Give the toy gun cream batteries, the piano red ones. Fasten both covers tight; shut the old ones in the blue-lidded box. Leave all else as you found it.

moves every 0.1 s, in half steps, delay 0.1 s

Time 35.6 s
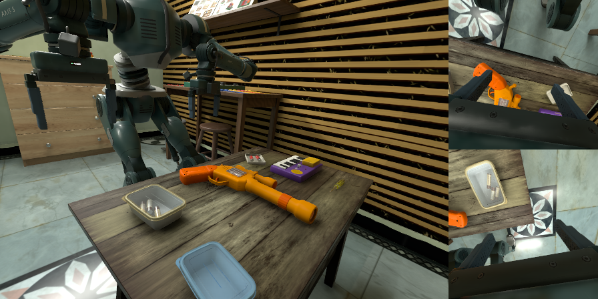C518 R426528354500600500433500426110e358485382 L483534443499600500567501574110e524487505

hold
L518480501
L548450505
L566430506
L571424505e531446523
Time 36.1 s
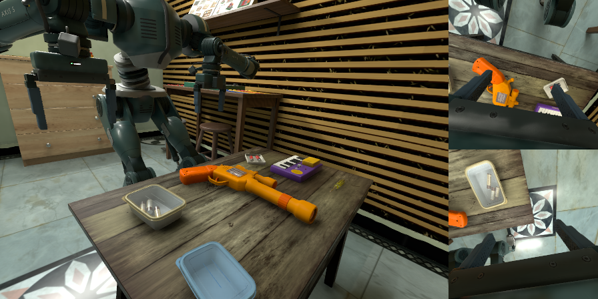C518 R426528354500600500433500426110e358485382 L490526444499600499567501574110e527484507

L571426505503500499500e532432521
L572426507e529428522
L570424506e525424524
L570424506e519432523
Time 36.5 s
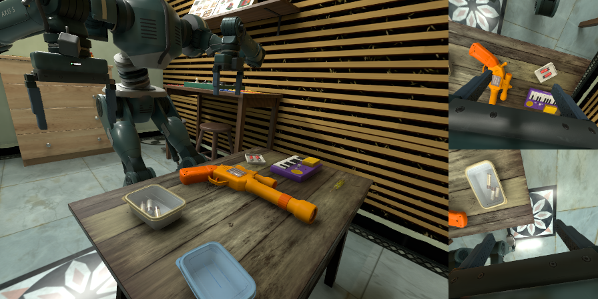C518 R426528354500600500433500426110e358485382 L505510445499600500567501574110e533470512

L570426506501500498500e514432520
L570428506e510440519
L554444503e505458515
L522476501
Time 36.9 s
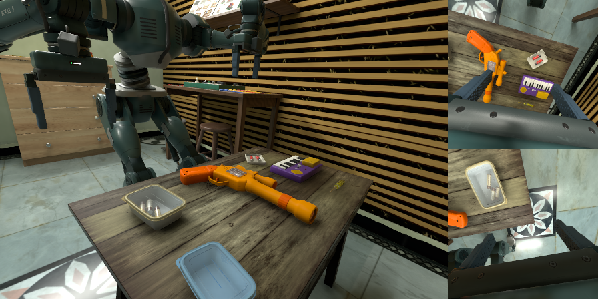C518 R426528353500600500433500426110e358484382 L520493446500600500567500574110e537456517

hold
hold
hold
B499499502
B498496508
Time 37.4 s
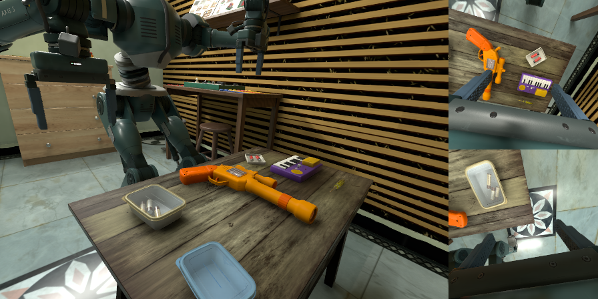C518 R426528354500600500433500426110e358484382 L522492446500600500567500574110e537454518

L500500500 B497491517
B495486525
B493482533
B491478540
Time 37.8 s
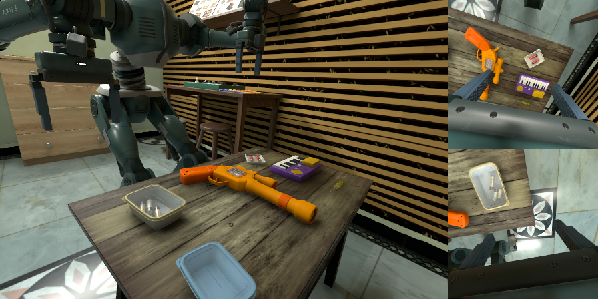C518 R429528353500600500436500423110e360484378 L521492450500600500564500577110e533454521

B490474546
B490471552
B489468558
B488466563
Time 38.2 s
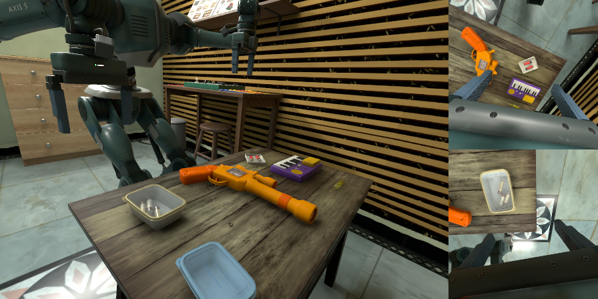C518 R439528351500600500447500415110e366484366 L516492459500600500553500585110e518454532

B487463566
B487462568
B487462569
B487462570
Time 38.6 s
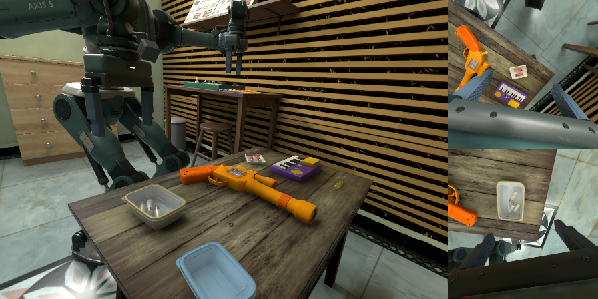C518 R453528350500600500465500406110e379484351 L507492472500600500535500594110e495454543

B487462569
B487462568
B487464566
B488466562
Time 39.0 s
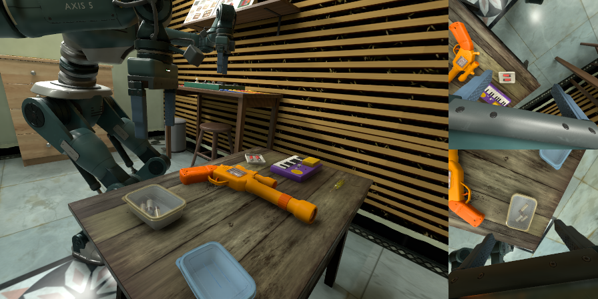C518 R468528353500600500485500401110e395484338 L495492483500600500515500599110e468454551

B489468558
B490472552
B490475546
B492479539
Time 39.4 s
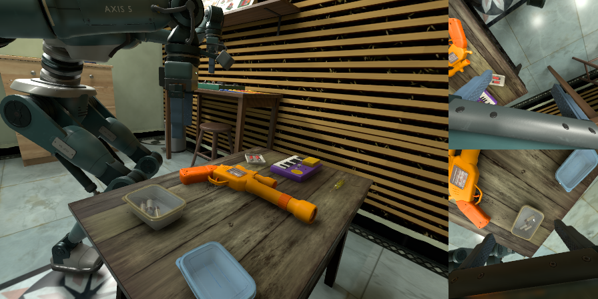C518 R480528357500600500503500400110e411484330 L484492490500600500497500600110e446454552

B493483531
B495487524
B496491516
B498496508
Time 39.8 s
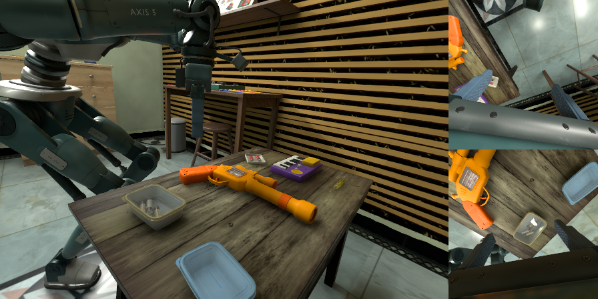C518 R486528361500600500513500401110e420484327 L477492493500600500487500599110e432454551

hold
hold
hold
hold
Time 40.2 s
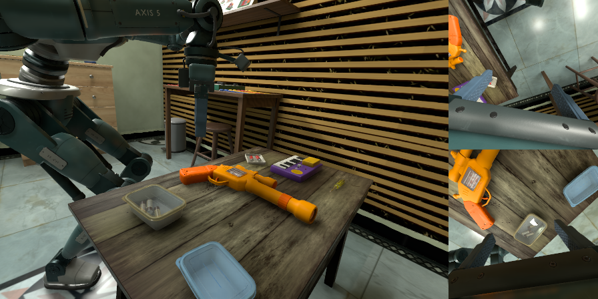C518 R487528361500600500514500401110e421484326 L476492494500600500486500599110e431454551

R508482463500524500491
R515464423500548500500
R519456407500558500500
R517456411500558500500
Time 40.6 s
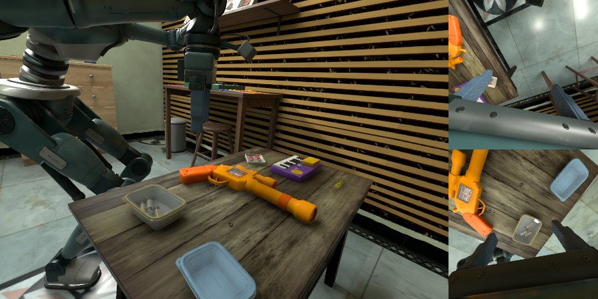C518 R489523351500600500492500400101e420481324 L476492494500600500486500599110e431454551

R517456411500556500500
R518458409500556500500
R520458410500556500500
R518456409498556499500
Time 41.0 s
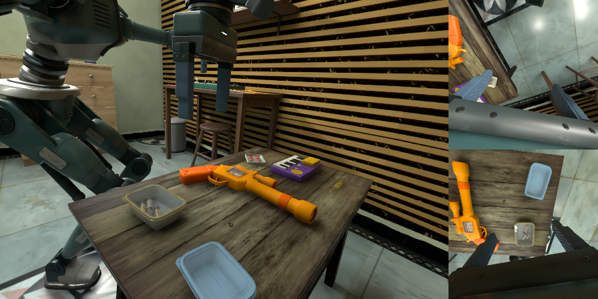C518 R493514331500600501451500413101e420476322 L476492494500600500486500599110e431454551

R517456411497556501500
R516460417499552502500
R511476449500532500500
R505492484498512499500
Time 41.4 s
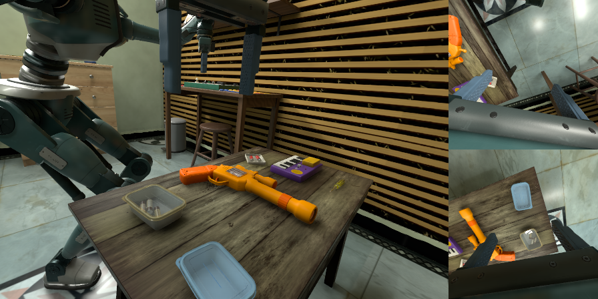C518 R496505313499600501421500439101e425472323 L476492494500600500486500599110e431454551

hold
hold
R500502500
hold
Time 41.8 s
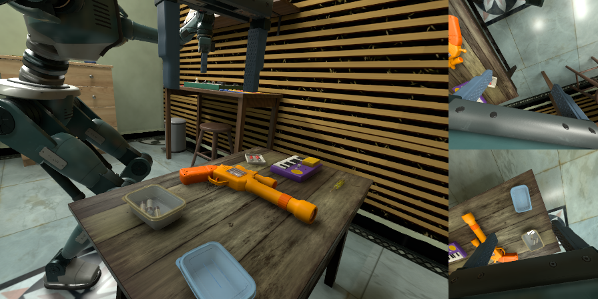C518 R496505312500600500420500440101e425471323 L476492494500600500486500599110e431454551

R500504500 L500502500
R500510500e498508499 L500510500e500510500
R500520500e498520499 L500522500e500522500
R500530500e500532500 L500532500e500532500
R500540500e500538500 L500540500e500538500
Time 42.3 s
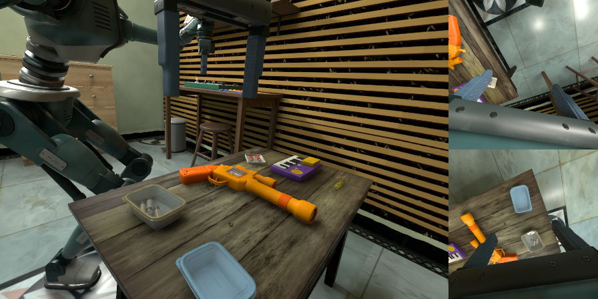C518 R496507312500600500420500440101e425473323 L476495494500600500486500599110e431456551

R500550500e498542499 L500548500e499544502
R500552500e498546499 L500552500e499548502
R500548500e500546500 L500548500e500546500
R500542500e500544500 L500542500e500544500
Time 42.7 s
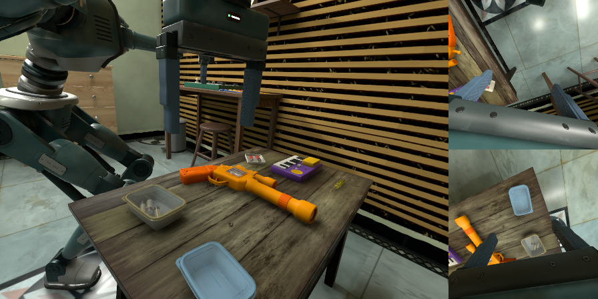C518 R496518312500600500420500440101e425483323 L476505494500600500486500599110e430465551

R500540500e500542500 L500542500e500542500
R500542500e500542500 L500542500e500542500
R500540500e500540500 L500540500e500540500
R500540500e500540500 L500540500e500540500
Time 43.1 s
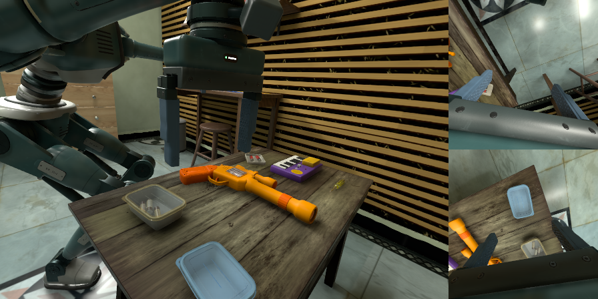C518 R496527312500600500420500440101e425492323 L476514494500600500486500599110e430475551

R500538500e500540500 L500538500e500540500
R500540500e500542500 L500540500e500542500
R500540500e500542500 L500540500e500542500
R500540500e500542500 L500540500e500542500
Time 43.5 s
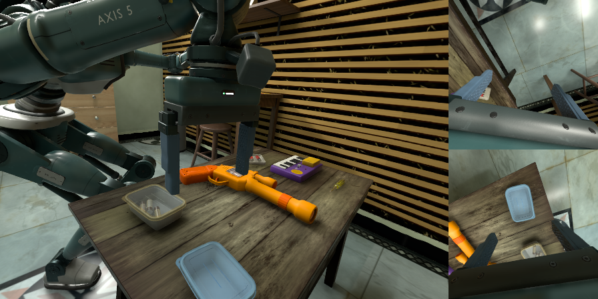C518 R496536312500600500420500440101e425501323 L476523494500600500486500599110e430484551

R500544500e500542500 L500542500e500542500
R500542500e500540500 L500540500e500540500
R500540500e500540500 L500540500e500540500
R500538500e500540500 L500540500e500540500
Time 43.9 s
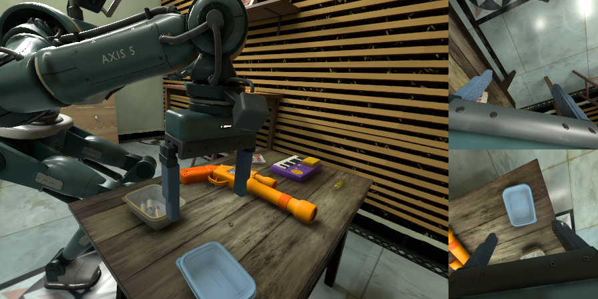C518 R496545312500600500420500440101e425510323 L476532494500600500486500599110e430493551

R500540500e500540500 L500542500e500540500
R500538500e500540500 L500538500e500538500
R500530500e503538499 L500530500e501536498
R500518500e503526499 L500518500e499526497
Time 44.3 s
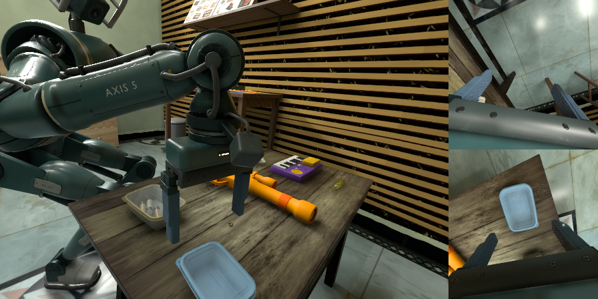C518 R496553312500600500420500440101e425519323 L476541494500600500486500599110e430501551

R500508500e502512501
R500502500 L500502500
hold
hold
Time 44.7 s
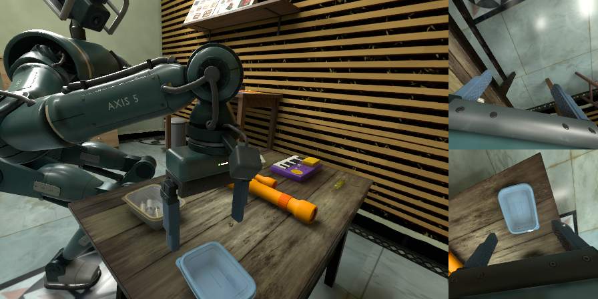C518 R496556312500600500420500440101e425522323 L476543494500600500486500599110e431505551

hold
R506526501
R511546502
R507538500
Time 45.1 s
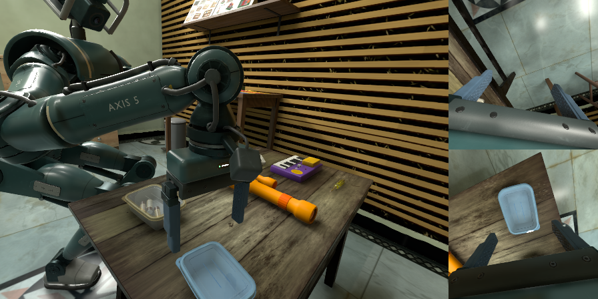C518 R497558312500600500420500440101e425523323 L476543494500600500486500599110e431505551

R503512499
hold
hold
R505520491
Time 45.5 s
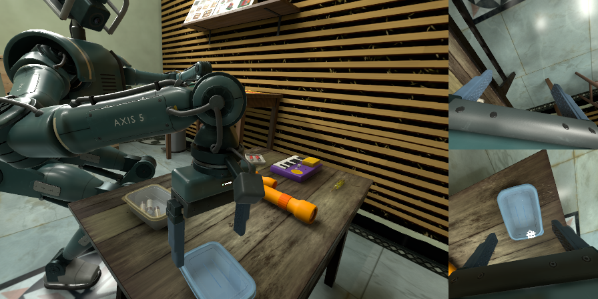C518 R498562312500600500420500440101e426524324 L476543494500600500486500599110e431505551

R512538484
R512544484
R509536489
R506530494
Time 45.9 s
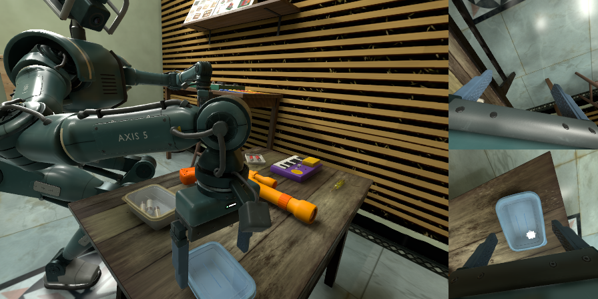C518 R499569310500600500420500440101e427526325 L476543494500600500486500599110e431505551

R503524499
R500514500
hold
hold
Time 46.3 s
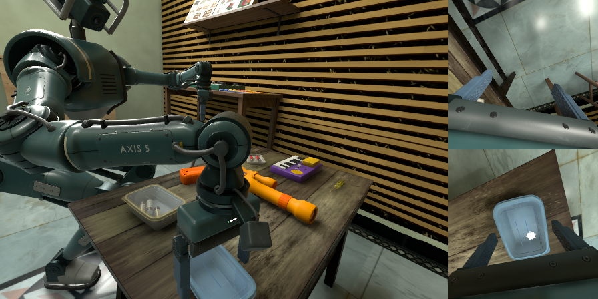C518 R500574309500600500420500440101e428528326 L476543494500600500486500599110e431505551

R500500500501498498470
hold
R500500500500500500500
R500500500
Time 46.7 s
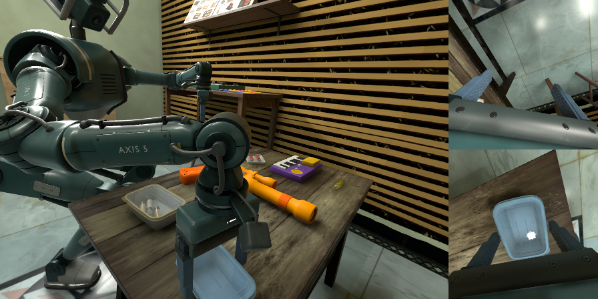C518 R500574309500600500420500440091e427528326 L476543494500600500486500599110e431505551

hold
hold
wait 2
R500462500
R499428502
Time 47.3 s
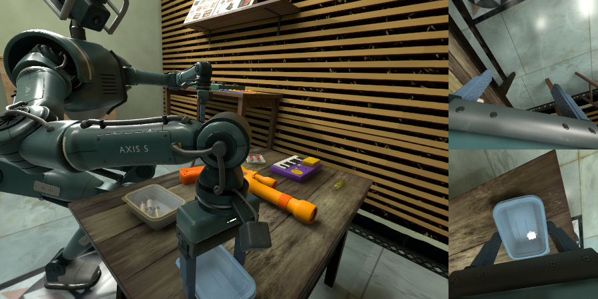C518 R500573309500600500420500440083e427528326 L476543494500600500486500599110e431505551

R500420512
R503438527
R506460554500504500500
R507482580500506500500e503496499
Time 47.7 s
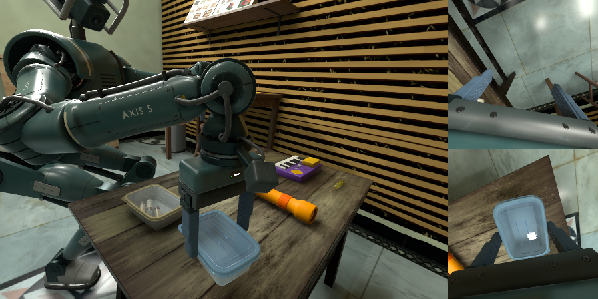C518 R500558313500600500420500440083e429523326 L476543494500600500486500599110e431505551

R507496595499506502500e503492499
R507498599502506501500e508490502
R508500602503504499500e516496509
R509500600502504501500e520496514
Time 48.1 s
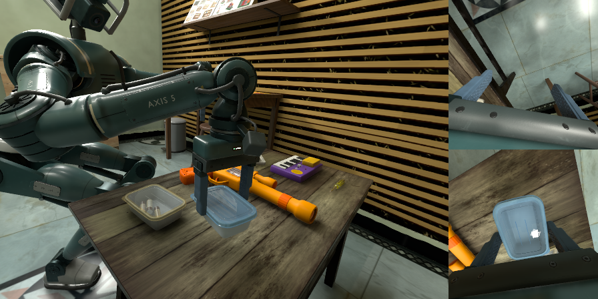C518 R502556334500600500417500444083e430522326 L476543494500600500486500599110e431505551

R511500601500506500500e527492518
R511500601500506500500e531494523
R509500600502506501500e532500528
R509500600502506501500e535500532
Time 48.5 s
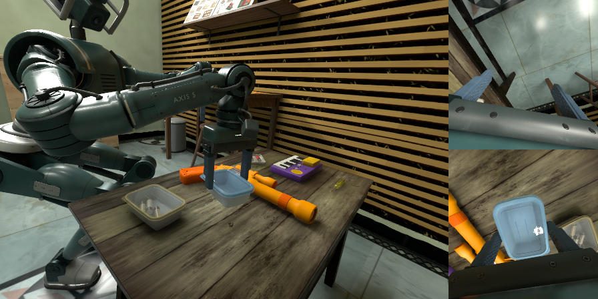C518 R504556356500600500415500447083e436521330 L476543494500600500486500599110e431505551

R508500602500504500500e536492533
R509500600500504500500e538494538
R509500600501506498500e540490542
R511500601501506498500e540490546
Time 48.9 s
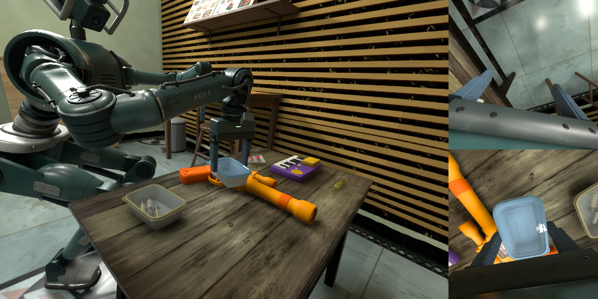C518 R506556375500600500413500450083e444520338 L476543494500600500486500599110e431505551

R509498600500506500500e541496556
R509500600500506500500e540502563
R510500598500504500500e537494563
R510500598500504500500e536486565
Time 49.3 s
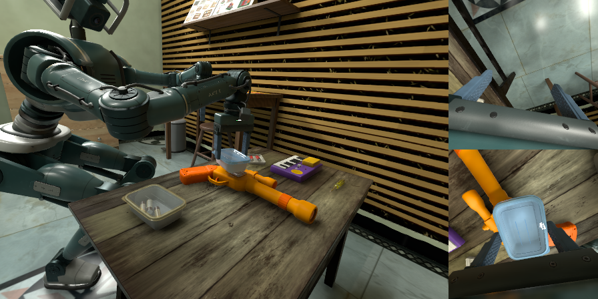C518 R509556400500600500411500455083e453519350 L476543494500600500486500599110e431505551

R511498601501506498500e533488570
R511500601501506498500e529496577
R509498600501506498500e526496582
R509500600500506500500e521492587
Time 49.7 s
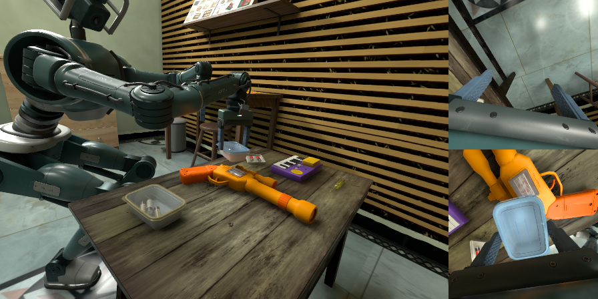C518 R511556422500600500409500458083e461517365 L476543494500600500486500599110e431505551

R509504596500504500500e515492585
R510512587501504498500e509496579
R506530561e503506555
R504546537
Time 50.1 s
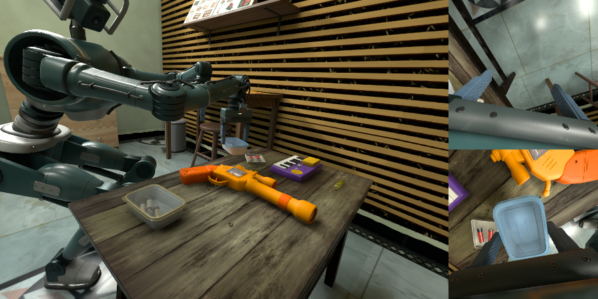C518 R513558441500600500408500462083e464516384 L476543494500600500486500599110e431505551

R503562515
R500568504
R500554500
R500532500
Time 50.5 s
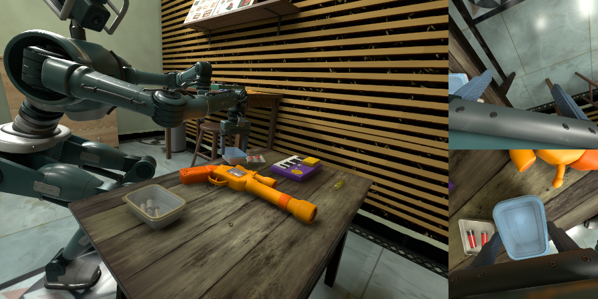C518 R513571444500600500408500462083e463521388 L476543494500600500486500599110e431505551

R500512500
R500504500500502500514
hold
hold
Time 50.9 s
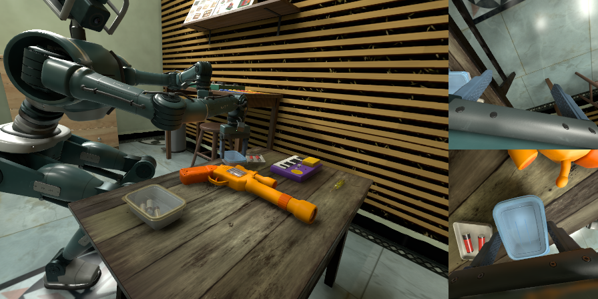C518 R513574444500600500407500462090e463523389 L476543494500600500486500599110e431505551

hold
R500498500
hold
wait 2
R501466491 L516508481482472494469
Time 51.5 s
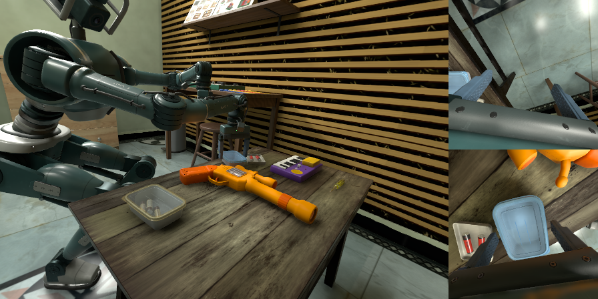C518 R513574444500600500407500463097e463523389 L476543494500600500486500599110e431505551

R500436484500494500500 L534516462464444491500
R500446484500472500500 L541518454457432494500
R499476486499448502500e503480483 L541518454454432499500
R501492487499428502500 L541518454452436502500
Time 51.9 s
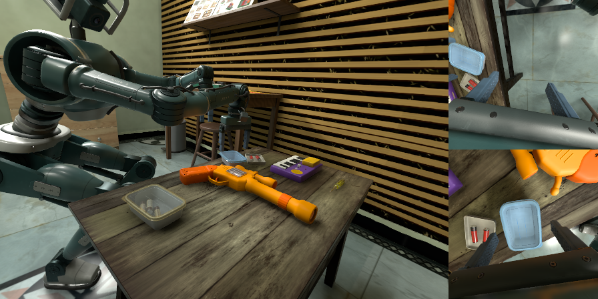C518 R513564442500600500414500450097e463519386 L483546486509597477449524583083e429510552

R502496485500418500500 L540516456450438506500
R501498487500416500500 L540514456449438512500e487538502
R501498491500414500500 L540512456446442517500
R499498495499414502500 L540512456444446521500
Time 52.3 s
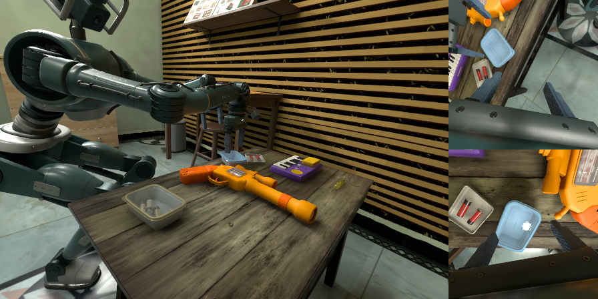C518 R513563439500600500450500413097e464517383 L490549478519586452421542544079e426519553

R499500497499414502500 L538514455444448525500
R499500502500414500500 L537512457443452530500
R497500505500416500500e503488499 L536510458441456533500
R497498510500414500500 L534512462439460536500
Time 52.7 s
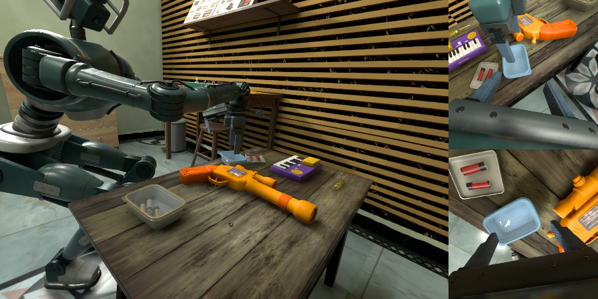C518 R513563439500600500520500402097e464516382 L500552468529562427405529487079e424530550

R497498512500414500500 L529518466443468534500
R494502518499414502500 L523536476464480523500
R494502522499414502500 L515552486485492510500
R495500525500414500500 L507562492
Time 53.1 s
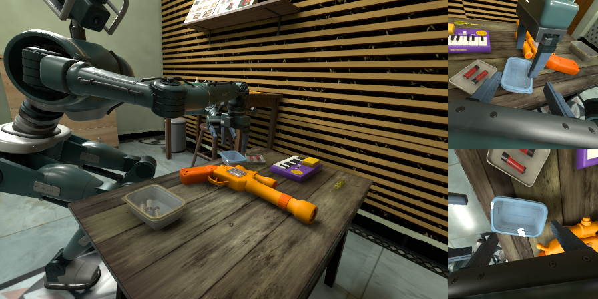C518 R512563442500600500575500434097e464514383 L506558462534541415407500463079e422542544

R494500526500414500500 L501568498
R493502528500414500500e502490520 L498570499e490524485
R494502531500416500500e501488522 L498566499498500499500e491522483
R494500531500416500500 L500540500
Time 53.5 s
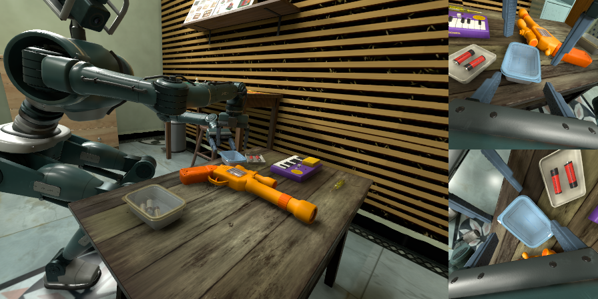C518 R511563448500600500600500492097e465513388 L506573462534541415407500463079e420548540

R494502531500420500500
R496502519500448500500 L500500500
R499500506
hold
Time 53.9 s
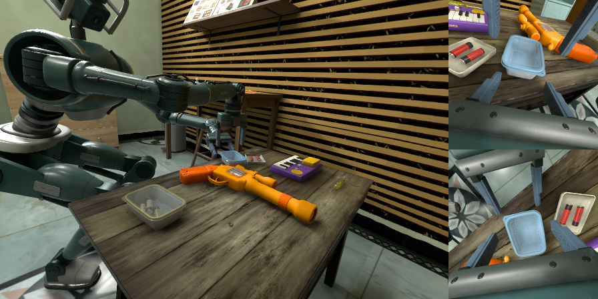C518 R509564453500600500593500538097e465512393 L506577462534540415407500463079e419550538

hold
R502528501 L509500489
R501552503 L516502477500498500500
R499554502 L517504471
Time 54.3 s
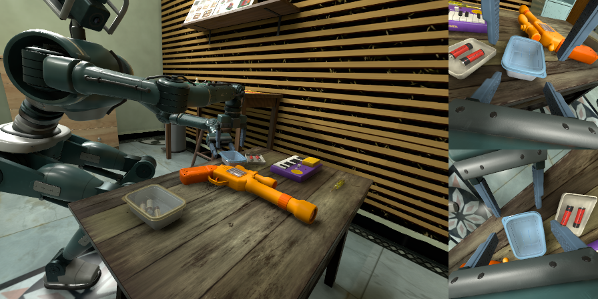C518 R510568453500600500593500537097e464513393 L508577460534540415407500463079e420550537

R502536501 L518502473501498498500
R500520500 L512502484
L503500495502498501500
hold
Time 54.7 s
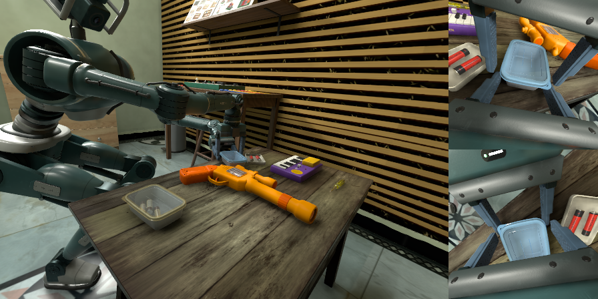C518 R510574453500600500593500537097e464517394 L510577456535540416408500462079e423550533

R500500500
hold
R500500500500500500474
hold
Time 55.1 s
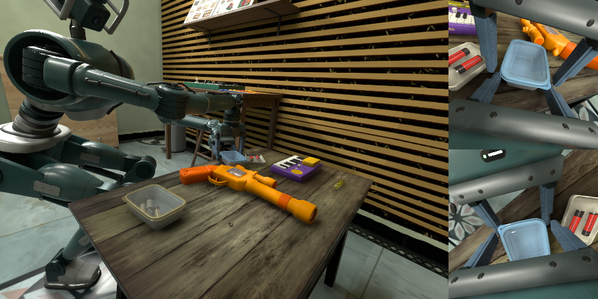C518 R510574453500600500593500537097e464517394 L510577456535541416408500461079e423549533

hold
hold
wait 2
L500500500500500500474
hold
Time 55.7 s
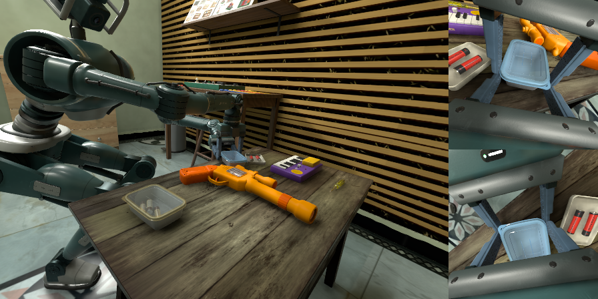C518 R510574453500600500593500537083e464517394 L510577456535541416408500461079e423549533

hold
hold
hold
hold
L500500500
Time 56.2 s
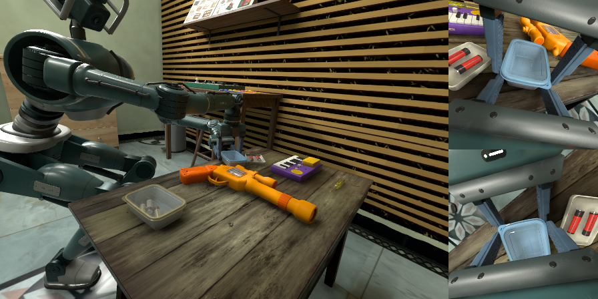C518 R509574453500600500593500537083e464517394 L510577456536541416408500461068e423549533

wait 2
R500492500 L500504500
R500484500 L500506500
R501478503 L500510500
R501472503
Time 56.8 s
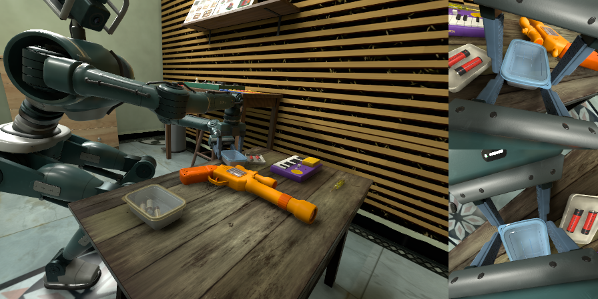C518 R510573453500600499593500537083e464517394 L511576455536540415408500461068e423550533

R500462504
R498466499
R499482497
hold
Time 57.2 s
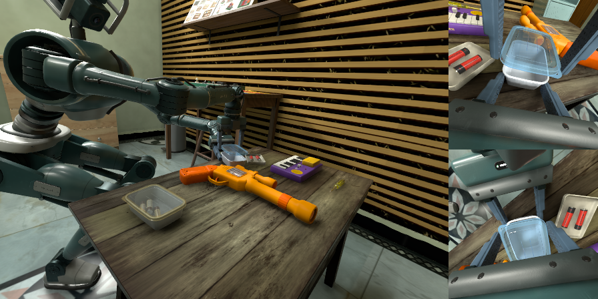C518 R509567453500600500593500537083e464514393 L511578455536540416408500461068e423550533

hold
hold
R500484472e504486470 L499502502500500500511
R498470441 L497496505
R495476409 L490486524
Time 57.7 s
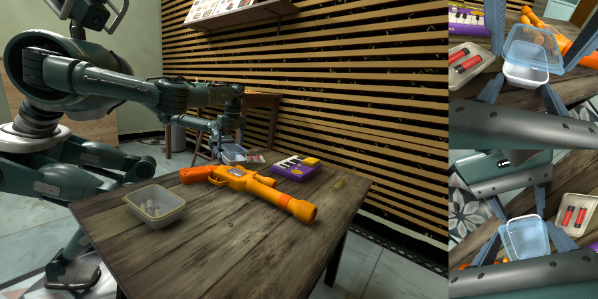C518 R509565451500600500593500537083e465512391 L510578456536540416408500461073e423550533

R492494391 L484480544
R491502384 L484462539
R492502382 L490440524
R492500382 L497422512
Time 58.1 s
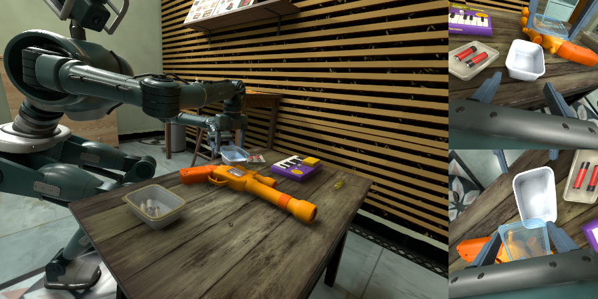C518 R508562429501600500593499537083e462513369 L508573462536540416408500461079e420548539

R492500382e463496409 L499420506
R492500382e458488413 L499446502
R492500382 L500482500
R492502382
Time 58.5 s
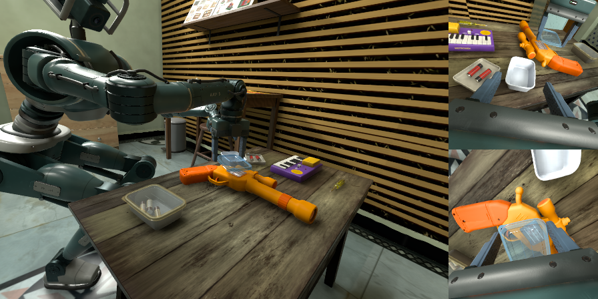C518 R507562406501600500593499537083e454512349 L507558464536540416408500461079e421543544

R494502383
R494506388
R494514399
R496532431 L500500500502500501500
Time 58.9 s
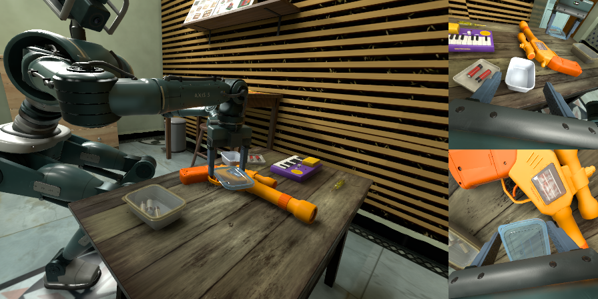C518 R505563378501600500593499537083e443511334 L507558464536540416408500461079e421543544

R500548465
R498564487
R499570497500500500500
R502556501
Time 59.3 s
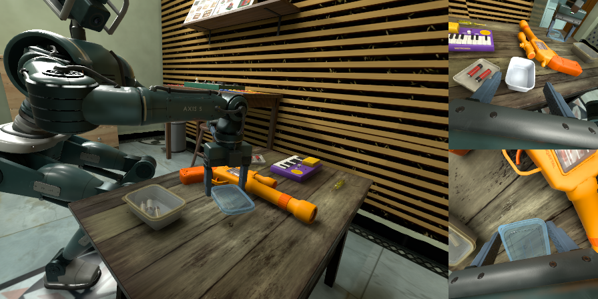C518 R504572368500600500593500537083e439514330 L507558464535541416408500461079e421542544

R502538501
R500518500
R500506500500500500514
hold
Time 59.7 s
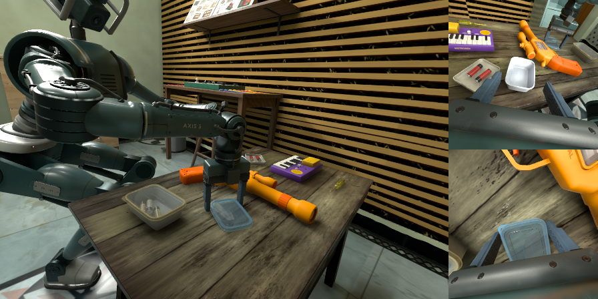C518 R504581368500600500593500537083e439517331 L507558464535541416408500461079e421542544

hold
hold
hold
hold
R500464500e500480496
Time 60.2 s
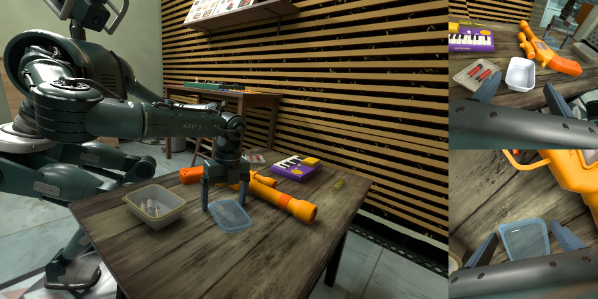C518 R504581368500600500593500537097e439517331 L507558464535541416408500461079e421542544

R500428500
R500412500 L500500500
R497422501
R500452500
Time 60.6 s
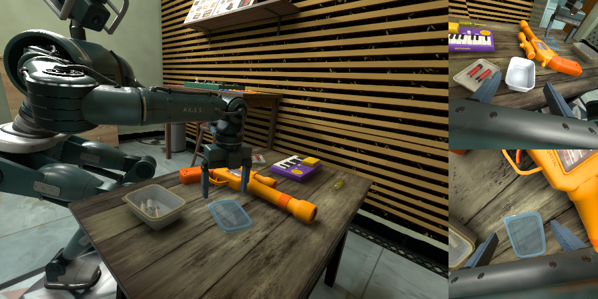C518 R504569368500600500593500537097e439512330 L507558464535541416408500461079e421542544

R500484500
hold
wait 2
B500501497
B500503491
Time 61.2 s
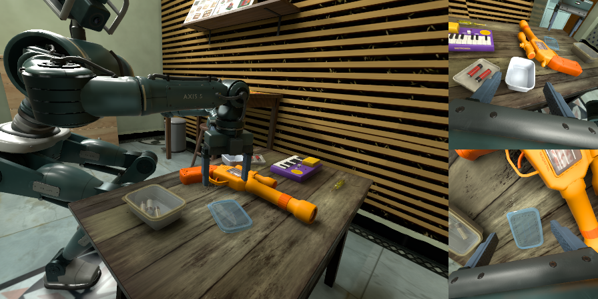C518 R504563368500600500593500537097e439510330 L507558464535541416408500461079e421542544

B501506484
B501508478
B501510472
B501512466
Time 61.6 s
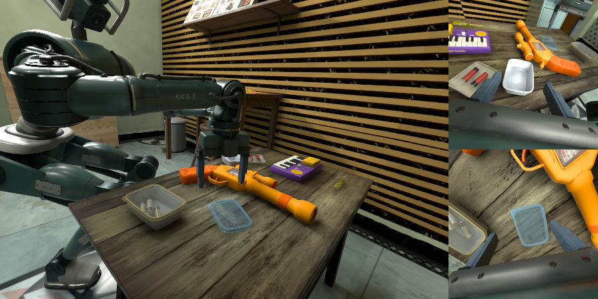C518 R501563364500600500594500533097e434510329 L508558460532541414406500465079e426542544

B502514460
B502516454
B502518449
B502520444
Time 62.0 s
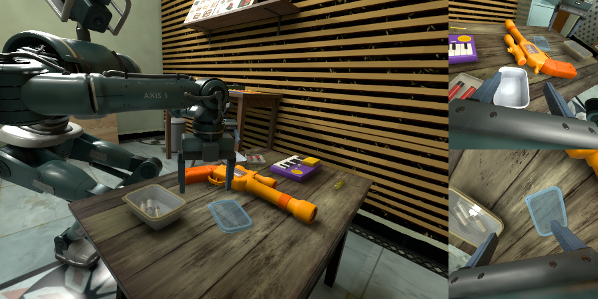C518 R490563355500600500598500522097e420510328 L509558449521541411403500477079e437542542

B503521439
B504523434
B504524431
B504526427
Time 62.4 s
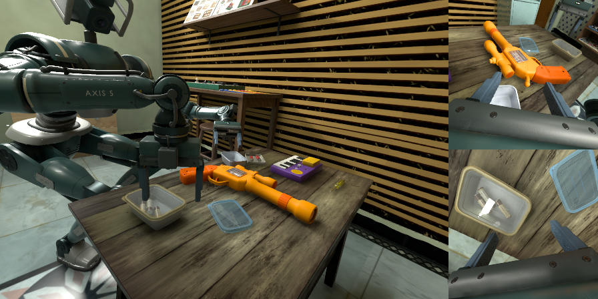C518 R473563343500600500600500504097e399510330 L508558433505541409400500495079e454542537

B504526425
B504528421
B504528419
B504529417
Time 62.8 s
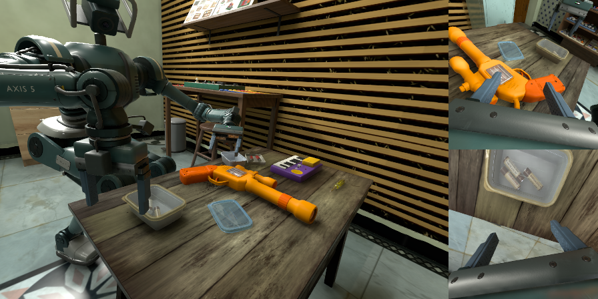C518 R448563333500600500598500481097e373510337 L503558413484541410402500518079e474542526

B505529416
B505529416
B505529416
B505530415
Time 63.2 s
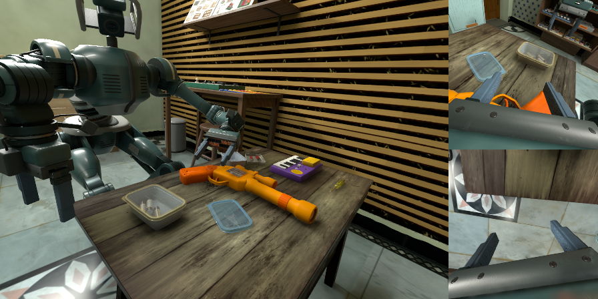C518 R419563329500600500590500457097e347510352 L491558392462541417409500542079e493542510

B505530416
B504529417
B504528419
B504527421
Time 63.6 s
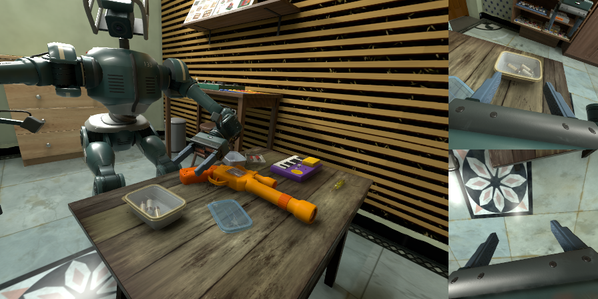C518 R389563333500600500576500436097e325510373 L476558375442541429423500563079e506542489

B504527423
B504526426
B504524431
B504523434
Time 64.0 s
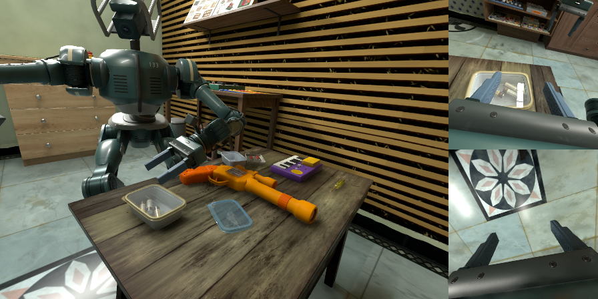C518 R364563343500600500559500420097e311510396 L458558364427541445440500580079e514542467

B503522438
B502520442
B502518447
B502516453
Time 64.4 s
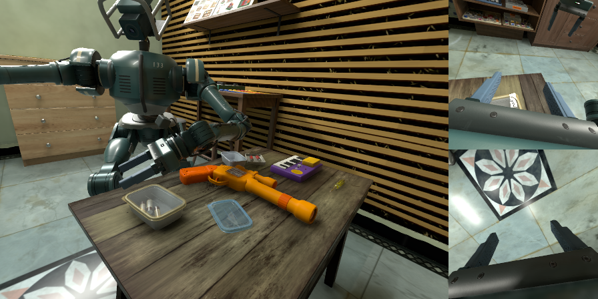C518 R345563355500600500543500410097e303510417 L441558358418541460456500590079e516542448

B502515459
B502513465
B501510471
B501508477
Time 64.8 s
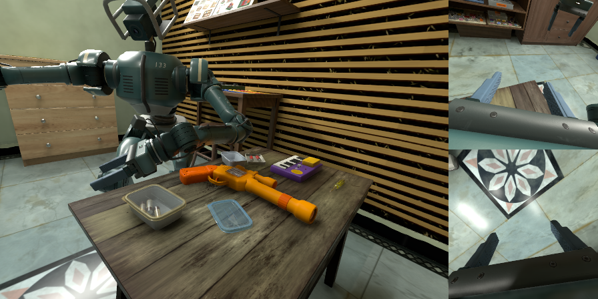C518 R334563365500600500531500405097e301510432 L430558355414541470468500595079e516542435

B500506483
B500504490
hold
hold
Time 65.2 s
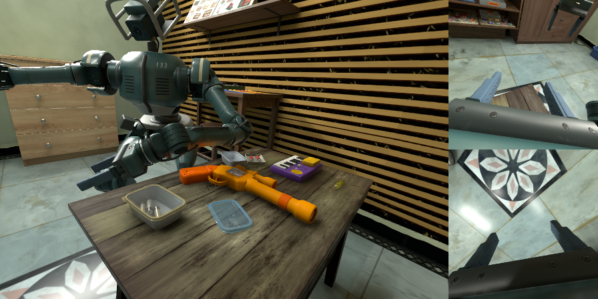C518 R330563370500600500526500403097e300510439 L425558355412541475473500596079e515542430

hold
hold
R516474500498492496497 L506488501484508491531
R537452501492482493500 L512476503470518480500
R572462500485460486500 L514478504454528471500
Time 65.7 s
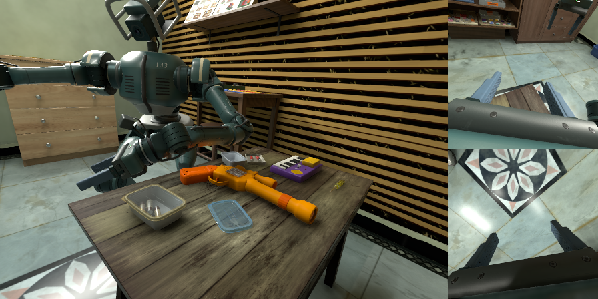C518 R331561370501600499528499404096e300510439 L425557355413542475475505597079e515541430

R607488500477440480500 L513494505445536463500
R623500500471434478500 L516502505442542461500
R626500499467434481500 L518502506442544461500
R627500500462434485500e512516488 L518504506443546462500
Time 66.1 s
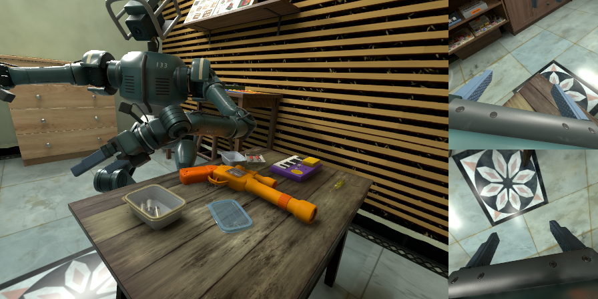C518 R352556369516598486561479423094e301511438 L428554356419555478505544589110e517536428

R627500500457434487500e513512486 L518504506445550463500
R627500500456436488500 L519504504449554464500
R627498500452438491500 L519504504452556463500
R625496501448442493500 L518504506454558464500
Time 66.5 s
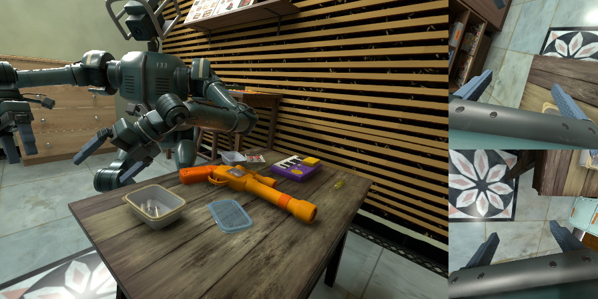C518 R379556369536588470585456471094e304515435 L432555357429568480549567555110e517531425

R625496501446446497500 L518502506455560467500
R625498501443448499500 L520502505457562466500e500470488
R623496500439450501500 L520502505459564467500
R623496500438454503500 L520500505462566466500
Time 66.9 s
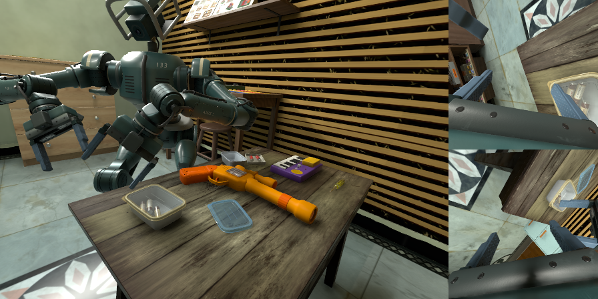C518 R407555369553572457585454526094e312521429 L436556359441579484580560503110e517526423

R623496500437458505500 L519502507465568468500
R618498499433462507500 L519500507470570468500
R608504501433468507500 L519502507471570470500
R578526501453480505500 L518500506473572471500
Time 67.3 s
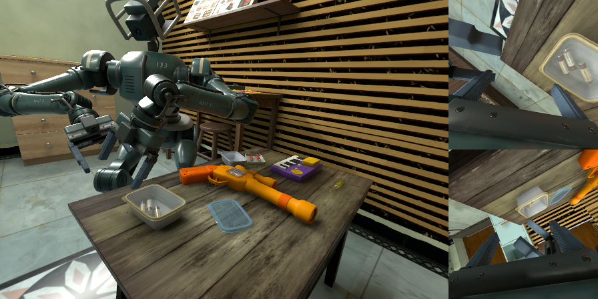C518 R430554369566554448572476565094e325529421 L440556360453587487581537454110e515521420

R544546500477490503500 L519502507478574471500
R515562497493498500500 L520500505482574471500e487470486
R504572498 L519502504484576472500
R498578499 L518502506486578473500
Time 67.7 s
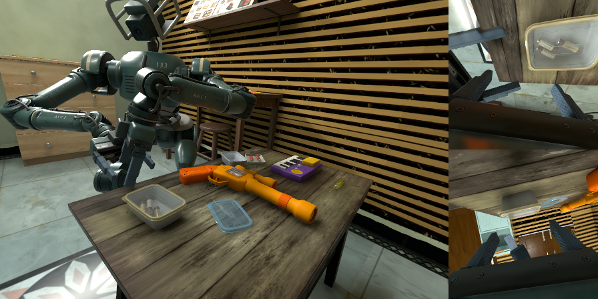C518 R445563370571541443562500578094e334539421 L444556361470595492543506410110e513516418

R498572499 L518502506489578475500
R498544499 L517502503494580475500
R498516499 L516504505496580475500
L516504505500580477500
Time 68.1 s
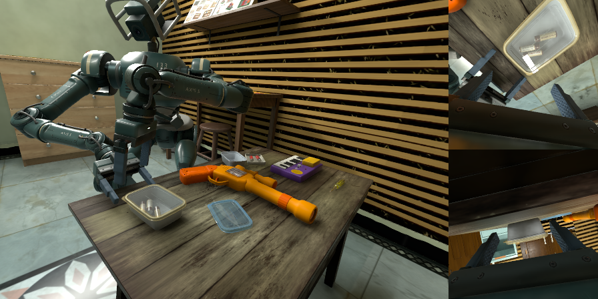C518 R445577370571541443563499578094e335546426 L448557362486599497485494401110e510512415

L513508505500576479500
L514524504501548487500
L514538504501520494500e503506502
L510530503
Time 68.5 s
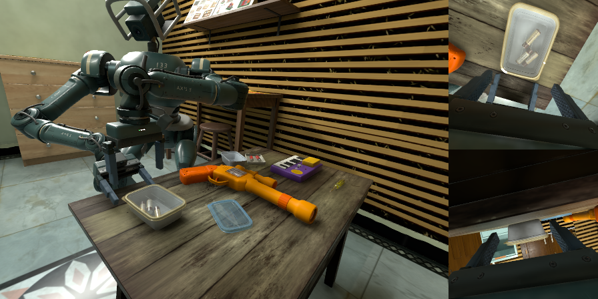C518 R445577370571541443563500578094e335547426 L451559363500600500439499421110e506511414

L503510502
L500502500
hold
R503500499 L500504500
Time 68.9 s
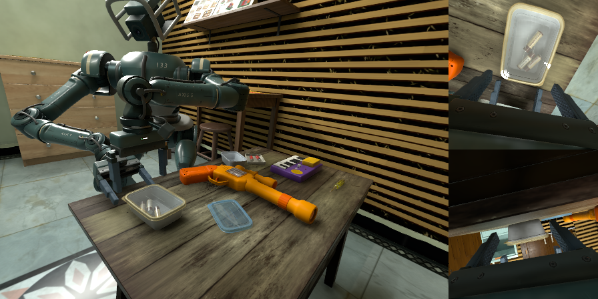C518 R445577370571541443563500578094e335546426 L452563364500600500437500422110e507512414

R509500492 L503522499
R518502485 L505542499
R524504482 L505544499
R524504482 L501532498
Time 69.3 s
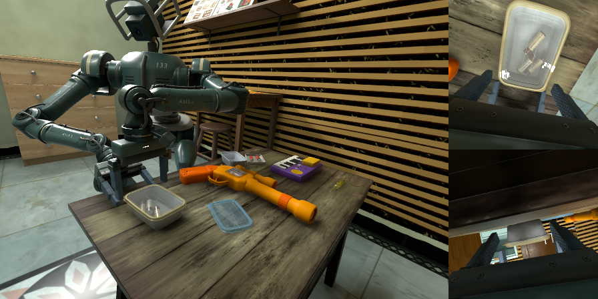C518 R448577368571541443563499578094e337546425 L453569363500600500438500422110e507514414

R523502484 L500516500
R521502484
R514502492
hold
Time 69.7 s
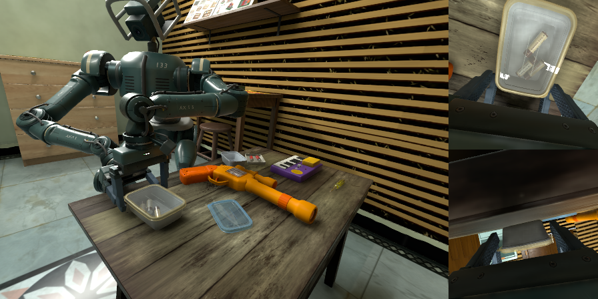C518 R452578364571541443563499578094e343546422 L453572363500600500438500422110e507516415

R500500500
L500500500500500500476
hold
hold
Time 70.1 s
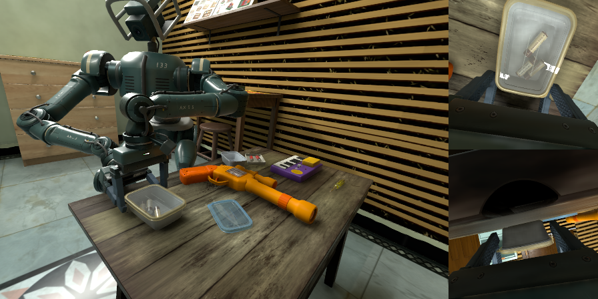C518 R452578364571541443563499578094e344546422 L453572363500600500438500422103e507516415

hold
R500500500498500499474
hold
hold
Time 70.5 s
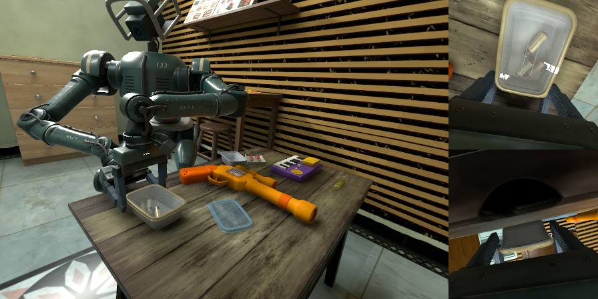C518 R452578364571540443563500578090e344546422 L453572363500600500438500422098e507516415

hold
hold
hold
R500504500 L500492500
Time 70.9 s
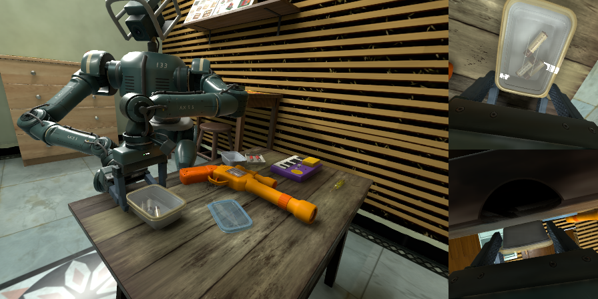C518 R452578364571540443563500578083e344546422 L453572363500600500438500422098e507516415

R500508500 L500484500
L498476499
L498470499
R500508500501500503500 L500470500
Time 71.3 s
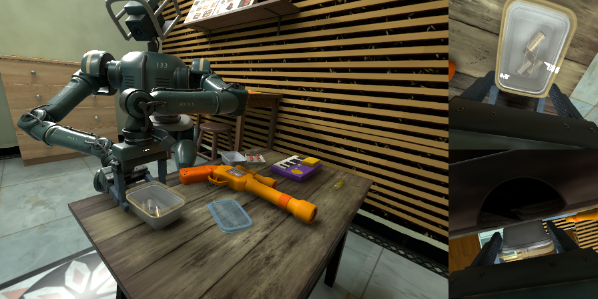C518 R452578364572540443563500578083e344547422 L453569363500600500438500422098e507515415

L502474501
L500482500
hold
hold
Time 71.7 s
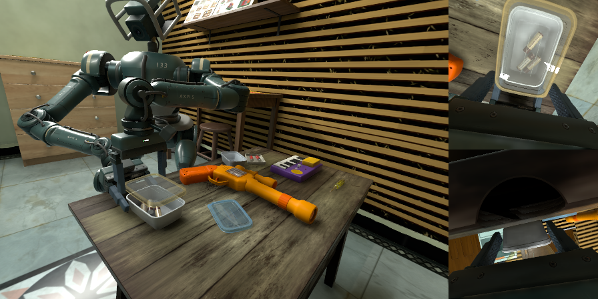C518 R453578364572540443563500578083e344547422 L453564363500600500438500422098e508513414

hold
R500504500501500503511 L547500511
R496500502 L595498520
R479492516 L615498525e589492550
R462478529 L612498526
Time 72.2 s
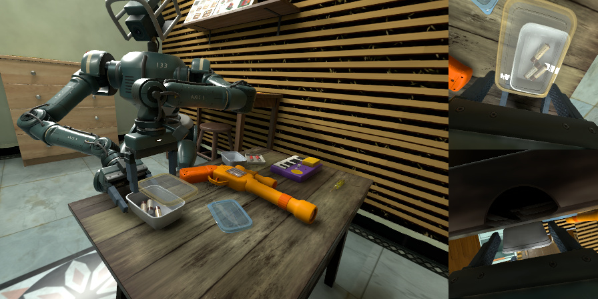C518 R452578364571541443563500578093e343546422 L463564365500600500438500422098e516513418

R466460527e456488512 L612498526
R478440517 L612498526502500501500
R491422508 L610498525
R496420502 L610500525
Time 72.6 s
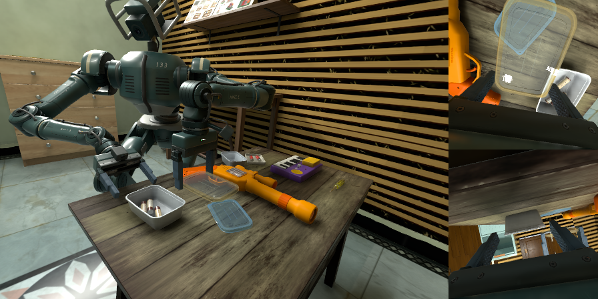C518 R446570369571541443563500578094e335543424 L488563371500600499438499422098e533511431

R502448501 L610498525
L612498526
L610498525
R500500500 L613498524
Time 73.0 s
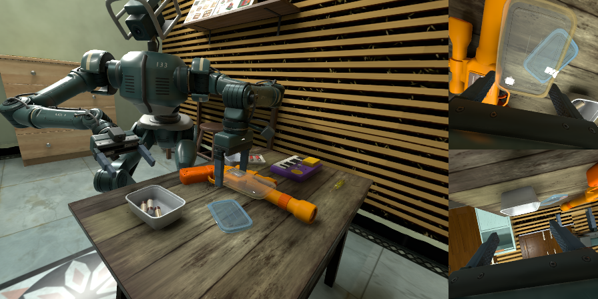C518 R445559370571541443563500578094e334536420 L512563377500600499437499422098e544510444

L610498525
L610498525
L610498525503500499500
L610498525e513488533
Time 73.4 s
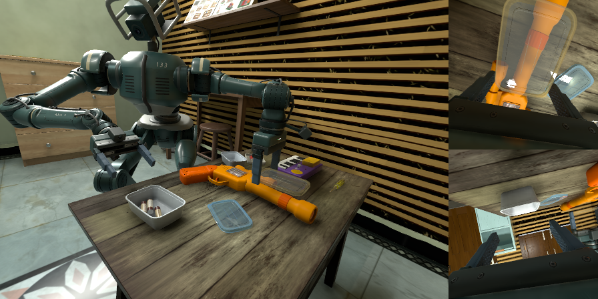C518 R445558370571541443563500578094e334536420 L536563382500600499437499422098e550508456

L607502523500500500500e511486525
L597510520
L567528516
L536546509
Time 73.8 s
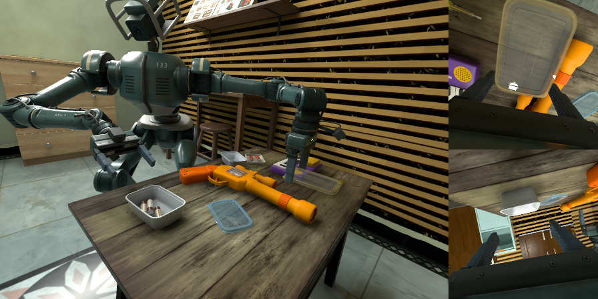C518 R445559370571541443563500578094e334537420 L559563387499600500437500422098e552506462

L514560504
L503566499
L500554500
L499536502
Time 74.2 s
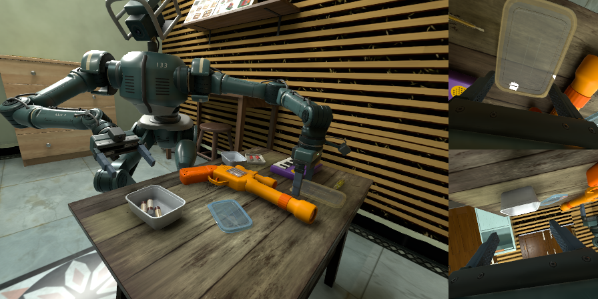C518 R445558370571541443563500578094e334537420 L564575389500600500437500422098e552509461

L500518500
L498506499500500500512
hold
hold
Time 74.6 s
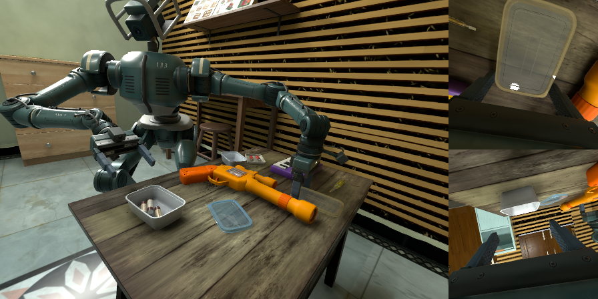C518 R445558370571541443563500578094e334537420 L564580389500600499437500422104e551510461

hold
hold
hold
L499468497
L499432497502500501460
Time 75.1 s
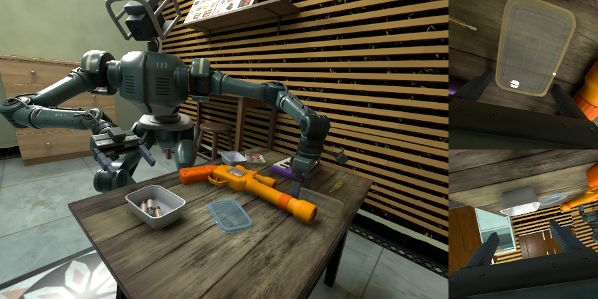C518 R445559370571541443563500578094e334537420 L564579389500600500437500422110e551510461

L508420502500498500460
L516432505501494498460
L525454508501474498460
L534474508500452500460
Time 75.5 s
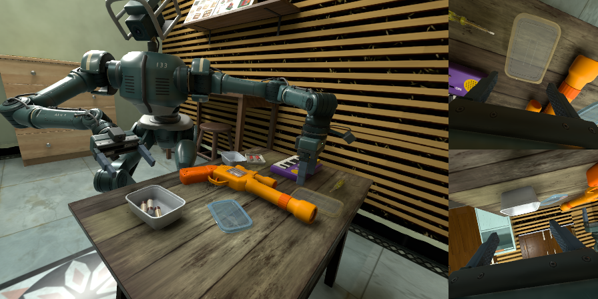C518 R445558370571541443563500578094e334537420 L566564389500600500441500420086e552507462

L544492512500440500460
L548498514500438500460
L549500515501440498461
L552500514501440498500
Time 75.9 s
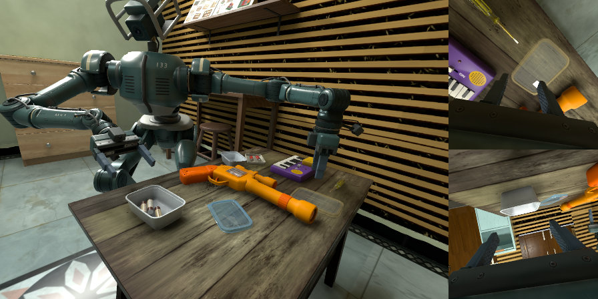C518 R445558370571541443563500578094e334537420 L576562392500600500481500402050e552506463

L552500514499440497500
L552500514499438497500e499496490
L550500513498440499500e498492487
L550500513500440500500
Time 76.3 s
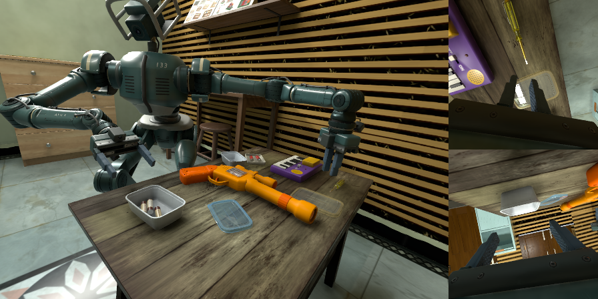C518 R445559370571541443563500578094e334537420 L587562395500600500527500404024e552506462

L548502514501440498500
L544508512501444498500
L534524508499460497500
L522538506498478499500
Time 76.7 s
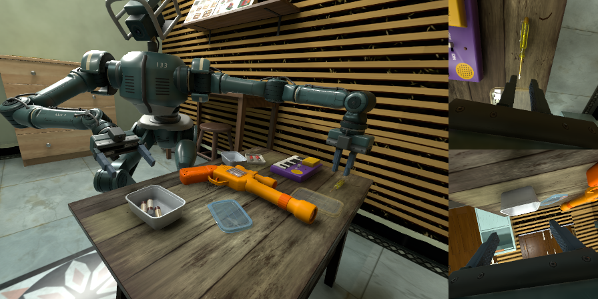C518 R445558370571541443563500578094e334537420 L597563398500600500564500423024e550506457

L510528503500492500500
hold
hold
hold
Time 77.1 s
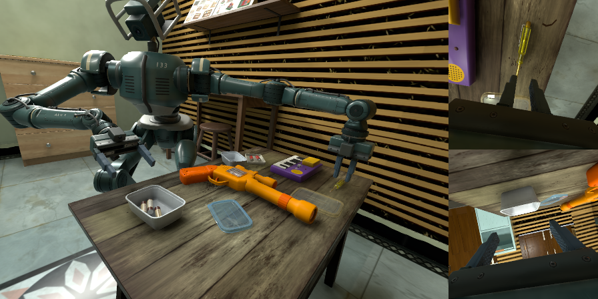C518 R445558370571541443563500578094e334537420 L599568399500600500569500427024e549508454

L495532509
L487562518
L490564517
L495544509
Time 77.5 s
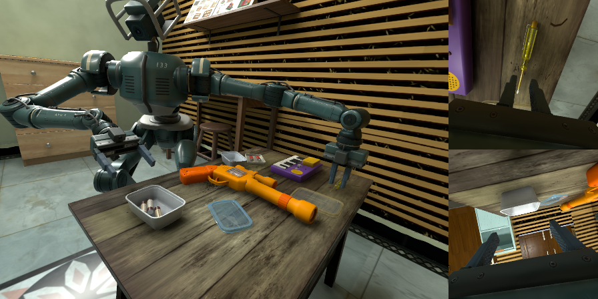C518 R445559370571541443563500578094e334537420 L597576401500600500569500427024e550510458

L497524501
hold
hold
L498506499500500500476
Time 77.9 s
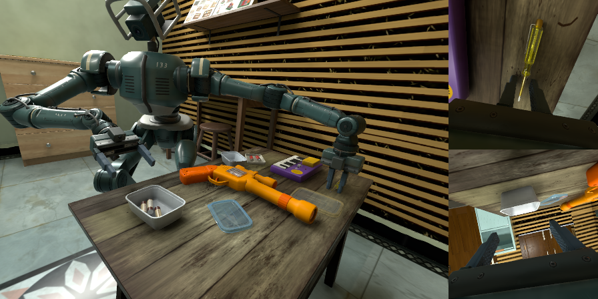C518 R445558370571541443563500578094e334537420 L597580401500600500569500427024e550512459

hold
L500506500502500501500
hold
hold
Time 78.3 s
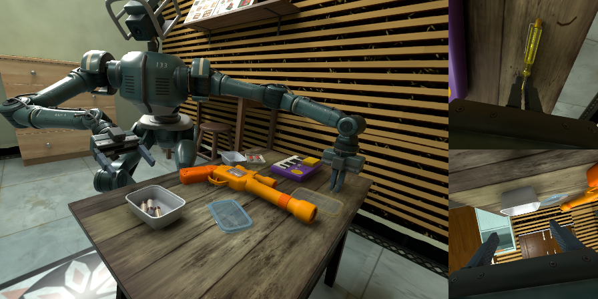C518 R445559370571541443563500578094e334537420 L597580401501600499569499428006e550512458

hold
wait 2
L496468502
L496432502
L497410501
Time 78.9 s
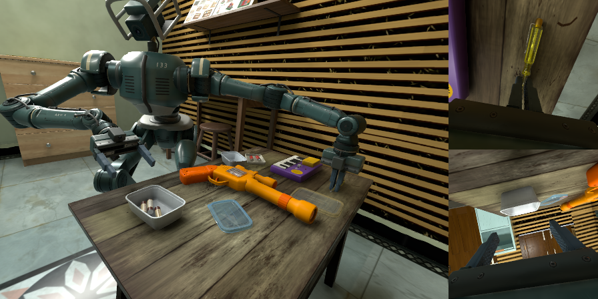C518 R445559370571541443563500578094e334537420 L597578401500600500569500427006e551511459

L489414498
L464418495
L438424492
L419428492
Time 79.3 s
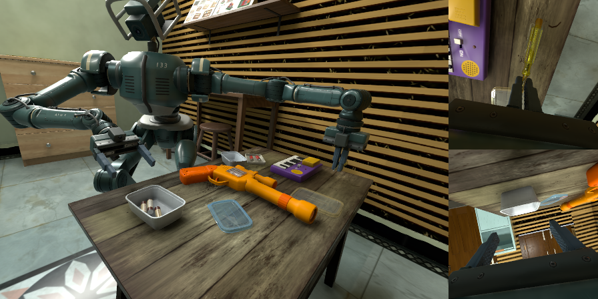C518 R445558370571541443563500578094e334537420 L593559401500600500569500427006e553506464

L408430491
L404432490500500500500
L404434490e502486504
Re499498502 L403432488e498484492
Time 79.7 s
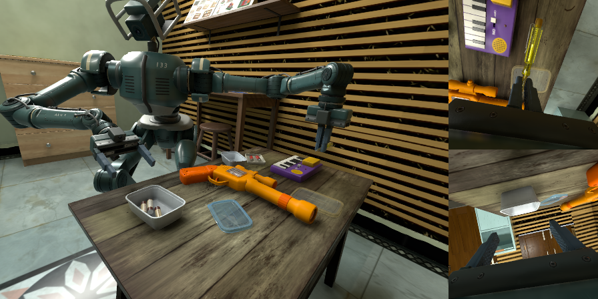C518 R445558370571541443563500578094e334537420 L574544399501600500569499427006e554503470

L403432488
L403432488
L403430488500498500500
L405432489e487480462
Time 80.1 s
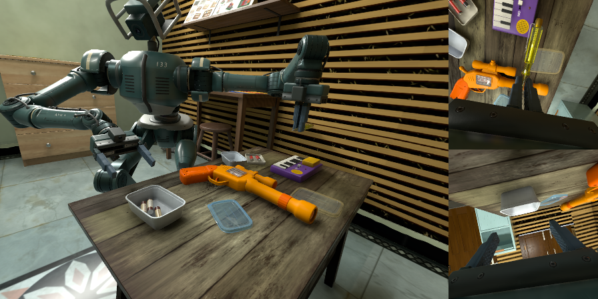C518 R445559370571541443563500578094e334536420 L553529396500600500569500427006e553500467

L413438491e487462467
L446460494e490464481
L480484498e497488494
Le500502500
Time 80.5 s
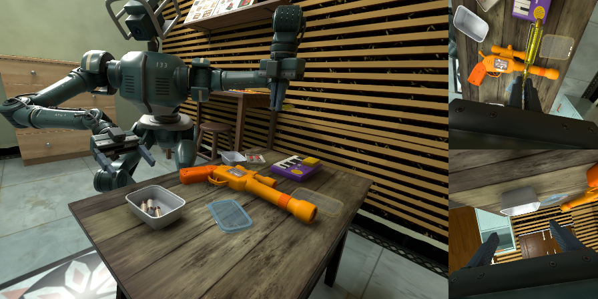C518 R445559370571541443563500578094e334537420 L536517394501600500569499428006e551494460

hold
L500502500
hold
B500501504
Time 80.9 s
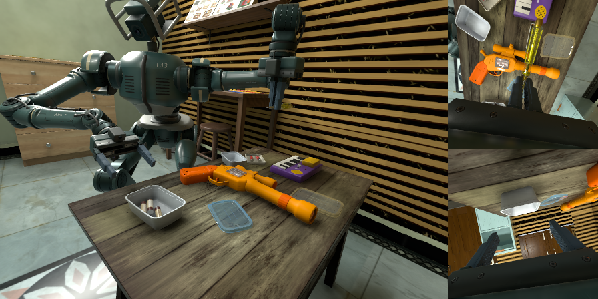C518 R445559370571541443563500578094e334537420 L536516395500600500569500428006e551494460

B500502512
B499503522
B498504532
B498506541
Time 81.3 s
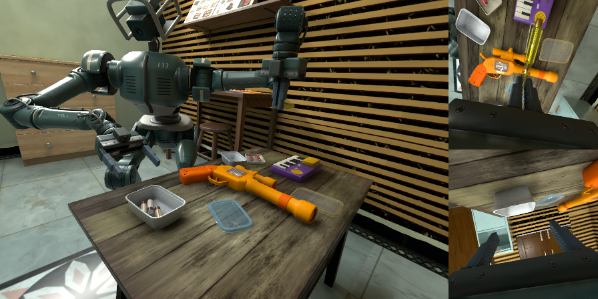C518 R450559371573541445560500580094e337537417 L540517399500600500572500430006e553494464

B498507548
B498508555
B498508562
B497509568
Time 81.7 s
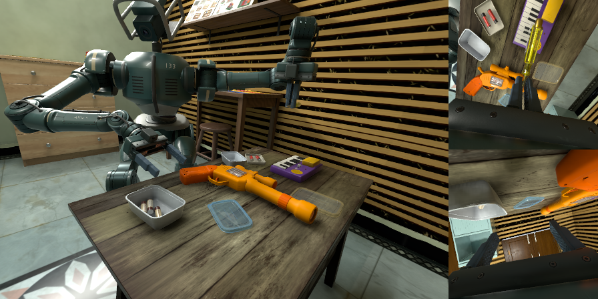C518 R471559377580541456548500588094e352537407 L555517417500600500581500441006e559494485

B497510573
B496511578
B496511580
B496511580
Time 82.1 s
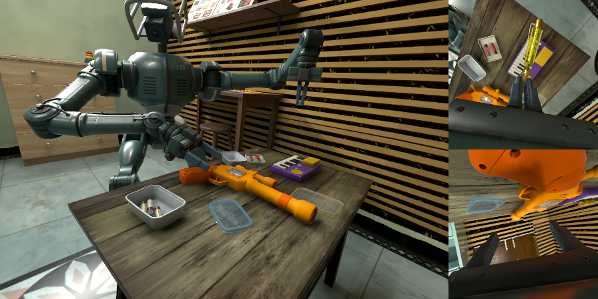C518 R500559393588541475528500596094e377537396 L573517450500600500592500460006e562494517

B497511581
B497511580
B497511578
B497511575
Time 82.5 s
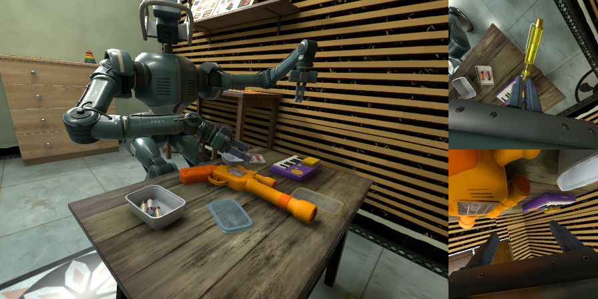C518 R527559417591541497504500600094e408537390 L585517491500600500599500483006e558494552

B497510570
B497509566
B497508559
B498507552
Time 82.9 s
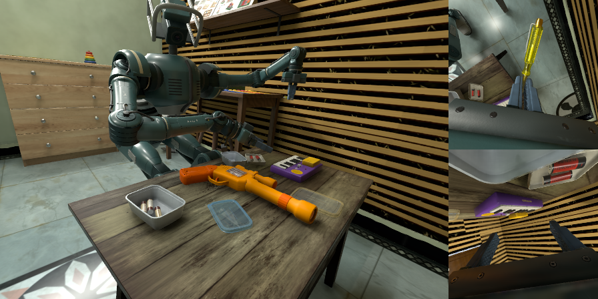C518 R546559443590541516482500598094e435537392 L587517528500600500600500505006e547494582

B498506544
B498505536
B499504527
B500503518
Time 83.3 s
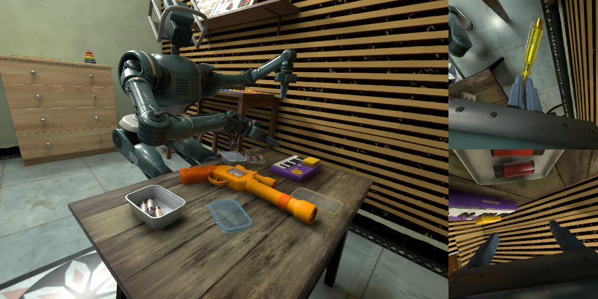C518 R555559462587541528469500595094e452537396 L583517551500600500598500519006e537494600

hold
hold
hold
hold
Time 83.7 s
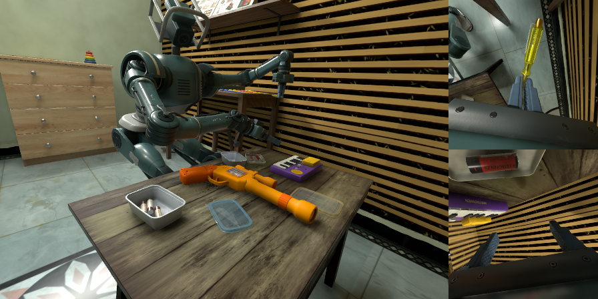C518 R557559467586541531466500594094e456537397 L582517557500600500598500522006e534494604

hold
R493484496510506511500
R485470494523514520500
R480476491536526533500
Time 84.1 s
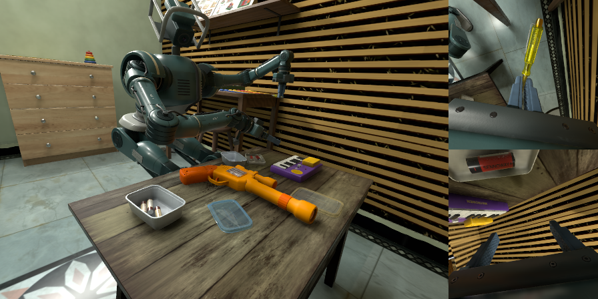C518 R556556466585543531469493595094e456536396 L582517557500600500598500522006e534494604

R477494489548534544500 L498500492
R474500489551540548500 L489502455500508500500
R472504488548544549500 L480504412500514500500
R473506487546548548500 L476506391500516500500e535486448
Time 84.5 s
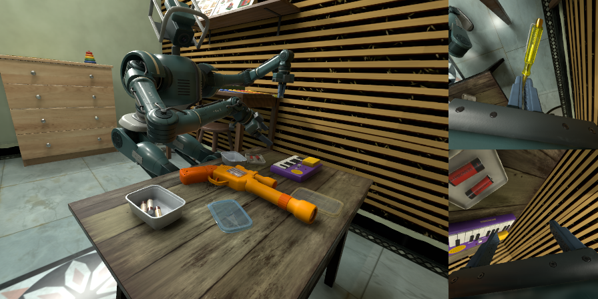C518 R551554464576559527502456590094e456534396 L581517550500600500598500518006e535494602

R471504486543550546500 L475510388500518500500e532478445
R470502487541554545500 L477514389500518500500e531478439
R471504486539556544500 L476518391500516500500
R471504486536560542500 L476526391500516500500
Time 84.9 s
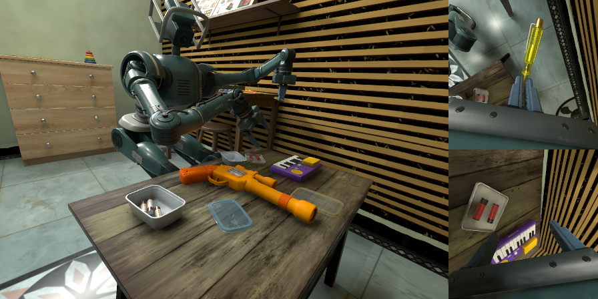C518 R544555461562575523551439561094e458536398 L575519526500600501600500505006e543490590

R471502486531562541500 L474532390497518501500
R471502486530564540500 L476542391497518501500
R471502486526566538500 L476550391500516500500
R471502486523568536500 L476558391500516500500e517508411
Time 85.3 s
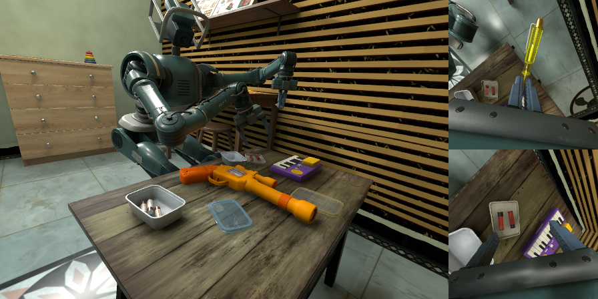C518 R538556458546587517586451513094e461538402 L570527502500600500600500493006e549491573

R471500486520570537500 L475564388498516499500
R469500486517572535500e517490510 L476572391498518499500
R469502486512574535500e516462488 L476582391498518499500
R470500485509574533500e516440477 L477590396498516499500
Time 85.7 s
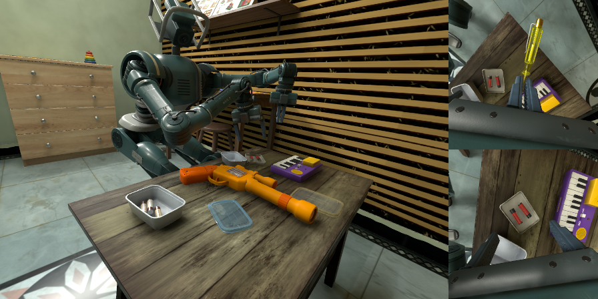C518 R531556455528595510589478460094e465538405 L565542478500600501598501480006e552494553

R471500483505576531500e513428473 L480598407498516499500
R471502486502576529500e513424478 L487606439e488562442
R472506488500574528500e512428484 L494612471498504499500e492564470
R477518489499560522500e508450491 L500602493
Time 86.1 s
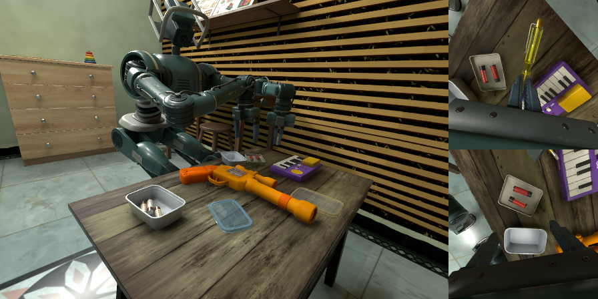C518 R525556452509600503557497418094e468523400 L561564461500600500596500472006e550505535

R481526489498540515500e501474494 L501582498
R489518496499520506500e499490497 L502556501
Re500498500 L501536503
R500500500500500500500 L500516500
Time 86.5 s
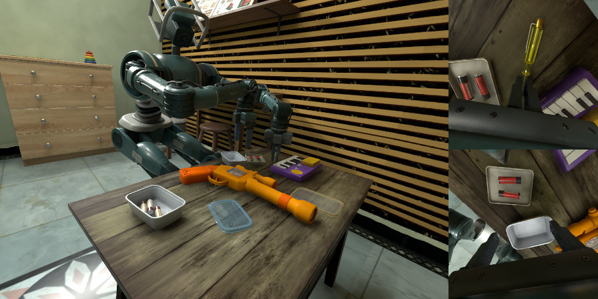C518 R521560450500600500534500406094e468516398 L561580460500600500596500471006e548514533

hold
hold
L500504500500500500516
hold
hold
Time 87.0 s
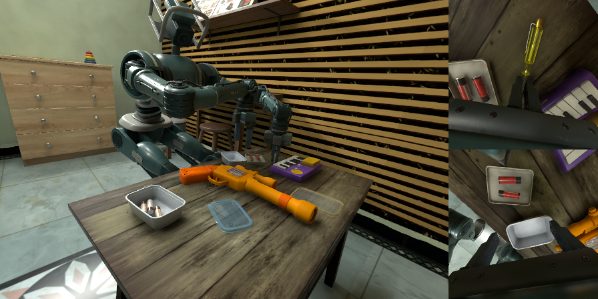C518 R521560450500600500534500406094e468516398 L561580460500600500596500471009e548514533

hold
hold
hold
L496470502
R503502502500506500460 L498436503
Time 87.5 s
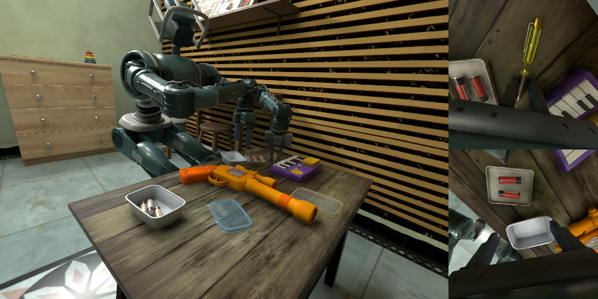C518 R521560450500600500534500406094e468516398 L561580460501600499596499472021e548514533

R522500506500534500460 L505418503
R541502510500564500460 L508424509
R549502512500580500460 L525428528
R550502513498582499460 L544432548
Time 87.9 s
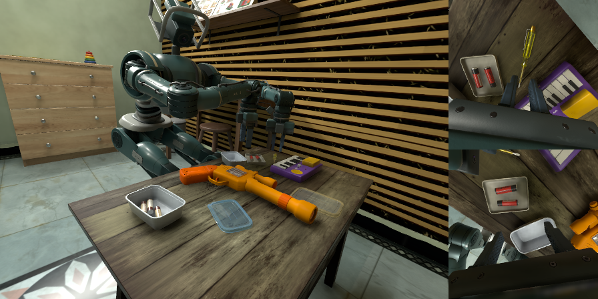C518 R526561451500600500510500401071e471517401 L562565461500600500596500471022e550508535

R552502514498582499462 L557438561
R551502516501582498500e532498537 L560442567502500501500
R550502513501582498500e528494535 L564444569e505468547
R550502513499580497500 L564444569e504466541
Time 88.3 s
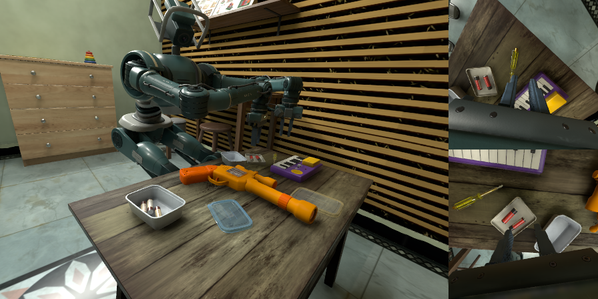C518 R537561454499600500451500413035e478517409 L573551474500600500596500471022e552502545

R550502513499580497500 L564442569
R550502513500582500500 L559448566
R550500513500582500500 L537468540
R550502513499580497500 L513490514
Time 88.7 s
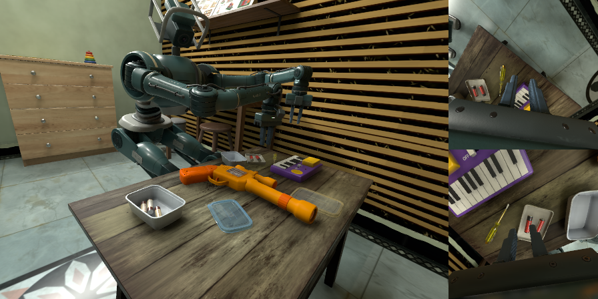C518 R548562457499600500410500457024e485517418 L586539489500600500596500471022e552496554

R547506511499580497500 L500500500
R542510511499576497500e519492546
R533526510498554499500e514494540
R522538506498530499500
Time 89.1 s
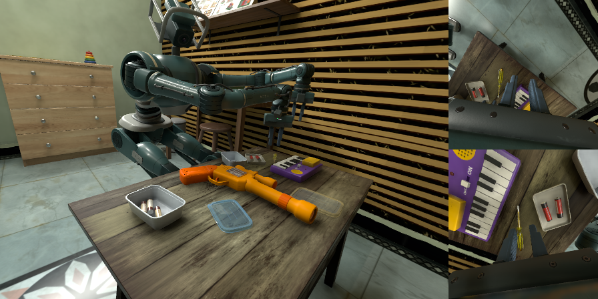C518 R558563460500600500401500515024e490516429 L588538490500600500596500471022e552495555

R511528502501512498500
hold
R500500500
hold
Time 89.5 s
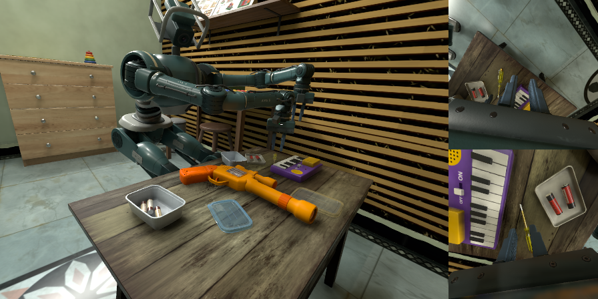C518 R561568460500600500404500529024e491517433 L588538490500600500596500471022e552495555

R499496497 L494500499
R496476484 L454500492
R491456464 L410500484
R485462431 L388500481
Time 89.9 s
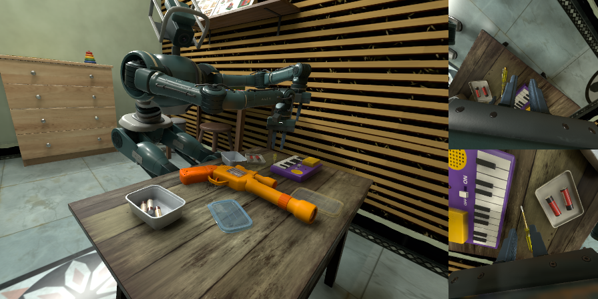C518 R560565458500600500404500528024e490516432 L581538489500600500596500471022e552495556

R478482402 L387500483
R475494388 L387500480e499492502
R475494395 L387500480
R484496435 L386500482
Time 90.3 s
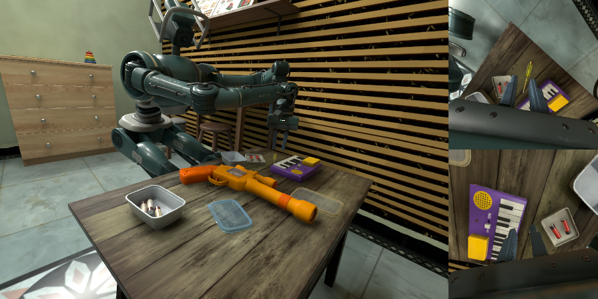C518 R555561437501600500404500529024e485515418 L556538485501600500596499471022e552495558

R494498478 L386500482
L387500480
L388500478
L387500480500500500500
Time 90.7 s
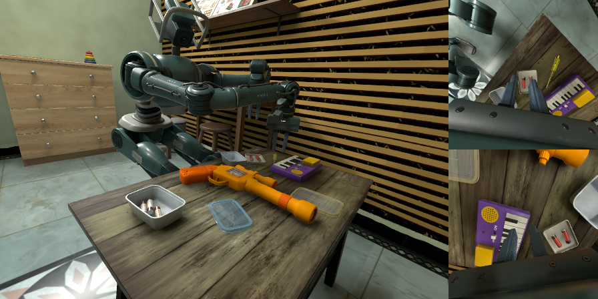C518 R554560432500600500404500528024e482516413 L532538480500600500596500471022e552494553

L396500484
L434500490
hold
hold
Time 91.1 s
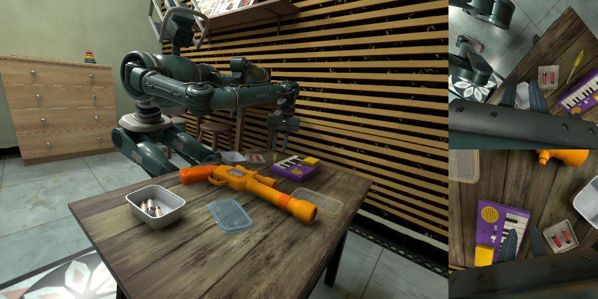C518 R554560432500600500404500528024e482515413 L514538478501600501596500471022e551493541

hold
L500500500
hold
B499498500
B496494500
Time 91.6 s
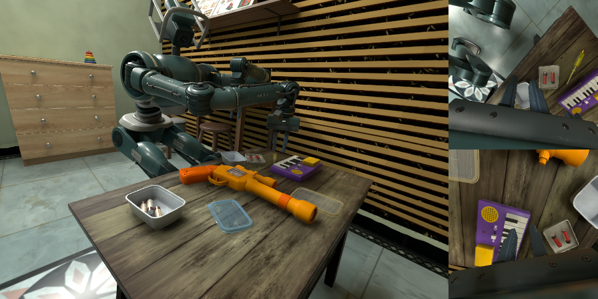C518 R554560432500600500404500528024e482515413 L514538478500600500596500471022e551493541

B492488500
B488481500
B485475499
B483471499
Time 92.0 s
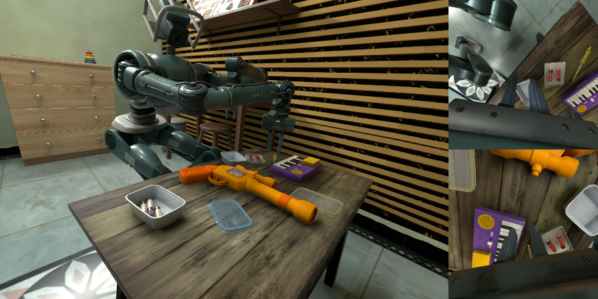C518 R548560428500600500404500528024e477515411 L508538474500600500596500471022e546493539

B481468500
B479466500
B479465500
B479466499
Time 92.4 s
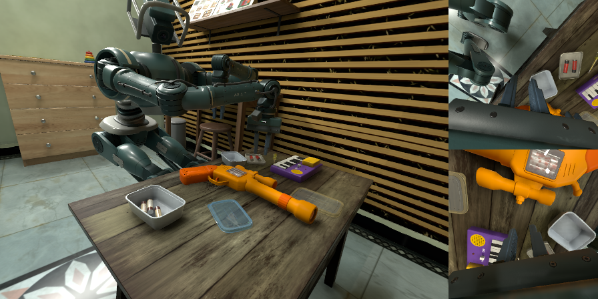C518 R533560420500600500404500529024e463515403 L493538466500600500596500471022e532493531

B481470499
B484474500
B487478500
R500502500 B490483500
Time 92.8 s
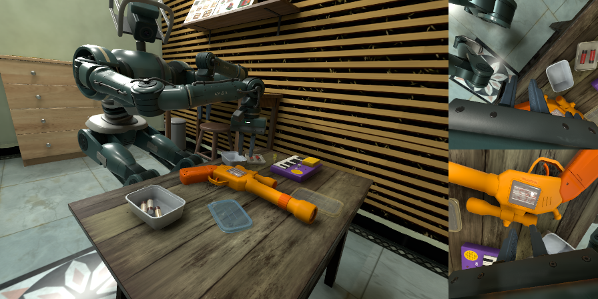C518 R520560413500600500404500529024e449515395 L480538459500600500596500471022e518493523

B494490500
B498496501
B500500506
B500501517
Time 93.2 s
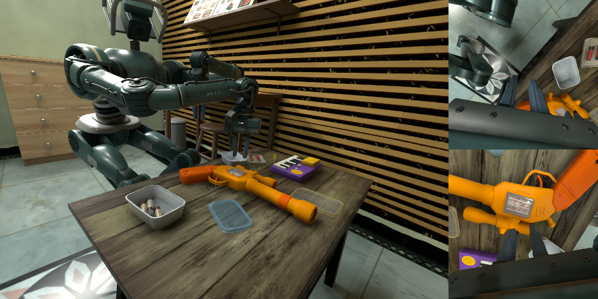C518 R516560411500600500404500528024e444516392 L476538457500600501596500471022e513493520

B500500529
B500500540
B500500550
B500500559
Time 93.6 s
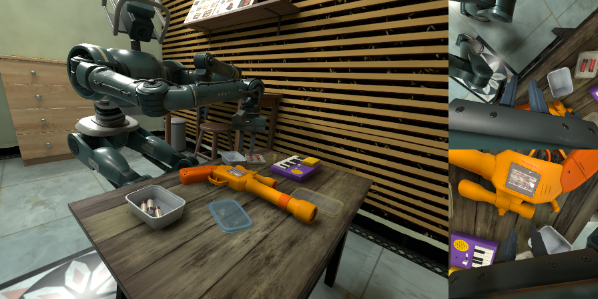C518 R523561422500600500402500519024e451516396 L479538464500600501598500480022e510493529

B499499566
B499500571
B500500575
B501500578
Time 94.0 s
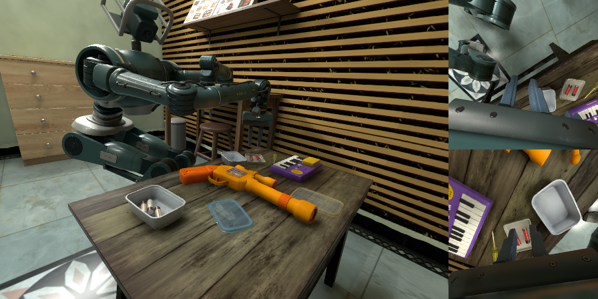C518 R534560450500600500400500499024e468516409 L482538482500600500600500501022e500493550

B500500578
B500500577
B500500575
B500500570
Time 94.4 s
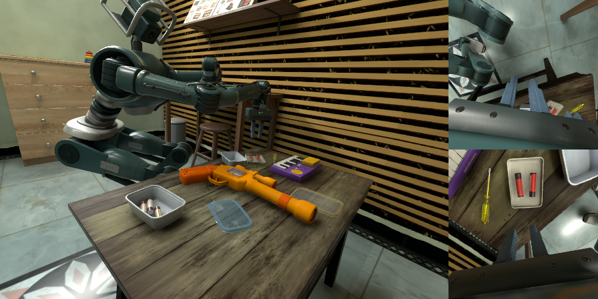C518 R540560483500600500403500475024e486516427 L482538502500600500597500524022e484493573

B500500563
B500500556
B500500547
B500500536
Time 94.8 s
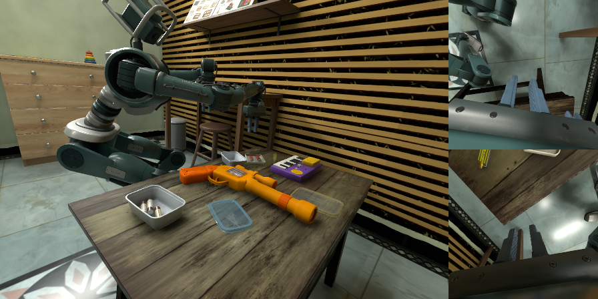C518 R539560509500600500409500458024e496516446 L479538517500600500591500542022e466493588

B500500525
B500500514
hold
hold
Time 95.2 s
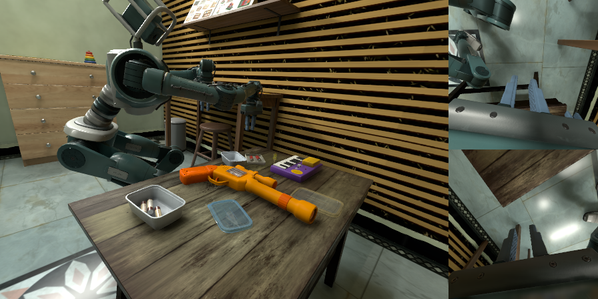C518 R537560519500600500412500452024e500516454 L477538523500600500588500548022e457493593

hold
hold
R525502461500522500500
R551502421500542500500
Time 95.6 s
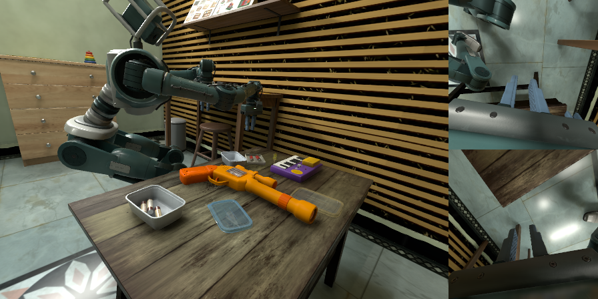C518 R538560518500600500411500454024e500516454 L477538522500600500588500547022e457493593

R563504405500550500500
R561504408500552500500
R561504408500552500500
R561504408500552500500
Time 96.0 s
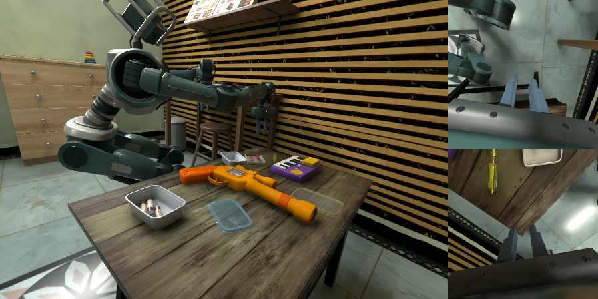C518 R551561497500600500400500490024e501516443 L477538522500600500588500547022e457493593

R560506410500552500500e502490469
R557510415500548500500e502484476
R540526440500532500500e502498489
R524540467500516500500
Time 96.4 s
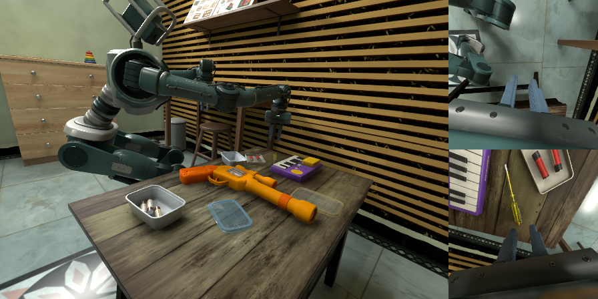C518 R563563478500600500404500526024e501515437 L477538522500600500588500547022e457493593

R509530489498506499500
hold
hold
hold
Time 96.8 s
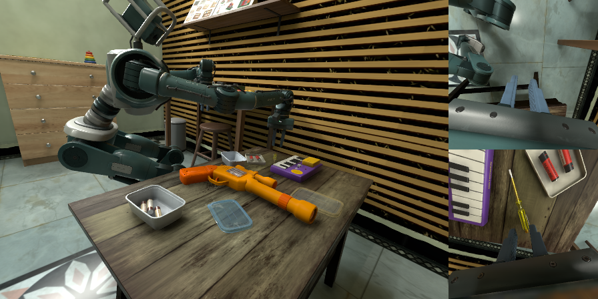C518 R565568476500600500405500531024e501516437 L477538522500600500588500547022e457493593

R495478488
R491460472500498500500
R484470444500496500500
R478496427500494500500
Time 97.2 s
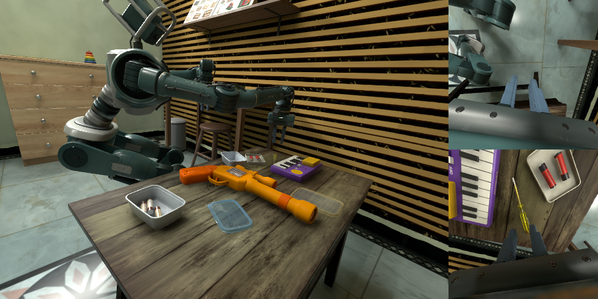C518 R564564473500600500405500530024e501515433 L477538522500600500588500547022e457493593

R481524441502494501500
R490536469
R495530488
hold
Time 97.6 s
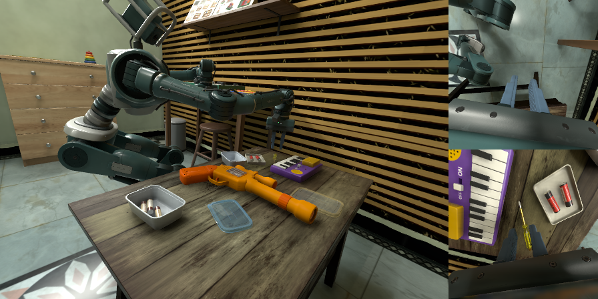C518 R560568461500600500404500527024e498519420 L477538522500600500588500547022e457493593

hold
hold
R500532500
R498562499500502500500
R498564499
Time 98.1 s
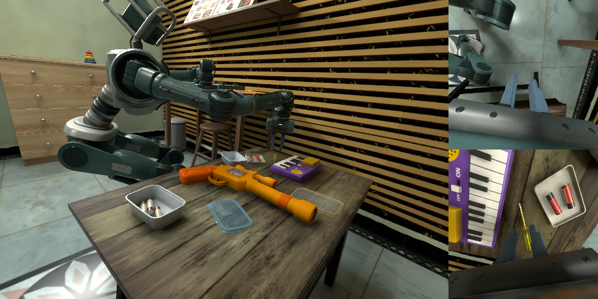C518 R560571461500600500404500527024e498521420 L477538522500600500588500547022e457493593

R500542500
R500522500
hold
hold
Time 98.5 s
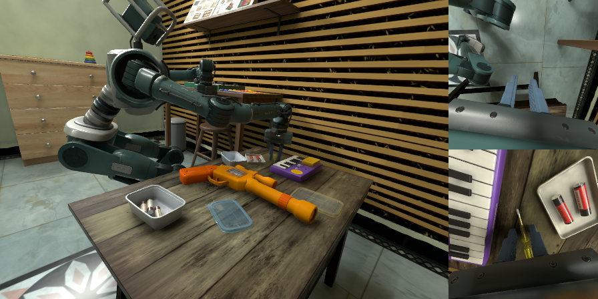C518 R560581461500600500404500528024e497525420 L477538522500600500588500547022e457493593

R500500500500500500476
hold
hold
hold
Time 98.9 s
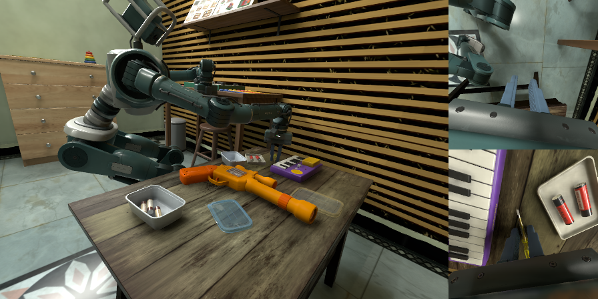C518 R560581461500600500404500528011e497525420 L477538522500600500588500547022e457493593

hold
hold
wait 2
R500464500e506478494
R500428500
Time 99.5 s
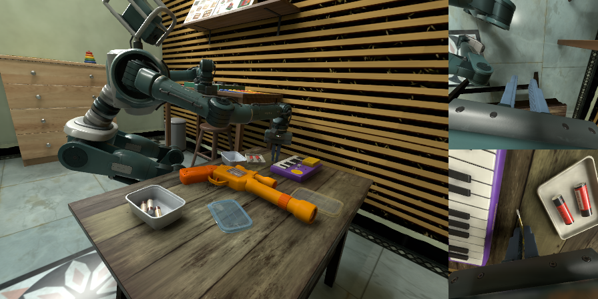C518 R560580461500600500404500527006e497525420 L477538522500600500588500547022e457493593

R501410498
R500420500
R500450500
hold
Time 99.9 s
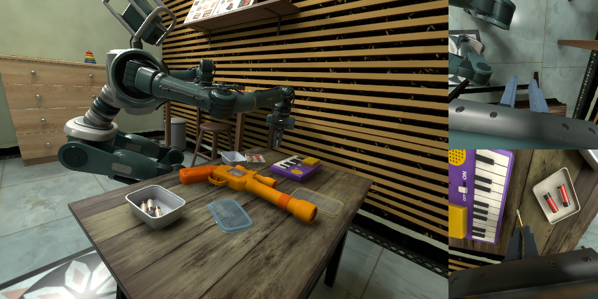C518 R560563461500600500404500528006e498518419 L477538522500600500588500547022e457493593

R500500500
hold
hold
B501500496
B502501488
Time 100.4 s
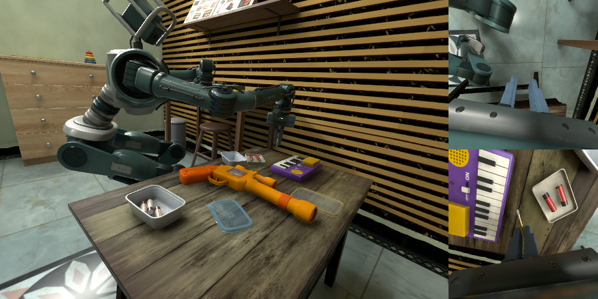C518 R560562460500600500404500528006e498517419 L477538522500600500588500547022e457493593

B503503479
B504504471
B506505462
B507505454
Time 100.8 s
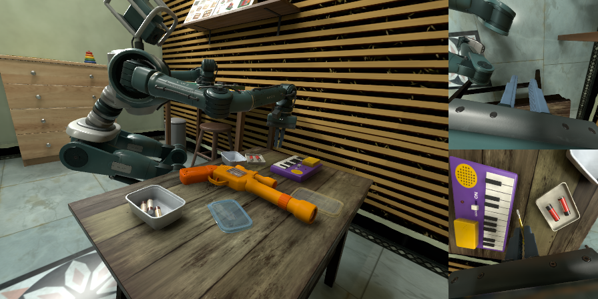C518 R559562451500600500406500534006e495517415 L480538518500600500591500541022e464493591

B508506448
B509506442
B510507436
B510508431
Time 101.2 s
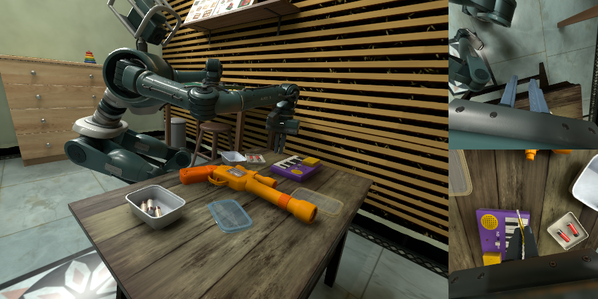C518 R553562428500600500413500549006e485517404 L487538508500600500597500525022e482493583

B511509426
B512509423
B513509420
B513508419
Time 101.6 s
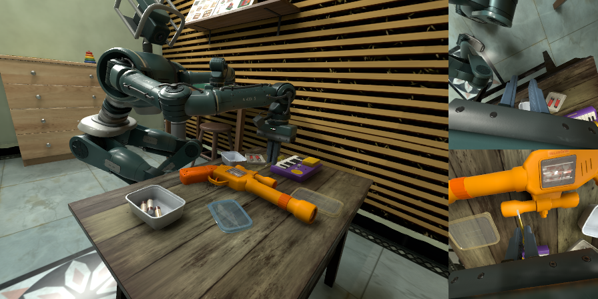C518 R539562399500600500426500568006e468517391 L492538492500600500600500503022e504493567

B513508418
B512509418
B512509418
B512509422
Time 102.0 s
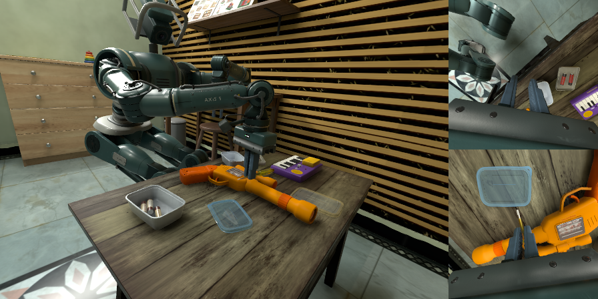C518 R517562372500600500445500584006e446517382 L494538473500600501598500478022e524493543

B512509424
B511508428
B510507432
B510507438
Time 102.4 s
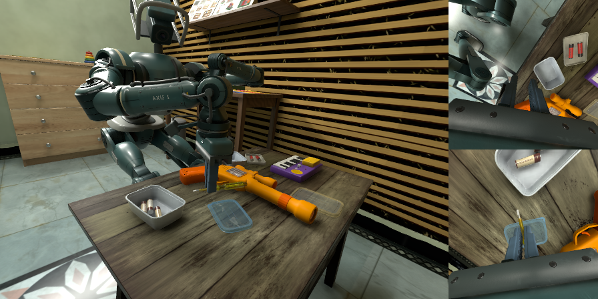C518 R491562353500600500466500594006e424517378 L492538457500600501590500457022e537493517

B509507444
B507506451
B506505458
B505504466
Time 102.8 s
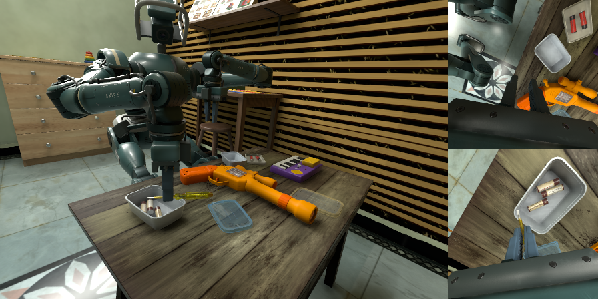C518 R471562343500600500481500598006e407517379 L488538445500600501582500443022e543493497

B504503475
B503502483
B501501491
hold
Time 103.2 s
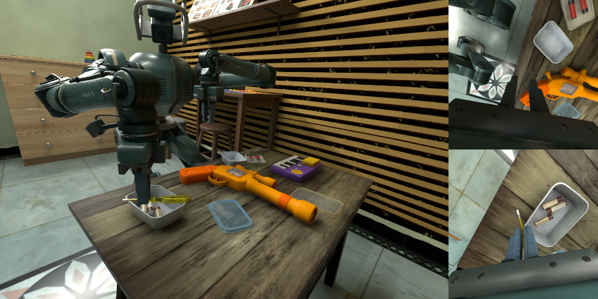C518 R462562340500600500488500599006e399517381 L486538441500600500578500437022e544493486

hold
hold
hold
R504474514503496495500 L502490473494470510510
R509452536510492487500 L503482444488440521500
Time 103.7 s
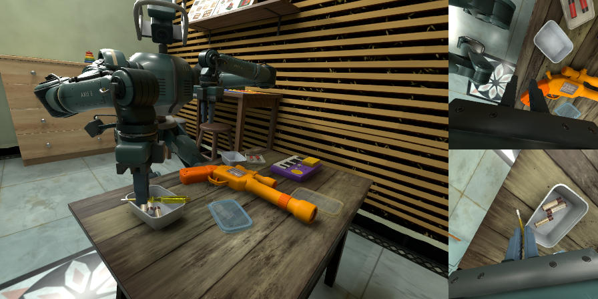C518 R461562340500600500488500599006e399517381 L486538441500600500578500437022e544493486

R522458570522482471500 L504478433487428527500
R530482603531470455500 L504478433488430528500
R535490620531466446500 L504478433491430532500
R534488624531468442500 L503476432496430535500e504510505
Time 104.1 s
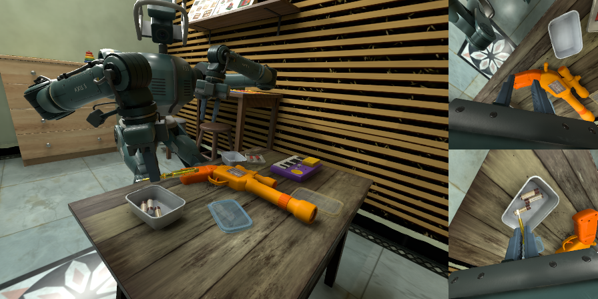C518 R466555354520597514474491596006e391521381 L487533428484598489597513480032e545495487

R536488625529468438500e439556522 L504476433499432537500e503506499
R536486625526470436500e443560530 L502476434501434538500
R534484624524474435500 L503476435504436541500
R530484615522478439500 L504476438505440540500
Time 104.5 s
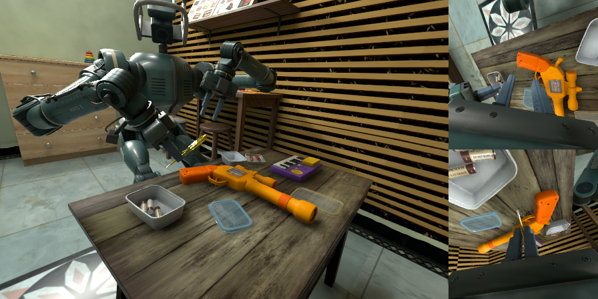C518 R472552377549579537451490587006e379533386 L488529415469592477591536523032e545497487

R517490570513488461500 L503486463504462525500
R505496524505496484500 L500496488
hold
hold
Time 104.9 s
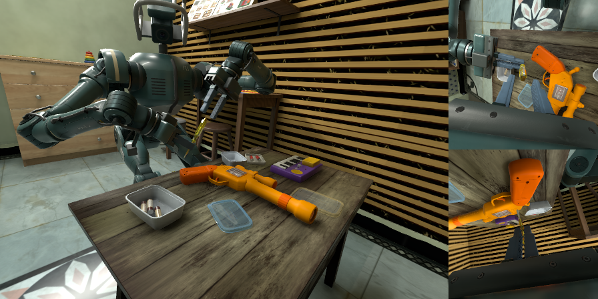C518 R477549396567553552439500579006e373542392 L489525405458585467566553552032e545499486

hold
hold
L492518491
L484536479
L478546478
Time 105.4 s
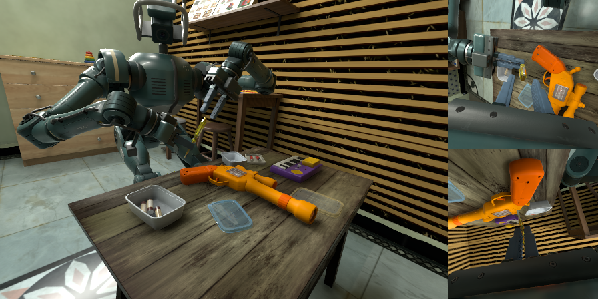C518 R477549396567553552439500579006e373542392 L488526404458585467567553552032e544500485

L476546481
L476546481
L478544482
L485528489
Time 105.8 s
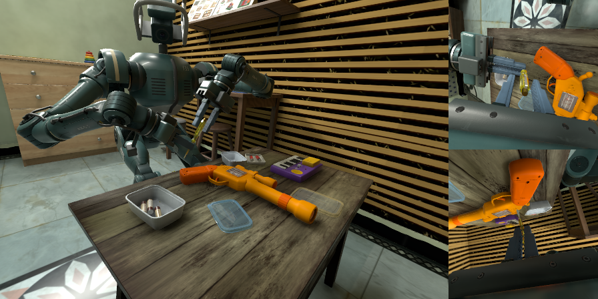C518 R477549396567553552439500579006e373542392 L483536399458585467567553552032e541505481

hold
hold
L500500500500500500468
hold
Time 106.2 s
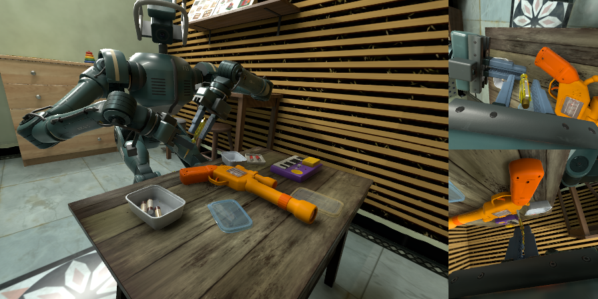C518 R477549396567553552439500579006e373542392 L481540398458585467567553552032e540507480

hold
hold
R502500501
L500498500
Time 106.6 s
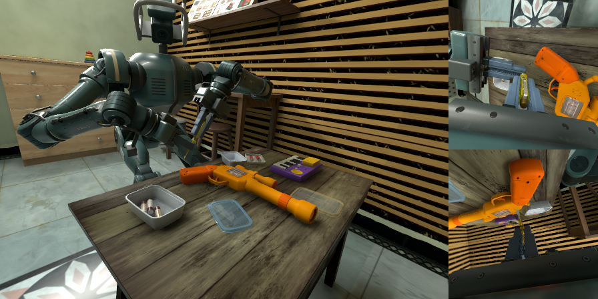C518 R477549396567553552439500579006e373542392 L481540398458585467567553552013e540507480

hold
hold
R500502500499500502518
hold
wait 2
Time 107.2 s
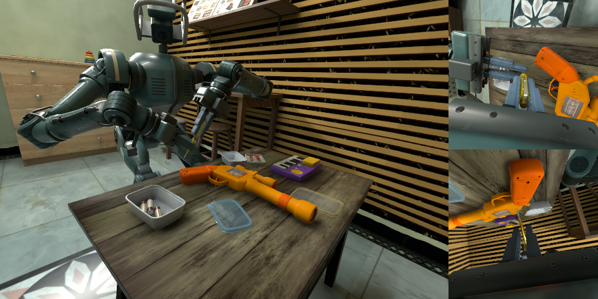C518 R477550396567553552439500579016e373542392 L481540398458585467567553552013e540507480

R497496498
R478482482
R461468468
R470476476
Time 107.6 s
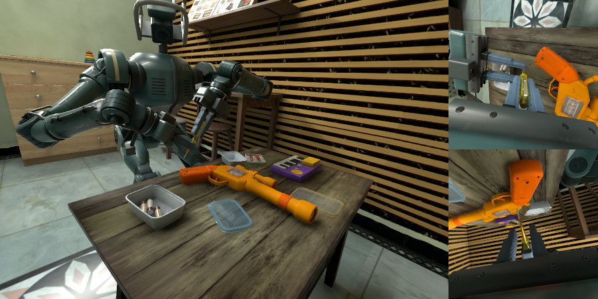C518 R475548394567553552439500579024e372541391 L481540398458585467567553552013e540507480

hold
R500500500
hold
R493504500501502503510 L499502502499504497500
R457526494499510525500 L494506503496526484500e491486488
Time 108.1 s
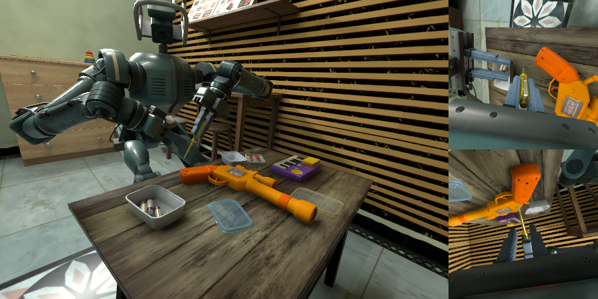C518 R472545391567553552439500579024e370539391 L481540398458585467567553552013e540507480

R418552489495520548500 L486510504493550468500
R401564487492528558500 L484512504493560461500
R405566489493530556500 L484514507494562462500
R432564490494522538500 L484512507496564463500
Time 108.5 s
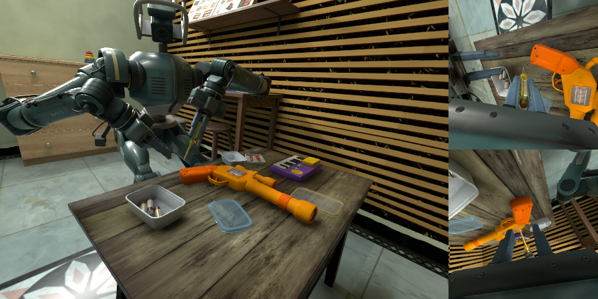C518 R457554389555572542452487587034e359533391 L479542399467591475588539526013e536503475

R464560495496510519500 L485512505500566465500
R487538499 L485512505502568469500e462478466
L485512505505568471500e459480467
R500502500 L484510507509568473500e456484468
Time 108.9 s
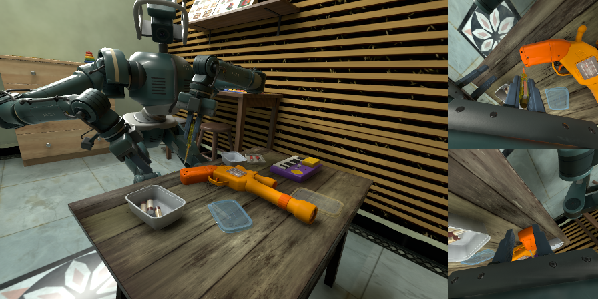C518 R447566388545583535464481591034e353530393 L475545400482597486597515479013e529499467

R500500500 L483510506511568474500e454486468
L485510505513570478500e453486470
L485508505514566480500
L491506504510540487500
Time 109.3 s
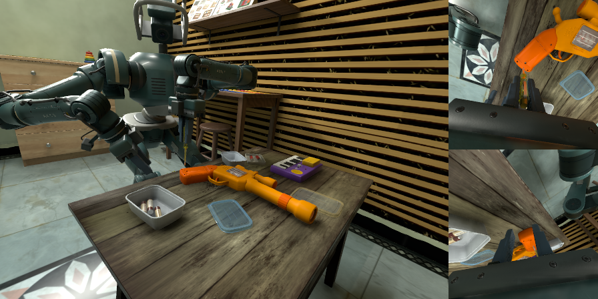C518 R447566388544583535464481591034e353531393 L472547401498600499575501434013e519496461

L497502501503514495500
hold
hold
L505496496503548502500
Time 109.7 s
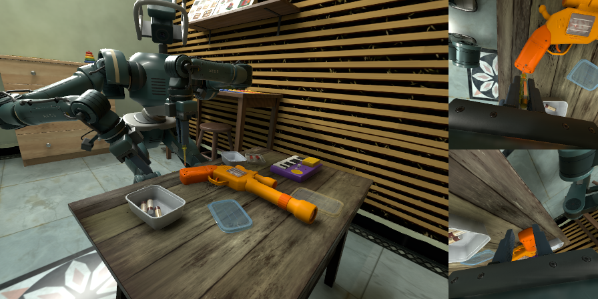C518 R447566388544583535464481591034e353531393 L471548402504600503562500421013e515495458

L509494492505596503500
L507498495506614506500
L503502499506614506500e503502502
L502504501505614503500
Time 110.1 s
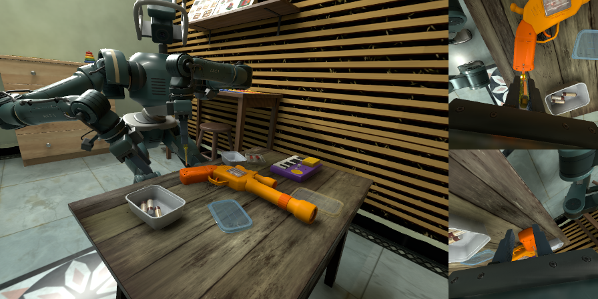C518 R447566388545583535464481591034e353531393 L472547401503600503510503401013e515496458

L501506503505614503500
L501506503507614504500
L502506501507614504500e502502501
L500506500506614506500
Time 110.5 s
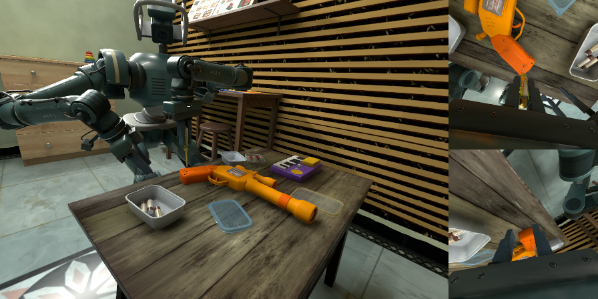C518 R447566388545583535464481591034e353531393 L472548401504600503432505426013e515498459

L500504500504606505500
L500504500503568502500
hold
L500500500500504500500
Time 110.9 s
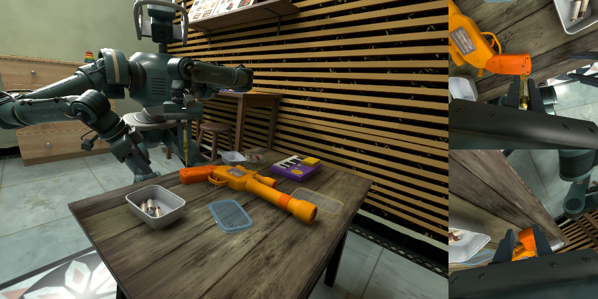C518 R447566388545583535464481591034e353531393 L472549401503600503401504486013e516498459

hold
hold
L500512500
L503524499
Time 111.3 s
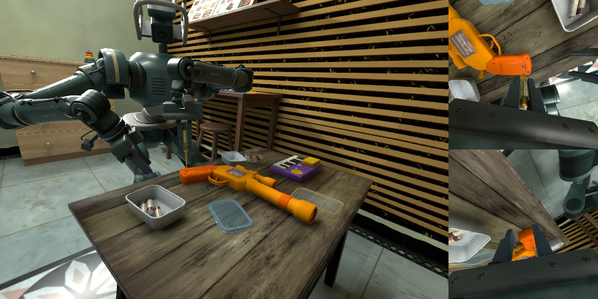C518 R447566388545583535464481591034e353531393 L472549401504600503401504491013e516498459

L503526499
L500520500
L500514500
hold
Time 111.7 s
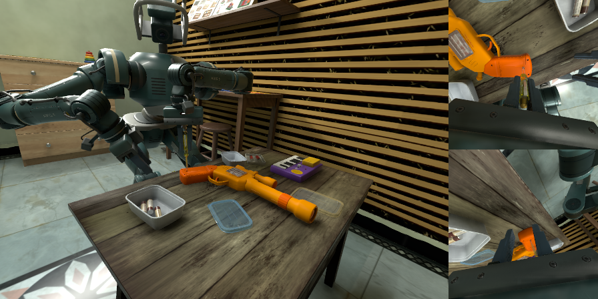C518 R447566388545583535464481591034e353531393 L473553401504600503401504490013e516500459

hold
Re500502500 L500512500497450501500e503498502
L500510500495400497500
L497510501493382496500
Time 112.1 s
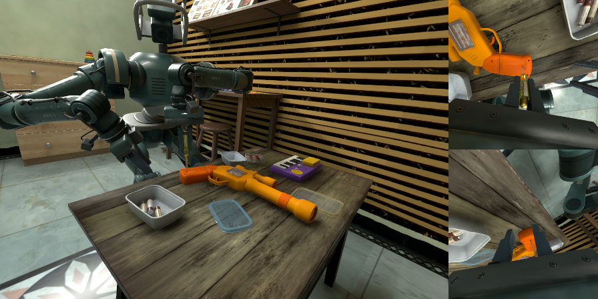C518 R447566388545583535464481591034e353531394 L473553401503600503406504466013e516500459

L498510499493380496500
L500510500493378496500e500498500
L500510500493378496500
L500510500493378496500
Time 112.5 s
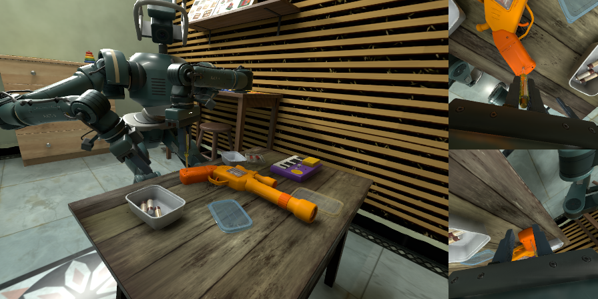C518 R447566388545583535464481591034e353531393 L473553401504600503467504406013e516499459

L501510498493378496500
L501510498493380496500e500502500
L501510498493380496500e500498500
L501510498493378496500e500498500
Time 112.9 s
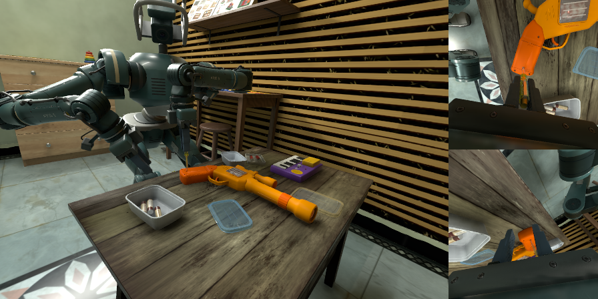C518 R447566388545583535464481591034e353531393 L472553401504600503553500415013e515499458

L501510498493378496500
L501510498493378496500
L503510499493378496500
L502510501491378495500e505502503
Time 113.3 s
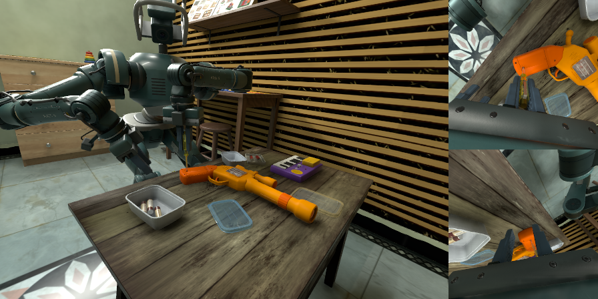C518 R447566388545583535464481591034e353531393 L473553401504600503599497488013e515499458

L502510501491378495500e503494502
L502510501493378496500
L503510499493380496500
L502510501493380496500
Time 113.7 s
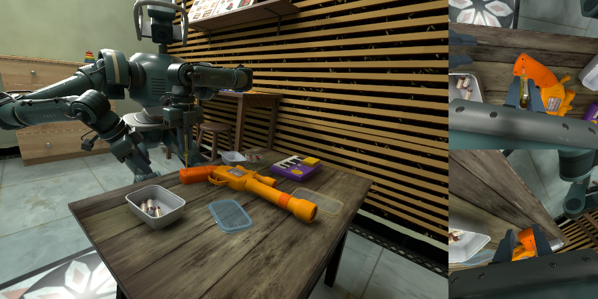C518 R447566388545583535464481591034e353531393 L473553401504600503571495570013e516498459

L502510501493378496500e503500502
L502510501493378496500e502494501
L502510501493386496500
L502510501497428498500
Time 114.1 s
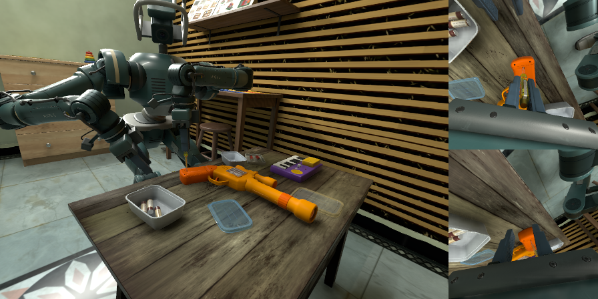C518 R447566388545583535464481591034e353531393 L473553401504600503490498600013e516498459

L502510501498472499500
hold
hold
L500494500
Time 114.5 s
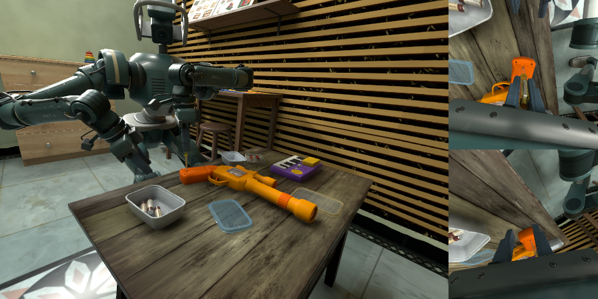C518 R447566388545583535464481591034e353531393 L473553401503600502469499595013e516498459

L500482500503508499500
L498482499503550502500
L498492499505594503500
L499498497505616503500e498500499
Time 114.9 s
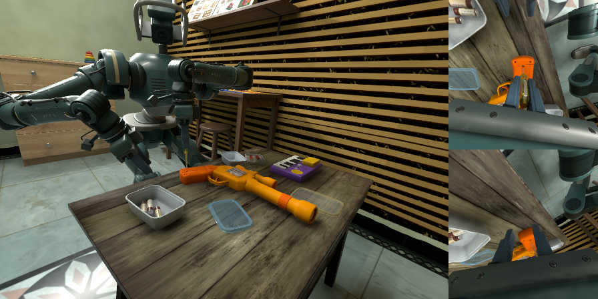C518 R447566388545583535464481591034e353531393 L473550401503600503494497600013e516497459

L499498497507620504500
L500500500507618504500
L500502500506620506500e499502497
L500500500506620506500
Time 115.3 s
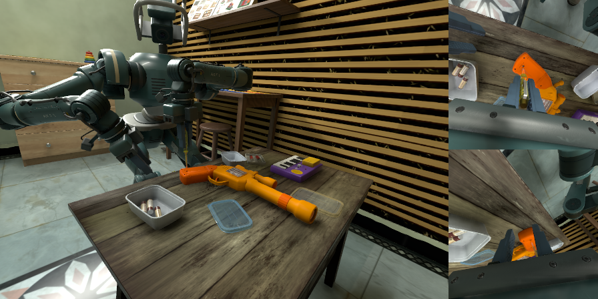C518 R447566388545583535464481591034e353531393 L473550401504600503573495568013e515498459

L498498499507620504500
L498500499507620504500
L498500499507620504500e497500498
L500502500507620504500
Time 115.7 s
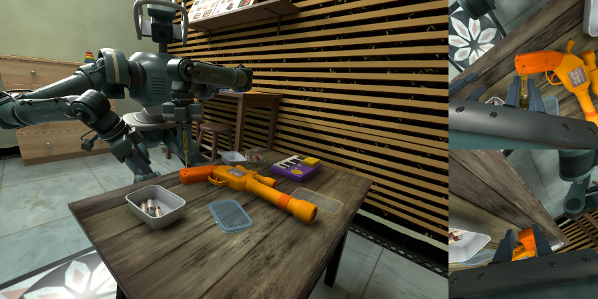C518 R447566388545583535464481591034e353530394 L472550400503600503599497485013e515498458

L499500502505620503500
L499500502506620506500e502498501
L500500500507620504500
L500500500507620504500
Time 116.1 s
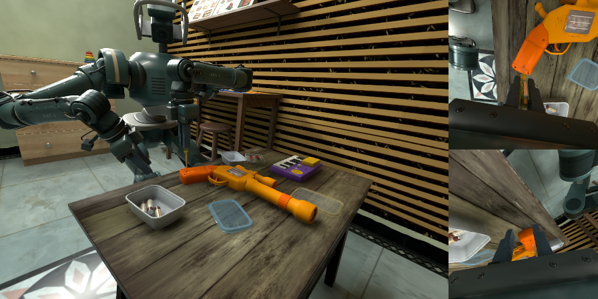C518 R447566388545583535464481591034e353531394 L472550401503600503550501413013e515498458

L499500502506620506500
L499500502506620506500e502498501
L500500500505620503500
L500500500505620503500
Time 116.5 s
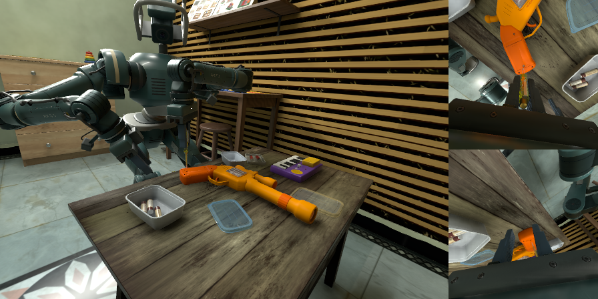C518 R447566388544583535464481591034e353531393 L472550401503600503463504407013e515499458

L501500503507620504500
L502500501507620504500e502500501
L502502501506612506500
L502508501502570504500
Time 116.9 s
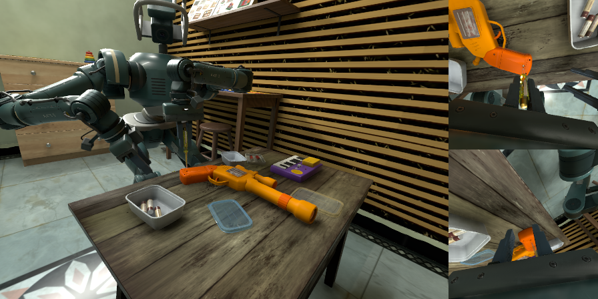C518 R447566388545583535464481591034e353531393 L472550401504600503405505470013e515499458

L500516500502526501500
L500518500
L500516500500492500500
L500510500497450498500
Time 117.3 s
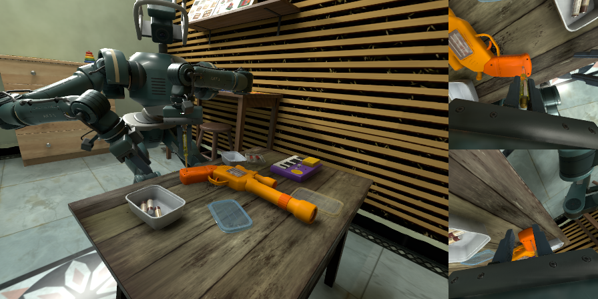C518 R447566388545583535464481591034e353531394 L473553401503600503401504490013e516501459

Re500502500 L500510500495404497500e500500500
L500510500493384496500e502496501
L500508500493380496500
L500508500494378494500
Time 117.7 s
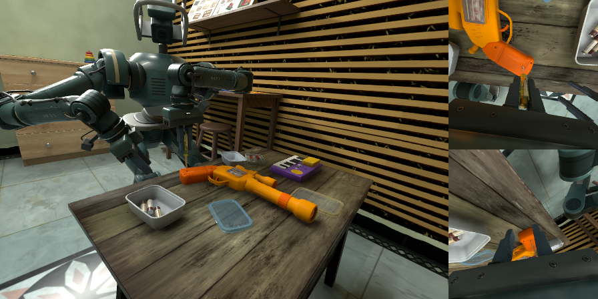C518 R447566388545583535464481591034e353531394 L472553401503600503429504430013e516500459

L501508498496378495500
L501508498495378497500e500504500
L500508500493378496500
L500508500493378496500e500500500
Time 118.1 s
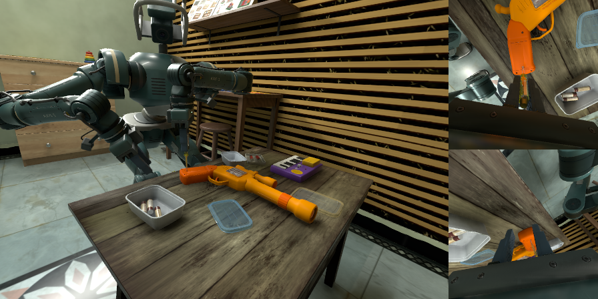C518 R447566388545583535464481591034e353531394 L472553401503600503511502401013e515501458

L500508500495378497500
L500508500495376497500
L500508500495378497500e500504500
L500508500495378497500e500502500
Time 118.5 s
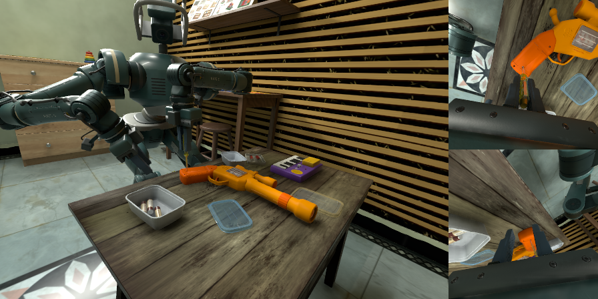C518 R447566388545583535464481591034e353531394 L473553400504600503584498446013e515501458

L500508500493378496500e500502500
L500508500493378496500e502504501
L502508501492378498500e505502503
L502508501492378498500e505502503
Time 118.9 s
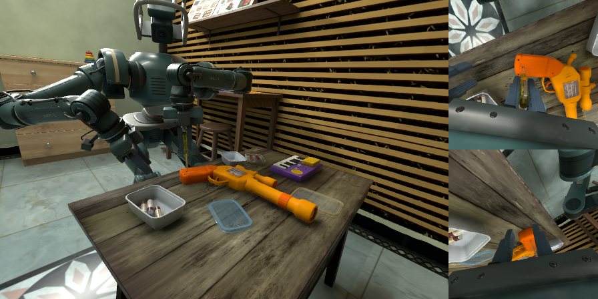C518 R447566388545583535464481591034e353531394 L473553400505600503594495532013e515500458

L500508500492378498500e505506503
L499508502492378498500e505502503
L499510502492378498500
L499510502492378498500
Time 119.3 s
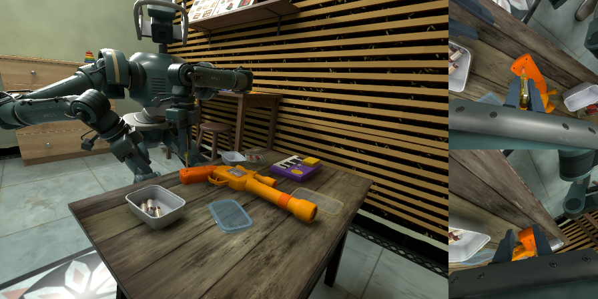C518 R447566388545583535464481591034e353531394 L473553401504600503534496594013e516500459

L500508500495386497500
L500510500497428498500
hold
hold
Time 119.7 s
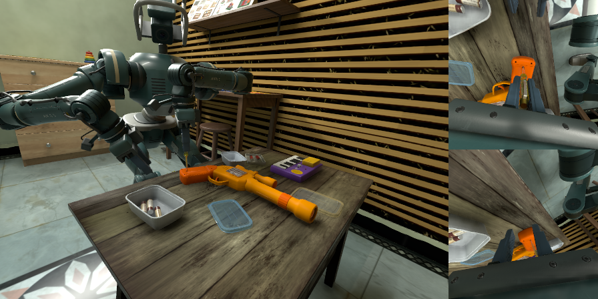C518 R447566388545583535464481591034e353531393 L473553401504600503470498595013e516501459

L500508500499498502500
hold
hold
L498494499
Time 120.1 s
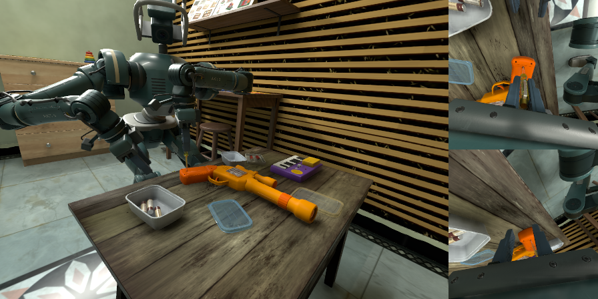C518 R447566388545583535464481591034e353531393 L473553401504600503469498595013e516501459

L499482497500508500500
L499482497502550501500e497486498
L498490499505594503500e497490498
L500498500507614504500e498494499
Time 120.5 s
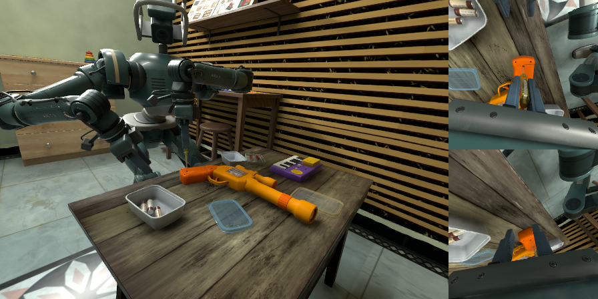C518 R447566388545583535464481591034e353531393 L473550401504600503494497600013e516499459

L501500498507618504500
L501500498507620504500
L498500499506620506500
L498500499506620506500e500498500
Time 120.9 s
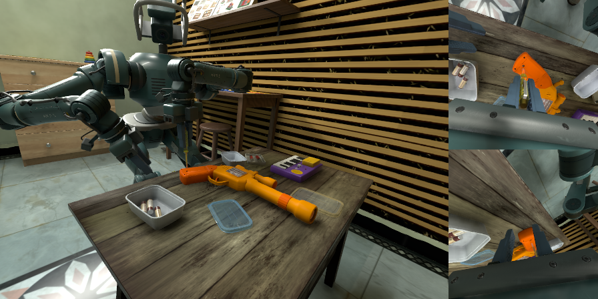C518 R447566388545583535464481591034e353531394 L473550400504600503573495568013e515499458

L498500499507620504500
L498500499507620504500
L499502502507620504500
L499500502505622503500e502498501
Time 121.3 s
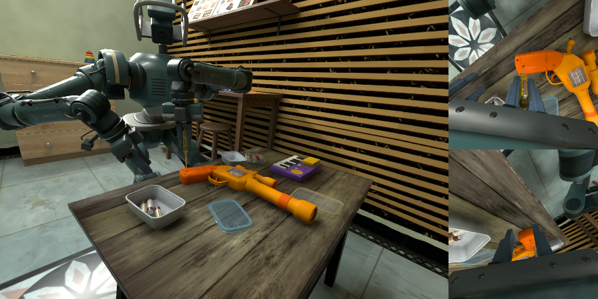C518 R447566388545583535464481591034e353531393 L472550400503600503599497485013e515499458

L499500502505620503500
L500500500507618504500
L500500500507620504500
L499498502507620504500e500498500
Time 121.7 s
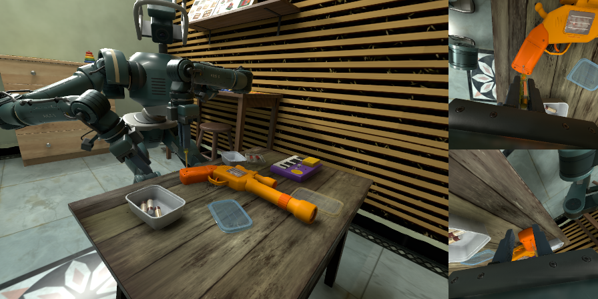C518 R447566388545583535464481591034e353531394 L472550401504600503560500420013e515500458

L499500502507620504500
L500502500507620504500
L502502501506620506500e503500502
L501500503506620506500
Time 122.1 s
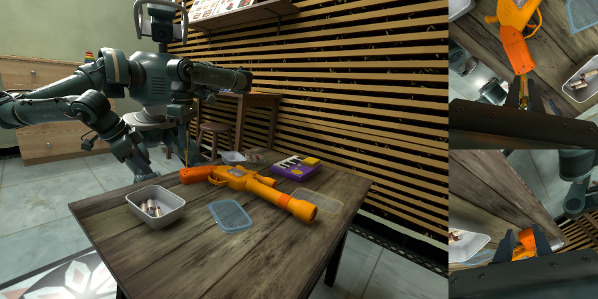C518 R447566388545583535464481591034e353530394 L472550401504600503464504407013e515500458

L502498501507620504500
L500498500505620503500e500496500
L500502500505614503500
L502508501503570502500
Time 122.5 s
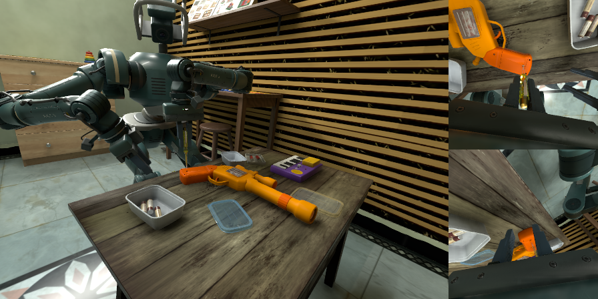C518 R447566388545583535464481591034e353531394 L472550401504600503405505470013e516500458

L502514501502526501500
L502518501
L500518500500492500500
L500512500498450499500
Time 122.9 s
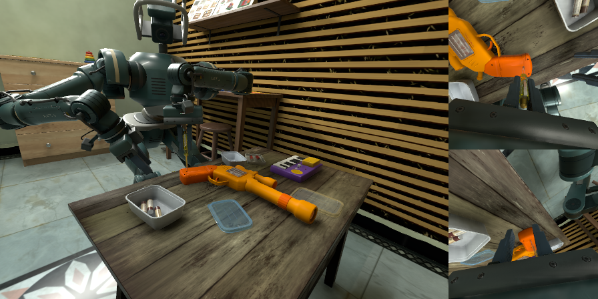C518 R447566388545583535464481591034e353531394 L473553401504600503401504490013e516501459

L498510499495404497500e502504501
L498510499493384496500e501498503
L498510499493380496500
L498510499493378496500
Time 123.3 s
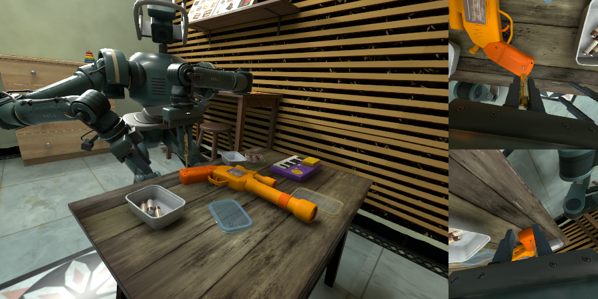C518 R447566388545583535464481591034e353531394 L472553401504600503429505430013e516501459

L499510497493378496500
L501510498493378496500e502506501
L501510498493378496500e502502501
L501510498493376496500e502502501
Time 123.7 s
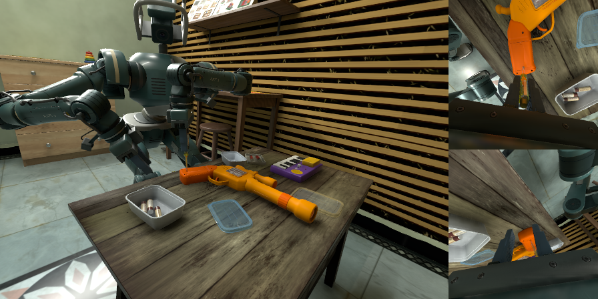C518 R447566388545583535464481591034e353531394 L472553401504600503511503401013e515502458

L501510498493378496500e502504501
L501510498493378496500e502506501
L501508498493378496500e502506501
L503508499493378496500e502506501
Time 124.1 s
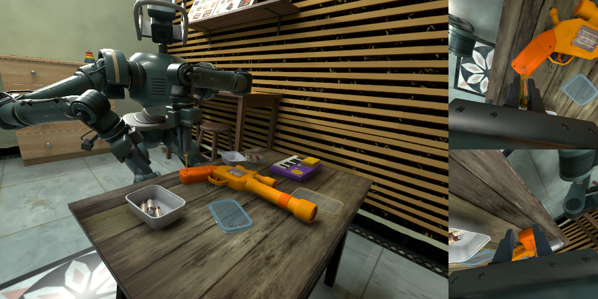C518 R447566388545583535464481591034e353531394 L472553401504600503584498446013e515502458

L502510501493378496500e503504502
L502510501493378496500
L502508501493378496500
L502508501495378497500
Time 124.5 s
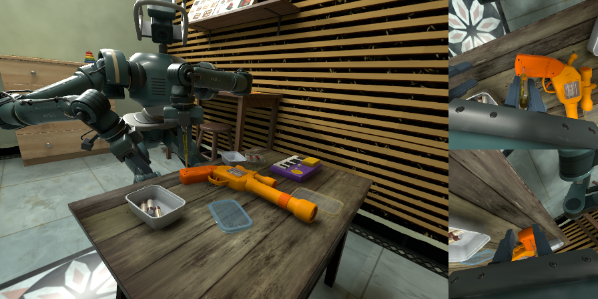C518 R447566388545583535464481591034e353531393 L473553401504600503595495532013e515502458

L502508501495376497500e503502502
L502508501493376496500
L501508503493378496500
L501510503493378496500
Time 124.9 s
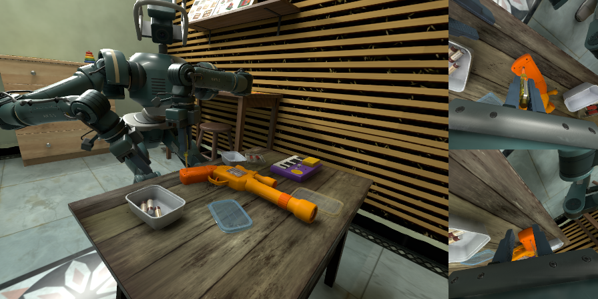C518 R447566388545583535464481591034e353531394 L473553401504600503534496594013e516502459

L499510502495386497500e502504501
L499510502497428498500
L500510500498472499500
hold
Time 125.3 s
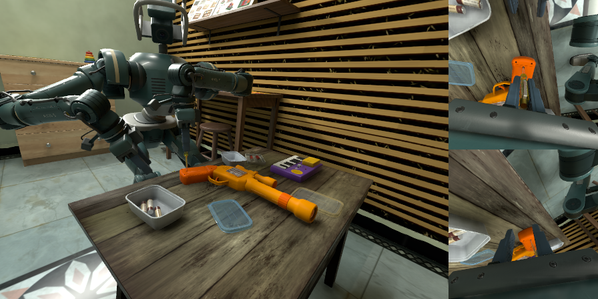C518 R447566388545583535464481591034e353531393 L473553401504600503470499595013e516502459

hold
L500494500
L498482499500508500500
L498482499503550502500
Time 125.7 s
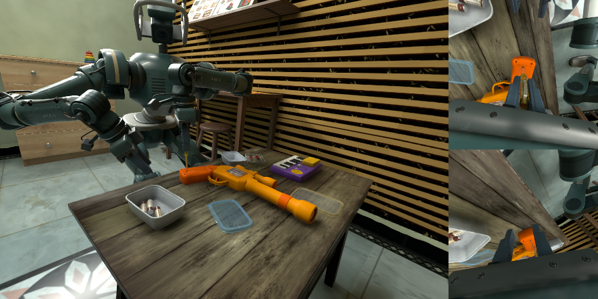C518 R447566388544583535464481591034e353531394 L473552401504600503470499595013e516502459

L498490499505594503500
L501498498506614506500
L501500498507620504500e498498499
L501500498507620504500
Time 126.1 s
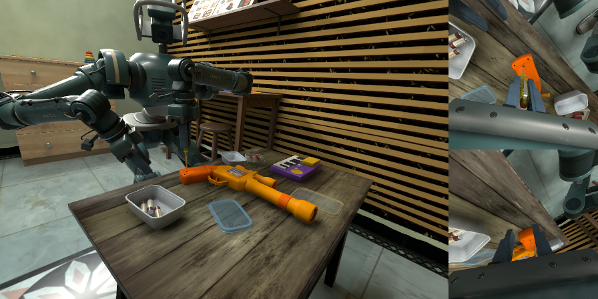C518 R447566388545583535464481591034e353531393 L473550401503600503537496593013e516502459

L498500499507620504500
L498500499507618504500e497498498
L498500499507620504500
L497500501506620506500
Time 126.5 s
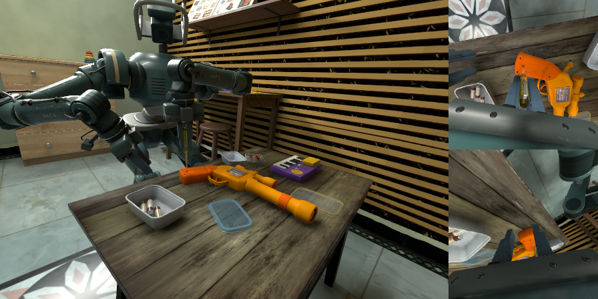C518 R447566388545583535464481591034e353531394 L473550400504600503596495529013e515501458

L497502501506620506500e500496500
L500500500505620503500
L500500500505618503500
L499500502507620504500
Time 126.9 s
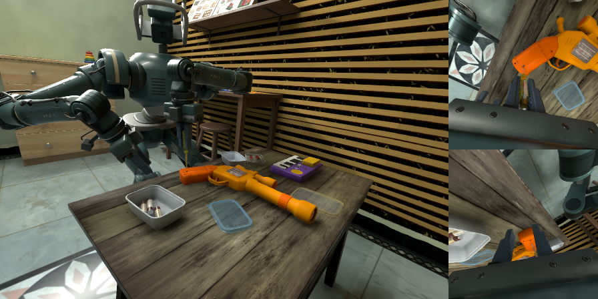C518 R447566388545583535464481591034e353531394 L472550400504600503583498444013e515501458

L499500502507620504500
Re500500500 L499500502507618504500e500494500
L499500502507620504500
L500500500507622504500
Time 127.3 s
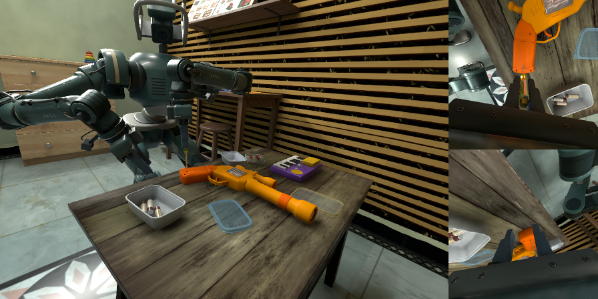C518 R447566388545583535464481591034e353531394 L472550401504600503508503400013e515501458

L502500501506620506500
L501500503506618506500e503494502
L501500503505620503500
L502500501505620503500
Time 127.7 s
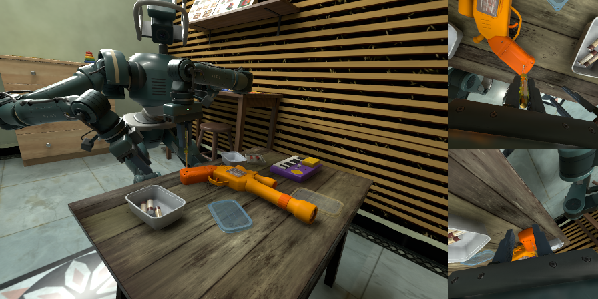C518 R447566388544583535464481591034e353531393 L472550401503600503427505432013e516501458

L503500499507612504500
L501508498505570503500
L500514500501526503500
L501518503
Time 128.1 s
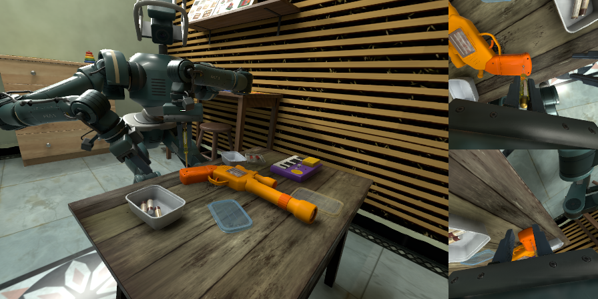C518 R447566388545583535464481591034e353531393 L473551401504600503401504490013e515501458

L502518501498492499500
L498512499498450496500e498498499
L498510499496406495500
L499510497493384496500
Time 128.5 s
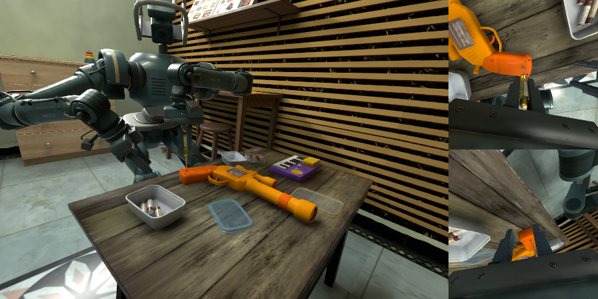C518 R447566388545583535464481591034e353531393 L472553401504600503406505467013e516502459

L501510498493378496500
L501510498493378496500e502504501
L501510498493378496500e502500501
L501510498493378496500
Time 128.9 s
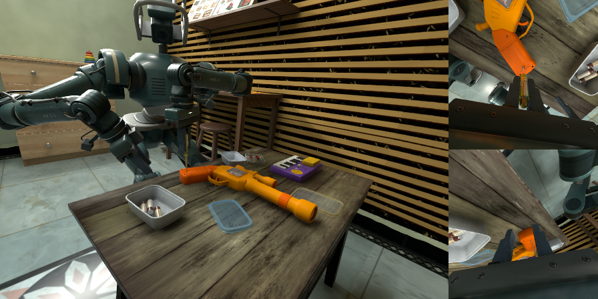C518 R447566388545583535464481591034e353531394 L472553401503600503466504406013e516502458

L501510498493378496500
L501510498494378494500
L501510498493378496500e500506500
L503508499495378497500e502502501
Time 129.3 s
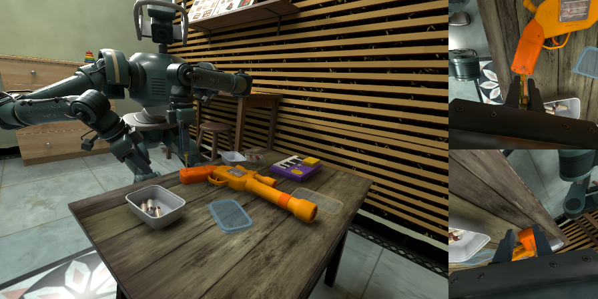C518 R447566388545583535464481591034e353531394 L472553401504600503553500415013e515503458

L503508499495378497500e500506500
L502508501493378496500e503504502
L502508501493380496500
L502508501495378497500
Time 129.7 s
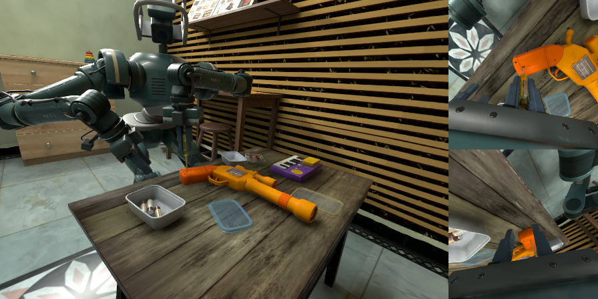C518 R447566388545583535464481591034e353531394 L473553400504600502599496488013e515503458

L502508501495378497500
L502508501495378497500e502506501
L501508503493378496500e503502502
L499508502493378496500e502504501
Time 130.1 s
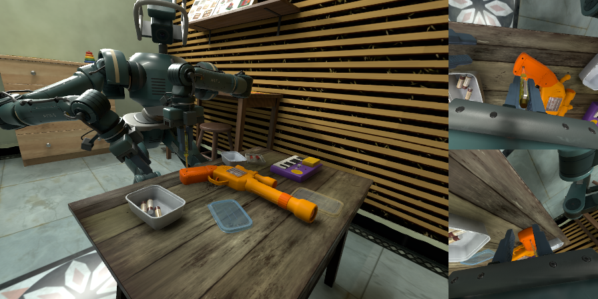C518 R447566388545583535464481591034e353531393 L473553401504600503571495570013e515504458

L499508502495378497500
L499508502494378499500
L499508502492386498500
L499508502496428500500
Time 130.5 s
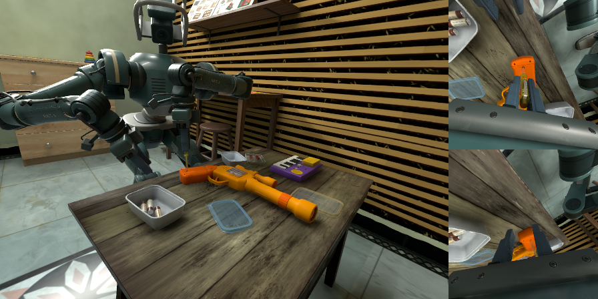C518 R447566388545583535464481591034e353531393 L473553401504600503490497599013e516505459

hold
hold
L498508499500498500500
hold
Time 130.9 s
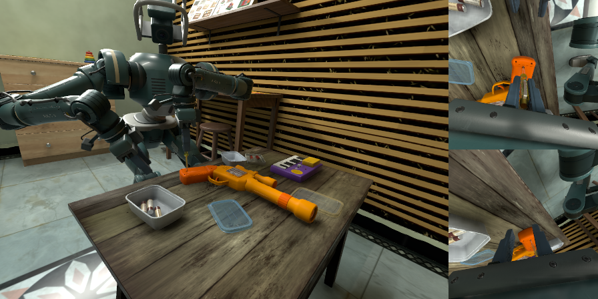C518 R447566388545583535464481591034e353531393 L473553401504600503469498595013e516506459

hold
L500494500499502502500
L502480501501510503500
L506480501502548504500e504482500
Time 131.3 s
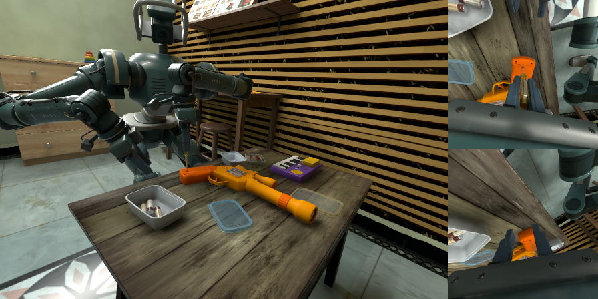C518 R447566388545583535464481591034e353531393 L473552401504600503471498596013e516506459

L510490503505590503500e509484505
L513498505504608505500e514494508
L515498506504612505500e516498509
L515500506504612505500e514502508
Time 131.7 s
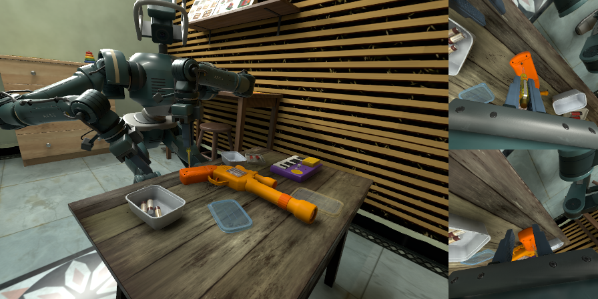C518 R447566388545583535464481591034e353531393 L476550402503600503534497594013e518503460

L513500505504612505500e512500507
L513500505504614505500e512496507
L515500506504614505500
L515500506504614505500
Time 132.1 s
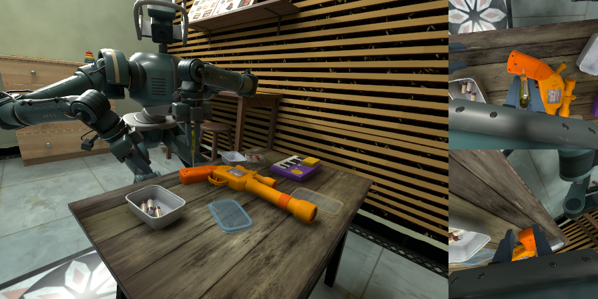C518 R447566388545583535464481591034e353531394 L478550403502600502593498536013e521503462

L515500506502612504500
L513500505502612504500
R506500501 L513500505502614504500e510494506
R536498509 L515500506502614504500
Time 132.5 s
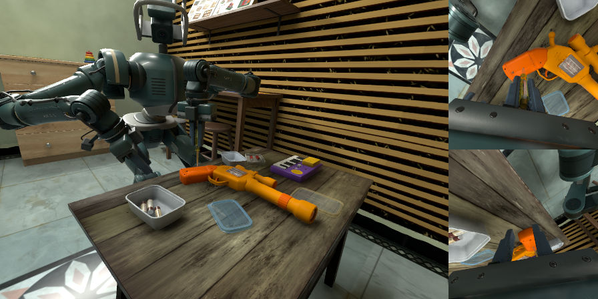C518 R447566388545583535464481591034e353531394 L482550404501600502589500455013e524504464

R567496520 L515498506502612504500
R581494524 L515500506502612504500
R579494523 L513500505501614503500
R571498521 L513500505501614503500e511498509
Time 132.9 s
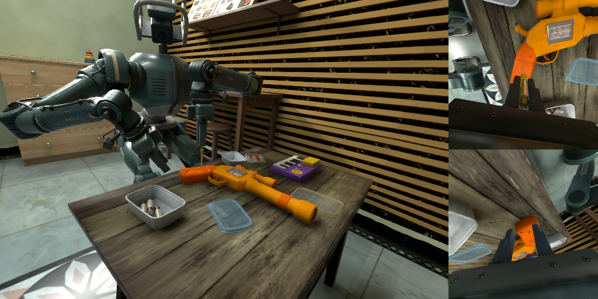C518 R461565392544582535464481591034e364536391 L485550406500600502526502403013e526503466

R558504520 L515500506502614504500e511494509
R548508517 L516500505502614504500e514496513
R542508515500502500500 L513500505500614504500e511498509
R524504510 L513498505500612504500
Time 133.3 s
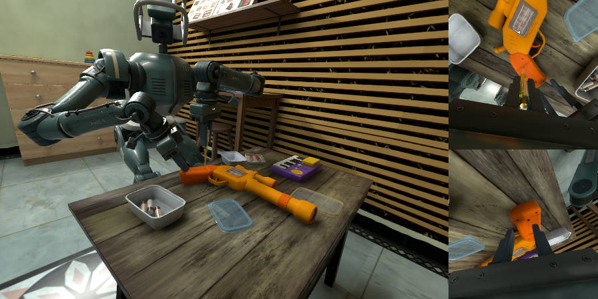C518 R474566397544583535464481591034e377539389 L488550407499600502444501417013e529503468

L513498505501604503500
L508500502499566502500
hold
R500500500 L500500500500504500500
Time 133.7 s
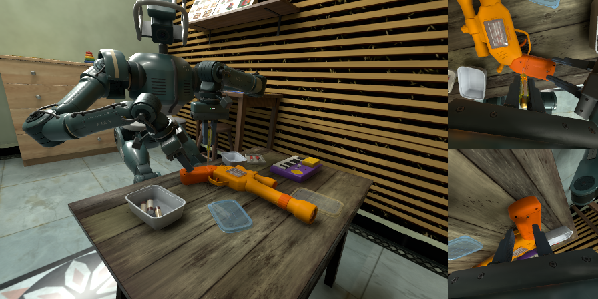C518 R476566397544583535464481591034e380540389 L490549408499600501407499463013e531503469

hold
hold
R503510502 L502504501
R506520501 L503508499
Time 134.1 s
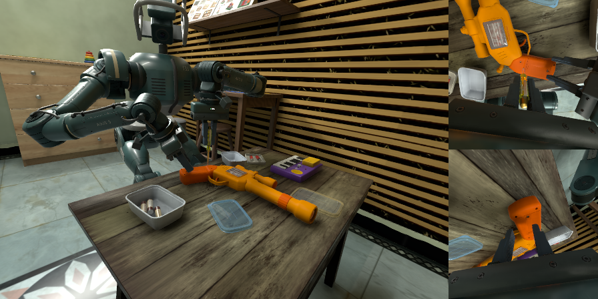C518 R476566397545583535464481591034e380540389 L490549408499600501407499464013e531503469

R506524501 L503512499500502500500
R506522501 L501510498
R503518502
R502512501
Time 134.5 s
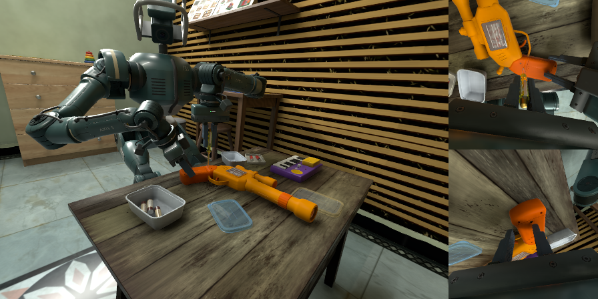C518 R477571398545583535464481591034e380542390 L490551408499600501406499465013e531504470

L500504500
R500502500
R500500500500502500485
hold
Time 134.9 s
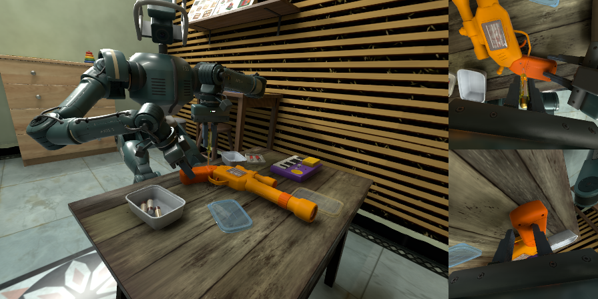C518 R477572398545583535464481591034e380543390 L490551408499600501406499465013e531504469

hold
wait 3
R500498500
R500494500
R500492500
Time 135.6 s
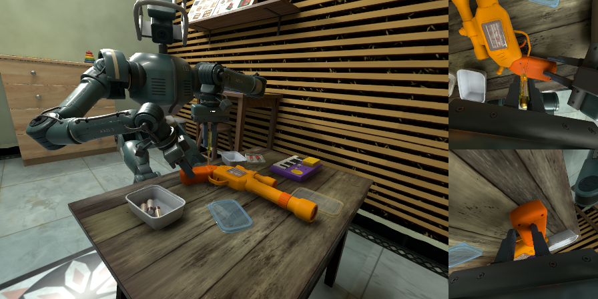C518 R477572398545583534465481592028e380543390 L490551408499600501406499465013e531504469

R500488500
R500484500
R498484499
R498492499
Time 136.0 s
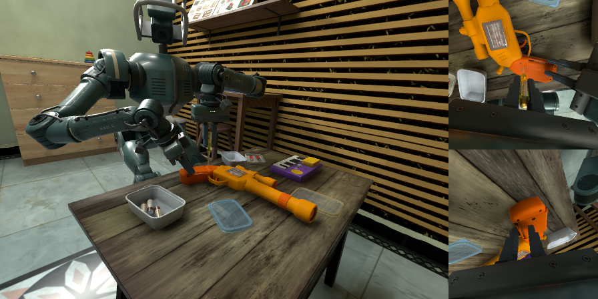C518 R477569398545582534465481592019e381542390 L490551408499600501406499465013e531504469

hold
hold
L500500500
R500500500
hold
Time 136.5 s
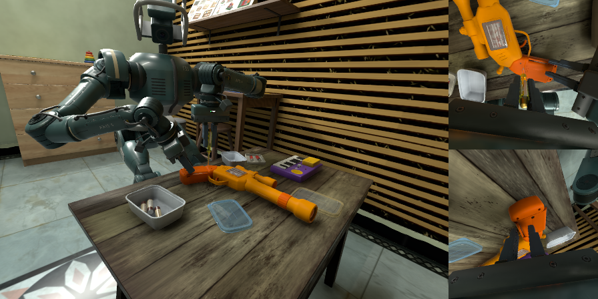C518 R477569398545583534465481592019e381541390 L490551408499600501406499465013e531504469

hold
hold
L487500495501500498500
L471498490
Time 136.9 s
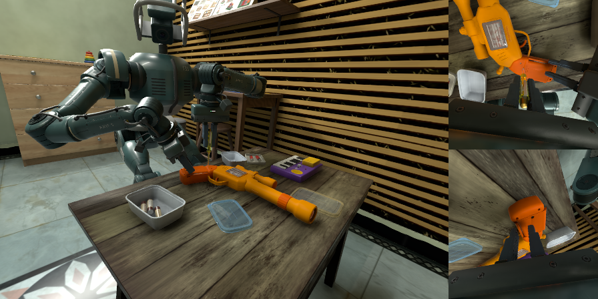C518 R477569398545583534465481592019e381541390 L490551408499600501406499465013e531504470

L466498487502500497500
L468496488
L466498487501500498500
R495498497500500500515 L466498487501500498500
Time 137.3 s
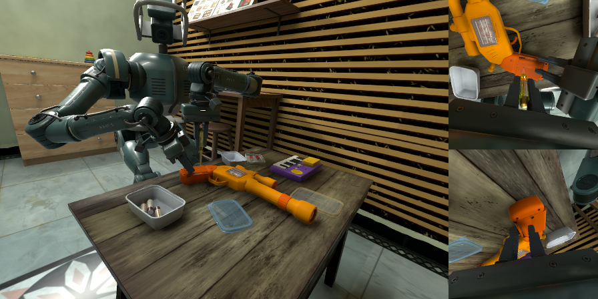C518 R477569398545583534465481592019e381541390 L483550405501600502406501465013e526503465

R472492488 L466498487500500496500
R451484481 L468496488
L476496490501500498500
R502498501 L489498496
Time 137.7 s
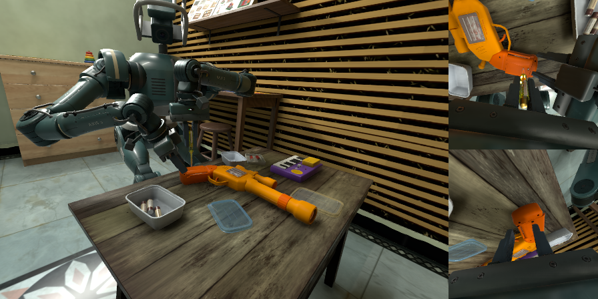C518 R470566395545583534465481592034e375540389 L476550402503600503406504465013e519503461

R528504512 L521498508499500502500
R536506514 L555498521497500505500
R524506510 L574498527498500508500
L570498527499500506500e557502545
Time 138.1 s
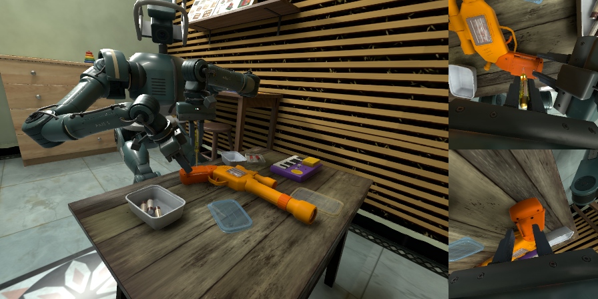C518 R476567397545583534465481592034e379541389 L483549405501600502406501465013e523503463

L544498516e534494529
hold
hold
hold
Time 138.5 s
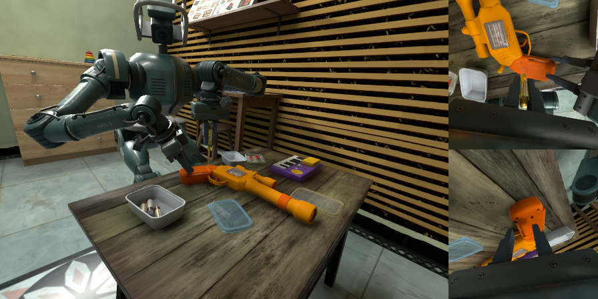C518 R476568397545583534465481592034e380541389 L490549408499600501406499465013e531503469

R503512502 L500506500
R507524504 L500510500
R505524503 L499512502500502500500
R502518501 L499512502
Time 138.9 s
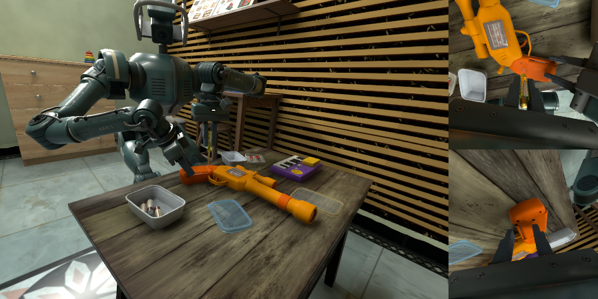C518 R477571398545583534465481592034e380542390 L490550408499600501406500465013e531503469

hold
hold
R502502501500502500485
hold
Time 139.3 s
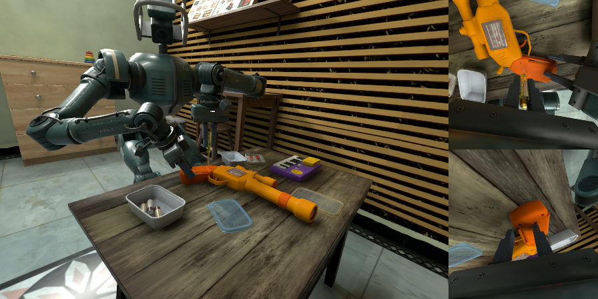C518 R477572398545583534465481592034e380543390 L490551408499600501406500466013e531504469

hold
hold
hold
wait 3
R498496499499500502519
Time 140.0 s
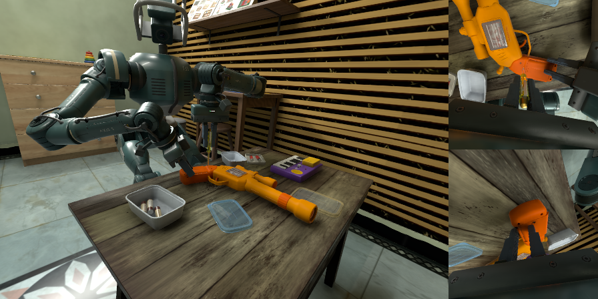C518 R477572398545582534466481592019e380543390 L490551408499600501406500466013e531504469

R497488498
R496482500
R495484501
hold
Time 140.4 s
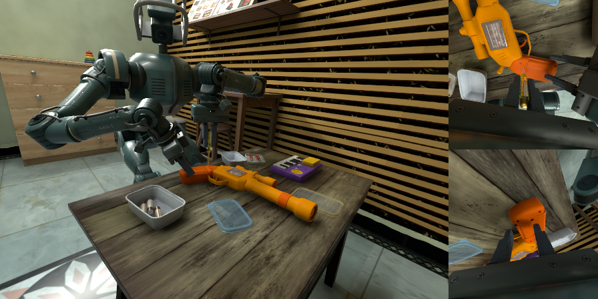C518 R477569398545583534466481592038e380542390 L490551408499600501406500466013e531504469

hold
hold
R504510500
R506520501
R504520500
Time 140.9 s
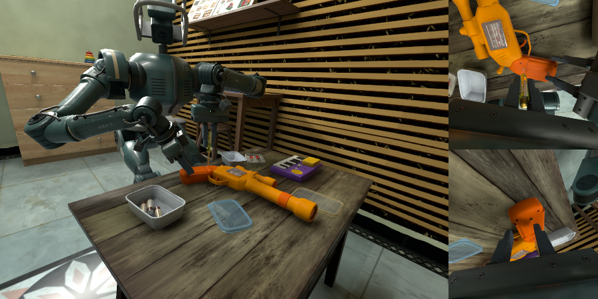C518 R477569398545583534466481592038e380542390 L490551408499600501406500466013e531504469

R503514499
R502508501
hold
hold
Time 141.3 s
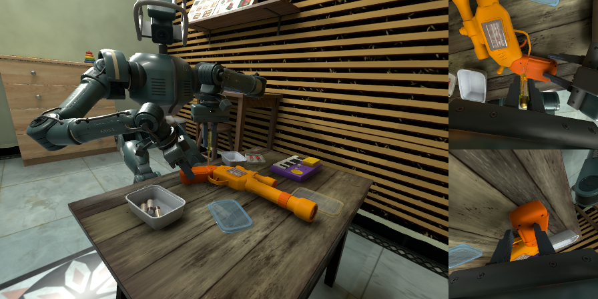C518 R477572398545583534466481592038e380543391 L490551408499600501406500466013e531504469

R500502500500500500481
hold
hold
R500502500
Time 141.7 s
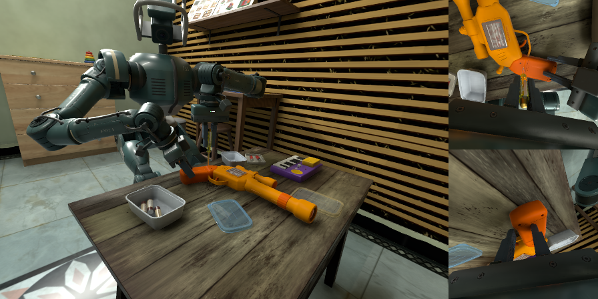C518 R477572398545583534466481592029e380543391 L490551408499600501406500466013e531504469

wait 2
R500498500
R500496500
R500492500
R500488500
R498484499
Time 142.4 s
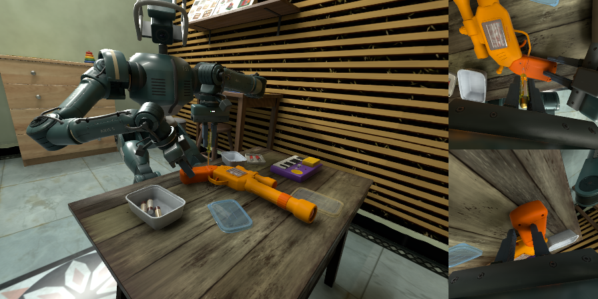C518 R477572398545583533466481592028e380543390 L490551408499600501406500466013e531504469

R498482499
hold
hold
hold
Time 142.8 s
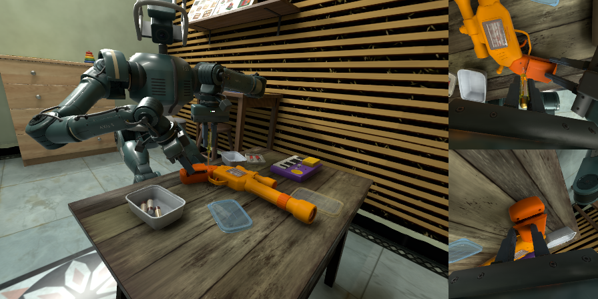C518 R477569398545583534466481592028e381542390 L490551408499600502406500466013e531504469

L500506500499500502500
R493500496 L500504500
R458496478496500500500 L503494499
R418490457493500500500 L503482499
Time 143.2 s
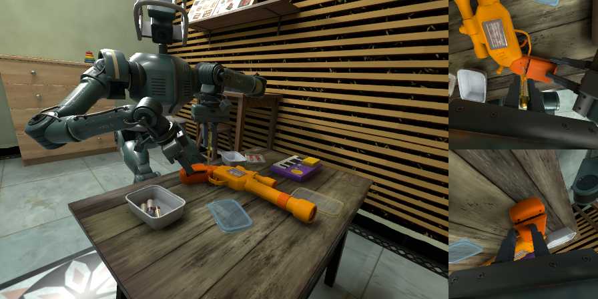C518 R476569397545583534466481592028e380542390 L490551408498600501406499466013e531504470

R398486448492500502500 L504474500
R400490449492500502500 L504476500
R413502454493500500500 L502484501
R431516464495500501500
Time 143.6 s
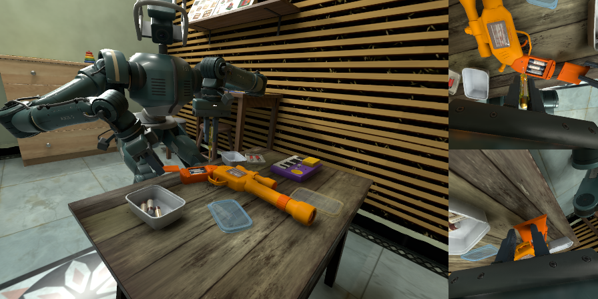C518 R455567386545585528467487593028e362535391 L491546408498600501406499466013e531502470

R459540479e462486513
R486556492
R498552499
R500534500498500499510
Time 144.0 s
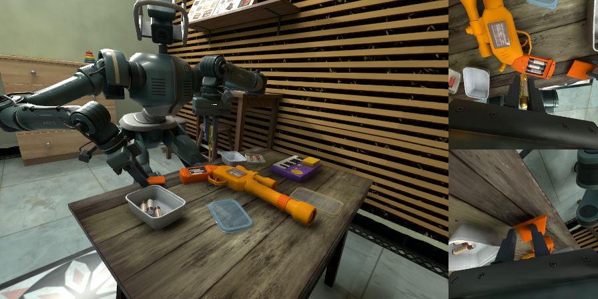C518 R447576383544586526466489593028e353532394 L491546408498600501406499466013e531502470

R500518500498500499506
hold
hold
hold
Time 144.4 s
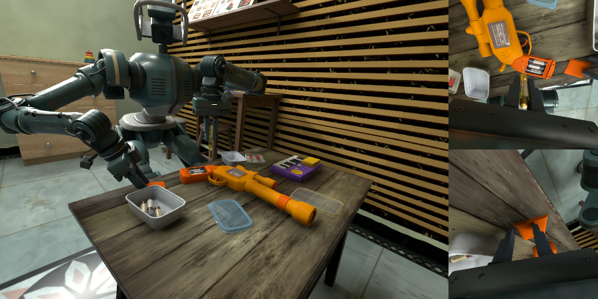C518 R447579383544586526466489594034e353534395 L491546408498600501406499466013e531502470

hold
R500462500 L463504492504500489500
R500426500500500500540 L423508485508500479500
R504418505501500498540 L405508484508502475500e409478438
R513432514501500494540 L413508486506500478500e407462446
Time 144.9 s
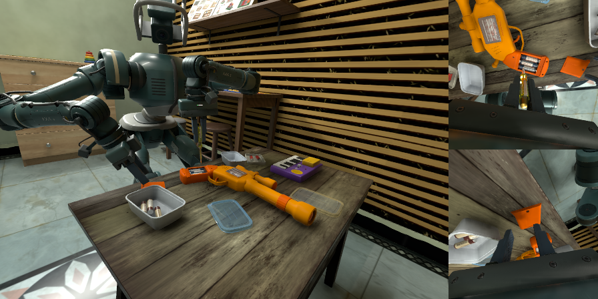C518 R447569383544586525466490594043e352532394 L480547406508600505406509466013e524501464

R525456524505500480535 L447504492504500486500
R537476531508500463500 L480500498
R546494541510502455500 L500502500
R548498544510502455500
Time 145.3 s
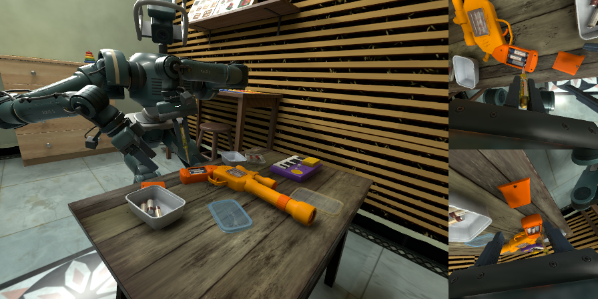C518 R453560388560575529465493593079e351531394 L471548405517598508407518467013e511496456

R548502542510502455500
R542508536509502457500
R531524527506502469500
R521544519503502483500
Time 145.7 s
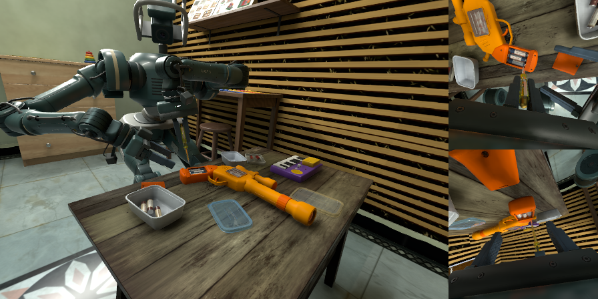C518 R463562397580550531465498594082e347538401 L471548405516598508407518467013e511496457

R510562511501502494500
R502568504
R500542500
R500514500
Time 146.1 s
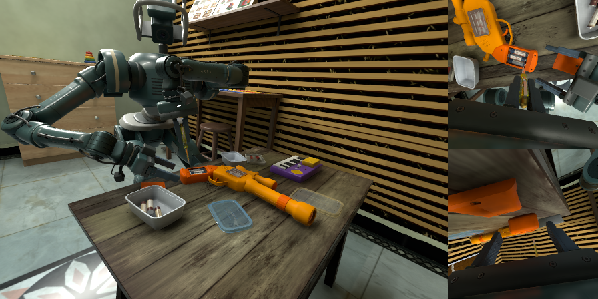C518 R465574399583546531466498594082e348545405 L471548405516598508407518467013e511496457

R500502500
hold
R502500501
R511504504
R523508509500502500500
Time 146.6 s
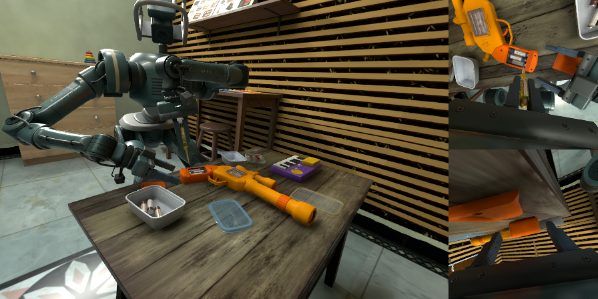C518 R465575399583546531466498594082e348546406 L471548405516598508407518467013e511496457

R528510512500504500500
R526510511500504500500
R517506507
hold
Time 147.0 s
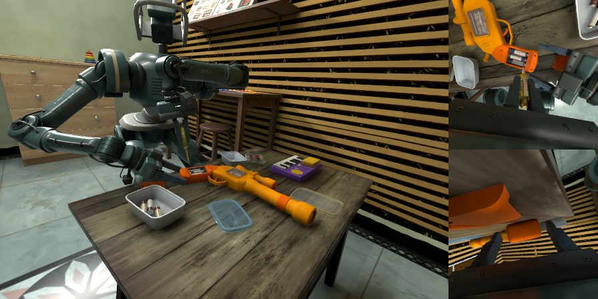C518 R470577401584546529468498595082e352549406 L471548405516598508407518467013e511496457

R500500500
R500500500500500500463
hold
hold
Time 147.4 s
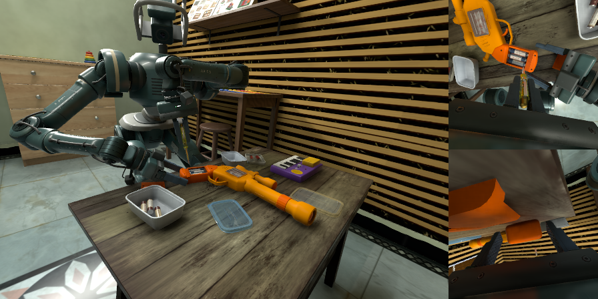C518 R471577401584546529468498595077e353549406 L471548405516598508407518467013e511496457

hold
hold
hold
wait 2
L499514502500502500500
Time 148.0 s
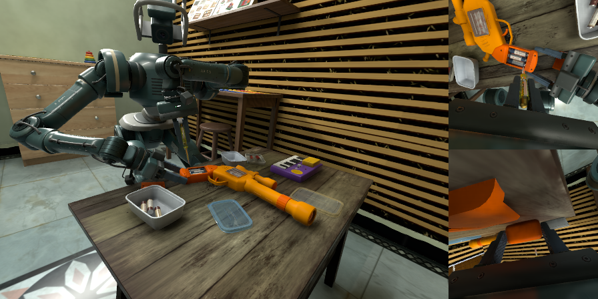C518 R471577401584546529468498595063e353549406 L471548405516598508407518467013e511496457

L498528503502504501500
L498530503
L499524502500502500500
L502520501
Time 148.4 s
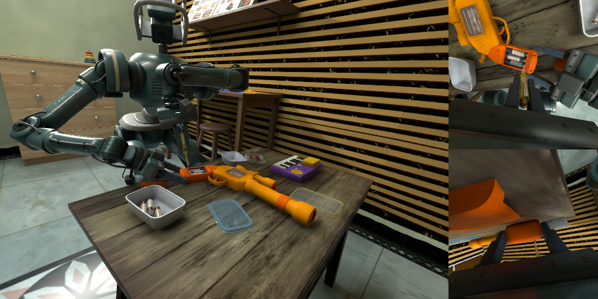C518 R471577401584546529468498595063e353549406 L471553405516598508407518469013e511498456

L502518501
L505510503
L511506504
L518506506
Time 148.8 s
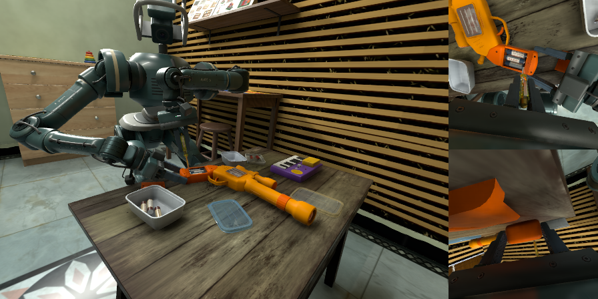C518 R471577401584547529468499595063e353549406 L471555406516598507407518469013e512500457

L519506507
L518502506
L511496504
L510492503
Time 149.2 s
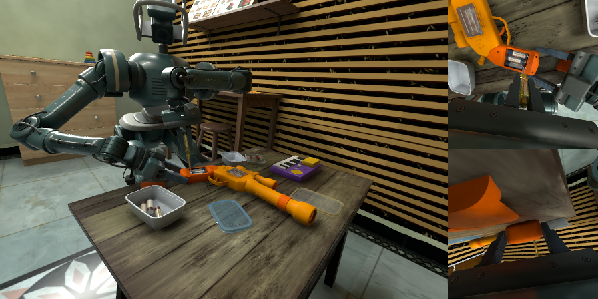C518 R471577401584546529468499595063e353550406 L473555406514599506406515469013e515500458

R495500497500500500500 L508486502
L508484502
L506484501
L501492498
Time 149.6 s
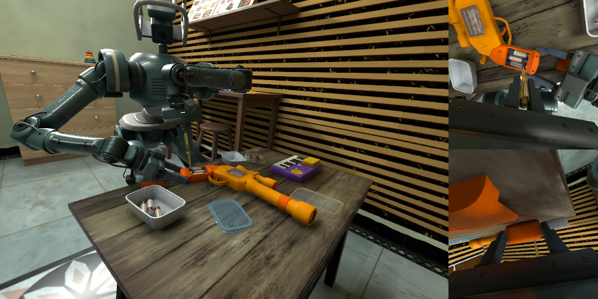C518 R471577401584546529468498595063e353550406 L473552406514599507406515469013e515499458

L493498496
L489500496
L489496496
L490486497501500498500e487486495
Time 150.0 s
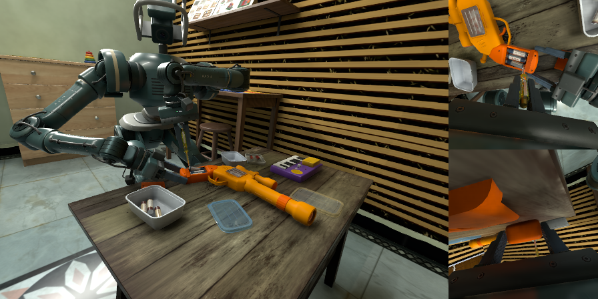C518 R471577401584546529468498595063e353549406 L471552405516598508407518469013e512498457

L493478496e489480496
L498484499
L500494500
hold
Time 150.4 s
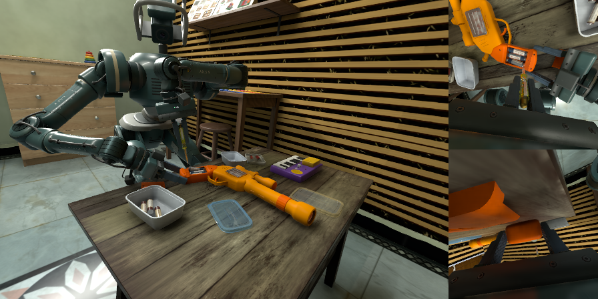C518 R471577401584546529468498595063e353549406 L470549405517598508407518469013e510496456

hold
L508502479
L516506461
L514516464
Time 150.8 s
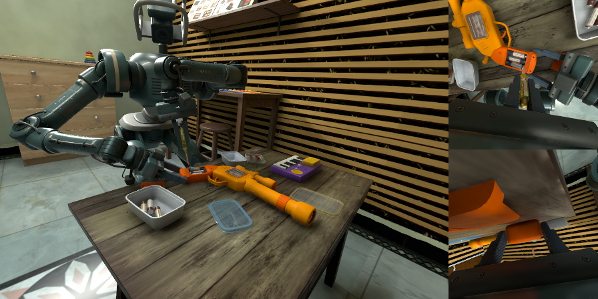C518 R471577401584546529468498595063e353549406 L471549402516598508407518469013e510496456

L507522481
L504524493
L503522499
L502520501
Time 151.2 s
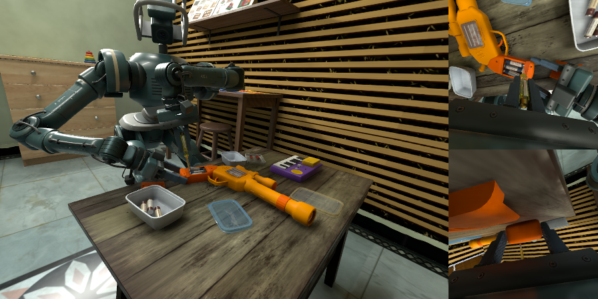C518 R471577401584546529468498595063e353549406 L473553398516598508407518469013e507498455

L500516500
L505510503
L511506504
L518506506
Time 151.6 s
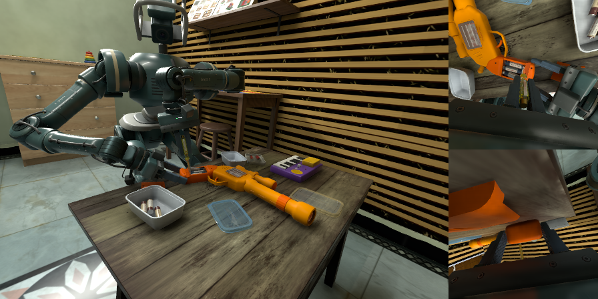C518 R471577401584546529468499595063e353549406 L473555398516598507407518469013e508500455

L519506507
L518502506
L512496503
L510492503
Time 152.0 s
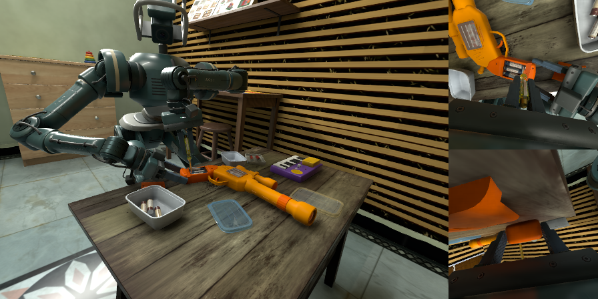C518 R471577401584546529468498595063e353550406 L475555399514599507406516469013e511500456

L508486502
L508484502
L506484501
L501490498
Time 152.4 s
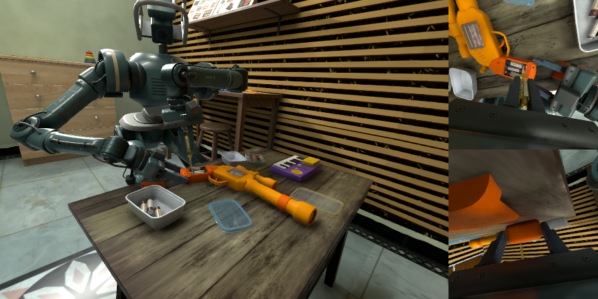C518 R471577401584546529468498595063e353550406 L475552399514599507406516469013e511499456

L493496496
L489500496
L486498496
L490486497
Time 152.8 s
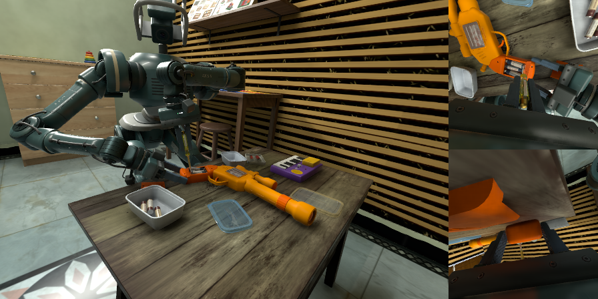C518 R471577401584546529468498595063e353549406 L473552398516598508407518469013e508498455

L495476497
L498482499
hold
hold
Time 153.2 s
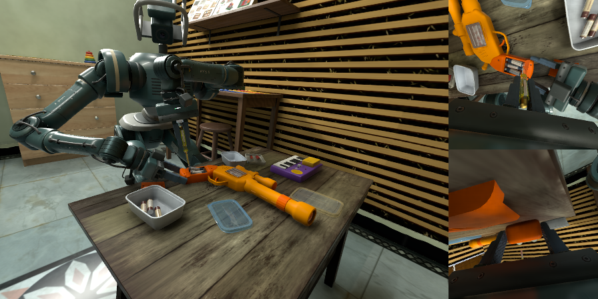C518 R471577401584546529468498595063e353549406 L472548398517598508407518469013e506497454

hold
L522502513497500510500e545498522
L545502526492500521500
L557500533491500527500
L553502533494500526500
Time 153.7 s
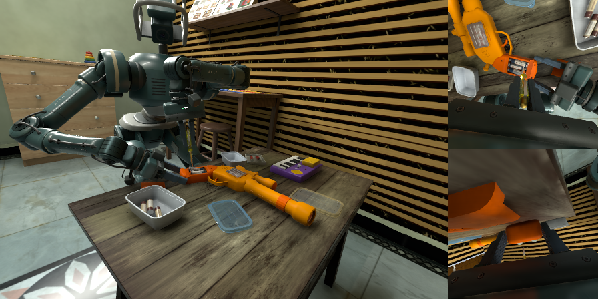C518 R471577401584546529468498595063e353549406 L475549400512599506406513469013e515497459

L549504531496500523500
L540508526495500520500
L526518515
L509528505
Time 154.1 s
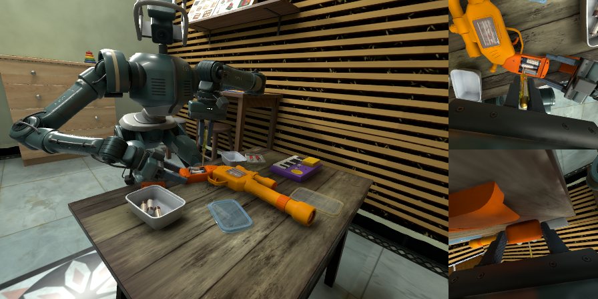C518 R471577401584546529468498595063e353549406 L488549407492600500405492469013e532502470

L502528501500500500500
L499524502
L494520499
L487518495
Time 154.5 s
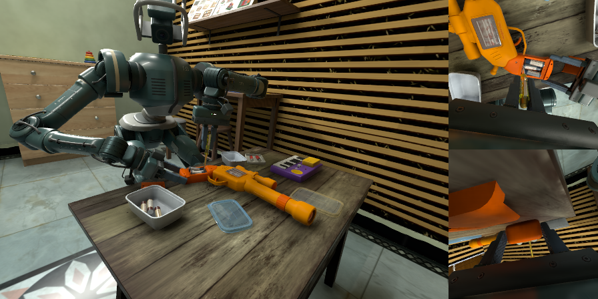C518 R471577401584547529468499595063e353549406 L489553408490599499405490469013e533505472

L482520494
L478518494
L481514493
L486510496e500504500
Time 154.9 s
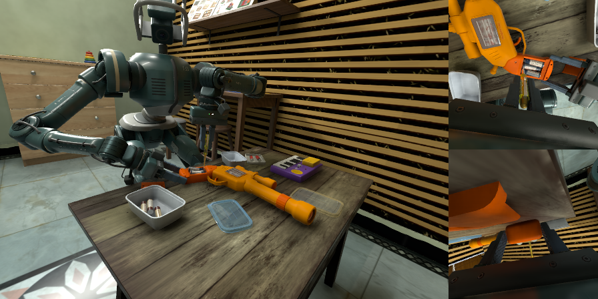C518 R471577401584547528468500595063e353549406 L487553407493600500405494468013e531504470

L492504498e502498501
L494498499
L496492500
L500488500
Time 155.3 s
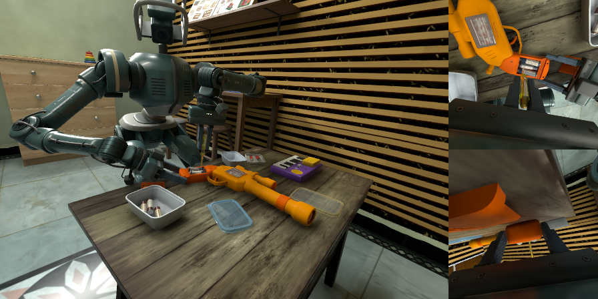C518 R471577401584546529468498595063e353549406 L486553407491600499405491469013e531504470

L506490501
L514496504
L516498505
L516496505
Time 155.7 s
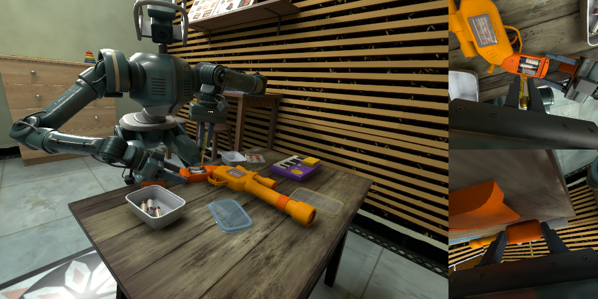C518 R471577401584546529468498595063e353549406 L487551407490600499405490469013e532503470

L510486503
L504478500
L500484500
L500494500
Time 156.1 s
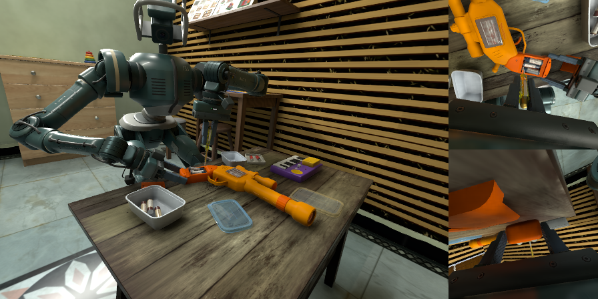C518 R471577401584546529468498595063e353549406 L489548408490600499405490469013e533502472

hold
hold
L500514500
L500526500
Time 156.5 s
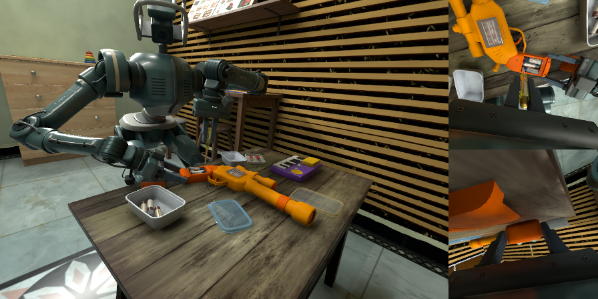C518 R471577401584546529468498595063e353549406 L489548408490600499405490469013e533501471

L502526501
L503520499
L500518500
L498516499
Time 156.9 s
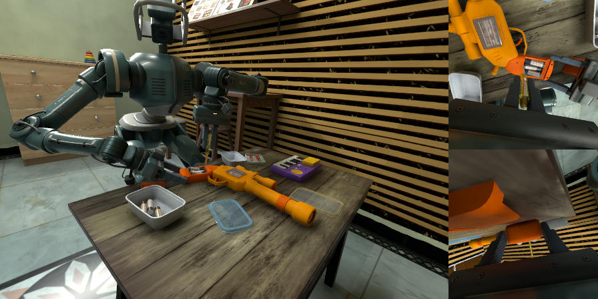C518 R471577401584546529468498595063e353549406 L489553408490600499405490469013e533504472

L494508499
L489506496
L482506494
L481504493498500503500
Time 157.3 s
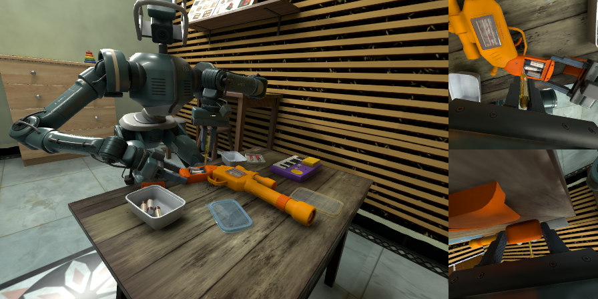C518 R471577401584546529468499595063e353549406 L488554407492600500405492469013e532505471

L484500495
L489494496
L489490496
L489486496
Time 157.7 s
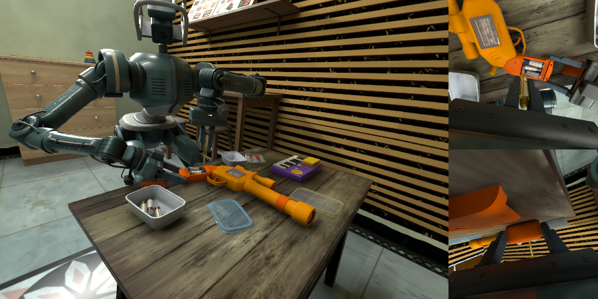C518 R470577401584546529468498595063e352549406 L487554407493600500405493468013e531504470

L490484497
L492484498
L498490499
L506494501
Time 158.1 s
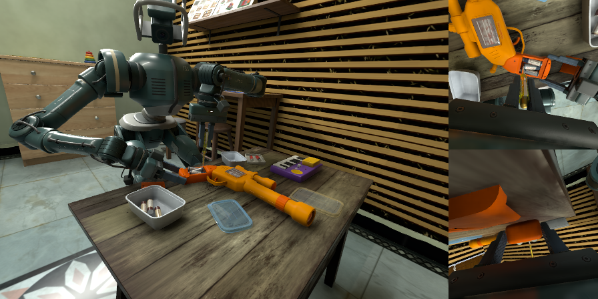C518 R470577401584546529468498595063e352549406 L487551407492600500405493468013e531503470

L511498504
L513496505
L508486502
L504478500e501482503
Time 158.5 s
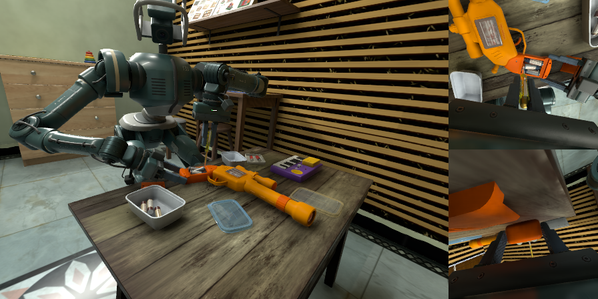C518 R471577401584546529468498595063e353549406 L489550408490599499406490469013e533503472

L500484500
L500494500
L500500500
hold
R500500500500500500517 L500496500
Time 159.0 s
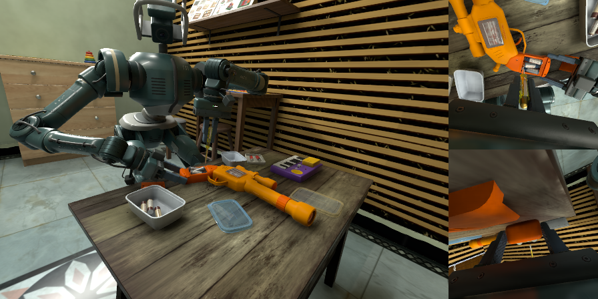C518 R471577401584546529468498595063e353549406 L489547408490599499406490469013e533501472

L500486500
R497496498 L500472500
R477480491 L500466500
R461466487 L501468498
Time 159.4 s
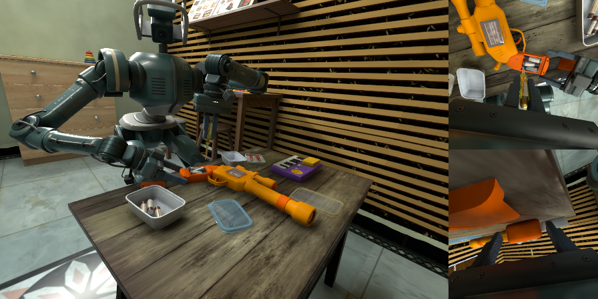C518 R470576401584546529468498595080e353549406 L489543408490599499406490469013e533499472

R471474490 L501480498
R489490498
hold
hold
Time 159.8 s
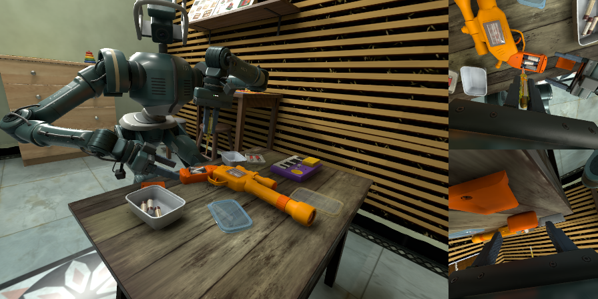C518 R465572399584546529468498595080e347544405 L490539407490599499406490469013e533497471

R498464499 L540500503501500494500
R500428500500500500460 L582500506502500489500
R505418503496498500460 L600498507503498488500
R510434506488494500460 L592498505503500488500
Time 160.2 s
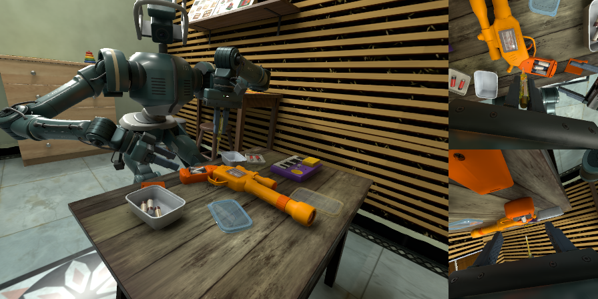C518 R465562399584546529468499595073e347541404 L501539408495600499405495469013e535497474

R510462506464480502460 L555498504
R506486506439464501461 L520500502500500496500
R505498503429454503500
R507500504429450503500 L498500499
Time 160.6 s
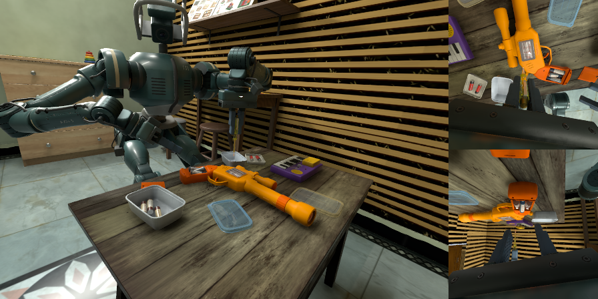C518 R467555400578557527451527583037e351538399 L511539409500600500405500469013e538496477

R507500504431448504500
R506502506435446504500
R506502506439442506500
R507502504440440507500
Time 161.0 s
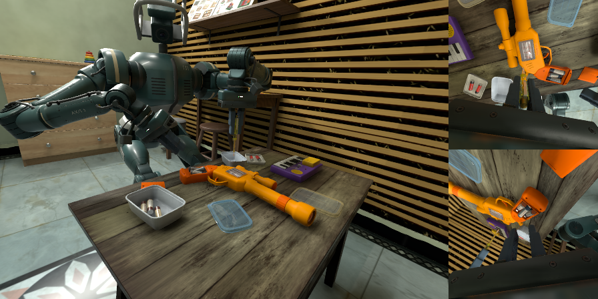C518 R468555401567570524428555542021e360537393 L511539409500600500405500469013e538496477

R509502505444436509500
R509502505447434508500
R509502505450432510500
R508502507454430512500
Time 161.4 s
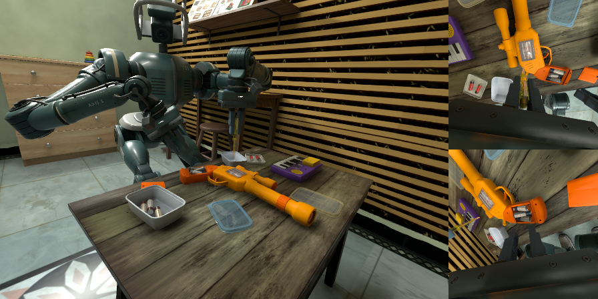C518 R470556403550585518420553473021e371535388 L511539409500600500405500469013e538496477

R508502507458426513500
R507502504460426514500
R506502506464424514500
R506502506468422516500
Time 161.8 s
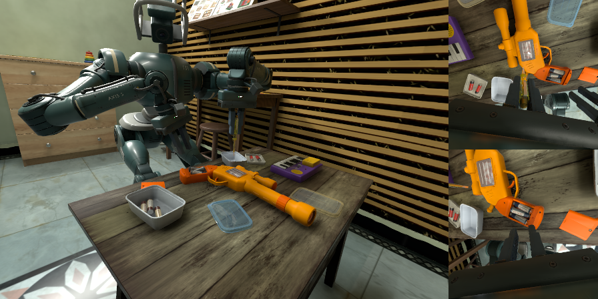C518 R472556404532594512446529421021e384531384 L511539409500600500405500469013e538496477

R505504503471422518500
R505504503476420518500
R502504504479420520500e550470494
R502508504483424520500e542454492 Le499492502
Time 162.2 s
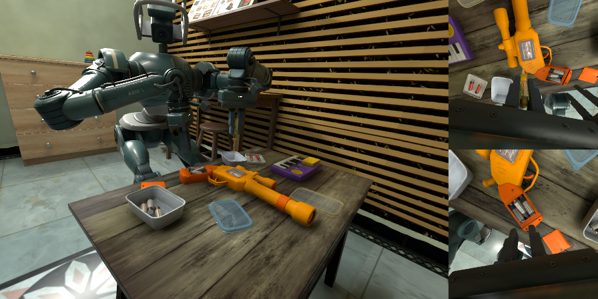C518 R473557405514599507500507400021e395526383 L511539409500600500405500469013e538496477

R507524504489448515500e530470497
R510538506496474507500e517498503
R507530504
R502510501
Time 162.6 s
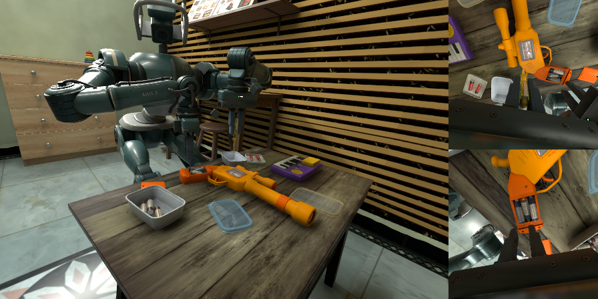C518 R475563406503600503532502405021e403520382 L511539409500600500405500469013e538495477

hold
hold
R499526502
R497548505
R497548505
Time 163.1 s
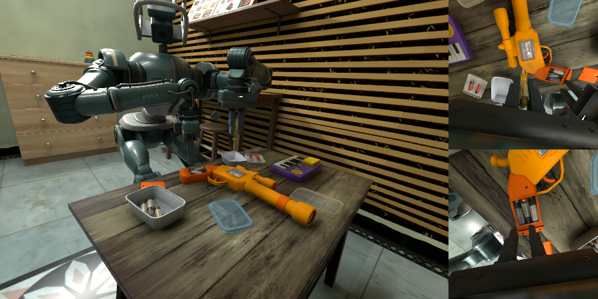C518 R475565406503600502532501405021e402522383 L511539409500600500405500469013e538495477

R499530502501500498500
R500516500
hold
hold
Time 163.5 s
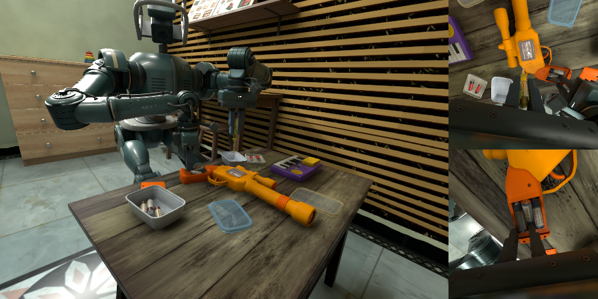C518 R474572407504600503532502405021e401526383 L511539409500600500405500469013e538495477

R500500500500500500487
hold
hold
hold
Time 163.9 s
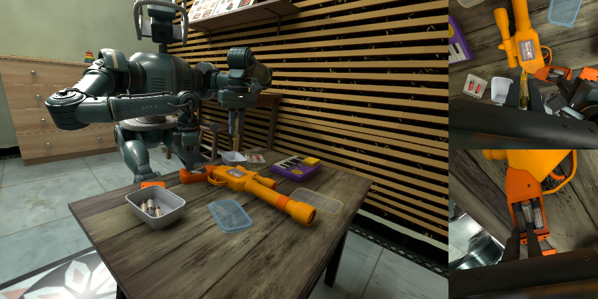C518 R474573407504600503532502405013e401526383 L511539409500600500405500469013e538495477

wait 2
R500466500 L492478542
R502434504500498500500 L484456583
R515434514502484501500 L482444603
R530456524503466502500 L482448603e532456567
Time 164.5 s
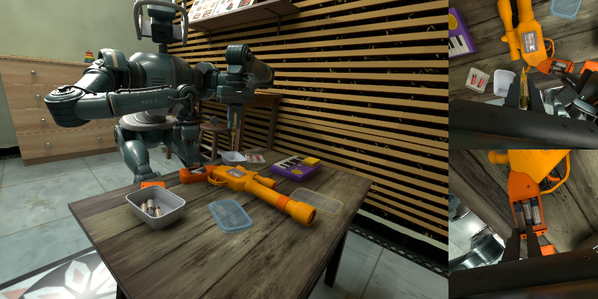C518 R475565407504600503532502405013e402523383 L509534418500600500405500469013e542493483

R547478539505446503500 L482448603e527448569
R559496550508430502500 L479446604e523456569
R566508557510422499500 L479448604e516450572
R568508558511422497500 L481450596e510456566
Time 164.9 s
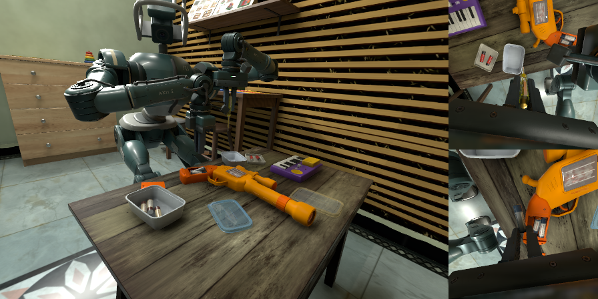C518 R482560414501600507559505419013e415519385 L505525437501600500405500469013e548485498

R570508559512422495500 L488468560e505476540
R568508558513420494500
R568508558514420492500
R570508559516422493500 L500500500
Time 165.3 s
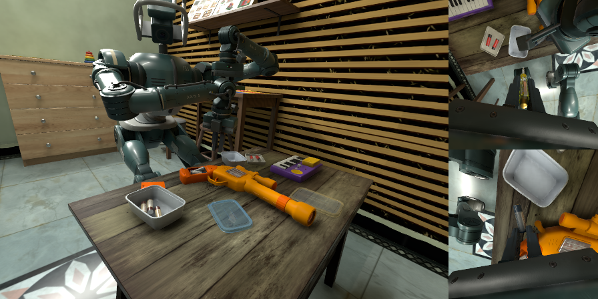C518 R499562428495599516596509474013e432519394 L502517453500600500405500469013e550479507

R570508559517422491500
R564506553516428488500
R538504534509456492500
hold
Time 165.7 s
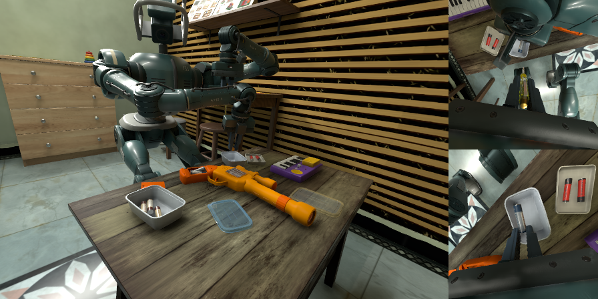C518 R512563439491597523597504525013e447518408 L502517453500600500405500469013e550479507

R501500498501498498500
hold
hold
R501524498
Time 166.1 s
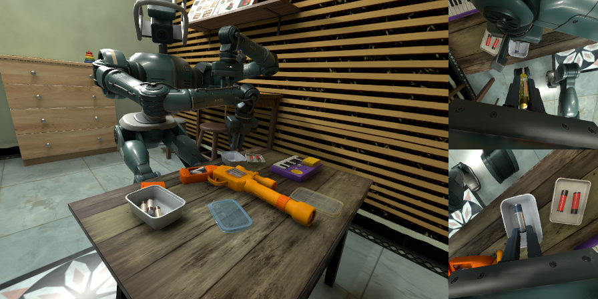C518 R515564442490597524593500537013e448518409 L502517453500600500405500469013e550479507

R501548498
R502558497
R502554497e497518505
R501546498
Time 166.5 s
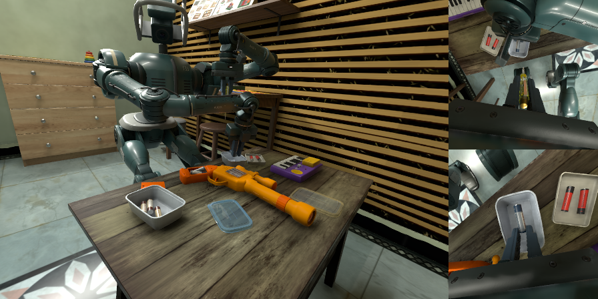C518 R515572441490596524593500537013e448522410 L502517453500600500405500469013e550479507

R501534498500500500510
R500520500500500500506
hold
R500500500
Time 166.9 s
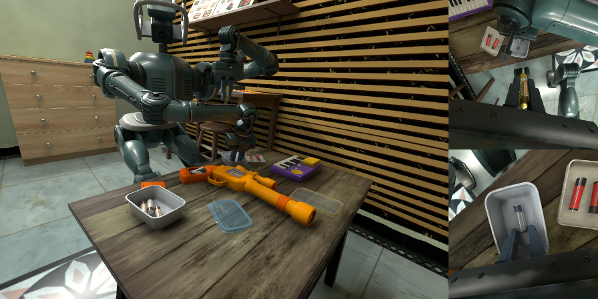C518 R515579441490596524593500537019e448525411 L502517453500600500405500469013e550479507

hold
hold
R500462500
R498426499498500499503
R492420493497504501500
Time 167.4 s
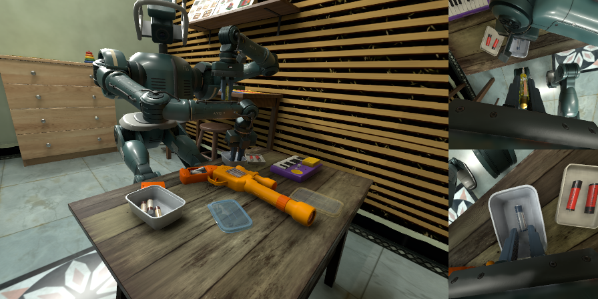C518 R515577441490596524593500537019e448524411 L502517453500600500405500469013e550479507

R483436481496514502500
R465460461492542507500
R445484443486568508500e443498439
R435500430485580510500e430500434
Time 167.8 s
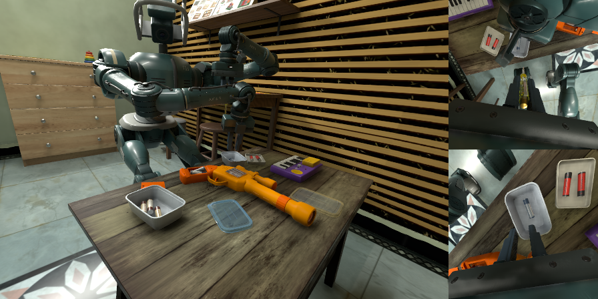C518 R510562435492597521599504516022e444518405 L502517453500600500405500469013e550479507

R431504427485584510500
R431506427486584508500
R431508427485584505500
R432506426486584504500
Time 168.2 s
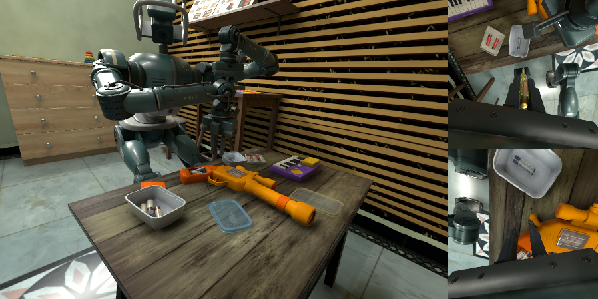C518 R495563419498599513589508455022e428519391 L502517453500600500405500469013e550479507

R431506427490584501500
R430506425491586499500
R435504432491580499500
R460502458496550500500
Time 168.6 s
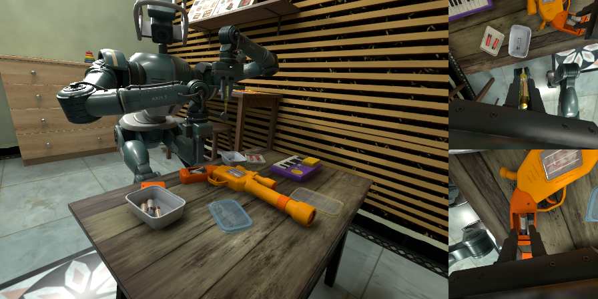C518 R480564403503600505545503411022e409521384 L502517453500600500405500469013e550479507

R487502486
R501500498499502502500
R502500501
hold
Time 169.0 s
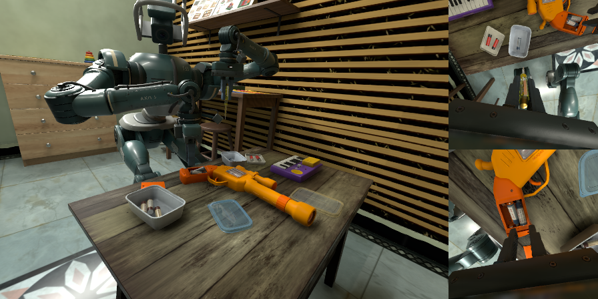C518 R477564400503600503531502405022e402522382 L502517453500600500405500469013e550479507

R500504500
R500522500
R500542500
R500540500
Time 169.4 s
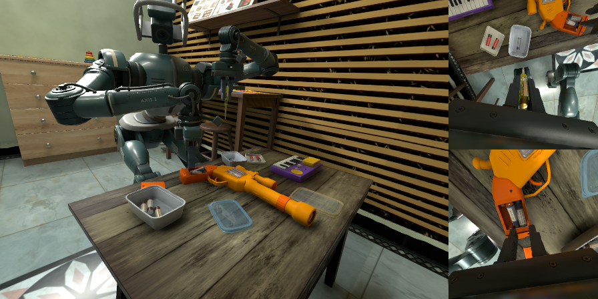C518 R477568400503600503531502405022e402522383 L502517453500600500405500469013e550479507

R501526498
R501512498
R500504500
hold
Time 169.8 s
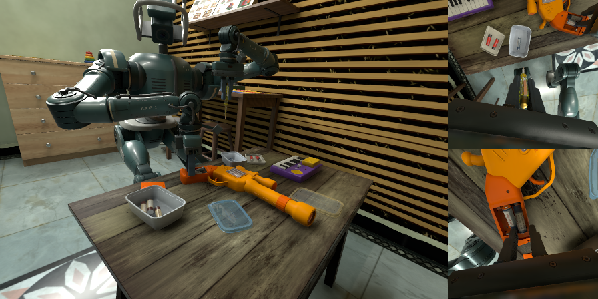C518 R477573400503600503531502405022e402525383 L502517453500600500405500469013e550479507

R500500500501500498486
hold
hold
hold
hold
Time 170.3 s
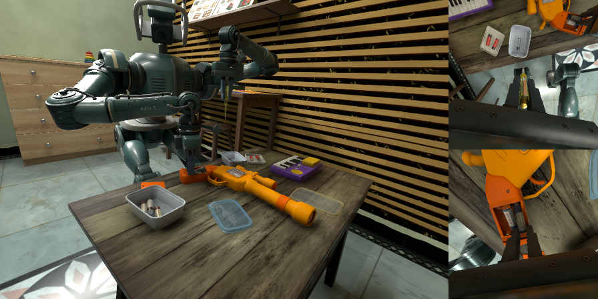C518 R477573399504600503531502405013e401525383 L502517453500600500405500469013e550479507

hold
R500464500
R502434504500496500500e511464493
R513434514502484501500
R525456528503468502500
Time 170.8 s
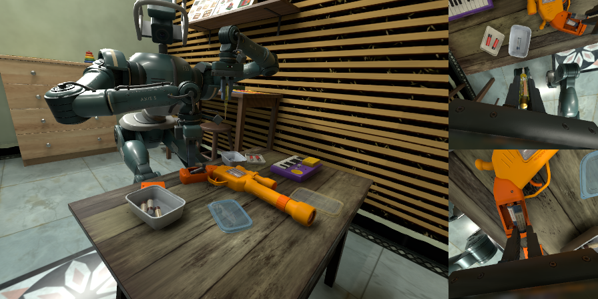C518 R477565400504600503533502405013e402522382 L502516453500600500405500469013e550479507

R540478546505446503500
R552496558508430502500
R557506565509422501500
R560508567511420497500
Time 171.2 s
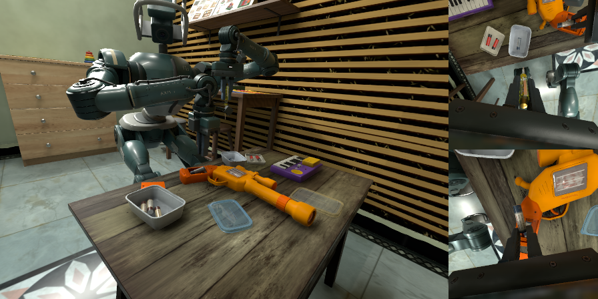C518 R487560411499600509570507429013e414518385 L502517453500600500405500469013e550479507

R560508567512422495500
R559508566515422495500
R557508568515422495500
R557508568514422492500
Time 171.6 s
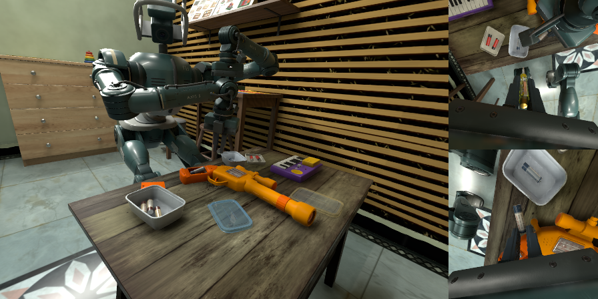C518 R500562425495598517598509481013e430519393 L502517453500600500405500469013e550479507

R559506566516422488500
R556506563516428488500
R535504539511454493500
hold
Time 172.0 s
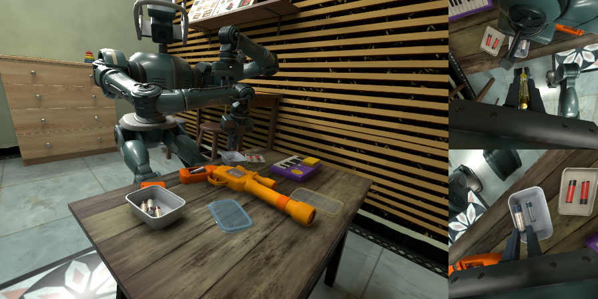C518 R512563439490597524594501535013e444519405 L502517453500600500405500469013e550479507

hold
R500500500
R500504500
R500530500e500506500
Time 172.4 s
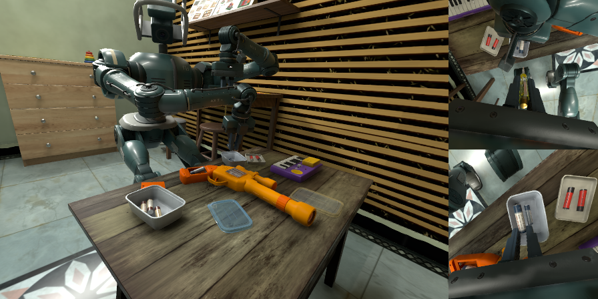C518 R512563440490597524593500538013e445519406 L502517453500600500405500469013e550479507

R500558500
R500562500
R500550500500500500510
R500528500498500499506
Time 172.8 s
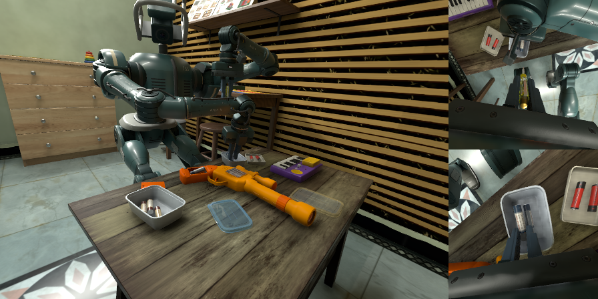C518 R512574440490596524593500537013e445522407 L502517453500600500405500469013e550479507

hold
R500500500500500500500
hold
R500500500
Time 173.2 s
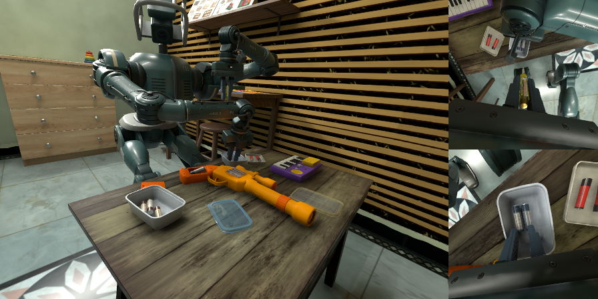C518 R512576440490597524593500537019e445524408 L502517453500600500405500469013e550479507

hold
hold
R500464500
R497432498500502500503
R490430489497512501500
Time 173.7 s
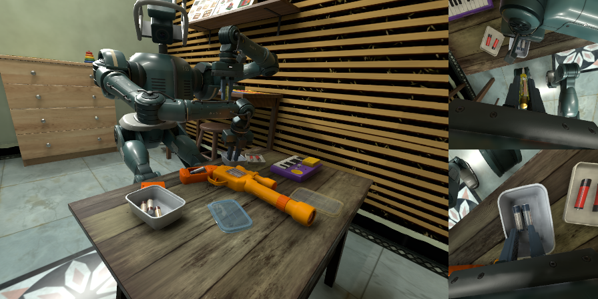C518 R512574440490597524593500537019e445523407 L502517453500600500405500469013e550479507

R481450477494528503500
R471472462489550507500
R463492453485568510500e459494460
R460502446485578510500e451498457
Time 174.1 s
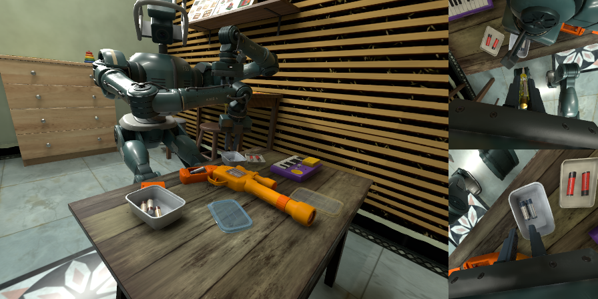C518 R508562435493597521599504517022e441519402 L502517453500600500405500469013e550479507

R456504444486580508500
R454506443487580506500
R454504443486580504500
R454504443487580502500
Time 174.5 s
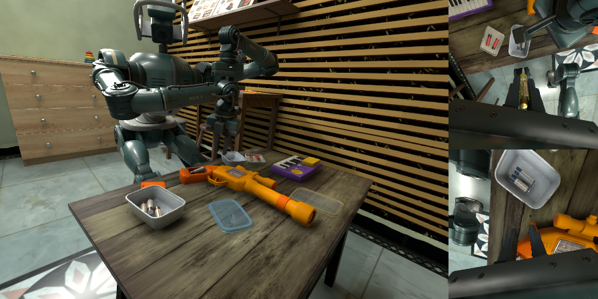C518 R499563423497599514591508459022e430519393 L502517453500600500405500469013e550479507

R454504443490582501500
R456506444491582499500
R458504448491574499500
R475502467496546500500e464498486
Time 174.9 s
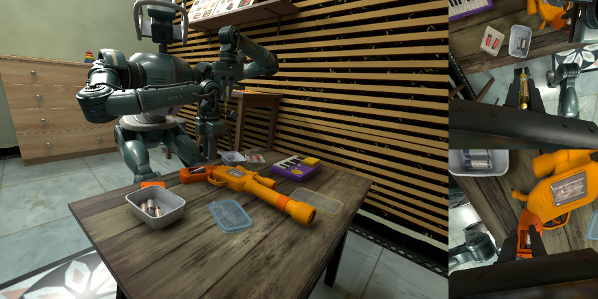C518 R490564412502600507557504418022e416521386 L502517453500600500405500469013e550479507

R491500488500518500500
hold
hold
R502524501
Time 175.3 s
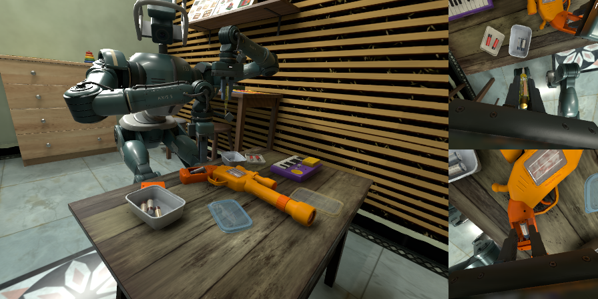C518 R485564406504600503531502405022e412521385 L502517453500600500405500469013e550479507

R502546501498498499500
R499544502
R500526500
hold
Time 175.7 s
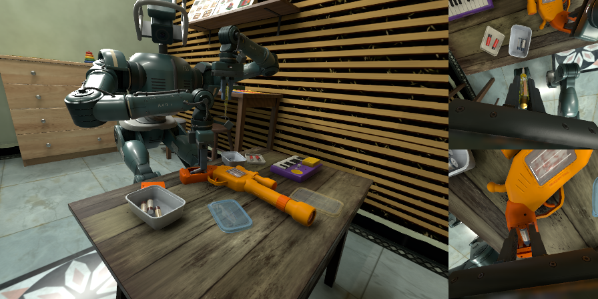C518 R486571407504600503532501405022e411524385 L502517453500600500405500469013e550479507

R500504500
R500500500500500500486
hold
hold
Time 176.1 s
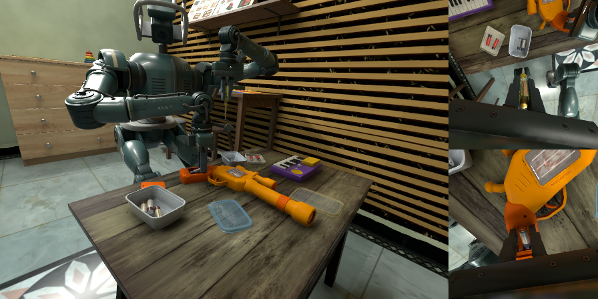C518 R486572407504600503532501405018e411525386 L502517453500600500405500469013e550479507

hold
hold
hold
R500466500
R502436497500502500500
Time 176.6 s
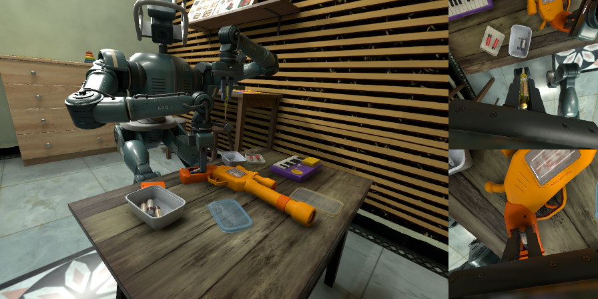C518 R486572407504600503532501405013e411525386 L502517453500600500405500469013e550479507

R517432480502510501500
R530450464504522505500
R546474473508546507500
R558494496508566509500
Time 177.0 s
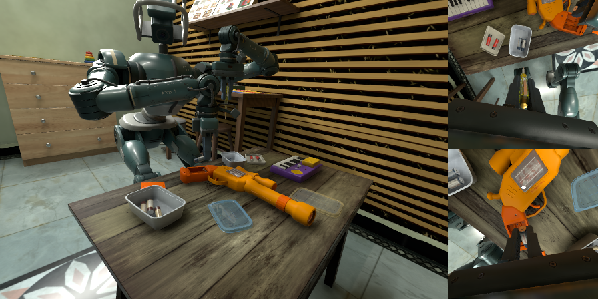C518 R490559401503600505520504402013e415519385 L502517453500600500405500469013e550479507

R561504519509574512500
R558506539509574512500e565496536
R554508559508574514500
R551510579507574516500
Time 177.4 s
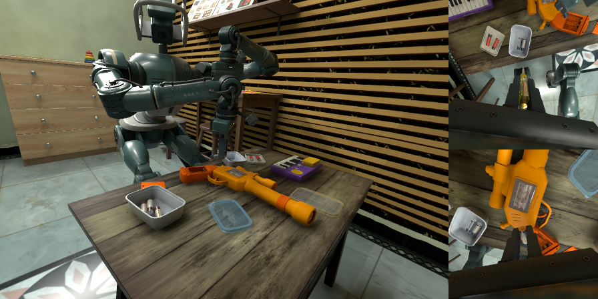C518 R503560407497599512465511407013e429518392 L502517453500600500405500469013e550479507

R547510599506574517500
R543508613505574519500
R540508625505574519500
R536508625503568518500e549496559
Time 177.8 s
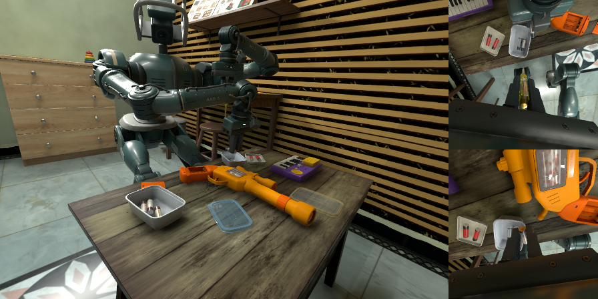C518 R513562429492598520420506440013e443520404 L502517453500600500405500469013e550479507

R522504582502544513500e531484534
hold
R500502500
hold
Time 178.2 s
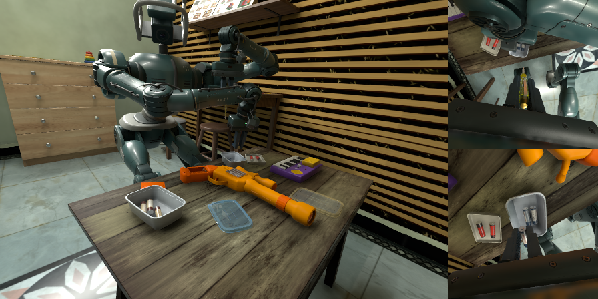C518 R517563443490597524407500463013e450519412 L502517453500600500405500469013e550479507

R500504500500500500500
R498530499
R498558499500502500500
R498564499
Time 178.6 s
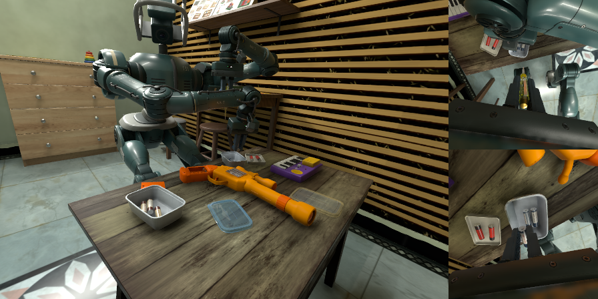C518 R517567444490597524407500463013e450520412 L502517453500600500405500469013e550479507

R500550500500502500510
R500528500500500500506
R500510500
hold
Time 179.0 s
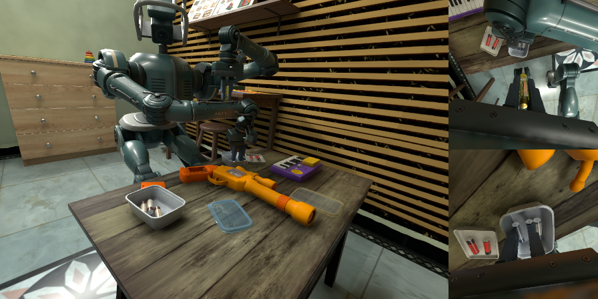C518 R516576444490597524407500463019e449525413 L502517453500600500405500469013e550479507

hold
hold
hold
hold
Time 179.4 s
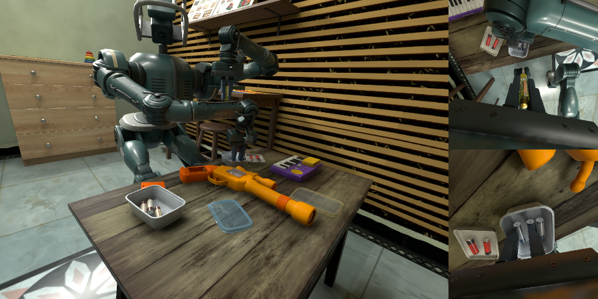C518 R516576444490597524407500463019e449525413 L502517453500600500405500469013e550479507

hold
R513464505
R528432507500498500503
R526432499500486496500
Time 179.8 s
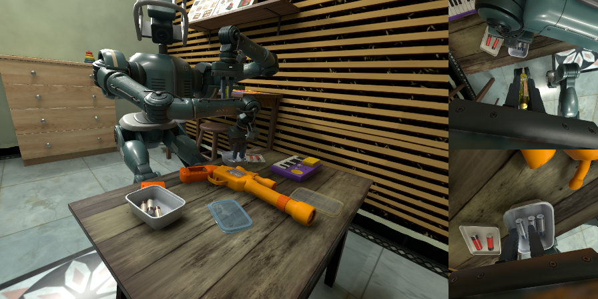C518 R519571444490597524407500463019e450524414 L502517453500600500405500469013e550479507

R514452480501470491500
R500474456501448487500e494476483
R491492439501430482500e483484469
R483502430501422482500e475490463
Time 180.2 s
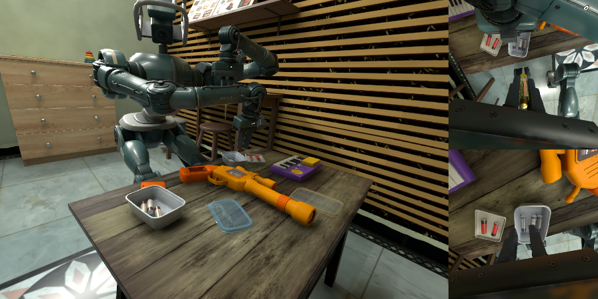C518 R521562438491597522422507438022e452516414 L502516453500600500405500469013e550479507

R477504429501420482500
R472504426501420482500
R470504425500420484500
R466504423499420486500
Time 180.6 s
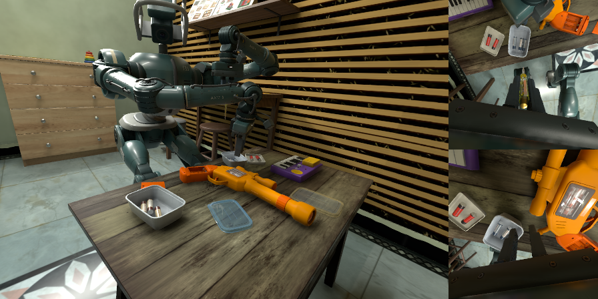C518 R515563422493598518471515405022e446515406 L502517453500600500405500469013e550479507

R460504421499420486500
R454504420498418487500
R451504421498418487500e447490455
R448504419497420489500
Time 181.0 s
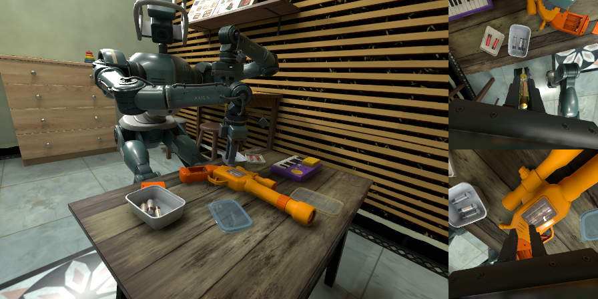C518 R506564405495599513532514406022e436516396 L502517453500600500405500469013e550479507

R443504416499420490500
R439504414499418490500
R434504411498418492500
R431504411495418493500
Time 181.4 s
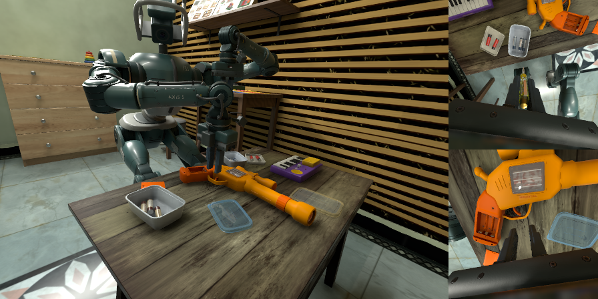C518 R493565386497600508580507441022e422514387 L502517453500600500405500469013e550479507

R430504410495418493500
R426502408497418494500
R423502409496420495500e432488481
R422504408495420497500e435484485
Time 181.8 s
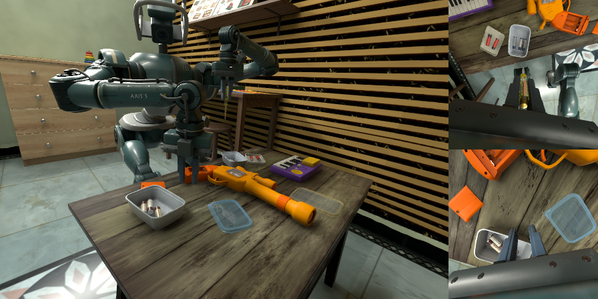C518 R477565366499600504600501498022e407514382 L502517453500600500405500469013e550479507

R428504414495424497500
R453502445497450498500
hold
R500500500
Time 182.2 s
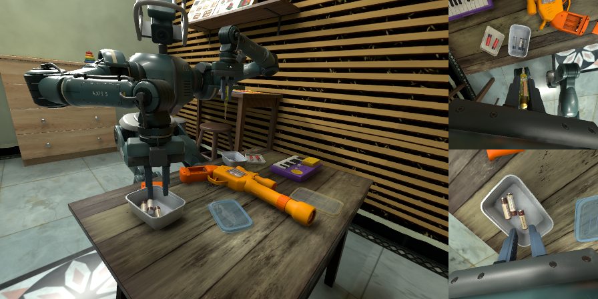C518 R465566352500600500591500540022e395512379 L502517453500600500405500469013e550479507

hold
R500504500
R502526501
R502548501
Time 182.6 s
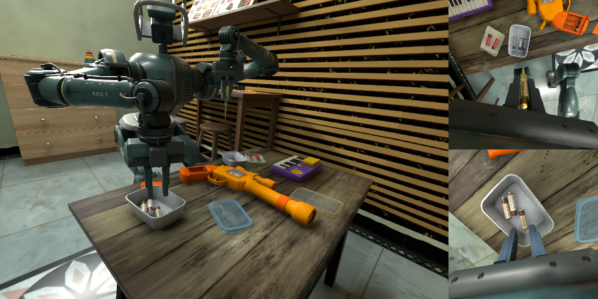C518 R465567352500600500591500540022e395512379 L502517453500600500405500469013e550479507

R502552501
R500544500
R500534500
R500524500
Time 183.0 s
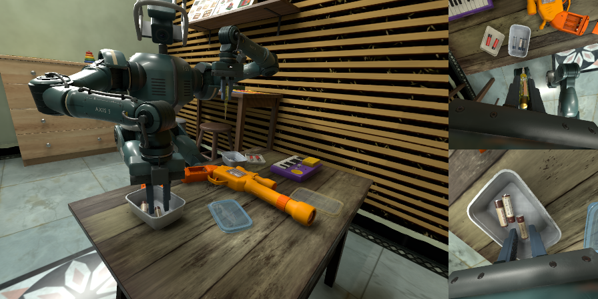C518 R465577352500600500591500540022e396516380 L502517453500600500405500469013e550479507

R500512500
R500504500
hold
R500498500500500500486
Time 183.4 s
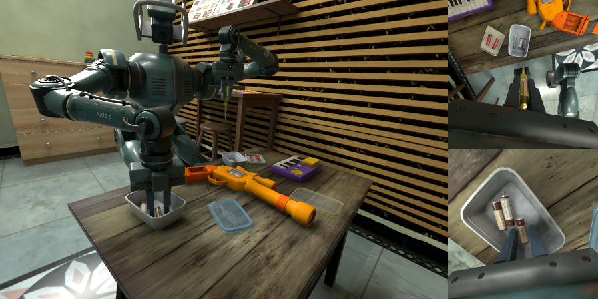C518 R465579352500600500591500540022e396518380 L502517453500600500405500469013e550479507

hold
R500500500
hold
hold
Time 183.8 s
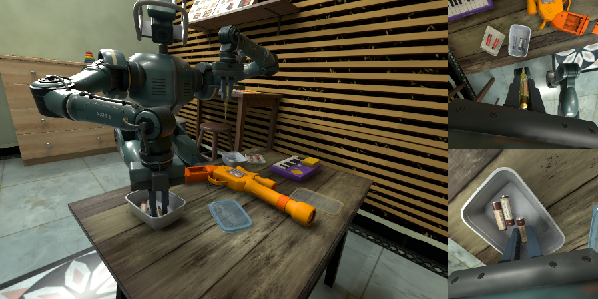C518 R465579352500600500591500540013e396518380 L502517453500600500405500469013e550479507

hold
R500464500
R499430502
R503418506
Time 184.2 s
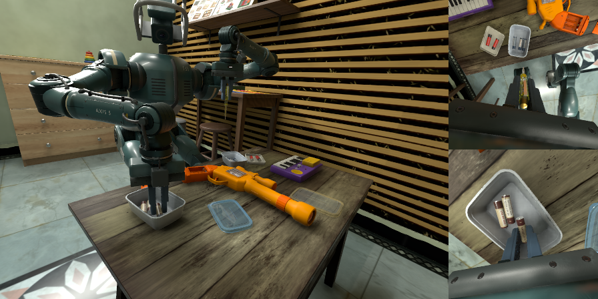C518 R465574352500600500592500540013e396517380 L502517453500600500405500469013e550479507

R506434517500506500500
R513454538500534500500e502476497
R520474558500566500500
R527490573500580500500
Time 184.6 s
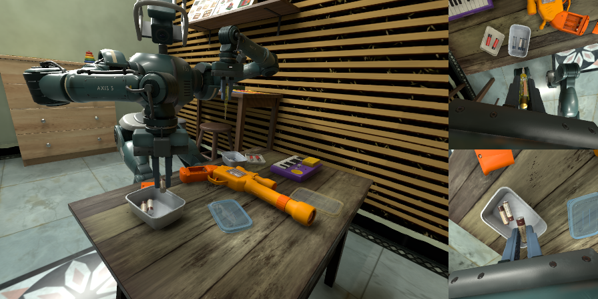C518 R467562358500600499597500524013e395511379 L502517453500600500405500469013e550479507

R529498582500580500500
R530502584500582500500
R528502583500582500500
R531500583500582500500
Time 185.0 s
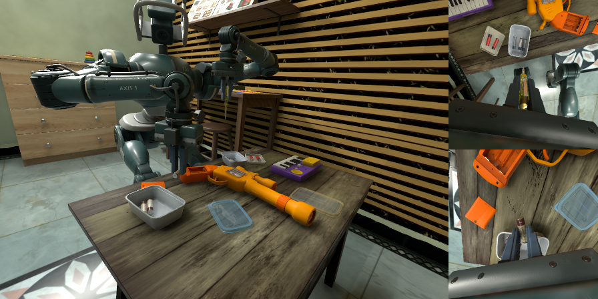C518 R474561376500600499593500464013e398512380 L502517453500600500405500469013e550479507

R529500582500582500500
R530500584501582498500e536508509
R527504581501580498500
R521518563500564500500
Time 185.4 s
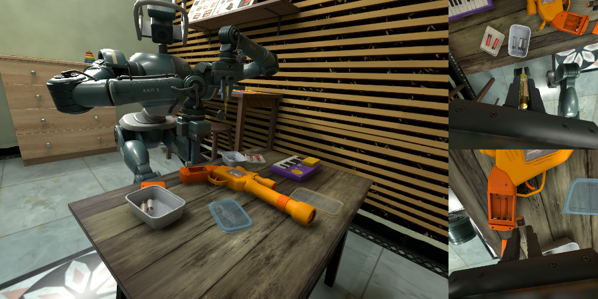C518 R480561394500600499556499417013e405515382 L502516453500600500405500469013e550479507

R514532543500544500500
R509524521500522500500
hold
hold
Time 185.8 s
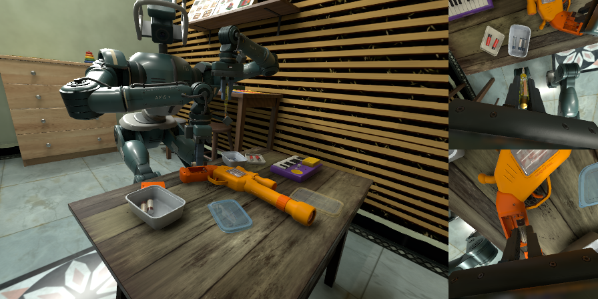C518 R483566402500600499532499405013e411518384 L502517453500600500405500469013e550479507

hold
R500516500501500498500
R499530502
R499530502
R500518500
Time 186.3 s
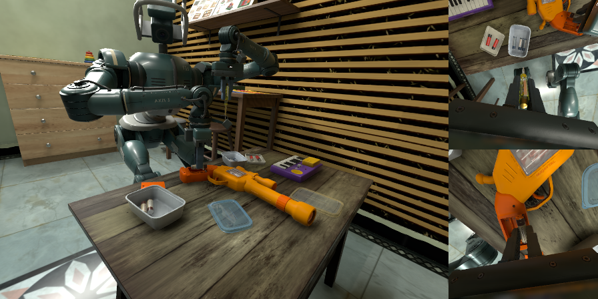C518 R483568402500600500532500405013e410520384 L502517453500600500405500469013e550479507

R500510500
R500504500500500500510
R500502500500500500507
hold
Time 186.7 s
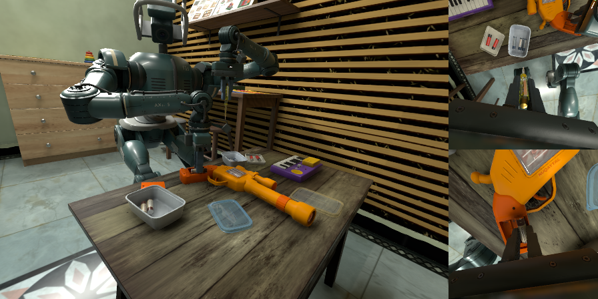C518 R483572402501600500532500405014e410522384 L502517453500600500405500469013e550479507

hold
R498496499
R498484499
R500472500
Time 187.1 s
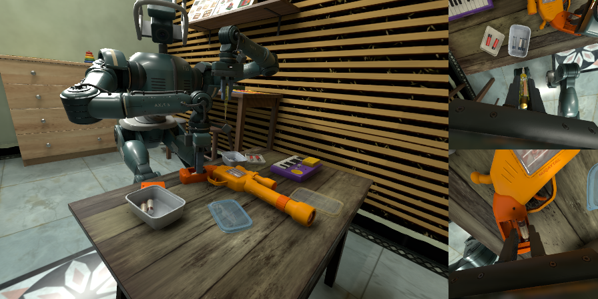C518 R483571402501600500532500405020e410522384 L502517453500600500405500469013e550479507

R502478501
hold
hold
hold
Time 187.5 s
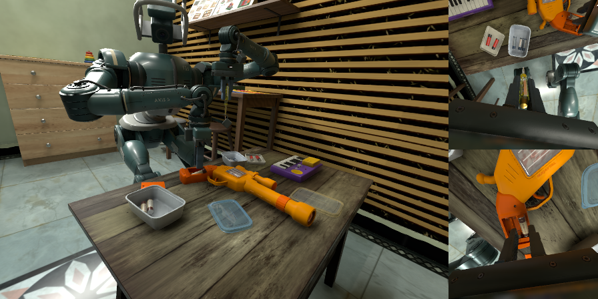C518 R483568402501600500532500405020e410520384 L502517453500600500405500469013e550479507

R499502502501500498480
R500504504503500495500
R500504504505500496500
R500506507505500496500
R501514505
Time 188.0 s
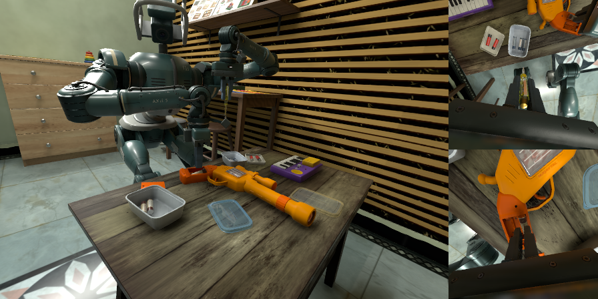C518 R483568402503600502532501405001e409521384 L502517453500600500405500469013e550479507

R501522503
R502526501
R502524501
R503526502
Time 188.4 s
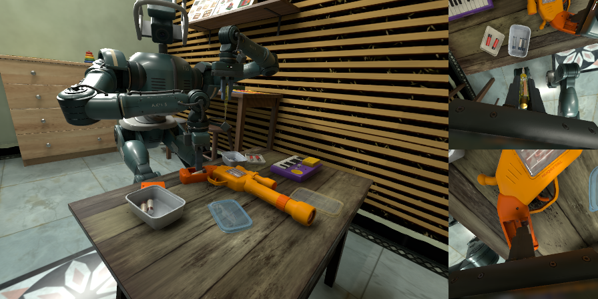C518 R483571403504600502532501405000e408523384 L502516453500600500405500469013e550479507

R505530503
hold
hold
hold
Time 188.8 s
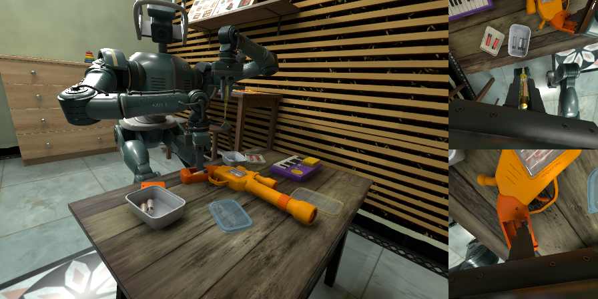C518 R484571403505600502532500405000e408523384 L502516453500600500405500469013e550479507

R496512502
R497492501
R511472504
R527458509e533472503
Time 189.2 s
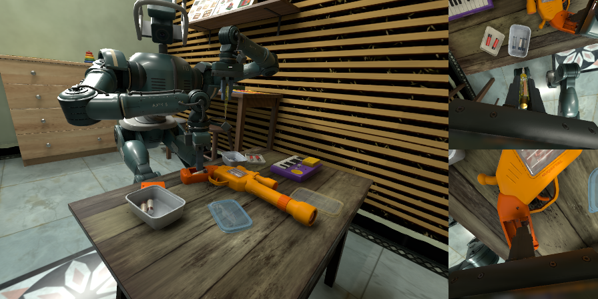C518 R484571403504600503532501405000e409523384 L502517453500600500405500469013e550479507

R521472508
R507490504
hold
hold
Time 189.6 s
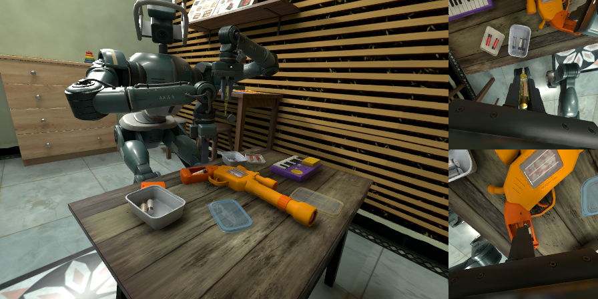C518 R487565405504600503532501405000e413519385 L502516453500600500405500469013e550479507

R491512495
R483524493
R485528494
R494524499
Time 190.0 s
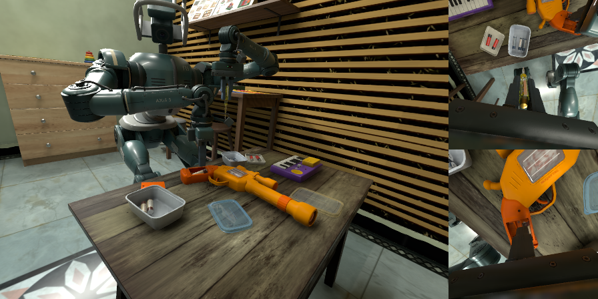C518 R486567404504600503532501405000e411520384 L502517453500600500405500469013e550479507

R498516499
R497508498
R495504497
R494504499
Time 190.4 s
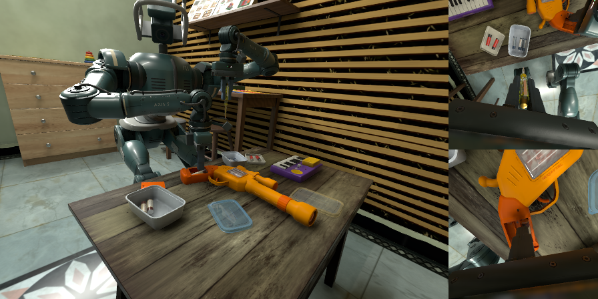C518 R484571403504600503532501405000e410522384 L502517453500600500405500469013e550479507

R496512500
R502522501
R503524502
R505516503
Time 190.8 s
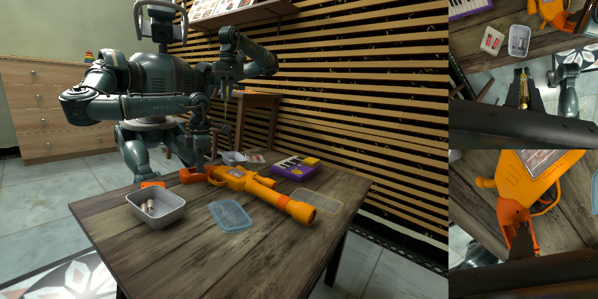C518 R484573403504600503532501405000e409523384 L502517453500600500405500469013e550479507

R505514503
R503514502
hold
hold
R497494501
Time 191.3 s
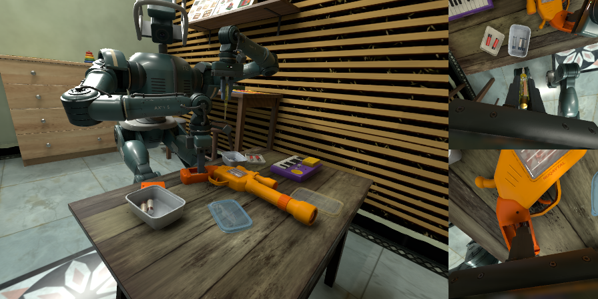C518 R485573403504600502532501405000e410523385 L502517453500600500405500469013e550479507

R497476501 L500500500
R514456504
R528452507
R522472506
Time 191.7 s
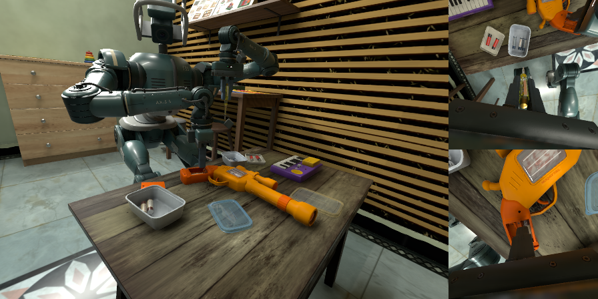C518 R487567404504600503532501405000e411521384 L502516453500600500405500469013e550479507

R508490502
hold
hold
R479500469501532503521
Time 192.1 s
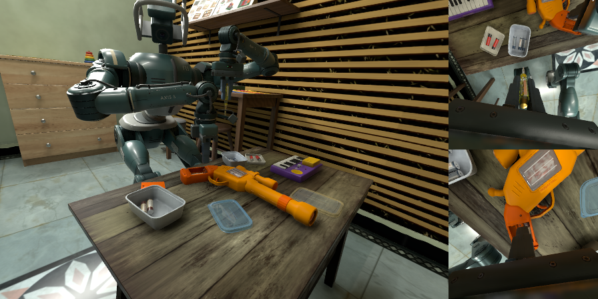C518 R488565404504600503532501405000e414519385 L502516453500600500405500469013e550479507

R456498437501564503500
R446496422501578503500
R448494423501578503500e442492485
R449496424501576503500
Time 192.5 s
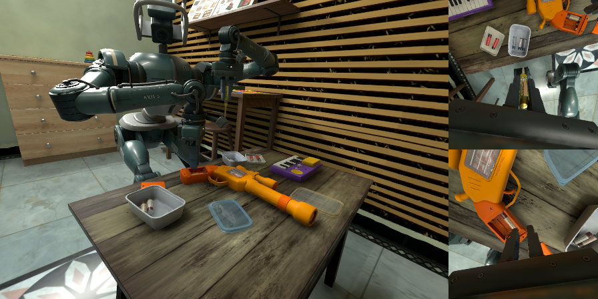C518 R479564392503600502487502401020e405520383 L502517453500600500405500469013e550479507

R448496423500576504500
R448496423500576504500
R448494423499578502500
R448496423499576502500
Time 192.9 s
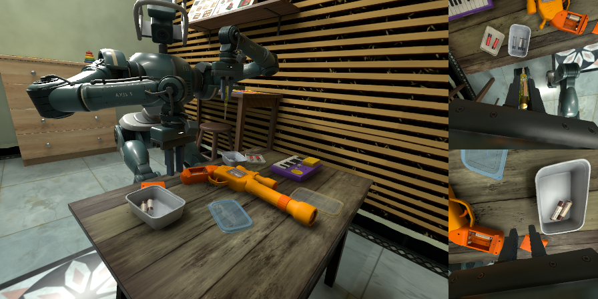C518 R469563377501600501441502420021e394518381 L502517453500600500405500469013e550479507

R452500428499572502500
R462514446499556502500
R474528464499538502500
R489524482499518502500
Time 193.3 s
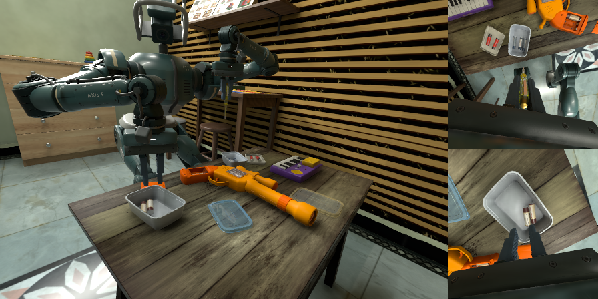C518 R458565361500600500407501463021e387518380 L502517453500600500405500469013e550479507

R497510494
R500500500e497490498
Re497490498
hold
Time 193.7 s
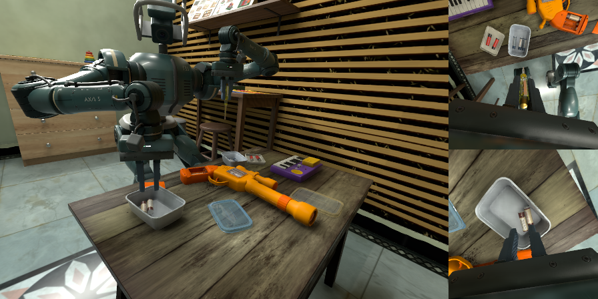C518 R457567360500600500406500467021e386519380 L502517453500600500405500469013e550479507

R500502500500500500479
R496518500497500505500
R493534500496498511500
R493540500496498511500
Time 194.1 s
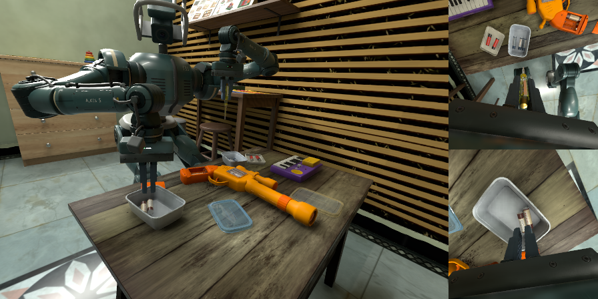C518 R457569360497600499406497467003e386519380 L502517453500600500405500469013e550479507

R494536499498498508500
R496526500
R500518500499500502500
R506510501
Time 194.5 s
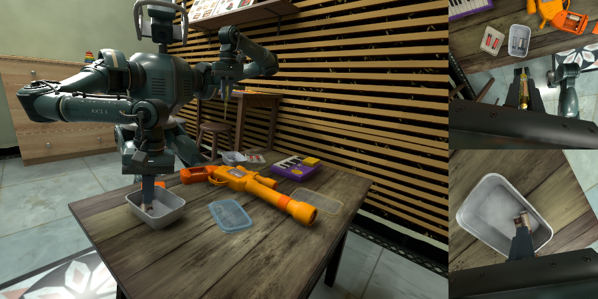C518 R456576360492600497406492466000e387521381 L502517453500600500405500469013e550479507

R513504505
R515502506
R515500506
R515500506
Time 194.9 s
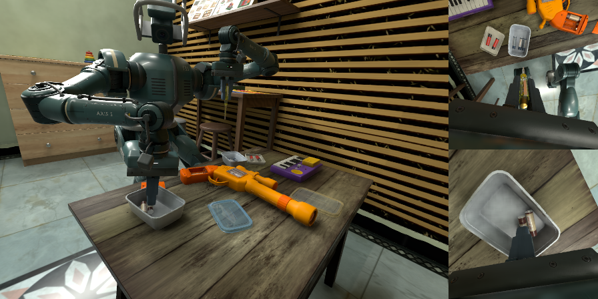C518 R458577361492600497406491466000e390522381 L502517453500600500405500469013e550479507

R516500505
R516502505
R513498505500500500521
R508482502
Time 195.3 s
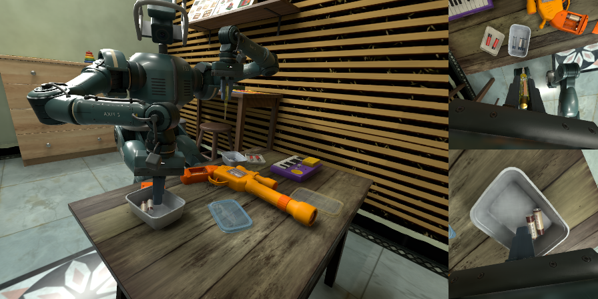C518 R462577362492600497406491466000e393522381 L502517453500600500405500469013e550479507

R504464500
R502452501
R499452502
R498470499
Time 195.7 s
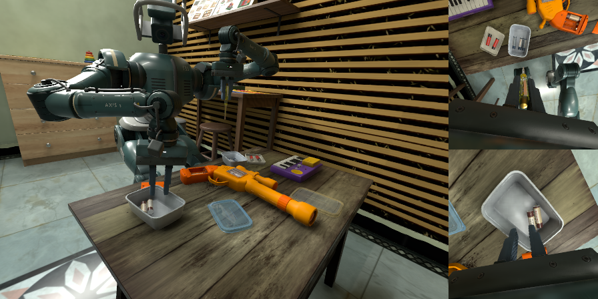C518 R462569362492600497406491466021e394520381 L502517453500600500405500469013e550479507

R498490499
hold
hold
R484500495500500500479
R469502489
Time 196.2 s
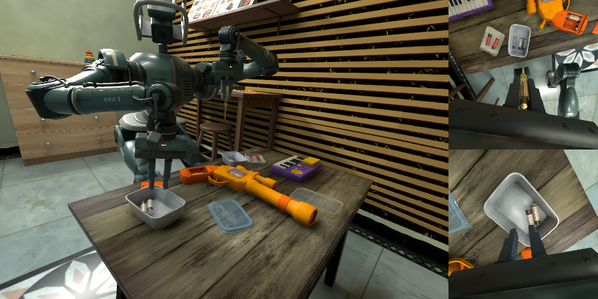C518 R462567362492600497406491466021e394519381 L502517453500600500405500469013e550479507

R468514488500502500500
R477526491
R488538497
R496544500
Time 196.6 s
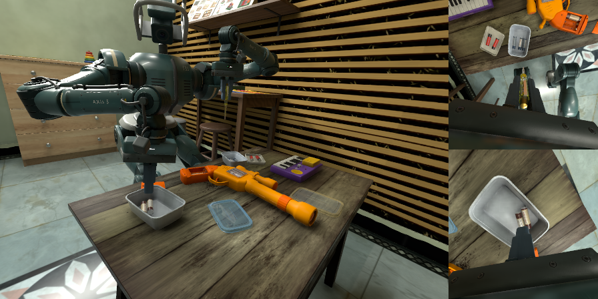C518 R456570360492600497406491467000e388520381 L502517453500600500405500469013e550479507

R498536499
R502524501
R508512502
R512504503e513496498
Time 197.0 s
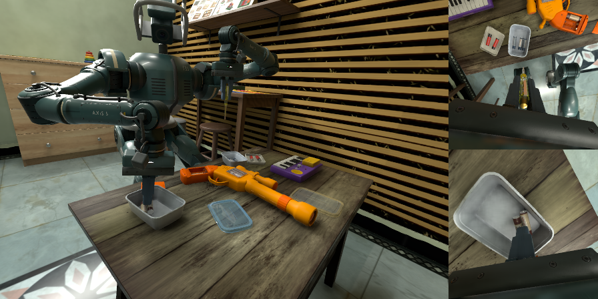C518 R456577360492600497406491467000e388523381 L502517453500600500405500469013e550479507

R514504504e515492497
R516504505e516500500
R517504507
R515504506
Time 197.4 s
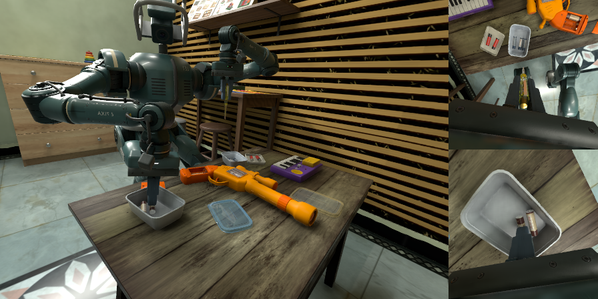C518 R459577361492600497406491467000e391522381 L502516453500600500405500469013e550479507

R515502506
R515500506500500500521
R508484502
R502466501
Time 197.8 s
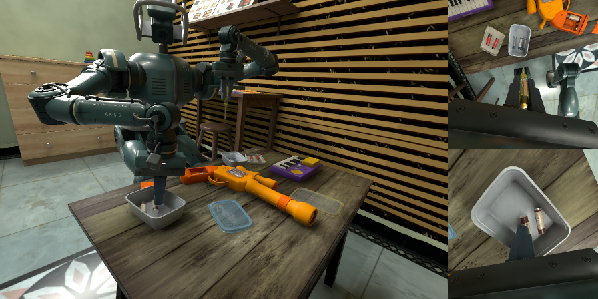C518 R462578362492600497406491467000e393523381 L502517453500600500405500469013e550479507

R500452500
R502452501
R500468500
hold
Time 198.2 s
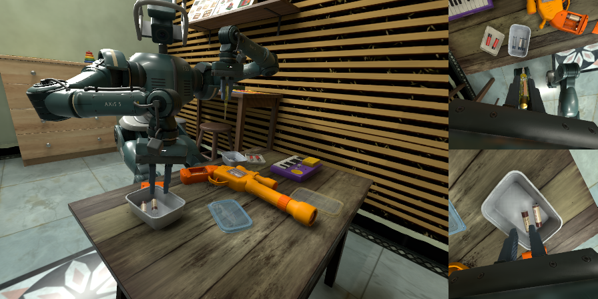C518 R462569362492600497406491467021e394519381 L502517453500600500405500469013e550479507

hold
hold
R490516497503500490496
R483534493507500483500
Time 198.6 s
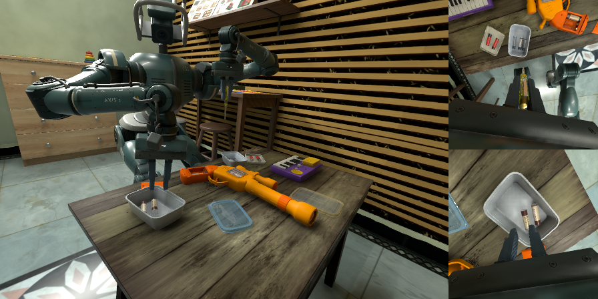C518 R462568362493600497406492467020e394519381 L502517453500600500405500469013e550479507

R487544495505500487500
R498546499
R500538500
R500526500
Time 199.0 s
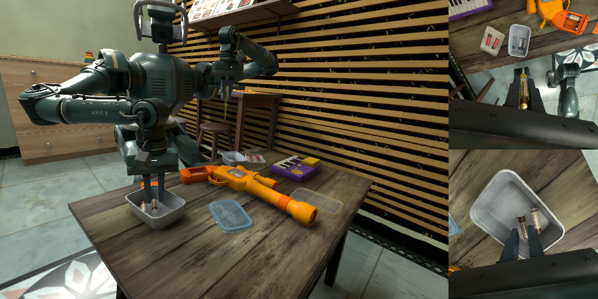C518 R460577362500600500406500467017e388523381 L502517453500600500405500469013e550479507

R500514500
hold
hold
R500498500500500500490
hold
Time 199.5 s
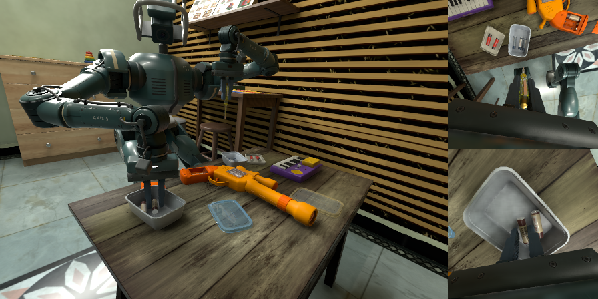C518 R460579361500600500406500467017e388525382 L502517453500600500405500469013e550479507

hold
hold
hold
hold
R500466500e501480494
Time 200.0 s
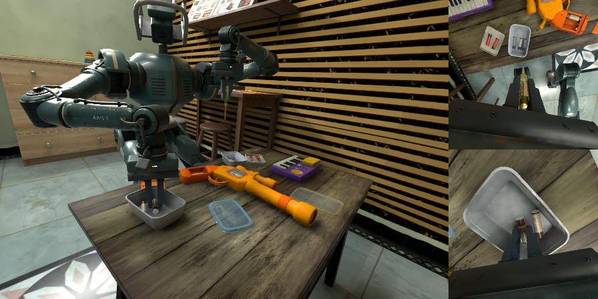C518 R460579362500600500406500467013e388525382 L502517453500600500405500469013e550479507

R500432500
R502422504
R505434515500494500500
R515452534500468500500
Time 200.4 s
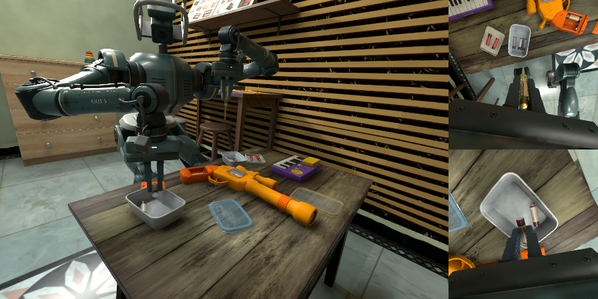C518 R460566362500600500406500466013e388520381 L502517453500600500405500469013e550479507

R525472556500442500500
R532490572503426499500
R534498580503422499500
R534500580501422498500e530496501
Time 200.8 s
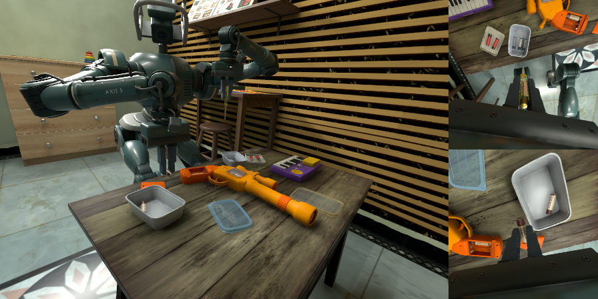C518 R466561375501600501429501429013e391518380 L502517453500600500405500469013e550479507

R535500583501422498500
R536500581502424497500
R538500582500422496500
R536500581499422497500
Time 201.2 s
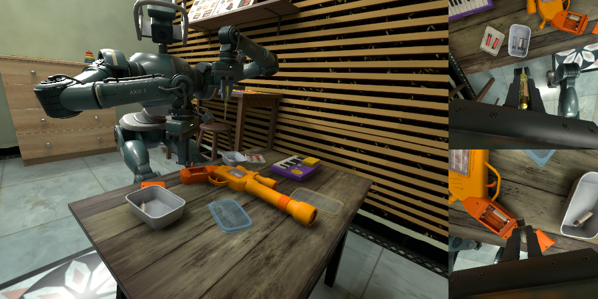C518 R474561393502600502480502402013e398518381 L502517453500600500405500469013e550479507

R534502577499426497500
R526520559501442498500
R516534537501464498500
R508526518501484498500
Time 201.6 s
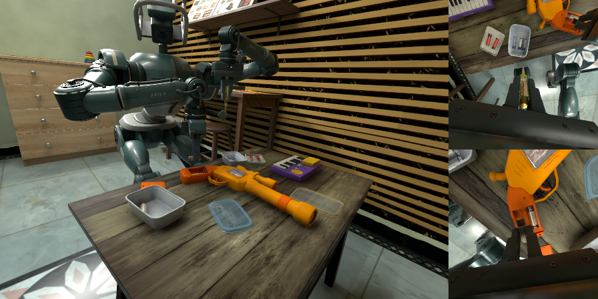C518 R480564407503600503528502404013e408519383 L502517453500600500405500469013e550479507

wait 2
R500500500500500500500
R500502500
R500518500
R498532499
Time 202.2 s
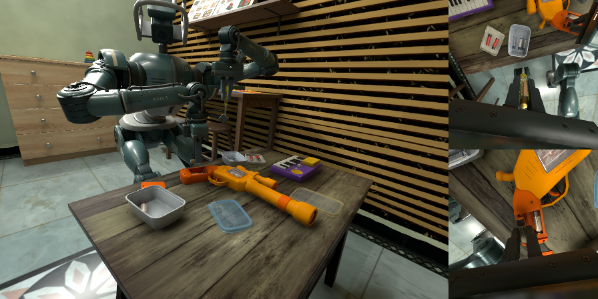C518 R481566409504600503532502405013e409521384 L502517453500600500405500469013e550479507

R498532499
R501522498
hold
R500502500500500500510
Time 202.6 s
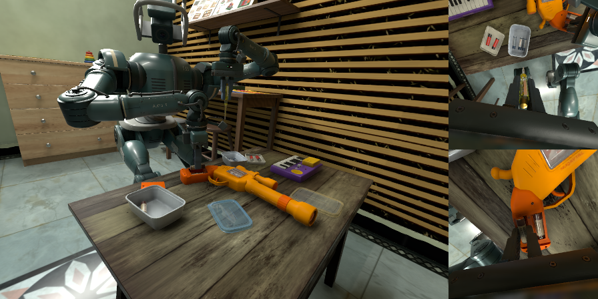C518 R481572409504600503532502405013e408524384 L502517453500600500405500469013e550479507

R500500500500500500507
hold
hold
R500496500
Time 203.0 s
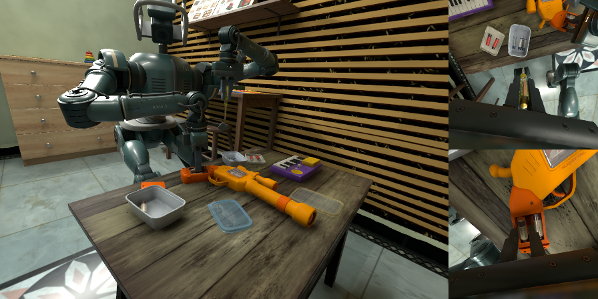C518 R481572409504600503532502405020e408524384 L502517453500600500405500469013e550479507

R500484500
R500472500
R500478500
hold
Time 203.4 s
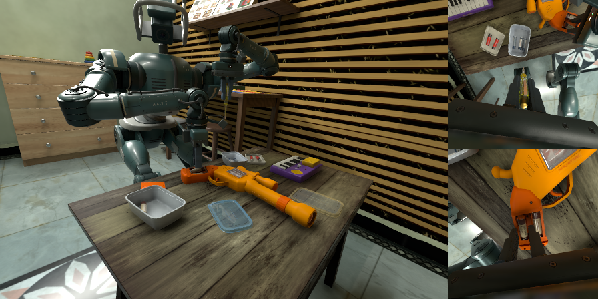C518 R481570409504600503532502405020e408523384 L502517453500600500405500469013e550479507

hold
hold
R503500499500502500480
R504502498
R506502497500504500500
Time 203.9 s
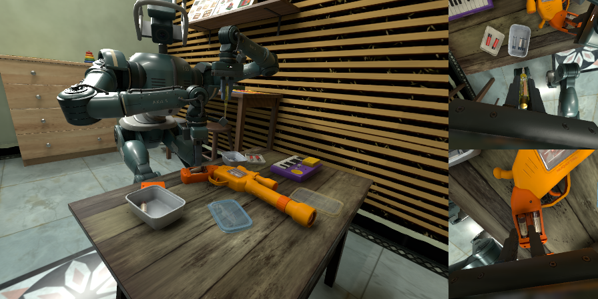C518 R481568409504600503532502405018e408522384 L502517453500600500405500469013e550479507

R506504497
R505512499
R502522501e496504500
R502526501
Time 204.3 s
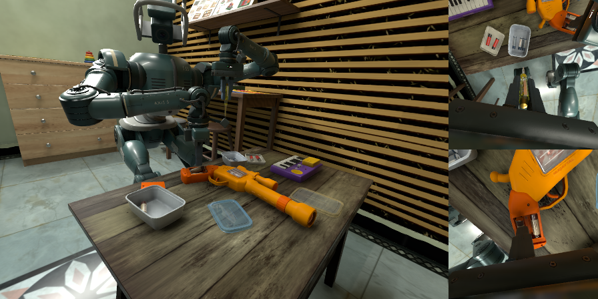C518 R482569408504600503530502405000e409523384 L502517453500600500405500469013e550479507

R500522500
R502520501
R503514502
R503514502
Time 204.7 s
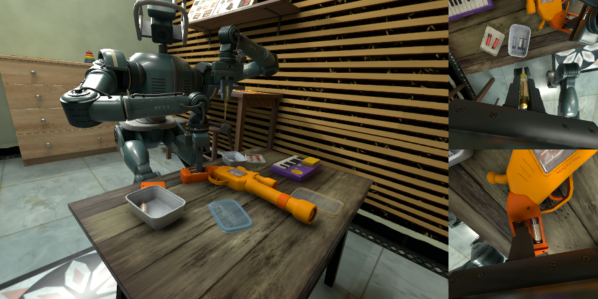C518 R483573408504600503530502405000e409524385 L502516453500600500405500469013e550479507

R502514501
hold
hold
R497496498
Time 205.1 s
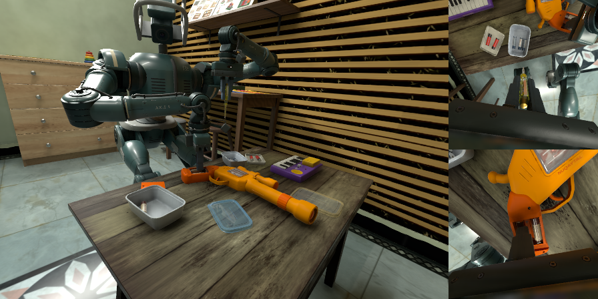C518 R483573408504600503531502405000e410524385 L502517453500600500405500469013e550479507

R497476498
R512458503498502499500
R528454507
R524472507
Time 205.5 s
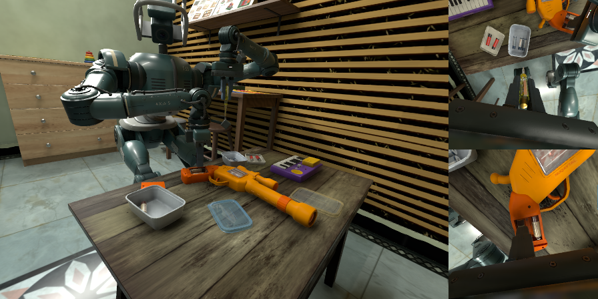C518 R484569409504600503530502405000e411522385 L502517453500600500405500469013e550479507

hold
hold
hold
R475498463501532503521
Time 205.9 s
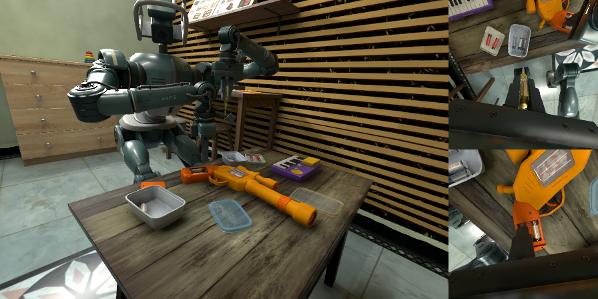C518 R487565409504600503530501405000e414520385 L502517453500600500405500469013e550479507

R452496428501562503500
R444494414501574503500
R443496416501576503500
R443496416501576503500e438488487
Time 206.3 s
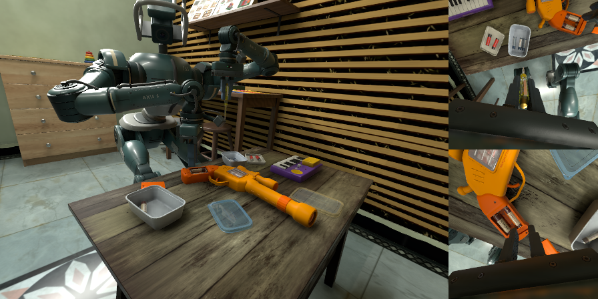C518 R477564395503600502486502401021e404520382 L502517453500600500405500469013e550479507

R444496414501576503500
R444494414501574503500
R443496416500574504500
R444496417498574503500
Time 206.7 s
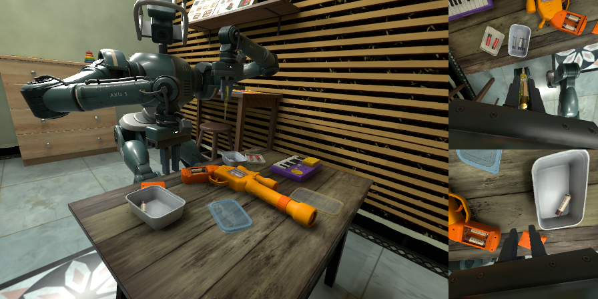C518 R465563376502600502435502424021e391519380 L502517453500600500405500469013e550479507

R448498419499572502500
R460514437499556502500
R474530462499534502500
R487526483497516501500
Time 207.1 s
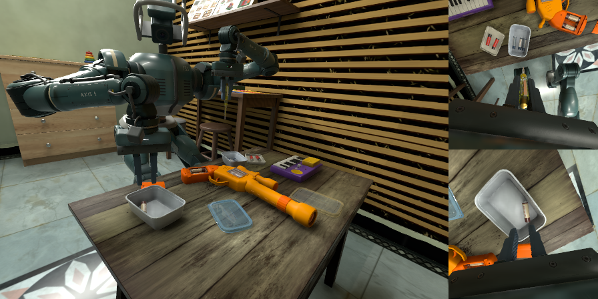C518 R455565361500600501408500462021e383518380 L502517453500600500405500469013e550479507

hold
hold
hold
hold
R502524501
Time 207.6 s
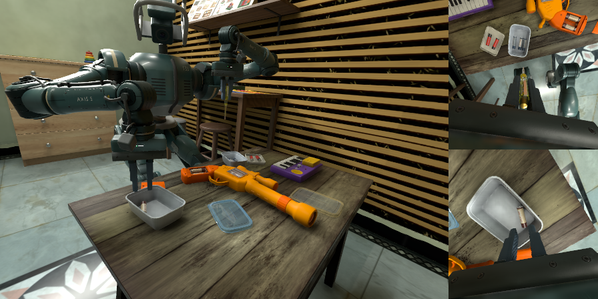C518 R453567360500600500406500466021e382519381 L502517453500600500405500469013e550479507

R502546501500502500500
R500550500502502501500
R501538498
R500530500
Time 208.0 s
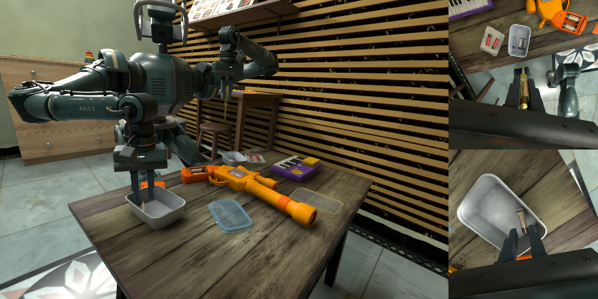C518 R454574360500600500406500467021e382522381 L502517453500600500405500469013e550479507

R500522500
R500512500
R500504500
hold
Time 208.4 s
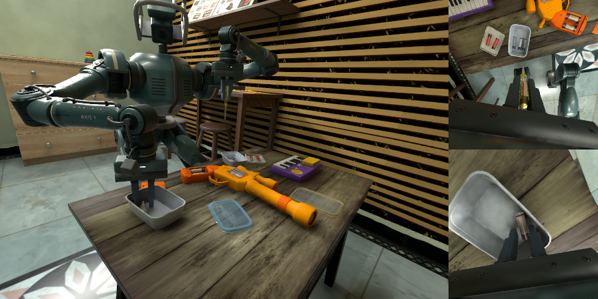C518 R454579360500600500406500467021e382524382 L502517453500600500405500469013e550479507

R498500499500500500486
hold
hold
hold
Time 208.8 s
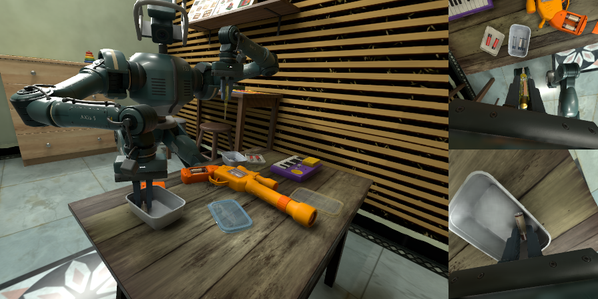C518 R454579360500600500406500466013e382524382 L502517453500600500405500469013e550479507

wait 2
R500466500e499480495
R502432501
R503422506
R508432514500496500500
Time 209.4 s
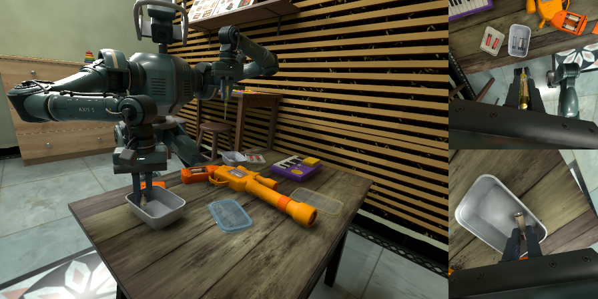C518 R454572360500600500406500467013e382521381 L502516453500600500405500469013e550479507

R520452533501470498500
R532472553501440498500
R539490569501426498500
R544496576501424498500
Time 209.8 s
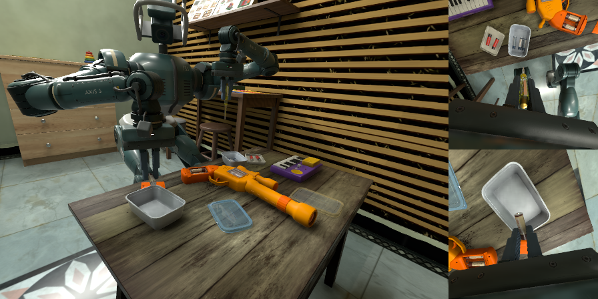C518 R458561367501600500416501446013e385518380 L502517453500600500405500469013e550479507

R544500579501422498500e535498500
R546500580501422498500
R547500578501422498500
R547500578500422496500
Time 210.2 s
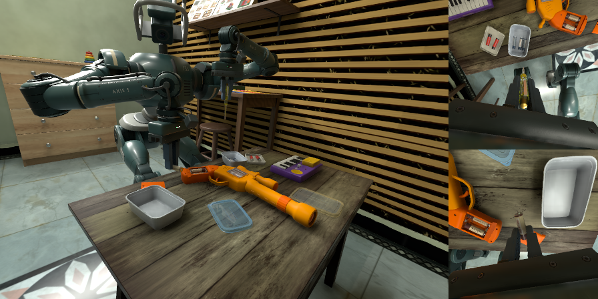C518 R468561384502600501459502409013e393518380 L502517453500600500405500469013e550479507

R544502579500422496500
R543506574499426497500
R532520556499446497500
R519534532501468498500
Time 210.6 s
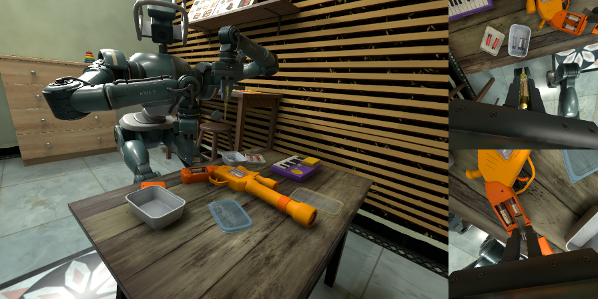C518 R477561400503600502516502401013e404519382 L502517453500600500405500469013e550479507

R508528514501486498500
hold
hold
hold
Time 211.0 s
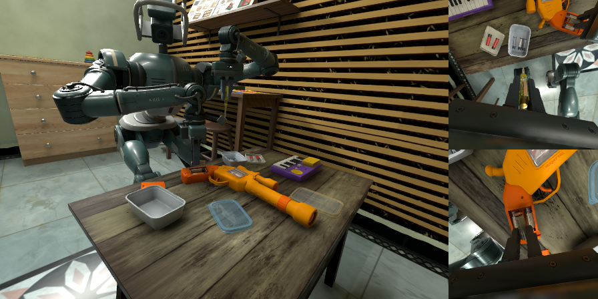C518 R480566405504600503531501405013e406522383 L502517453500600500405500469013e550479507

R498482499
R498466499
R500474500
hold
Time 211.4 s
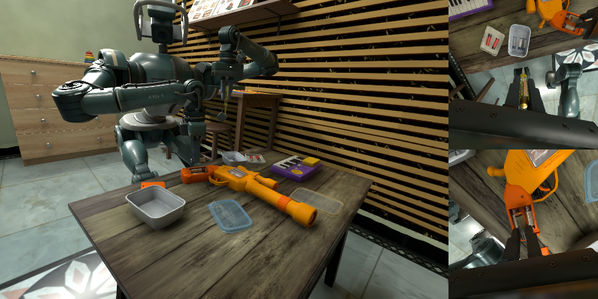C518 R480563405504600503530501405013e406520383 L502517453500600500405500469013e550479507

hold
hold
B497502498
B489508493
R500498500 B478516487
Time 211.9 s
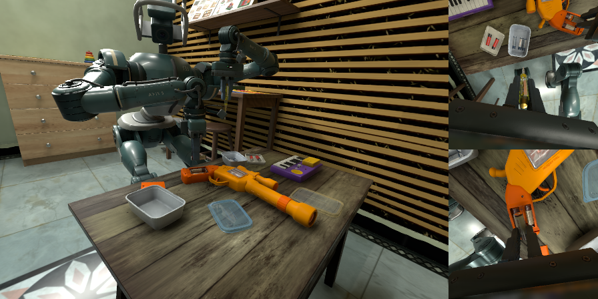C518 R480562405504600503530502405013e406520383 L502517453500600500405500469013e550479507

B469524481
B462529476
B459532474
B460531475
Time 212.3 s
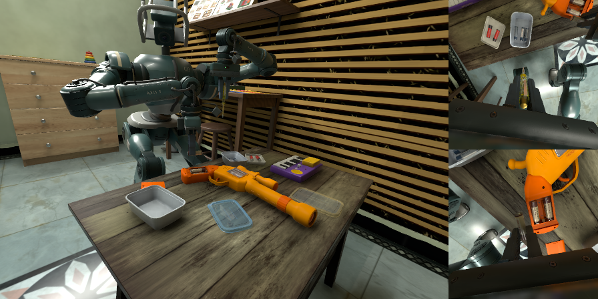C518 R475562418504600503525502403013e400519400 L499517464500600500403500474013e550479516

B465527478
B473520483
B483512490
hold
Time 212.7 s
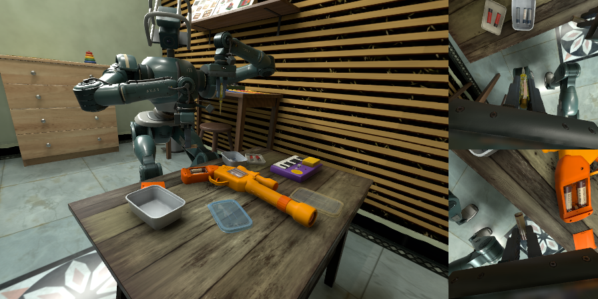C518 R469561434504600502518501402013e393519421 L496516479500600500402500481013e551479527

hold
hold
hold
hold
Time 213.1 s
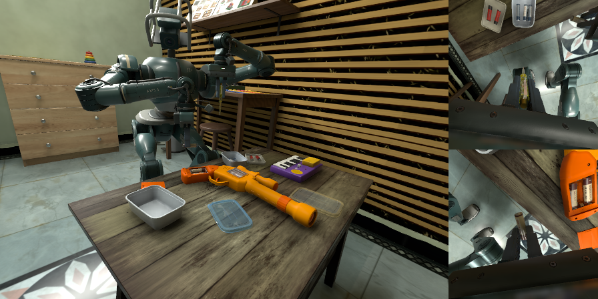C518 R468562436504600502518502402013e393519423 L496517480500600500402500481013e551479528

R507500488502536501500
R516498477503572502500
R519498472503586502500
R519498472502586501500
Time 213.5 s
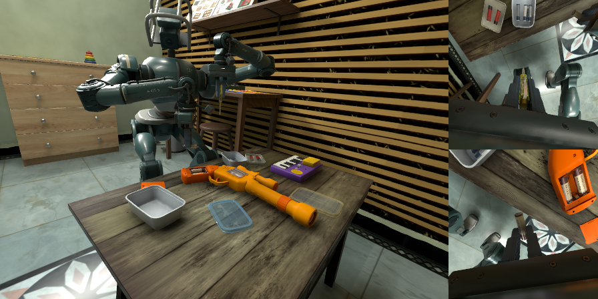C518 R470562433504600503492503400013e394520423 L496517480500600500402500481013e551479528

R519498472502586501500
R519500472503586502500
R519498472503586502500
R519498472502586501500e517496503
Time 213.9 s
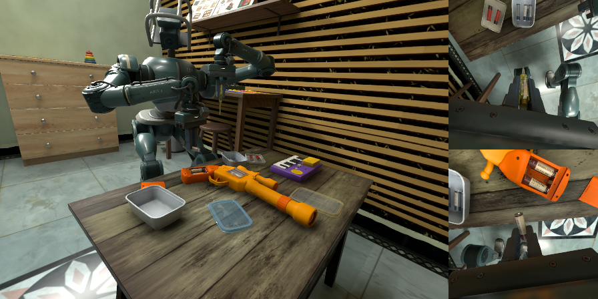C518 R473561428504600502439504421013e398521424 L496517480500600500402500481013e551479528

R519498472502586501500
R519498472502586501500
R517500471503588502500
R519498472504586500500
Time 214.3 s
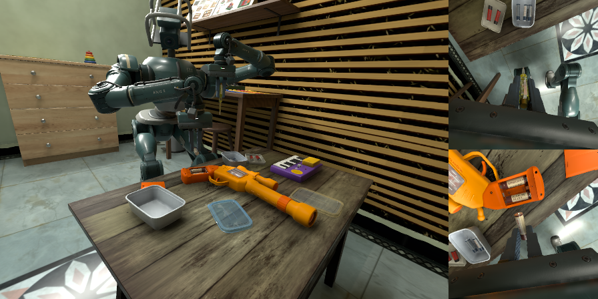C518 R478561421504600502402504481013e403521425 L496517480500600500402500481013e551479528

R519498472502586501500
R518498473502586501500e523494504
R519498472503586502500
R519498472503586502500
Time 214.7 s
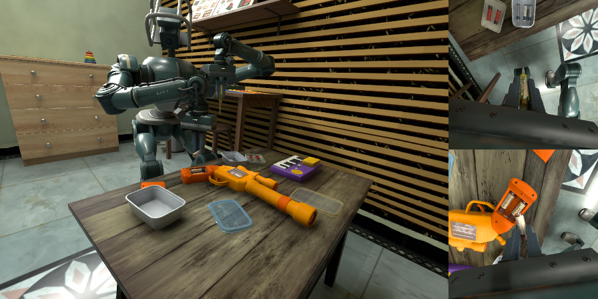C518 R482561414504600503411502545013e407521427 L496517480500600500402500481013e551479528

R517502475502586501500
R514506476502582501500
R512522479502562501500
R509534484502538501500
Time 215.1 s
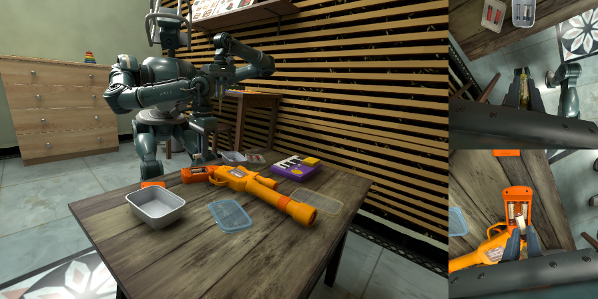C518 R485561409504600503448500586013e413521429 L496517480500600500402500481013e551479528

R507526492500518500500
hold
hold
hold
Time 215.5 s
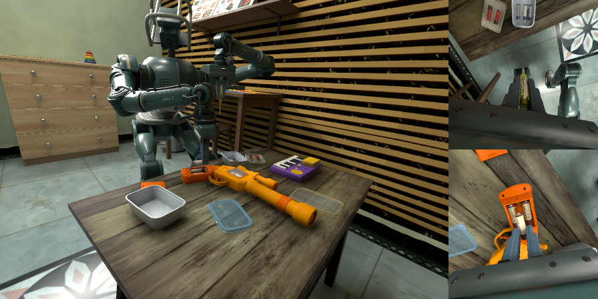C518 R487566407504600503471499596013e415523430 L496517480500600500402500481013e551479528

R499518502500498500500
R499534502
R498534499500498500500
R500520500
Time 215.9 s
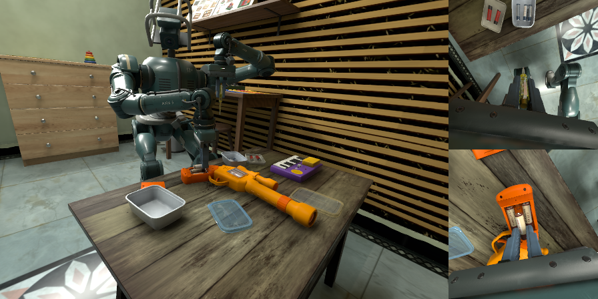C518 R487571407504600503470499596013e414525431 L496517480500600500402500481013e551479528

R500514500e498500499
R500514500501500503510
R499514502501500503507
hold
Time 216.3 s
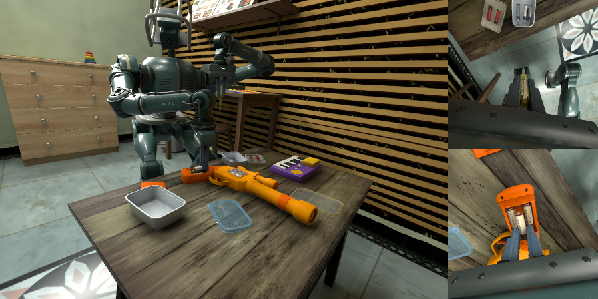C518 R487572407504600503470498595019e414525430 L496517480500600500402500481013e551479528

R498504499
R498502499
R500488500
R500474500
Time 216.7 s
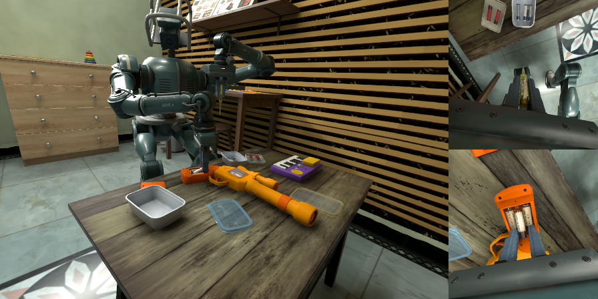C518 R487572407504600503470499595020e414525431 L496517480500600500402500481013e551479528

R500476500
hold
hold
hold
R497500498500500500480
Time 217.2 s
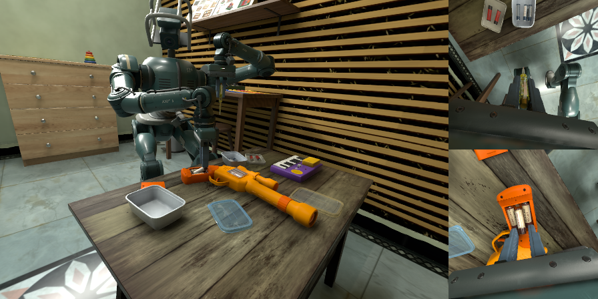C518 R487569407504600503470499595020e414524430 L496517480500600500402500481013e551479528

R493500496
R490502497
R490504497
R495512497
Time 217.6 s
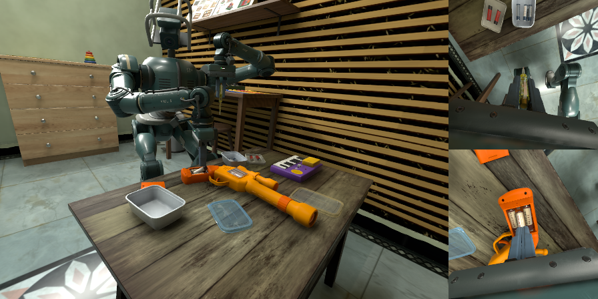C518 R485569406504600503470499595000e413524430 L496517480500600500402500481013e551479528

R500522500
R500528500
R499536502
R497540501
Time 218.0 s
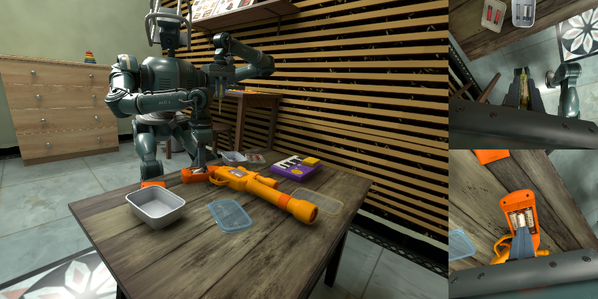C518 R485570406505600502470499595000e412525430 L496516481500600500402500481013e551479528

R496544500
hold
hold
hold
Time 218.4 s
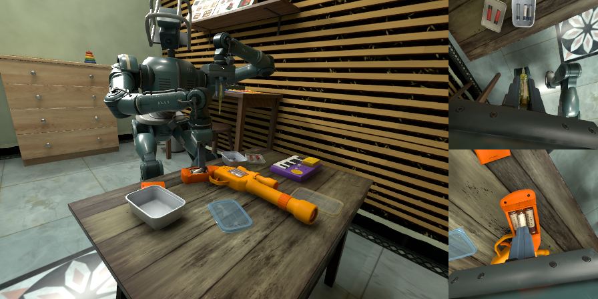C518 R485570405506600502470500595000e412525430 L496516481500600500402500481013e551479528

R495544504
hold
hold
R495508504
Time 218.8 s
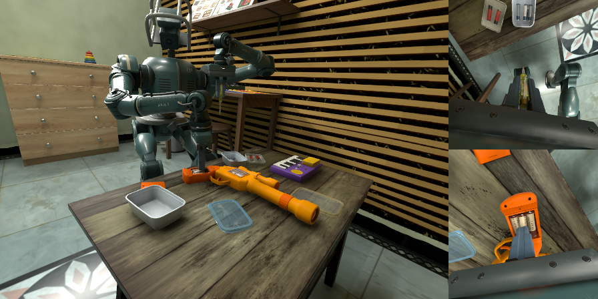C518 R484572405505600502470500595000e412526430 L496516481500600500402500481013e551479528

R490488501
R470472492
R452464483e455486481
R463478488
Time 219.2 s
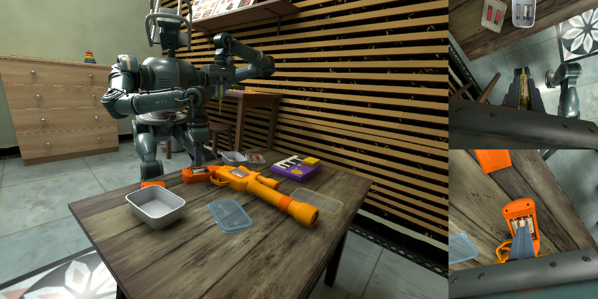C518 R480568404504600503470499595000e410525429 L496516480500600500402500481013e551479528

R486492496
hold
hold
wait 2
R523502504500506500521
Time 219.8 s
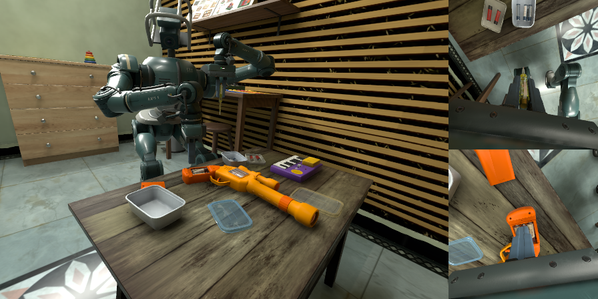C518 R477566403504600503470499595000e405524427 L496516480500600500402500481013e551479528

R543504509500512500500
R552506514500514500500
R547506511500514500500
R530504508500510500500
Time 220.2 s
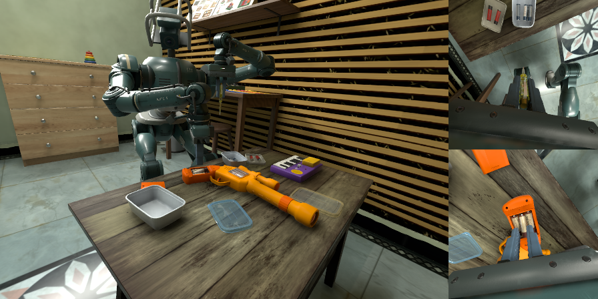C518 R484567405504600503477498597018e412523429 L496516480500600500402500481013e551479528

hold
hold
hold
hold
hold
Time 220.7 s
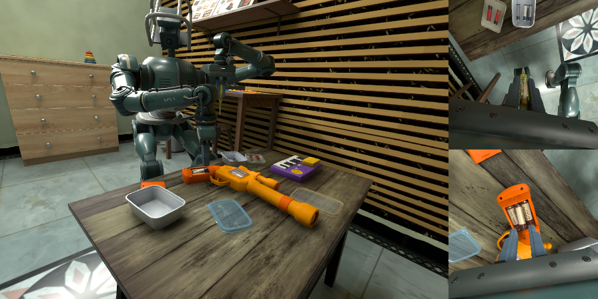C518 R488567406504600503481498598021e416523431 L496517480500600500402500481013e551479528

R501500498
hold
R501500498
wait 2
R500516500
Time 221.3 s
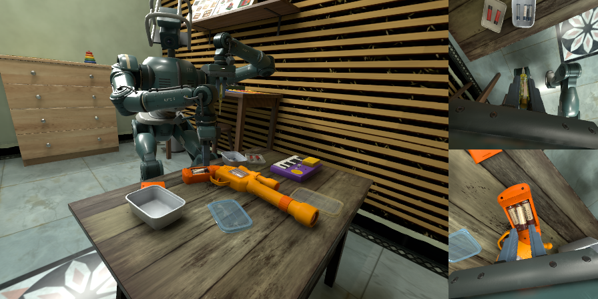C518 R488567406504600503481498598021e416522431 L496517480500600500402500481013e551479528

R500528500
R500530500
R500520500
R500510500
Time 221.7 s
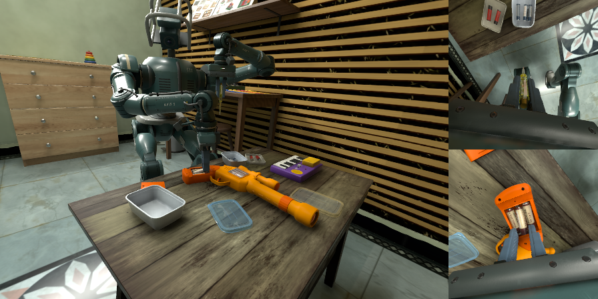C518 R488572406504600503481498598021e416525431 L496517480500600500402500481013e551479528

hold
R498504499500500500486
hold
hold
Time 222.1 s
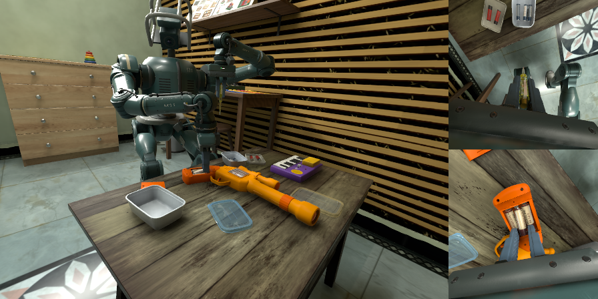C518 R488572406504600503481498598015e416525431 L496517480500600500402500481013e551479528

hold
hold
hold
R500468500
R497434501500498500500
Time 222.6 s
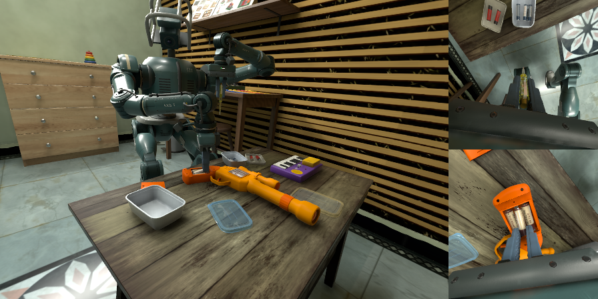C518 R488572406504600503481498598013e416525431 L496517480500600500402500481013e551479528

R496426500500486500500
R492450498500472500500e493468489
R492474498498448499500
R494488499497428498500
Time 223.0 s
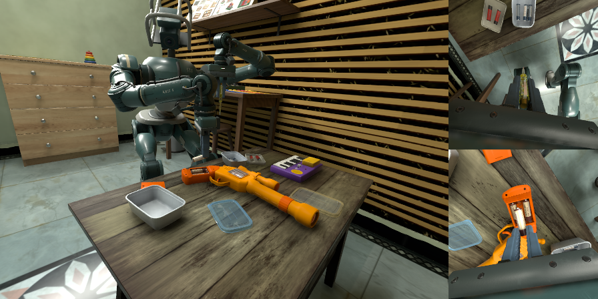C518 R487559405504600503466499594013e416519429 L496517480500600500402500481013e551479528

R496498500498420499500
R496498500498418499500
R494498499498418499500
R494498499497416498500
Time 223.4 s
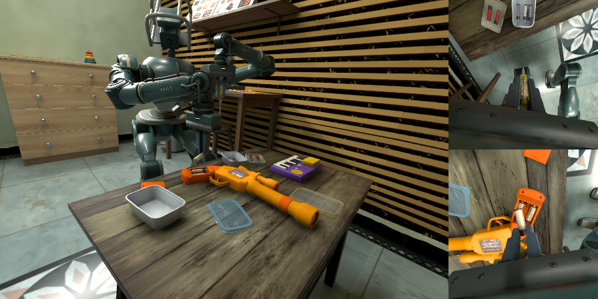C518 R486558405504600503419501558013e414517428 L496517480500600500402500481013e551479528

R496500500498416496500
R494500499499418497500e490490494
R494500499498418499500
R492500498497418498500
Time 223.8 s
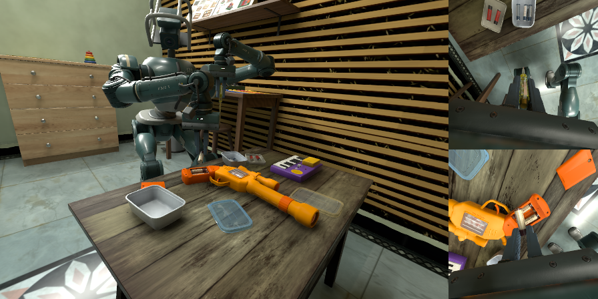C518 R484558405504600503400504500013e412516427 L496517480500600500402500481013e551479528

R494502499497418498500
R494502499498416499500
R494502499498416499500
R492500498498418496500e490492494
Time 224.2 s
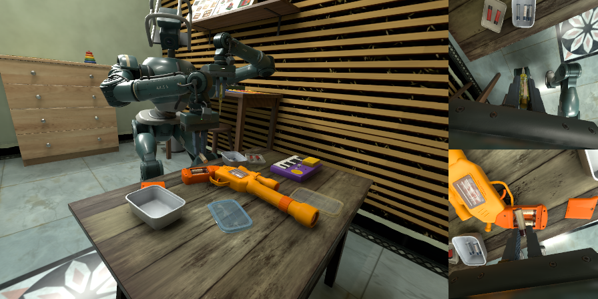C518 R483558405503600503419504441013e411515427 L496517480500600500402500481013e551479528

R494502499498418496500e490490494
R494502499498416496500
R496502500498416499500
R496502500498418499500
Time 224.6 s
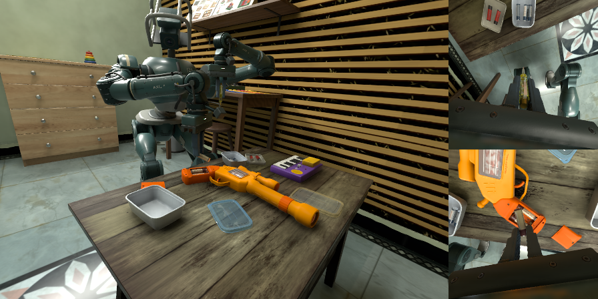C518 R481559404504600504468505405013e409514426 L496517480500600500402500481013e551479528

R496504500498416496500
R495508497498422496500
R494528499498450499500
R494544499500480500500
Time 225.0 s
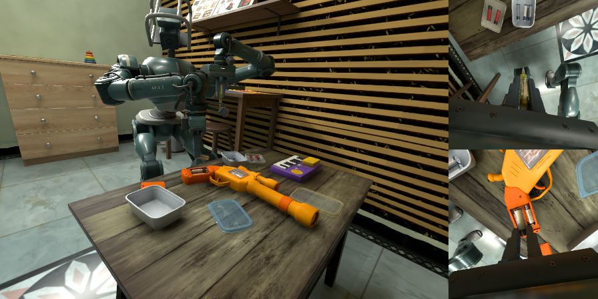C518 R481560404504600504526503403013e408514425 L496517480500600500402500481013e551479528

R496534500500494500500
R498512499
hold
hold
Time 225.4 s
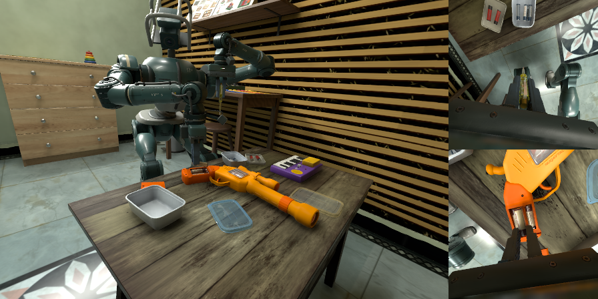C518 R480566404503600504530502405013e407517426 L496517480500600500402500481013e551479528

R498514496
R497526494501500498500
R497526494
R499518497
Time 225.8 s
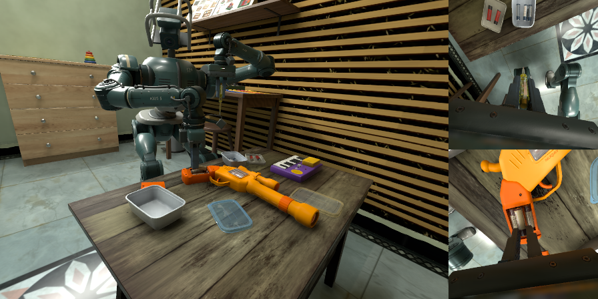C518 R479570403504600504530503405013e406518426 L496517480500600500402500481013e551479528

R500514500
R500514500
R500508500
R500504500500500500510
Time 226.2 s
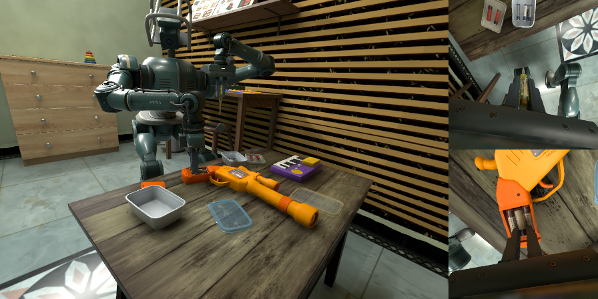C518 R479572403504600504530503405013e406520426 L496517480500600500402500481013e551479528

R500502500500500500507e499492497
Re499492497
hold
R500496500
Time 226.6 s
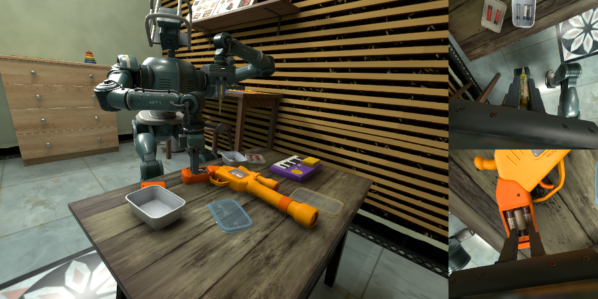C518 R479573403504600504530503405020e406519426 L496517480500600500402500481013e551479528

R500484500
R500472500
R500478500
hold
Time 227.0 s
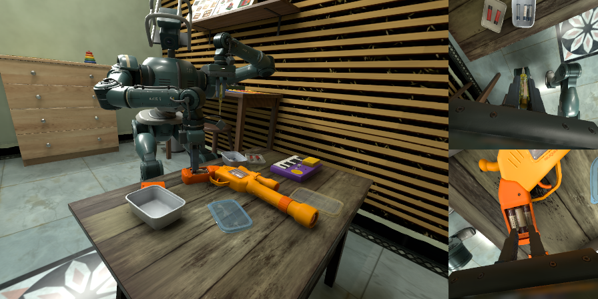C518 R479569403504600504530503405020e406518425 L496517480500600500402500481013e551479528

hold
R503500502499500502480
R507500504
R509498505498500499500
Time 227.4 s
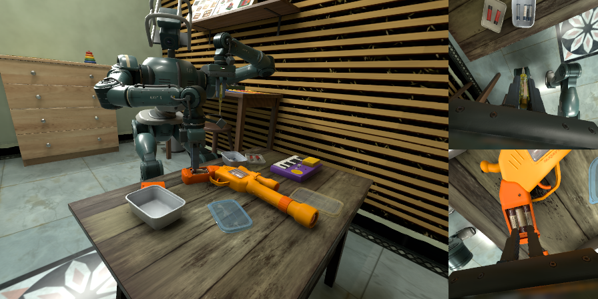C518 R480569403504600504530502405011e406517425 L496517480500600500402500481013e551479528

R509500505498502499500
R505508503
R503518502
R504516500
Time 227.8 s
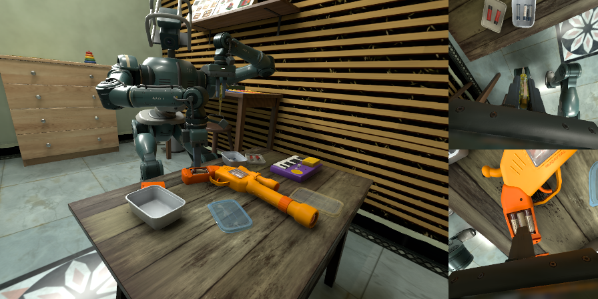C518 R481570404504600503529502404000e408518426 L496517480500600500402500481013e551479528

R508510502
R503514502
R500522500
R496522500
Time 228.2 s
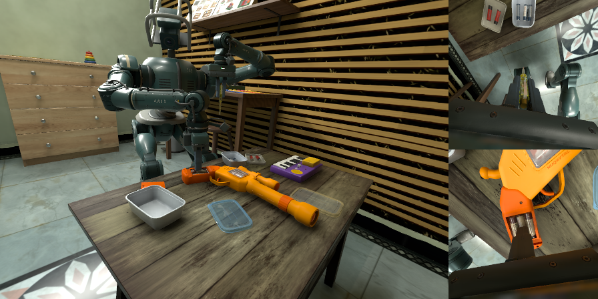C518 R482573404504600503530501404000e409519427 L496516480500600500402500481013e551479528

R494516499
hold
hold
hold
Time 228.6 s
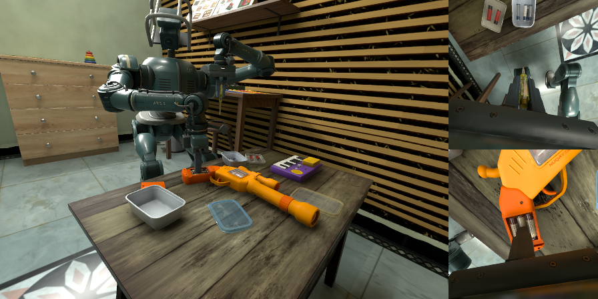C518 R482574404504600503530501405000e408520427 L496517480500600500402500481013e551479528

R498492499
R506472501
R528454507
R543456513
R532474512
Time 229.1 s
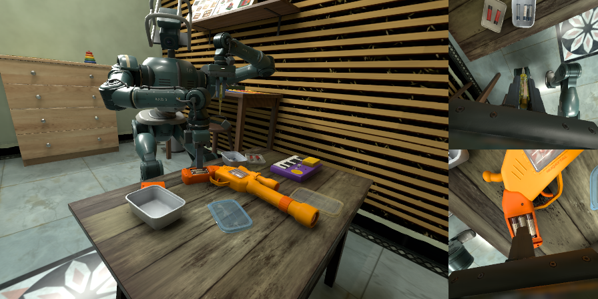C518 R484568405504600503529502404000e411517427 L496517480500600500402500481013e551479528

R512490503
hold
R500500500
R497504501
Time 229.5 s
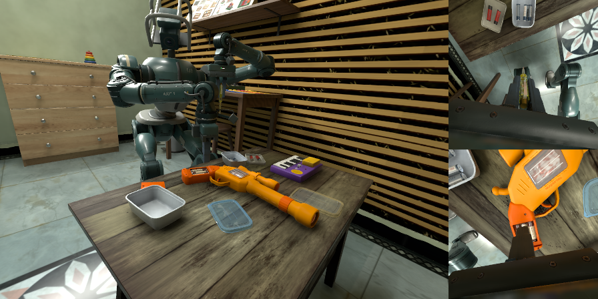C518 R488565406504600503529502404000e415515428 L496517480500600500402500481013e551479528

R486520504500498500500
R478534506
R483534506
R491526504
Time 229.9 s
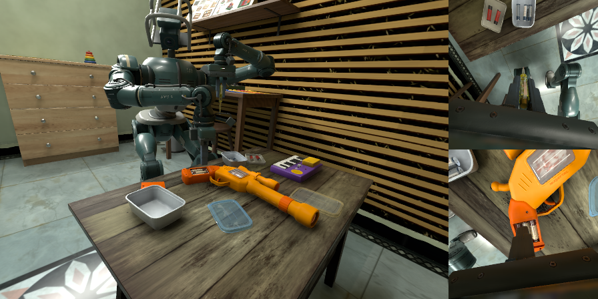C518 R486569407504600503530502405000e412518428 L496517480500600500402500481013e551479528

R496520502
R499516502
R499512502
R499512502
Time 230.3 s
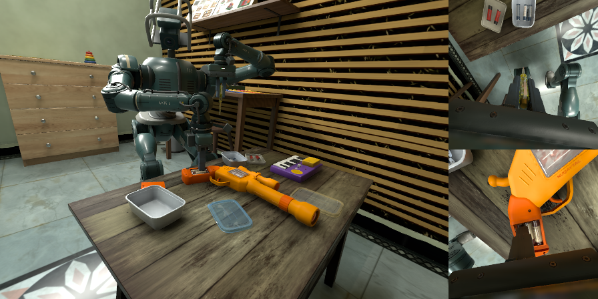C518 R485573408504600503530502405000e411520428 L496517480500600500402500481013e551479528

hold
hold
R499510502
hold
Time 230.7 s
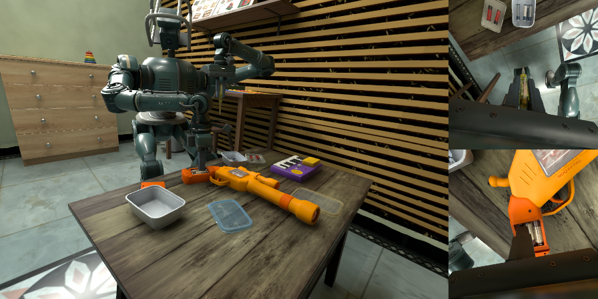C518 R485573408504600503531501405000e410521428 L496517480500600500402500481013e551479528

hold
R500492500
R503474499
R517456498e518470501
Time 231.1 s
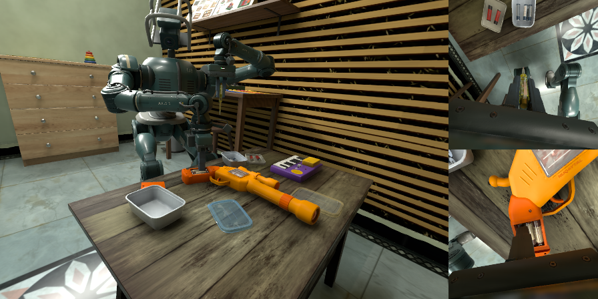C518 R485573408504600503531502405000e410520428 L496517480500600500402500481013e551479528

R527454497
R522470499
hold
hold
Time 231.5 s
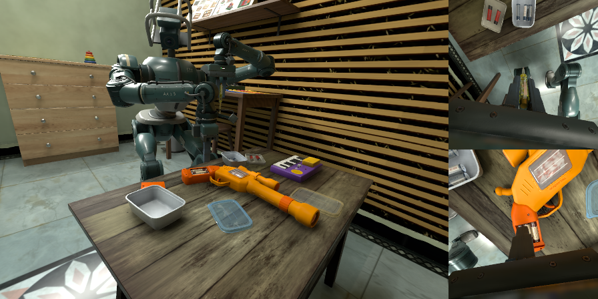C518 R489565408504600503530502405000e415515428 L496517480500600500402500481013e551479528

hold
R473498487499528502540
R448496474500558504540
R437496468500570504540
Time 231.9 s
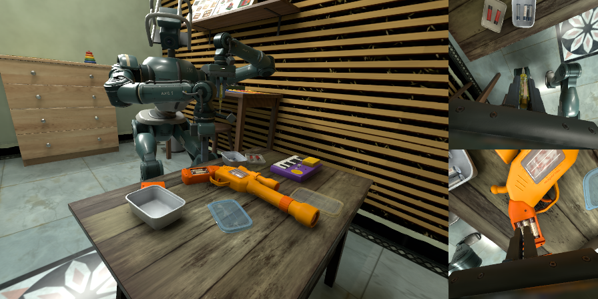C518 R485565406503600502517501401008e413515428 L496517480500600500402500481013e551479528

R437496468499572506540
R437494468499570506540
R437494468497570505540e451498488
R439496469498570503538e450498490
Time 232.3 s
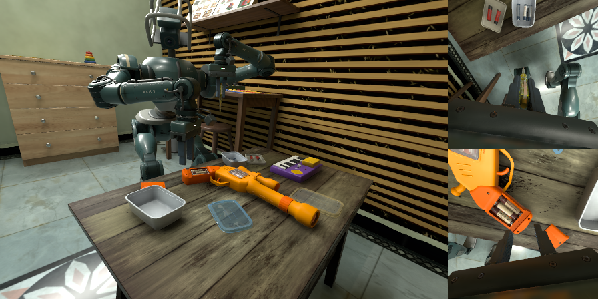C518 R473564400500600501470501405040e403517424 L496517480500600500402500481013e551479528

R438496471498572503500e454500492
R438496471497572505500e457498494
R441496470495568504500
R449506473496562502500
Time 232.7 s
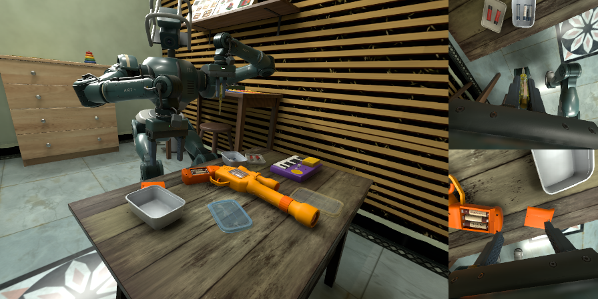C518 R458562392497600499422497438078e392516422 L496516480500600500402500481013e551479528

R459520479496554502500
R473538487496532502500
R487550495
R495536497500500500500
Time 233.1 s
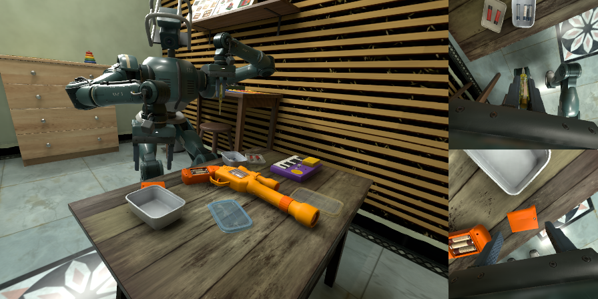C518 R450568389495600498406494466078e386519422 L496517480500600500402500481013e551479528

R498514499
hold
hold
R501528503500502500500
R500554504500504500500
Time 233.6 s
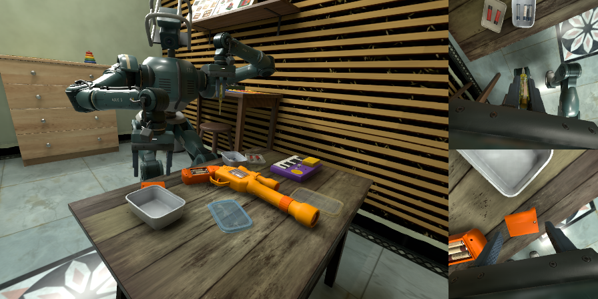C518 R450571388495600498406494466078e386521423 L496517480500600500402500481013e551479528

R498550503
R500528500
R500514500
hold
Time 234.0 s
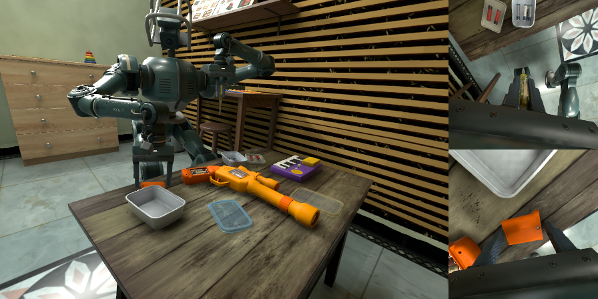C518 R450581389495600498406494467078e386525424 L496517480500600500402500481013e551479528

R500502500500500500482
hold
hold
hold
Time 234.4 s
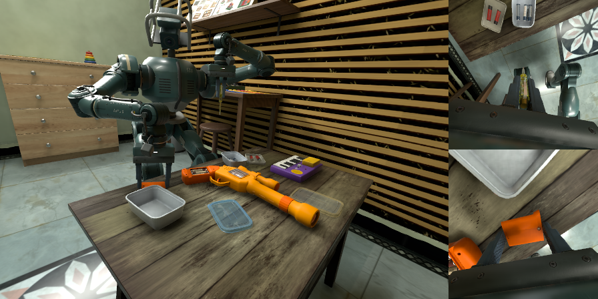C518 R450581389495600498406495467068e386525424 L496517480500600500402500481013e551479528

hold
hold
R498462499500500500490
R497422501
R500402500
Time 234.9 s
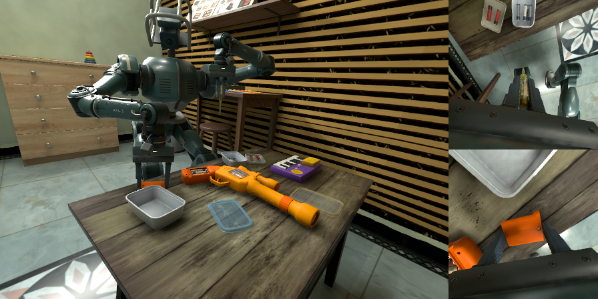C518 R449578389495600498406494467067e385524424 L496517480500600500402500481013e551479528

R502414501e503458490
R502448501
R500482500
R500500500
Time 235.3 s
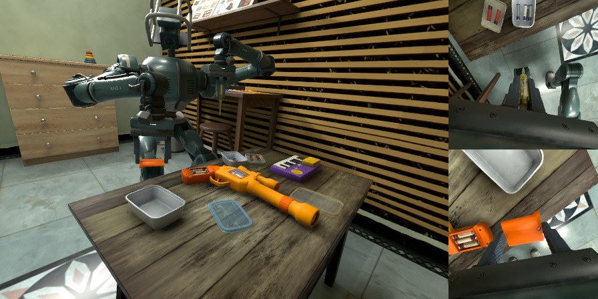C518 R450561389495600498406495467067e385516422 L496516480500600500402500481013e551479528

hold
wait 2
B504497500
B515491500
B527483500
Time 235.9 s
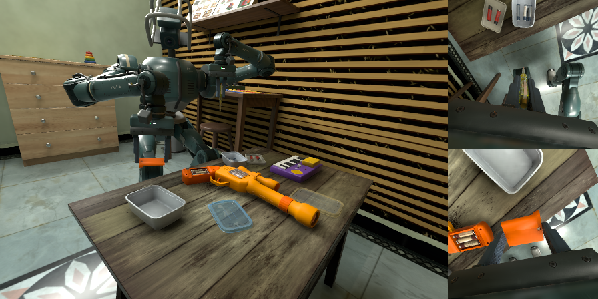C518 R450561388495600498406495467067e385516421 L496516480500600500402500481013e551479527

B535478500
B533479500
B523485500
hold
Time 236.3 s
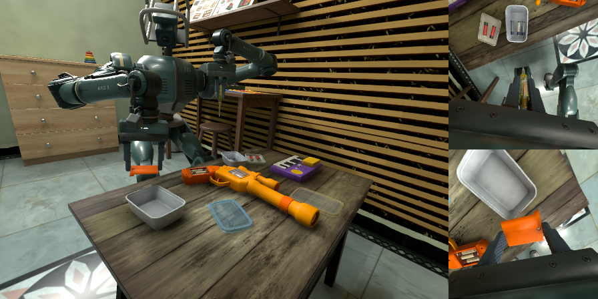C518 R449561373495600498406495467067e385516406 L496517464500600500402500481013e550479512

hold
hold
hold
hold
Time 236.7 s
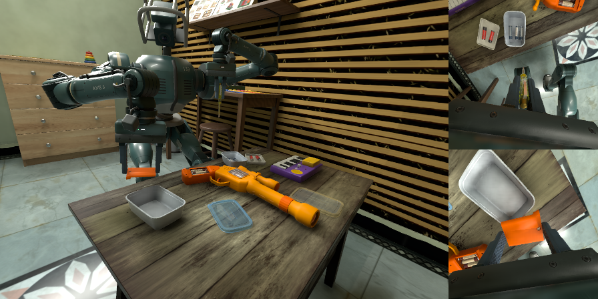C518 R449561370495600498406495467067e385516403 L495517462500600500402500481013e550479509

R539498528502500497500
R577498554503502495500
R592498568503502495500
R592498565504502493500
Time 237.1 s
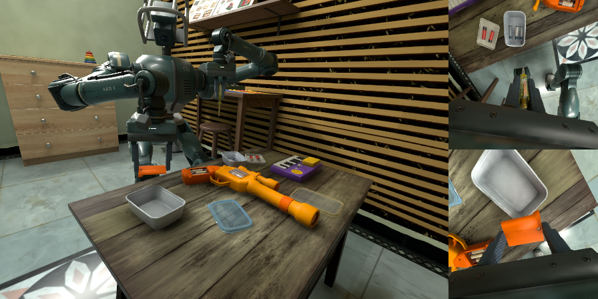C518 R457561376497600499405497468067e390517404 L495517462500600500402500481013e550479509

R593498566504500493500
R588502563502500492500e561500515
R570514550501502494500
R551526536503502495500
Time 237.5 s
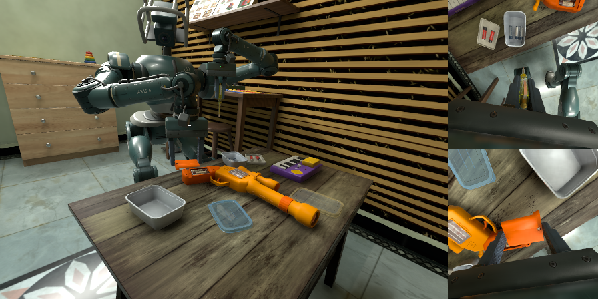C518 R477561390502600502405502468067e404518407 L495517462500600500402500481013e550479509

R527522518
hold
hold
hold
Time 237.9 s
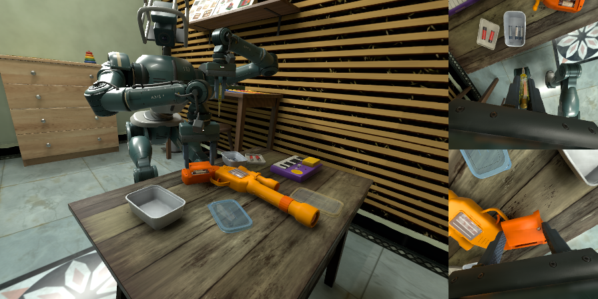C518 R484564395504600503405505469067e409520409 L495517462500600500402500481013e550479509

hold
hold
R499500502
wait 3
R495510525
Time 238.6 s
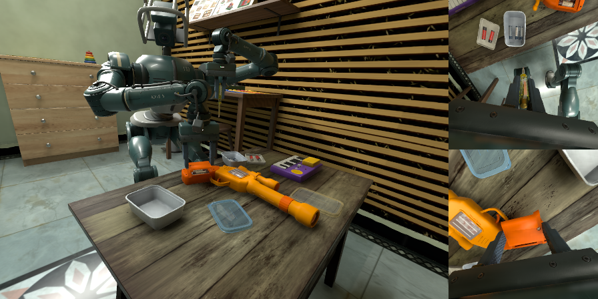C518 R484564395504600503405505469067e409520409 L495517462500600500402500481013e550479509

R490522545499500497500
R489526542
R492524530
R497520517
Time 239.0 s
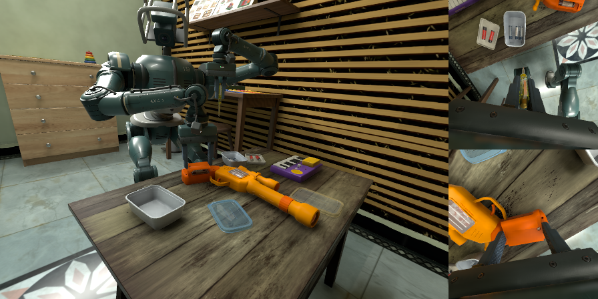C518 R482568402505600502405506469067e406524409 L495517462500600500402500481013e550479509

R500516507
R500510500
R498504499
hold
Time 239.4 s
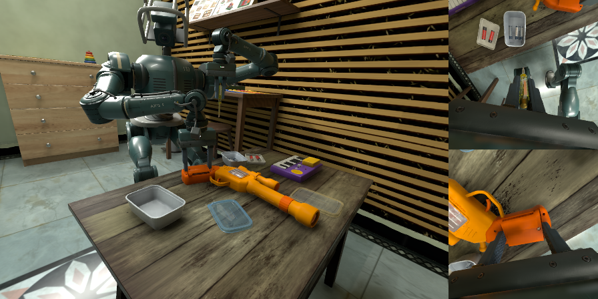C518 R482571404505600503405506469067e405526409 L495517462500600500402500481013e550479509

R497500501500500500510
R498500499500500500507
hold
hold
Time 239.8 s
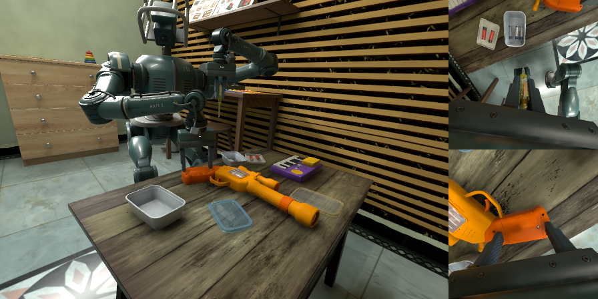C518 R481571404505600503405506469075e405526409 L495517462500600500402500481013e550479509

R500500500
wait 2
R500492500
R501486503501500503462
R501488503
R502496501499500502500
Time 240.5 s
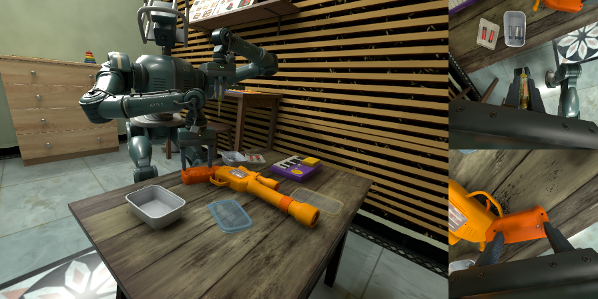C518 R481570404505600503405505469074e405526409 L495517462500600500402500481013e550479509

hold
R500500500
hold
hold
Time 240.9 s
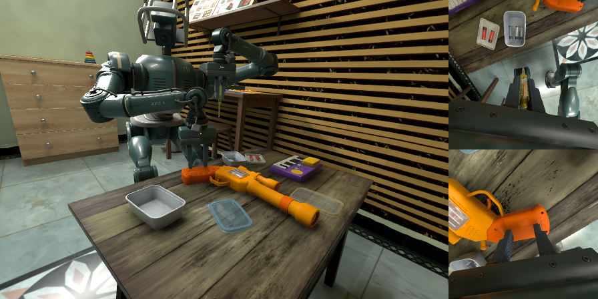C518 R482569404504600502405504469036e406525409 L495517462500600500402500481013e550479509

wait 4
R500506500
R500514500
R500518500
R502516501
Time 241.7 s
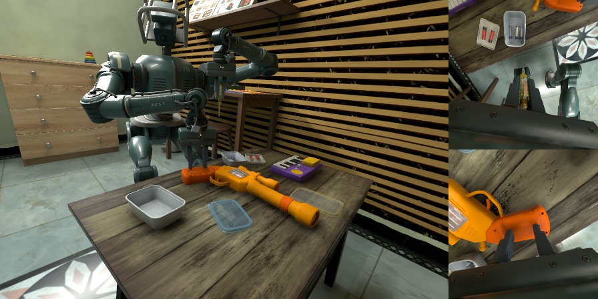C518 R482571404504600502405504469036e405526409 L495517462500600500402500481013e550479509

R502510501
R500504500
R499488497
R500468493
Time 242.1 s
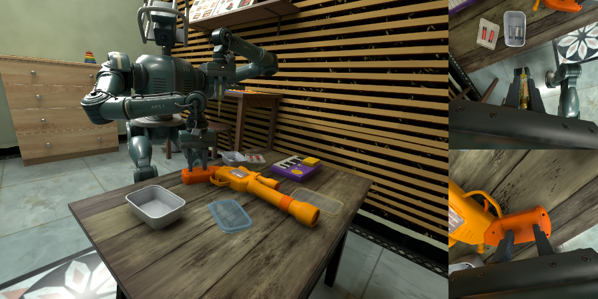C518 R482572404504600502405504469036e405527410 L495517462500600500402500481013e550479509

R507450476
R512450463
R509468473
R502488489
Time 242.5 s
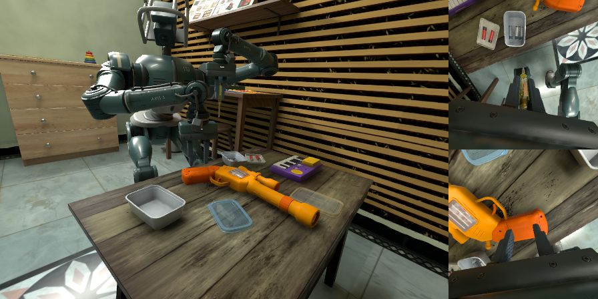C518 R483565401504600502405504469036e408522409 L495517462500600500402500481013e550479509

hold
hold
R479500541e476506493 L507508476500464500500
R456498583499500502500e458510489 L512518451498426499500
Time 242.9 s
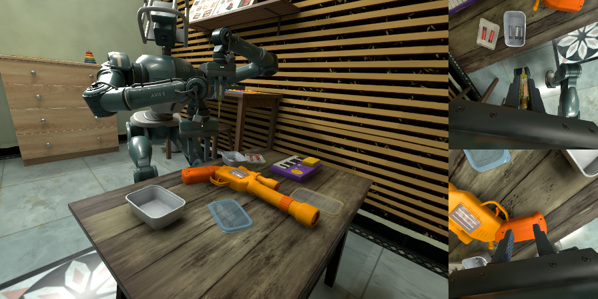C518 R483562398504600502405504469036e408521409 L495517462500600500402500481013e550479509

R447498599498500503500e454500487 L514520441499412497500
R446496601498500503500e461484487 L513520443498412496500
R446496601e469482489 L514520444498412496500
R446496601500500504500e480478491 L512520444497414498500
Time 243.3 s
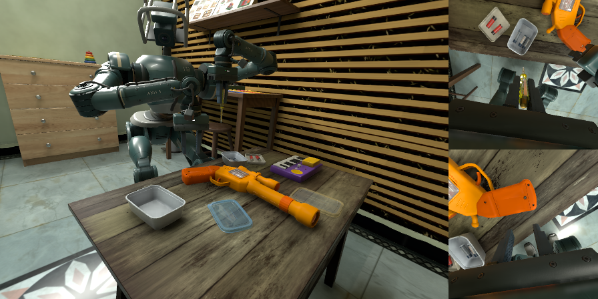C518 R473561418502600501405502469036e399520406 L498521450501600501430501429013e547477504

R446498601e492474493 L511522446497414498500
R449498595500500504500 L507520448498412496500
R469498558 L504520449498412496500
R490498522 L501520450498412496500e477494468
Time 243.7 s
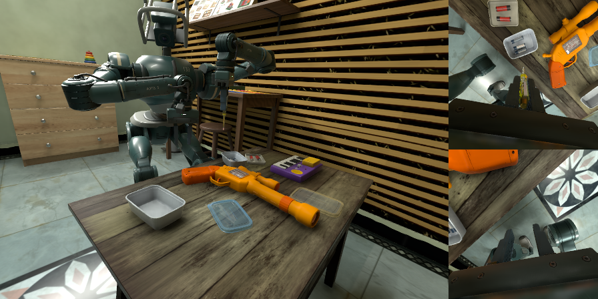C518 R462561439500600500405500469036e397517405 L500525439501600501488501401013e543477498

L499520453497412498500e476492470
L497520454497412498500e473494471
R500502500 L493522457498412496500
L489520459498412496500
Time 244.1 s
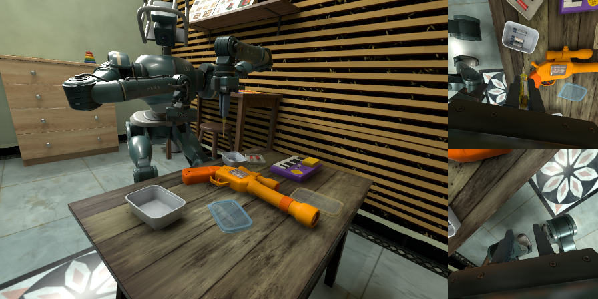C518 R461560442500600500405500469036e397517405 L500530428501600502551501414013e538476491

L488520461495412497500
L485520461495412497500e470498471
L481520466498412496500e466494471
L477520468498412496500e464498470
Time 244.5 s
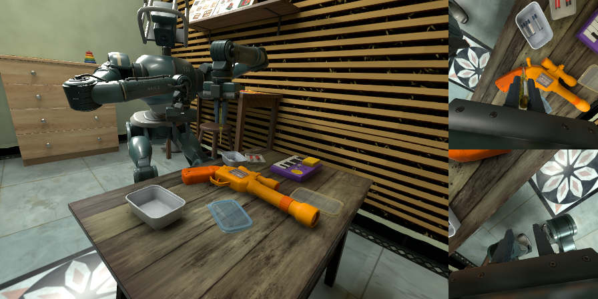C518 R461560442500600500405500469036e397517405 L498534419502600502593499464013e531476484

L474520469496412495500e465502473
L471520470495412497500e465504473
L469520473495412497500e462502473
L467522474495412497500e460500474
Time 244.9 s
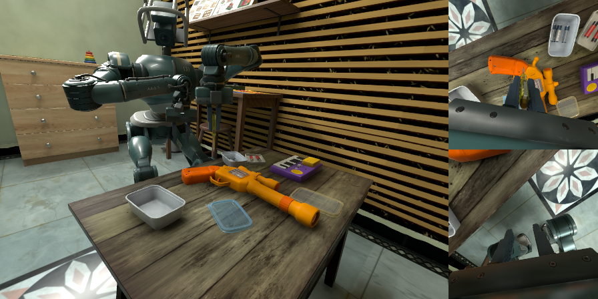C518 R461560442500600500405500469036e397517405 L492538412503600502596497528013e523476478

L464520474495412497500
L463520476496412495500
L462520478498412496500
L459520479495412497500e455504478
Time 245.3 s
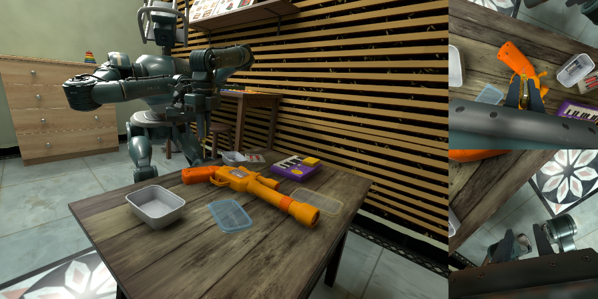C518 R461560442500600500405500469036e397517405 L485543407504600502558496582013e514477472

L459520479493412496500e454504480
L463518481496420495500e455510481
L475512488497448498500e472506488
hold
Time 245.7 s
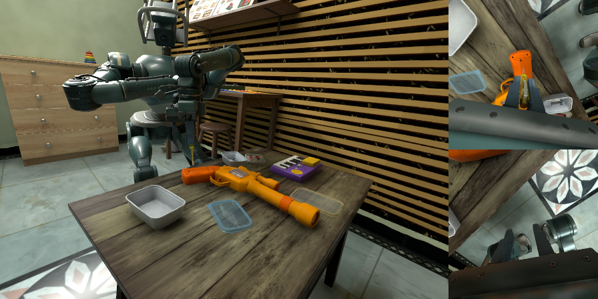C518 R461560442500600500405500469036e397517405 L476547402504600503497497600013e504479467

hold
hold
L499516497
L499532495
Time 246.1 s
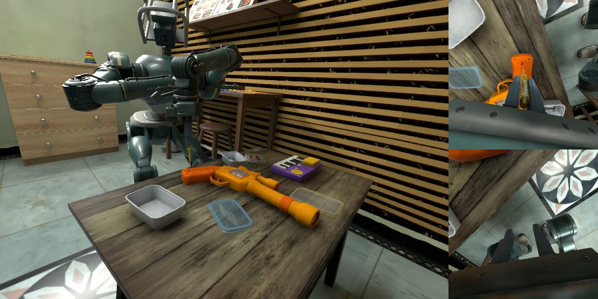C518 R461560442500600500405500469036e397517405 L475548402504600502489498599013e503479467

L499536495
L499526497500500500500
L500516500
hold
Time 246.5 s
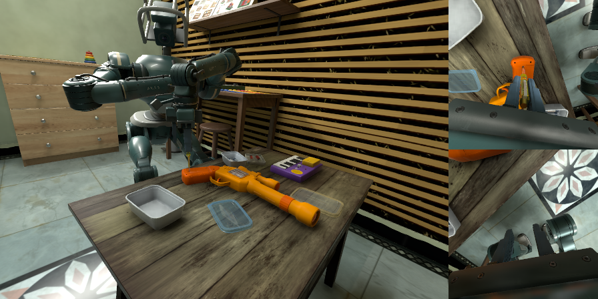C518 R461560442500600500405500469036e397517405 L474553401504600503489498599013e502483466

hold
hold
L498512499503548502500
L499510497505594503500e504514498
L497510498506612506500e504512498
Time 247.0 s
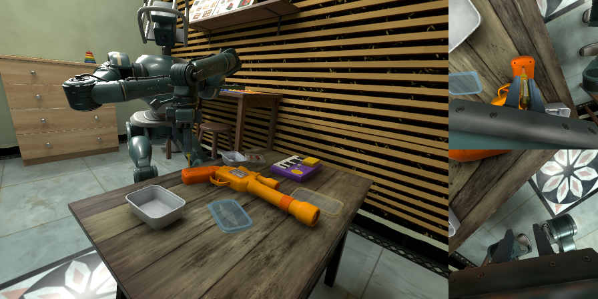C518 R461560442500600500405500469036e397517405 L474553401504600503502497600013e502484466

L498510499508614507500e505514499
L497508498508614507500e505516499
L498508499508614507500e507516500
L497508501506616506500e508514498
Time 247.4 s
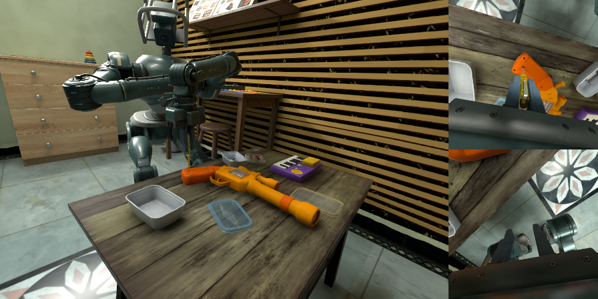C518 R461560442500600500405500469036e397517405 L474553400504600503575495566013e503486465

L497508501506616506500e509512501
L497508501508614507500e504514498
L497508501509614505500e503514499
L496508502507614504500e505514499
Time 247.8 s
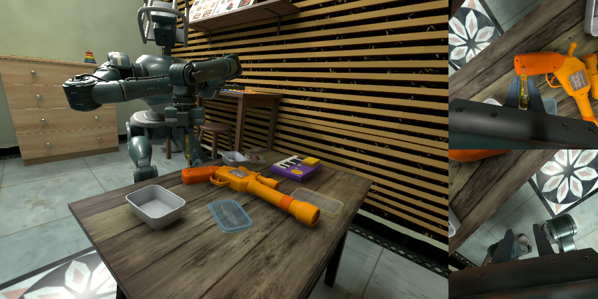C518 R461560442500600500405500469036e397517405 L474553400504600503599496487013e504488465

L496508502506616506500e507512500
L499508502508614507500e505514499
L499508502509614505500e503512499
L499508502507616504500e504510500
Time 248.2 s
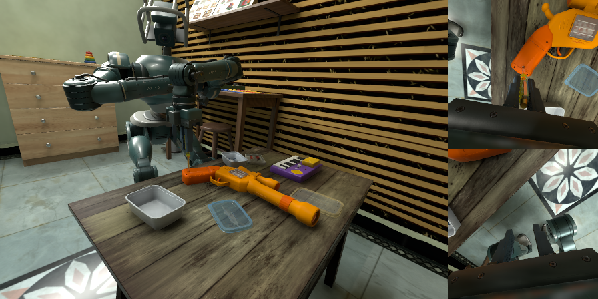C518 R461560442500600500405500469036e397517405 L474553400504600503557500418013e505490465

L499508502506616506500e508510502
L501508503506614506500e509512501
L501508503506614506500e507510500
L502508501507616504500e504512500
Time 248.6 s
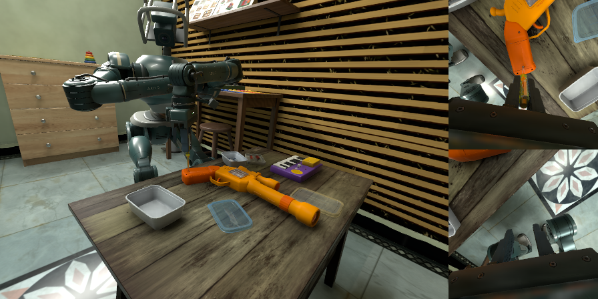C518 R461560442500600500405500469036e397517405 L474553401504600503476504403013e506491465

L500508500507614504500e503510502
L502508501506614506500e506508501
L500508500504614505500e508508502
L501508498504614505500e506510501
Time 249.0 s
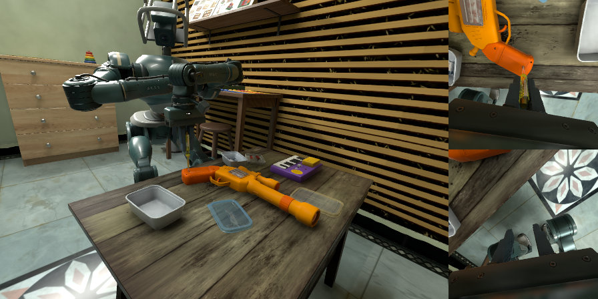C518 R461560442500600500405500469036e397517405 L474553401504600504417505445013e506493465

L501508498504608505500e506508501
L501508498502568504500
L500508500501526503500
hold
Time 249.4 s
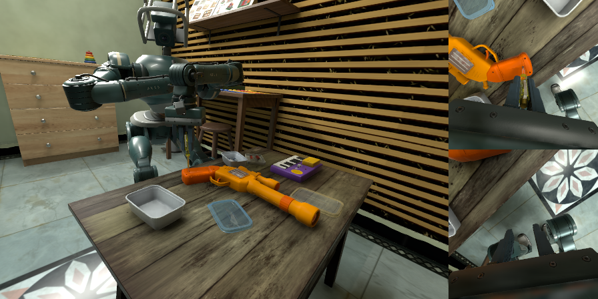C518 R461560442500600500405500469036e397517405 L474553401504600503403503522013e507494465

hold
L501494498
L501482498499494502500
L503480499497452498500
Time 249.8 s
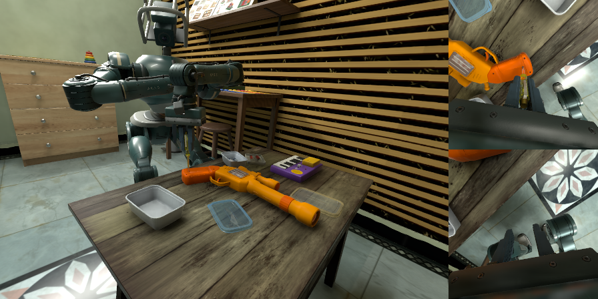C518 R461560442500600500405500469036e397517405 L474553401504600503403503524013e507494465

L500490500495408497500e501488503
L500498500493388496500e498490499
L500500500494384494500
L500500500495384497500e497494498
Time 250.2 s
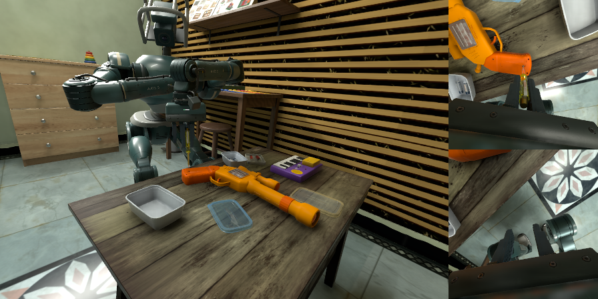C518 R461560442500600500405500469036e397517405 L474550401503600502405504469013e507491466

L498500499495384497500
L500500500493384496500
L500502500494384494500e494490499
L501500498495384497500
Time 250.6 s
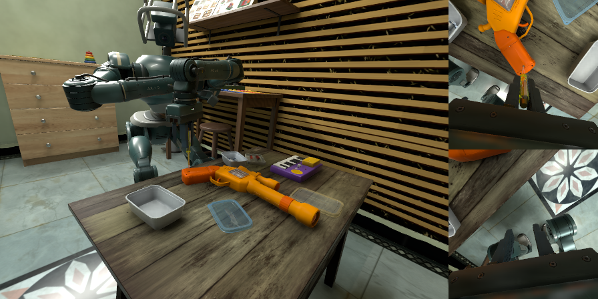C518 R461560442500600500405500469036e397517405 L474550401503600502462504407013e507491466

L498498499495384497500
L500500500493382496500e496488500
L500500500494382494500
L501500498495384497500
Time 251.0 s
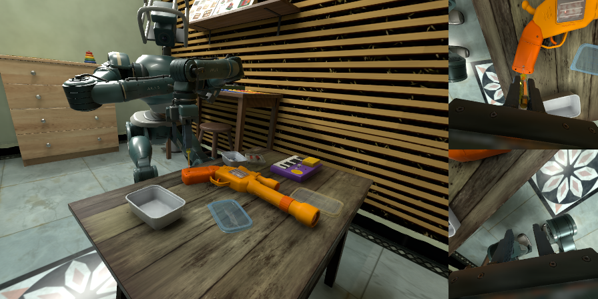C518 R461560442500600500405500469036e397517405 L474550401503600503547501412013e506488466

L500500500495384497500e496490500
L502500501494382494500
L500500500494384494500
L501502498493384496500e495490501
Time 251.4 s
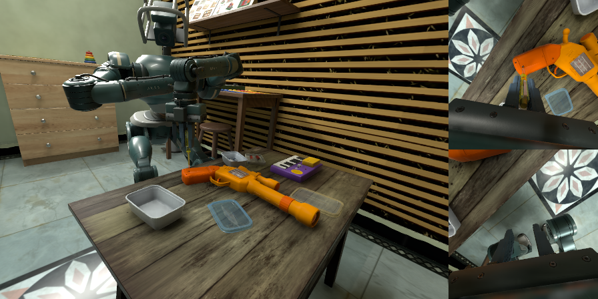C518 R461560442500600500405500469036e397517405 L474550400504600503598497479013e505486466

L503500499493384496500
L502498501495384497500e495486501
L502500501495384497500
L500500500493382496500
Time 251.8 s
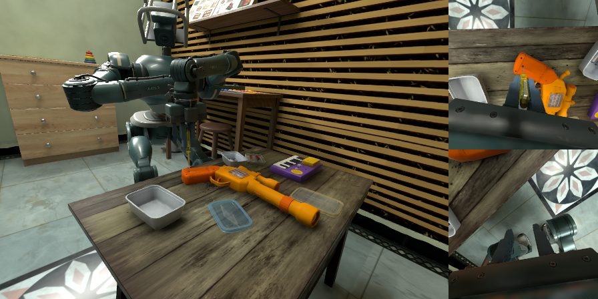C518 R461560442500600500405500469036e397517405 L474550400503600503579496561013e503484466

L500500500494384494500e492486502
L502500501494382494500
L502502501493392496500
L502508501497432498500e496492502
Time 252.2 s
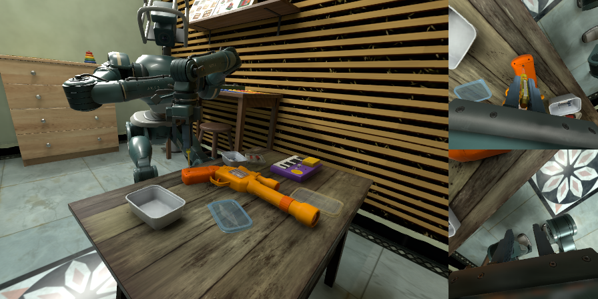C518 R461560442500600500405500469036e397517405 L474550400504600503504497600013e502482466

L500514500498476499500
L499518502500496500500
L501518503502508501500
L500510500503548502500
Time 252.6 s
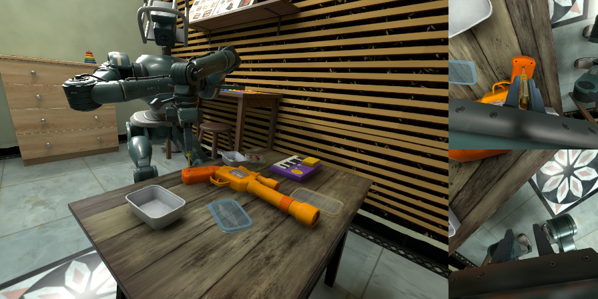C518 R461560442500600500405500469036e397517405 L474553401503600503473498596013e502481466

L500510500505592503500
L500510500504612505500e509516496
L500510500506618506500e506514497
L498510499507620504500e505516499
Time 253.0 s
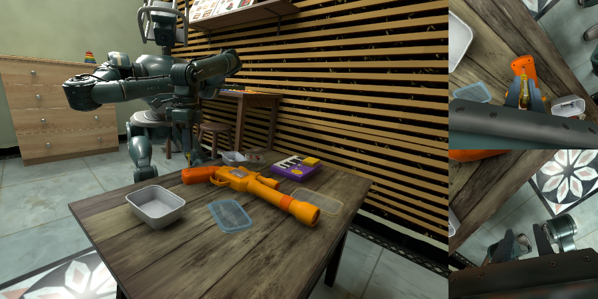C518 R461560442500600500405500469036e397517405 L475553401503600502528497596013e503484466

L497510501507620504500e505518496
L499510502507620504500e505516496
L499510502509620505500e504516498
L499510502509618505500e504516498
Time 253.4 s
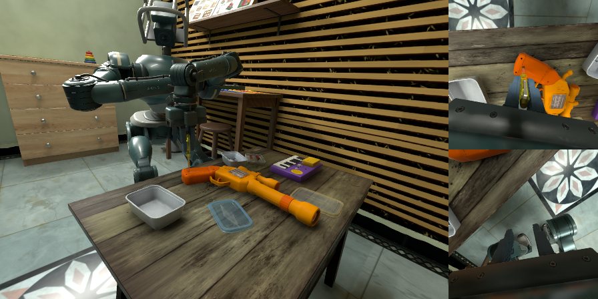C518 R461560442500600500405500469036e397517405 L474553400504600502592496540013e504486466

L499510502509618505500e506516501
L501510503507620504500e508518498
L501510503507620504500e509516501
L501510503507618504500e505514499
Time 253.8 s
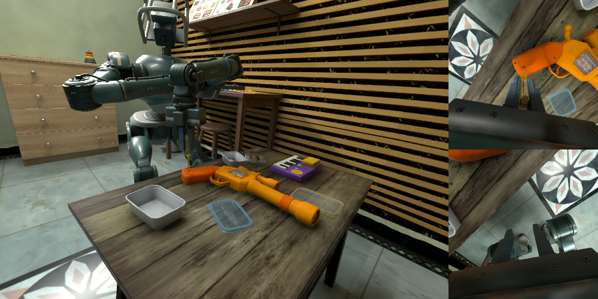C518 R461560442500600500405500469036e397517405 L474553400503600502589498455013e505488465

L501510503508618502500e503514499
L501510503508618502500e499512497
L502510504508620502500e503512499
L503510502507618504500e504512500
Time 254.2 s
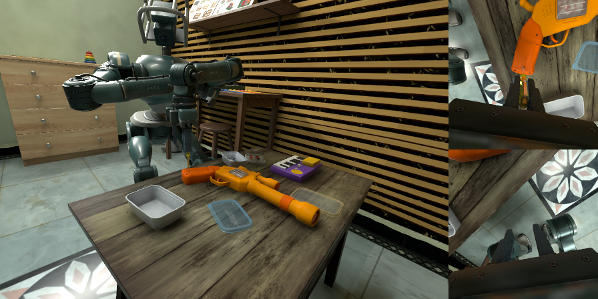C518 R461560442500600500405500469036e397517405 L474553400503600502524502403013e506490465

L503510502507618504500e504512500
L503510502505620503500e505512499
L503510502505620503500e506510501
L503510499505618503500e503512499
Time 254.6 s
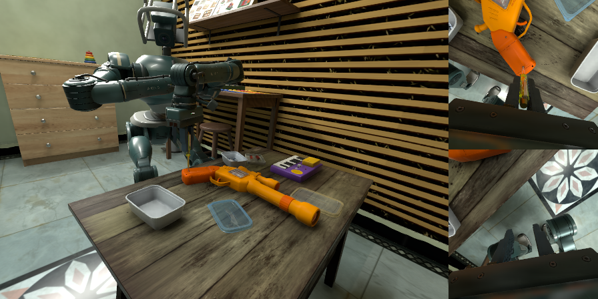C518 R461560442500600500405500469036e397517405 L474553401503600503440504420013e507492465

L503510499505618503500e503512499
L503510499505618503500e503510499
L503510499505612503500e501508498
L503510499503572502500
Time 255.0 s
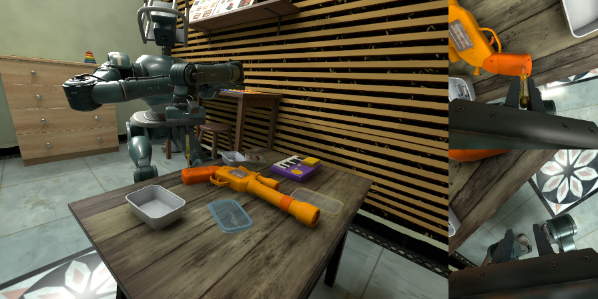C518 R461560442500600500405500469036e397517405 L474553401503600503400503493013e507493465

L501510498
hold
hold
L501494498
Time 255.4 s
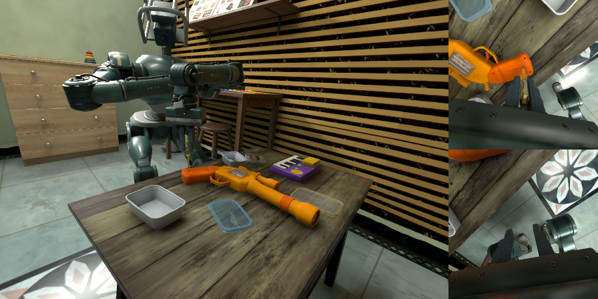C518 R461560442500600500405500469036e397517405 L474553401503600503403503524013e507494465

L499482497497494501500
L501480498497454498500
L500490500495410497500
L500498500495388497500e499490502
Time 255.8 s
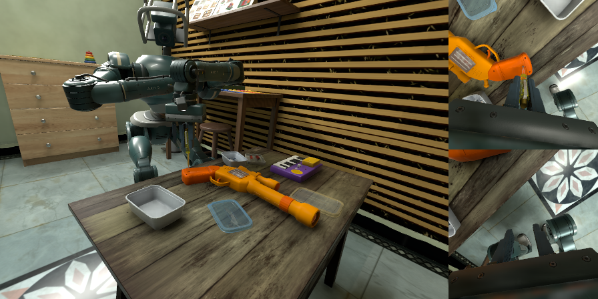C518 R461560442500600500405500469036e397517405 L474550401503600503401503510013e507492465

L500500500495384497500
L498500499494382494500
L498500499494384494500e494494499
L500500500494384494500
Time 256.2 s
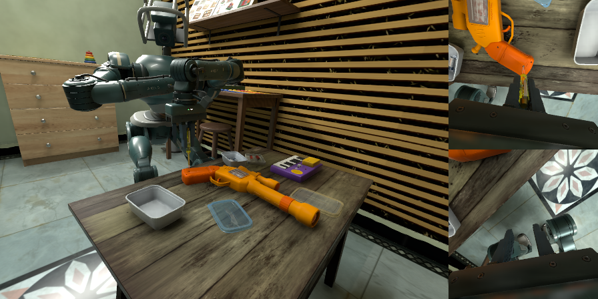C518 R461560442500600500405500469036e397517405 L474550401503600503427504432013e507491465

L500500500495382497500e496490500
L500502500495384497500
L500500500493384496500e497488501
L500500500493384496500
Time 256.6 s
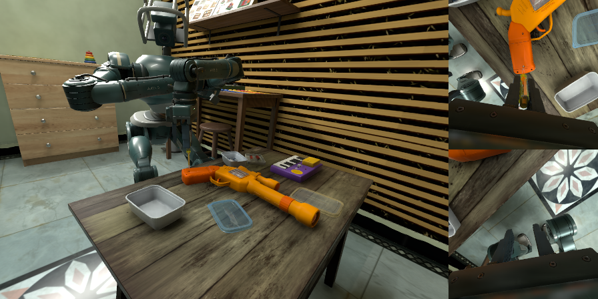C518 R461560442500600500405500469036e397517405 L474550401503600503505503400013e506489465

L500500500493382496500
L500502500496384495500e493490500
L500500500496384495500
L501498498493382496500
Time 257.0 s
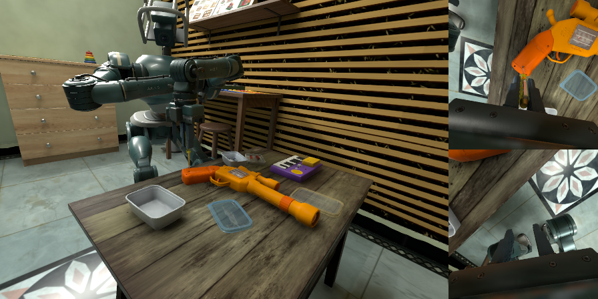C518 R461560442500600500405500469036e397517405 L474550401503600503579499439013e505487466

L503500499493382496500e496488502
L502500501493382496500
L500500500493384496500
L502500501495384497500e493484500
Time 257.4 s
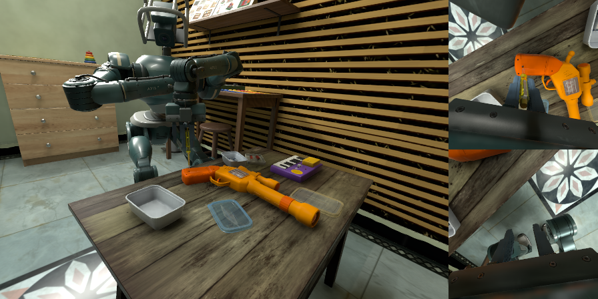C518 R461561442500600500405500469036e397517405 L474550400503600503599496512013e504485466

L502500501495384497500
L500500500494384494500
L500502500494384494500
L500500500493382496500e490484501
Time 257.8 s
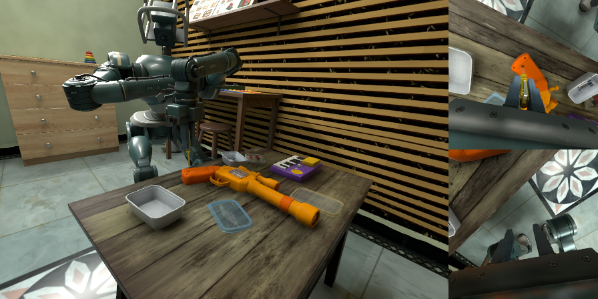C518 R461560442500600500405500469036e397517405 L474550401503600503546496589013e503482466

L502500501493390496500
L502506501497432498500
L502516501500476500500
L500518500
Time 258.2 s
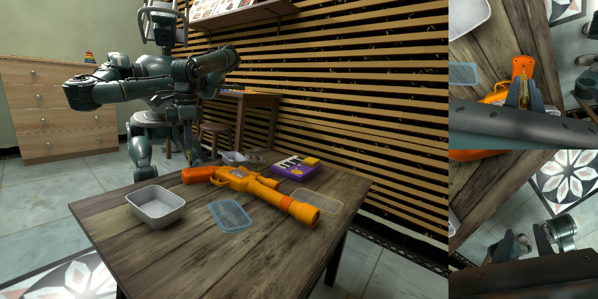C518 R461560442500600500405500469036e397517405 L474551401503600503475498597013e501480466

L500518500500508500500
L500510500502548501500
L500510500503592502500e507510500
L500510500504614505500e508510498
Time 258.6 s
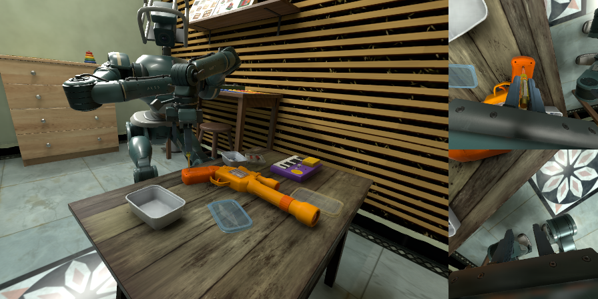C518 R461560442500600500405500469036e397517405 L474553401503600503487498599013e502482466

L500510500506618506500e510514499
L498510499507620504500e508520498
L497510501507620504500e506520497
L499510502509618505500e505516499
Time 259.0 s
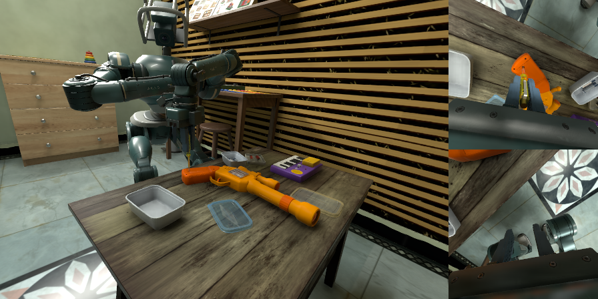C518 R461560442500600500405500469036e397517405 L474553400504600502566496575013e503484466

L499510502509618505500e505516499
L499510502507620504500e507514500
L499510502509620505500e506516501
L501510503509618505500e505516499
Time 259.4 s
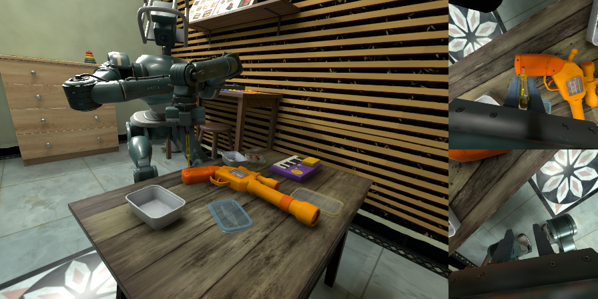C518 R461560442500600500405500469036e397517405 L474553400504600502600496498013e504487466

L501510503507620504500e507514500
L501510503507620504500e507516500
L501510503508618502500e504516500
L501510503508618502500e503514499
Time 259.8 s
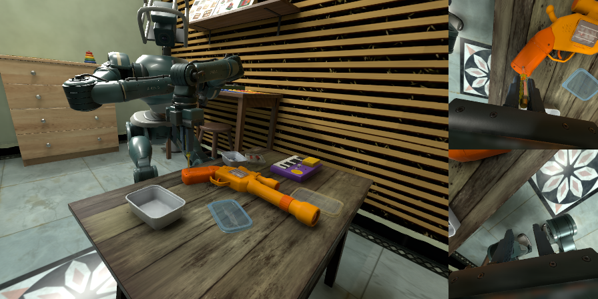C518 R461560442500600500405500469036e397517405 L474553400503600502562500422013e506489466

L502510504508620502500e503512499
L503510502508620502500e501512498
L503510502508618502500e501514498
L503510502505618503500e505512499
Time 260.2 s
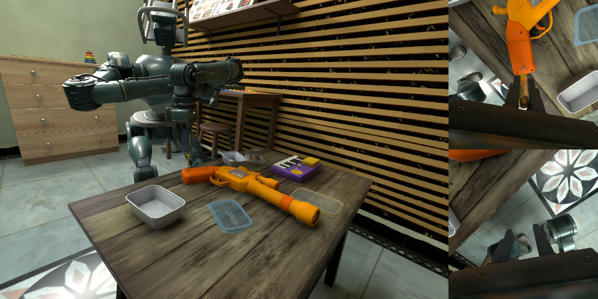C518 R461560442500600500405500469036e397517405 L474553401503600502480503402013e506491465

L503510502505618503500e505512499
L503510499505620503500e503510499
L503510499507620504500e502508501
L503510499505620503500e503508499
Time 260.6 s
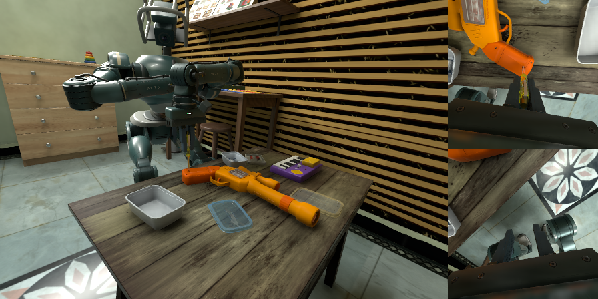C518 R461560442500600500405500469036e397517405 L474553401503600503412504452013e507492465

L503510499505610503500e505510503
L503510499503570502500
L501510498500528500500
hold
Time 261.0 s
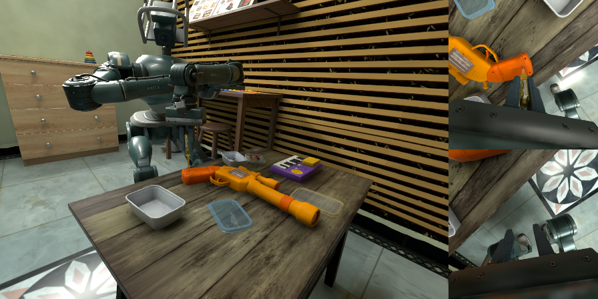C518 R461560442500600500405500469036e397517405 L474553401503600503403502522013e507494465

hold
L501494498
L501482498499492502500
L501482498497452498500
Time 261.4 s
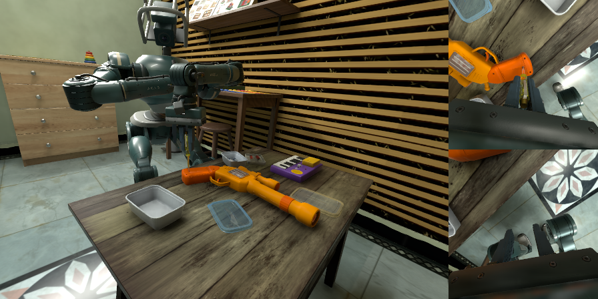C518 R461560442500600500405500469036e397517405 L474553401504600503403503525013e507493465

L500490500495410497500e499486502
L498498499495390497500e496488500
L500498500495384497500
L500500500494384494500
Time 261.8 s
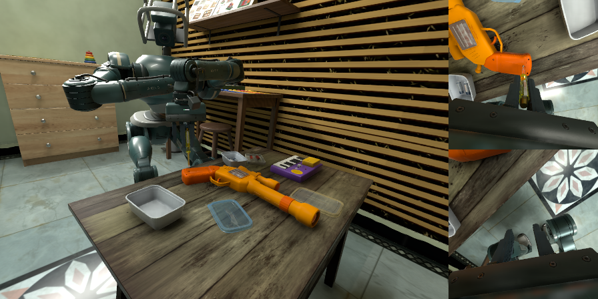C518 R461560442500600500405500469036e397517405 L474550401503600502405504469013e507491465

L500502500494384494500e494492499
L500500500493384496500
L500500500493382496500
L500500500495382497500e496492500
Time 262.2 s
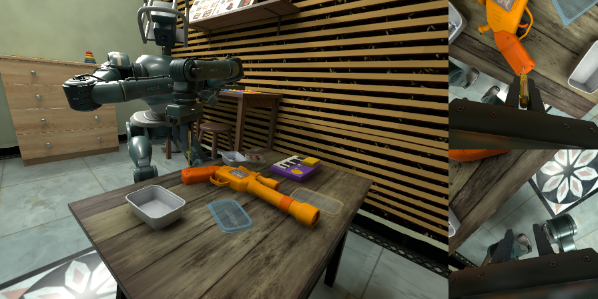C518 R461560442500600500405500469036e397517405 L474550401504600502462504408013e506490466

L498500499495384497500
L500498500493384496500e497488501
L500502500494384494500
L500500500495382497500e494490499
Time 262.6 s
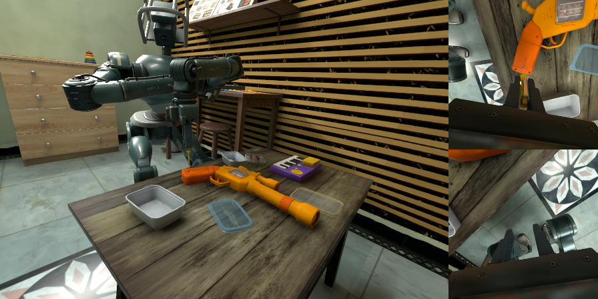C518 R461560442500600500405500469036e397517405 L474550401503600502547501412013e505488466

L500500500495382497500
L503500499493384496500
L501502498494384494500e493490500
L503500499494384494500
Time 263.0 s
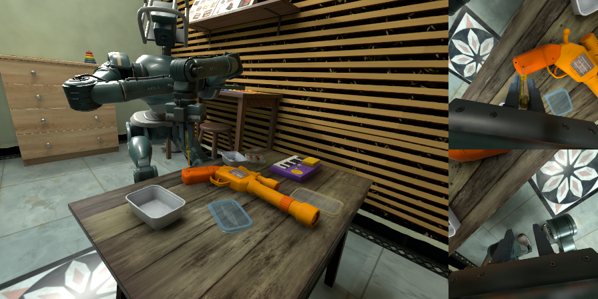C518 R461560442500600500405500469036e397517405 L474550400503600503598497479013e505486466

L500498500493382496500e493484500
L500500500493384496500
L500500500493384496500e495488501
L502500501493384496500
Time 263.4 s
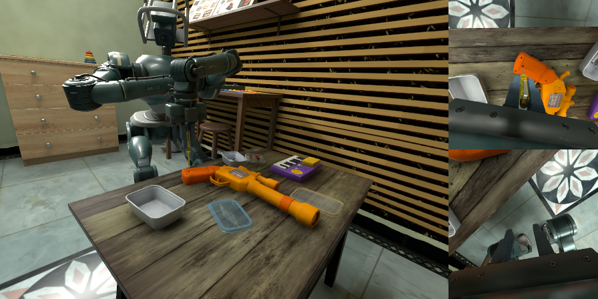C518 R461560442500600500405500469036e397517405 L474550400504600503579495562013e503483466

L501500503493384496500e492482502
L502500501495384497500
L500500500495392497500
L500508500497430498500
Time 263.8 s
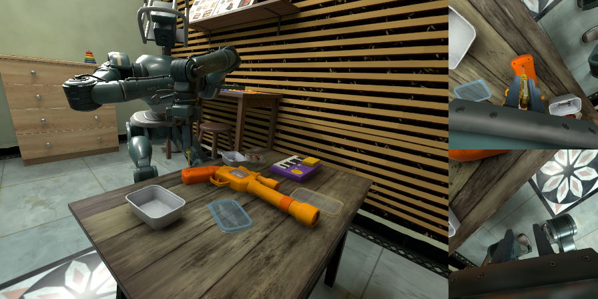C518 R461560442500600500405500469036e397517405 L474550401504600503515497599013e502480466

L502516501
L502518501
L500518500500508500500
L498510499502548501500
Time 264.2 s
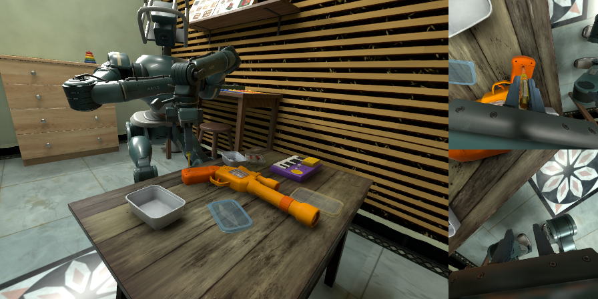C518 R461560442500600500405500469036e397517405 L475553401503600503474498596013e502481466

L498510499505592503500
L500510500506614506500
L500510500506618506500
L497510501506620506500
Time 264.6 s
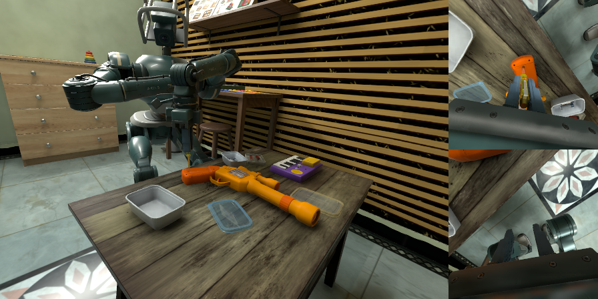C518 R461560442500600500405500469036e397517405 L475553400504600503528496596013e503484466

L497510501507620504500e505514499
L499510502509618505500e503512499
L499510502509620505500e504516498
L499510502509618505500e504514500
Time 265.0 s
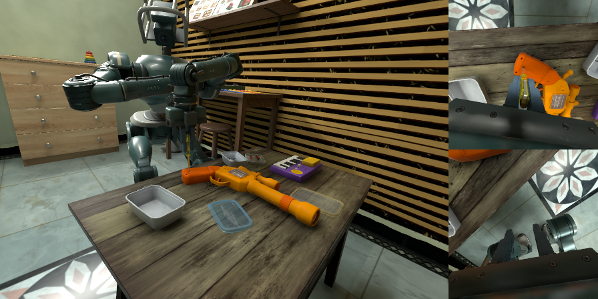C518 R461560442500600500405500469036e397517405 L474553400504600502592496540013e504487466

L500510504507620504500e505514496
L500510504507620504500e507512500
L501510503508620502500e504514500
L501510503508618502500e500516496
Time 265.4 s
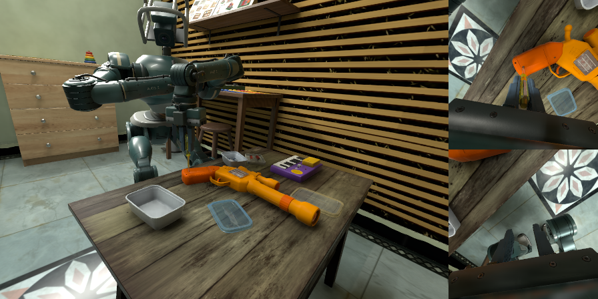C518 R461560442500600500405500469036e397517405 L474553400503600501589498455013e506489466

L501510503508618502500e503514499
L502510504508618502500e503510499
L503510502508620502500e501512498
L503510502508620502500e501514498
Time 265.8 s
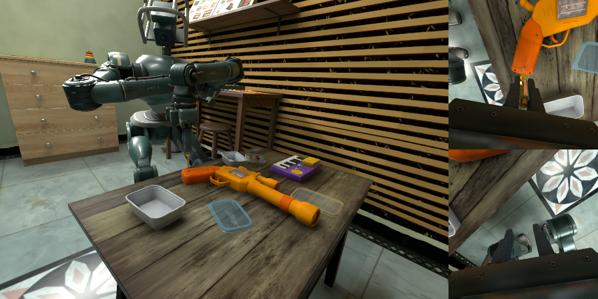C518 R461560442500600500405500469036e397517405 L474553401503600502524501403013e506491465

L503510502508618502500e503512502
L504510500505620503500e502510497
L504510500505620503500e502510497
L503510499505618503500e503512499
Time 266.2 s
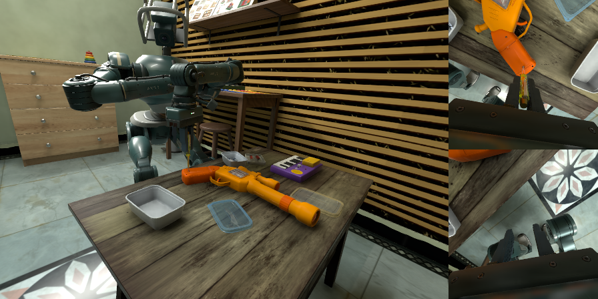C518 R461560442500600500405500469036e397517405 L474553401503600503441504420013e507492465

L503510499505618503500e503512499
L503510499505620503500e503510499
L503510499504612505500e506508501
L501510498502570504500
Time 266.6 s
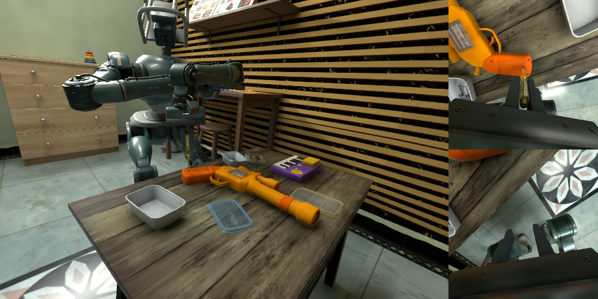C518 R461560442500600500405500469036e397517405 L474553401503600503400504494013e507494465

L501510498500528500500
hold
hold
L501470498
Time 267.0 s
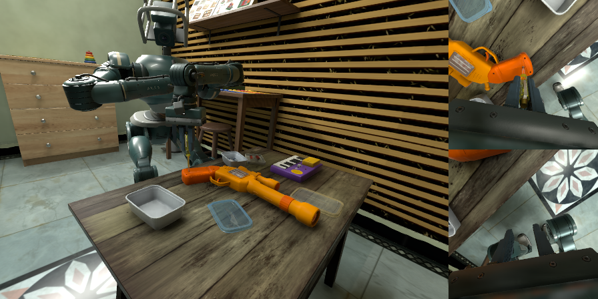C518 R461560442500600500405500469036e397517405 L474553401504600503403503525013e507494465

L501438498
L501446498
hold
L500500500
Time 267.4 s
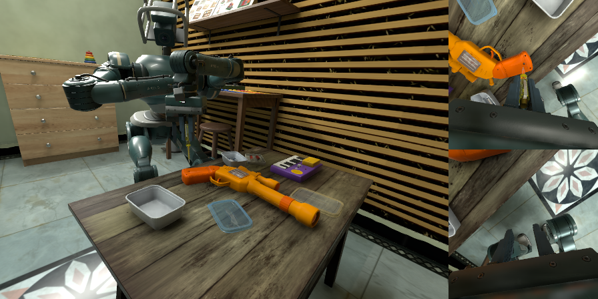C518 R461560442500600500405500469036e397517405 L474545401504600502403503525013e507490466

hold
B500500501
B501500508
B503500520
B506500535
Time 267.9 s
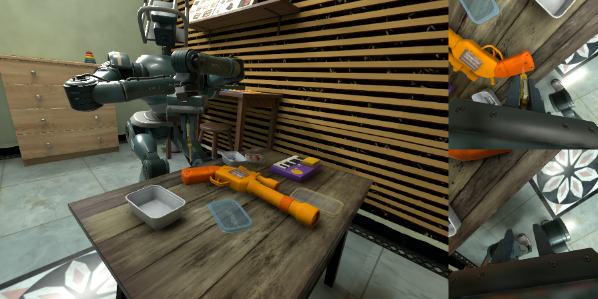C518 R462560442500600500406500467036e398517404 L476544401504600503403503524013e507490466

B509501549
B510501560
B511501566
B512500571
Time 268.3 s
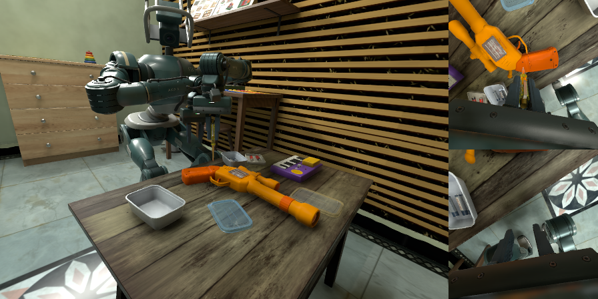C518 R476560446500600500412500453036e416517399 L497544408503600503400503508013e516490475

B513500573
B512501571
B511501566
B510501558
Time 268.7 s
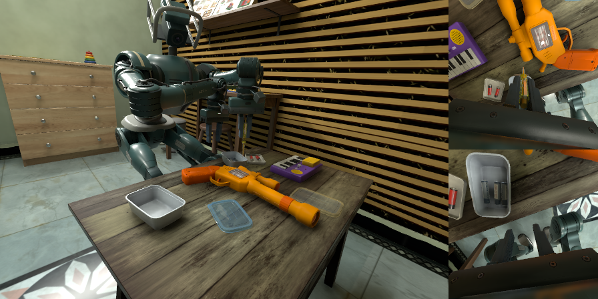C518 R494560454499600500424500435036e445517395 L522544421502600504401503487013e527490491

B508500548
B506500534
B503500519
hold
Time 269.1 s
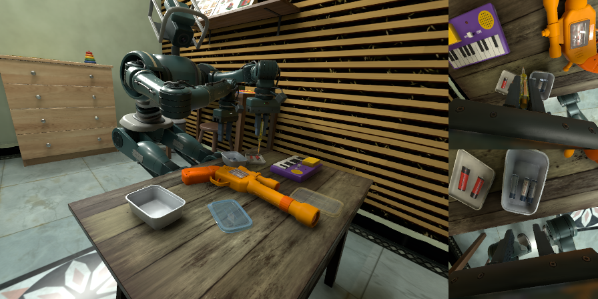C518 R504560461499600500433499426036e466517397 L536544432502600504404503474013e532490503

hold
hold
hold
L502484501500496500500
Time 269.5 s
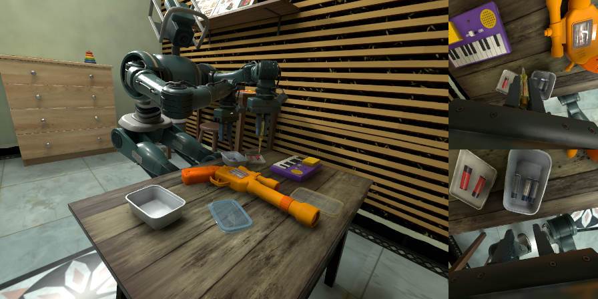C518 R504560461500600500433500426036e467517397 L536544432502600504404503474013e532490504

L504468505497488501500
L508472514495460501500
L515484522491430504500
L517492526490416506500e531490546
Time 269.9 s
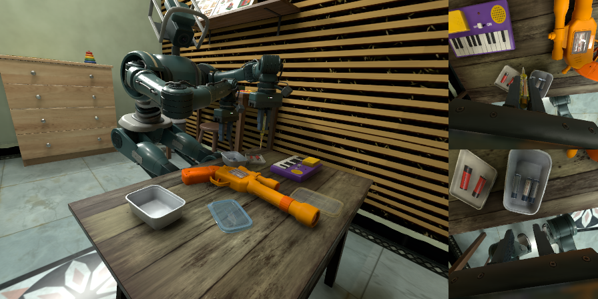C518 R504560461500600500433500426036e467517397 L538539434500600502411501454013e533488506

L518494529489414507500e532488549
L519494527491414508500e529494549
L519492527493414512500e526496547
L517492526495414513500e522498545
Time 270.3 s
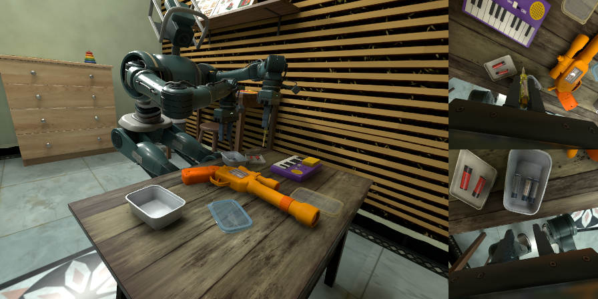C518 R504560461500600500433500426036e467517397 L542538440495600493457492410013e540486517

L519492527495414513500e521496547
L519492527495414516500e518494548
L518492529496414519500e517494550
L518494529498414520500e516498549
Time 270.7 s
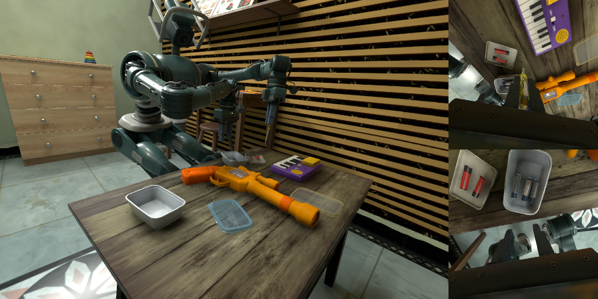C518 R504560461500600500433500426036e467517397 L546536446490598484521487403013e545485527

R503496499501502498490 L517494526500416521500e513498542
R519474499509514496500 L517494526500416523500e512500544
R538452499518528492500 L519492527501416526500e509494544
R558452499532546489500 L520490530503416527500
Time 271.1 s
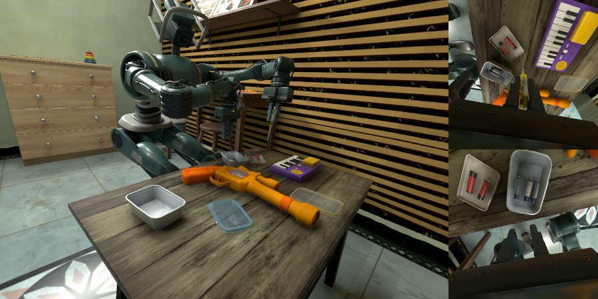C518 R507557461502600504428504431026e467516396 L550534452486596476576495435013e548485537

R575460498545558487500 L519490527504418528500
R583462497550562490500 L517492526503418530500
R584460495551562495500 L519494527504418533500e504500544
R584458495556560500500 L518492529506420534500e501494542
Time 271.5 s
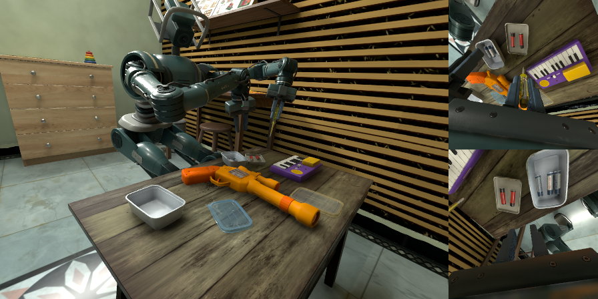C518 R523547460517593532408527472026e462518393 L554532458481593468598517491013e549484547

R584458495558556504500 L519490527508420535500e500494539
R584458495560552507500 L519492527508422537500e499498541
R584456495563550511500 L518492529509422540500e498498538
R582456494564544517500 L517492526511424541500e498498536
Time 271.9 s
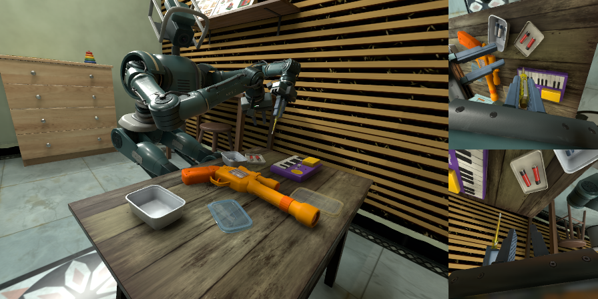C518 R541538458533574559406523524026e461524394 L558530464476589461578541546013e550483556

R575456495562538517500 L517490526510428538500e497496533
R549474496540524511500 L512494516508454523500
R517492498
L500500500
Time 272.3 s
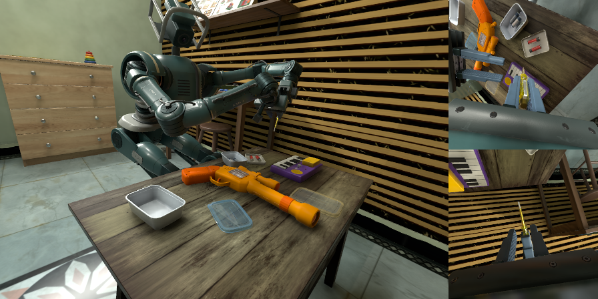C518 R554531457541553574413499549026e464529398 L561529468474586455542552575013e549483563

hold
R498500499500500500500 L500500500499500502500
hold
R504510509 L500500500500500500500
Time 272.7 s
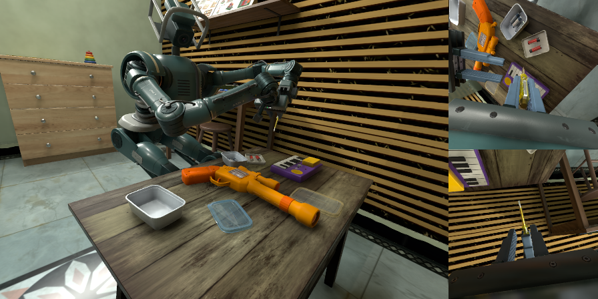C518 R554531457542553574413500549026e464529399 L561529468473585455542552575013e549483563

R513530529
R520538537502502501500
R518532533
R513518521
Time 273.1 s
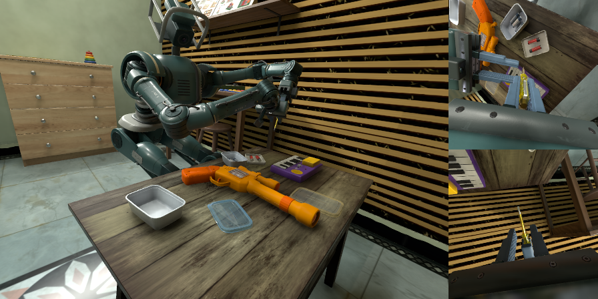C518 R557537463542553574413499550026e466532401 L561529468474586455542552575013e549483563

R506508510
R501502503
hold
R500500500500500500474
hold
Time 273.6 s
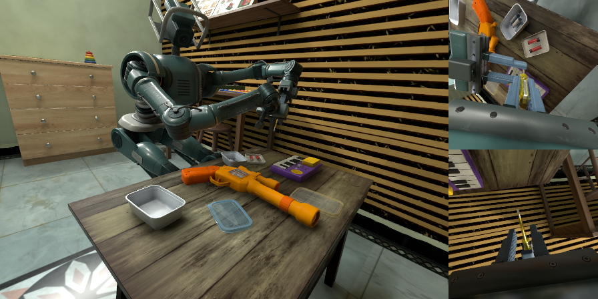C518 R558538465542553574413499550026e467533403 L561529468474586455542552575013e549483563

hold
hold
hold
hold
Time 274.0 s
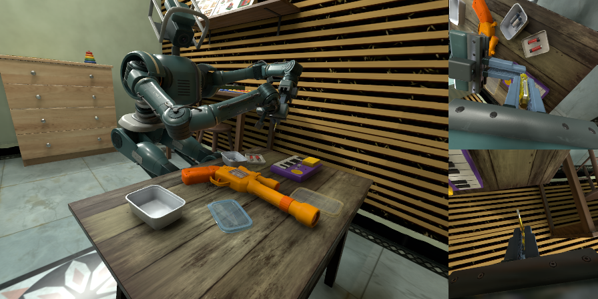C518 R558539465542553574413499550006e467533403 L561529468474586455542552575013e549483563

hold
hold
L500500500500500500515
hold
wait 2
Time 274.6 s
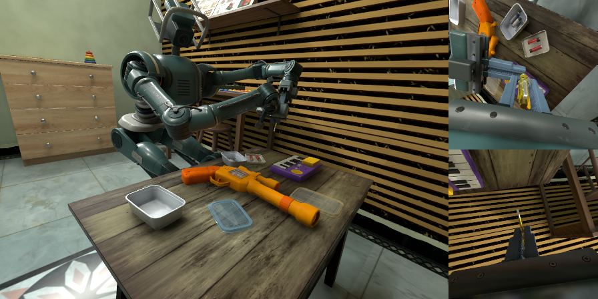C518 R558538465542553574413499550006e467533403 L561529468474586455542552575027e549483563

L505484507
L514454524
L521432535
L525426537
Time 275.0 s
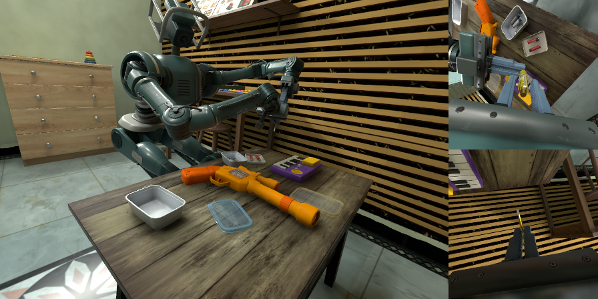C518 R558538465542553574413499550006e467533403 L563522472474585455542552574028e549482564

L518444529
L508472514
hold
hold
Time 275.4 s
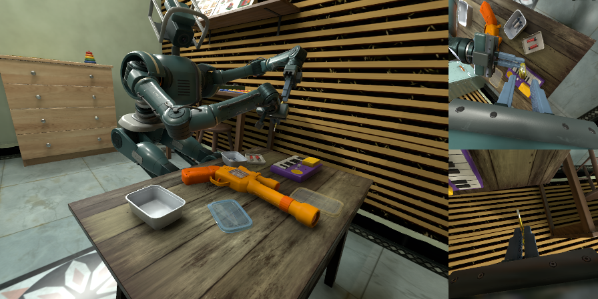C518 R558539465542553574413499550006e467533403 L566513477474585455542552574028e547479567

hold
R504528498469494510500 L487534543518500489500e491488527
R507554492440490520500 L473566586535500479500
R506560490428488525500 L468576606540500475500
R505562487429488526500 L467576604542502476500
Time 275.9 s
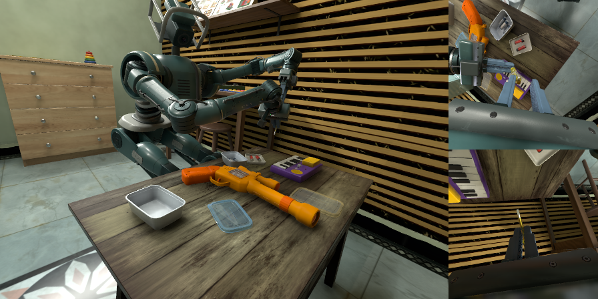C518 R559544464534570562411503546006e472526405 L563520486481592466545539580028e546477573

R505558487430484529500 L467576604542502476500
R504554486434484531500 L470568596539500477500e486496531
R503554488443486527500 L482540559524500486500
R503554490456490520500 L493512519
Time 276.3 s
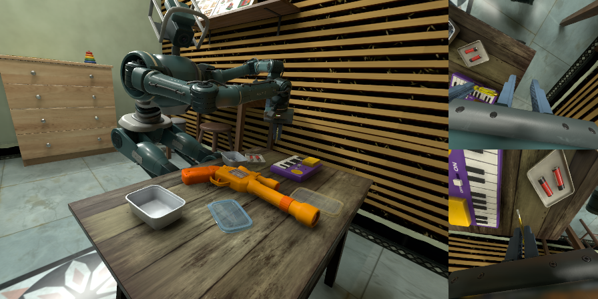C518 R560557462511597521406503533006e486513420 L556536507498600496550504587028e542477582

R503560495474494513500
R501564498e506520525
R500564500e499524506
R501560503
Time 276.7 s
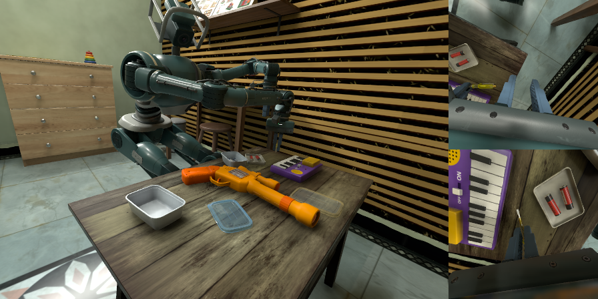C518 R560570460499600499404500528006e491513432 L555538510500600500550500587028e542477583

R501546503
R500530500
R500514500
hold
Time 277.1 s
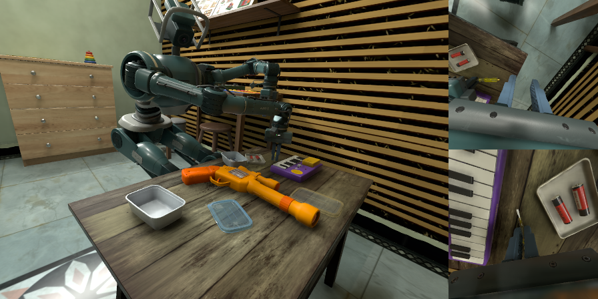C518 R560580461500600500404500528006e491518433 L555538510500600500550500587028e542477583

hold
hold
R500500500500500500516
hold
hold
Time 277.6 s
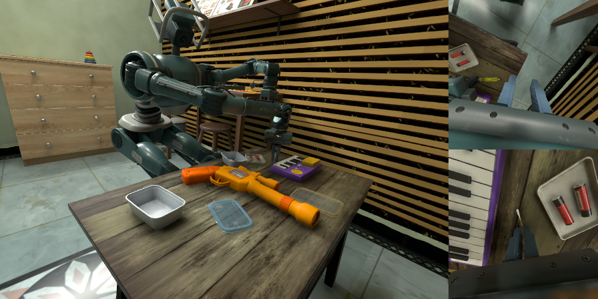C518 R560581461500600500404500528007e491518433 L555538510500600500550500587028e542477583

hold
hold
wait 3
R500464500
R500430500
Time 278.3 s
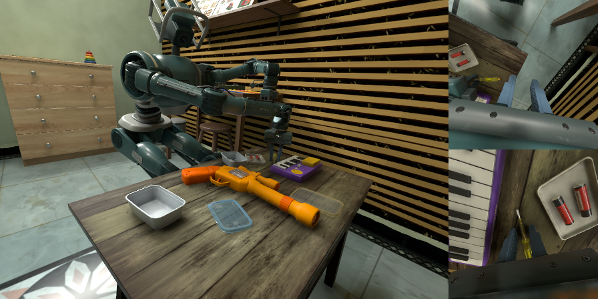C518 R560581461500600500404500528022e491518433 L555538510500600500550500587028e542477583

R499420495
R494432483 L501504494500506500496
R484450456e484472451 L505522456500534500500
R475470428 L510542415502566501500
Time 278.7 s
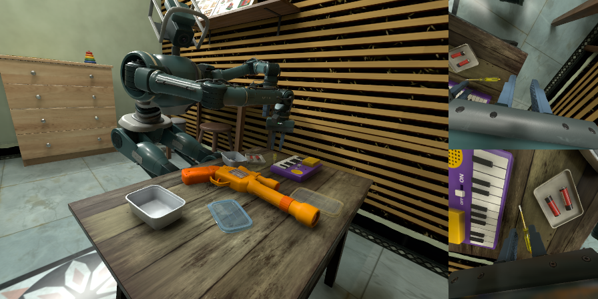C518 R560566459500600500404500528022e491512429 L555538509500600499552501586024e542477583

R468488405 L510552395502580501500e533514392
R465494397 L510554392499584502500e525520390
R464496396 L511552393499584502500e517528392
R463496393 L512554391500584500500e510538392
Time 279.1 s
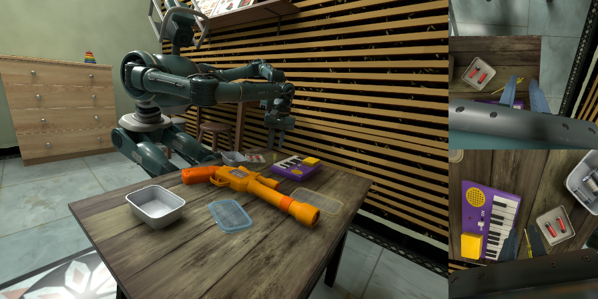C518 R554561443500600500404500528022e483509413 L557547492500600500584500554024e548480561

R463496393 L512552391498584499500e502544393
R467498402 L510554399499580502500e494548399
R480498440 L508560426499558502500e491548423
L504560458498532499500e494542455
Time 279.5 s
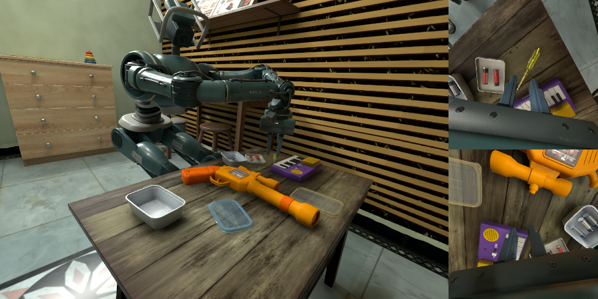C518 R545560418500600500404500528022e472509400 L559560466499600501599501487024e549489538

L503538483498514499500e497522482
R500500500 L503514495
hold
hold
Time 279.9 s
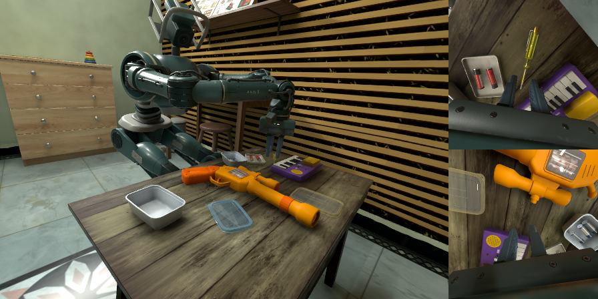C518 R544560415500600500404500528022e471509399 L560568461499600500596501472024e548495532

L505476515
L514456536500498500500
L526466563500494500500
L532496584500494500500e513488581
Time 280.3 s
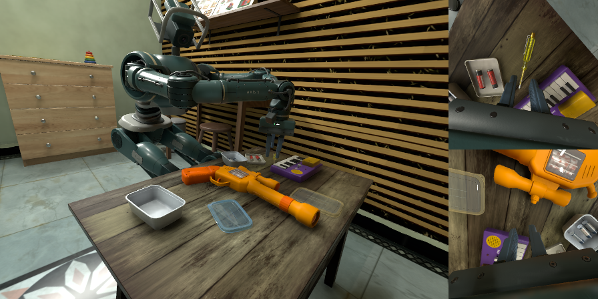C518 R544560415500600500404500528022e471509399 L562564464500600500596500473024e549492536

L527524569500496500500
L515540541
L504530516
L501512505
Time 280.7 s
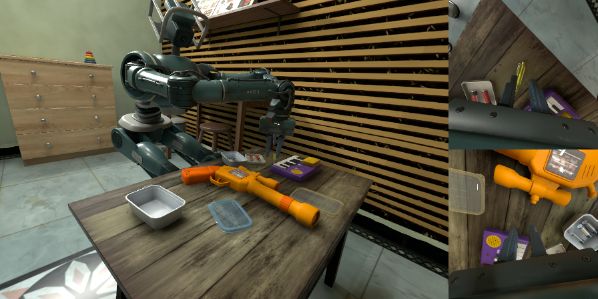C518 R544560415500600500404500528022e471509399 L567567478500600500597500476024e551493548

hold
hold
L494476483
L487456462500502500500
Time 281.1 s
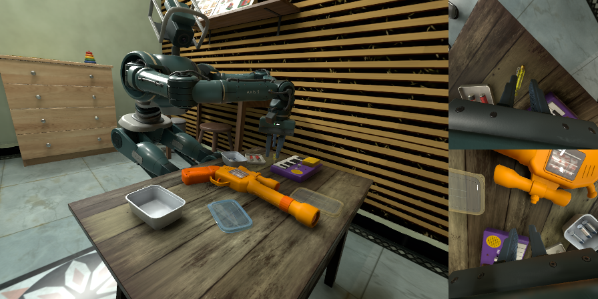C518 R544560415500600500404500528022e471509399 L567568478500600500597500476024e551493548

L476466430500504500500
L469494410500506500500e484500417
L473524427
L486540457
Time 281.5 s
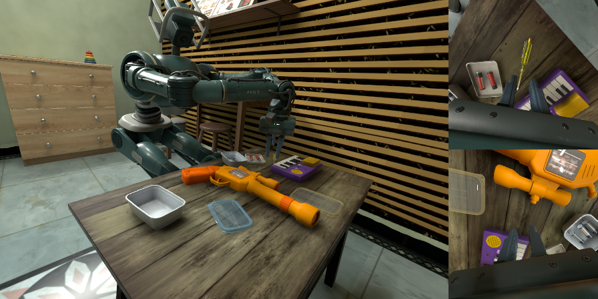C518 R544560415500600500404500528022e471509399 L562563463500600500596500472024e549492537

L494532483
L499510495500502500500
L500500500
hold
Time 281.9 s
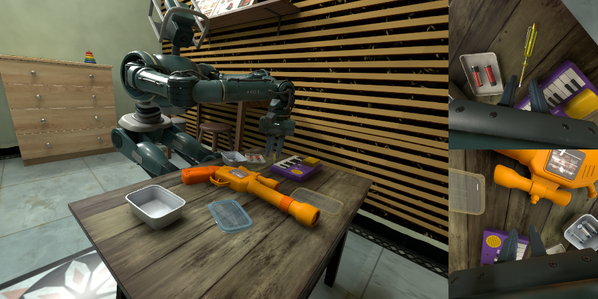C518 R544560415500600500404500528022e471509399 L561568459500600500596500472024e548495530

L501496503
L505476512498498499500
L508464523500496500500
L508492526500496500500
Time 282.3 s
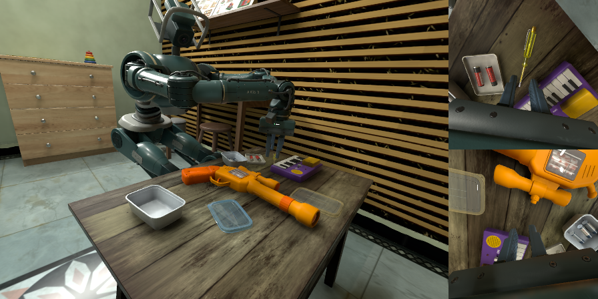C518 R544560415500600500404500528022e471509399 L561565461500600500596500473024e548494532

L505530519
L503532511
L501512503
hold
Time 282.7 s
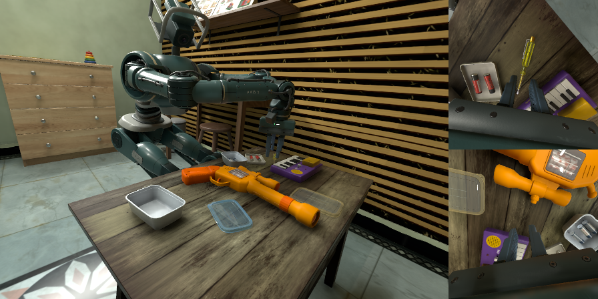C518 R544560415500600500404500528022e471509399 L562568464500600500597500474024e549495536

hold
L500532500e500512493
L500562500e499526490
L498564499e498528487
L500542500
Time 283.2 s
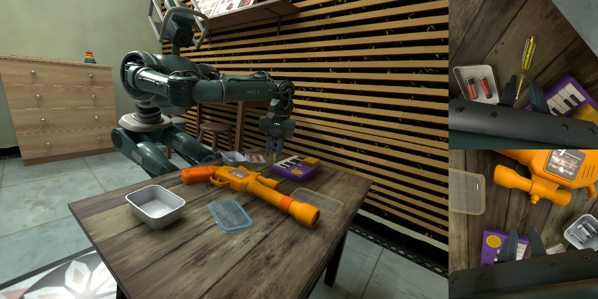C518 R544560415500600500404500528022e471509399 L562575464500600500597500474024e549498534

L500520500
L500506500
hold
L500504500500500500476
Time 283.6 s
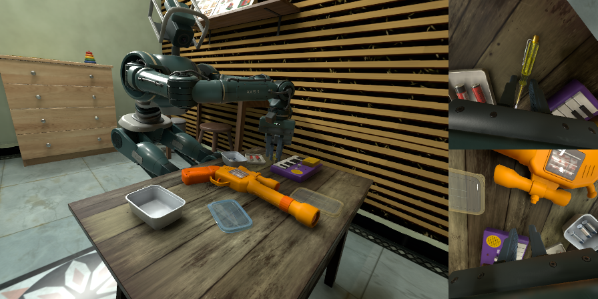C518 R544560415500600500404500528022e471509399 L562580464500600500597500474024e549500533

hold
hold
hold
hold
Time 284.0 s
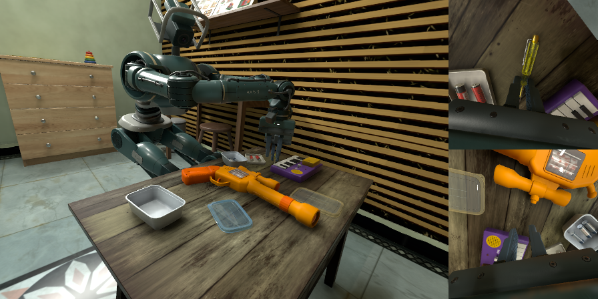C518 R544560415500600500404500528022e471509399 L562580464500600500597500474011e549500533

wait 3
L500470500
L500434500
L503414499
L502422501
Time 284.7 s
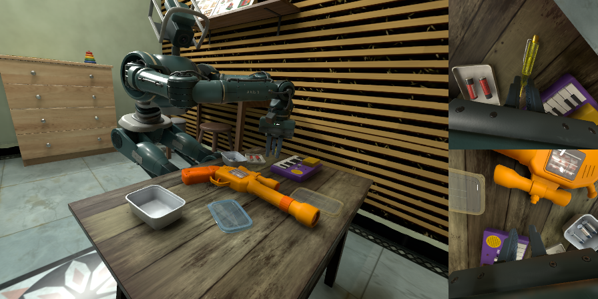C518 R544560415500600500404500528022e471509399 L562571464500600500596500474011e549497535

L500452500
L498484499
L500498500
Le499492497
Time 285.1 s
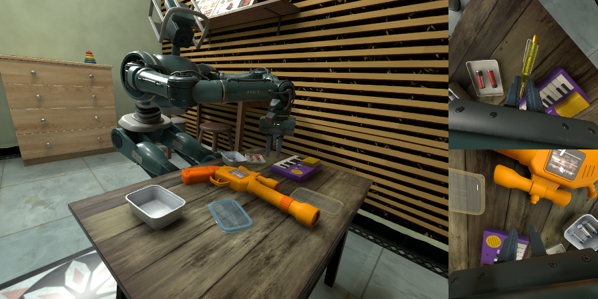C518 R544560415500600500404500528022e471509399 L562563464500600500596500474011e549492536

hold
hold
hold
L500502500
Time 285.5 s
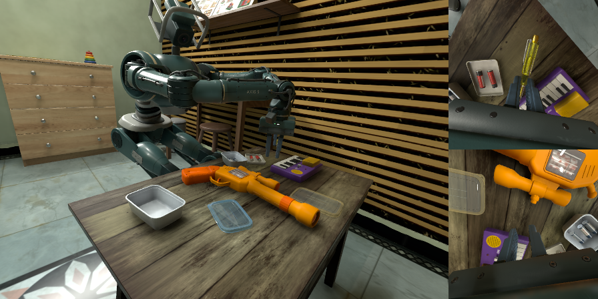C518 R544560415500600500404500528022e471509399 L562562464500600500596500474011e549491536

hold
L500502500
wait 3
B500500498
B500500491
B500500482
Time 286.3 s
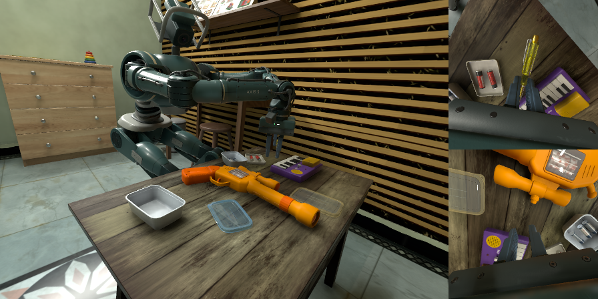C518 R544560415500600500404500528022e471509399 L562563464500600500596500473011e549492536

B500500473
B500500464
B500500455
B500500447
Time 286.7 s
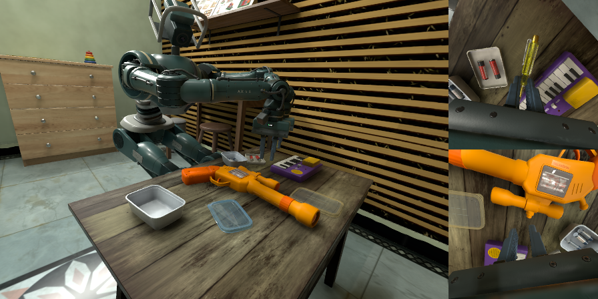C518 R537560407500600500406500535022e462509396 L558563455500600500594500466011e550492527

B500500441
B500500435
B500500429
B500500425
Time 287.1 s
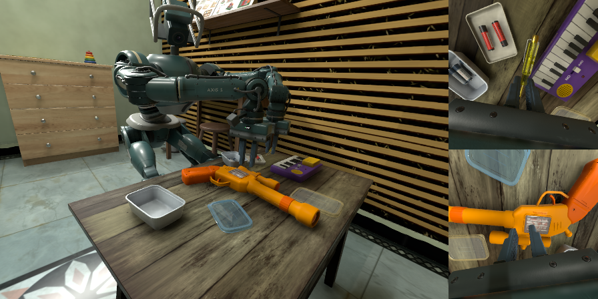C518 R517560391500600500414500551022e442509393 L546563434500600500587500450011e551492506

B500500421
B500500420
B500500419
B500500419
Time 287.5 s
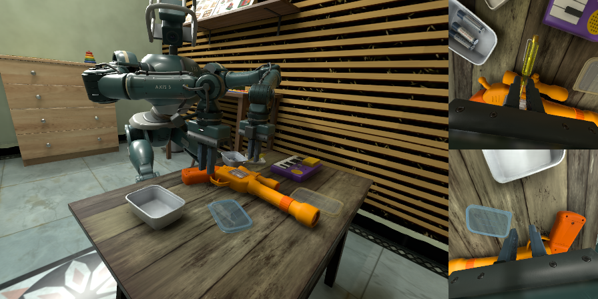C518 R486560375500600500428500570022e414509395 L525563410500600500573500431011e547492479

B500500420
B500500422
B500500425
B500500430
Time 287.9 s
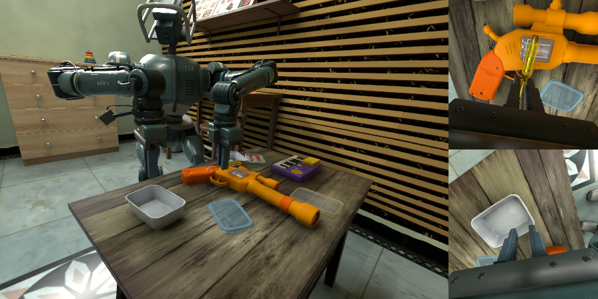C518 R452560367500600500447500585022e387509404 L498563391500600500554500416011e536492453

B500500436
B500500442
B500500449
B500500457
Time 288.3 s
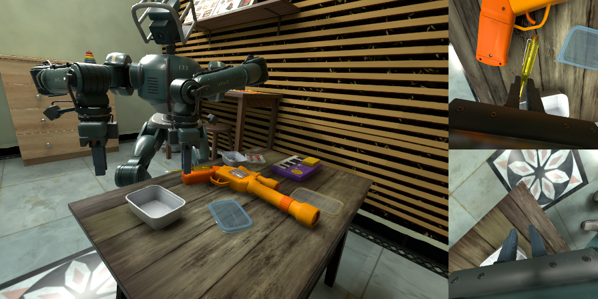C518 R423560366500600500465500594022e367509415 L473563381500600500536500407011e523492435

B500500466
B500500475
B500500484
hold
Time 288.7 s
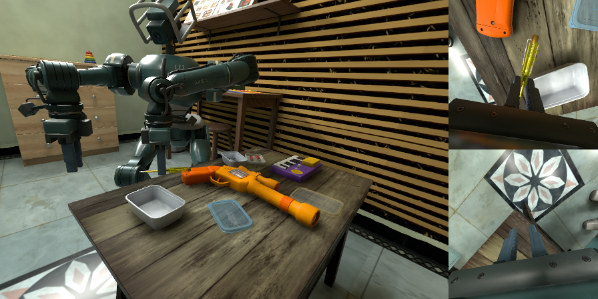C518 R407560368500600500476500597022e357509423 L459563378500600500526500403011e514491425

hold
L500500500500498500500
hold
hold
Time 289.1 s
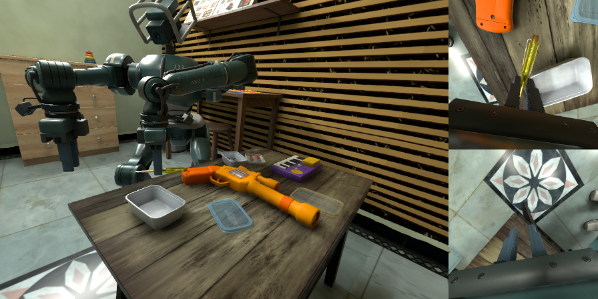C518 R406560369500600500477500597022e356509424 L458563378500600500525500403011e513491425

L551500509500496500500
L600500519500490500500
L621498522500488500500e598492543
L620498524502488501500e590492548
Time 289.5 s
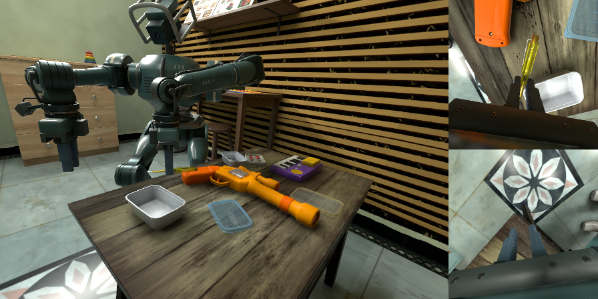C518 R406560369500600500477500597022e356509424 L468563379500600499529500404011e522491428

L619498523502488501500e584494554
L619500523501488498500
L617498522501488498500
L619498523500488500500
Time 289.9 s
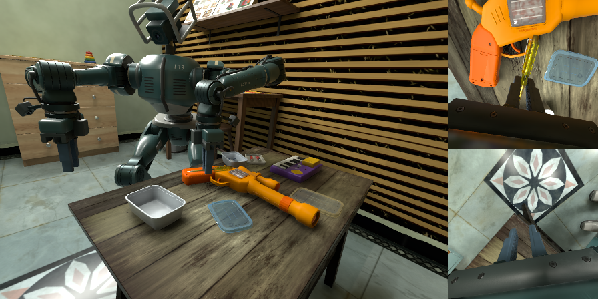C518 R406560369500600500477500597022e356509424 L494563384500600500537500407011e541490439

L619500523500488500500e560502565
L617500522501488498500
L617498522501488498500
L619498523501488498500
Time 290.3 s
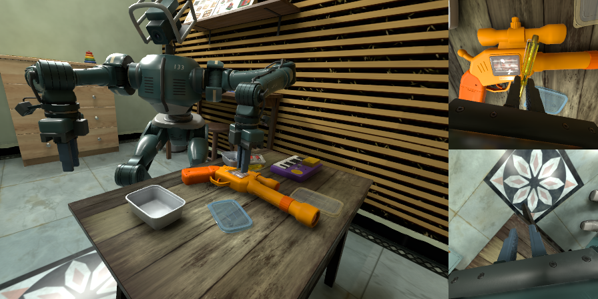C518 R406560369500600500477500597022e356509424 L520562389500600500546500411011e555491453

L617498522500488500500
L617498522500488500500
L617500522501488498500e520504544
L617500522501488498500
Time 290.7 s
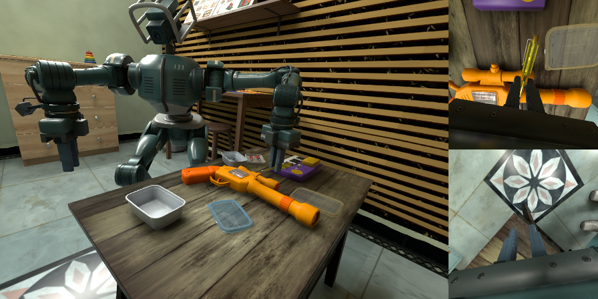C518 R406560369500600500477500597022e356509424 L546562394500600500554500416011e563495466

L618498520500488500500
L617498522500488500500
L617498522501488498500
L617500522501488498500
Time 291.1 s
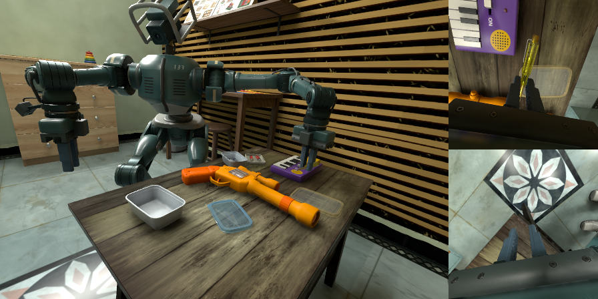C518 R406560369500600500477500597022e356509424 L571562399499600500561500421011e565496473

L613504520500488500500e495500488
L601512517498490499500
L570528511499492497500
L536550505
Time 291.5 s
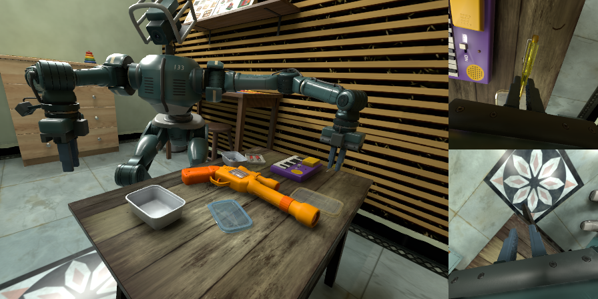C518 R406560369500600500477500597022e356509424 L596563404499600500568500426011e565497471

L512566500500500500500
L503570499
L500554500
L498534499
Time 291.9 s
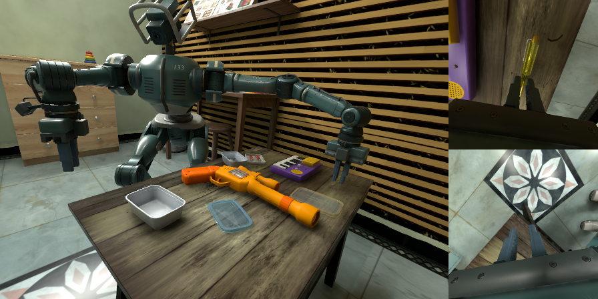C518 R406560369500600500477500597022e356509424 L601576405500600500569500427011e563502467

L498516499
hold
hold
L500500500500500500515
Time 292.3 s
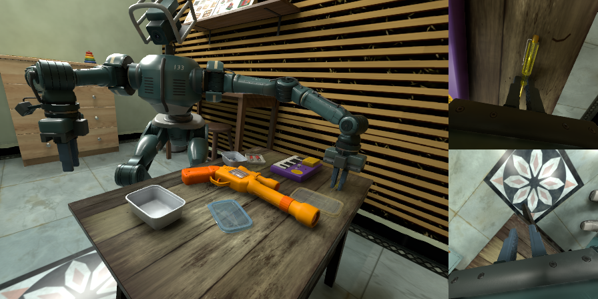C518 R406560369500600500477500597022e356509424 L601580405500600500569500427011e563504466

hold
hold
hold
hold
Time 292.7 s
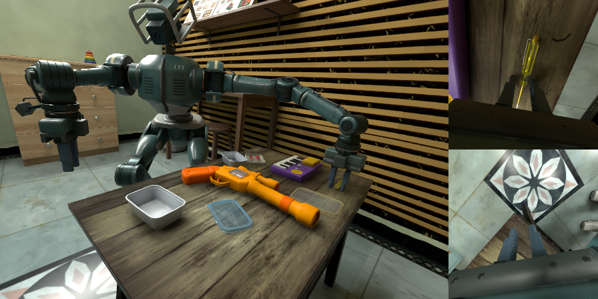C518 R406560369500600500477500597022e356509424 L601580405500600500569500427026e563504466

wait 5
L500464500
L500430500
L496418495e505466512
L492432491500504500540
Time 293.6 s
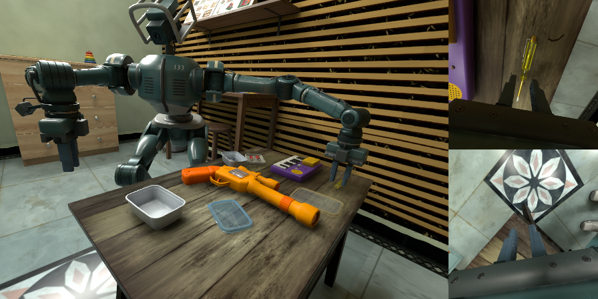C518 R406560369500600500477500597022e356509424 L601573405500600500569500427026e564502468

L483454481500524500540
L477476475502548501540
L470490468502560501540
L465496465500562500540
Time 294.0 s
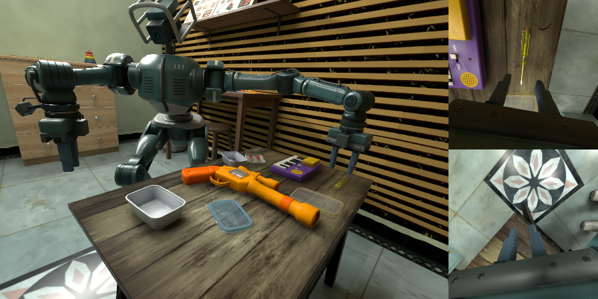C518 R406560369500600500477500597022e356509424 L597562401500600500554500416050e563497467

L464500463500562500540
L465500461502562501540
L464502463502562501533e481496468
L464502463499562502500e482492471
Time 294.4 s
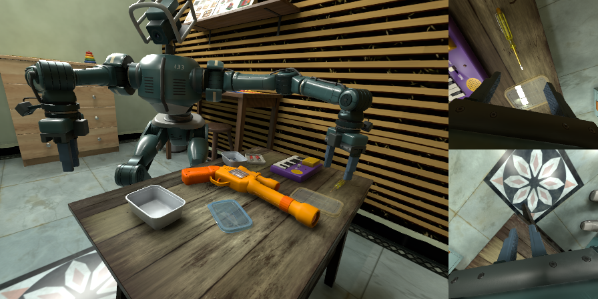C518 R406560369500600500477500597022e356509424 L590562393500600500511500401086e560498461

L463500460499562502500
L464500463502560501500
L466504464502562501500
L470510468500558500500
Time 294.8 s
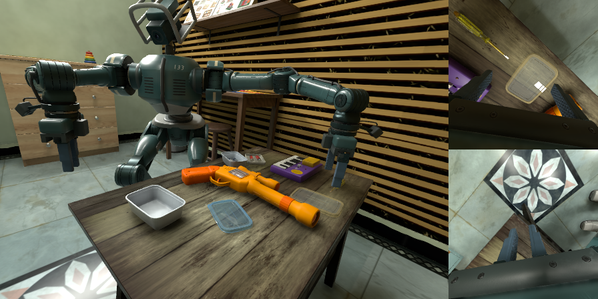C518 R406560369500600500477500597022e356509424 L582562385500600500465500406110e556497454

L476526477499540502500
L486538485499520502500
L493528492500508500500
hold
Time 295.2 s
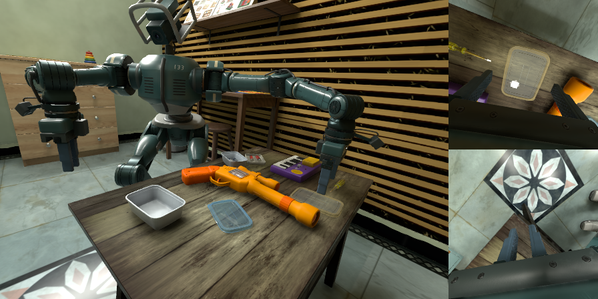C518 R406560369500600500477500597022e356509424 L577567379500600500438500422110e552500449

L502500501
hold
hold
hold
L492520507500502500500
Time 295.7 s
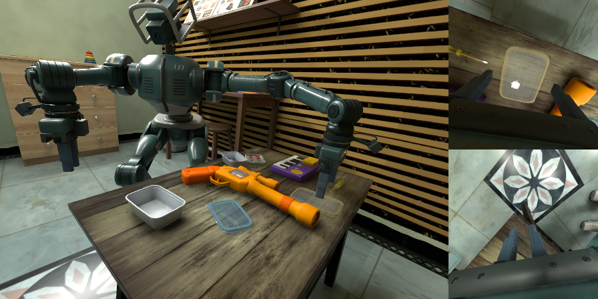C518 R406560369500600500477500597022e356509424 L576568379500600500437500422110e552501449

L484542512
L484548512500502500500
L487540506
L493532505
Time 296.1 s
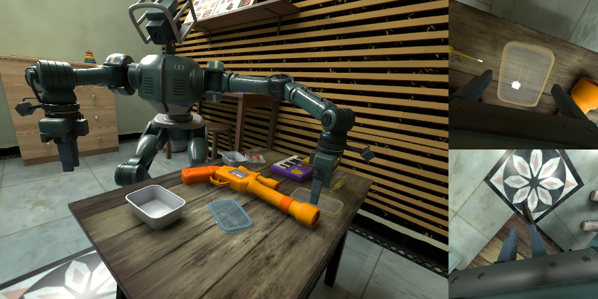C518 R406560369500600500477500597022e356509424 L574575381500600500436500423110e553503451

L499526502e497506498
L500514500e497502498
Le498498496
L500504500500502500477
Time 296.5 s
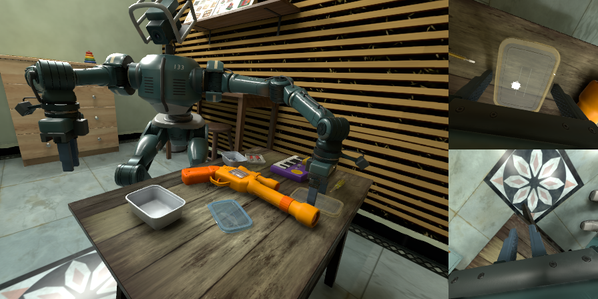C518 R406560369500600500477500597022e356509424 L573580381500600500436500423109e553505451

hold
L501502503
hold
hold
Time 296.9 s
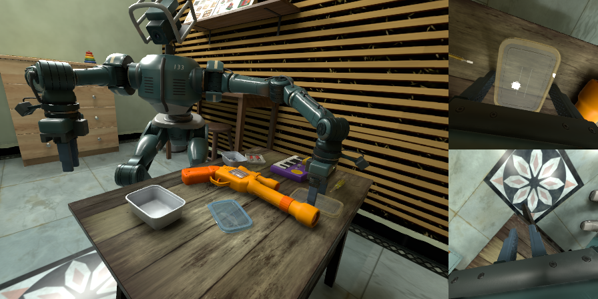C518 R406560369500600500477500597022e356509424 L573580381500600499435499424098e553504451

hold
L502464501
L502426501
L491412495
L476426493
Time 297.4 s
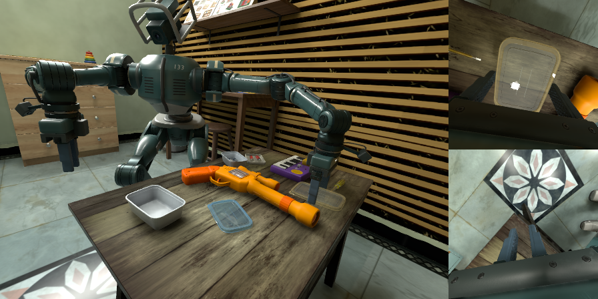C518 R406560369500600500477500597022e356509424 L573572381500600500435500424098e555501452

L444450486500498500500
L412472476e488476488
L390488471
L382494468
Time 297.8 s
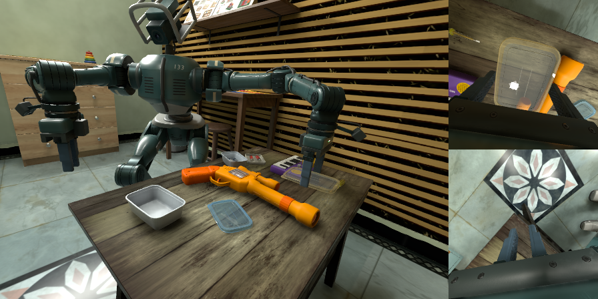C518 R406560369500600500477500597022e356509424 L561561378500600500436500423098e554495452

L379498469
L381496470e461492459
L382494468e453486457
L384494469498500499500e448490454
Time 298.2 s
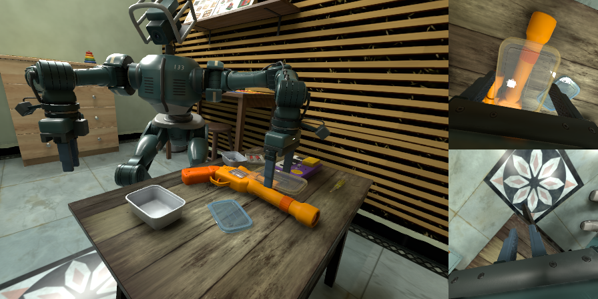C518 R406560369500600500477500597022e356509424 L535560372500600500436500423098e547494444

L384496469e443494455
L382496468e436498456
L382496468499498502500e428500453
L382496468e421502456
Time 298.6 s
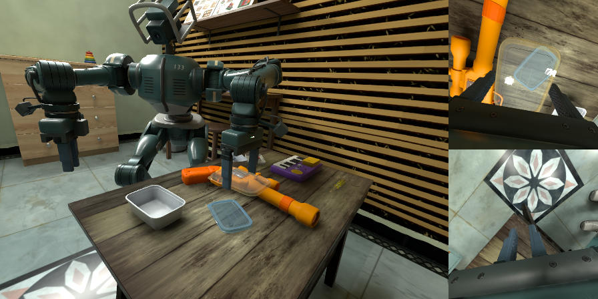C518 R406560369500600500477500597022e356509424 L510559365500600500436500423098e534492434

L382496468e411504458
L382496468498500499500
L382494468
L390494471
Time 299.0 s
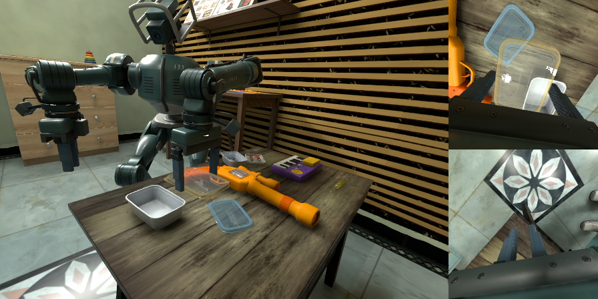C518 R406560369500600500477500597022e356509424 L484558358500600500437500423098e515493425

L431498483
L478500494
hold
hold
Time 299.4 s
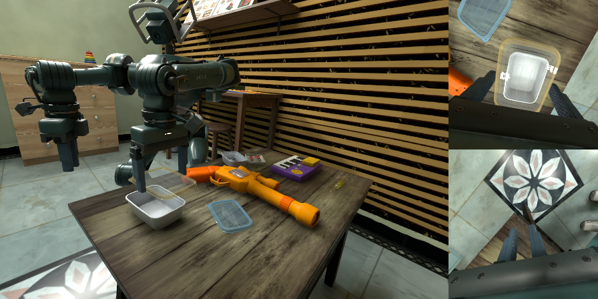C518 R406560369500600500477500597022e356509424 L468557354500600500437500422098e500496422

hold
hold
L487520506
L475540511
L469550514e491518499
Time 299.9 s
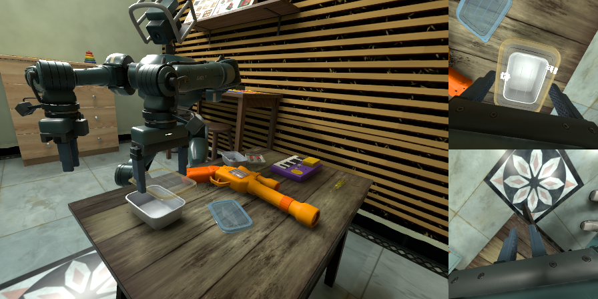C518 R406560369500600500477500597022e356509424 L468559354500600499437500422098e500496422

L472546512e490514501
L482538508
L495526501
L500518500
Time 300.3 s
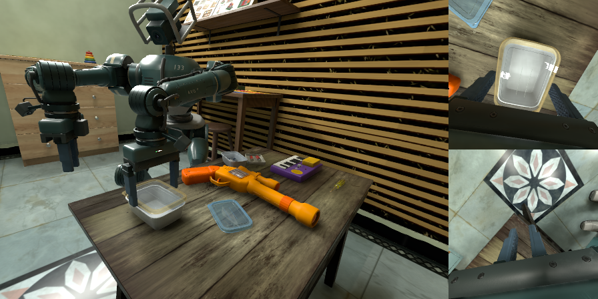C518 R406560369500600500477500597022e356509424 L462568357500600500437500422098e497500421

L500516500
hold
L500506500
hold
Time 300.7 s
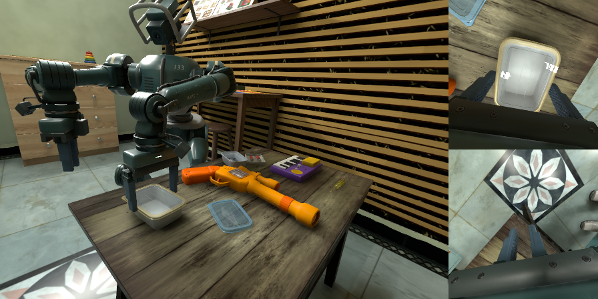C518 R406560369500600500477500597022e356509424 L462571356500600500437500422098e497502421

L500506500498500499500
hold
hold
L502512501
L502518501
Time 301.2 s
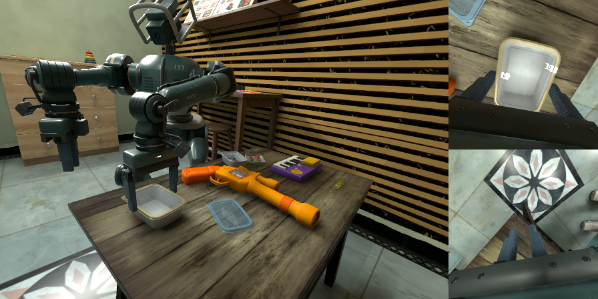C518 R406560369500600500477500597022e356509424 L462571356500600499437499422098e497502421

L502524501
L500528500
hold
hold
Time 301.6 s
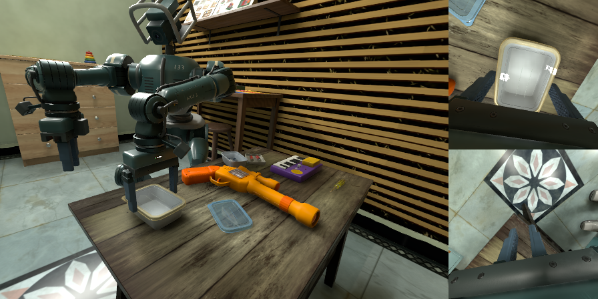C518 R406560369500600500477500597022e356509424 L462571356500600499437500422098e497502421

hold
L500510500
L500494500
L500478500
L500466500
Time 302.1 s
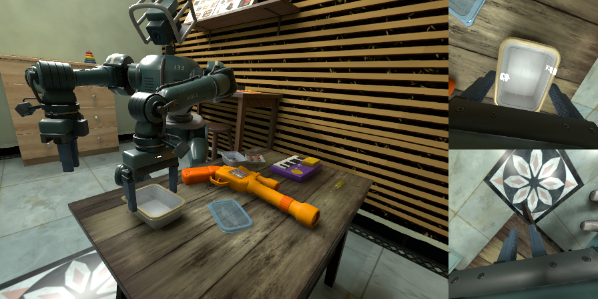C518 R406561369500600500477500597022e356509424 L462571356500600499437499422098e497502421

L500476500
L500492500
hold
hold
L500508500
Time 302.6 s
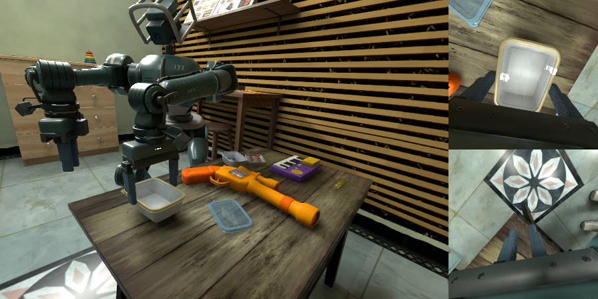C518 R406560369500600500477500597022e356509424 L462566356500600499437499422098e498500421

L500518500
L500524500
L500520500
L500512500
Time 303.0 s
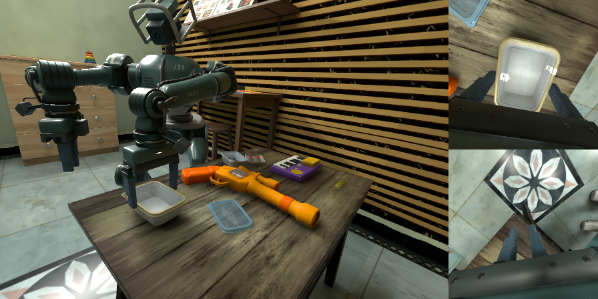C518 R406560369500600500477500597022e356509424 L462570356500600499437499422098e498502421

L500504500500500500512
hold
hold
hold
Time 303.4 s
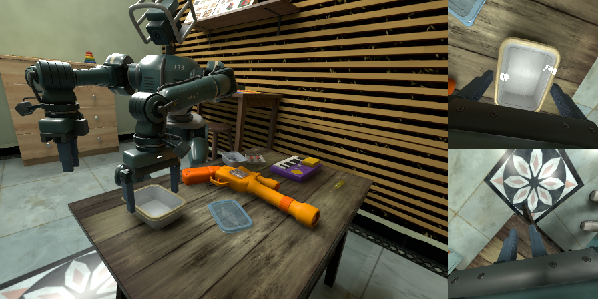C518 R406560369500600500477500597022e356509424 L462571356500600499437499422110e498502421

hold
hold
L500468500e500474500
L500440500
L500452500
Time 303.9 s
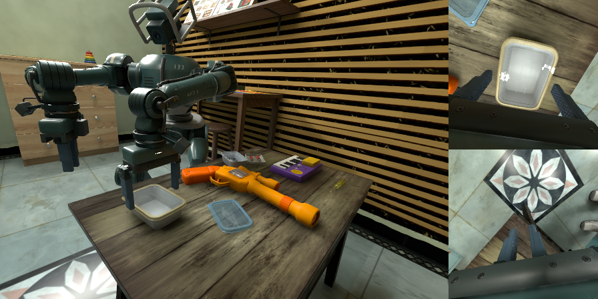C518 R406560368500600500477500597022e356509424 L462569357500600499437500422110e498501421

L500488500
hold
hold
B500500501
B500500507
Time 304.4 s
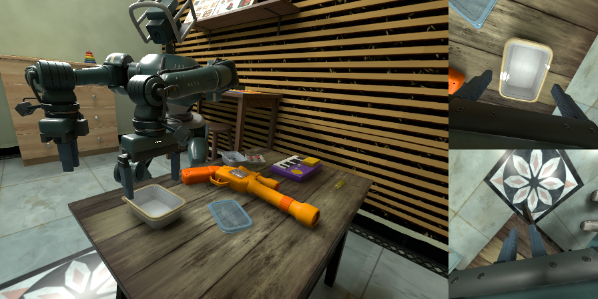C518 R406560369500600500477500597022e356509424 L462563356500600499437499422110e498497421

B499501518
B499502531
B499503543
B498504554
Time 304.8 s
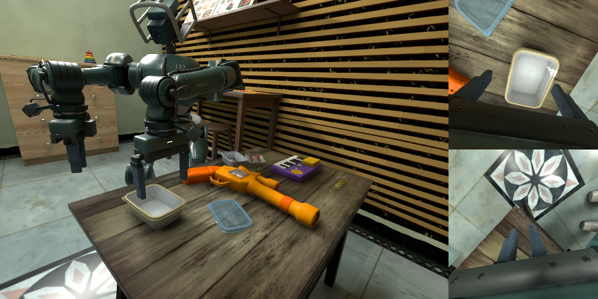C518 R413560368500600500472500596022e361509421 L470563358500600499441499419110e503497425

B497504563
B497504569
B497505573
B498505575
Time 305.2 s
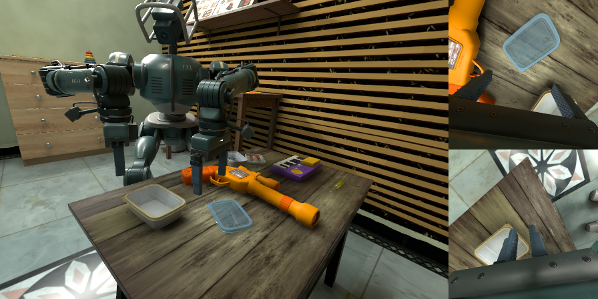C518 R442560367500600500455500589022e380509410 L499563368500600499457499410110e519497440

B498505576
B497505574
B497505569
B497504562
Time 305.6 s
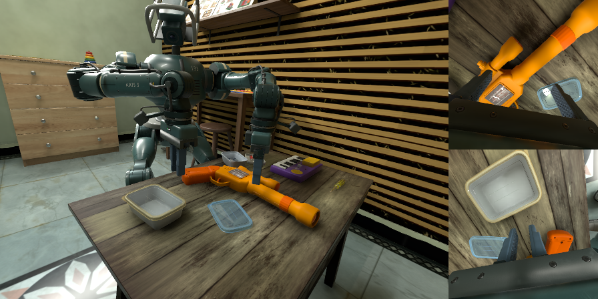C518 R476560373500600500436500577022e407509401 L532563388500600499478499402110e535497462

B498503553
B499502544
B499502532
B499501518
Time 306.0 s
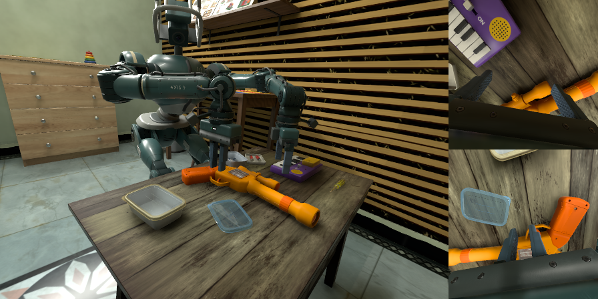C518 R500560383500600500424500565022e427509399 L552563406500600499494499400110e544497480

hold
hold
hold
hold
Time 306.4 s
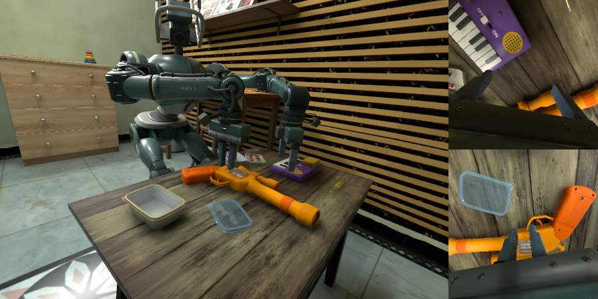C518 R504560385500600500422500562022e430509399 L556563410501600499498499400110e545497484

R527482513501492491478 L536500530500522500478
R559466530499484481500 L571500557502542501500
R588470547498478471500 L589498570501548503500
R607488555495474465500 L584500570502550501500e547492562
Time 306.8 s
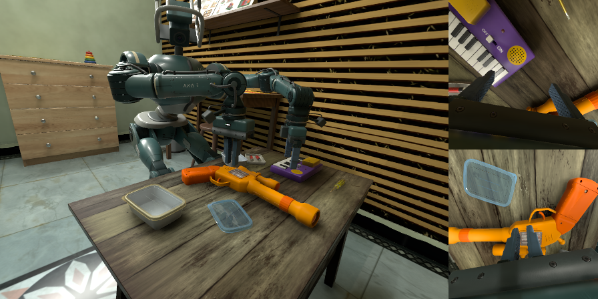C518 R510557388507600500419506558009e432508399 L563563416501600499482500402097e550497489

R617494561494470462500 L586500571502552501500
R618492560493470461500e543512525 L584498570502550501500
R618492560491472460500e542510527 L586500571502550501500
R618490560487472458500 L578498564501548503500
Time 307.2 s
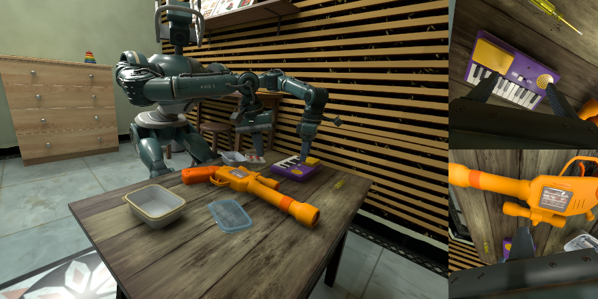C518 R534554401533594500413531539000e442510404 L582563432500600500447500415088e560496502

R617490561485472459500 L549498540502530501500
R617492561484474460500 L517502515
R616490558482476459500 L500500500500502500500
R612494558482478459500e552514554
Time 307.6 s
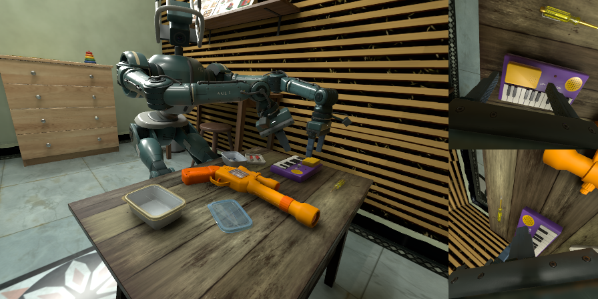C518 R560552414559581500421558517000e452514413 L593562441500600500429500429088e563497508

R585512545485484470500
R556534528489490480500
R528558512
R510566503
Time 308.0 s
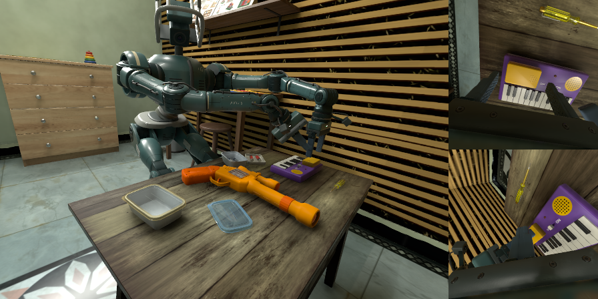C518 R578555424575566501434575501000e462518423 L593562441500600500429500429088e563497508

R500544500
R498516499
L500500500
hold
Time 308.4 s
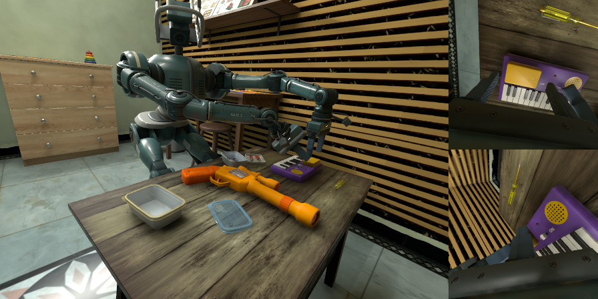C518 R579564424576565500435576500000e462523426 L593562441500600500429500429088e563497508

R500504500 L500506500
R497518501 L499528502
R496534502 L498550503498502499500
R495540501498502499500 L498550503
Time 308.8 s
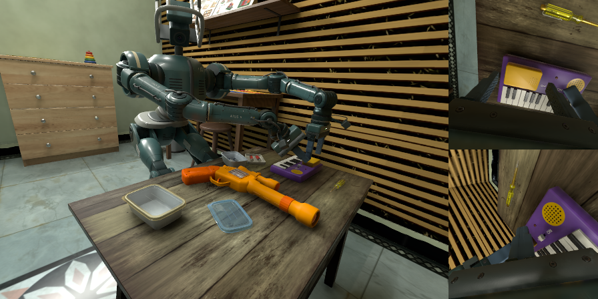C518 R579566424576565500435576500000e462523427 L593566441500600500429500429088e563498508

R495532504 L499532502
R497526501 L500516500
R500518500
hold
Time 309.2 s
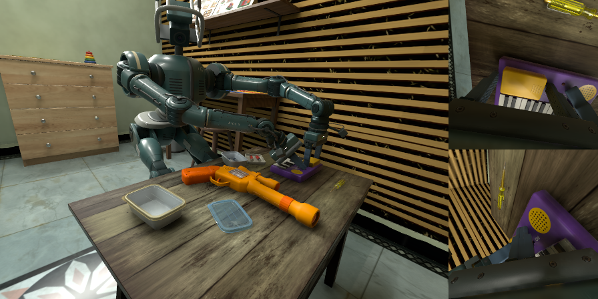C518 R578573424577564499436577500000e462527428 L592573441500600499429500430088e563502509

R500508500502500501500
L500500500500500500474
hold
hold
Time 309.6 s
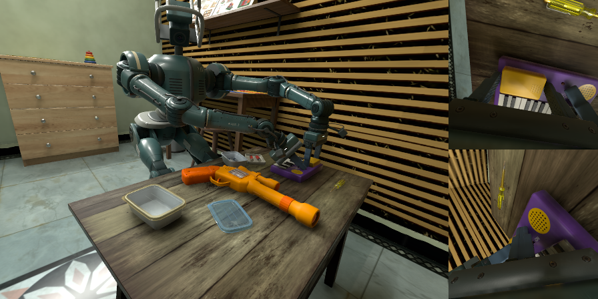C518 R578573424577564499436577500000e462528428 L592572441501600499429500430077e563502509

hold
hold
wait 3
L500494500
L500488500e502488501
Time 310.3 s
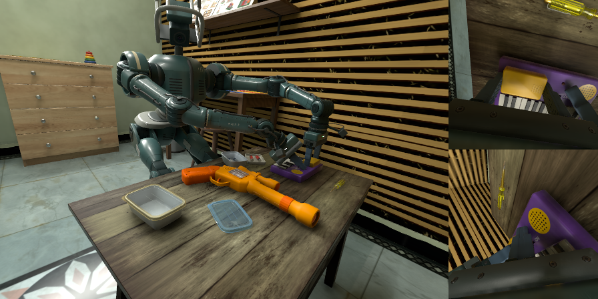C518 R578573424577564499436577500000e462528428 L592572441501600499429500430071e563502509

L500482500e500484500
L499474497
L498468499
L498464499
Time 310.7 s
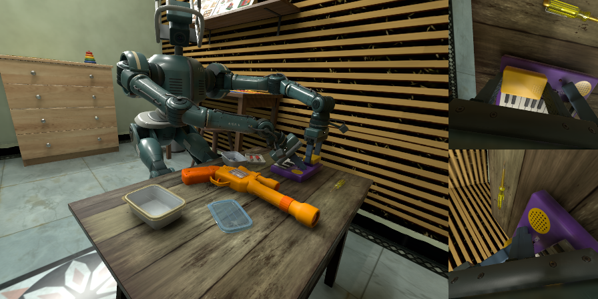C518 R578573424577564500436577500000e462528428 L592568441501600499429500430071e563500509

L502476501
L502494501
hold
hold
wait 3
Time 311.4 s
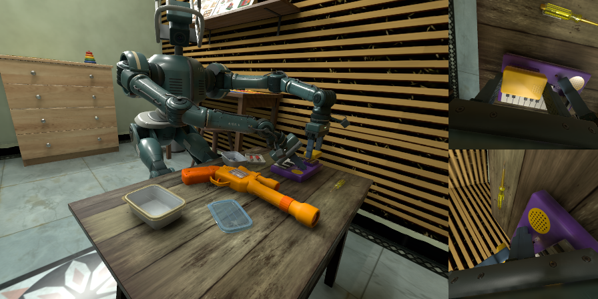C518 R578573424577564500436577500000e462528428 L592564441500600499429500430071e563497510

hold
L471504530
L440506560
L426504575e526476594
L421504577e518478584
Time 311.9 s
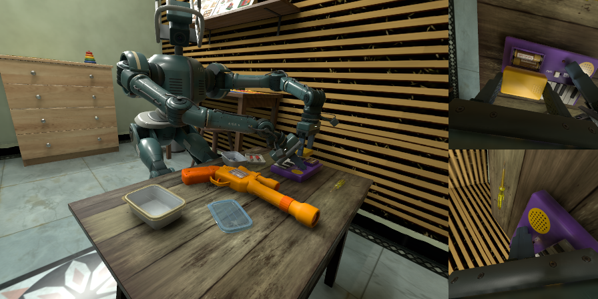C518 R578573424577564500436577500000e462528428 L584565449501600499429500430071e567496519

L418504577
L418504577
L420504578502500501500
L420504578e500496567
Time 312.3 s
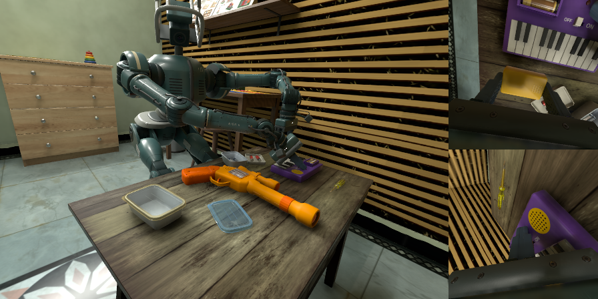C518 R578573424577564500436577500000e462528428 L567565466501600499429500430071e570493537

L420504578
L419504576
L429512567
L444524553
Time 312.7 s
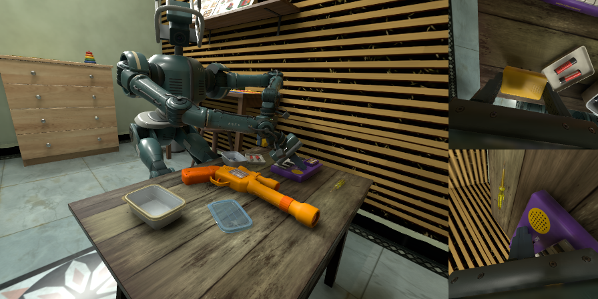C518 R578573424577564500436577500000e462528428 L549566482501600499429500430071e569494551

L466542534
L485556514e502512492
L496552502
L500536500
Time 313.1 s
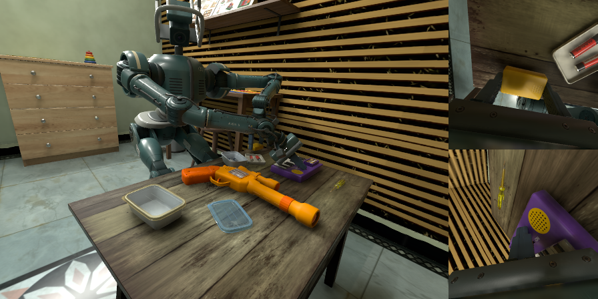C518 R578573424577564500436577500000e462527428 L543576488501600500429501430071e569497554

L500520500
L500506500500500500515
hold
hold
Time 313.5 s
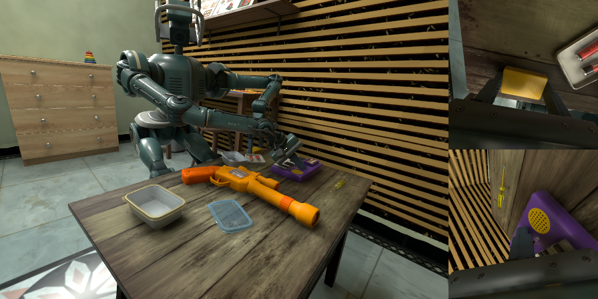C518 R578573424577564500436577500000e462527428 L543580488501600500429501430071e569498553

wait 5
L501500498
hold
hold
hold
L501468498
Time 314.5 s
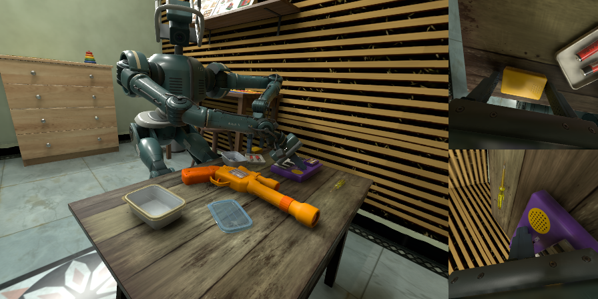C518 R578573424577564500436577500000e462527428 L543579488501600500429501430086e569498552

L505436496500500500476
L519434483498500499500
L538454467495500497500
L560476445493500496500
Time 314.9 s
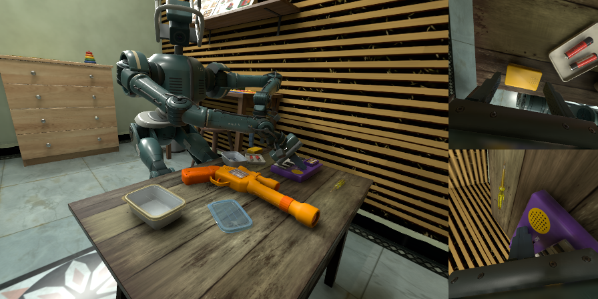C518 R578573424577564500436577500000e462527428 L545569486501600499429500430074e569495555

L575492430491500495500e504490465
L582498423488500493500e504494458
L585498422488500493500e503496455
L585498422487500495500e502500453
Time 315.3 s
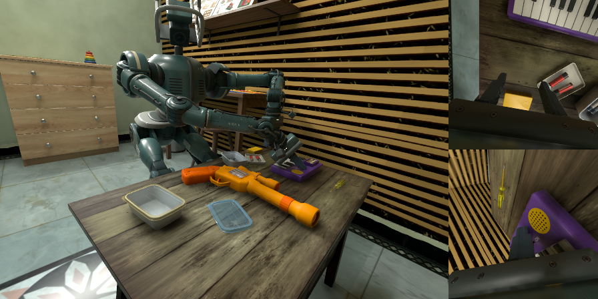C518 R578573424577564500436577500000e462528428 L560565473505600492429498430062e570493548

L585498422487500495500e501504454
L585498422488500493500e500508449
L586500420488500493500e498510441
L586500420486500492500e495508437
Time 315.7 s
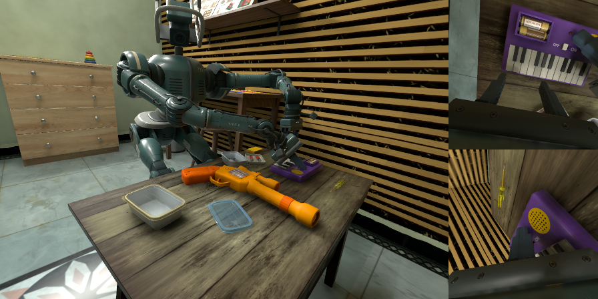C518 R578573424577564499436577500000e462528428 L578564456509598484429495430062e570494537

L577498427488500493500
L548498454491500495500
L516502484
hold
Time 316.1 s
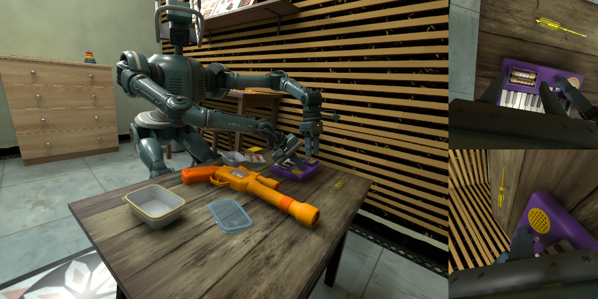C518 R578573424577564500436577500000e462528428 L593564442513596477429492430062e569496526

hold
hold
hold
L504518500500498500500
L506534501
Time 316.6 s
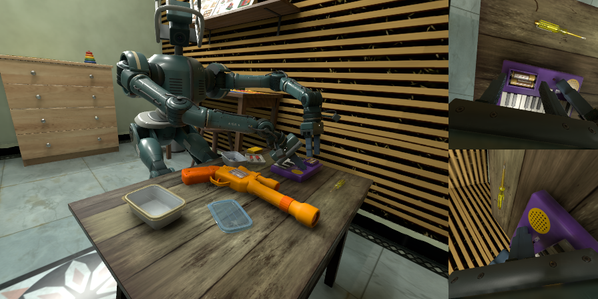C518 R578573424577564500436577500000e462528428 L594564442513596476428492431062e569496526

L502534501
L500520500
L500510500
L502506501500500500482
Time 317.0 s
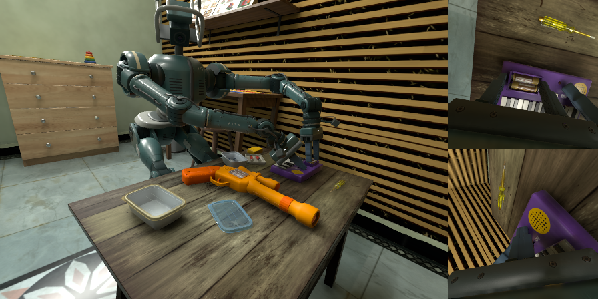C518 R578573424577564499436577500000e462528428 L594569442514596476429492430062e569499525

hold
L502508501
L500508500
L500510500
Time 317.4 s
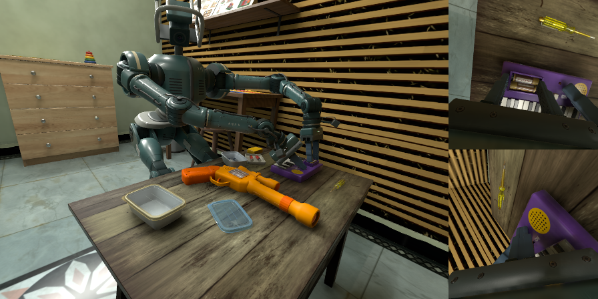C518 R578573424577564499436577500000e462528428 L594570442514596475429492430053e569499525

hold
L500512500499500502500
L500510500494500506500
L500508500489502510500
L499508502487502514500
L499506502486502515500
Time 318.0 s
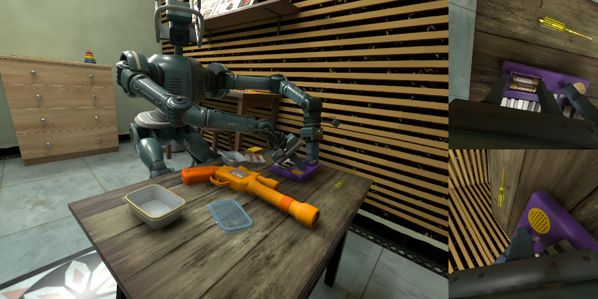C518 R578573424577564499436577500000e462528428 L595569442511595472430487430053e569500527

L499506502486500515500
L499506502487500514500
L499506502489502515500
L499504502489502515510
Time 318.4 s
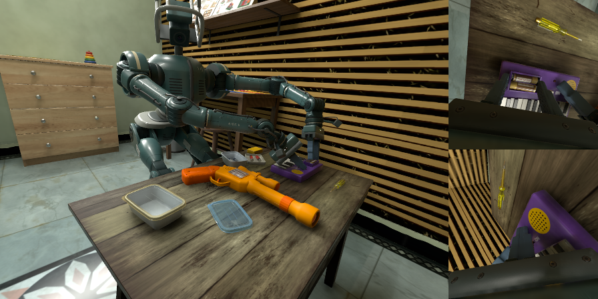C518 R578573424577564499436577500000e462528428 L595568442502593463431474432053e570502531

L499504502492500509505
L500504500497500505510
L500498500
L502494501
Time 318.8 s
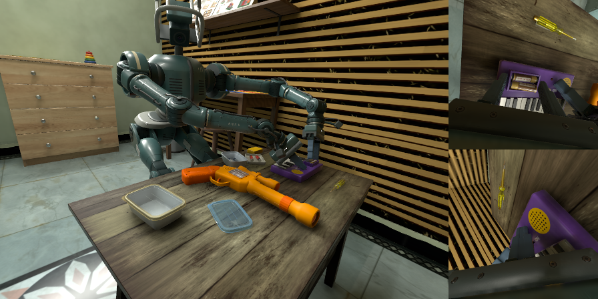C518 R578573424577564500436577500000e462528428 L595568442495590458433466434060e570504533

L500476500
L500464500e502478504
L500474500
hold
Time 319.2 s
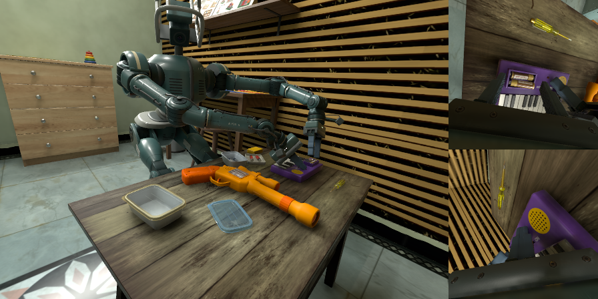C518 R578573424577564499436577500000e462528428 L595564442495590458433466434064e570502534

hold
R497474501 L498500496510468511460
R496442500e495468474 L493500496522436522500
R493424496 L490496494526424522500
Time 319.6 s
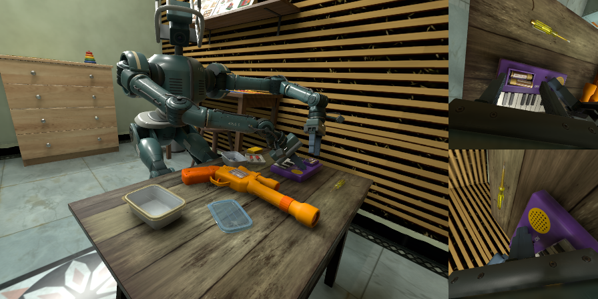C518 R578572425577564500436577500000e461527427 L595563442496591460440465428058e570500533

R482436492500500504500 L489498496526422520500e491478456
R453460477501500519500 L489498496524420519500e489476455
R423484462499500537500 L490498497523418516500
R404502454499500546500 L490498497523418511500
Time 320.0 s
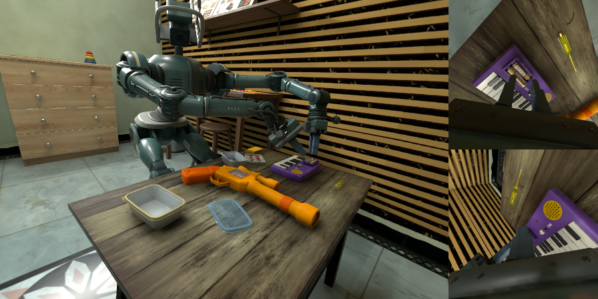C518 R573558422573569499431573501000e458519420 L592562441498597476496476403024e568496523

R395508453501500547500 L491498495524420507500
R392510451502500548500e471470467 L491496495523420504500
R391508448501500549500e474468473 L490496497521424500500
R390508450500500548500e478474478 L494498499513452498500
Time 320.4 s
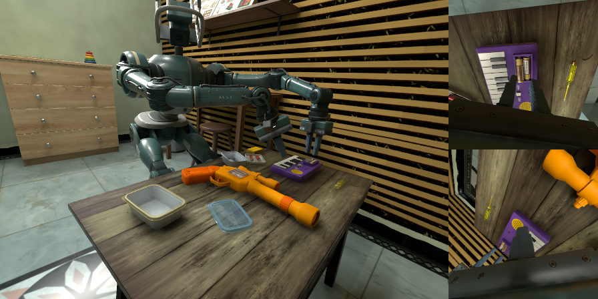C518 R552559412546589500411546501000e451513411 L590562440500600493554494416024e565494513

R390508450500500548500e481476482 L497500498504482500500
R389506449501500549500
R398506452502500545500
R436502470500500528500
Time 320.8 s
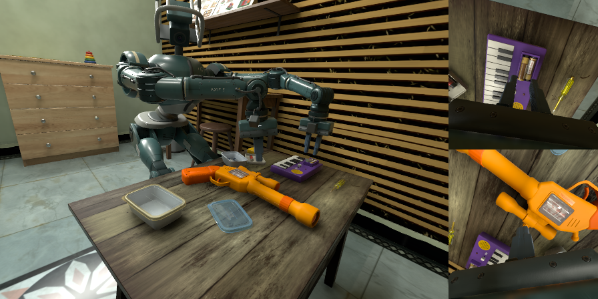C518 R528560401513599500401513501000e446508407 L589562440500600499571499430024e563493509

R477502489500500512500
hold
hold
hold
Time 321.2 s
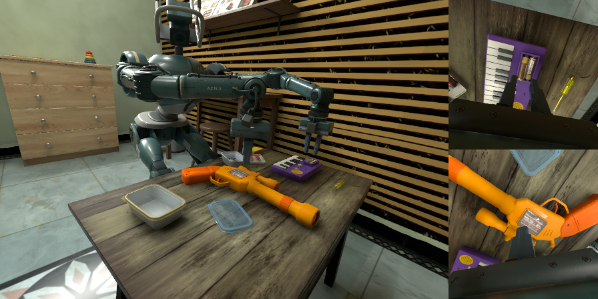C518 R520560398500600500400500501000e445507406 L589562440500600499571499429024e563493509

hold
L497522501500502500500
L496542500
L496542500499502502500
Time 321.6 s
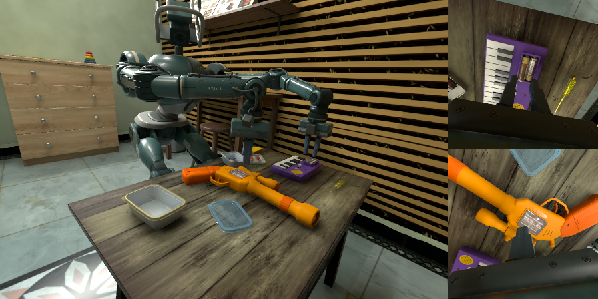C518 R520560398500600500400500501000e445507406 L588565440500600499570499429024e563494509

L497524498
L500512500500500500500
hold
L500500500
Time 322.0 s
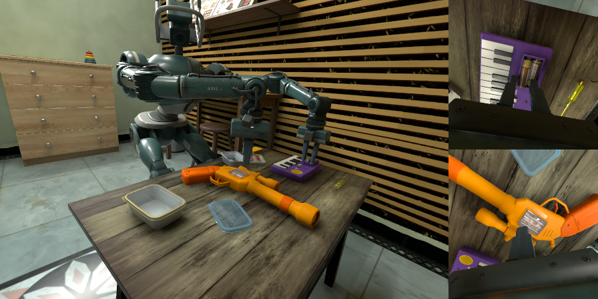C518 R520560398500600500400500501000e445507406 L588570440500600498570499428024e563498509

L500500500500500500483
hold
hold
hold
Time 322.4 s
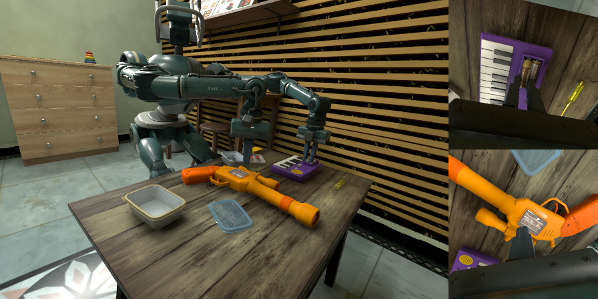C518 R520560398500600500400500501000e445507406 L588570440500600498570499428013e563498509

hold
hold
L497468501e501478503
L488442500500504500500e500460512
L466444503498524499500
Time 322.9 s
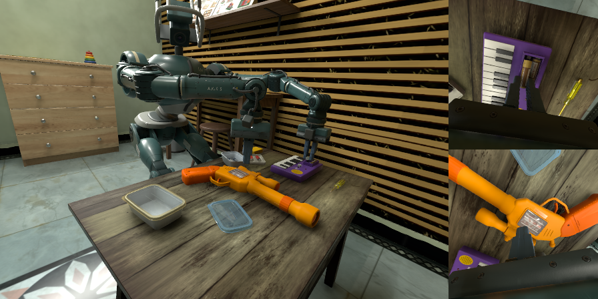C518 R520560398500600500400500501000e445507406 L588565440500600498570499428013e563496509

L439470506497548498500
L417488507493564496500
L403502508492574493500e510484531
L396508507493578492500e506488522
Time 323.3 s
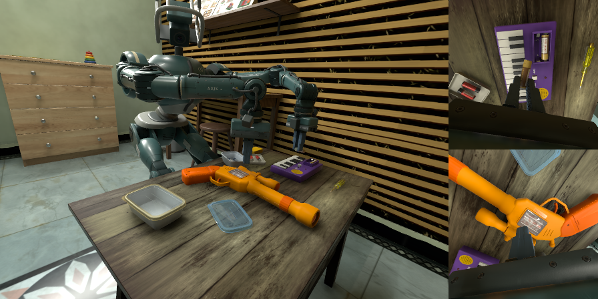C518 R520560398500600500400500501000e445507406 L573559441502600494538494408013e565490516

L394506508493578492500e502488513
L394506508495576493500
L395506509496576491500
L396506507495576488500
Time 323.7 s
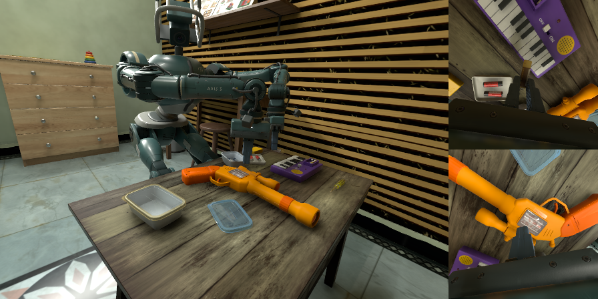C518 R520561398500600500400500501000e445507406 L550561442505599487480489403013e566487519

L395508509495576485500e489488475
L395506509497576485500
L396506507498576483500
L396506507497574482500
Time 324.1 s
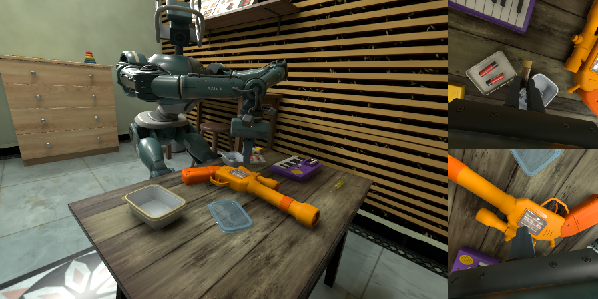C518 R520560398500600500400500501000e445507406 L527562444508598481429492430013e564485514

L404504506498568483500
L440502504500542488500e479486465
L480502502499514497500
hold
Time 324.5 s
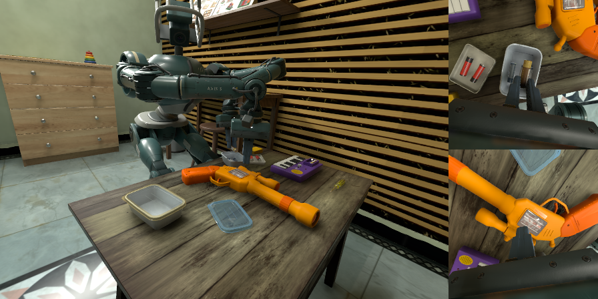C518 R520561398500600500400500501000e445507406 L511563445510597476407501464013e558483504

hold
L502528497
L502554492500498500500
L501556494500496500500
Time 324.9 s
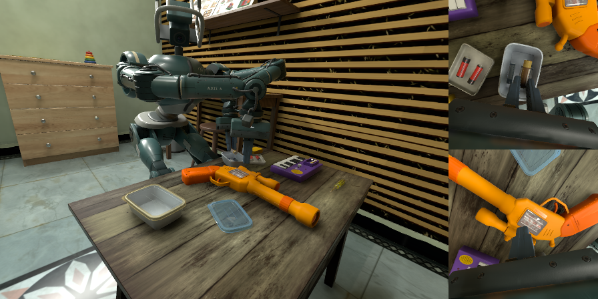C518 R520560398500600500400500501000e445507406 L511565445509597476407500464013e558484503

L501542498500498500510
L500524500500500500506
hold
L500500500
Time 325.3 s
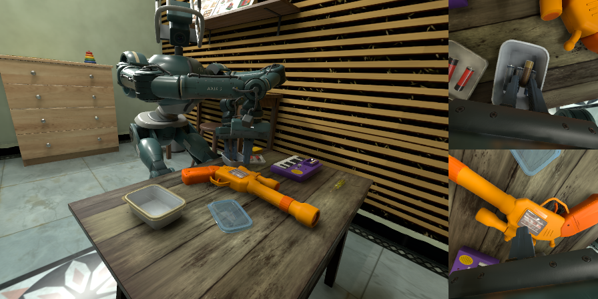C518 R520560398500600500400500501000e445507406 L511575444510597476407500462019e558490500

hold
hold
hold
hold
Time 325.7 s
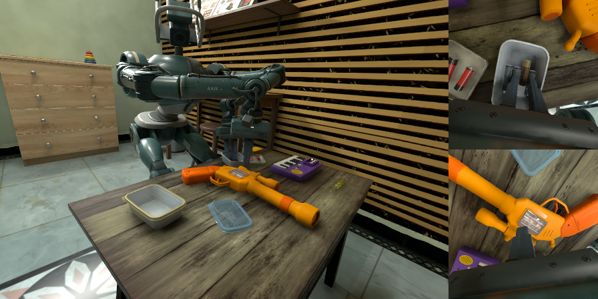C518 R520560398500600500400500501000e445507406 L511575444510597476407500462019e558490501

hold
L503466499
L508434498500498500540
L529436498501496498540
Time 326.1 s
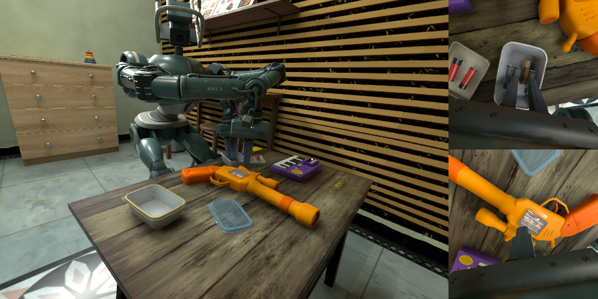C518 R520561398500600500400500501000e445507406 L512570444510597476407500462020e558488501

L556458495501492498537
L586480492501488498500e521488547
L606496490503486499500e521498547
L614504490503484499500e520506544
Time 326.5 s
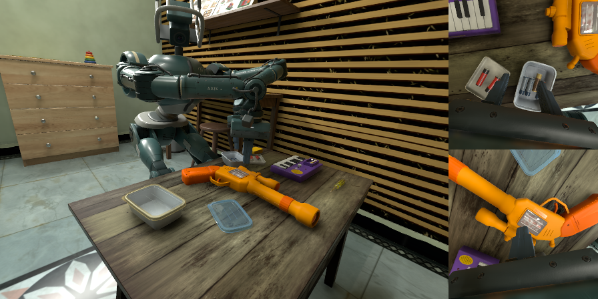C518 R520560398500600500400500501000e445507406 L526562443512597477410501456056e561483509

L616504491501484498500e517510538
L614504490502486497500
L616504491502486497500
L614504490502484497500
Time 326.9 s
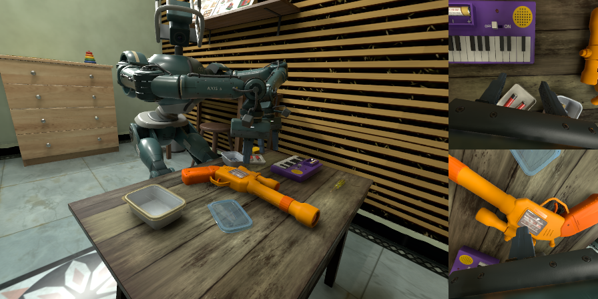C518 R520560398500600500400500501000e445507406 L551563441516597480416503446062e565485518

L614502490499484497500
L614502490499484497500
L615502489500484496500e499512490
L615504489500486496500e496514479
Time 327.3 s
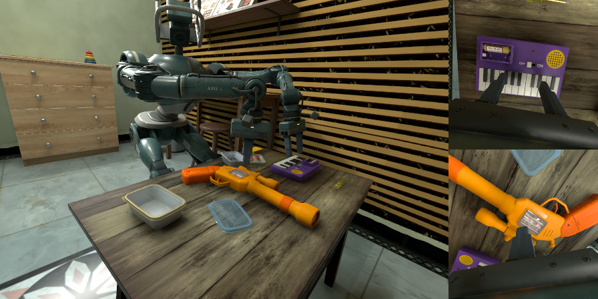C518 R520560398500600500400500501000e445507406 L577563439519597483423504436062e566489520

L606502490499486497500e495518476
L566502494e496510484
Le498502492
hold
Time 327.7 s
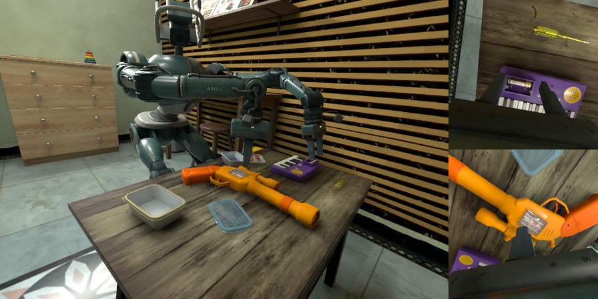C518 R520560398500600500400500501000e445507406 L595564437522596485428505431062e565492516

L498498499
hold
L500500500
L500510500501498498500
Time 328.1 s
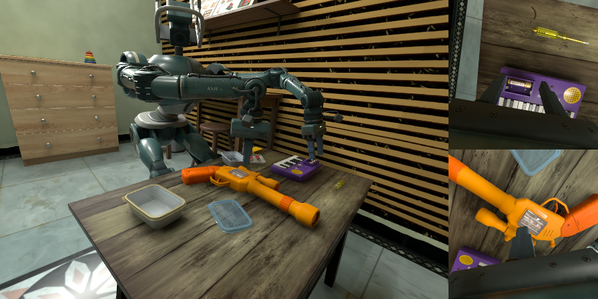C518 R520560398500600500400500501000e445507406 L595564437522596484428505431062e565492516

L502526501
L500534500
L500526500
L500514500
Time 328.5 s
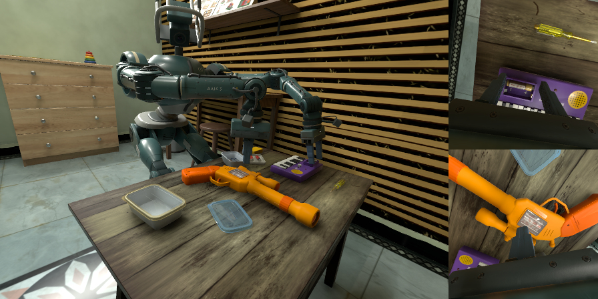C518 R520560398500600500400500501000e445507406 L595569437523596485429506430062e565494515

hold
L500504500500500500482
L500506500
hold
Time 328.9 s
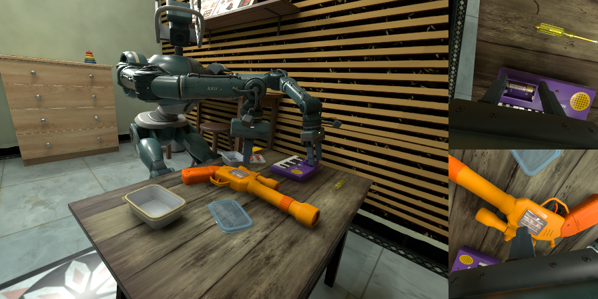C518 R520560398500600500400500501000e445507406 L595570437523596485429506430055e565495515

L500508500
R500500500
L500510500
L500510500503500499500
L500506500507500492500
L500504500512500488500
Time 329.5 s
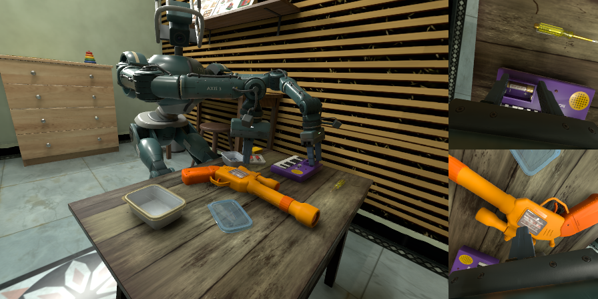C518 R520560398500600500400500501000e445507406 L595570437523596485429507430053e565495514

L500504500514500485500
L500502500514500485500
L500502500514498487500
L500502500514498487500
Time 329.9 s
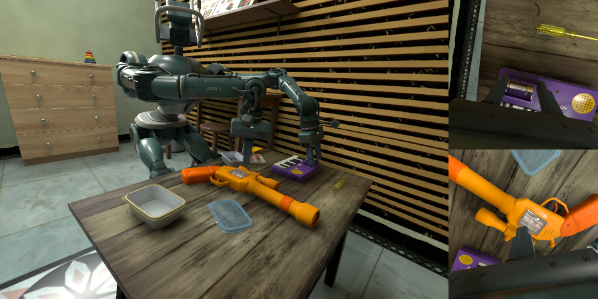C518 R520560398500600500400500501000e445507406 L595569437533594493430519432053e563493510

L500500500513500486500
L500500500512500488510
L500500500506498494505
L500498500501500498506
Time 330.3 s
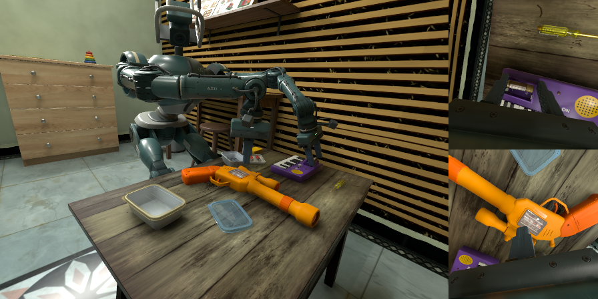C518 R520560398500600500400500501000e445507406 L594568437540591502432531434058e561493505

L502494501
L500484500500500500500
L500468500
L500466500e498476503
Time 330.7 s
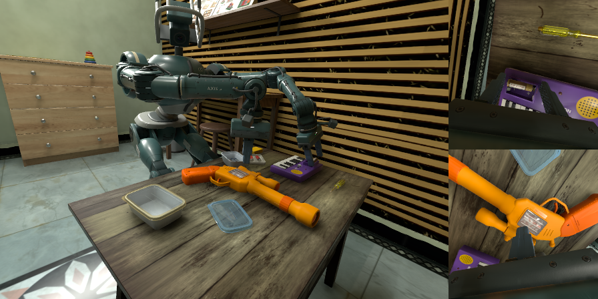C518 R520560398500600500400500501000e445507406 L594567437541591503432532434064e560492505

hold
L498498499
hold
hold
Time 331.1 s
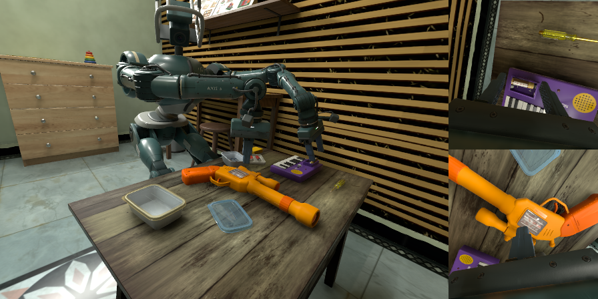C518 R520560398500600500400500501000e445507406 L594563437541591503432532434064e560489505

L502500504486466508460
L504500509472434516500
L505500512468420519500
L503500511472418521500e506506513
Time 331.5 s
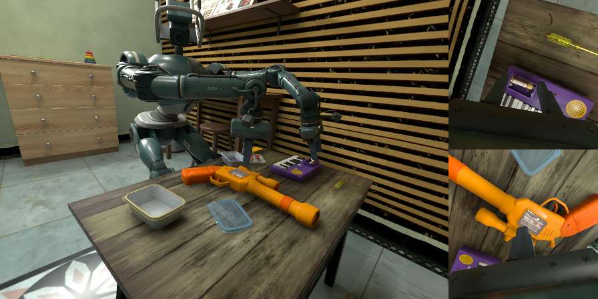C518 R520560398500600500400500501000e445507406 L595563438535594503449521417048e561490506

L503500511475416520500
L504500509479416520500
L505500512483416520500
L505500512486416520500e502508504
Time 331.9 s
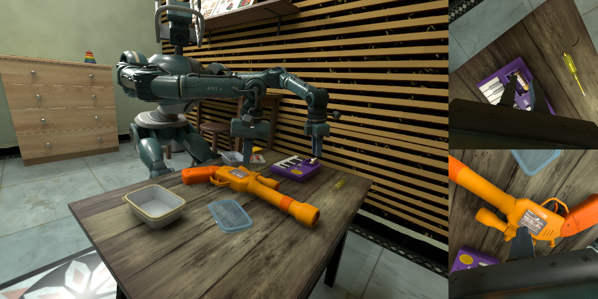C518 R520560398500600500400500501000e445507406 L596563440518598501507499400024e563492509

L503498511491416520500e499506497
L502498508493422519500e500512496
L501500505496450514500
hold
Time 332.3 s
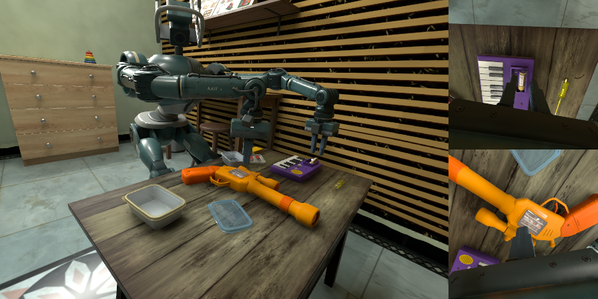C518 R520560398500600500400500501000e445507406 L596562442502600499564498423024e563495509

hold
hold
L500520500
L500538500
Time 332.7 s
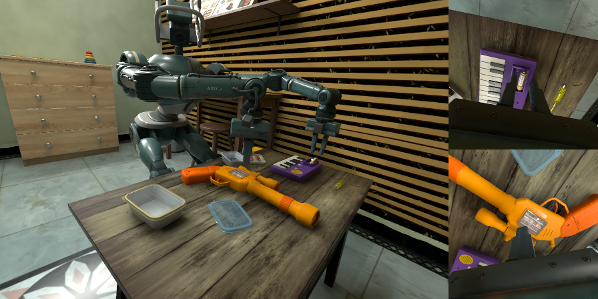C518 R520560398500600500400500501000e445507406 L597562443499600499570500428024e563495509

L502538501
L501522498
L500512500
L500504500
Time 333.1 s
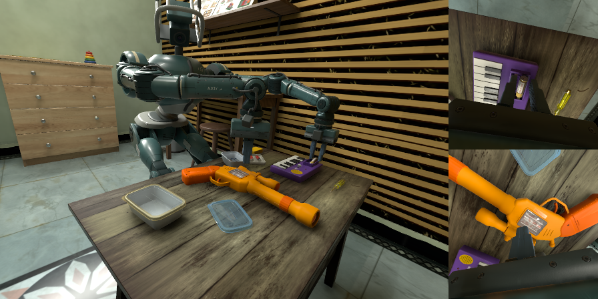C518 R520560398500600500400500501000e445507406 L597569443499600499570500428024e563499508

hold
L500498500500500500484
hold
L500500500
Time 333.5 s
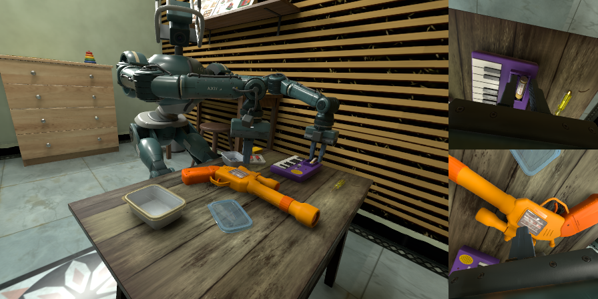C518 R520560398500600500400500501000e445507406 L597570443499600499570499428019e563499508

hold
hold
hold
R470500476 L496470500e501476503
R439500453 L488442500500504500500
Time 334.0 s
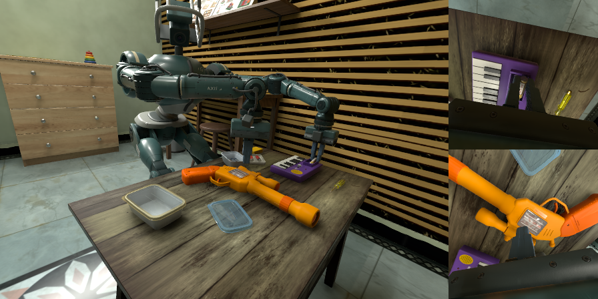C518 R519560397500600500400500501000e445507406 L597569443499600499570500428013e563499508

R425500442 L463442499502524501500
R433502447 L436470499507548504500
R459500467 L412490500509564505500
R485498489 L398500501508572507500e500482504
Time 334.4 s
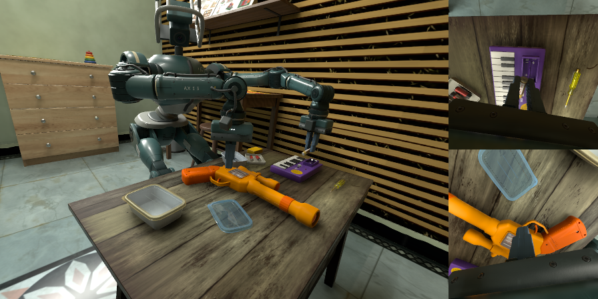C518 R505561386500600500400500501000e432508399 L586559442498600502550502413013e564492511

L391504501508576509500
L387504499508576509500
L387506499507576511500
L389506500508576514500e489502475
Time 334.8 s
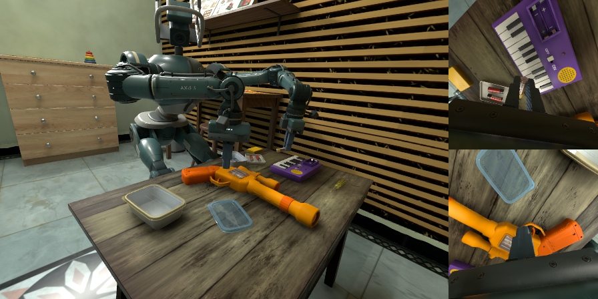C518 R504560385500600500400500501000e430508399 L562560442496600509495509400013e563490511

L392504499507574516500e485496470
L392504499507574516500
L390504498506574517500
L389504500505574519500
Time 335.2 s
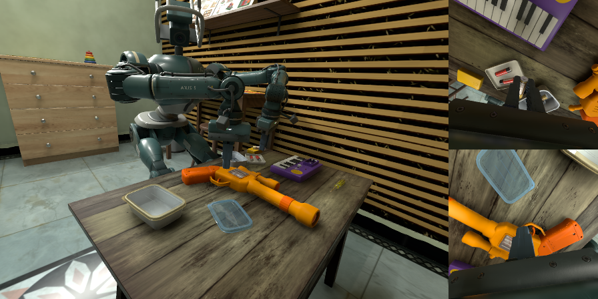C518 R504560385500600500400500501000e430508399 L538561442493598517441510420013e560490504

L389504500504574521500e474514457
L399504499504568521500e469508454
L437502498502542513500e479508469
Le493506489
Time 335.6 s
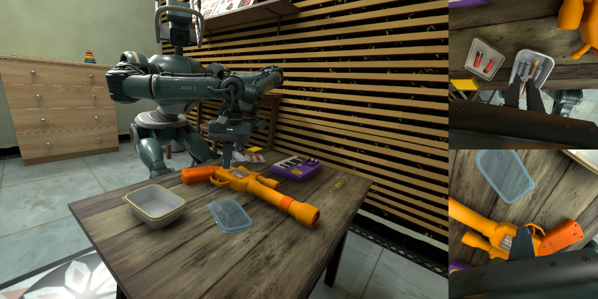C518 R504560385500600500400500501000e430508399 L516562442491597524408501460013e554492495

hold
L502500501
L500500500500500500500
L500504500
L500530500
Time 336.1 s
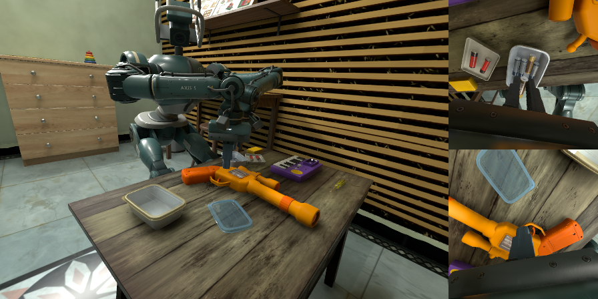C518 R504560385500600500400500501000e430508399 L515562442490597524407500462013e553493494

L500554500
L500558500
L500548500500500500510e495520493
L500528500500500500506
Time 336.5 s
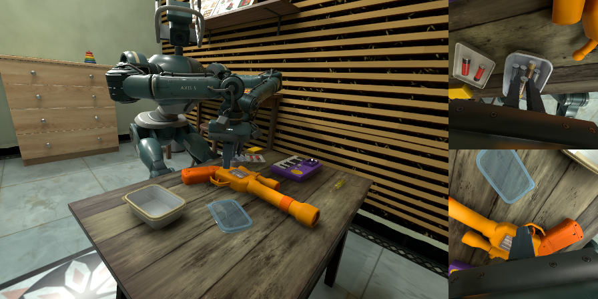C518 R504560385500600500400500501000e430508399 L515571442490597524407500462013e553498493

hold
R500500500
hold
hold
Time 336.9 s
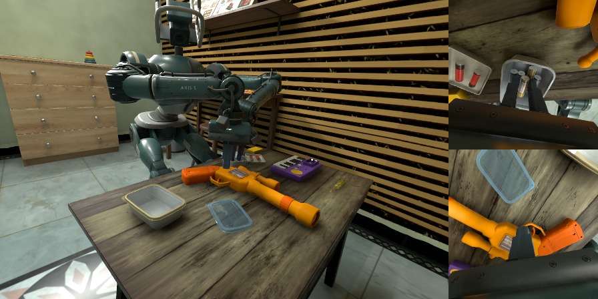C518 R504560385500600500400500501000e430508399 L515575442490597524407500462019e552500492

L500468500
L503440502
L514438513494506499500
L527456525488514500500
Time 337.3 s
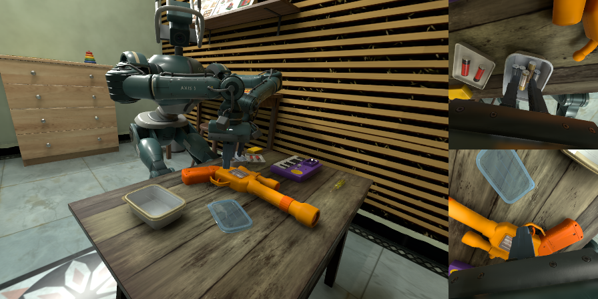C518 R504560385500600500400500501000e430508399 L515568442491597524407500462019e553496493

L549476543482528499500e544476572
L566492554476538498500e550480594
L570504559474542497500
L565512556477540496500
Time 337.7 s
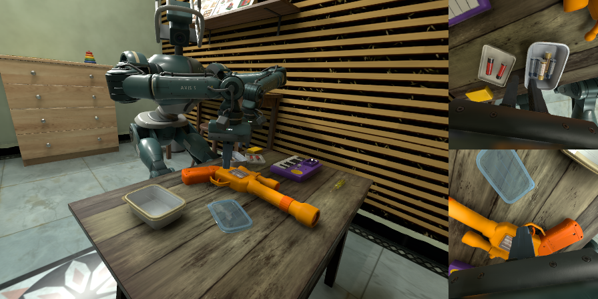C518 R504560385500600500400500501000e430508399 L523562449495599514403498477019e562491508

L543528537486528496500
L521540519495512497500
L507530508
hold
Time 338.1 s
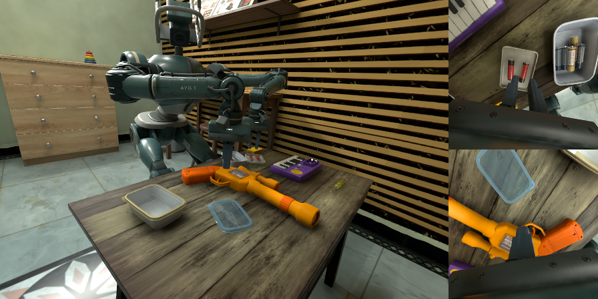C518 R504560385500600500400500501000e430508399 L535567459500600500400500501019e568494523

L500500500
hold
L501504498
L498524496
L494546494499502502500
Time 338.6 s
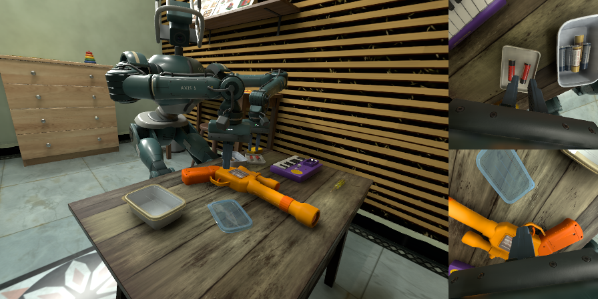C518 R504560385500600500400500501000e430508399 L535569459500600500400500501019e568495523

L495546497
L498530499
L500514500e499498495
L500508500500500500489e499498497
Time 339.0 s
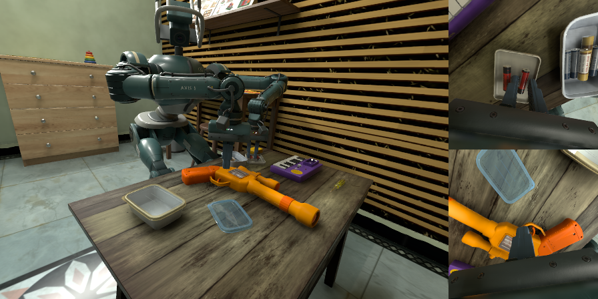C518 R504560385500600500400500501000e430508399 L535577458500600500400500502019e568499521

Le499500497
L502508501
hold
hold
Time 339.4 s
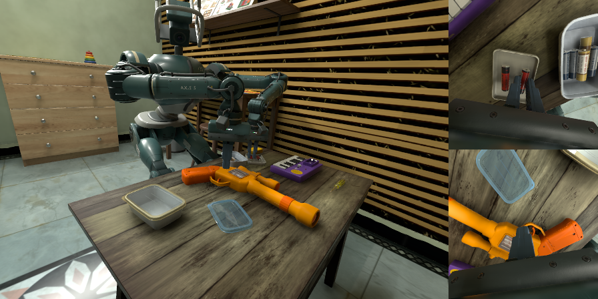C518 R504560385500600500400500501000e430508399 L534577458499600499400499502011e567498521

L502510504501500498496
L502510504501500498496
hold
hold
L500514504502500501505
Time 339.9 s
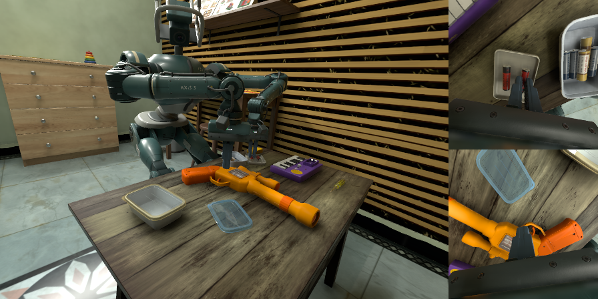C518 R504560385500600500400500501000e430508399 L535576458500600499400500502006e567498521

hold
hold
hold
L501506503
L501490503
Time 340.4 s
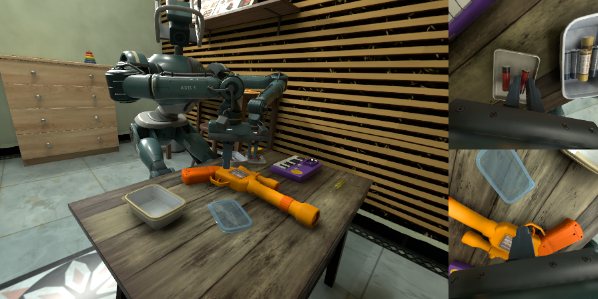C518 R504560385500600500400500501000e430508399 L535577458500600499400500502012e567498521

L501472503
L500456500
L501456498
L500474500
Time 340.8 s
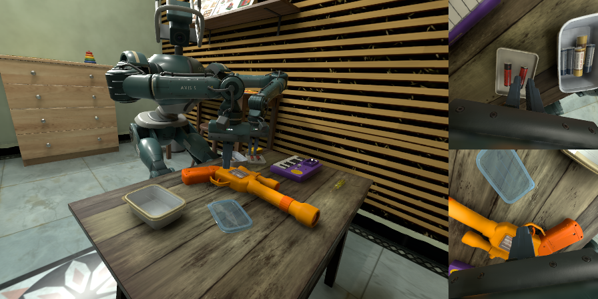C518 R504560385500600500400500501000e430508399 L535572459500600500400500502011e568496522

L500492500
hold
hold
hold
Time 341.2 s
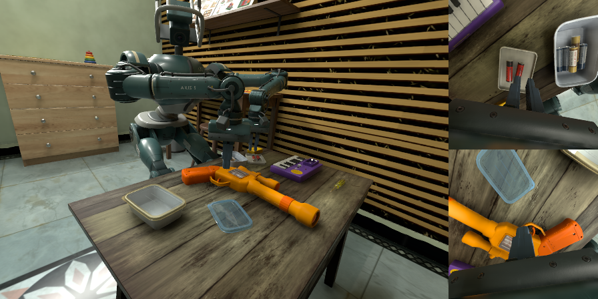C518 R504560385500600500400500501000e430508399 L535568458500600500400500502011e568494523

L521502500499486509489
L539508500499474518500
L532524500499480513500
L514538499
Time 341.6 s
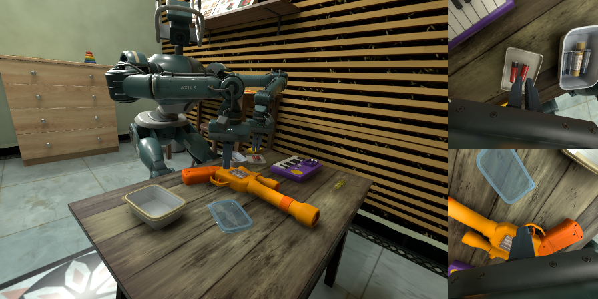C518 R504560385500600500400500501000e430508399 L539569458493600499401493492002e569496526

L503536499
L502524501
L506512501500500500500
L513504501
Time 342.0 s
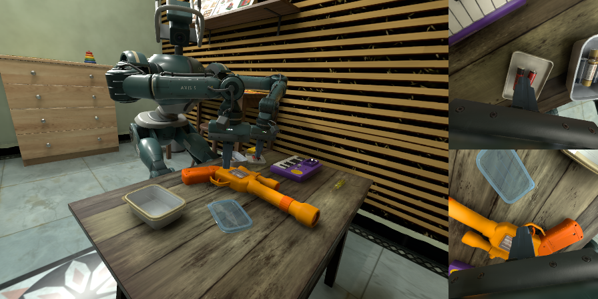C518 R504560385500600500400500501000e430508399 L541576458492600499401492490000e569499526

L515504502
L515506502
L515506502
L513502501500500500521
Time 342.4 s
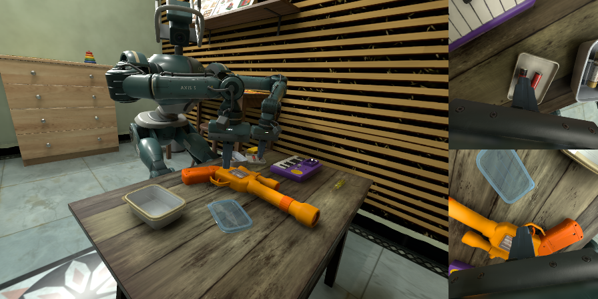C518 R504560385500600500400500501000e430508399 L544576459492600499401492490000e569500528

L509490501
L504476500e499480502
Re500494500 L500466500e498478503
L500466500
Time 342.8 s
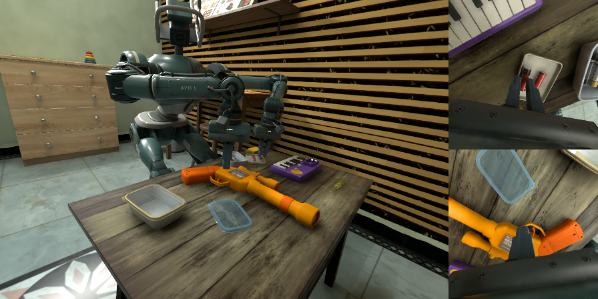C518 R504561385500600500400500501000e430509399 L546573459492600499401492490017e569498529

L500478500
L500494500
hold
hold
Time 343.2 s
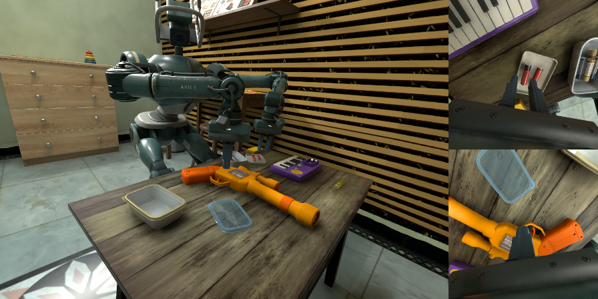C518 R504560385500600500400500501000e430507399 L546569459492600499401492490021e569496529

L491500499500500500479
L483502497
L483506497
L485512498
L491524499
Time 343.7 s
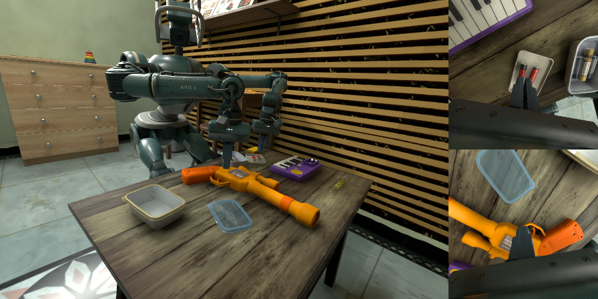C518 R504560385500600500400500501000e430507399 L543569459492600499401492490000e569496528

L496532500
L499528502
L502518501
L509510501
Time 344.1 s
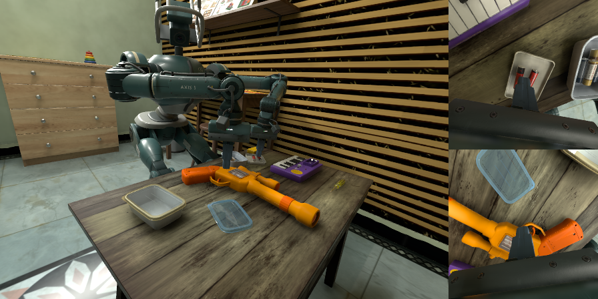C518 R504560385500600500400500501000e430507399 L542575459492600499401492490000e569499527

L515504502
L520506502
L517502503502500501521
L511490502
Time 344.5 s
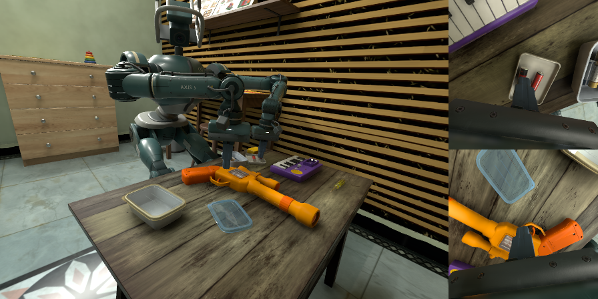C518 R504560385500600500400500501000e430507399 L544576459492600499401492490000e569499528

L504476500
L501466498
L500466500e500478504
L500478500
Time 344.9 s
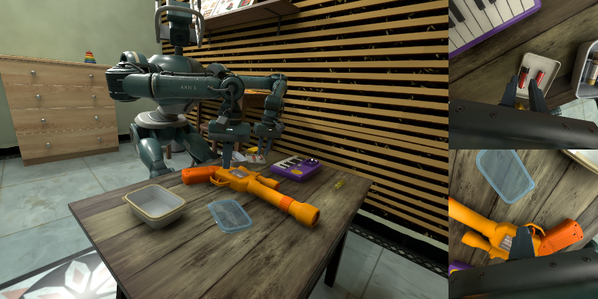C518 R504560385500600500400500501000e430507399 L546571459491600499401491490021e569498529

hold
hold
L469496498499516490500
L445492496499528481500
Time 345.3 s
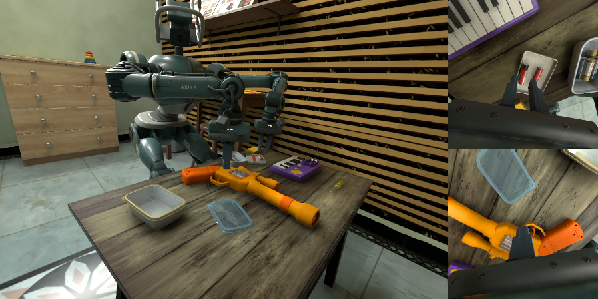C518 R504560385500600500400500501000e430507399 L546569459491600499401491490021e569496529

L458492496501522487500
L487498499
hold
L500500500500500500500
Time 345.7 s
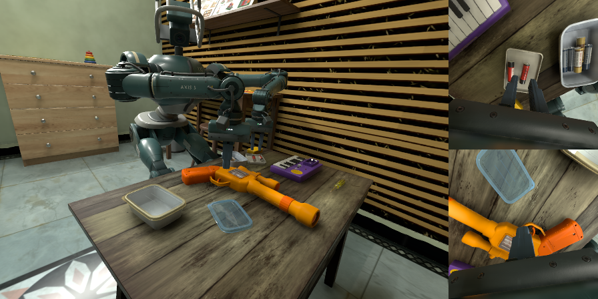C518 R504560385500600500400500501000e430507399 L538567458500600500400500504021e568494524

L500504500
L498522499
L497540501500498500500
L497540501
L497530501
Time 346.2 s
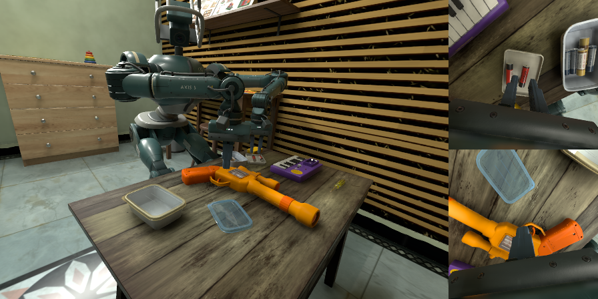C518 R504560385500600500400500501000e430507399 L538572458500600500400500503021e568496523

L497524501
L500518500
hold
hold
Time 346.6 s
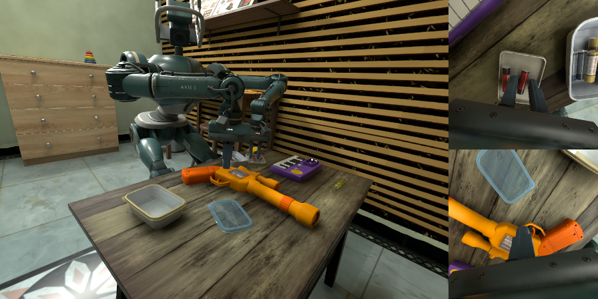C518 R504560385500600500400500501000e430507399 L537577458500600500400500503021e568499522

L500500500500500500486
hold
hold
hold
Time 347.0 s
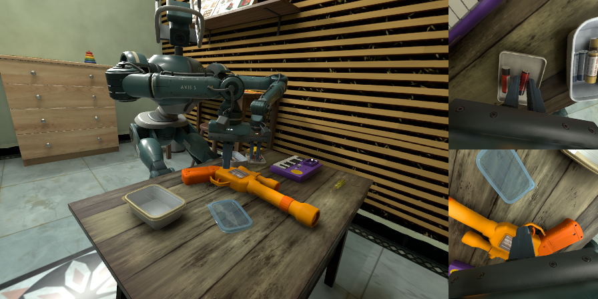C518 R504560385500600500400500501000e430507399 L537578458500600500400500503013e568499522

hold
hold
L503462499e500474504
L503428499500498500500
L512422495500490500500
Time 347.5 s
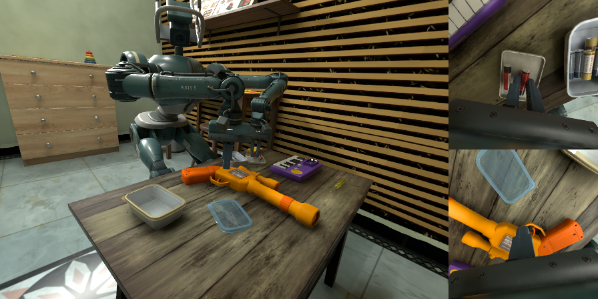C518 R504560385500600500400500501000e430507399 L538572458500600500400500503013e568497522

L523442492500476500500
L543464486500450500500
L558484480498426499500
L567498476498416499500e499498497
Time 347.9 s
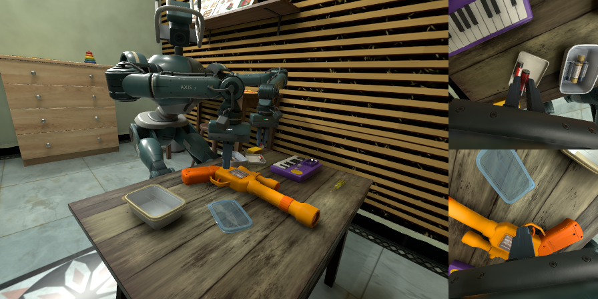C518 R504560385500600500400500501000e430507399 L543562457500600500401500483013e568492525

L570502476499414497500e498496492
L570502476499414497500e497498489
L570502476498414499500
L570500476498416499500
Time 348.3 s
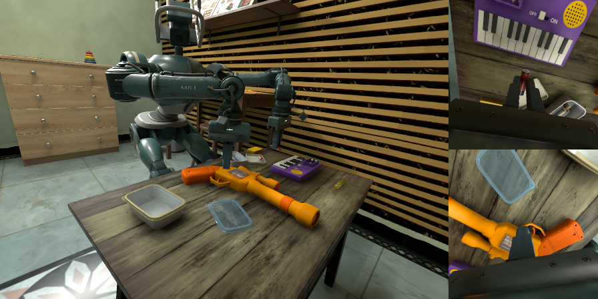C518 R504561385500600500400500501000e430507399 L559562451500600499438499422013e568492524

L570502476500414500500
L570502476498414499500e495504474
L570502476499414497500e492504470
L570500476499414497500e490502466
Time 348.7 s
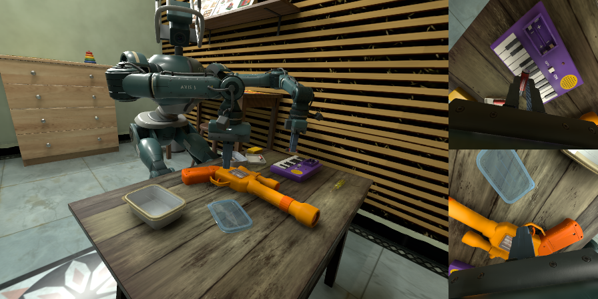C518 R504560385500600500400500501000e430507399 L575562446499600499498499400013e567493520

L571502474498414499500
L571502474498414499500
L566502478500420500500
L540500486500452500500
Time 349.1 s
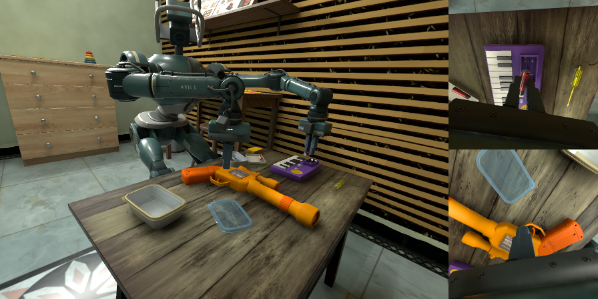C518 R504560385500600500400500501000e430507399 L590562440499600499558499419013e564495511

L515500495499482497500
L503500499499498497500
hold
hold
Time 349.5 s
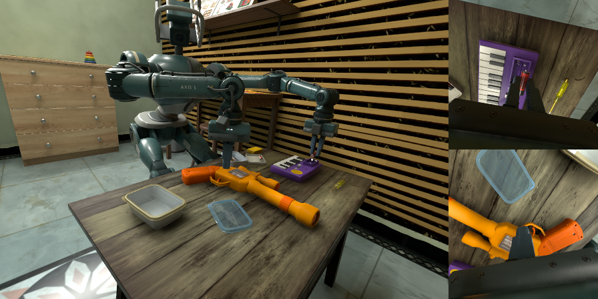C518 R504560385500600500400500501000e430507399 L594562439500600498570499428013e562497507

L499518502499500502500
L499534502
L500534500499500502500
L501520498
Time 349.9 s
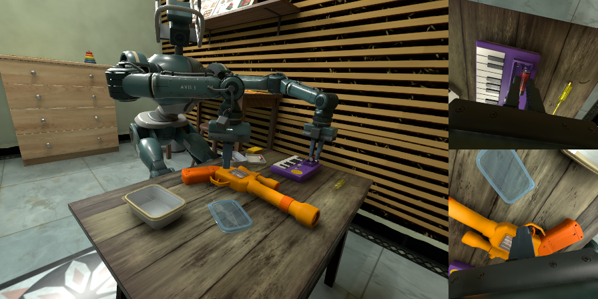C518 R504560385500600500400500501000e430507399 L594567440499600498570499428013e562499507

L500510500
L500504500500502500510
L498502499500502500507
hold
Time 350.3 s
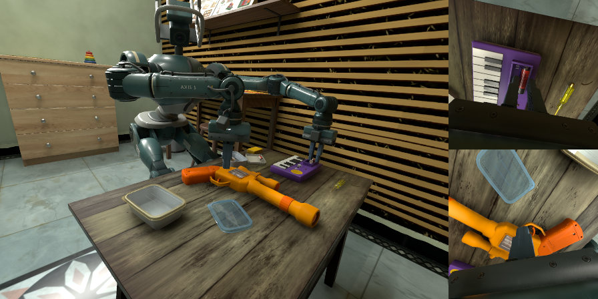C518 R504560385500600500400500501000e430507399 L594569440499600498569499428021e562501507

hold
L500496500
L500484500e499484497
L502472501
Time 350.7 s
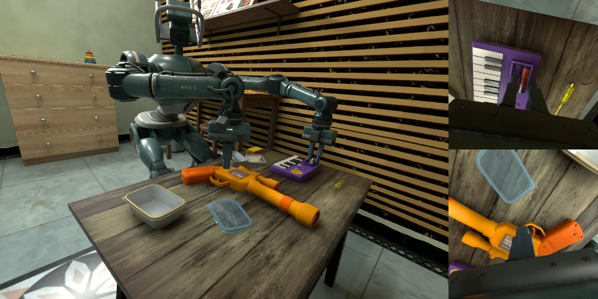C518 R504560385500600500400500501000e430507399 L593569439499600498569499428020e562501507

L500478500
hold
L500500500
hold
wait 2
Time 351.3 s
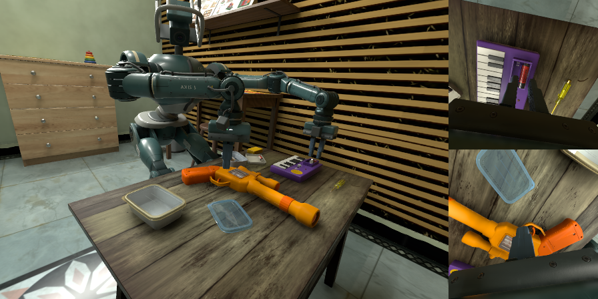C518 R504560385500600500400500501000e430507399 L594565439499600498569499428020e562498507

L498500499500498500480
L498502499
L498502499501500498500
L498504499
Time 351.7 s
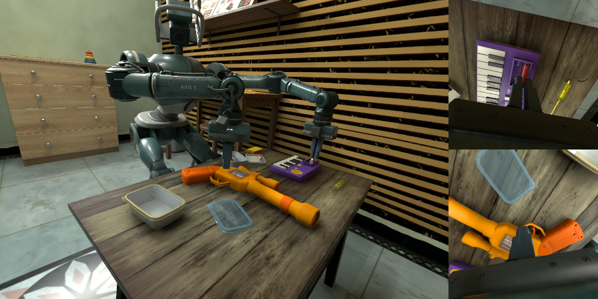C518 R504560385500600500400500501000e430507399 L593565439499600498570499428001e562498507

L498510499
L500522500
L501526498
L499524497
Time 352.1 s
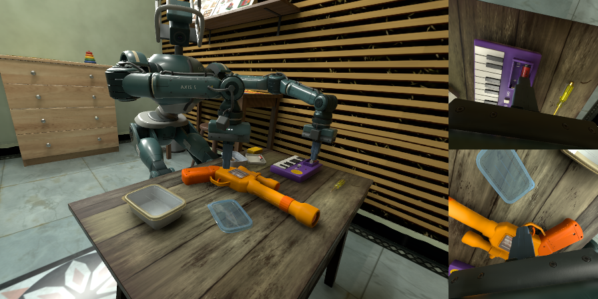C518 R504560385500600500400500501000e430507399 L593568439499600498570499428000e562499507

L497522498
L497514498
hold
L497514498
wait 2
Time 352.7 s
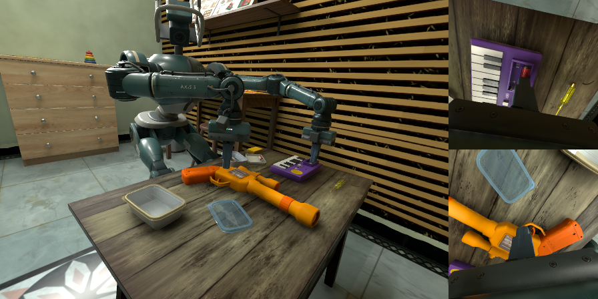C518 R504560385500600500400500501000e430507399 L593570439500600498570499428000e562501506

L498496499
L498478499
L490458489500500500500
L479454481
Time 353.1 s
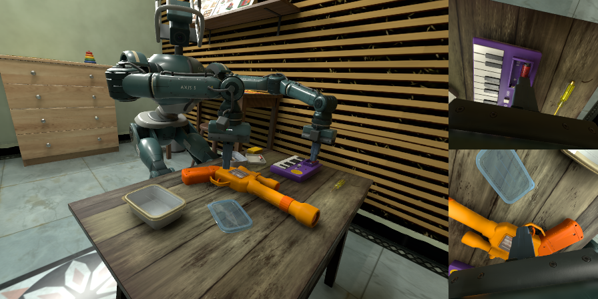C518 R504561385500600500400500501000e430507399 L592567438500600498570499428000e562500506

L482472483
hold
hold
hold
L463502520500478500521e515480534
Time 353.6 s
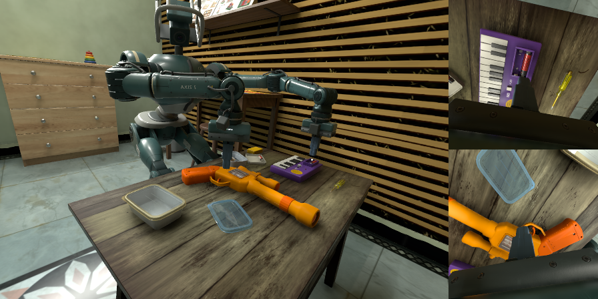C518 R504560385500600500400500501000e430507399 L590562436500600498569499428000e561497505

L426502540500456500500
L408500551501446498500
L404500553503444499500
L402502554502444501500e512474551
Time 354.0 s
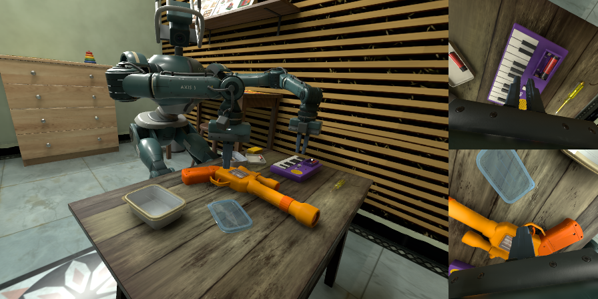C518 R504560385500600500400500501000e430507399 L577562442500600499586499448016e565492515

L403500552500442500500e508476542
L403502552500442500500e504478533
L408506551500444500500
L432522537502458501500
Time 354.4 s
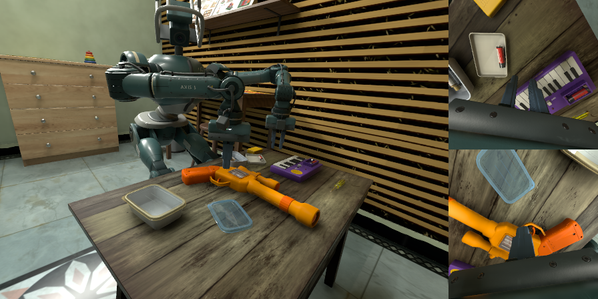C518 R504560385500600500400500501000e430507399 L558562452501600499598499483021e567487524

L460538521502476501500
L481534510
hold
L500502500500500500500
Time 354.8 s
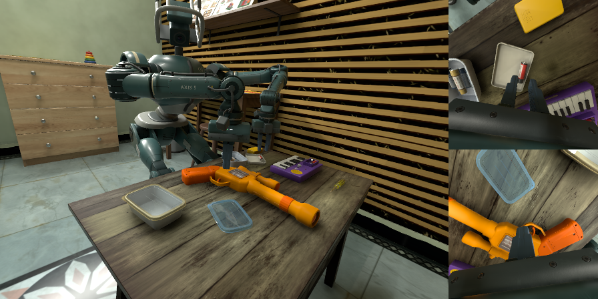C518 R504560385500600500400500501000e430507399 L545568459500600500600500509021e567488525

hold
L502500501500500500479
L503508502500500496500
L506518501501498491500
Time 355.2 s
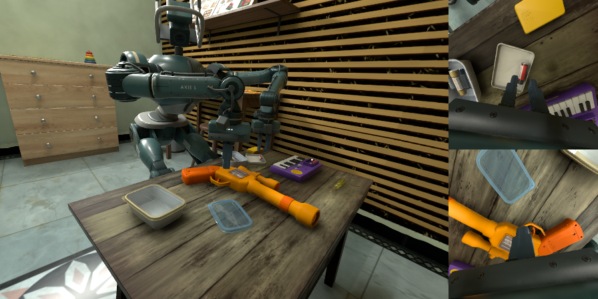C518 R504560385500600500400500501000e430507399 L545568459500600500600500509021e568488525

L506524501500498488500
L505522503500498488500
L503520502
L502518501501500498500
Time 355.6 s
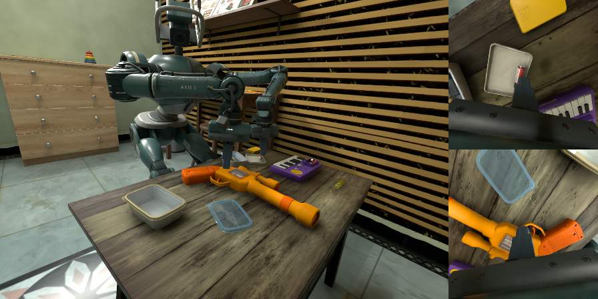C518 R504560385500600500400500501000e430507399 L546573459508600500599492510000e567489523

L496512500
L489506498
L485502498
L482500499
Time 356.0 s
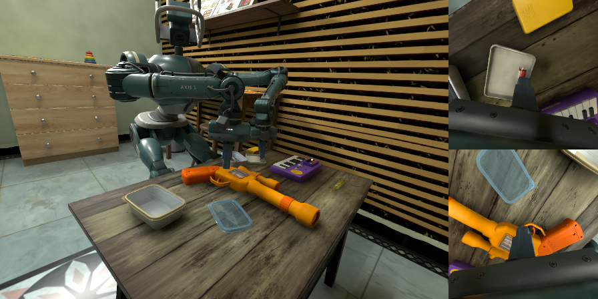C518 R504560385500600500400500501000e430507399 L545576459509600501599491510000e567491522

L482500499
L485500498
L485500498
L485500498500500500521e495492488
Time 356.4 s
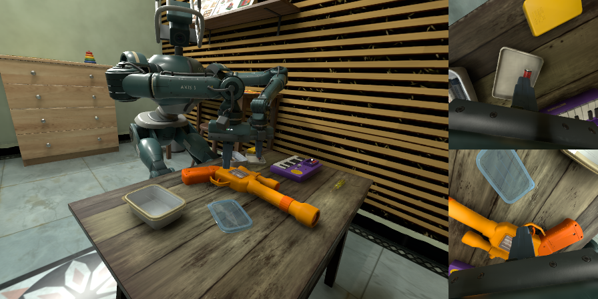C518 R504560385500600500400500501000e430507399 L542576459509600501599491510000e566491520

L489490498
L496474500
L500466500
L502466501
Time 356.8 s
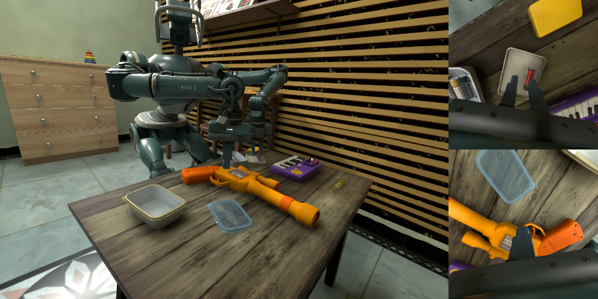C518 R504560385500600500400500501000e430507399 L540572459509600501599491510021e566488519

L501478498
L500492500
hold
hold
L511500502500500500479
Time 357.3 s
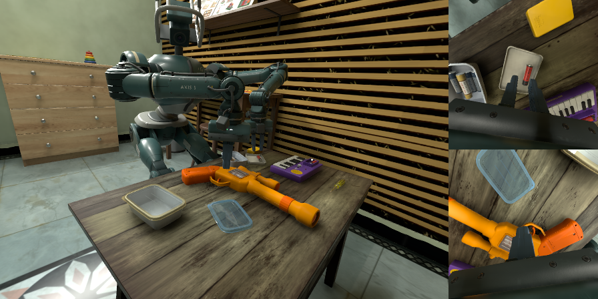C518 R504560385500600500400500501000e430507399 L540568459508600501599491510021e566486520

L521502503500498500500
L524506502
L520514502
L511524502
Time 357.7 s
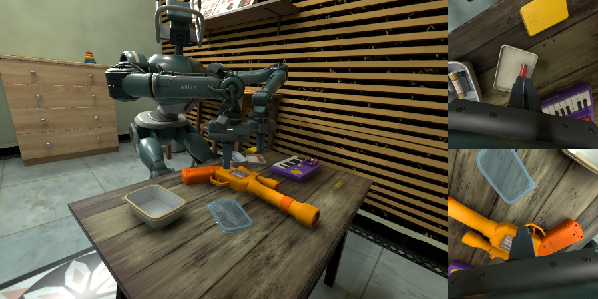C518 R504560385500600500400500501000e430507399 L543569459508600501599491511000e567487522

L504532500
L500528500
L498520499
L491510499
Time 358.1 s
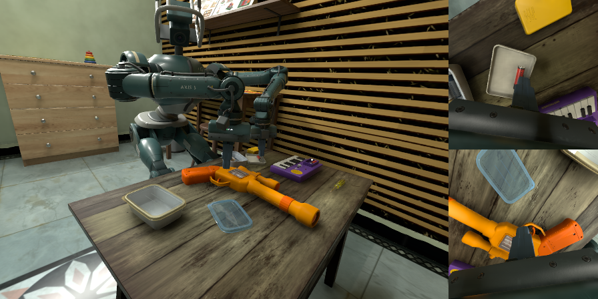C518 R504560385500600500400500501000e430507399 L545575459508600501599491511000e567490522

L485504498
L482502499
L485500498500500500521e495494488
L489488498
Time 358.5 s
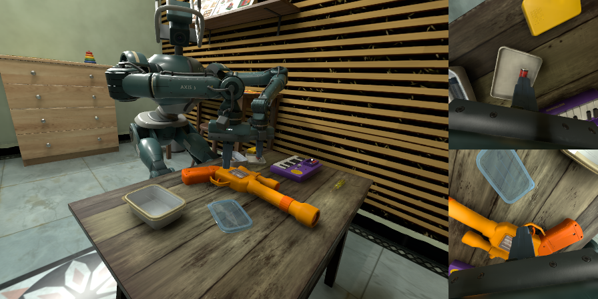C518 R504560385500600500400500501000e430507399 L543576459509600501599491511000e567491520

L496472500
L500466500
L500468500
L500480500
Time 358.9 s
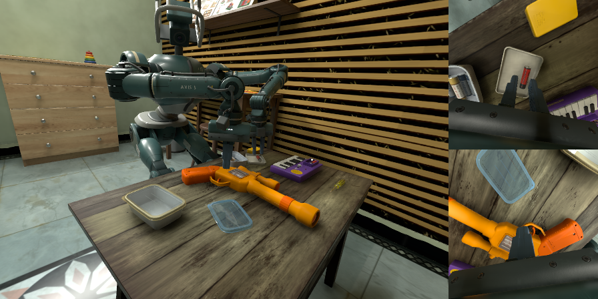C518 R504560385500600500400500501000e430507399 L541571459509600501599491511021e566488520

hold
L500500500
hold
L503502499500500500496
L506516501499500509500
L511530502499502518500
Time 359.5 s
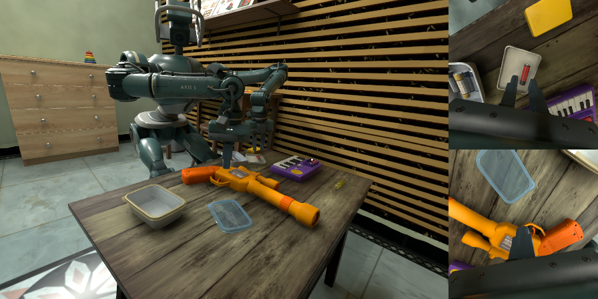C518 R504560385500600500400500501000e430507399 L541569459509600501599491511021e566487521

L506534501499502513500
L503530499
L500524500
L500520500
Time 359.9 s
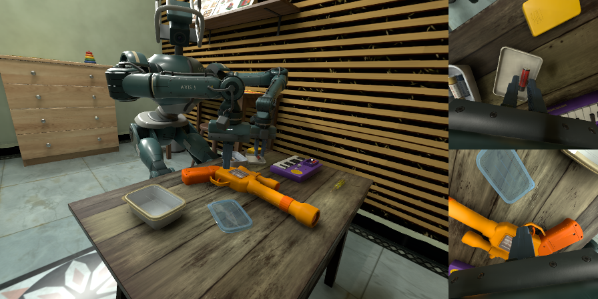C518 R504560385500600500400500501000e430507399 L542575459500600500599500510017e568492523

L500510500
hold
hold
L500500500500500500490
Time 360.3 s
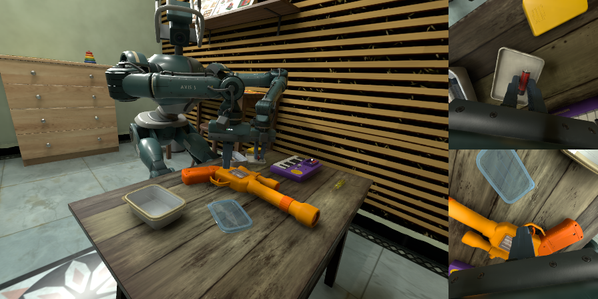C518 R504560385500600500400500501000e430507399 L542578459500600500599500510017e567493522

hold
hold
hold
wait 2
L500464500e499476509
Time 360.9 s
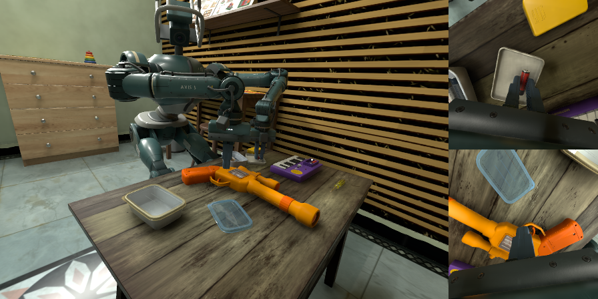C518 R504560385500600500400500501000e430507399 L542578459500600500599500510013e568493522

L503430499500498500500e498460515
L511424497500492500500
L520442493500482500500
L535464488500456500500
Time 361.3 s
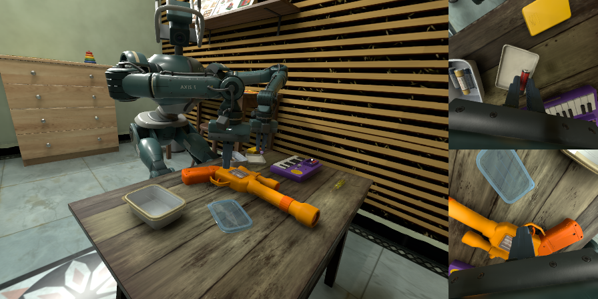C518 R504560385500600500400500501000e430507399 L543568459500600500599500511013e567487525

L547484483500430500500
L556496479498418499500e498494496
L560502480498418499500
L563502479498418499500
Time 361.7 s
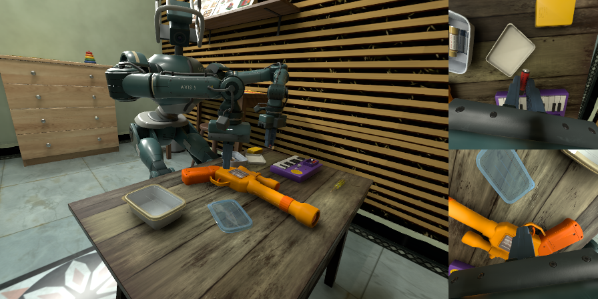C518 R504561385500600500400500501000e430507399 L553561455500600500584501555013e567485526

L561502478499418497500
L561502478499418497500e497502482
L561502478498418499500e496502479
L561502478498420499500e494502478
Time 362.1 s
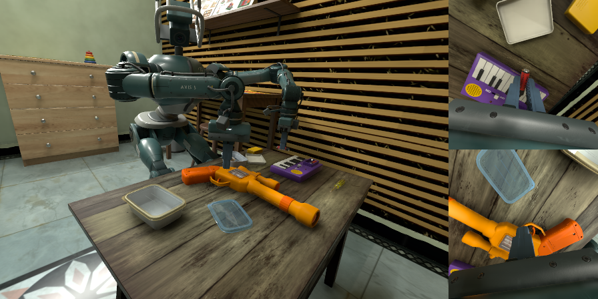C518 R504560385500600500400500501000e430507399 L566562451500600500536500593013e567486523

L561502478500420500500
L562502481500418500500
L560502480498418499500
L561502478499418497500
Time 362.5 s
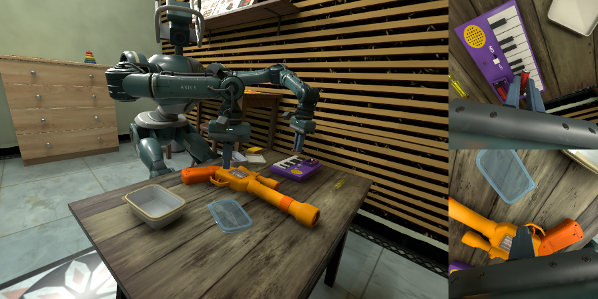C518 R504560385500600500400500501000e430507399 L580562446499600499476500597013e565488517

L558502480499424497500e487510458
L536500486498452499500
hold
L502500501
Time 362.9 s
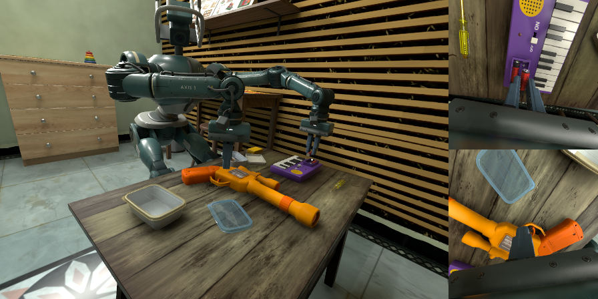C518 R504560385500600500400500501000e430507399 L591563443499600499433500574013e563491510

hold
hold
hold
L498518499
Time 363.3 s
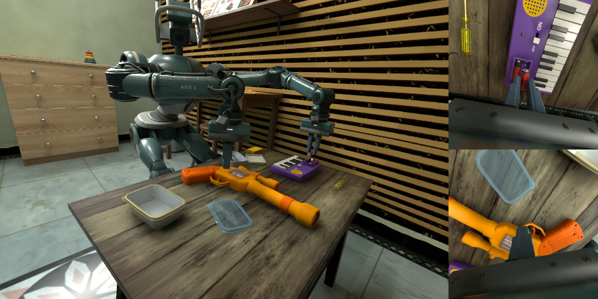C518 R504560385500600500400500501000e430507399 L591563442499600498431501572013e563491511

L498534499499500502500
L498534499
L499520497
L499508497
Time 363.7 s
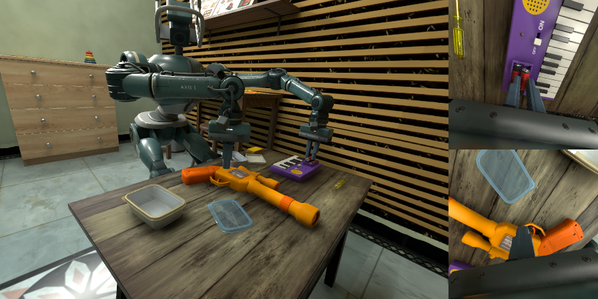C518 R504560385500600500400500501000e430507399 L591568442499600498431501572013e563494510

L500506500500500500510
L501502503500500500507
hold
L500500500
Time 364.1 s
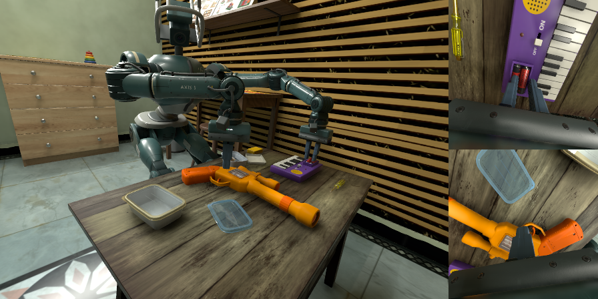C518 R504560385500600500400500501000e430507399 L591569442499600498431501572020e563494510

L501498498
L500484500
L498472499
L500478500
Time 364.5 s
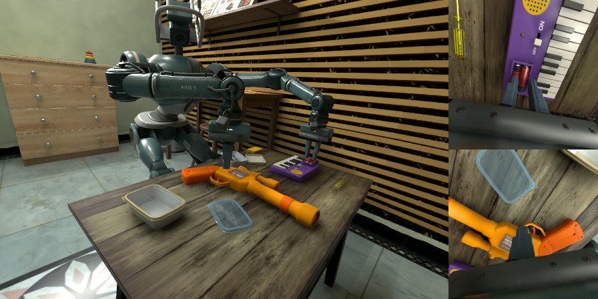C518 R504560385500600500400500501000e430507399 L591568442499600498431501572020e563494510

hold
L500500500
hold
L500500500500500500480
hold
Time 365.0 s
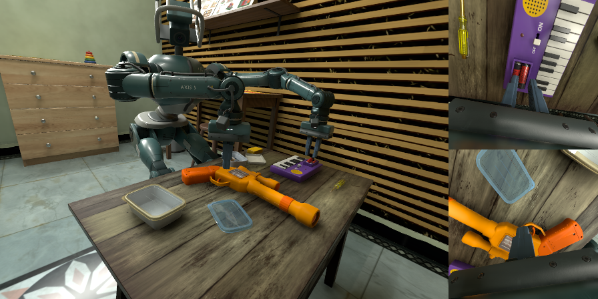C518 R504560385500600500400500501000e430507399 L591565442499600498431501572020e563493510

L502500501
L503502502
L502504504
L501512503
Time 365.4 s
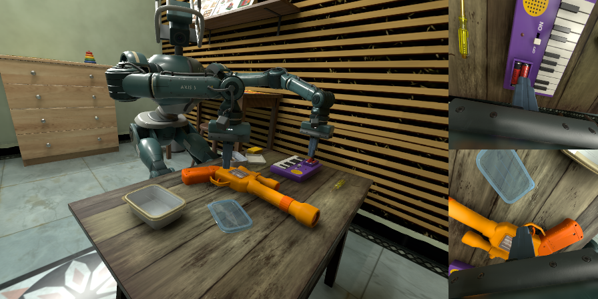C518 R504560385500600500400500501000e430507399 L591565442499600498431501572000e563493510

L500522500
L501526498
L500524500
L501522503
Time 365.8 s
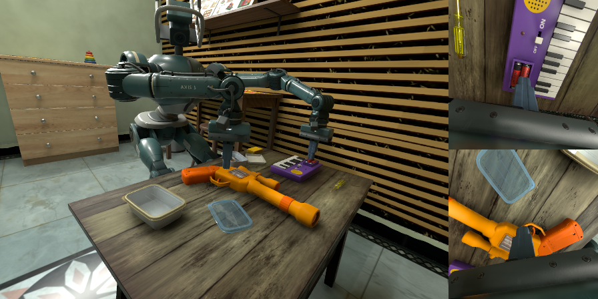C518 R504560385500600500400500501000e430507399 L592569443499600498431501572000e563495510

L502516504
L502516504502500501500
hold
hold
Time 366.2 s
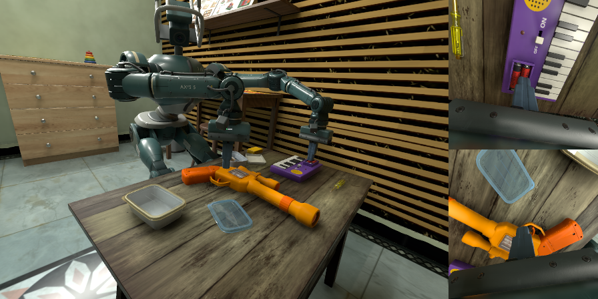C518 R504560385500600500400500501000e430507399 L592570443499600498431501572000e563495510

L502498501
L503480502e499484502
L512460512e502472513
L522454522
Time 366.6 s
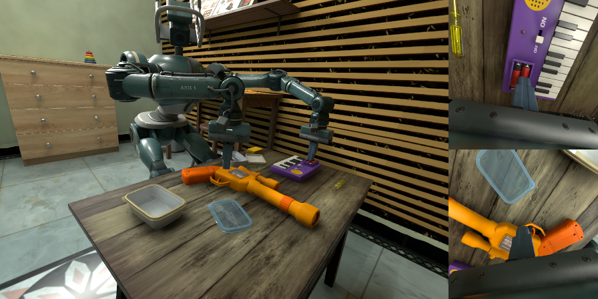C518 R504561385500600500400500501000e430507399 L592568443499600498431500572000e563494510

L519474518
hold
L500498500
hold
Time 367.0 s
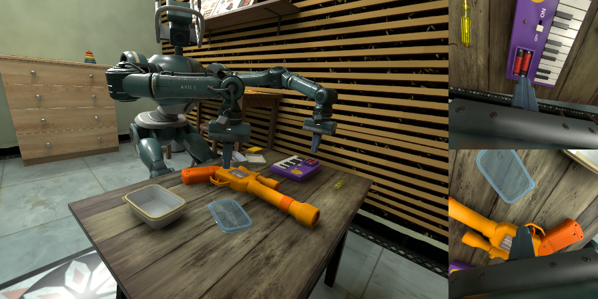C518 R504560385500600500400500501000e430507399 L595562446499600498431501572000e564491513

L500500500
hold
L493498500500518500500
L477492503500554500500
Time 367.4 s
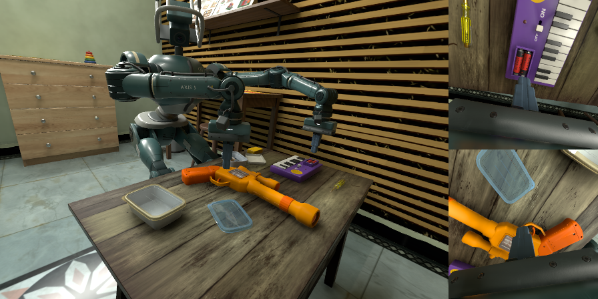C518 R504560385500600500400500501000e430507399 L595562446499600498432501573000e564491513

L466488503500580500500
L464488502500586500500e503486518
L464488502500586500500e503486515
L465486505500586500500e504492516
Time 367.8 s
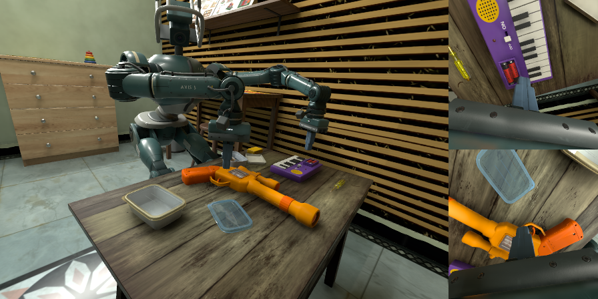C518 R504560385500600500400500501000e430507399 L588560447499600498482502598000e565489516

L463488504500588500500e504496516
L464486502500588500500e502492513
L464486502500588500500e501490510
L463488504502588501500
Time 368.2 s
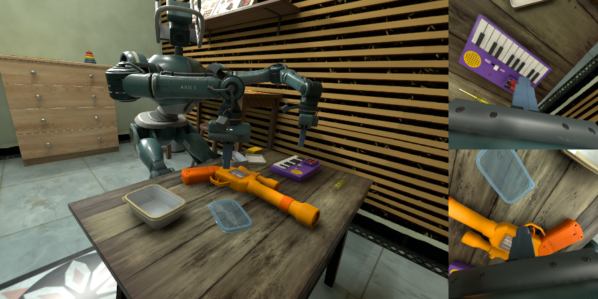C518 R504560385500600500400500501000e430507399 L580557447500600498546502589000e566487520

L465488505502586501500
L466488503500586500500
L464486502500588500500e500494507
L464488502502588501500e499492502
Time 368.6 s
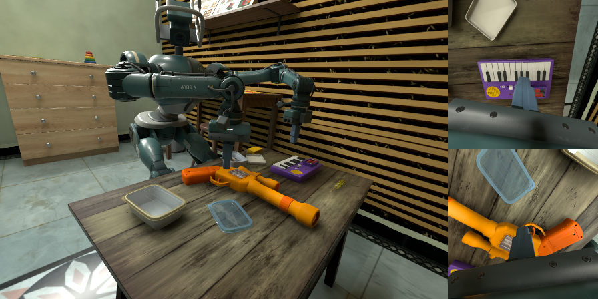C518 R504560385500600500400500501000e430507399 L572554448500600498591501542000e566487522

L464488502502588501500e499494502
L464488502502586501500e500496504
L463486504502586501500e501500503
L465486505502586501500e501498503
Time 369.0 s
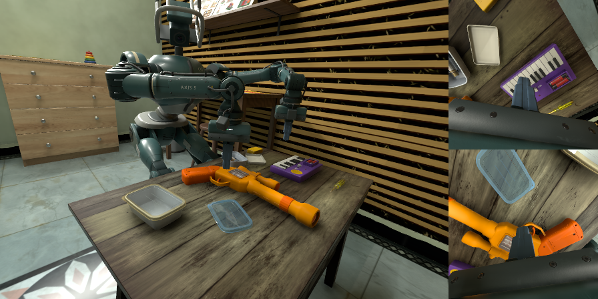C518 R504560385500600500400500501000e430507399 L564551449500600499598500478000e566485523

L466488503499588502500e501498503
L464488502499588502500e499494502
L464488502502586501500
L464486502502588501500
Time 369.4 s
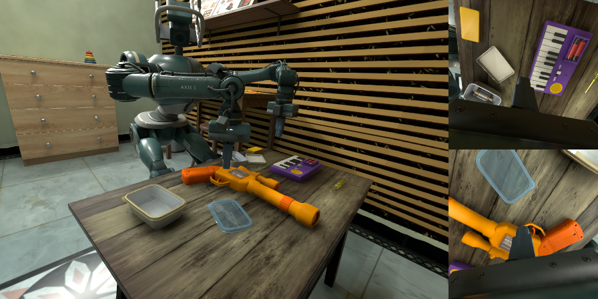C518 R504561385500600500400500501000e430507399 L556548449500600499564499423000e566485524

L466488503502588501500
L465488505500588500500e498494496
L463488504500588500500
L464486502502586501500
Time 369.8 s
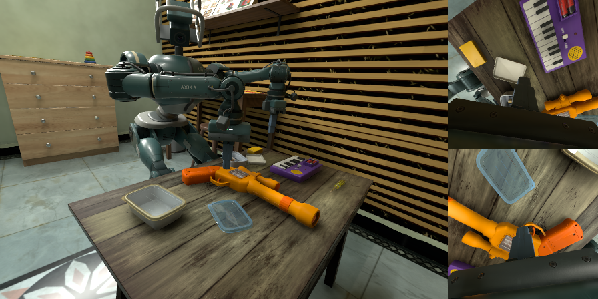C518 R504560385500600500400500501000e430507399 L550546450500600499511499401000e566484523

L464488502502586501500
L464488502502588501500e498498492
L464488502502588501500e496494491
L464486502502586501500e496494491
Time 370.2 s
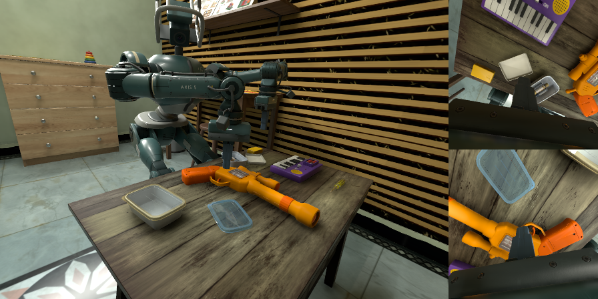C518 R504560385500600500400500501000e430507399 L541543451500600500442500419000e566484521

L464486502501588503500e496496491
L464486502501588503500
L463488504502588501500
L463488504502588501500
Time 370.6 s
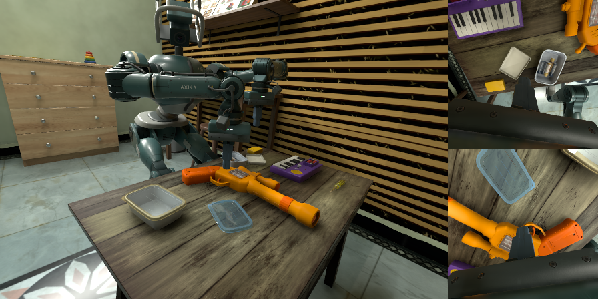C518 R504560385500600500400500501000e430507399 L533540451500600500404500471000e565483519

L473490503502566501500
L487496502500532500500
hold
hold
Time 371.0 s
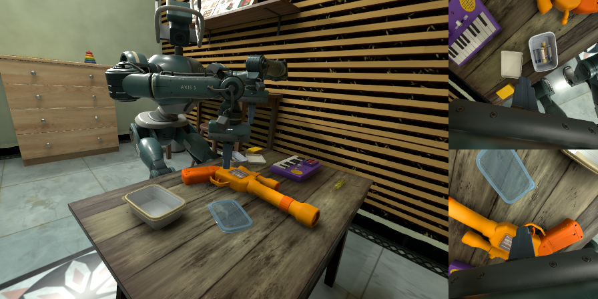C518 R504560385500600500400500501000e430507399 L528538452501600500401501510000e564484517

hold
B500498500
B501494500
B502488500
B503482500
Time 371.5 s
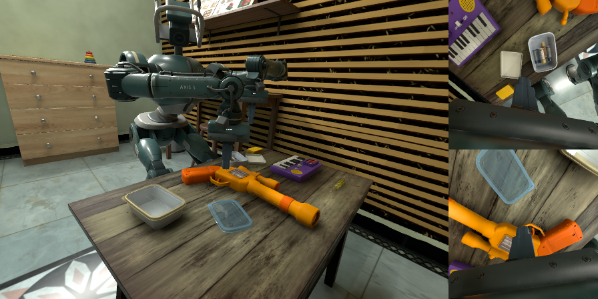C518 R504560385500600500400500501000e430507398 L528538451500600500400500510000e564484516

B503477500
B503472500
B504468500
B505466500
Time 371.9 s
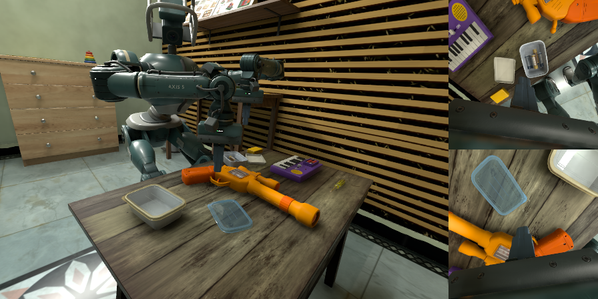C518 R497560378500600500400500501000e423507391 L521538444500600500400500510000e557484509

B505466500
B505466500
B505466500
B504469500
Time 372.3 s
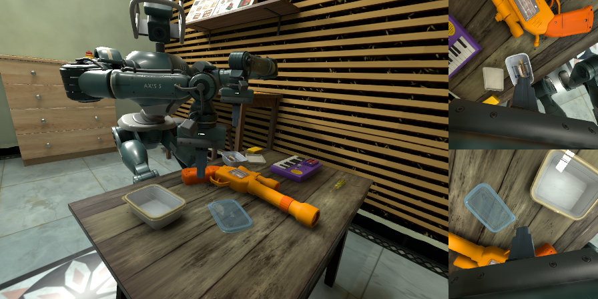C518 R486560367500600500400500501000e412507380 L510538433500600500400500510000e547484499

B503473501
B503477501
B503482500
B502488499
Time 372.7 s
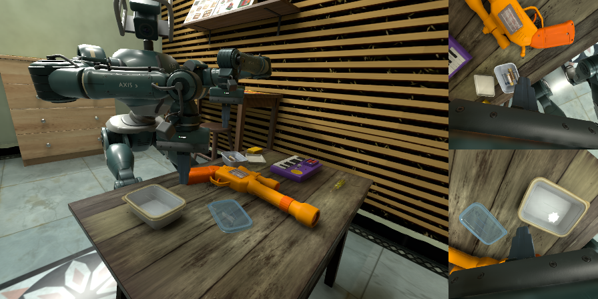C518 R478560358500600500400500501000e404507371 L502538425500600500400500510000e538484490

B501494500
B500499503
B500501509
B500501516
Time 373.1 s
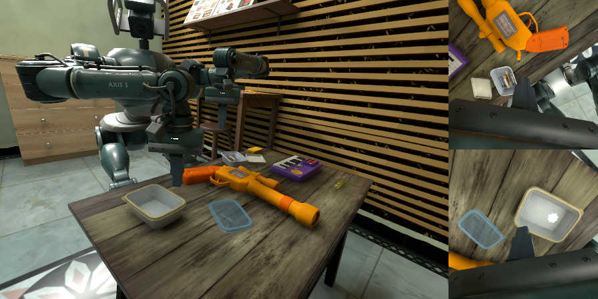C518 R476560356500600500400500501000e402507369 L500538422500600500400500509000e536484488

B500500524
B500499532
B500499540
B500500547
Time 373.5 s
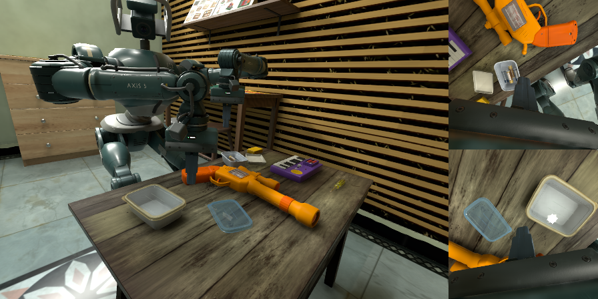C518 R485560361500600500400500494000e410507368 L504538429500600500400500502000e535484496

B500500553
B500500559
B500500565
B500500569
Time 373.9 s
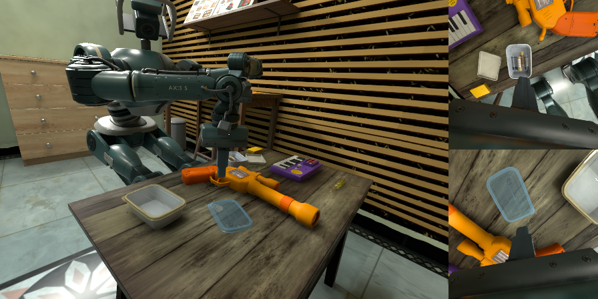C518 R503560374500600500402500478000e429507370 L512538444500600500401500487000e532484516

B500500573
B500500577
B500500580
B500500581
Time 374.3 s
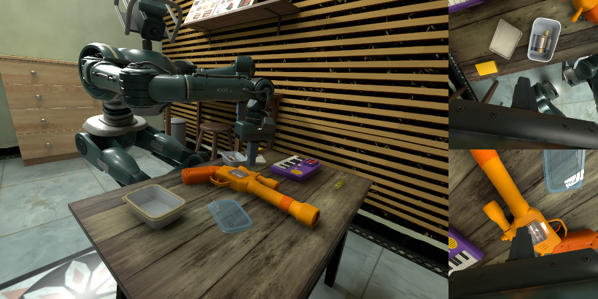C518 R526560397500600500410500457000e454507376 L519538467500600500406500465000e523484541

B500500583
B500500584
B500500584
B500500582
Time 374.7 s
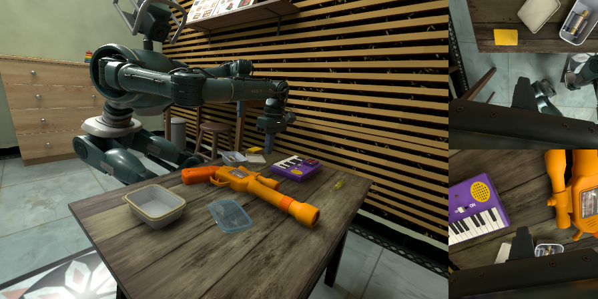C518 R545560428500600500423500436000e480507390 L520538494500600500418500443000e506484567

B500500581
B500500578
B500500575
B500500570
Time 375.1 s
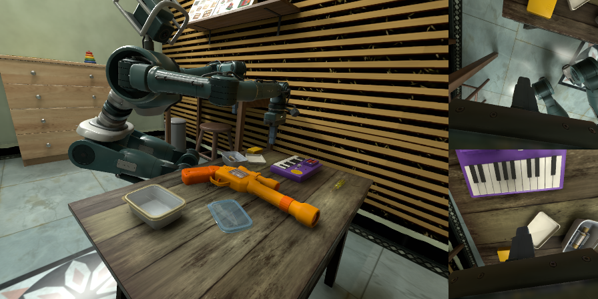C518 R555560462500600500441500419000e501507410 L515538521500600500434500425000e483484588

B500500565
B500500560
B500500555
B500500549
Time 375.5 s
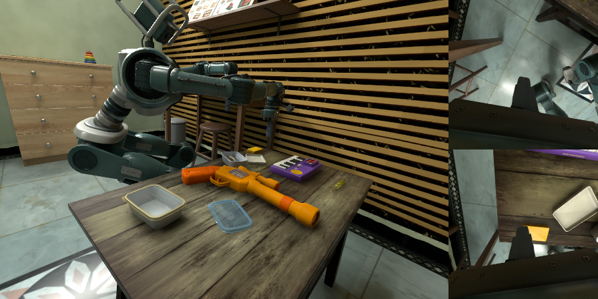C518 R557560491500600500458500409000e514507429 L506538541500600500450500413000e461484600

B500500542
B500500534
B500500526
B500500519
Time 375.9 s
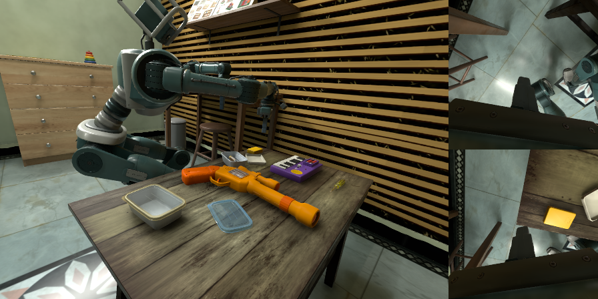C518 R555560510500600500471500404000e521507444 L498538553500600500462500407000e446484606

B500500511
hold
hold
R492502482500510500540
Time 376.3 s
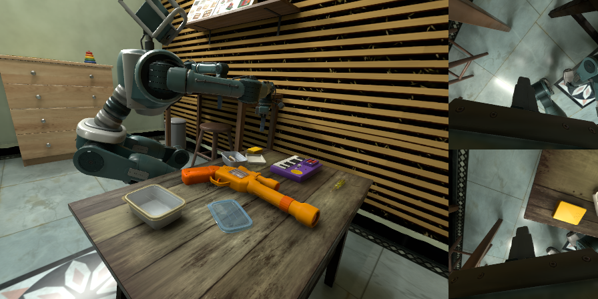C518 R554560516500600500474500403000e522507448 L495538556500600500466500406000e441484607

R486502464500520500540
R484502456500524500540
R483502458500524500540
R483504458500522500540
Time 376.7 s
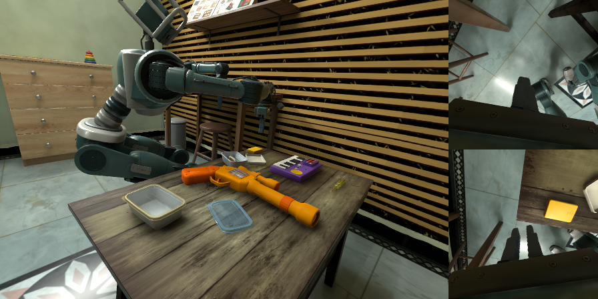C518 R551561510500600500463500407018e523508440 L495538556500600500466500406000e441484607

R483504458500522500540
R483504458500524500540
R485502459499524502540
R485502459499524502534
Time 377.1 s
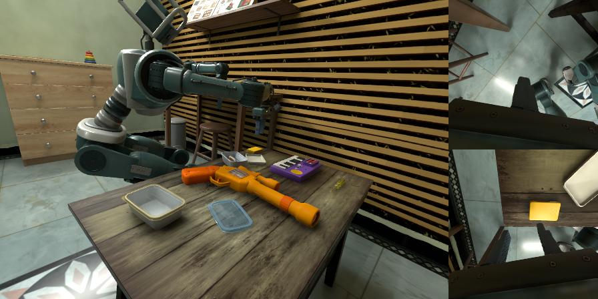C518 R548561500501600500447500415054e522510430 L495538556500600500466500406000e441484607

R484504460500522500500
R486510464500522500500
R488518470500522500500
R491534476500514500500
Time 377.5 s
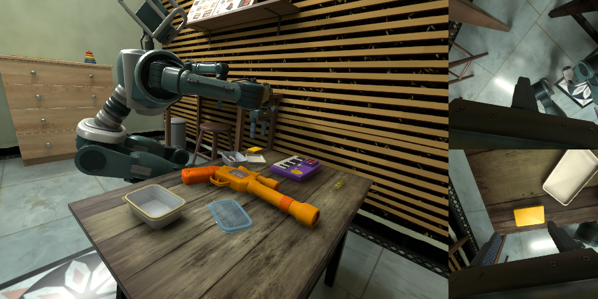C518 R544562492500600500433500426088e520511421 L495538556500600500466500406000e441484607

R494546483e494510483
R496534491e496506491
hold
hold
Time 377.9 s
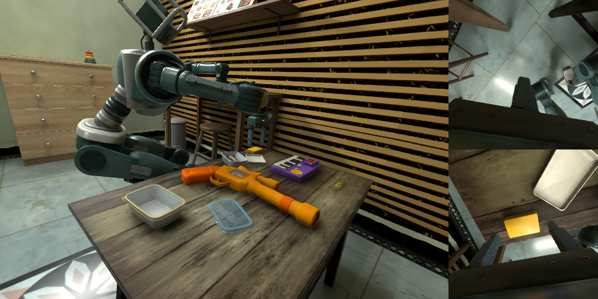C518 R543570488500600500429500430088e519513417 L495538556500600500466500406000e441484607

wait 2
R500500500
hold
R501502503
hold
R500500500
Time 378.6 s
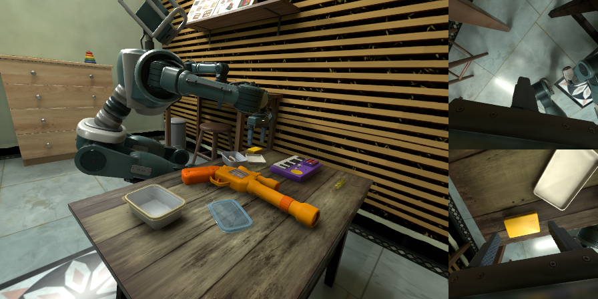C518 R543570488500600500429500430088e519513417 L495538556500600500466500406000e441484607

hold
hold
R500526504
R499548506
R498550503
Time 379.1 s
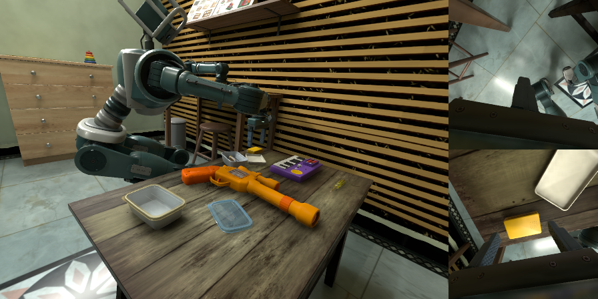C518 R543574489500600500429500430088e519514417 L495538556500600500466500406000e441484607

R500532500
R500516500
R500506500
hold
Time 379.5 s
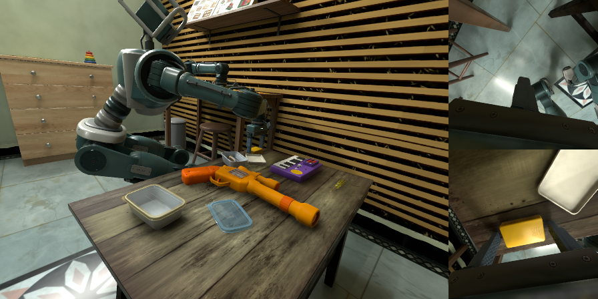C518 R543580489501600500429500430088e519517418 L495538556500600500466500406000e441484607

R500500500502500501474
hold
hold
hold
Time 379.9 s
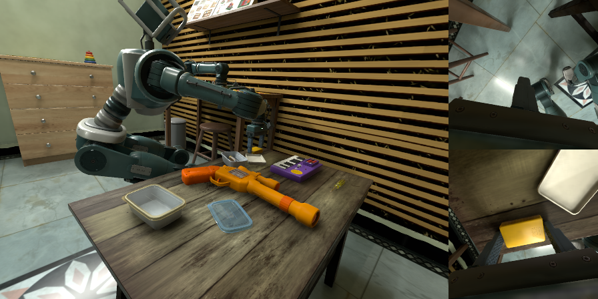C518 R543580489500600501429500430072e519517418 L495538556500600500466500406000e441484607

hold
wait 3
R500464500
R504430498
R516426484
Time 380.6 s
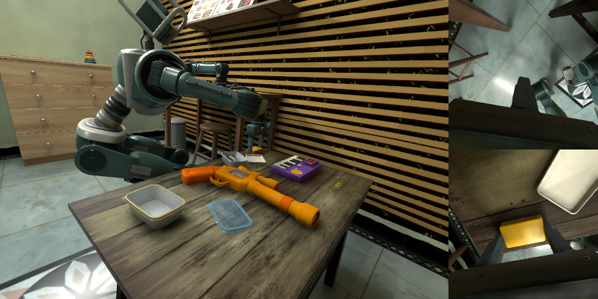C518 R543577489500600501429500430071e519516418 L495538556500600500466500406000e441484607

R533446468497500501500
R556468447e497474477
R574488429
R581498420
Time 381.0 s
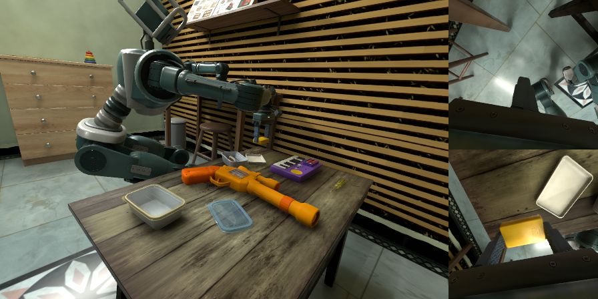C518 R550565482500600500429500430071e519510414 L495538556500600500466500406000e441484607

R584500419
R584500419
R585498418
R584498419499502502500
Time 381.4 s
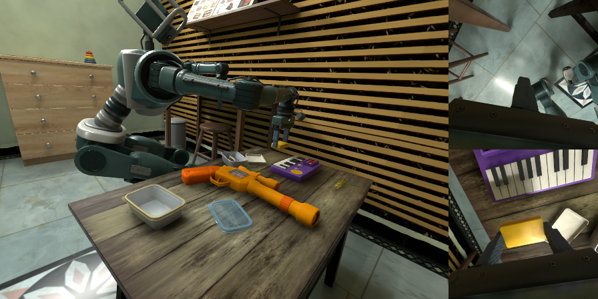C518 R568565465500600500429500430071e517509409 L495538556500600500466500406000e441484607

R583498421e511490525
R577498427498500499500e515488534
R574496432e514486543
R554498451e514492543
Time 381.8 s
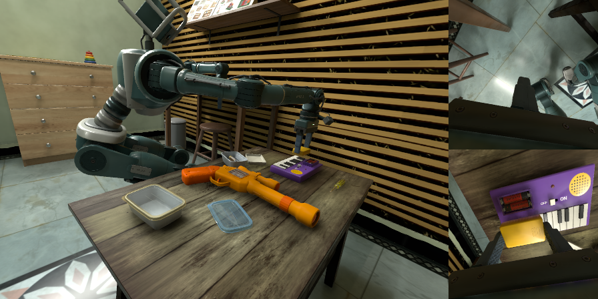C518 R585564447498600499428498430071e519508414 L495538556500600500466500406000e441484607

R527498477
hold
hold
hold
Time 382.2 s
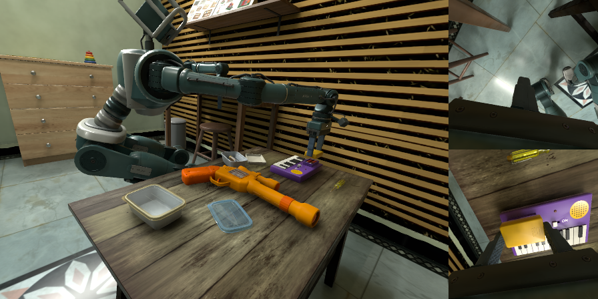C518 R592564440499600499428499430071e521507420 L495538556500600500466500406000e441484607

hold
R496522502503500499500
R495540504504500498500
R497538501
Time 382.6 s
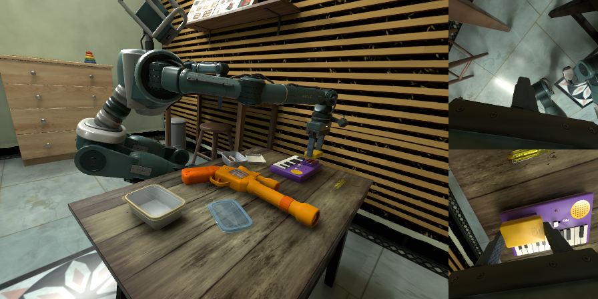C518 R592565441500600499428499430071e520508419 L495538556500600500466500406000e441484607

R498524499
R500522500
R500524500
R500524500
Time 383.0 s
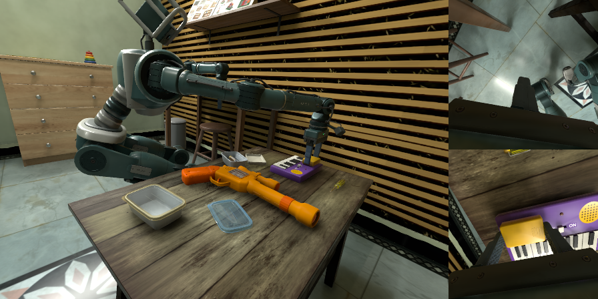C518 R591572441500600500428500430071e520511418 L495538556500600500466500406000e441484607

R500526500
R500528500
hold
hold
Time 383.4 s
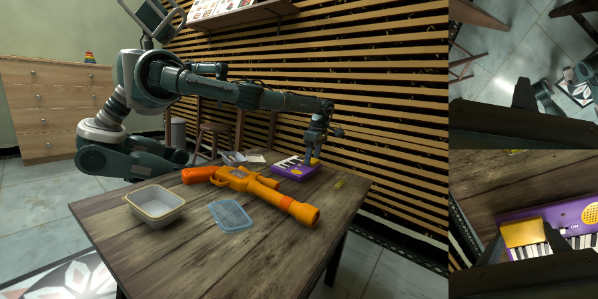C518 R592573441500600500428500430071e520511419 L495538556501600500466500406000e441484607

R500520500
R500510500
R500500500
R500492500
R500490500
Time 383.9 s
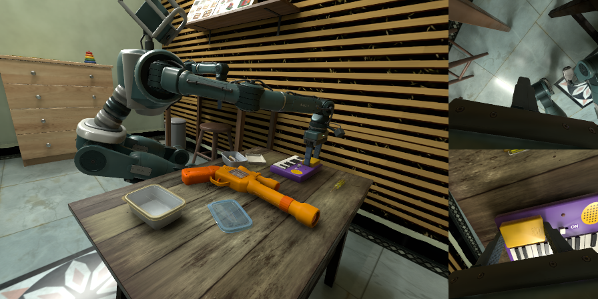C518 R592573441500600500428500430071e520511419 L495538556500600500466500406000e441484607

hold
hold
hold
R499502502
R499508502502500501515
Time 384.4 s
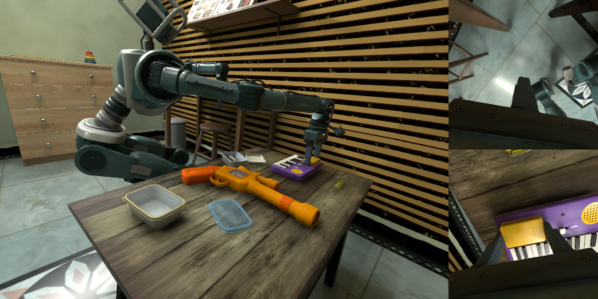C518 R592572441501600500428501430071e520511418 L495538556500600500466500406000e441484607

hold
R498504499499500502500
hold
hold
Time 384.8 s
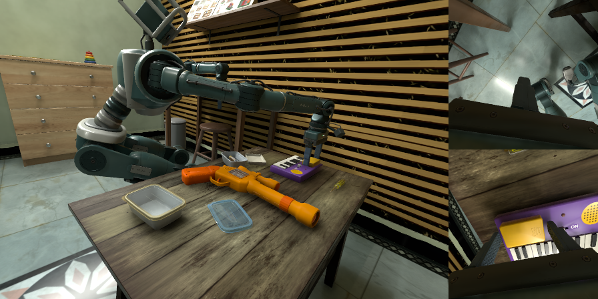C518 R591573441500600501428501430086e520511419 L495538556500600500466500406000e441484607

R500500500
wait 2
R500460500
R500426500
R501442498
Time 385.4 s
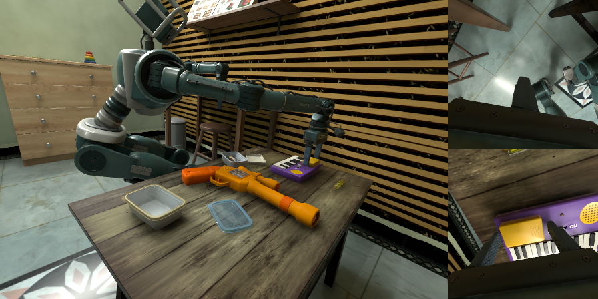C518 R591570441500600500428500430086e520510418 L495538556500600500466500406000e441484607

R500482500500500500500
R500500500
hold
hold
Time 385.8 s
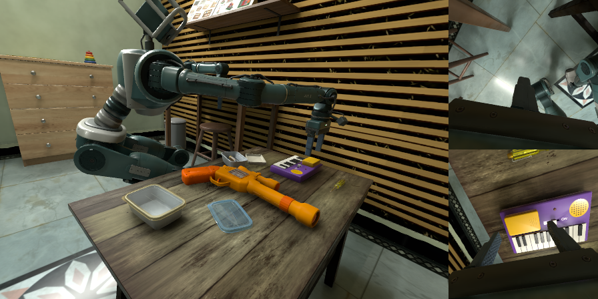C518 R591563441500600501428500430086e520507417 L495538556500600500466500406000e441484607

B495497492
B486491477
B475485460
B466480447
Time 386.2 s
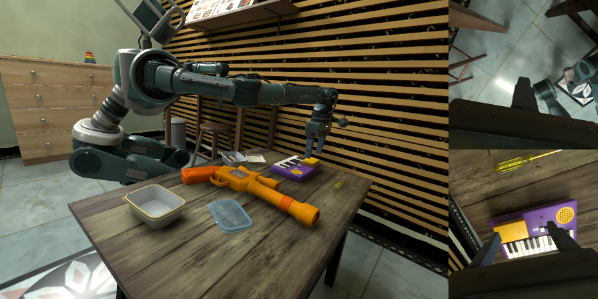C518 R587563429500600500425500433086e516507412 L496538548500600500462500408000e443484604

B460477437
B458475433
B458475432
B461477437
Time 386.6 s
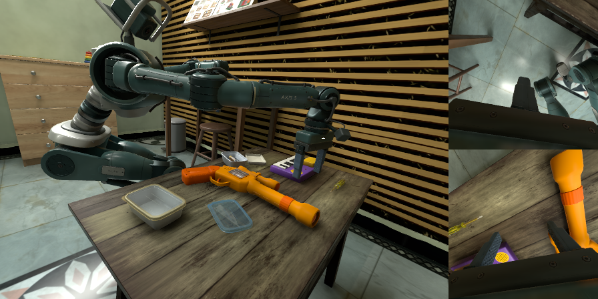C518 R560563381500600500414500449086e489507379 L494538515500600500445500417000e452484581

B466481445
B474485457
B483490472
B493496489
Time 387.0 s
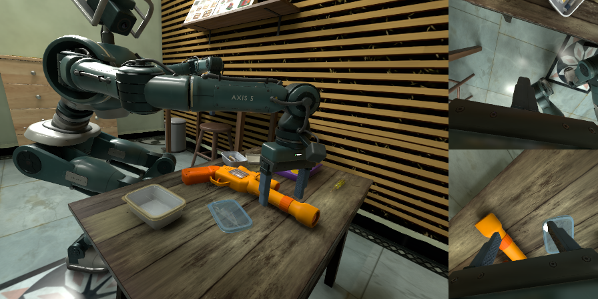C518 R533563347501600501407501463086e460507354 L487538489500600500433501426000e457484559

hold
hold
hold
hold
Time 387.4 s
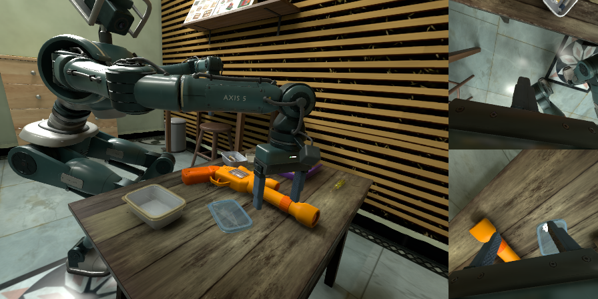C518 R531563345500600501407501463086e456507351 L487538488500600500432500427000e457484557

hold
R473500519500500500515
R445500539
R426498547
R420498553
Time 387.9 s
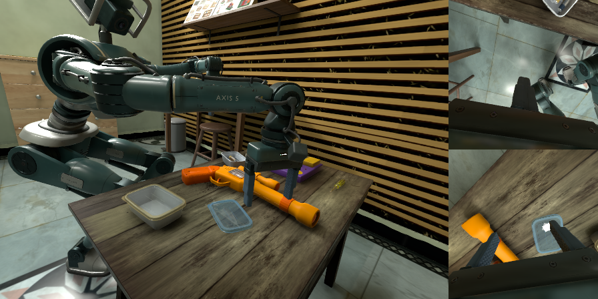C518 R527563348500600500407500463094e450508345 L487538488500600500432500427000e457484557

R421504551499498502500
R431512548
R449524535
R472538521
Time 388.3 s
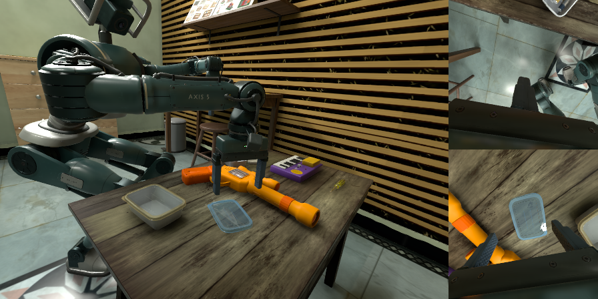C518 R510564360501600499407500462101e439509336 L487538488500600500432500427000e457484557

R489534507
R496518502
hold
R500500500
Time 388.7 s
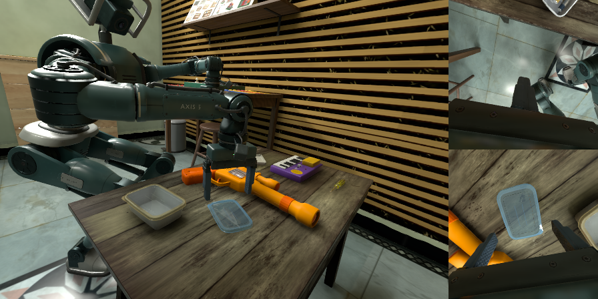C518 R506570363500600500407500463101e436511335 L487538488500600500432500427000e457484557

hold
R504512493
R507532483e503502502
R508544482
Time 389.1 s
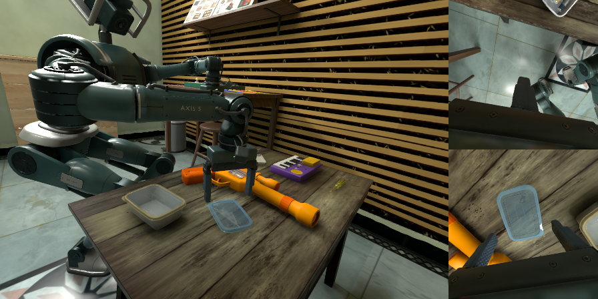C518 R507572362500600500407500463101e436512335 L487538488500600500432500427000e457484557

R509540484
R505536491
R502528497
R501518498
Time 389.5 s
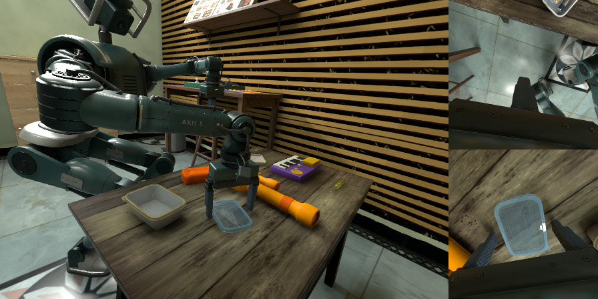C518 R508580359500600500407500462101e437514335 L487538488500600500432500427000e457484557

hold
hold
R498502499500500500470
hold
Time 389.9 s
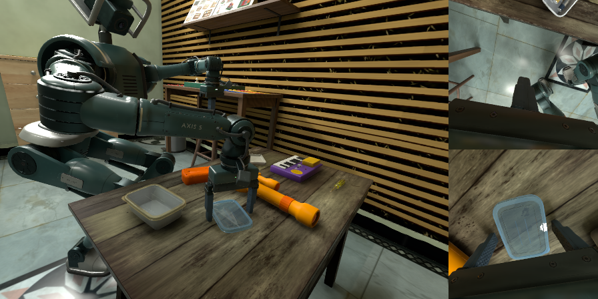C518 R508581359500600500407500462101e437514336 L487538488500600500432500427000e457484557

hold
hold
hold
hold
R500464500
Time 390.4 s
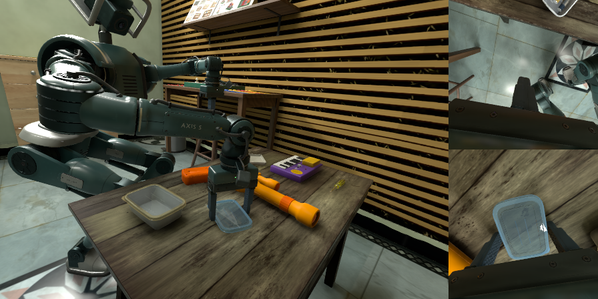C518 R508581359500600500407500462083e437514336 L487538488500600500432500427000e457484557

R500426500
R501412505
R501426519
R502446552
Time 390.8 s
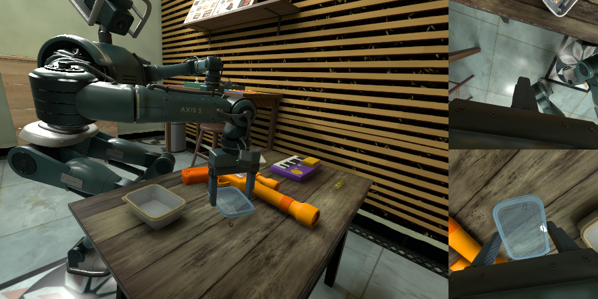C518 R508569359501600500407500462083e437511335 L487538488500600500432500427000e457484557

R505468586e535490523
R507482608e549496535
R506488617e552500542
R504492620
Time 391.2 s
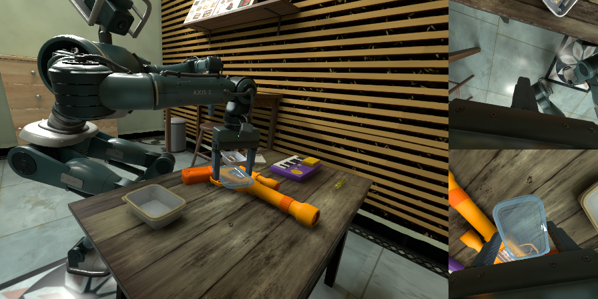C518 R509561376500600500407500462083e443509339 L487538488500600500432500427000e457484557

R506492621500498500500
R507490620
R508492618
R506492617e553494575
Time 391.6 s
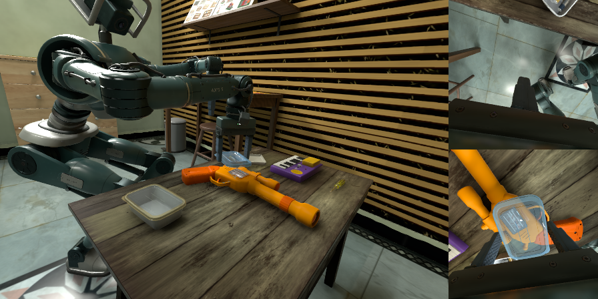C518 R510559402500600500408500462083e456510351 L487538488500600500432500427000e457484557

R505492619
R507492620
R507492620
R506490621
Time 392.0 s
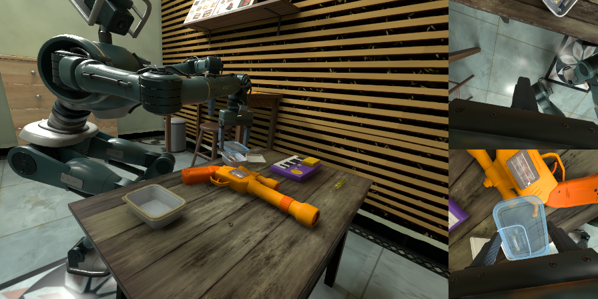C518 R512557428500600500408500462083e466509369 L487538488500600500432500427000e457484557

R505492611501500498500
R504496569
R503498523
hold
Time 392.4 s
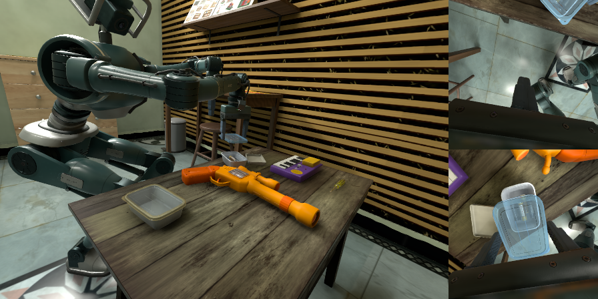C518 R512555450500600500408500462083e472509388 L487538488500600500432500427000e457484557

hold
R503526488e496506486
R504552477e495518481
R504564472
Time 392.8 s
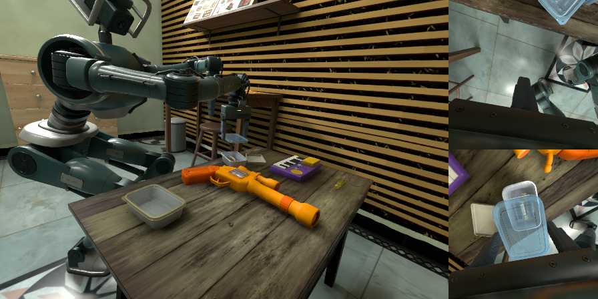C518 R513556450500600500408500462083e472509387 L487538488500600500432500427000e457484557

R504560477
R505550484
R502536492
R502526497
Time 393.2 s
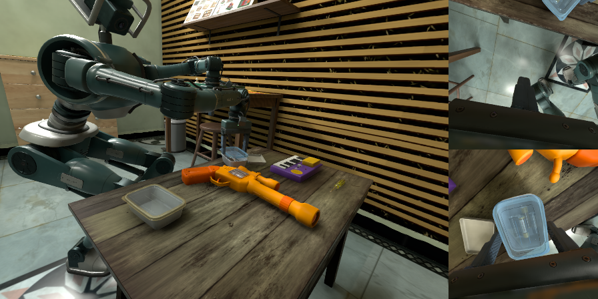C518 R514570445500600500408500462083e470515383 L487538488500600500432500427000e457484557

R501520498
hold
hold
hold
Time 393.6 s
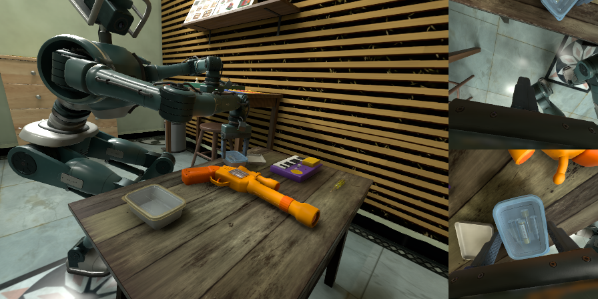C518 R514573444501600500408501462083e470517383 L487538488500600500432500427000e457484557

R500514500
R500520500
R498524499
R498528499
R498530499
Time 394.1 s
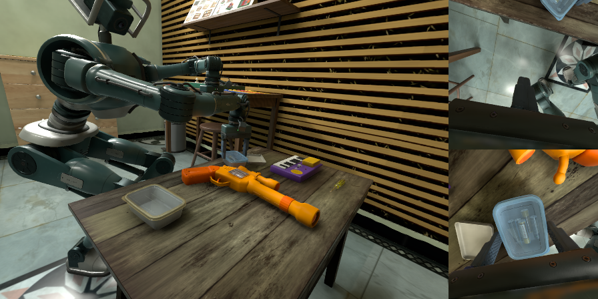C518 R514573444501600500408501462083e470517383 L487538488501600500432501427000e457484557

hold
hold
R498512499
R498496499
R500480500
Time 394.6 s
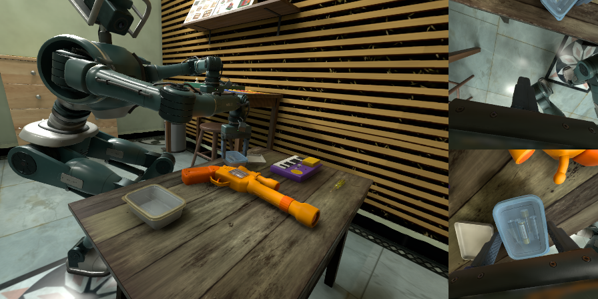C518 R514574444501600500408501462083e470517383 L487538488500600500432500427000e457484557

R500468500
R500474500
hold
hold
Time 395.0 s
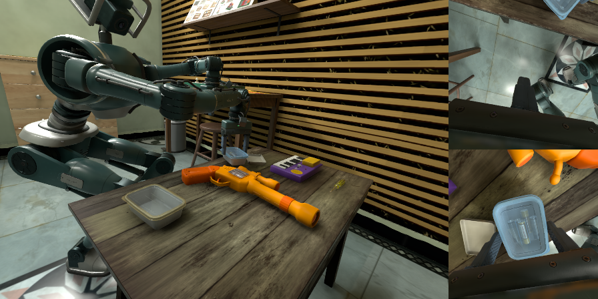C518 R514569444500600500408500462083e470515383 L487538488500600500432500427000e457484557

R500498500
R500492500e501490498
R499464497e505472499
R499436490e503466490
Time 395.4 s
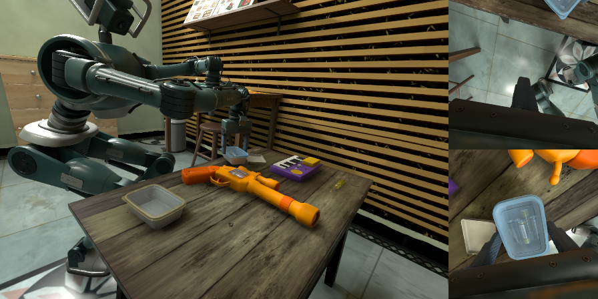C518 R514568444500600500408500462083e470514383 L487538488500600500432500427000e457484557

R496438467500498500500
R495460441500496500500
R493482417500494500500
R489494403
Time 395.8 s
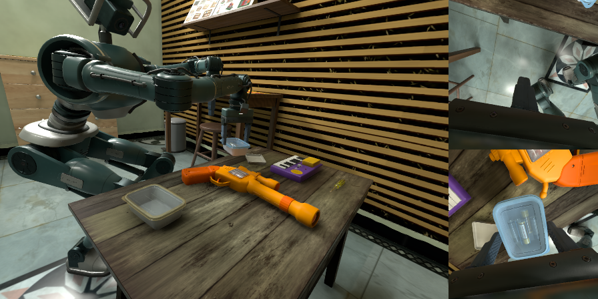C518 R513556435501600500408501460083e469509376 L487538488500600500432500427000e457484557

R488500398499496502500
R489500396499494502500e457496422
R489500396499494502500e456494428
R489500399500494500500e453496433
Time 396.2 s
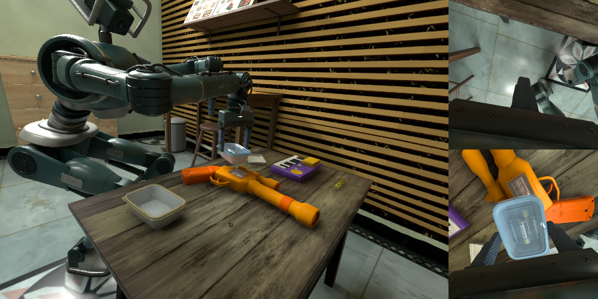C518 R511556413500600500410500456083e461509359 L487538488500600500432500427000e457484557

R490500397500494500500e449494436
R490500397500494500500
R489500399
R489498396499496502500
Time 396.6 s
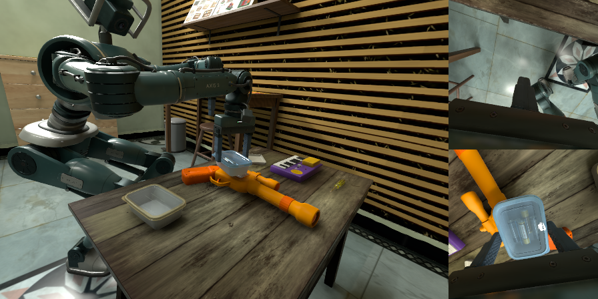C518 R508556390501600500412501452083e451508345 L487538488500600500432500427000e457484557

R490498397500494500500
R490500397500494500500
R490502397500494500500
R490500397
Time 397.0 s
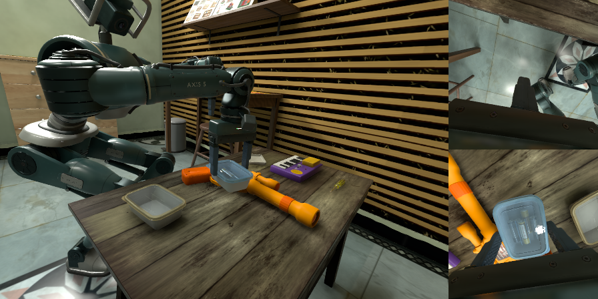C518 R506556367500600500414501449083e439507336 L487538488500600500432500427000e457484557

R489500399500496500500e459490476
R490500397500494500500e467488481
R490500397500494500500e468490484
R490498397500494500500
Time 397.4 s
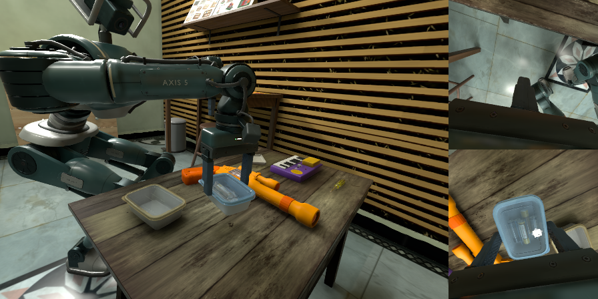C518 R504556345500600501416501445083e431506331 L487538488500600500432500427000e457484557

R489498396498494499500
R489500399497496501500
R491502400500496500500
R492508407500494500500
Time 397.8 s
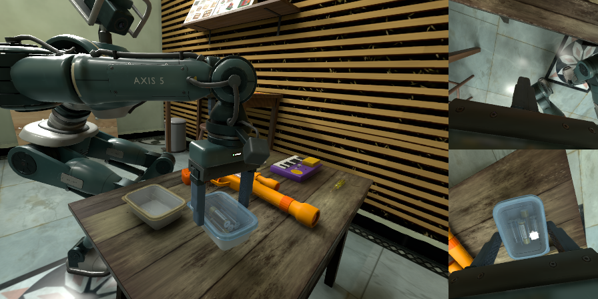C518 R501556322500600500418500442083e426505329 L487538488500600500432500427000e457484557

R494526431
R496544459
R498562483
R500568496
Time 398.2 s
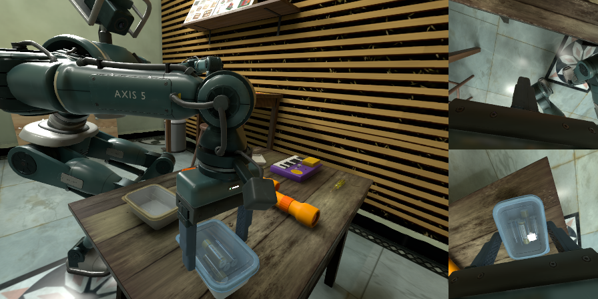C518 R500563309500600500420500440083e427507329 L487538488500600500432500427000e457484557

R502556501
R502534501
R500514500
R499506502500500500514
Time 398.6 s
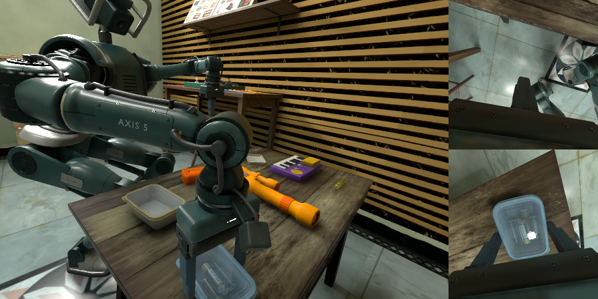C518 R500573309501600500420500440083e428510330 L487538488500600500432500427000e457484557

hold
hold
R500498500
hold
hold
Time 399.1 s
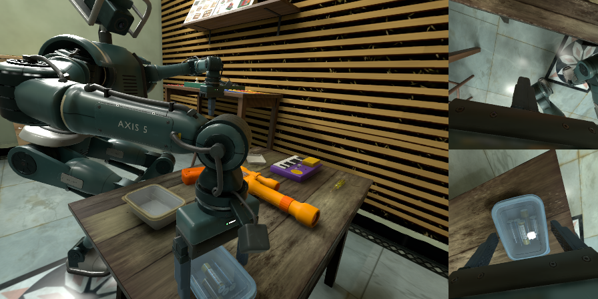C518 R500574309500600500420500440097e428510330 L487538488500600500432500427000e457484557

R500472500
R500446500
R496436500e492474493
R488442500
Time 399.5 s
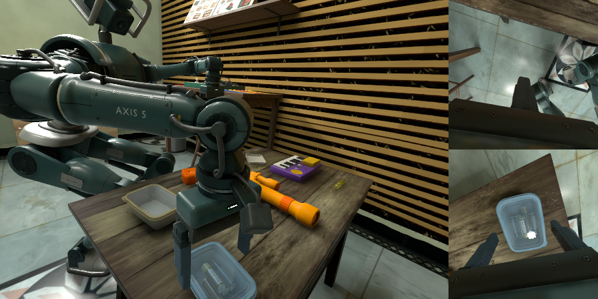C518 R500567309501600500420500440097e428509329 L487538488500600500432500427000e457484557

R473446498
R463452499
R472470500
hold
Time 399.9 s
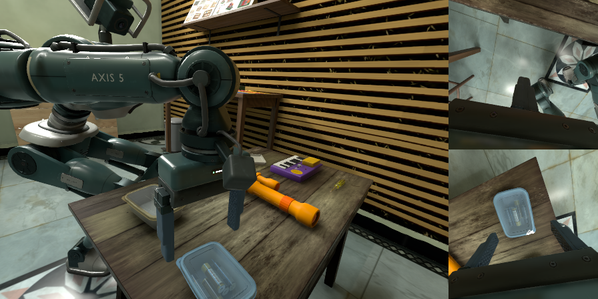C518 R494556309501600500420500440097e422504327 L487538488500600500432500427000e457484557

hold
hold
L500500500500500500540
L500500500500500500540
L500500500500500500540
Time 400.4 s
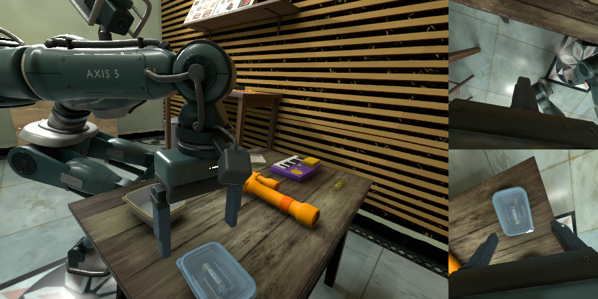C518 R494555309500600500420500440097e420504326 L487538488500600500432500427003e457484557

L500500500500500500540
L500500500500500500539
hold
hold
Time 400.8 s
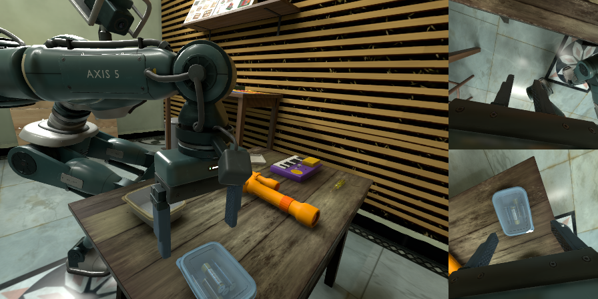C518 R494555309500600500420500440097e420504326 L487538488500600500432500427034e457484557

hold
hold
hold
hold
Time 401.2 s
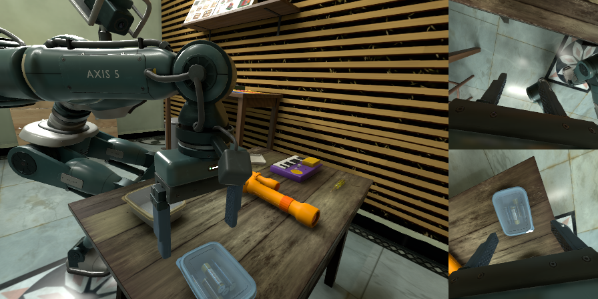C518 R494555309500600500420500440097e421504326 L487538488500600500432500427060e457484557

hold
hold
hold
hold
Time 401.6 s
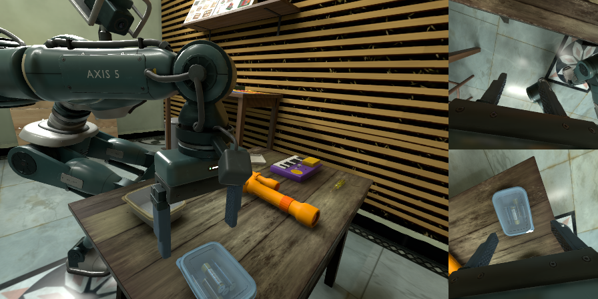C518 R494555309500600500420500440097e421504326 L487538488500600500432500427060e457484557

hold
hold
hold
hold
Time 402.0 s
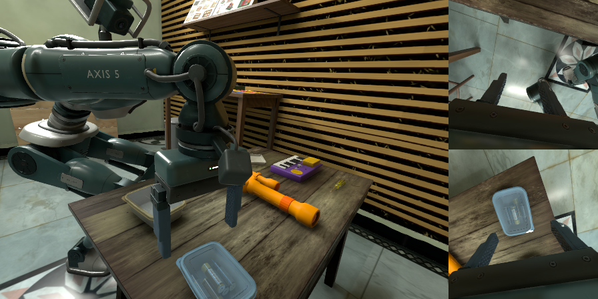C518 R494555309500600500420500440097e421504326 L487538488500600500432500427060e457484557

done
